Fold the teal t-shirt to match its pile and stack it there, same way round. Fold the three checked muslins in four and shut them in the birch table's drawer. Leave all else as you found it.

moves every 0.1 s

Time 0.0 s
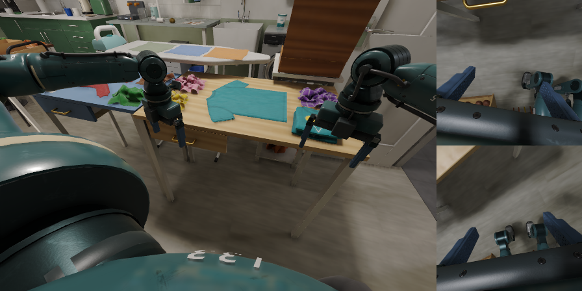C542 R571575329500600500580500440110e600532260 L462586356500600499580499440110e398524317 E536542

hold
R500498500 L500498500
R500493500e500493500 L500493500e500493500
R500487500e500486500 L500486500e500486500
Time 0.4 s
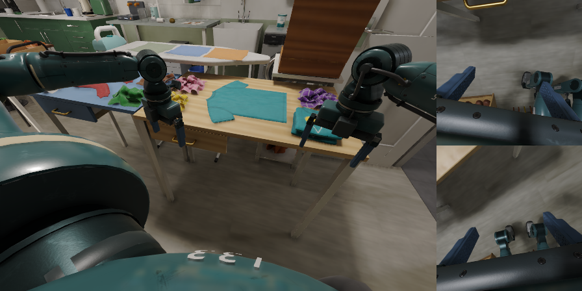C542 R571575329500600500580500440110e600532260 L462585356500600499580499440110e398524317 E536542

R500481500e500481500 L500481500e500481500
R500476500e500478500 L500477500e500479500
R500473500e499476500 L500473500e500477500
R500476500e500477500 L500475500e500477500
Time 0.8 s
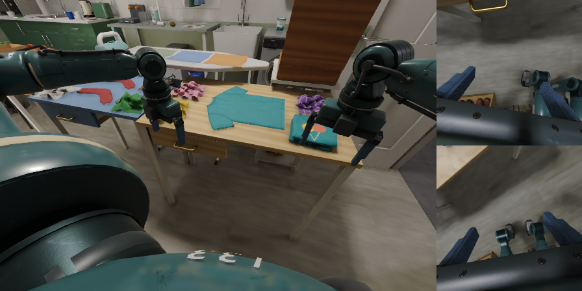C542 R571573329500600501580500440110e600532260 L462584356500600499580499440110e398524317 E536542

R500478500e500478500 L500478500e500478500
R500479500e500478500 L500479500e500478500
R500479500e500479500 L500479500e500479500
R500480500e500480500 L500480500e500479500
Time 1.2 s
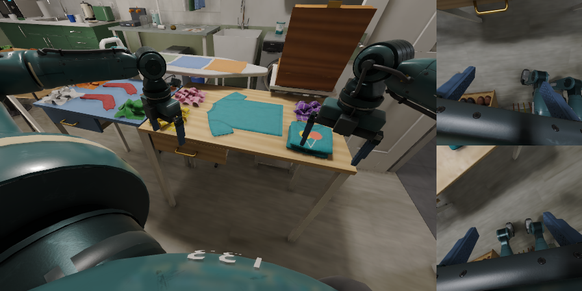C542 R571573329500600500580500440110e600531260 L462584356500600499580499440110e398523317 E536542

R500480500e500480500 L500481500e500480500
R500481500e500480500 L500481500e500481500
R500481500e500481500 L500481500e500481500
R500481500e500481500 L500481500e500481500
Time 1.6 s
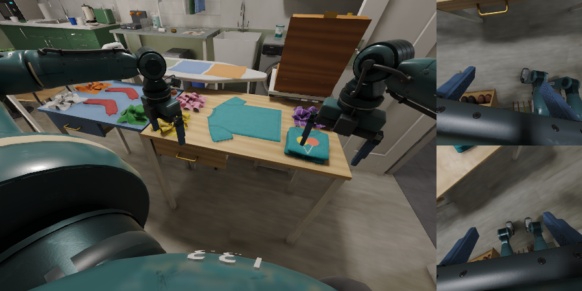C542 R571573329500600500580500440110e600532260 L462584356500600499580499440110e398524317 E536542

R500482500e500481500 L500482500e500481500
R500483500e500482500 L500483500e500482500
R500486500e501484500 L500486500e500483500
R500492500e501489500 L500492500e500488501
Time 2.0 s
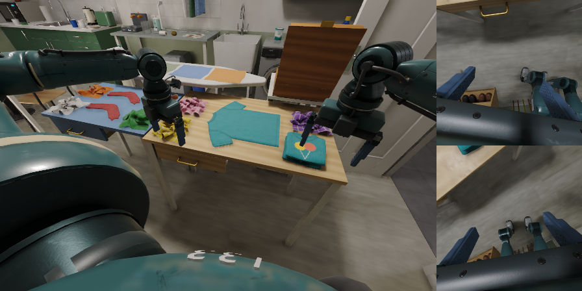C542 R571574329500600500580500440110e600532260 L462585356500600499580500440110e398524317 E536542

hold
hold
hold
hold
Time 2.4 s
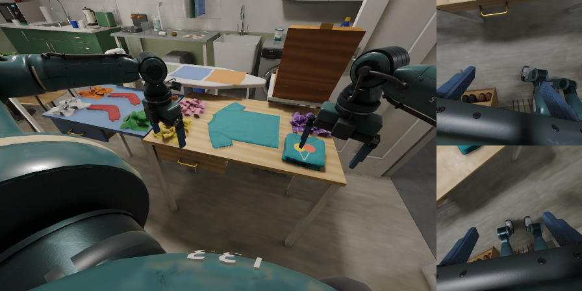C542 R571576329500600500580500440110e600532260 L462586356500600499580499440110e398524317 E536542

hold
E492505
E468519
E435537
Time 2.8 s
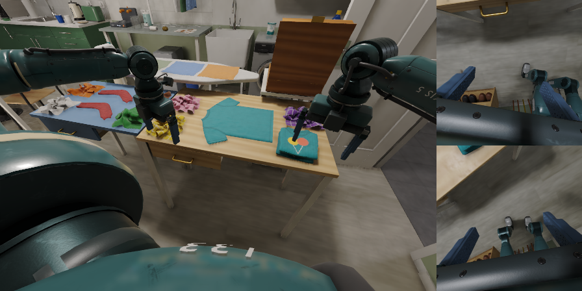C545 R564575334500600500584500446110e598531268 L454585354500600499584499446110e393523310 E532545

E405554
E389563
E394561
E418547
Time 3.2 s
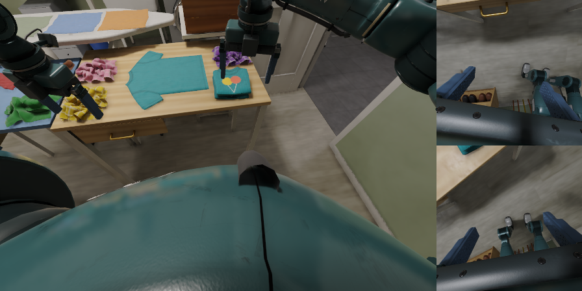C558 R520571354500600500598500482110e576527306 L410582330500600499598499482110e371519266 E510557

hold
hold
hold
hold
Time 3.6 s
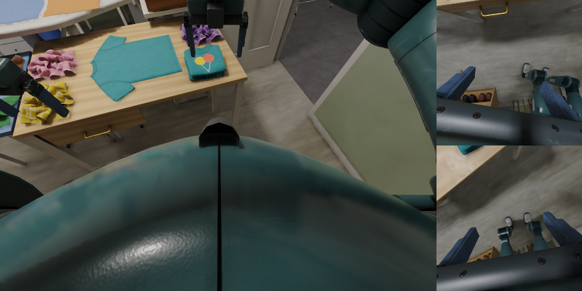C563 R500569357500600500600500498110e564526319 L396580315501600499600499498110e367518247 E500563

hold
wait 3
R499500499500501501500
R496501499499502503500
R493502498499503505500
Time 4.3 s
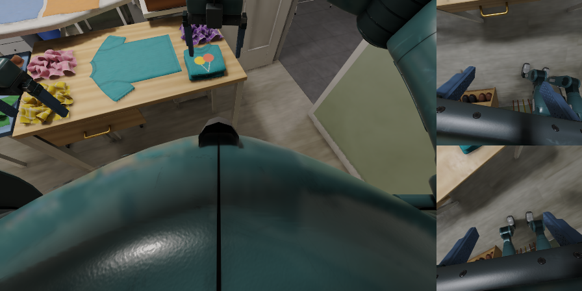C563 R499570357498600500600502497110e564526319 L396580315501600499600499499110e367518246 E500563

R490503496498504507500e506502499
R488503494497505510500e509502499
R485503493496507512500e509505499
R482503492495509514500e510507499
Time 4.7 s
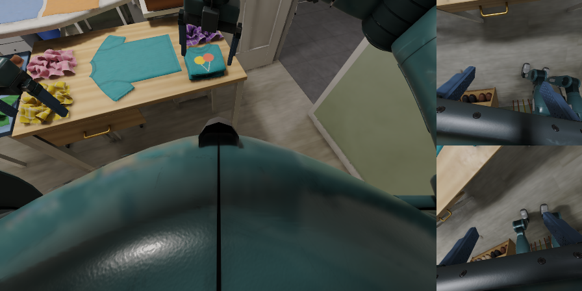C563 R493570354481598496597518487110e567527319 L396580315501600499600499499110e367518246 E500563

R479501490493511516500e511508499
R477498489491513519500e514509499
R476495488489515520500e515509498
R475491488487517521500e516509497
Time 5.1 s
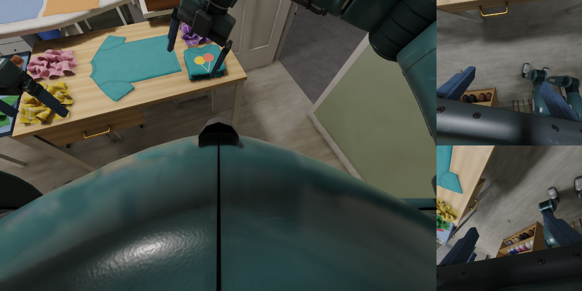C563 R483569350453588490584541464110e572531318 L396580315501600499600499499110e367518246 E500563

R475486488484519523500e516511497
R477481489481520524500e519513495
R480477492478521524500e518511495
R482473495475523524500e518513494
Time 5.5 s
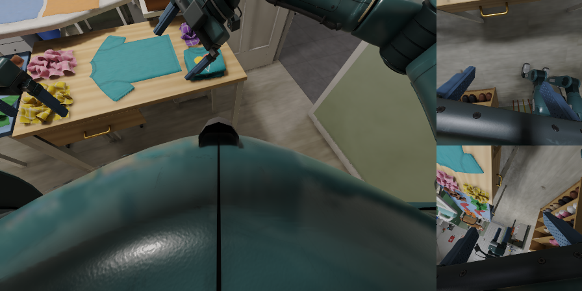C563 R473561346422562487551548429110e580536316 L396580315501600499600499499110e367518246 E500563

R487469498472524525500e521515492
R493466502469524526500e522513491
R499465508465525526500e522512490
R506466514462525526500e523513488
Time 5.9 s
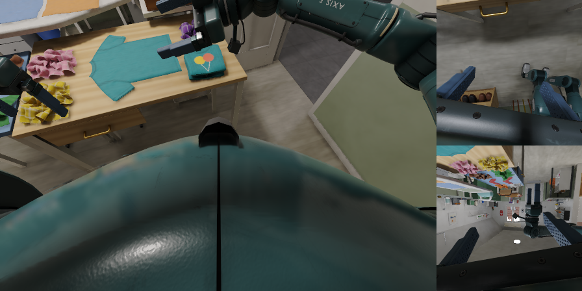C563 R471546347403523499504515401110e589541312 L396580315501600499600499499110e367518246 E500563

R514469520460525526500e522514487
R522474525458525526500e522514486
R529482528457525527500e522513485
R536490531456526527500
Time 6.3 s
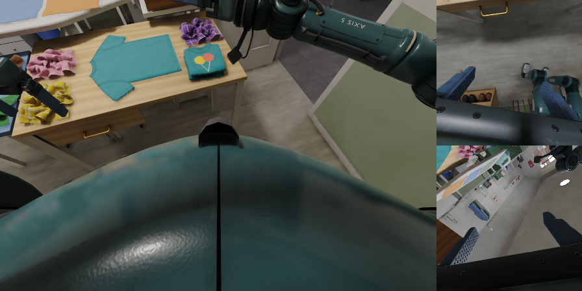C563 R482536358406493532476450417110e598546306 L396580315501600499600499499110e367518246 E500563

R542500532455526527500
R548510530455526527500e521512481
R553522526455526526500e521506481
R557530521456527526500e519505481
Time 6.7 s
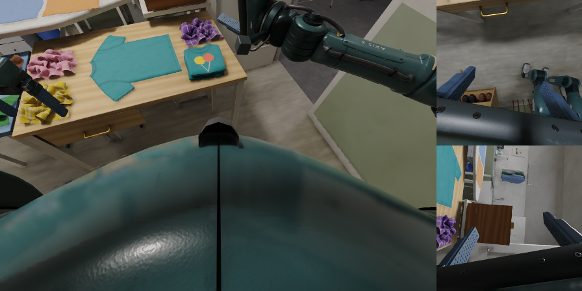C563 R503543370429495570486403479110e608550298 L396580315501600499600499499110e367518246 E500563

R561538516457529526500e519506480
R565541512459532525500e517504481
R569543508461534523500
R573543503462536522500
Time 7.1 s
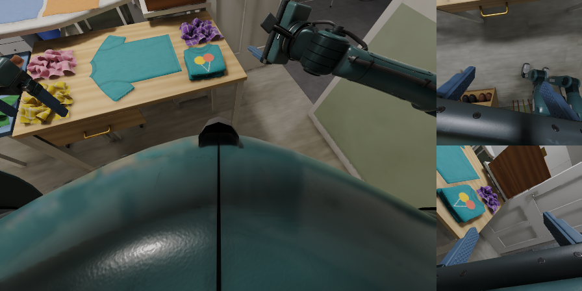C563 R528558374461521590521407531110e615552289 L396580315501600499600499499110e367518246 E500563

R574541497464538521500
R571537488466537520500
R564534479468535517500e510499486
R556530470470534514500e508500488
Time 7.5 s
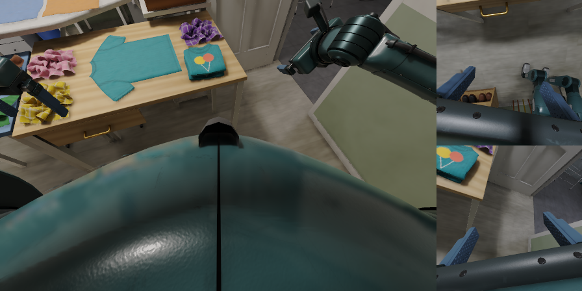C563 R561576367499564577572447545110e621552282 L396580315501600499600499499110e367518246 E500563

R548525464472531512500e507500488
R540519461473528511500e507498489
R533513460475525509500e507497490
R526508462478522508500e504500492
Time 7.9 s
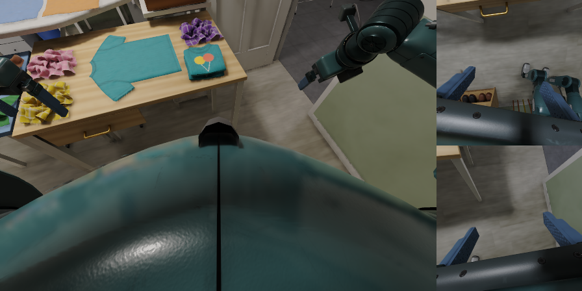C563 R577584350511589544593475526110e625551277 L396580315501600499600499499110e367518246 E500563

R519502465480519507500
R514499469482515507500
R510496474484512506500
R507494478486510506500e501500498
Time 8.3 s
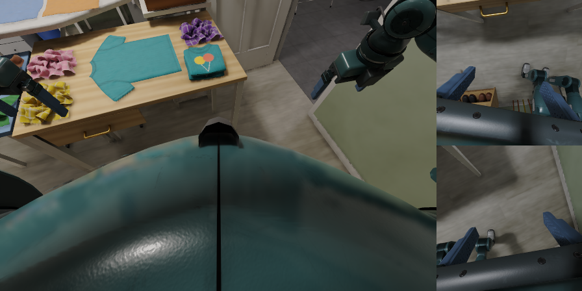C563 R582584338509598520599488512110e626550274 L396580315501600499600499499110e367518246 E500563

R505493482489509506500e500502498
R503494485491507505500
R502494488492505504500
R501494491494504503500
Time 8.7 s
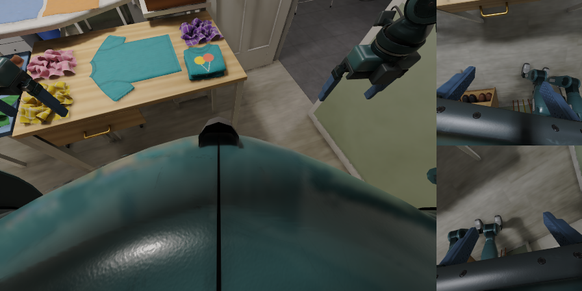C563 R584581331503600505600497502110e627550273 L396580315501600499600499499110e367518246 E500563

R501495493495503502500
R501497496497502502500
R500499498
hold
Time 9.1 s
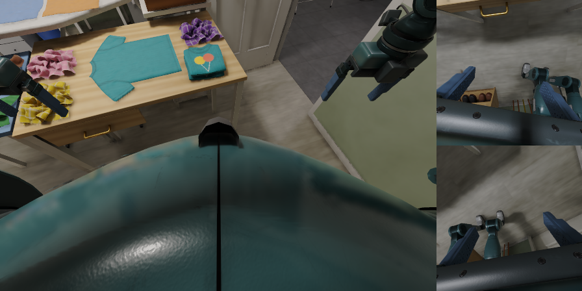C563 R584580329500600500600500499110e627549272 L396580315501600499600499499110e367518246 E500563

hold
hold
B502501501
B508505505
B518510511
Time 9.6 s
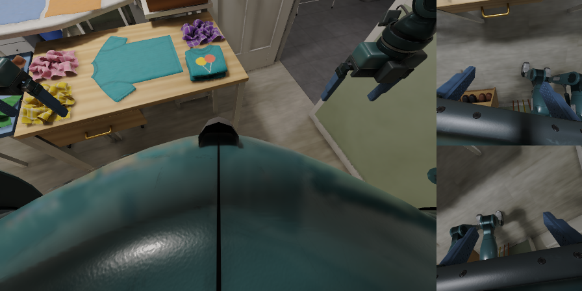C563 R584580329500600500600500499110e628550271 L396580315500600500600500499110e368518246 E500563

B527515517
B536520522
B543524526
B548528530
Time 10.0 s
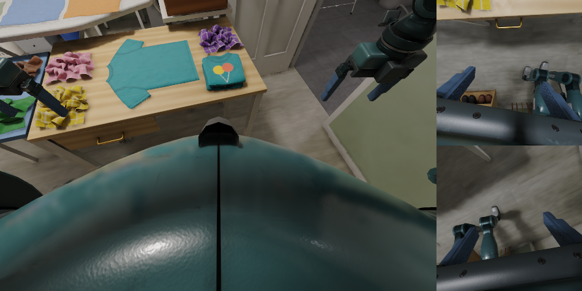C563 R584580329500600500600500499110e629549268 L396580315500600500600500499110e369518245 E500563

B552531533
B556533535
R500500500 B558534537
B558534537
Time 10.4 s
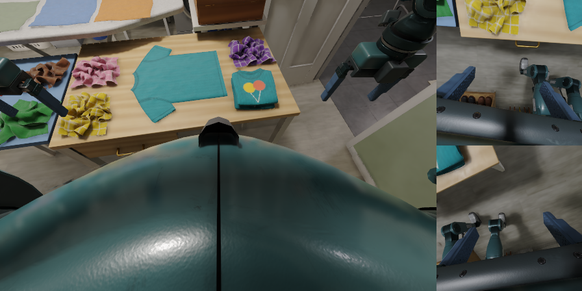C563 R584580329500600500600500499110e629549267 L396580315501600499600499499110e369518245 E500563

B557533536
B554531534
B550529531
B544526528
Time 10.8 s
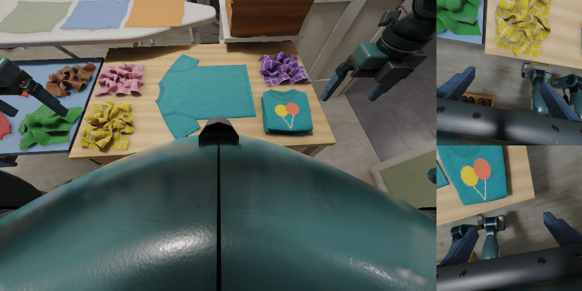C563 R584580329500600500600500499110e629549268 L396580315501600499600499499110e369518245 E500563

B537522524
B530517519
B521511513
B512506507
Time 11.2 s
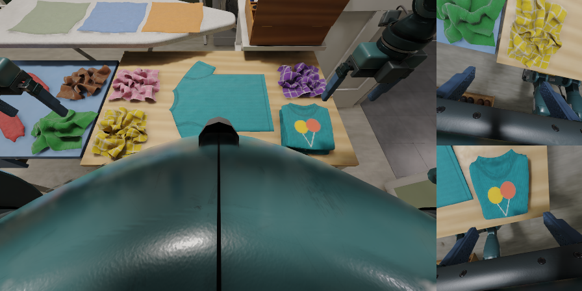C563 R584580329500600500600500499110e628549272 L396580315501600499600499499110e368518246 E500563

hold
hold
hold
hold
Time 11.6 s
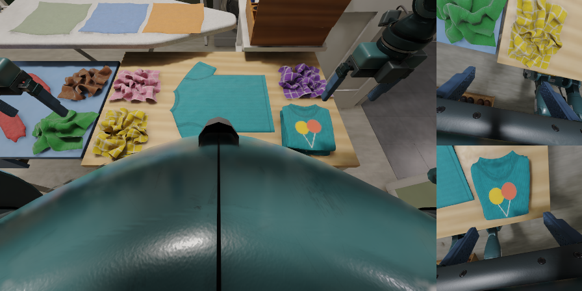C563 R584580329500600500600500499110e627549272 L396580315501600499600499499110e367518246 E500563

hold
B503499500
B512494500
B526488500
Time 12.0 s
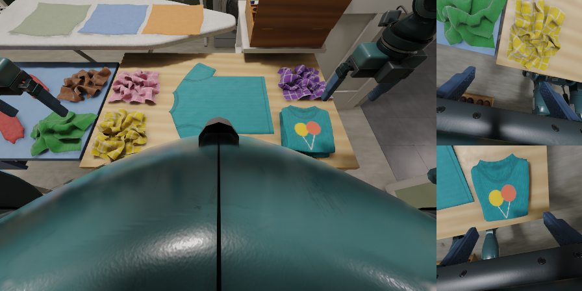C563 R584580329500600501600500499110e627550271 L396580316501600500600499499110e367518246 E500563

B539483501
B543481501
B538483500
B526488500
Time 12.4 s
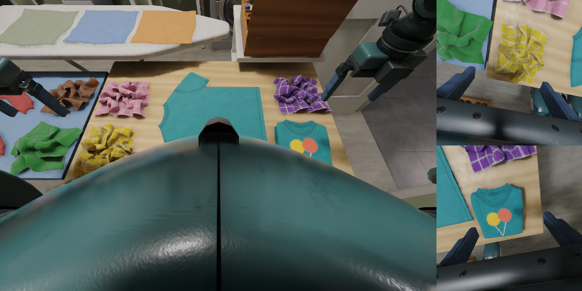C563 R584580329500600500600500499110e626549270 L396580315500600499600500499110e366518244 E500563

hold
hold
hold
hold
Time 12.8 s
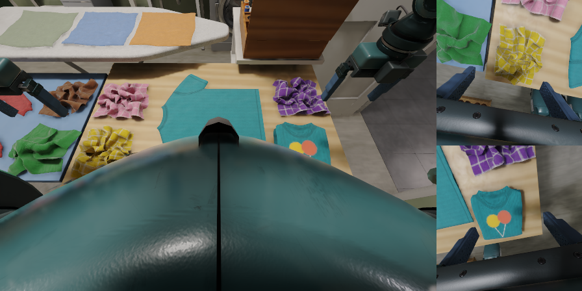C563 R584580329500600500600500499110e627549272 L396580315501600499600499499110e368518247 E500563

hold
hold
hold
R500501500 L500501500
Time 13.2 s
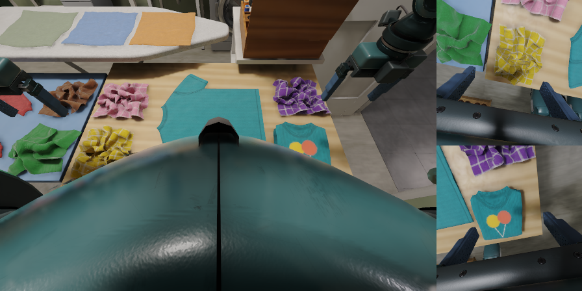C563 R584580329500600500600500499110e627549272 L396580315501600499600499499110e367518246 E500563

R500505500e500505500 L500505500e500505500
R500511500e500512500 L500512500e500512500
R500518500e500518500 L500518500e500518500
R500524500e500521499 L500524500e500522500
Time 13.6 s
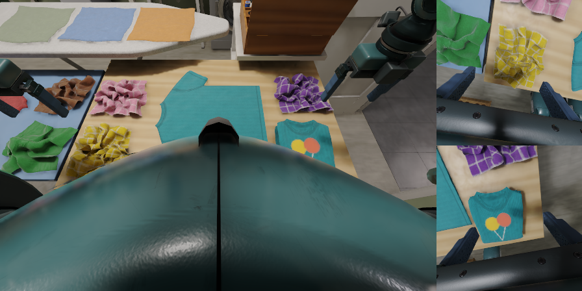C563 R584580329500600500600500499110e627550272 L396581315501600499600499499110e367518246 E500563

R500526500e500522499 L500526500e500523500
R500524500e500522499 L500524500e500522500
R500521500e500521500 L500521500e500521500
R500520500e500521500 L500520500e500521500
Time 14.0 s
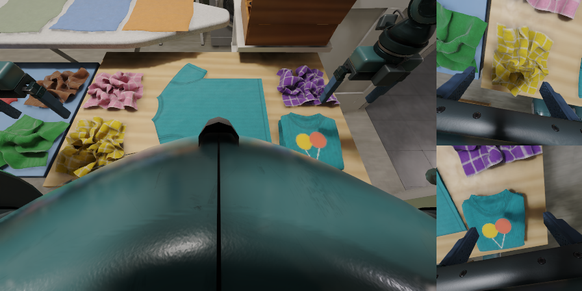C563 R584582329500600500600500499110e627549272 L396582315501600499600499499110e367518246 E500563

R500520500e500521500 L500520500e500521500
R500521500e500521500 L500521500e500521500
R500520500e500521500 L500520500e500520500
R500518500e500520501 L500517500e500519500
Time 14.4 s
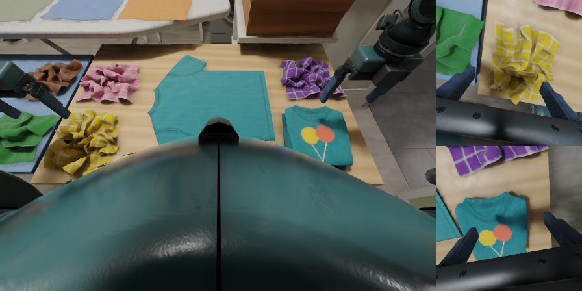C563 R584582329500600500600500499110e627549272 L396582315501600499600499499110e367518246 E500563

R500512500e500517502 L500512500e500516499
R500505500
hold
hold
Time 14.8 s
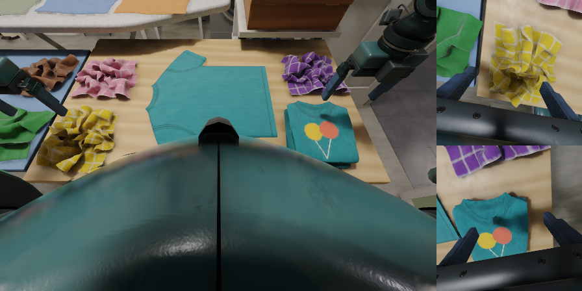C563 R584580329500600500600500499110e627549272 L396580315501600499600499499110e367518246 E500563

hold
hold
hold
L501501499500499499500
L504502499500497498500e499505499
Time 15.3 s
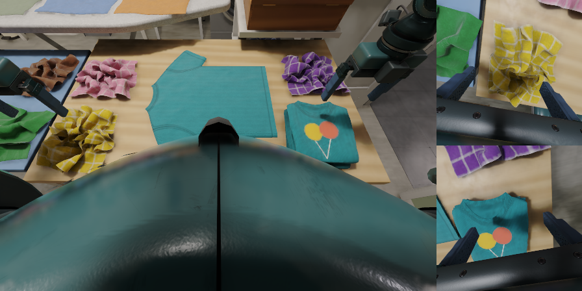C563 R584580329500600500600500499110e627549272 L396580315501600499600499500110e367518246 E500563

L507504499500495497500e498512499
L511507498499493496500e498515501
L516508498499491494500e498517501
L522508498499490493500e498522503
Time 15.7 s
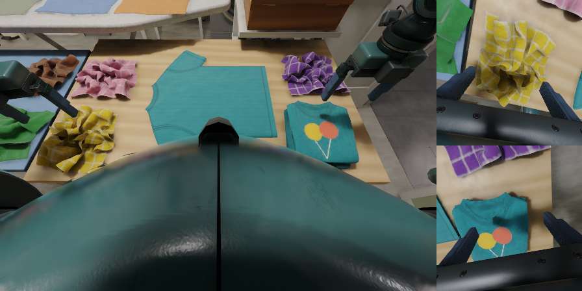C563 R584580329500600500600500499110e627549272 L401582314507600499599493510110e367524246 E500563

L527508499498489492500e499527506
L532508500497488491500e500531511
L538507501496488490500e502530515
L543504502496489491500e504529519
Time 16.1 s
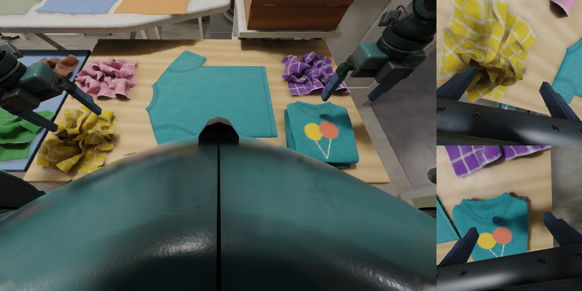C563 R584580329500600500600500499110e627549272 L417586314522597497593480529110e367536250 E500563

L547501503495490492500e507528526
L551498502494491493500e509527530
L553494501494493495500e512524535
L553491499495494497500e516518539
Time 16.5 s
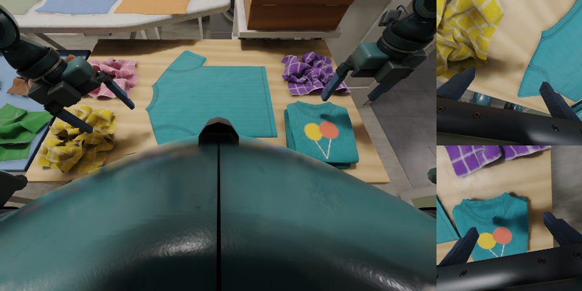C563 R584580329500600500600500499110e627549272 L436585315530595492588475541110e371548264 E500563

L551488497495495499500e518511541
L548487494496496501500e520504542
L544486492497497504500e522498543
L539486490498498506500e524492542
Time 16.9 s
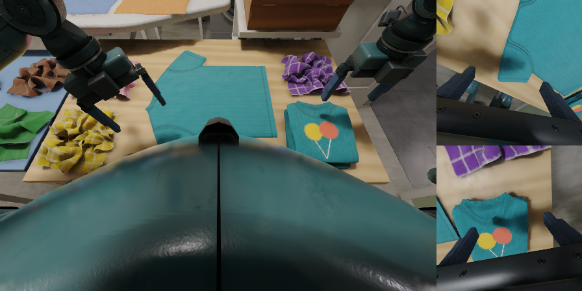C563 R584580329500600500600500499110e627549272 L457579312528595489586480547110e380550282 E500563

L534487489500498508500e524487539
L528489489502497509500e525483535
L522491490503497510500e525481531
L517492491503497509500e521480525
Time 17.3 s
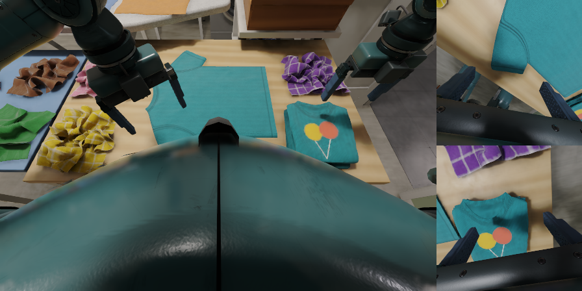C563 R584580329500600500600500499110e627549272 L470574307513599492586493550110e391544298 E500563

L512493492504497508500e520480520
L509495494504498508500e518482517
L506496495503498507500e515485513
L504497496503498505500e511489509
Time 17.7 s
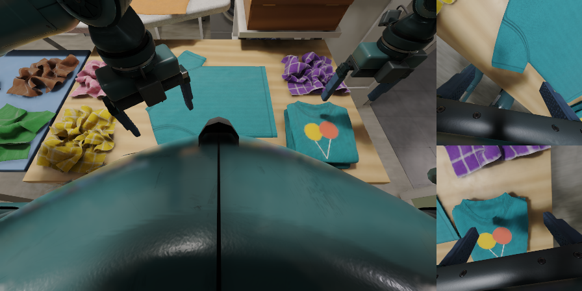C563 R584580329500600500600500499110e627550272 L473572305502600498585499553110e399536305 E500563

L502498498502499503500e506493505
L501499499
hold
hold
hold
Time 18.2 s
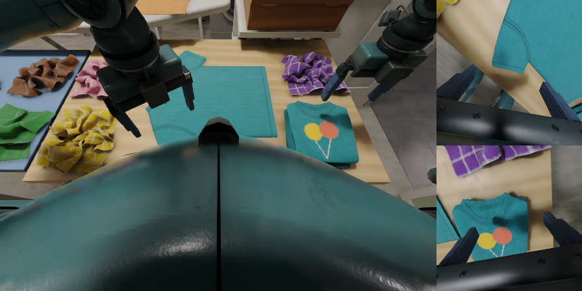C563 R584580329500600500600500499110e627549272 L474571304500600500584500554110e401534307 E500563

R486500498500500500493e498497506 L500504500500500500493e498498499
R472500495500500500484e495494513 L500509500500500500484e497497498
R464500494e493494517 L500512499
R463501493500500500489e492492519 L500513499500500500490
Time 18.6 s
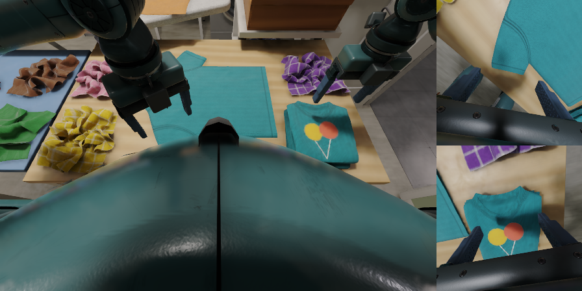C563 R576580327500600500600500499094e625548277 L474574304500600500584500554094e400533306 E500563

R461501492e490492521 L501514499
R461501491500500500490e488495522 L501516498500500500490
R462502492e484495524 L501517498
R463503492500500501487e483497523 L501518498500500500487
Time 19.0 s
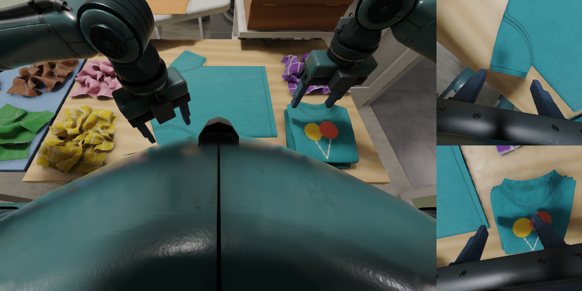C563 R558581324501600500600499499075e620545287 L474581303500600500584500554075e400537306 E500563

R464507491 L501519498
R467513491500500501486e481505519 L501520498500500500486
R470520491e482508516 L501520498
R473525492500500500489e483512513 L501520498500500500489
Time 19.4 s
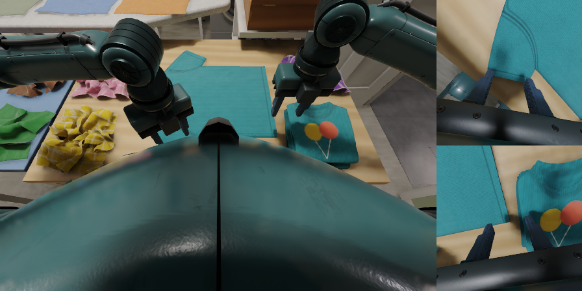C563 R543586320500600500600500499053e612547295 L475590302500600500584500554053e400542305 E500563

R476528492 L501519498
R480525494 L502517498
R489515496 L501510498
R497505499 L500503500
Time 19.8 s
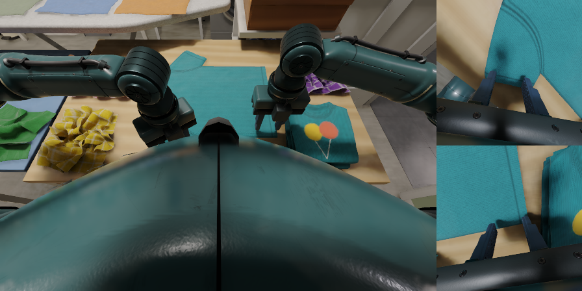C563 R535596317500600500600500499044e607553298 L475597301500600500584500554044e400546305 E500563

L500500500
hold
R500500500 L500501500
R501504499 L500504499
R502509499 L500509497501500500500
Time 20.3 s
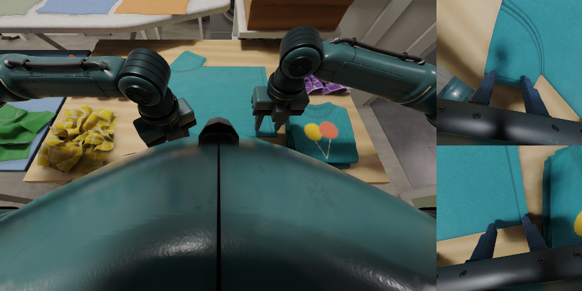C563 R535597317500600500600500499044e607553298 L475597301500600500584500554044e400546305 E500563

R502512499 L499511496
R503512498 L499511497
R503511498 L499511497
R502510498 L499511497
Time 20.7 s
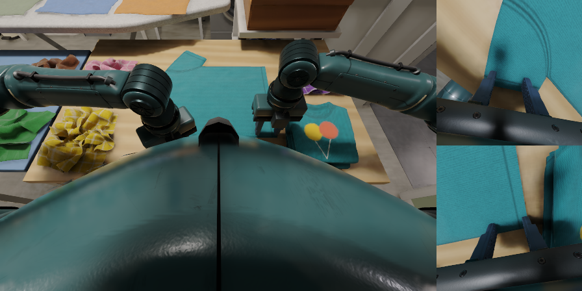C563 R536602317500600500600500499044e608555296 L475602300500600500584500554044e400549304 E500563

R501506499 L499507498500501500500
R501505499500499500500
hold
hold
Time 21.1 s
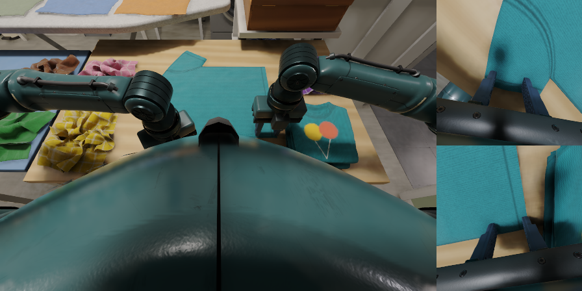C563 R536603317500600501600500499043e608555296 L475604299500600501585500553044e399550303 E500563

hold
hold
R501504499
L500502500
R501503499
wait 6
L500503500
hold
L500502500
hold
hold
hold
hold
hold
R500502499499500500495 L500502500500500500495
R499503499
R498503500499500500490 L500503500500500500490
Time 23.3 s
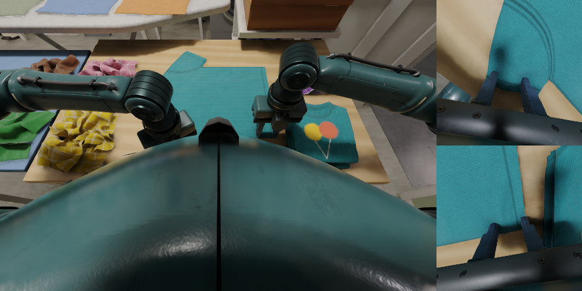C563 R536602317500600501600500500039e608555296 L475604299500600500585500553039e399550303 E500563

R497503500
R497503500500500500495 L500502500500500500495
R497503500
R497503499500500500494 L500502500500500500494
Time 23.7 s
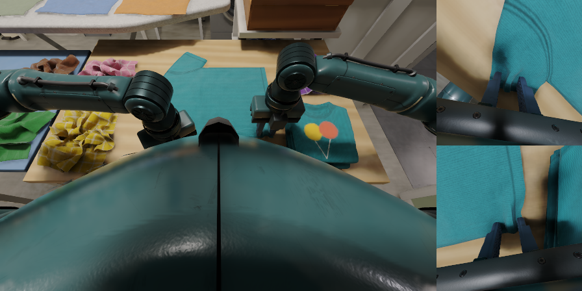C563 R535603317500600501600500500028e607556297 L475604299500600501585500553027e400550304 E500563

R496503499
R497503500499500500494 L500503500500500500495
R497503500
R497503500499500500494 L500502500499500500494
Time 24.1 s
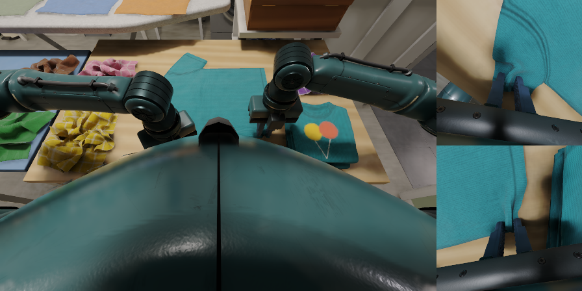C563 R534603317500600501600500499016e606556298 L475604299500600501585500553017e400550304 E500563

R496503500
R497503500500500501496 L500502500500500500496
R497503500
R497503499 L500503500500500500495
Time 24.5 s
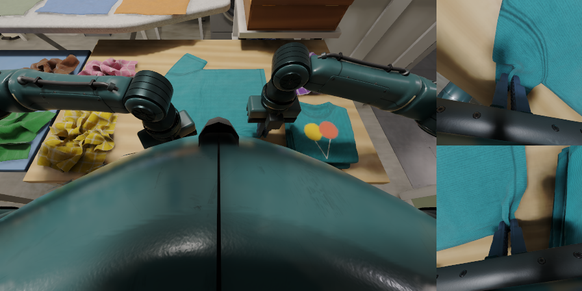C563 R533602317500600501600500499007e605556298 L475604299500600501585500553007e400550304 E500563

R496503499
hold
L499502500
R499503500
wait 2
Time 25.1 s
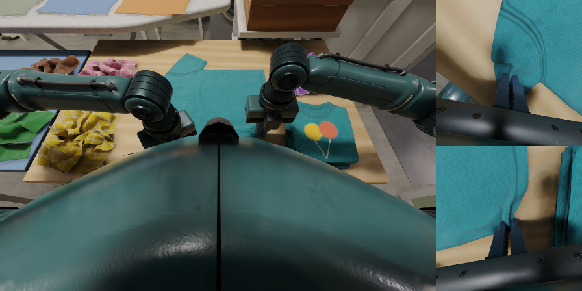C563 R532602317500600501600500499006e604556299 L475604299500600501585499553004e399550303 E500563

hold
R499499500497500500500 L500494502499502500500
R499495500495500500500 L500486505498505500500
R499492501495500500495 L500480507498506500500
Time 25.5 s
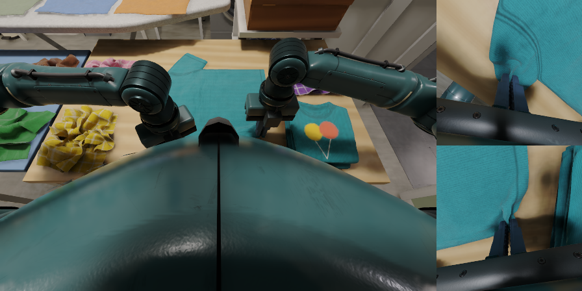C563 R532601316500600496600500499005e604556299 L475600301500600499587500549004e399548304 E500563

R500490502495500500500 L500479508498507500500
R500491502494500500500 L500480510497507500500
R500491502494500500500 L500481511497508500500
R500491503494500500500 L500481513497509499500
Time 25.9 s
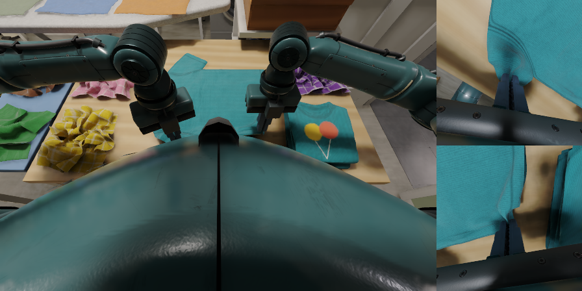C563 R532597317500599488600500499003e602555301 L475591305500600495592502539004e400543305 E500563

R500492504494500500500e497490506 L500482514497510499500
R500492505494500500500e497486507 L500484517497511499500
R500492507494500500500e495488507 L500484520496513499500
R500492509494500500500e495491506 L500484523496514498500
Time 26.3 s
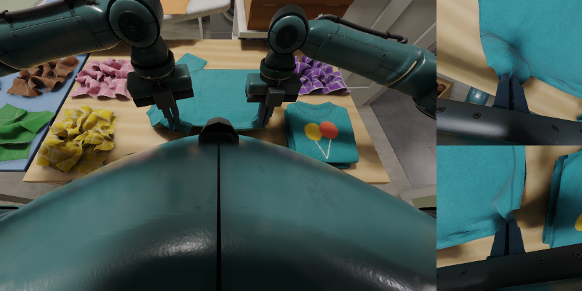C563 R532593320500598479600500499003e601550304 L475583313501599489598502522004e401539306 E500563

R500493510494500500500e493490507 L500486525496513498500
R500494510494500500500e495490506 L500489526496513499500
R500495510494500500500e494491506 L500492526496514499500
R501498510493500500500e493493506 L500497526496514498500
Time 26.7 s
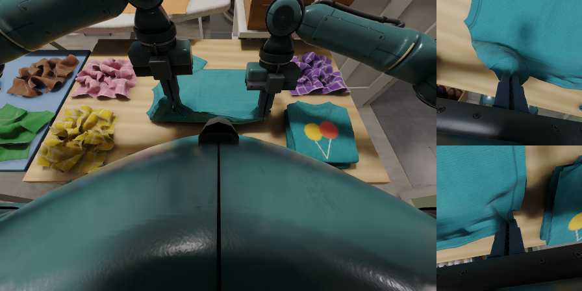C563 R532591324500595469600500499003e598546306 L475579324500598483600500502004e404537309 E500563

R500500511492500500500e491494506 L500500525496514497500e509493507
R500501511492500500500e490495507 L500504526495514497500e510490505
R500501511493500500500e489495507 L500506527495513497500e512495507
R500502511493500500500e487495508 L500509526495513497500
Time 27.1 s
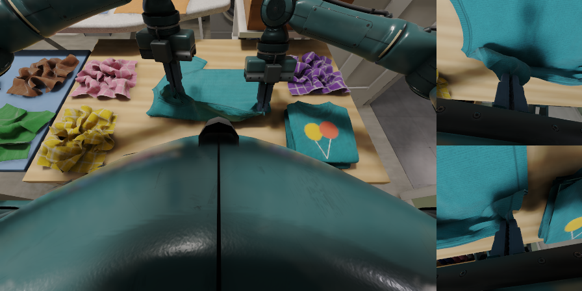C563 R532591329500591458600500499003e594543309 L475581336500597475598495482004e409535312 E500563

R500503511492500500500e487496507 L500510524496513496500
R501503511493500500500e487496507 L500511522496512497500
R500503510493500500500e486497507 L499512520496511497500
R500504509493500500500e488498505 L500513518497509497500
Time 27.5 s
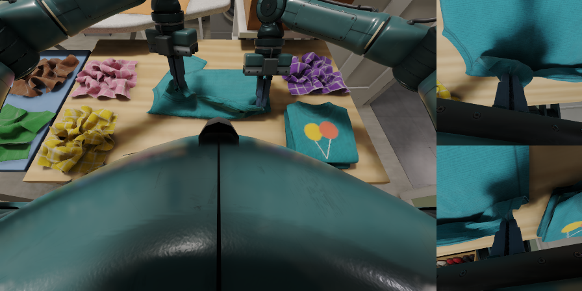C563 R532592334499585448600500499003e589542312 L475586345500595468593489466003e416537315 E500563

R500506508494500500500e488499505 L500515516497507498500
R500507508495500500500e487500505 L500516514497506498500
R500507508495500500500e486500505 L500517513498505498500
R500508507495500499500e485500505 L500518511498505498500
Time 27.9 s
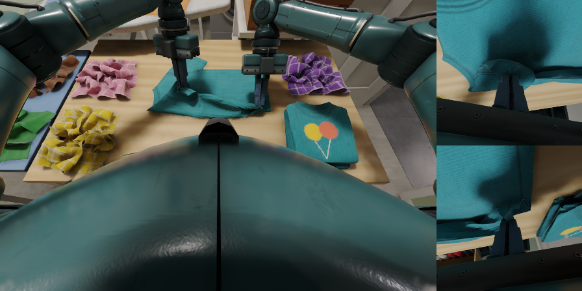C563 R532595337499581441600500499003e583542314 L475593351500593464590484459003e422540316 E500563

R500508506495500500500e487500504 L500517509498505499500
R500505503497500500500 L500510506499503499500
hold
hold
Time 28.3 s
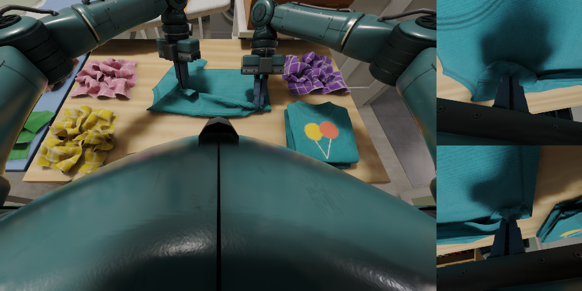C563 R532597338500578438600500499003e579541316 L475596353500593463588483456003e426542317 E500563

hold
hold
hold
R501501497497500500500 L499501497497500500500
R501502495494500500500e495502501 L499502494494500500500
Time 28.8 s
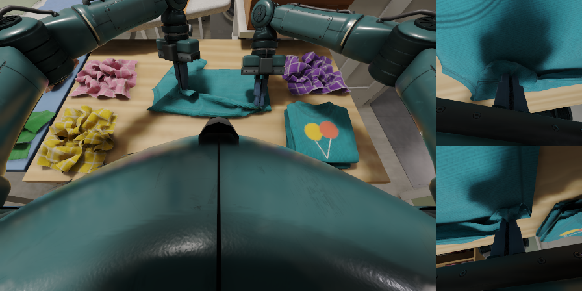C563 R532597338499577436600500499003e579542316 L475596352500592460588481457003e426542317 E500563

R501503493492500500500e493500502 L500503493492500500500
R501502492491500500500e493500502 L500502493492501500500
R501502492491500500500e493503501 L500502492492501500500
R501502492491500500500e493504501 L499502492492500500500
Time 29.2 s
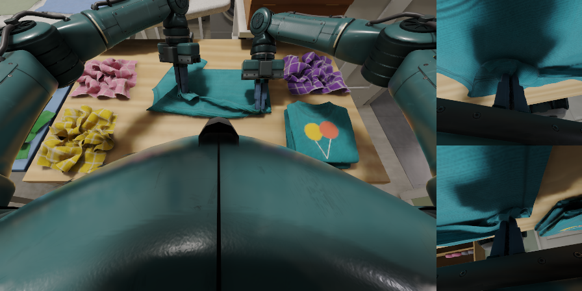C563 R532598335499569428600500499003e576542316 L475597349499587451588477458003e429544317 E500563

R501503492492500500500e494503501 L499503493492500499500e506499501
R501503493493500500500e495503501 L499503494493500499500e505497501
hold
L500500499
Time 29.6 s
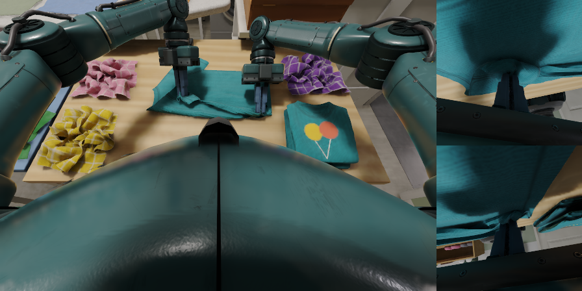C563 R533599332499562421600500499003e574544316 L475598347500582443588473461003e431544318 E500563

hold
hold
R500497499503500500500 L500491497502498502500e491491499
R500493499505499500500 L500482494504495504500e483482498
R500491498507499500500 L501477491506493504500e480480498
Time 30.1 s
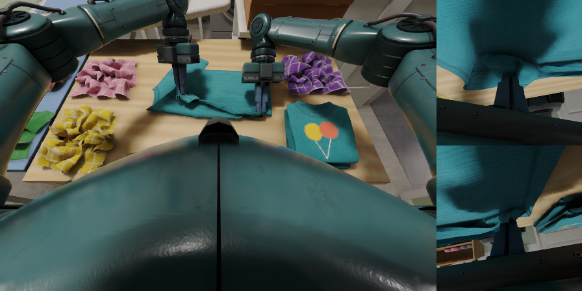C563 R533598332499564423600500499003e576542316 L475596346499583445589476462003e427540318 E500563

R499491498508500500500 L501478489506492504500
R500492498508500500500 L501479486506492504500
R500492497509500500500 L501481485507492505500
R499493495509500500500 L501485483507490505500
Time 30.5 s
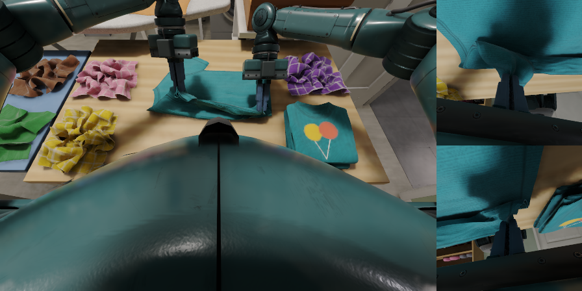C563 R533594331500574432600500500003e583537315 L475586340499589455595486472003e418534316 E500563

R499493494510500501500 L501488481507489505500
R499495492510500501500 L500490478507487505500
R500495490511500500500 L500490476507486505500
R500496488511500500500 L500492473507485505500e483487491
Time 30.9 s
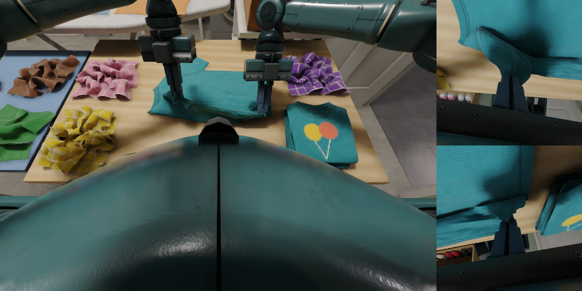C563 R532592328500582443600500500003e590533312 L475582332500593464599495487003e409530312 E500563

R499496487511500500500 L501495472507485505500
R500498486511500500500e515488492 L501498472506485505500
R500499486511500500500 L500501472505486504500
R500502485510500500500 L500507473505486503500
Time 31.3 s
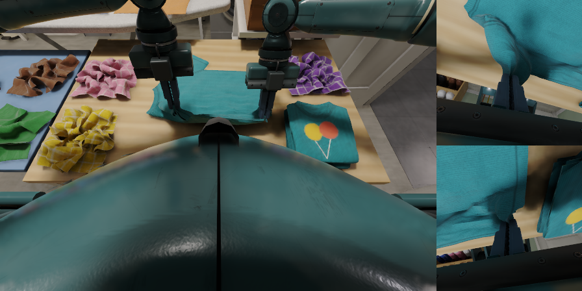C563 R532590321500592460600500500003e597527309 L475580318500597475599503511003e403525308 E500563

R500505484509500500500 L500512474505486503500e492507495
R500506484508500500500 L500516475505486503500
R500507485508500501500 L500518475504486503500
R500507485508500501500 L500518475504487503500
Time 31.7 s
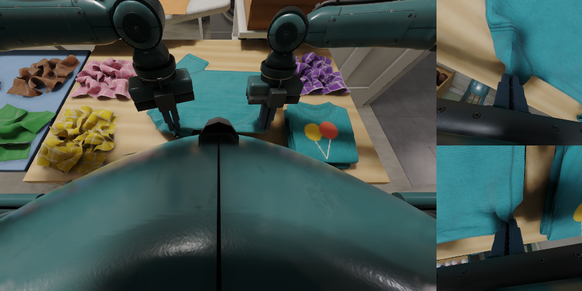C563 R532593314500596472600500500003e602527306 L475586307500598482595505531003e400528306 E500563

R500507484508500500500 L501517476503488502500
R500507485507500500500 L500516477502490501500
R500507485506500500500 L499516478500493501500
R500507485505500500500 L500515479500495501500
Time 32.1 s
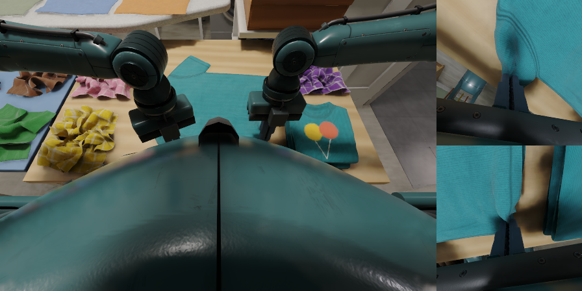C563 R532596308500599483600500500003e604527304 L475594297500599486589506545003e400532306 E500563

R500507486505500500500 L501514480500495501500
R500507487505500500500 L500513481500495501500
R500507488504500500500 L500512483499496501500
R500504492 L500508490
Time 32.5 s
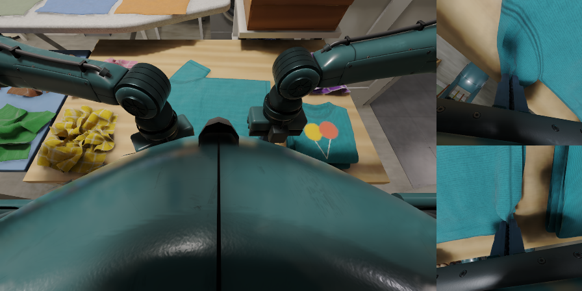C563 R532599302500600490600500500003e605528304 L475599289500599486586508551003e401536307 E500563

L500503497500499500500
R500500500500500500500
hold
hold
hold
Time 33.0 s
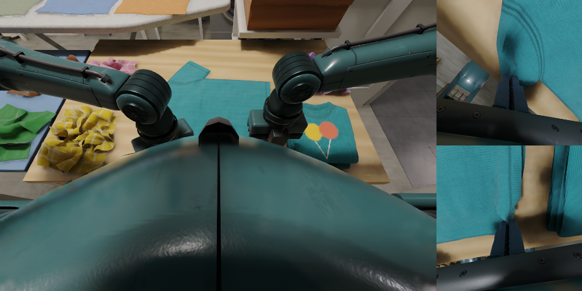C563 R532600301500600491600500499003e605528304 L475600288500599485585508552003e401536307 E500563

R500498502497500500500 L500494504498502499500
R500496504493500500500 L499488508495505499500
R499495505491500500500 L499486511493506499500
R499495505490500500500 L499486512493507498500
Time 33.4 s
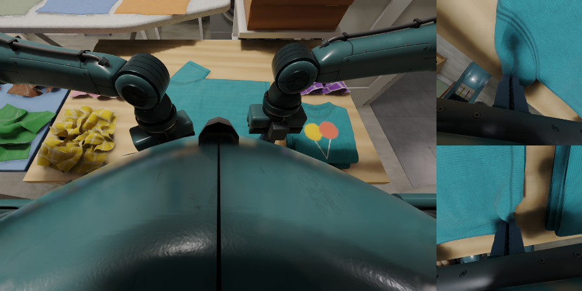C563 R532598303500598482600500499003e604528304 L475596291500598479588510546003e400534306 E500563

R500495505490500500500 L499486513493507498500
R500495506489500500500 L499487513493508498500
R500496506489500500500e493500505 L499488514492508498500e501499502
R499496506489500500500 L499490515492508498500e503496503
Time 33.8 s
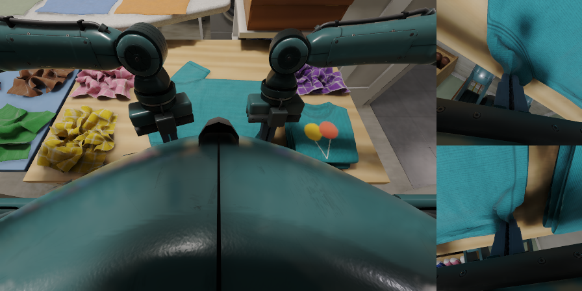C563 R532596305500594467600500499003e603529305 L474590297500595468593511535003e399533306 E500563

R500497507490500500500 L499491516493509497500
R500497507490500500500 L499491517493510496500
R500497507491500500500 L499492518493510495500
R500498506491500500500 L499493518494509495500
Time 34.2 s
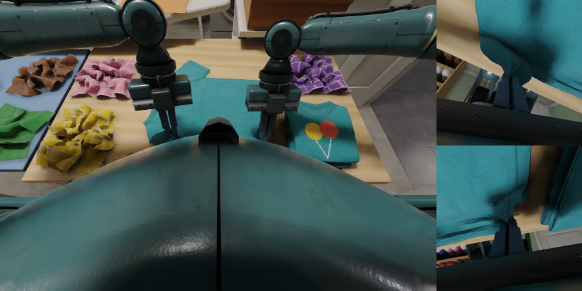C563 R532594308500588453600500499003e600530307 L474586304501591458598509520003e401532307 E500563

R500498506490500500500 L499494519494509495500
R499498507490500500500 L498495520493510495500
R499499507491500499500 L498496519493511495500
R500500506491500499500 L499498518493510495500
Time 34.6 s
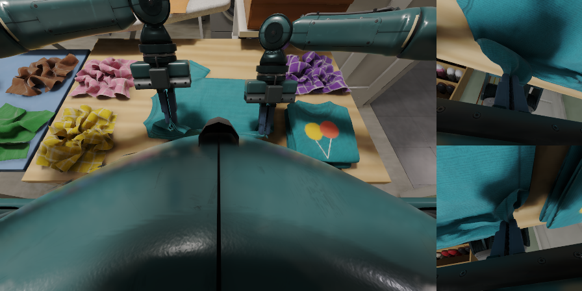C563 R531593311500580441600500499003e596533309 L473583312501586449600502505003e404533309 E500563

R500500506490500500500 L499501518493509495500
R500501506491500500500 L499503518493508494500
R499502506492500500500 L498506516493508494500
R499502505492500500500 L498508515493508494500e513502506
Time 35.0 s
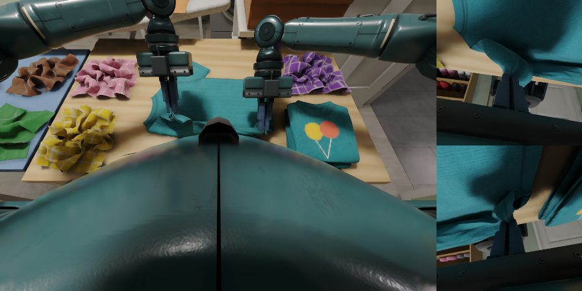C563 R531593314500572430600500499003e592536311 L473584320501580439600494493003e410537312 E500563

R499502505492500500500 L499510515492508494500e517497508
R500503505492500500500 L499512515493507494500e519497509
R500504506492500500500 L499512515494507495500e518500507
R499504505492500500500 L499511515494506495500e520503507
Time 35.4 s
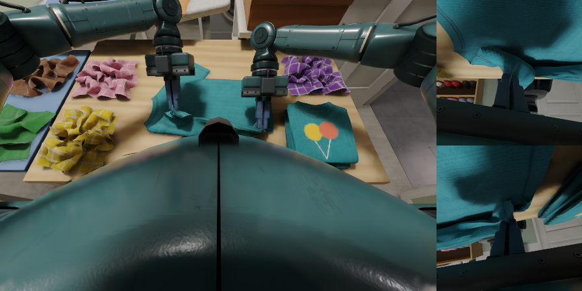C563 R531595316499562422600500499003e587540313 L473590327500572431597484483003e417537315 E500563

R499504505493500500500 L499512514494505495500e521505507
R499504505493500500500 L499514513495504496500e521504506
R500505505493500500500 L498515512496504496500
R500505504494500500500 L499513511496503497500
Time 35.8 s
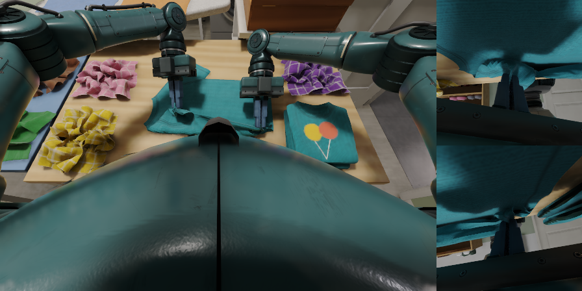C563 R531597318499553415600500499003e581544315 L472596333500566425595476479003e426540317 E500563

R500504502 L499508507498502498500
R500502501499500500500
R500500500
hold
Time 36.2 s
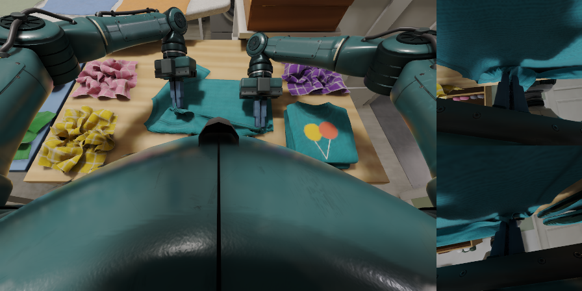C563 R531598319499550414600500499003e579546315 L472598334500565424594474477003e429542318 E500563

hold
R500501501500500500510 L500500501500500500510
R500501501500500500522 L500500502500500500521
R500500503501500500500 L501500503501500500500
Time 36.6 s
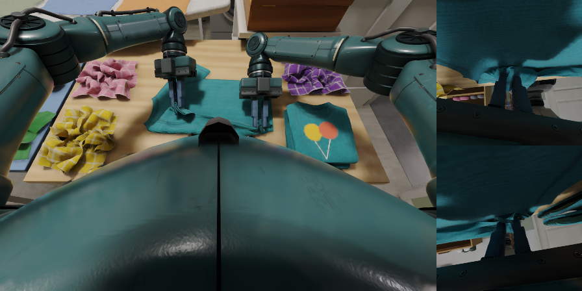C563 R531598319499550414600500499014e579546315 L472598335500565424594474477011e430542318 E500563

R501499506503500500510 L501499505502500501513
R501497515506500500500 L500496511506499501500
R501495524509500500503 L500493517510498502503
R501493525512499500500 L499491518511498502500
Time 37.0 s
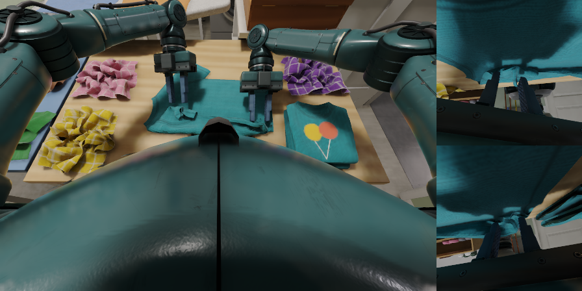C563 R531597325499557418600500499031e578544316 L472596339499571430595478477032e430539318 E500563

R501492521514499500500 L500490515511498501500
R502491517515500500500e509481500 L500489511511498501500
R501490514515500500505e512479498 L500489510511499501504
R501490512515500500500e512480498 L499489509511499501500e489482498
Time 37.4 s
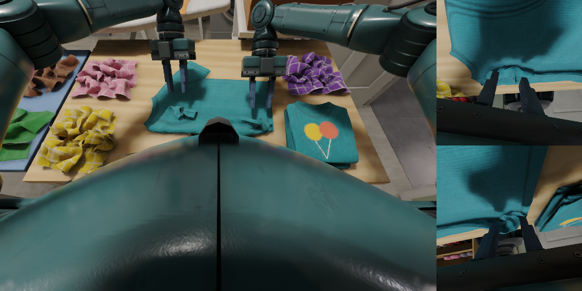C563 R532594332500572430600500500035e580536316 L472592344500580440595482476035e427534318 E500563

R501489510514500500500 L498488507511498501500
R501488508514500500500 L498488506511498501500
R500488506513500500504 L499489504510499501504
R500488505512500500500 L499489503508499501500
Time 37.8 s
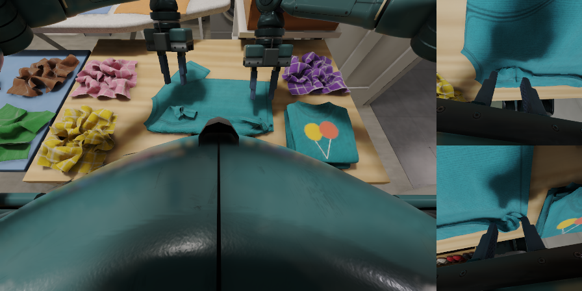C563 R532589336500585447600500500040e586528314 L471587347500589455596488475039e421526317 E500563

R501490503510500500500 L498490501507499500500
R501494501506500500500 L499494501505499500500
hold
hold
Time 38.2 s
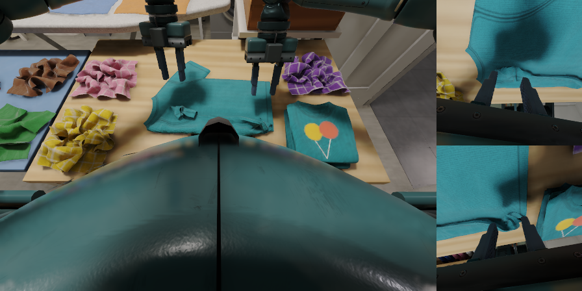C563 R532585337500591458600500500040e589525313 L471584348500593463597490476040e418524315 E500563

L500500500
L500499500
R500495500e500494500 L500495500e500494500
R500487500e500485500 L500487500e500486500
R500479500e500478500 L500479500e500479500
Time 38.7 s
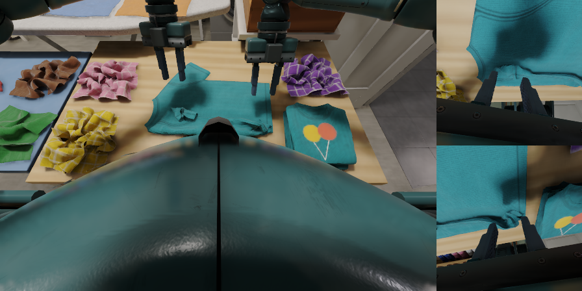C563 R532585337500591458600500500040e589525313 L471584348500593462597490476040e418524315 E500563

R500476500e500476500 L500476500e500477500
R500476500e500476500 L500476500e500476500
R500481500e500480500 L500481500e500479500
R500488500e500488500 L500488500e500487500
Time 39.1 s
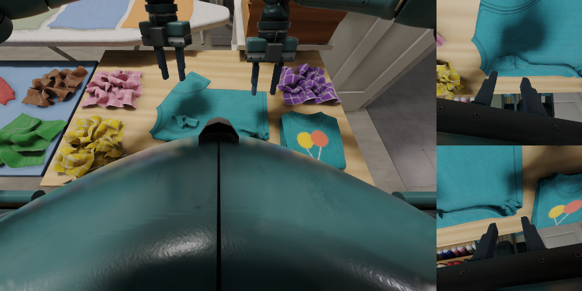C563 R532585337500591458600500500040e589525313 L471584348500593463597490476040e418524315 E500563

Re500496500
R500500500
L500500500
hold
hold
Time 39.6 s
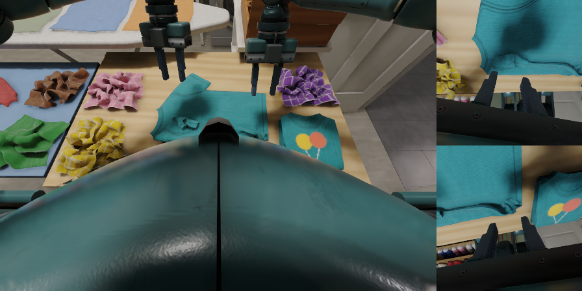C563 R532585337500591458600500500040e589525313 L471584348500593462597490476040e418524315 E500563

R501502497502496501500 L500501498502500500500
R502504494504491502497 L501502496504499500500
R502505492505488503500 L501503495505498500500
R502505492505488503500 L500504496505498500500
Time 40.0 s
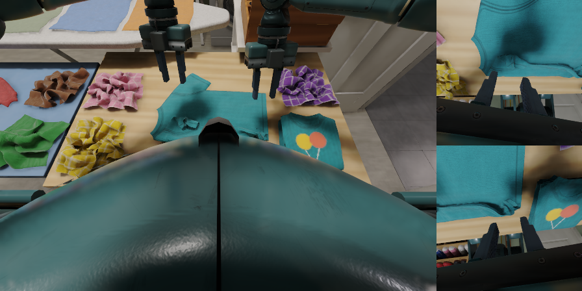C563 R533587335502593463599502511037e591525312 L471585347500594467597491477040e416524314 E500563

R502506492505487503500 L500504496505499500500
R502506493506486503500 L501504495505499500500
R502506492506486503500 L501504495505498500500
R502506492506486503500 L501505495506498501500
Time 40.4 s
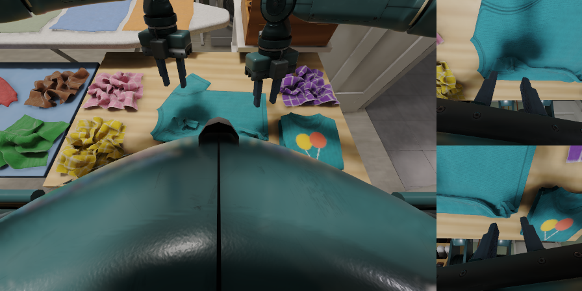C563 R534589332505596472595504531037e595526310 L472587345501597474597493478040e412523313 E500563

R502506492506485503500 L500505495506498501500
R502506492506485503497e508496495 L501505495506498500497
R502506492506485503500e508497495 L501505495506498500500
R502506492507484503500 L501505495506498500500
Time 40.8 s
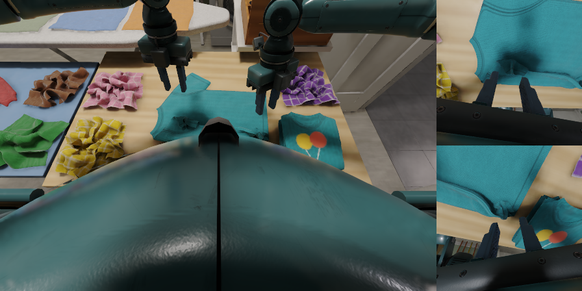C563 R534591329506598481587504549034e598525308 L472588343501598482598495480037e408522311 E500563

R502507492507484504500 L501505495507497501500
R502507492507484504500 L501505494507497501500
R502507492507484503500 L501505494507498500500e494495496
R502507493507483503500 L501506495506498500500
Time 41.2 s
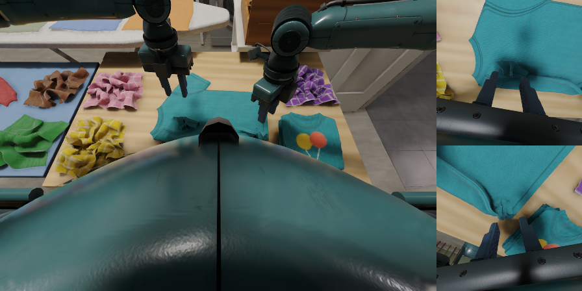C563 R535595325504600494570501571034e603526305 L472591340501600494599498484037e406521309 E500563

R501506493507483504497 L501506495506498500500
R501506493507483504500 L501506495507498500497
R501506493507483503500 L501506494507498500497
R501506494507483503500 L501506494507498500500
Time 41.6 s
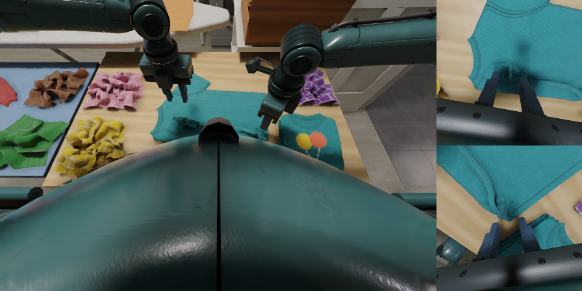C563 R536598322499600506549495587031e608528301 L473594337501600504599500487034e404521308 E500563

R501506495507483504500 L501506495507497501500
R500506495507483504500 L501506495507497501500
R500506495508483502497e509502492 L501506495507498500500
R500506495508484500500e506499495 L501506495508499499500
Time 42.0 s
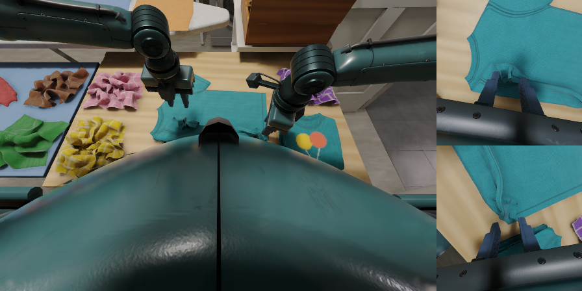C563 R536600320492599514529488595031e612529297 L473596335500599513600501490034e403521308 E500563

R500505496508484500500 L501506495509498500500
R500505496509484500500 L501506495509498500500
R500506496509484499500 L501506495508499499500
R499505496509485499500 L501506496508499499497
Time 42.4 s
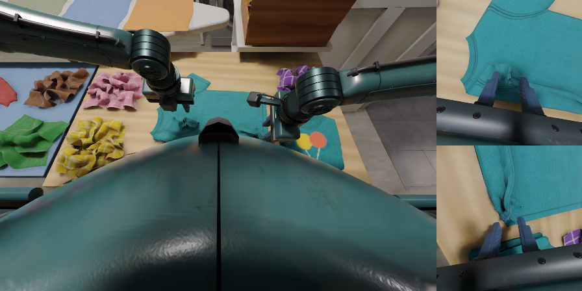C563 R536603318487596526502474596028e614531295 L473599333501596528600501493034e402522307 E500563

R499505497508485499500 L501506496508498500500e502501502
R500505497508485499497 L502506496508498500500e504500503
R500504497508486500500 L501505496508499500500e502504502
R500504497508486500500 L500506496508499499500e501507501
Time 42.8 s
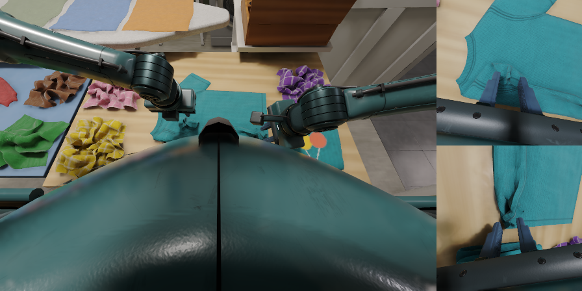C563 R536605316482592535481462591025e617532292 L474601331501592539600501495031e403524308 E500563

R499504498507486499500 L501506496508499499500
R499504498507487499500 L501505496507498500500
R499504498507488499500 L501505496507498500500
R499504498507488500500 L501505496507499500500
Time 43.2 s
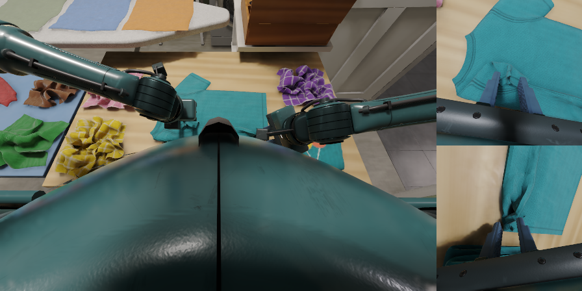C563 R535606316476589540465454582025e619534289 L474603330501588548600501498031e405527309 E500563

R500503499506488500500 L501505497506499500500
R499502499506490499500 L501504498506499499500
R499502499504494499500
R500501499501498500500 L500501499
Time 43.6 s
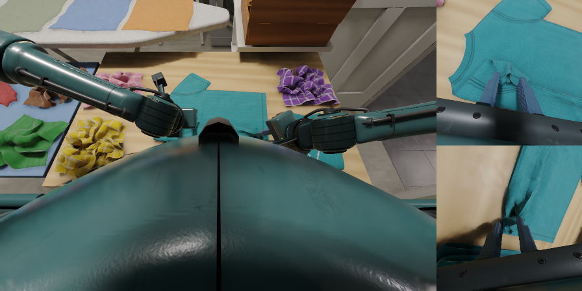C563 R535607315470585544452447570025e621535287 L475605328501583556600500499031e406530310 E500563

hold
hold
R498503502 L500505503
R497506504 L500509505500500500497
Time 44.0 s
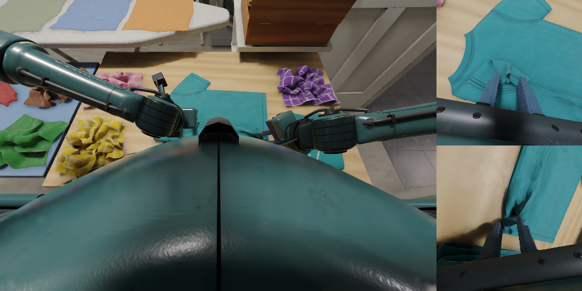C563 R535608315470585544452447570025e621535287 L475606329501583556600500499031e406531310 E500563

R497507504 L499511506
R498506504 L500511506
R498505503 L500509505
R498504502 L500507503
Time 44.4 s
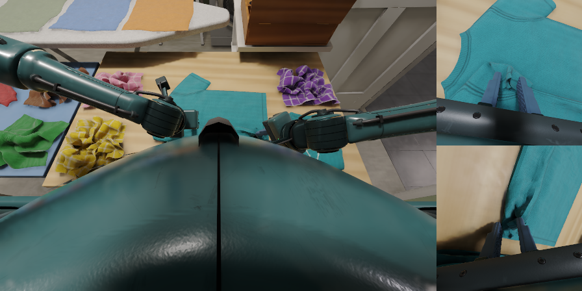C563 R534611317470585543452447570025e620537288 L475610331501583556600500499028e406533310 E500563

R499503501
L500501501
hold
R500500500500500500492 L500500500500500501493
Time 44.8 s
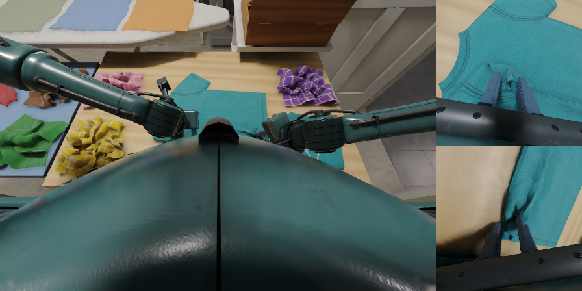C563 R533611317470585544452447570025e619537289 L475611332501583556600500499028e406534310 E500563

hold
hold
hold
R500500500500500500491 L500500500500500500489
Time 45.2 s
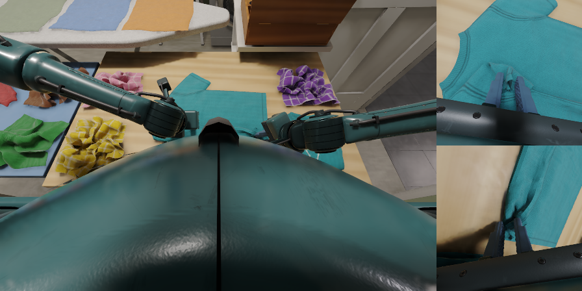C563 R533611317470585544452447570017e619537289 L475611332500583556600501499021e407534311 E500563

hold
hold
hold
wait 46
R500500500500500500493 L500501500500500500495
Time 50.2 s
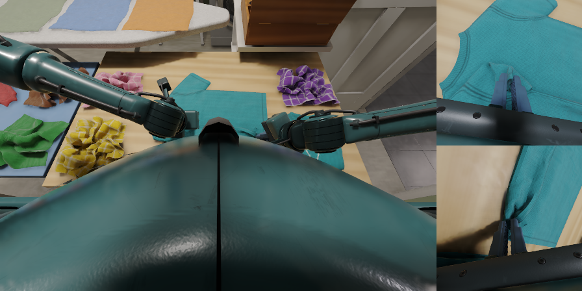C563 R533611317470585544452447570007e619537289 L475611332500583556600501499009e407534311 E500563

L500501500500500500495
L500500500
hold
hold
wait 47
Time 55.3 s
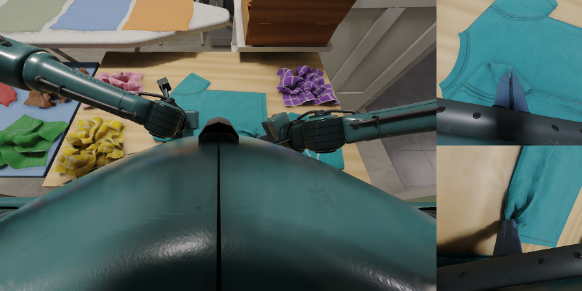C563 R533611317470585544452447570000e619537289 L475611332500583556600501499003e407534311 E500563

R502498500497502499500 L499498501495500500500e498490500
R504495499494505498500 L499496503489500500500
R504493498493506498500e495488506 L499495504485499499500
R504493496492507498500 L500494503483499499500
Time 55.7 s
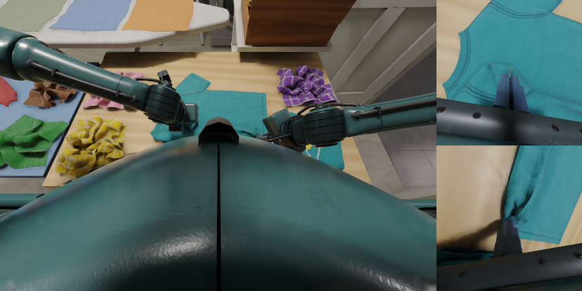C563 R534610317473588540455452575000e619534290 L474610332500588547600501499003e406529310 E500563

R504493497492507497500 L500493503482500500500
R504493497492507497500 L500493503482500500500
R505493497491507497500 L499494503483500499500
R505493497491507497500 L499494502483500499500
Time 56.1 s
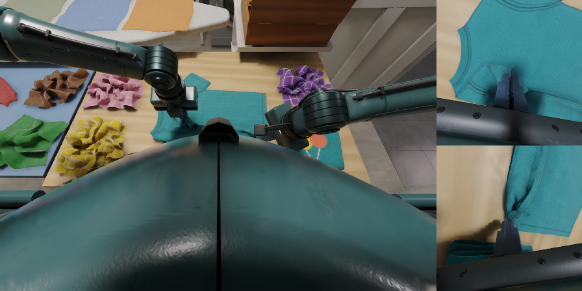C563 R536607315481593531461463585000e617530292 L474608334500597522600500500003e405526310 E500563

R504493498493506497500 L499494503484500500500e506496503
R503494499494506497500 L500496502486500500500
R502497499 L500498501
L500499500498500500500
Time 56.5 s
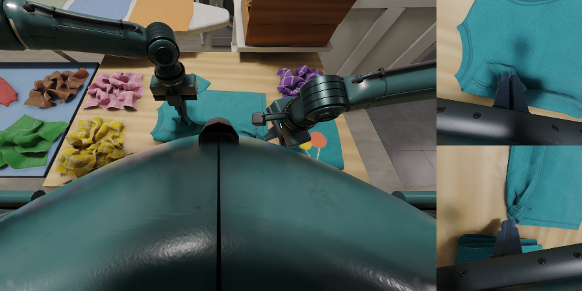C563 R538605314487597523468474591000e616528294 L474606335500600501600500500003e407525310 E500563

hold
L500500500
hold
hold
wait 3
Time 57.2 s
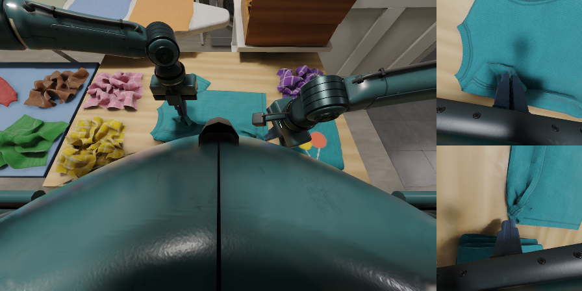C563 R538605314487596523468474591000e616528294 L474606335500600501600500500003e407525311 E500563

R498502501502498501510 L499501501495500499500
R495503502505496502515 L499501503491500499500
R494504502506495502500 L500500505489500500500
R493504502507495502511 L500500505489500500500
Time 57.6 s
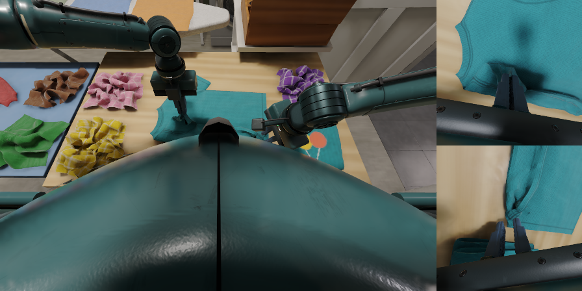C563 R536606315483594529464467587019e616529294 L474606336500599488600500500003e409527311 E500563

R493505502508495502500 L499501506488500500500
R495505501508494502509 L499502506487500500500
R497505501508494502500 L500501507487501500500
R498505501508495502500 L500501506487501500500
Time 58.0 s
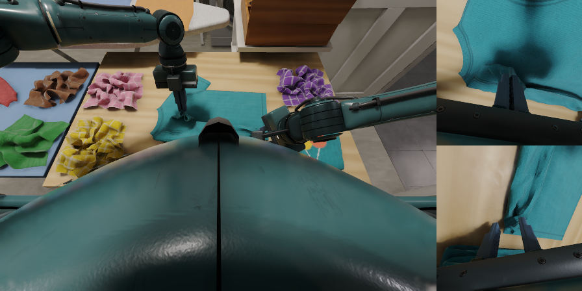C563 R534608316478590538458456579032e616533293 L474606339500595469600500499003e414531314 E500563

R499506501505497501500 L499504507487500500500
R500507500501499500503 L499506507486500500500
R500506500500500500500 L499506507486500500500
R500505500 L500507507487500500500
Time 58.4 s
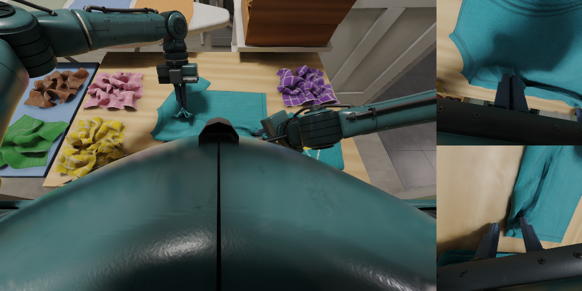C563 R534611316477588540457453577035e617535292 L473608342500586450600500499003e423537317 E500563

R500504500 L500506506489500500500
R499502502 L499505504492500500500
R498500505 L499504502494500500500
R498499508 L500503502496500500500
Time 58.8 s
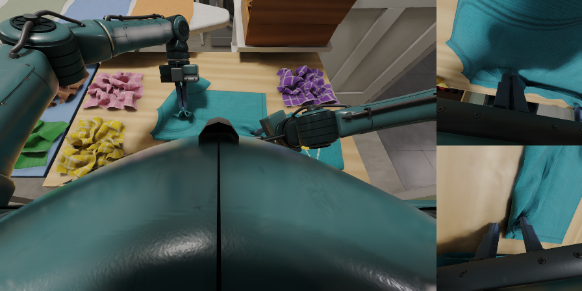C563 R533611317477589540457453577035e616536293 L473610344500580440600499499003e432543318 E500563

R497500510 L500502502497500501500
R496500511 L500502502497500500500
R495499512 L500502501497500500500
R496499512e494493507 L500501500498500500500
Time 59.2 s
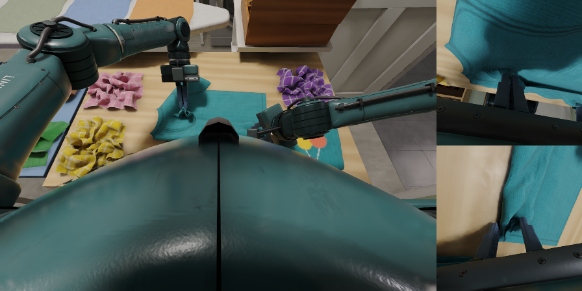C563 R532611322477588540457453577035e614535295 L473611345500577436600500499003e436545318 E500563

R498500507e497495504
L500500500499500500500
hold
hold
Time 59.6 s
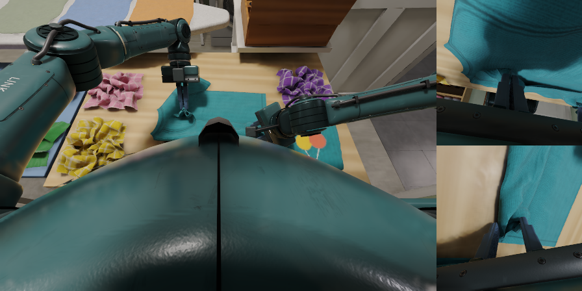C563 R531612323477588540457453577035e613535296 L473612344500576435600500499003e438546318 E500563

hold
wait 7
R501499497500500500503 L500501501500500500508
R502499495500500500504 L500502502500500500522
R503499494 L500503503
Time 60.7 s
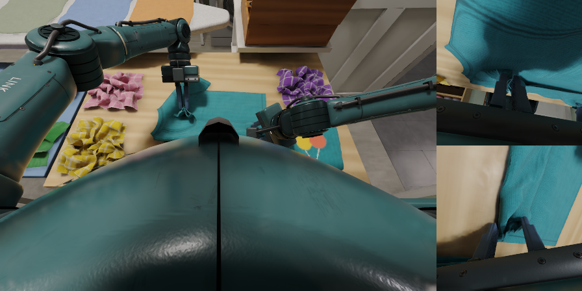C563 R532611322477588541457453577039e614535296 L473612345500576435600500499014e438546318 E500563

R503499494 L500502503500500500521
R503498494497502499500 L500501504502500500500
R502497495494504498500 L500500506504500500510
R501494497492506498500 L500498509506500500500
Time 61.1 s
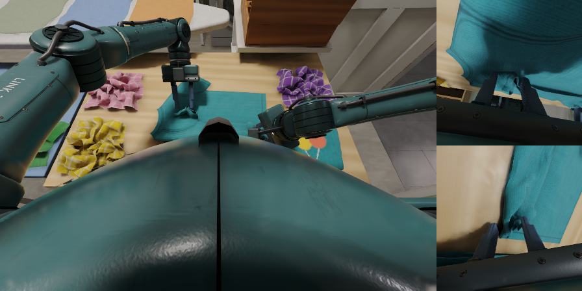C563 R533611320479590537458457580039e614534295 L473613347500578437600500500042e439546318 E500563

R501493497490508497500 L501497510507500500507
R501492497489508497500 L502495510507500500500
R501492498488508497500 L501495510508501500500
R501492499490509497500 L501494509509503499500
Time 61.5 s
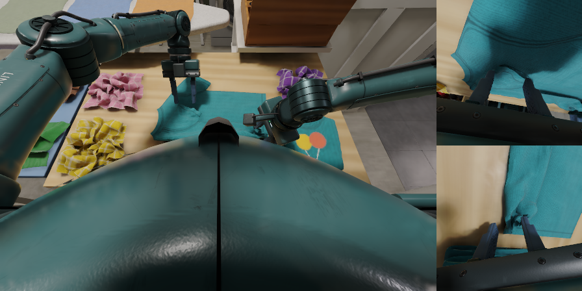C563 R534607319487596524467472590039e611529298 L474611351500584446600500499049e437543319 E500563

R501493500492510497497 L502493509511505498496e487484501
R501493501492510497500 L502491509512507498500e486482500
R501494502492510498500e492492506 L502489508511507498500e487483500
R500494502493510498500 L502488508511507497500
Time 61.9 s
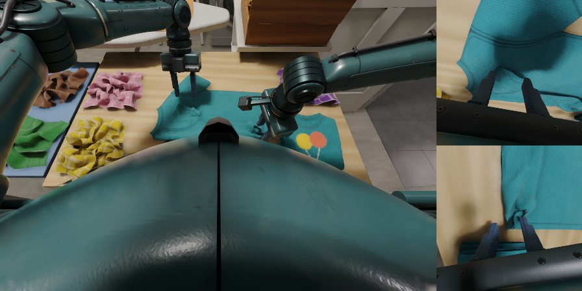C563 R534604319493599514480485597036e608526301 L475606355498592461599498489045e431535319 E500563

R500495502494510497500 L503487508511507497496
R500495503494510497500 L503486507510507497500
R501495504494509498500 L503486506509506498500
R501496504494508498497 L503487506509505498500
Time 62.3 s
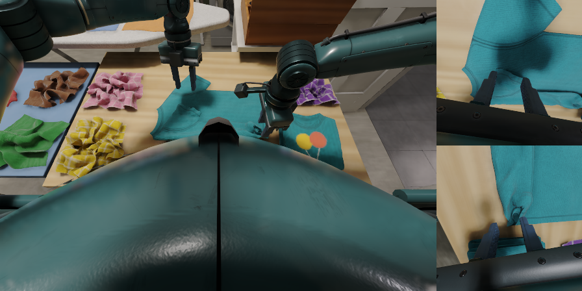C563 R534602320498600506493494600036e605524303 L476602358499597474598496480041e426530318 E500563

R500497503495507498500 L503488505508505498500
R500498502497504499500 L502492503
R500499501
L500500500500500500500
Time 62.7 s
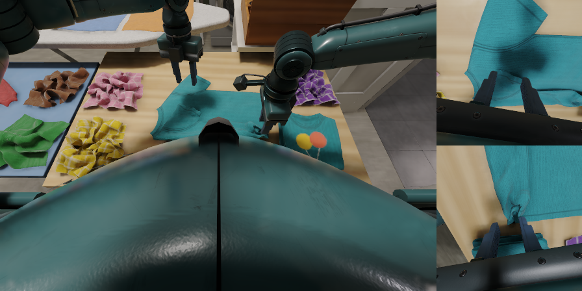C563 R534600321500600500501500600033e604524304 L477597359500598483596496474041e424527317 E500563

hold
hold
hold
R501504504
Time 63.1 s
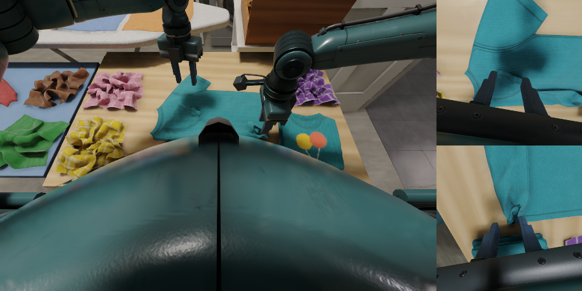C563 R534600321500600500501500600033e604524304 L477597359500599483596496474041e424527317 E500563

R502508508500500500497
R502511510
R501512509
R501513507500500499500
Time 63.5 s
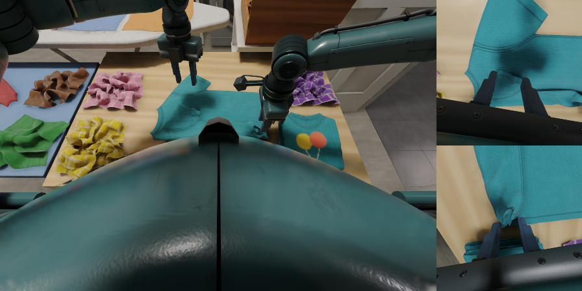C563 R535605325500600500501500600030e603526305 L477597359500599483596496474041e424527317 E500563

R501514505
R500515503
R500514502
R500514500
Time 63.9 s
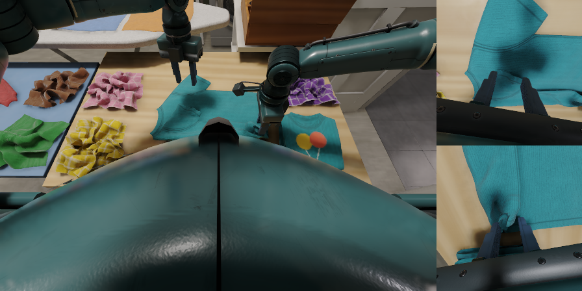C563 R535610326501600500501500600030e601530306 L477597359500599483596496474041e424527317 E500563

R500512500
R500508500
hold
hold
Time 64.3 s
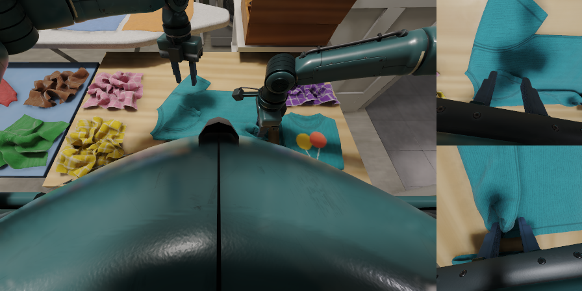C563 R535614326501600500501500600030e601532306 L477597359500599483596496474041e424527317 E500563

hold
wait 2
R500500500500500500494
R500500500500500500488
hold
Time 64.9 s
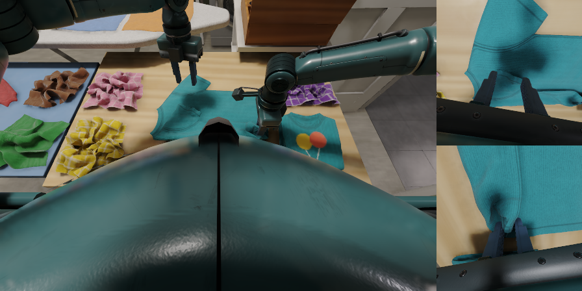C563 R535614326501600500501500600018e601532306 L477597359500599483596496474041e424527317 E500563

R500500500500499501492
hold
R500499500500500500497
hold
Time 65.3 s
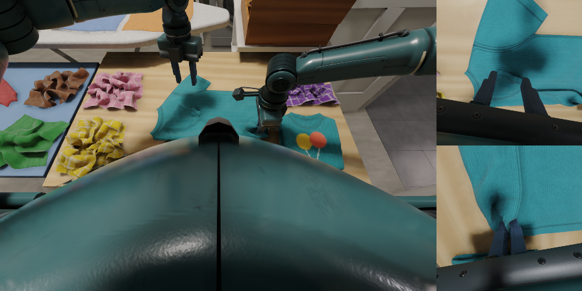C563 R535614326500600500500500600006e601532306 L477597359500599483596496474041e424527317 E500563

R499500501501500500495
hold
hold
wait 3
R502494497e502494498 Le500500500
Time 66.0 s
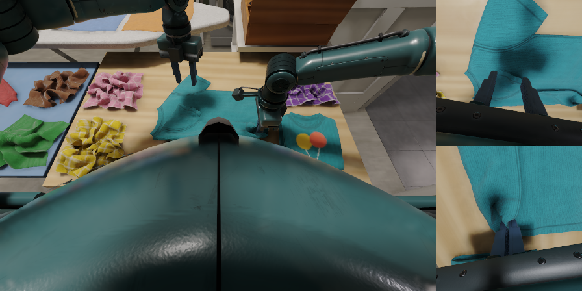C563 R535614327500600501500499600003e601532306 L477597359500599483596496474041e424527317 E500563

R504489495499500500500e504490497
R505486493
R505486492
R505488490501501500500
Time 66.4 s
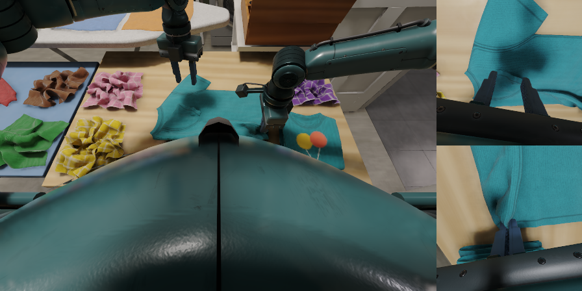C563 R536608324500600500500500600003e604527304 L477597359500598483596496474041e424527317 E500563

R506489489502501500500
R506490487503500500500
R506491486504500500500
R505494484505500500500
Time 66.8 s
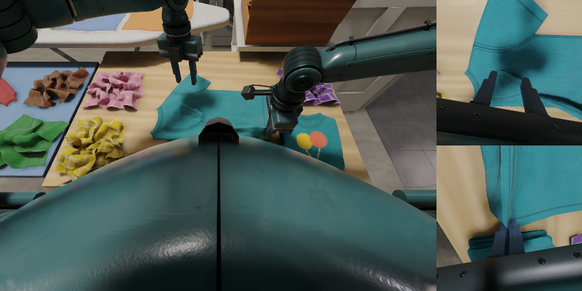C563 R539604318500600505501495600003e608525300 L477597359500599483596496474041e424527317 E500563

R504496484505500500500
R503499485505500500500
R501502486505500500500
R501505486505500500500
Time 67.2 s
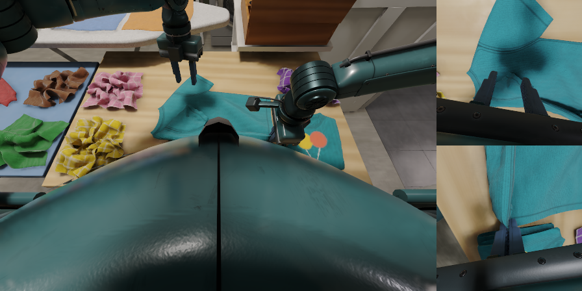C563 R540603312500599512501488599003e611525298 L477597359500599483596496474041e424527317 E500563

R501505488505500500500
R500503493
hold
hold
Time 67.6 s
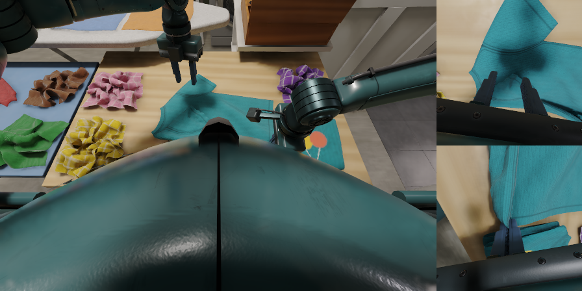C563 R540605308500599517501483599003e611527298 L477597359500599483596496474041e424527317 E500563

hold
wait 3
R499506496
R497512493501500500510
R497511494501500500506
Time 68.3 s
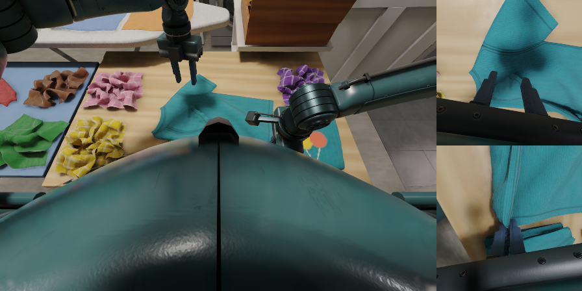C563 R540607307500599517501483599009e611529299 L477597359500599483596496474041e424527317 E500563

R498506496500500500517
R499503497
R499502498500500500526
R499500499499500500500
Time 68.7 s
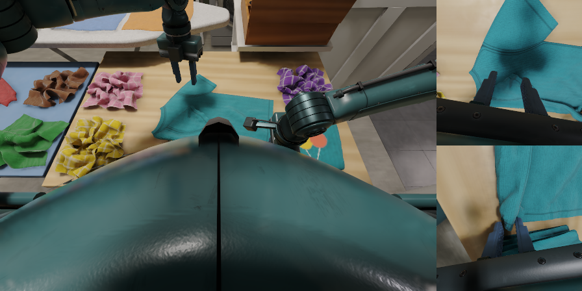C563 R539609306500598517501483598025e610530300 L477597359500599483596496474041e424527317 E500563

R499497500497500500500
R498491501495500500500
R497485501493500500500e498486501
R496482501493500500500
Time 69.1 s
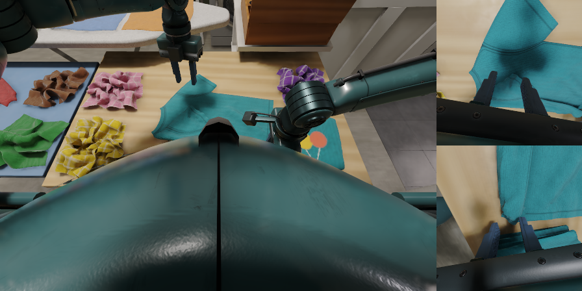C563 R538606306500599510501490599034e609527300 L477597359500599483596496474041e424527317 E500563

R496483501495500500500
R498489501497500500500
hold
hold
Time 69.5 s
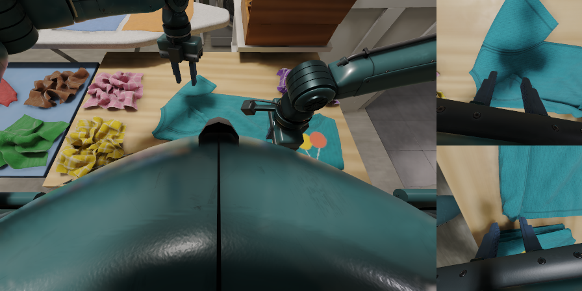C563 R537601306500600505501495600034e609524300 L477598359500599483596496474041e424527317 E500563

hold
R501501503495500500500
R501502506489501500500
R501502507486501500500
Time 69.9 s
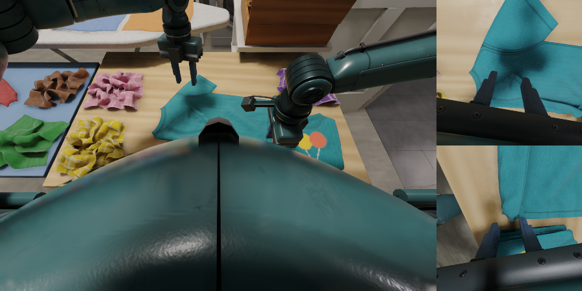C563 R538602307500600497502503600034e609525300 L477597359500599483596496474041e424527317 E500563

R501501507484501500497
R501501508483502501500
R501502508483502501500
R501502508483502501500
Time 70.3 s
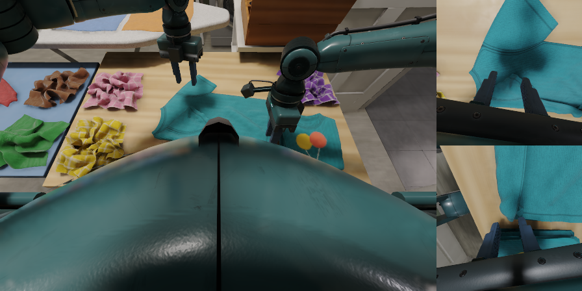C563 R538602310499597476503524597031e607527302 L477598359500599483596496474041e424527317 E500563

R500502509482502501500
R501501509482502500500
R501501508483501500497e484508511
R500501508484501501500
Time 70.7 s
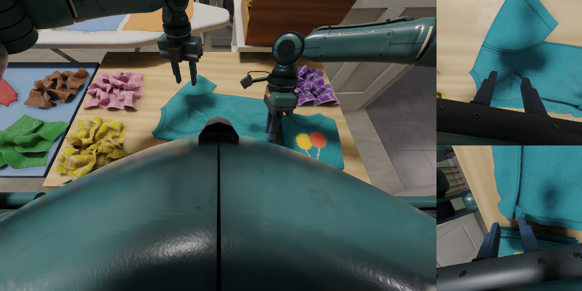C563 R538603314496586448505552585029e601532306 L477598359500599483596496474041e424527317 E500563

R500502507484502501500
R501502506485502501500
R501501506488501500500
R500500504493501500500
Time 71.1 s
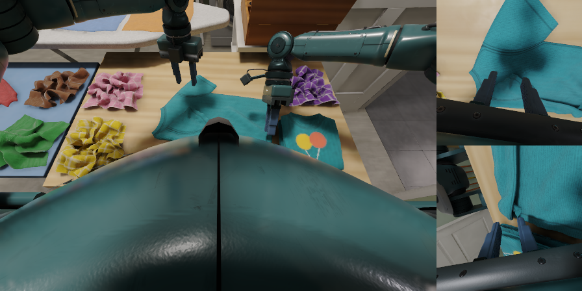C563 R539603318494572431506569572028e595537310 L477598359500599483596496474041e424527317 E500563

hold
hold
R500504497501500500497
R499507495501501500500
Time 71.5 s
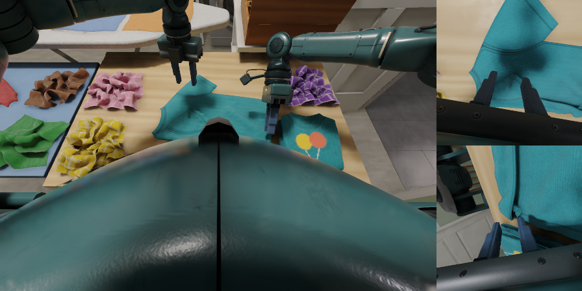C563 R538604317493571430506571571025e595538310 L477598359500599483596496474041e424527317 E500563

R499508492500502499497
R499508492500503499493
R498510491500503500500
R498510491500502500500
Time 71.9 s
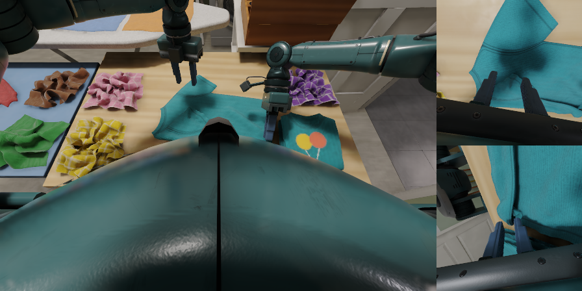C563 R538608314491571430509570570018e596540309 L477598359500599483596496474041e424527317 E500563

R499509491
R499508491500501500500e502500499
R499508492
R499507494
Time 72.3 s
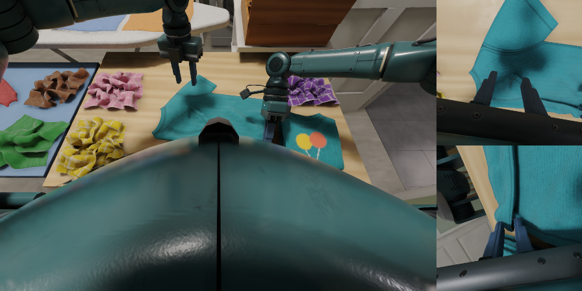C563 R537611311490571430511570570018e597541308 L477598359500599483596496474041e424527317 E500563

R499504496
hold
hold
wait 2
R500501499
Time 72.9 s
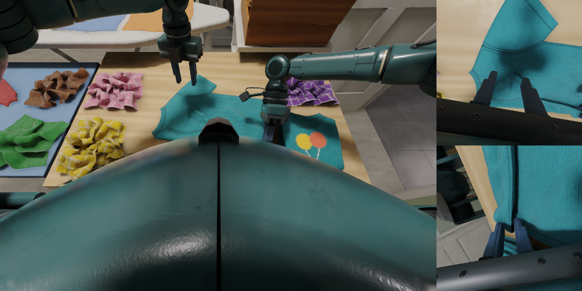C563 R537612309490571430511570570018e597541308 L477598359500599483596496474041e424527317 E500563

R501501498500500500496
R501501497
R500500497500500501495
hold
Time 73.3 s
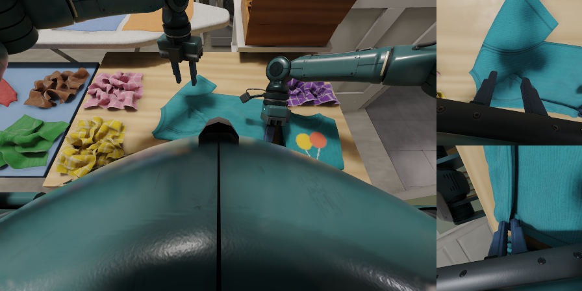C563 R537612308489571430510570570008e598542307 L477598359500599483596496474041e424527317 E500563

R500499498500500500497
R500499498
R500498499
hold
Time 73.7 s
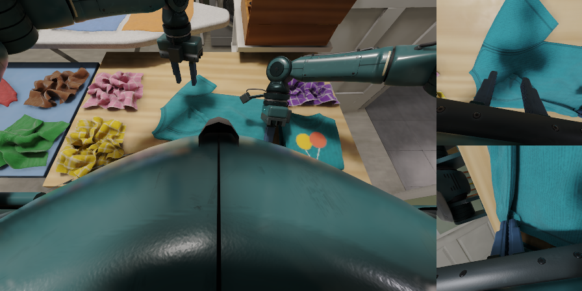C563 R537612308490571430510570570002e598541307 L477598359500599483596496474041e424527317 E500563

R500498500
hold
hold
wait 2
R500498504
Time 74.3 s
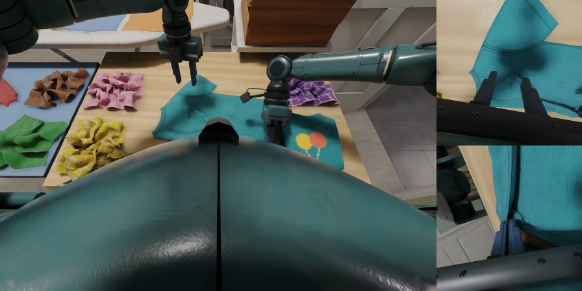C563 R537611308490571430510570570002e599541307 L477598359500599483596496474041e424527317 E500563

R501496507
R501496509
R501496509
R502496509
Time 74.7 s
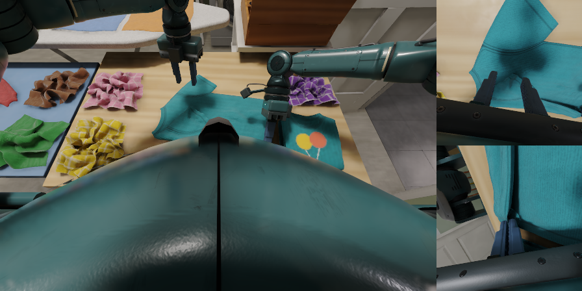C563 R537610311490571430510570570002e597541308 L477598359500599483596496474041e424527317 E500563

R502496509
R501497506
hold
hold
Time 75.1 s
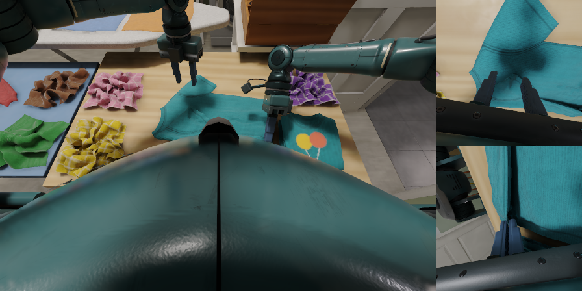C563 R538609314490571430510570570002e597540308 L477598359500599483596496474041e424527317 E500563

hold
hold
R502502504
R504503509501501499500
R505505510502501499500
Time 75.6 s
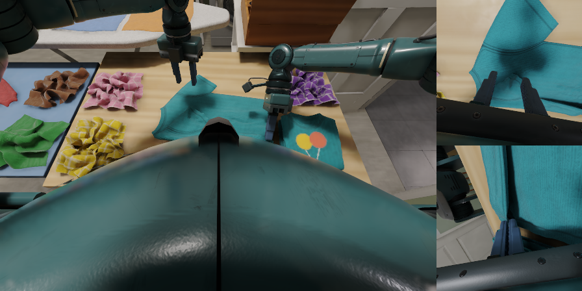C563 R539609315490571431511570571002e596541308 L477598359500599483596496474041e424527317 E500563

R505506509503500500500
R504508507
R503508506502500500500
R502505504
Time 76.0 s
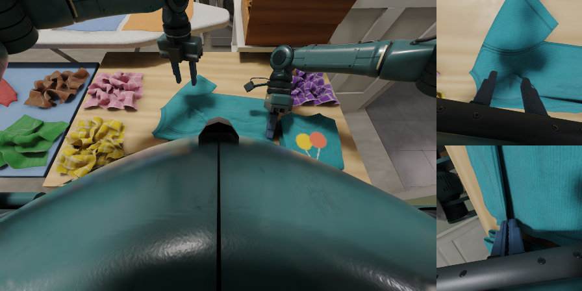C563 R541612319490574433511567573002e596542308 L477598359500599483596496474041e424527317 E500563

hold
hold
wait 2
R499500501500500500509 L501498502500500500497
R499500502500500500518 L502496504
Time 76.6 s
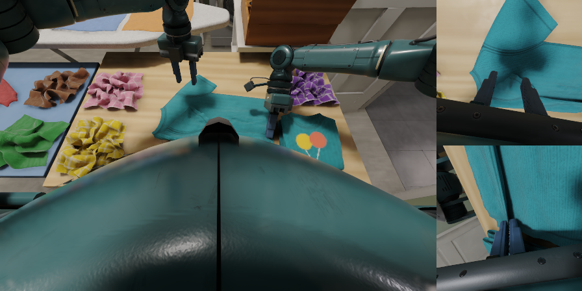C563 R541613320490574434511567573008e596542309 L477597360500599483596496474038e424527317 E500563

R500499503 L502495506501502500500
R500497504501500499509 L502494507502504500500
R500495506504500499500e499491502 L502493507503509499500
R500494507506500499500 L501493506505513499497
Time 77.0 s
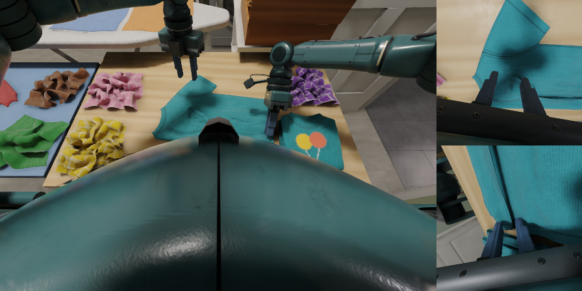C563 R541611322490577436512564576021e595540309 L478595363499599486593496465035e426526318 E500563

R501492509506500499500 L501493506506515498500
R502489511506500499504 L502492507507516498500
R502487512507499499500 L502492507507517499500
R501486513508499499500 L502493506506517499500
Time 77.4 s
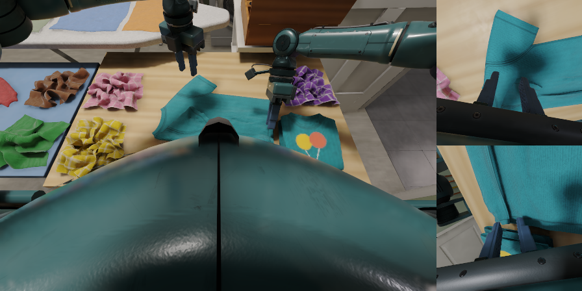C563 R541606326492583444512556582025e597536309 L479591365499600496582498442035e424524317 E500563

R500486514509500499500 L500494506505517499500
R500486514511501499500 L499494506503518499497
R499486515513501498500 L498494506501518499500e501496500
R498485515514501497503 L497495506501518500500
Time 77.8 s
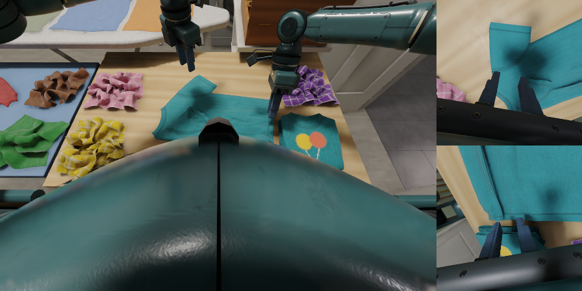C563 R541601332493590457514543589025e599530308 L478589368500600500566500425032e423523317 E500563

R497485516514501498500 L497495506501518500500
R497484516514501498500e501481498 L495496506500518500500
R496484516514501498500e500481498 L494496505500517500500
R495484516513500498500 L494496504500516500500
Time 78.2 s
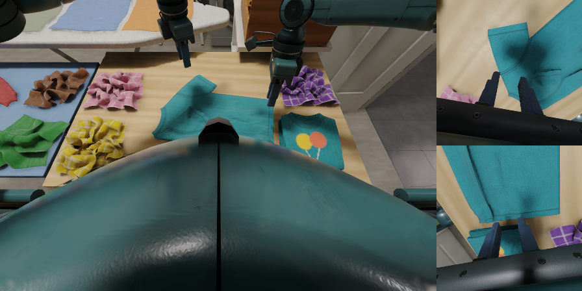C563 R540593339497598480517521596028e599522307 L476586370501600500541500409032e423522317 E500563

R495485516512500498500 L493496505500515500500
R495485516512501498500 L493497505500515500497
R495485515511501498500 L493498504500514500500
R495486513509501499500 L494498503500512501500
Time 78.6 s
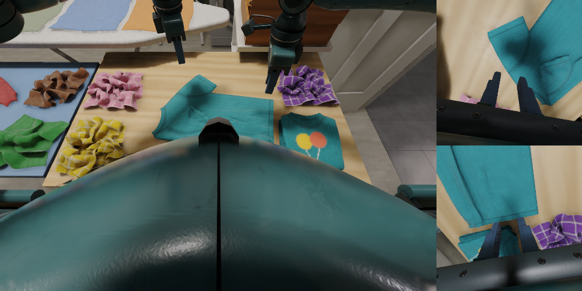C563 R538586346500600496518504598028e599518307 L473585372501600500520500402029e423523317 E500563

R497492508506500499500 L496499502500507501500
hold
R500500500500500500500
hold
hold
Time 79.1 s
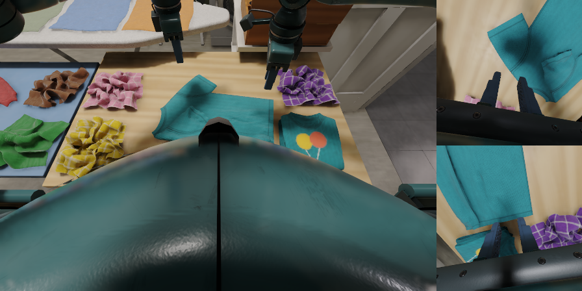C563 R537585347500600500518500598028e598516306 L472585373500600500516500401029e423523317 E500563

B500495500
B500487501
B501479501
B501477501
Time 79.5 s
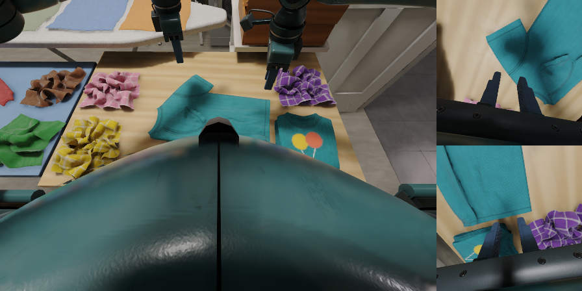C563 R537585347500600500518500598028e598516307 L472585373500600500517500401029e423523317 E500563

B501480501
B500487500
hold
hold
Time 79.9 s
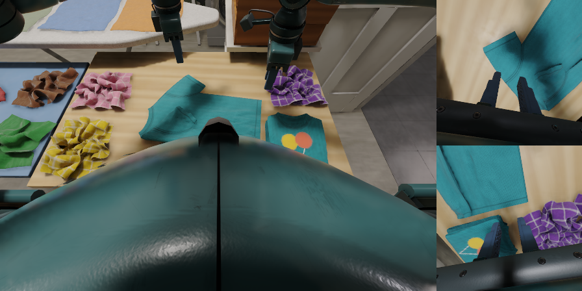C563 R537585347500600500518500598028e598516306 L472585373500600500517500401029e422523317 E500563

hold
hold
hold
hold
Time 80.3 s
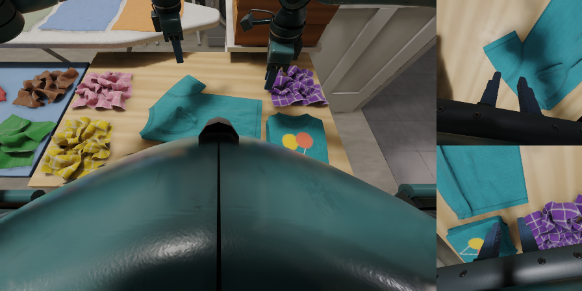C563 R537585347500600500518500598028e598516306 L472585373500600500517500401029e423523317 E500563

R500504500e500504500 L500504500e500504500
R500512500e500512500 L500512500e500512500
R500521500e500520500 L500521500e500520500
R500525500e500524500 L500525500e500524500
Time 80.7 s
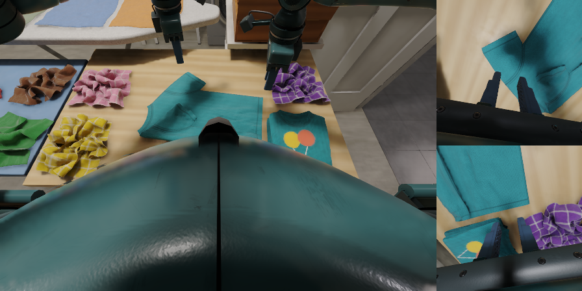C563 R537585347500600500518500598028e598517307 L472586373500600500517500401029e423523317 E500563

R500526500e500525500 L500526500e500525500
R500524500e500523500 L500524500e500523500
R500519500e500520500 L500519500e500520500
R500510500e500514499 L500511500e500514500
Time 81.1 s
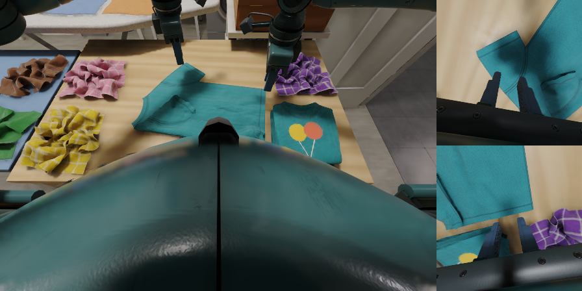C563 R537586347500600500518500598028e598517307 L472586373500600500517500401029e423524317 E500563

R500503500 L500503500
hold
hold
hold
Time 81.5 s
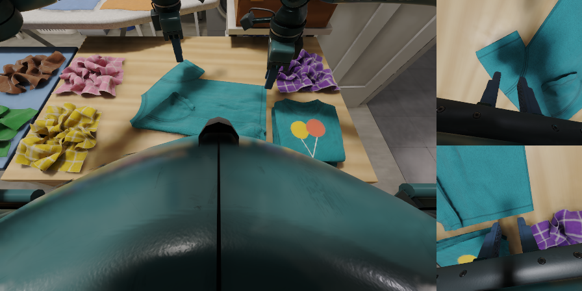C563 R537584347500600500518500598028e598516306 L472584373500600500517500401029e423523317 E500563

hold
R500500503 L500501503500505500500
R500501505 L501501506500510500500
R500502506500499500500 L501501508500513500500
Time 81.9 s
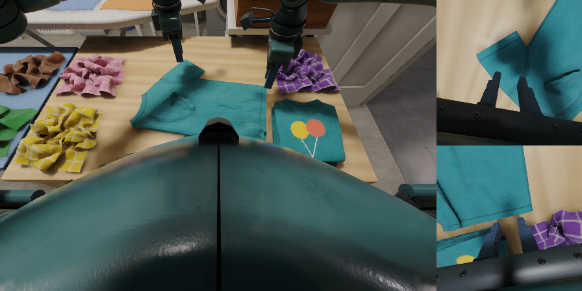C563 R537585348500600500518500598028e598516307 L473585374500600500509500400029e424523317 E500563

R501502507 L501502509500514500500
R501502507 L501503509500515500500
R501503507 L502504509500516500500
R501504506500499500500 L502504509501516500500
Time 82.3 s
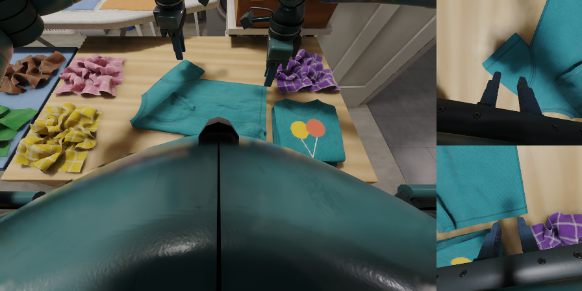C563 R537585351500600500518500598028e596517308 L473586377500600499490499401029e428525318 E500563

R500505506 L502504509501516500500
R500506506 L501505509500517500500
R500506506500499500500 L501506508500517500500
R501506506 L501507508500516500500
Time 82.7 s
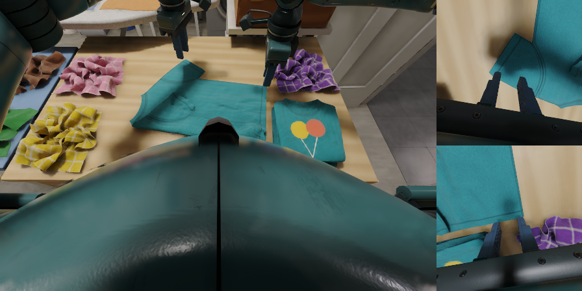C563 R537588354500600500516500599028e595519309 L474588382500600500462500407029e432528319 E500563

R501507505 L502508507501516500500
R501509504 L502510506501515500500e509503502
R501510503 L501511506500514500500
R500510503 L501511506500513500500
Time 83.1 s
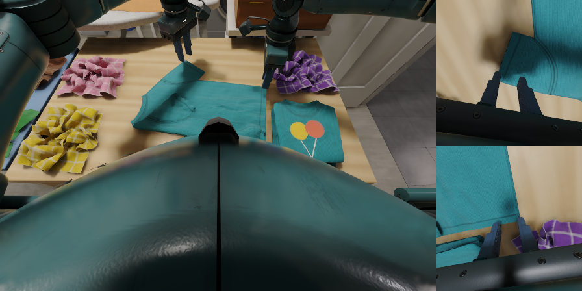C563 R538593356500600500516500599028e594521310 L475593385500600500442500418029e437531320 E500563

R500511502 L501512504500512500500
L501507503500507500500
hold
hold
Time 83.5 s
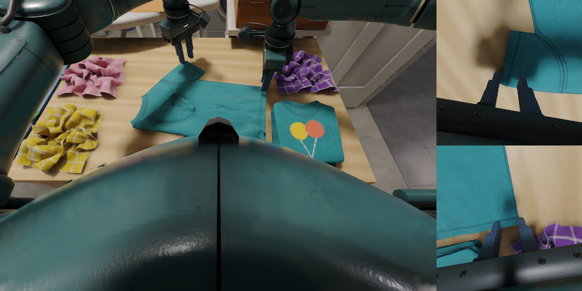C563 R538595356500600500516500599028e594523310 L475596386500600500434500425029e440533320 E500563

R500500501
L499500500
R500501500
R500503499 L499503499
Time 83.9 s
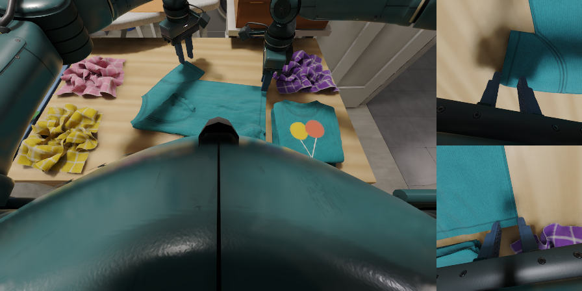C563 R538595357500600500516500599028e594523310 L475596386500600500434500425029e440533320 E500563

R500506499 L498506498
R500507500 L498507498
R500507500 L498507498501500500500
R500508500 L498507498
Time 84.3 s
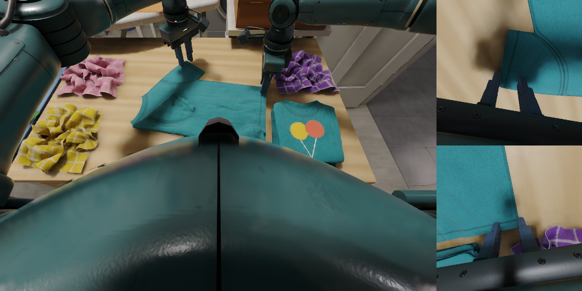C563 R538598356500600500516500599028e594524310 L474599385500600500434500425029e437534320 E500563

R500507499 L498507498
R500504500 L499505498
hold
hold
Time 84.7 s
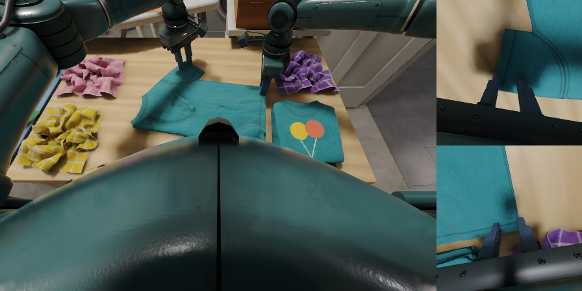C563 R538600356500600500516500599028e593525310 L474601384500600501434500425029e436535319 E500563

hold
hold
hold
L500499501
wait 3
R500501500
R500502500 L500502500
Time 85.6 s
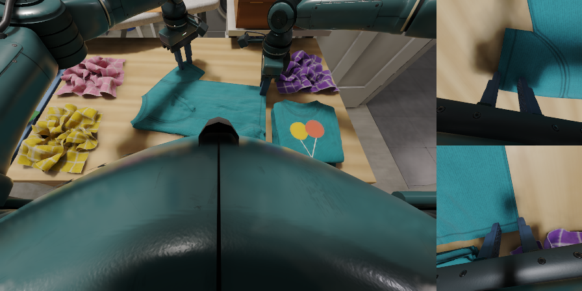C563 R538600356500600500516500599028e593525310 L474600385500600501434501425029e436535320 E500563

R500504500 L500504500
R500504500 L500504500
R500504500 L500504500
L500504501
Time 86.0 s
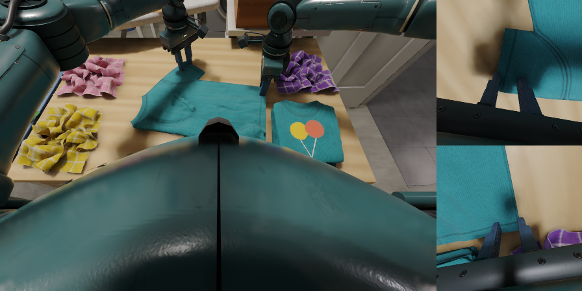C563 R538600357500600500516500599029e593526311 L474602385500600501434501425029e436536320 E500563

L500504500
L500505500
R500504499500500500496 L500505500500500500496
R500504498 L499504499
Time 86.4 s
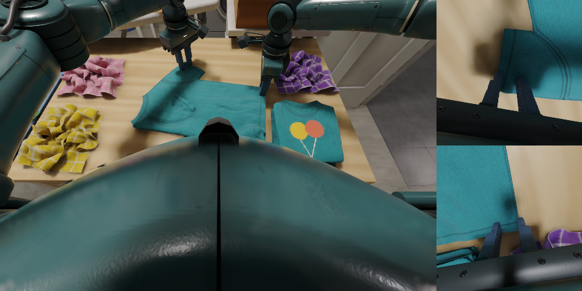C563 R538600357500600500516500599027e593526311 L474602385500600501434501425026e436536320 E500563

R500504498500500500493 L498504498499500500494
R500504498 L498505498
R500504498500500500494 L498504498500500501495
R500504497 L497504497
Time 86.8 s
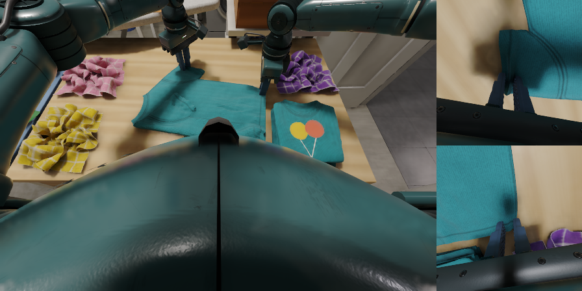C563 R538600355500600500516500599015e594526311 L473602384500600501434501425015e435536320 E500563

R500504498500500500495 L497505498499500500495
R500504497 L497505498
R500504497500500500497 L498504498499500500497
R500504496 L497504497
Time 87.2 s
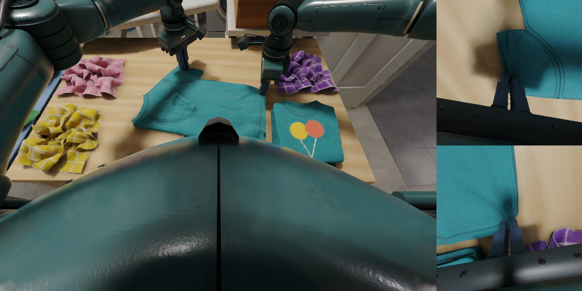C563 R537600354500600500516500599005e594526310 L472602383500600501434501425006e434536319 E500563

R500504497500500500495 L497505497
R500504497
R500504498 L497504498
R500504498
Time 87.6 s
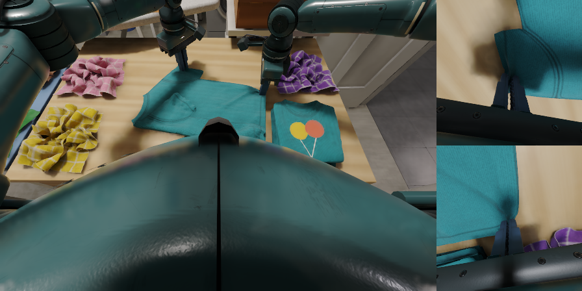C563 R537600354500600501516499599002e595525310 L472602383500600501434501425006e432536319 E500563

L498505499
hold
hold
hold
R500501498500500499500 L498496497501497500500
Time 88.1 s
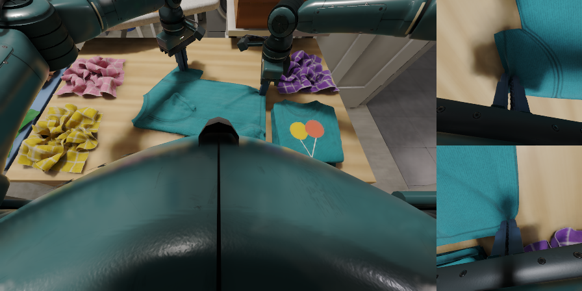C563 R537600354500600501516499599002e595525310 L472602382500600501434501425006e432536319 E500563

R500499497 L498487494501495500500
R500496496501500499500 L498480493502494499500
R500494496502500500500 L499478492502493499500
R499494496502500500500 L499479491502492499500
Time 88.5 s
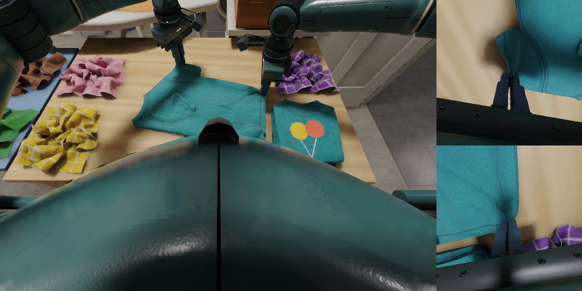C563 R537598352501600503516497599002e596524309 L471594379501600504442504419006e425531318 E500563

R499494497502500500500 L499480489502492499500
R499494496502500499500 L498481487502492499500
R499495495502500499500 L497482486502492498500
R499496495504500499500 L497484485504491498500
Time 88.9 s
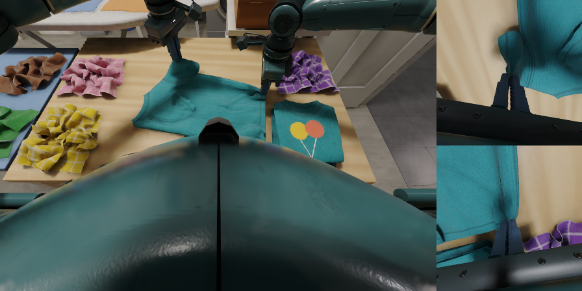C563 R537596350502600506516494599002e597522308 L470586373503600508452508412006e417527315 E500563

R499496495506500500500 L498486483505489498500
R499496493506500499500 L498487480505488498500e478488488
R499496493507500499500 L497487478505487497500
R499497493507500499500 L496488476505487497500
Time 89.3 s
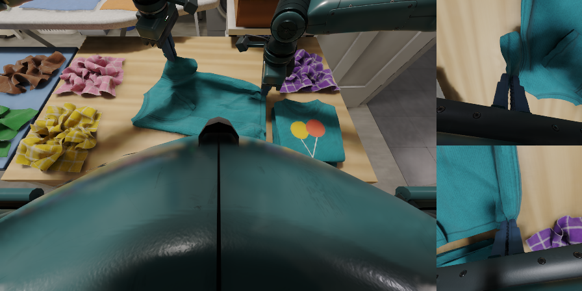C563 R536593347503599516516483597002e599520306 L469579364504598517470517406005e407522310 E500563

R499497493507500499500 L496490475506487498500
R499498493507500498500 L497495476506487498500
R499499493508500499500e501494498 L497498477507488498500
R499501493508500499500 L496501477508488499500
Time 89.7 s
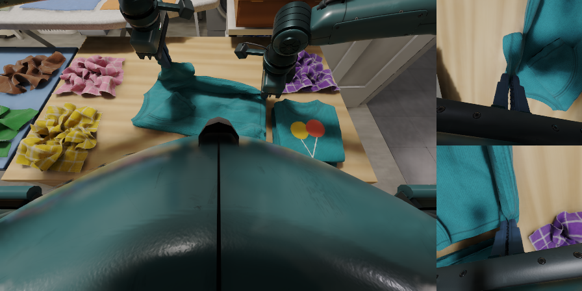C563 R536593344505596527515472595002e600518305 L467577354503596528488529405005e399520305 E500563

R499501493508500499500 L496505477508488500500
R499502494509500498500 L496508478508488500500
R499503494509500498500 L497510478509489500500
R499503495508500499500 L497511480509489500500
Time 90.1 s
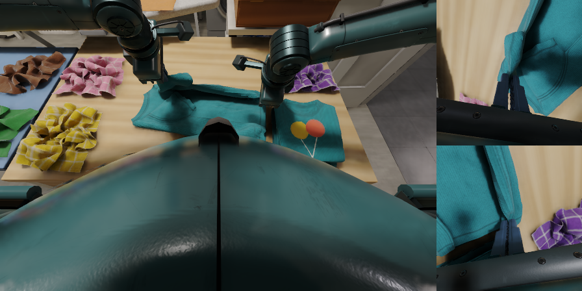C563 R535594341507592539515460590002e600518305 L465580344497591541504541409005e395520302 E500563

R499503495508500499500 L497512482508489501500
R500503496508500499500 L498513484508490501495e504503504
R499503496507500499500 L498513485509490501500
R499503496507500499500 L498513487508490502500
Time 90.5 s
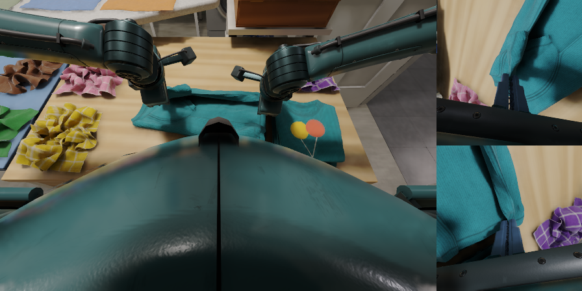C563 R535595339508587549514450585002e600519306 L464586337489585552517553417004e396523303 E500563

R500503497507500499500 L498514489508491502500
R500503498506500499500 L499515490508492502500
R499503498506500499500 L499516491508492502500
R499504498505500499500 L499516493507492502500
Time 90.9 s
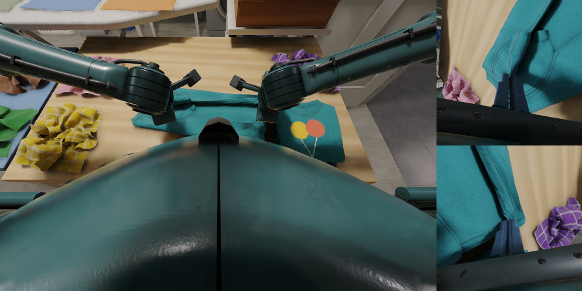C563 R535596338510581557513442580002e598521307 L464592333480578559525563426004e402528308 E500563

R500504498505500499500e494501504 L499515494506493502500
Re496499502 L500509496504496502500
hold
L500500500
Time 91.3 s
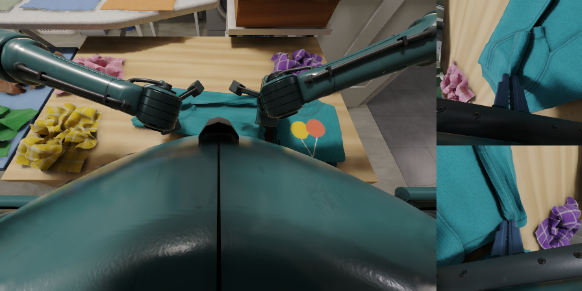C563 R535597338510579560513439578002e597521308 L464595332475574562527567431004e406532310 E500563

hold
hold
R500497500500500500510 L500498500500500500510
R500495499500500500521 L500496499500500500519
R499494496 L500495498
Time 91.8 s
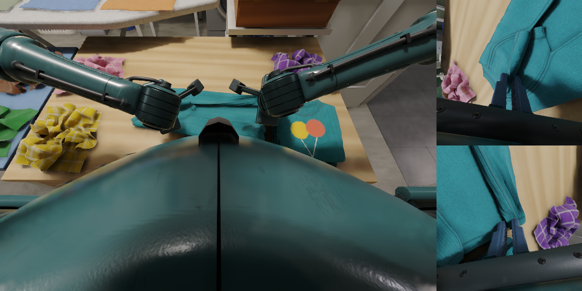C563 R535596338510579560513439578010e597521308 L463594332475575562527567430009e406531310 E500563

R499494493499500500513 L502495496500500500514
R498493485497500500500 L506494487
R497492478496499501504 L509494479499500499503
R497491479494499501500e502498498 L507493480497500498500e506497503
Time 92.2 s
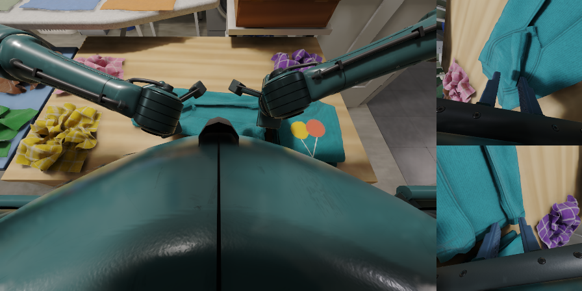C563 R534593331509582557513442581031e597519307 L466592326476575562527566430031e408531311 E500563

R498490485493500501500e502491497 L502492485494501498503
R498488490491500501500 L498489490490502497500
R499486493490500502504 L495486492487502495500
R499485496490500502500 L493484494487501494500
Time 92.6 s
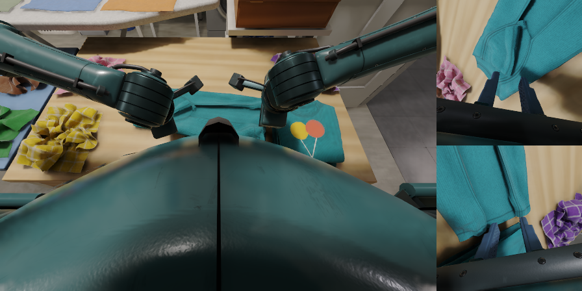C563 R533588326507588546514453587035e600515305 L465587321481584551529555421034e403528308 E500563

R500485498490501501500 L492485496487502495503
R501486499491501501500 L491487499489502495500
R502487500492502502500 L489488501491502496500
R504489500493502502500 L486488502492502497500
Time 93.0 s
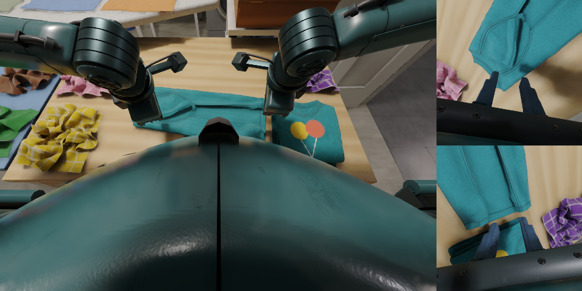C563 R533582326506594534516466592035e603512302 L461582320488592537530539413037e392524300 E500563

R506489501494502502503 L484489503493502497500
R509489501494502502500 L482490504493502497500
R512490501494503502500 L480491505493502497500
R514491502494503502500 L478491506493502498500
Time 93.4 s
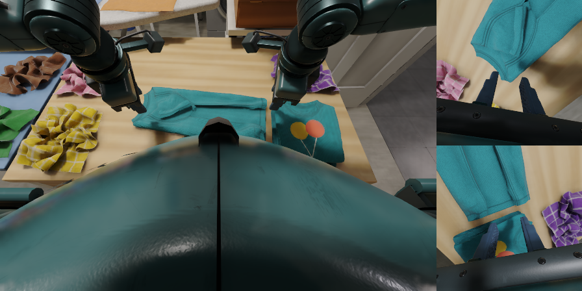C563 R536578326504596526519474595038e608512298 L455577322493596528529529409037e383524291 E500563

R515492503494502501500 L476492507494502498503
R516492503495502501500 L475493508494502498500
R516493503495502501500 L475493509494501498500
R517494504495502501500 L475494509494501498500
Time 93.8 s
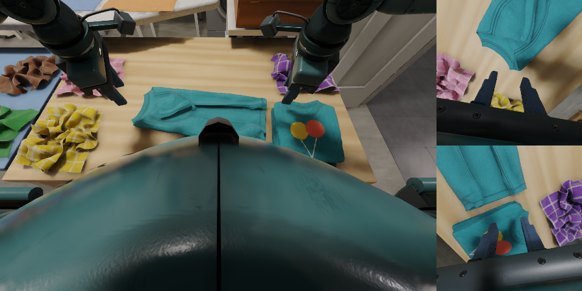C563 R544574327502599517523483596038e613512293 L443574326497598517527518405040e377524282 E500563

R517495505495502501500 L474495510494502498500
R516495505495502501500 L475496510495502498500
R515496505496502501500e507499491 L478496510496501499500
R510498503498501501500 L486498506497500499500e498498495
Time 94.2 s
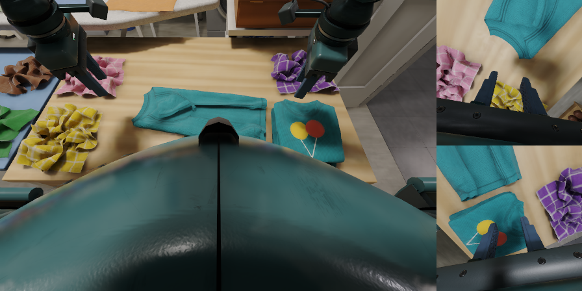C563 R551571329500600510527490596038e617513289 L433572330500600510525509404040e375525277 E500563

hold
hold
hold
hold
hold
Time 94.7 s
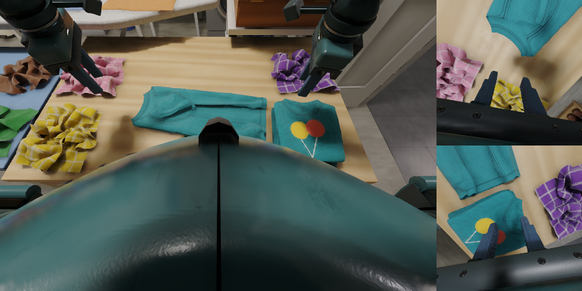C563 R552571329500600509527491596038e617512288 L431571330501600508525508404040e374524276 E500563

L504501503500495500500
L508501505499490500500
L510502506499487500500
L510502505499486500500
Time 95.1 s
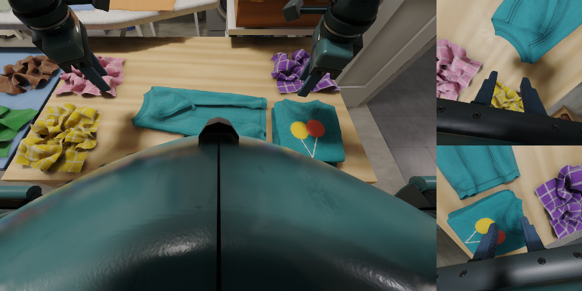C563 R552571329500600509527491596038e617512288 L434571332500600508537507407040e376524280 E500563

L511503505499486499500
L512503506499485499497
L512503507499484499497
L512503506499484500500
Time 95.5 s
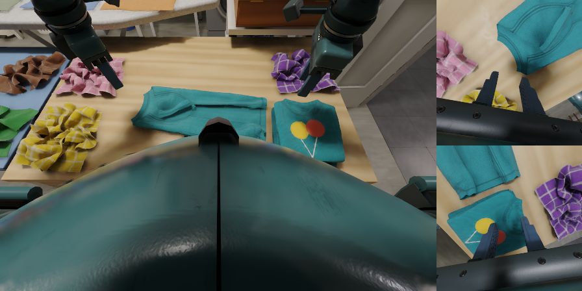C563 R552571329500600509527491596038e617512288 L439573335499600506557505418037e380524286 E500563

L511504506499484500500
L512504506499483499500
L512505506499483499500
L512505506499483499500e508497510
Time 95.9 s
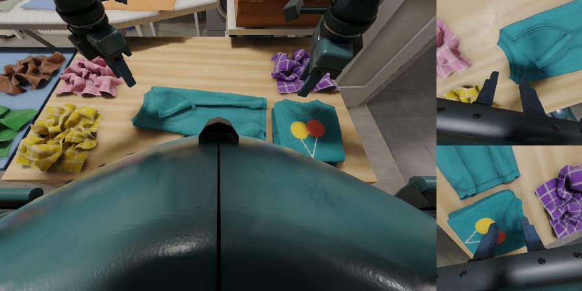C563 R552571329500600509527491596038e617513288 L445575337498600504578504437037e384524291 E500563

L512505505499482499500
L513504505499482499500
L512506505499482499500
L511506505499482499497
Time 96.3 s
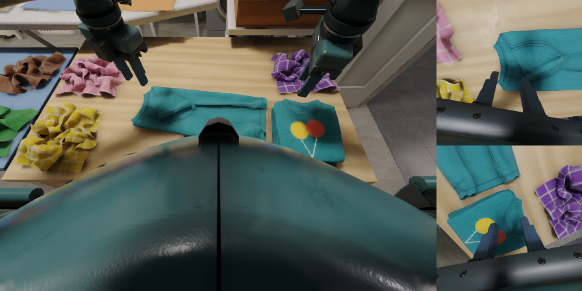C563 R552571329500600509527491596038e617513288 L450577340499600502592502461037e388523296 E500563

L511505505499482499500
L512505504499482499500
L512506504499482499500
L511506504499482500500
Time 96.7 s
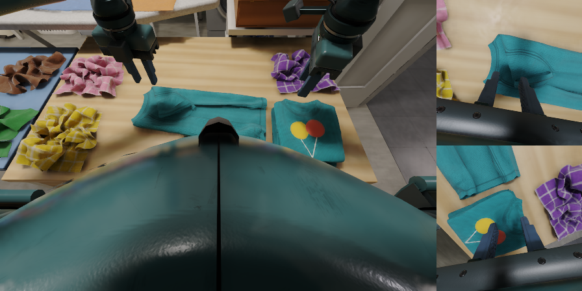C563 R552571329500600509527491596038e617513288 L455579341500600500599500483034e392524299 E500563

L510506504499482500500
L510506503500483500500e507499506
L509507503500483500500e506499505
L509506503500484500497e506500505
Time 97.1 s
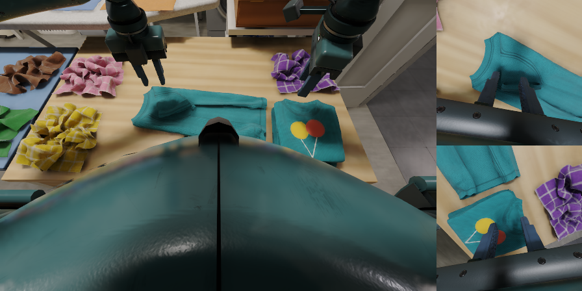C563 R552571329500600509527491596038e617513288 L459582343499600499600501510034e395524303 E500563

L509507502500484499500e506502505
L509507502500485499500
L508507502500486500500
L507507502500486500500
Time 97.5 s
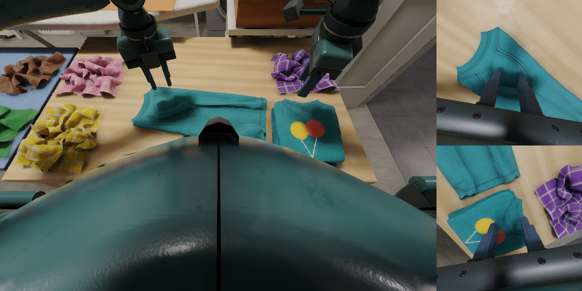C563 R552571329500600509527491596038e617513288 L463586344500600499594500535031e398526305 E500563

L506506501500487500500
L506505501500489500500
L504503501500493500500
hold
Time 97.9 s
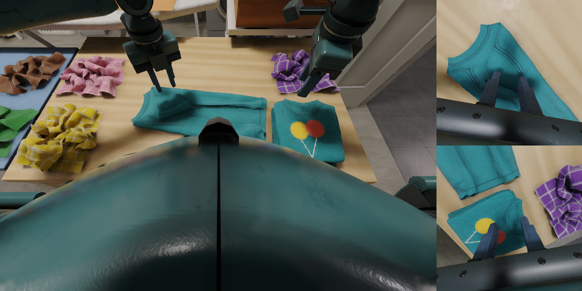C563 R552571329500600509527491596038e617513288 L465588344500600499588501548031e400527306 E500563

hold
L501504497500502500500
L501508493501504500500
L502510491501505500500
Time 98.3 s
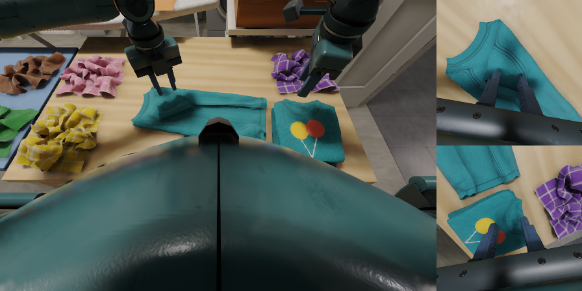C563 R552571329500600509527491596038e617513288 L465590342500600500590500544031e400527306 E500563

L503510491500505500500
L504511490500504500500
L504511490500503500500
L505509488
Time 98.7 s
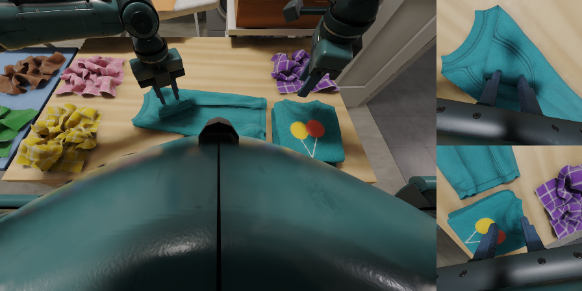C563 R552571329500600509527491596038e617513288 L467594338500600500592500539031e399530306 E500563

L507506487
L508503486e502498501
L508502485
L508500484
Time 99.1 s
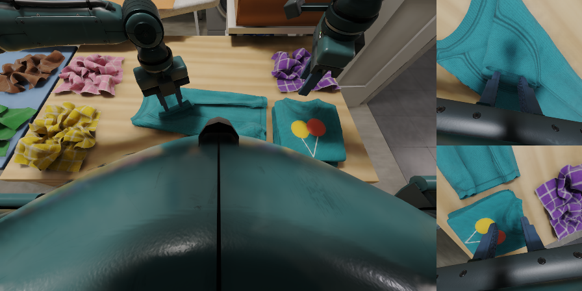C563 R552570329500600509527491596038e617512288 L470594331500600500592500539031e400528306 E500563

R500499500 L508499483
L508500483
L508500485
L507498489500502500500
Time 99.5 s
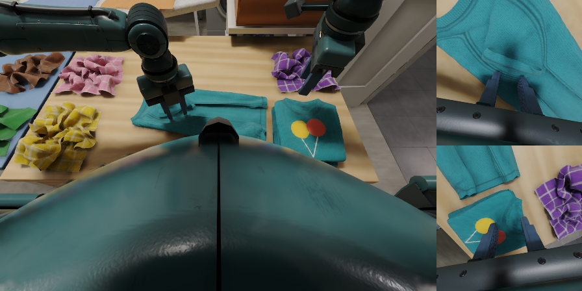C563 R552570329500600509527491596038e617512288 L473594325500600500592500539031e401529307 E500563

L506496493500504500500
L505491496500505500500
L504487497500505500500
L503484498500504500500
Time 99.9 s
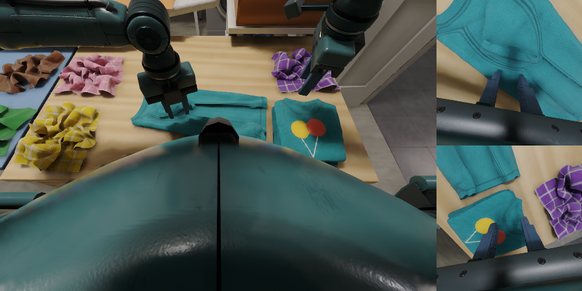C563 R552570329500600509527491596038e617512288 L475590323500600500595500532031e402527308 E500563

L502484499500504500500
L501490500
hold
hold
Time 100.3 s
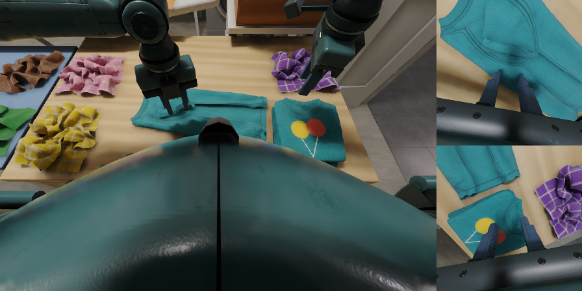C563 R552570329500600509527491596038e617512288 L476586323500600500595500530031e402525308 E500563

R497501497500505501500 L505497503499502500500
R495501493501511501500 L509494506498504500500
R494502492502513502500 L512492507498505500500
R493502492502514502500e500496500 L513492507498505500500
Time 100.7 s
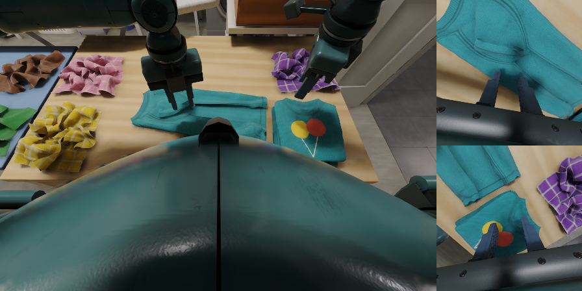C563 R550571327499599511541490591038e617512288 L480584325500600498597501524031e406524310 E500563

R493503491502515502500e499495501 L515493508498505500500
R492503491502516502497 L516494508498506499500
R492505491502516503500 L518496508498506499500
R491505491502517503500 L519496509498506500500
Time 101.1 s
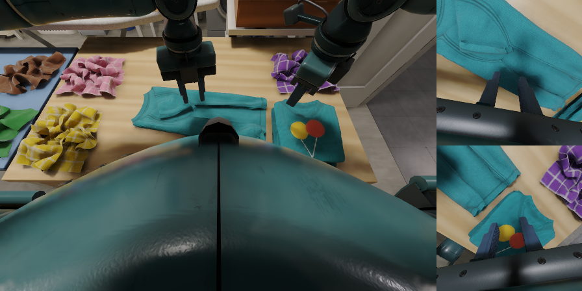C563 R546574323499599515562489578035e617512289 L487583328500600495599501516031e413524313 E500563

R491506491502518503500 L520497509498506500500
R491507492502518503500 L521497509498506500500
R490507492502518503500 L523498509498507500500
R490507492503518503496 L524499509498507500500
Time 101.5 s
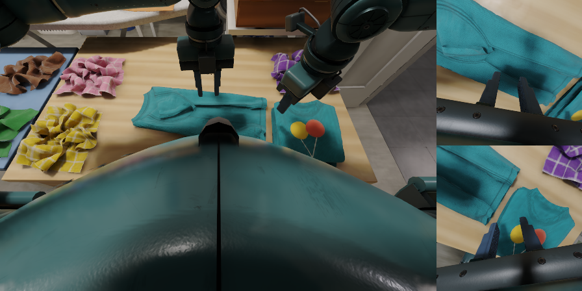C563 R542576319499598518581490558035e615512291 L497581332499600491600502506031e423524317 E500563

R490507492503518503500e491495507 L524500508498507500500
R490508493502519503500e489497509 L525500508498506500500
R490508494503518503500e489499510 L526501508498505499500
R490509494504517503500 L526503508498505499500
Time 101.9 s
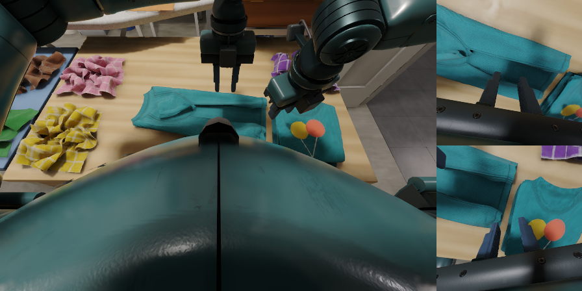C563 R538579317500598522593492536031e611511295 L506581335498599488600501498031e435525319 E500563

R490510494504517503500 L527505508498505500500
R490511495504517504497 L528508507498505500497
R490511495505517504500 L528509507498504499497e533505500
R490512495504516503500 L528510507498504499500e533505498
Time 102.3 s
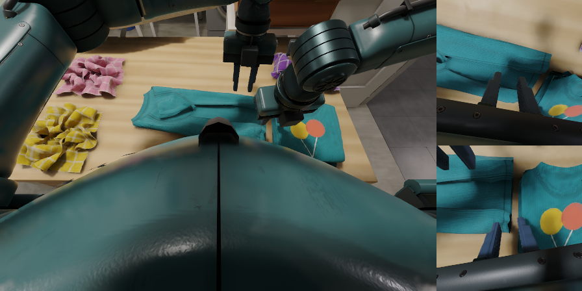C563 R533585314502596529600495508028e605512300 L520585339498599484599501490028e449528320 E500563

R490512496504515503500 L527511506498504500500e534507496
R491512497504514503500 L527512505498504500500e534508494
R492511497503513503500 L525511505498503499500
R492509498503512502500 L522510505498503499500
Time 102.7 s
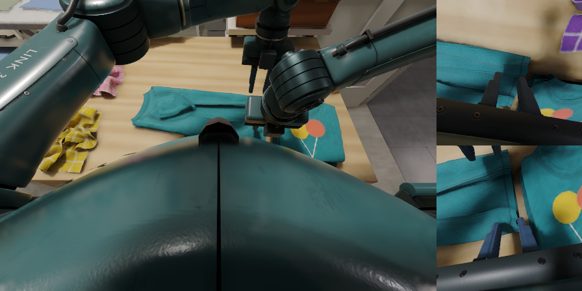C563 R530589313504595532599499490028e598515306 L530589341497598481599500485028e464531317 E500563

R495506499502507501500 L514507503
hold
L500500501501500500500
hold
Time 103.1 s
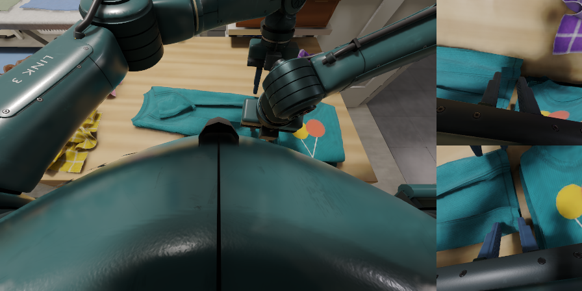C563 R529591312505594534599500484028e596517308 L534591342497598481599500483028e470533316 E500563

R500500500 L500500500
R501504499 L500505499
R501509498 L499510498
R500511498 L499513498
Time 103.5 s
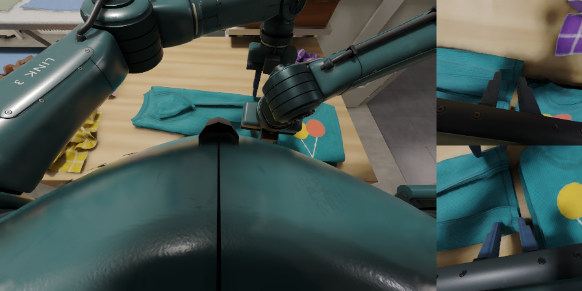C563 R529593312505594534599500484028e596518308 L533593341497598481599500483028e469534316 E500563

R500511498 L499513498
R501510498e496502502 L499512497501500500500
R501509498e496502502 L499511497
R500506499e498505501 L500507499
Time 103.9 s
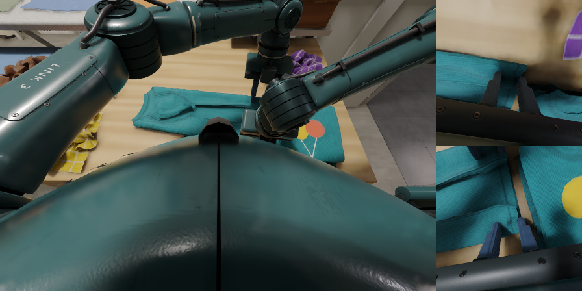C563 R529598311505594534599500484028e595520309 L533599340497598482599500483028e468537316 E500563

R500503500500501500497e499503501 L500503500
R500500500500501500496
R500499500
R500500500500500500503
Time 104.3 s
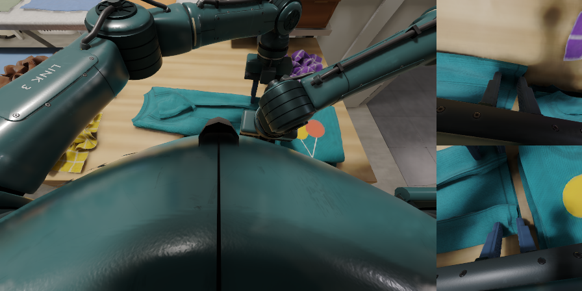C563 R529598311506594534599500483024e594521309 L533599340497598482599500483028e468537316 E500563

hold
hold
hold
R500501500 L500501500
L500502500
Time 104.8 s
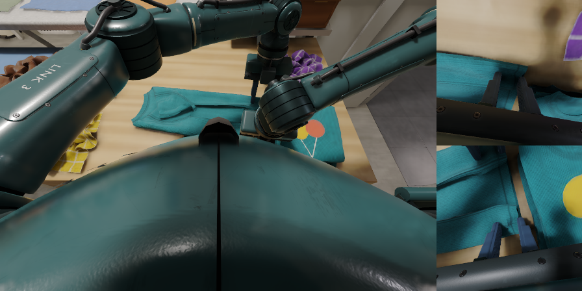C563 R529598311505594534599500483027e594521309 L533599340497598482599500483028e468537316 E500563

R501502501 L500503499
R501503501 L500503499
R500503501 L500504499
R500502501 L500504500
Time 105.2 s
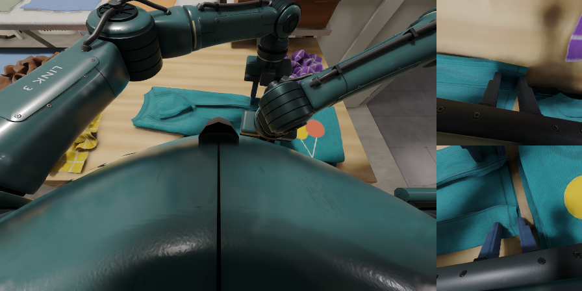C563 R529599312505594534599500483027e594522310 L533600340497598482599500483028e468538316 E500563

R500502501 L500504500
hold
R500502501 L500503499
hold
R500503501500500500496 L499503499500500501496
R499502501 L498503500
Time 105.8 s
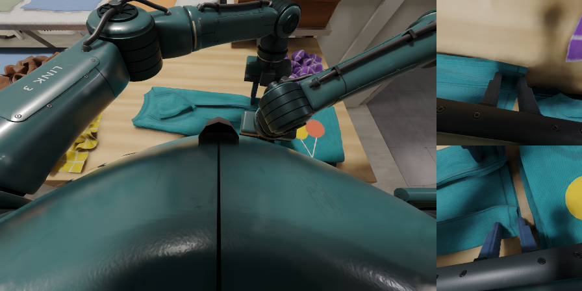C563 R529599312505594534599501483027e595522310 L533600340497598482599500483024e468538316 E500563

R498502501500500499490 L498504500499500500492
R498503501 L497503500
R498503501500500500490 L497503500500500500495
R498503500500500500490 L497503501
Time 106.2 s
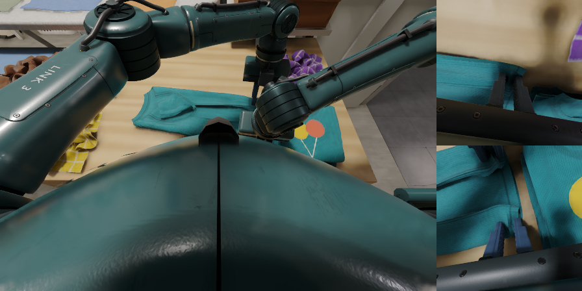C563 R528599312505594534599501483015e593522310 L532600340497598482599500483014e467538316 E500563

R498502500499500500492 L497503501500500501495
R499503500 L496504501
R499503501500500499497 L496503500499500500497
R498503501 L496503500
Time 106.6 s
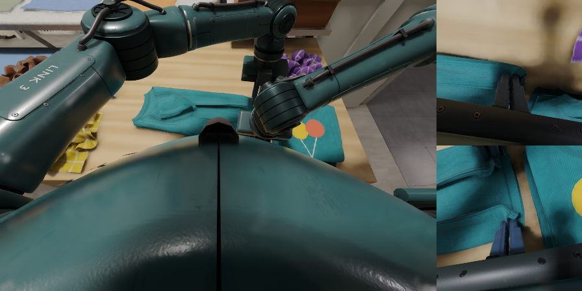C563 R527599312506594534599500484004e592522311 L531601340497598482599500483004e466538317 E500563

R498503501 L497503500500500500495
R498503500499500500495 L497504501
R498503500
hold
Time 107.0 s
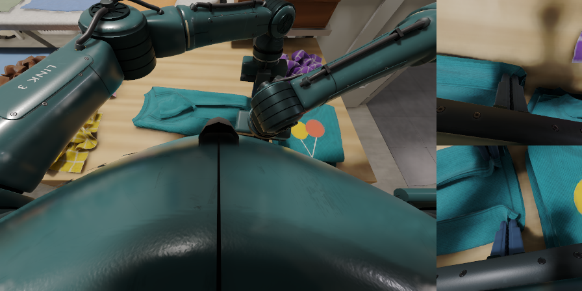C563 R526599313506594534599500483002e591522311 L531601340497598482599500483002e465538317 E500563

L498503500
hold
hold
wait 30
R497495500 L497495501
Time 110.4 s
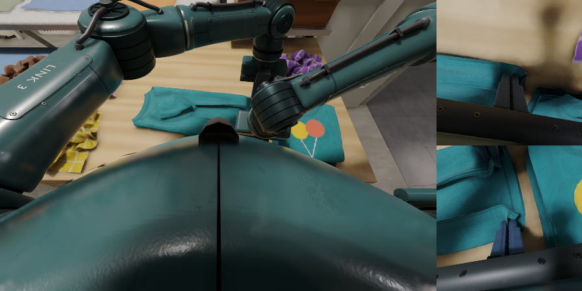C563 R526599313506594534599500483002e591522311 L530601340497598482599500483002e465538317 E500563

R494486500 L495487502499500501500
R492480499 L494480502
R492478499 L494476502
R491477500 L492475502499499500500
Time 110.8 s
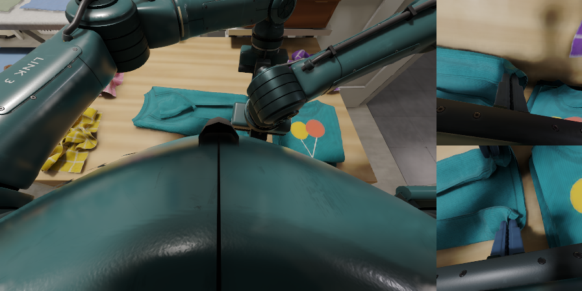C563 R524593312506594534599500483002e590518311 L528594341496598481599500483002e462534318 E500563

R490476502500501499500 L491475503499499499500
R488476502 L489475503499500498500
R487476503499500498500e487482500 L487476504500501498500
R487477503 L486478504500500498500e483486502
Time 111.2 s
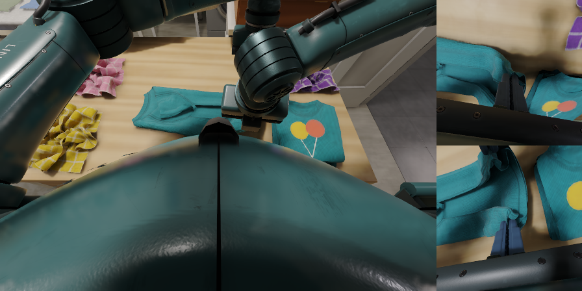C563 R518581313507594533599498483002e585511312 L523582342498598481599498483002e457529319 E500563

R486479504500500497500 L485479505499500498500e483488501
R484483506500500497500 L484482506499500497500e484492502
R483486507499500497500 L484486507499500497500
R484487508499500497500 L484488508500500497500
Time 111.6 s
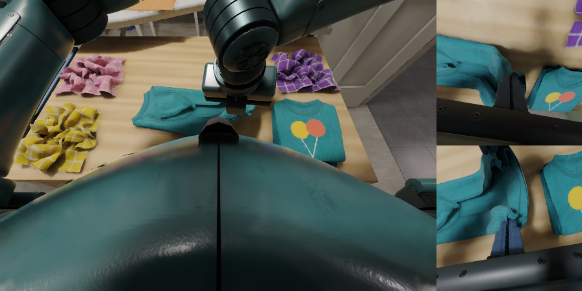C563 R512572315511594532598494483002e578505312 L517574345502598479598494484002e450525319 E500563

R485490508500500498500 L485490507500500497500
R491495505 L491494504
L497498502
hold
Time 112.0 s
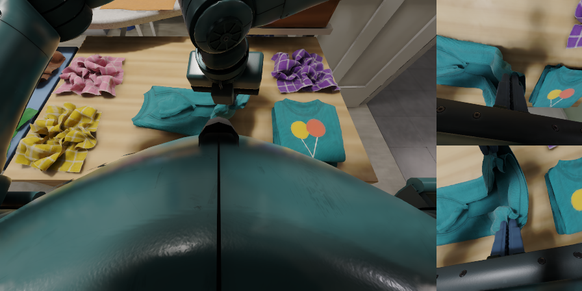C563 R508570317513594532598492483002e573504313 L512571347505598479598492484002e445524320 E500563

R500500500
R500500500500500499500
hold
hold
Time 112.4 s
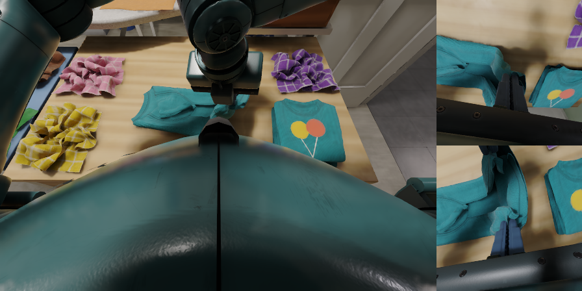C563 R508570317514594532598492483002e573504313 L512571347505598479598492484002e445524320 E500563

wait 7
B500501500
B500504500
B500509500
B501515500
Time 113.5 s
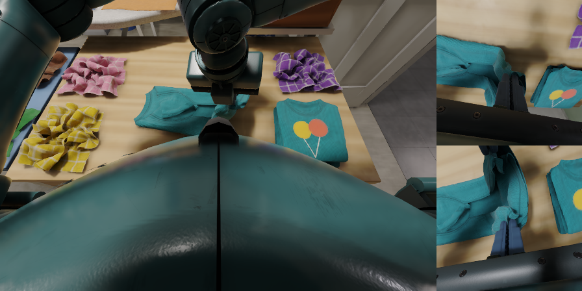C563 R508570317513594532598492483002e573504313 L512571347505598479598492484002e446524320 E500563

R499500500 B501520500
B501525500
B501529500
B501532500
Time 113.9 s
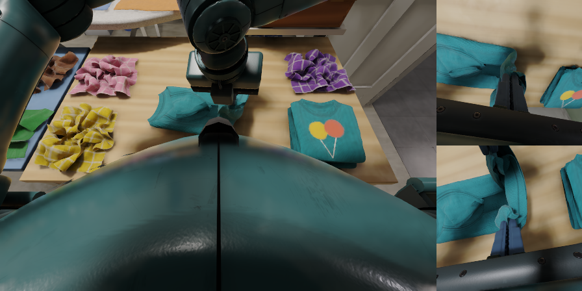C563 R508570317514594532598492483002e574504313 L512571347505598479598492484002e447524320 E500563

B502534500
B502536499
B502536499
B501535500
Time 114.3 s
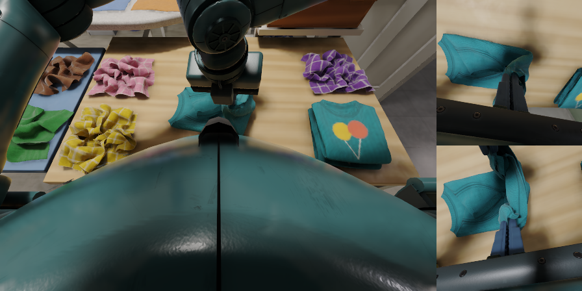C563 R508570317514594532598491483002e573504313 L512571347505598479598492484002e445524320 E500563

B501534500
B501532500
B501529500
B501525500
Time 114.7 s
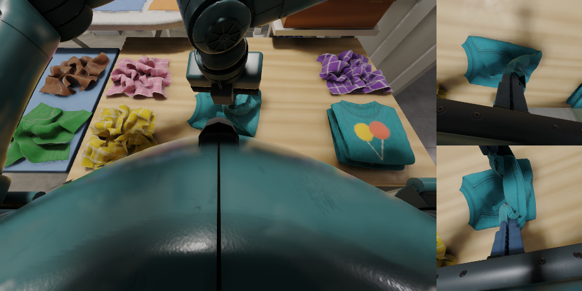C563 R508570317514594532598491483002e574504313 L512571347505598479598492484002e447524320 E500563

B501520500
B501515500
B501510500
hold
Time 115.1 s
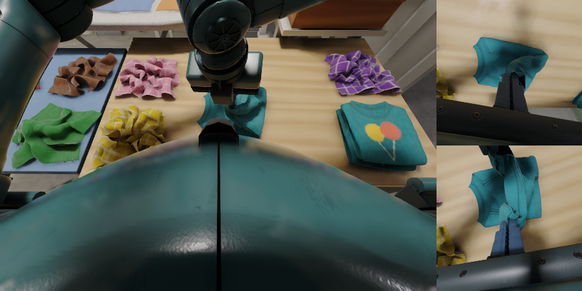C563 R508570317514594532598491483002e573504313 L512571347505598479598492484002e445524320 E500563

hold
hold
hold
hold
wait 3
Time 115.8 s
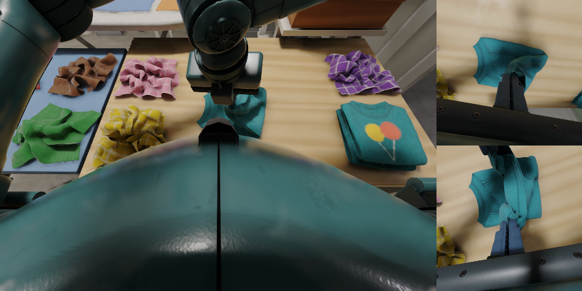C563 R508570317514594532598492483002e573504313 L512571347505598479598492484002e445524320 E500563

R496503501499500496500 L496503501499500496500
R492507502499500492500 L492507501499500492500
R490510503499500489500 L490509502499500489500
R490510503498500488500 L490509501499500488500
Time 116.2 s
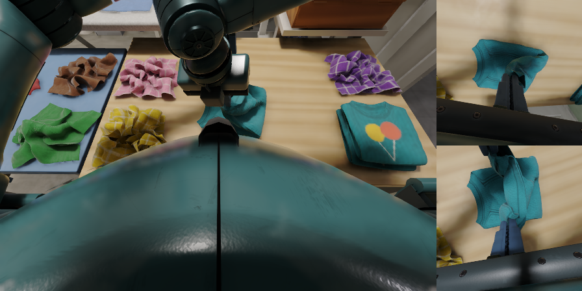C563 R505572318523592531597482483002e564505314 L510573347514597478597482484002e438527320 E500563

R491511503498500487500 L490511501498500487500
R491512502498499487500 L490512502498500487500
R491513502498499487500 L491513502498500486500
R492513502499500487500 L492513501498500486500
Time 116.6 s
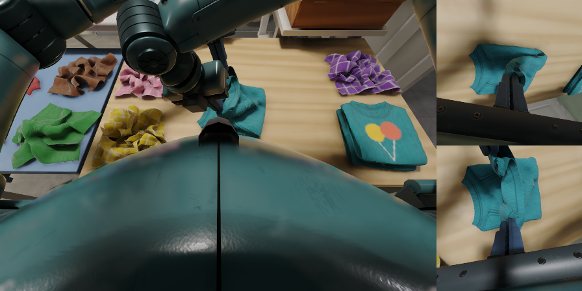C563 R501577319540587528591462485002e550508315 L506578348533591475591463485002e426536318 E500563

R493514501499500486500 L492515501498500486500
R493515500498500486500 L493515501498500486500
R494515501498500487500 L494516501498500487500
R495515501498499488500 L495515501498500487500
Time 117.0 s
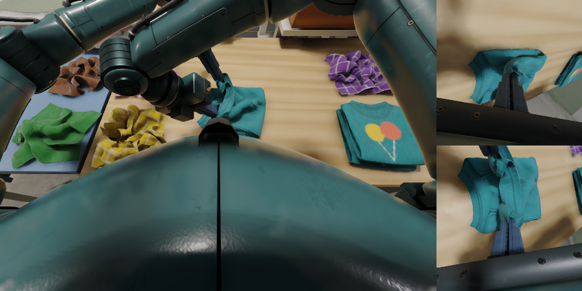C563 R498583320556579526583446485002e536513314 L503584348549583473583446486002e418545314 E500563

R497515500498499489500 L497515501499500489500
R497515500499500491500 L497515501499500491500e492513493
R498514500499500493500 L498513500499500493500
R499512500499500495500 L499512500499500494500
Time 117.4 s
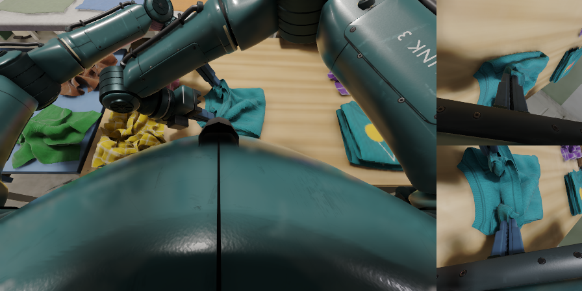C563 R497590320568569524573433488002e527520312 L502591349562573471573433487002e414552311 E500563

R500507500500500497500 L499508500
hold
hold
hold
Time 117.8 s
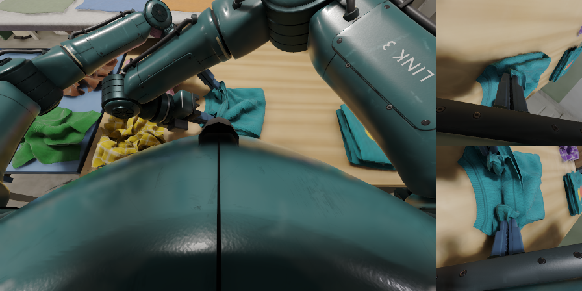C563 R497592320570568524571431488002e525522311 L501593349564571470571431488002e414554310 E500563

R499500499 L498499502
R497500498499500499500 L497499504
R497500497 L496499505
R497500497 L495500504
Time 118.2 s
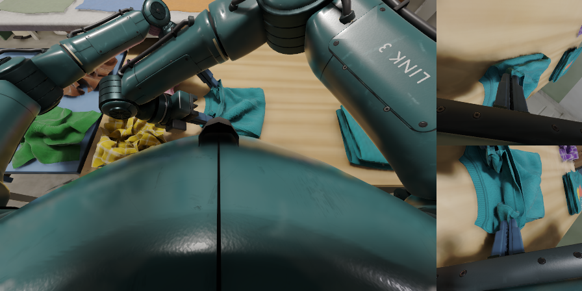C563 R496592319570567523571430488002e524522311 L500593350564571470571431488002e414554310 E500563

R497500497 L495500504
R497499497 L495500504
hold
hold
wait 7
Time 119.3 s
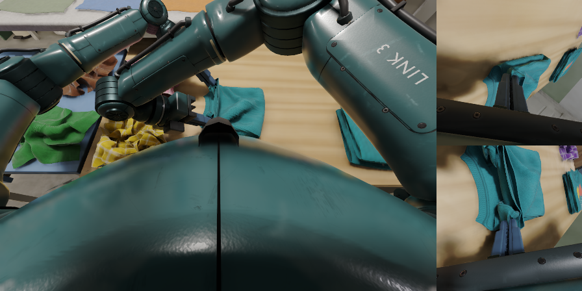C563 R495592318570567523571430488002e523522310 L498593352564571470571431488002e414553311 E500563

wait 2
R500499500500500500510 L499498501500500500510
R500497500500500500520 L499496501500500500520
R499495500500500501500 L498494501
R497494500500500503512 L496494501500500501512
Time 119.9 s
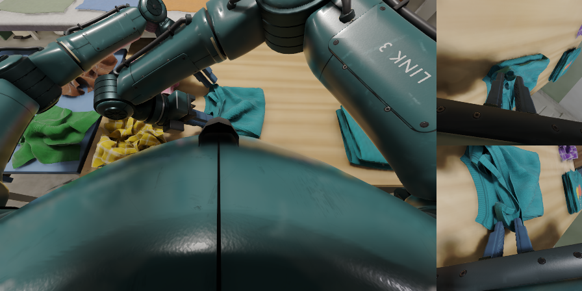C563 R495591318570567523571430488018e524522310 L498592352564571470571431488018e414553311 E500563

R491493499501500507500 L490494503500500504500
R486492499502500510504 L485494504501500507504
R484491500502501512500 L483493505501499508500
R485491500502501513500 L485492506501500509500
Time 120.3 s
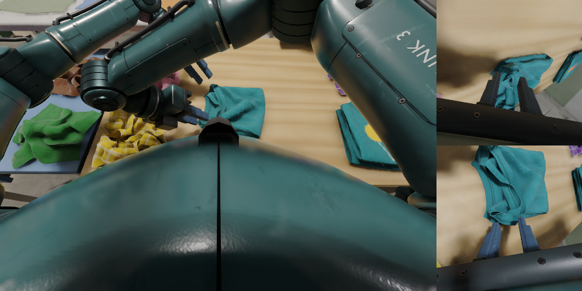C563 R490587318560576525580441486030e526519311 L492588354558577472577437487030e412549311 E500563

R491491499502500513500 L491492506502500510500
R498490499502500514500 L498491506502500511500
R501490497502500514500 L501490505501500511500
R503489496502500514503 L501489505501500511503
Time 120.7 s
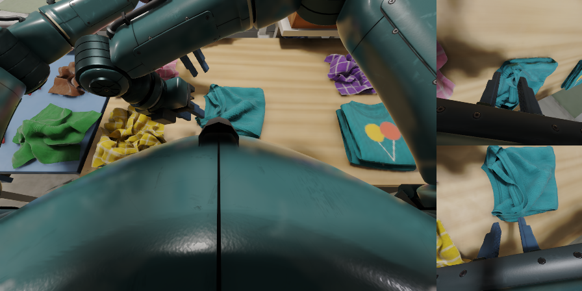C563 R488583317543586527590459485030e534514313 L490585356545585474586450486030e416543314 E500563

R504489494502500513500e526487504 L501489505502500511500
R506489494502500513500 L502489505502500511500
R508489493502500512500 L503488504502500510500e514480506
R511489492502500512500 L503488504501500510500e517482506
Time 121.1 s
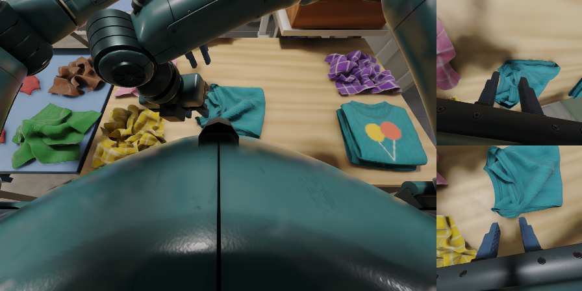C563 R490578315528591530596476484033e546509315 L491580358532592476592464485033e422535317 E500563

R513489492502500512500 L503489504501500510500e517485505
R514490492501500511500 L504489503501500509500
R516491492501500510500 L504489503501500508500
R516491493501500509500 L503490503501500507500
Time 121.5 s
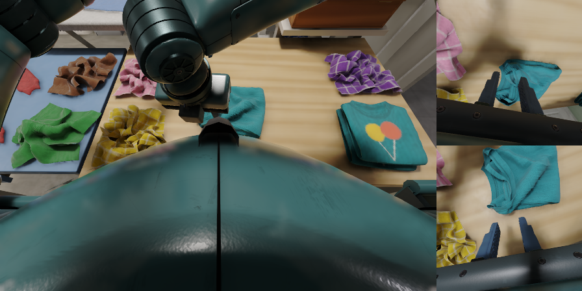C563 R496573311510594533599495484033e561507315 L492574360518596478596479484033e430529319 E500563

R510495495 L502494501501500504500
hold
R499500500500501500500
hold
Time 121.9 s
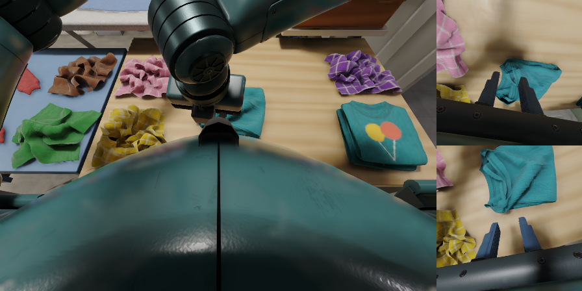C563 R499572309506594534599500483033e565507315 L493573360514597479597482484033e432527319 E500563

R500500500500500500500
R500500500
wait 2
R500500501 L500501501
hold
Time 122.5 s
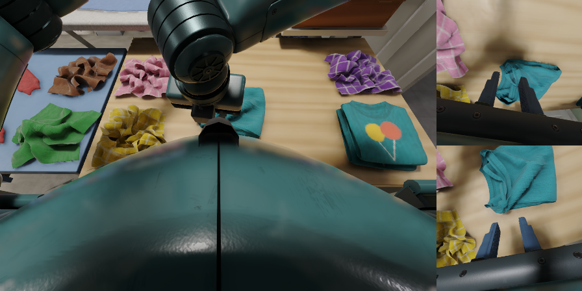C563 R499572310506594534599500483033e565507315 L493573360514597479597482484033e432528319 E500563

hold
hold
R514500500499497499500
R529500501498493499500
R538500502497491499500
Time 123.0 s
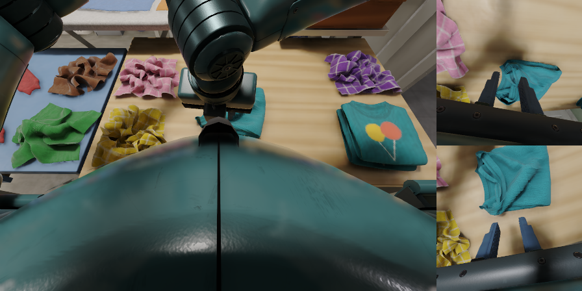C563 R505572310505594533599499488033e573507314 L493573360514597479597482484033e432528319 E500563

R541500502496491499500
R544500502496491498500e553504482
R546500502496490498500
R547500502496489498500
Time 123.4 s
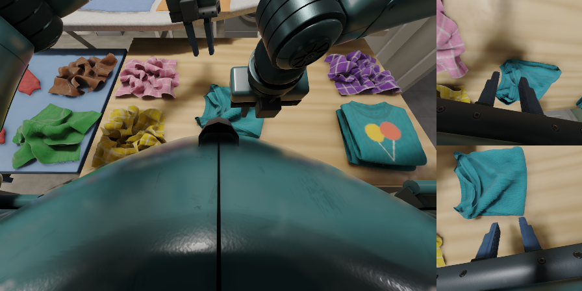C563 R521572311502596529600497501033e596510306 L493573360514597479597482484033e432528319 E500563

R548501501496489498500
R548500502496490497500
R547500502496490497500
R545500502496490498500
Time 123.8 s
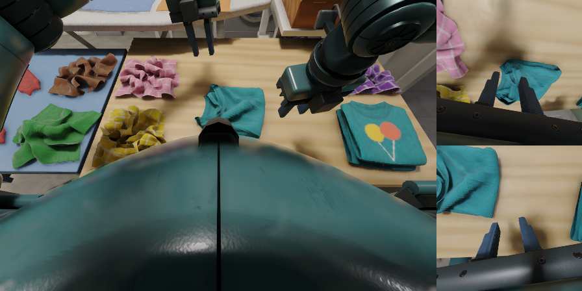C563 R544572312501597522598495519033e618516289 L493574360514597479597482484033e432528319 E500563

R542500502496491498500
R539500502497491498500
R534500501497492498500
R520500501
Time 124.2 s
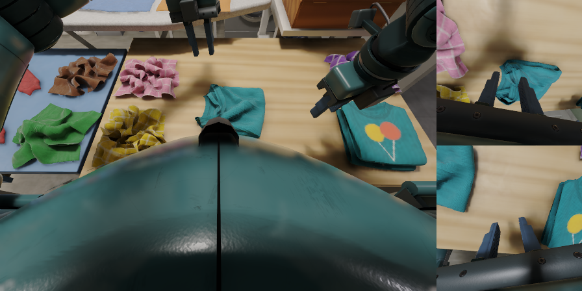C563 R561572312500598518595494532033e629522272 L493574360514597479597482484033e432528319 E500563

R506500501
hold
hold
hold
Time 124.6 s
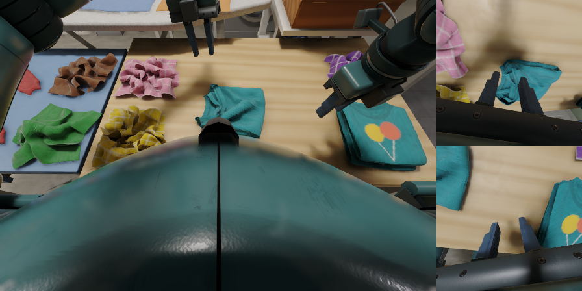C563 R562572312500599517594494532033e630523271 L493574360514597479597482484033e432528319 E500563

B500497500
B499491500
B498483500
B497476500
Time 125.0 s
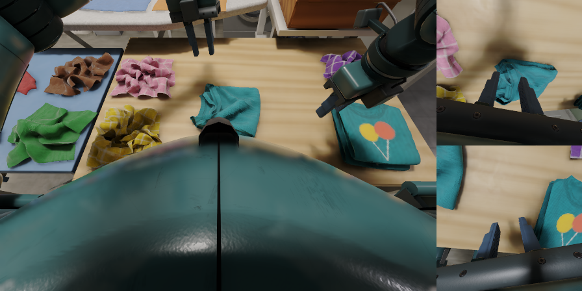C563 R562572312501599517594494532033e628523271 L493574360514597479597482484033e431528319 E500563

B497471500
B497468500
B497467499
B496467499
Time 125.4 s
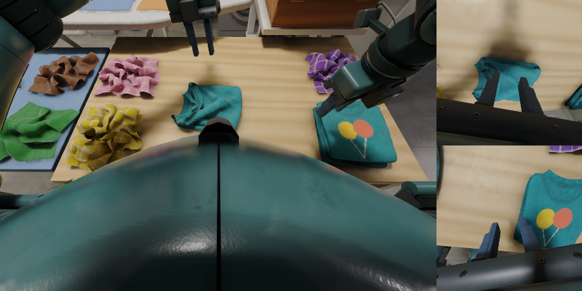C563 R562572312501599517594494532033e628523271 L493574360514597479597482484033e430528319 E500563

B496468500
B497471500
B498476500
B498483500
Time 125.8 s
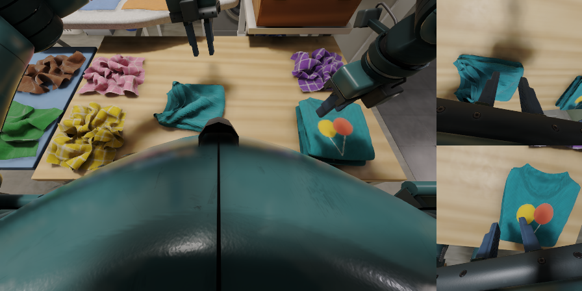C563 R562572312500599517594494532033e628523271 L493574360514597479597482484033e430528319 E500563

B499490500
hold
hold
hold
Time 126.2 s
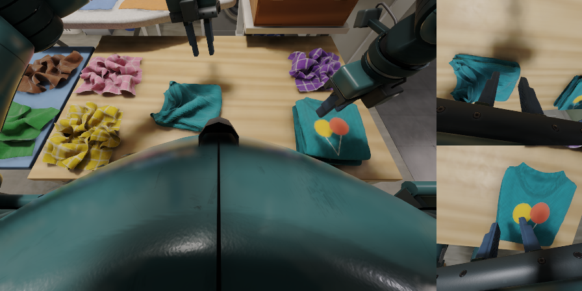C563 R562572312500599517594494532033e630523271 L493574360514597479597482484033e432528319 E500563

hold
hold
R487503501501503502500 L502503498500500502500
R474506503502507504503 L504506495501501505503
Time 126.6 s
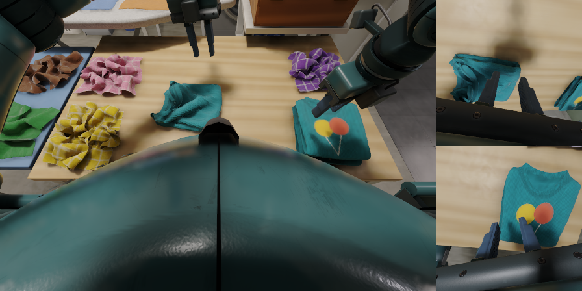C563 R558573313499598518595495529033e629522273 L493574360512597479597484484033e432528319 E500563

R467508504502508505500 L506508493501501506500
R464509504503509505500 L507507493501501507500
R461509503503510505500 L507508493501501507500
R460510503503510506500e474496534 L507509493501502508500
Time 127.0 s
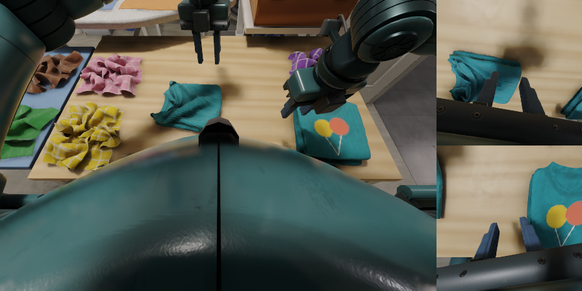C563 R545576314496598522598500518036e621521287 L496577357503598481598493482036e436528320 E500563

R459510504503510506500 L507509492501502508500
R458510505503511506500 L508509492501501508500
R457510505503511507500 L507510492501501508500
R457510504503511507500 L507510492501501508500
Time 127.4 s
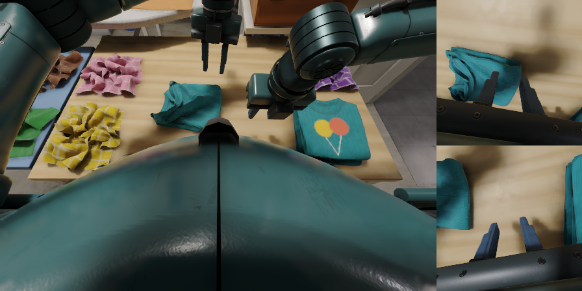C563 R524582316490596528599510500036e606522302 L499582353489598482598507480036e442528320 E500563

R458510503503511506500 L508509491501501507500
R459510504503510506500e460505523 L507509492501501507500
R461509504503510506500 L507509492501502507500
R464508504503509506500 L507507493501501507500
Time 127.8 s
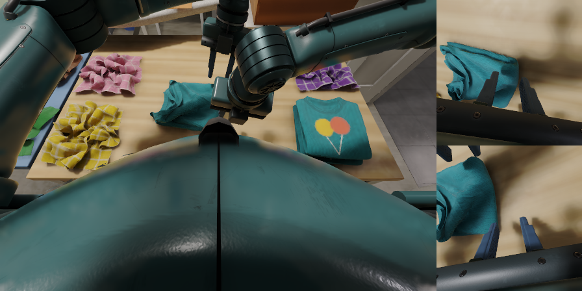C563 R507585318487593533597519485036e589524312 L502585350478596484596518478036e448529320 E500563

R466507503503508505500 L506506494501501506500
R471507503502507504500 L505507494501501505500
R482504502501505503500 L503504496500501503500
L501501499
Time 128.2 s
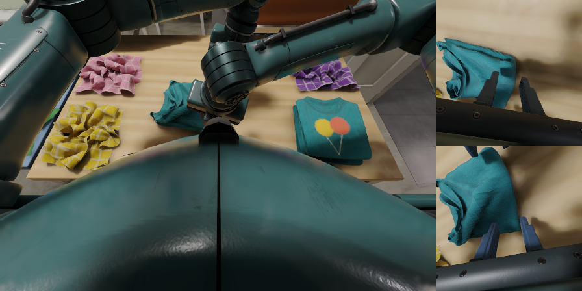C563 R497587319486592537594524477036e577528317 L504587348472595486594524477036e453529319 E500563

hold
hold
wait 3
R501500500
hold
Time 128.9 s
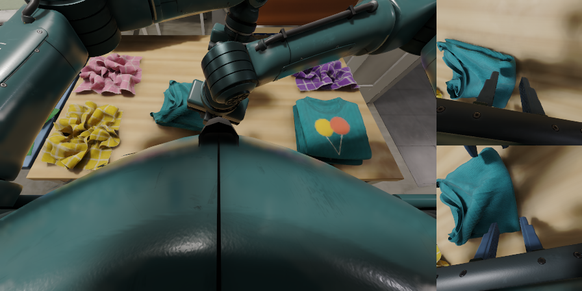C563 R497587319485592537594524477036e577528317 L504587348472595485594524477036e453529319 E500563

hold
hold
R500505499500500498500 L499505499500499499500e496498500
R500509499499501496500 L497509499500497497500e490503501
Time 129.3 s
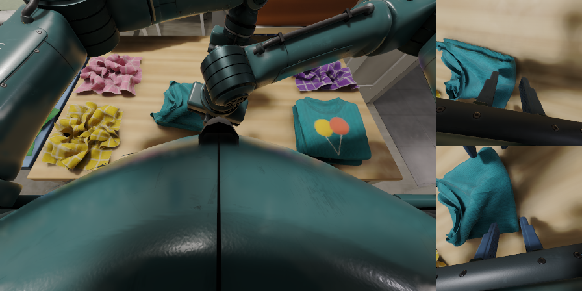C563 R497589319487592537595522477036e577528317 L504589348474595485595523478036e453530319 E500563

R499511499499502495500 L496512499499496495500e486506501
R499512499499502495500 L497513499499497495500
R499512499499502497500 L498513500500498496500
R499511499499501498500 L499512500
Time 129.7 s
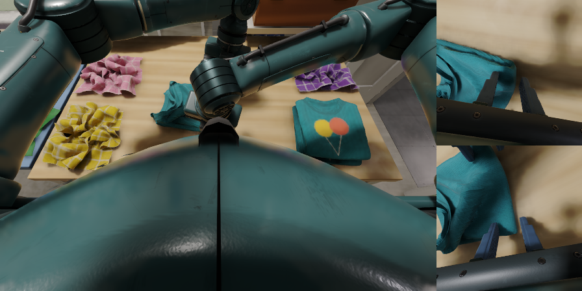C563 R497594319494593535595516474036e572530318 L502595347480597484597516482036e448533320 E500563

R500509500 L499512500500499499500
R500507500 L500511500
R500504500
L500502500
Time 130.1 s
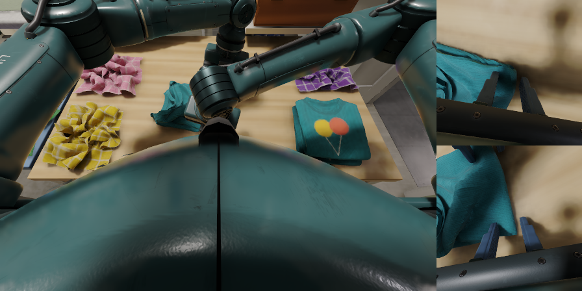C563 R497597319494593535595516474036e571532318 L502598347481597483597516482036e447535320 E500563

hold
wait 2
R500501500 L500501500
R500502501 L500502500
R499503501 L499503500
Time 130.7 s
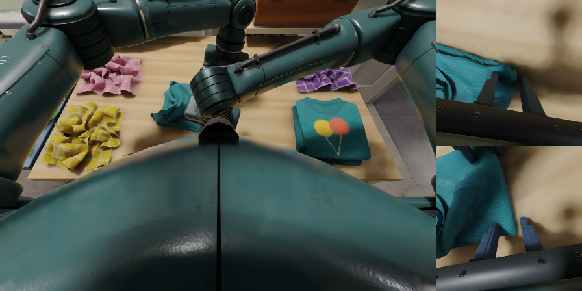C563 R497597319494593535595516474036e571532318 L502599347481597483597516482036e447535320 E500563

R499503501 L499504499
L499504499
R500502501 L500503499
R500502501 L500503499
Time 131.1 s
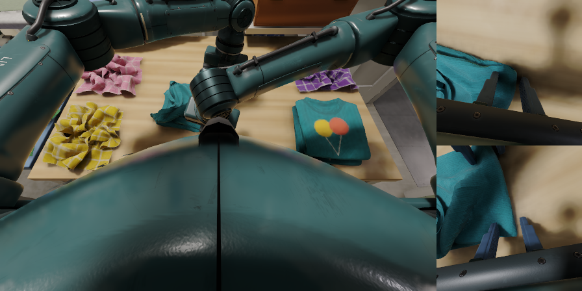C563 R497598319494593535595516474036e571533318 L502600347481597484597516483036e447536320 E500563

R500502501
hold
R500502501500500500495 L500503500499500500495
L499503500
R499502501500500500493 L498503499500500500491
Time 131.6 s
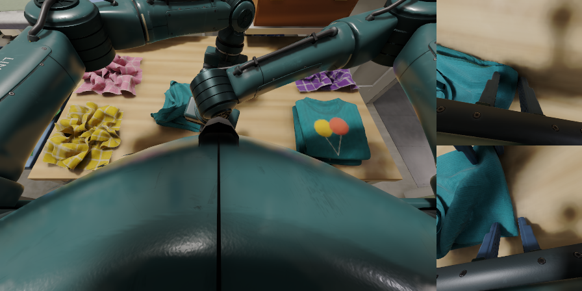C563 R496598319494593535595516474031e571533318 L502600347480597483597517482031e447536320 E500563

R499503501 L498503500
R499503501500500499494 L499503500499500499494
R498502501 L498503500
R498503501499500499494 L498503500500500499494
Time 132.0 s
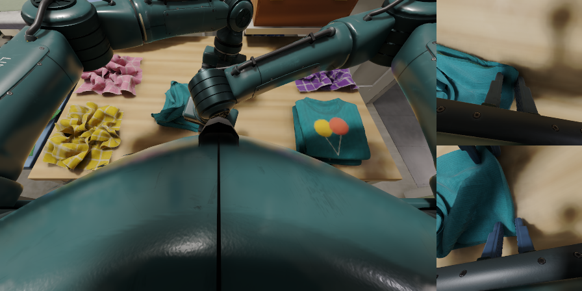C563 R496598320494593536595516474021e570533318 L501600348481597483597516483021e446536320 E500563

L498503500
R499503501500501500494 L498504500499500500493
R499503501 L498504500499500500500
R499503501499500499496 L499503500500501500496
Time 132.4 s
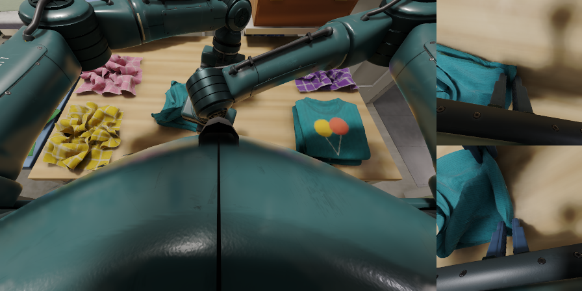C563 R495598320494593536595517473011e570533319 L500600348481597483597516483011e446536320 E500563

R498503500 L498503500
R498503500 L497504501
R498503500500500500500
R498503501 L497503501
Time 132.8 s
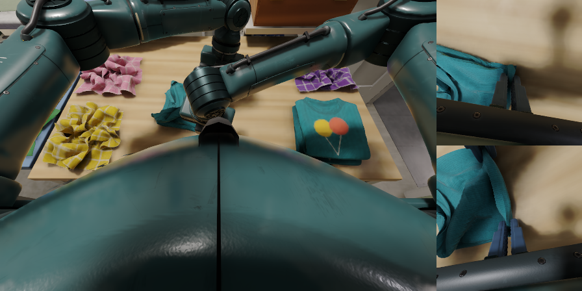C563 R494598320494593535595516474007e569533319 L499599348481597484597516482008e445536320 E500563

hold
hold
R499502500
hold
R499503500
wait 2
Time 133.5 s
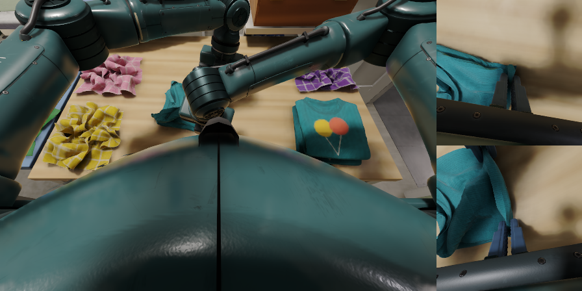C563 R494598320494593536595516474007e568533319 L499599348481597484597516482008e445536320 E500563

hold
hold
R496493500499498499500 L496494500499500499500
R493483501499497498500 L492484500498500497500
R492477501499496497500 L491476501499500497500
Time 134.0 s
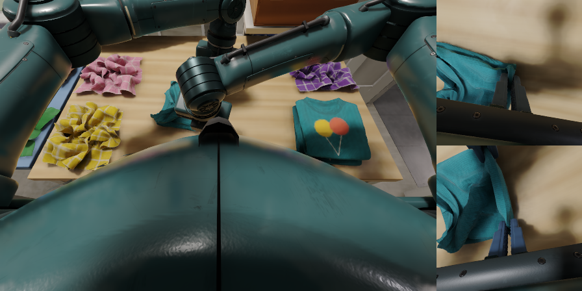C563 R492595320495594535596514476007e567531319 L498596348483597482597514482008e442535320 E500563

R493475501499496497500 L493473501499500497500
R494473501499496497500 L494472501499500497500
R494471502499497497500 L493472502499499497500
R495469502499498497500e491479498 L493469502499498497500
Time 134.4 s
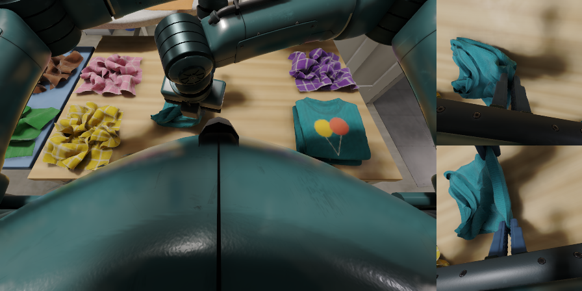C563 R489581321498594533598509482007e564525319 L494583349488597481598509483008e437530320 E500563

R495468502499498496500 L495468502499498496500e491482498
R497469502500497496500 L495468503499498496500e494483499
R498470503500497497500 L495470504499497497500
R501472504499493497500 L496472504499493497500
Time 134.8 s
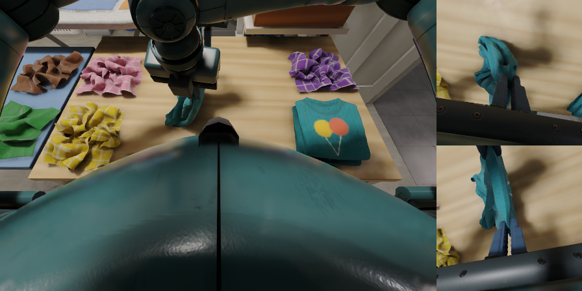C563 R488568322501595532599504486007e561516318 L492569350494598479599504487008e434523319 E500563

R505474504498488498500 L496474505499489498500
R510476505498486498500 L496475506499486498500e495484496
R513478506499486498500 L497477505499485499500e496479495
R514482506499485499500 L497482505499485499500
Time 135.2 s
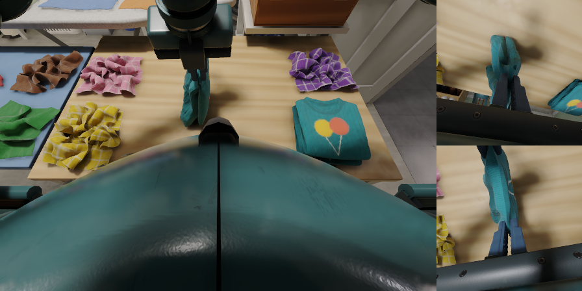C563 R492557324497595530600501507007e567512316 L490559352501597477600501508008e432516318 E500563

R514488506498484499500 L497488504500485499500
R513493506499484499500 L497493503500484499500
R512496506500485499500 L497495503500484499500
R512497507500485500500 L497497502500484500500
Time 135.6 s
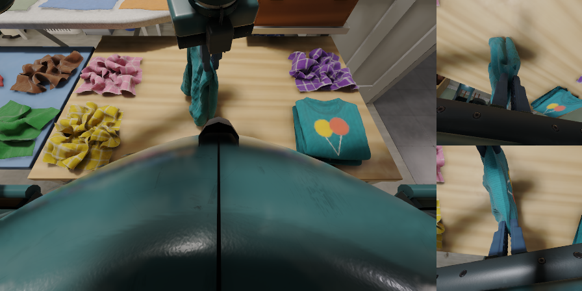C563 R498554326492596528595500530007e576513315 L489556354507597478595500531008e429515317 E500563

R512498509500484500500 L497497502500484500500
R512498509500484500500 L496497502499484500500
R512498509500484500500 L496498502499484500500
R512498509500484500500 L497499501500484500500
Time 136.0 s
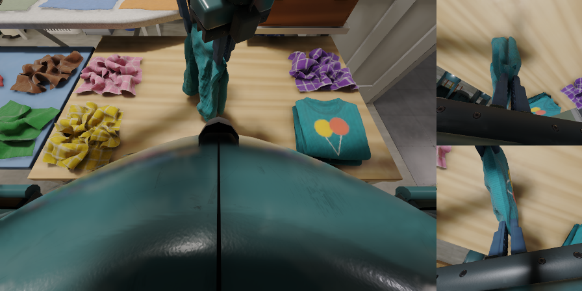C563 R503553330485596525585500552007e584516313 L488555354512597480585500553008e426515316 E500563

R511499510500484500500 L498498501500484500500e492495497
R510499510500484500500 L498498501500485500500
R509499510500485500500 L498499501500485500500
R508500510500485500500 L499500501500485500500
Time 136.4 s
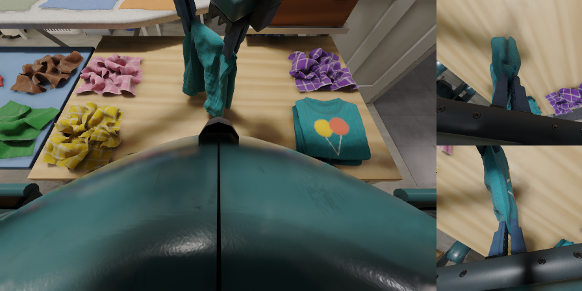C563 R507553334480596521573500569006e590519311 L487554355516597483572500569007e422513315 E500563

R508500510500485499500 L500500500500485500500
R508500511500485500500 L500500500500485500500
R507500511500485500500 L499500500500485500500
R507501512500485500500 L500500500500485500500
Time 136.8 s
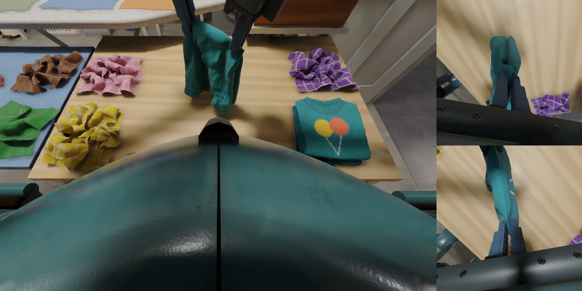C563 R511553339476596515553500585006e593522310 L487554355519597488552500585007e419513314 E500563

R507500512500486500500 L500500500500486500500
R506500511500487500500 L500500500500486500500
R505500511500487500500 L500500499500487500500
R505500511500487500500 L500500499500487500500
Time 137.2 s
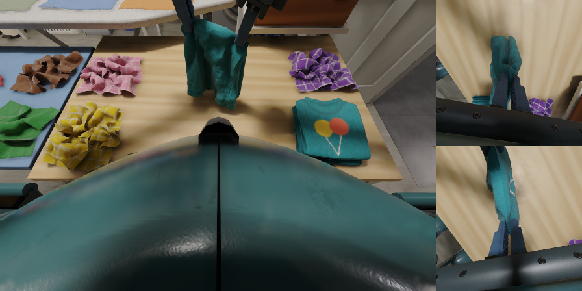C563 R513553344473596510535500594006e594524310 L487554354521597493534500594007e417513313 E500563

R505500511500487500500e498500501 L500500499500488500500
R504501511500488500500e498499501 L500500499500488500500
R503500511500489500500 L500500499500488500500
R503500510500489500500 L500500499500489500500
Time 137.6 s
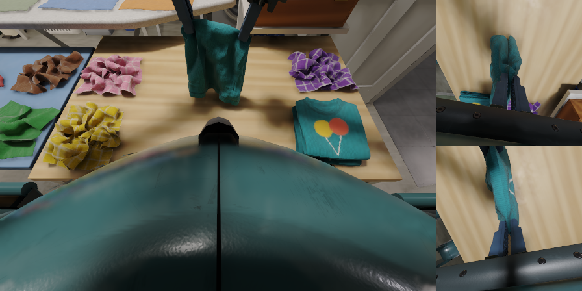C563 R515553349472596505517500598006e593525311 L487555354522597497516500599007e415512312 E500563

R503500509500490500500 L500500499500491499500
R502500506500494500500 L500499500500494499500
hold
hold
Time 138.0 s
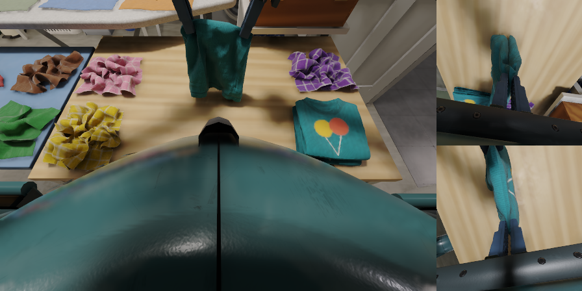C563 R516553351471596503510500600006e591525311 L487554354523597498509499600007e413512311 E500563

hold
hold
hold
hold
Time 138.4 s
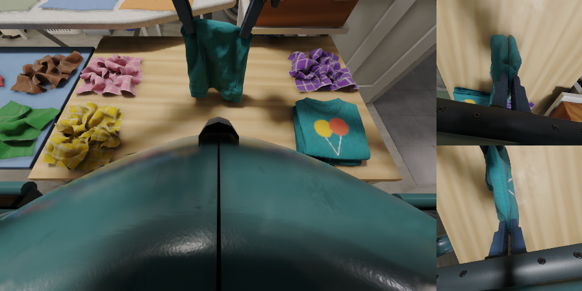C563 R516553351471596503510500599006e591525311 L487554354523597498509499600007e413512311 E500563

hold
hold
hold
hold
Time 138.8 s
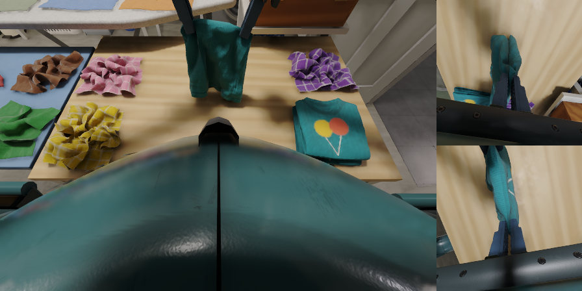C563 R516553351471596503510500599006e591525311 L487554354523597498509499600007e413512311 E500563

hold
hold
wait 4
R500497500 L500497500
R500490500e500489500 L500490500e501491501
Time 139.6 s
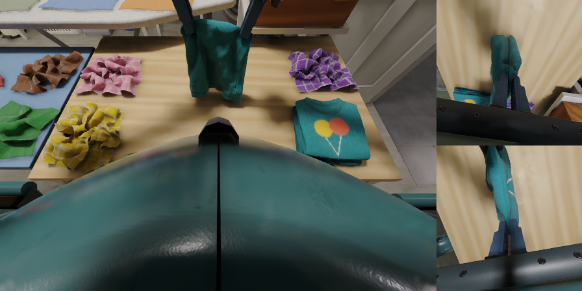C563 R516553351471596503510500599006e591525311 L487554354523597498509500600007e413512311 E500563

R500482500e500480500 L500481500e501482501
R500475500e500476500 L500475499e501477500
R500476500e499478500 L500476500e502478500
R500479500e499481500 L500480500e501481500
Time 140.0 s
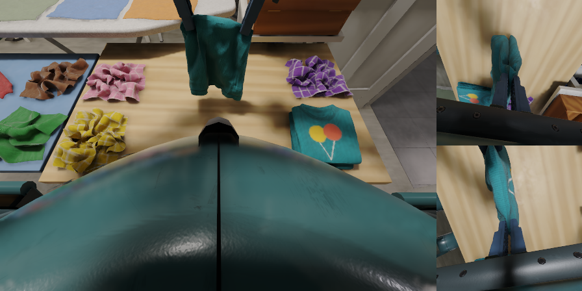C563 R516551351471596503510500599006e591523311 L487553354523597498509499600007e414510311 E500563

R500482499e500483500 L499483500e501483501
R500483500e500483500 L499483500e500483501
R500484500e500482500 L500483500e500482501
R500489500e501485500 L500489500e500484501
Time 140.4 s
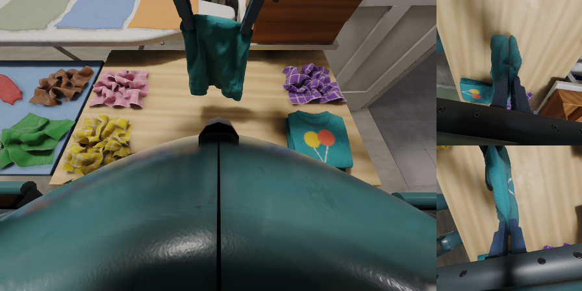C563 R516551351471596503510500599006e591524311 L487553354523597498509500600007e414511311 E500563

hold
hold
hold
L500498500500500500500
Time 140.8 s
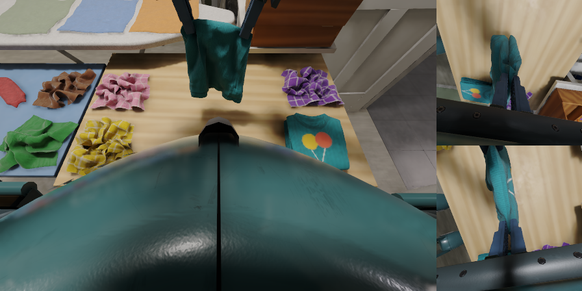C563 R516553351471596503510500599006e591525311 L487555354523597498509500600007e413512311 E500563

hold
hold
L500500500
B499499500
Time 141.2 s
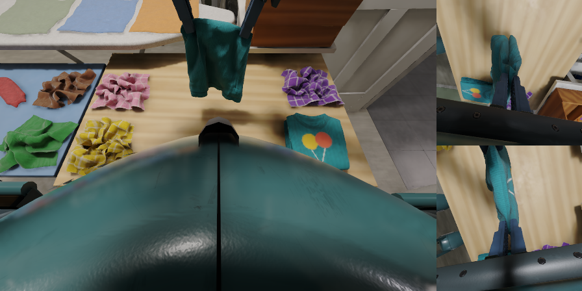C563 R516553351471596503510500599006e591525311 L487554354523597498509500600007e414512311 E500563

B495495500
B489487500
B483479500
B479473500
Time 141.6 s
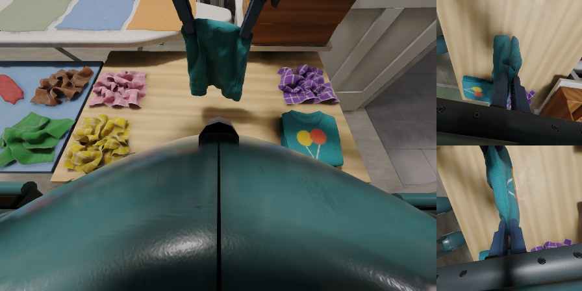C563 R516553351471596503510500599006e593525310 L487554354523597498509500600007e415512310 E500563

B475469500
B473468500
B474468500
B476471499
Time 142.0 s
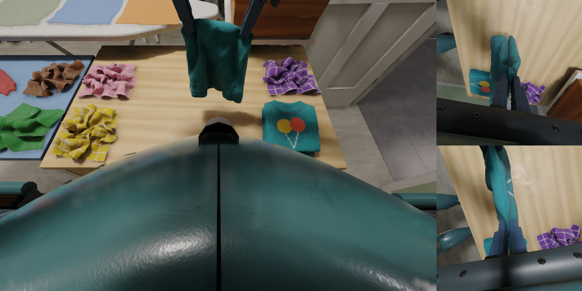C563 R516553351471596503510500599006e591525312 L487554354523597498509500600007e413512311 E500563

B480475499
B484481500
B490488501
B496495500
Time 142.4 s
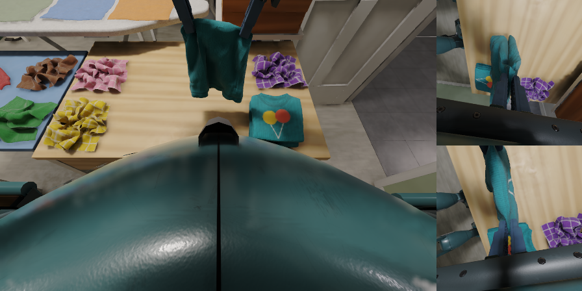C563 R516553351471596503510500599006e591525312 L487554354523597498509500600007e413512311 E500563

B500497500
B500492500
B498485500
B496479500
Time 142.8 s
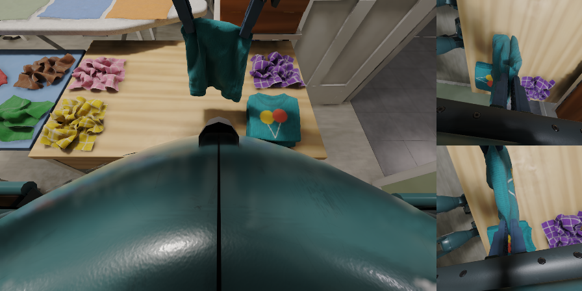C563 R516553351471596503510500599006e592525311 L487554354523597498509500600007e414512311 E500563

B495475500
B494471500
B494468500
B494465500
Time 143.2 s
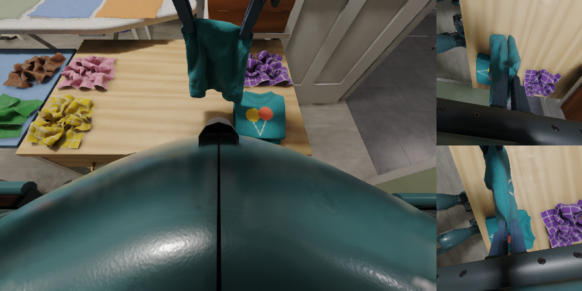C563 R516553351471596503510500599006e592525311 L487554354523597498509500600007e414512311 E500563

B494464500
B494464500
B494466500
B494468500
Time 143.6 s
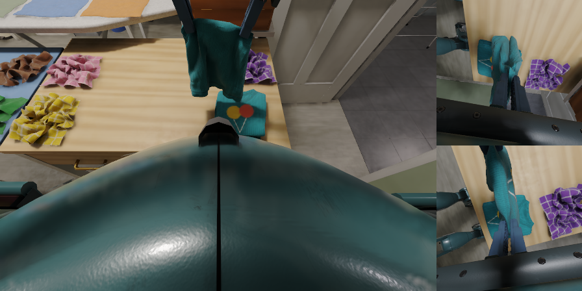C563 R516553351471596503510500599006e591525311 L487554354523597498509500600007e413512311 E500563

B494470500
B495473500
B496478500
B497484500
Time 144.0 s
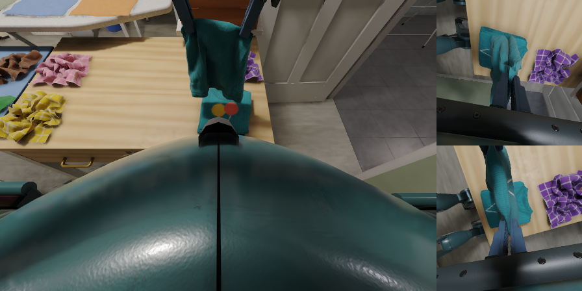C563 R516553351471596503510500599006e591525311 L487554354523597498509500600007e413512311 E500563

B498489500
B499494500
hold
hold
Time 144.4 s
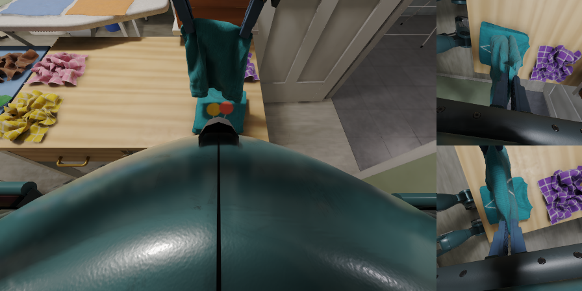C563 R516553351471596503510500599006e591525311 L487554354523597498509500600007e413512311 E500563

hold
hold
hold
hold
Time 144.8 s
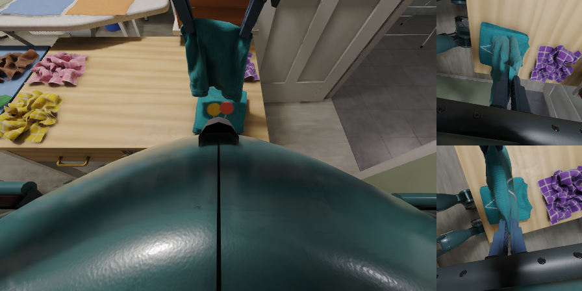C563 R516553351471596503510500599006e591525311 L487554354523597498509500600007e414512311 E500563

hold
hold
hold
hold
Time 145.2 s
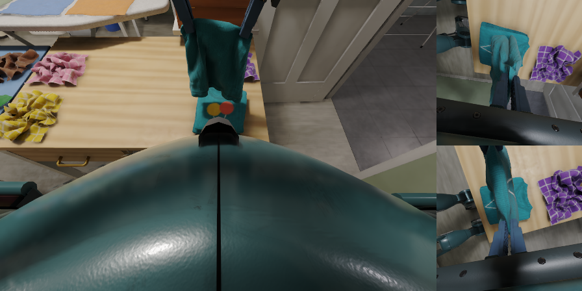C563 R516553351471596503510500599006e591525311 L487554354523597498509500600007e414512311 E500563

hold
hold
hold
hold
hold
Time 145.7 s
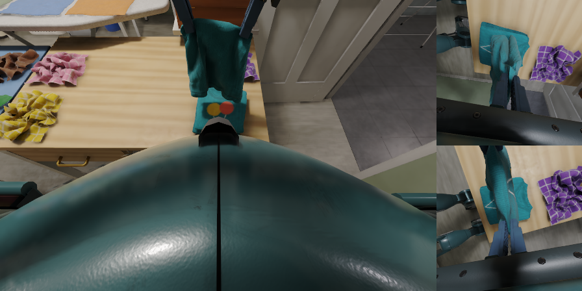C563 R516553351471596503510500599006e591525311 L487554354523597498509500600007e414512311 E500563

hold
hold
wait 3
R503500509 L503500509
R506500518 L506500518
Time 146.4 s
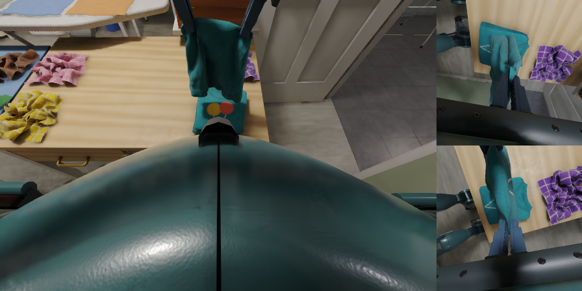C563 R516553353471596503510500599006e591525312 L487554355523597498509500600007e415512312 E500563

R508501522 L507501522
R507502522 L507501522
R506502521 L507501522500501500500
R506502521 L507502522
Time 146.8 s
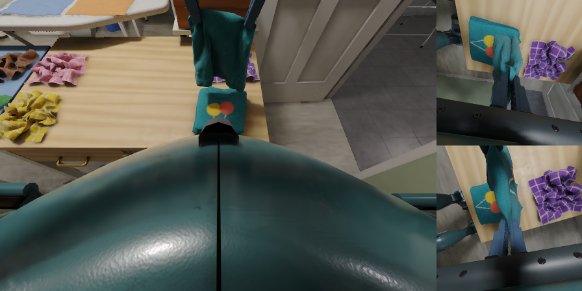C563 R519553361471596503510500599006e588525313 L490554364523597498510500600007e424513315 E500563

R507502522 L506503522
R506502521 L505503521500500501500
R504503521 L504503521
R503506520501500500500 L503506521501500500500
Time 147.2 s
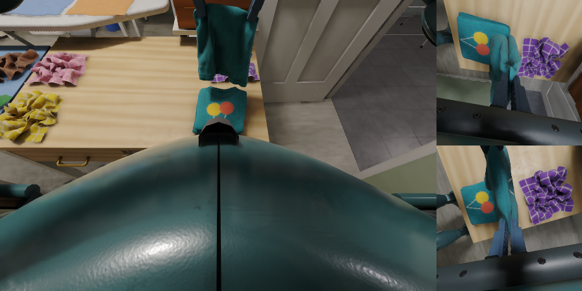C563 R522554371471596503510500600006e583525315 L493556374522597497511501599007e434514318 E500563

R503513520502500500500 L502513521503500500500
R502520520503500500500 L502520521503500500500
R502524518504501500500 L502524517503500500500
R501525512504501499500e501507500 L501525513504500500500
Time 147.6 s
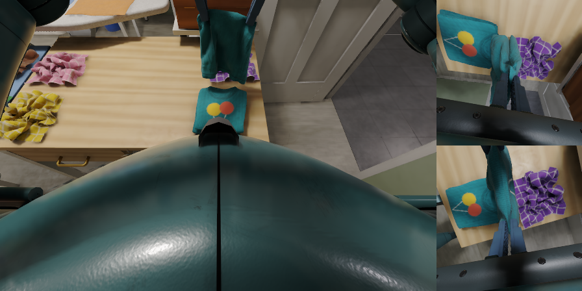C563 R523560379471596505510497599006e580528316 L494562382523597500511498599007e442519319 E500563

R500522501505500499500e511509497 L500522502505500500500
R499517490506500499500e520510494 L499517491507500499500
R498515480507500499500 L498514480507499499500e459499494
R497513474508500500500 L497512475507499499500e460496492
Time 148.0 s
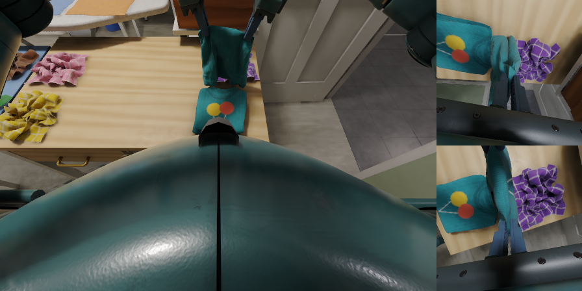C563 R523570378473595513511489599006e587532314 L494571381523597508511489599007e431521318 E500563

R498513474508500500500 L497513474508500499500
R498515477507500499500 L498515477508500499500
R498516479507499499500 L498516479507500500500
R498516480507499499500 L498516480507500500500
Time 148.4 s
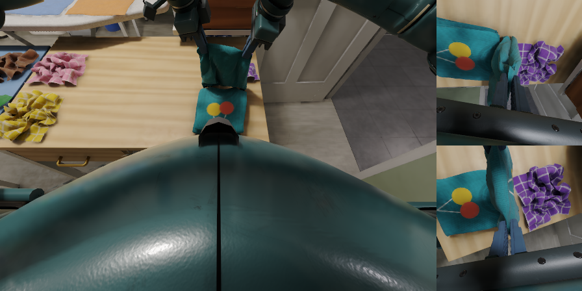C563 R521577366474593526510476597006e596536309 L493578370524595521510476597007e418521315 E500563

R498515481508500499500 L499515480508500499500
R498515481508500499500 L498515481508500499500
R498515481507500500500 L498516482507500500500
R499515482507500500500 L498515482507500500500
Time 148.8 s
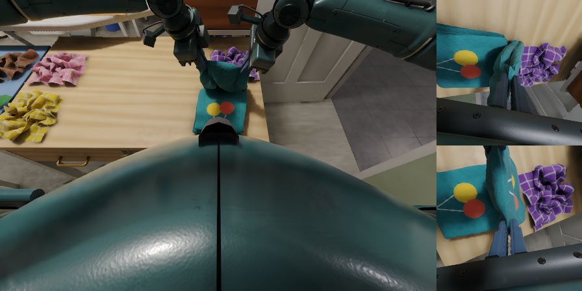C563 R520583358475590536510465593006e602539305 L492585361526591532510465593007e410523312 E500563

R499514483508500499500 L498515483508500499500
R498513484508500499500 L498514484508500499500e490503495
R498513485507500499500e504505496 L498513485507500499500
R499512485507500499500 L499512485507500500500e493512497
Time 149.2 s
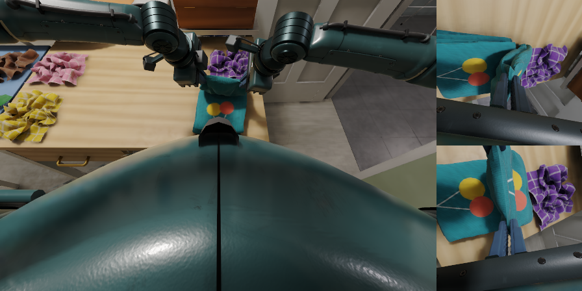C563 R520589352476586545510456589006e605543303 L491590355527587541509456589007e406524310 E500563

R498511485507500499500e502502498 L499513486506500500500e490531495
R498511487506500500500e502509496 L498512488506500500500e488541494
R499506493 L498507493e492529494
Le498510498
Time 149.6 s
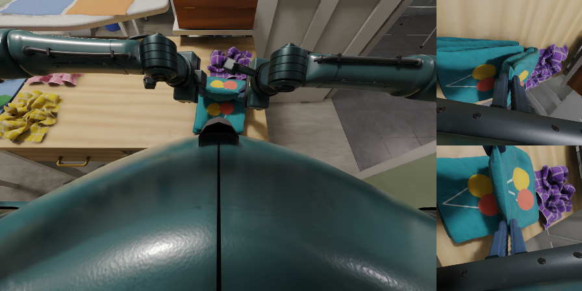C563 R519594346476581553509447584006e606546301 L490595349528583549509447585007e402538308 E500563

hold
L500500500500500500500
hold
hold
R500503496502500499500 L500503496501500500500e497511497
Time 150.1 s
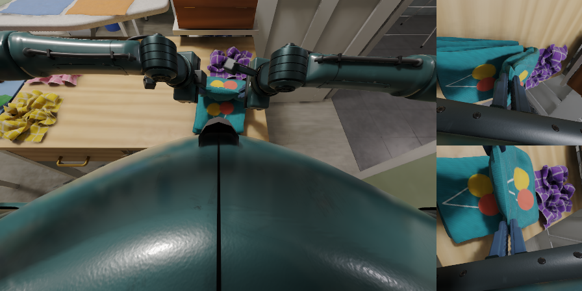C563 R519593346476581553509447585006e605546301 L491595349528583549509447584007e402538308 E500563

R500505492503500499500 L499505491503500500500e495521494
R499506488503500500500 L498507489504500500500e495525492
R500507487504500500500 L498507488504500499500e494525490
R500507487504500499500 L499507487504500499500e496527489
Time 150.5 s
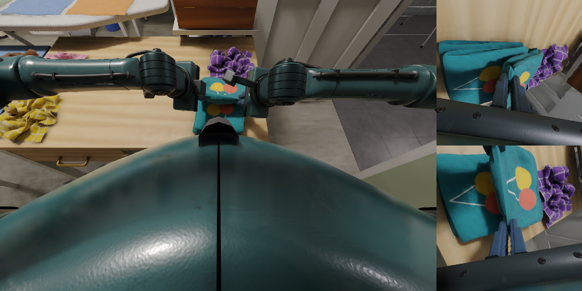C563 R519596341477579557509443582006e606548300 L490597344528580553509443582007e400548304 E500563

R499508486504500499500 L499508486504499500500e496527489
R498507486504500499500 L499508486504499500500e498525489
R499507486504500500500 L499508487504500500500e497523488
R499507487504500500500 L498507487505500500500e497520488
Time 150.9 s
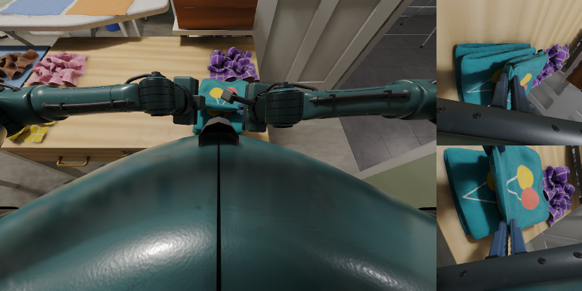C563 R518599336478576561508439579006e605552299 L490600339529577557508439579007e399559299 E500563

R499507487504500499500 L498507487505500500500e497518488
R499506488504500499500 L499506488504500499500e498517488
R499505490504500500500 L499506490503500500500e498514490
R499503494 L500504494502500500500e499508494
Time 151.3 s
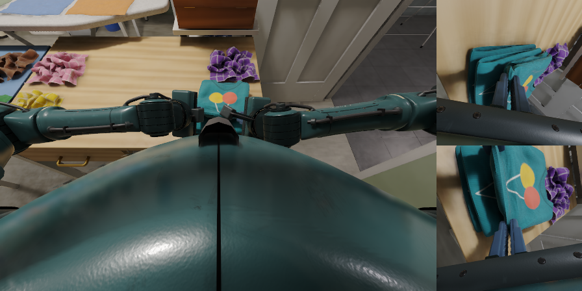C563 R518602331478572566508434575006e605556299 L489603334529573562508434575007e398566294 E500563

L500501498e499503497
hold
hold
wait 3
L501500500
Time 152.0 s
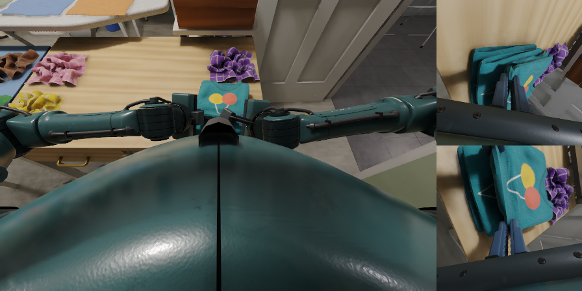C563 R518602330478571567508433574006e604557299 L489604333529572563508433574007e398567294 E500563

hold
hold
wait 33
R500501497 L499500497
R499501495 L499501494499500500500e499506495
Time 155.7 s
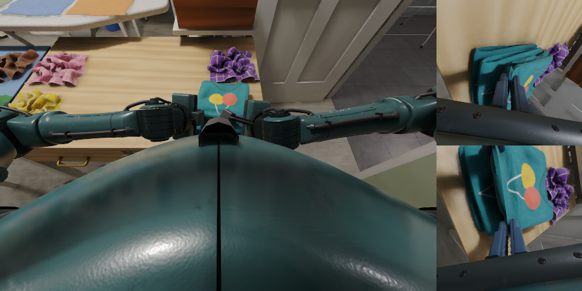C563 R518603329478571567508433574006e604557299 L489604332529572562508433574007e398567294 E500563

R498501493499499500500 L499502493e499509493
R498501492 L498502493499500500500e499509493
R499502492499500500500 L498502493499500501500e499508494
R499502492499500500500 L498502493499500501500e500508493
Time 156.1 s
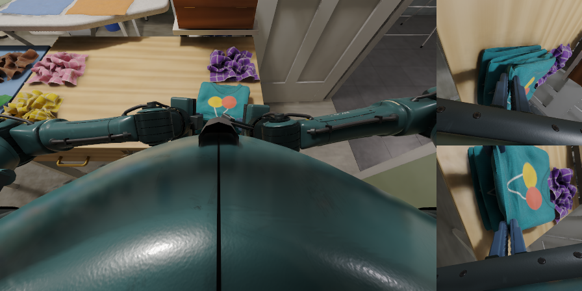C563 R517603326478572565507434575006e604558299 L488604329529574561508434575007e397570291 E500563

R499501493499500500500 L499502493499500500500e500507493
R499501494499500500500 L499502494499500500500e499507494
R499501497 L499501496e500504497
L499501498499500500500e500502498
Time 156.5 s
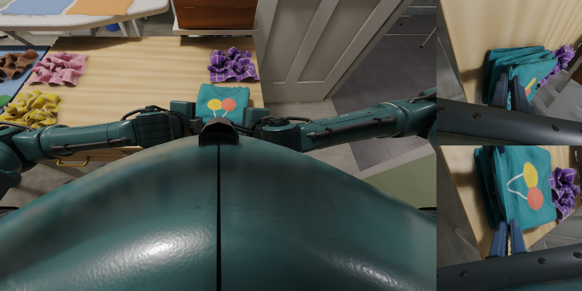C563 R517604324478573565507435576006e603559299 L488605327529574560508435576007e397573288 E500563

R500500500
hold
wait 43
R500499500500500500506 L500499500500500500505
R500498500500500500519 L500498500500500500518e501504497
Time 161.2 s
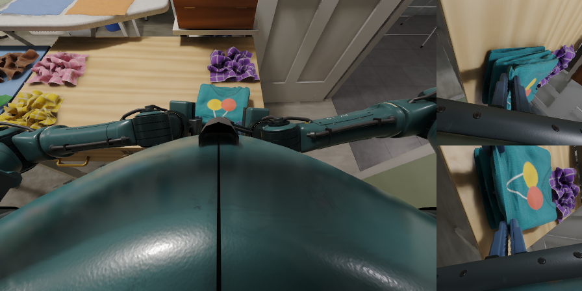C563 R517603324478573565507435576007e603559299 L488605327529575560508436576012e397573288 E500563

R500497500 L500497500e502507496
R501496500500500500514 L499497499500500500509e501507495
R508495499 L493495499e495504490
R516494497499500500500 L485493498e489502484
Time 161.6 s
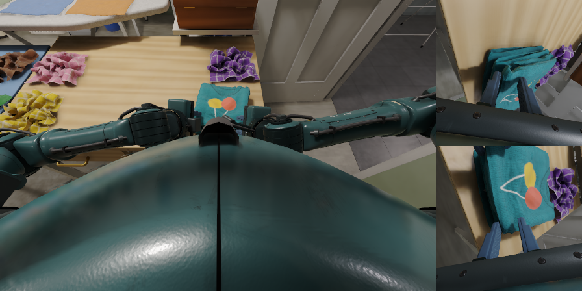C563 R518602324478573565507435576029e604557298 L487603327529575560508436576030e397576285 E500563

R520494497497501500500 L480493497497501502500e486499485
R520493499494503500500 L480493498494503504500e488495491
R518494500490504500500 L483494500491504506500e493490502
R514494500488505499503 L486494501488505508503e499487512
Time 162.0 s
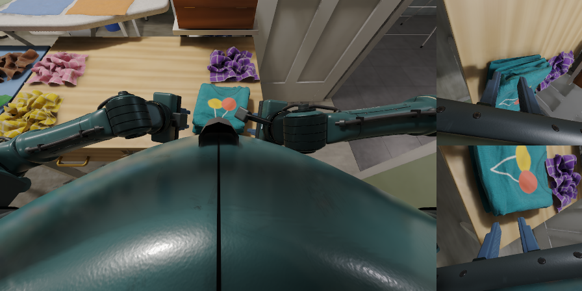C563 R526599323480578559510442581029e612551293 L479600326527581553514442581030e392573282 E500563

R511495501487506499500 L489493501486505509500e503486517
R510495501486506499500 L491493501486506509500
R510495501486506499500 L491493502486506509500
R511495501486506499500 L490493502487506508500
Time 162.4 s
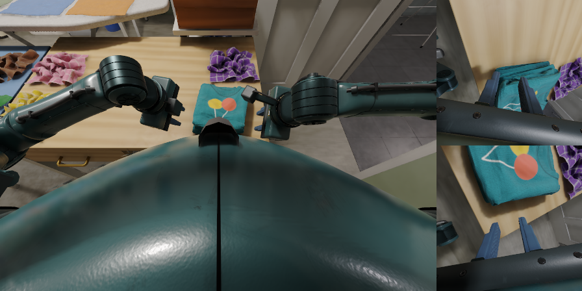C563 R531597323485589543517459590032e614546294 L474598327519593533528463588033e394568289 E500563

R511495501488507499500 L488493502490509507500
R512494502490507499503 L487494502493513506503
R512494503492507499500 L486493504495515506500
R513494505492506498500 L485493505496516505500
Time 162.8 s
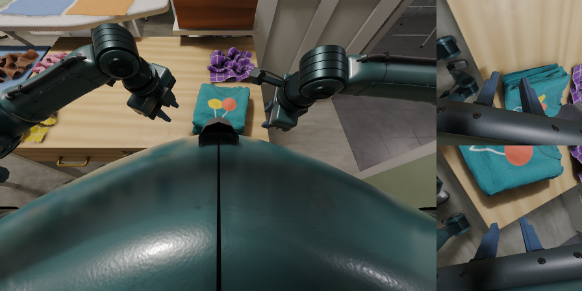C563 R536594324490595530526473593035e615543293 L468595328513597519547477585036e393563292 E500563

R513495507493506498500 L485494506497517504500
R512495508493507499500 L485494506497516504500
R512495509493507499500 L485494507497516505500
R512495510493506498500 L485494508497516505500
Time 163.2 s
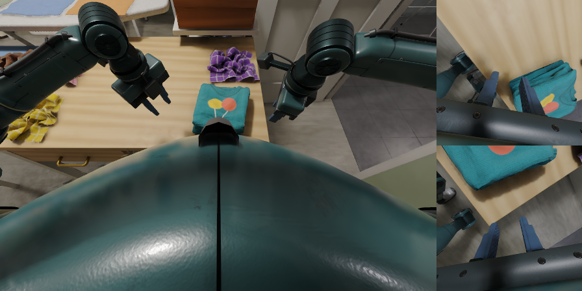C563 R541592327494598520535483592035e616541293 L462592331511599512568484572036e391559292 E500563

R512495511493506498500 L485495509497515504500
R511495511494506499500 L484495509497515504500
R512495512494506499500 L485495509498515504500
R512495512494505499500 L485495509498514504500
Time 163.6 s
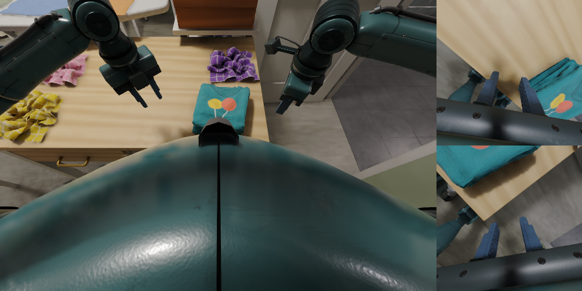C563 R547590332497599511543492590035e615539293 L455590335507600506583491555036e390555293 E500563

R511495512494505499500 L486495509497513504500
R509496512495505499500 L486495509497512504500e498486504
R509496511495505499500 L487496509498512503500e496482503
R509496510495504499500 L488496508498511502500e497487502
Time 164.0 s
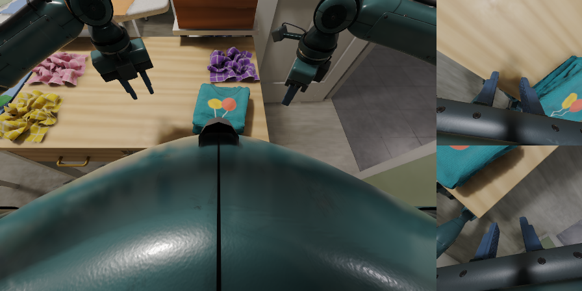C563 R551588337499600502549499587035e614538295 L449588339502600501592498538036e389550294 E500563

R506498507 L492498505499506502500
hold
hold
hold
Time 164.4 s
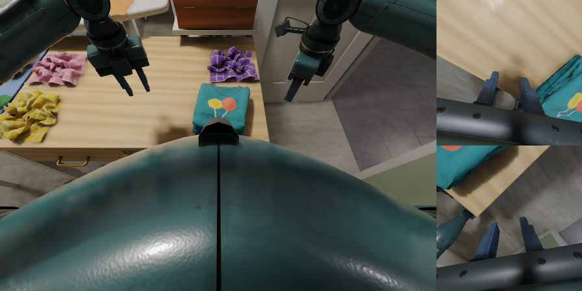C563 R552587339499600500551501586035e614538296 L447587340500600500594500533036e389548295 E500563

hold
B500502500
B500504500
L500500500 B500507500
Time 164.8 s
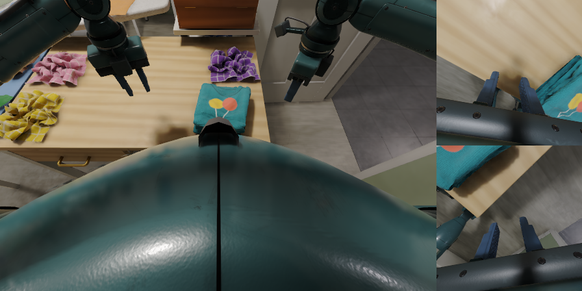C563 R552587339499600500551500586035e614538296 L447587340500600500594500533036e389549295 E500563

B499509500
B499511500
B500513500
B500515500
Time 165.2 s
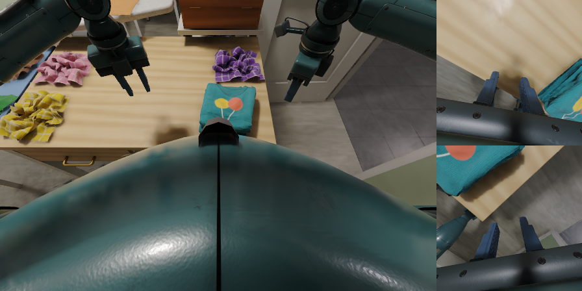C563 R552587339499600500551500586035e614538296 L447587340500600500594500533036e390549295 E500563

B499518500
B499520500
B499522500
B499523500
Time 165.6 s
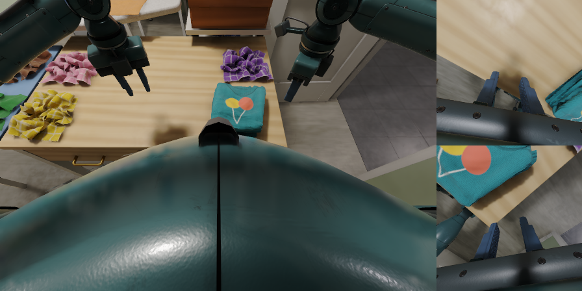C563 R552587339499600500551501586035e615538296 L447587340500600500594500533036e390548295 E500563

B499525500
B499527500
B499529500
B499530500
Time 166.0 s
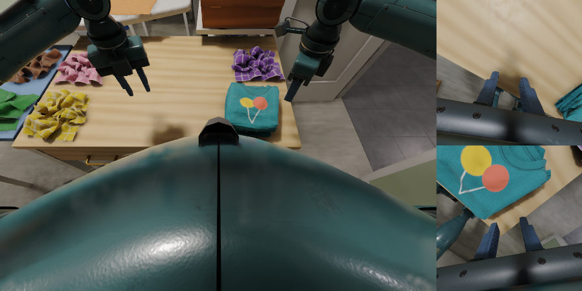C563 R552587339499600500551500586035e615538296 L447587340500600500594500533036e391548295 E500563

B499531500
B499533499
B499534499
B499536500
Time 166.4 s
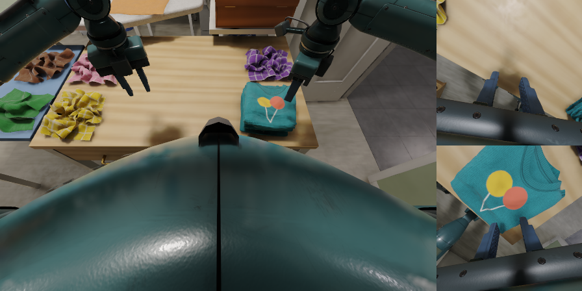C563 R552587339499600500551500586035e616538296 L447587340500600500594500533036e391548295 E500563

B498537500
B498538500
B498538500
B499539500
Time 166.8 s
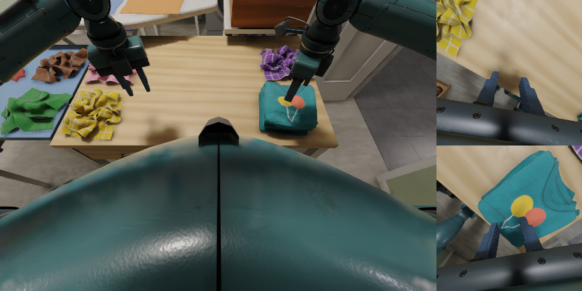C563 R552587339499600500551500586035e614538296 L447587340500600500594500533036e389549295 E500563

B499539500
B499540500
B498540500
B498540500
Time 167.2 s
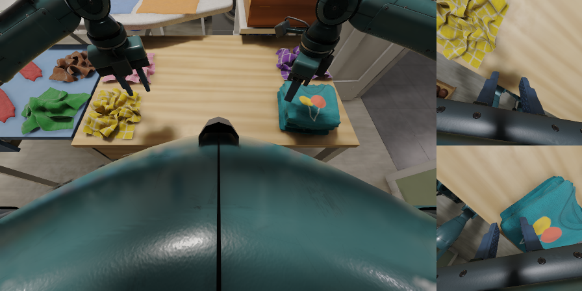C563 R552587339499600500551500586035e616538296 L447587340500600500594500533036e391548295 E500563

B498541500
B499541500
B499540500
B499540500
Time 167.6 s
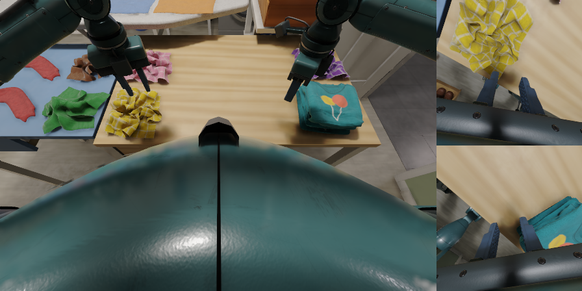C563 R552587339499600500551500586035e616538296 L447587340500600500594500533036e391548295 E500563

B498540499
B498539499
B499538500
R500500500 B499537500
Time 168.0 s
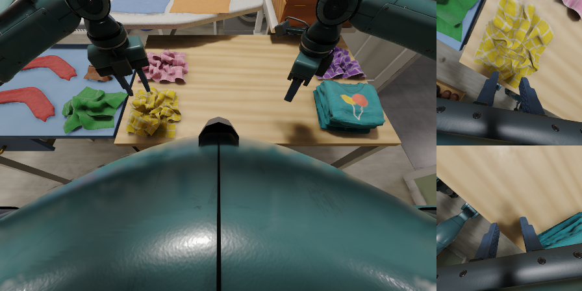C563 R552587339499600500551500586035e616538296 L447587340500600500594500533036e391549295 E500563

B499536500
B498535500
B498534500
B499533500
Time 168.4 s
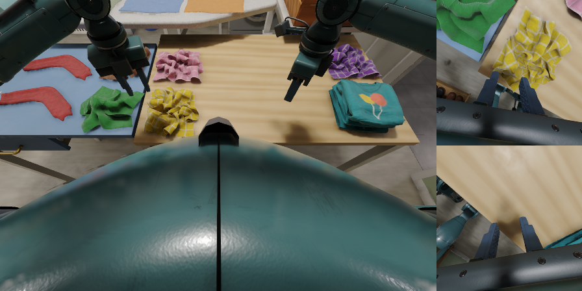C563 R552587339499600500551500586035e615538296 L447587340500600500594500533036e391549295 E500563

B499532500
B499530500
B499528500
B499527500
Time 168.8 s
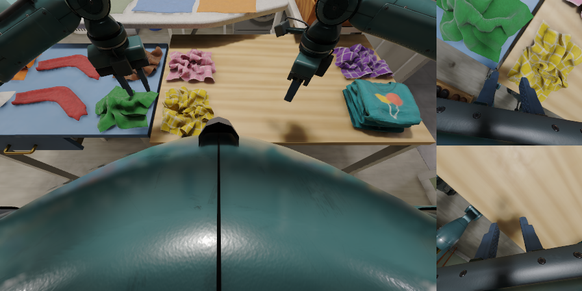C563 R552587339499600500551500586035e615538296 L447587340500600500594500533036e391549295 E500563

B499525500
B499523500
B499521500
B499520500
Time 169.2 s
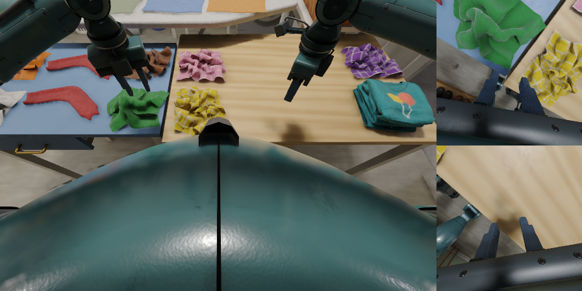C563 R552587339499600500551500586035e614538296 L447587340500600500594500533036e389548295 E500563

B499518500
B500515500
B500513500
B500511500
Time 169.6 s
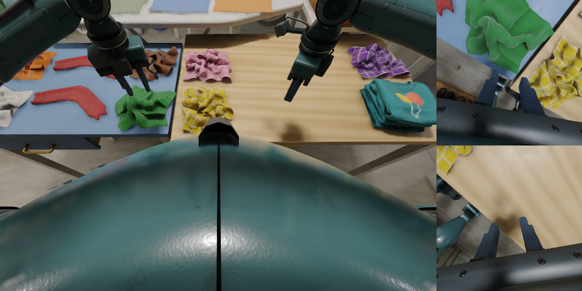C563 R552587339499600500551500586035e614538296 L447587340500600500594500533036e390548295 E500563

B499508500
B500506500
R501500500500501500500 B500504500
hold
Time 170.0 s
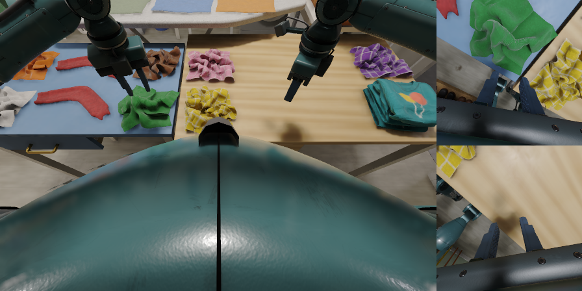C563 R552587339500600500551500586035e614538295 L447587340500600500594500533036e389548295 E500563

hold
hold
hold
hold
R495500499500499500500 L504500499500505500500
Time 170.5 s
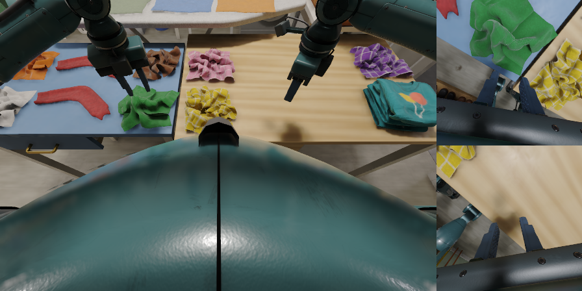C563 R552587339500600500552500586035e614538296 L447587340500600500594500533036e389548295 E500563

R490501498500497500500 L507500498500510500500
R487501497500496501500 L509501498500513500500
R487501497500496501500 L509501498500514500500
R486501498500496501500 L510501497500514500500
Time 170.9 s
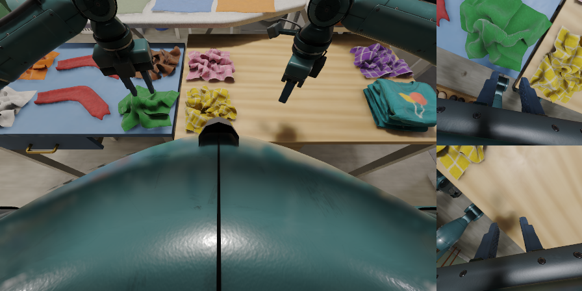C563 R547587338499600500547501588035e611538298 L451587339500600500599500516036e391549296 E500563

R486502498501496500497 L510501497500515500497
R486503497501496500500 L510501498500516500500
R485503497500496501500 L510502498500516500500
R485504497500496501500 L510503497500516500500
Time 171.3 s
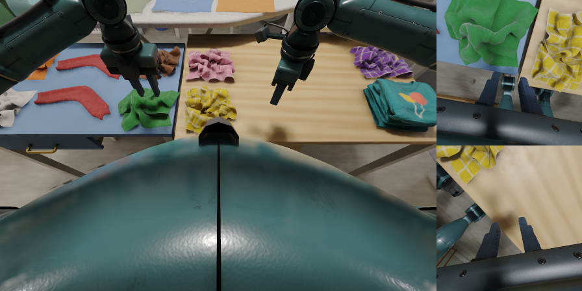C563 R541588337498600500542500591032e608539301 L455588338500600500600500493033e393549298 E500563

R485504497500496501500 L510503497500517500500
R486505497500495500500 L510503497500517500500
R486505497500495500500 L511503497500517500500
R486505496501495501500 L510504498500518500500
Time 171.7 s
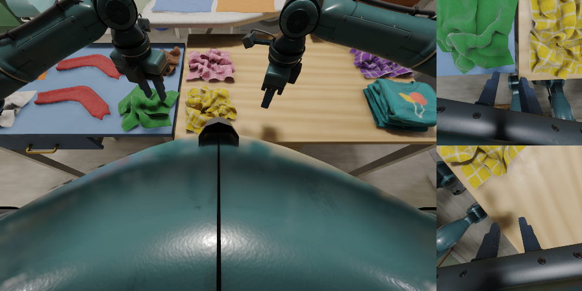C563 R535590335498600500535501594032e604541304 L460589337500600500595500468033e396550300 E500563

R486506496501495501497 L510504498500518500497
R486506497500495501500 L510505497500518500500
R486506497500495501500 L510505497500518500500
R487507497500495501500 L509505498500518500500
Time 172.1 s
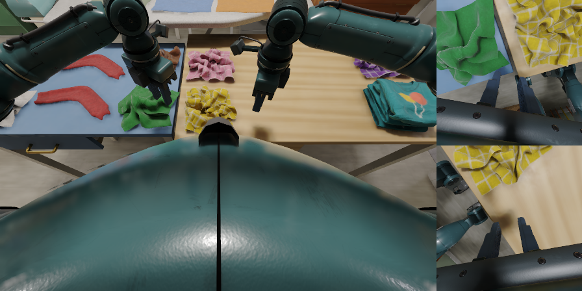C563 R529593334496600501528500596029e600542306 L464591335500600500582500443030e398551302 E500563

R487507496500495501500 L510505498500518499500
R487507497500496501500 L509506498500518499500
R488507497501496501497 L508506497500518500500
R488507497501495501497e493500504 L508506497500518500497e503498503
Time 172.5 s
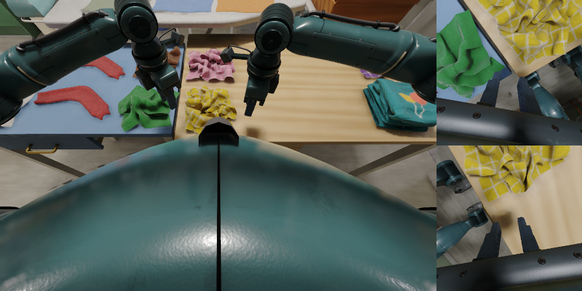C563 R523596333495600501522500598027e597545308 L468594334500600500564500423030e400552303 E500563

R489507496500495501500 L509506498501518498500
R490507497500495502500 L508507498501517497500
R490508497500495502500 L507510498501516497500
R490509497500495502500 L507511498501516497500
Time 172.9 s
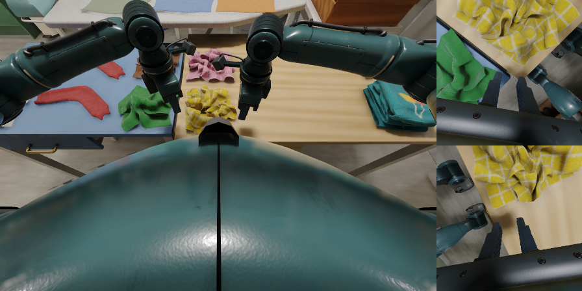C563 R519599331493600501514500599026e594546309 L471597333504600500542499409027e400552303 E500563

R491510497500496503500 L507511498501516496500
R492510497501496503500 L506512498501515496500
R493510497501496502500 L505512499501514497500
R492510497500496502500 L505512499501514497500
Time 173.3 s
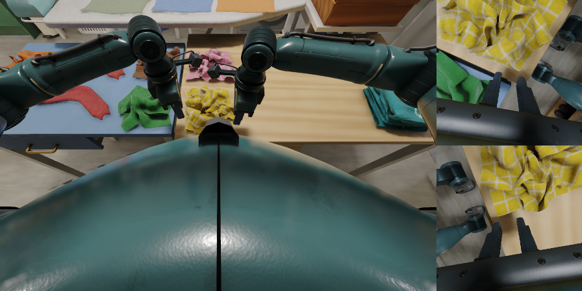C563 R515603330489599501508500600026e593548309 L474602333509600500520499402027e400555302 E500563

R493510497500496502500 L505512498501513497500
R494510498500496502500 L504511499501512497500
R495509498500497502500 L504510499501511497500
R497505499500498501500 L502507499501507498500
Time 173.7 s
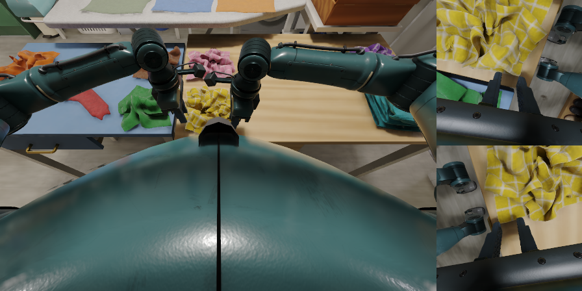C563 R512608329486599500502500600026e592551309 L476607332514599500501499400027e400557301 E500563

hold
hold
hold
R500505499500500499500 L498504500500500502500
R500509498 L496509500500500503500
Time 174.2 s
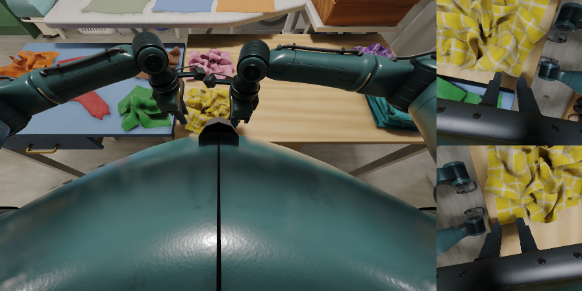C563 R512609329487599500501500600026e591552309 L476608332513599500499500400027e400558301 E500563

R500511498500500498500 L495512500500500503500
R501511498 L495512500500500503500
R501512498500500498500 L495512500500500504500
R501511498 L496511500500500504500
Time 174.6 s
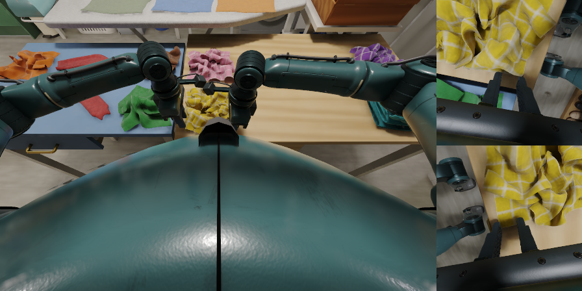C563 R512614328489599500501500600026e590554309 L473613332508600500499500400027e400559300 E500563

R500506499 L497507500
hold
L500500500
hold
R500501500
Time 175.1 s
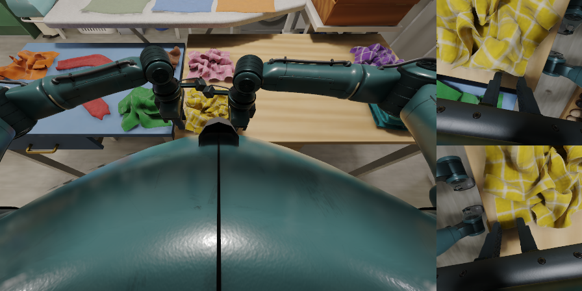C563 R512615328489599500501500600026e590555308 L473615332507600500499500400027e401560300 E500563

R500502500500500499500 L501503500500500503500
R499504500500501498500 L501506500500500505500
R499505500500501497500 L501508500500500506500
R499505500 L501507500500500506500
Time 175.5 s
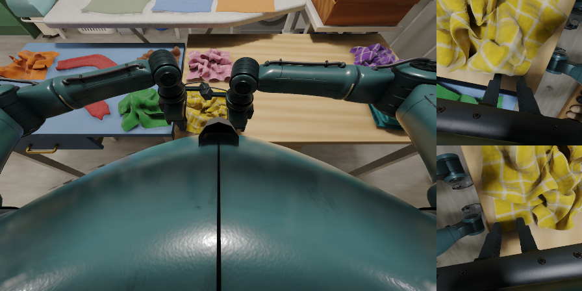C563 R512617328493600500502500600026e588555309 L473618332499600500498500400027e404560302 E500563

R500503500500500499500 L501504500500500504500
R500501500
hold
L500500500
hold
R500501500 L500502500
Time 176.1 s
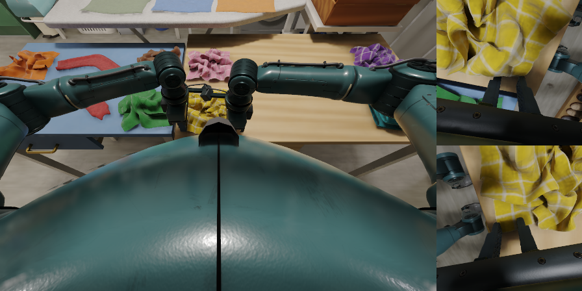C563 R512618328493600500502500600026e588555309 L473618332497600500499500400027e405560303 E500563

R500503500 L500503500
R500504500 L500503500
R500504500 L500503500
L500504500
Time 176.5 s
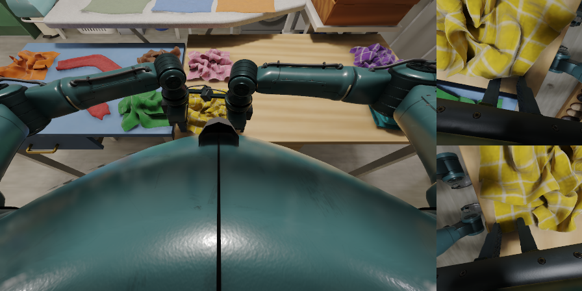C563 R512618328493600500502500600026e588556309 L473619332497600500499500400027e405561303 E500563

L500504500
L500505500
R500503500500500500494 L499504500500500501494
R500503501 L499504501
R500504502500500500494 L500504502500500500490
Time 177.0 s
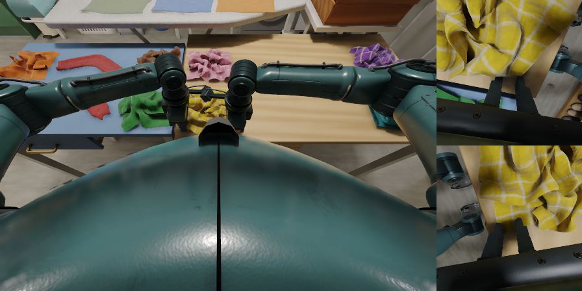C563 R512618328493600501502500600021e587556309 L473619332497600500498500400021e406561303 E500563

R500503503 L500503503
R500503503500500500494 L499503503500499500494
R500503503 L499503503
R500503503500499500496 L499503503500500501497
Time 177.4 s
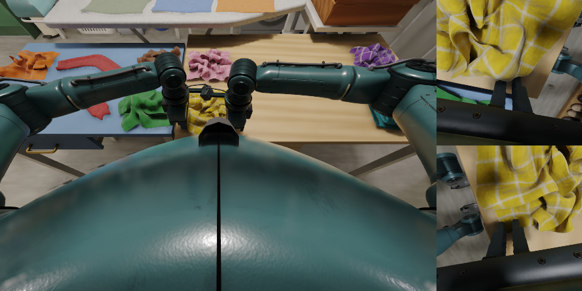C563 R512618329493600501502500600011e587555310 L474619333497600500499500400011e406561303 E500563

R500503504 L499503504
R501503503500500500495 L499503503499500500495
R501503503 L499503503
R500503503 L500503503
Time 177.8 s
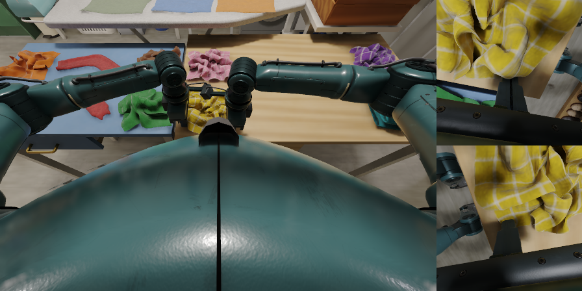C563 R512618330493600501502500600000e587555310 L473619334497600500499500400001e406561304 E500563

hold
hold
R501504501 L499504500
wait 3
R500500501500500500510
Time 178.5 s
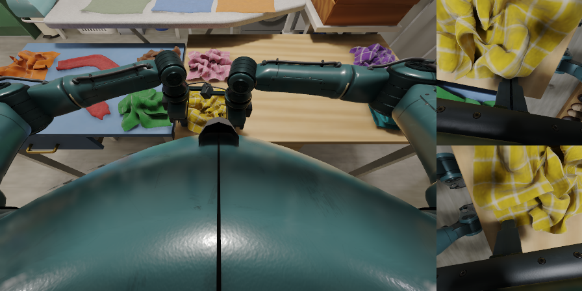C563 R512618331493600501502499600000e587555310 L474619335497600500499500400001e406561304 E500563

R500496501500500500521
R500495502500500499500
R500497502499500498526
R500499503499500498500
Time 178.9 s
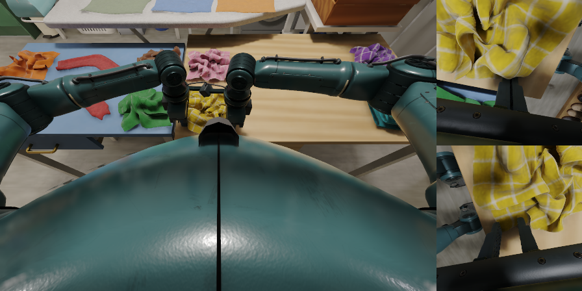C563 R512617331495600500502500600032e586555310 L474619335497600500499500400001e406561304 E500563

R500499503500500498500
R500499502
R500500501
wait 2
R499503501500500499500
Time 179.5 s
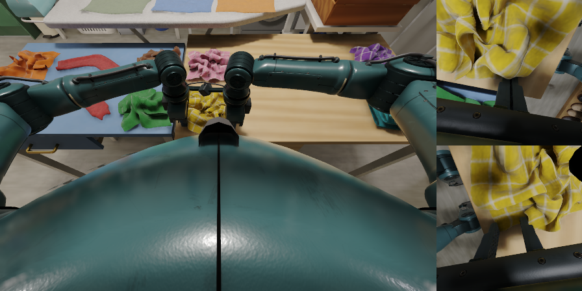C563 R512616332496600500502500600036e585554311 L474619335497600500499500400001e406561304 E500563

R498505501500499498500
R499504501
hold
hold
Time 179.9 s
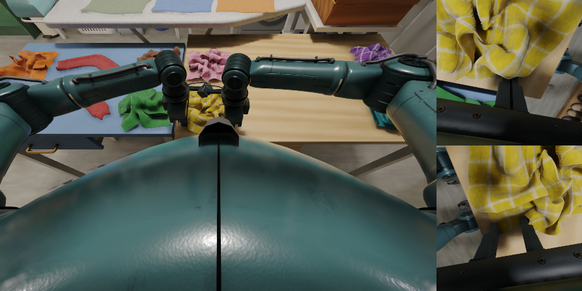C563 R511618332498600500501500600036e584554311 L474619335497600500499500400001e406561304 E500563

hold
R500501500
R500502500
R500504500
R499504500
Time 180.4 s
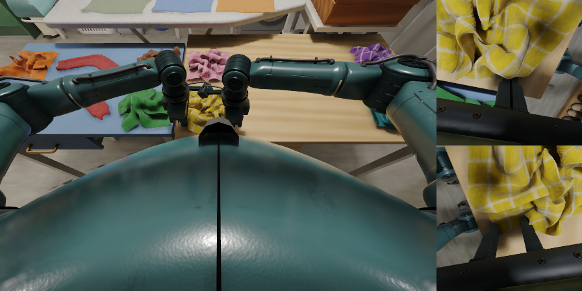C563 R511618332498600500501500600036e584555311 L474619335497600500499500400001e406561304 E500563

R500505500
R500505500
R500505500499500500495
R500504501
R500504501499500500493
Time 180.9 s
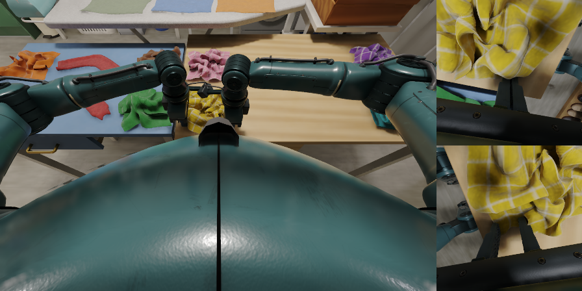C563 R511618332498600500501500600031e584555311 L474619335497600500499500400001e406561304 E500563

R500504501
R500504501500500500495
hold
R500504501499500500495
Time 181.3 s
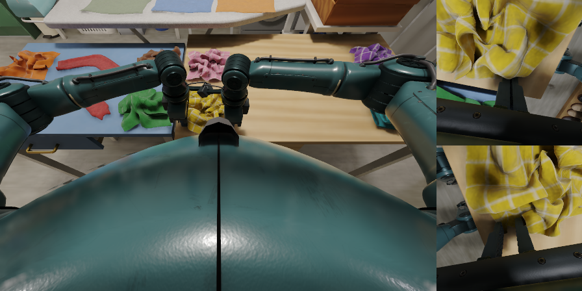C563 R511618333498600501501499600021e583555311 L474619335497600500499500400001e406561304 E500563

hold
R501504501499501500494
R501504502
R500504502500500500497
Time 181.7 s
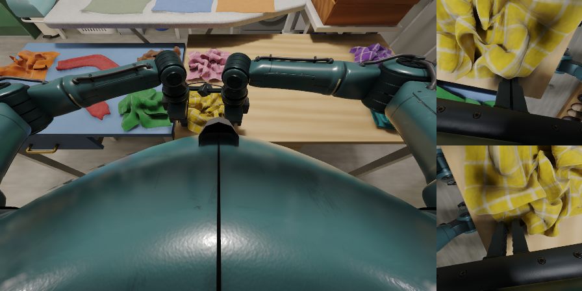C563 R511618333498600500501500600010e583555311 L474619335497600500499500400001e406561304 E500563

hold
R500504501500500500495
hold
R500504501
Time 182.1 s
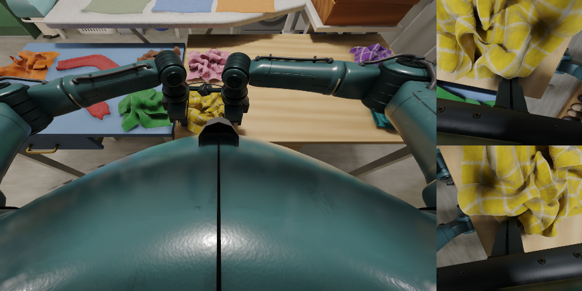C563 R511618334498600500501500600002e583555311 L474619335497600500499500400001e406561304 E500563

hold
hold
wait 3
E499492
E499472
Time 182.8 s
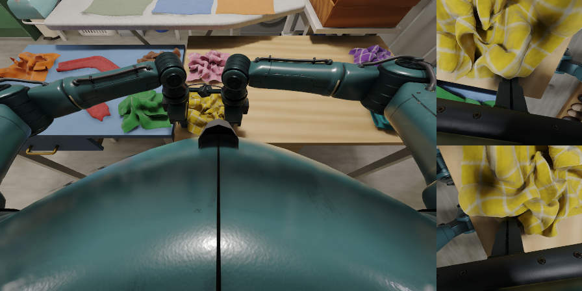C562 R511618334498600500501500600002e583555311 L473620334497600500499500400001e406561303 E500562

E500448
E500437
E500447
hold
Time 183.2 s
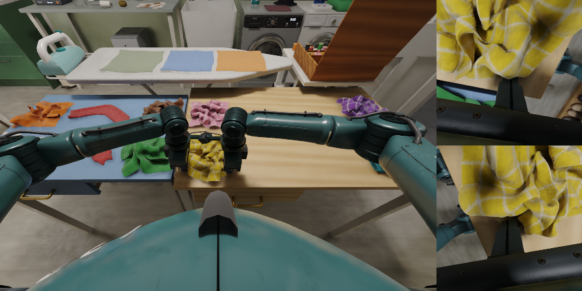C549 R511622330498600500501500600002e583559307 L473623330497600500499500400001e406565299 E500549

hold
hold
hold
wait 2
R501502501 L499502501
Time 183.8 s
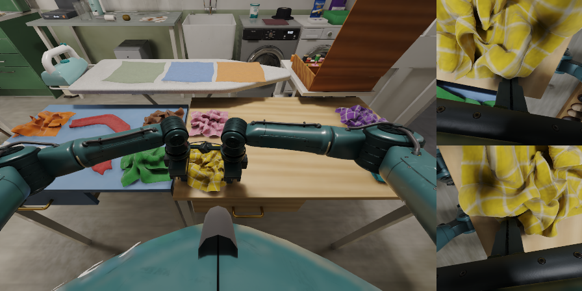C547 R511623329498600500501500600002e583559307 L473624330497600500499500400001e406565299 E500547

R504492502 L499491501500500499500
R507479503500500501500 L500478502500500497500
R509469504500500502500 L500468503500500496500
R510466504499500503500 L500466504500500495500
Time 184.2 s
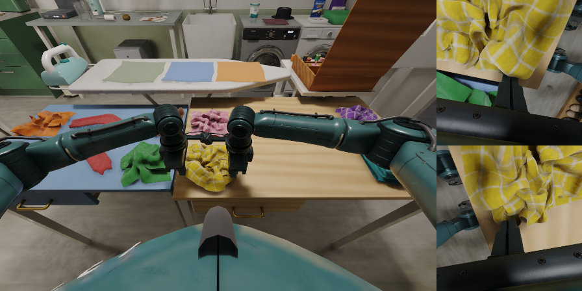C547 R514613330496600500501500600002e586556307 L473614331502600500499500400001e404562299 E500547

R512464505 L500465504500500495500
R513464505500500502500 L499463504500500496500
R516463506500500503500 L500462505500500496500
R518462507500500503500 L500462507500500497500
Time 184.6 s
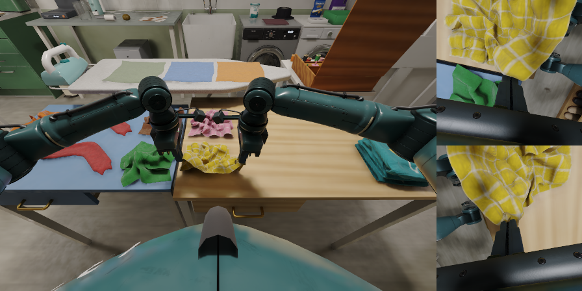C547 R520597332492600500501500600002e593549305 L473598333508600500499500400001e402556299 E500547

R520462508500500502500e517480494 L500462508500500498500
R521462509500500502500e515479494 L500461508500500498500
R521461509500500502500 L500461508500500497500
R520461508500500502500 L499461507500500497500e501478505
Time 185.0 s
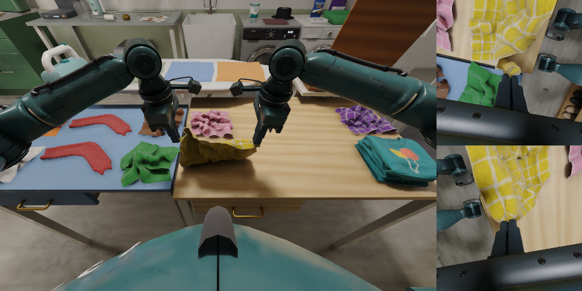C547 R529580336488599500501500600002e600541302 L473581336512599500499500400001e403549302 E500547

R516460508500500502500 L499460507500500498500e499471504
R513459508499500502500 L499459507500500498500e501470504
R511459507 L499459507e501468503
R510460506500500501500 L499459506500500499500e502464500
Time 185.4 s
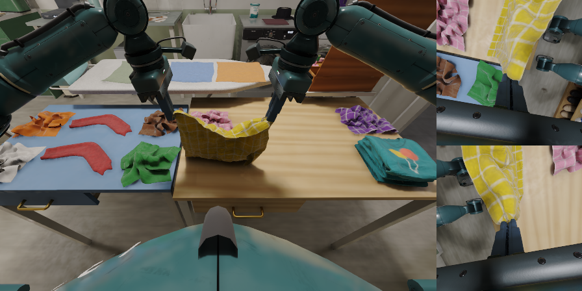C547 R534564339486599499501501600002e602533301 L472566339514599500499500400001e403537303 E500547

R509460506e499480499 L499459506500500499500e502464499
R508461506500500501500e499472497 L499460505500500498500e503466498
R506462506500500501500e499466495 L499462505e505469498
R505465505500500501500e497470495 L499465504500500499500e505471497
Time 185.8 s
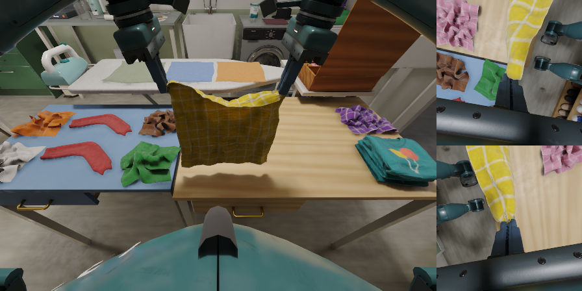C547 R538545341484599500501500600002e602521300 L472546342516599500500500400001e404521303 E500547

R503466505e495472495 L499467504500501499500e506473496
R502470504500500501500e494477496 L499470504e506479497
R501482502 L499482502
L500494501
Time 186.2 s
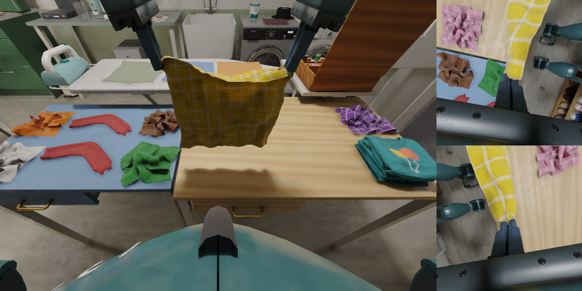C547 R539534342483599500501500600002e600512298 L471536343516599500499500400001e407512302 E500547

hold
hold
hold
hold
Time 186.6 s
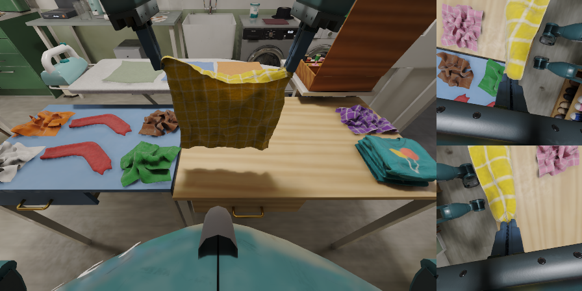C547 R539535342483599500501500600002e600512298 L471536343516599500499500400001e407512302 E500547

hold
hold
hold
hold
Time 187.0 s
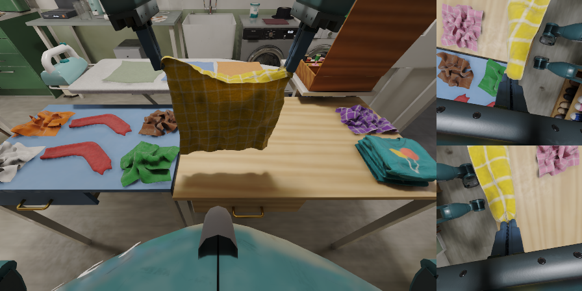C547 R539535342483599500501500600002e600512298 L471536343516599500499500400001e407512302 E500547

hold
hold
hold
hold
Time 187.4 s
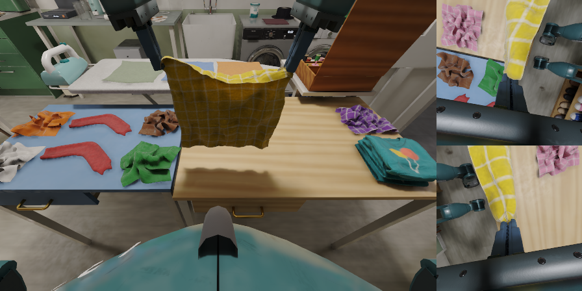C547 R539535342483599500501500600002e600512298 L471536343516599500499500400001e407512302 E500547

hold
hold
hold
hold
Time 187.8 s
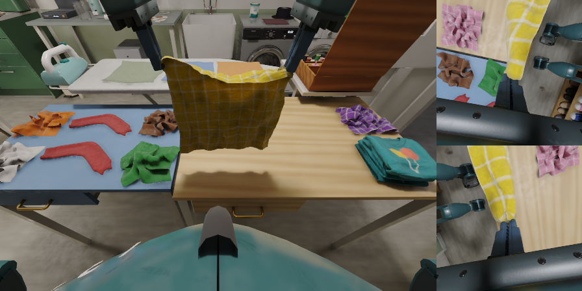C547 R539535342483599500501500600002e600512298 L471536343516599500499500400001e407512302 E500547

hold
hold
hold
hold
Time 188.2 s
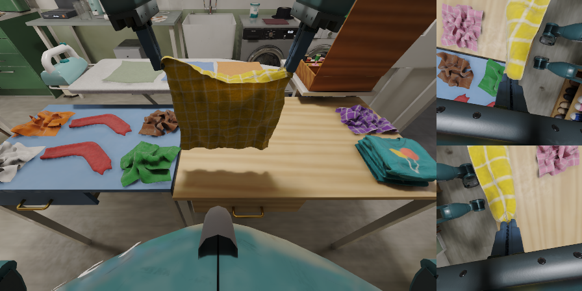C547 R539535342483599500501500600002e600512298 L471536343516599500499500400001e407512302 E500547

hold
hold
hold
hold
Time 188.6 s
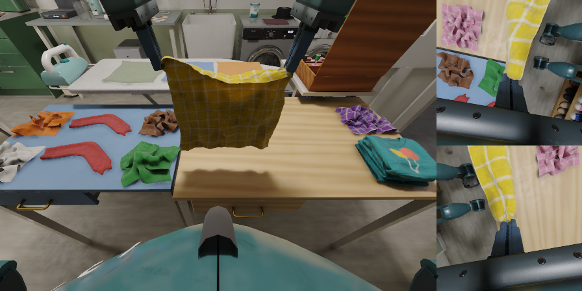C547 R539535342483599500501500600002e600512298 L471536343516599500499500400001e407512302 E500547

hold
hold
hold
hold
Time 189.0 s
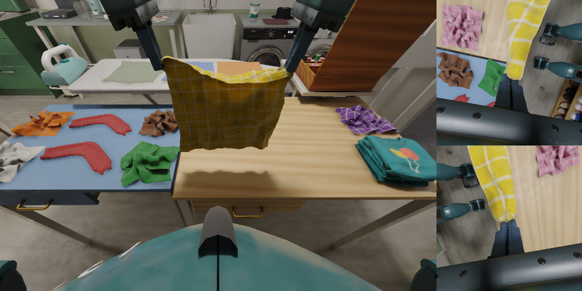C547 R539535342483599500501500600002e600512298 L471536343516599500499500400001e407512302 E500547

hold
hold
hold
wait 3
B500499500
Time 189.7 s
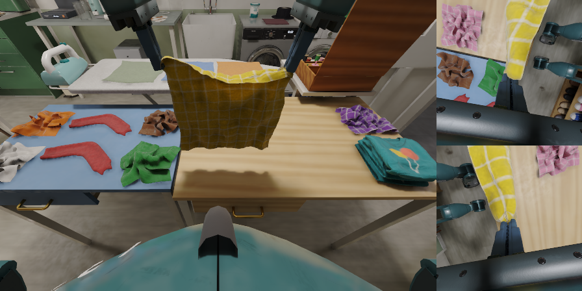C547 R539535342483599500501500600002e600512298 L471536343516599500499500400001e407512302 E500547

B502494500
B504487500
B506480500
B508474500
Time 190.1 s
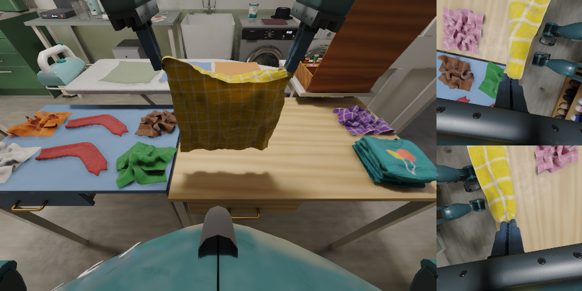C547 R539535342483599500501500600002e600512298 L471536343517599500499500400001e407512302 E500547

B509470499
B510468499
B510467500
B510467500
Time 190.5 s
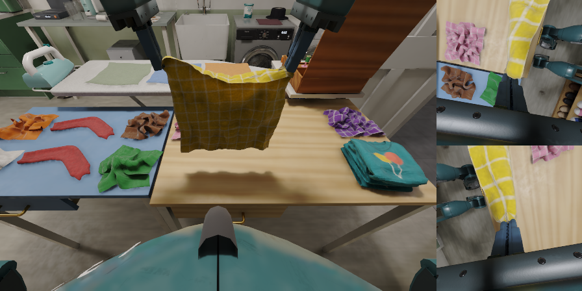C547 R539535342483599500501500600002e600512298 L471536343516599500499500400001e407512302 E500547

B509469500
B508472500
B507477500
B505484499
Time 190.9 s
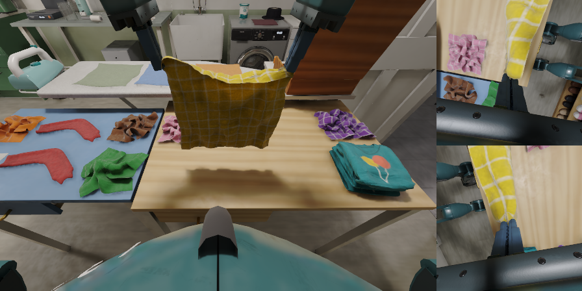C547 R539535342483599500501500600002e600512298 L471536343516599500499500400001e407512302 E500547

B503491499
hold
hold
hold
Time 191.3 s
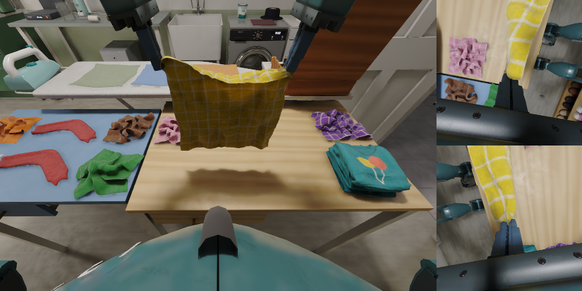C547 R539535342483599500501500600002e600512298 L471536343516599500499500400001e407512302 E500547

hold
hold
hold
hold
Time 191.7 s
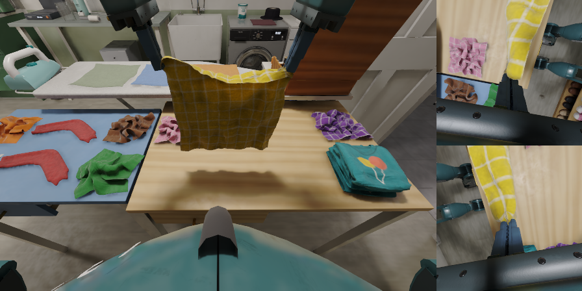C547 R539535342483599500501500600002e600512298 L471536343516599500499500400001e407512302 E500547

R508503492500500499500 L507502492500500501500
R517506483 L514504483
R522508478500500499500 L519506478500500501500
R522509476500500498500 L519507476500500502500
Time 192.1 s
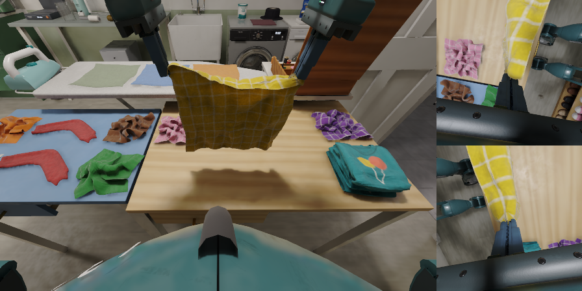C547 R545537337484599500501500600002e606514294 L476537337515599500499500400001e407513302 E500547

R521511475 L518509475500500502500
R521512473500499498500 L518510473500500502500
R519514472500500497500 L517512471500500502500
R517515471499500497500 L515513471500500502500e502497500
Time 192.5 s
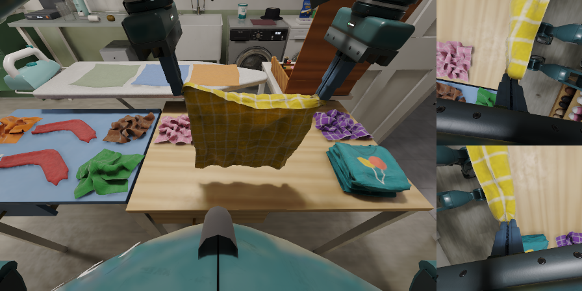C547 R553543325488599501501499600002e616518285 L484542325512599500499500400001e409513303 E500547

R514515470 L512514471
R512516470499500499500e518507477 L511514471499500501500
R510517471500500499500e517506476 L509516471
R509518471500500499500 L508518471500500501500
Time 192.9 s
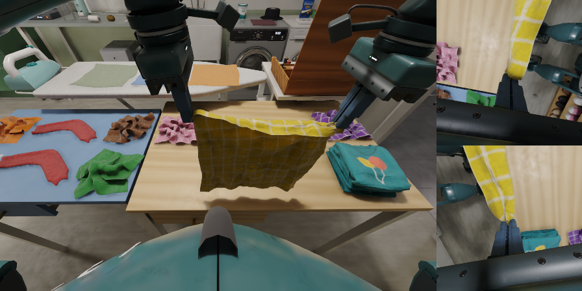C547 R558549314490599500501500600002e624522275 L488547314510599500499500400001e410512303 E500547

R508518472 L507519472
R507518473 L506518473
R504517475500500499500 L505517475
R502515478 L503515479500500501500
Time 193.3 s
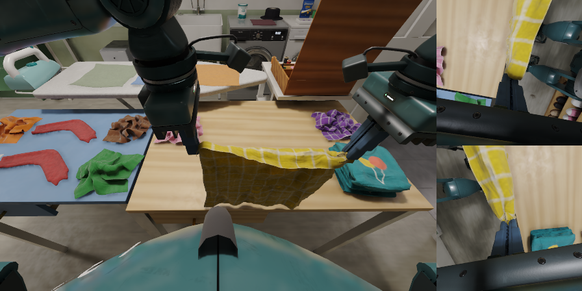C547 R562558300491600501501500600002e629526266 L491556301509600500499500400001e411514304 E500547

R501509487 L501509488
L500503496499500500500
hold
hold
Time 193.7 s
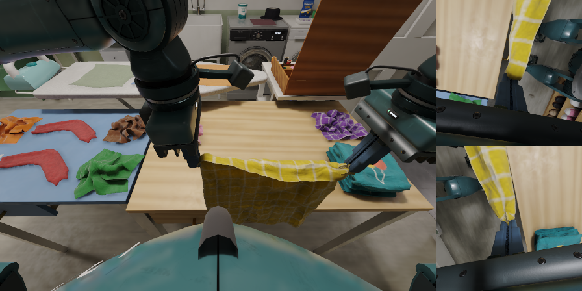C547 R562560297491600500501500600002e631527264 L491559297509600500499500400001e412514305 E500547

hold
hold
L500500500
hold
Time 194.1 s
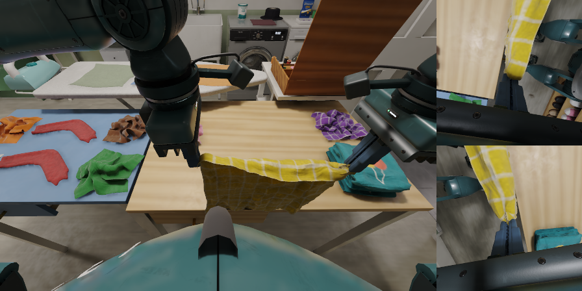C547 R562560297491600500501500600002e631527264 L491559297509600500499500400001e412514305 E500547

hold
hold
hold
hold
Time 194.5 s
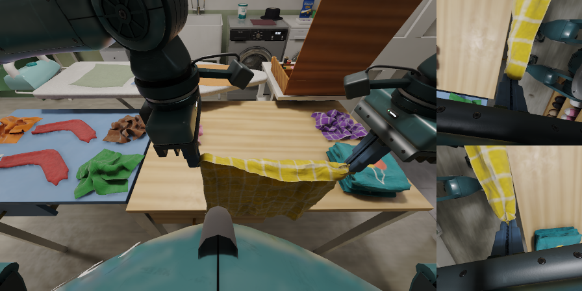C547 R562560297491600500501500600002e631527264 L491559297509600500499500400001e412514305 E500547

hold
hold
hold
hold
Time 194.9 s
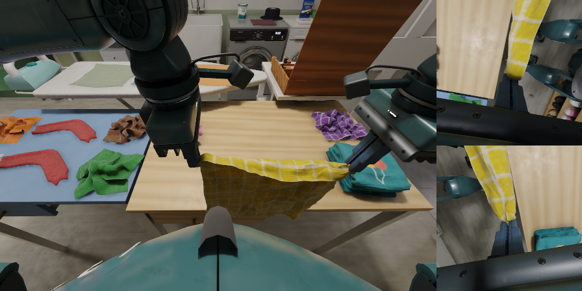C547 R562560297491600500501500600002e631527264 L491559297509600500499500400001e412514305 E500547

hold
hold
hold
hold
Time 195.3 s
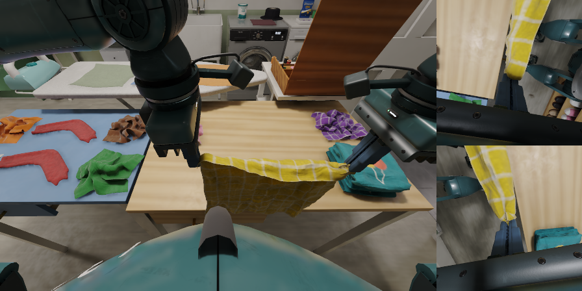C547 R562560297491600500501500600002e631527264 L491559297509600500499500400001e412514305 E500547

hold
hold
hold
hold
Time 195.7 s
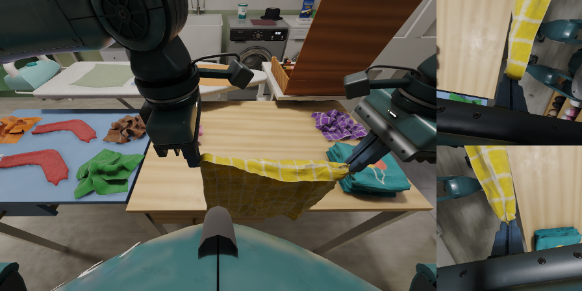C547 R562560297491600500501500600002e631527264 L491559297509600500499500400001e412514305 E500547

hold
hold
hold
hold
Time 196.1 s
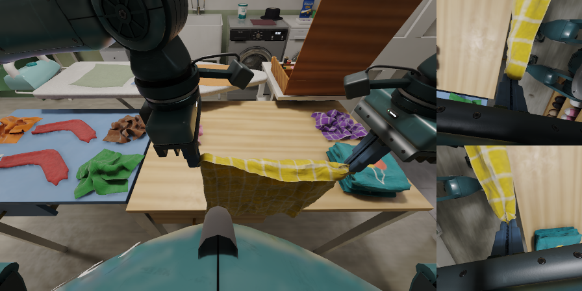C547 R562560297491600500501500600002e631527264 L491559297509600500499500400001e412514305 E500547

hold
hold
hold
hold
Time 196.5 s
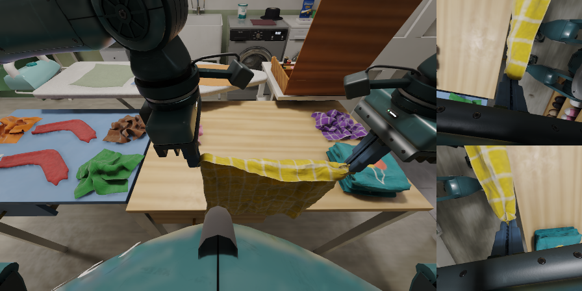C547 R562560297491600500501500600002e631527264 L491559297509600500499500400001e412514305 E500547

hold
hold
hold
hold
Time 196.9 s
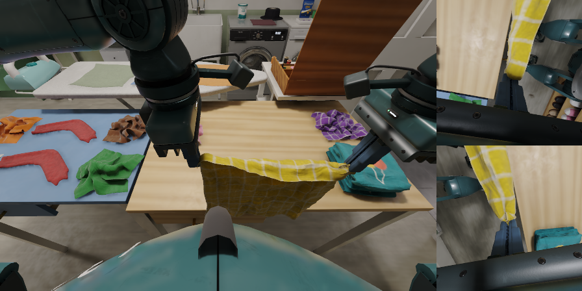C547 R562560297491600500501500600002e631527264 L491559297509600500499500400001e412514305 E500547

R501510502 L500510502
R501518505499499500500 L499518505
R501516509 L499516509
R500508513499500500500 L499508513
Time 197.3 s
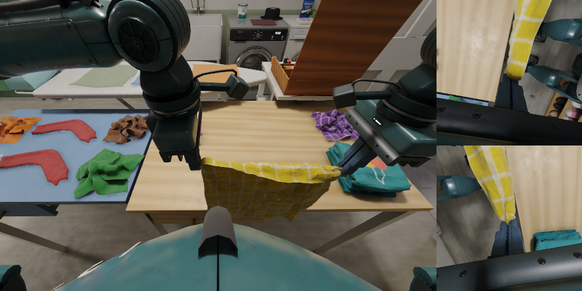C547 R562566300491600499500501600002e631529264 L491564300509600500499500400001e411518305 E500547

R500504518499500500500 L500503518499500500500
R500502523498500500500 L500502524498500500500e500501500
R500502528 L500502529498500500500e501502501
R500502531498500500500 L499501531498500500500
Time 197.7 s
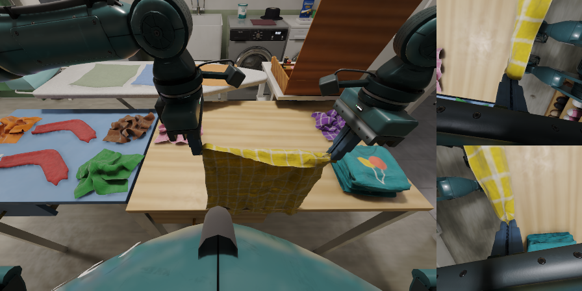C547 R562567311491600496500504600002e628529271 L491565311509600497499497400001e411519306 E500547

R500502532498500500500 L499501531498500500500
R500502531498500500500e489495518 L500502531498500500500
R500503530e488496518 L500503530498500500500
R500505530498500500500e488499518 L500505530498500500500
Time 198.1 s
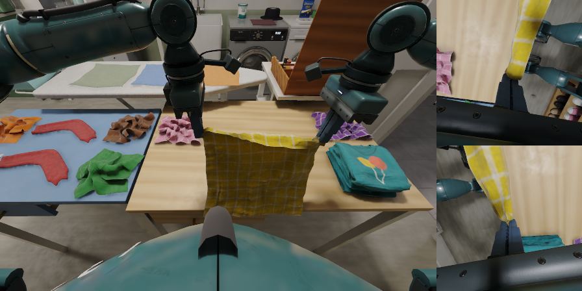C547 R562568324491599493500507600002e623528279 L491566324509599493499493400001e414522308 E500547

R500507529 L500506530498500500500
R501508529498500499500 L500508529498500500500
R501509528498500499500 L500509528498500500500
R500511527498500500500 L499511527
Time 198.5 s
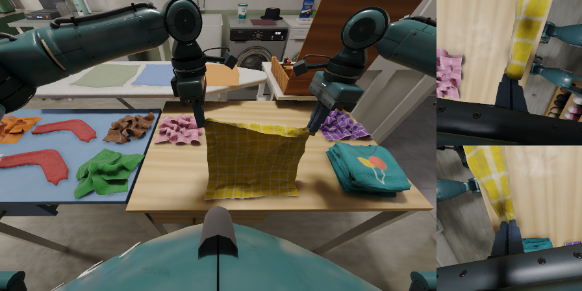C547 R562571337491599489500511599002e617529287 L491570337509599489499489401001e418525310 E500547

R500514526 L500513526499500500500
R500517524499500500500 L500517524499500500500
R500519523 L500519523499500500500e511508504
R500521522499500500500 L499521522499500500500e513507505
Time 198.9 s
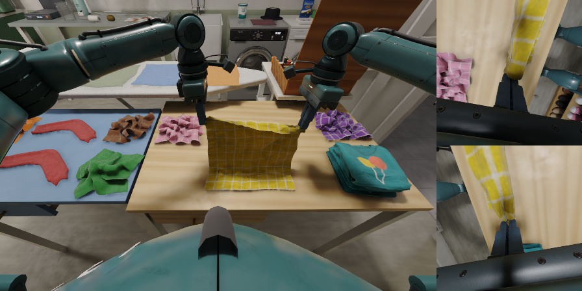C547 R563579347491599487500513599002e612531293 L491577347509599487499487401001e423528312 E500547

R500521520499500500500 L500521521
R500521519 L500521520500500500500
R500520517 L500520518
R500520516 L500519516
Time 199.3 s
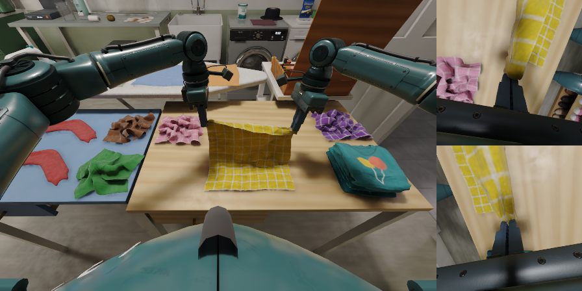C547 R562588355491599486500514599002e606535298 L491586356509599486499486401001e429533313 E500547

R500520515 L500520515500499500500
R500519514 L500520514
R500519512 L499519512
R500517510 L499516510
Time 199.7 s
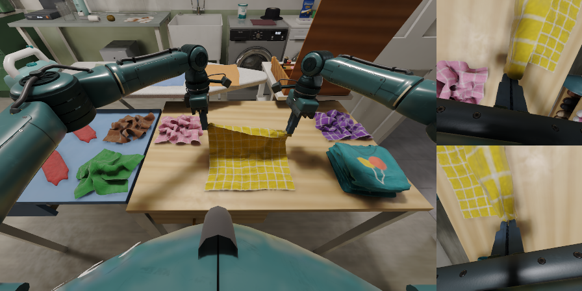C547 R562596361491599486500514599002e601539301 L491595361509599486500486401001e434537314 E500547

R500510506 L500510506
hold
L500500500
hold
hold
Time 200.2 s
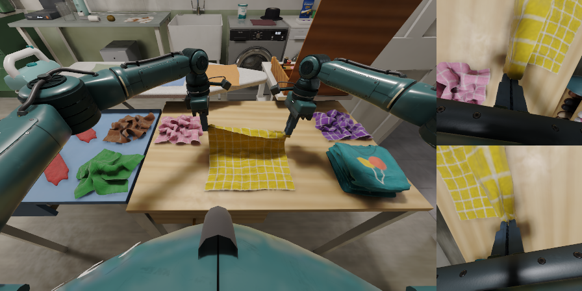C547 R562598362491599486500514599002e600540302 L491596362509599487500486401001e435539314 E500547

hold
hold
L499500501
hold
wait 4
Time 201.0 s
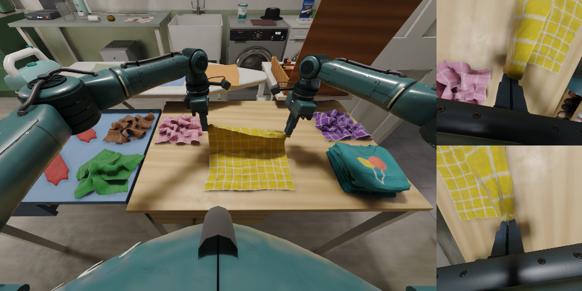C547 R562598362491599486500514599002e600540302 L491597363509599487500486401001e435539314 E500547

R500500492499500499500 L500501491499501501500
R500500484498500498500e509496494 L500502483498501502500
R500500481497500498500e509497494 L499504479498500502500
R500501481497500498500e509497494 L499506478498500502500e488499498
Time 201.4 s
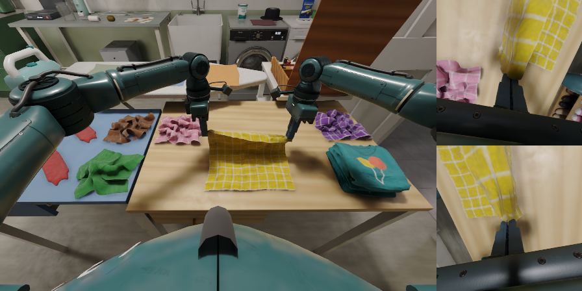C547 R562598356493598484500516599002e603539300 L491598355506599484500484401001e432539314 E500547

R500503480496500498500 L500508478497500501500
R500504479496500499500 L500509478495500501500
R499508479494500500500 L500512477494500501500
R499514480493500500500 L499515477493501500500
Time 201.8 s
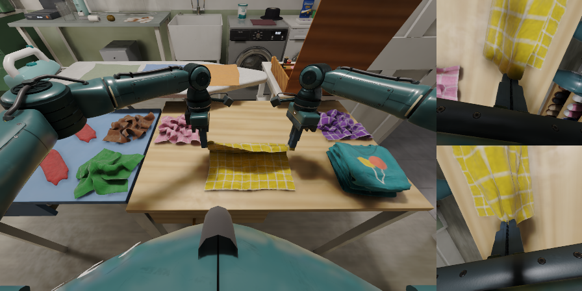C547 R562600347495597477501523597001e606540298 L491602346505597477500477403001e428541313 E500547

R499519480493500500500 L499518478493500500500
R500521480493500500500 L500519478493500500500
R501522479492500500500 L501520477492500500500
R500521479492500500500 L500521477492500500500
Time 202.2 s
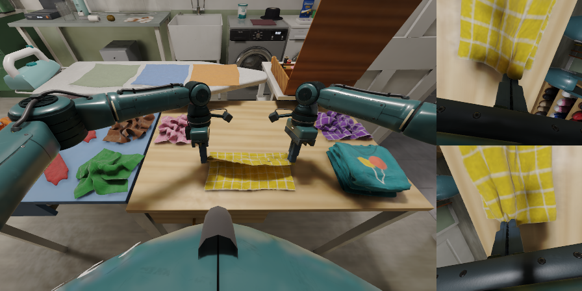C547 R562608339495594468501532595001e607544297 L490609337505595468500468405001e426547312 E500547

R500521480493500500500 L499521478492500500500e499511498
R500519482494500500500 L500520481494500500500
R500516488501499499500 L500516487501501501500
R499512492508499498500 L500513492508501502500
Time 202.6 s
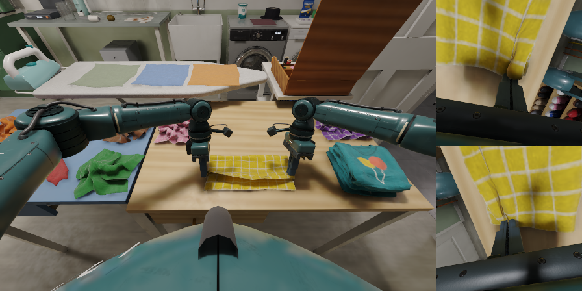C547 R562618332496593464500536593001e608548295 L490619328504593464499464407001e425551311 E500547

R500508495512499498500 L500509496512501502500
R500507497512499498500 L500506498512500502500
R500506499512500499500 L500505499512500502500
R500504500512500499500 L500504500512500501500
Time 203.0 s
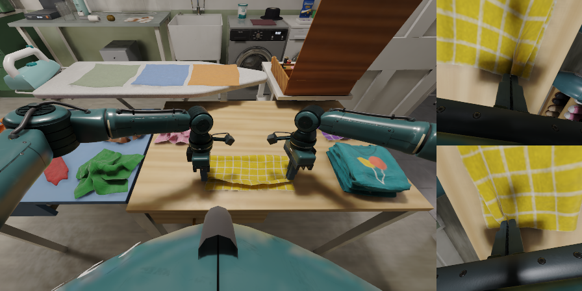C547 R562620330498598479501521598001e613548290 L490621327501598479499479402001e422550310 E500547

R501503500511500499500e509494492 L500503500511500501500
R500502500510500499500 L499502501510500501500
R500501501510500499500 L500501501510500501500
R500501501509500499500 L500500501509500501500
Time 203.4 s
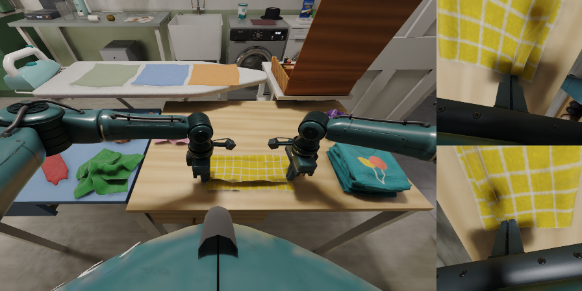C547 R562621331500600497501503600001e617546287 L490622328500600497500497400001e420549310 E500547

R500501501505500500500
L500501500502501500500
hold
L500500500500500500500
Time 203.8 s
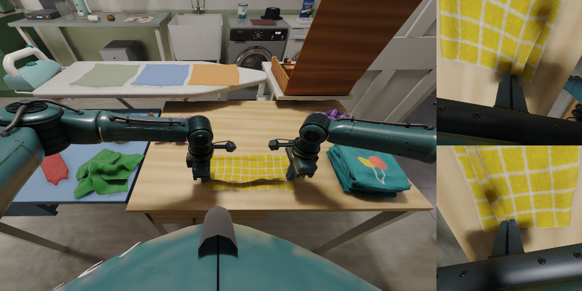C547 R562621331500600499501501600001e618546286 L490622328500600500499500400001e419548310 E500547

hold
hold
L500501500
R500501500
L500501500
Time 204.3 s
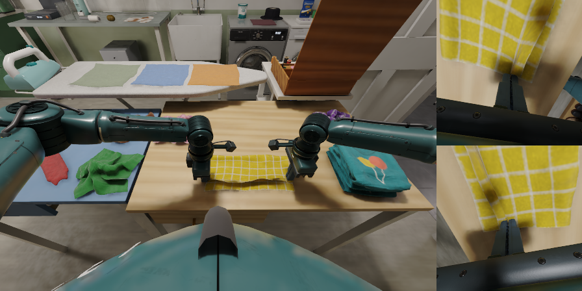C547 R562621331500600499501501600001e618546286 L490622328500600500499500400001e419548310 E500547

R500502500 L500501500
L500502500
R501502499500500500510 L500502500500500500510
R501501498501500500507 L500501499500500500506
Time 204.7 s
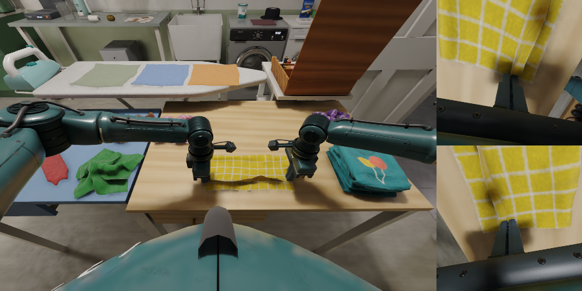C547 R562622331500600499501501600003e618546286 L490623328500600500499500400006e419549310 E500547

R500501497500500500512 L500500498500500500505
R500501496 L500500497
R500500496500500500512 L500501497500500500512
R500500496 L500502497
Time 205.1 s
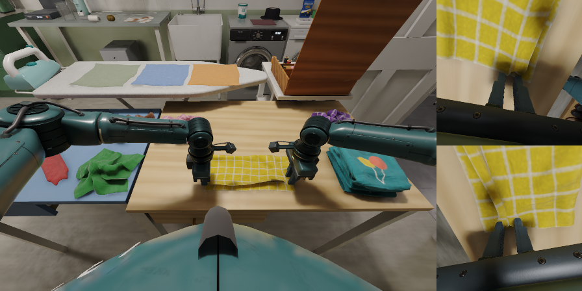C547 R562622329500600499501501600021e618546285 L490623327500600500499500400017e419549310 E500547

R500500496500500500507 L500502497500500500506
R500501496 L500501497
R500501496500500500507 L500502497500500500505
R500501496 L500502496
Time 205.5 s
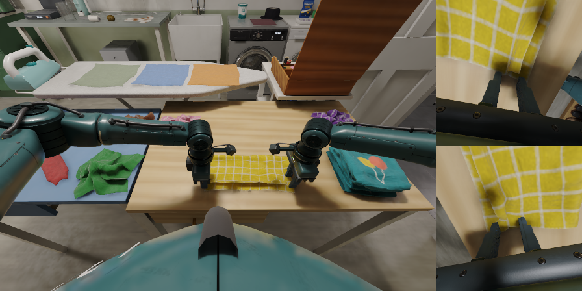C547 R562622328500600500501500600035e619546284 L490624326500600500499500400028e419549310 E500547

R500502496
L499501498
hold
hold
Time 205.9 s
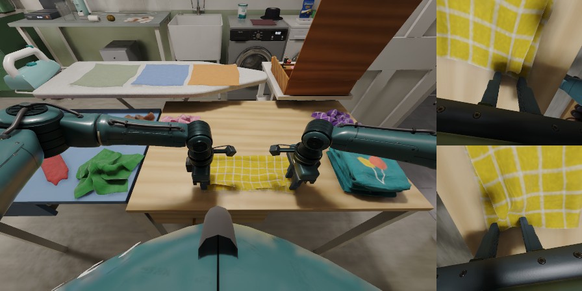C547 R562622327500600500501500600035e619546284 L490624325500600500499500400028e419549310 E500547

hold
R501494498499500500503 L499493498500500500504
R502486496 L499484497500499500505
R502480497500506500500 L499478499500494500500
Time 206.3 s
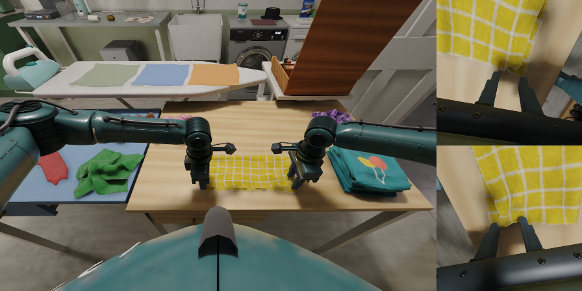C547 R562619326500600499501501600035e620545283 L490620324500600500500500400033e418548309 E500547

R502478497500512499500 L498477501499488500500
R503478498500516499500 L497477504499484500500
R503478498500517500500 L497478508500483500500
R503480499500516500500 L496481510500484500500
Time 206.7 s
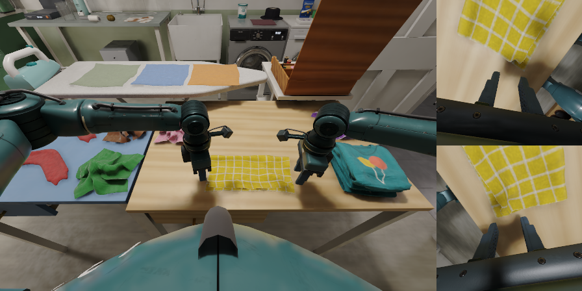C547 R564609324500600499525500597038e622542280 L489610326500600500524500403033e416544309 E500547

R502483499500513500500 L497484510500486500500
R501490500500507500497 L498491506500491500500
hold
L500500501
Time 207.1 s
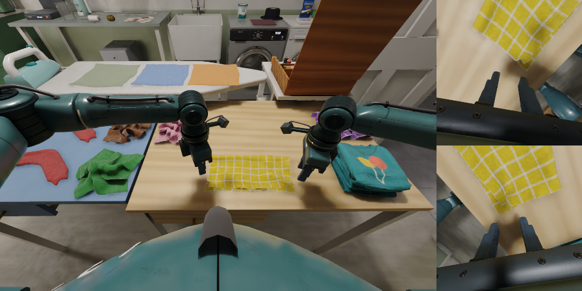C547 R564605324500600499534501594035e623541279 L488606328500600500534500406033e415542309 E500547

R500500500500500500500
hold
hold
R500500506500495500500 L503500497500498500500
R499500513500490501500 L507499495500495499503
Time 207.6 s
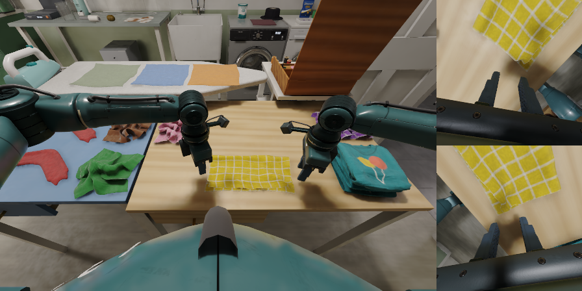C547 R564605325500600499532501595035e623541280 L488606328500600500535500406033e416542309 E500547

R498500516500487501500 L509499494501493499500e505497502
R497500516500486501500 L509499494501492499500
R497500517500486502500 L510498494501492499500
R496500517500485502503 L511498494501492499500
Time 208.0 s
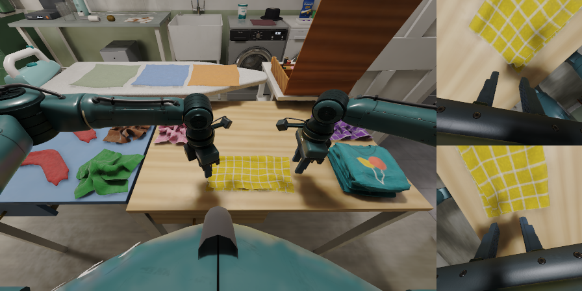C547 R563605332498600499512501599035e620541284 L492606326502600501546501411036e418542310 E500547

R495500517500484502500 L511499494501492500500
R494500517500484501500 L511499494501491500500
R494500517499484501500e489497513 L512499495501491499500
R493500516499483502500 L513499495502491499503
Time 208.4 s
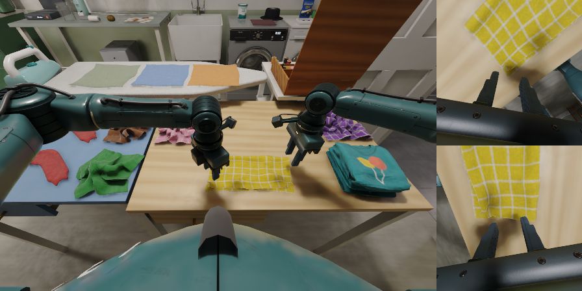C547 R561605340496600497488502599038e616541289 L497605323502600503557502418036e422542311 E500547

R492499515500483502500 L513500496502491499500
R492500513500482502500 L514500496501490499500
R492500512500482502500 L514500497501490499500
R491500511500482502500 L514500498501490499500
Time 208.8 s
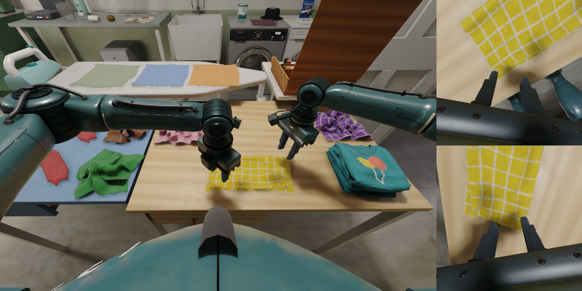C547 R557605346494600496462502592038e611542293 L503605321502600506568503427039e427543313 E500547

R491500509500482502500 L514500499501490499500
R490500507499482502503 L514500499502490499503
R489501505499482502500 L514501500502489498500
R489502505498482502500 L514502501502488498500
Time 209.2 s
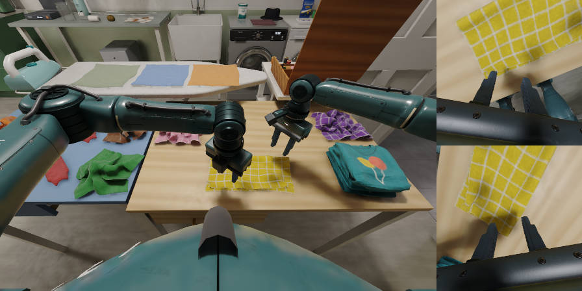C547 R553605349493600493438501579041e606543297 L509605321503600509579503439042e432544314 E500547

R488504504498482501500 L515503501502488498500
R487505504498482501500 L515505501503488498500
R486506503498482502500e485501510 L514507502503488498500e514503501
R485506503498483502500 L514508502502488499500e515502501
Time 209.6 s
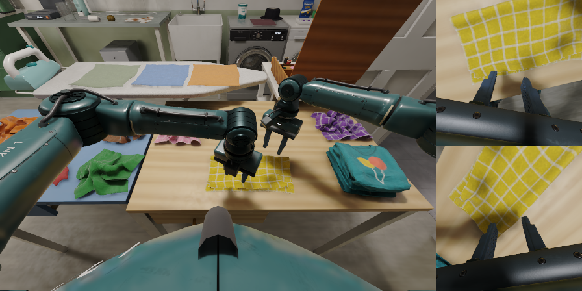C547 R547607351493599488419502559041e600544302 L516608321504599513589503454042e438546314 E500547

R484507503498484501500 L514508503502488499500
R484508503498484501500 L514509503502489498500
R484508502498484502500 L514509503502489498500
R484508502498485502500 L513509504502489498500
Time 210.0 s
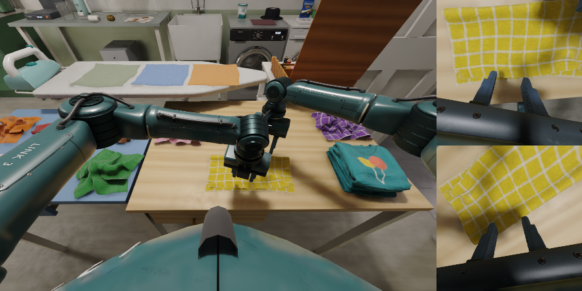C547 R541610352495598483407502537041e593546306 L522611323503599517596502471042e445548314 E500547

R484508502499486501500 L513509504502490499500
R485508501499486501503 L512509504502491499503
R486508500498487501500 L511509504502492499500
R487507500498489501500 L510508504501492499500
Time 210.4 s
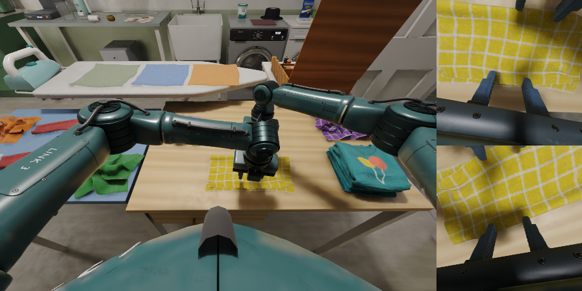C547 R534614352497598480401501517044e585548309 L527615324502598520599501485045e451551313 E500547

R491504500499493501500 L506505503501495499500
hold
hold
hold
L500500500
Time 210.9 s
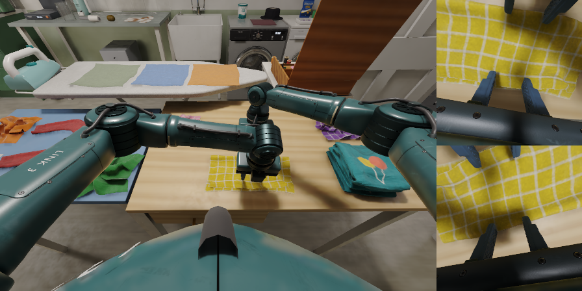C547 R532615352498598479401500511044e583549309 L529616325502598521599500489045e453552313 E500547

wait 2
R500504500501499500500 L501504498499499500500
R499508500501498500500 L501508497499498500500
R499510500501497500500 L501509497499497500500
R499509500501497500500e497501501 L501509497499497500500
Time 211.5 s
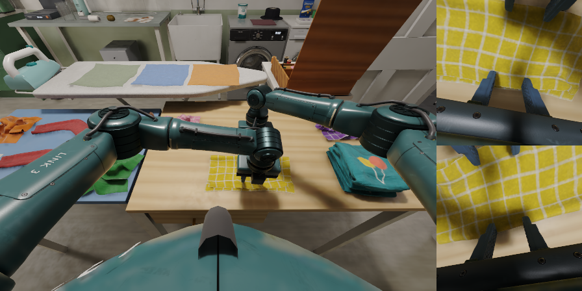C547 R531617352498598480400500508044e583550309 L529619324502598520600500492045e453553312 E500547

R499509500501498500500e497501501 L501509497499497500500
R499509500501498500500e497502501 L501508497500497500500
R499506500 L501506498
R500501500500499500497
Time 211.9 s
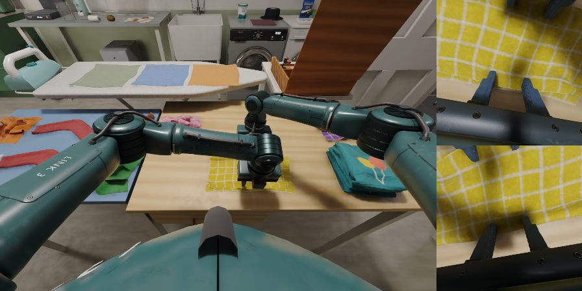C547 R531621352499598481400500505044e582551309 L529622323501598519600500495045e454556312 E500547

R500500500
hold
R500500500500500500509
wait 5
R500501500
R500503500 L500502501
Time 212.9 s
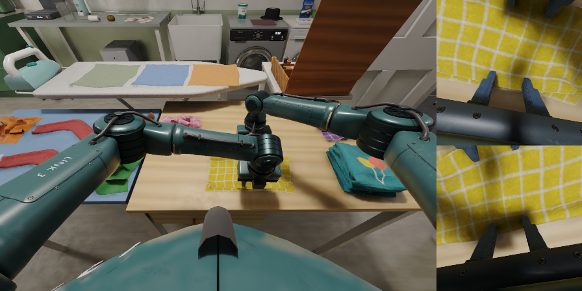C547 R531621352499598481400500505043e582551309 L529622323501598519600500495045e454556312 E500547

R500504499 L500503501
R500504499 L500504500
R500505499 L500504500500500500497
L500504501499500500509
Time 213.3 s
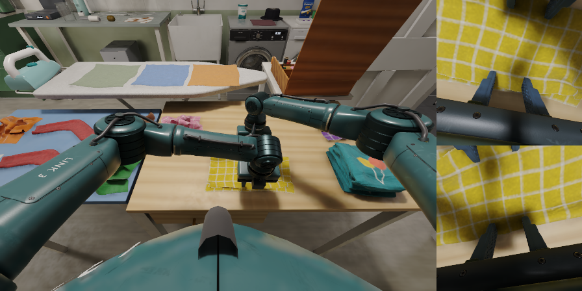C547 R531622353499598482400500505043e582552310 L530623324501598519600500495042e455556312 E500547

L500505501
L500504501500500500500
R500505499500500499495 L500504501500500500495
hold
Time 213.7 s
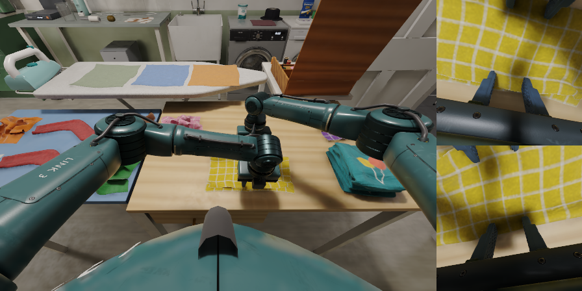C547 R531622353499598482400500505043e582552310 L530623324501598519600500495043e455556312 E500547

hold
R501505499499500500500
R501505499499500500495 L499504500500500500494
hold
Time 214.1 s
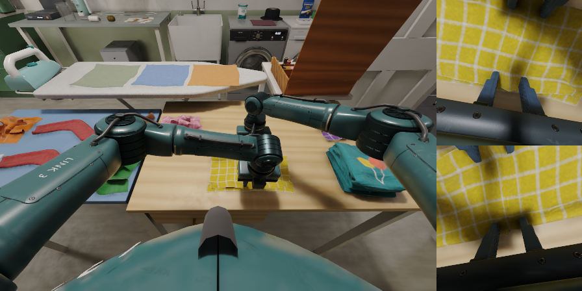C547 R531622353499598482400499505034e582552310 L530623324501598519600500495033e455556312 E500547

R501505499499500499497
hold
R501505499499500500496 L500504500500500500494
hold
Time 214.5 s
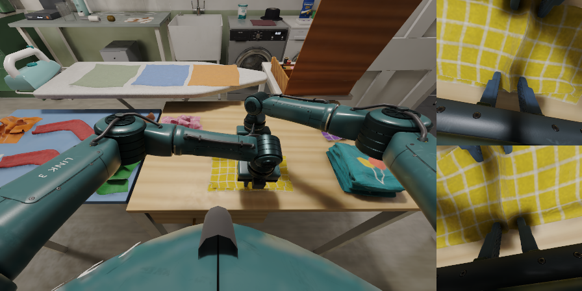C547 R531622353499598482400500505028e581552310 L530623324501598519600500495028e455556312 E500547

hold
hold
R502504499500500499494 L500503500499500500494
R502505499 L500504500
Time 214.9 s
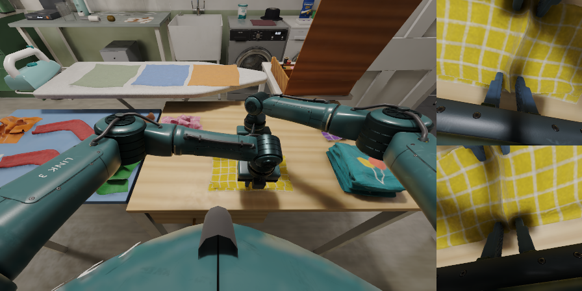C547 R531622353499598482400500505022e582552310 L530623324501598519600500495022e455556312 E500547

L500504500500500500500
hold
R501505499499500500495 L500504500500500500494
hold
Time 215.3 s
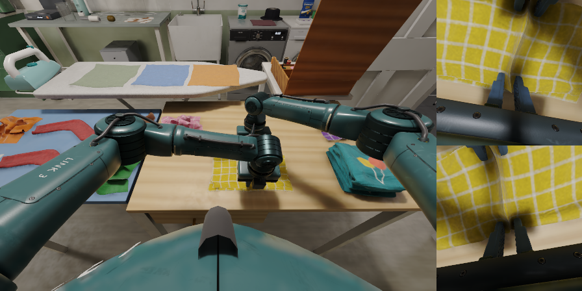C547 R531622353499598482400500505017e582552310 L530623324501598519600500495017e455556312 E500547

R501505499499500500497
hold
R501505499499500499496 L499504501500500500494
hold
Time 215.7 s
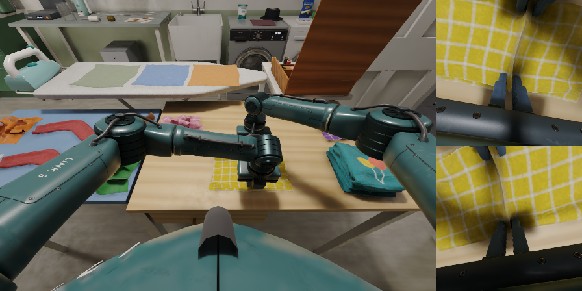C547 R531622353499598482400500505011e581552310 L530623324501598519600500495011e455556312 E500547

hold
R501505499500500500500
R501505499500500500496 L500504500499500500496
hold
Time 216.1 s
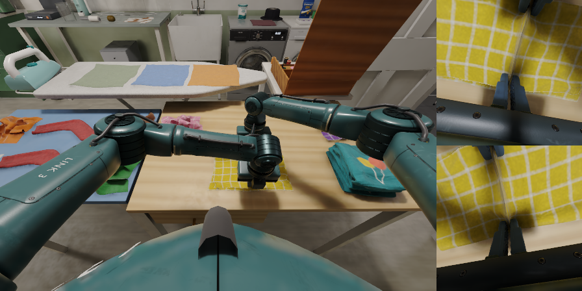C547 R531622353499598482400500505006e582552310 L530623324501598519600500495006e455556312 E500547

hold
hold
hold
hold
hold
hold
hold
hold
hold
hold
hold
hold
R501506499
hold
R501505499
L500505501
hold
L500504500
hold
hold
hold
hold
hold
hold
hold
hold
hold
hold
hold
R501506499
hold
R501505499
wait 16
R501506499
hold
R501505499
hold
L500505501
hold
L499504500
hold
hold
hold
L500501500500500501504
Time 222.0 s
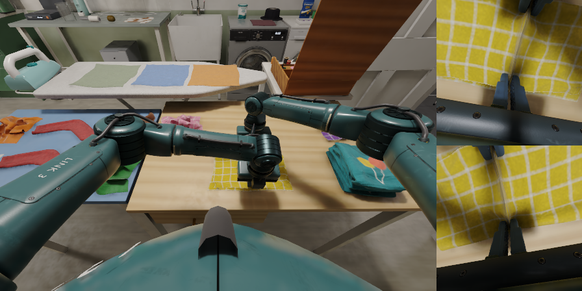C547 R531622353499598482400500505006e582552310 L530623324502598519600499495006e454556312 E500547

L500498500501500501517
L500498499503499500500
L500498498504499500522
L500498498506500500500
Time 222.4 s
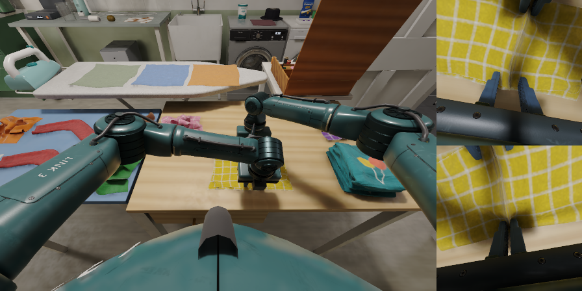C547 R531622352499598482400500505006e582552309 L530622323501598522600500496032e455556312 E500547

L500499497507500500514
L500500496506499500500
L500501496504499500500
L500503495502500500500
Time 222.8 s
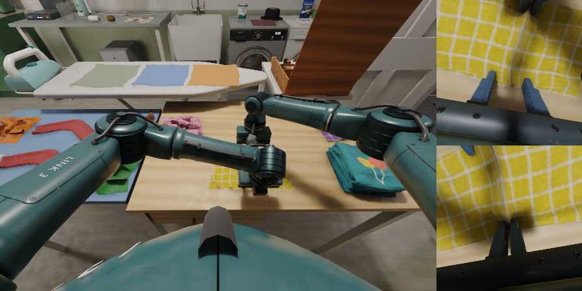C547 R531622352499598482400500505006e582552309 L529622321501595531600500497046e455555312 E500547

L501505495
L501503497
hold
L500501500
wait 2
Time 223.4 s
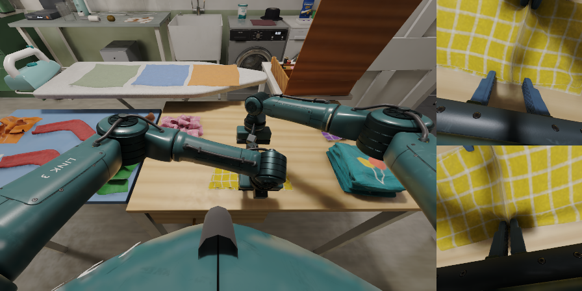C547 R531622352499598482400500505006e582552309 L530623320501595531600500496046e455556311 E500547

hold
L500501501
L500502501
hold
hold
hold
L500503501
hold
hold
L500504501
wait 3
L500503501500500500494
hold
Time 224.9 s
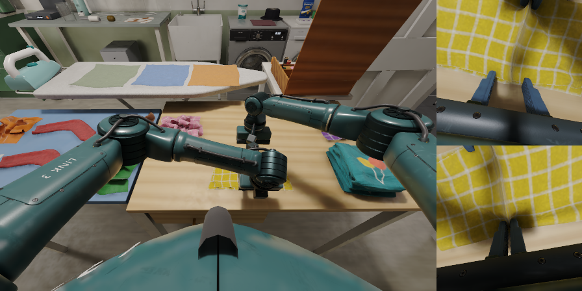C547 R531622353499598482400500505006e582552310 L530623320500595531600501496045e456556311 E500547

L500504501
hold
L500504501500500499494
hold
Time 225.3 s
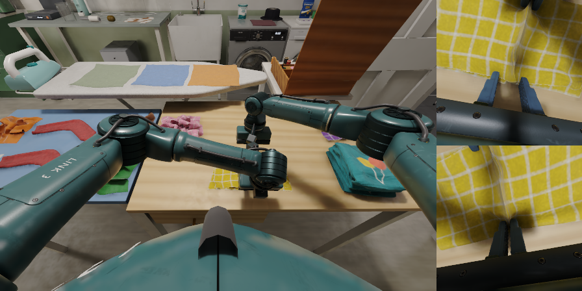C547 R531622353499598482400500505006e582552310 L529623320500595531600501496035e456556311 E500547

L501503500
hold
L501504500500500499494
hold
L500504500
hold
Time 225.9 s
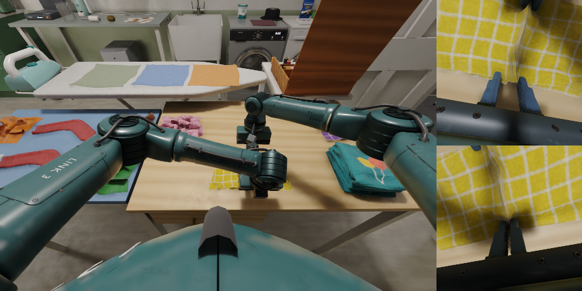C547 R531622353499598482400500505006e582552310 L530623320500595532600501497029e456556311 E500547

L500504500499500499494
hold
L501504500
hold
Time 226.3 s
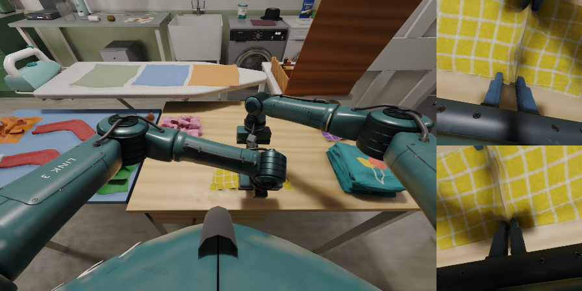C547 R531622353499598482400500505006e582552310 L529623320500595532600501497023e456556311 E500547

L501504500499500500494
hold
hold
hold
L501503500500500499494
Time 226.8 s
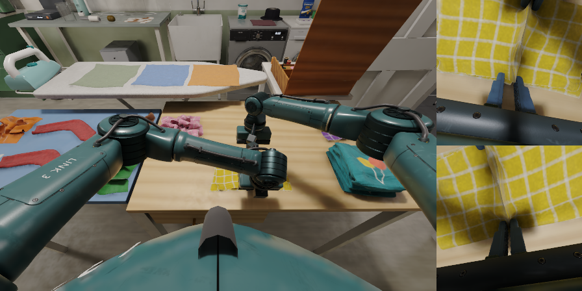C547 R531622353499598482400500505006e582552310 L530623320500595531600501497017e456556311 E500547

hold
L500504500
hold
L500504500500501500496
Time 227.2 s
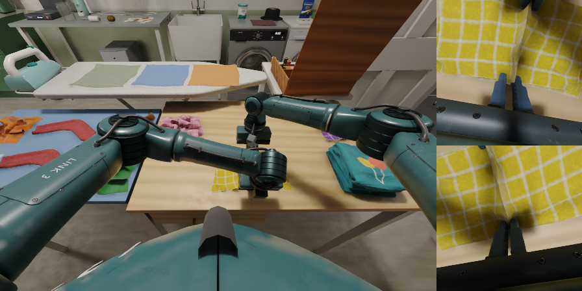C547 R531622353499598482400500505006e582552310 L530623320500595532600501497008e456556311 E500547

hold
hold
L501504500499500499500
L501504500499500499495
hold
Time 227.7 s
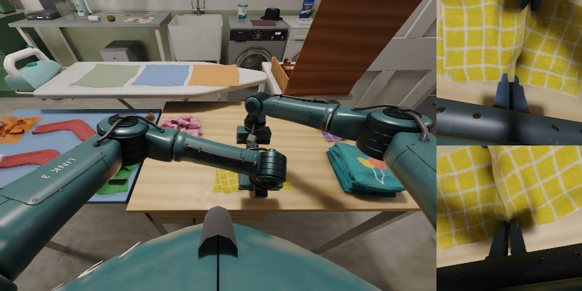C547 R531622353499598482400500505006e582552310 L530623320501595531600501496003e456556311 E500547

L500504500
hold
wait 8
R501495499498500500500 L500494500498500500500
R501484499496499500500 L500483500496500500500
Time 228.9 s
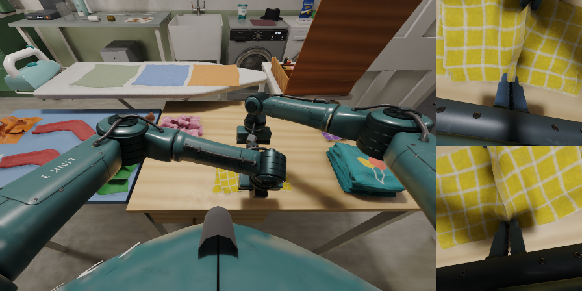C547 R531621352499598481400500505005e582551309 L530622320501595530600501496003e455556311 E500547

R500474501496499500495 L500474501496500500500
R499471501497500500500 L500471500496500500500
R499470500498501500500 L500469500496501500500
R500468501498502500500 L499468500497502500500
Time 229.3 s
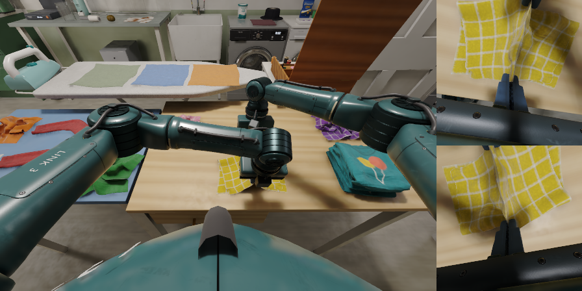C547 R531609352499597477400500505002e582547310 L530610320501597524600500495003e454551313 E500547

R501464501499503500500 L498464500498503500500e495480504
R501461501500504500500e505479500 L497462501499505500500e494477504
R502464501501505500500 L496463501499505500500
R501469502501506500500 L494468501499505500500
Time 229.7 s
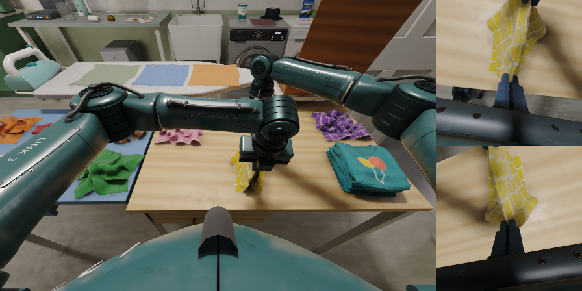C547 R531593352497597477401500511002e584539310 L528594321502597522599500490003e451542314 E500547

R501477502500509499500 L492477502499509500500
R500484501500512499500 L490485504500513500500
R498490501501515500500 L486490506500515500500
R497492501501517500500 L482492507499516501500
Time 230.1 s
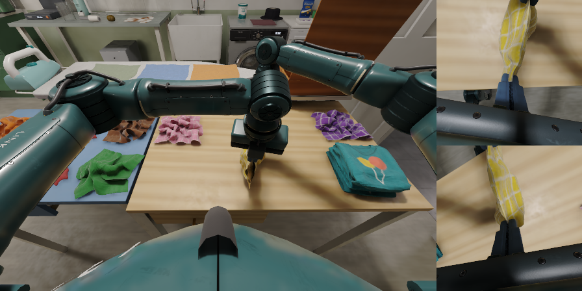C547 R531585353494597478404500528002e585536310 L524586322506598521596500473003e445539315 E500547

R496493501500518500500 L478493508499517501500
R495494501500518500500e503494498 L476494510500518500500
R495495501501518499500 L474495511500518500500
R494496501501518499500 L473496511499518501500
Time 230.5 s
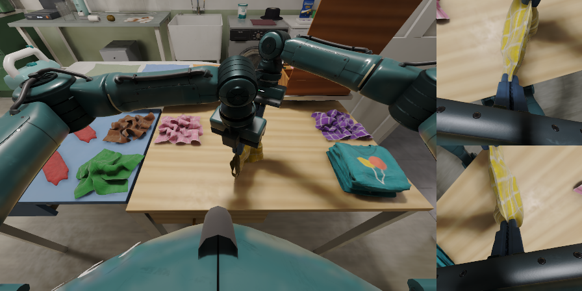C547 R529583353489598481415500552002e587534309 L513584326511598518586500448003e432538314 E500547

R494497501501517500500 L475497512499518501500
R494498500500517500500 L476497512500518500500
R494498500500518500500 L478498511500518500500
R493498500500518500500 L480499511500518501500e480498494
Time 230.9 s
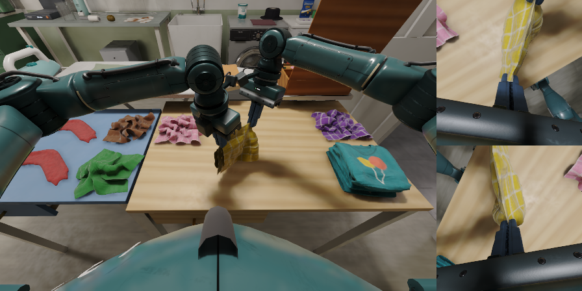C547 R526581353484598485431500573002e588534309 L503582331515598514569500427003e421539311 E500547

R494498499500517500500 L481499512500517501500e482497494
R493499498500517500500 L481498512500517500500
R492499498501517499500 L482498512500517500500
R491499497500517499500 L483500512500517501500
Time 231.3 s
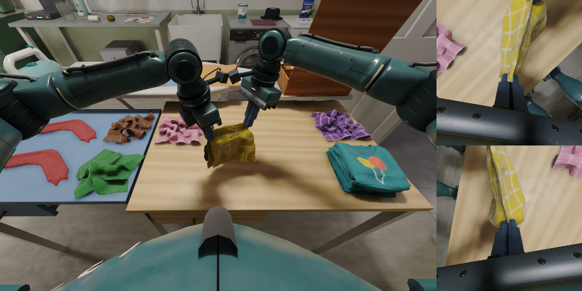C547 R523581353481598490452500588002e589533308 L495582337518598510548500412003e414538309 E500547

R492499497500516500500 L484500512500516501500
R492499496500515500500e502497499 L484499512500516500500
R491500496500515500500e500495500 L485499512500515500500
R491499496500515500500 L485500512500515500500
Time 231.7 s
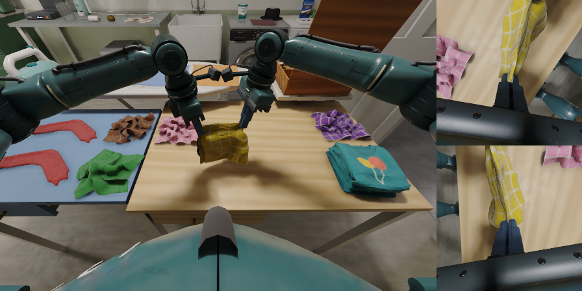C547 R519580351479598494474500597002e590532308 L489581342520598505526500403003e410539307 E500547

R491500496500514500500 L486500512500514501500
R491500496500513499500 L487499511500513501500
R492500495500513499500 L489499511501513500500
R493500496500512500500 L490500510501511500500
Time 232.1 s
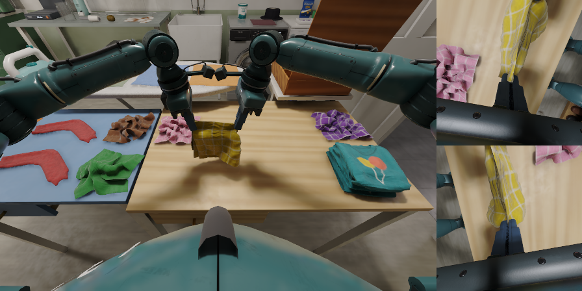C547 R515580349478598498494500600002e589531308 L484581347521598501506500400003e409539307 E500547

R496500498500507500500 L493500506500507501500
hold
hold
hold
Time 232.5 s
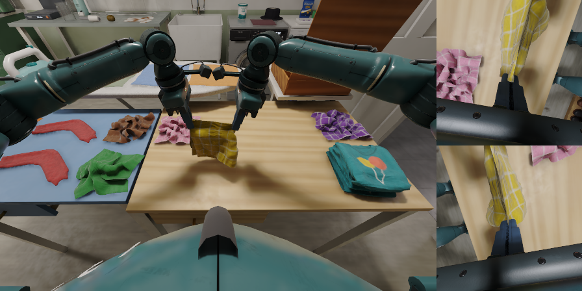C547 R514580348478597500501500600002e589531308 L482581349520598499499500400003e409539307 E500547

hold
hold
hold
hold
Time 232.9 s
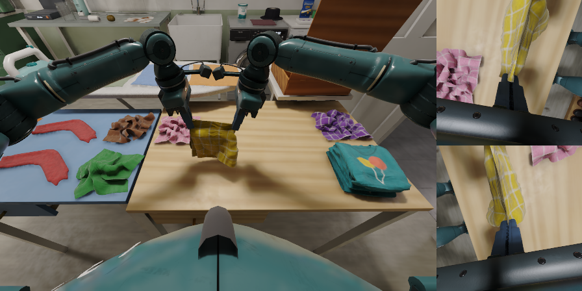C547 R514580348478597500501500600002e589531308 L482581349520598499499500400003e409539307 E500547

hold
hold
hold
hold
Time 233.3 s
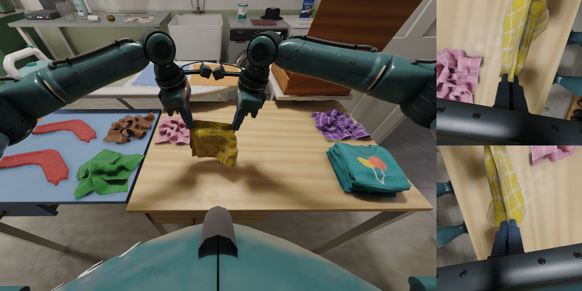C547 R514580348478597500501500600002e589531308 L482581349520598499499500400003e409539307 E500547

hold
R507501512 L505500512
R512501523 L510501524
R515502527500500499500 L514502528
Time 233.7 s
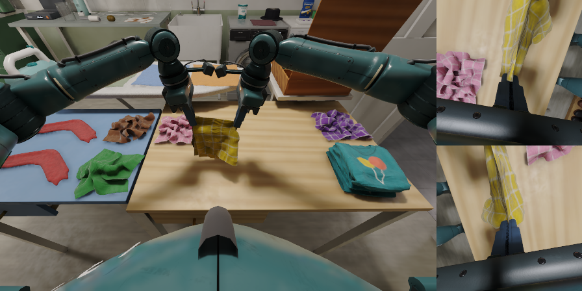C547 R516580353478597500501501600002e588532309 L484581354520598499499499400003e414539309 E500547

R516503526 L514502526501499500500
R516503524 L515503523
R516505521500499498500 L515504522
R517506518e496498501 L516505519
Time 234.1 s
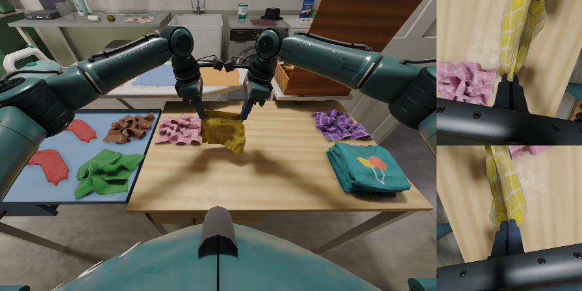C547 R522582363479598500501500600002e586533310 L491583364521598500500500400003e425539313 E500547

R517507516 L516506516e524496505
R517506513 L517507512
R517507509 L517507510
R518510505501500499500 L517511506501500500500
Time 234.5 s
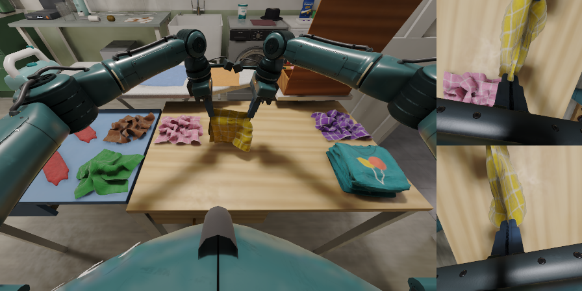C547 R528584369479598500500500600002e586533310 L497585369520598500500500400003e435539314 E500547

R518511501503500499500 L518511502503500500500
R518514494505500499500 L518514495506499500500
R517517488507500500500 L516517488508499501500
R511517484508500500500 L510517484508500501500
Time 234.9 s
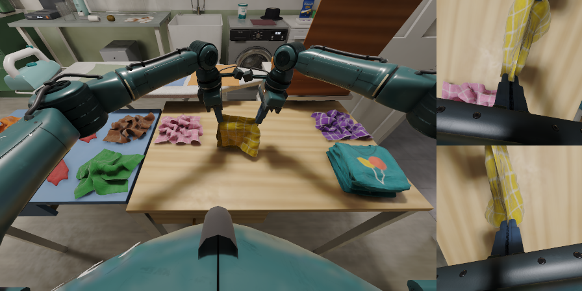C547 R536590367480598507500493600002e595536305 L505592367520598507500507400003e436542314 E500547

R505515481508500500500 L504515481508500500500
R501512477508500500500 L500513477508500500500
R500511474508500500500 L500512475508500500500
R500512474508500500500 L500512475508499500500e482503496
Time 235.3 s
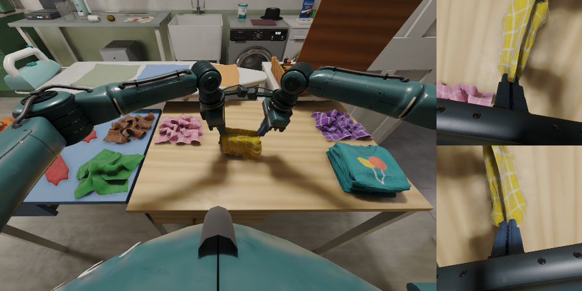C547 R538596359480596517500483598002e605538299 L506597359521596517499518402003e428546313 E500547

R500513476508500500500 L500513475508499500500
R500513478508500499500 L499514477509500501500
R500514479509500499500 L499515478509500501500
R500515479509500500500 L500515480509500500500
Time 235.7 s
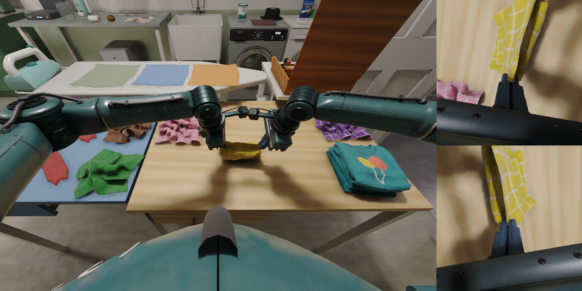C547 R537602348480593531500469595002e612541293 L506603348521593531500532405003e422547311 E500547

R501515480509500500500 L500515481509500500500
R501515482509500500500 L500515482510499500500
R500515483510500500500 L500516482510499501500
R500515484510500500500 L499515483510500501500
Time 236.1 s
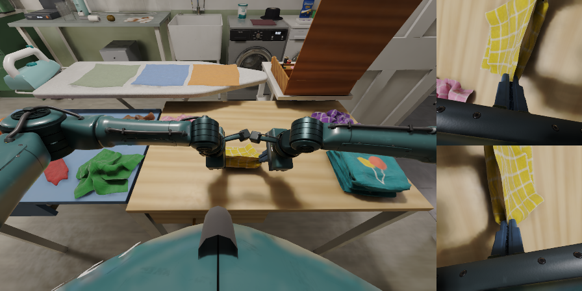C547 R537608340480588544500456590002e616545288 L506610340521587544500545411003e420552309 E500547

R501515484511500500500 L500515484510500500500
R500514485511500500500 L499514486511500500500
R500513487510501500500 L500514487510500501500
R500512488510500499500 L500513488509500501500
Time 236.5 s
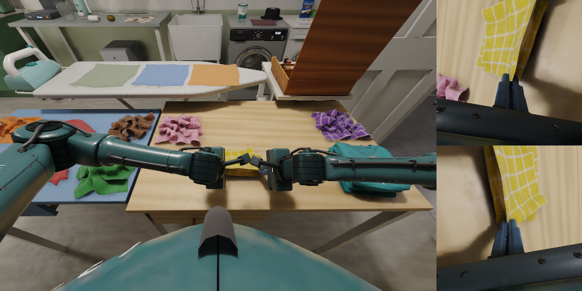C547 R537615333480580557500442582002e618552283 L506616334521580557500558419003e420558308 E500547

R500511489509500499500e501511495 L500511490509500500500
R500507493505500500500 L499507494506500500500
hold
hold
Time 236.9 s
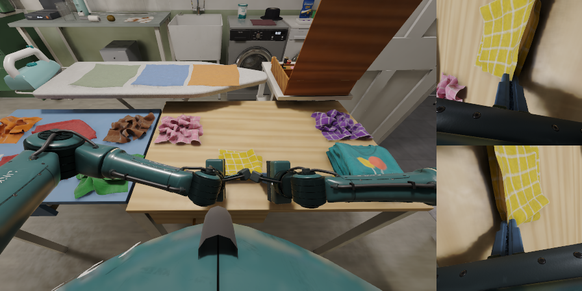C547 R537618330480575563500436577002e619555282 L506619331521574563500565424003e421562307 E500547

L500500500
hold
hold
R501498500500500500510 L500499500500500500510
R501497499500500500523 L500497499500500500522
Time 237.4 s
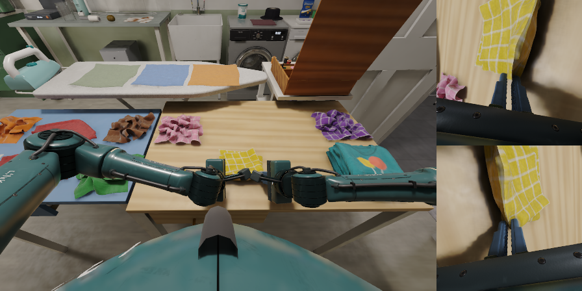C547 R538617330480575563500436577012e619555282 L506619331521575563500565424014e421562307 E500547

R500496498 L499495498
R502496497500500500511 L497495496500500500510
R512495494 L488495493
R522494492499500500500 L478495491499500500500e480492495
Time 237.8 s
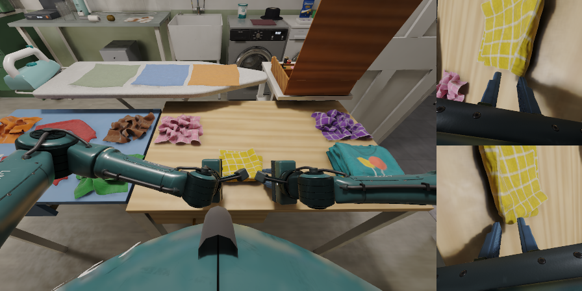C547 R541615328480575563500436577028e621553279 L502617328521575563500565424028e419561306 E500547

R522493495494501499500 L477494493494500501500e478486496
R516493500488501498500 L482492498488499502500
R512492504484501498500 L485490502485499502500
R511491504482501498500 L486489503484499502500
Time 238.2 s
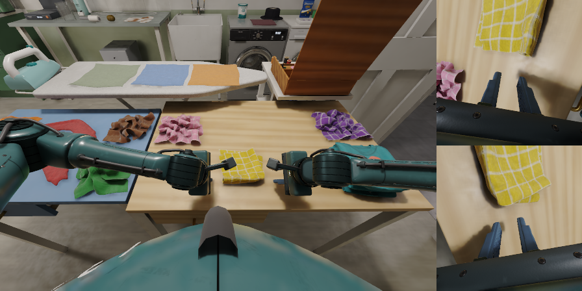C547 R548612328483586548500451587028e625546275 L494613328518585549499550414028e410554305 E500547

R510490504482501498500 L487489503484499502500
R508490505482502498503 L488489503484499502503
R509491504483503498500 L489489504484497502500
R509491504484504498500 L488490504485496502500
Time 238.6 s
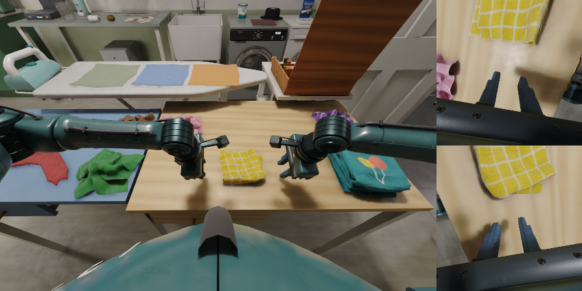C547 R552608330486595528501472596031e623540279 L490609329515594531500531405031e407548305 E500547

R510490503487508497500 L488491504487493503500
R511491503490511497500 L488491505489489503500
R511492504492512496500e495491508 L489492506490487503500
R511492504493512496503 L489493507490487503503
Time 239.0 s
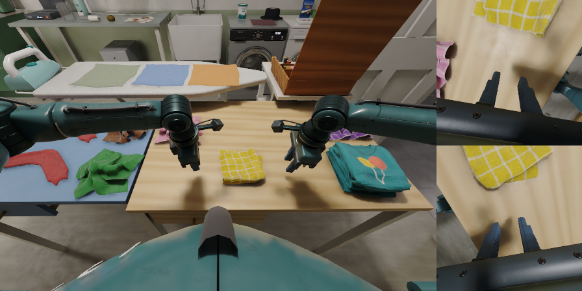C547 R557604332494599512516489598031e621537283 L484604332506599514516513402031e407545305 E500547

R510492504493512496500 L490493508491488503500
R510492503493511497500 L490493508492489503500e504492503
R510493503493510497500 L491494508492490502500
R508494503494509497500 L493495507493492502500
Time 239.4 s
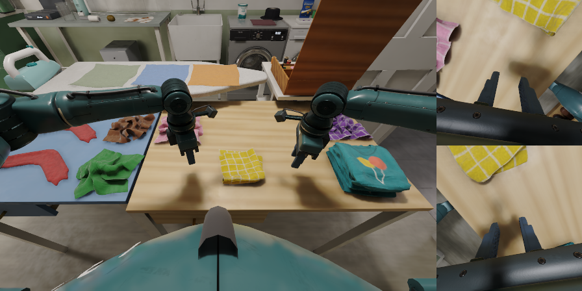C547 R561601333499600503530497595034e619535285 L480602335501600503530503405034e409542306 E500547

R505496502 L496497504496495502500
R502498501499502500500
hold
hold
hold
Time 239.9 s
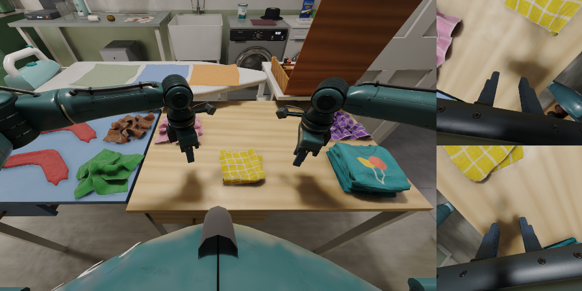C547 R562600334500600500535500594034e618535286 L479601336500600500534500406034e410542307 E500547

hold
R500501499
R499501499
hold
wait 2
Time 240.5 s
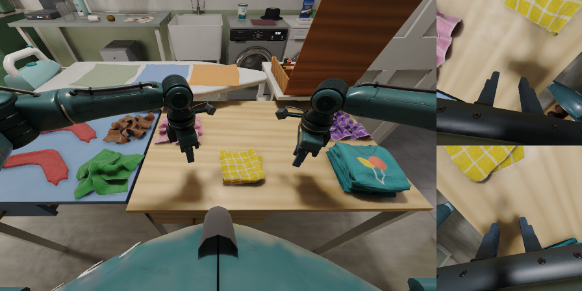C547 R562600333500600500535500594034e618535286 L479601336500600500534500406034e410542307 E500547

L506504505501503496500
L513508510501507492500
L517510513501509490500
L519510513502509490500
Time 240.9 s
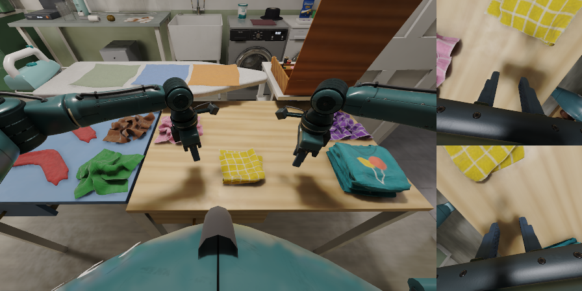C547 R562600333500600500535500594034e618535286 L484604340509600501526498403034e411545307 E500547

L520511514503510489500
L521511515503510488500
L520511514502510488500
L520510513502510489500
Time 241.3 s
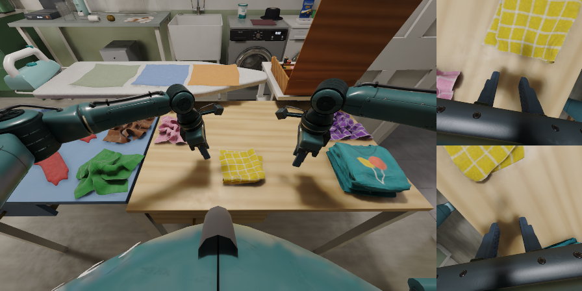C547 R562600333500600500535500594034e618535286 L494609346528596501509498400034e413551307 E500547

L518509513502509490500
L515508511502507492500
L509505506501504495500
L503502502
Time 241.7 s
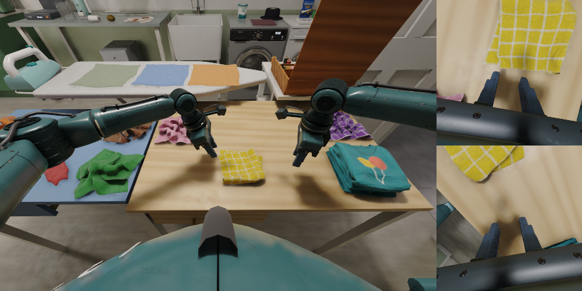C547 R562600333500600500535500594034e618535286 L499612350537593499499499400034e417555307 E500547

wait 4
L500499500
hold
hold
hold
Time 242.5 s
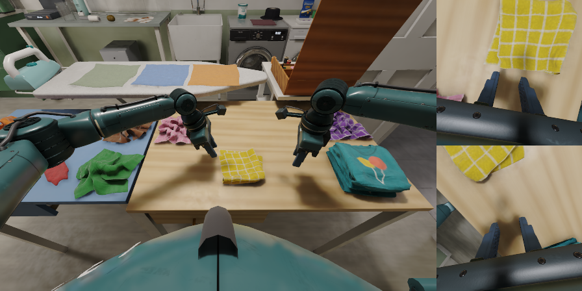C547 R562600333500600500535500594034e618535286 L499612350537593499500499400034e417555307 E500547

L503501499500500505496
L506502499500500510490
L508504500500500513500
L508506500500500515494
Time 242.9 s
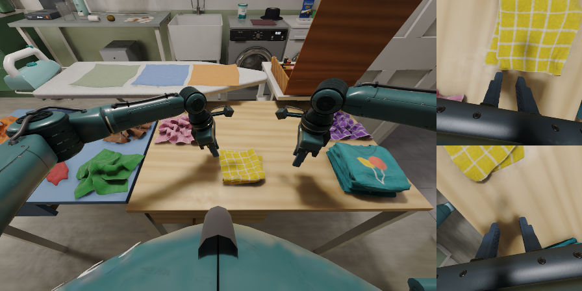C547 R562600333500600500535500594034e618535286 L501613350526597500500500400024e423553310 E500547

L507509500500501516500e533489510
L506509500500501515497
L504511499500500510500
L504513499500500505500
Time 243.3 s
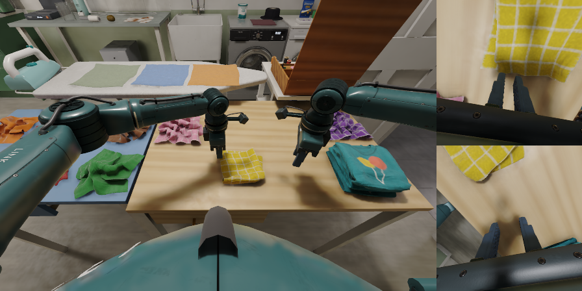C547 R562600333500600500535500594034e618535286 L504616350507600500499500400015e435550313 E500547

L502514499500500502500
L502513499
L501509499
hold
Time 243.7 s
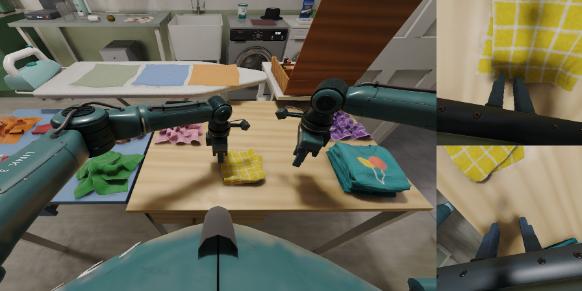C547 R562600333500600500535500594034e618535286 L505622349504600500499500400015e438553313 E500547

hold
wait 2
L500501500
hold
L500501500
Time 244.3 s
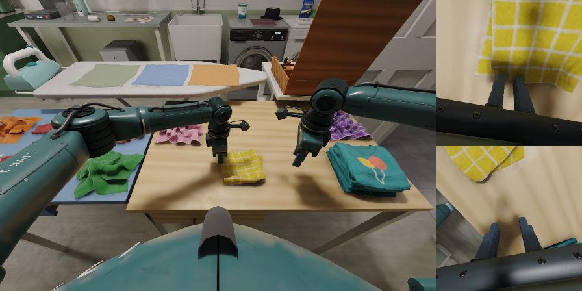C547 R562600333500600500535500594034e618535286 L504622349504600500499500400015e438553313 E500547

L500501500
L500502500
L501502502500500501497
L501501504500500501508
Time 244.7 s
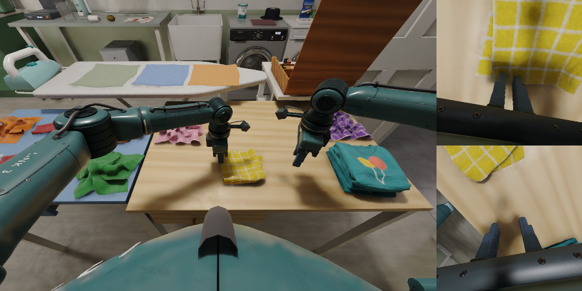C547 R562600333500600500535500594034e619535286 L505623350503600500499500400012e439553313 E500547

L501501506
L501501507
L502501507
L501501507
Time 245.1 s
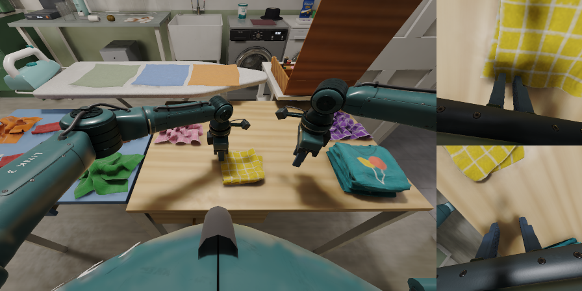C547 R562600333500600500535500594034e618535286 L505623352503600500499500400014e441553313 E500547

L501501507
L501502507
L501502507
L501502508
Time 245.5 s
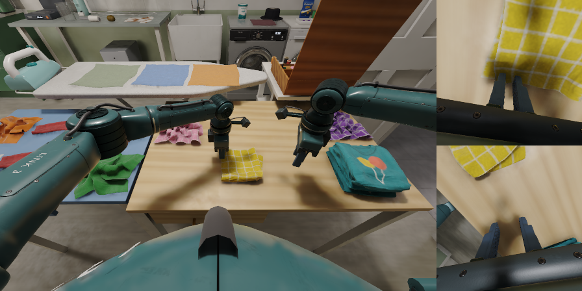C547 R562600333500600500535500594034e618535286 L506624356503600500499500400014e444554313 E500547

L501502506
hold
hold
L499494502
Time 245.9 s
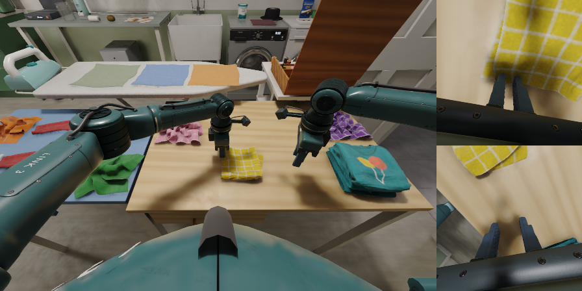C547 R562600333500600500535500594034e619535286 L506623357503600500499500400014e445554313 E500547

L498486503501499499505
L497481502
L495481499500500498504
L493481496500500497500
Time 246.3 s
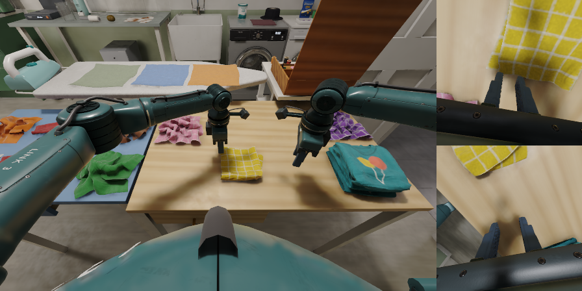C547 R562600333500600500535500594034e618535286 L504616357506600500500500400022e441551313 E500547

L489482493500500496504
L487485489500500496500
L485488486500500496504
L484490484500500496500
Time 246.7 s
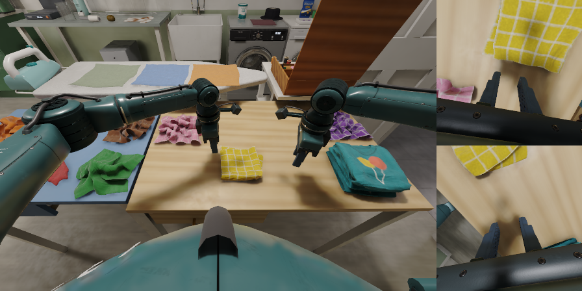C547 R562600333500600500535500594034e618535286 L498609352512599501500501400030e430549313 E500547

L485492485500500497500e472494494
L491496490e486497497
Le496499499
L500501500499500500500
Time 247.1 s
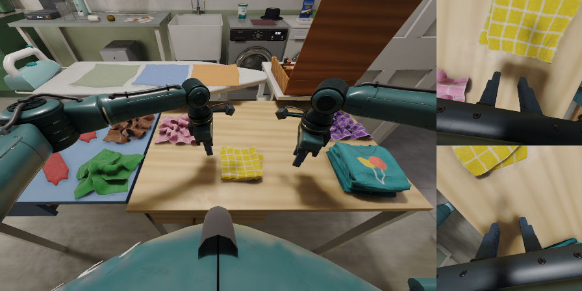C547 R562600333500600500535500594034e618535286 L495608349514599501500501400030e422548311 E500547

hold
R498501500501499500500 L501500499500500499503
R489505499503495502500 L506502492502501499500
R478510498504491505503 L510505485504501498503
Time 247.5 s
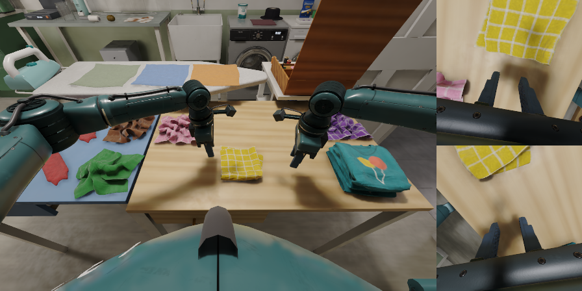C547 R558601333498600503530498595034e618535286 L497608346515599502499502400035e422548311 E500547

R471513497506489507500 L514506481505500497500
R467515497507488507505 L515507479505500497503
R466515497507487507500 L516507478505500497500
R466515497507486508500e493508507 L515507478505500497500
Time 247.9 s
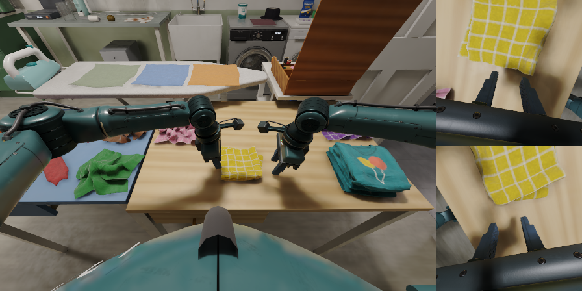C547 R544608332487598511512491599039e616540289 L503611337520598510500510401038e420550310 E500547

R469514496507487507500 L514506480505501497500
R474512497506490506500 L513506482504501497500
R484507498503494504500 L508504489
L503501497501500499503
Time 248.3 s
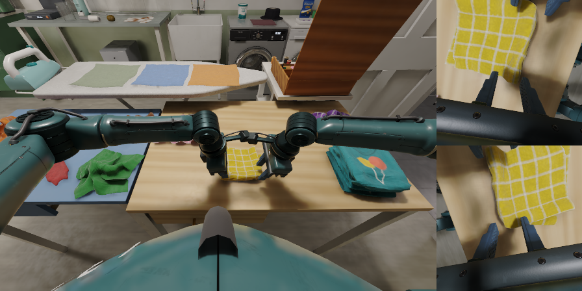C547 R535612331478596516501484599039e613543291 L508613331523596515499515401038e421553309 E500547

hold
L499500500
hold
hold
hold
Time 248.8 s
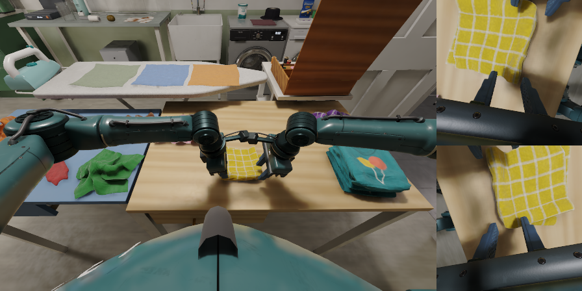C547 R535612331478596516501484599039e613543291 L507613331523596515499515401041e421553309 E500547

R500506501499499500503 L499505500498499501500
R499512502497498499504 L498511500497498501503
R499514502496498499500 L498514500496497501500
R499513503496498499500 L498513501496497501500
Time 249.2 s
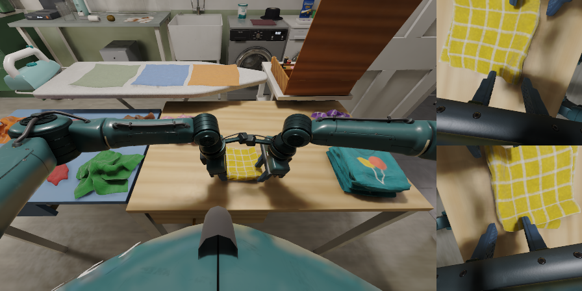C547 R535616332478597512498488599043e612545292 L507617331522597512502512401044e421555309 E500547

R499513503496498499500 L498513501496498501500
R499513502496498499500 L498512500496498501500
R500508501 L499508500
hold
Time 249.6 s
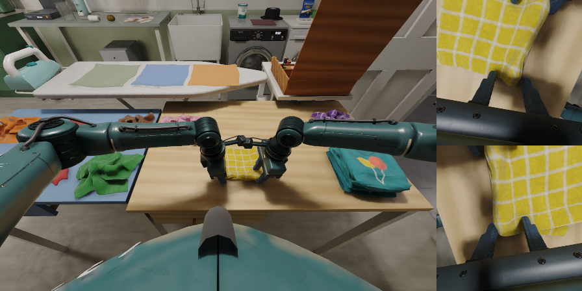C547 R535621333479598506496493600043e609547294 L506622331520598507505506400044e422557309 E500547

L500500500
hold
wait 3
R500499501
hold
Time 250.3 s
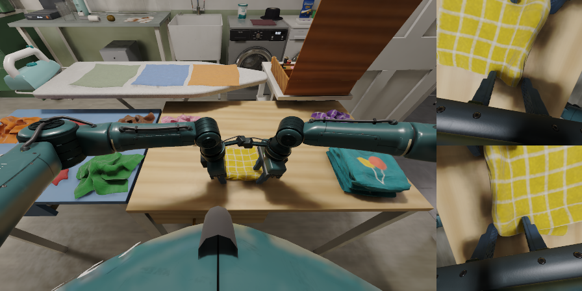C547 R535620333479598506496493600043e609547294 L506622331520598507504507400044e422557309 E500547

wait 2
R500501500
R500502500 L500502500
R500503500 L501503500
R499503500 L501503500
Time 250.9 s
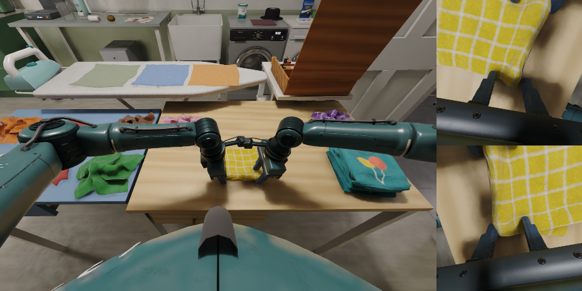C547 R535621333479598506496493600043e609547295 L506622331520598507505507400044e423558309 E500547

R499503500 L501503500
R500503500 L500503500
R500503500 L500503500
L500503500
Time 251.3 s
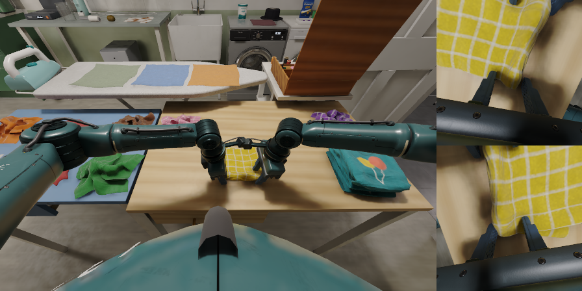C547 R534622333479598506496493600043e609547295 L506623332520598508504507400044e423558309 E500547

R500503501500499500495 L501504501500500500494
R500503502 L501504502
R500503504500500500492 L500503503500500500490
R500502505 L500503506
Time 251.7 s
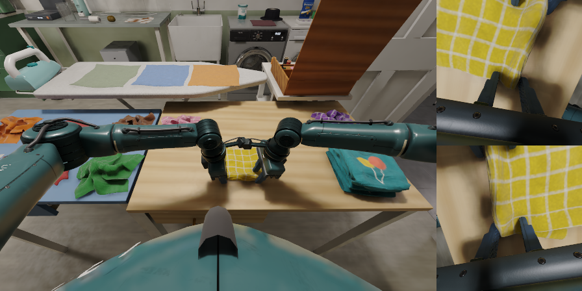C547 R534622334479598505495493600032e608548295 L507623331520598506504505400033e423558309 E500547

R500502504501500500493 L500502506501499500493
R500502503 L500502507
R500503503500500500494 L500502506502500500493
R500503504 L500502505
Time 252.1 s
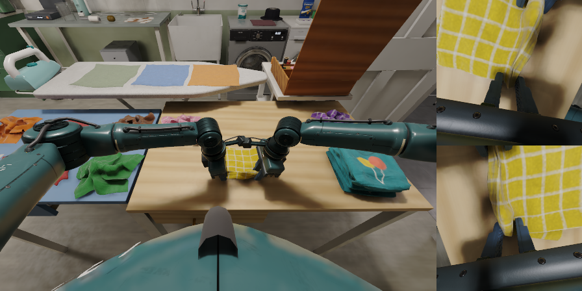C547 R534622335479598506495493600020e608548296 L507623333520598507504506400021e424558309 E500547

R500502503500500500494 L500502505501500500493
R500503503 L500502505
R500503503500500500492 L500502506501499500493
R500503504499500500492 L500502507501499500493
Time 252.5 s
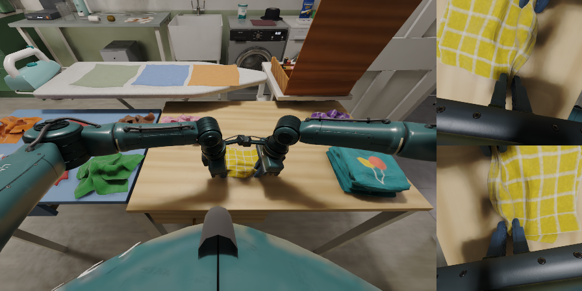C547 R534622336479598507495492600008e608548296 L507624334520598507505507400006e424558309 E500547

R501503504 L500502505500500500500
hold
L500503501
hold
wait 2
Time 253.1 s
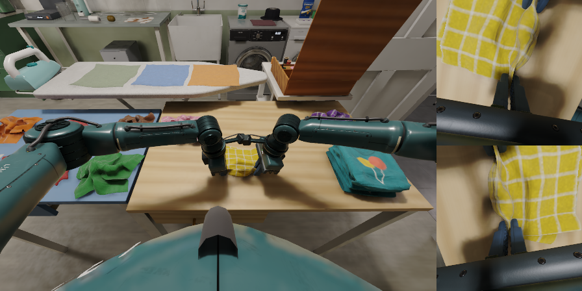C547 R534622337479598506495493600006e607548296 L507624336520598507505507400006e424558309 E500547

R500490503499500500500 L500489503499500500500
R500477506498501500500 L499475507498500500500
R498467509498501500500 L499465509498500499495
R497463510498500500500 L498463510498500499500
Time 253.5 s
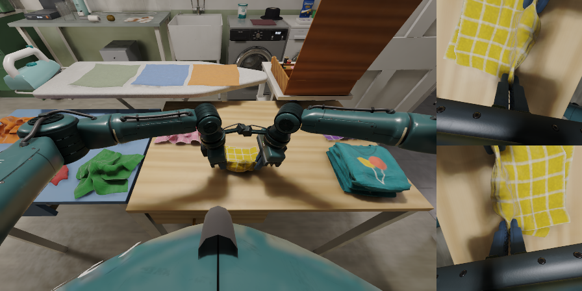C547 R534615338479598504496495600005e607544297 L506617337520598506505505400004e424554310 E500547

R494461514497501500500 L495460514498501500500
R491460517497502500500 L491459518498502500500
R486462518498502500500e482482514 L486461520498502500500
R482466518498502500500e479483515 L481466520498502500500
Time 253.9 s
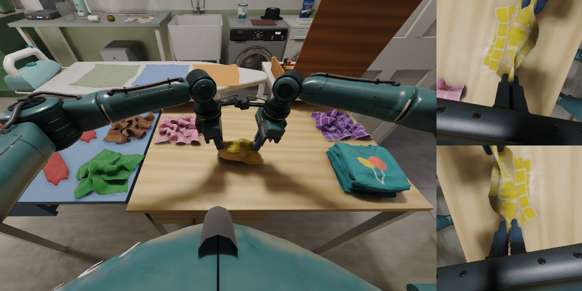C547 R530596346479598501498499600005e602538301 L503597345521598502502502400003e423546311 E500547

R477473516e475487514 L477473517
R472480513500501500500 L473480513499501500500
R466486510500501500500 L467486510
R463489508500501500500 L462489509500501500500
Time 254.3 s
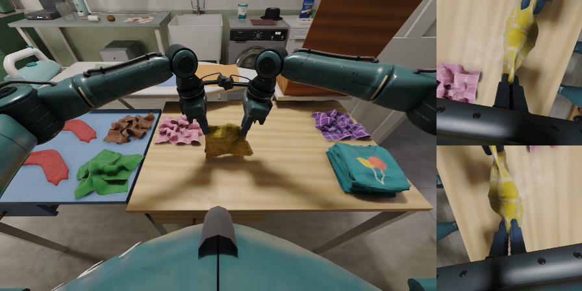C547 R520588351479598500499500600005e590534308 L493589351521598500501500400003e417542310 E500547

R461492506500501500500 L461493507e475494490
R464495505 L464495505500501500500
R478498503501501500500e480496506 L478498503
R492500501
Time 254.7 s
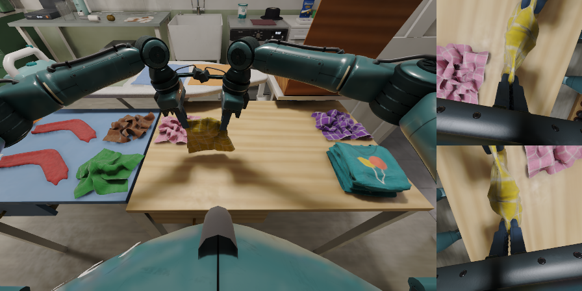C547 R504584354479598500501500600005e578532312 L477585354521598500500500400003e408540306 E500547

L500501500
hold
hold
hold
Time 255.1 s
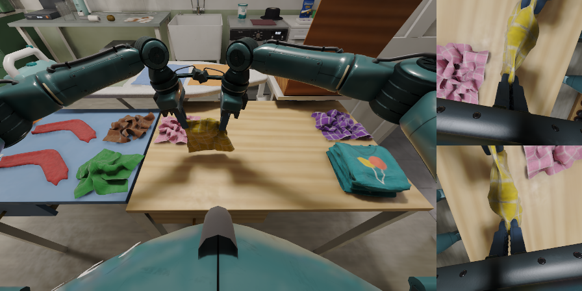C547 R504584354479598501501500600005e578532312 L477586354521598500500500400003e407540306 E500547

hold
hold
hold
hold
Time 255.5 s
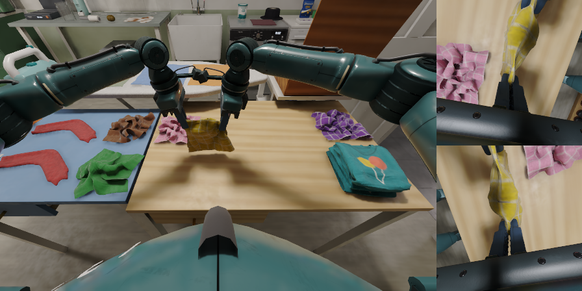C547 R504584354479598501501500600005e578532312 L477586354521598500500500400003e407540306 E500547

hold
hold
hold
hold
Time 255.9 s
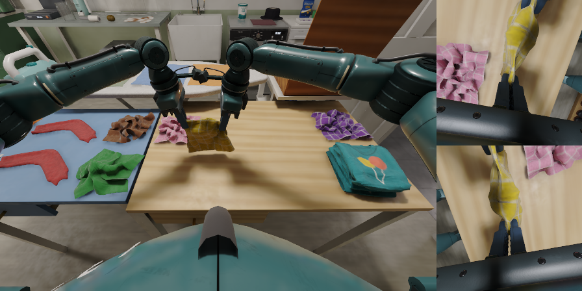C547 R504584354479598501501500600005e578532312 L477586354521598500500500400003e407540306 E500547

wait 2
B500501500
B500505500
B501512500
B502519500
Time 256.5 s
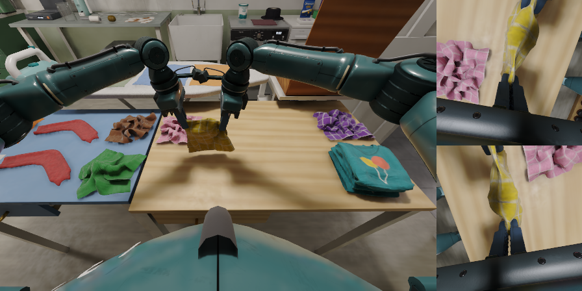C547 R504584354479598501501500600005e579532312 L477586354521598500500500400003e408540306 E500547

L499500500 B503525500
B504529500
R500500500 B504532500
B504534500
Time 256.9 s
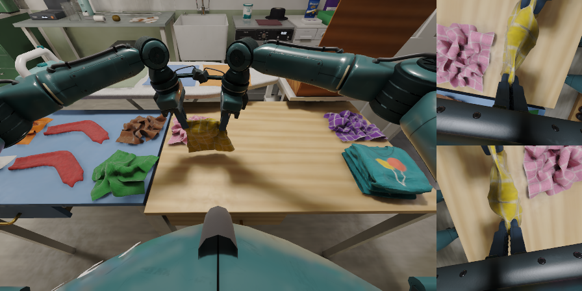C547 R504584354479598501501500600005e580532312 L477586354521598500500500400003e409540306 E500547

B503534500
B503532500
B503529500
B503525500
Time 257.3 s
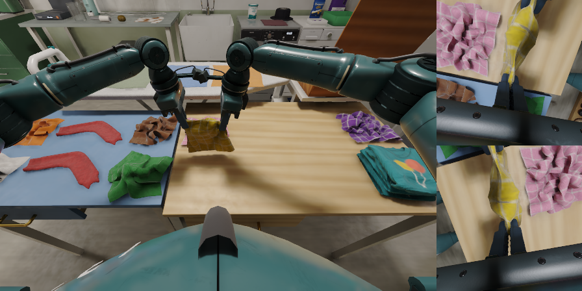C547 R504584354479598501501500600005e580532312 L477586354521598500500500400003e409540306 E500547

B502520500
B502514500
hold
hold
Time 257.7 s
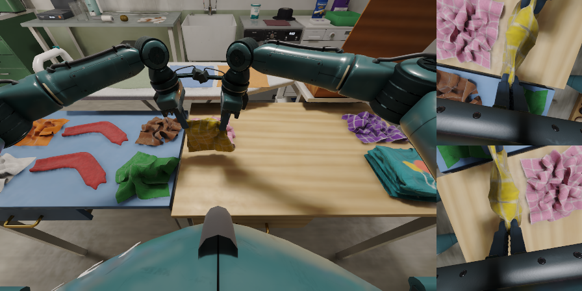C547 R504584354479598501501500600005e578532312 L477586354521598500500500400003e408540306 E500547

hold
hold
hold
hold
hold
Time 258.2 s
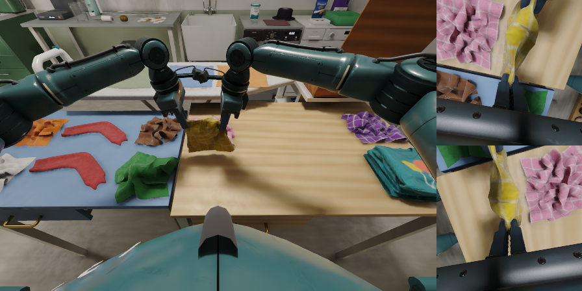C547 R504584354479598501501500600005e578532312 L477586354521598500500500400003e407540306 E500547

R497508506 L497508506
R495515511 L494516511
R494519510 L495519510
R496517504501500500500 L497517505502500500500
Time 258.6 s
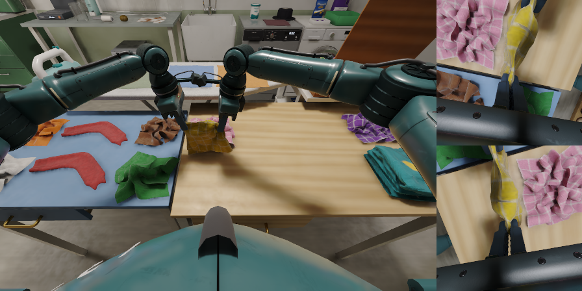C547 R503590357479598500501500600005e575535313 L475591357521598500500500400003e408542306 E500547

R498514494506500500500 L498514495506500501500
R500513486510500500500 L499513486510500500500
R500512479511500500500 L500512480511500500500
R500511477510500500500 L500512477510500500500
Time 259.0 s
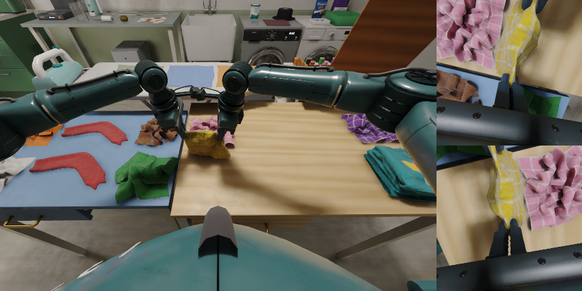C547 R502595353479597510501490599005e580536312 L475596354521597510500510401003e402545302 E500547

R500512477509500500500e513497497 L500513477509500500500
R500513477508500500500 L500513477508500500500
R500513477508499500500 L500513477508500500500
R500514478508499500500 L499514478508500500500
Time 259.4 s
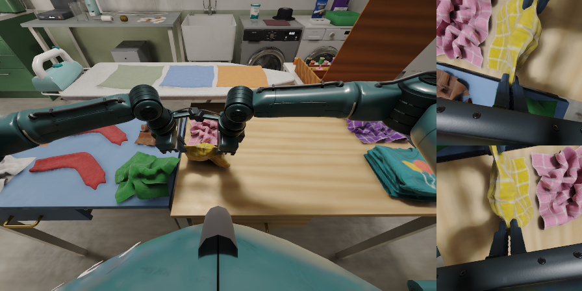C547 R502601342479595525501475597005e585536310 L475602342521595525500525403003e395548296 E500547

R500514478509500500500 L499515479509500501500
R500515479510500500500 L500515480510500501500e491507490
R500515480511500500500 L500516480511500500500e492507490
R500515481511500500500 L500516481511500500500e492512489
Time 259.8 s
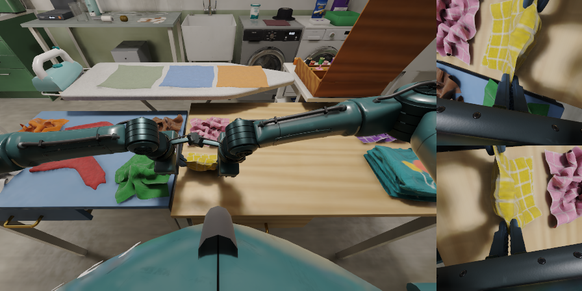C547 R502608333479590538501461592005e586540309 L474609333521590538500539408003e391552292 E500547

R500515482511500500500 L500516482511501500500e495515489
R500514483511500500500 L499515483511500501500
R499513483511500500500 L499514484511500501500
R499513484511500500500 L500513485511500500500
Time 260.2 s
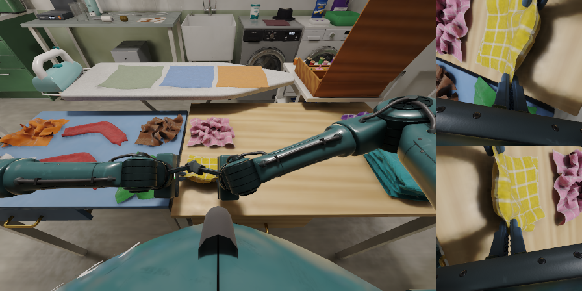C547 R502614325480582553501446584005e583547310 L474615325521583552499553416003e389559287 E500547

R500512486510500500500 L500512487511500500500
R500510488509500500500 L500511488510500500500
R500506493506500500500 L500506493506500500500
L500502498
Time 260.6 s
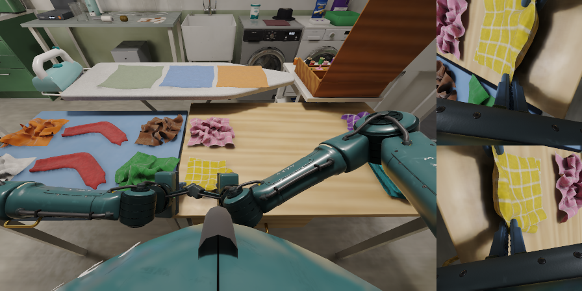C547 R502618320480575563501436577005e580554309 L474619320521575563500564423003e388565283 E500547

R500500500
hold
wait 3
L501499501
hold
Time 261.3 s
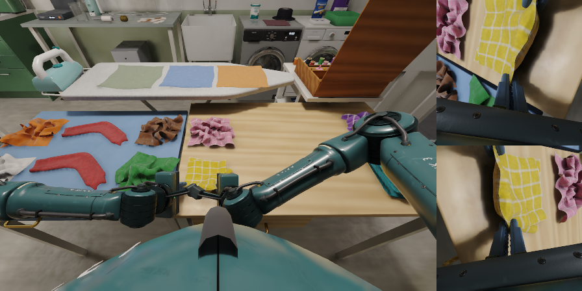C547 R502618320480575563501436577005e580554309 L475620320521575563500564423003e389565283 E500547

L500500500
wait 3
R500499500500500500506 L500499500500500500510
R500497499500500500518 L500498499500500500521
R500496498 L500496498
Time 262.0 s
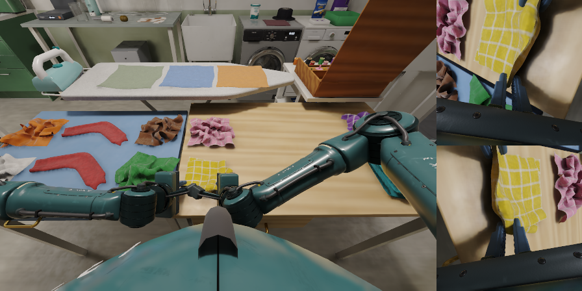C547 R502618320480575563501436577018e580554309 L475619320521575563500564423015e389565283 E500547

R501496497500500500509 L498495497500500500513
R510495495e509494499 L489495495
R520495494499500500500e518491496 L480495493
R521494496495500499500 L480494495496500501500
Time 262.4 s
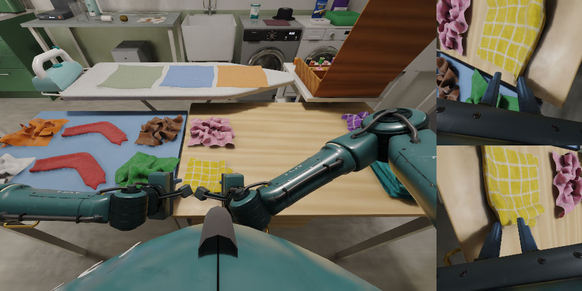C547 R505616318480575563501436577027e584551308 L471617319521575563500564423028e384562279 E500547

R516494499490501498500 L484493498491499502500
R512493503486501498500 L487492501487499502500
R510492503484501498503 L489491502486499502500
R508491504484501498500 L491490504485499502500
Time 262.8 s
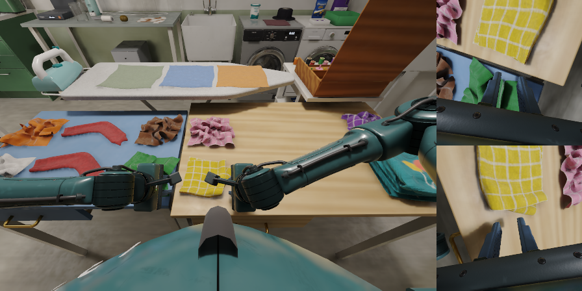C547 R512612318482586548500452588030e592543307 L464613318518585549499550414028e381554278 E500547

R507491505483501498500 L492489504485499502503
R507491506483501498500 L494489505485499502500e501483509
R507491506484501498500 L496489505485499502500e504486511
R508490507487501499500 L498490507487499501500e504489510
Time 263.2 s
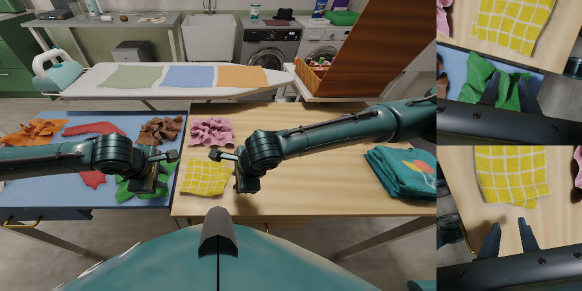C547 R515608321485596526500474597030e595536305 L461609320514594530499530405031e381548282 E500547

R508490509490500499500 L499490509490499500500
R508490513493500500500 L499490513492500500500
R509491516494500500503e504492497 L499490517493500500500
R509491519495500500500 L499490521494500500500
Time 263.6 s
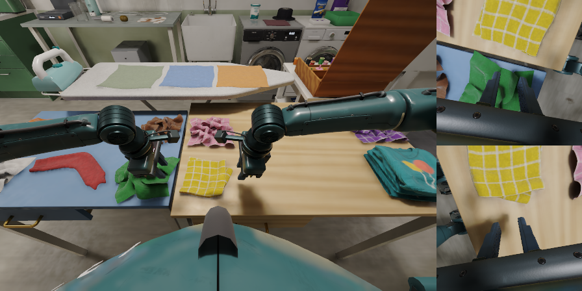C547 R519604326486598514501486599031e598533304 L460604326514598517499517402031e384545286 E500547

R508491521495500500500 L499490524494500500503
R508492522495500500500 L499490526494500500500
R508492524495500499500 L500490527494500500500
R507491525496500499500 L500491527495500500500
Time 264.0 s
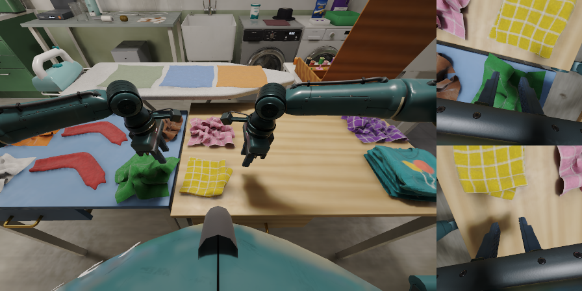C547 R522600336486599506500494600033e598532304 L460600337514599508499508400034e389543292 E500547

R507492524496500500500 L500491528495500500500
R507493523496500500500 L500492527495500500500
R506493522497500500500 L500493524496500500500
R503496513 L500496515
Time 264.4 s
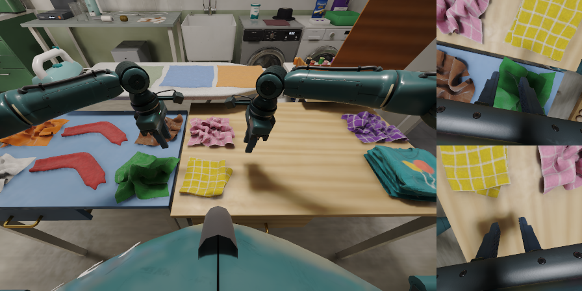C547 R525596346486599500500500600033e595532305 L460597349514599500499501400034e396542298 E500547

hold
R500500500 L500499500500500500500
hold
hold
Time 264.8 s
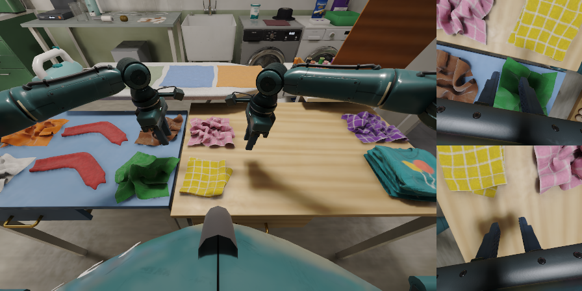C547 R525596347486599500500500600033e595532306 L460596350514599500499500400034e397542299 E500547

R497503504504501499500e499496500 L503504506
R493507508509501499500 L506507513500499501500e512498509
R491510511512501498500 L508509517500499502500
R491510512514501498497 L508508519500500502500
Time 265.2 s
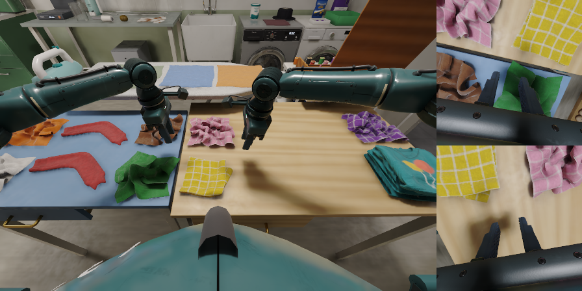C547 R523599350488599511502489599033e593531306 L463598355512599500500500400034e401541302 E500547

R490511512515500498500 L509510519500500502500
R490511512515500498500 L509510520500500502503
R490511512515501498500 L509510520500500502500
R490511513516501498497 L509510520501500502500
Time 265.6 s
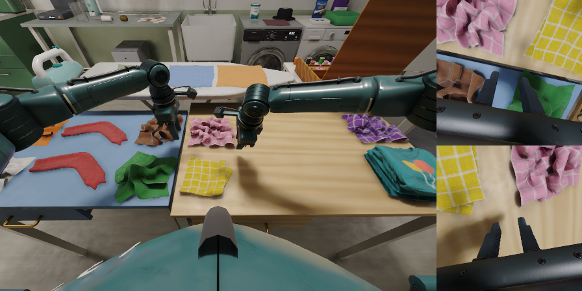C547 R519603355491595530502470595030e589532308 L466602362510600499499499400037e411543307 E500547

R490511512515501498500 L509509520501500502500
R490510511514500498500 L509509519500500502500
R490508511513500499500 L508509517500500502500
R492508509511501499500 L507507515501500502500
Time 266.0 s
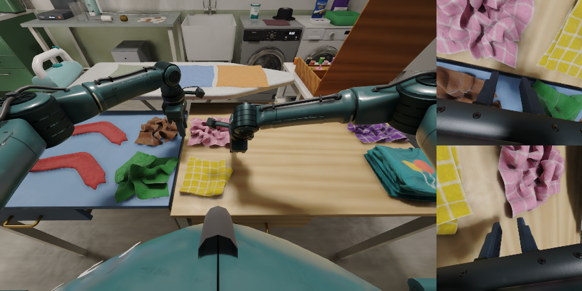C547 R514608360494585552501448585027e585536310 L470606371506600499499499400037e422545311 E500547

R496504505507501499500 L504504509
R499501502
hold
hold
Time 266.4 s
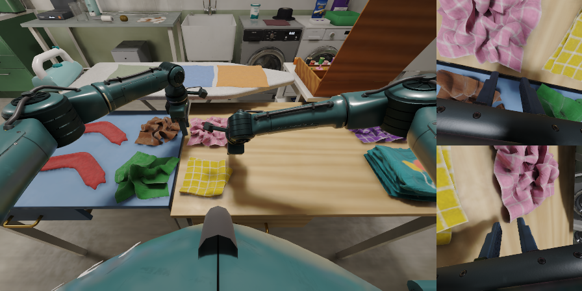C547 R513609362495582557502443582027e583537311 L471607374505600500499500400037e425545312 E500547

hold
hold
R501500500
R501501500
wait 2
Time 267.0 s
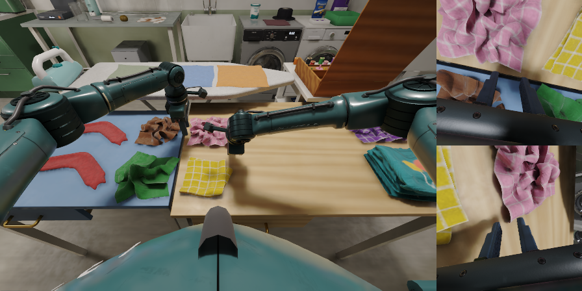C547 R513609362495582557502443582027e583537311 L471607374505600501499501400037e425545312 E500547

hold
R501502500 L500502496504499501497
R501503500501500499497e497498501 L501504491509499502500
R501505501502500499500 L501506488512500502500
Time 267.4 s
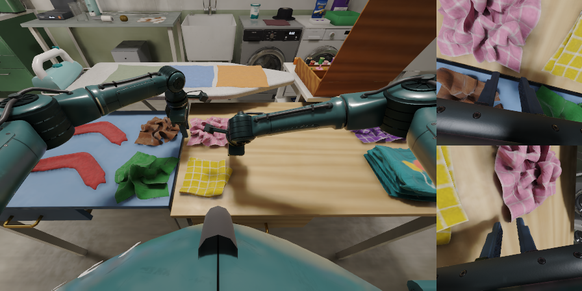C547 R514610362496581558501442581024e583538311 L472609371504599509500509400034e421546311 E500547

R500505502 L500507489513500501494
R501507502502500500500 L500509490514500501500
R501506503502500499500 L501509491514499502497
R502507503502500499500 L501510493515499502500e487500494
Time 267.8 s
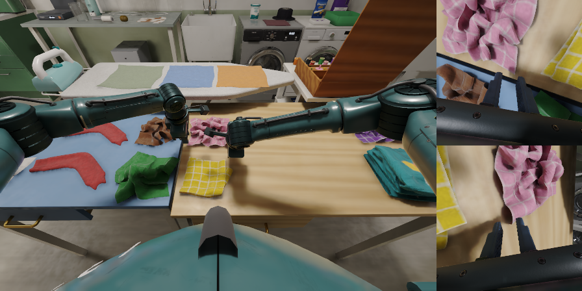C547 R514613363496580560501440580024e582539311 L472612367501595530500530405024e411547307 E500547

R502508504502500499500 L501511495515500502500
R502509505 L501512498516500502500
R501509507 L500514500516500501495
R501508509 L500513501516500500500
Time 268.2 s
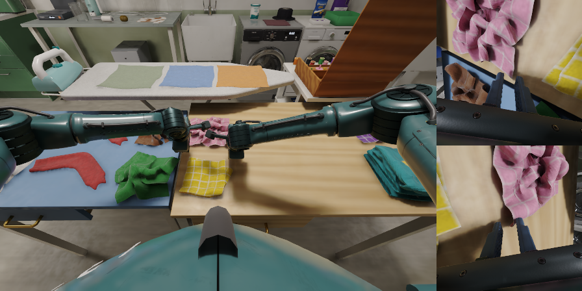C547 R515617366497579561500439579024e581542311 L472618366500586552500552414019e408549305 E500547

R501506510 L500511502515500500500
R501504511 L501506506509500500500
R500502512 L500503509503500500500
R500501513 L501501513
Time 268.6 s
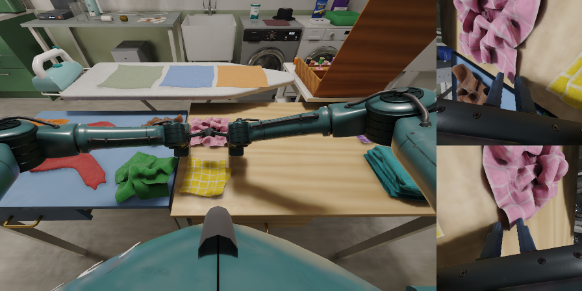C547 R515618371497579561500439579024e579543311 L472620369500579561500561421019e407553304 E500547

R500500513 L501500513
R500500508 L500500508
R500500503 L500500503
hold
hold
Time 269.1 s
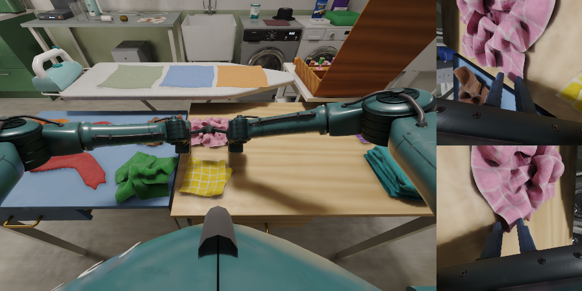C547 R515618374497579561500439579024e578543312 L473620372500579561500561421019e409553305 E500547

R500500501500500500496 L500497500495500500503
R500500502500500500490 L499495499490500500506
R500499502 L499494499487500500500
R500499502500500500497 L500495499485500500500
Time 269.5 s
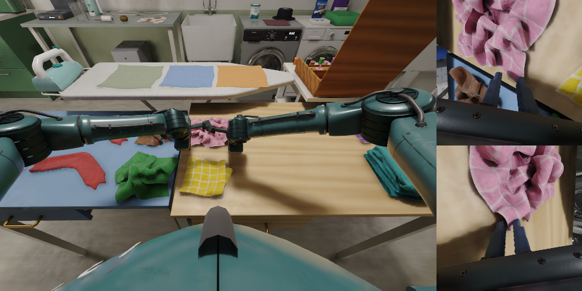C547 R515618374497579561500439579014e578543312 L472619371500586551500551414025e410551306 E500547

R500499502 L501497500484500500500
R500500502500500500497 L501499500484500500505
R500499502 L500501500484500500500
R500499502500500500497 L500501501483500500500
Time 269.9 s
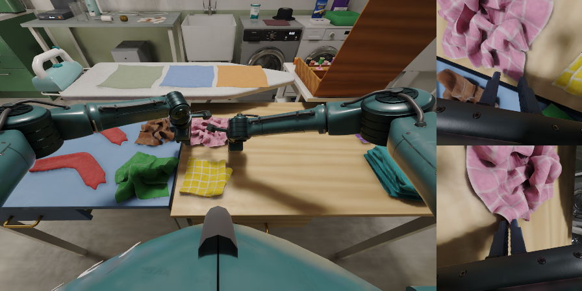C547 R515618375497579561500439579006e578543312 L472618372500596529500529404030e416549309 E500547

L500501501484500500500
R500499501 L500503501485500500503e522498507
L500504501486500500500
R500499501 L501502502488500500500
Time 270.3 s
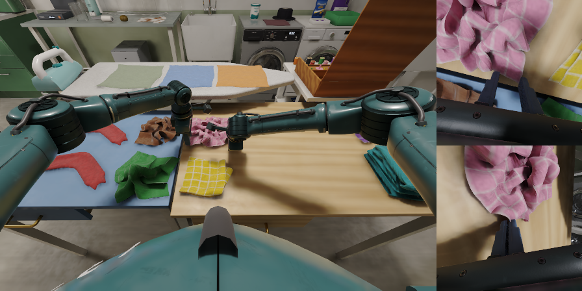C547 R515617375497579561500439579002e578543312 L472619372499600506500506400033e426548312 E500547

L501502501493500499500
L500501500
hold
hold
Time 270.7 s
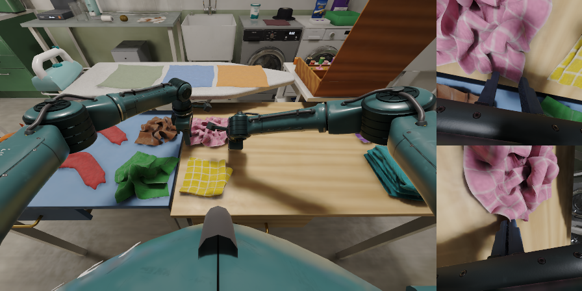C547 R515617376497579561500439579002e578543312 L473619372500600500499500400033e429549312 E500547

L501503501
L501506502
L501508502
L501507501500501501500
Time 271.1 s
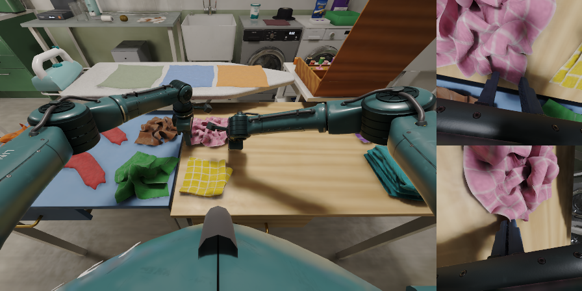C547 R515617376497579561500439579002e578543312 L473621373500600500500500400033e431550312 E500547

L501504501
L501501501501500500500
hold
L500500500
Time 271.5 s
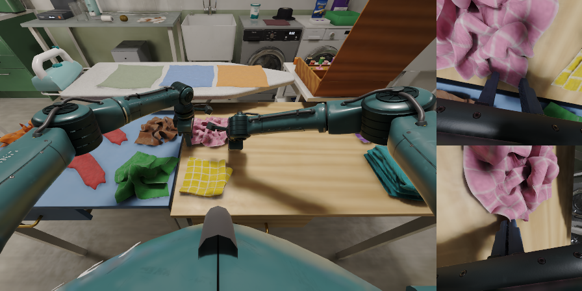C547 R515617376497579561500439579002e578543312 L473622373500600501499501400033e431551312 E500547

hold
L500502500
L500503500
L500504500
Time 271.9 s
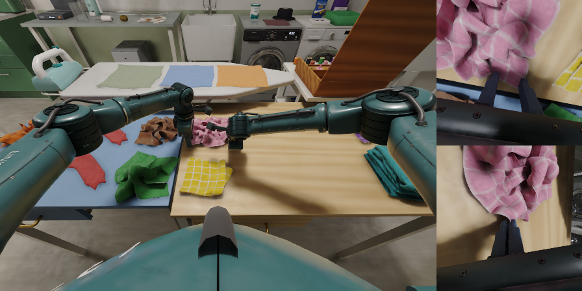C547 R515617376497579561500439579002e578543312 L473623373500600501499501400033e432551312 E500547

L500504500
L500505500
hold
hold
L500505500500500500497
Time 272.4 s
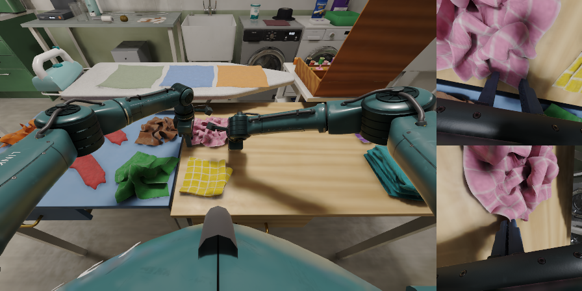C547 R515617376497579561500439579002e578543312 L473624373500600501499501400034e432552313 E500547

hold
L499504501500500500494
hold
L499504501500500500496
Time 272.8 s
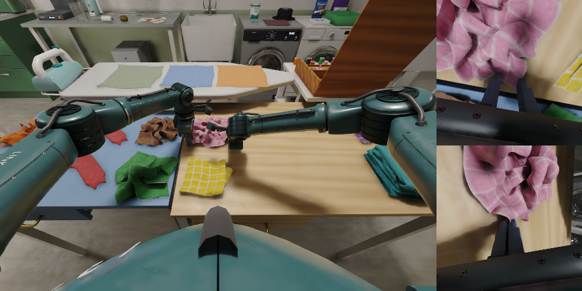C547 R515617376497579561500439579002e578543312 L473623374500600500499500400027e432552313 E500547

L499505501
L500505502500500500495
hold
L499504501500500501496
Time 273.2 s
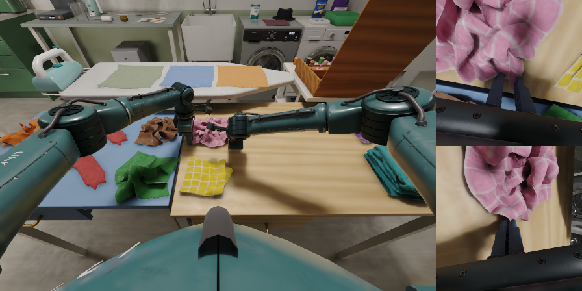C547 R515617376497579561500439579002e578543312 L473623374500600500499500400018e433552313 E500547

L499505501
L499505502500500500493
L499505503500500500493
L499505502
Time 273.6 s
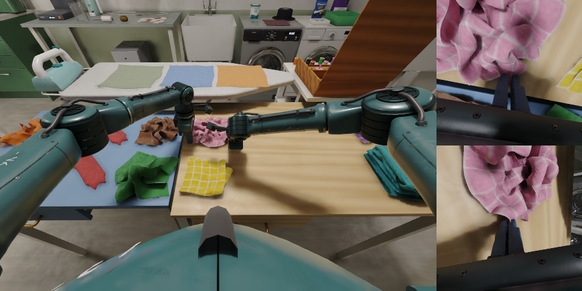C547 R515617376497579561500439579002e578543312 L473623375500600500499500400006e434552313 E500547

L499505502500500500495
hold
L499505500
hold
hold
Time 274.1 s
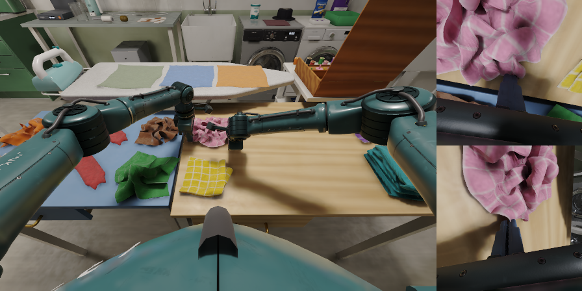C547 R515617376497579561500439579002e578543312 L473623376500600501499501400000e435552313 E500547

L499501499500500501507
L499498498500500501513
L500496499
L500494499500499500515
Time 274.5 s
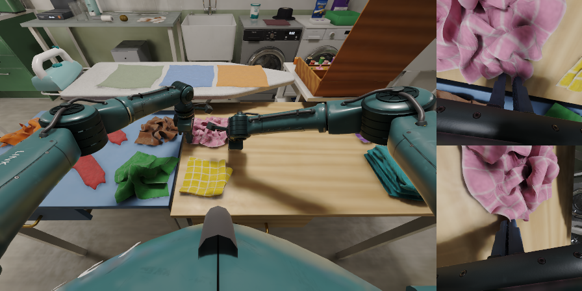C547 R515617376497579561500439579002e578543312 L473623375499600501499501400013e434551313 E500547

L501494500
L500496501499500500516
L500497502
L500498502
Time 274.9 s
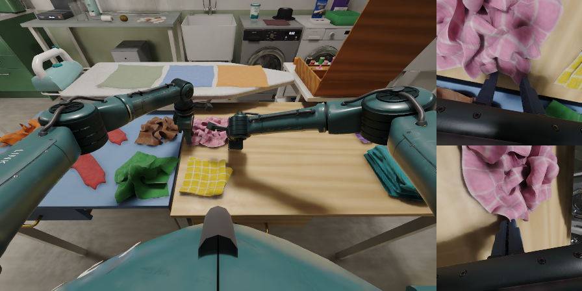C547 R515617376497579561500439579002e578543312 L473621375499600500499500400038e434550313 E500547

hold
hold
hold
L505501501
L508502501500499499500
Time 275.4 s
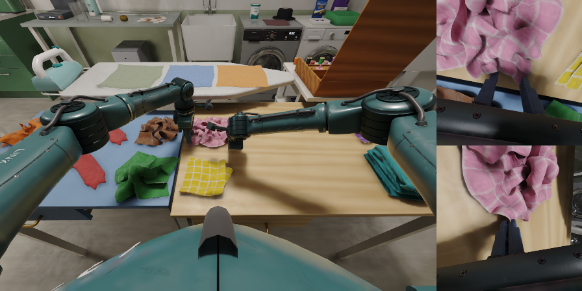C547 R515617376497579561500439579002e578543312 L474621376499600500499500400038e436550313 E500547

L507505500
L503507500
hold
hold
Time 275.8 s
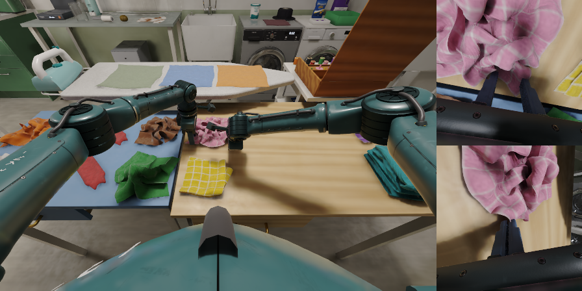C547 R515617376497579561500439579002e578543312 L476623376500600500500500400038e438552313 E500547

hold
L500501500
L500503500
L500505500
L500506500
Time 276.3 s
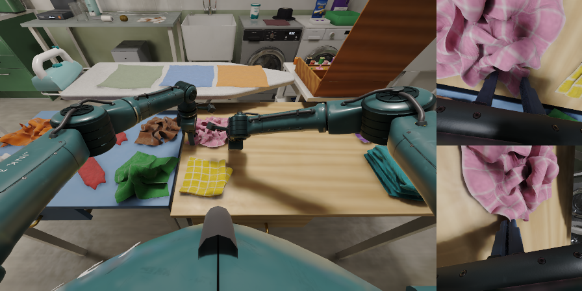C547 R515617376497579561500439579002e578543312 L476623376500600500500500400037e438552313 E500547

L500506500
L500507500
L500506500500500500500
hold
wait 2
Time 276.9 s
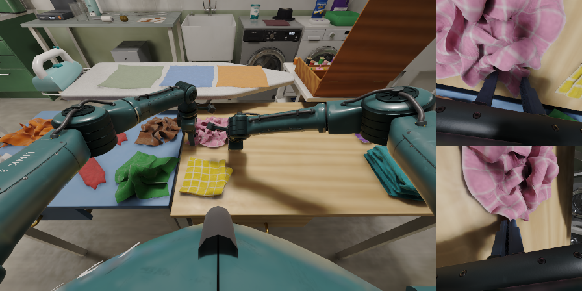C547 R515617376497579561500439579002e578543312 L476623376500600500500500400038e438552313 E500547

L500506499500500500497
hold
hold
L499505500500500500497
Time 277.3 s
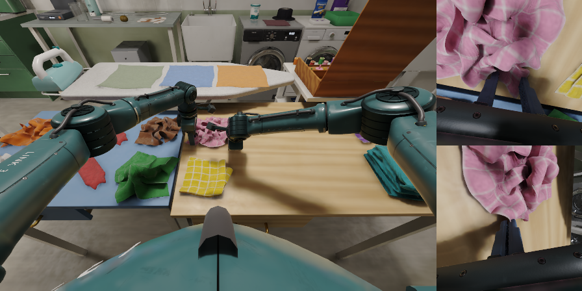C547 R515617376497579561500439579002e578543312 L476623376500600500500500400032e438552313 E500547

hold
hold
L499506500500500500497
hold
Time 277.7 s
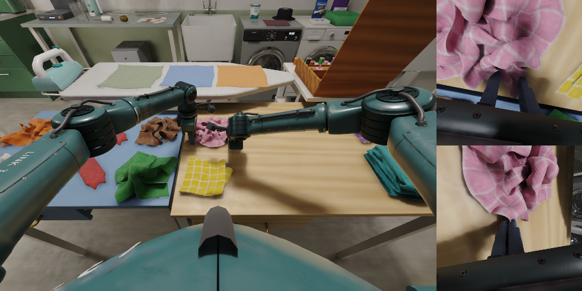C547 R515617376497579561500439579002e578543312 L476623376500600500500500400030e438552313 E500547

hold
hold
L500506500500500500497
hold
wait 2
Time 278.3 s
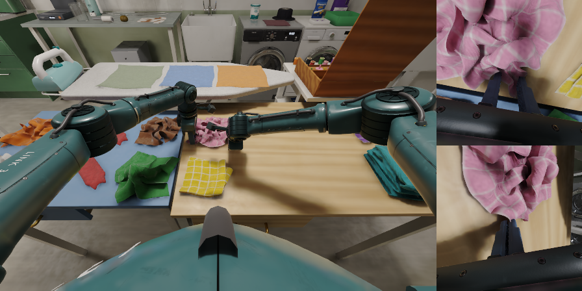C547 R515617376497579561500439579002e578543312 L476623376500600500500500400027e438552313 E500547

L499505499500500500496
hold
L499506500
hold
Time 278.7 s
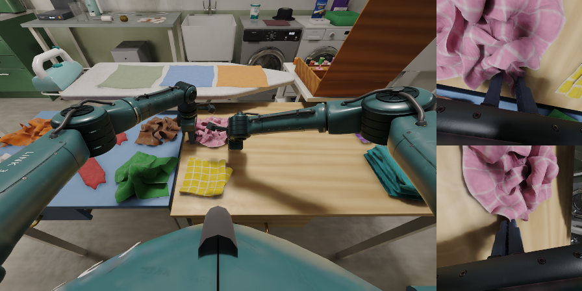C547 R515617376497579561500439579002e578543312 L476623376500600500500500400023e438552313 E500547

L499506500500500500496
hold
hold
hold
L499506500500500500496
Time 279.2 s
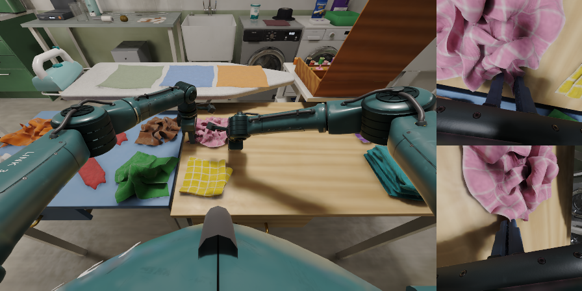C547 R515617376497579561500439579002e578543312 L476623376500600500500500400017e438552313 E500547

hold
hold
hold
L499505500500500500496
hold
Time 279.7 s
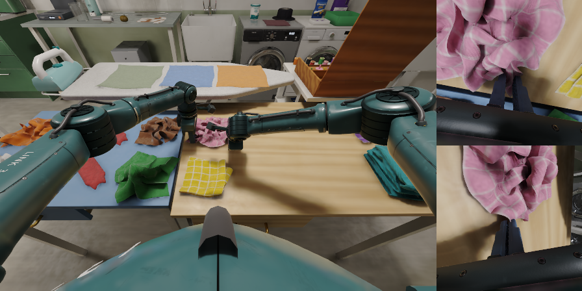C547 R515617376497579561500439579002e578543312 L476623376500600500500500400013e438552313 E500547

L499506500500500500497
hold
L499506499500500500495
L499506499500500500495
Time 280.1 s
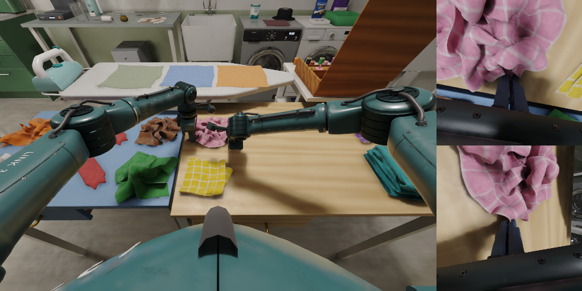C547 R515617376497579561500439579002e578543312 L476623376501600501499501400002e438552313 E500547

hold
hold
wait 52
R500493499498500500500e502491500 L500496499502500500500
R501485499495499501500e504486500 L500485498505500499500
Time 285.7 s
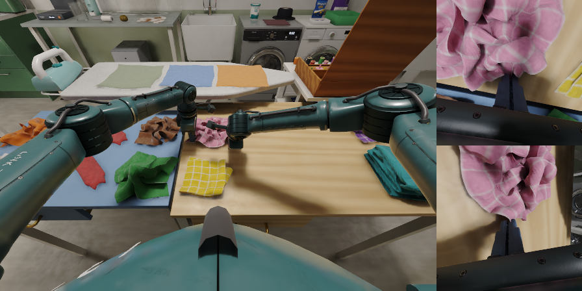C547 R515615375497580560500440580002e578541312 L476622376501600503499503400002e436552313 E500547

R503480498493499501500e507484499 L500475498506500498500
R504479497493499501500e507484499 L499471497507500498500
R504478497493500501500 L500470496507500498500
R503475497493500502500 L500469496507500498500
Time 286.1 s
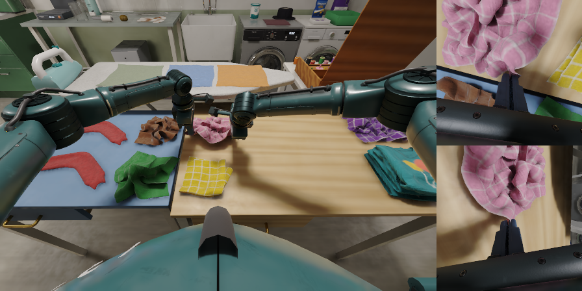C547 R517605374494586551500449586002e581534311 L476609374504599513500513401002e425546312 E500547

R504474496493499501500 L500469495506500498500
R506472496493499501500 L500468495505500498500
R506470494494500501500 L499466495504501498500e484482495
R507468494495500501500 L499466494504501499500
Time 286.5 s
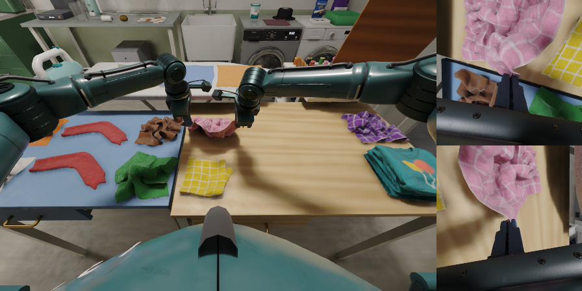C547 R519593372492590543501457590002e585529310 L476596372507598521499521402002e417540310 E500547

R507466494495500501500 L500465493504500499500
R508466493494500501500 L500465492504500498500
R509464492494499501500 L499464492504501498500
R510464491495499501500e510483492 L499465491504501499500
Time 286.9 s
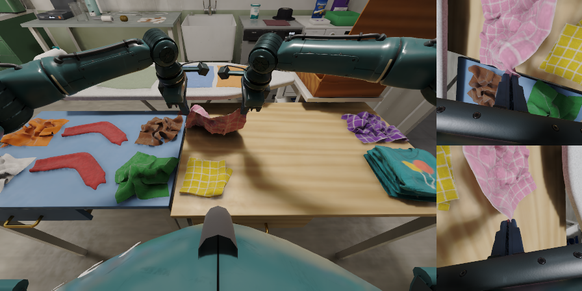C547 R523578368490593536500464593002e589522307 L475580368509596527499527404002e411534308 E500547

R510465491495500501500e508482492 L500466490503500499500
R510466491496500501500e508484492 L501466490503500498500
R512466491497500501500 L501465491
R514466490 L503466490500501499500e499481497
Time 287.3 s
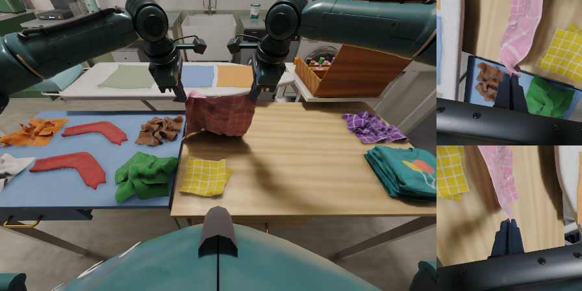C547 R528562364489594531501469595002e593515303 L476565364511595530500531405002e408527306 E500547

R515466490 L506467489500501499500
R516467489500500501500 L507467489500500499500
R516469488 L508469488
R516471488500499501500 L508471488500500499500
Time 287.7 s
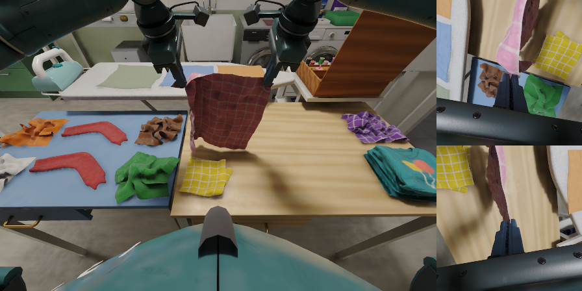C547 R533550360488594531501469595002e599510298 L478553360512594530500531405002e409520305 E500547

R516474487e513490486 L508475486500501499500
R515477486499500501500e513491486 L508478485499501499500
R514481483497500501500 L509481483497500499500
R514484481494500500500 L510484481494500500500
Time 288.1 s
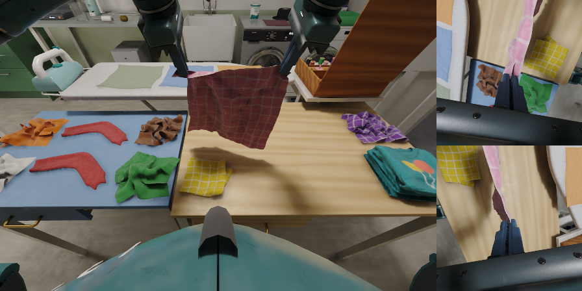C547 R541539352486595528500471596002e605507292 L482542352514595528500528404002e411515305 E500547

R514487478493500500500 L511486478493500500500
R513488477494500500500 L511488476494500500500
R512490475494500500500 L511490475494500500500
R511492477494500500500 L510492477494500500500e505492499
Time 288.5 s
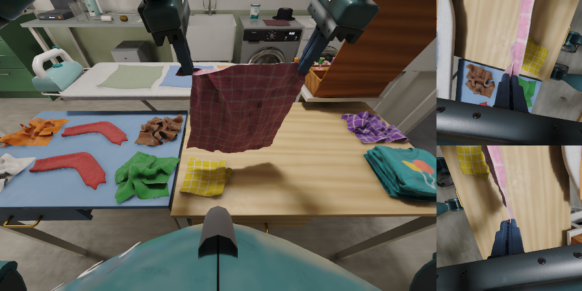C547 R546535343486597521500479598002e609506288 L486537343513597520500520402002e414512305 E500547

R507495486 L506496486
hold
hold
hold
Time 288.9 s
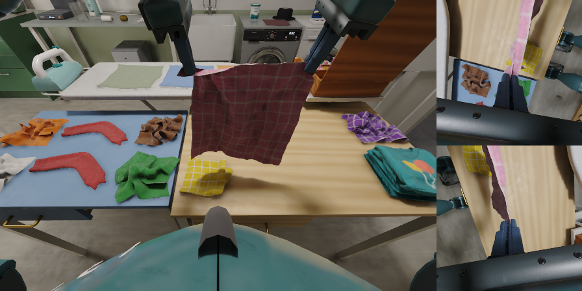C547 R547533339486597518500482598002e610506286 L488536340513598517500517401002e415510305 E500547

hold
hold
L500500500
hold
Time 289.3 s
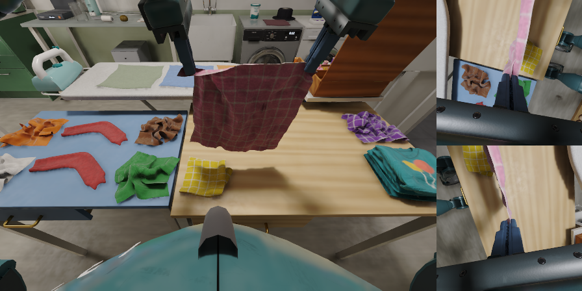C547 R547533339486597518500482598002e610506286 L488536340513598517500517401002e415510305 E500547

hold
hold
hold
hold
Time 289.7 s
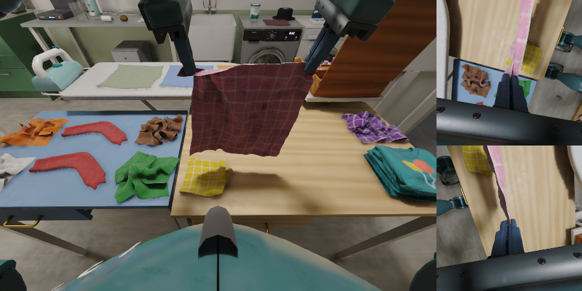C547 R547533339486597518500482598002e610506286 L488536340513598517500517401002e415510305 E500547

hold
hold
hold
hold
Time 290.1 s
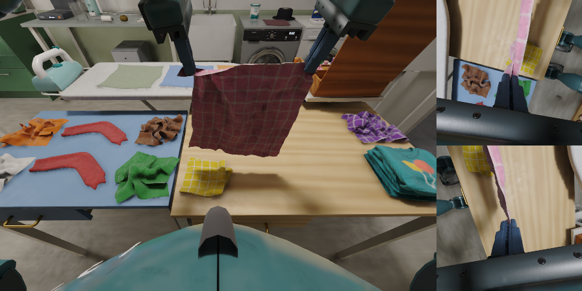C547 R547533339486597518500482598002e610506286 L488536340513598517500517401002e415510305 E500547

hold
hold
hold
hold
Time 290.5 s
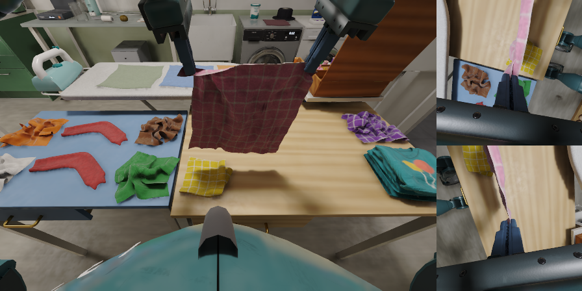C547 R547533339486597518500482598002e610506286 L488536340513598517500517401002e415510305 E500547

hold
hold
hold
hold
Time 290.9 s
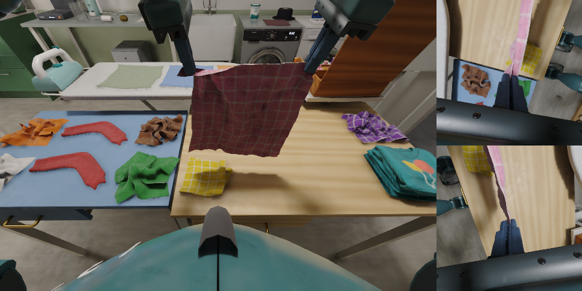C547 R547533339486597518500482598002e610506286 L488536340513598517500517401002e415510305 E500547

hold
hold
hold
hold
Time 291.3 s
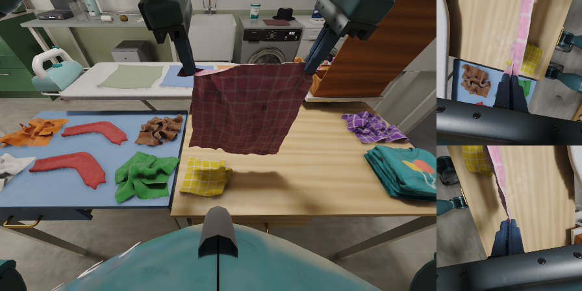C547 R547533339486597518500482598002e610506286 L488536340513598517500517401002e415510305 E500547

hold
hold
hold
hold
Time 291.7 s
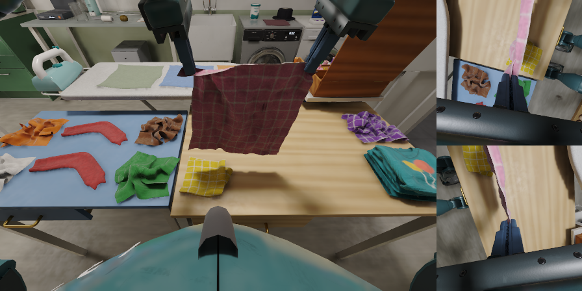C547 R547533339486597518500482598002e610506286 L488536340513598517500517401002e415510305 E500547

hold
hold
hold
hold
B500497500
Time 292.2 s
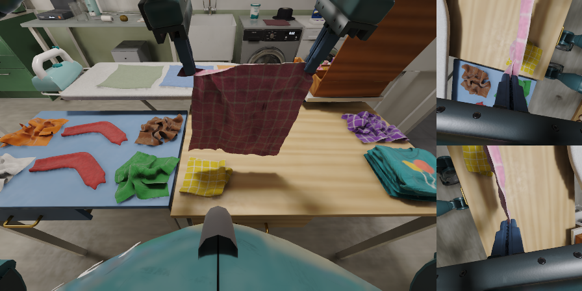C547 R547533339486597518500482598002e610506286 L488536340513598517500517401002e415510305 E500547

B499491500
B498484500
B497477500
B497472500
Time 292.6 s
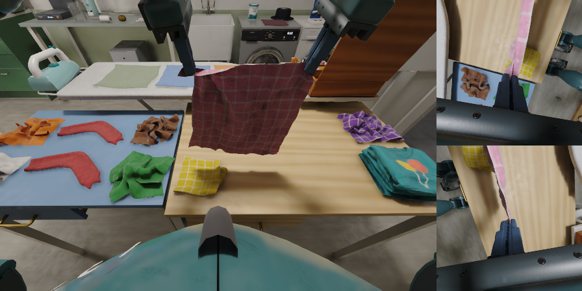C547 R547533339486597518500482598002e612506286 L488536340513598517500517401002e417510305 E500547

B496469500
B496467500
B496466500
B496466499
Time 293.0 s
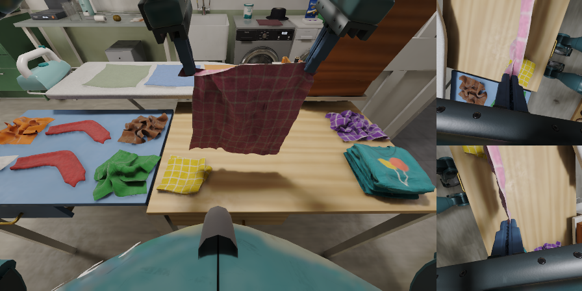C547 R547533339486597518500482598002e612506286 L488536340513598517500517401002e417510305 E500547

B497469499
B497473500
B497478500
B498483500
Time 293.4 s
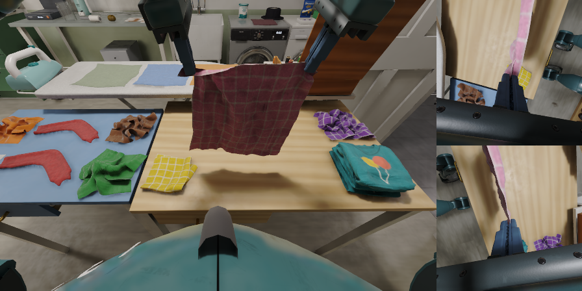C547 R547533339486597518500482598002e610506286 L488536340513598517500517401002e415510305 E500547

B499490500
hold
hold
hold
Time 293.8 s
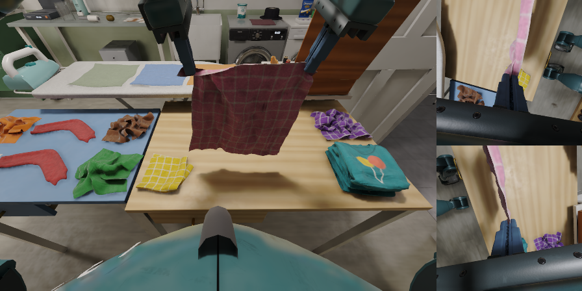C547 R547533339486597518500482598002e610506286 L488536340513598517500517401002e415510305 E500547

hold
hold
hold
hold
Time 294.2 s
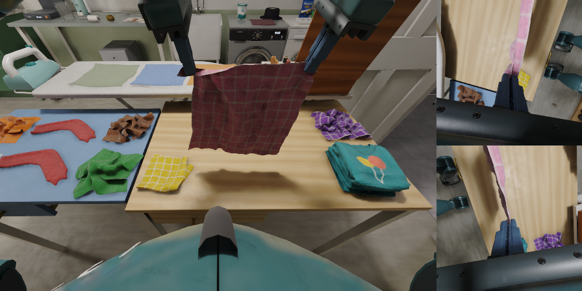C547 R547533339486597518500482598002e610506286 L488536340513598517500517401002e415510305 E500547

hold
hold
hold
hold
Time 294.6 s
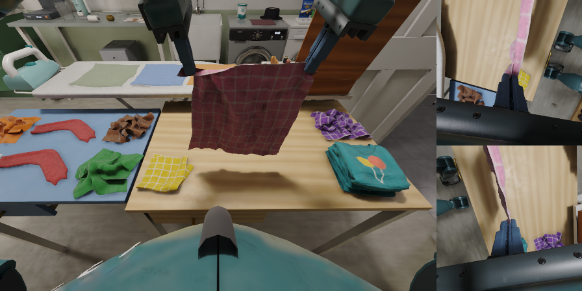C547 R547533339486597518500482598002e610506286 L488536340513598517500517401002e415510305 E500547

hold
R501500499 L500501499
R503503492 L502504493499500500500
R505505485499500500500 L505507486498500500500
R507506481 L506509481498500500500
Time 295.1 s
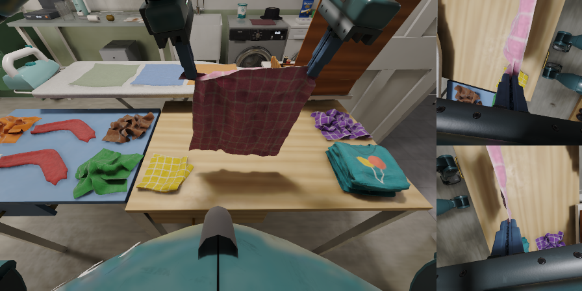C547 R549535336486597518500482598002e613507285 L489538337513598515500516401002e415511305 E500547

R507507480499500500500 L506510480498500500500
R506508480498500500500 L506511480498500500500
R506508479 L506512480497501500500
R507508478498500500500 L506513479497501499500
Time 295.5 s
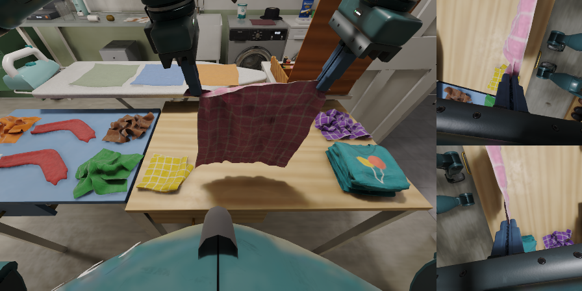C547 R551538327486598516500484599002e618510280 L491543328513598512499512401002e414513305 E500547

R507508477 L506512478497500499500
R506509477498500500500 L506512477497500500500
R506510476498500500500e510504485 L506514476497500500500e500501500
R507510475498500500500 L506514475496500500500
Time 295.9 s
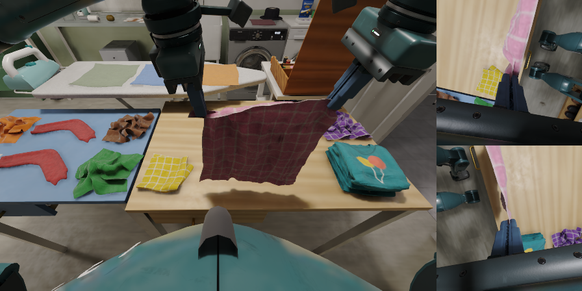C547 R554541319486598514500486599002e623513274 L494547319514599509499509400002e414514306 E500547

R507509474497500500500 L506513474496500500500
R506509475497500500500 L506515474496500500500
R505511475497500500500 L505516475496500500500
R503513474 L503517475496500500500
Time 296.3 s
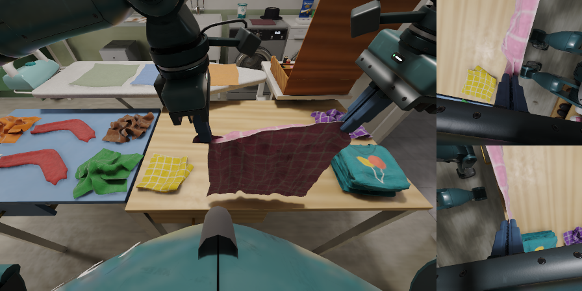C547 R556546308486598511500489599002e627516267 L496554308514599503500503400002e414516307 E500547

R502516476498500499500 L502519476497500500500
R501521481 L501522481
R500524488499500500500 L500524489
R500523500 L500523500
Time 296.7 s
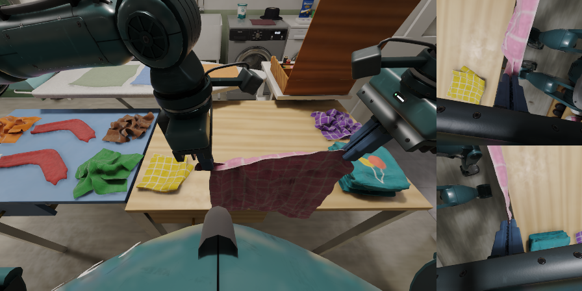C547 R557555298486599509500491600002e630521263 L497564299514599500500500400002e415520308 E500547

R500518511499500500500 L500518511499500500500
R500511521e496498509 L499511522498500500500
R501505528498500500500 L499504529497500500500
R501501533 L499501533e502503501
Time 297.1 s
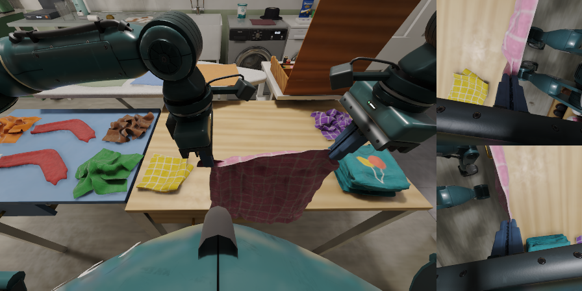C547 R557560306486599507500493600002e629521266 L497569307514599497500497400002e414525308 E500547

R500502535499500500500 L500502535498500501500e504501502
R500502534499500500500 L500503534498500500500
R500503533 L499503532
R500504532 L499504532500500500500
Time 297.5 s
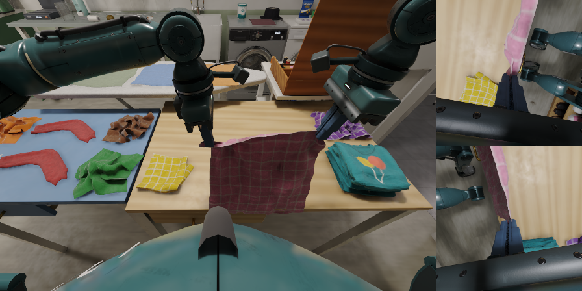C547 R557561321486599505500495600002e624520275 L497570321514599494500494400002e415527309 E500547

R501506531 L500505531
R501507530 L500507530
R500508529 L500508529
R500510527e490499513 L499510527500500500500
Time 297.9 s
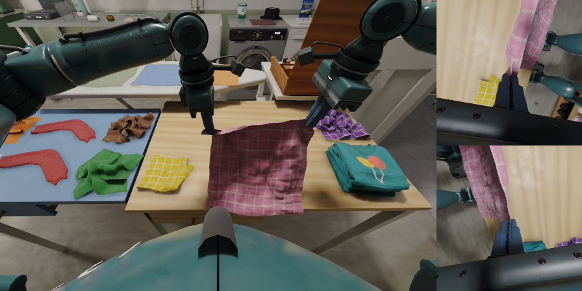C547 R557564334486599505500495600002e620521282 L497573334514599494499494400002e419529311 E500547

R501512525 L499512526499500500500
R501514523 L500515524e509505503
R500517522 L500517522499500500500e511504504
R500519521 L500518521
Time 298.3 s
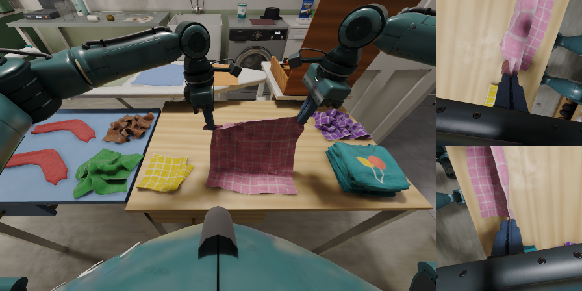C547 R557571345486599505500495600002e616522287 L497580345514599492499492400002e423532312 E500547

R500520520 L499519520499500500500
R501520518 L499520519
R501519517 L500519518499500500500
R500518516 L500518516498500500500
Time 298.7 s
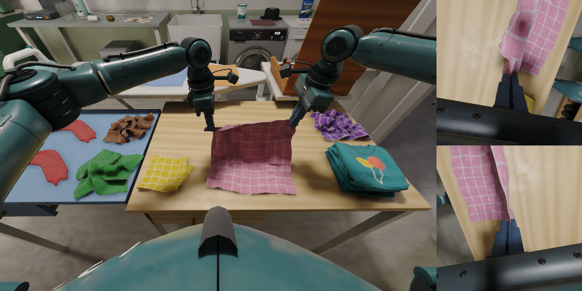C547 R557579352486599505500495600002e612525292 L497587352514599491499491400002e428537313 E500547

R500518516 L500518516
R500518514 L500518514498500500500
R500518513 L500517513
R500517512 L499517512498500501500
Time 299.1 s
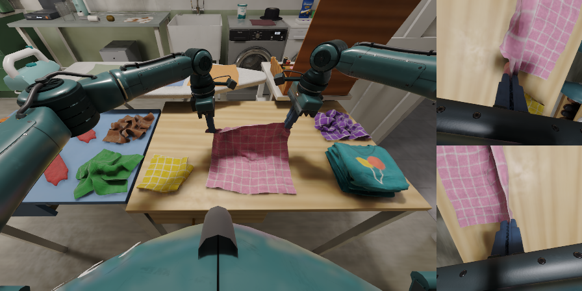C547 R557588359486599505500495600002e609529296 L497596359514598487499487401002e434541314 E500547

R500516510 L499516511
R501510506 L500510507
hold
R500499500
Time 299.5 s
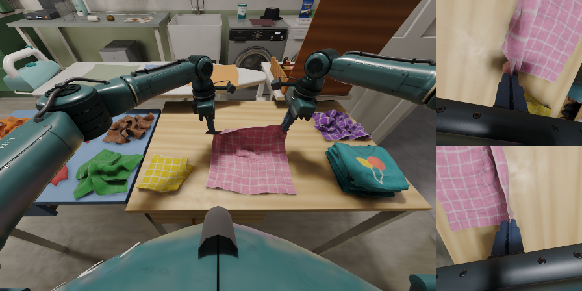C547 R557592362486599505500495600002e607531297 L497600363514598486499486401002e439543314 E500547

R500499500 L500499500500500500500
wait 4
R500500500
hold
R499500500
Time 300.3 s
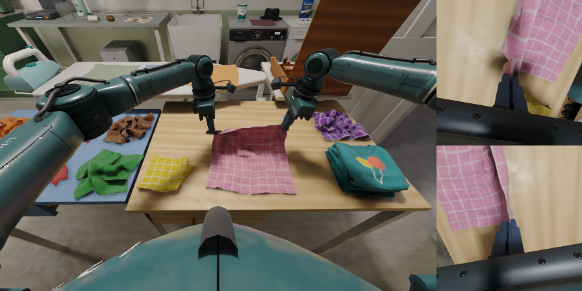C547 R557592362486599506501495600002e607531297 L497600363514598486499486401002e439543314 E500547

hold
hold
hold
R501501492501500499500 L500501494499499500500
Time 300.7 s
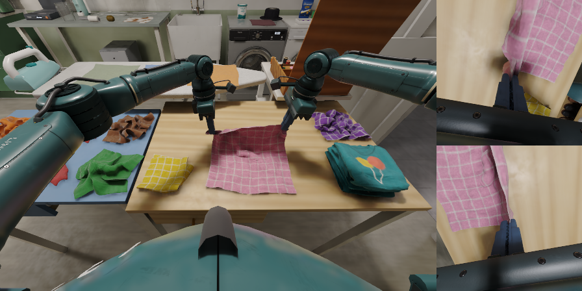C547 R557592362486599506501494600002e607531297 L497600362514598486499486401002e439543314 E500547

R501502484502500499500 L500503488499497501500
R501503481503500499500 L500504485499496501500
R501504480504500498500e513496487 L501504485498496501500
R501506480504500498500 L501505485498496502500e492500499
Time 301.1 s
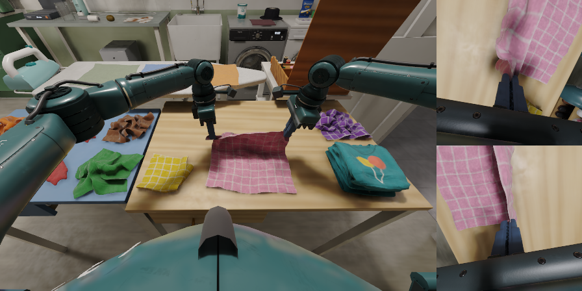C547 R557593353489599511500489599002e612529292 L497601356513598485505484401002e435543314 E500547

R501507479504500498500 L500505484498496502500e492499499
R502509480506500499500 L500506484497496501500e493501499
R501512480508500499500 L500509485495495501500
R501513480509501499500 L501510485494494501500
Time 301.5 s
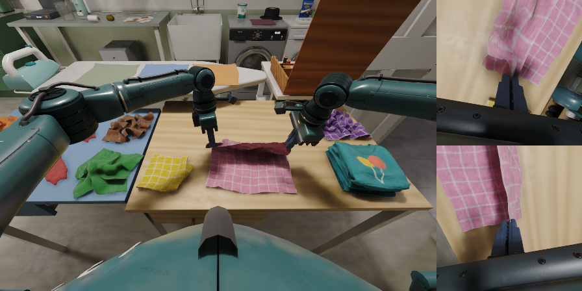C547 R558597345491597521501479598002e618530286 L497604349512597480513479403002e432544313 E500547

R501515480509500499500 L500511485494494500500
R501516481510500499500 L500512485494494500500
R501517481510500499500 L500512486494494500500
R501517481510500500500 L500512485495494501500
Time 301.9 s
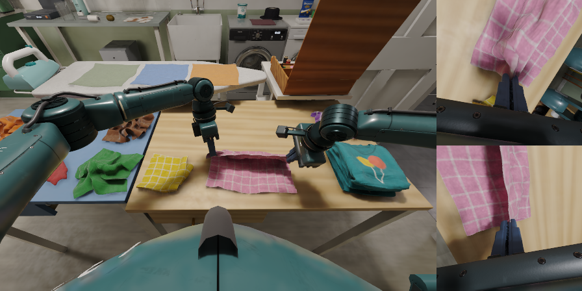C547 R558604336492593535500465594002e623534279 L498609343514595473521471407002e430548313 E500547

R500516480510500500500 L500512484496494501500
R501515480510500499500 L500512483497494501500
R500515480511500499500 L500512483497494501500
R500515482510501499500 L500510485498494501500
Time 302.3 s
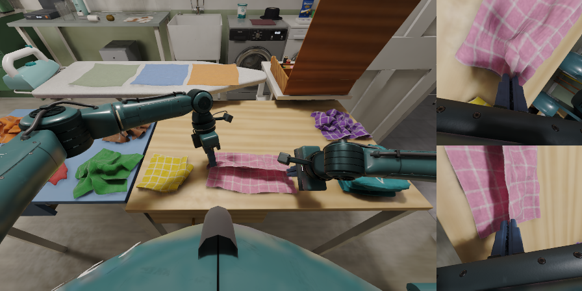C547 R558611327493587549500451587002e627539273 L498614335515594470530467411002e427552311 E500547

R501513485510501499500 L501510487499495501500e494502498
R501511488509500499500 L500510490502495503500
R500510491508500499500 L500509494504495505500
R500509494508501499500 L500508496507495506500
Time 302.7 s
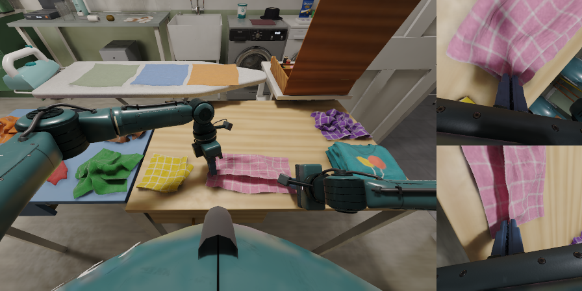C547 R558616323495580560501440580002e628544270 L498618332513596475539472412002e425552311 E500547

R500507495507501499500 L500506498508496506500
L500503499
R500501500 L500501500501499501500
hold
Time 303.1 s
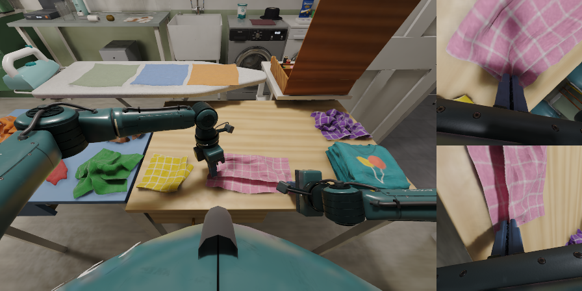C547 R558617322496577564501436577002e628546270 L498620331509598481542479412002e425551311 E500547

hold
hold
hold
L499500499
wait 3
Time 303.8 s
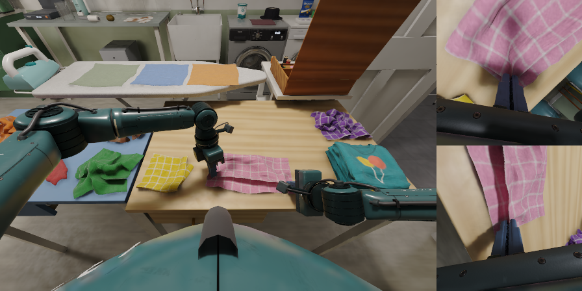C547 R558617322496577564501436577002e628546270 L498620331509598481542479412002e425551311 E500547

R501502497502500500500 L501502498505500503500
R502504495504499500500 L501504497511499506500
R502505495 L502505497513499507500
R501504496502500500500 L501506498512499506500
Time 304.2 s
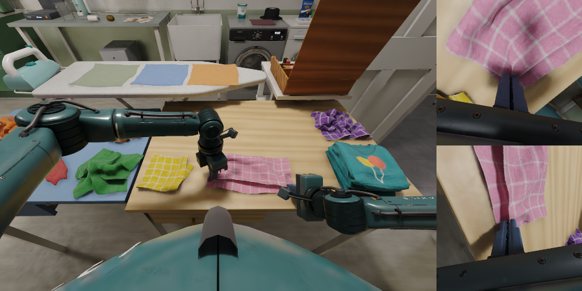C547 R559619321495575566500434575002e628548269 L498621330503600494544493411002e426550312 E500547

L500504499507500504500
hold
L500500500
hold
R500500500
hold
L500501500
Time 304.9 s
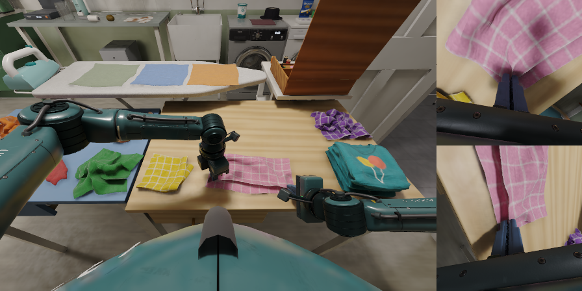C547 R559619320495574567500433574002e628548268 L498622329500600500544500410002e427549312 E500547

L500502500
hold
L499501500
L499502500500499500506
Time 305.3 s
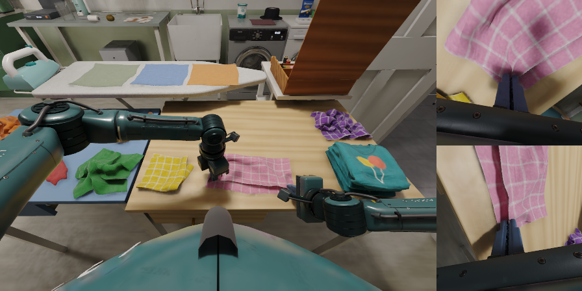C547 R559619320495574567500433574002e628548268 L498623329500600500544500410002e427550312 E500547

L499501499
L498500499500500500513
L498500499
L498500499501500500520
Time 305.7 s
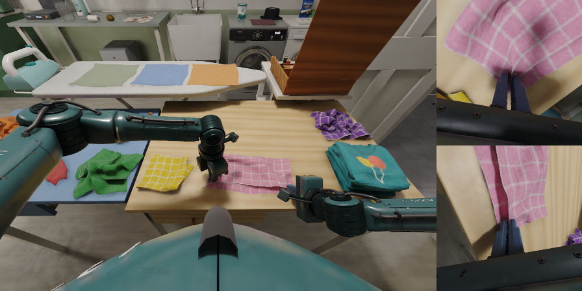C547 R559619320495574567500433574002e628548268 L498623329500600500545500411007e426550312 E500547

L498500498
L499500498500500500514
L499500499
L498500499500500500507
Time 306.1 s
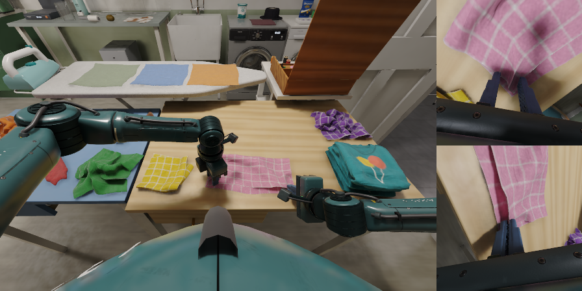C547 R559619320495574567500433574002e628548268 L497623328500600500545500411030e426550311 E500547

L498501499
L499501499
L499501499
hold
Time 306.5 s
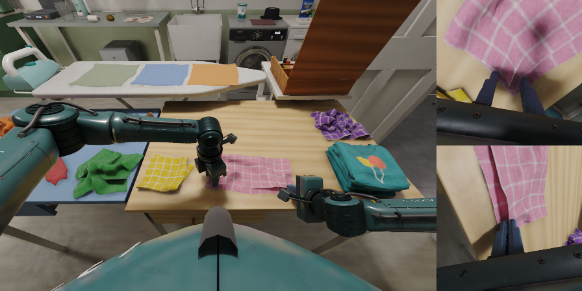C547 R559619320495574567500433574002e628548268 L496623328500600500545500411037e425550311 E500547

hold
hold
R500498500500500500511 L500499500
R500497499500500500521 L500498500
R502496497 L500495500
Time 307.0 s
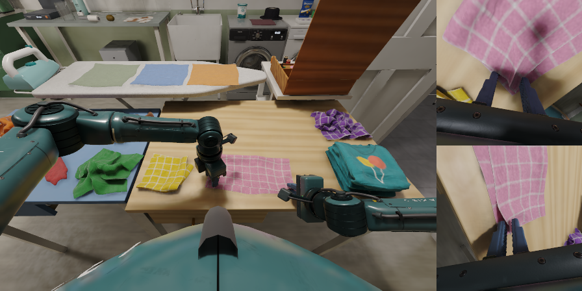C547 R559619320495574567500433574010e628548268 L496623328500600500545500411037e425550311 E500547

R505495496500500500511 L501492499
R514495496 L501489499
R523495496499499500500 L500486498
R522493498493497500500 L500486498501498499500
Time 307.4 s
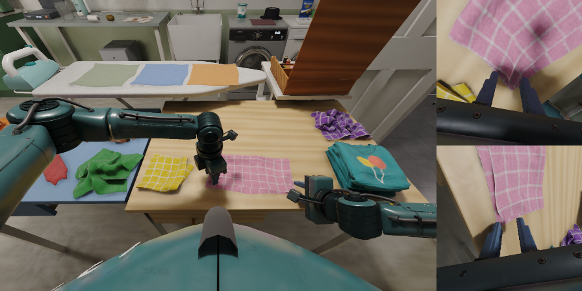C547 R565617318495574567500433575026e632545260 L496618327500600500545500411037e424548311 E500547

R516490502487495500504 L500487497501496497503
R511488506484493501500 L500489497502494496500
R508486507484492501500 L500489496502494496500
R506486508484492501500 L500489496502494496500
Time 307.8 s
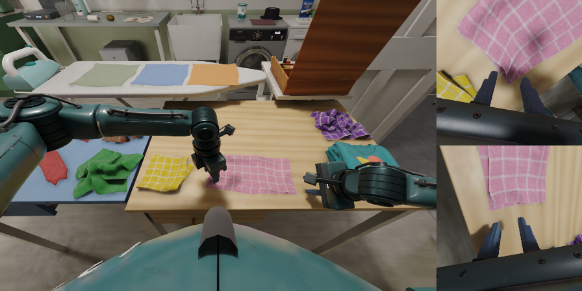C547 R570611320489586549493450586030e634539253 L496613326505600503551500414040e420546311 E500547

R503487509484492501506 L500490496502494496500
R500488512485490501500 L501490495503494496500
R499488514487488500503e493489524 L502490494503494497500e495498498
R498489515488487499500 L503491493502493497500e496495499
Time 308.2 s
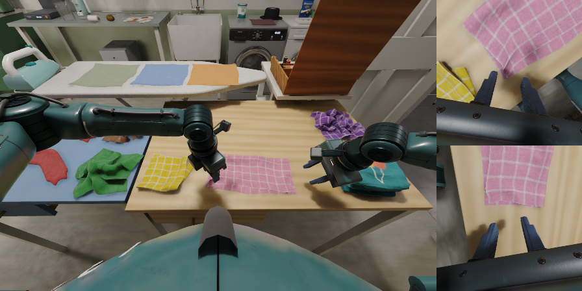C547 R571607324483594530482467593039e632535260 L497609324510599507558500419040e417545310 E500547

R497490517489487499503 L504492493502493497503
R496491519490488499500 L505492493502494497500
R495491521491488499500 L505492492502494498500
R494492520491489499500 L505493492502494498500
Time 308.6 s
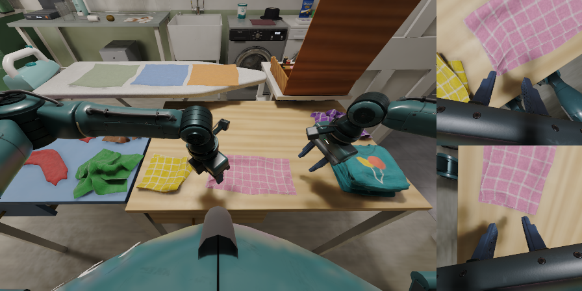C547 R569602333481598509462484591042e627532273 L499605320513598512567500426043e416544310 E500547

R494494518492491500500 L505494494501495498500
R496497511495495500500 L503496496
R498499504499498500503
R500500500500500500500
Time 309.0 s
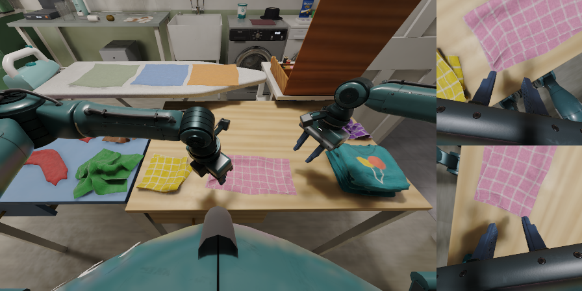C547 R567600338480598500454491588042e623532280 L500604319514598514570500429043e417543310 E500547

hold
hold
R500500500
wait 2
R493500503500495499500e494495508 L505500500501496499500
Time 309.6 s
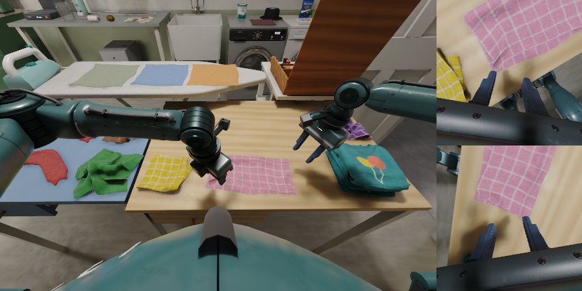C547 R568600338480598500454491588045e623532280 L500604319514598514570500429043e417543310 E500547

R486500507501490498500 L511501500502493499500
R483501509501488498500 L514501500501491499500
R483502509500487498500 L514502499501490499500
R481503509500486498500 L515502499501490499500
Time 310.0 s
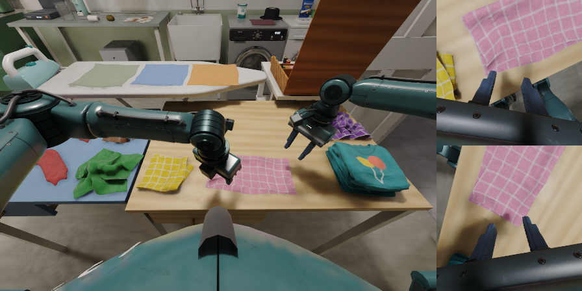C547 R561600342484599497440492579045e617530287 L505604318514597518579500438043e422545311 E500547

R479503510500485498500 L515503499501489499500
R479504510500484497500 L516503500502489499500
R479505510501484497500 L516504500502488499500
R479506510501484498500 L516504500502488499500
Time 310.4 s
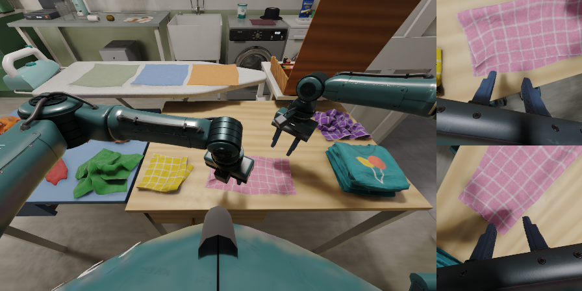C547 R552602346489599494422495563045e608531296 L512605318512597522588500452043e431547313 E500547

R479506509501484498500e477500516 L516505500501488499500e521503502
R479507509501483498500 L516506500501489499500e521502502
R479508509502484498500 L516507501502489499500
R481512508502484498500 L515510501502490500500
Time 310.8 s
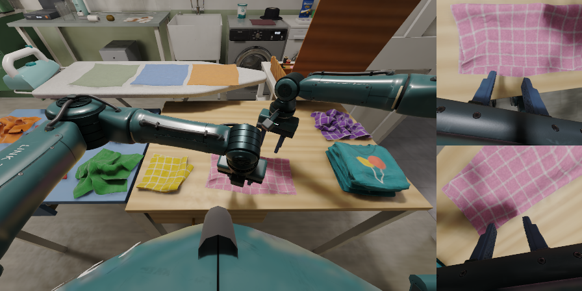C547 R543605350494600493409497542045e598532303 L519608318509596526595500468043e440548314 E500547

R482513507502485498500 L514512502502490500500
R482514507502486498500 L514512503502490499500
R483514507502486498500 L513512502502491499500
R485515506502487499500 L512512502502492500500
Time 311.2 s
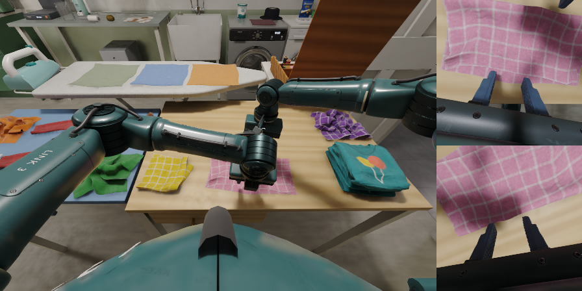C547 R535611353498600495402499521045e590535308 L525613319505595530598500483043e448552313 E500547

R487513504502489499500 L510511502501493500500
R492508503 L506507502501495500500
R497503501501498500500
hold
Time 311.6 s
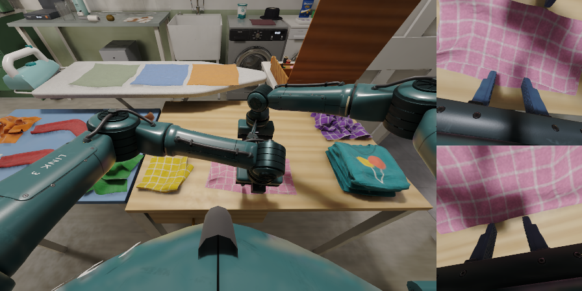C547 R531615355500600497401500510045e586538310 L528616320502595531600501490043e452554312 E500547

R501499500500500500500
hold
R500501500 L500501500
R500506497 L501505499499501499500
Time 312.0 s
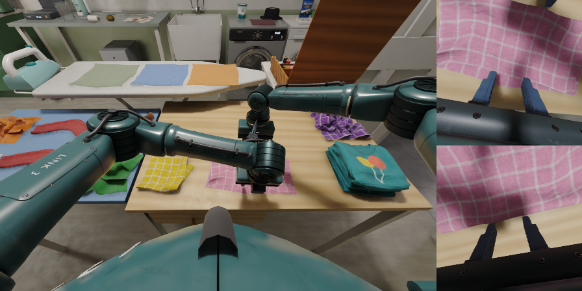C547 R531615355500600497401500510045e586538310 L528616320503595531599501490043e452554312 E500547

R501512496 L501511499
R502515497501500499500e498503501 L501513500
R501514499 L501512500
R500508499500500500497 L500507500
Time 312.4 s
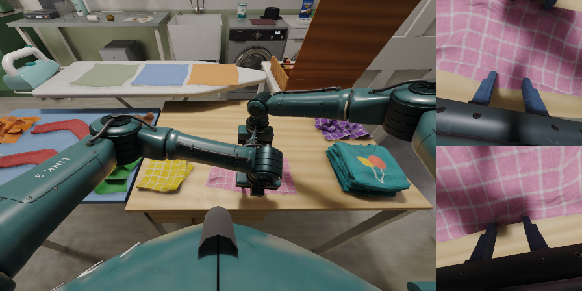C547 R532620353500600498401501510045e585539310 L528621320504595531599500489043e452557311 E500547

hold
R500501500
hold
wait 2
R500501500 L500501500
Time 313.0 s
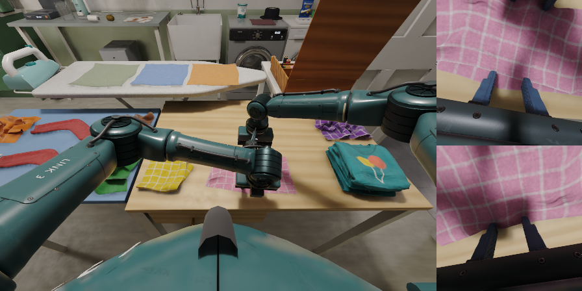C547 R532621353500600498401500510042e585540310 L528621320504595531599500489043e452557311 E500547

R500503500500500500503 L500503501
R500504500 L500504501
R500504500 L500504501
R500505499500500500497 L500503501
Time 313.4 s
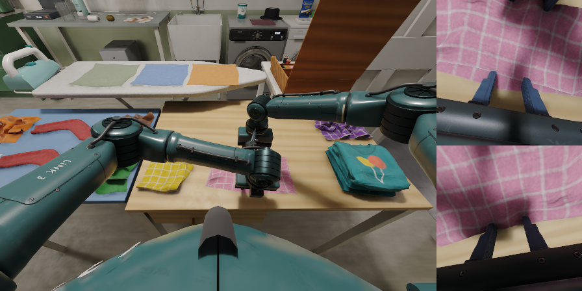C547 R532622354500600498401500510044e585540310 L528622320504595531599500489043e452558311 E500547

L500504502
hold
hold
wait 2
R501505499500500499497 L500504501500500500496
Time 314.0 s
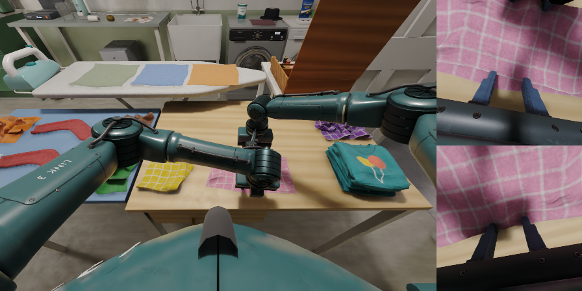C547 R532622354499600498401500510042e585540310 L528622320503595531599500489043e452558312 E500547

hold
hold
hold
R502505500499500499496 L500504501500500500495
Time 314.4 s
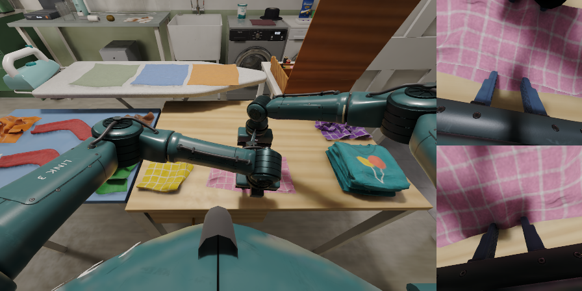C547 R531622354499600499401499511036e586540310 L529622321503595531599500489036e453558311 E500547

hold
hold
hold
R502505500500500499495 L500504501499500500495
hold
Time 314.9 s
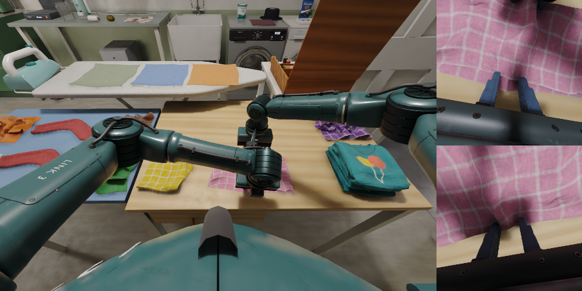C547 R531622354499600498401499510031e585540310 L529622321503595531599500489030e453558311 E500547

hold
hold
R502506499500500499495 L499505501500500500496
R502505499
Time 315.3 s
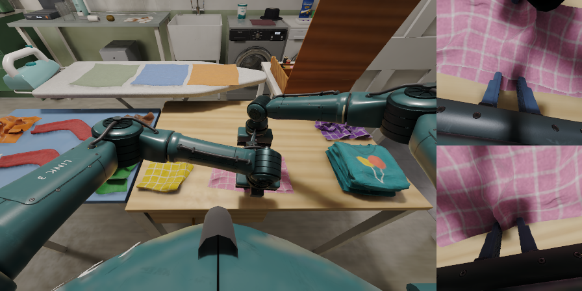C547 R531622354499600499401499510026e586540310 L529622321504595531599500489026e453558311 E500547

L499504501500499500497
hold
R502505500499500499495 L500505500499500500497
hold
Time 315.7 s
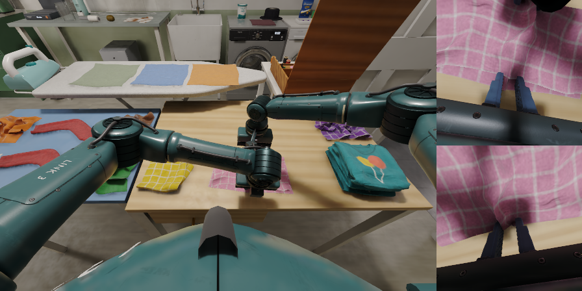C547 R531622354499600498401500510022e585540310 L529622321503595531599500489021e452558311 E500547

R502506500499500499497 L500504500
hold
R502505500500500499497 L500505500500500500496
hold
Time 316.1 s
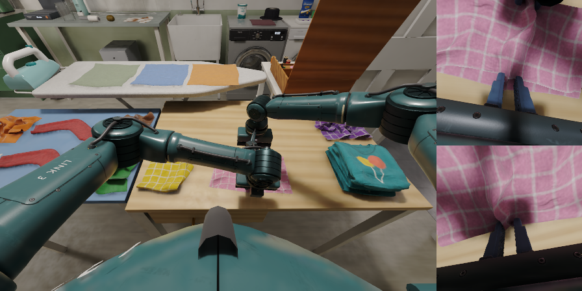C547 R531622354499600498401500510017e585540310 L529622321504595531599500489017e453558311 E500547

L500505500499500500497
hold
R502505500500501499495 L499504500499500500497
hold
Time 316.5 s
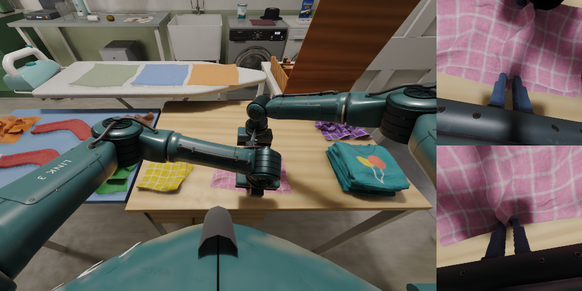C547 R531622354500600498401500511013e585540310 L529622321504595531599500489012e452558311 E500547

L500505500
hold
R502505500500500500493 L500505500500500500494
R502506500499500500493 L500505500500500500494
R501505500
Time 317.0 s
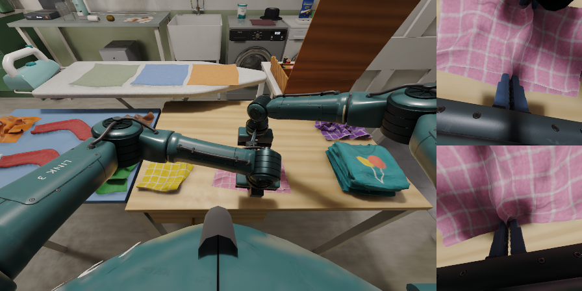C547 R532622354499600498401499511006e586541310 L529622321504595531599500489004e452558311 E500547

R501505500500500499500 L499505500
hold
R501505500500500500490
hold
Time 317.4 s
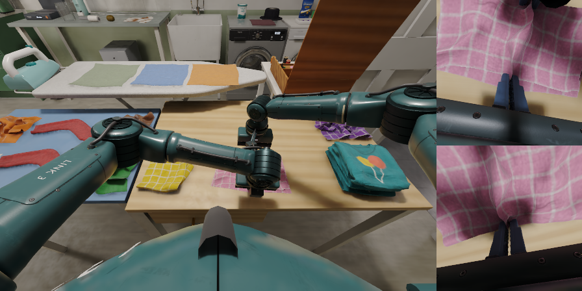C547 R532622354500600498401500511005e585540310 L529622321504595531599499489004e452558311 E500547

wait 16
R500504500
R500505500
hold
L500504500
hold
L500505500
hold
hold
hold
hold
L499504500
hold
L500505500
R500504500
hold
R501505500
hold
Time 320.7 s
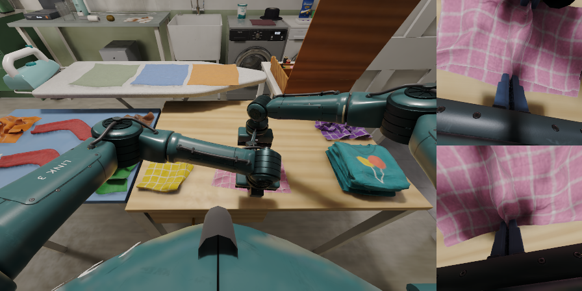C547 R532622353499600498401500511002e586541310 L529622321504595531599500489004e452558311 E500547

L500504500
hold
hold
R501505500500500499500 L500505500
hold
hold
hold
hold
L499504500
hold
L500505500
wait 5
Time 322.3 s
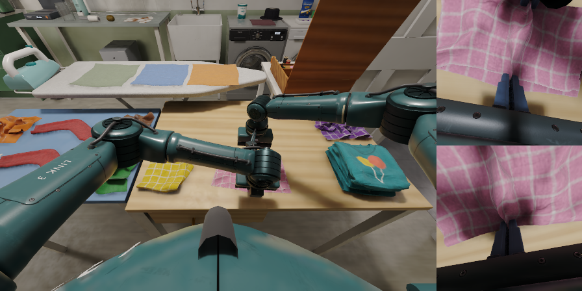C547 R532622354500600498401500511002e585540310 L529622321504595531599500489004e452558311 E500547

R501498500499500500500 L500497500498499500500
R501490500498500500500 L500490500496499500500
R500483501498500500500 L500484501497499501500
R500480500497499500500 L499481500497499501500
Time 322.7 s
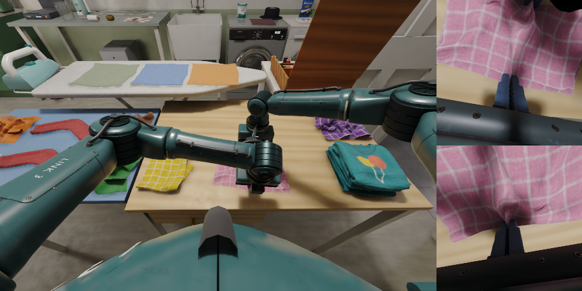C547 R532618353500600496401500510002e586539309 L528619321503596528600500490003e452557312 E500547

R500479500497499501500 L500480499497500500500
R500479501497500501500 L500479500498500500500
R500479500497500500500 L500479500498500500500
R500478500497500500500e499487500 L501478500497500500500e500485503
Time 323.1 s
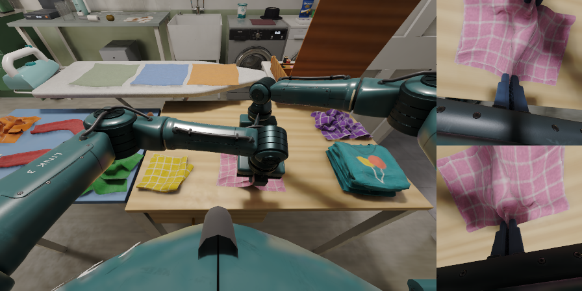C547 R532609353499600491400500510002e586535309 L528610320503597524600500490003e452553313 E500547

R500477500497500500500 L500477501e501484503
R500476500497501500500 L500476500498501501500e501488502
R500474500497502500500 L500474500e499488502
R500472501497502500500 L499471501499502500500
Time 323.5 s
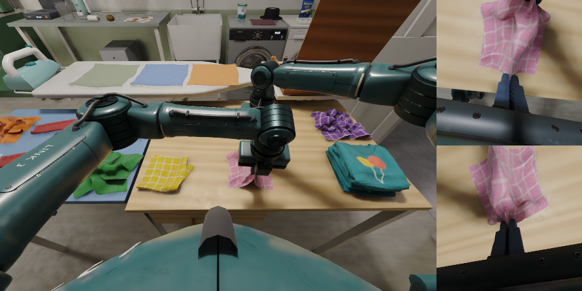C547 R532598353499599487401500511002e586530309 L528599321502598521599500490003e452547314 E500547

R500472501497502501500 L498472501499503500500
R500475501497503501500 L497475501499503500500
R501482500498506500500 L496482502499505500500
R501489500498509500500 L495488503499509500500
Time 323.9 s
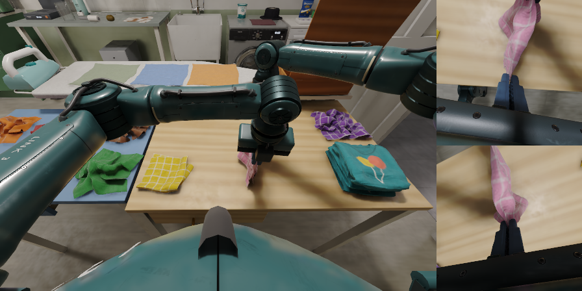C547 R532588353497599484401500515002e586526309 L527589321503598520599500485003e450542314 E500547

R501492500499511500500 L493493504500512500500
R501494500499513500500 L491494504500513500500
R501495500500514500500e504495498 L488495505500514500500
R501495500500515500500e505494497 L486495506500515500500
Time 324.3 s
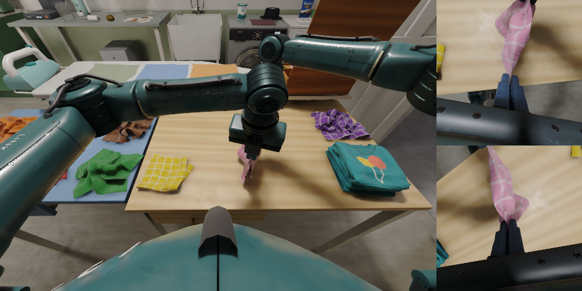C547 R532585353494598483406500535002e587525308 L523586323507598519594500465003e444541315 E500547

R500496499500515500500e505495497 L485496507500515500500
R501497499500515500500 L484496508500514500500
R501497499499514500500 L483497508500514500500
R500497499499514500500 L483497508500514500500
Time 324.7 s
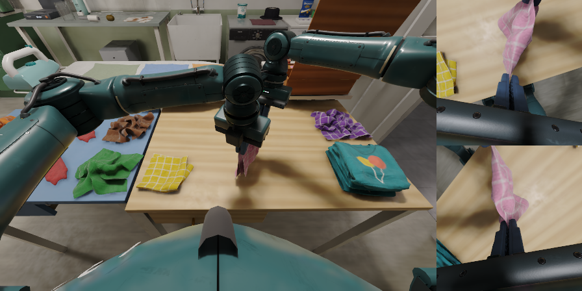C547 R533583353490598484416500555002e589523307 L516584326511598517584500446003e435540314 E500547

R500498499500514500500 L484498508500514500500
R500499499500515500500 L485499508500515500500
R501500499500515500500 L486500508500515501500
R500500498500514500500 L487500508500514501500
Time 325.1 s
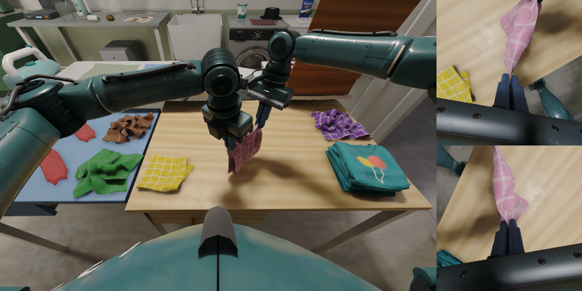C547 R533582352486598486430500572002e592523306 L510583330514598514570500428003e428540313 E500547

R499500497500514501500e506497497 L488500509500514500500
R498500497500514501500 L489500509500514500500
R497500497500514500500 L489501509500513500500
R496500496500513500500 L490501509500513500500
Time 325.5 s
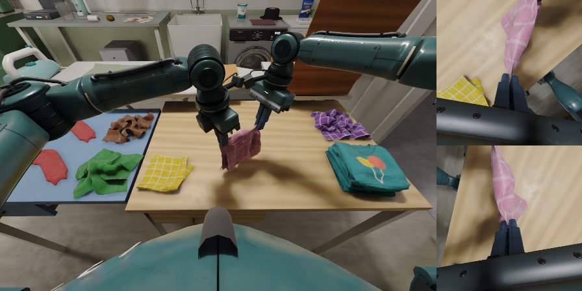C547 R532582351483598490447500585002e594522304 L505583334517598510554500416003e423541312 E500547

R496500496500513500500 L490500509500513500500
R495500496500513500500 L490500509501513500500
R495500496500513500500e502494498 L490500510501513500500e492497499
R494500496500513500500 L490500510500513500500
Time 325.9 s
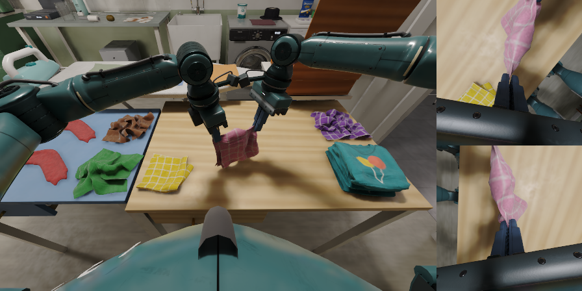C547 R530582349481598493464500593002e596521303 L501583338519598507536500407003e419541311 E500547

R493500496500512501500 L490499510500512500500
R493500497500512501500 L489500510500512500500
R494500498499512500500 L489500510500512500500
R493500499499511500500 L489501511500511500500
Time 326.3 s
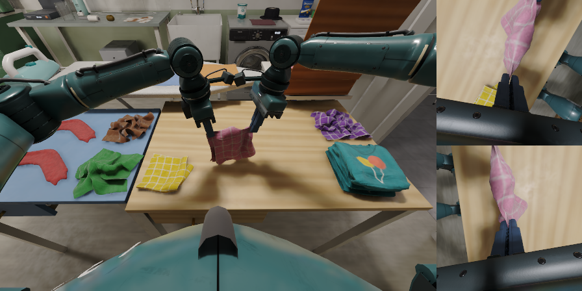C547 R527582348480598496482500598002e596520303 L496583342520598503518500402003e417541310 E500547

R492501500500510500500 L489501511500510500500
R491502501501509500500 L488501511500509500500
R489503503500509500500 L487502512500509500500
R489503504500508500500 L488504512501508501500
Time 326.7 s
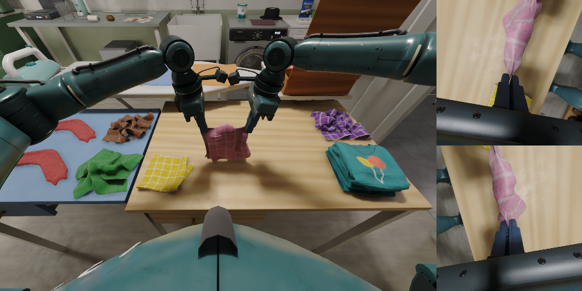C547 R523583349479598499497500600002e594519304 L491584347520598500503500400003e415542309 E500547

R493503503e493497503 L492503508
R498501501 L497501503500501500500
R500499500500501500500
hold
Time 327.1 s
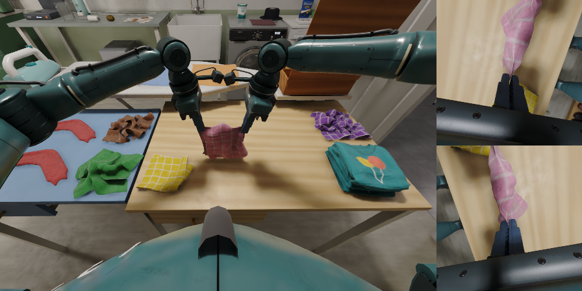C547 R521584349479598500501500600002e592519305 L489585349520598500500500400003e415542309 E500547

hold
hold
hold
hold
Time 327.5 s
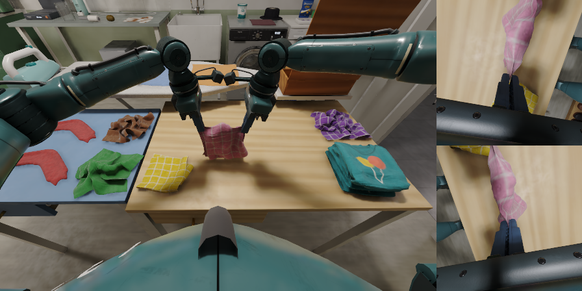C547 R521584349479598500501500600002e592519305 L489585349520598500500500400003e415542309 E500547

hold
R498501508 L497500508
R495502516 L494501516
R493504519 L493503519
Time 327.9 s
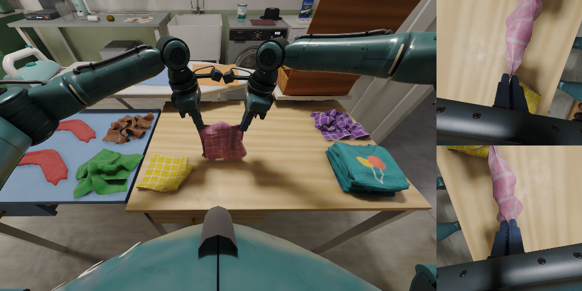C547 R520584353479598500501500600002e589520306 L488585353520598500500500400003e416542310 E500547

R494504518 L494505518
R496506516 L496507517
R498509515 L498510515
R500514512501499500500 L499515511501500500500
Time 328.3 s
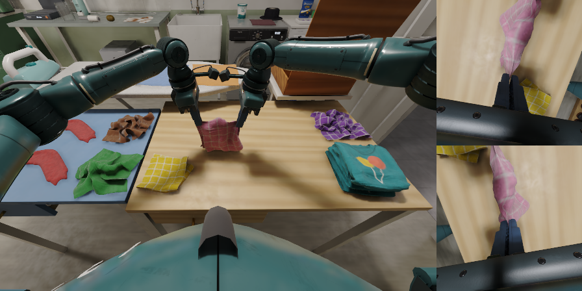C547 R518587360479598500501501600002e584523309 L487588360520598500500500400003e419543311 E500547

R500518507503499500500 L500518507503500500500
R501518496507500499500e508500497 L500517497506500500500
R501515486509501499500e514494494 L500514487509500500500
R500511480510500500500e517492492 L499512480510500500500e477504490
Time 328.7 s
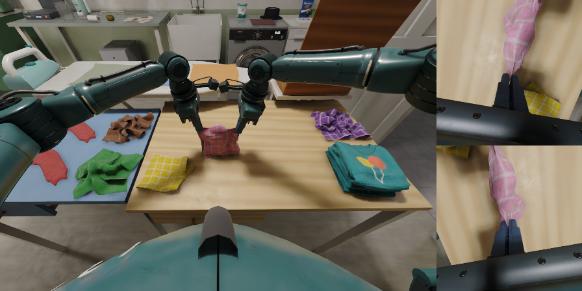C547 R518594359480598508501492600002e586524308 L487595359520598508499508400003e416547309 E500547

R500511479509500500500 L499511479510500501500
R500512479508500500500 L500512479509500501500
R500512479508500499500 L500513479507500501500
R500511479507500499500 L499512480507500501500
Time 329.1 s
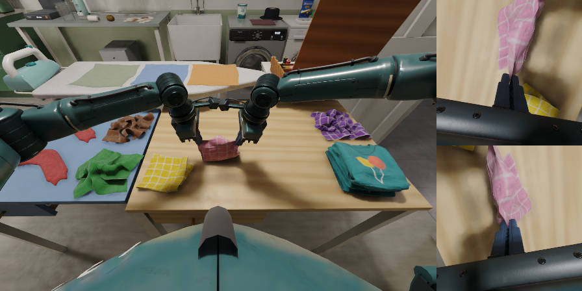C547 R518599350480596521500479598002e591522306 L486600350520596521499521402003e408549305 E500547

R500512480507501499500 L500512480507500501500
R501513481508501499500e502496498 L500513481508499501500
R501513481509500499500 L500514482509499501500
R500513482509500499500 L499514482509500501500
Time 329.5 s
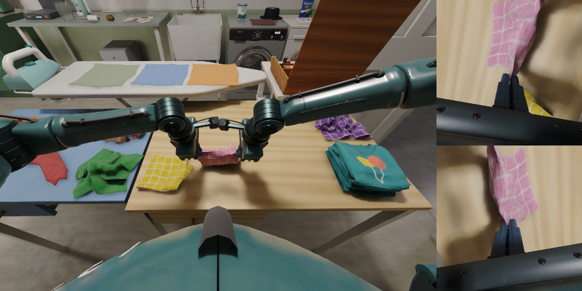C547 R518604341482593532500467594002e593521305 L486605341518593533500533406003e404552302 E500547

R500514482509500499500 L499514482509500501500
R500513483509500499500 L499513484509500501500
R500513484509501499500 L500513484509500501500
R500512485510501499500 L500513485509499502500
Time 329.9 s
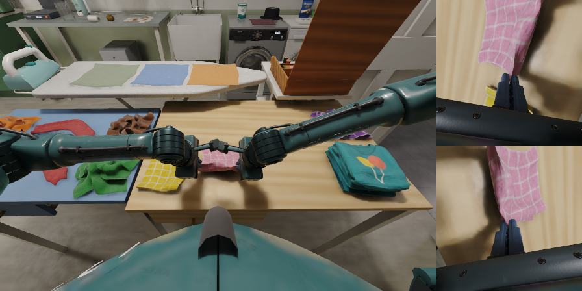C547 R518610334483588545500455589002e593526306 L486611334518588545499546411003e402557299 E500547

R500512485510501499500 L500513486510499502500
R500511486510501498500 L500512486510499502500
R500511487510501498500 L500511486509499502500
R500510488510501499500 L500510488509499502500e504511498
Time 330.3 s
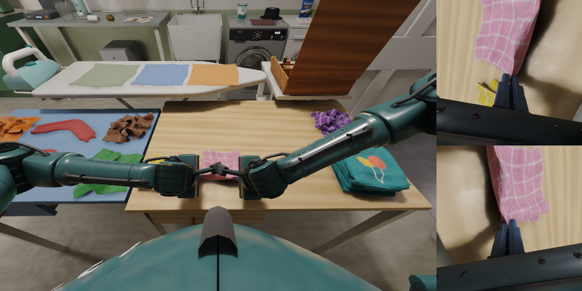C547 R518615328486581557500442581002e590534308 L486616328515581557499558419003e403563297 E500547

R500509489508500499500 L499509489508499501500e504509498
R500505493505500499500 L500506493505500501500
L500502498
R500500500 L500500500500500500500
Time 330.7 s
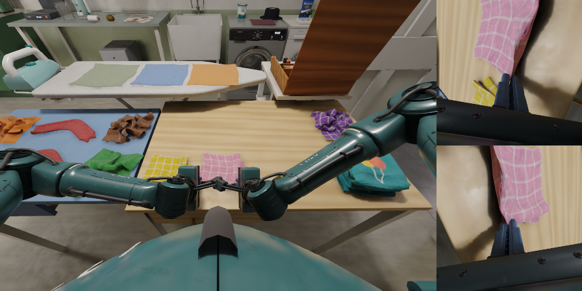C547 R518618325487576564500435576002e587539309 L486619325514576564499564424003e404566297 E500547

hold
R500500500
R500500498501500500500 L500500498501500500500
R500501495502500500500 L500501496502500500500
R500501494502500500500 L500501494502500499500
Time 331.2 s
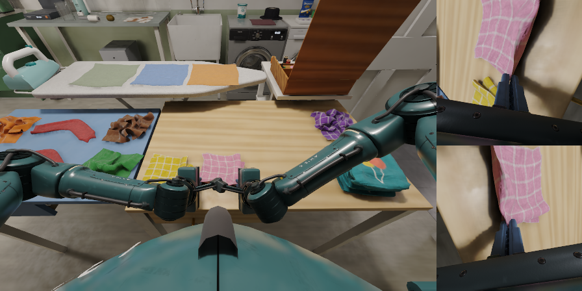C547 R518618324487575565500435576002e587540309 L486619324514575565499565424003e404566297 E500547

R499501495502501501500e496502502 L499501495502500499500
L499501497
R500500499
hold
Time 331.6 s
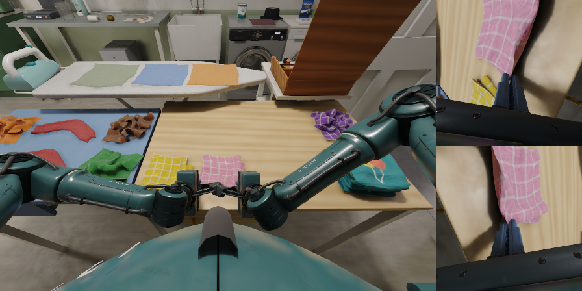C547 R518618322487574566501433574002e586541309 L486619322515574566500567425003e404567296 E500547

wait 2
R500500500
R500500500500500500510 L500500500500500500508
R500499499500500500509 L500499500
R500497499500500500517 L500498499500500500518
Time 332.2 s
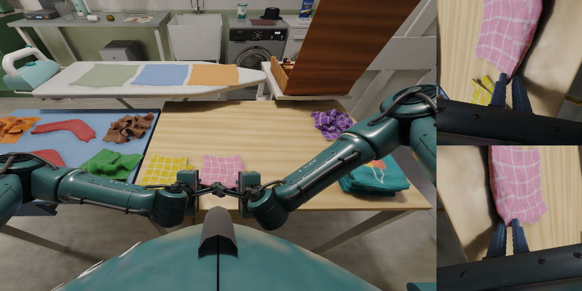C547 R518618322487574566501433575012e586541309 L486619322515574566500567425011e404567296 E500547

R500496499 L500496498
R502496498500500500515 L498495497500500500508
R511495495e517503493 L488495495
R521495494499500500515e529505486 L479495493
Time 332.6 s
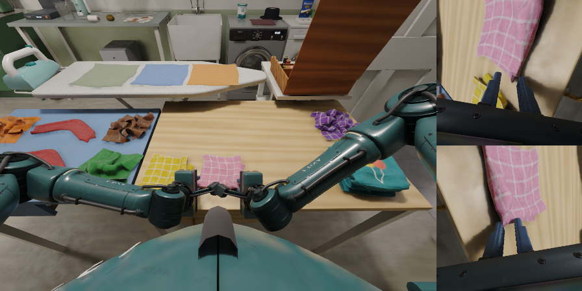C547 R520616321487574566501433575023e589541308 L484617321515574566500567425028e402566295 E500547

R521495496494500499500 L479494494495500501500
R516494499489499499500 L484493498490500501500
R511493502486499500500 L487493502487500500500
R509493503484500500500 L490493502485500500500
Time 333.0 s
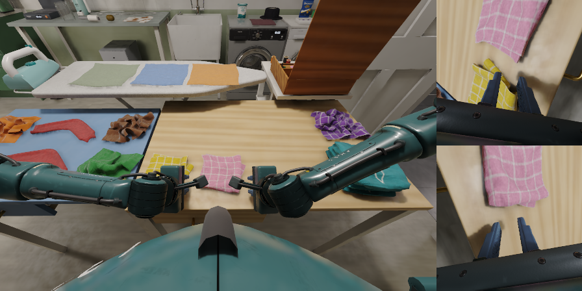C547 R527613320486582555500444583028e600534302 L476614320514581556499557418028e394560292 E500547

R508493504483500500500 L491492503485500500500
R507493505483500500500 L492491504485500500503
R507491505483500500500 L494490505485500500500
R506489505484500500503 L496488505485500500500e498482504
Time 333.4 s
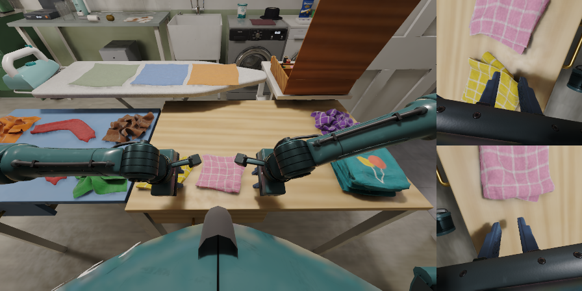C547 R530610322486592536500464593028e604524299 L473611321514591539499540408031e391552292 E500547

R507487506488500500500 L499486505489500500500
R508486506494500500503 L501484505494500500500
R508483506 L502483506497500500500
R508479508501501499500 L503480509499500500504
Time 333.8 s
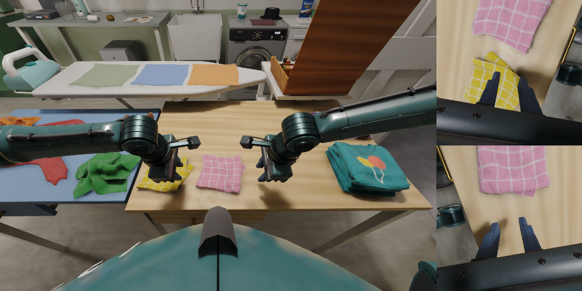C547 R533604325486596523500477597033e607519295 L473604324514596526499527404031e392547294 E500547

R508476509e507485490 L505478510
R508476509502500500503 L506476511
R507476509 L507477510
R506478508502500500500 L507479509
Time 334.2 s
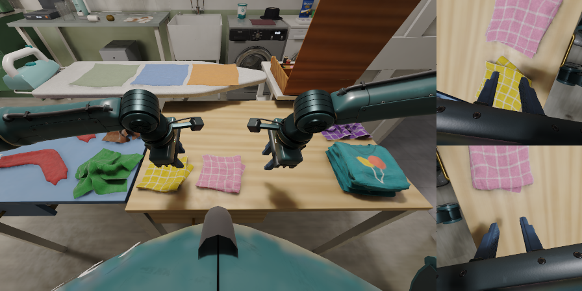C547 R536593328486596525500475597036e610514291 L475594329513596526499526404035e394543297 E500547

R504487505 L504487506
R501496502
L500500501
R500500500 L500500500500500499500
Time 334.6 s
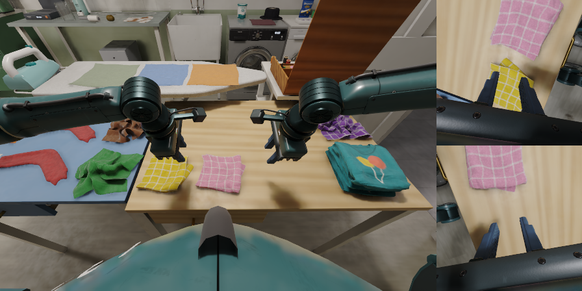C547 R537590330486596526500474596036e611513289 L476591330513596526499526404035e396541298 E500547

L500500500
hold
hold
B501499499
B502495498
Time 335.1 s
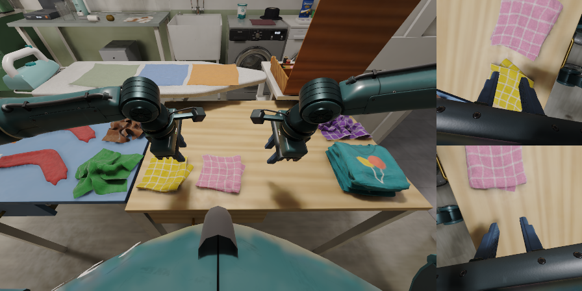C547 R538590330486596526500474596036e611513289 L476591330514596526499526404035e395541298 E500547

B503491496
B504487495
B505484494
B506481492
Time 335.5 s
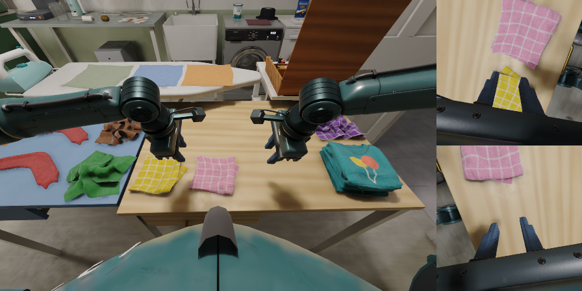C547 R538590330486596526500474596036e612513289 L476591330514596526499526404035e396541298 E500547

B507478491
B508475490
B509472488
B510470487
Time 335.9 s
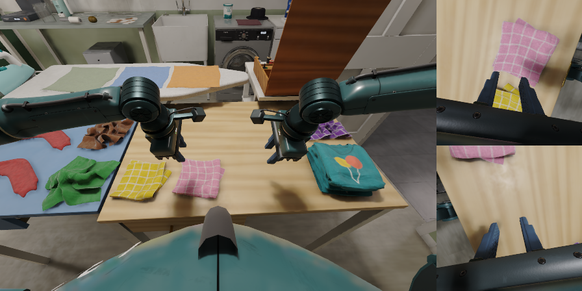C547 R538590330486596526500474596036e611513289 L476591330514596526499526404035e395541298 E500547

B510468487
B511466486
B511464485
B512462484
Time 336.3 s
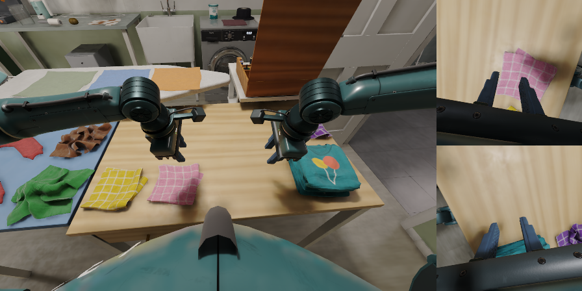C547 R538590330486596526500474596036e611513289 L476591330514596526499526404035e395541298 E500547

B512461484
B512461484
B512461484
B513461484
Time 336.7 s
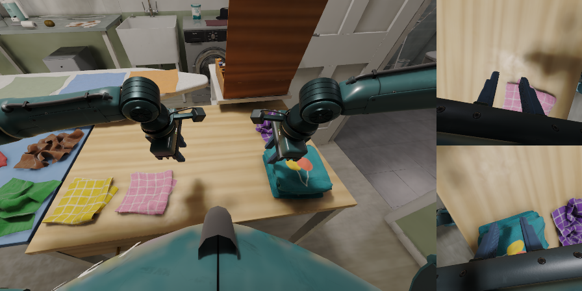C547 R538590330486596526500474596036e611513289 L476591330514596526499526404035e395541298 E500547

B513462484
B512462484
B511463485
B511464485
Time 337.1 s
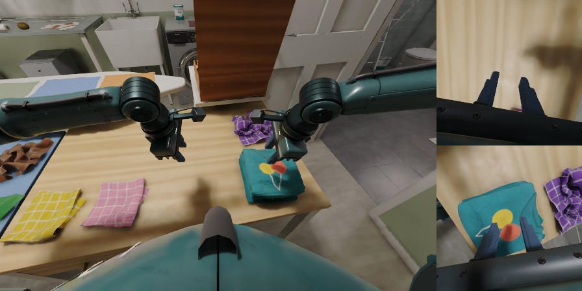C547 R537590330486596526500474596036e611513289 L476591330514596526499526404035e395541298 E500547

B511466486
B510469487
B509471488
B509473489
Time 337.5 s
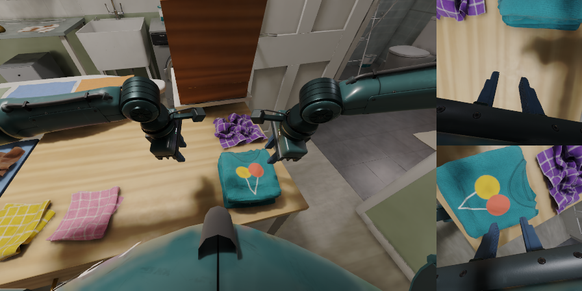C547 R537590330486596526500474596036e613513289 L476591330514596526499526404035e397541298 E500547

B508476490
B507479491
B506482492
B505485494
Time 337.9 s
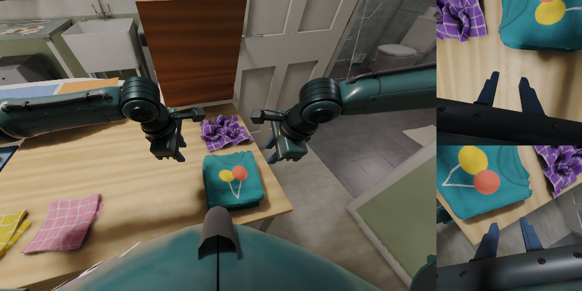C547 R537590330486596526500474596036e611513289 L476591330514596526499526404035e395541298 E500547

B503489495
B502492497
hold
hold
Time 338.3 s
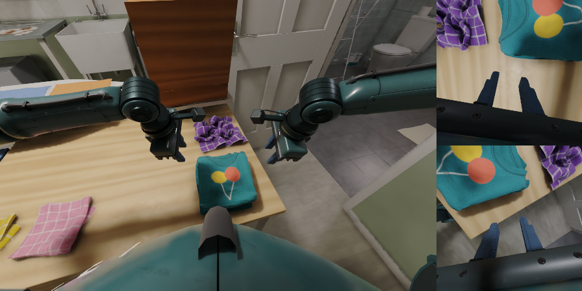C547 R537590330486596526500474596036e611513289 L476591330514596526499526404035e395541298 E500547

hold
hold
hold
R498501515498498499500 L503500511498497501500
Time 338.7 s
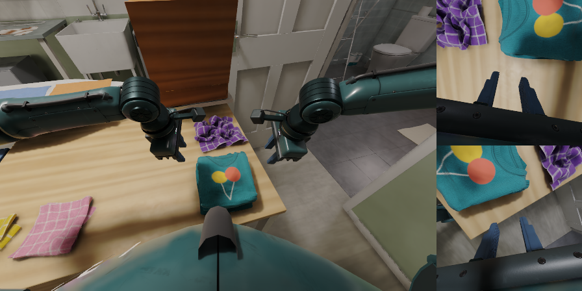C547 R537590330486596526500474596036e611513289 L476591330514596526499526404035e395541298 E500547

R496501530497495498500 L506501522496495501500
R495503539496494497500 L508503528495493501500
R494504540496493497500 L508504528494492501500
R494505541496493497500e474506521 L508505527494492502500
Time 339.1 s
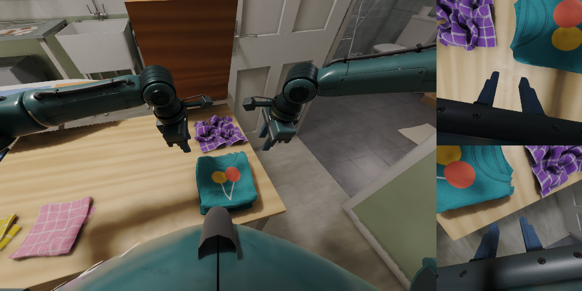C547 R535591345488597520491479597036e603515297 L479592341510597520508519402035e403542303 E500547

R494507541496493497500e472508521 L509507528494492502500
R493509541496492497500e470513521 L509508527494491502500
R493510539495492497500e467517521 L508510525494491502500
R493512537496494497500e465517519 L507512522494493502500
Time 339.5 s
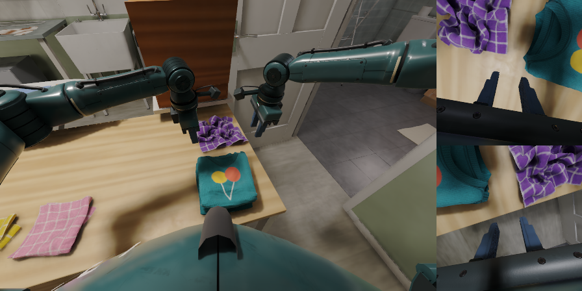C547 R533594362491599511479487597036e590520306 L483595353504599511520510403035e415542309 E500547

R493514535497496496500 L507515520494495502500
R494520532497498496500 L507521518495497502500
R495525529497499496500 L507528516496499501500
R495528525498500496500 L505531513496500501500
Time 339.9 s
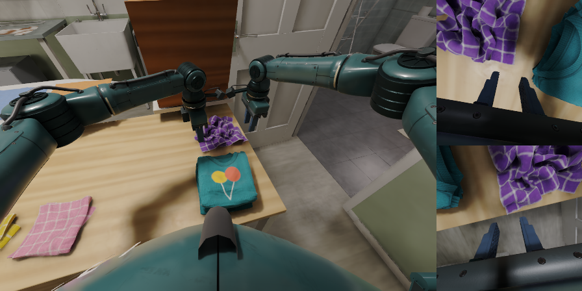C547 R530602376496600505474494597036e573530313 L486604361501600503525503403035e426546312 E500547

R496526521499501496500 L504529510497500502500
R498516512 L503518506498500501500
R500505505
hold
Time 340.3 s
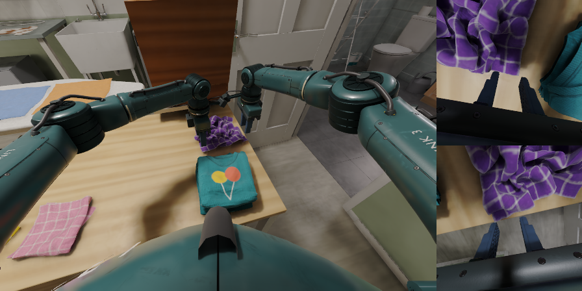C547 R528610381499600503475497597036e562538314 L487612363500600499525499403035e432550313 E500547

R500500500500500500500
hold
hold
R500507499 L499506502
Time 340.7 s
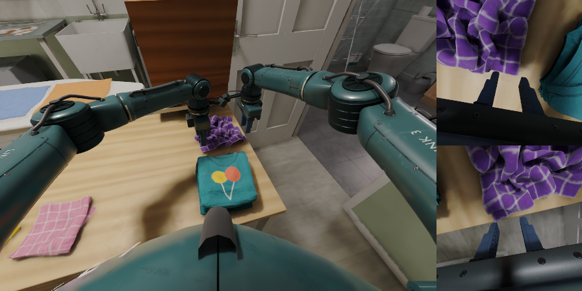C547 R529610382499600503475497597036e561538314 L487612363500600500525500403035e432550313 E500547

R500514498 L499512504
R500518498499500499500 L499515504
R499518498 L499515503
R499518499 L500517500e503504499
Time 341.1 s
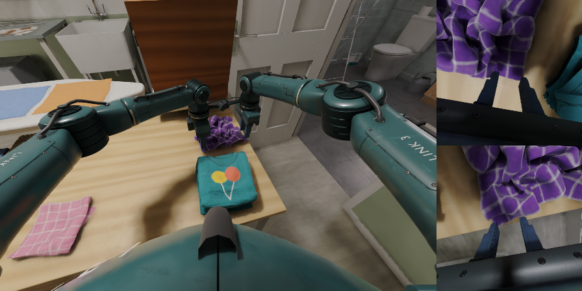C547 R528615381500600502475498597036e560543314 L487617365500600500525500403035e434553312 E500547

R500517500 L500517500501500500500
R500510500 L500510500
L500504500
R501500500
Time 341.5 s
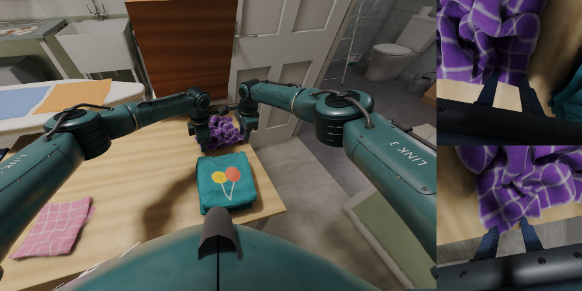C547 R528621381500600502475498597036e558546314 L487623365500600501525501403035e434554312 E500547

hold
R500500500
hold
L500500499
L501500498499500500500
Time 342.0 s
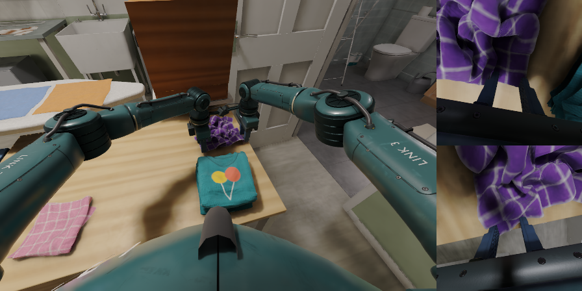C547 R528621381500600502475498597036e558546314 L487623365500600500525500403035e434554312 E500547

L502500498
hold
L500500499
hold
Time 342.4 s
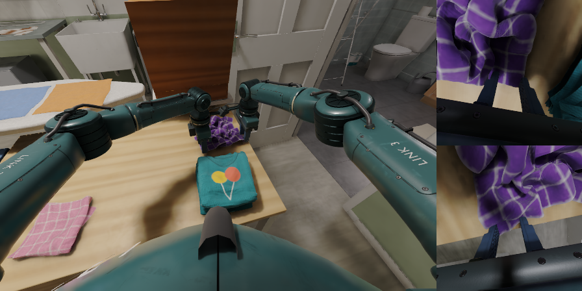C547 R528621381500600502475498597036e558546314 L488623364500600500525500403035e435554312 E500547

hold
R500501500 L500501500
R500503500 L500503500
R500505500 L500505500
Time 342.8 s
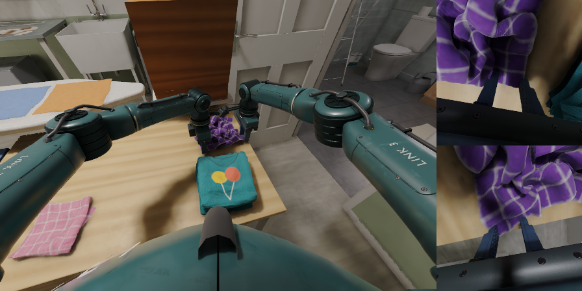C547 R528622381500600502475498597036e558546314 L487623364500600500525500403035e435555312 E500547

R500505500 L500505500
R500506500 L500505500
L500506500
hold
hold
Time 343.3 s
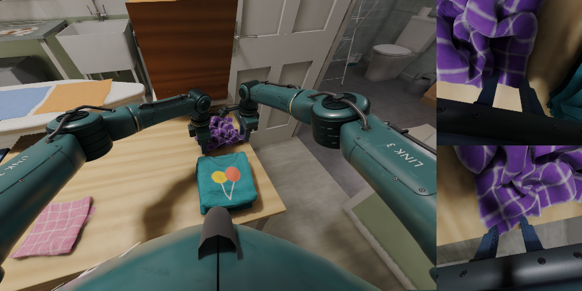C547 R528622381500600502475498597036e557547314 L488624365500600500525500403035e435555312 E500547

R500507500500500500497 L500505500499500500497
hold
R500506500
R500506500500500500497
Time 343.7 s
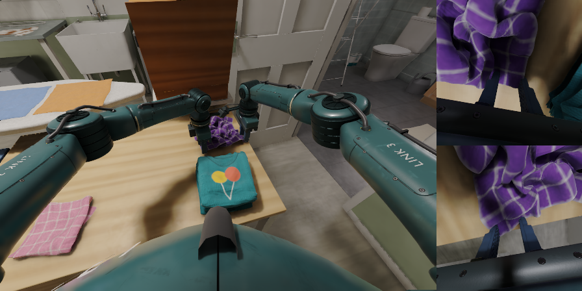C547 R528622381500600502475498597030e557547314 L488624365500600500525500403032e435555312 E500547

hold
hold
R500506501500500500497 L500505500500500500497
hold
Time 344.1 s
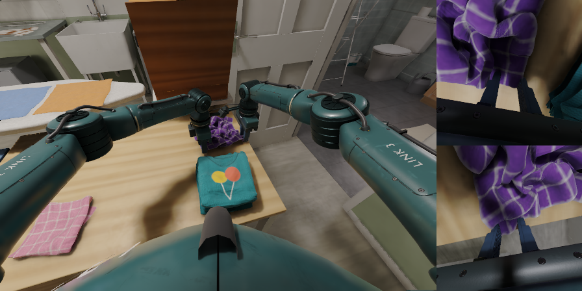C547 R528622381500600502475498597028e557547314 L488624365500600500525500403029e435555312 E500547

hold
hold
R500506501501500500497 L499505500499500500496
R500506501501500500496
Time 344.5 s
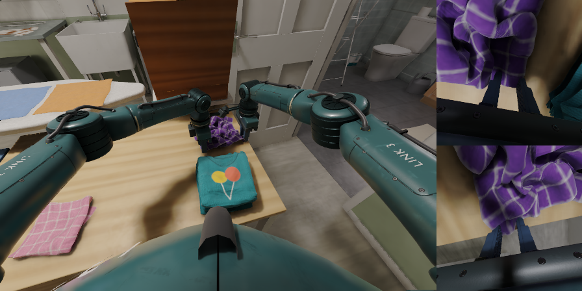C547 R528622381500600502475498597024e557547314 L488624365500600500525500403026e435555312 E500547

hold
R500506500500500500500
R500506500500500500497 L499506500500499500497
R500506500500500500496
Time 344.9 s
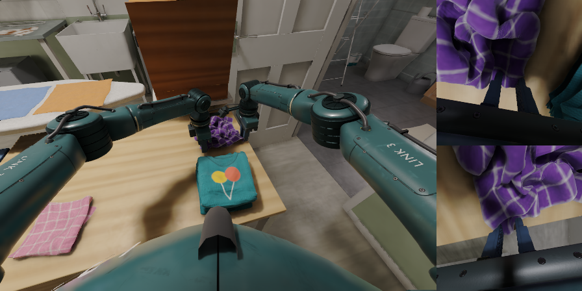C547 R528622381500600502475498597020e557547314 L488624365500600501525501403023e435555312 E500547

L499505500499500500497
R500506501
R500506501500500500497 L500505500499500501497
hold
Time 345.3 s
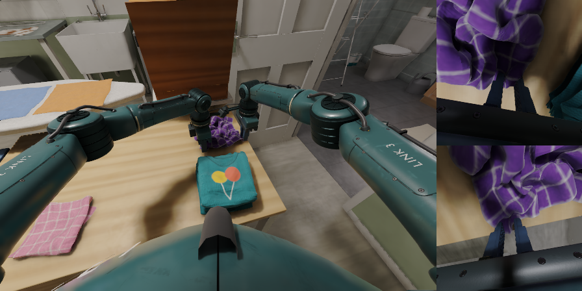C547 R528622381500600502475498597017e557547314 L488624365500600500525500403018e435555312 E500547

hold
hold
R500506500500500500497 L499506500500500500497
hold
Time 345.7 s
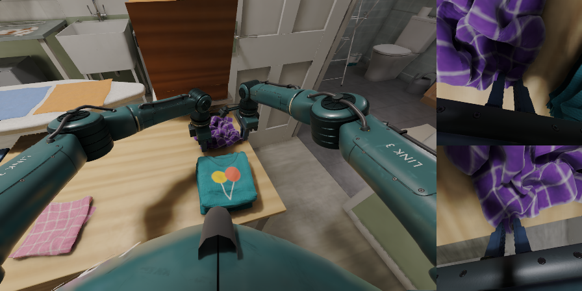C547 R528622381500600502475498597015e557547314 L488624365500600501525501403016e435555313 E500547

L499505499
L499505500499500500500
R500506500500500500497 L499506500499500500497
hold
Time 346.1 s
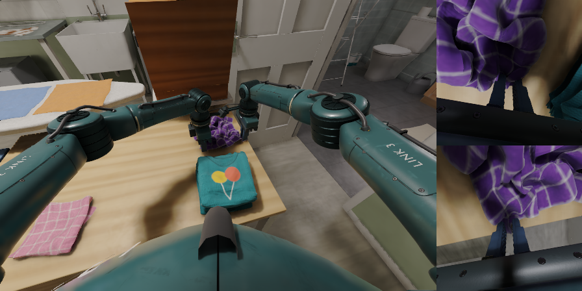C547 R528622381500600502475498597012e557547314 L488624365500600500525500403013e435555313 E500547

L499505499499500500497
hold
R500507500500500500494 L499506500499500500495
R500506500500500500494 L499506500500499500495
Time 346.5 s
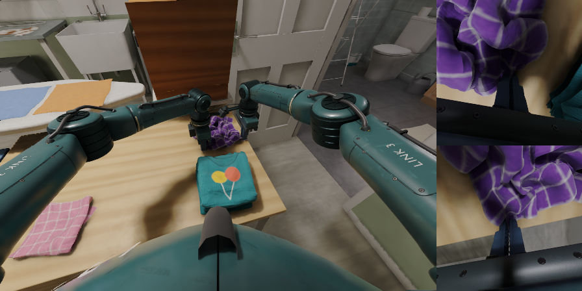C547 R528622381500600502475498597004e557547314 L488624365500600500525500403003e435555312 E500547

hold
R500506501500500500495 L500505499499500500500
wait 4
L499506500
hold
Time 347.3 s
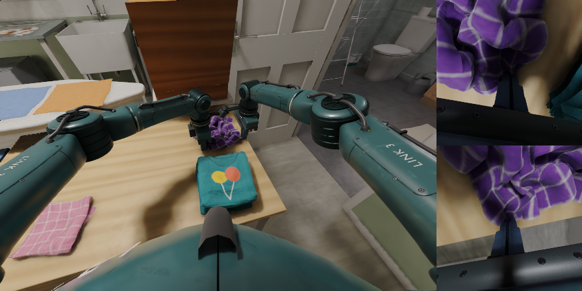C547 R528622381499600502475498597002e557547314 L488624365500600500525500403002e435555312 E500547

hold
L500505499
hold
hold
L499506500
hold
hold
L499505500
hold
hold
hold
hold
hold
L499506500
hold
hold
L499505500
R500507500
hold
R500506500
L499506500
hold
hold
L499505500
hold
hold
hold
hold
hold
L499506500
hold
R500507500
L499505500
hold
R500506500
hold
L499506500
hold
L499505500
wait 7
R500497500502500501500 L499496500501500500500
R500486499503500501500 L499486500502500500500
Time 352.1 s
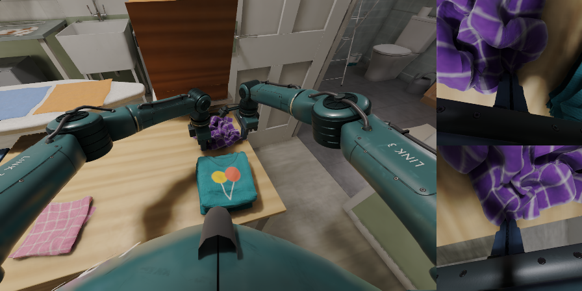C547 R528621381499600503475497597002e559546314 L487623364500600500525500403002e434555312 E500547

R501476499504500502500 L499476501503500500500
R500472498504499503500 L498473500503500499500
R501472498504499503500 L497472500503500499500
R500472499504500503500 L497472500503500500500
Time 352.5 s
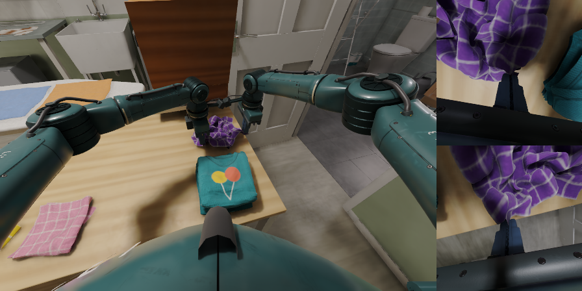C547 R528610380496600509475490596002e570537314 L487612364501600505525505403002e429550312 E500547

R500471499504500503500e516477497 L497470501503500500500
R501470498504500502500e515477496 L495470500504501500500
R501469497504500502500e515480496 L493469500505501500500
R501469497504501503500 L492468500506501500500
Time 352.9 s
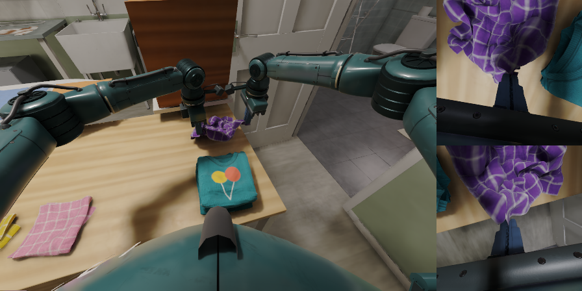C547 R529597379492599515475483595002e577528312 L484599364501599511524511404002e424544312 E500547

R501468498503501503500 L491467501507501500500e483481496
R501468497503501502500 L490467501507502500500
R501468497504501502500 L489467500506502500500
R501468496504501503500 L488467500506501500500
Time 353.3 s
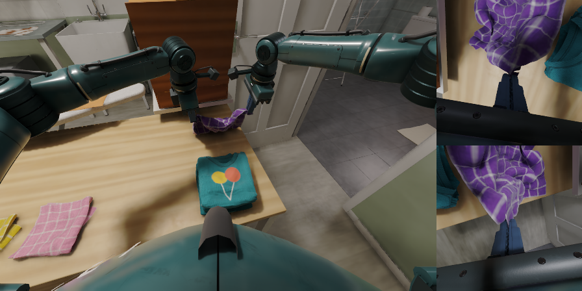C547 R529584378489597521478477595002e583521309 L480585365502598521522520405002e417537310 E500547

R502467496504501503500 L488466500506501500500
R502467496504501503500e510483492 L489466500506502499500
R502466496503502502500e508482491 L489466500505503499500
R502465496503503502500e508484491 L489465500504504499500
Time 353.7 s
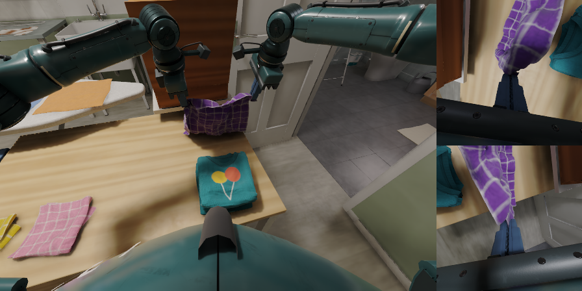C547 R530568376485595527481471594002e588514305 L475570365503595530520529406002e411531308 E500547

R502466496503503502500e508485491 L488465500504504499500
R503466496503503503500e508486491 L489466499504505499500
R503467495503503503500e508486490 L490467499504504499500
R503468494503503502500 L491468499504504499500
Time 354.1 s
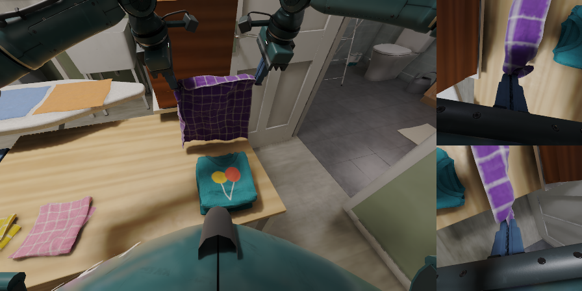C547 R531555374483593531485466593002e591507301 L471557365507594535514533407002e407525305 E500547

R503470493503503501500 L493470499503504499500
R502472492502504501500 L494472499502504500500e497485495
R503474489500505501500 L495474498500505500500
R504474487499505500500 L496475496499505500500
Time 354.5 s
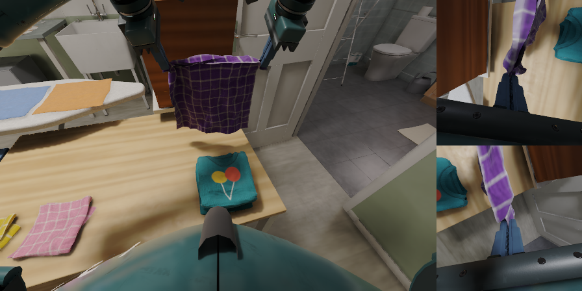C547 R532541370483592535492463593002e593502298 L468542364510592537508537407002e405519303 E500547

R504476485498504500500 L498477494498504500500
R502478484498504500500e502486490 L499478493499504500500
R503480484499504500500 L500480494499504500500
R502483484499504500500 L500483494499504500500
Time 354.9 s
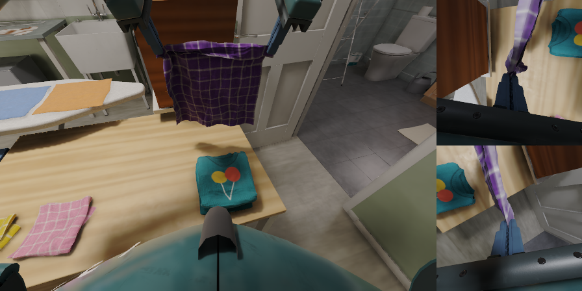C547 R533531363485593535498465594002e594497294 L467532361513593535502535406002e406515302 E500547

R502490490 L500490496
L500497499
hold
hold
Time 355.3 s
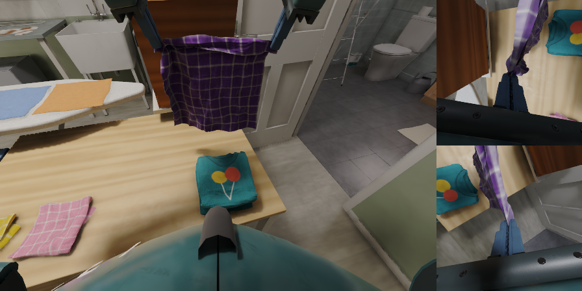C547 R534529360486593534500466594002e595495292 L467530360513593534500534406002e406514302 E500547

hold
hold
hold
hold
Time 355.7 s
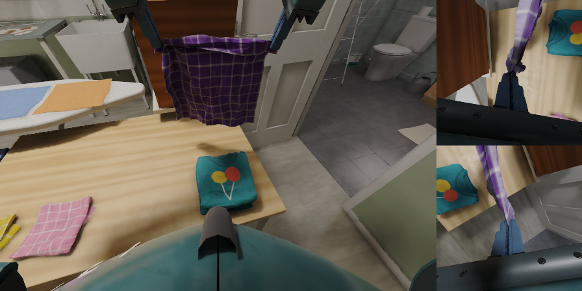C547 R533529360486593534500466594002e595495292 L467530360513593534500534406002e406514302 E500547

hold
hold
hold
hold
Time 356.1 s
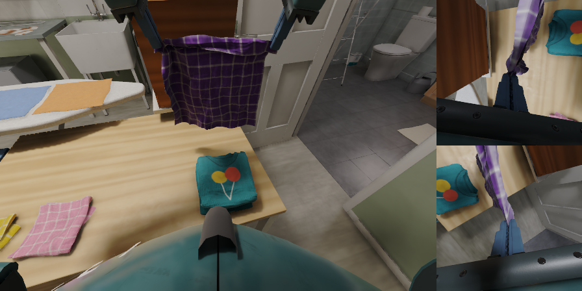C547 R533529360486593534500466594002e595495292 L467530360513593534500534406002e406514302 E500547

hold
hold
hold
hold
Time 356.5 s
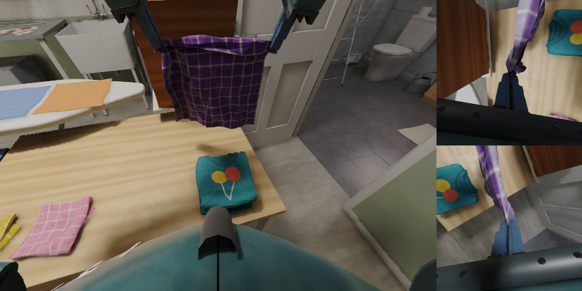C547 R533529360486593534500466594002e595495292 L467530360513593534500534406002e406514302 E500547

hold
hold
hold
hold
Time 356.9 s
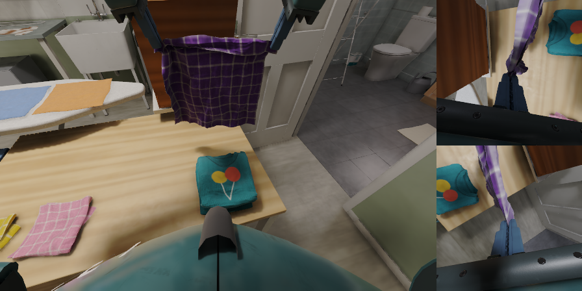C547 R533529360486593534500466594002e595495292 L467530360513593534500534406002e406514302 E500547

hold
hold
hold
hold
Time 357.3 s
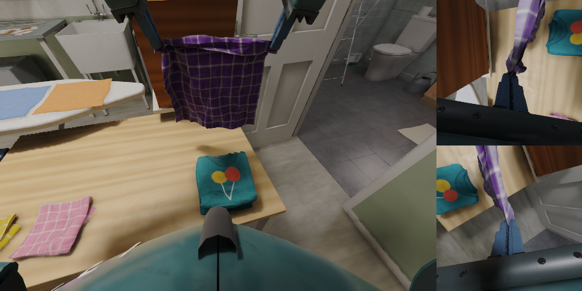C547 R533529360486593534500466594002e595495292 L467530360513593534500534406002e406514302 E500547

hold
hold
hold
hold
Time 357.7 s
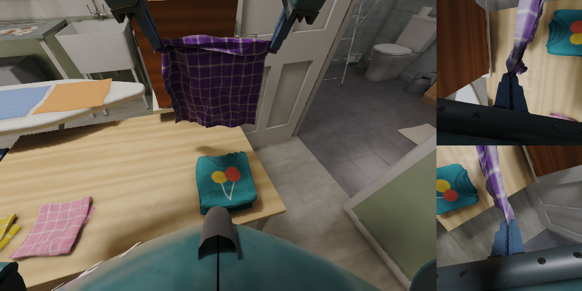C547 R533529360486593534500466594002e595495292 L467530360513593534500534406002e406514302 E500547

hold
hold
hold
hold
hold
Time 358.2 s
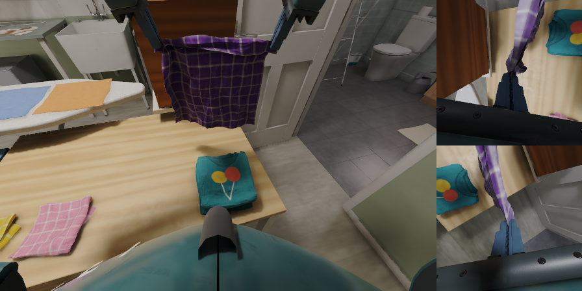C547 R533529360486593534500466594002e595495292 L467530360513593534500534406002e406514302 E500547

B499503502
B496508505
B494513509
B491518512
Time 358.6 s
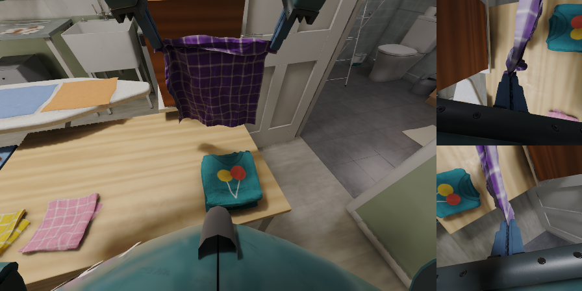C547 R533529360486593534500466594002e595495292 L467530360513593534500534406002e406514302 E500547

B489523515
B487527517
B486530520
B485532522
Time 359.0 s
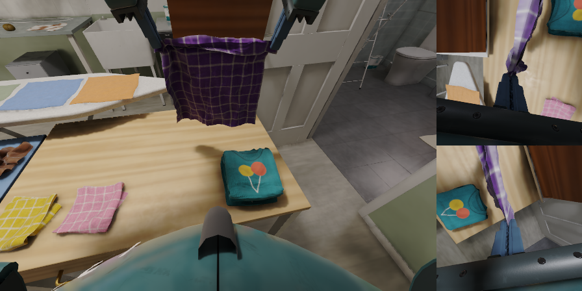C547 R533529360486593534500466594002e595495292 L467530360513593534500534406002e406514302 E500547

B484534523
B482536524
B482537524
B482536524
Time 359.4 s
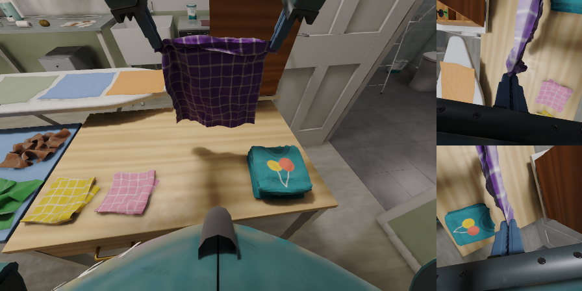C547 R534529360486593534500466594002e598495293 L467530360513593534500534406002e409514304 E500547

B483535524
B484534523
B485532521
B486529519
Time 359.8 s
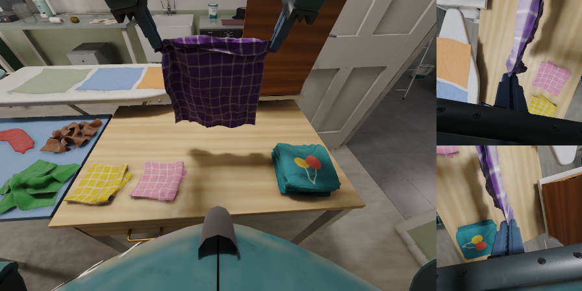C547 R534529360486593534500466594002e597495292 L467530360514593534500534406002e409514303 E500547

B488525517
B490520514
B492516511
B495511508
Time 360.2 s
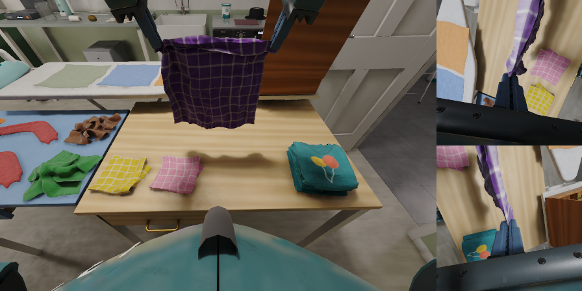C547 R534529360486593534500466594002e596495293 L467530360514593534500534406002e407514303 E500547

B497506504
hold
hold
hold
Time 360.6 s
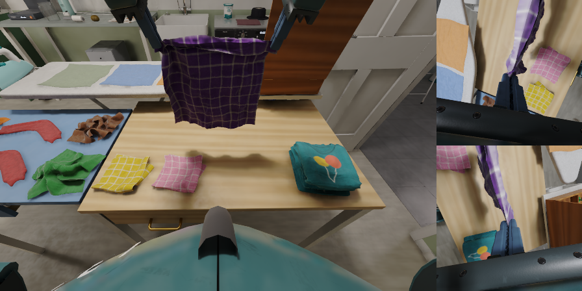C547 R534529360486593534500466594002e595495292 L467530360513593534500534406002e406514302 E500547

hold
hold
hold
L500500500
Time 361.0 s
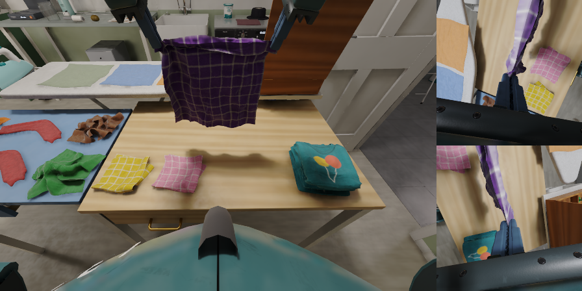C547 R534529360486593534500466594002e595495292 L467530360513593534500534406002e406514302 E500547

R500500500
hold
hold
hold
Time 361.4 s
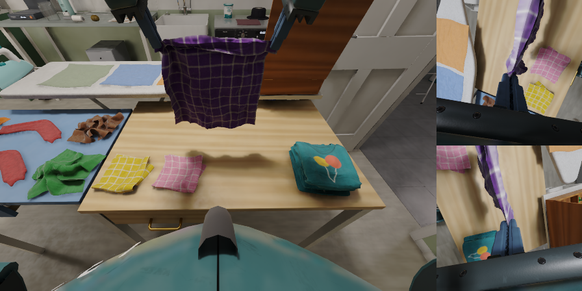C547 R533529360486593534500466594002e595495292 L467530360513593534500534406002e406514302 E500547

R505504493499500500500 L505504493499500500500
R510507487497500500500 L510508487497500500500
R512509483497500500500 L512509484497500500500
R512509483497500500500 L512509483497500500500
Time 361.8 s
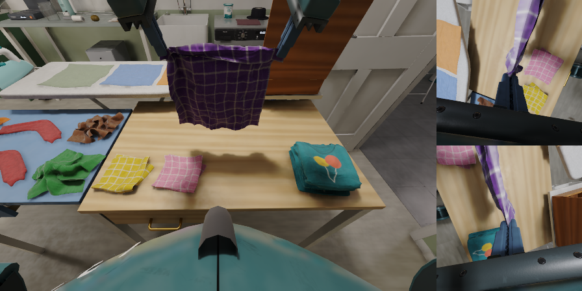C547 R537532355486594531500469595002e599497290 L471533355513594531500531405002e407515302 E500547

R512510482496500500500 L511510482496500500500
R512510481496500500500 L512510481496500500500
R512510480496500500500 L512511481496500500500
R512510480496500500500e514503489 L512511480496500500500
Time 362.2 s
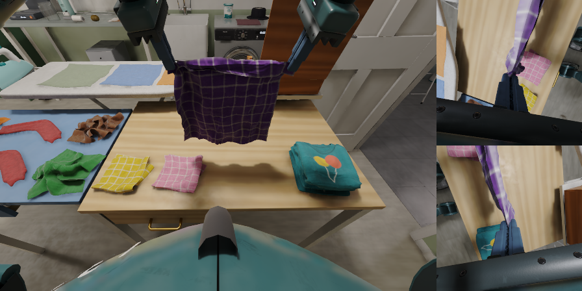C547 R542536346486596526500474597002e606500286 L476538347513596525500526403002e407517303 E500547

R512511479495500500500 L512511479496500500500
R512511478495500500500 L512511478496501500500
R512511478496500500500 L512511478496501500500
R511511477496500500500 L512512477495500500500
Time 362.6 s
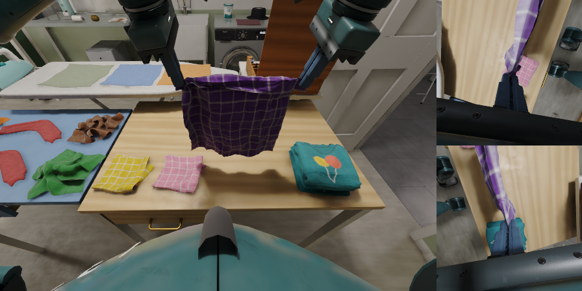C547 R547541337485597520500480598002e612502281 L482543337514597520500520402002e408518304 E500547

R511512476495500499500 L512512476495500500500e502500501
R511512476495500499500 L512512476495500500500e502500501
R511512475495500500500 L511511475496500500500
R511511474495500500500 L511512474496500500500
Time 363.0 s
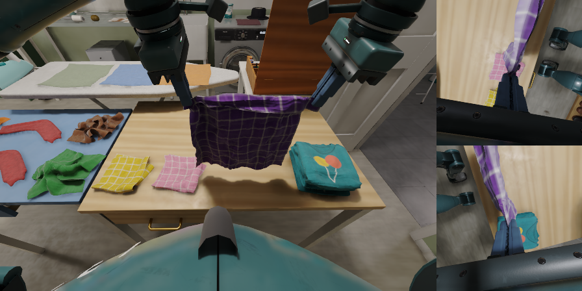C547 R552547326486598513500487599002e618506276 L487548326513598514500514401002e409519305 E500547

R512511473495500500500e513507484 L512512473495500500500
R512511472495500500500 L512512473495500500500
R511511471495500500500 L511511472495500500500
R510511471495500500500 L511511471495500499500
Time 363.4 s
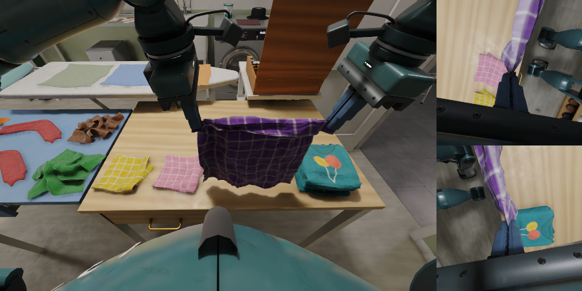C547 R557552314486599506500494600002e624510269 L491553314513599507500507400002e412520306 E500547

R508512471495500500500 L509512471495500499500
R506513472495500500500 L507514472495501500500
R504516472 L504516473
R502518474498500500500 L502519474498500500500
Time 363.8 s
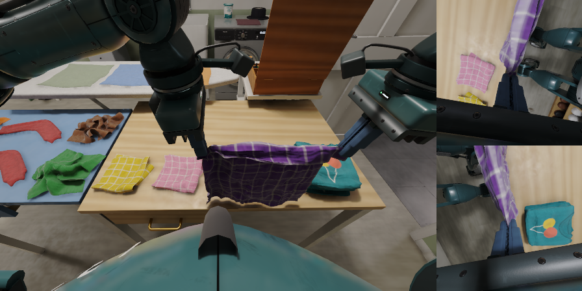C547 R559557303486599502501498600002e629516262 L494558303514599502499502400002e413523308 E500547

R501522480498500499500 L500523480
R500525488 L500525489499500501500
R500523501499500499500e500502501 L500522502499500502500
R500517513499500499500 L500516513498500502500
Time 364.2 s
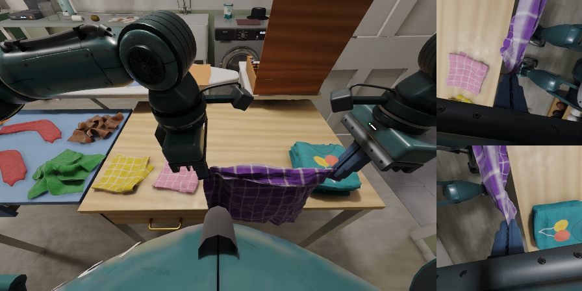C547 R559568299487599499501501600002e631520260 L494569299512599500500500400002e413528308 E500547

R500509523499500499500 L499509523498500501500
R500504529498499499500 L499504530498500501500e499502500
R500501533498499499500 L500502533498500501500
R500502535498500499500 L500501535498500501500
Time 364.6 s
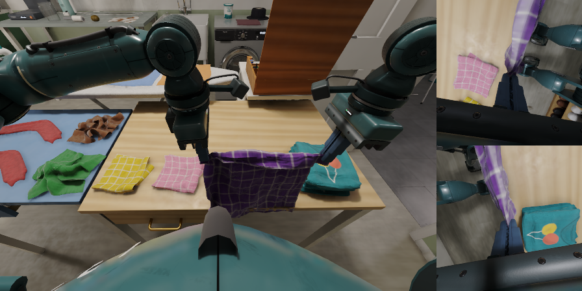C547 R559570312489599496500504600002e627517268 L494571312511599496500496400002e414530309 E500547

R500503534498500499500 L499502534
R500503532499500499500 L499503532499500500500
R500504531 L500504531500500501500
R500505531501500499500e487495517 L500505531
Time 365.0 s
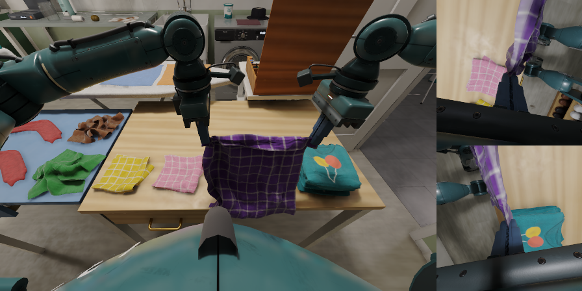C547 R560571324490599494500506600002e621515278 L494572324510599495500495400002e416531310 E500547

R500507530e486495517 L500507529500500501500
R500508528500500499500 L499508528
R500510525 L499510526
R500512524499500499500 L500512525500500501500
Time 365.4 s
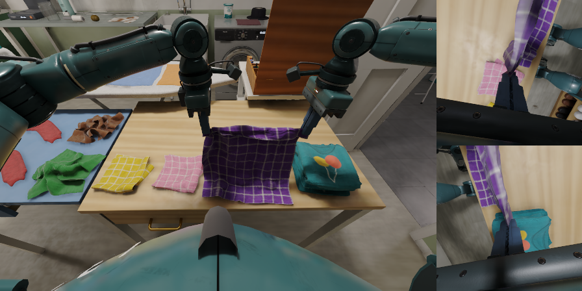C547 R559575338491599494500506600002e615515285 L494576338509599494500494400002e420533311 E500547

R500515523 L500515523499500501500
R500518522499500499500 L500517522
R500519520 L500519520499500501500e510505503
R500519519499500499500 L499519519499500501500e511503503
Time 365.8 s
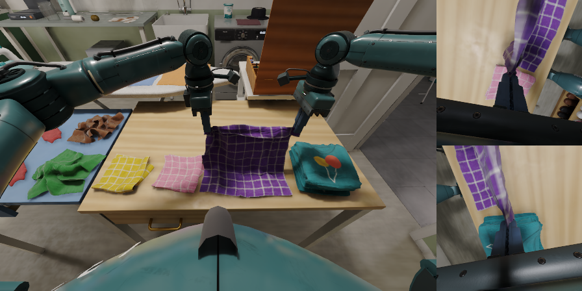C547 R559583347492599492500508600002e610518292 L494584347507599492500492400002e425536313 E500547

R501519518498500499500 L500518518498500500500e512505503
R500518517498500499500 L500518518498500500500e512510502
R500518515498500499500 L500519516498500501500e515509503
R500518514497500499500 L500518514497500501500
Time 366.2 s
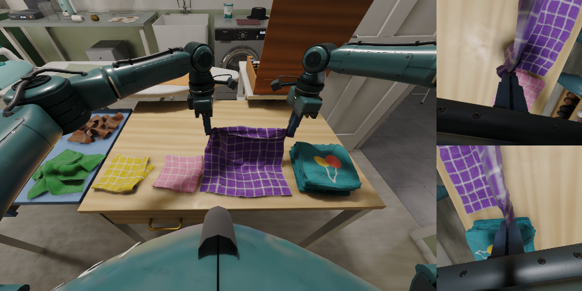C547 R560590354494599488500512599002e604522298 L494592355506599488500488401002e431539314 E500547

R500517514497500500500 L500517513497500501500
R500517513497500500500 L499518513497500501500
R500517511497500499500 L499517512497500500500
R500516510497500499500e484508510 L500516510498500500500
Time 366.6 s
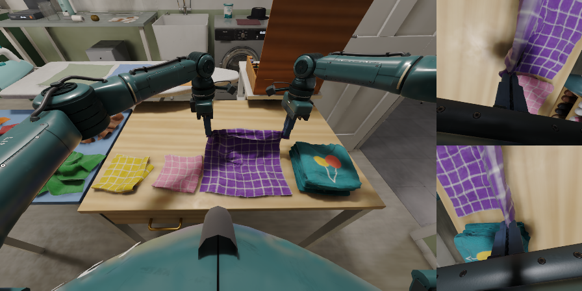C547 R559598360494598483500517599002e597527304 L494599360506598483500483401002e438542314 E500547

R500510506 L500510506
L500503502500500501500
hold
L500499500500500500500
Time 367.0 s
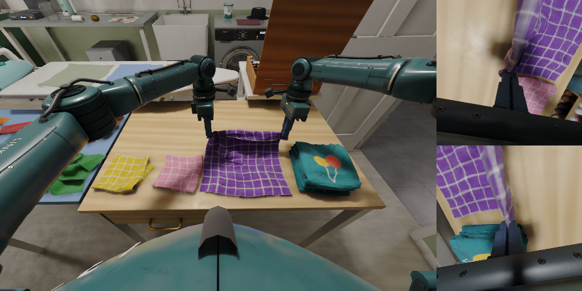C547 R560599361494598483500517599002e595528305 L494601361505598483500483401002e441543315 E500547

hold
hold
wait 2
R499501493498500499500 L499502493498500500500
R498503485496500499500 L498503485496500501500
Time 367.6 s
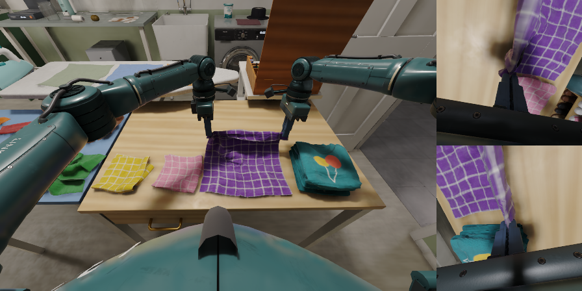C547 R559600360495598482500518598002e595528305 L494601360505598482500482402002e440544314 E500547

R498504480495500499500 L497504481494500501500
R498504478494500499500 L498505480494500500500
R497506478493499499500 L497506479493500501500
R497507477492499499500 L497507478492500501500
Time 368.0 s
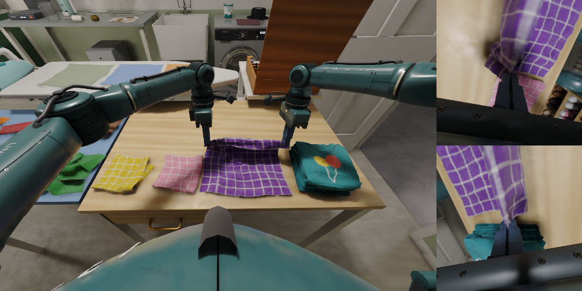C547 R558602351497596474500526596002e597528304 L492603351504596473500473404002e436546314 E500547

R497509476491500499500e500501500 L498509478492500501500
R497510476491500499500 L497511478491501501500
R496511476491500499500 L497511478491501501500e496507498
R497512476491500499500 L498512478491500500500e495506498
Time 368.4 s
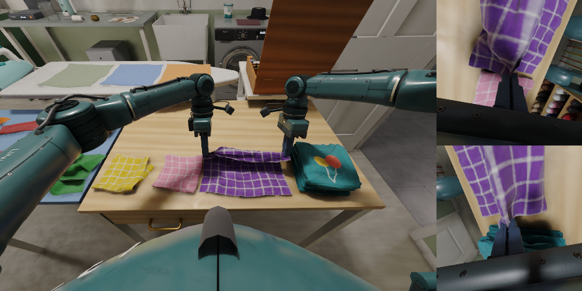C547 R557606340498592461500539592002e598530304 L491607342502592461500461408002e434550313 E500547

R498511475491500500500 L498511478492500500500e494509497
R498510475492499500500 L498510477492501501500
R499510477493499499500 L499510478492501501500
R499510482494499499500 L499510483494500501500
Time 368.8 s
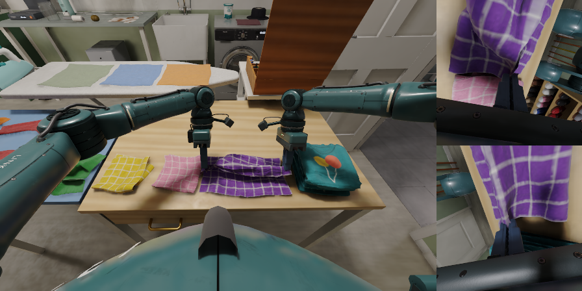C547 R556611330499587451500549587002e599533303 L491612332501587451500451413002e432554312 E500547

R499513490499500499500 L500513491499500501500
R500515498504500500500 L500515498504500501500
R501510501505500500500 L500510500505500500500
L500504500
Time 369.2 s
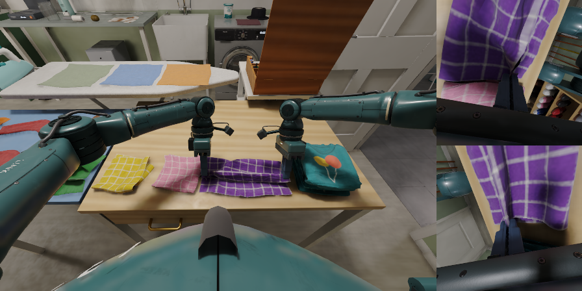C547 R556616328500588453500547588002e600535303 L490617330500588453500453412002e431557311 E500547

hold
hold
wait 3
L501499501
hold
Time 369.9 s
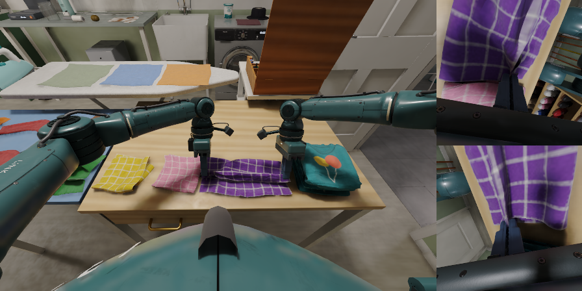C547 R556616328500588453500547588002e600535302 L491617330501588453500453412002e431557311 E500547

L500500500
hold
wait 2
R499502499504500500500 L500503500504500500500
R500505499509500500500 L500505500509500501500
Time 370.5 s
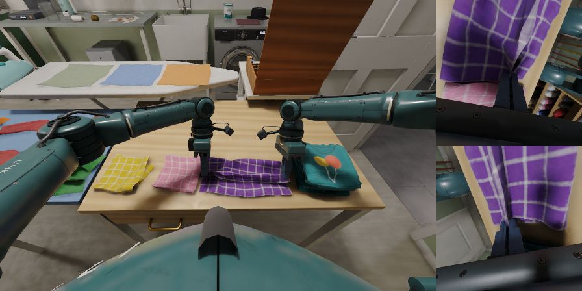C547 R556616328500589454500546589002e601535302 L491617330501589454500454411002e430557311 E500547

R501506500512500500500 L500506499512500501500
R501506500514500500500e512490491 L500505499514501500500
R500506500514500500500 L500505500515500500500
R499505500514500500500 L500505500515500500500e487494498
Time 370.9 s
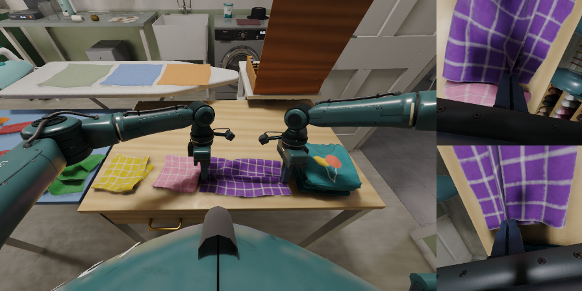C547 R556619327500596471500529596002e606531298 L491620329500596471499471404002e424556310 E500547

R500504500515500500500 L500505500514500501500
R500503500514499500500 L500504501513500501500
R500503500513499500500 L500502500512500500500
R500502501511500500500 L499502500511500500500
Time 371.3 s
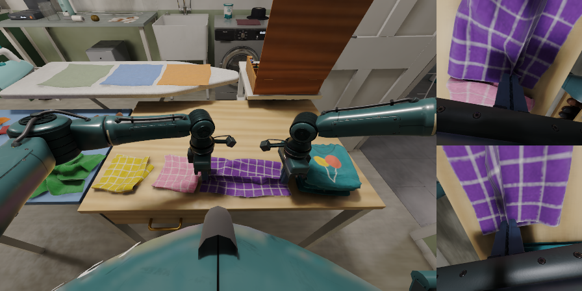C547 R556621327501600494500506600002e610530295 L491622329500600494500494400002e420554309 E500547

R500501500506500501500 L500501500507500500500
R500500500502500500500
hold
R500500500500500500500
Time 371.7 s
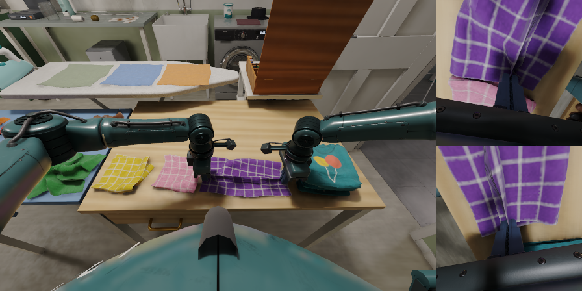C547 R556621327500600500500500600002e611530293 L491622329500600500500500400002e419554309 E500547

hold
R500501500 L500501500
L500502500
R500502500 L500502500
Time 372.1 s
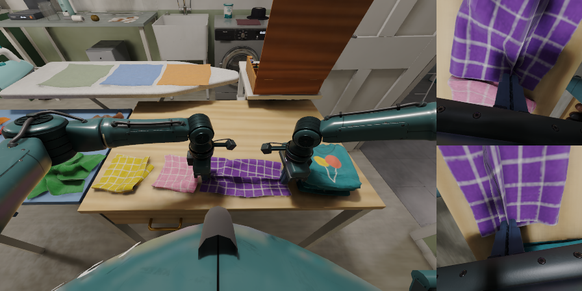C547 R556621327500600500500500600002e611530293 L491622329500600500500500400002e419554309 E500547

hold
R500502500 L500501500
L500502500
R500502500
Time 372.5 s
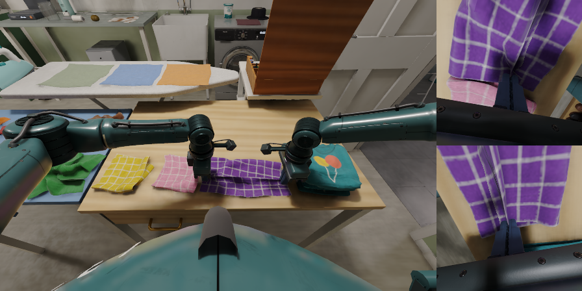C547 R556622327500600500500500600002e611530294 L491623329500600500500500400002e419555309 E500547

R500502500500500500510 L500502500500500500507
R500501498500500500507 L500501499
R501501496500500500512 L499501497500500500510
R501501495 L499501495
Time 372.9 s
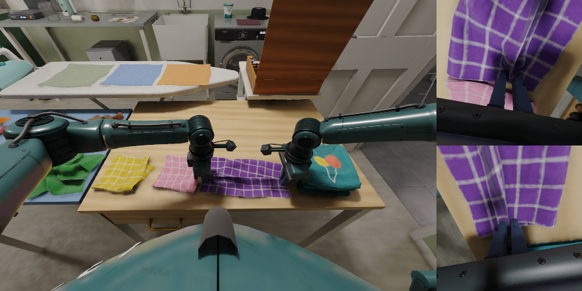C547 R556622327500600500500500600008e612530293 L490623329500600500500500400016e419555308 E500547

R501501495500500500517 L499500495500500500508
R500501495 L499501496
R500501495500500500509 L499501496500500500508
R501501494 L499501495
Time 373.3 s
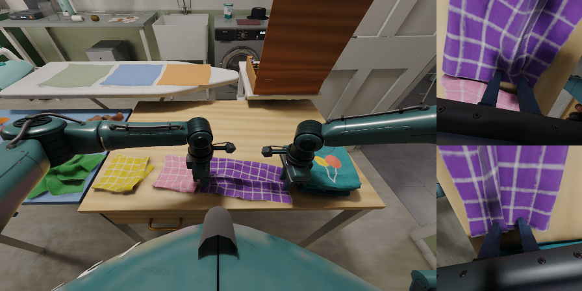C547 R556622325500600500500500600029e612530292 L490623327500600500500500400028e418555308 E500547

R501501494500500500508 L499501495500500500508
R501502495 L500501495
R500501496 L500501496
R500501497
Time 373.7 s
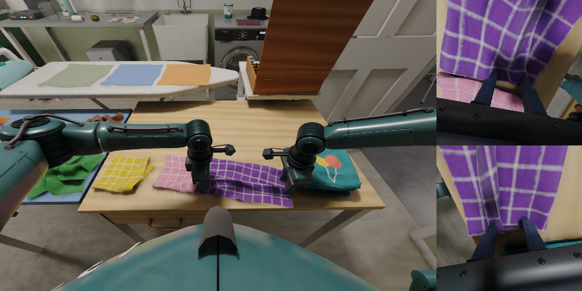C547 R556622323500600500500500600041e613530291 L490623325500600500500500400040e417555308 E500547

hold
hold
hold
R500502499498500499500
R500502499497500499500
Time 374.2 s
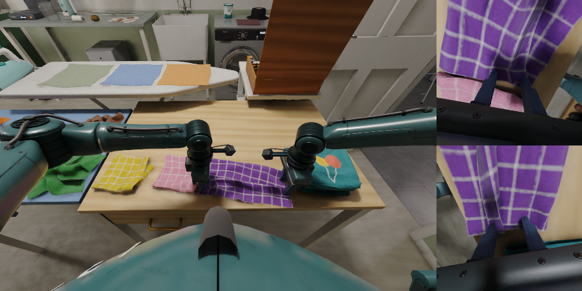C547 R556622323500600499500501600041e613530292 L490623325500600500500500400040e417555308 E500547

R500502500497500500500
R500502500498500500500
hold
hold
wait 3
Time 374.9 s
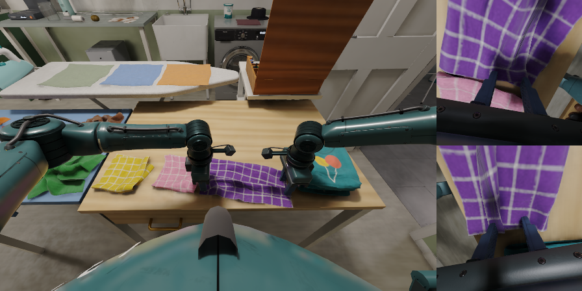C547 R556622323500600497500503600041e613530292 L490623325500600500500500400040e417555308 E500547

hold
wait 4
R501502499500500501506
R500502498
R500502497500500500506
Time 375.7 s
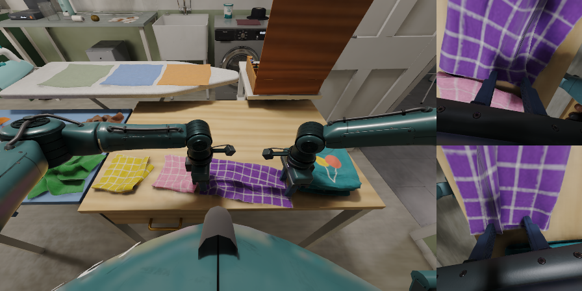C547 R556622322500600498500502600051e613530292 L490623325500600500500500400040e417555308 E500547

R500502497
R501502497500500500505
R501502496
R500502497
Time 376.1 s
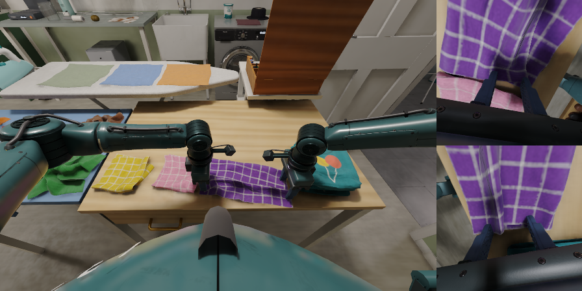C547 R556622321500600498500502600057e614530291 L490623325500600500500500400040e417555308 E500547

R500502497
hold
hold
R500502499499500500503
hold
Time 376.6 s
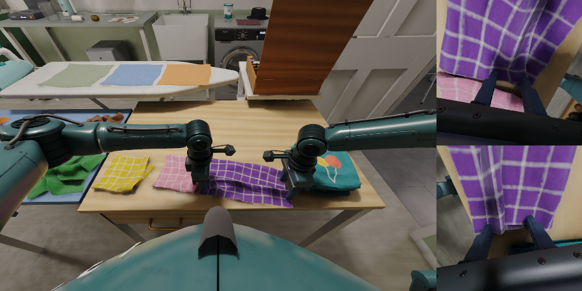C547 R556622321500600499500501600059e614530291 L490623325500600500500500400040e417555308 E500547

hold
R500502499499500500497
R500502499499500500490
R500502499499500500490
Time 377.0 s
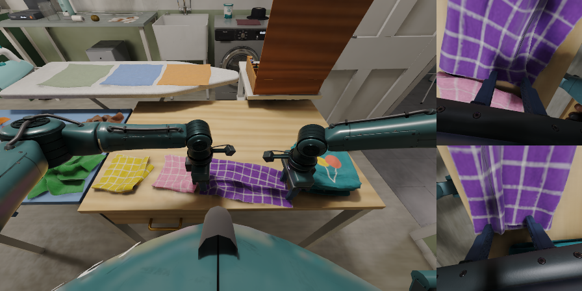C547 R556622320500600498500502600051e614530291 L490623325500600500500500400040e417555308 E500547

R500502499499500500509
hold
hold
L500501500
hold
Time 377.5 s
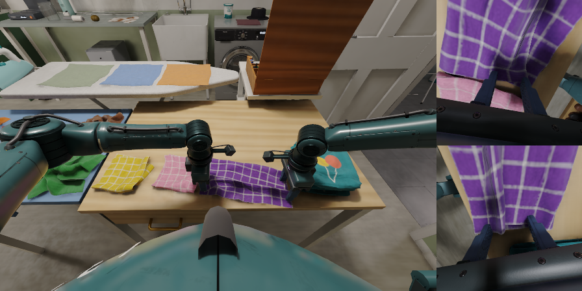C547 R556622320500600498500502600060e614531291 L490623325500600500500500400040e417555308 E500547

R500503500500500500500
hold
R500502500500500500500
hold
R500503500500500500500
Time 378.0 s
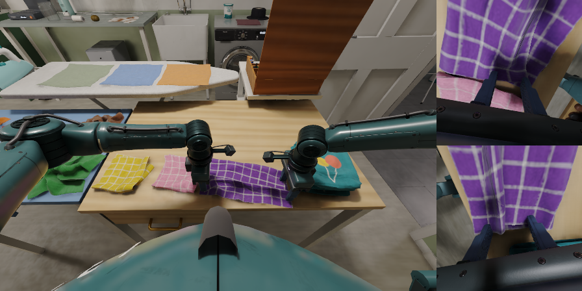C547 R556622320500600499500501600060e614531291 L490623325500600500500500400040e417555308 E500547

hold
hold
hold
R501503500500500500505
hold
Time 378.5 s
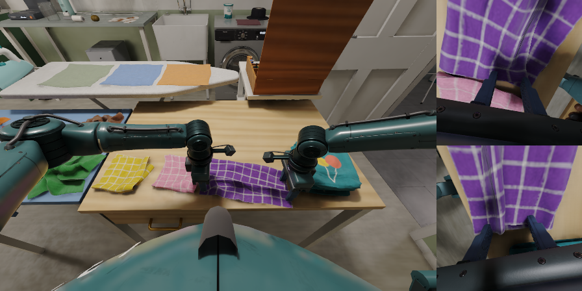C547 R556622320500600500500500600061e614531291 L490623325500600500500500400040e417555308 E500547

R500502500499500499509
R500502499
R500503499500500500505
R500503498
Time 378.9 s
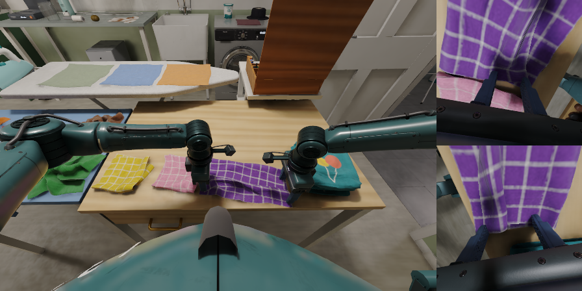C547 R556622320500600500500500600074e614531291 L490623325500600500500500400040e417555308 E500547

R501503497499500500505
R501503496
R501503496
R500503496
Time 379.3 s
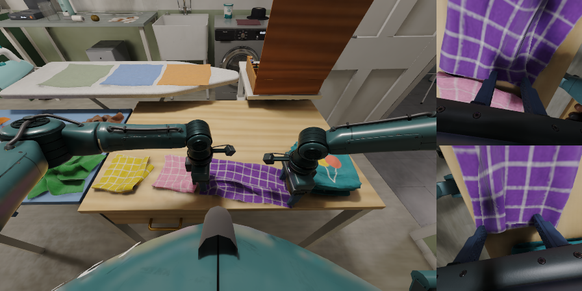C547 R556622319500600500500500600079e615531290 L490623325500600500500500400040e417555308 E500547

R500503496
R500503496
hold
R501503498
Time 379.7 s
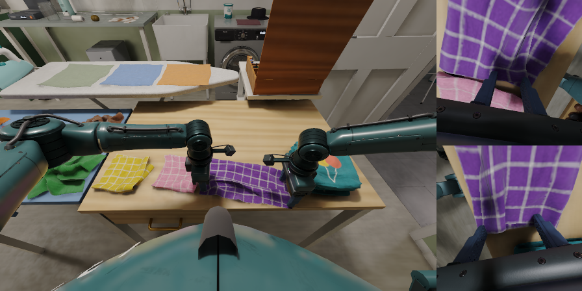C547 R556622318500600500500500600079e615531290 L490623325500600500500500400040e417555308 E500547

hold
hold
R501497499e503504497 L500495500
R501490499499500500497e507505493 L500489500
R500484500500500500497 L500483500
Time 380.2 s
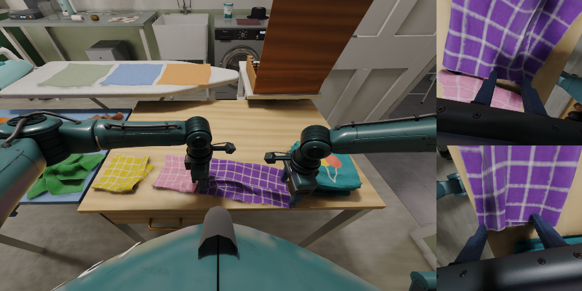C547 R556619318500600500500500600076e616532288 L490620325500600500499500400040e417554308 E500547

R499482500500500500494 L500481500
R499481501499500501500 L500481500500500499500
R499481503499500502494 L501482501500500498503
R498482505500500503500 L502483501500500498500
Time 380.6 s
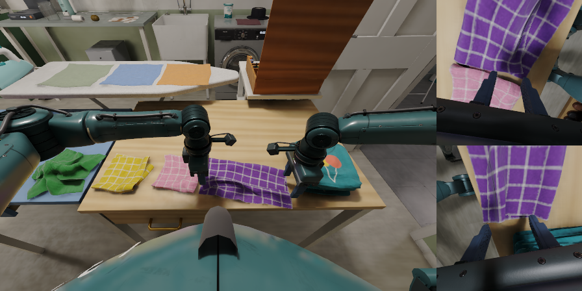C547 R556611318498600499500501600064e618529286 L490612325502600500500500400043e416551308 E500547

R497483507500500503495 L502484500500500498503
R496485507 L502485500500500498500
R496487507500500502500 L502487500500500498500
R497492505 L501493500
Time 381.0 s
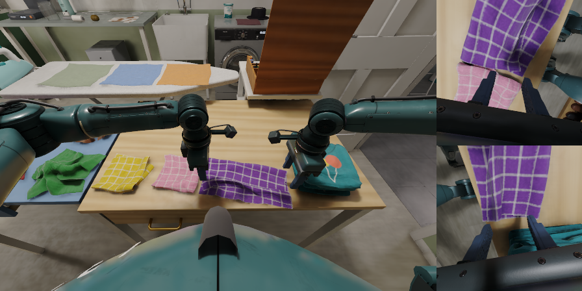C547 R554604321495600499500501600059e618527285 L491606325505600500500500400044e415548308 E500547

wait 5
R500501500
hold
R501501500
hold
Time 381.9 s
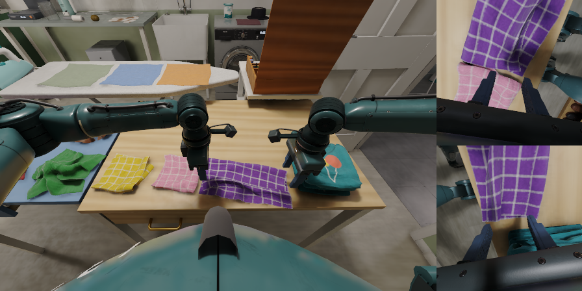C547 R554605322495600499500501600059e618527285 L491606325504600500500500400044e415548308 E500547

hold
L512501500500501500500
L523502501500503501500
R500500500 L529504502500504502500
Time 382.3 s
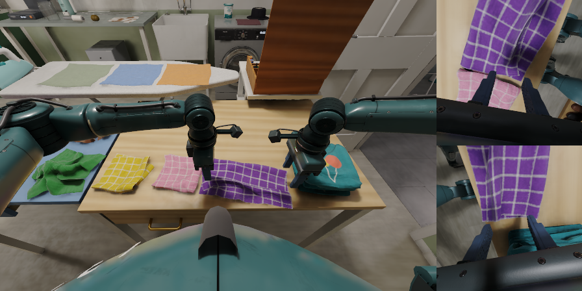C547 R554605322495600499500501600059e619527285 L494606325504600500498500400044e420548310 E500547

L528506503500504502500e529500508
L527508503500504501500e530499507
L525510503500505501500e529503505
L522512502500505501500
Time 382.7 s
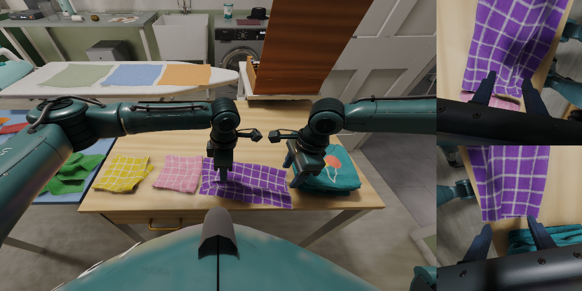C547 R554605322495600499500501600059e618527286 L507610326501600499491500400044e432549313 E500547

L519514501500505501500
L516517501500505501500
L512518502500505500500
L506512501
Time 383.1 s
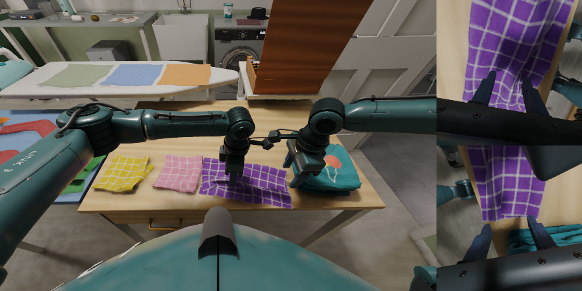C547 R554605322495600499500501600059e618527286 L514617327500600499483499401044e441553313 E500547

hold
L500500500500500500500
hold
hold
L500504501
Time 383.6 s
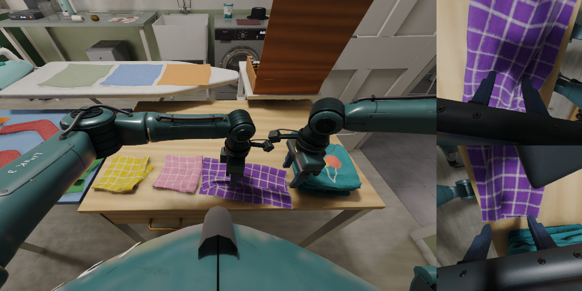C547 R554605322495600499500501600059e618527285 L515618327500600499483499401044e441553313 E500547

L500508502
L499511502
L500510502
L500506501
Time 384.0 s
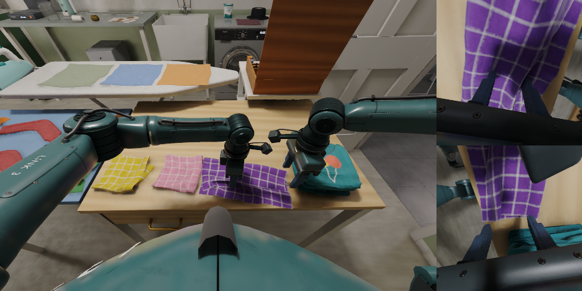C547 R554605322495600499500501600059e618527285 L515622328500600499483499401044e442555312 E500547

hold
L500500500500500500497
hold
L500500500500500500490
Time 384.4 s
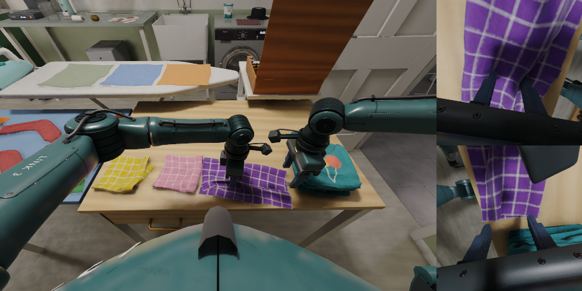C547 R554605322495600499500501600059e618527285 L515622328500600499483499401041e442556312 E500547

hold
L500500501500500500510
hold
L500500500
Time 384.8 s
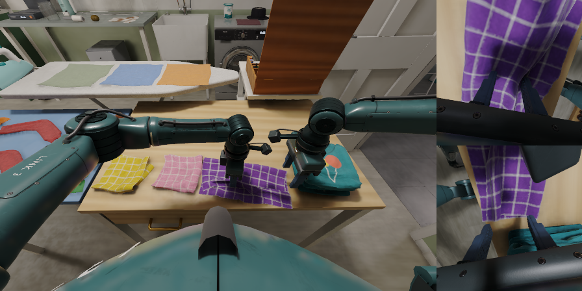C547 R554605322495600499500501600059e618527285 L515622328500600499483499401044e442556312 E500547

hold
hold
L500501500501500500500
L500502500
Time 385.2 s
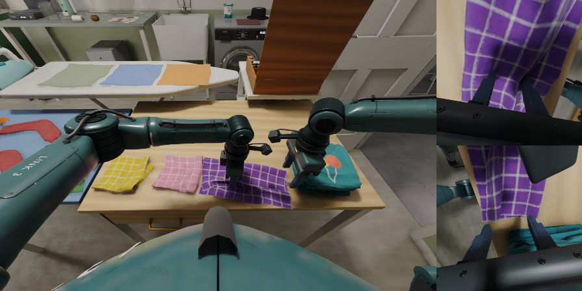C547 R554605322495600499500501600059e618527285 L515622328500600500483500402044e442556312 E500547

L500503500
L500503500
L500503500
L500503500
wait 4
L500502500
hold
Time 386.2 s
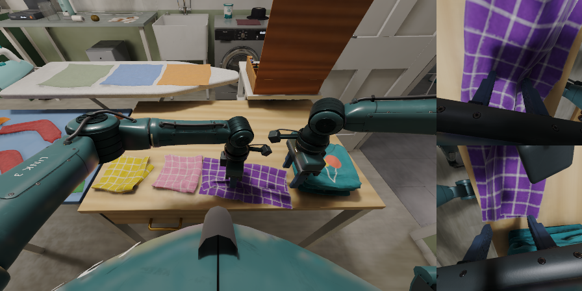C547 R554605322495600499500501600059e618527286 L515623328500600500483500401044e442556312 E500547

hold
L500502500500501501500
L500502500499501501500
hold
hold
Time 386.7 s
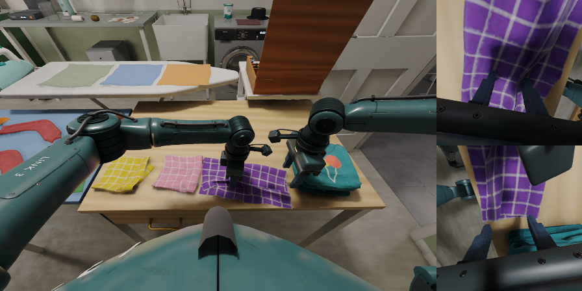C547 R554605322495600499500501600059e618527286 L515623328499600499482499402044e442556312 E500547

L499502499500500500504
hold
hold
hold
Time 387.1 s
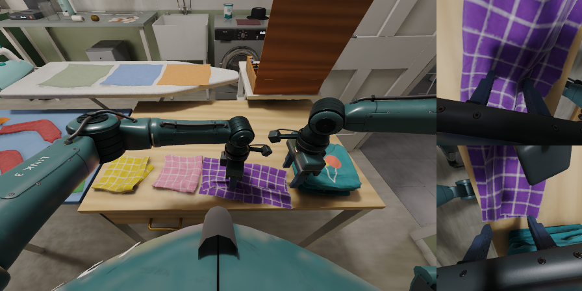C547 R554605322495600499500501600059e618527286 L515623328499600499482499402047e442556312 E500547

L500502500499500500506
L499503499
L499503498500500500505
L499502497
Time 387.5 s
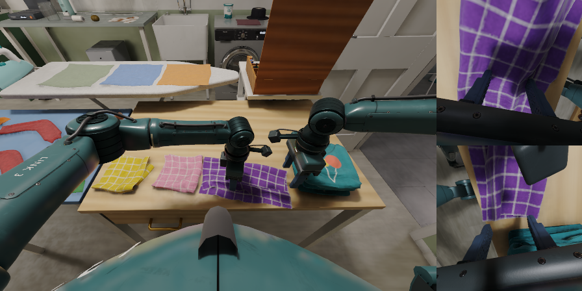C547 R554605322495600499500501600059e618527286 L515623327500600500482500402058e442556312 E500547

L499502497500500500505
L499503497
L499503497499500500505
L499503496
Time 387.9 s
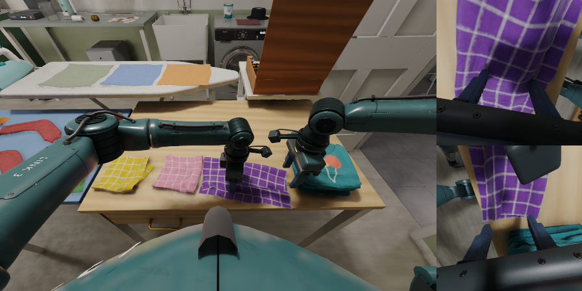C547 R554605322495600499500501600059e618527286 L515623327500600499482499402068e441556312 E500547

L499502496500500501504
L499503495
L499503496
L499502496499500500500
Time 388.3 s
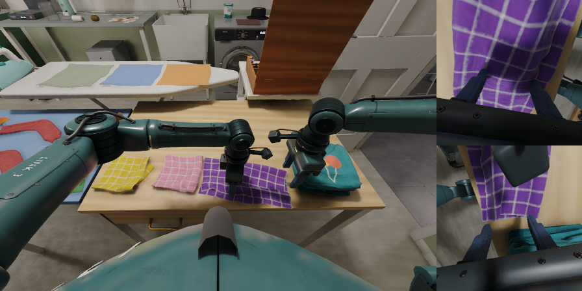C547 R554605322495600499500501600059e618527286 L514623325499600500482500402071e441556312 E500547

hold
L499503498
L499503498
hold
hold
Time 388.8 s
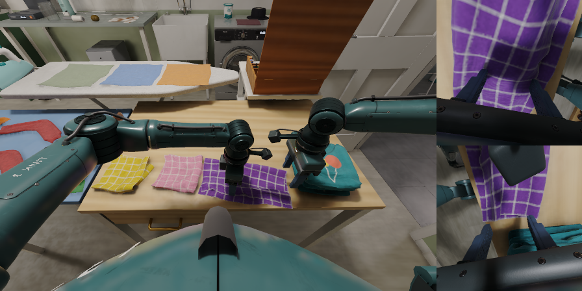C547 R554605322495600499500501600059e618527286 L514623325500600500482500402072e441557312 E500547

hold
R498498503500498500496 L499494498500499499497
R497496507500496500494 L499485498500497498500
R495496511500492501500 L499481499500493497500
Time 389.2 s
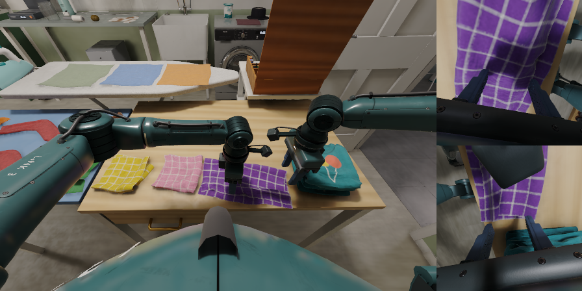C547 R553604323495600499496501600053e618527286 L514619324502600500486500401069e439556312 E500547

R494498513500489501500 L499483497499490495496
R492500515500486501500 L498487496499489494500
R491500516500485501496 L497489495500488493497
R491499515500485501500e489497511 L498491494500487494500
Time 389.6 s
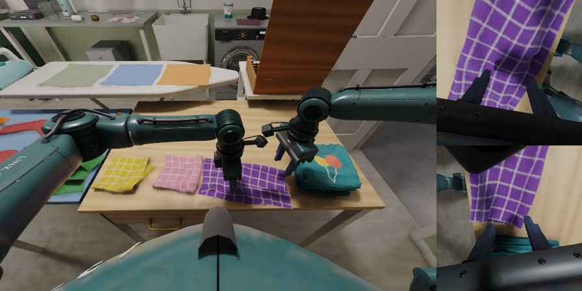C547 R550603330493600498475501597049e614527291 L513613322511599500503500400062e433555312 E500547

R491500513500486500500 L499494494500486495497
R491500512500486500500 L500496495501485496500
R491501511500486500500 L500497495501484497500
R491501511500486501500 L501497494501484497500
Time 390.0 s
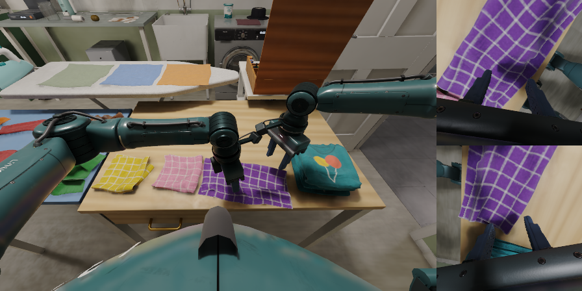C547 R546603335494600496455501589049e608527296 L513612320516599505526500403059e429556311 E500547

R491501510500487500497 L501498494501484498496
R491502510500487500500 L502498494502483498500
R491502509500486500500 L502498494502482498497
R491502509500485500500 L502498494501482497500e500500500
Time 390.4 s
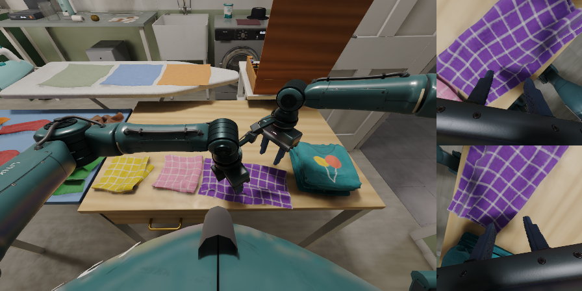C547 R542604339495600495437501578046e604528300 L514611317517598511550501413052e429558310 E500547

R490502508500485500500 L502499494501483497500e500501500
R490503507500486500500 L501499495501483498500
R490503506500486500497e489501507 L502499494501483498496
R490503505501486501500e489501507 L503500494501483498500
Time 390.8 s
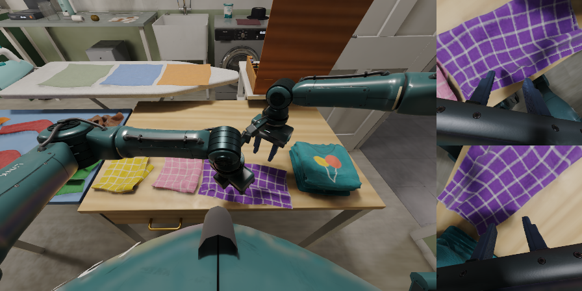C547 R538605342496600494422501563043e598529303 L514610315517597518570500429048e429559310 E500547

R490504505501486500500e490502506 L503501495501483498500
R490505504501486500500e489501506 L503501496502483498500
R490505504501486500500e489502506 L504502496502483499500
R490506503501487500500 L505504495501484500500
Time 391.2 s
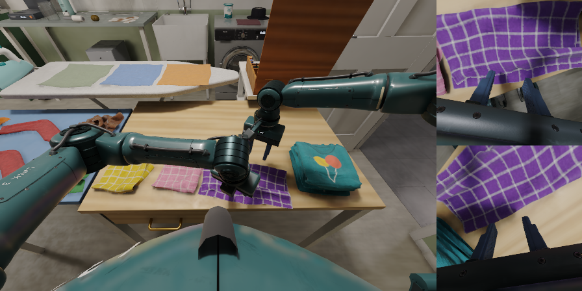C547 R533607344497600495411500545043e594530306 L516611313514596524586500449048e433562310 E500547

R489507503502487500500 L505505496501485500497
R489509503502487499500 L505506497501485499500
R490509502501488499500 L506507497501485499500
R491509502501488500500 L506507497501486500500
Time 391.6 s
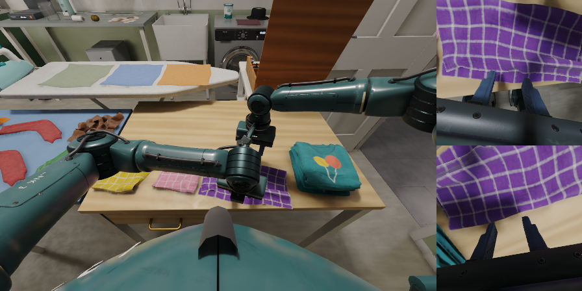C547 R529611345499600496404501527043e589533308 L519614311509596528595500470045e439566309 E500547

R491508502501489500500 L506507497501487500500
R491508501501490500500 L506507497501488499500
R491508500501491500500 L505507498501489499500
R495505500501494500500 L503504499501493500500
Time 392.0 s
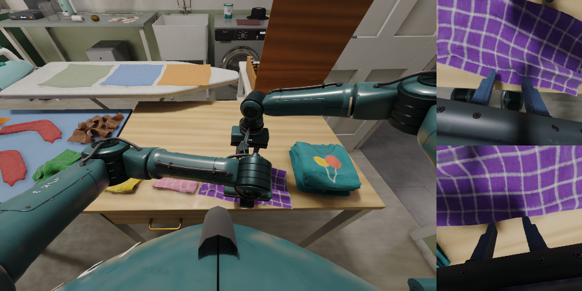C547 R525615346500600498401500513043e586535310 L521617310505595530599499487045e444569307 E500547

L501501499
hold
hold
hold
hold
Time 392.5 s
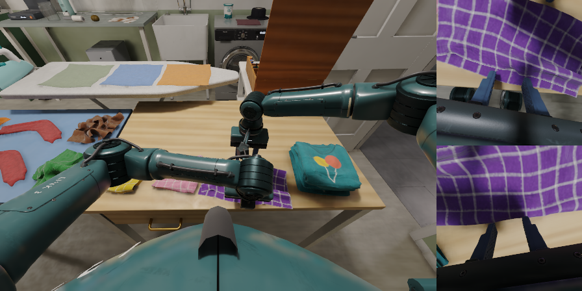C547 R525615346500600498401500512043e585535310 L521617310504595531599500487045e444570307 E500547

R498506498 L500506504
R496513497500501500500 L501511506
R496516498 L501513505500501501500
R498514499500501500500e494503502 L501511502
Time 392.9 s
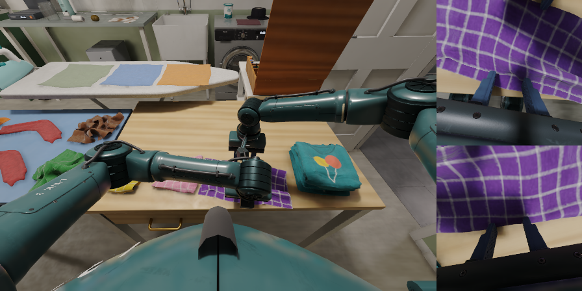C547 R524619345500600498401500513043e584538310 L521620312504595531599500487045e444571306 E500547

R500509499e497500501 L500507500
Re500501500
hold
L500499501500500500497
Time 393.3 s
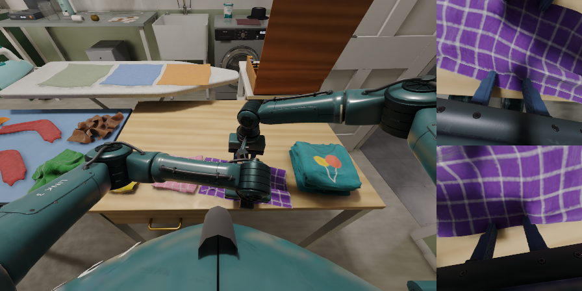C547 R524621345500600498401500513043e583538310 L521622312504595531599500487044e444571306 E500547

hold
L500500500
R500502500 L500501500
R500503500 L500502500
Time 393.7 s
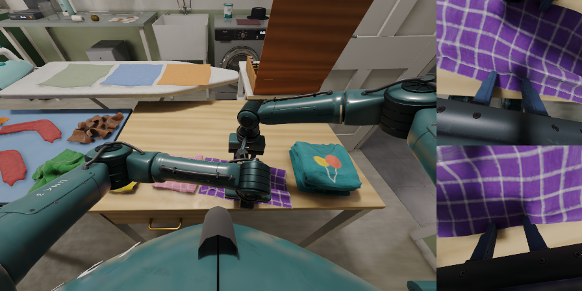C547 R524621345500600498401500513043e583538310 L521622312504595531599500487042e444571306 E500547

R500504500 L500503501
R500505500 L500504501500500500503
R500506500 L500505502
hold
hold
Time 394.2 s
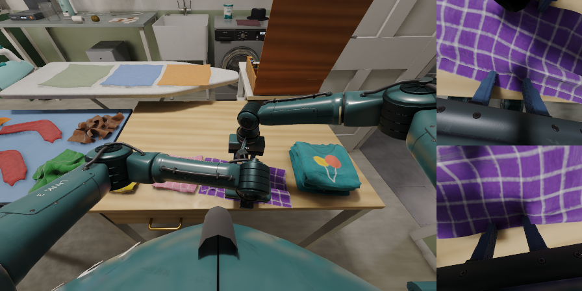C547 R524622345499600498401499513043e583539311 L521622313504595531599500486044e444572306 E500547

R501505500 L499504501
hold
hold
R500504500500500499496 L499504501500500500495
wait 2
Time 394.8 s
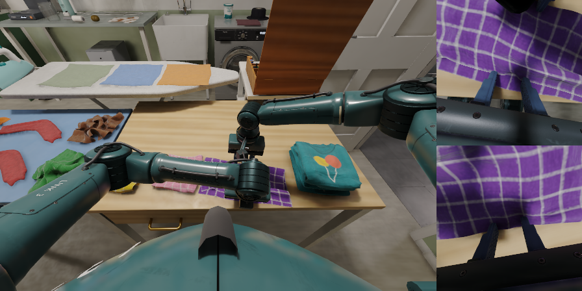C547 R523622345499600499401500513039e583539311 L521622313505595531599500486040e444572306 E500547

R501505500
R501505500500500499496 L500504501500500500495
hold
R502505500500501499497 L500505500
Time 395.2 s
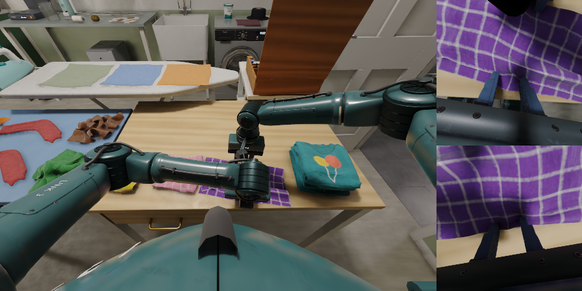C547 R523622345499600499401500513035e583539311 L521622313505595531599500486035e444572306 E500547

hold
R502505499499500499497 L500504500499500501495
hold
hold
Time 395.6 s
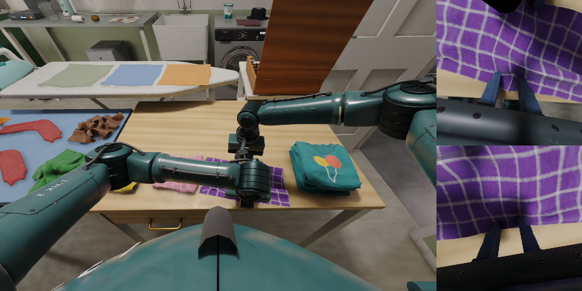C547 R523622345499600499401499513030e583539311 L521622313504595531599500486030e444572306 E500547

hold
R502505499500500499495 L500505501500500500496
hold
L499504500
hold
L499505501
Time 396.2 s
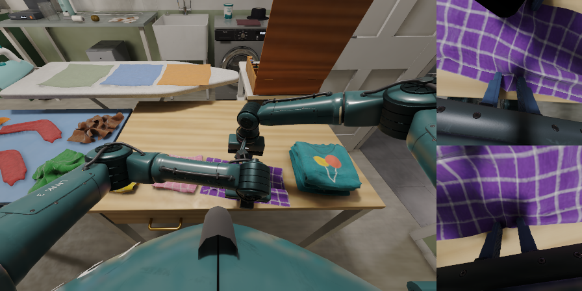C547 R523622345499600499401499513026e583538311 L522622313504595531599500486026e444572306 E500547

hold
hold
L499504500
R502506500
L499505501
R502505499
hold
hold
hold
L499504500
hold
L499505500
hold
hold
hold
R502506500
hold
R502505499
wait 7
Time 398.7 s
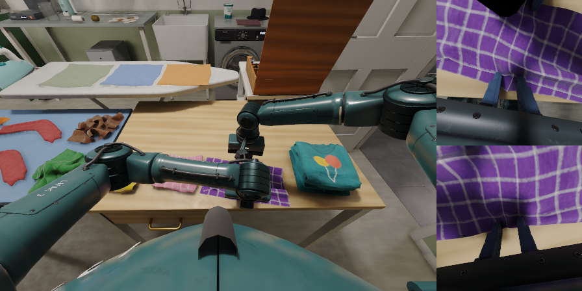C547 R523622345499600499401499513026e583539311 L521622313505595531599500486026e444572306 E500547

hold
R502506500
hold
R502505499
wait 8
R502506500
hold
R502505499
hold
hold
hold
hold
hold
R502506500499500499495 L499505500499500500495
hold
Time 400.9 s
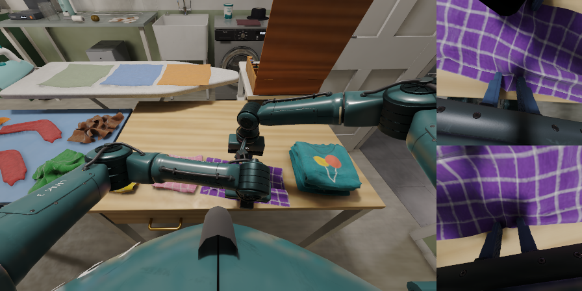C547 R523622345499600499401499513025e583539311 L521622313505595531599500486022e444572306 E500547

R502505499
R502505499
R502505499500500499495 L500505500499500501495
hold
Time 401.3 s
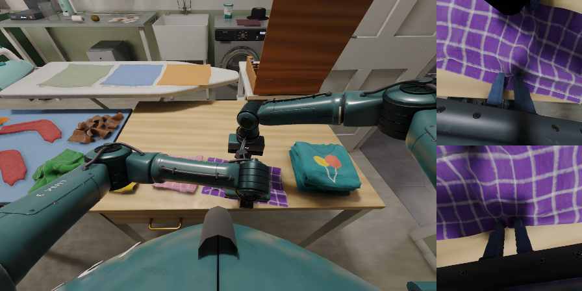C547 R523622345499600499401500513017e583539311 L521622313504595531599500486017e444572306 E500547

hold
L499504500500500500500
R502506500499500499495 L499504500500500500495
hold
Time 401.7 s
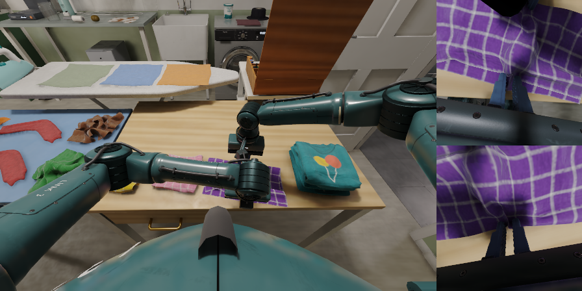C547 R523622345500600499401500513012e583539311 L521622313504595531599500486012e444572306 E500547

R502505499 L500505500
hold
R502505500500500500494 L500505500499500500494
R502505500499500500494 L500505500499500500494
hold
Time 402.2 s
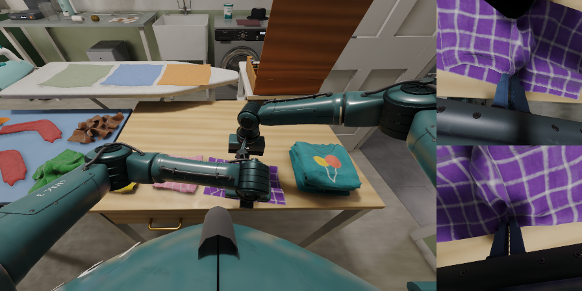C547 R524622345499600499401499513004e583539311 L522622313505595531599499486005e444572306 E500547

R501505500500500499500
hold
R501506500 L499505500499500501490
hold
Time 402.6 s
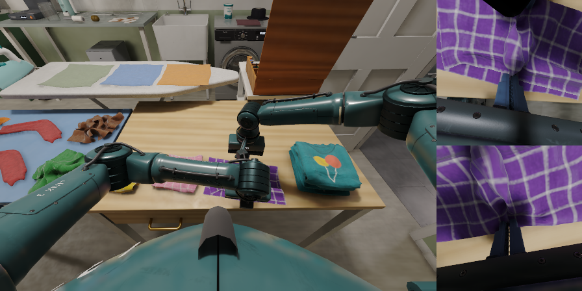C547 R523622345500600499401500513004e583539311 L522622313505595531599500486002e444572306 E500547

R501505500
hold
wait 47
R501497500499499500500 L499499500499498501500
R501490500497497500500 L499492500498496501500
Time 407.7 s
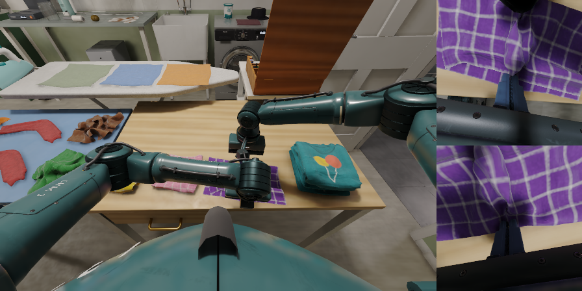C547 R524621345500600497401500512003e583538310 L521622312503595530599500488002e444572306 E500547

R500483500497496500495 L500485501497495500500
R500480500497495500500 L500481500497495500500
R500479500497497500500 L500480500498497500500
R501479501 L500480500498499500500
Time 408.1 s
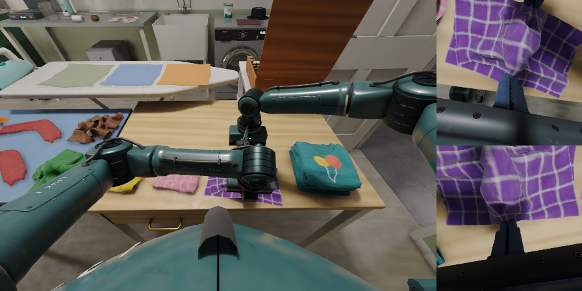C547 R524612345500600493400500507002e584535310 L521613313502596527600500494002e446570307 E500547

R501478500497500500500 L500479500497500500500e502488505
R500478500496500500500 L500477500e502481508
R500477501497501500500 L500476500498500500500e500475510
R500477500497501500500 L500476500497501500500e500472510
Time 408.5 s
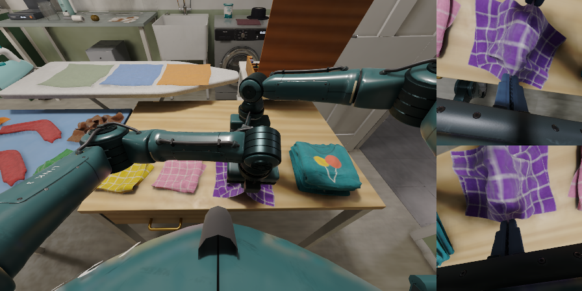C547 R524602345500599489400500507002e584531310 L521604313501597523600500493002e446562310 E500547

R500475501497502500500 L500474501498502500500e500471509
R501473501497503500500 L499472502499503500500e499469508
R501472501497503501500 L498471502499503500500e497468507
R502473502497504501500 L497473502499504500500
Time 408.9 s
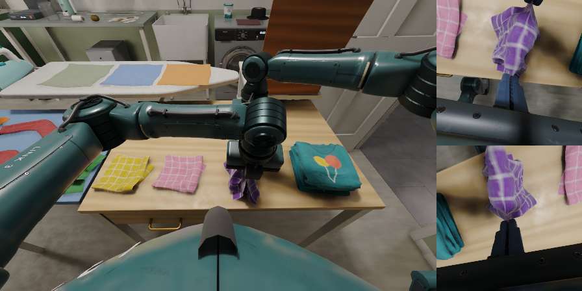C547 R524590345498599484401500511002e585526309 L520592313502598522599500489002e445549314 E500547

R502479502498506500500 L497479503499506500500
R502485502498508500500e500492499 L496486504499508500500
R503491502499511500500e501493499 L494490505499510500500
R504493502499513500500e504496498 L493493506500513500500
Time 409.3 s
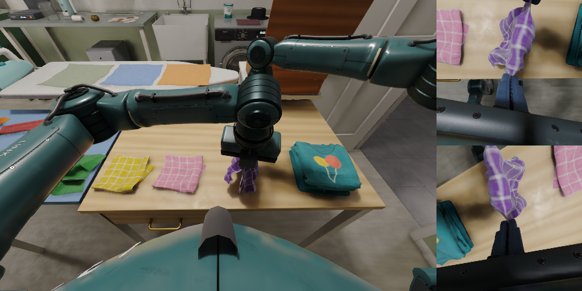C547 R526584346496598483403500525002e585523309 L518585315505598520597500476002e442545314 E500547

R504495502500514500500e506497497 L491494507500514500500
R505495503500515500500e506497497 L490495508500514500500
R505496503500515500500e506496497 L489496509500515500500
R505496503500514500500 L488496510501515500500
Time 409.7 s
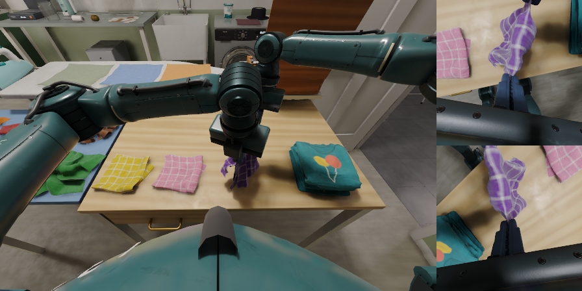C547 R528582347492598484411500546002e588522307 L514583319509598518589500455002e436544314 E500547

R506497502499514500500 L488497510501515500500
R506497501499515500500 L488498511500514501500
R504498501500515500500 L489498511500514501500
R503499501500514500500 L490498511500514500500
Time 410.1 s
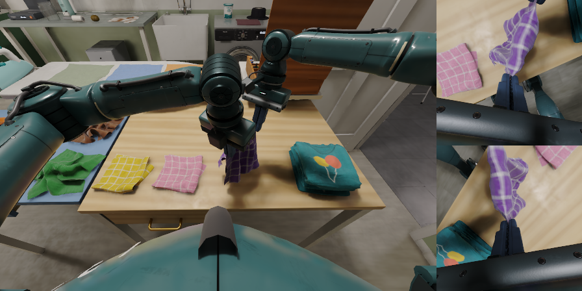C547 R530581348488598485423500564002e591521306 L509582324512598516578501437002e429543313 E500547

R503500501500514500500 L491499511500515500500
R502500501500514500500 L492500511500515500500
R502500500500514501500 L493500511500514500500
R501500499500514501500e506496496 L493500511500514500500
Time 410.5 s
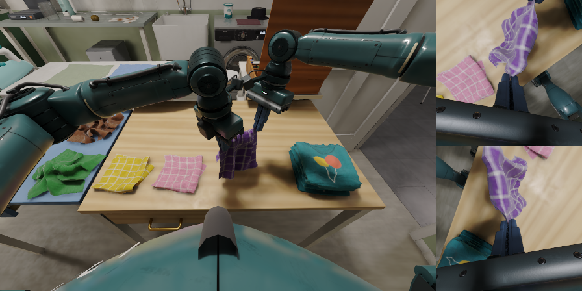C547 R531581348484598488438500579002e594521304 L506582328516598513562500422002e424543312 E500547

R501500499500514500500 L494501511500514500500
R501500500500514500500 L494501511500513500500
R501500500500514500500 L495500511500513500500
R501500499500513500500 L495500511500513500500
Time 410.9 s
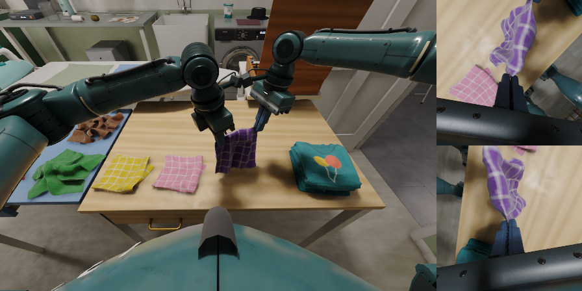C547 R531581348482598491456500590002e596520303 L503582333518598509545500411002e421543311 E500547

R501500499500513500500 L495500511500513500500
R501501499500513501500 L495500512501513500500
R501501499499512501500e503495497 L495501513501513500500
R501501500499512500500 L496501513500512500500
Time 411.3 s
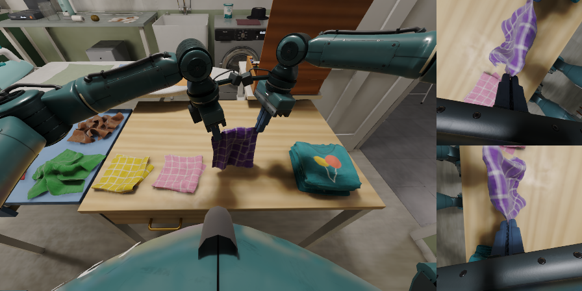C547 R531581347480598494472500596002e598519301 L501582338519598507529501404002e420544311 E500547

R500500500500511500500 L496500513500511500500
R500501500500511500500 L496500513500511500500
R500501500500511500500 L496501513500511500500
R499501502500511500500 L496502514500511500500
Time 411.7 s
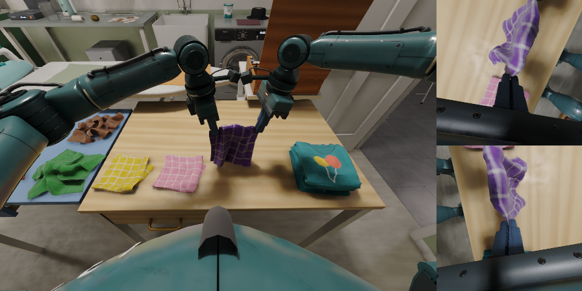C547 R531582347479598497490501600002e599518301 L500583344521598502511500401002e421544311 E500547

R498503505500510500500 L496503516500510500500
R498504506500508500500 L496504516500509500500
R499504504500505500500 L498504510
hold
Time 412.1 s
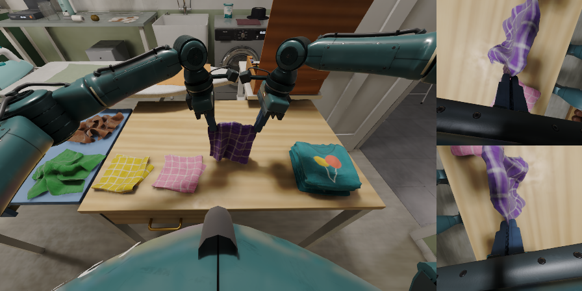C547 R530583349478598499500501600002e598518301 L499584350521598500500500400002e423544312 E500547

R500500500 L499500500501500501500
hold
hold
L500500500
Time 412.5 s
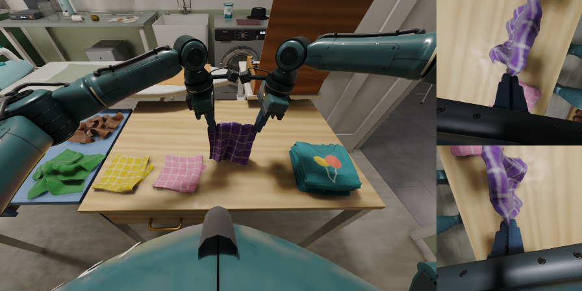C547 R530583349478598499500501600002e598518301 L499584350520598501500501400002e423544312 E500547

hold
hold
hold
hold
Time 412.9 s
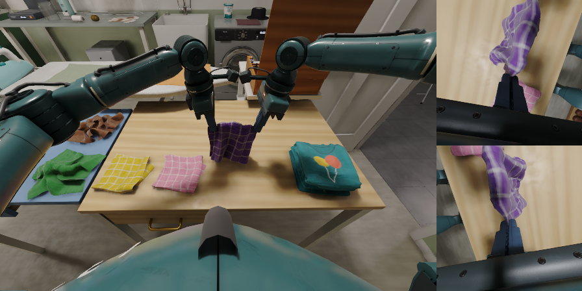C547 R530583349478598499500501600002e598518301 L499584350520598501500501400002e423544312 E500547

hold
hold
hold
hold
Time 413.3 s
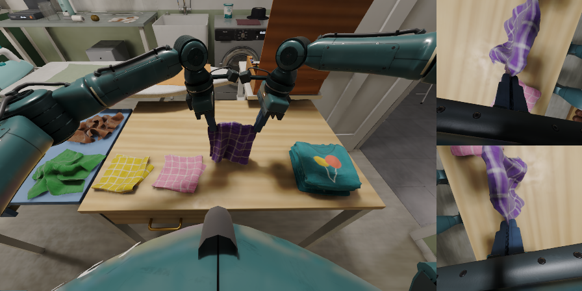C547 R530583349478598499500501600002e598518301 L499584350520598501500501400002e423544312 E500547

hold
hold
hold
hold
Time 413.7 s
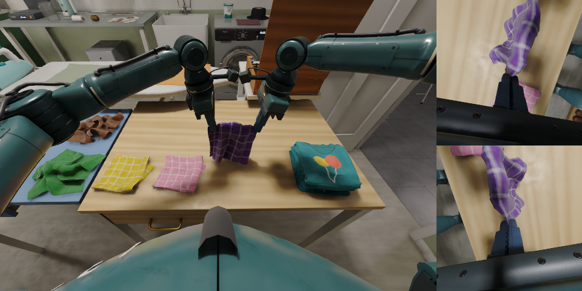C547 R530583349478598499500501600002e598518301 L499584350520598501500501400002e423544312 E500547

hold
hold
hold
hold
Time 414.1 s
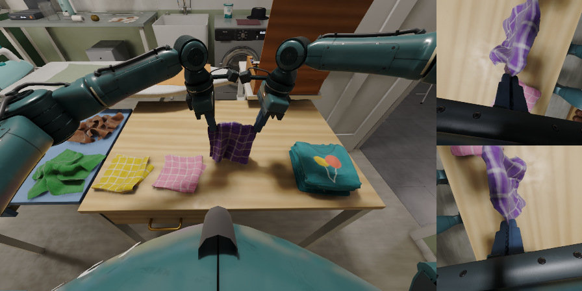C547 R530583349478598499500501600002e598518301 L499584350520598501500501400002e423544312 E500547

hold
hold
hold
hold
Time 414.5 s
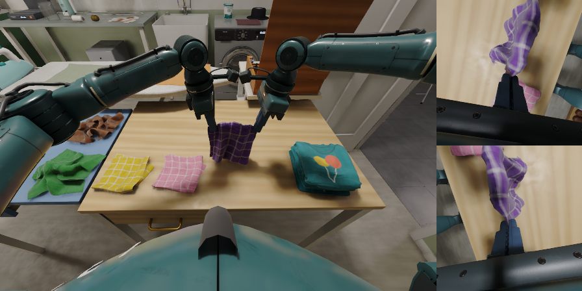C547 R530583349478598499500501600002e598518301 L499584350520598501500501400002e423544312 E500547

R498501508500500499500 L498501507e502497501
R496503516 L497502515e505495502
R496505518501500499500 L497504518499501499500
R497507517 L498507517
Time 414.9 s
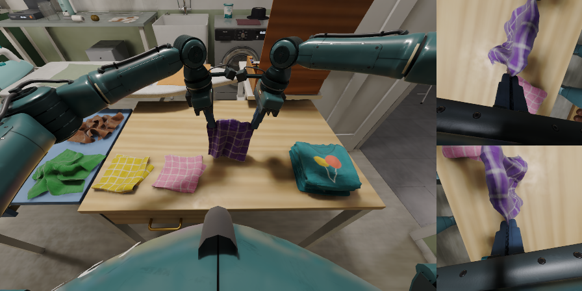C547 R529584354479598500500500600002e594519304 L498585355521598500500500400002e425543312 E500547

R498510517 L499510516
R499514516 L499513515
R500515510502500500500 L500515510502500500500
R500515502505500500500 L500516502505500500500
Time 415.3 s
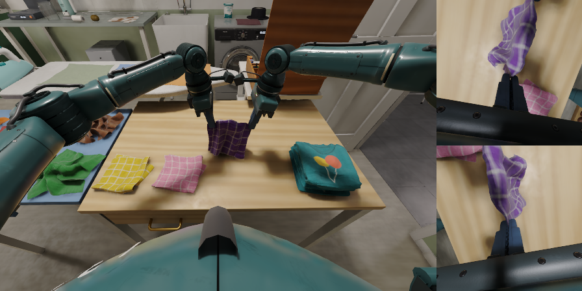C547 R529590361480598502500498600002e590523306 L498591361521598501500501400002e428545313 E500547

R500513491508500500500e511496494 L500514491508500501500
R500512481509500500500 L500512482509500501500
R500510477509500500500 L500510478509500500500
R500511478508500500500 L500511478508500500500
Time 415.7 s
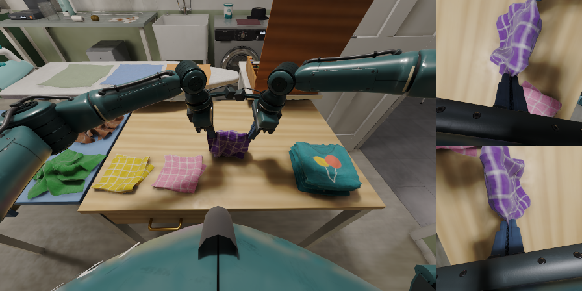C547 R529595354480597513500486599002e597522303 L498596354521597513500513401002e421549310 E500547

R500512479508500499500 L500512479507500501500
R501512479507501499500 L500512479507500501500
R500512479507501499500 L500513479507500501500
R500513480507500499500 L500513480507500501500
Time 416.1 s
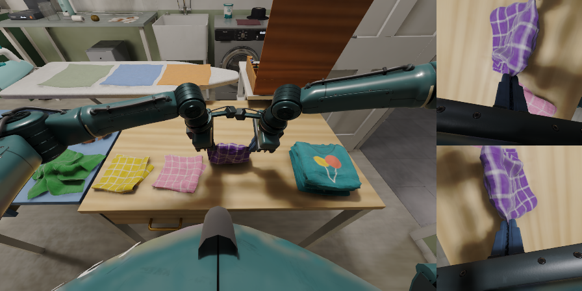C547 R529600345481595524501475597002e601521300 L497601345520595524500524403002e415552308 E500547

R500513481508500499500e504500497 L500514481508500501500e494505496
R501514481509500499500e503502498 L500515482509500501500
R500514482510500499500 L500514483509500501500
R500514483509500499500 L500514483509500501500
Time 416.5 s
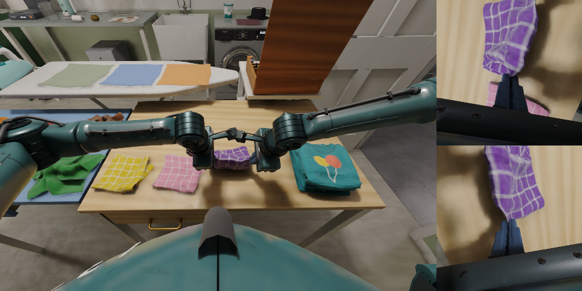C547 R529607336483591538500461592002e603522299 L497608336519591537499538408002e412555306 E500547

R500513483509500499500 L500514483509499501500
R500513484509501500500 L500513484510499501500
R500512484510501499500 L500513484510499502500
R500512485511501499500 L500513485510499502500
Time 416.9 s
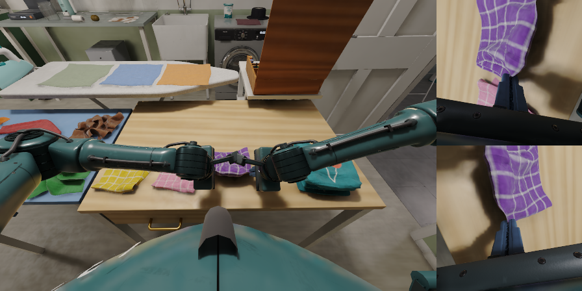C547 R529612329484585551500449586002e603530300 L497613329517585550500551414002e413560304 E500547

R500511486511501499500 L500512486510499502500
R500510487510500499500 L500511486510500502500
R499509487510500499500e495525502 L500509487510500502500
R499508489509501499500e499529499 L500508489508499501500
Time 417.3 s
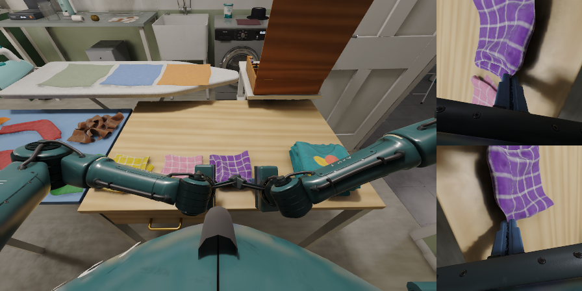C547 R529616324486577562500438578002e602540301 L497617324515578561499562422002e415566303 E500547

R500505493 L500505494505499500500
hold
hold
L500500500
hold
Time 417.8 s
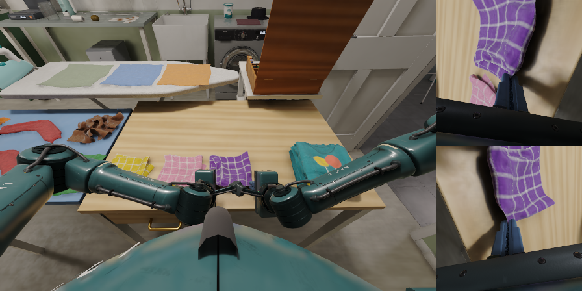C547 R529618322487575565500434576002e602545300 L497619322514575565500565424002e416568302 E500547

R500500500501500500510 L500500500500500500510
R500499500 L500499500
R500497499500500500517 L500498499500500500516
R500496498 L499496498
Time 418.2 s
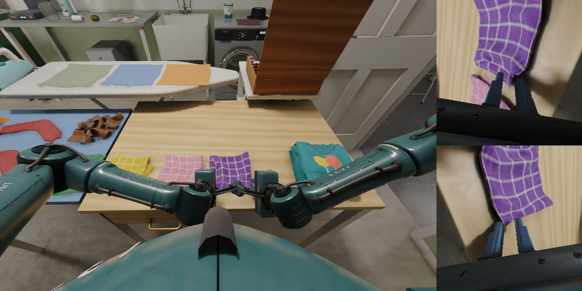C547 R529617322487574565500434575024e602545300 L497618322514575565500565424025e416568302 E500547

R503496497500500500507 L497495497500500501507
R513495495 L487495494
R522494494498500500500e529499477 L478494492499500500500
R522494497492500500500e530492475 L479493495494500500500
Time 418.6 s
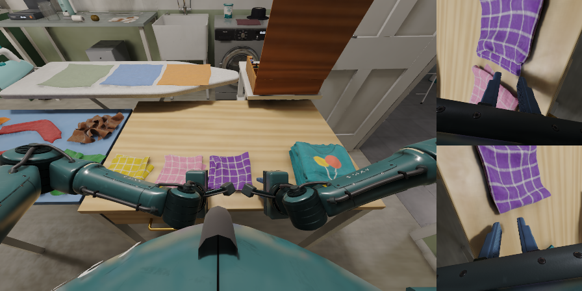C547 R535615320487576563500436577027e609544296 L491616319514576563499564423028e411567301 E500547

R517494500486500499500 L485493500488500500500
R511492503483499499500 L490493503484500500500
R509492504483500500503 L492491504484499500500e488481501
R509492505482500500500 L493490504484499500500e491480502
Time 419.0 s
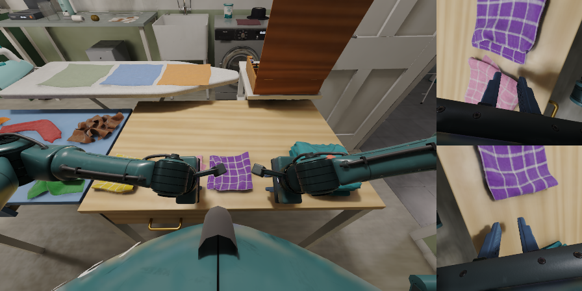C547 R540612321487589543500456590030e615534290 L487612320513588545500545411028e404559300 E500547

R508491506482500500500 L494489504484500500503
R506489506483500500500 L492488504486500499500
R506488505486500500504 L490487504489500499504
R505486505491500500500 L487485504496501499500
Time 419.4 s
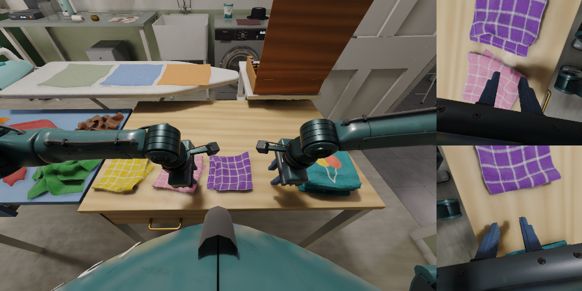C547 R543606324486597522499477597034e616526288 L483607322514595528500528404032e401553300 E500547

R506484506497500500504 L485483505502501498500
R506481507 L483481505505501498500
R505480506500501500503 L482480505506501498503
R504480507e502489495 L481479506506500498500
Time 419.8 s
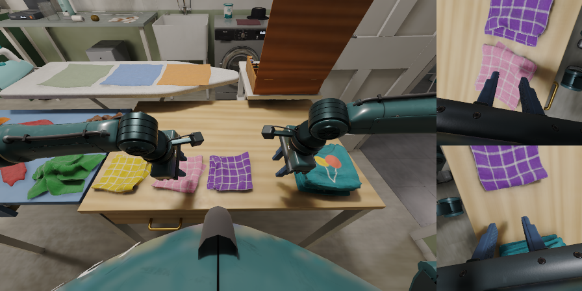C547 R545598326486597521500479598041e617523286 L475598325518592535499535406035e392548294 E500547

R504480508 L480478506506500498500
R504480507 L481479505505501498500
R503482506 L483482505504501498500
R501488504 L489489503503500499500
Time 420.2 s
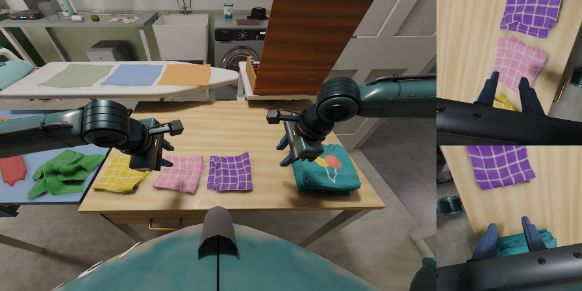C547 R546590329486597521500478598041e618519284 L468590327521589541500542409035e384544286 E500547

R500496502500500500503 L496496501
hold
hold
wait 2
B497500500
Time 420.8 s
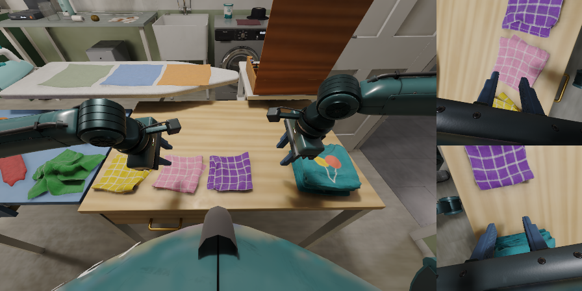C547 R546590329486597521500478598044e618519284 L467590327521589542500542409035e383544285 E500547

B487501500
B472502500
B458503500
B448504500
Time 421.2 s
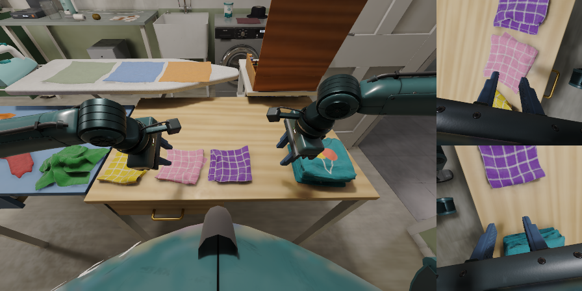C547 R546590329486597521500479598044e618519283 L467590327521589541500542409035e383544285 E500547

B442504500
B441504500
B443504500
B450504500
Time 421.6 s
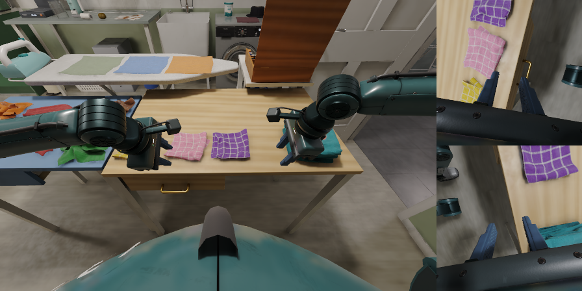C547 R546590330486597521500478598044e618519281 L467590327521589542500542409035e383544282 E500547

B460503500
B473502500
B488501500
hold
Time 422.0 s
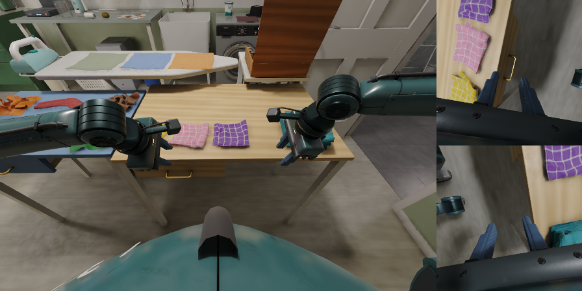C547 R546590330486597522500478598044e618519284 L467590327521588542500543410035e383544286 E500547

hold
R500502500 L500501500 B499500500
R500506499e500506500 L500505499e500506500
R500513499e500514500 L500514499e500514500
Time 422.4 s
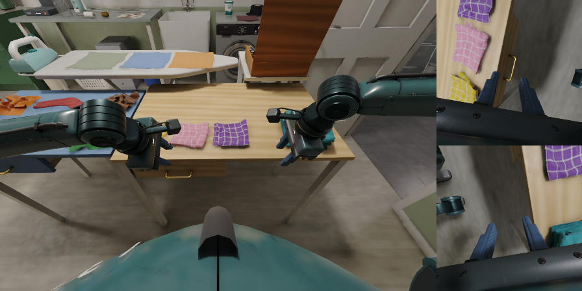C547 R546590330486597521500478598044e618519284 L467590327521589542500543410035e383544285 E500547

R500521501e500520500 L500522501e500520500
R500526501e500523501 L500526501e500524500
R500525500e500523501 L500524500e500523500
R500522500e500522500 L500522500e500522500
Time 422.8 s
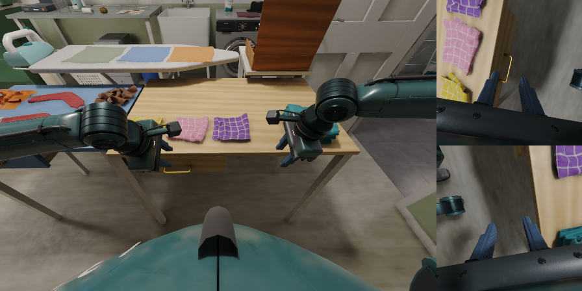C547 R546591329486597521500479598044e618521284 L467592327521589541500542409035e383546285 E500547

R500521500e500522500 L500521500e500521500
R500520500e500521500 L500521500e500521500
R500520500e500520500 L500520500e500520500
R500520500e500520500 L500519500e500520500
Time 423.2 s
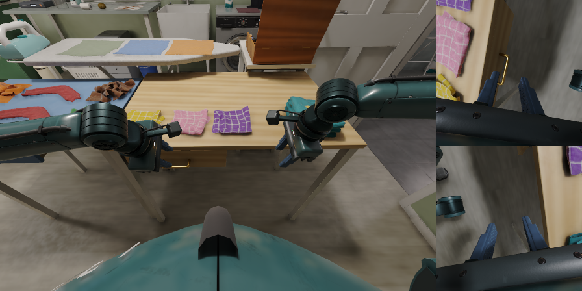C547 R546592330486597521500479598044e618520284 L467592327521589541500542409035e383545285 E500547

R500516500e500518499 L500516500e500518500
R500509500e500513498 L500509500e500513501
hold
hold
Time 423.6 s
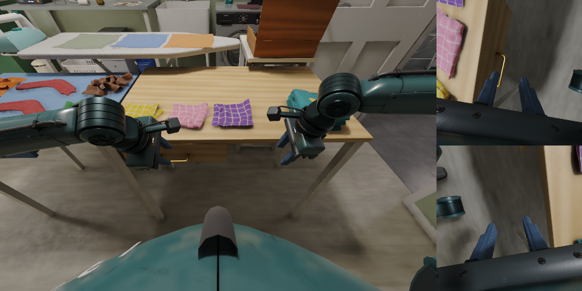C547 R546589329486597521500479598044e618518283 L467589327521589541500542409035e383543285 E500547

hold
hold
L499501500501500500500
L493504500504501498500
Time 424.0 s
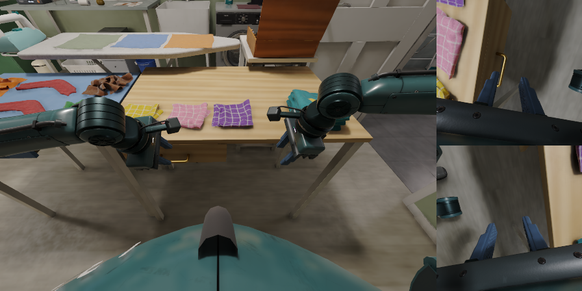C547 R546589329486597521500478598044e618518283 L467589327521588542500543410035e383543285 E500547

L486508500508503496500
L482511501511503496500
L483512501512503495497
R500500500 L485514502512504495500
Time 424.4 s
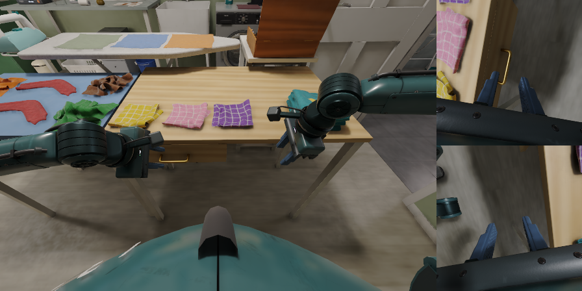C547 R546589329486597521500479598044e618518283 L461593327528580553500555417034e375545272 E500547

L486515502513505495500
L491516503513505495500
L495517504513504495500
L498519507512504495500
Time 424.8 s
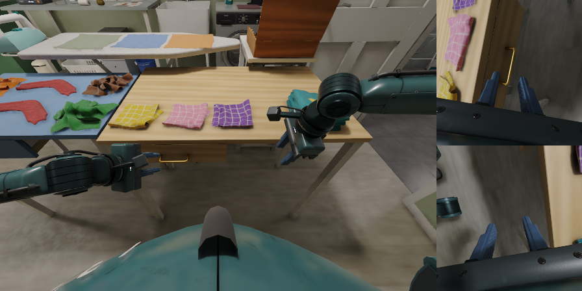C547 R546589329486597521500478598044e618518283 L457600329538566565500570429032e370547260 E500547

L499521509511505496497
L499521512511505497500
L500520513510505497500
L500520513509504497500
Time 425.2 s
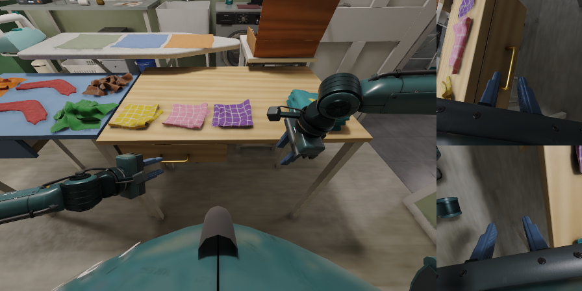C547 R546589329486597521500478598044e618518283 L457609333547553571499581441029e371553258 E500547

L500518513508503497500
L500511508
L500503502502501500500
hold
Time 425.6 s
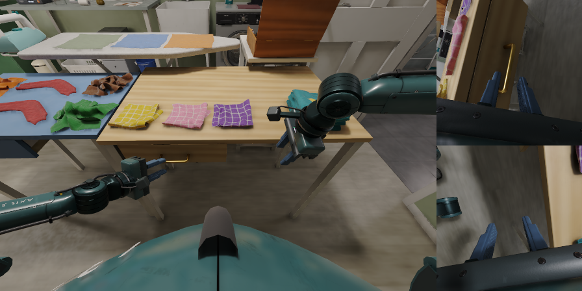C547 R546589329486597521500478598044e618518283 L457614337550546573500585447029e372558258 E500547

hold
L504503507
L507506512
L509508514
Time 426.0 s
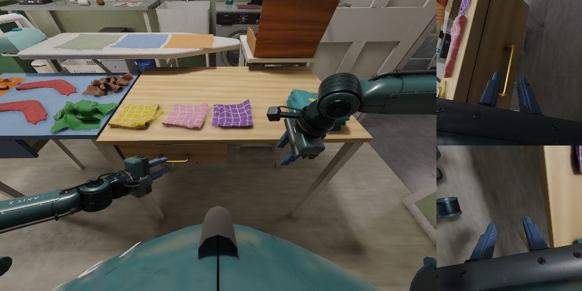C547 R546589329486597521500478598044e618518283 L458615339550546573500585447029e374560260 E500547

L509508514
L509508514
L508507512
L505504507
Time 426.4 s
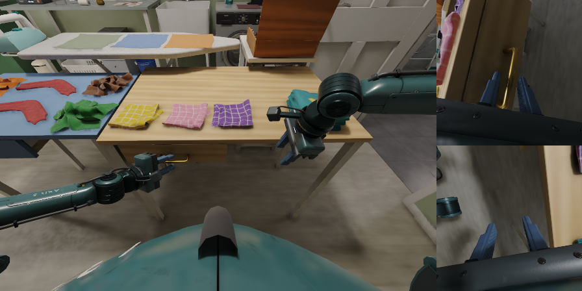C547 R546589329486597521500478598044e618518283 L462619345550546573500585447029e377564266 E500547

hold
hold
hold
L500500500500499500471
hold
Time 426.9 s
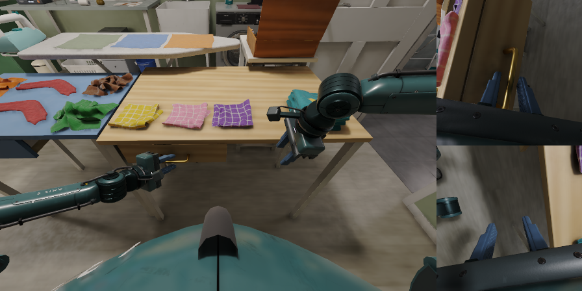C547 R546589329486597521500478598044e618518283 L463619346550546574500585447024e378564266 E500547

hold
hold
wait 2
L500499500
L500499498
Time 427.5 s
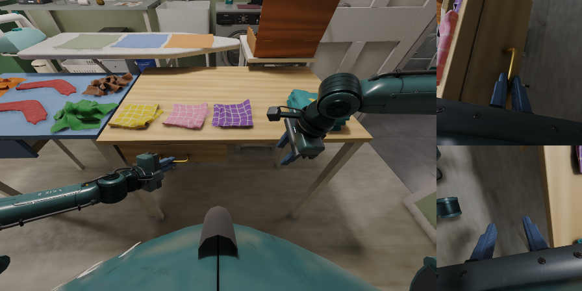C547 R546589329486597521500479598044e618518283 L463619345550546574501585447010e378565266 E500547

L500499496
L500499493
L500500490
L500500488
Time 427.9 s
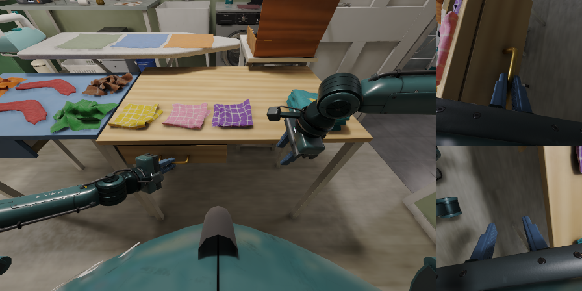C547 R546589329486597521500479598044e618518283 L463619344550546574501585447010e377565265 E500547

L500500486
L500500484
L500500483
L500500482
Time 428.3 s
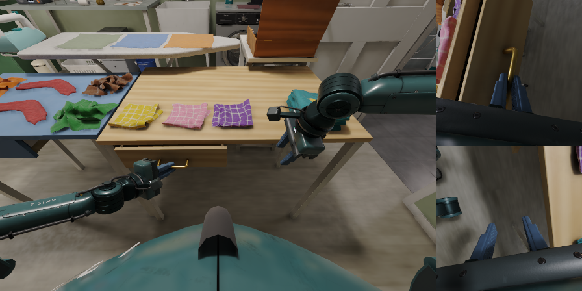C547 R546589329486597521500479598044e618518283 L463619339550545574501585447010e376565262 E500547

L499500481
L499500479
L499500479
L499500479
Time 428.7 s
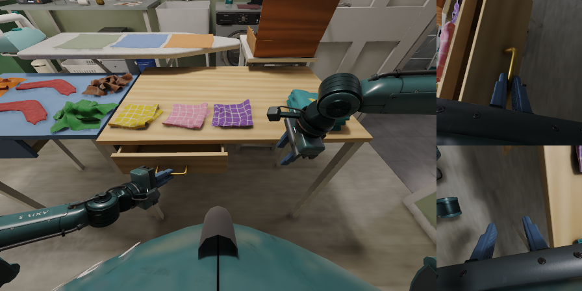C547 R546589329486597521500479598044e618518283 L463619332549545574501585448010e374564257 E500547

L499500480
L499500480
L499501479
L499501479
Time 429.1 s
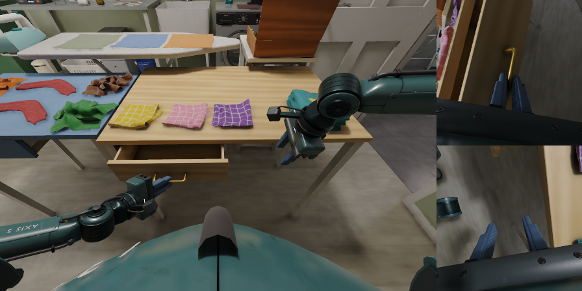C547 R546589329486597521500479598044e618518283 L463619324549545574501585448010e373563254 E500547

L499501479499501501500
L499501479
L499501478
L499501479
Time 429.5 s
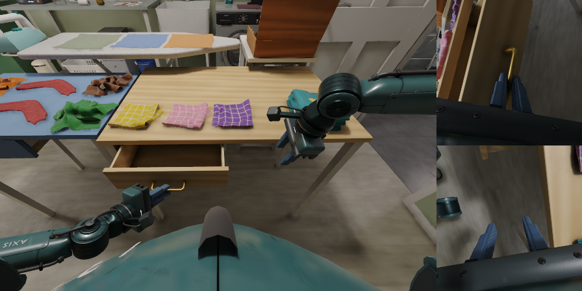C547 R546589329486597521500479598044e618518283 L463619317549545574501585448010e372562250 E500547

L499501479
L499501479
L499501479
L499501480
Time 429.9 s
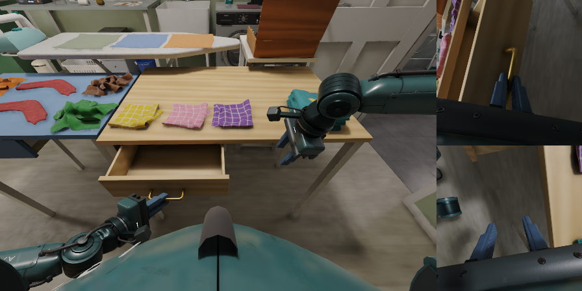C547 R546589329486597521500479598044e618518283 L463619309549545574501585448010e371561247 E500547

L499501481
L499501483
L499501485
L499501486
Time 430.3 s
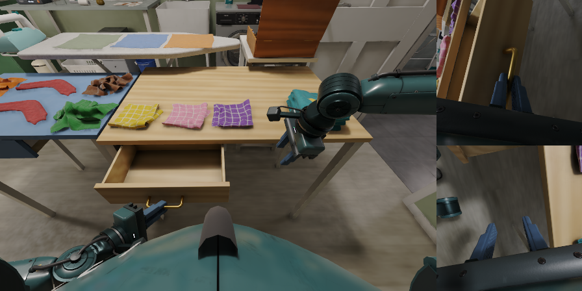C547 R546589329486597521500479598044e618518283 L463619304549545574502585448010e370560245 E500547

hold
hold
hold
L498501496
L498501494
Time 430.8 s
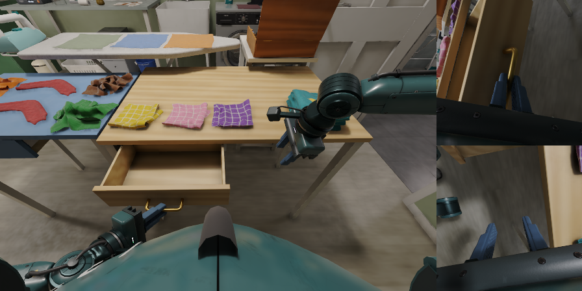C547 R546589329486597521500479598044e618518283 L463619302549545574502585448010e370560244 E500547

L498501491
L499501490
L498501490
L498502490
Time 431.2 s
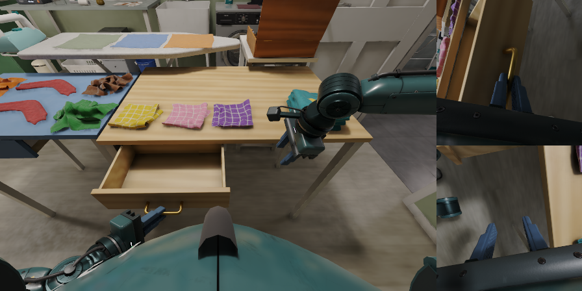C547 R546589329486597521500479598044e618518283 L463619299550545574502585448010e370560244 E500547

L498502491
L498502491
L498502490
L498502490
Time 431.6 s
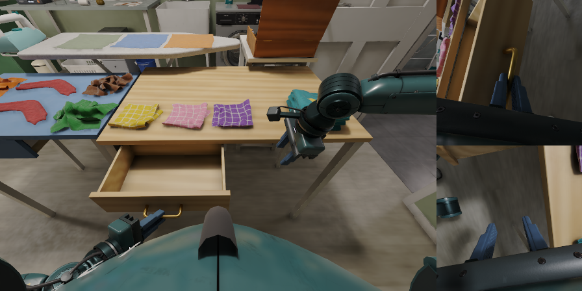C547 R546589329486597521500479598044e618518283 L463619297550545574502585448010e370559243 E500547

L498502490499501501500
L498502490
L498502490
L498502490
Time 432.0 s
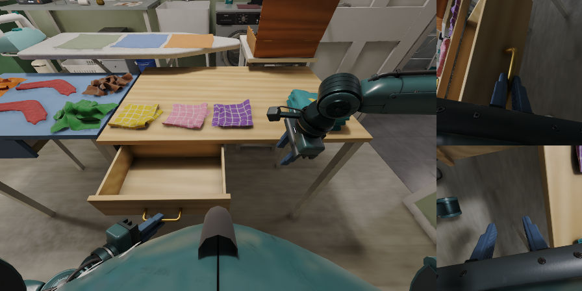C547 R546589329486597521500479598044e618518283 L463619295550545575502585448010e370559242 E500547

L498502490
hold
hold
hold
L498502495
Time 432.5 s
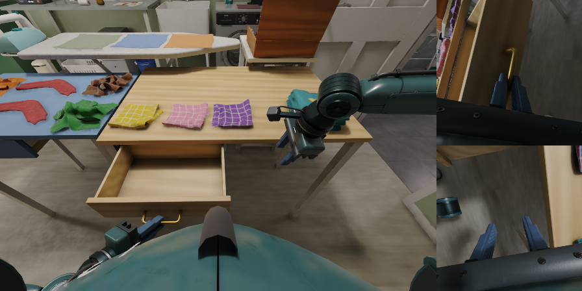C547 R546589329486597521500479598044e618518283 L463619293550545574502585448010e370559242 E500547

L498502493
L499502491
L499502491
L499502491
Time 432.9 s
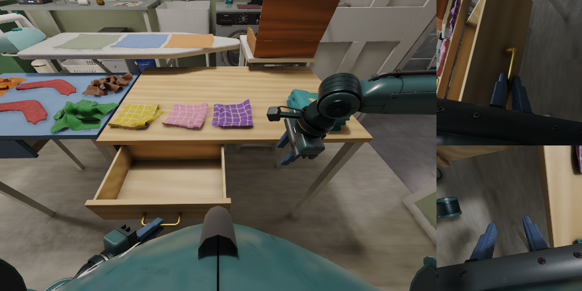C547 R546589329486597521500479598044e618518283 L463619292550545575502585448010e370559241 E500547

L499502492
L499502491
L499502491
L500502490
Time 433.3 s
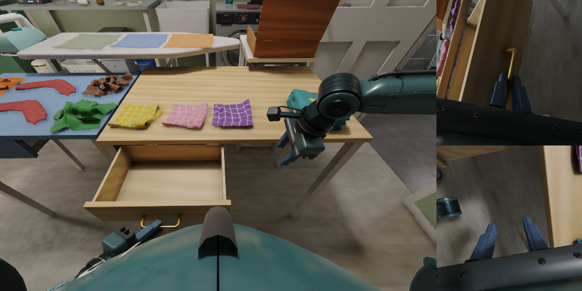C547 R546589329486597521500479598044e618518283 L463619290549544575502586448010e370559240 E500547

L500500500500500500500
L499501499499501501500
hold
L499501499
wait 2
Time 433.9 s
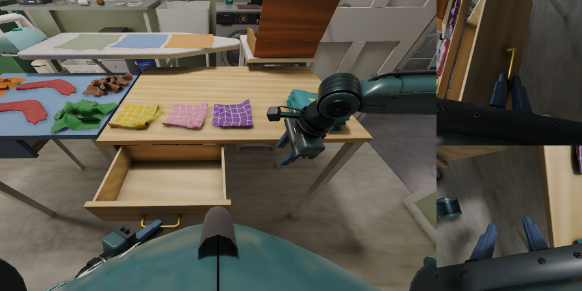C547 R546589329486597521500478598044e618518284 L463619291549545575502585448010e370559241 E500547

L499501499499501501518
L499502499
L499502499499501501500
hold
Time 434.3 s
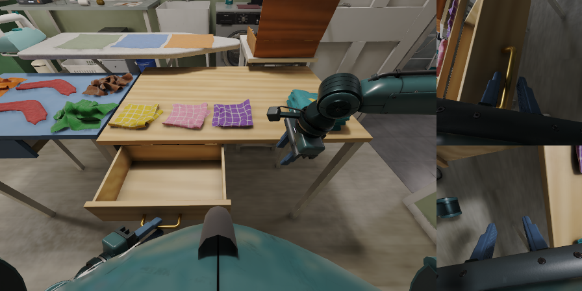C547 R546589329486597521500478598044e618518283 L463619290550546574501585447028e370558241 E500547

hold
hold
L496496495501501500500
L493493490502502499500
L492493488502503499500
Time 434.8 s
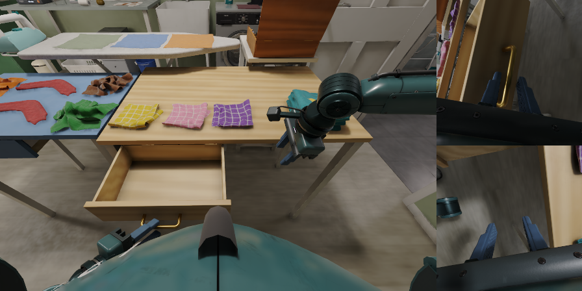C547 R546589329486597521500478598044e618518284 L461618288551544574500586448028e368555240 E500547

L493493489502503499500
L495495493
hold
hold
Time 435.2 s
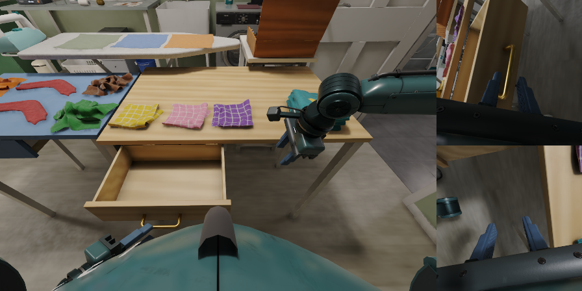C547 R546589329486597521500478598044e618518284 L459616285553543573499586450028e367550239 E500547

hold
R500498500 L500499500
R500493500e500492500 L500493500e500493500
R500485500e500484500 L500485500e500484500
R500478500e500478500 L500478500e500478500
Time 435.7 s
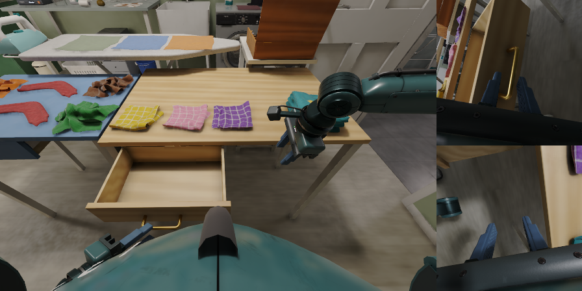C547 R546589330486597521500478598044e618518283 L459615285553543573499587450028e367550239 E500547

R500473500e500477499 L500474500e499475500
R500476500e500479499 L500476501e499477500
R500480500e500481500 L500479500e500480500
R500482500e500482500 L500481500e500481500
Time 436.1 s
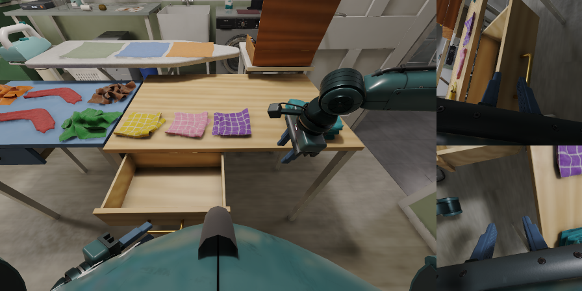C547 R546587329486597521500479598044e618518283 L459614286553543573499587450028e367548239 E500547

R500482500e500482500 L500482500e500482500
R500483500e500482500 L500483500e500482500
R500482500e500481500 L500482500e500481500
R500483500e500481501 L500483500e500482500
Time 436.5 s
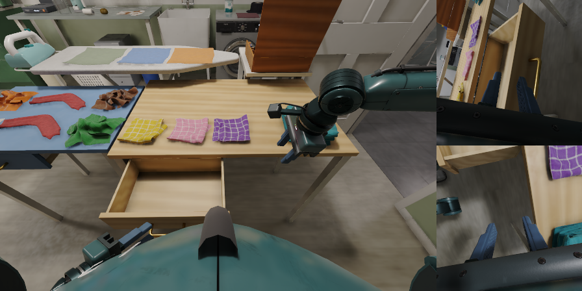C547 R546587329486597521500478598044e618517283 L459614285553543573499586450028e367547239 E500547

R500488500e500484501 L500488500e501487500
Re500492501
hold
hold
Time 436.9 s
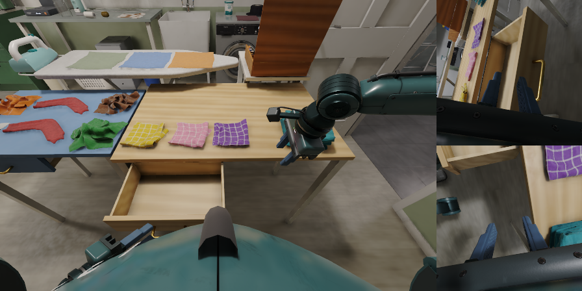C547 R546590329486597521500479598044e618519284 L459616285553543573499586450028e367550239 E500547

hold
hold
R500499502 L501499513
R499500503 L501499527500500500503
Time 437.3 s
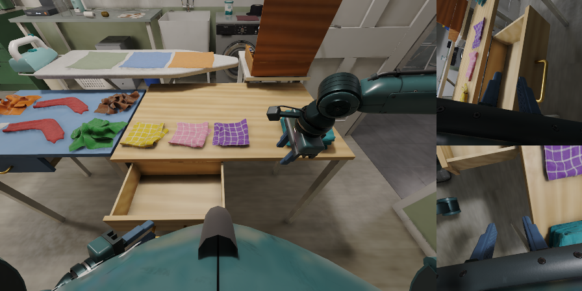C547 R546589330486597521500478598044e618518284 L459616289553543573499587450029e367550239 E500547

R499501505 L501498533
R499501505 L502498534
R498501506 L503498536499499500500
R498501507 L504498538498498501505
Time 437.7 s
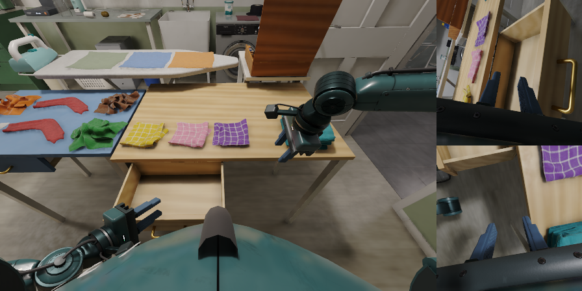C547 R546590332486597521500478598044e617519285 L460615302553543573500586449031e368554243 E500547

R498502508 L507497539495497502500
R498503509 L510496540492496502503
R497504510 L513496540491495502500e511515534
R497504510 L515496538490495503500
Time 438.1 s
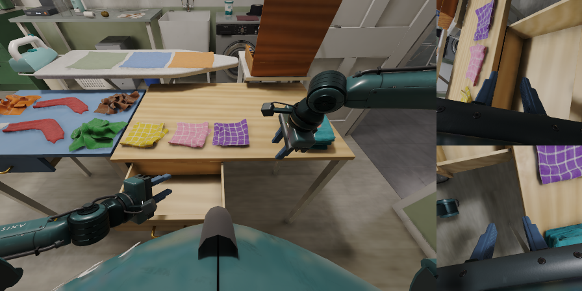C547 R544591336486597521500479598044e615519288 L465614322547553571500580440039e372561253 E500547

R497504512499500500500 L516495534488495503500
R496505513499500501500 L516495530486496503504
R494506515498500502500 L517494526484496504500
R494506516498500502500 L519493524483496504500
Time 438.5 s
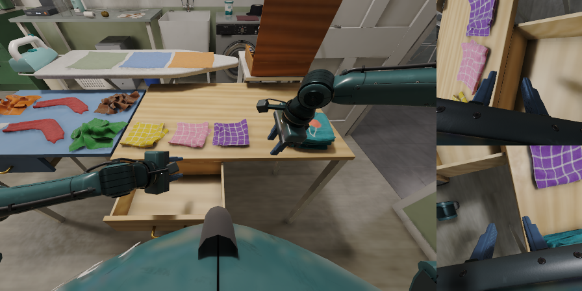C547 R543593342485597519500481598044e612521291 L472612333540567562499568427043e380564272 E500547

R493507517498500501500 L520493523482497504500
R492508518497500501500 L521493522482497503500
R492509519497499502500e487504512 L522494523483497503500
R492510519497500502500 L523496525483497504500
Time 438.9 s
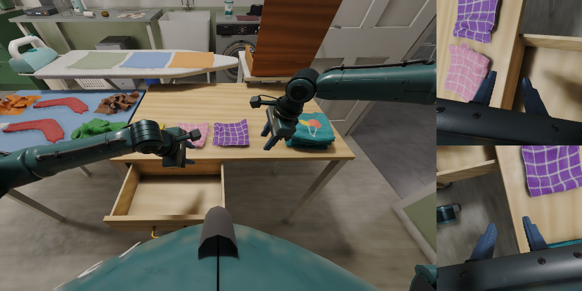C547 R539597350482597514500485599044e606523297 L482609345532585542499545410043e393562290 E500547

R493512520497500502500 L524497526483498504500
R492513521497500502500 L525497527484499503500
R492514522497500502500 L525498526485499503500
R492515521498499501500 L524499525486498503500
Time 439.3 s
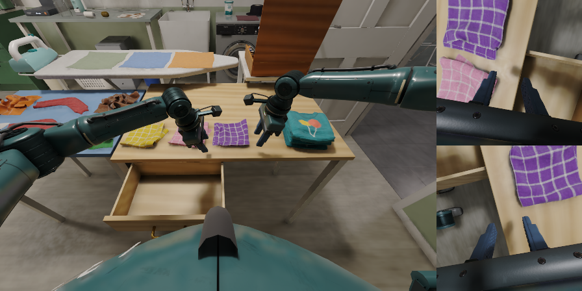C547 R536603360480597510501490600044e599528303 L493608356526594521499522402043e411559304 E500547

R492515519498498501500 L523502523488496503500
R491515517498496500500 L523506521491495503500
R491515516499495500500 L522510519493495502500
R492514514500496500500 L519512516495495502500
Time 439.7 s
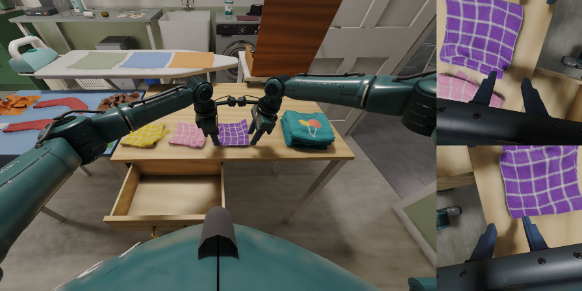C547 R532609367479598506495493600044e590534308 L503611365522597509505508400043e431557311 E500547

R495509509500497500500 L511508510497496501500
R498503503500499500500
hold
hold
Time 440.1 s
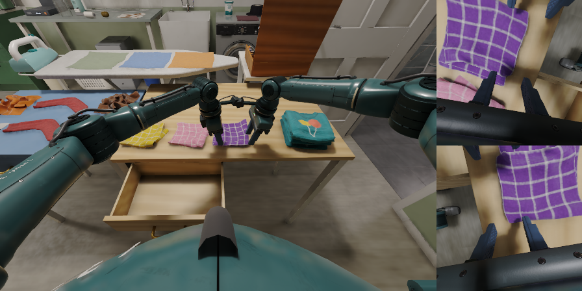C547 R531611369479598505493493600044e587537309 L504612367521597508507507400043e437557312 E500547

hold
hold
hold
R500499500
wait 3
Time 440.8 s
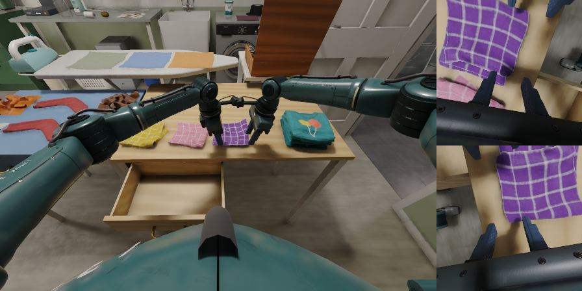C547 R531611369479598506493493600044e587536309 L504612367521597508507507400043e437557312 E500547

R501506502500499500495 L500506502500500500497
R501512504500499500491e495506502 L499512503500499501500
R500515503500499500500e494506502 L499515502e504503500
R500514502500499500500e494505502 L500514501500499500496
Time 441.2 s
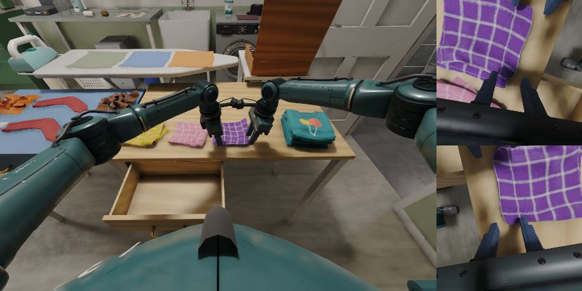C547 R531614370479598505492493599035e586538309 L504616367520598508508507401040e438558311 E500547

R501514501e496506501 L500513501
R500514500e497510501 L500515500
R500509500e499505500 L500509500
Re499502501
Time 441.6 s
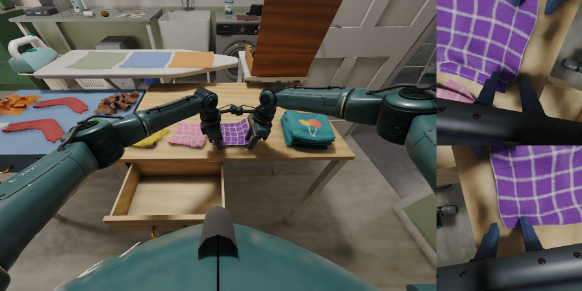C547 R532620370479598505491493599035e584541310 L504621368520598508508507401036e439560311 E500547

hold
hold
hold
R500501500 L500501500
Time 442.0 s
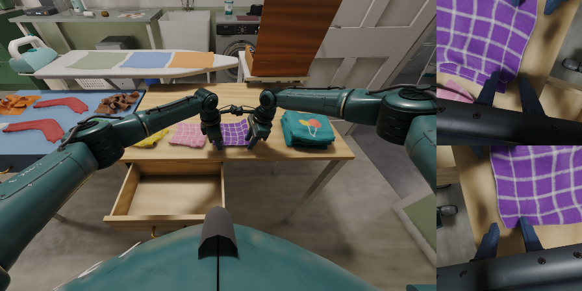C547 R532620370479598505491493599035e584541310 L504621368520598508508507401036e439560311 E500547

R500502500 L500502501
R499503500 L501503501
R499503500 L501503500
R499503500 L501503500
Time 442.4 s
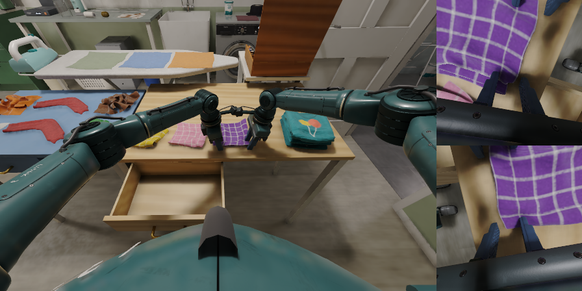C547 R532621370479598505492493599035e584542310 L504622368520598509508507401036e440560311 E500547

L500504500
L500505500
R499504500500500500496 L500504500500500500496
R499504501 L500504501
R498503503500500501495 L500504503501500500495
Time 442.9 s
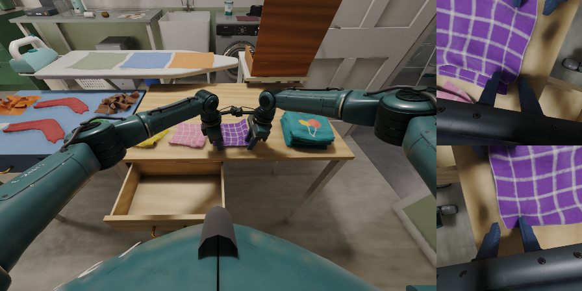C547 R532621370479598505491493599032e584542311 L505622368520598508508507401032e440561311 E500547

hold
R499503504501500500495 L499503504501499500495
R499502504
R499502504501500500496 L499503504500500500496
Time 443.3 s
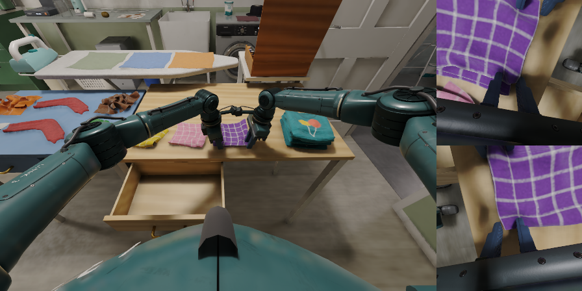C547 R531621371479598504491494599024e583542311 L505622369520598509508507401025e440561311 E500547

R500502504
R500503503501500501496 L500503502500500500496
R500503503 L500503502
R500503504501500500495 L500504502500500501495
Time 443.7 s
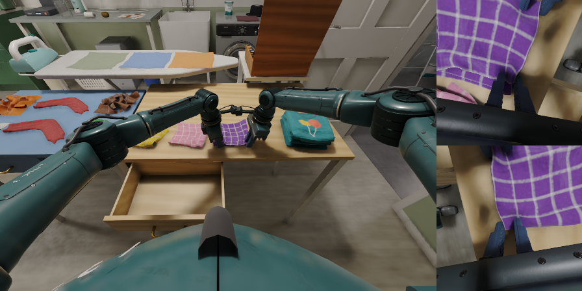C547 R531621371478598504491494599017e583543311 L505622370520597509508508401017e441560311 E500547

L499504502
R500502504501500500493 L499504502499500500493
R499502506501500500493 L499504504499500500493
R499503505 L498504505
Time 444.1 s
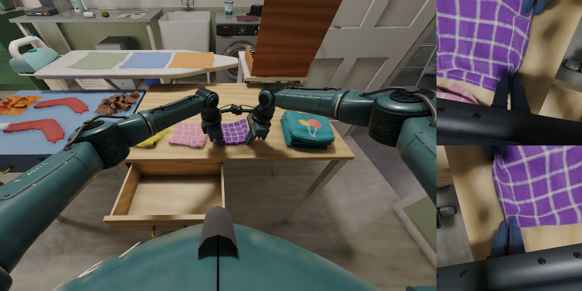C547 R531621373478598505492493599004e582543311 L505622370520597509508507401006e442560311 E500547

hold
hold
L498504501500499500490
hold
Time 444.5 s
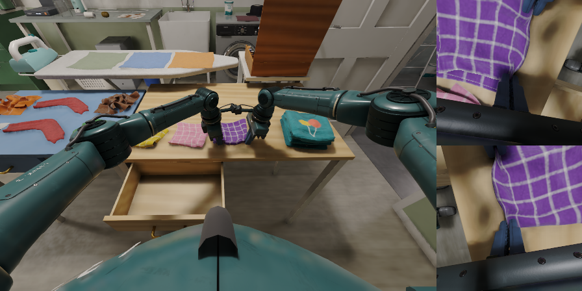C547 R531621374478597506492493599003e581543311 L505622371520597509508507401003e443560311 E500547

L498503500
hold
hold
hold
R501493502499502500500 L499493502499503501500
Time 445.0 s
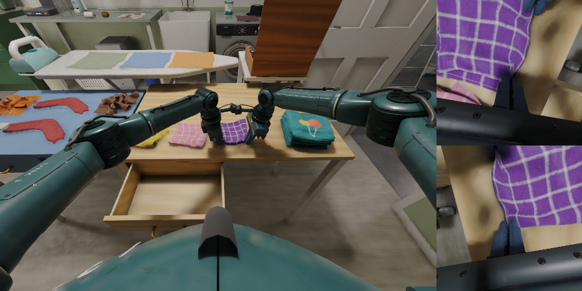C547 R531621373478597505492493599003e581543311 L504622371520598509508507401003e442560311 E500547

R501483503499505499500 L499482503499505501500
R500475503500506499500 L500474503500506500500
R500473501500505500495 L500472502500506500500
R500471500499503500500 L500471501499504500500
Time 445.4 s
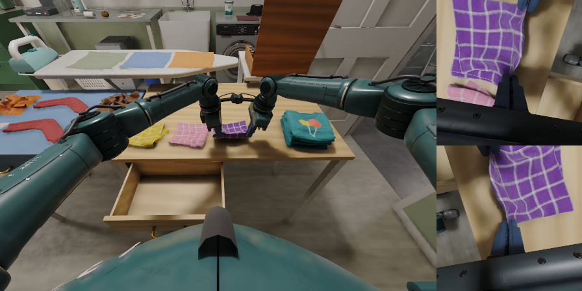C547 R531610374479598506499493600002e583538311 L504611372520598507500507400003e443555312 E500547

R499470499e503482499 L500470498e500492503
R499469497499500500500e504480498 L499468496499500500500e493484503
R499469494 L498469495499500500500
R498469490499501500500 L497469491499500500500
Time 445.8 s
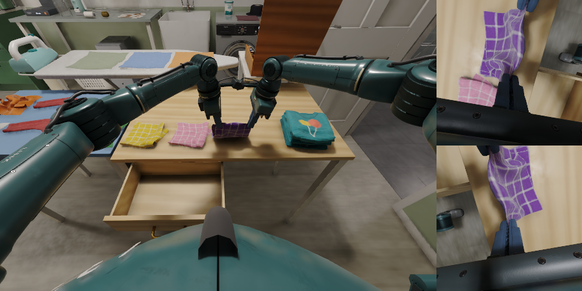C547 R531597372479598505500495600002e585531310 L504598371520598505499505400003e440549314 E500547

R495470486498500500500 L496470486498500500500
R491473479 L492473480
R489478474499500500500 L489478476
R487487472499500500500e507486495 L487488473498500499500
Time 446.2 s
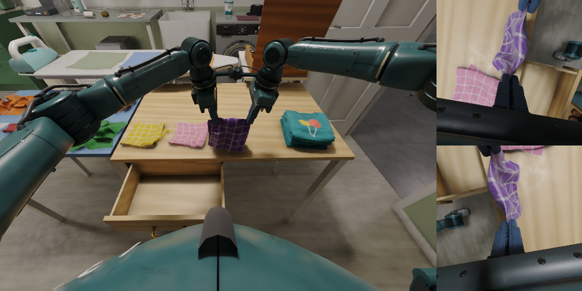C547 R527586363480598504500496600002e589524307 L500587362520598504500504400003e432546313 E500547

R485496473498500499500e502489497 L485496472
R481502472e499493499 L482502472498500499500
R478503470499500499500e496495501 L479503471498501499500
R477504469499500499500e495495501 L477504469498501499500
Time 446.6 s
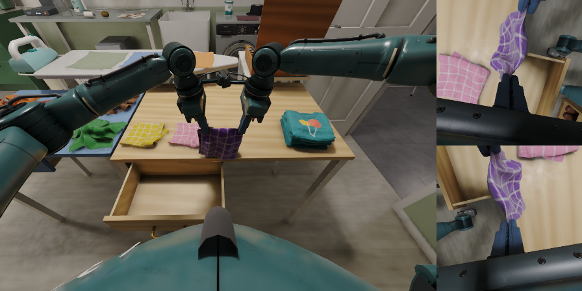C547 R518586350481598502500498600002e589520307 L491587349522598501499502400003e418549310 E500547

R477504469498500499500e492494502 L477505469499500499500
R478505470498500499500 L478506469499500499500
R478506470 L479506470498500499500
R480507470499500499500 L480508471498500499500e472503482
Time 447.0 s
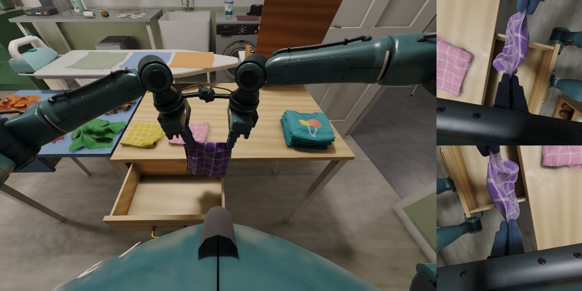C547 R510589338483598500500500600002e585518308 L483589337523597500499500400003e405552302 E500547

R481509471 L482510471499500499500
R482511471500500499500 L483512471500501499500
R483514472500500499500 L483514472500500499500
R485516474500500499500e483501505 L484516474499500498500
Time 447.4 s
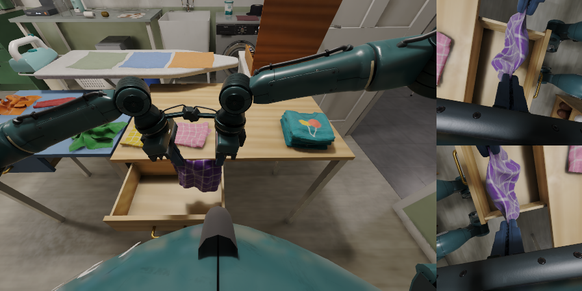C547 R501594324485599500500500600002e580518309 L474595323525597500500500400003e393554294 E500547

R487517476500500499500e484500504 L487517476
R490517478500500499500 L490518478500500499500
R493518480 L493519481
R495520483500500499500 L495520484500500499500
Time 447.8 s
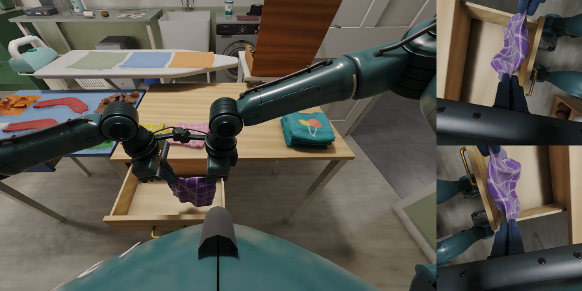C547 R497602315486599500500500600002e574519311 L470603314527596500500500400003e386557285 E500547

R496522486500500499500 L496523486
R497523488 L497524488
R498522490500500499500 L498522490500500499500
R500514494 L499513494
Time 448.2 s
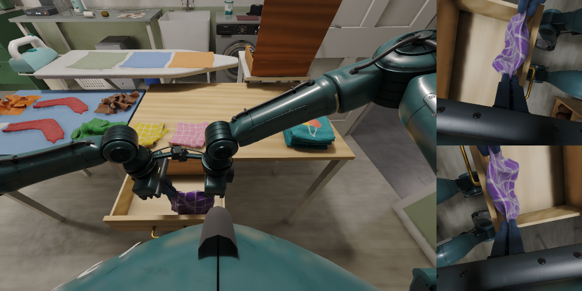C547 R496612310488599499500501600002e570524313 L469613309529596499500499400003e384560280 E500547

L500505498
hold
hold
hold
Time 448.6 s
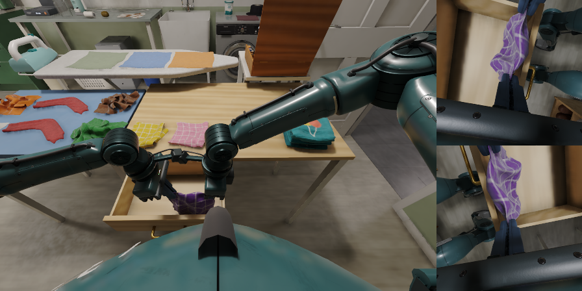C547 R496612310488599500500500600002e570524313 L469613309529596499500500400003e384560280 E500547

hold
hold
hold
hold
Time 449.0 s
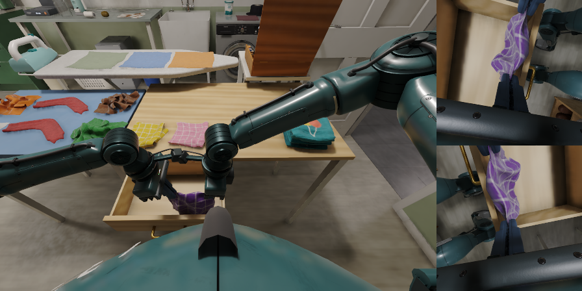C547 R496612310488599500500500600002e570524313 L469613309529596499500500400003e384560280 E500547

hold
hold
R500504496 L501503495
R499508493e495501501 L501507491
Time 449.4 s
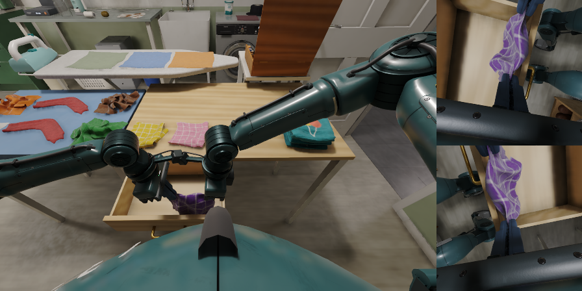C547 R496613309488599500500500600002e569525313 L469614308529596499499499400003e384561280 E500547

R499511493 L500512492
R499513496 L500514495
R500515498499500500500 L500515497
R500514502498500500500 L500514501499500500500
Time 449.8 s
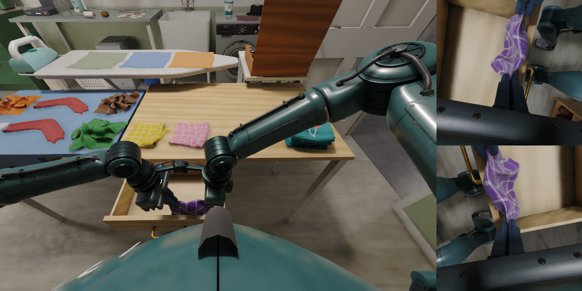C547 R496619308488599499500501600002e567528314 L469620306529596499500499400003e383563278 E500547

R500512508497500500500 L500512508496500500500
R500510513495500500500 L500510514495500500500
R501510516495500500500 L500509516495501500500
R501510516495500500500 L500509516495500500500
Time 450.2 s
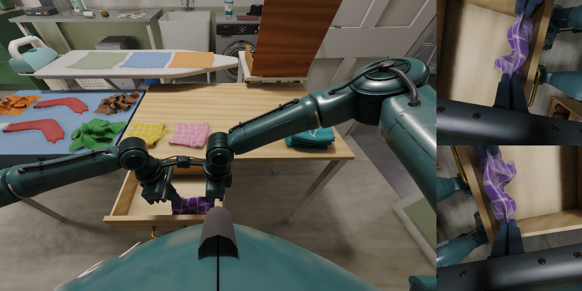C547 R496623314488599492500508600002e568533314 L469625311529595492499492400003e386565281 E500547

R500510516496500500500 L500509516496500500500
R500510516496500500500 L500510516497500500500
R500511515 L499511516497500500500
R500511515499500500500 L500511515
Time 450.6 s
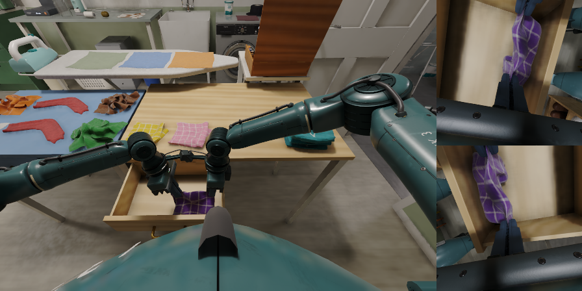C547 R496628320488598487500513599002e567539314 L469629318529595487499487401003e390567284 E500547

R500512514e495507500 L500512515
R500513514501500500500 L500513514502500500500
R499514514502500500500 L499514513
R500514513502500500500 L499514512502500500500
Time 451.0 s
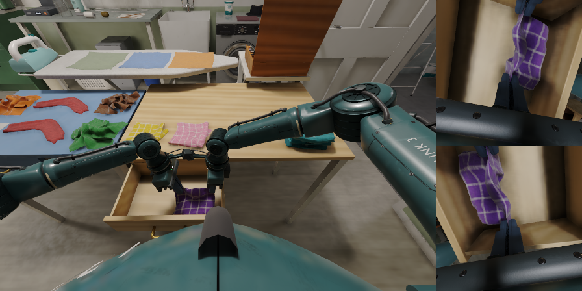C547 R496634327488599488500512599002e565543314 L469635324529595489499489401003e393569286 E500547

R500514512503500500500 L500514512503500500500
R500514512504500500500 L500513512504500500500
R500513510505500500500 L500513511505500500500
R500513509506500500500 L500513510505500500500e502502501
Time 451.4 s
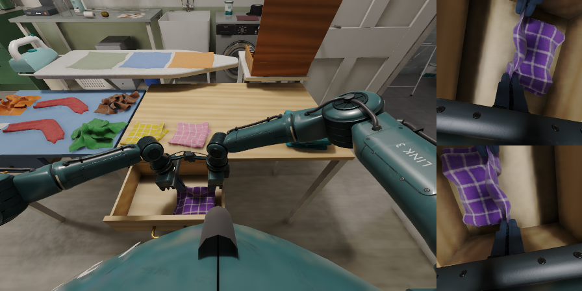C547 R496639331488599493500507600002e563546314 L470640329529595494499494400003e396572286 E500547

R500512509506500500500 L500513509505500500500
R500511508504500500500 L500511508505500500500
R500507505502500500500 L499507504
hold
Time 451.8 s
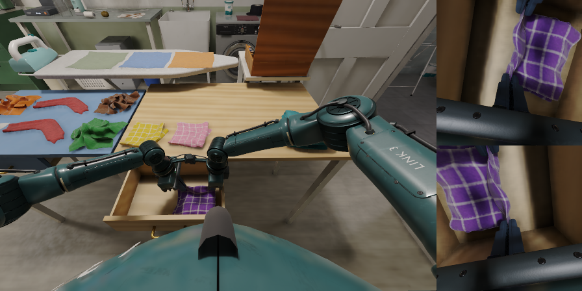C547 R496644334488599499500501600002e562549313 L469645332529596500499500400003e396573286 E500547

hold
hold
R500503503503500500500 L500503503502500500500
R500506507505500500500e497498500 L500507507504500500500
R500508508505500501500e497499500 L501509508505499500500
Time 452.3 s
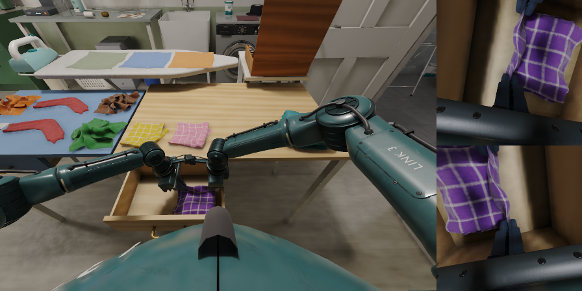C547 R496645335488599503500497600002e561548314 L469646333529596502499503400003e397573286 E500547

R500508509506501501500 L500508508506499500500
R500509508507501500500 L500509508507500500500
R500508507507500500500e499506499 L499509508507500500500
R500505504505500500500e501506499 L500505505505500500500
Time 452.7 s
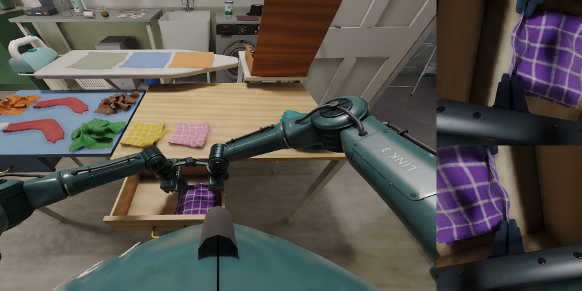C547 R496648339488599511501489599002e560550313 L470649336529595510500511401003e397575285 E500547

hold
hold
hold
R501501500499500499510 L499500500500500500510
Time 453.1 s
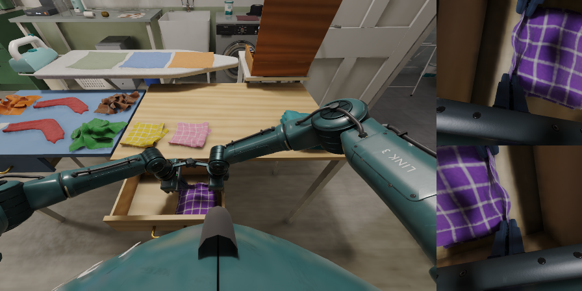C547 R496648339487598515501485599002e560550313 L470650337529595513500514401003e397575285 E500547

R502499501499499499523 L499499501500500500522
R501496503501499500500 L499495503501500500500
R501492505504500500513 L500491504504500500517
R501485506506500500500 L500484506507500500500
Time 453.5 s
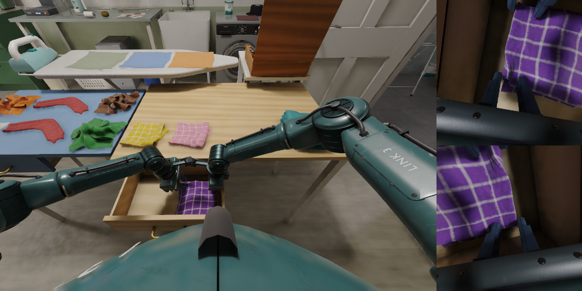C547 R496647340488598517500483599030e560549313 L469648338529594516500517401030e396574285 E500547

R500478507508499500500 L500479507508500500500
R500476505 L498476505505500501500
R500476502502500501503e508481501 L496475501502500502503
R500475500499500502500e508481501 L495475500499500502500
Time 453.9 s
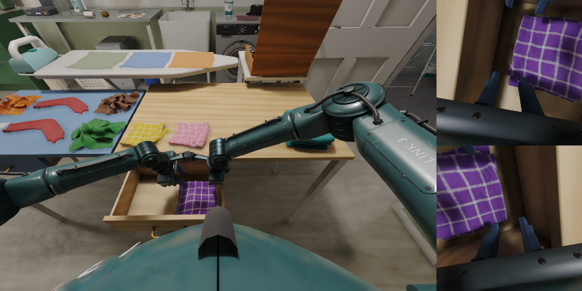C547 R496637342488596524500476597033e562542314 L468638340528593523500524403033e393571284 E500547

R499475500498500502500 L495475500498500501500
R499476500497500501500 L496476499497500501500
R497476499497499501500 L496476500497499501500
R497477499497499501500 L495477499497499501500
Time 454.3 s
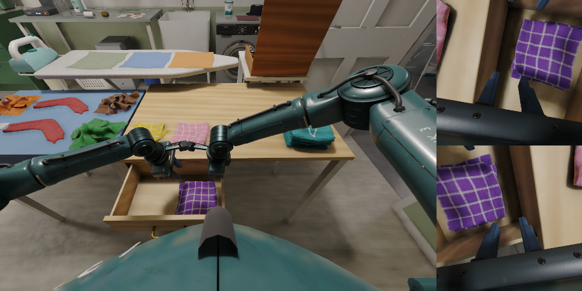C547 R495626342485597520500479598033e566535314 L466628340526594520500521402033e391566285 E500547

R497479500498500502503 L495478499498500501503
R496481500498500501500 L496480500498500501500
R496483499498500501500 L497484499498500501500
R498490500 L498490499
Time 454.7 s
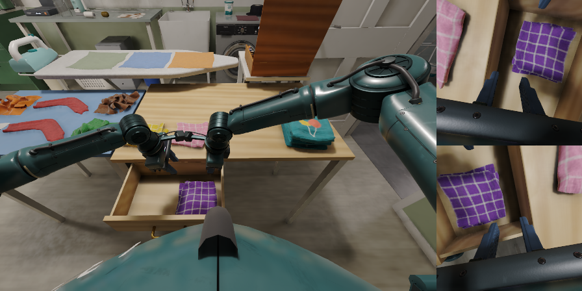C547 R494618342483597517500482598036e567531314 L464619340525595517500518402036e390562286 E500547

R500497500 L499497500
hold
hold
hold
hold
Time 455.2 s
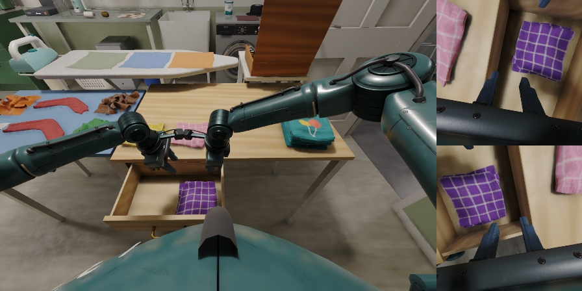C547 R494617342483597517500483598036e568531314 L464618340524595517500518402036e389562286 E500547

R496490506499500500500e495493500 L497490507499500500500
R492481513498500501500 L495481514498500501500e503489509
R490479518497500502500 L494479520497500501500
R490485520497500502500 L493485523497500501500
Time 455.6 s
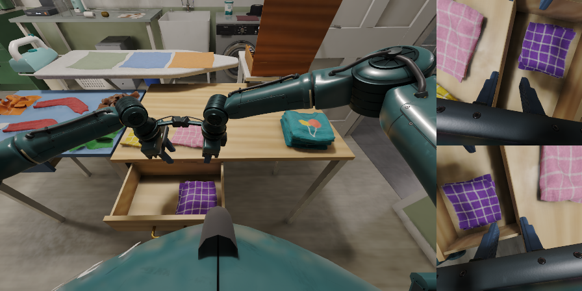C547 R491610348481597514500486599036e566529314 L462611346523596514499514401036e391559289 E500547

R490492523497501501500 L492492526497501501500
R491498526497502501500 L492498528497501501500
R492502527497501501500 L493501530497501501500
R493503527497501501500 L494502530497501501500
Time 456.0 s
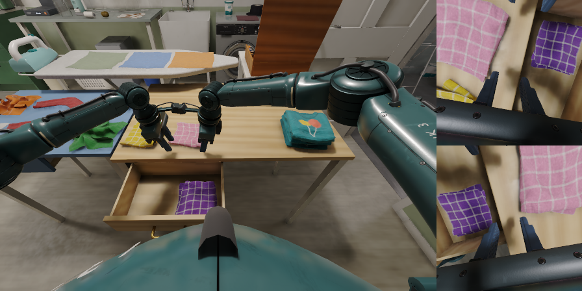C547 R487609359480598510502491600036e559534315 L459611359522597509498509400036e397557295 E500547

R493504526497502501500 L494503529497502501500
R495505523 L495504526
R498503514499501500500 L497503516499500500500
hold
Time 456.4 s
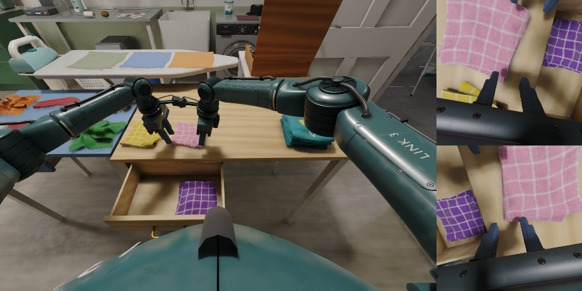C547 R485611367480598507504494600036e551540314 L457612367522598505496506400036e404557301 E500547

hold
hold
R500506503501503500500 L499507504500503501500
R499511505501505500500 L500513507500506501500
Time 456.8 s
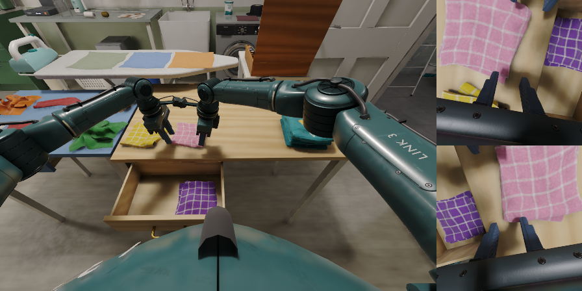C547 R485612367480598508507493600036e551540314 L457613369521598505493506400036e405557301 E500547

R499514504501506500500 L500515506500506501500
R500515503501505500500 L500515503501505500500
R500516501e494505499 L500515501501503500500
R500515500e495505499 L500515501
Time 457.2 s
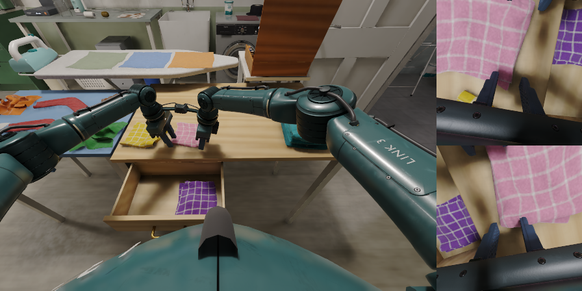C547 R485619368480598510512492599036e548543314 L457620370521598504487507401036e408560302 E500547

R500508500 L500509500
R500503500 L500503500
hold
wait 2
L500501500
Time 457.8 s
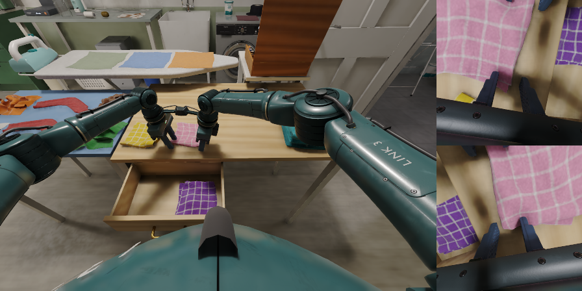C547 R485620368480598510512492599036e548545313 L457622370521598504487507401036e409561302 E500547

R500501500 L500502500
R500503500 L501503500
R499503500 L501503500
R499503501 L501503500
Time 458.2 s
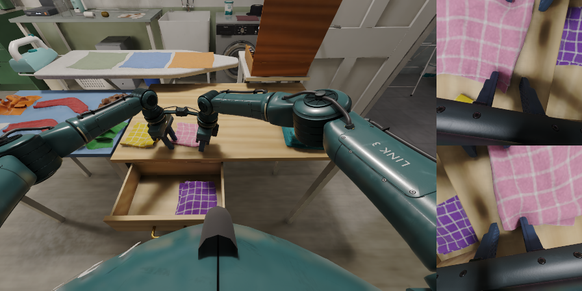C547 R485621368480598510512492599036e547545313 L457623370521598504487507401036e409561302 E500547

L501504500
hold
hold
R499503501500500500496 L501504500500500500496
L501503501
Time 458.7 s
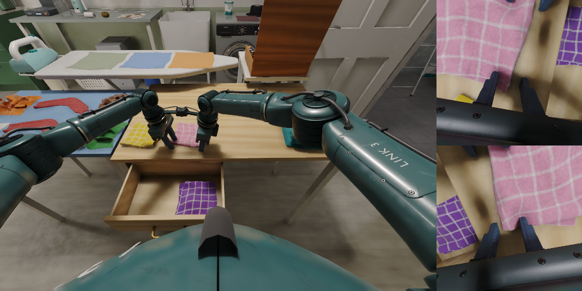C547 R485621368480598509512493599035e547546313 L457623370521598504487507401036e409561303 E500547

R500502503501501500495 L501503502500500500492
R500502504
R500502504501500500496 L501503503500500499487
R500503504
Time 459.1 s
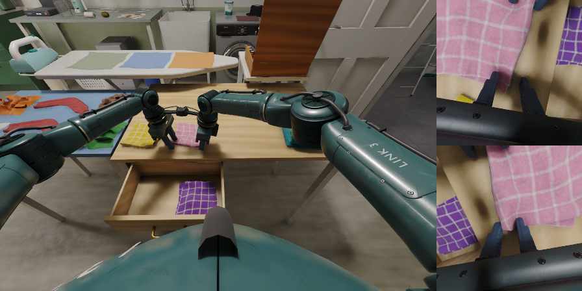C547 R485621369481598510513493599024e546546313 L457623371521598503487506401031e410561303 E500547

R500502504500500500496 L501503504501500500489
hold
R500502503501500500495 L500503501500500500496
R500503503 L500503502
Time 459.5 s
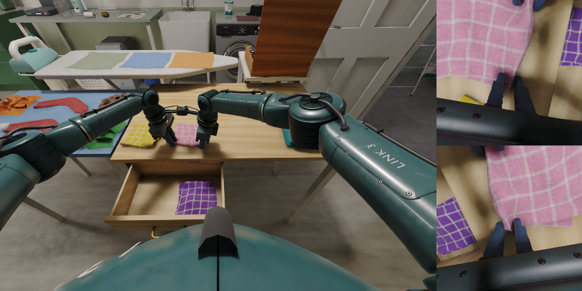C547 R485621370481598509512493599016e545546313 L458623372521598505487507401016e411561303 E500547

R500503503500500500496 L500503502499500500496
R501503504 L500504502
R501503504500500500493 L500504502500500500493
R501503505501500500493 L500503504500500500493
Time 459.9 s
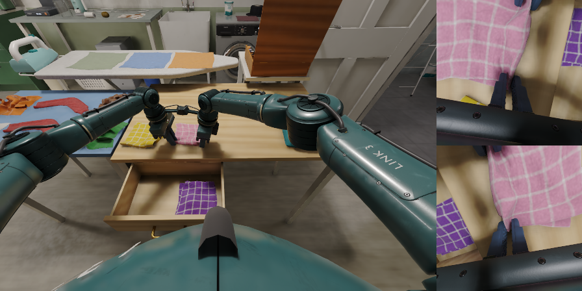C547 R485621371480598510512493599007e544547313 L458623373521598504487507401006e412561304 E500547

R500503504 L500504504
hold
hold
L500503500
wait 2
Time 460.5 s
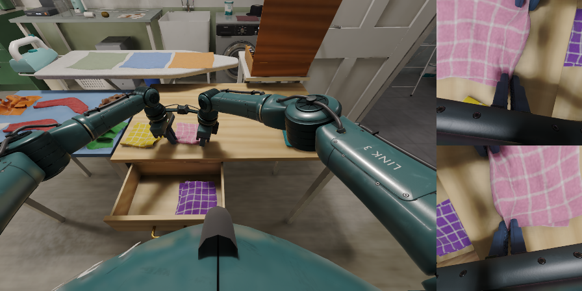C547 R485621372480597510512492599006e544547313 L458623373521598504487507401006e413561304 E500547

R501494500 L500493500
R501484501499501500500 L500483500
R500476501499501500500 L500474501500500499500
R500473500499501500500 L500472500
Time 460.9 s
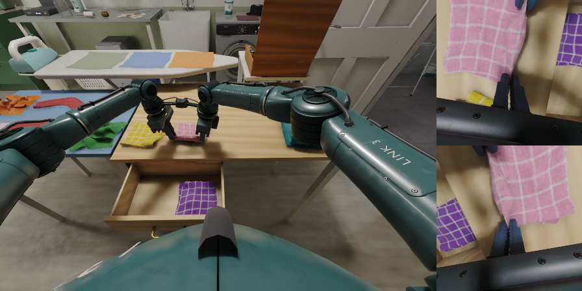C547 R485615372480598510513493599004e545544313 L458616373521598504487507401005e411558304 E500547

R500471499499500500500 L500471499499500499500
R500470499499499500500 L501470498
R501469498499498500500 L501469497499499500500
R502469497498498500500e505480501 L502469494498498501500e498492501
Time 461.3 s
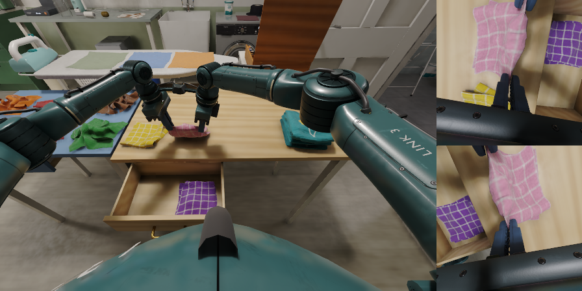C547 R486600371480598508512494599004e548537314 L458602372522598503488506401005e410553305 E500547

R502469494498498500500 L502469491498498500500e493487499
R503470490499498500500 L503470487499498500500e489483498
R504472483499497500500 L504471480499497500500e486489494
R506475478499497500500 L506475474499496500500e486495493
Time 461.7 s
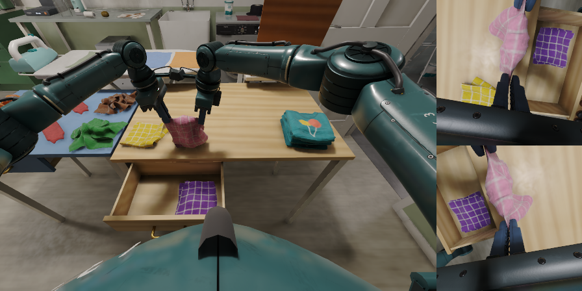C547 R487588365480598505508496600004e553527314 L460588365521598503492504400005e405548304 E500547

R506485474498497500500 L506486471498497500500e485498491
R506494472498497499500 L506495469498498499500
R507501469498497499500 L506501467498498499500
R507503467498498499500 L507503465498498498500
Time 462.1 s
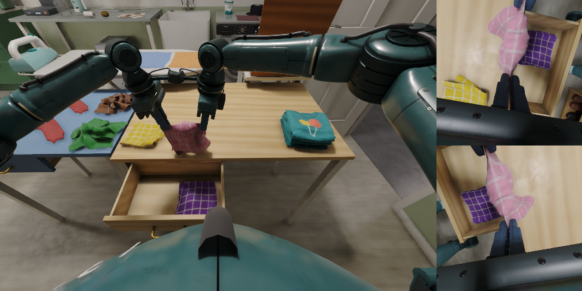C547 R490585352481598503504498600004e563522313 L462586351522598501496502400005e399548299 E500547

R507504465498498499500 L508504464498498498500
R506505465498498498500e514492497 L507506463498498499500
R506506466499498498500e512492497 L506507464498498499500
R506507467e511494497 L506508466499499498500
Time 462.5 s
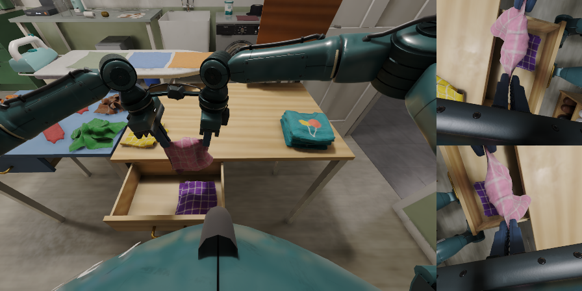C547 R492587339483599501501500600004e570519312 L465589337524597500499500400005e392551293 E500547

R506510468499499499500e509498498 L506510468
R505512468499499498500e507497498 L505512468499500499500
R505514470 L505515470499500498500
R504516471500500499500 L504517472
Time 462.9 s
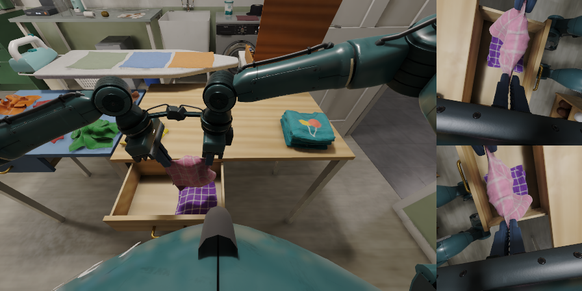C547 R495593324485599500500500600004e573518311 L467594322527596500500500400005e387554288 E500547

R503518474500500498500 L503517475500500499500
R502518478 L503518478500500499500
R501519481499500499500 L502520482
R502521483499500499500e495505502 L501521484499500499500
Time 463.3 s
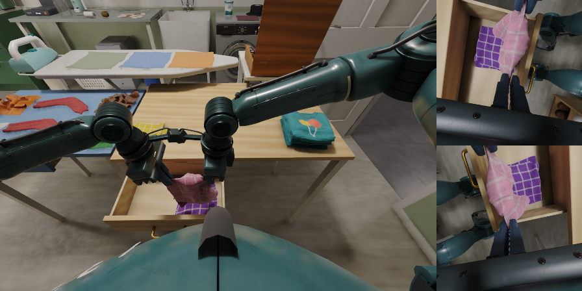C547 R496601315487599499500501600004e573520312 L468603313528596500500500400005e385557283 E500547

R501522486 L501522487500500498500
R500520489500500499500 L500521489
R500513493 L500513493
L500504498
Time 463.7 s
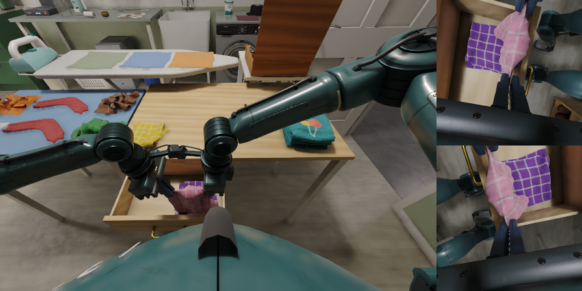C547 R496608311488599499501501600004e570523313 L468609309530596500500500400005e383560279 E500547

hold
L500500500
hold
hold
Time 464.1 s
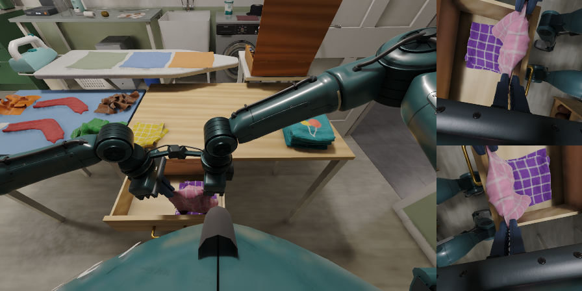C547 R496608311488599499500501600004e570523313 L468609309530596500500500400005e383560279 E500547

hold
hold
hold
hold
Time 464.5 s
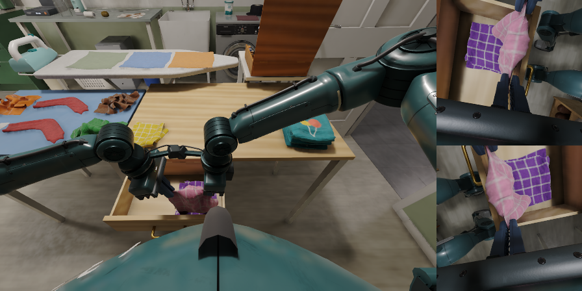C547 R496608311488599499500501600004e570523313 L468609309530596500500500400005e383560279 E500547

hold
hold
hold
hold
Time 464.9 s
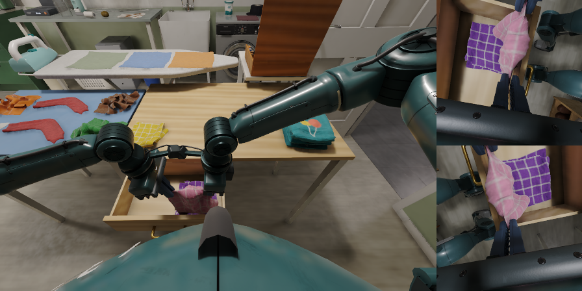C547 R496608311488599499500501600004e570523313 L468609309530596500500500400005e383560279 E500547

R500505496 L500505496
R499509493501500500500 L500510493
R499512493 L499513493
R499514495 L499514495500500501500
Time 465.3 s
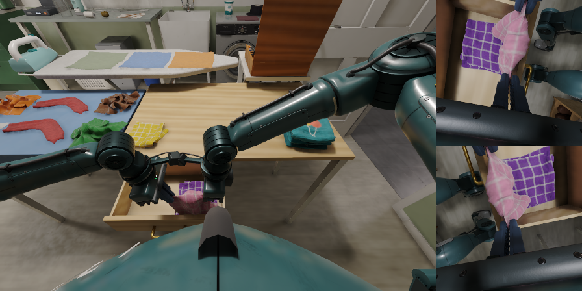C547 R496612308488599500501500600004e569525313 L468614306529596500500500400005e382561277 E500547

R500514498499500501500 L500514498
R500514502498500501500 L500514502498500500500
R501511509497500500500 L500512509496500500500
R500509514495500500500 L500509515495500500500e506501509
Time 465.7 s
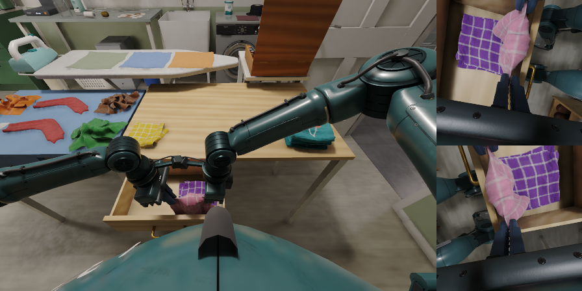C547 R496618311488599496500504600004e569529314 L468619308529596496500496400005e384564278 E500547

R500509517495500500500 L500508517495500500500
R500510516496500500500 L500509516496500500500
R500510516496500500500 L500510515496500500500
R500511515496500500500 L500510516496500500500
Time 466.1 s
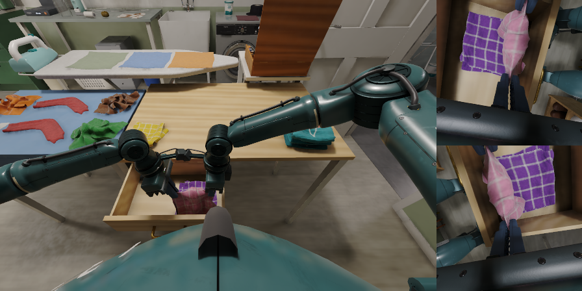C547 R496622318488599490501511599004e569535314 L468623315529595489500489401005e387565282 E500547

R500512515497500500500e494508501 L500511516
R500512515e495508500 L499512515499500500500
R500512515e496510500 L500513514
R500514514501500500500 L500514514501500500500
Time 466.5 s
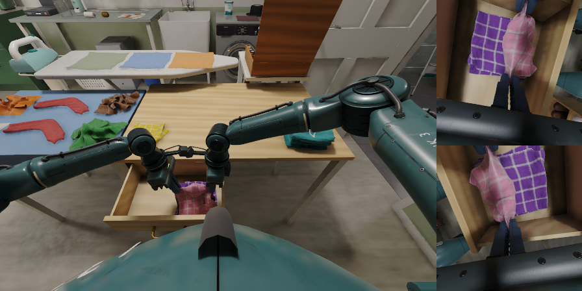C547 R496628324488598488500512599004e567539314 L468629322529595488499487401005e391567285 E500547

R500515513502500500500 L500515513
R500514512502500500500 L499514513502500500500
R500514512503500500500 L500514512503500500500
R500514512504500500500 L500514511504500500500
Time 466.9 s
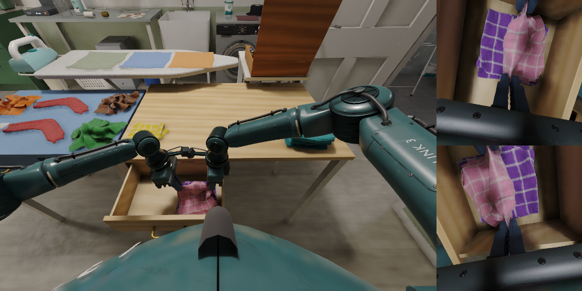C547 R495633329488599490500510600004e565544314 L468634327529595490499490401005e394570286 E500547

R500513511505500500500 L500513511505500500500
R500513510505500500500 L500513510506500500500
R500512509505500500500 L500512509506500500500
R500511507505500500500 L499511508505500500500
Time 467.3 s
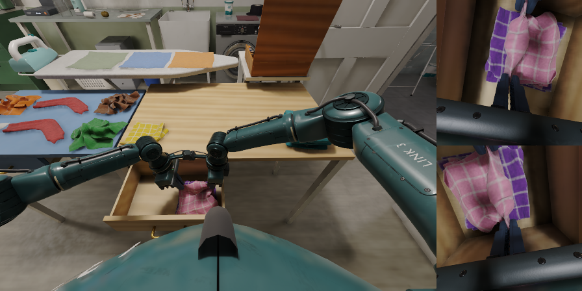C547 R496639334488599498500502600004e563547314 L468641331529596498499499400005e395572286 E500547

R500506504 L499506505
R500502502
R500500501501500500500 L500500500
hold
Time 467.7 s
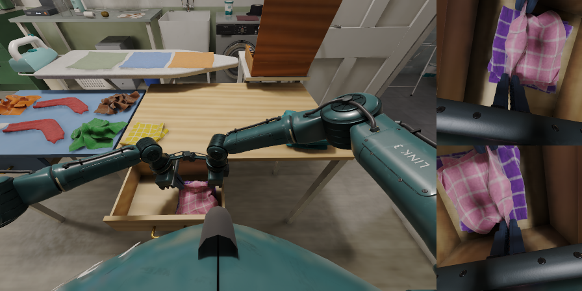C547 R496640335488599501500499600004e563547314 L468642332529596500499500400005e395572286 E500547

hold
hold
R500503504502500500500 L500503504502500500500
R500506508504500500500e497500500 L500506508505499500500
R500508509505500500500e496500500 L500508509506499500500
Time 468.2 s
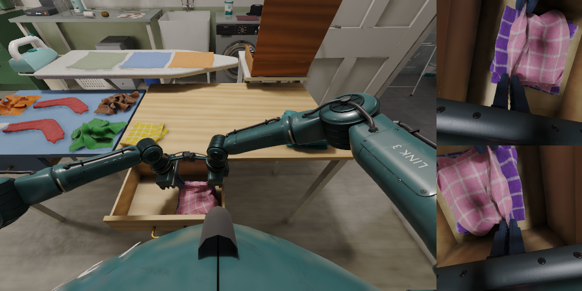C547 R496642336488599503500497600004e562547314 L468643334529596503500503400005e396573285 E500547

R500508510506500500500e495501500 L500508509507500500500
R500508510507500500500e495501500 L500509509508500500500
R500508509508500500500 L500508508508500500500
R500505506 L500505505505500500500
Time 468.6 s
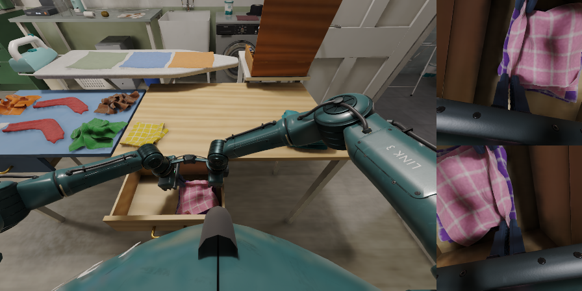C547 R496645340488598513500486599004e560548314 L468646338529595514500514401005e396575284 E500547

R500502502502500500500
hold
hold
R499499500500500500508 L500499500500500500506
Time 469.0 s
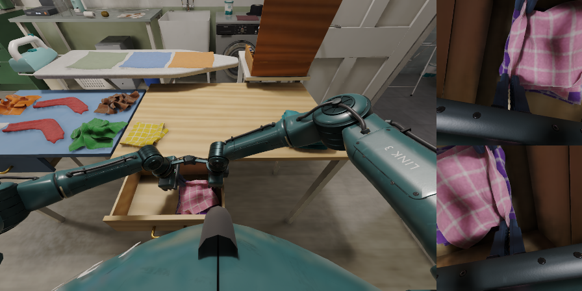C547 R496646341488598515500485599004e560548314 L468647338529594515500516401005e396575284 E500547

R499498501501500500522 L500499500500500500521
R500497502503500500500 L499497501502500500500
R500495504505500500518e504498500 L499494503505500500516
R500488508507500501500 L500488507508500500500
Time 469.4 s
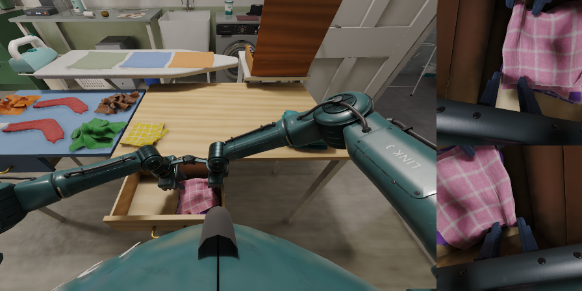C547 R495644342488597519500481598032e560547314 L468645339529594518500519402032e395574283 E500547

R500481511509500501500 L500482511509500501500
R500476509 L498477508506500501500
R500475503502499501500 L495474503502500501500
R500474500499499501500 L494473501499500501500
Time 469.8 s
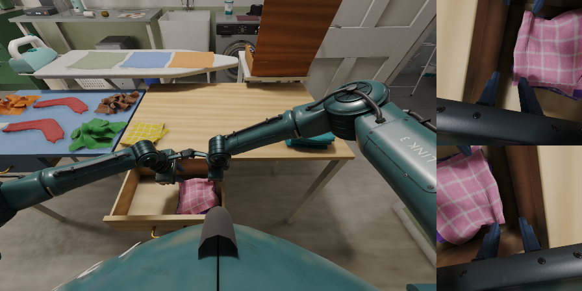C547 R495635345486595527500473596032e563541314 L467636342528592527500528404032e392571283 E500547

R500474499497500501500 L496473499497500502503e495485505
R499475498496500501500 L496475498496499502500e496485506
R498476497496500502503 L496476498496499501500
R498477497496500502500e505484499 L497476497496500501500
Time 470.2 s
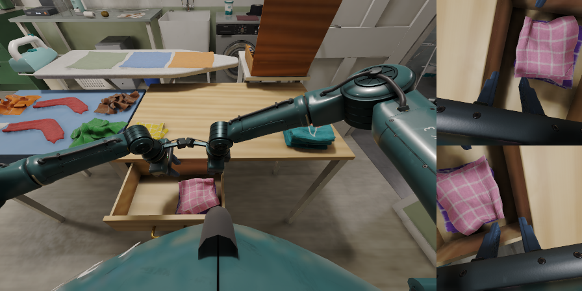C547 R495624344484596523501477597033e567535314 L465625341526594522500523403035e390565285 E500547

R498478496496500501500e504485499 L497477496496500501500
R498479495497500501500 L497480496496500501500
R498482495497500501500 L497483496497500501500
R499490497 L499489498
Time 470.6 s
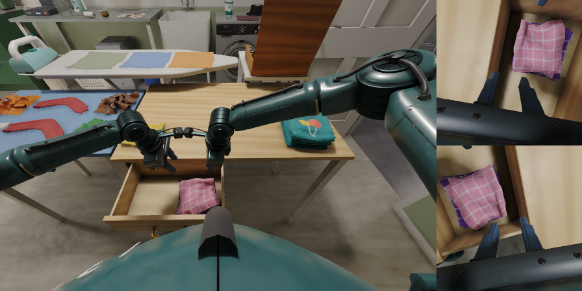C547 R494615342483597518501482598035e569530314 L464616340524595517500518402035e389561286 E500547

R499497499
L500500500
hold
hold
B500503500
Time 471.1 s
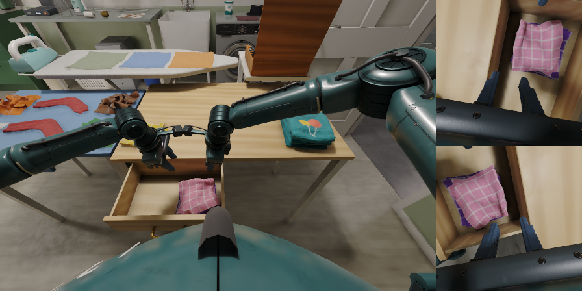C547 R494614342482597517501483598035e569529314 L464615339524595517500518402035e389561286 E500547

B500508500
B500514500
B501520500
B501525500
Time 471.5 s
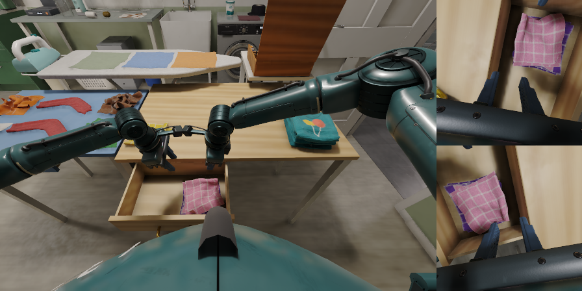C547 R494614342482597517501482598035e568529314 L464615339524596517500518402035e389561286 E500547

B501529500
B501532500
B501534500
B500535500
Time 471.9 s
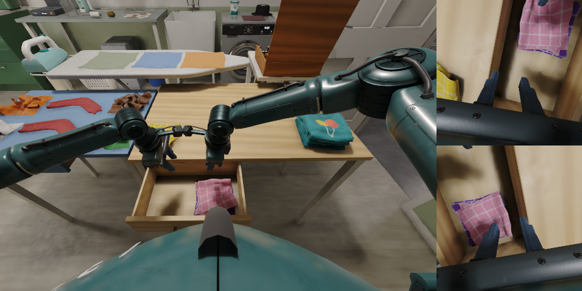C547 R494614342482597517501483598035e569529314 L464615339524595517500518402035e389561286 E500547

B500536500
B501535500
B501533500
B501530500
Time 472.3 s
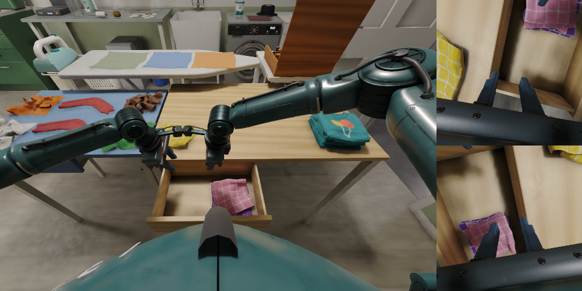C547 R494614342483597517501483598035e569529314 L464615339524595517500518402035e389561286 E500547

B501526500
B501522500
B500517500
B500511500
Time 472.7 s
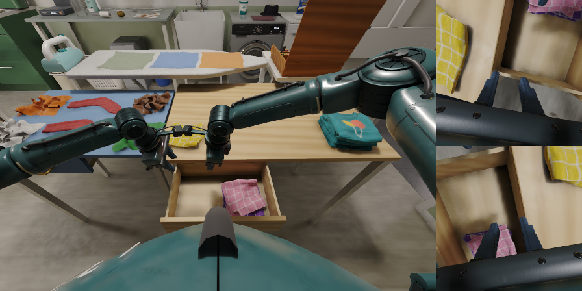C547 R494614342483597517501483598035e569529314 L464615339524595517500518402035e389561286 E500547

B500505500
hold
hold
hold
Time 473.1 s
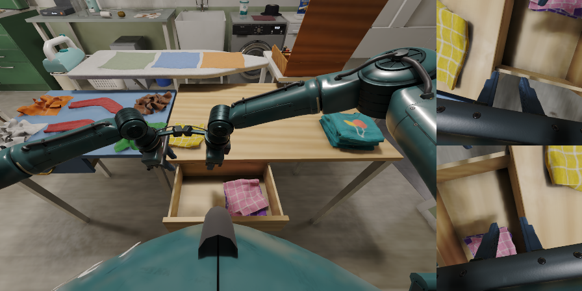C547 R494614342483597517501483598035e569529314 L464615339524595517500518402035e389561286 E500547

hold
R495493507499500500500 L497493508499500500503
R491486515498500501503 L495486516498500501500
R488485520498500501500 L493484521498500501500
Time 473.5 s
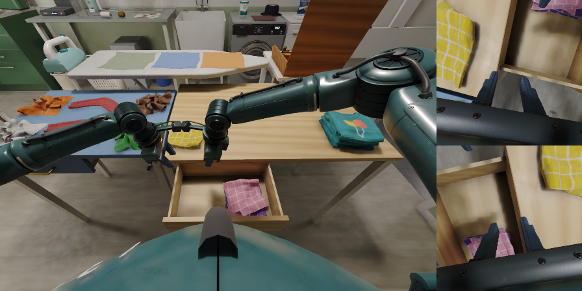C547 R492611345482597516501484599038e567529314 L463612343524596516500516401038e390560288 E500547

R488488522498500501500 L492487524497500501500
R487493524497499501500 L492493526497499501500
R487499527497498501500 L492498528497498501500
R488502527497498501500 L492501528497498501500
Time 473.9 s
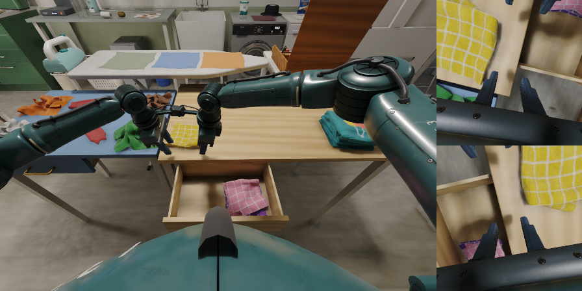C547 R487608354481597512500488599038e560533315 L460609352522597512500513401038e395558293 E500547

R489503527497498501500 L492502528497498501500
R490504526497498500500 L492504526497498500500
R492505523498499500500 L493505523498498500500
R496503514 L496504514499499501500
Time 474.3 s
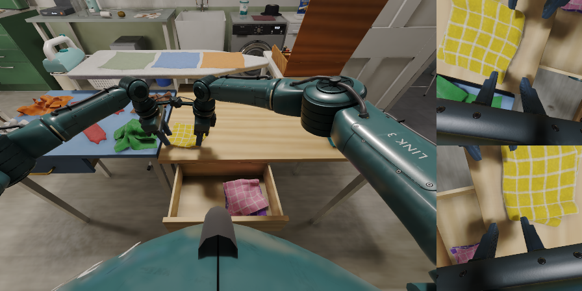C547 R483609365480598507497493600038e548540314 L456610364521597508503508400038e402558299 E500547

R499501505500500501500
L500500500
hold
hold
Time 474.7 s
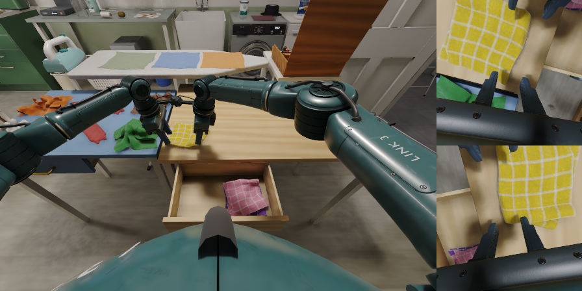C547 R482610367479598506497493600038e547541314 L456611366520598508503507400038e403557299 E500547

hold
R498505498500506499500 L495506504500506500500
R496511496500511499497e495500500 L491512508500511499497
R495515496500512500500 L492515506500512499500
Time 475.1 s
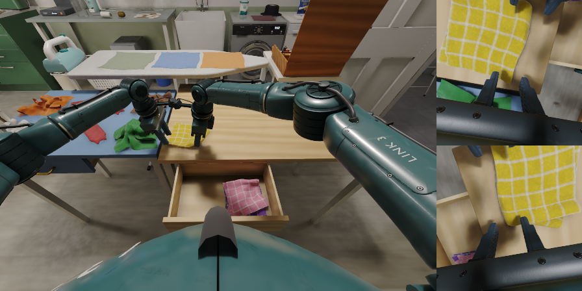C547 R481613367480598508507493600038e546541313 L453614369522597505493507400035e404558300 E500547

R497515498500510500500 L496515503500510500500
R499517499500506500500 L498517501500506500500
R500517500 L499517501500502500500
R500511500 L499511501
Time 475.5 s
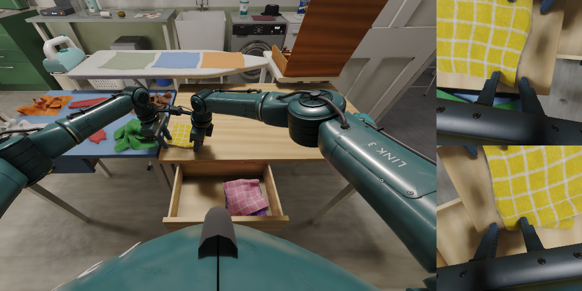C547 R480620366481598510515493599035e545545313 L453621369522597503485507401035e406561300 E500547

hold
hold
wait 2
L501500500
R500502501 L501502500
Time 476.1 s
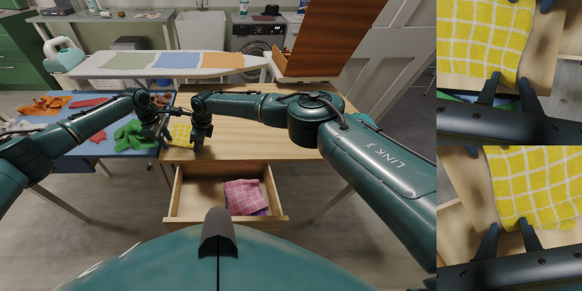C547 R480620366481598510514493599035e544545313 L453621369522597504486507401035e406561300 E500547

R500503501 L501503500
R499503500 L500503500
R499503500 L500503500
R499503500 L501503500
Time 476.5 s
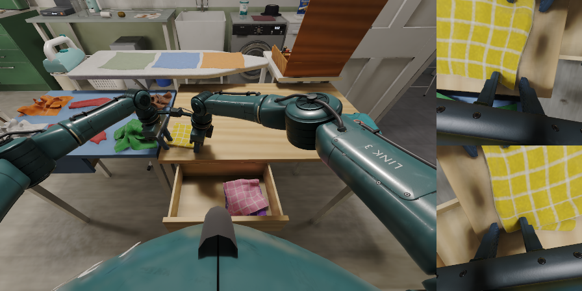C547 R480621367481598510514493599035e544546313 L453622369522597504486507401035e406562300 E500547

L501504500
hold
R499504500500500500497 L501504500500500500497
R499503501 L501504501
R499503501500500500493 L501503502500500500493
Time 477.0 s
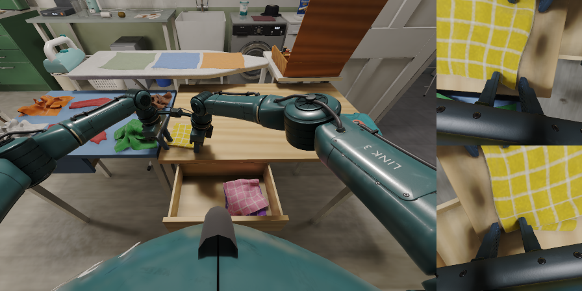C547 R480621367481598509514493599033e543547313 L453622369522598503485507401033e407562301 E500547

R500503503
R500503504501500500495 L501503503500500500495
L501503503
R501503505501501500496 L501503502500500499497
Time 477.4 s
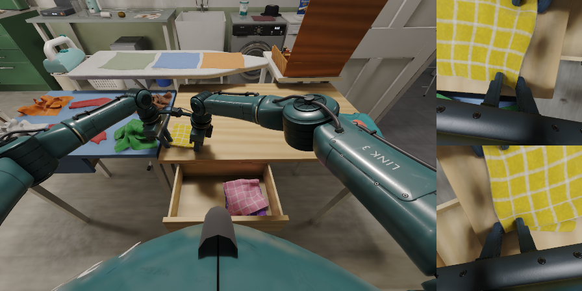C547 R480621367481598509514493599024e543547313 L453622370521598503485507401023e408562301 E500547

L500503502
R501503505501500500495 L500503502500500500495
L500504502
R501502504501500500495 L500504502500500500495
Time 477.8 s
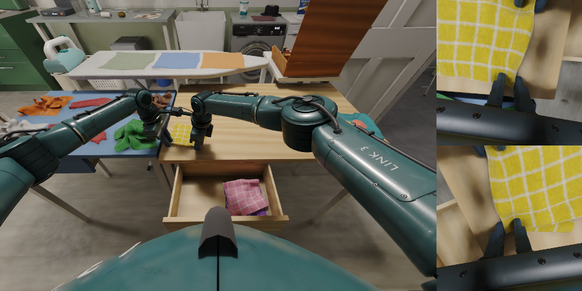C547 R480621368481598509514493599016e542547312 L453622371522597504485507401017e408562302 E500547

R501503504 L500504502
R500503503500500500494 L501504503499500500493
R501503504500500500494 L501503504499500500493
R500503504 L500505503
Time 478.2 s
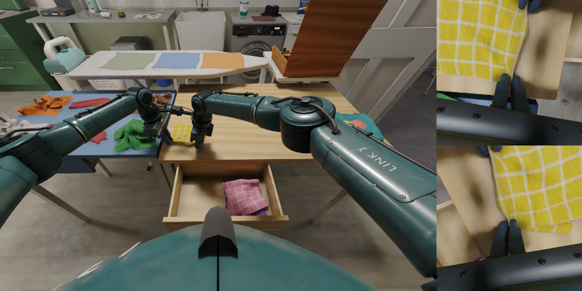C547 R480621369481598510514493599004e541548312 L454622372522597504485507401007e409561303 E500547

R500503503 L499505502
hold
R501504501 L499505500
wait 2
L499505500
hold
R501502501 L499503500
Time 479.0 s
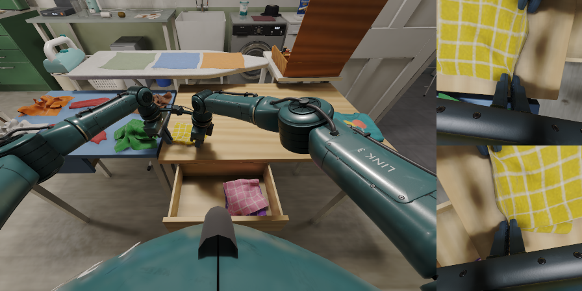C547 R480621370481598510514492599004e541548312 L454622373522597504485507401007e410561303 E500547

R501494501499501500500 L499495500
R500484501499502500500 L499486499500501501500
R500476500500502500500 L499479499500502501500
R500473500500502500500 L500474500500502500495
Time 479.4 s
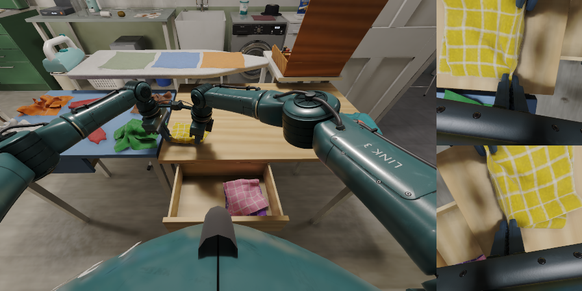C547 R481615370481598510516493598003e543544312 L453616372521598503484507402003e409559303 E500547

R501471500 L501472499499500500500
R501470500499499501500 L501470498
R501468499 L501468497499498500500
R501468498499498500500e504480501 L501468495499498500500e498493502
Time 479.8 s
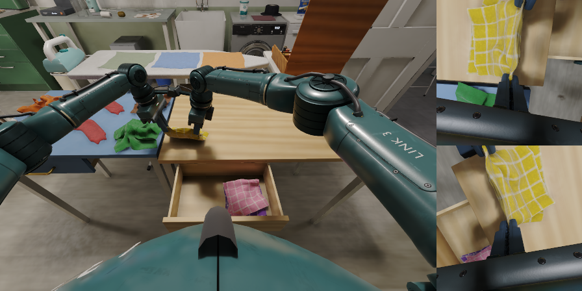C547 R481602370480598509516494598003e546537314 L454603372521598503485506401002e407554303 E500547

R501469495498497500500e506479501 L501469492499498501500e493486500
R503470492498497501500 L502469489499497501500e491483499
R505470487499496501500 L505470483499496501500e490487497
R508473481499496501500 L507473477498496501500e490493495
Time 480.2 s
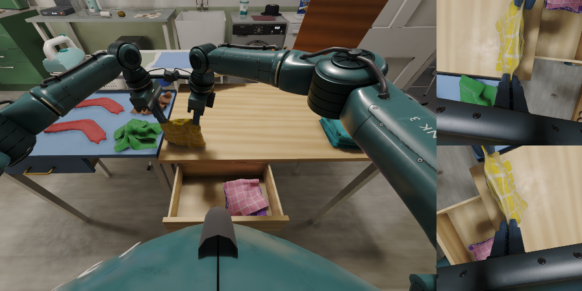C547 R482588366479598506511496599003e551528314 L455590366520598502489505401002e404548303 E500547

R509482477499496501500 L508481473498496501500e488495493
R509491476498496501500 L509491472499496501500
R510497474498497502500 L511498470498497501500
R511500472498497502500 L512500469498497501500
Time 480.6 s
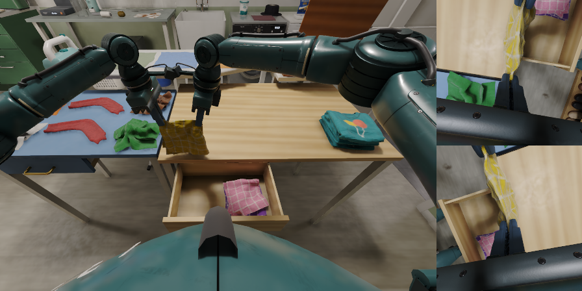C547 R486583355477597504506498600003e562524314 L459584354518598502495503400002e399547299 E500547

R513502471498497501500 L513502468498497501500
R513503470499497501500e525495496 L513503467498497501500
R512503470499497502500e525494495 L512504468498498501500
R512503470498498501500 L512504469499498502500
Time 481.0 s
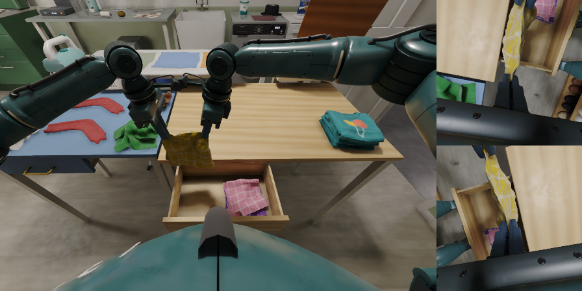C547 R492584342475597501502499600003e574522312 L464586340516599500499500400002e396549297 E500547

R511504472498499501500 L511504471
R510505473499499502500 L510505472499499502500
R509505474 L509506474
R508506475500500501500 L509507475500500501500
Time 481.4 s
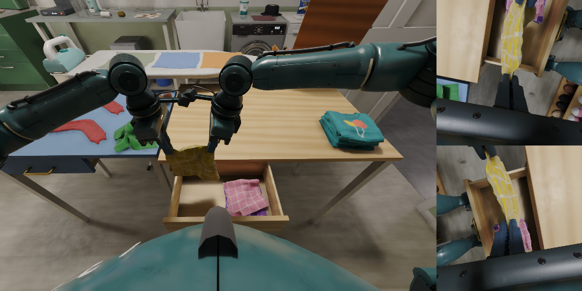C547 R496586332473596500501500600003e582522310 L468587329514599500500500400002e395551296 E500547

R507507477500500501500 L508507477500500501500
R507507479500500501500e510500496 L507507480
R504505487499500501500e507498497 L504504488499501501500
hold
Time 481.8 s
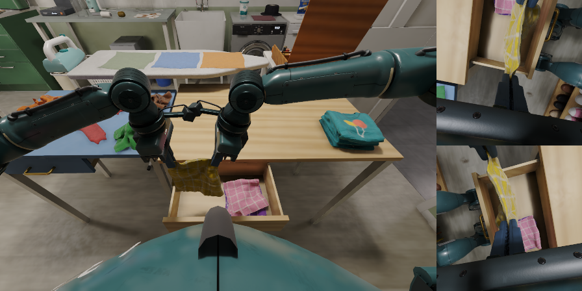C547 R499589322471596500501500600003e587522308 L471590320512599500500500400002e395553295 E500547

L500500500
hold
hold
hold
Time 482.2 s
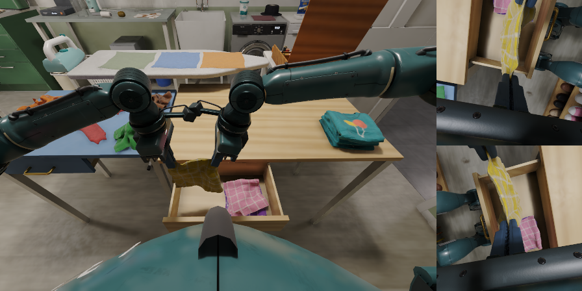C547 R499589322471596499501501600003e587522308 L471590319512599499500499400002e395553295 E500547

hold
hold
hold
hold
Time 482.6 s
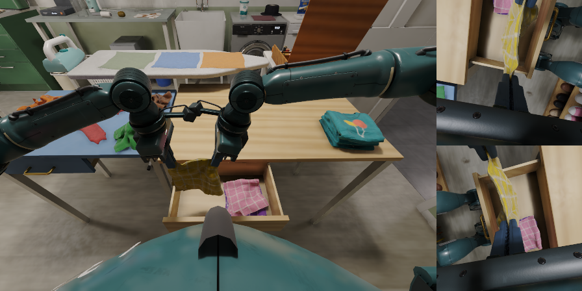C547 R499589322471596499501501600003e586522308 L471590319512599499500499400002e395553295 E500547

hold
hold
hold
hold
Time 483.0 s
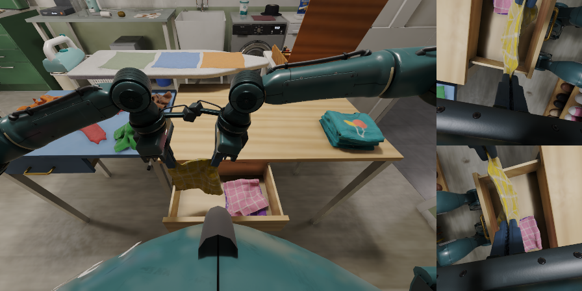C547 R499589322471596499501501600003e586522308 L471590319512599499500499400002e395553295 E500547

hold
hold
hold
hold
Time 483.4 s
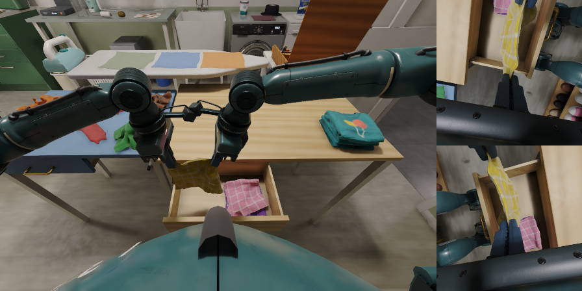C547 R499589322471596499501501600003e586522308 L471590319512599499500499400002e395553295 E500547

hold
hold
hold
hold
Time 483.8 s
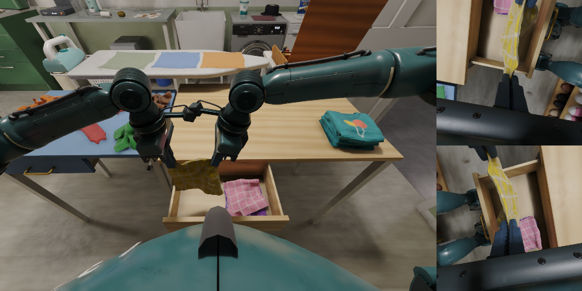C547 R499589322471596499501501600003e586522308 L471590319512599499500499400002e395553295 E500547

R500504495 L501504496
R501508490499500501500 L501508491499499500500
R501511488 L501511489498499501500
R500511489499500501500 L501512489
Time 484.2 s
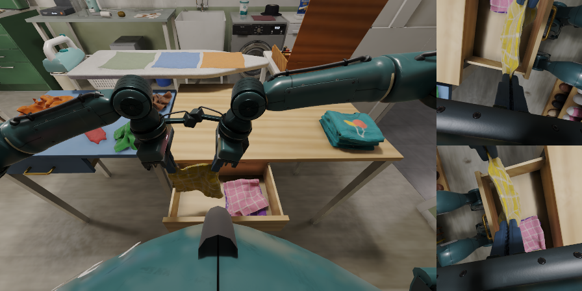C547 R499591319470595499501502600003e587523308 L471592317512599499500498400002e395554295 E500547

R500512488498499501500 L501512489498500501500
R500513489 L500513489498500500500
R500514489498500500500 L500514489498501500500
R500515489497500500500 L500515490498500500500
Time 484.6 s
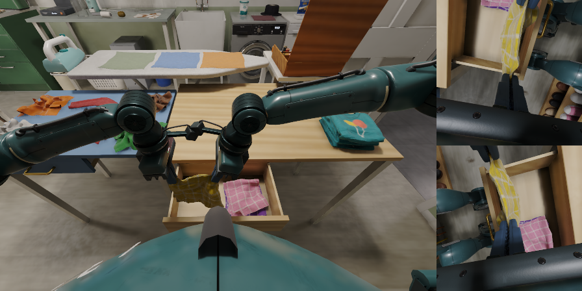C547 R499597314469595496500504600003e587526308 L471599312511599495500495400002e394557293 E500547

R500517490497500501500 L500516491497500500500
R500518490497500500500 L500518490496500500500e498505496
R500518491496500500500 L500519491496500501500
R500519491496500500500 L500519492496500500500
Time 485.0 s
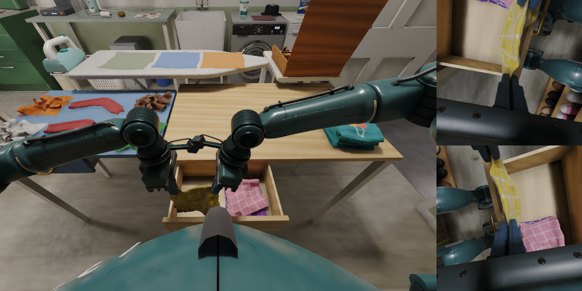C547 R499605310469595491500509600003e587531309 L471606307510599490500490400002e394560292 E500547

R501520492496500500500 L500520492496500500500
R500520493496500500500e497511502 L500520493496500500500
R500521494495500500500e497512501 L500521494495500500500
R500521495494500500500e496515501 L500521496495500500500
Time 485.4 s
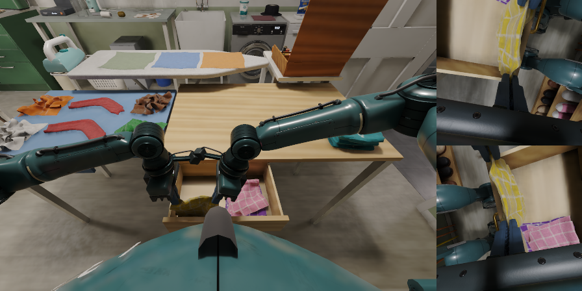C547 R499614306469594485500516599003e586537310 L471615304510598484500484401002e394564290 E500547

R500519501496500500500e496512501 L500519501496500500500
R500516507498500500500e498512500 L500516507
R500513514e498510500 L500513514
R500512518e495508501 L500512518
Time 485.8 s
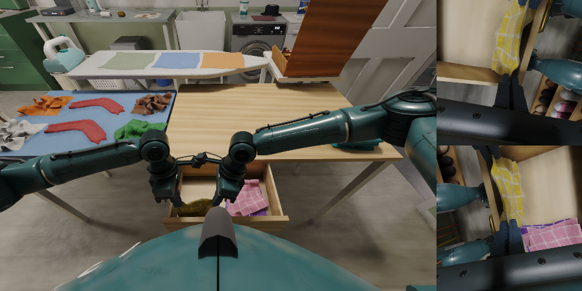C547 R499621309469593481500520598003e584542310 L472623307510597480500480402002e396567290 E500547

R500512520501500500500 L499512520501500500500
R501511520502500500500 L499511520502500500500
R501511518503500500500 L500511518503500500500
R500512516503500500500 L500512517503500500500
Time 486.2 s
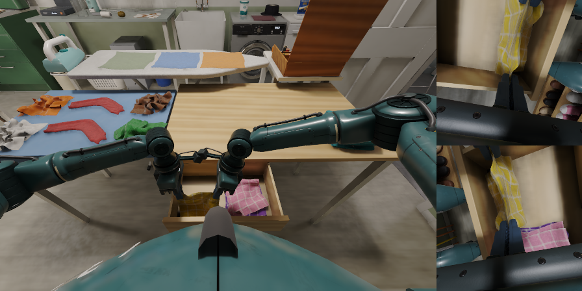C547 R499626317469594483500518598003e583545310 L471627315510598482500482402002e398568291 E500547

R499513516503500500500 L500513516503500500500
R500514515504500500500 L500514515503499500500
R501514514504500500500 L500514514504499500500
R500514513504500500500 L500514513504500500500
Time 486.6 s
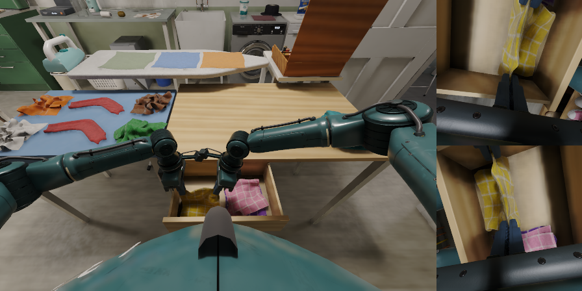C547 R499632324469594488500513599003e581549310 L472633322510599487500487401002e401570292 E500547

R499514513504500500500 L500513513504500500500
R500514512504500500500 L499513512504500500500
R501513511505500500500e494504501 L500513511505500500500
R500513510506500500500e494503501 L500513511506500500500
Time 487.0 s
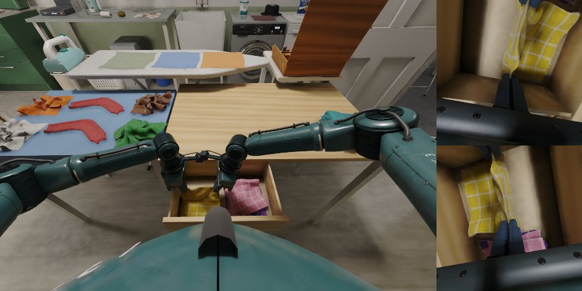C547 R499638329469595493500507600003e578552310 L472639327511599493500493400002e402572292 E500547

R500512510506500500500e494503501 L500513510506500500500
R500511508505500500500 L499512508505500500500
R500507505 L500507505503500500500
hold
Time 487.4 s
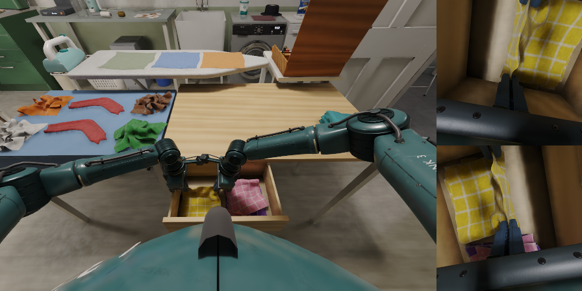C547 R499643333469595500500500600003e577553310 L472644331511599500500500400002e403573292 E500547

hold
hold
hold
R500502504502501500500 L499502503502500500500
R500505507504501501500 L499505506504500501500
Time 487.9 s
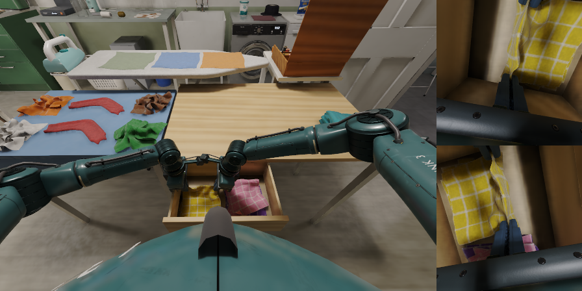C547 R499643334469595502501498600003e576553310 L471644332511599502500502400002e403573292 E500547

R500506508505500501500 L499507507505500501500
R500506508505500500500 L500507507505500500500
R500507508506500500500 L499507507505500500500
R500507507506500500500 L500506507506500500500
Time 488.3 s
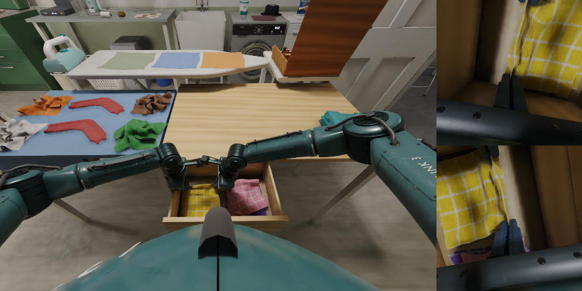C547 R499646337469595509501491600003e576555310 L471647334510599508500508400002e403575291 E500547

R500504504 L500503505
hold
hold
L500500500
R500500500501500500508 L500500500501500500510
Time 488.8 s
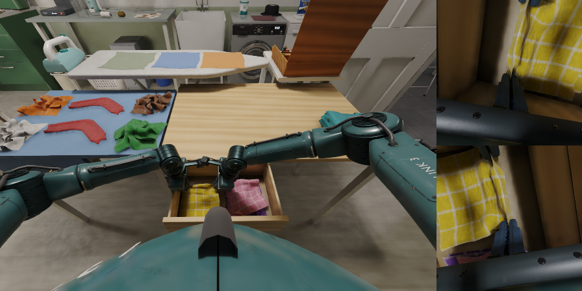C547 R499647338469594512501488599003e575555310 L471648336510599512500512401002e403575291 E500547

L500501500501500500509
R500500500501500499517 L500501500502500500520
R500498502503500499500 L500500502503500500500
R500496504506500500512 L500497504505500500517
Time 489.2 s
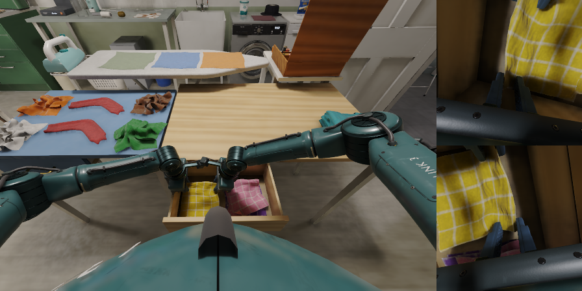C547 R499646338469594514501485599025e575555310 L471648336510598515500515401024e403575290 E500547

R501492509509500500500 L500491509509500500500
R501486513511500500500e502490502 L501485512512500500500
R501480510508500499500 L500480510508500500500
R502476504 L500476504503500499500
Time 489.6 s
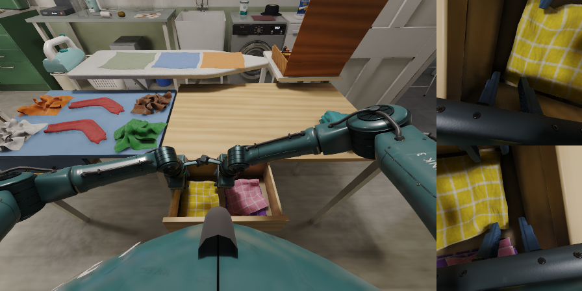C547 R499641342470592526500472596032e577551311 L472642340511596527500527404032e401574290 E500547

R504474501500501499500 L500474501500501498500
R505474500499501498500 L501474500499501498500
R505475499498500498500 L501475499497500499500e495486505
R505476498496500498500 L501475498496500498500
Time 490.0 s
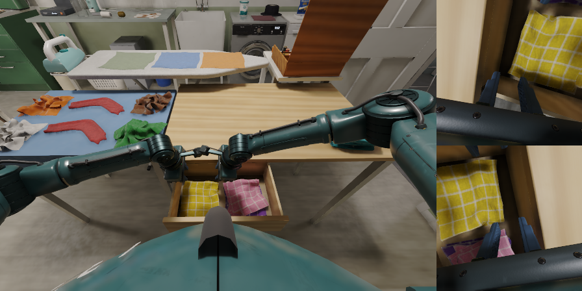C547 R501630342472593526500473596032e580543311 L472631340513596526500526403032e398569291 E500547

R505476497496501498500 L502476497496501498500
R504477496497501498500 L502477496497501498500
R504479495497500499500e505483499 L502478495497500499500e498496501
R505480495496500499500 L502480494497500499500e498492503
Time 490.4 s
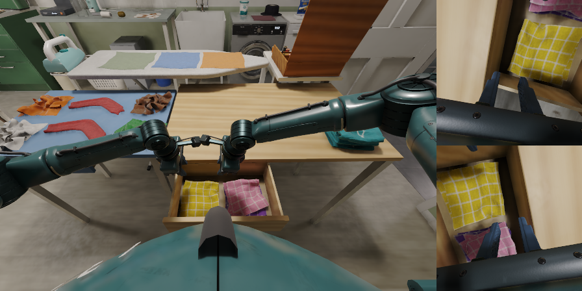C547 R503619341474594521501478598032e582536311 L472621338516597521500521402032e397565292 E500547

R505481494 L503481494497500498500
R503483495498500499500 L503483495497500499500
R502490496498500499500 L502490497
hold
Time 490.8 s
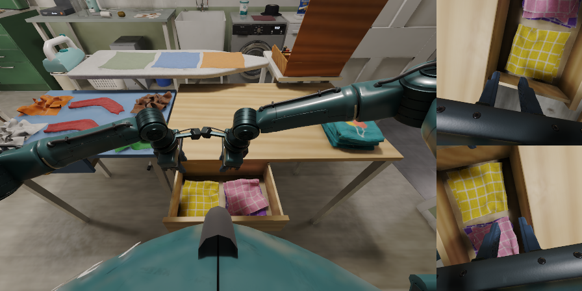C547 R505612338476595518501482598032e584531310 L473614336517597517500518402032e396562293 E500547

hold
hold
R506504496498502499495
R512507491496505499488
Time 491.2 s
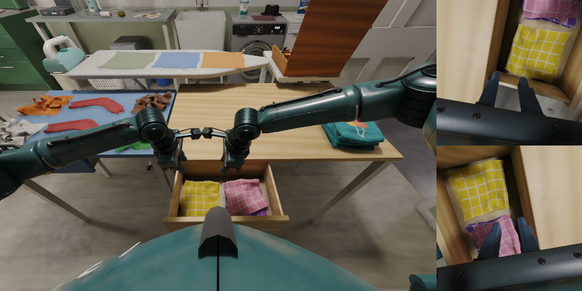C547 R506613338477596517501483599029e585531310 L473614336517597517500518402032e396562293 E500547

R515510487494506499500
R515511486494506499493
R515513486493506499500
R514514486493506499496
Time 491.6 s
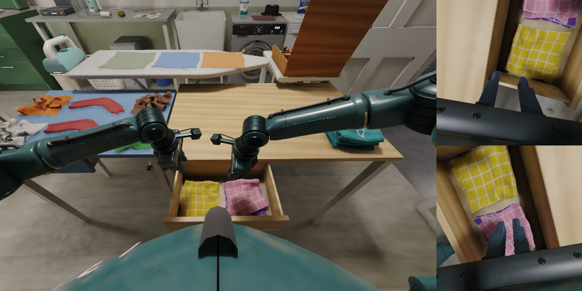C547 R513619331479597509512494599009e589534308 L473614336517597517500518402032e396562293 E500547

R514515486493506499500
R513516486494505499500
R512517486495505499500
R510518487495505500500e503508498
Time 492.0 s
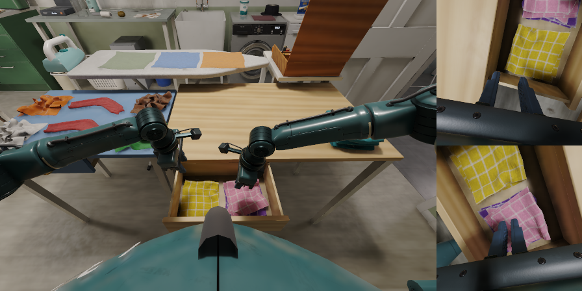C547 R518625326481598503519501598008e593538307 L473614336517597517500518402032e396562293 E500547

R509518488494504500500
R509517489495504500492
R507517490496504500500
R505515491496503500500
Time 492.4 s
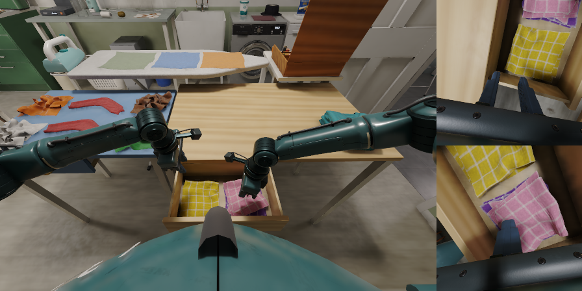C547 R521633321481598496525509596000e594542305 L473614336517597517500518402032e396562293 E500547

R503509495
hold
R500500500
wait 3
R500504500499500500500
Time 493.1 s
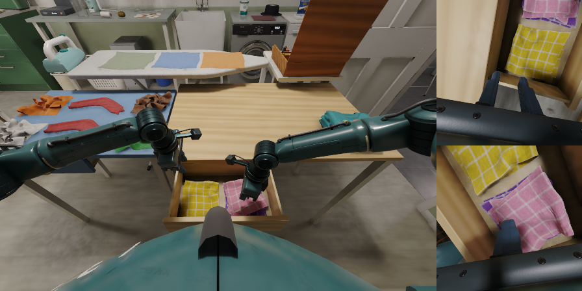C547 R522635320481598495526510596000e595543305 L473614336517597517500518402032e396562293 E500547

R500508500497500499500
R499510499496500499500
R499510499496500500500
R499511498496500500500
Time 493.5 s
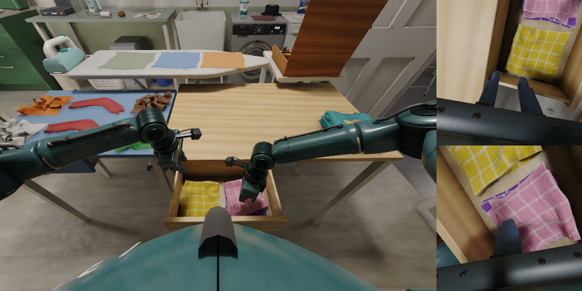C547 R522639319481598490526515595000e593546306 L473614336517597517500518402032e396562293 E500547

R499512498496500500500
R499512498497500500500
R499512498497500500500
R499512496e495506501
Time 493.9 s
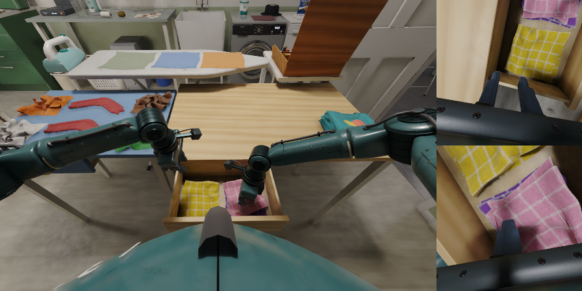C547 R521644319481597484526520594000e591550306 L473614336517597517500518402032e396562293 E500547

R499511495e496504501
R498507492e499502500
R497503489e499501500
R497501488
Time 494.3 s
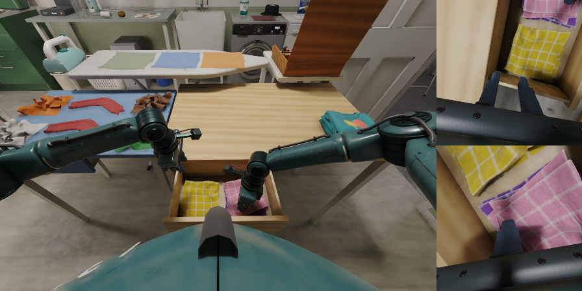C547 R521647316481597484526521594000e589552306 L473614336517597517500518402032e396562293 E500547

R497501488
R497501488
R497502490
R498504492
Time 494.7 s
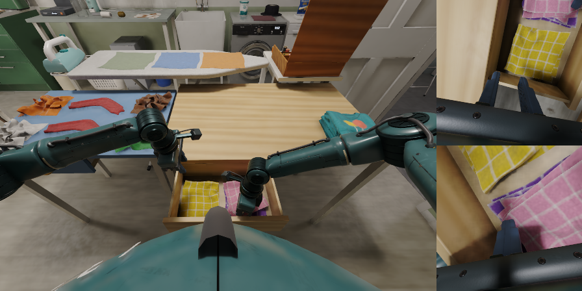C547 R519648311481597484526521594000e589552306 L473614336517597517500518402032e396562293 E500547

R499506495
hold
hold
hold
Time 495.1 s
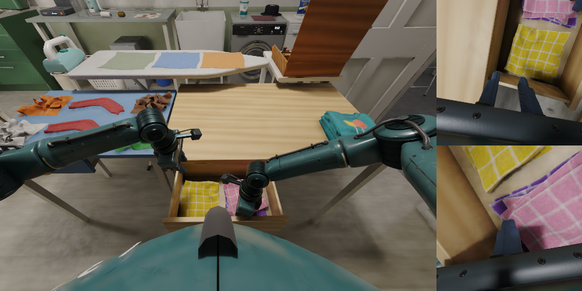C547 R519650309481597484526521594000e589553306 L473614336517597517500518402032e396562293 E500547

R501491501
R502482503
R503476505503498500500
R504474507506497501500e508479500
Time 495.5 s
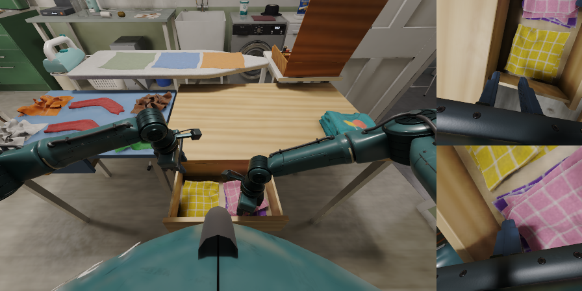C547 R520643310482597485525519595000e591549306 L473614336517597517500518402032e396562293 E500547

R505474509507496501500
R506475509506496500500
R507477510505497500500
R507480510505497500500
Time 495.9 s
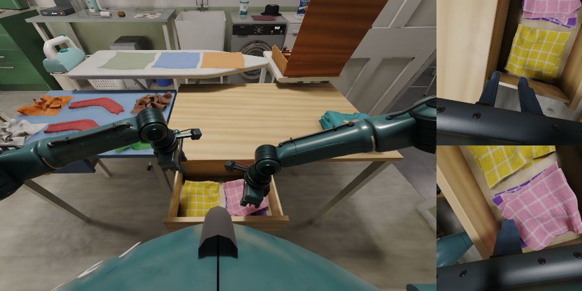C547 R522632314481598494520510598000e596541305 L473614336517597517500518402032e396562293 E500547

R504489507
R501497502
R500500500
hold
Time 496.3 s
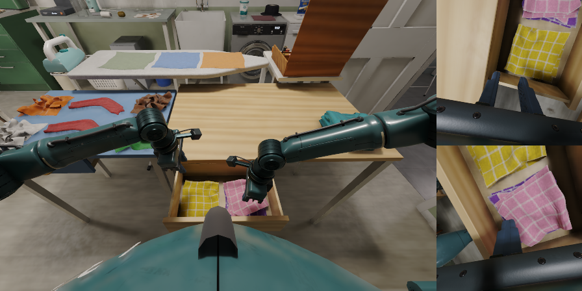C547 R523629316482598496518507598000e597539304 L473614336517597517500518402032e396562293 E500547

R500498499 L500500500500500499504
R501491497502498500500 L498496499
R503483493504495500500 L496492498500500500504
R504481489505493500500 L494489497
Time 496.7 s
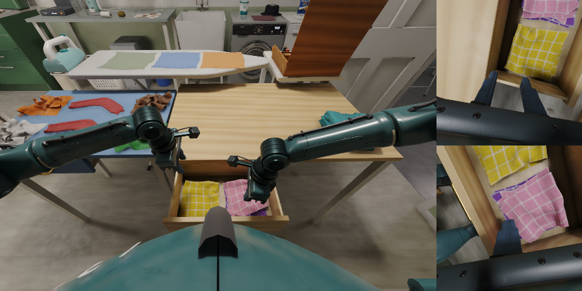C547 R524624313482598499513503599000e599536303 L472612336517597517500518402040e395561292 E500547

R504484487505493501500 L493489497500500500506
R503490483504494501500 L491489497501500500500
R503495478505495501500e505494496 L490488497501500501507
R503498474505495501500e505497496 L488488497502500501500
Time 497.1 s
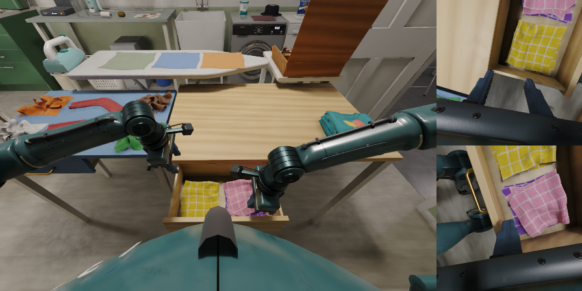C547 R525621306481598504505497600000e603533301 L469608334517597518500519402053e392559290 E500547

R503500473506496501500e505503496 L487488496502500501510
R502502473507497500500e505512497 L484487494502500501500
R501504474508498500500 L481483494503500501511
R500509480508499500500 L480484494503500501500
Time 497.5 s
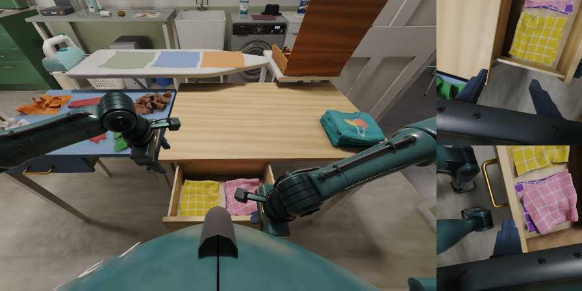C547 R526621294479597515500485599000e604536299 L461599332516596523500523403072e386554286 E500547

R500513488508500500500 L481485494502500501505
R500518494507500500500 L484488495501500501500
R500521497506500500500 L486490496501500500504
R500523499505500500500e500528494 L488492496501500500500
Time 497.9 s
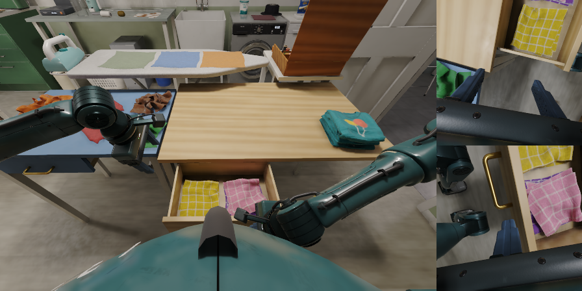C547 R526629291480595524501475597000e603546300 L454595330515596525499525403080e381551280 E500547

R500522499504500500500e502528491 L491494497
R500515500 L496497498
R500506501501500500500
R500500500 L499500500
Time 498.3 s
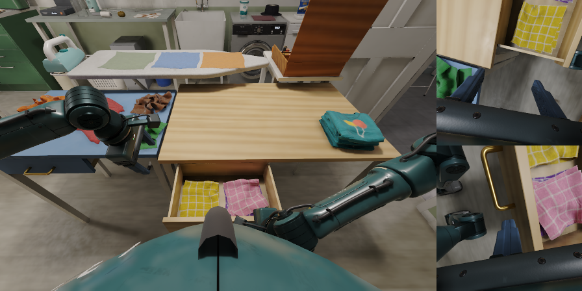C547 R526635291480594527501472596000e603555297 L452594329515596525499525403080e379550278 E500547

hold
L500499500501500500500
hold
R500500502
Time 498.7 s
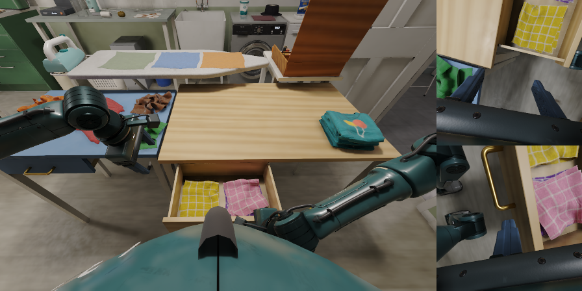C547 R526635291480594527501472596000e603555297 L452594329515595526499526404080e379550277 E500547

R500500506501500500500
R500500509
R500500508501500500500
R500500507
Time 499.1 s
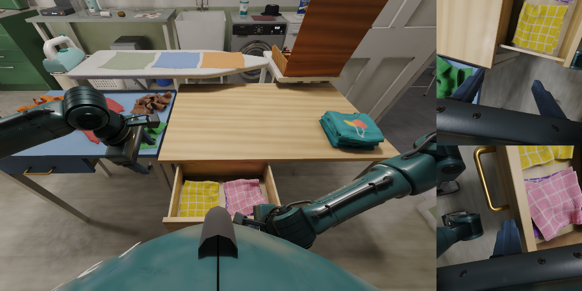C547 R526635295480594528500471596000e603554297 L452594329515595526499526404080e379550277 E500547

R500500507501500501500
R500500508502500500500
R500500511
R500500515503500500500
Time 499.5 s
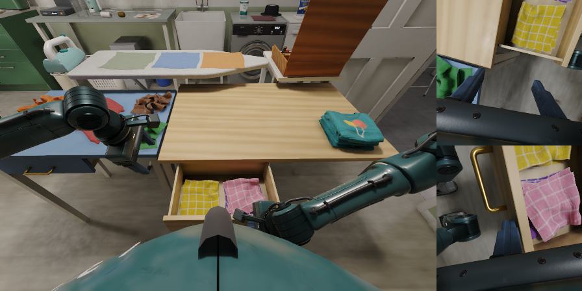C547 R526635298479593529500470595000e604553298 L452594329515595526499526404080e379550278 E500547

R501501517
R501501518503500500500
R501501519504500500500
R501501520504500500500
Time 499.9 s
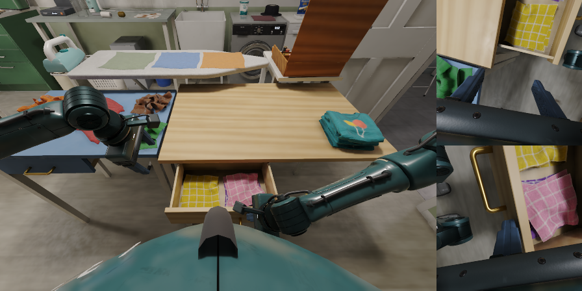C547 R526635304479592533500466594000e604552298 L452594329515595526499526404080e379550278 E500547

R501501521504500499500
R501502523504501499500
R501502523504501500500e497496503
R501502522504500500500
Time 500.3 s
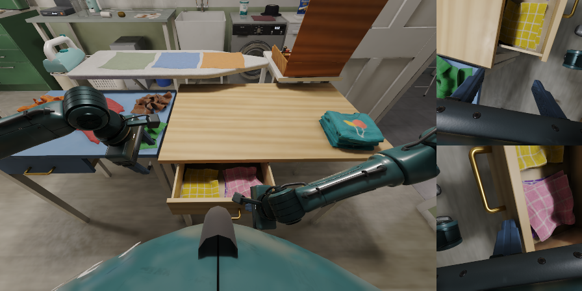C547 R526635311479591537500462593000e603551298 L452594329515595526499526404080e379550278 E500547

R501502522504500499500
R501502522503501499500
R502502522503501500500
R502502521504500500500
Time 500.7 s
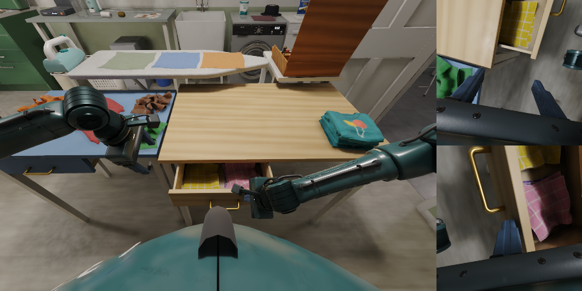C547 R526635320478589541500458591000e603549299 L452594329515595526499526404080e379550278 E500547

R502503522504500499500
R502503522504501499500
R502503522503501499500
R502503521503500500500
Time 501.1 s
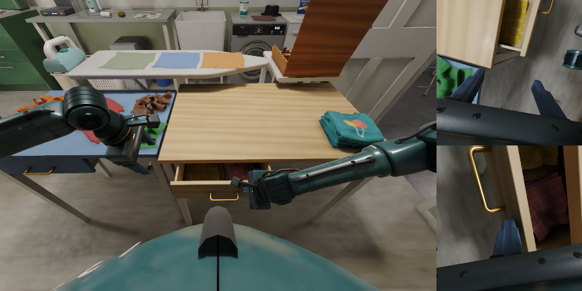C547 R526635328479587545500454589000e602549300 L452594329515595526499526404080e379550278 E500547

R502502522504500500500e496498503
R502502521504501499500
R502502521503501499500
R502502519503501499500
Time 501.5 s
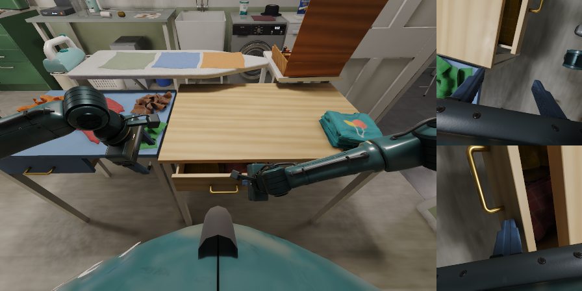C547 R526636335479585548500450587000e600549301 L452594329515595526499526404080e379550278 E500547

R502502517
R502502515502500499500
R502502514503500500500
R502502510
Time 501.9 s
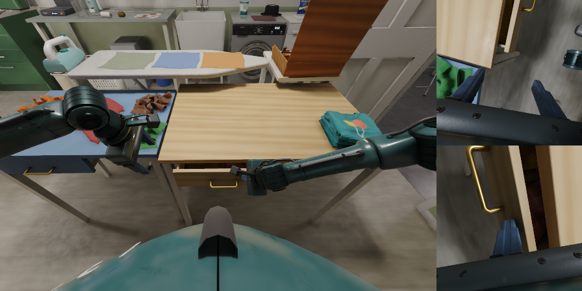C547 R526636341478583552500447585000e599549302 L452594329515595526499526404080e379550278 E500547

R502502506
hold
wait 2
R503503505
R504504507
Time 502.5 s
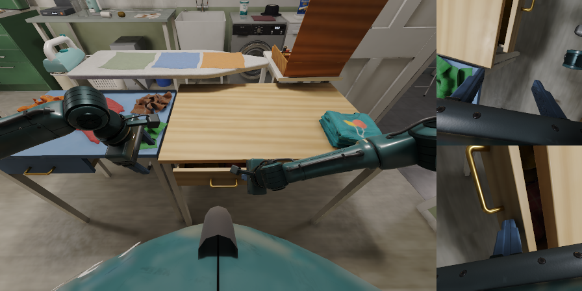C547 R526636341478583552500447585000e599549302 L452594329515595526499526404080e379550278 E500547

R504505508 L500501501
R504504508500501499500
R503503508
R503502509
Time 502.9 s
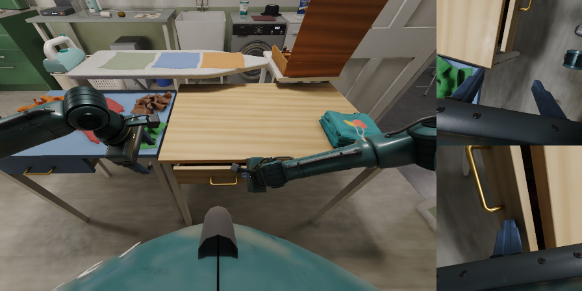C547 R526636344478583552500447585000e599549302 L452594329515595526499526404080e379550278 E500547

R503502509
R503502509
R503502509
R503502509
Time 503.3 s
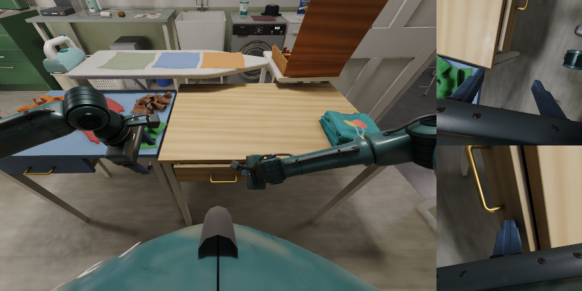C547 R526636346478583551500447585000e598549303 L452594329515595526499526404080e379550278 E500547

R503502509
R503502508
R503502508
R503502509
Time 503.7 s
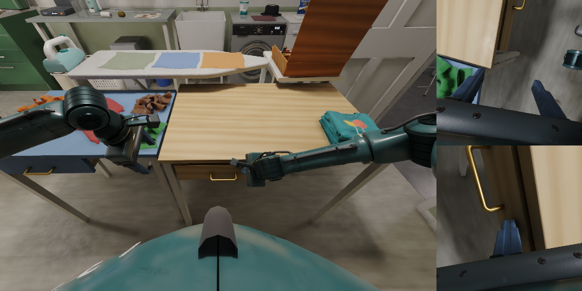C547 R526636349478583551500447585000e597548303 L452594329515595526499526404080e379550278 E500547

R503502509
R503502509
R503502509e496496503
R503502509
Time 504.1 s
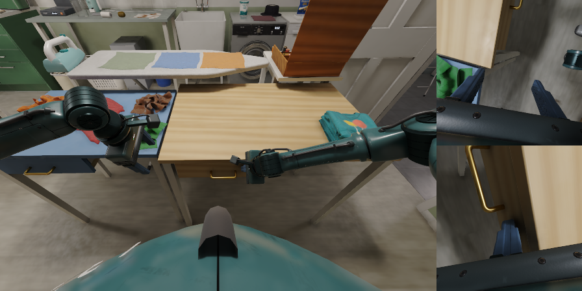C547 R526636351478583551500447585000e596547304 L452594329515595526499526404080e379550278 E500547

R503502510
R503502512
R500501501500500500500
hold
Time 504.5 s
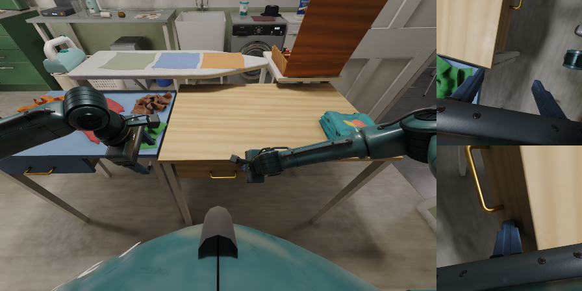C547 R526636351478584550500448586000e596547304 L452594329515595526499526404080e379550278 E500547

hold
hold
hold
hold
R500500493
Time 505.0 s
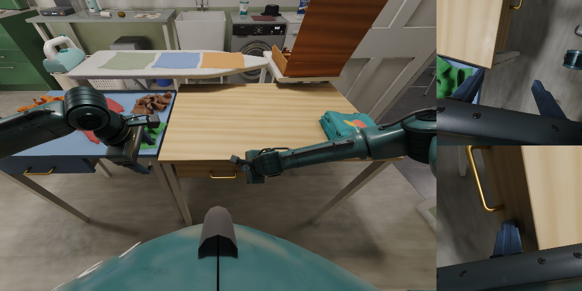C547 R526636351478584550500448586000e596547304 L452594329515595526499526404080e379550278 E500547

R500498484500500500510 L500500500500500500503
R501494479499500500500 L500500500
R502490479498501499522 L500500500500500500504
R505485480498501499500
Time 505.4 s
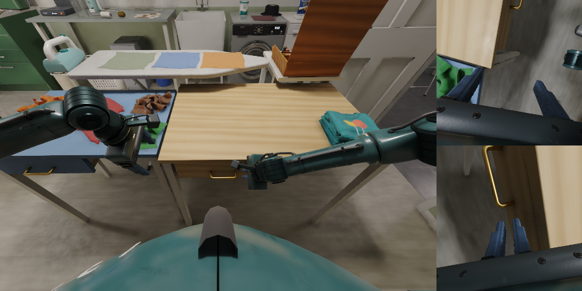C547 R527634343479584550500449586018e599546302 L452594329515595526499526404087e379550277 E500547

R507480481497501499517 L500500500500500500504
R510477483496501498500e511479495
R511476485496501498518e509477495 L500500500500500500503
R513476487495501499500
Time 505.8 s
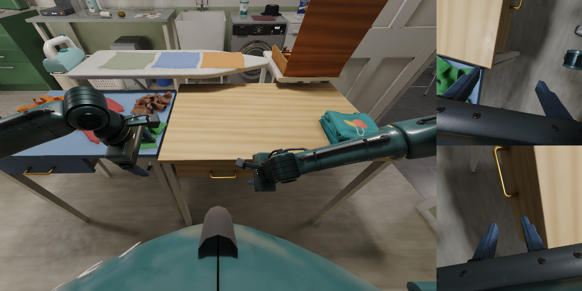C547 R531624335481587546500453589044e604538299 L452594329515595526499526404094e379550277 E500547

R515476488494501499519 L500500500500500500503
R517476490494500498500
R518476492494500498519e520486482 L500500500500500500503
R518476494494501499500e518491481
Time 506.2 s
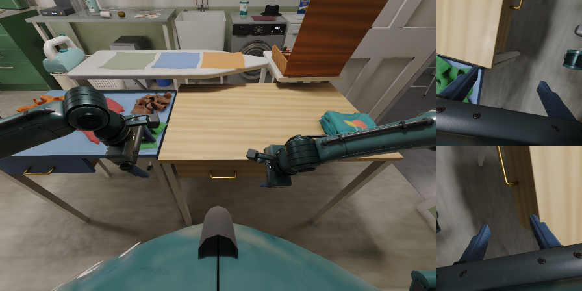C547 R537615331483590539500460592067e612530293 L452594329515595526499526404100e379550277 E500547

R518476496494501499518 L500500500500500500504
R517476499495500499500 L500500500
R516477500496500499516 L500500500500500500503
R516479500496501499500
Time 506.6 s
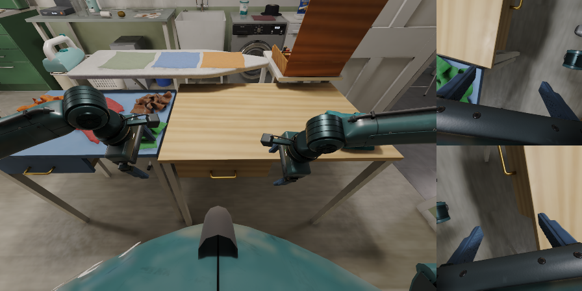C547 R545603330485594532500468595098e618524285 L452594329515595526499526404107e379550277 E500547

R515480501496501499512 L500500500500500500503
R514481501496500499500
R513483500497500499500
R508490500
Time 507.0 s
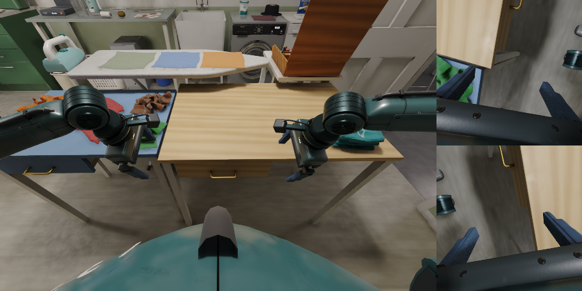C547 R551595329486595526500473596110e622521280 L452594329515595526499526404110e379550277 E500547

hold
hold
hold
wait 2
R500501500
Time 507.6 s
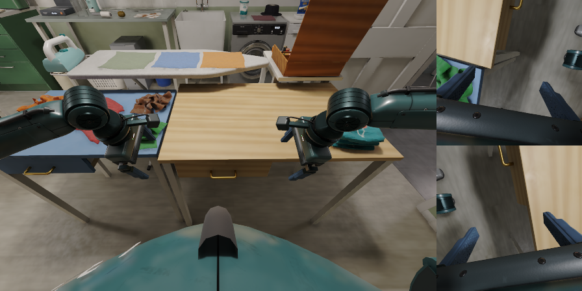C547 R552594330486595526500473596110e622521279 L452594329515595526499526404110e379550277 E500547

hold
hold
hold
hold
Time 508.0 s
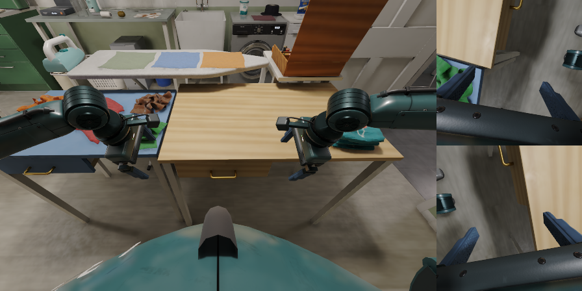C547 R552594330486595526500473596110e622521279 L452594329515595526499526404110e379550277 E500547

hold
hold
hold
hold
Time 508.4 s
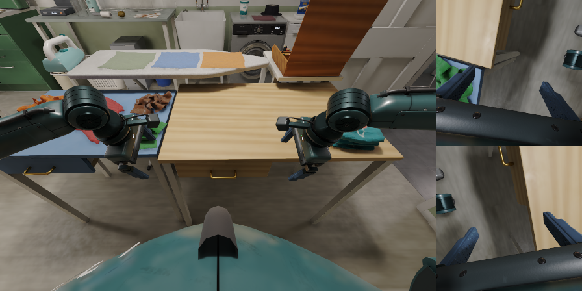C547 R552594330486595526500473596110e622521279 L452594329515595526499526404110e379550277 E500547

done
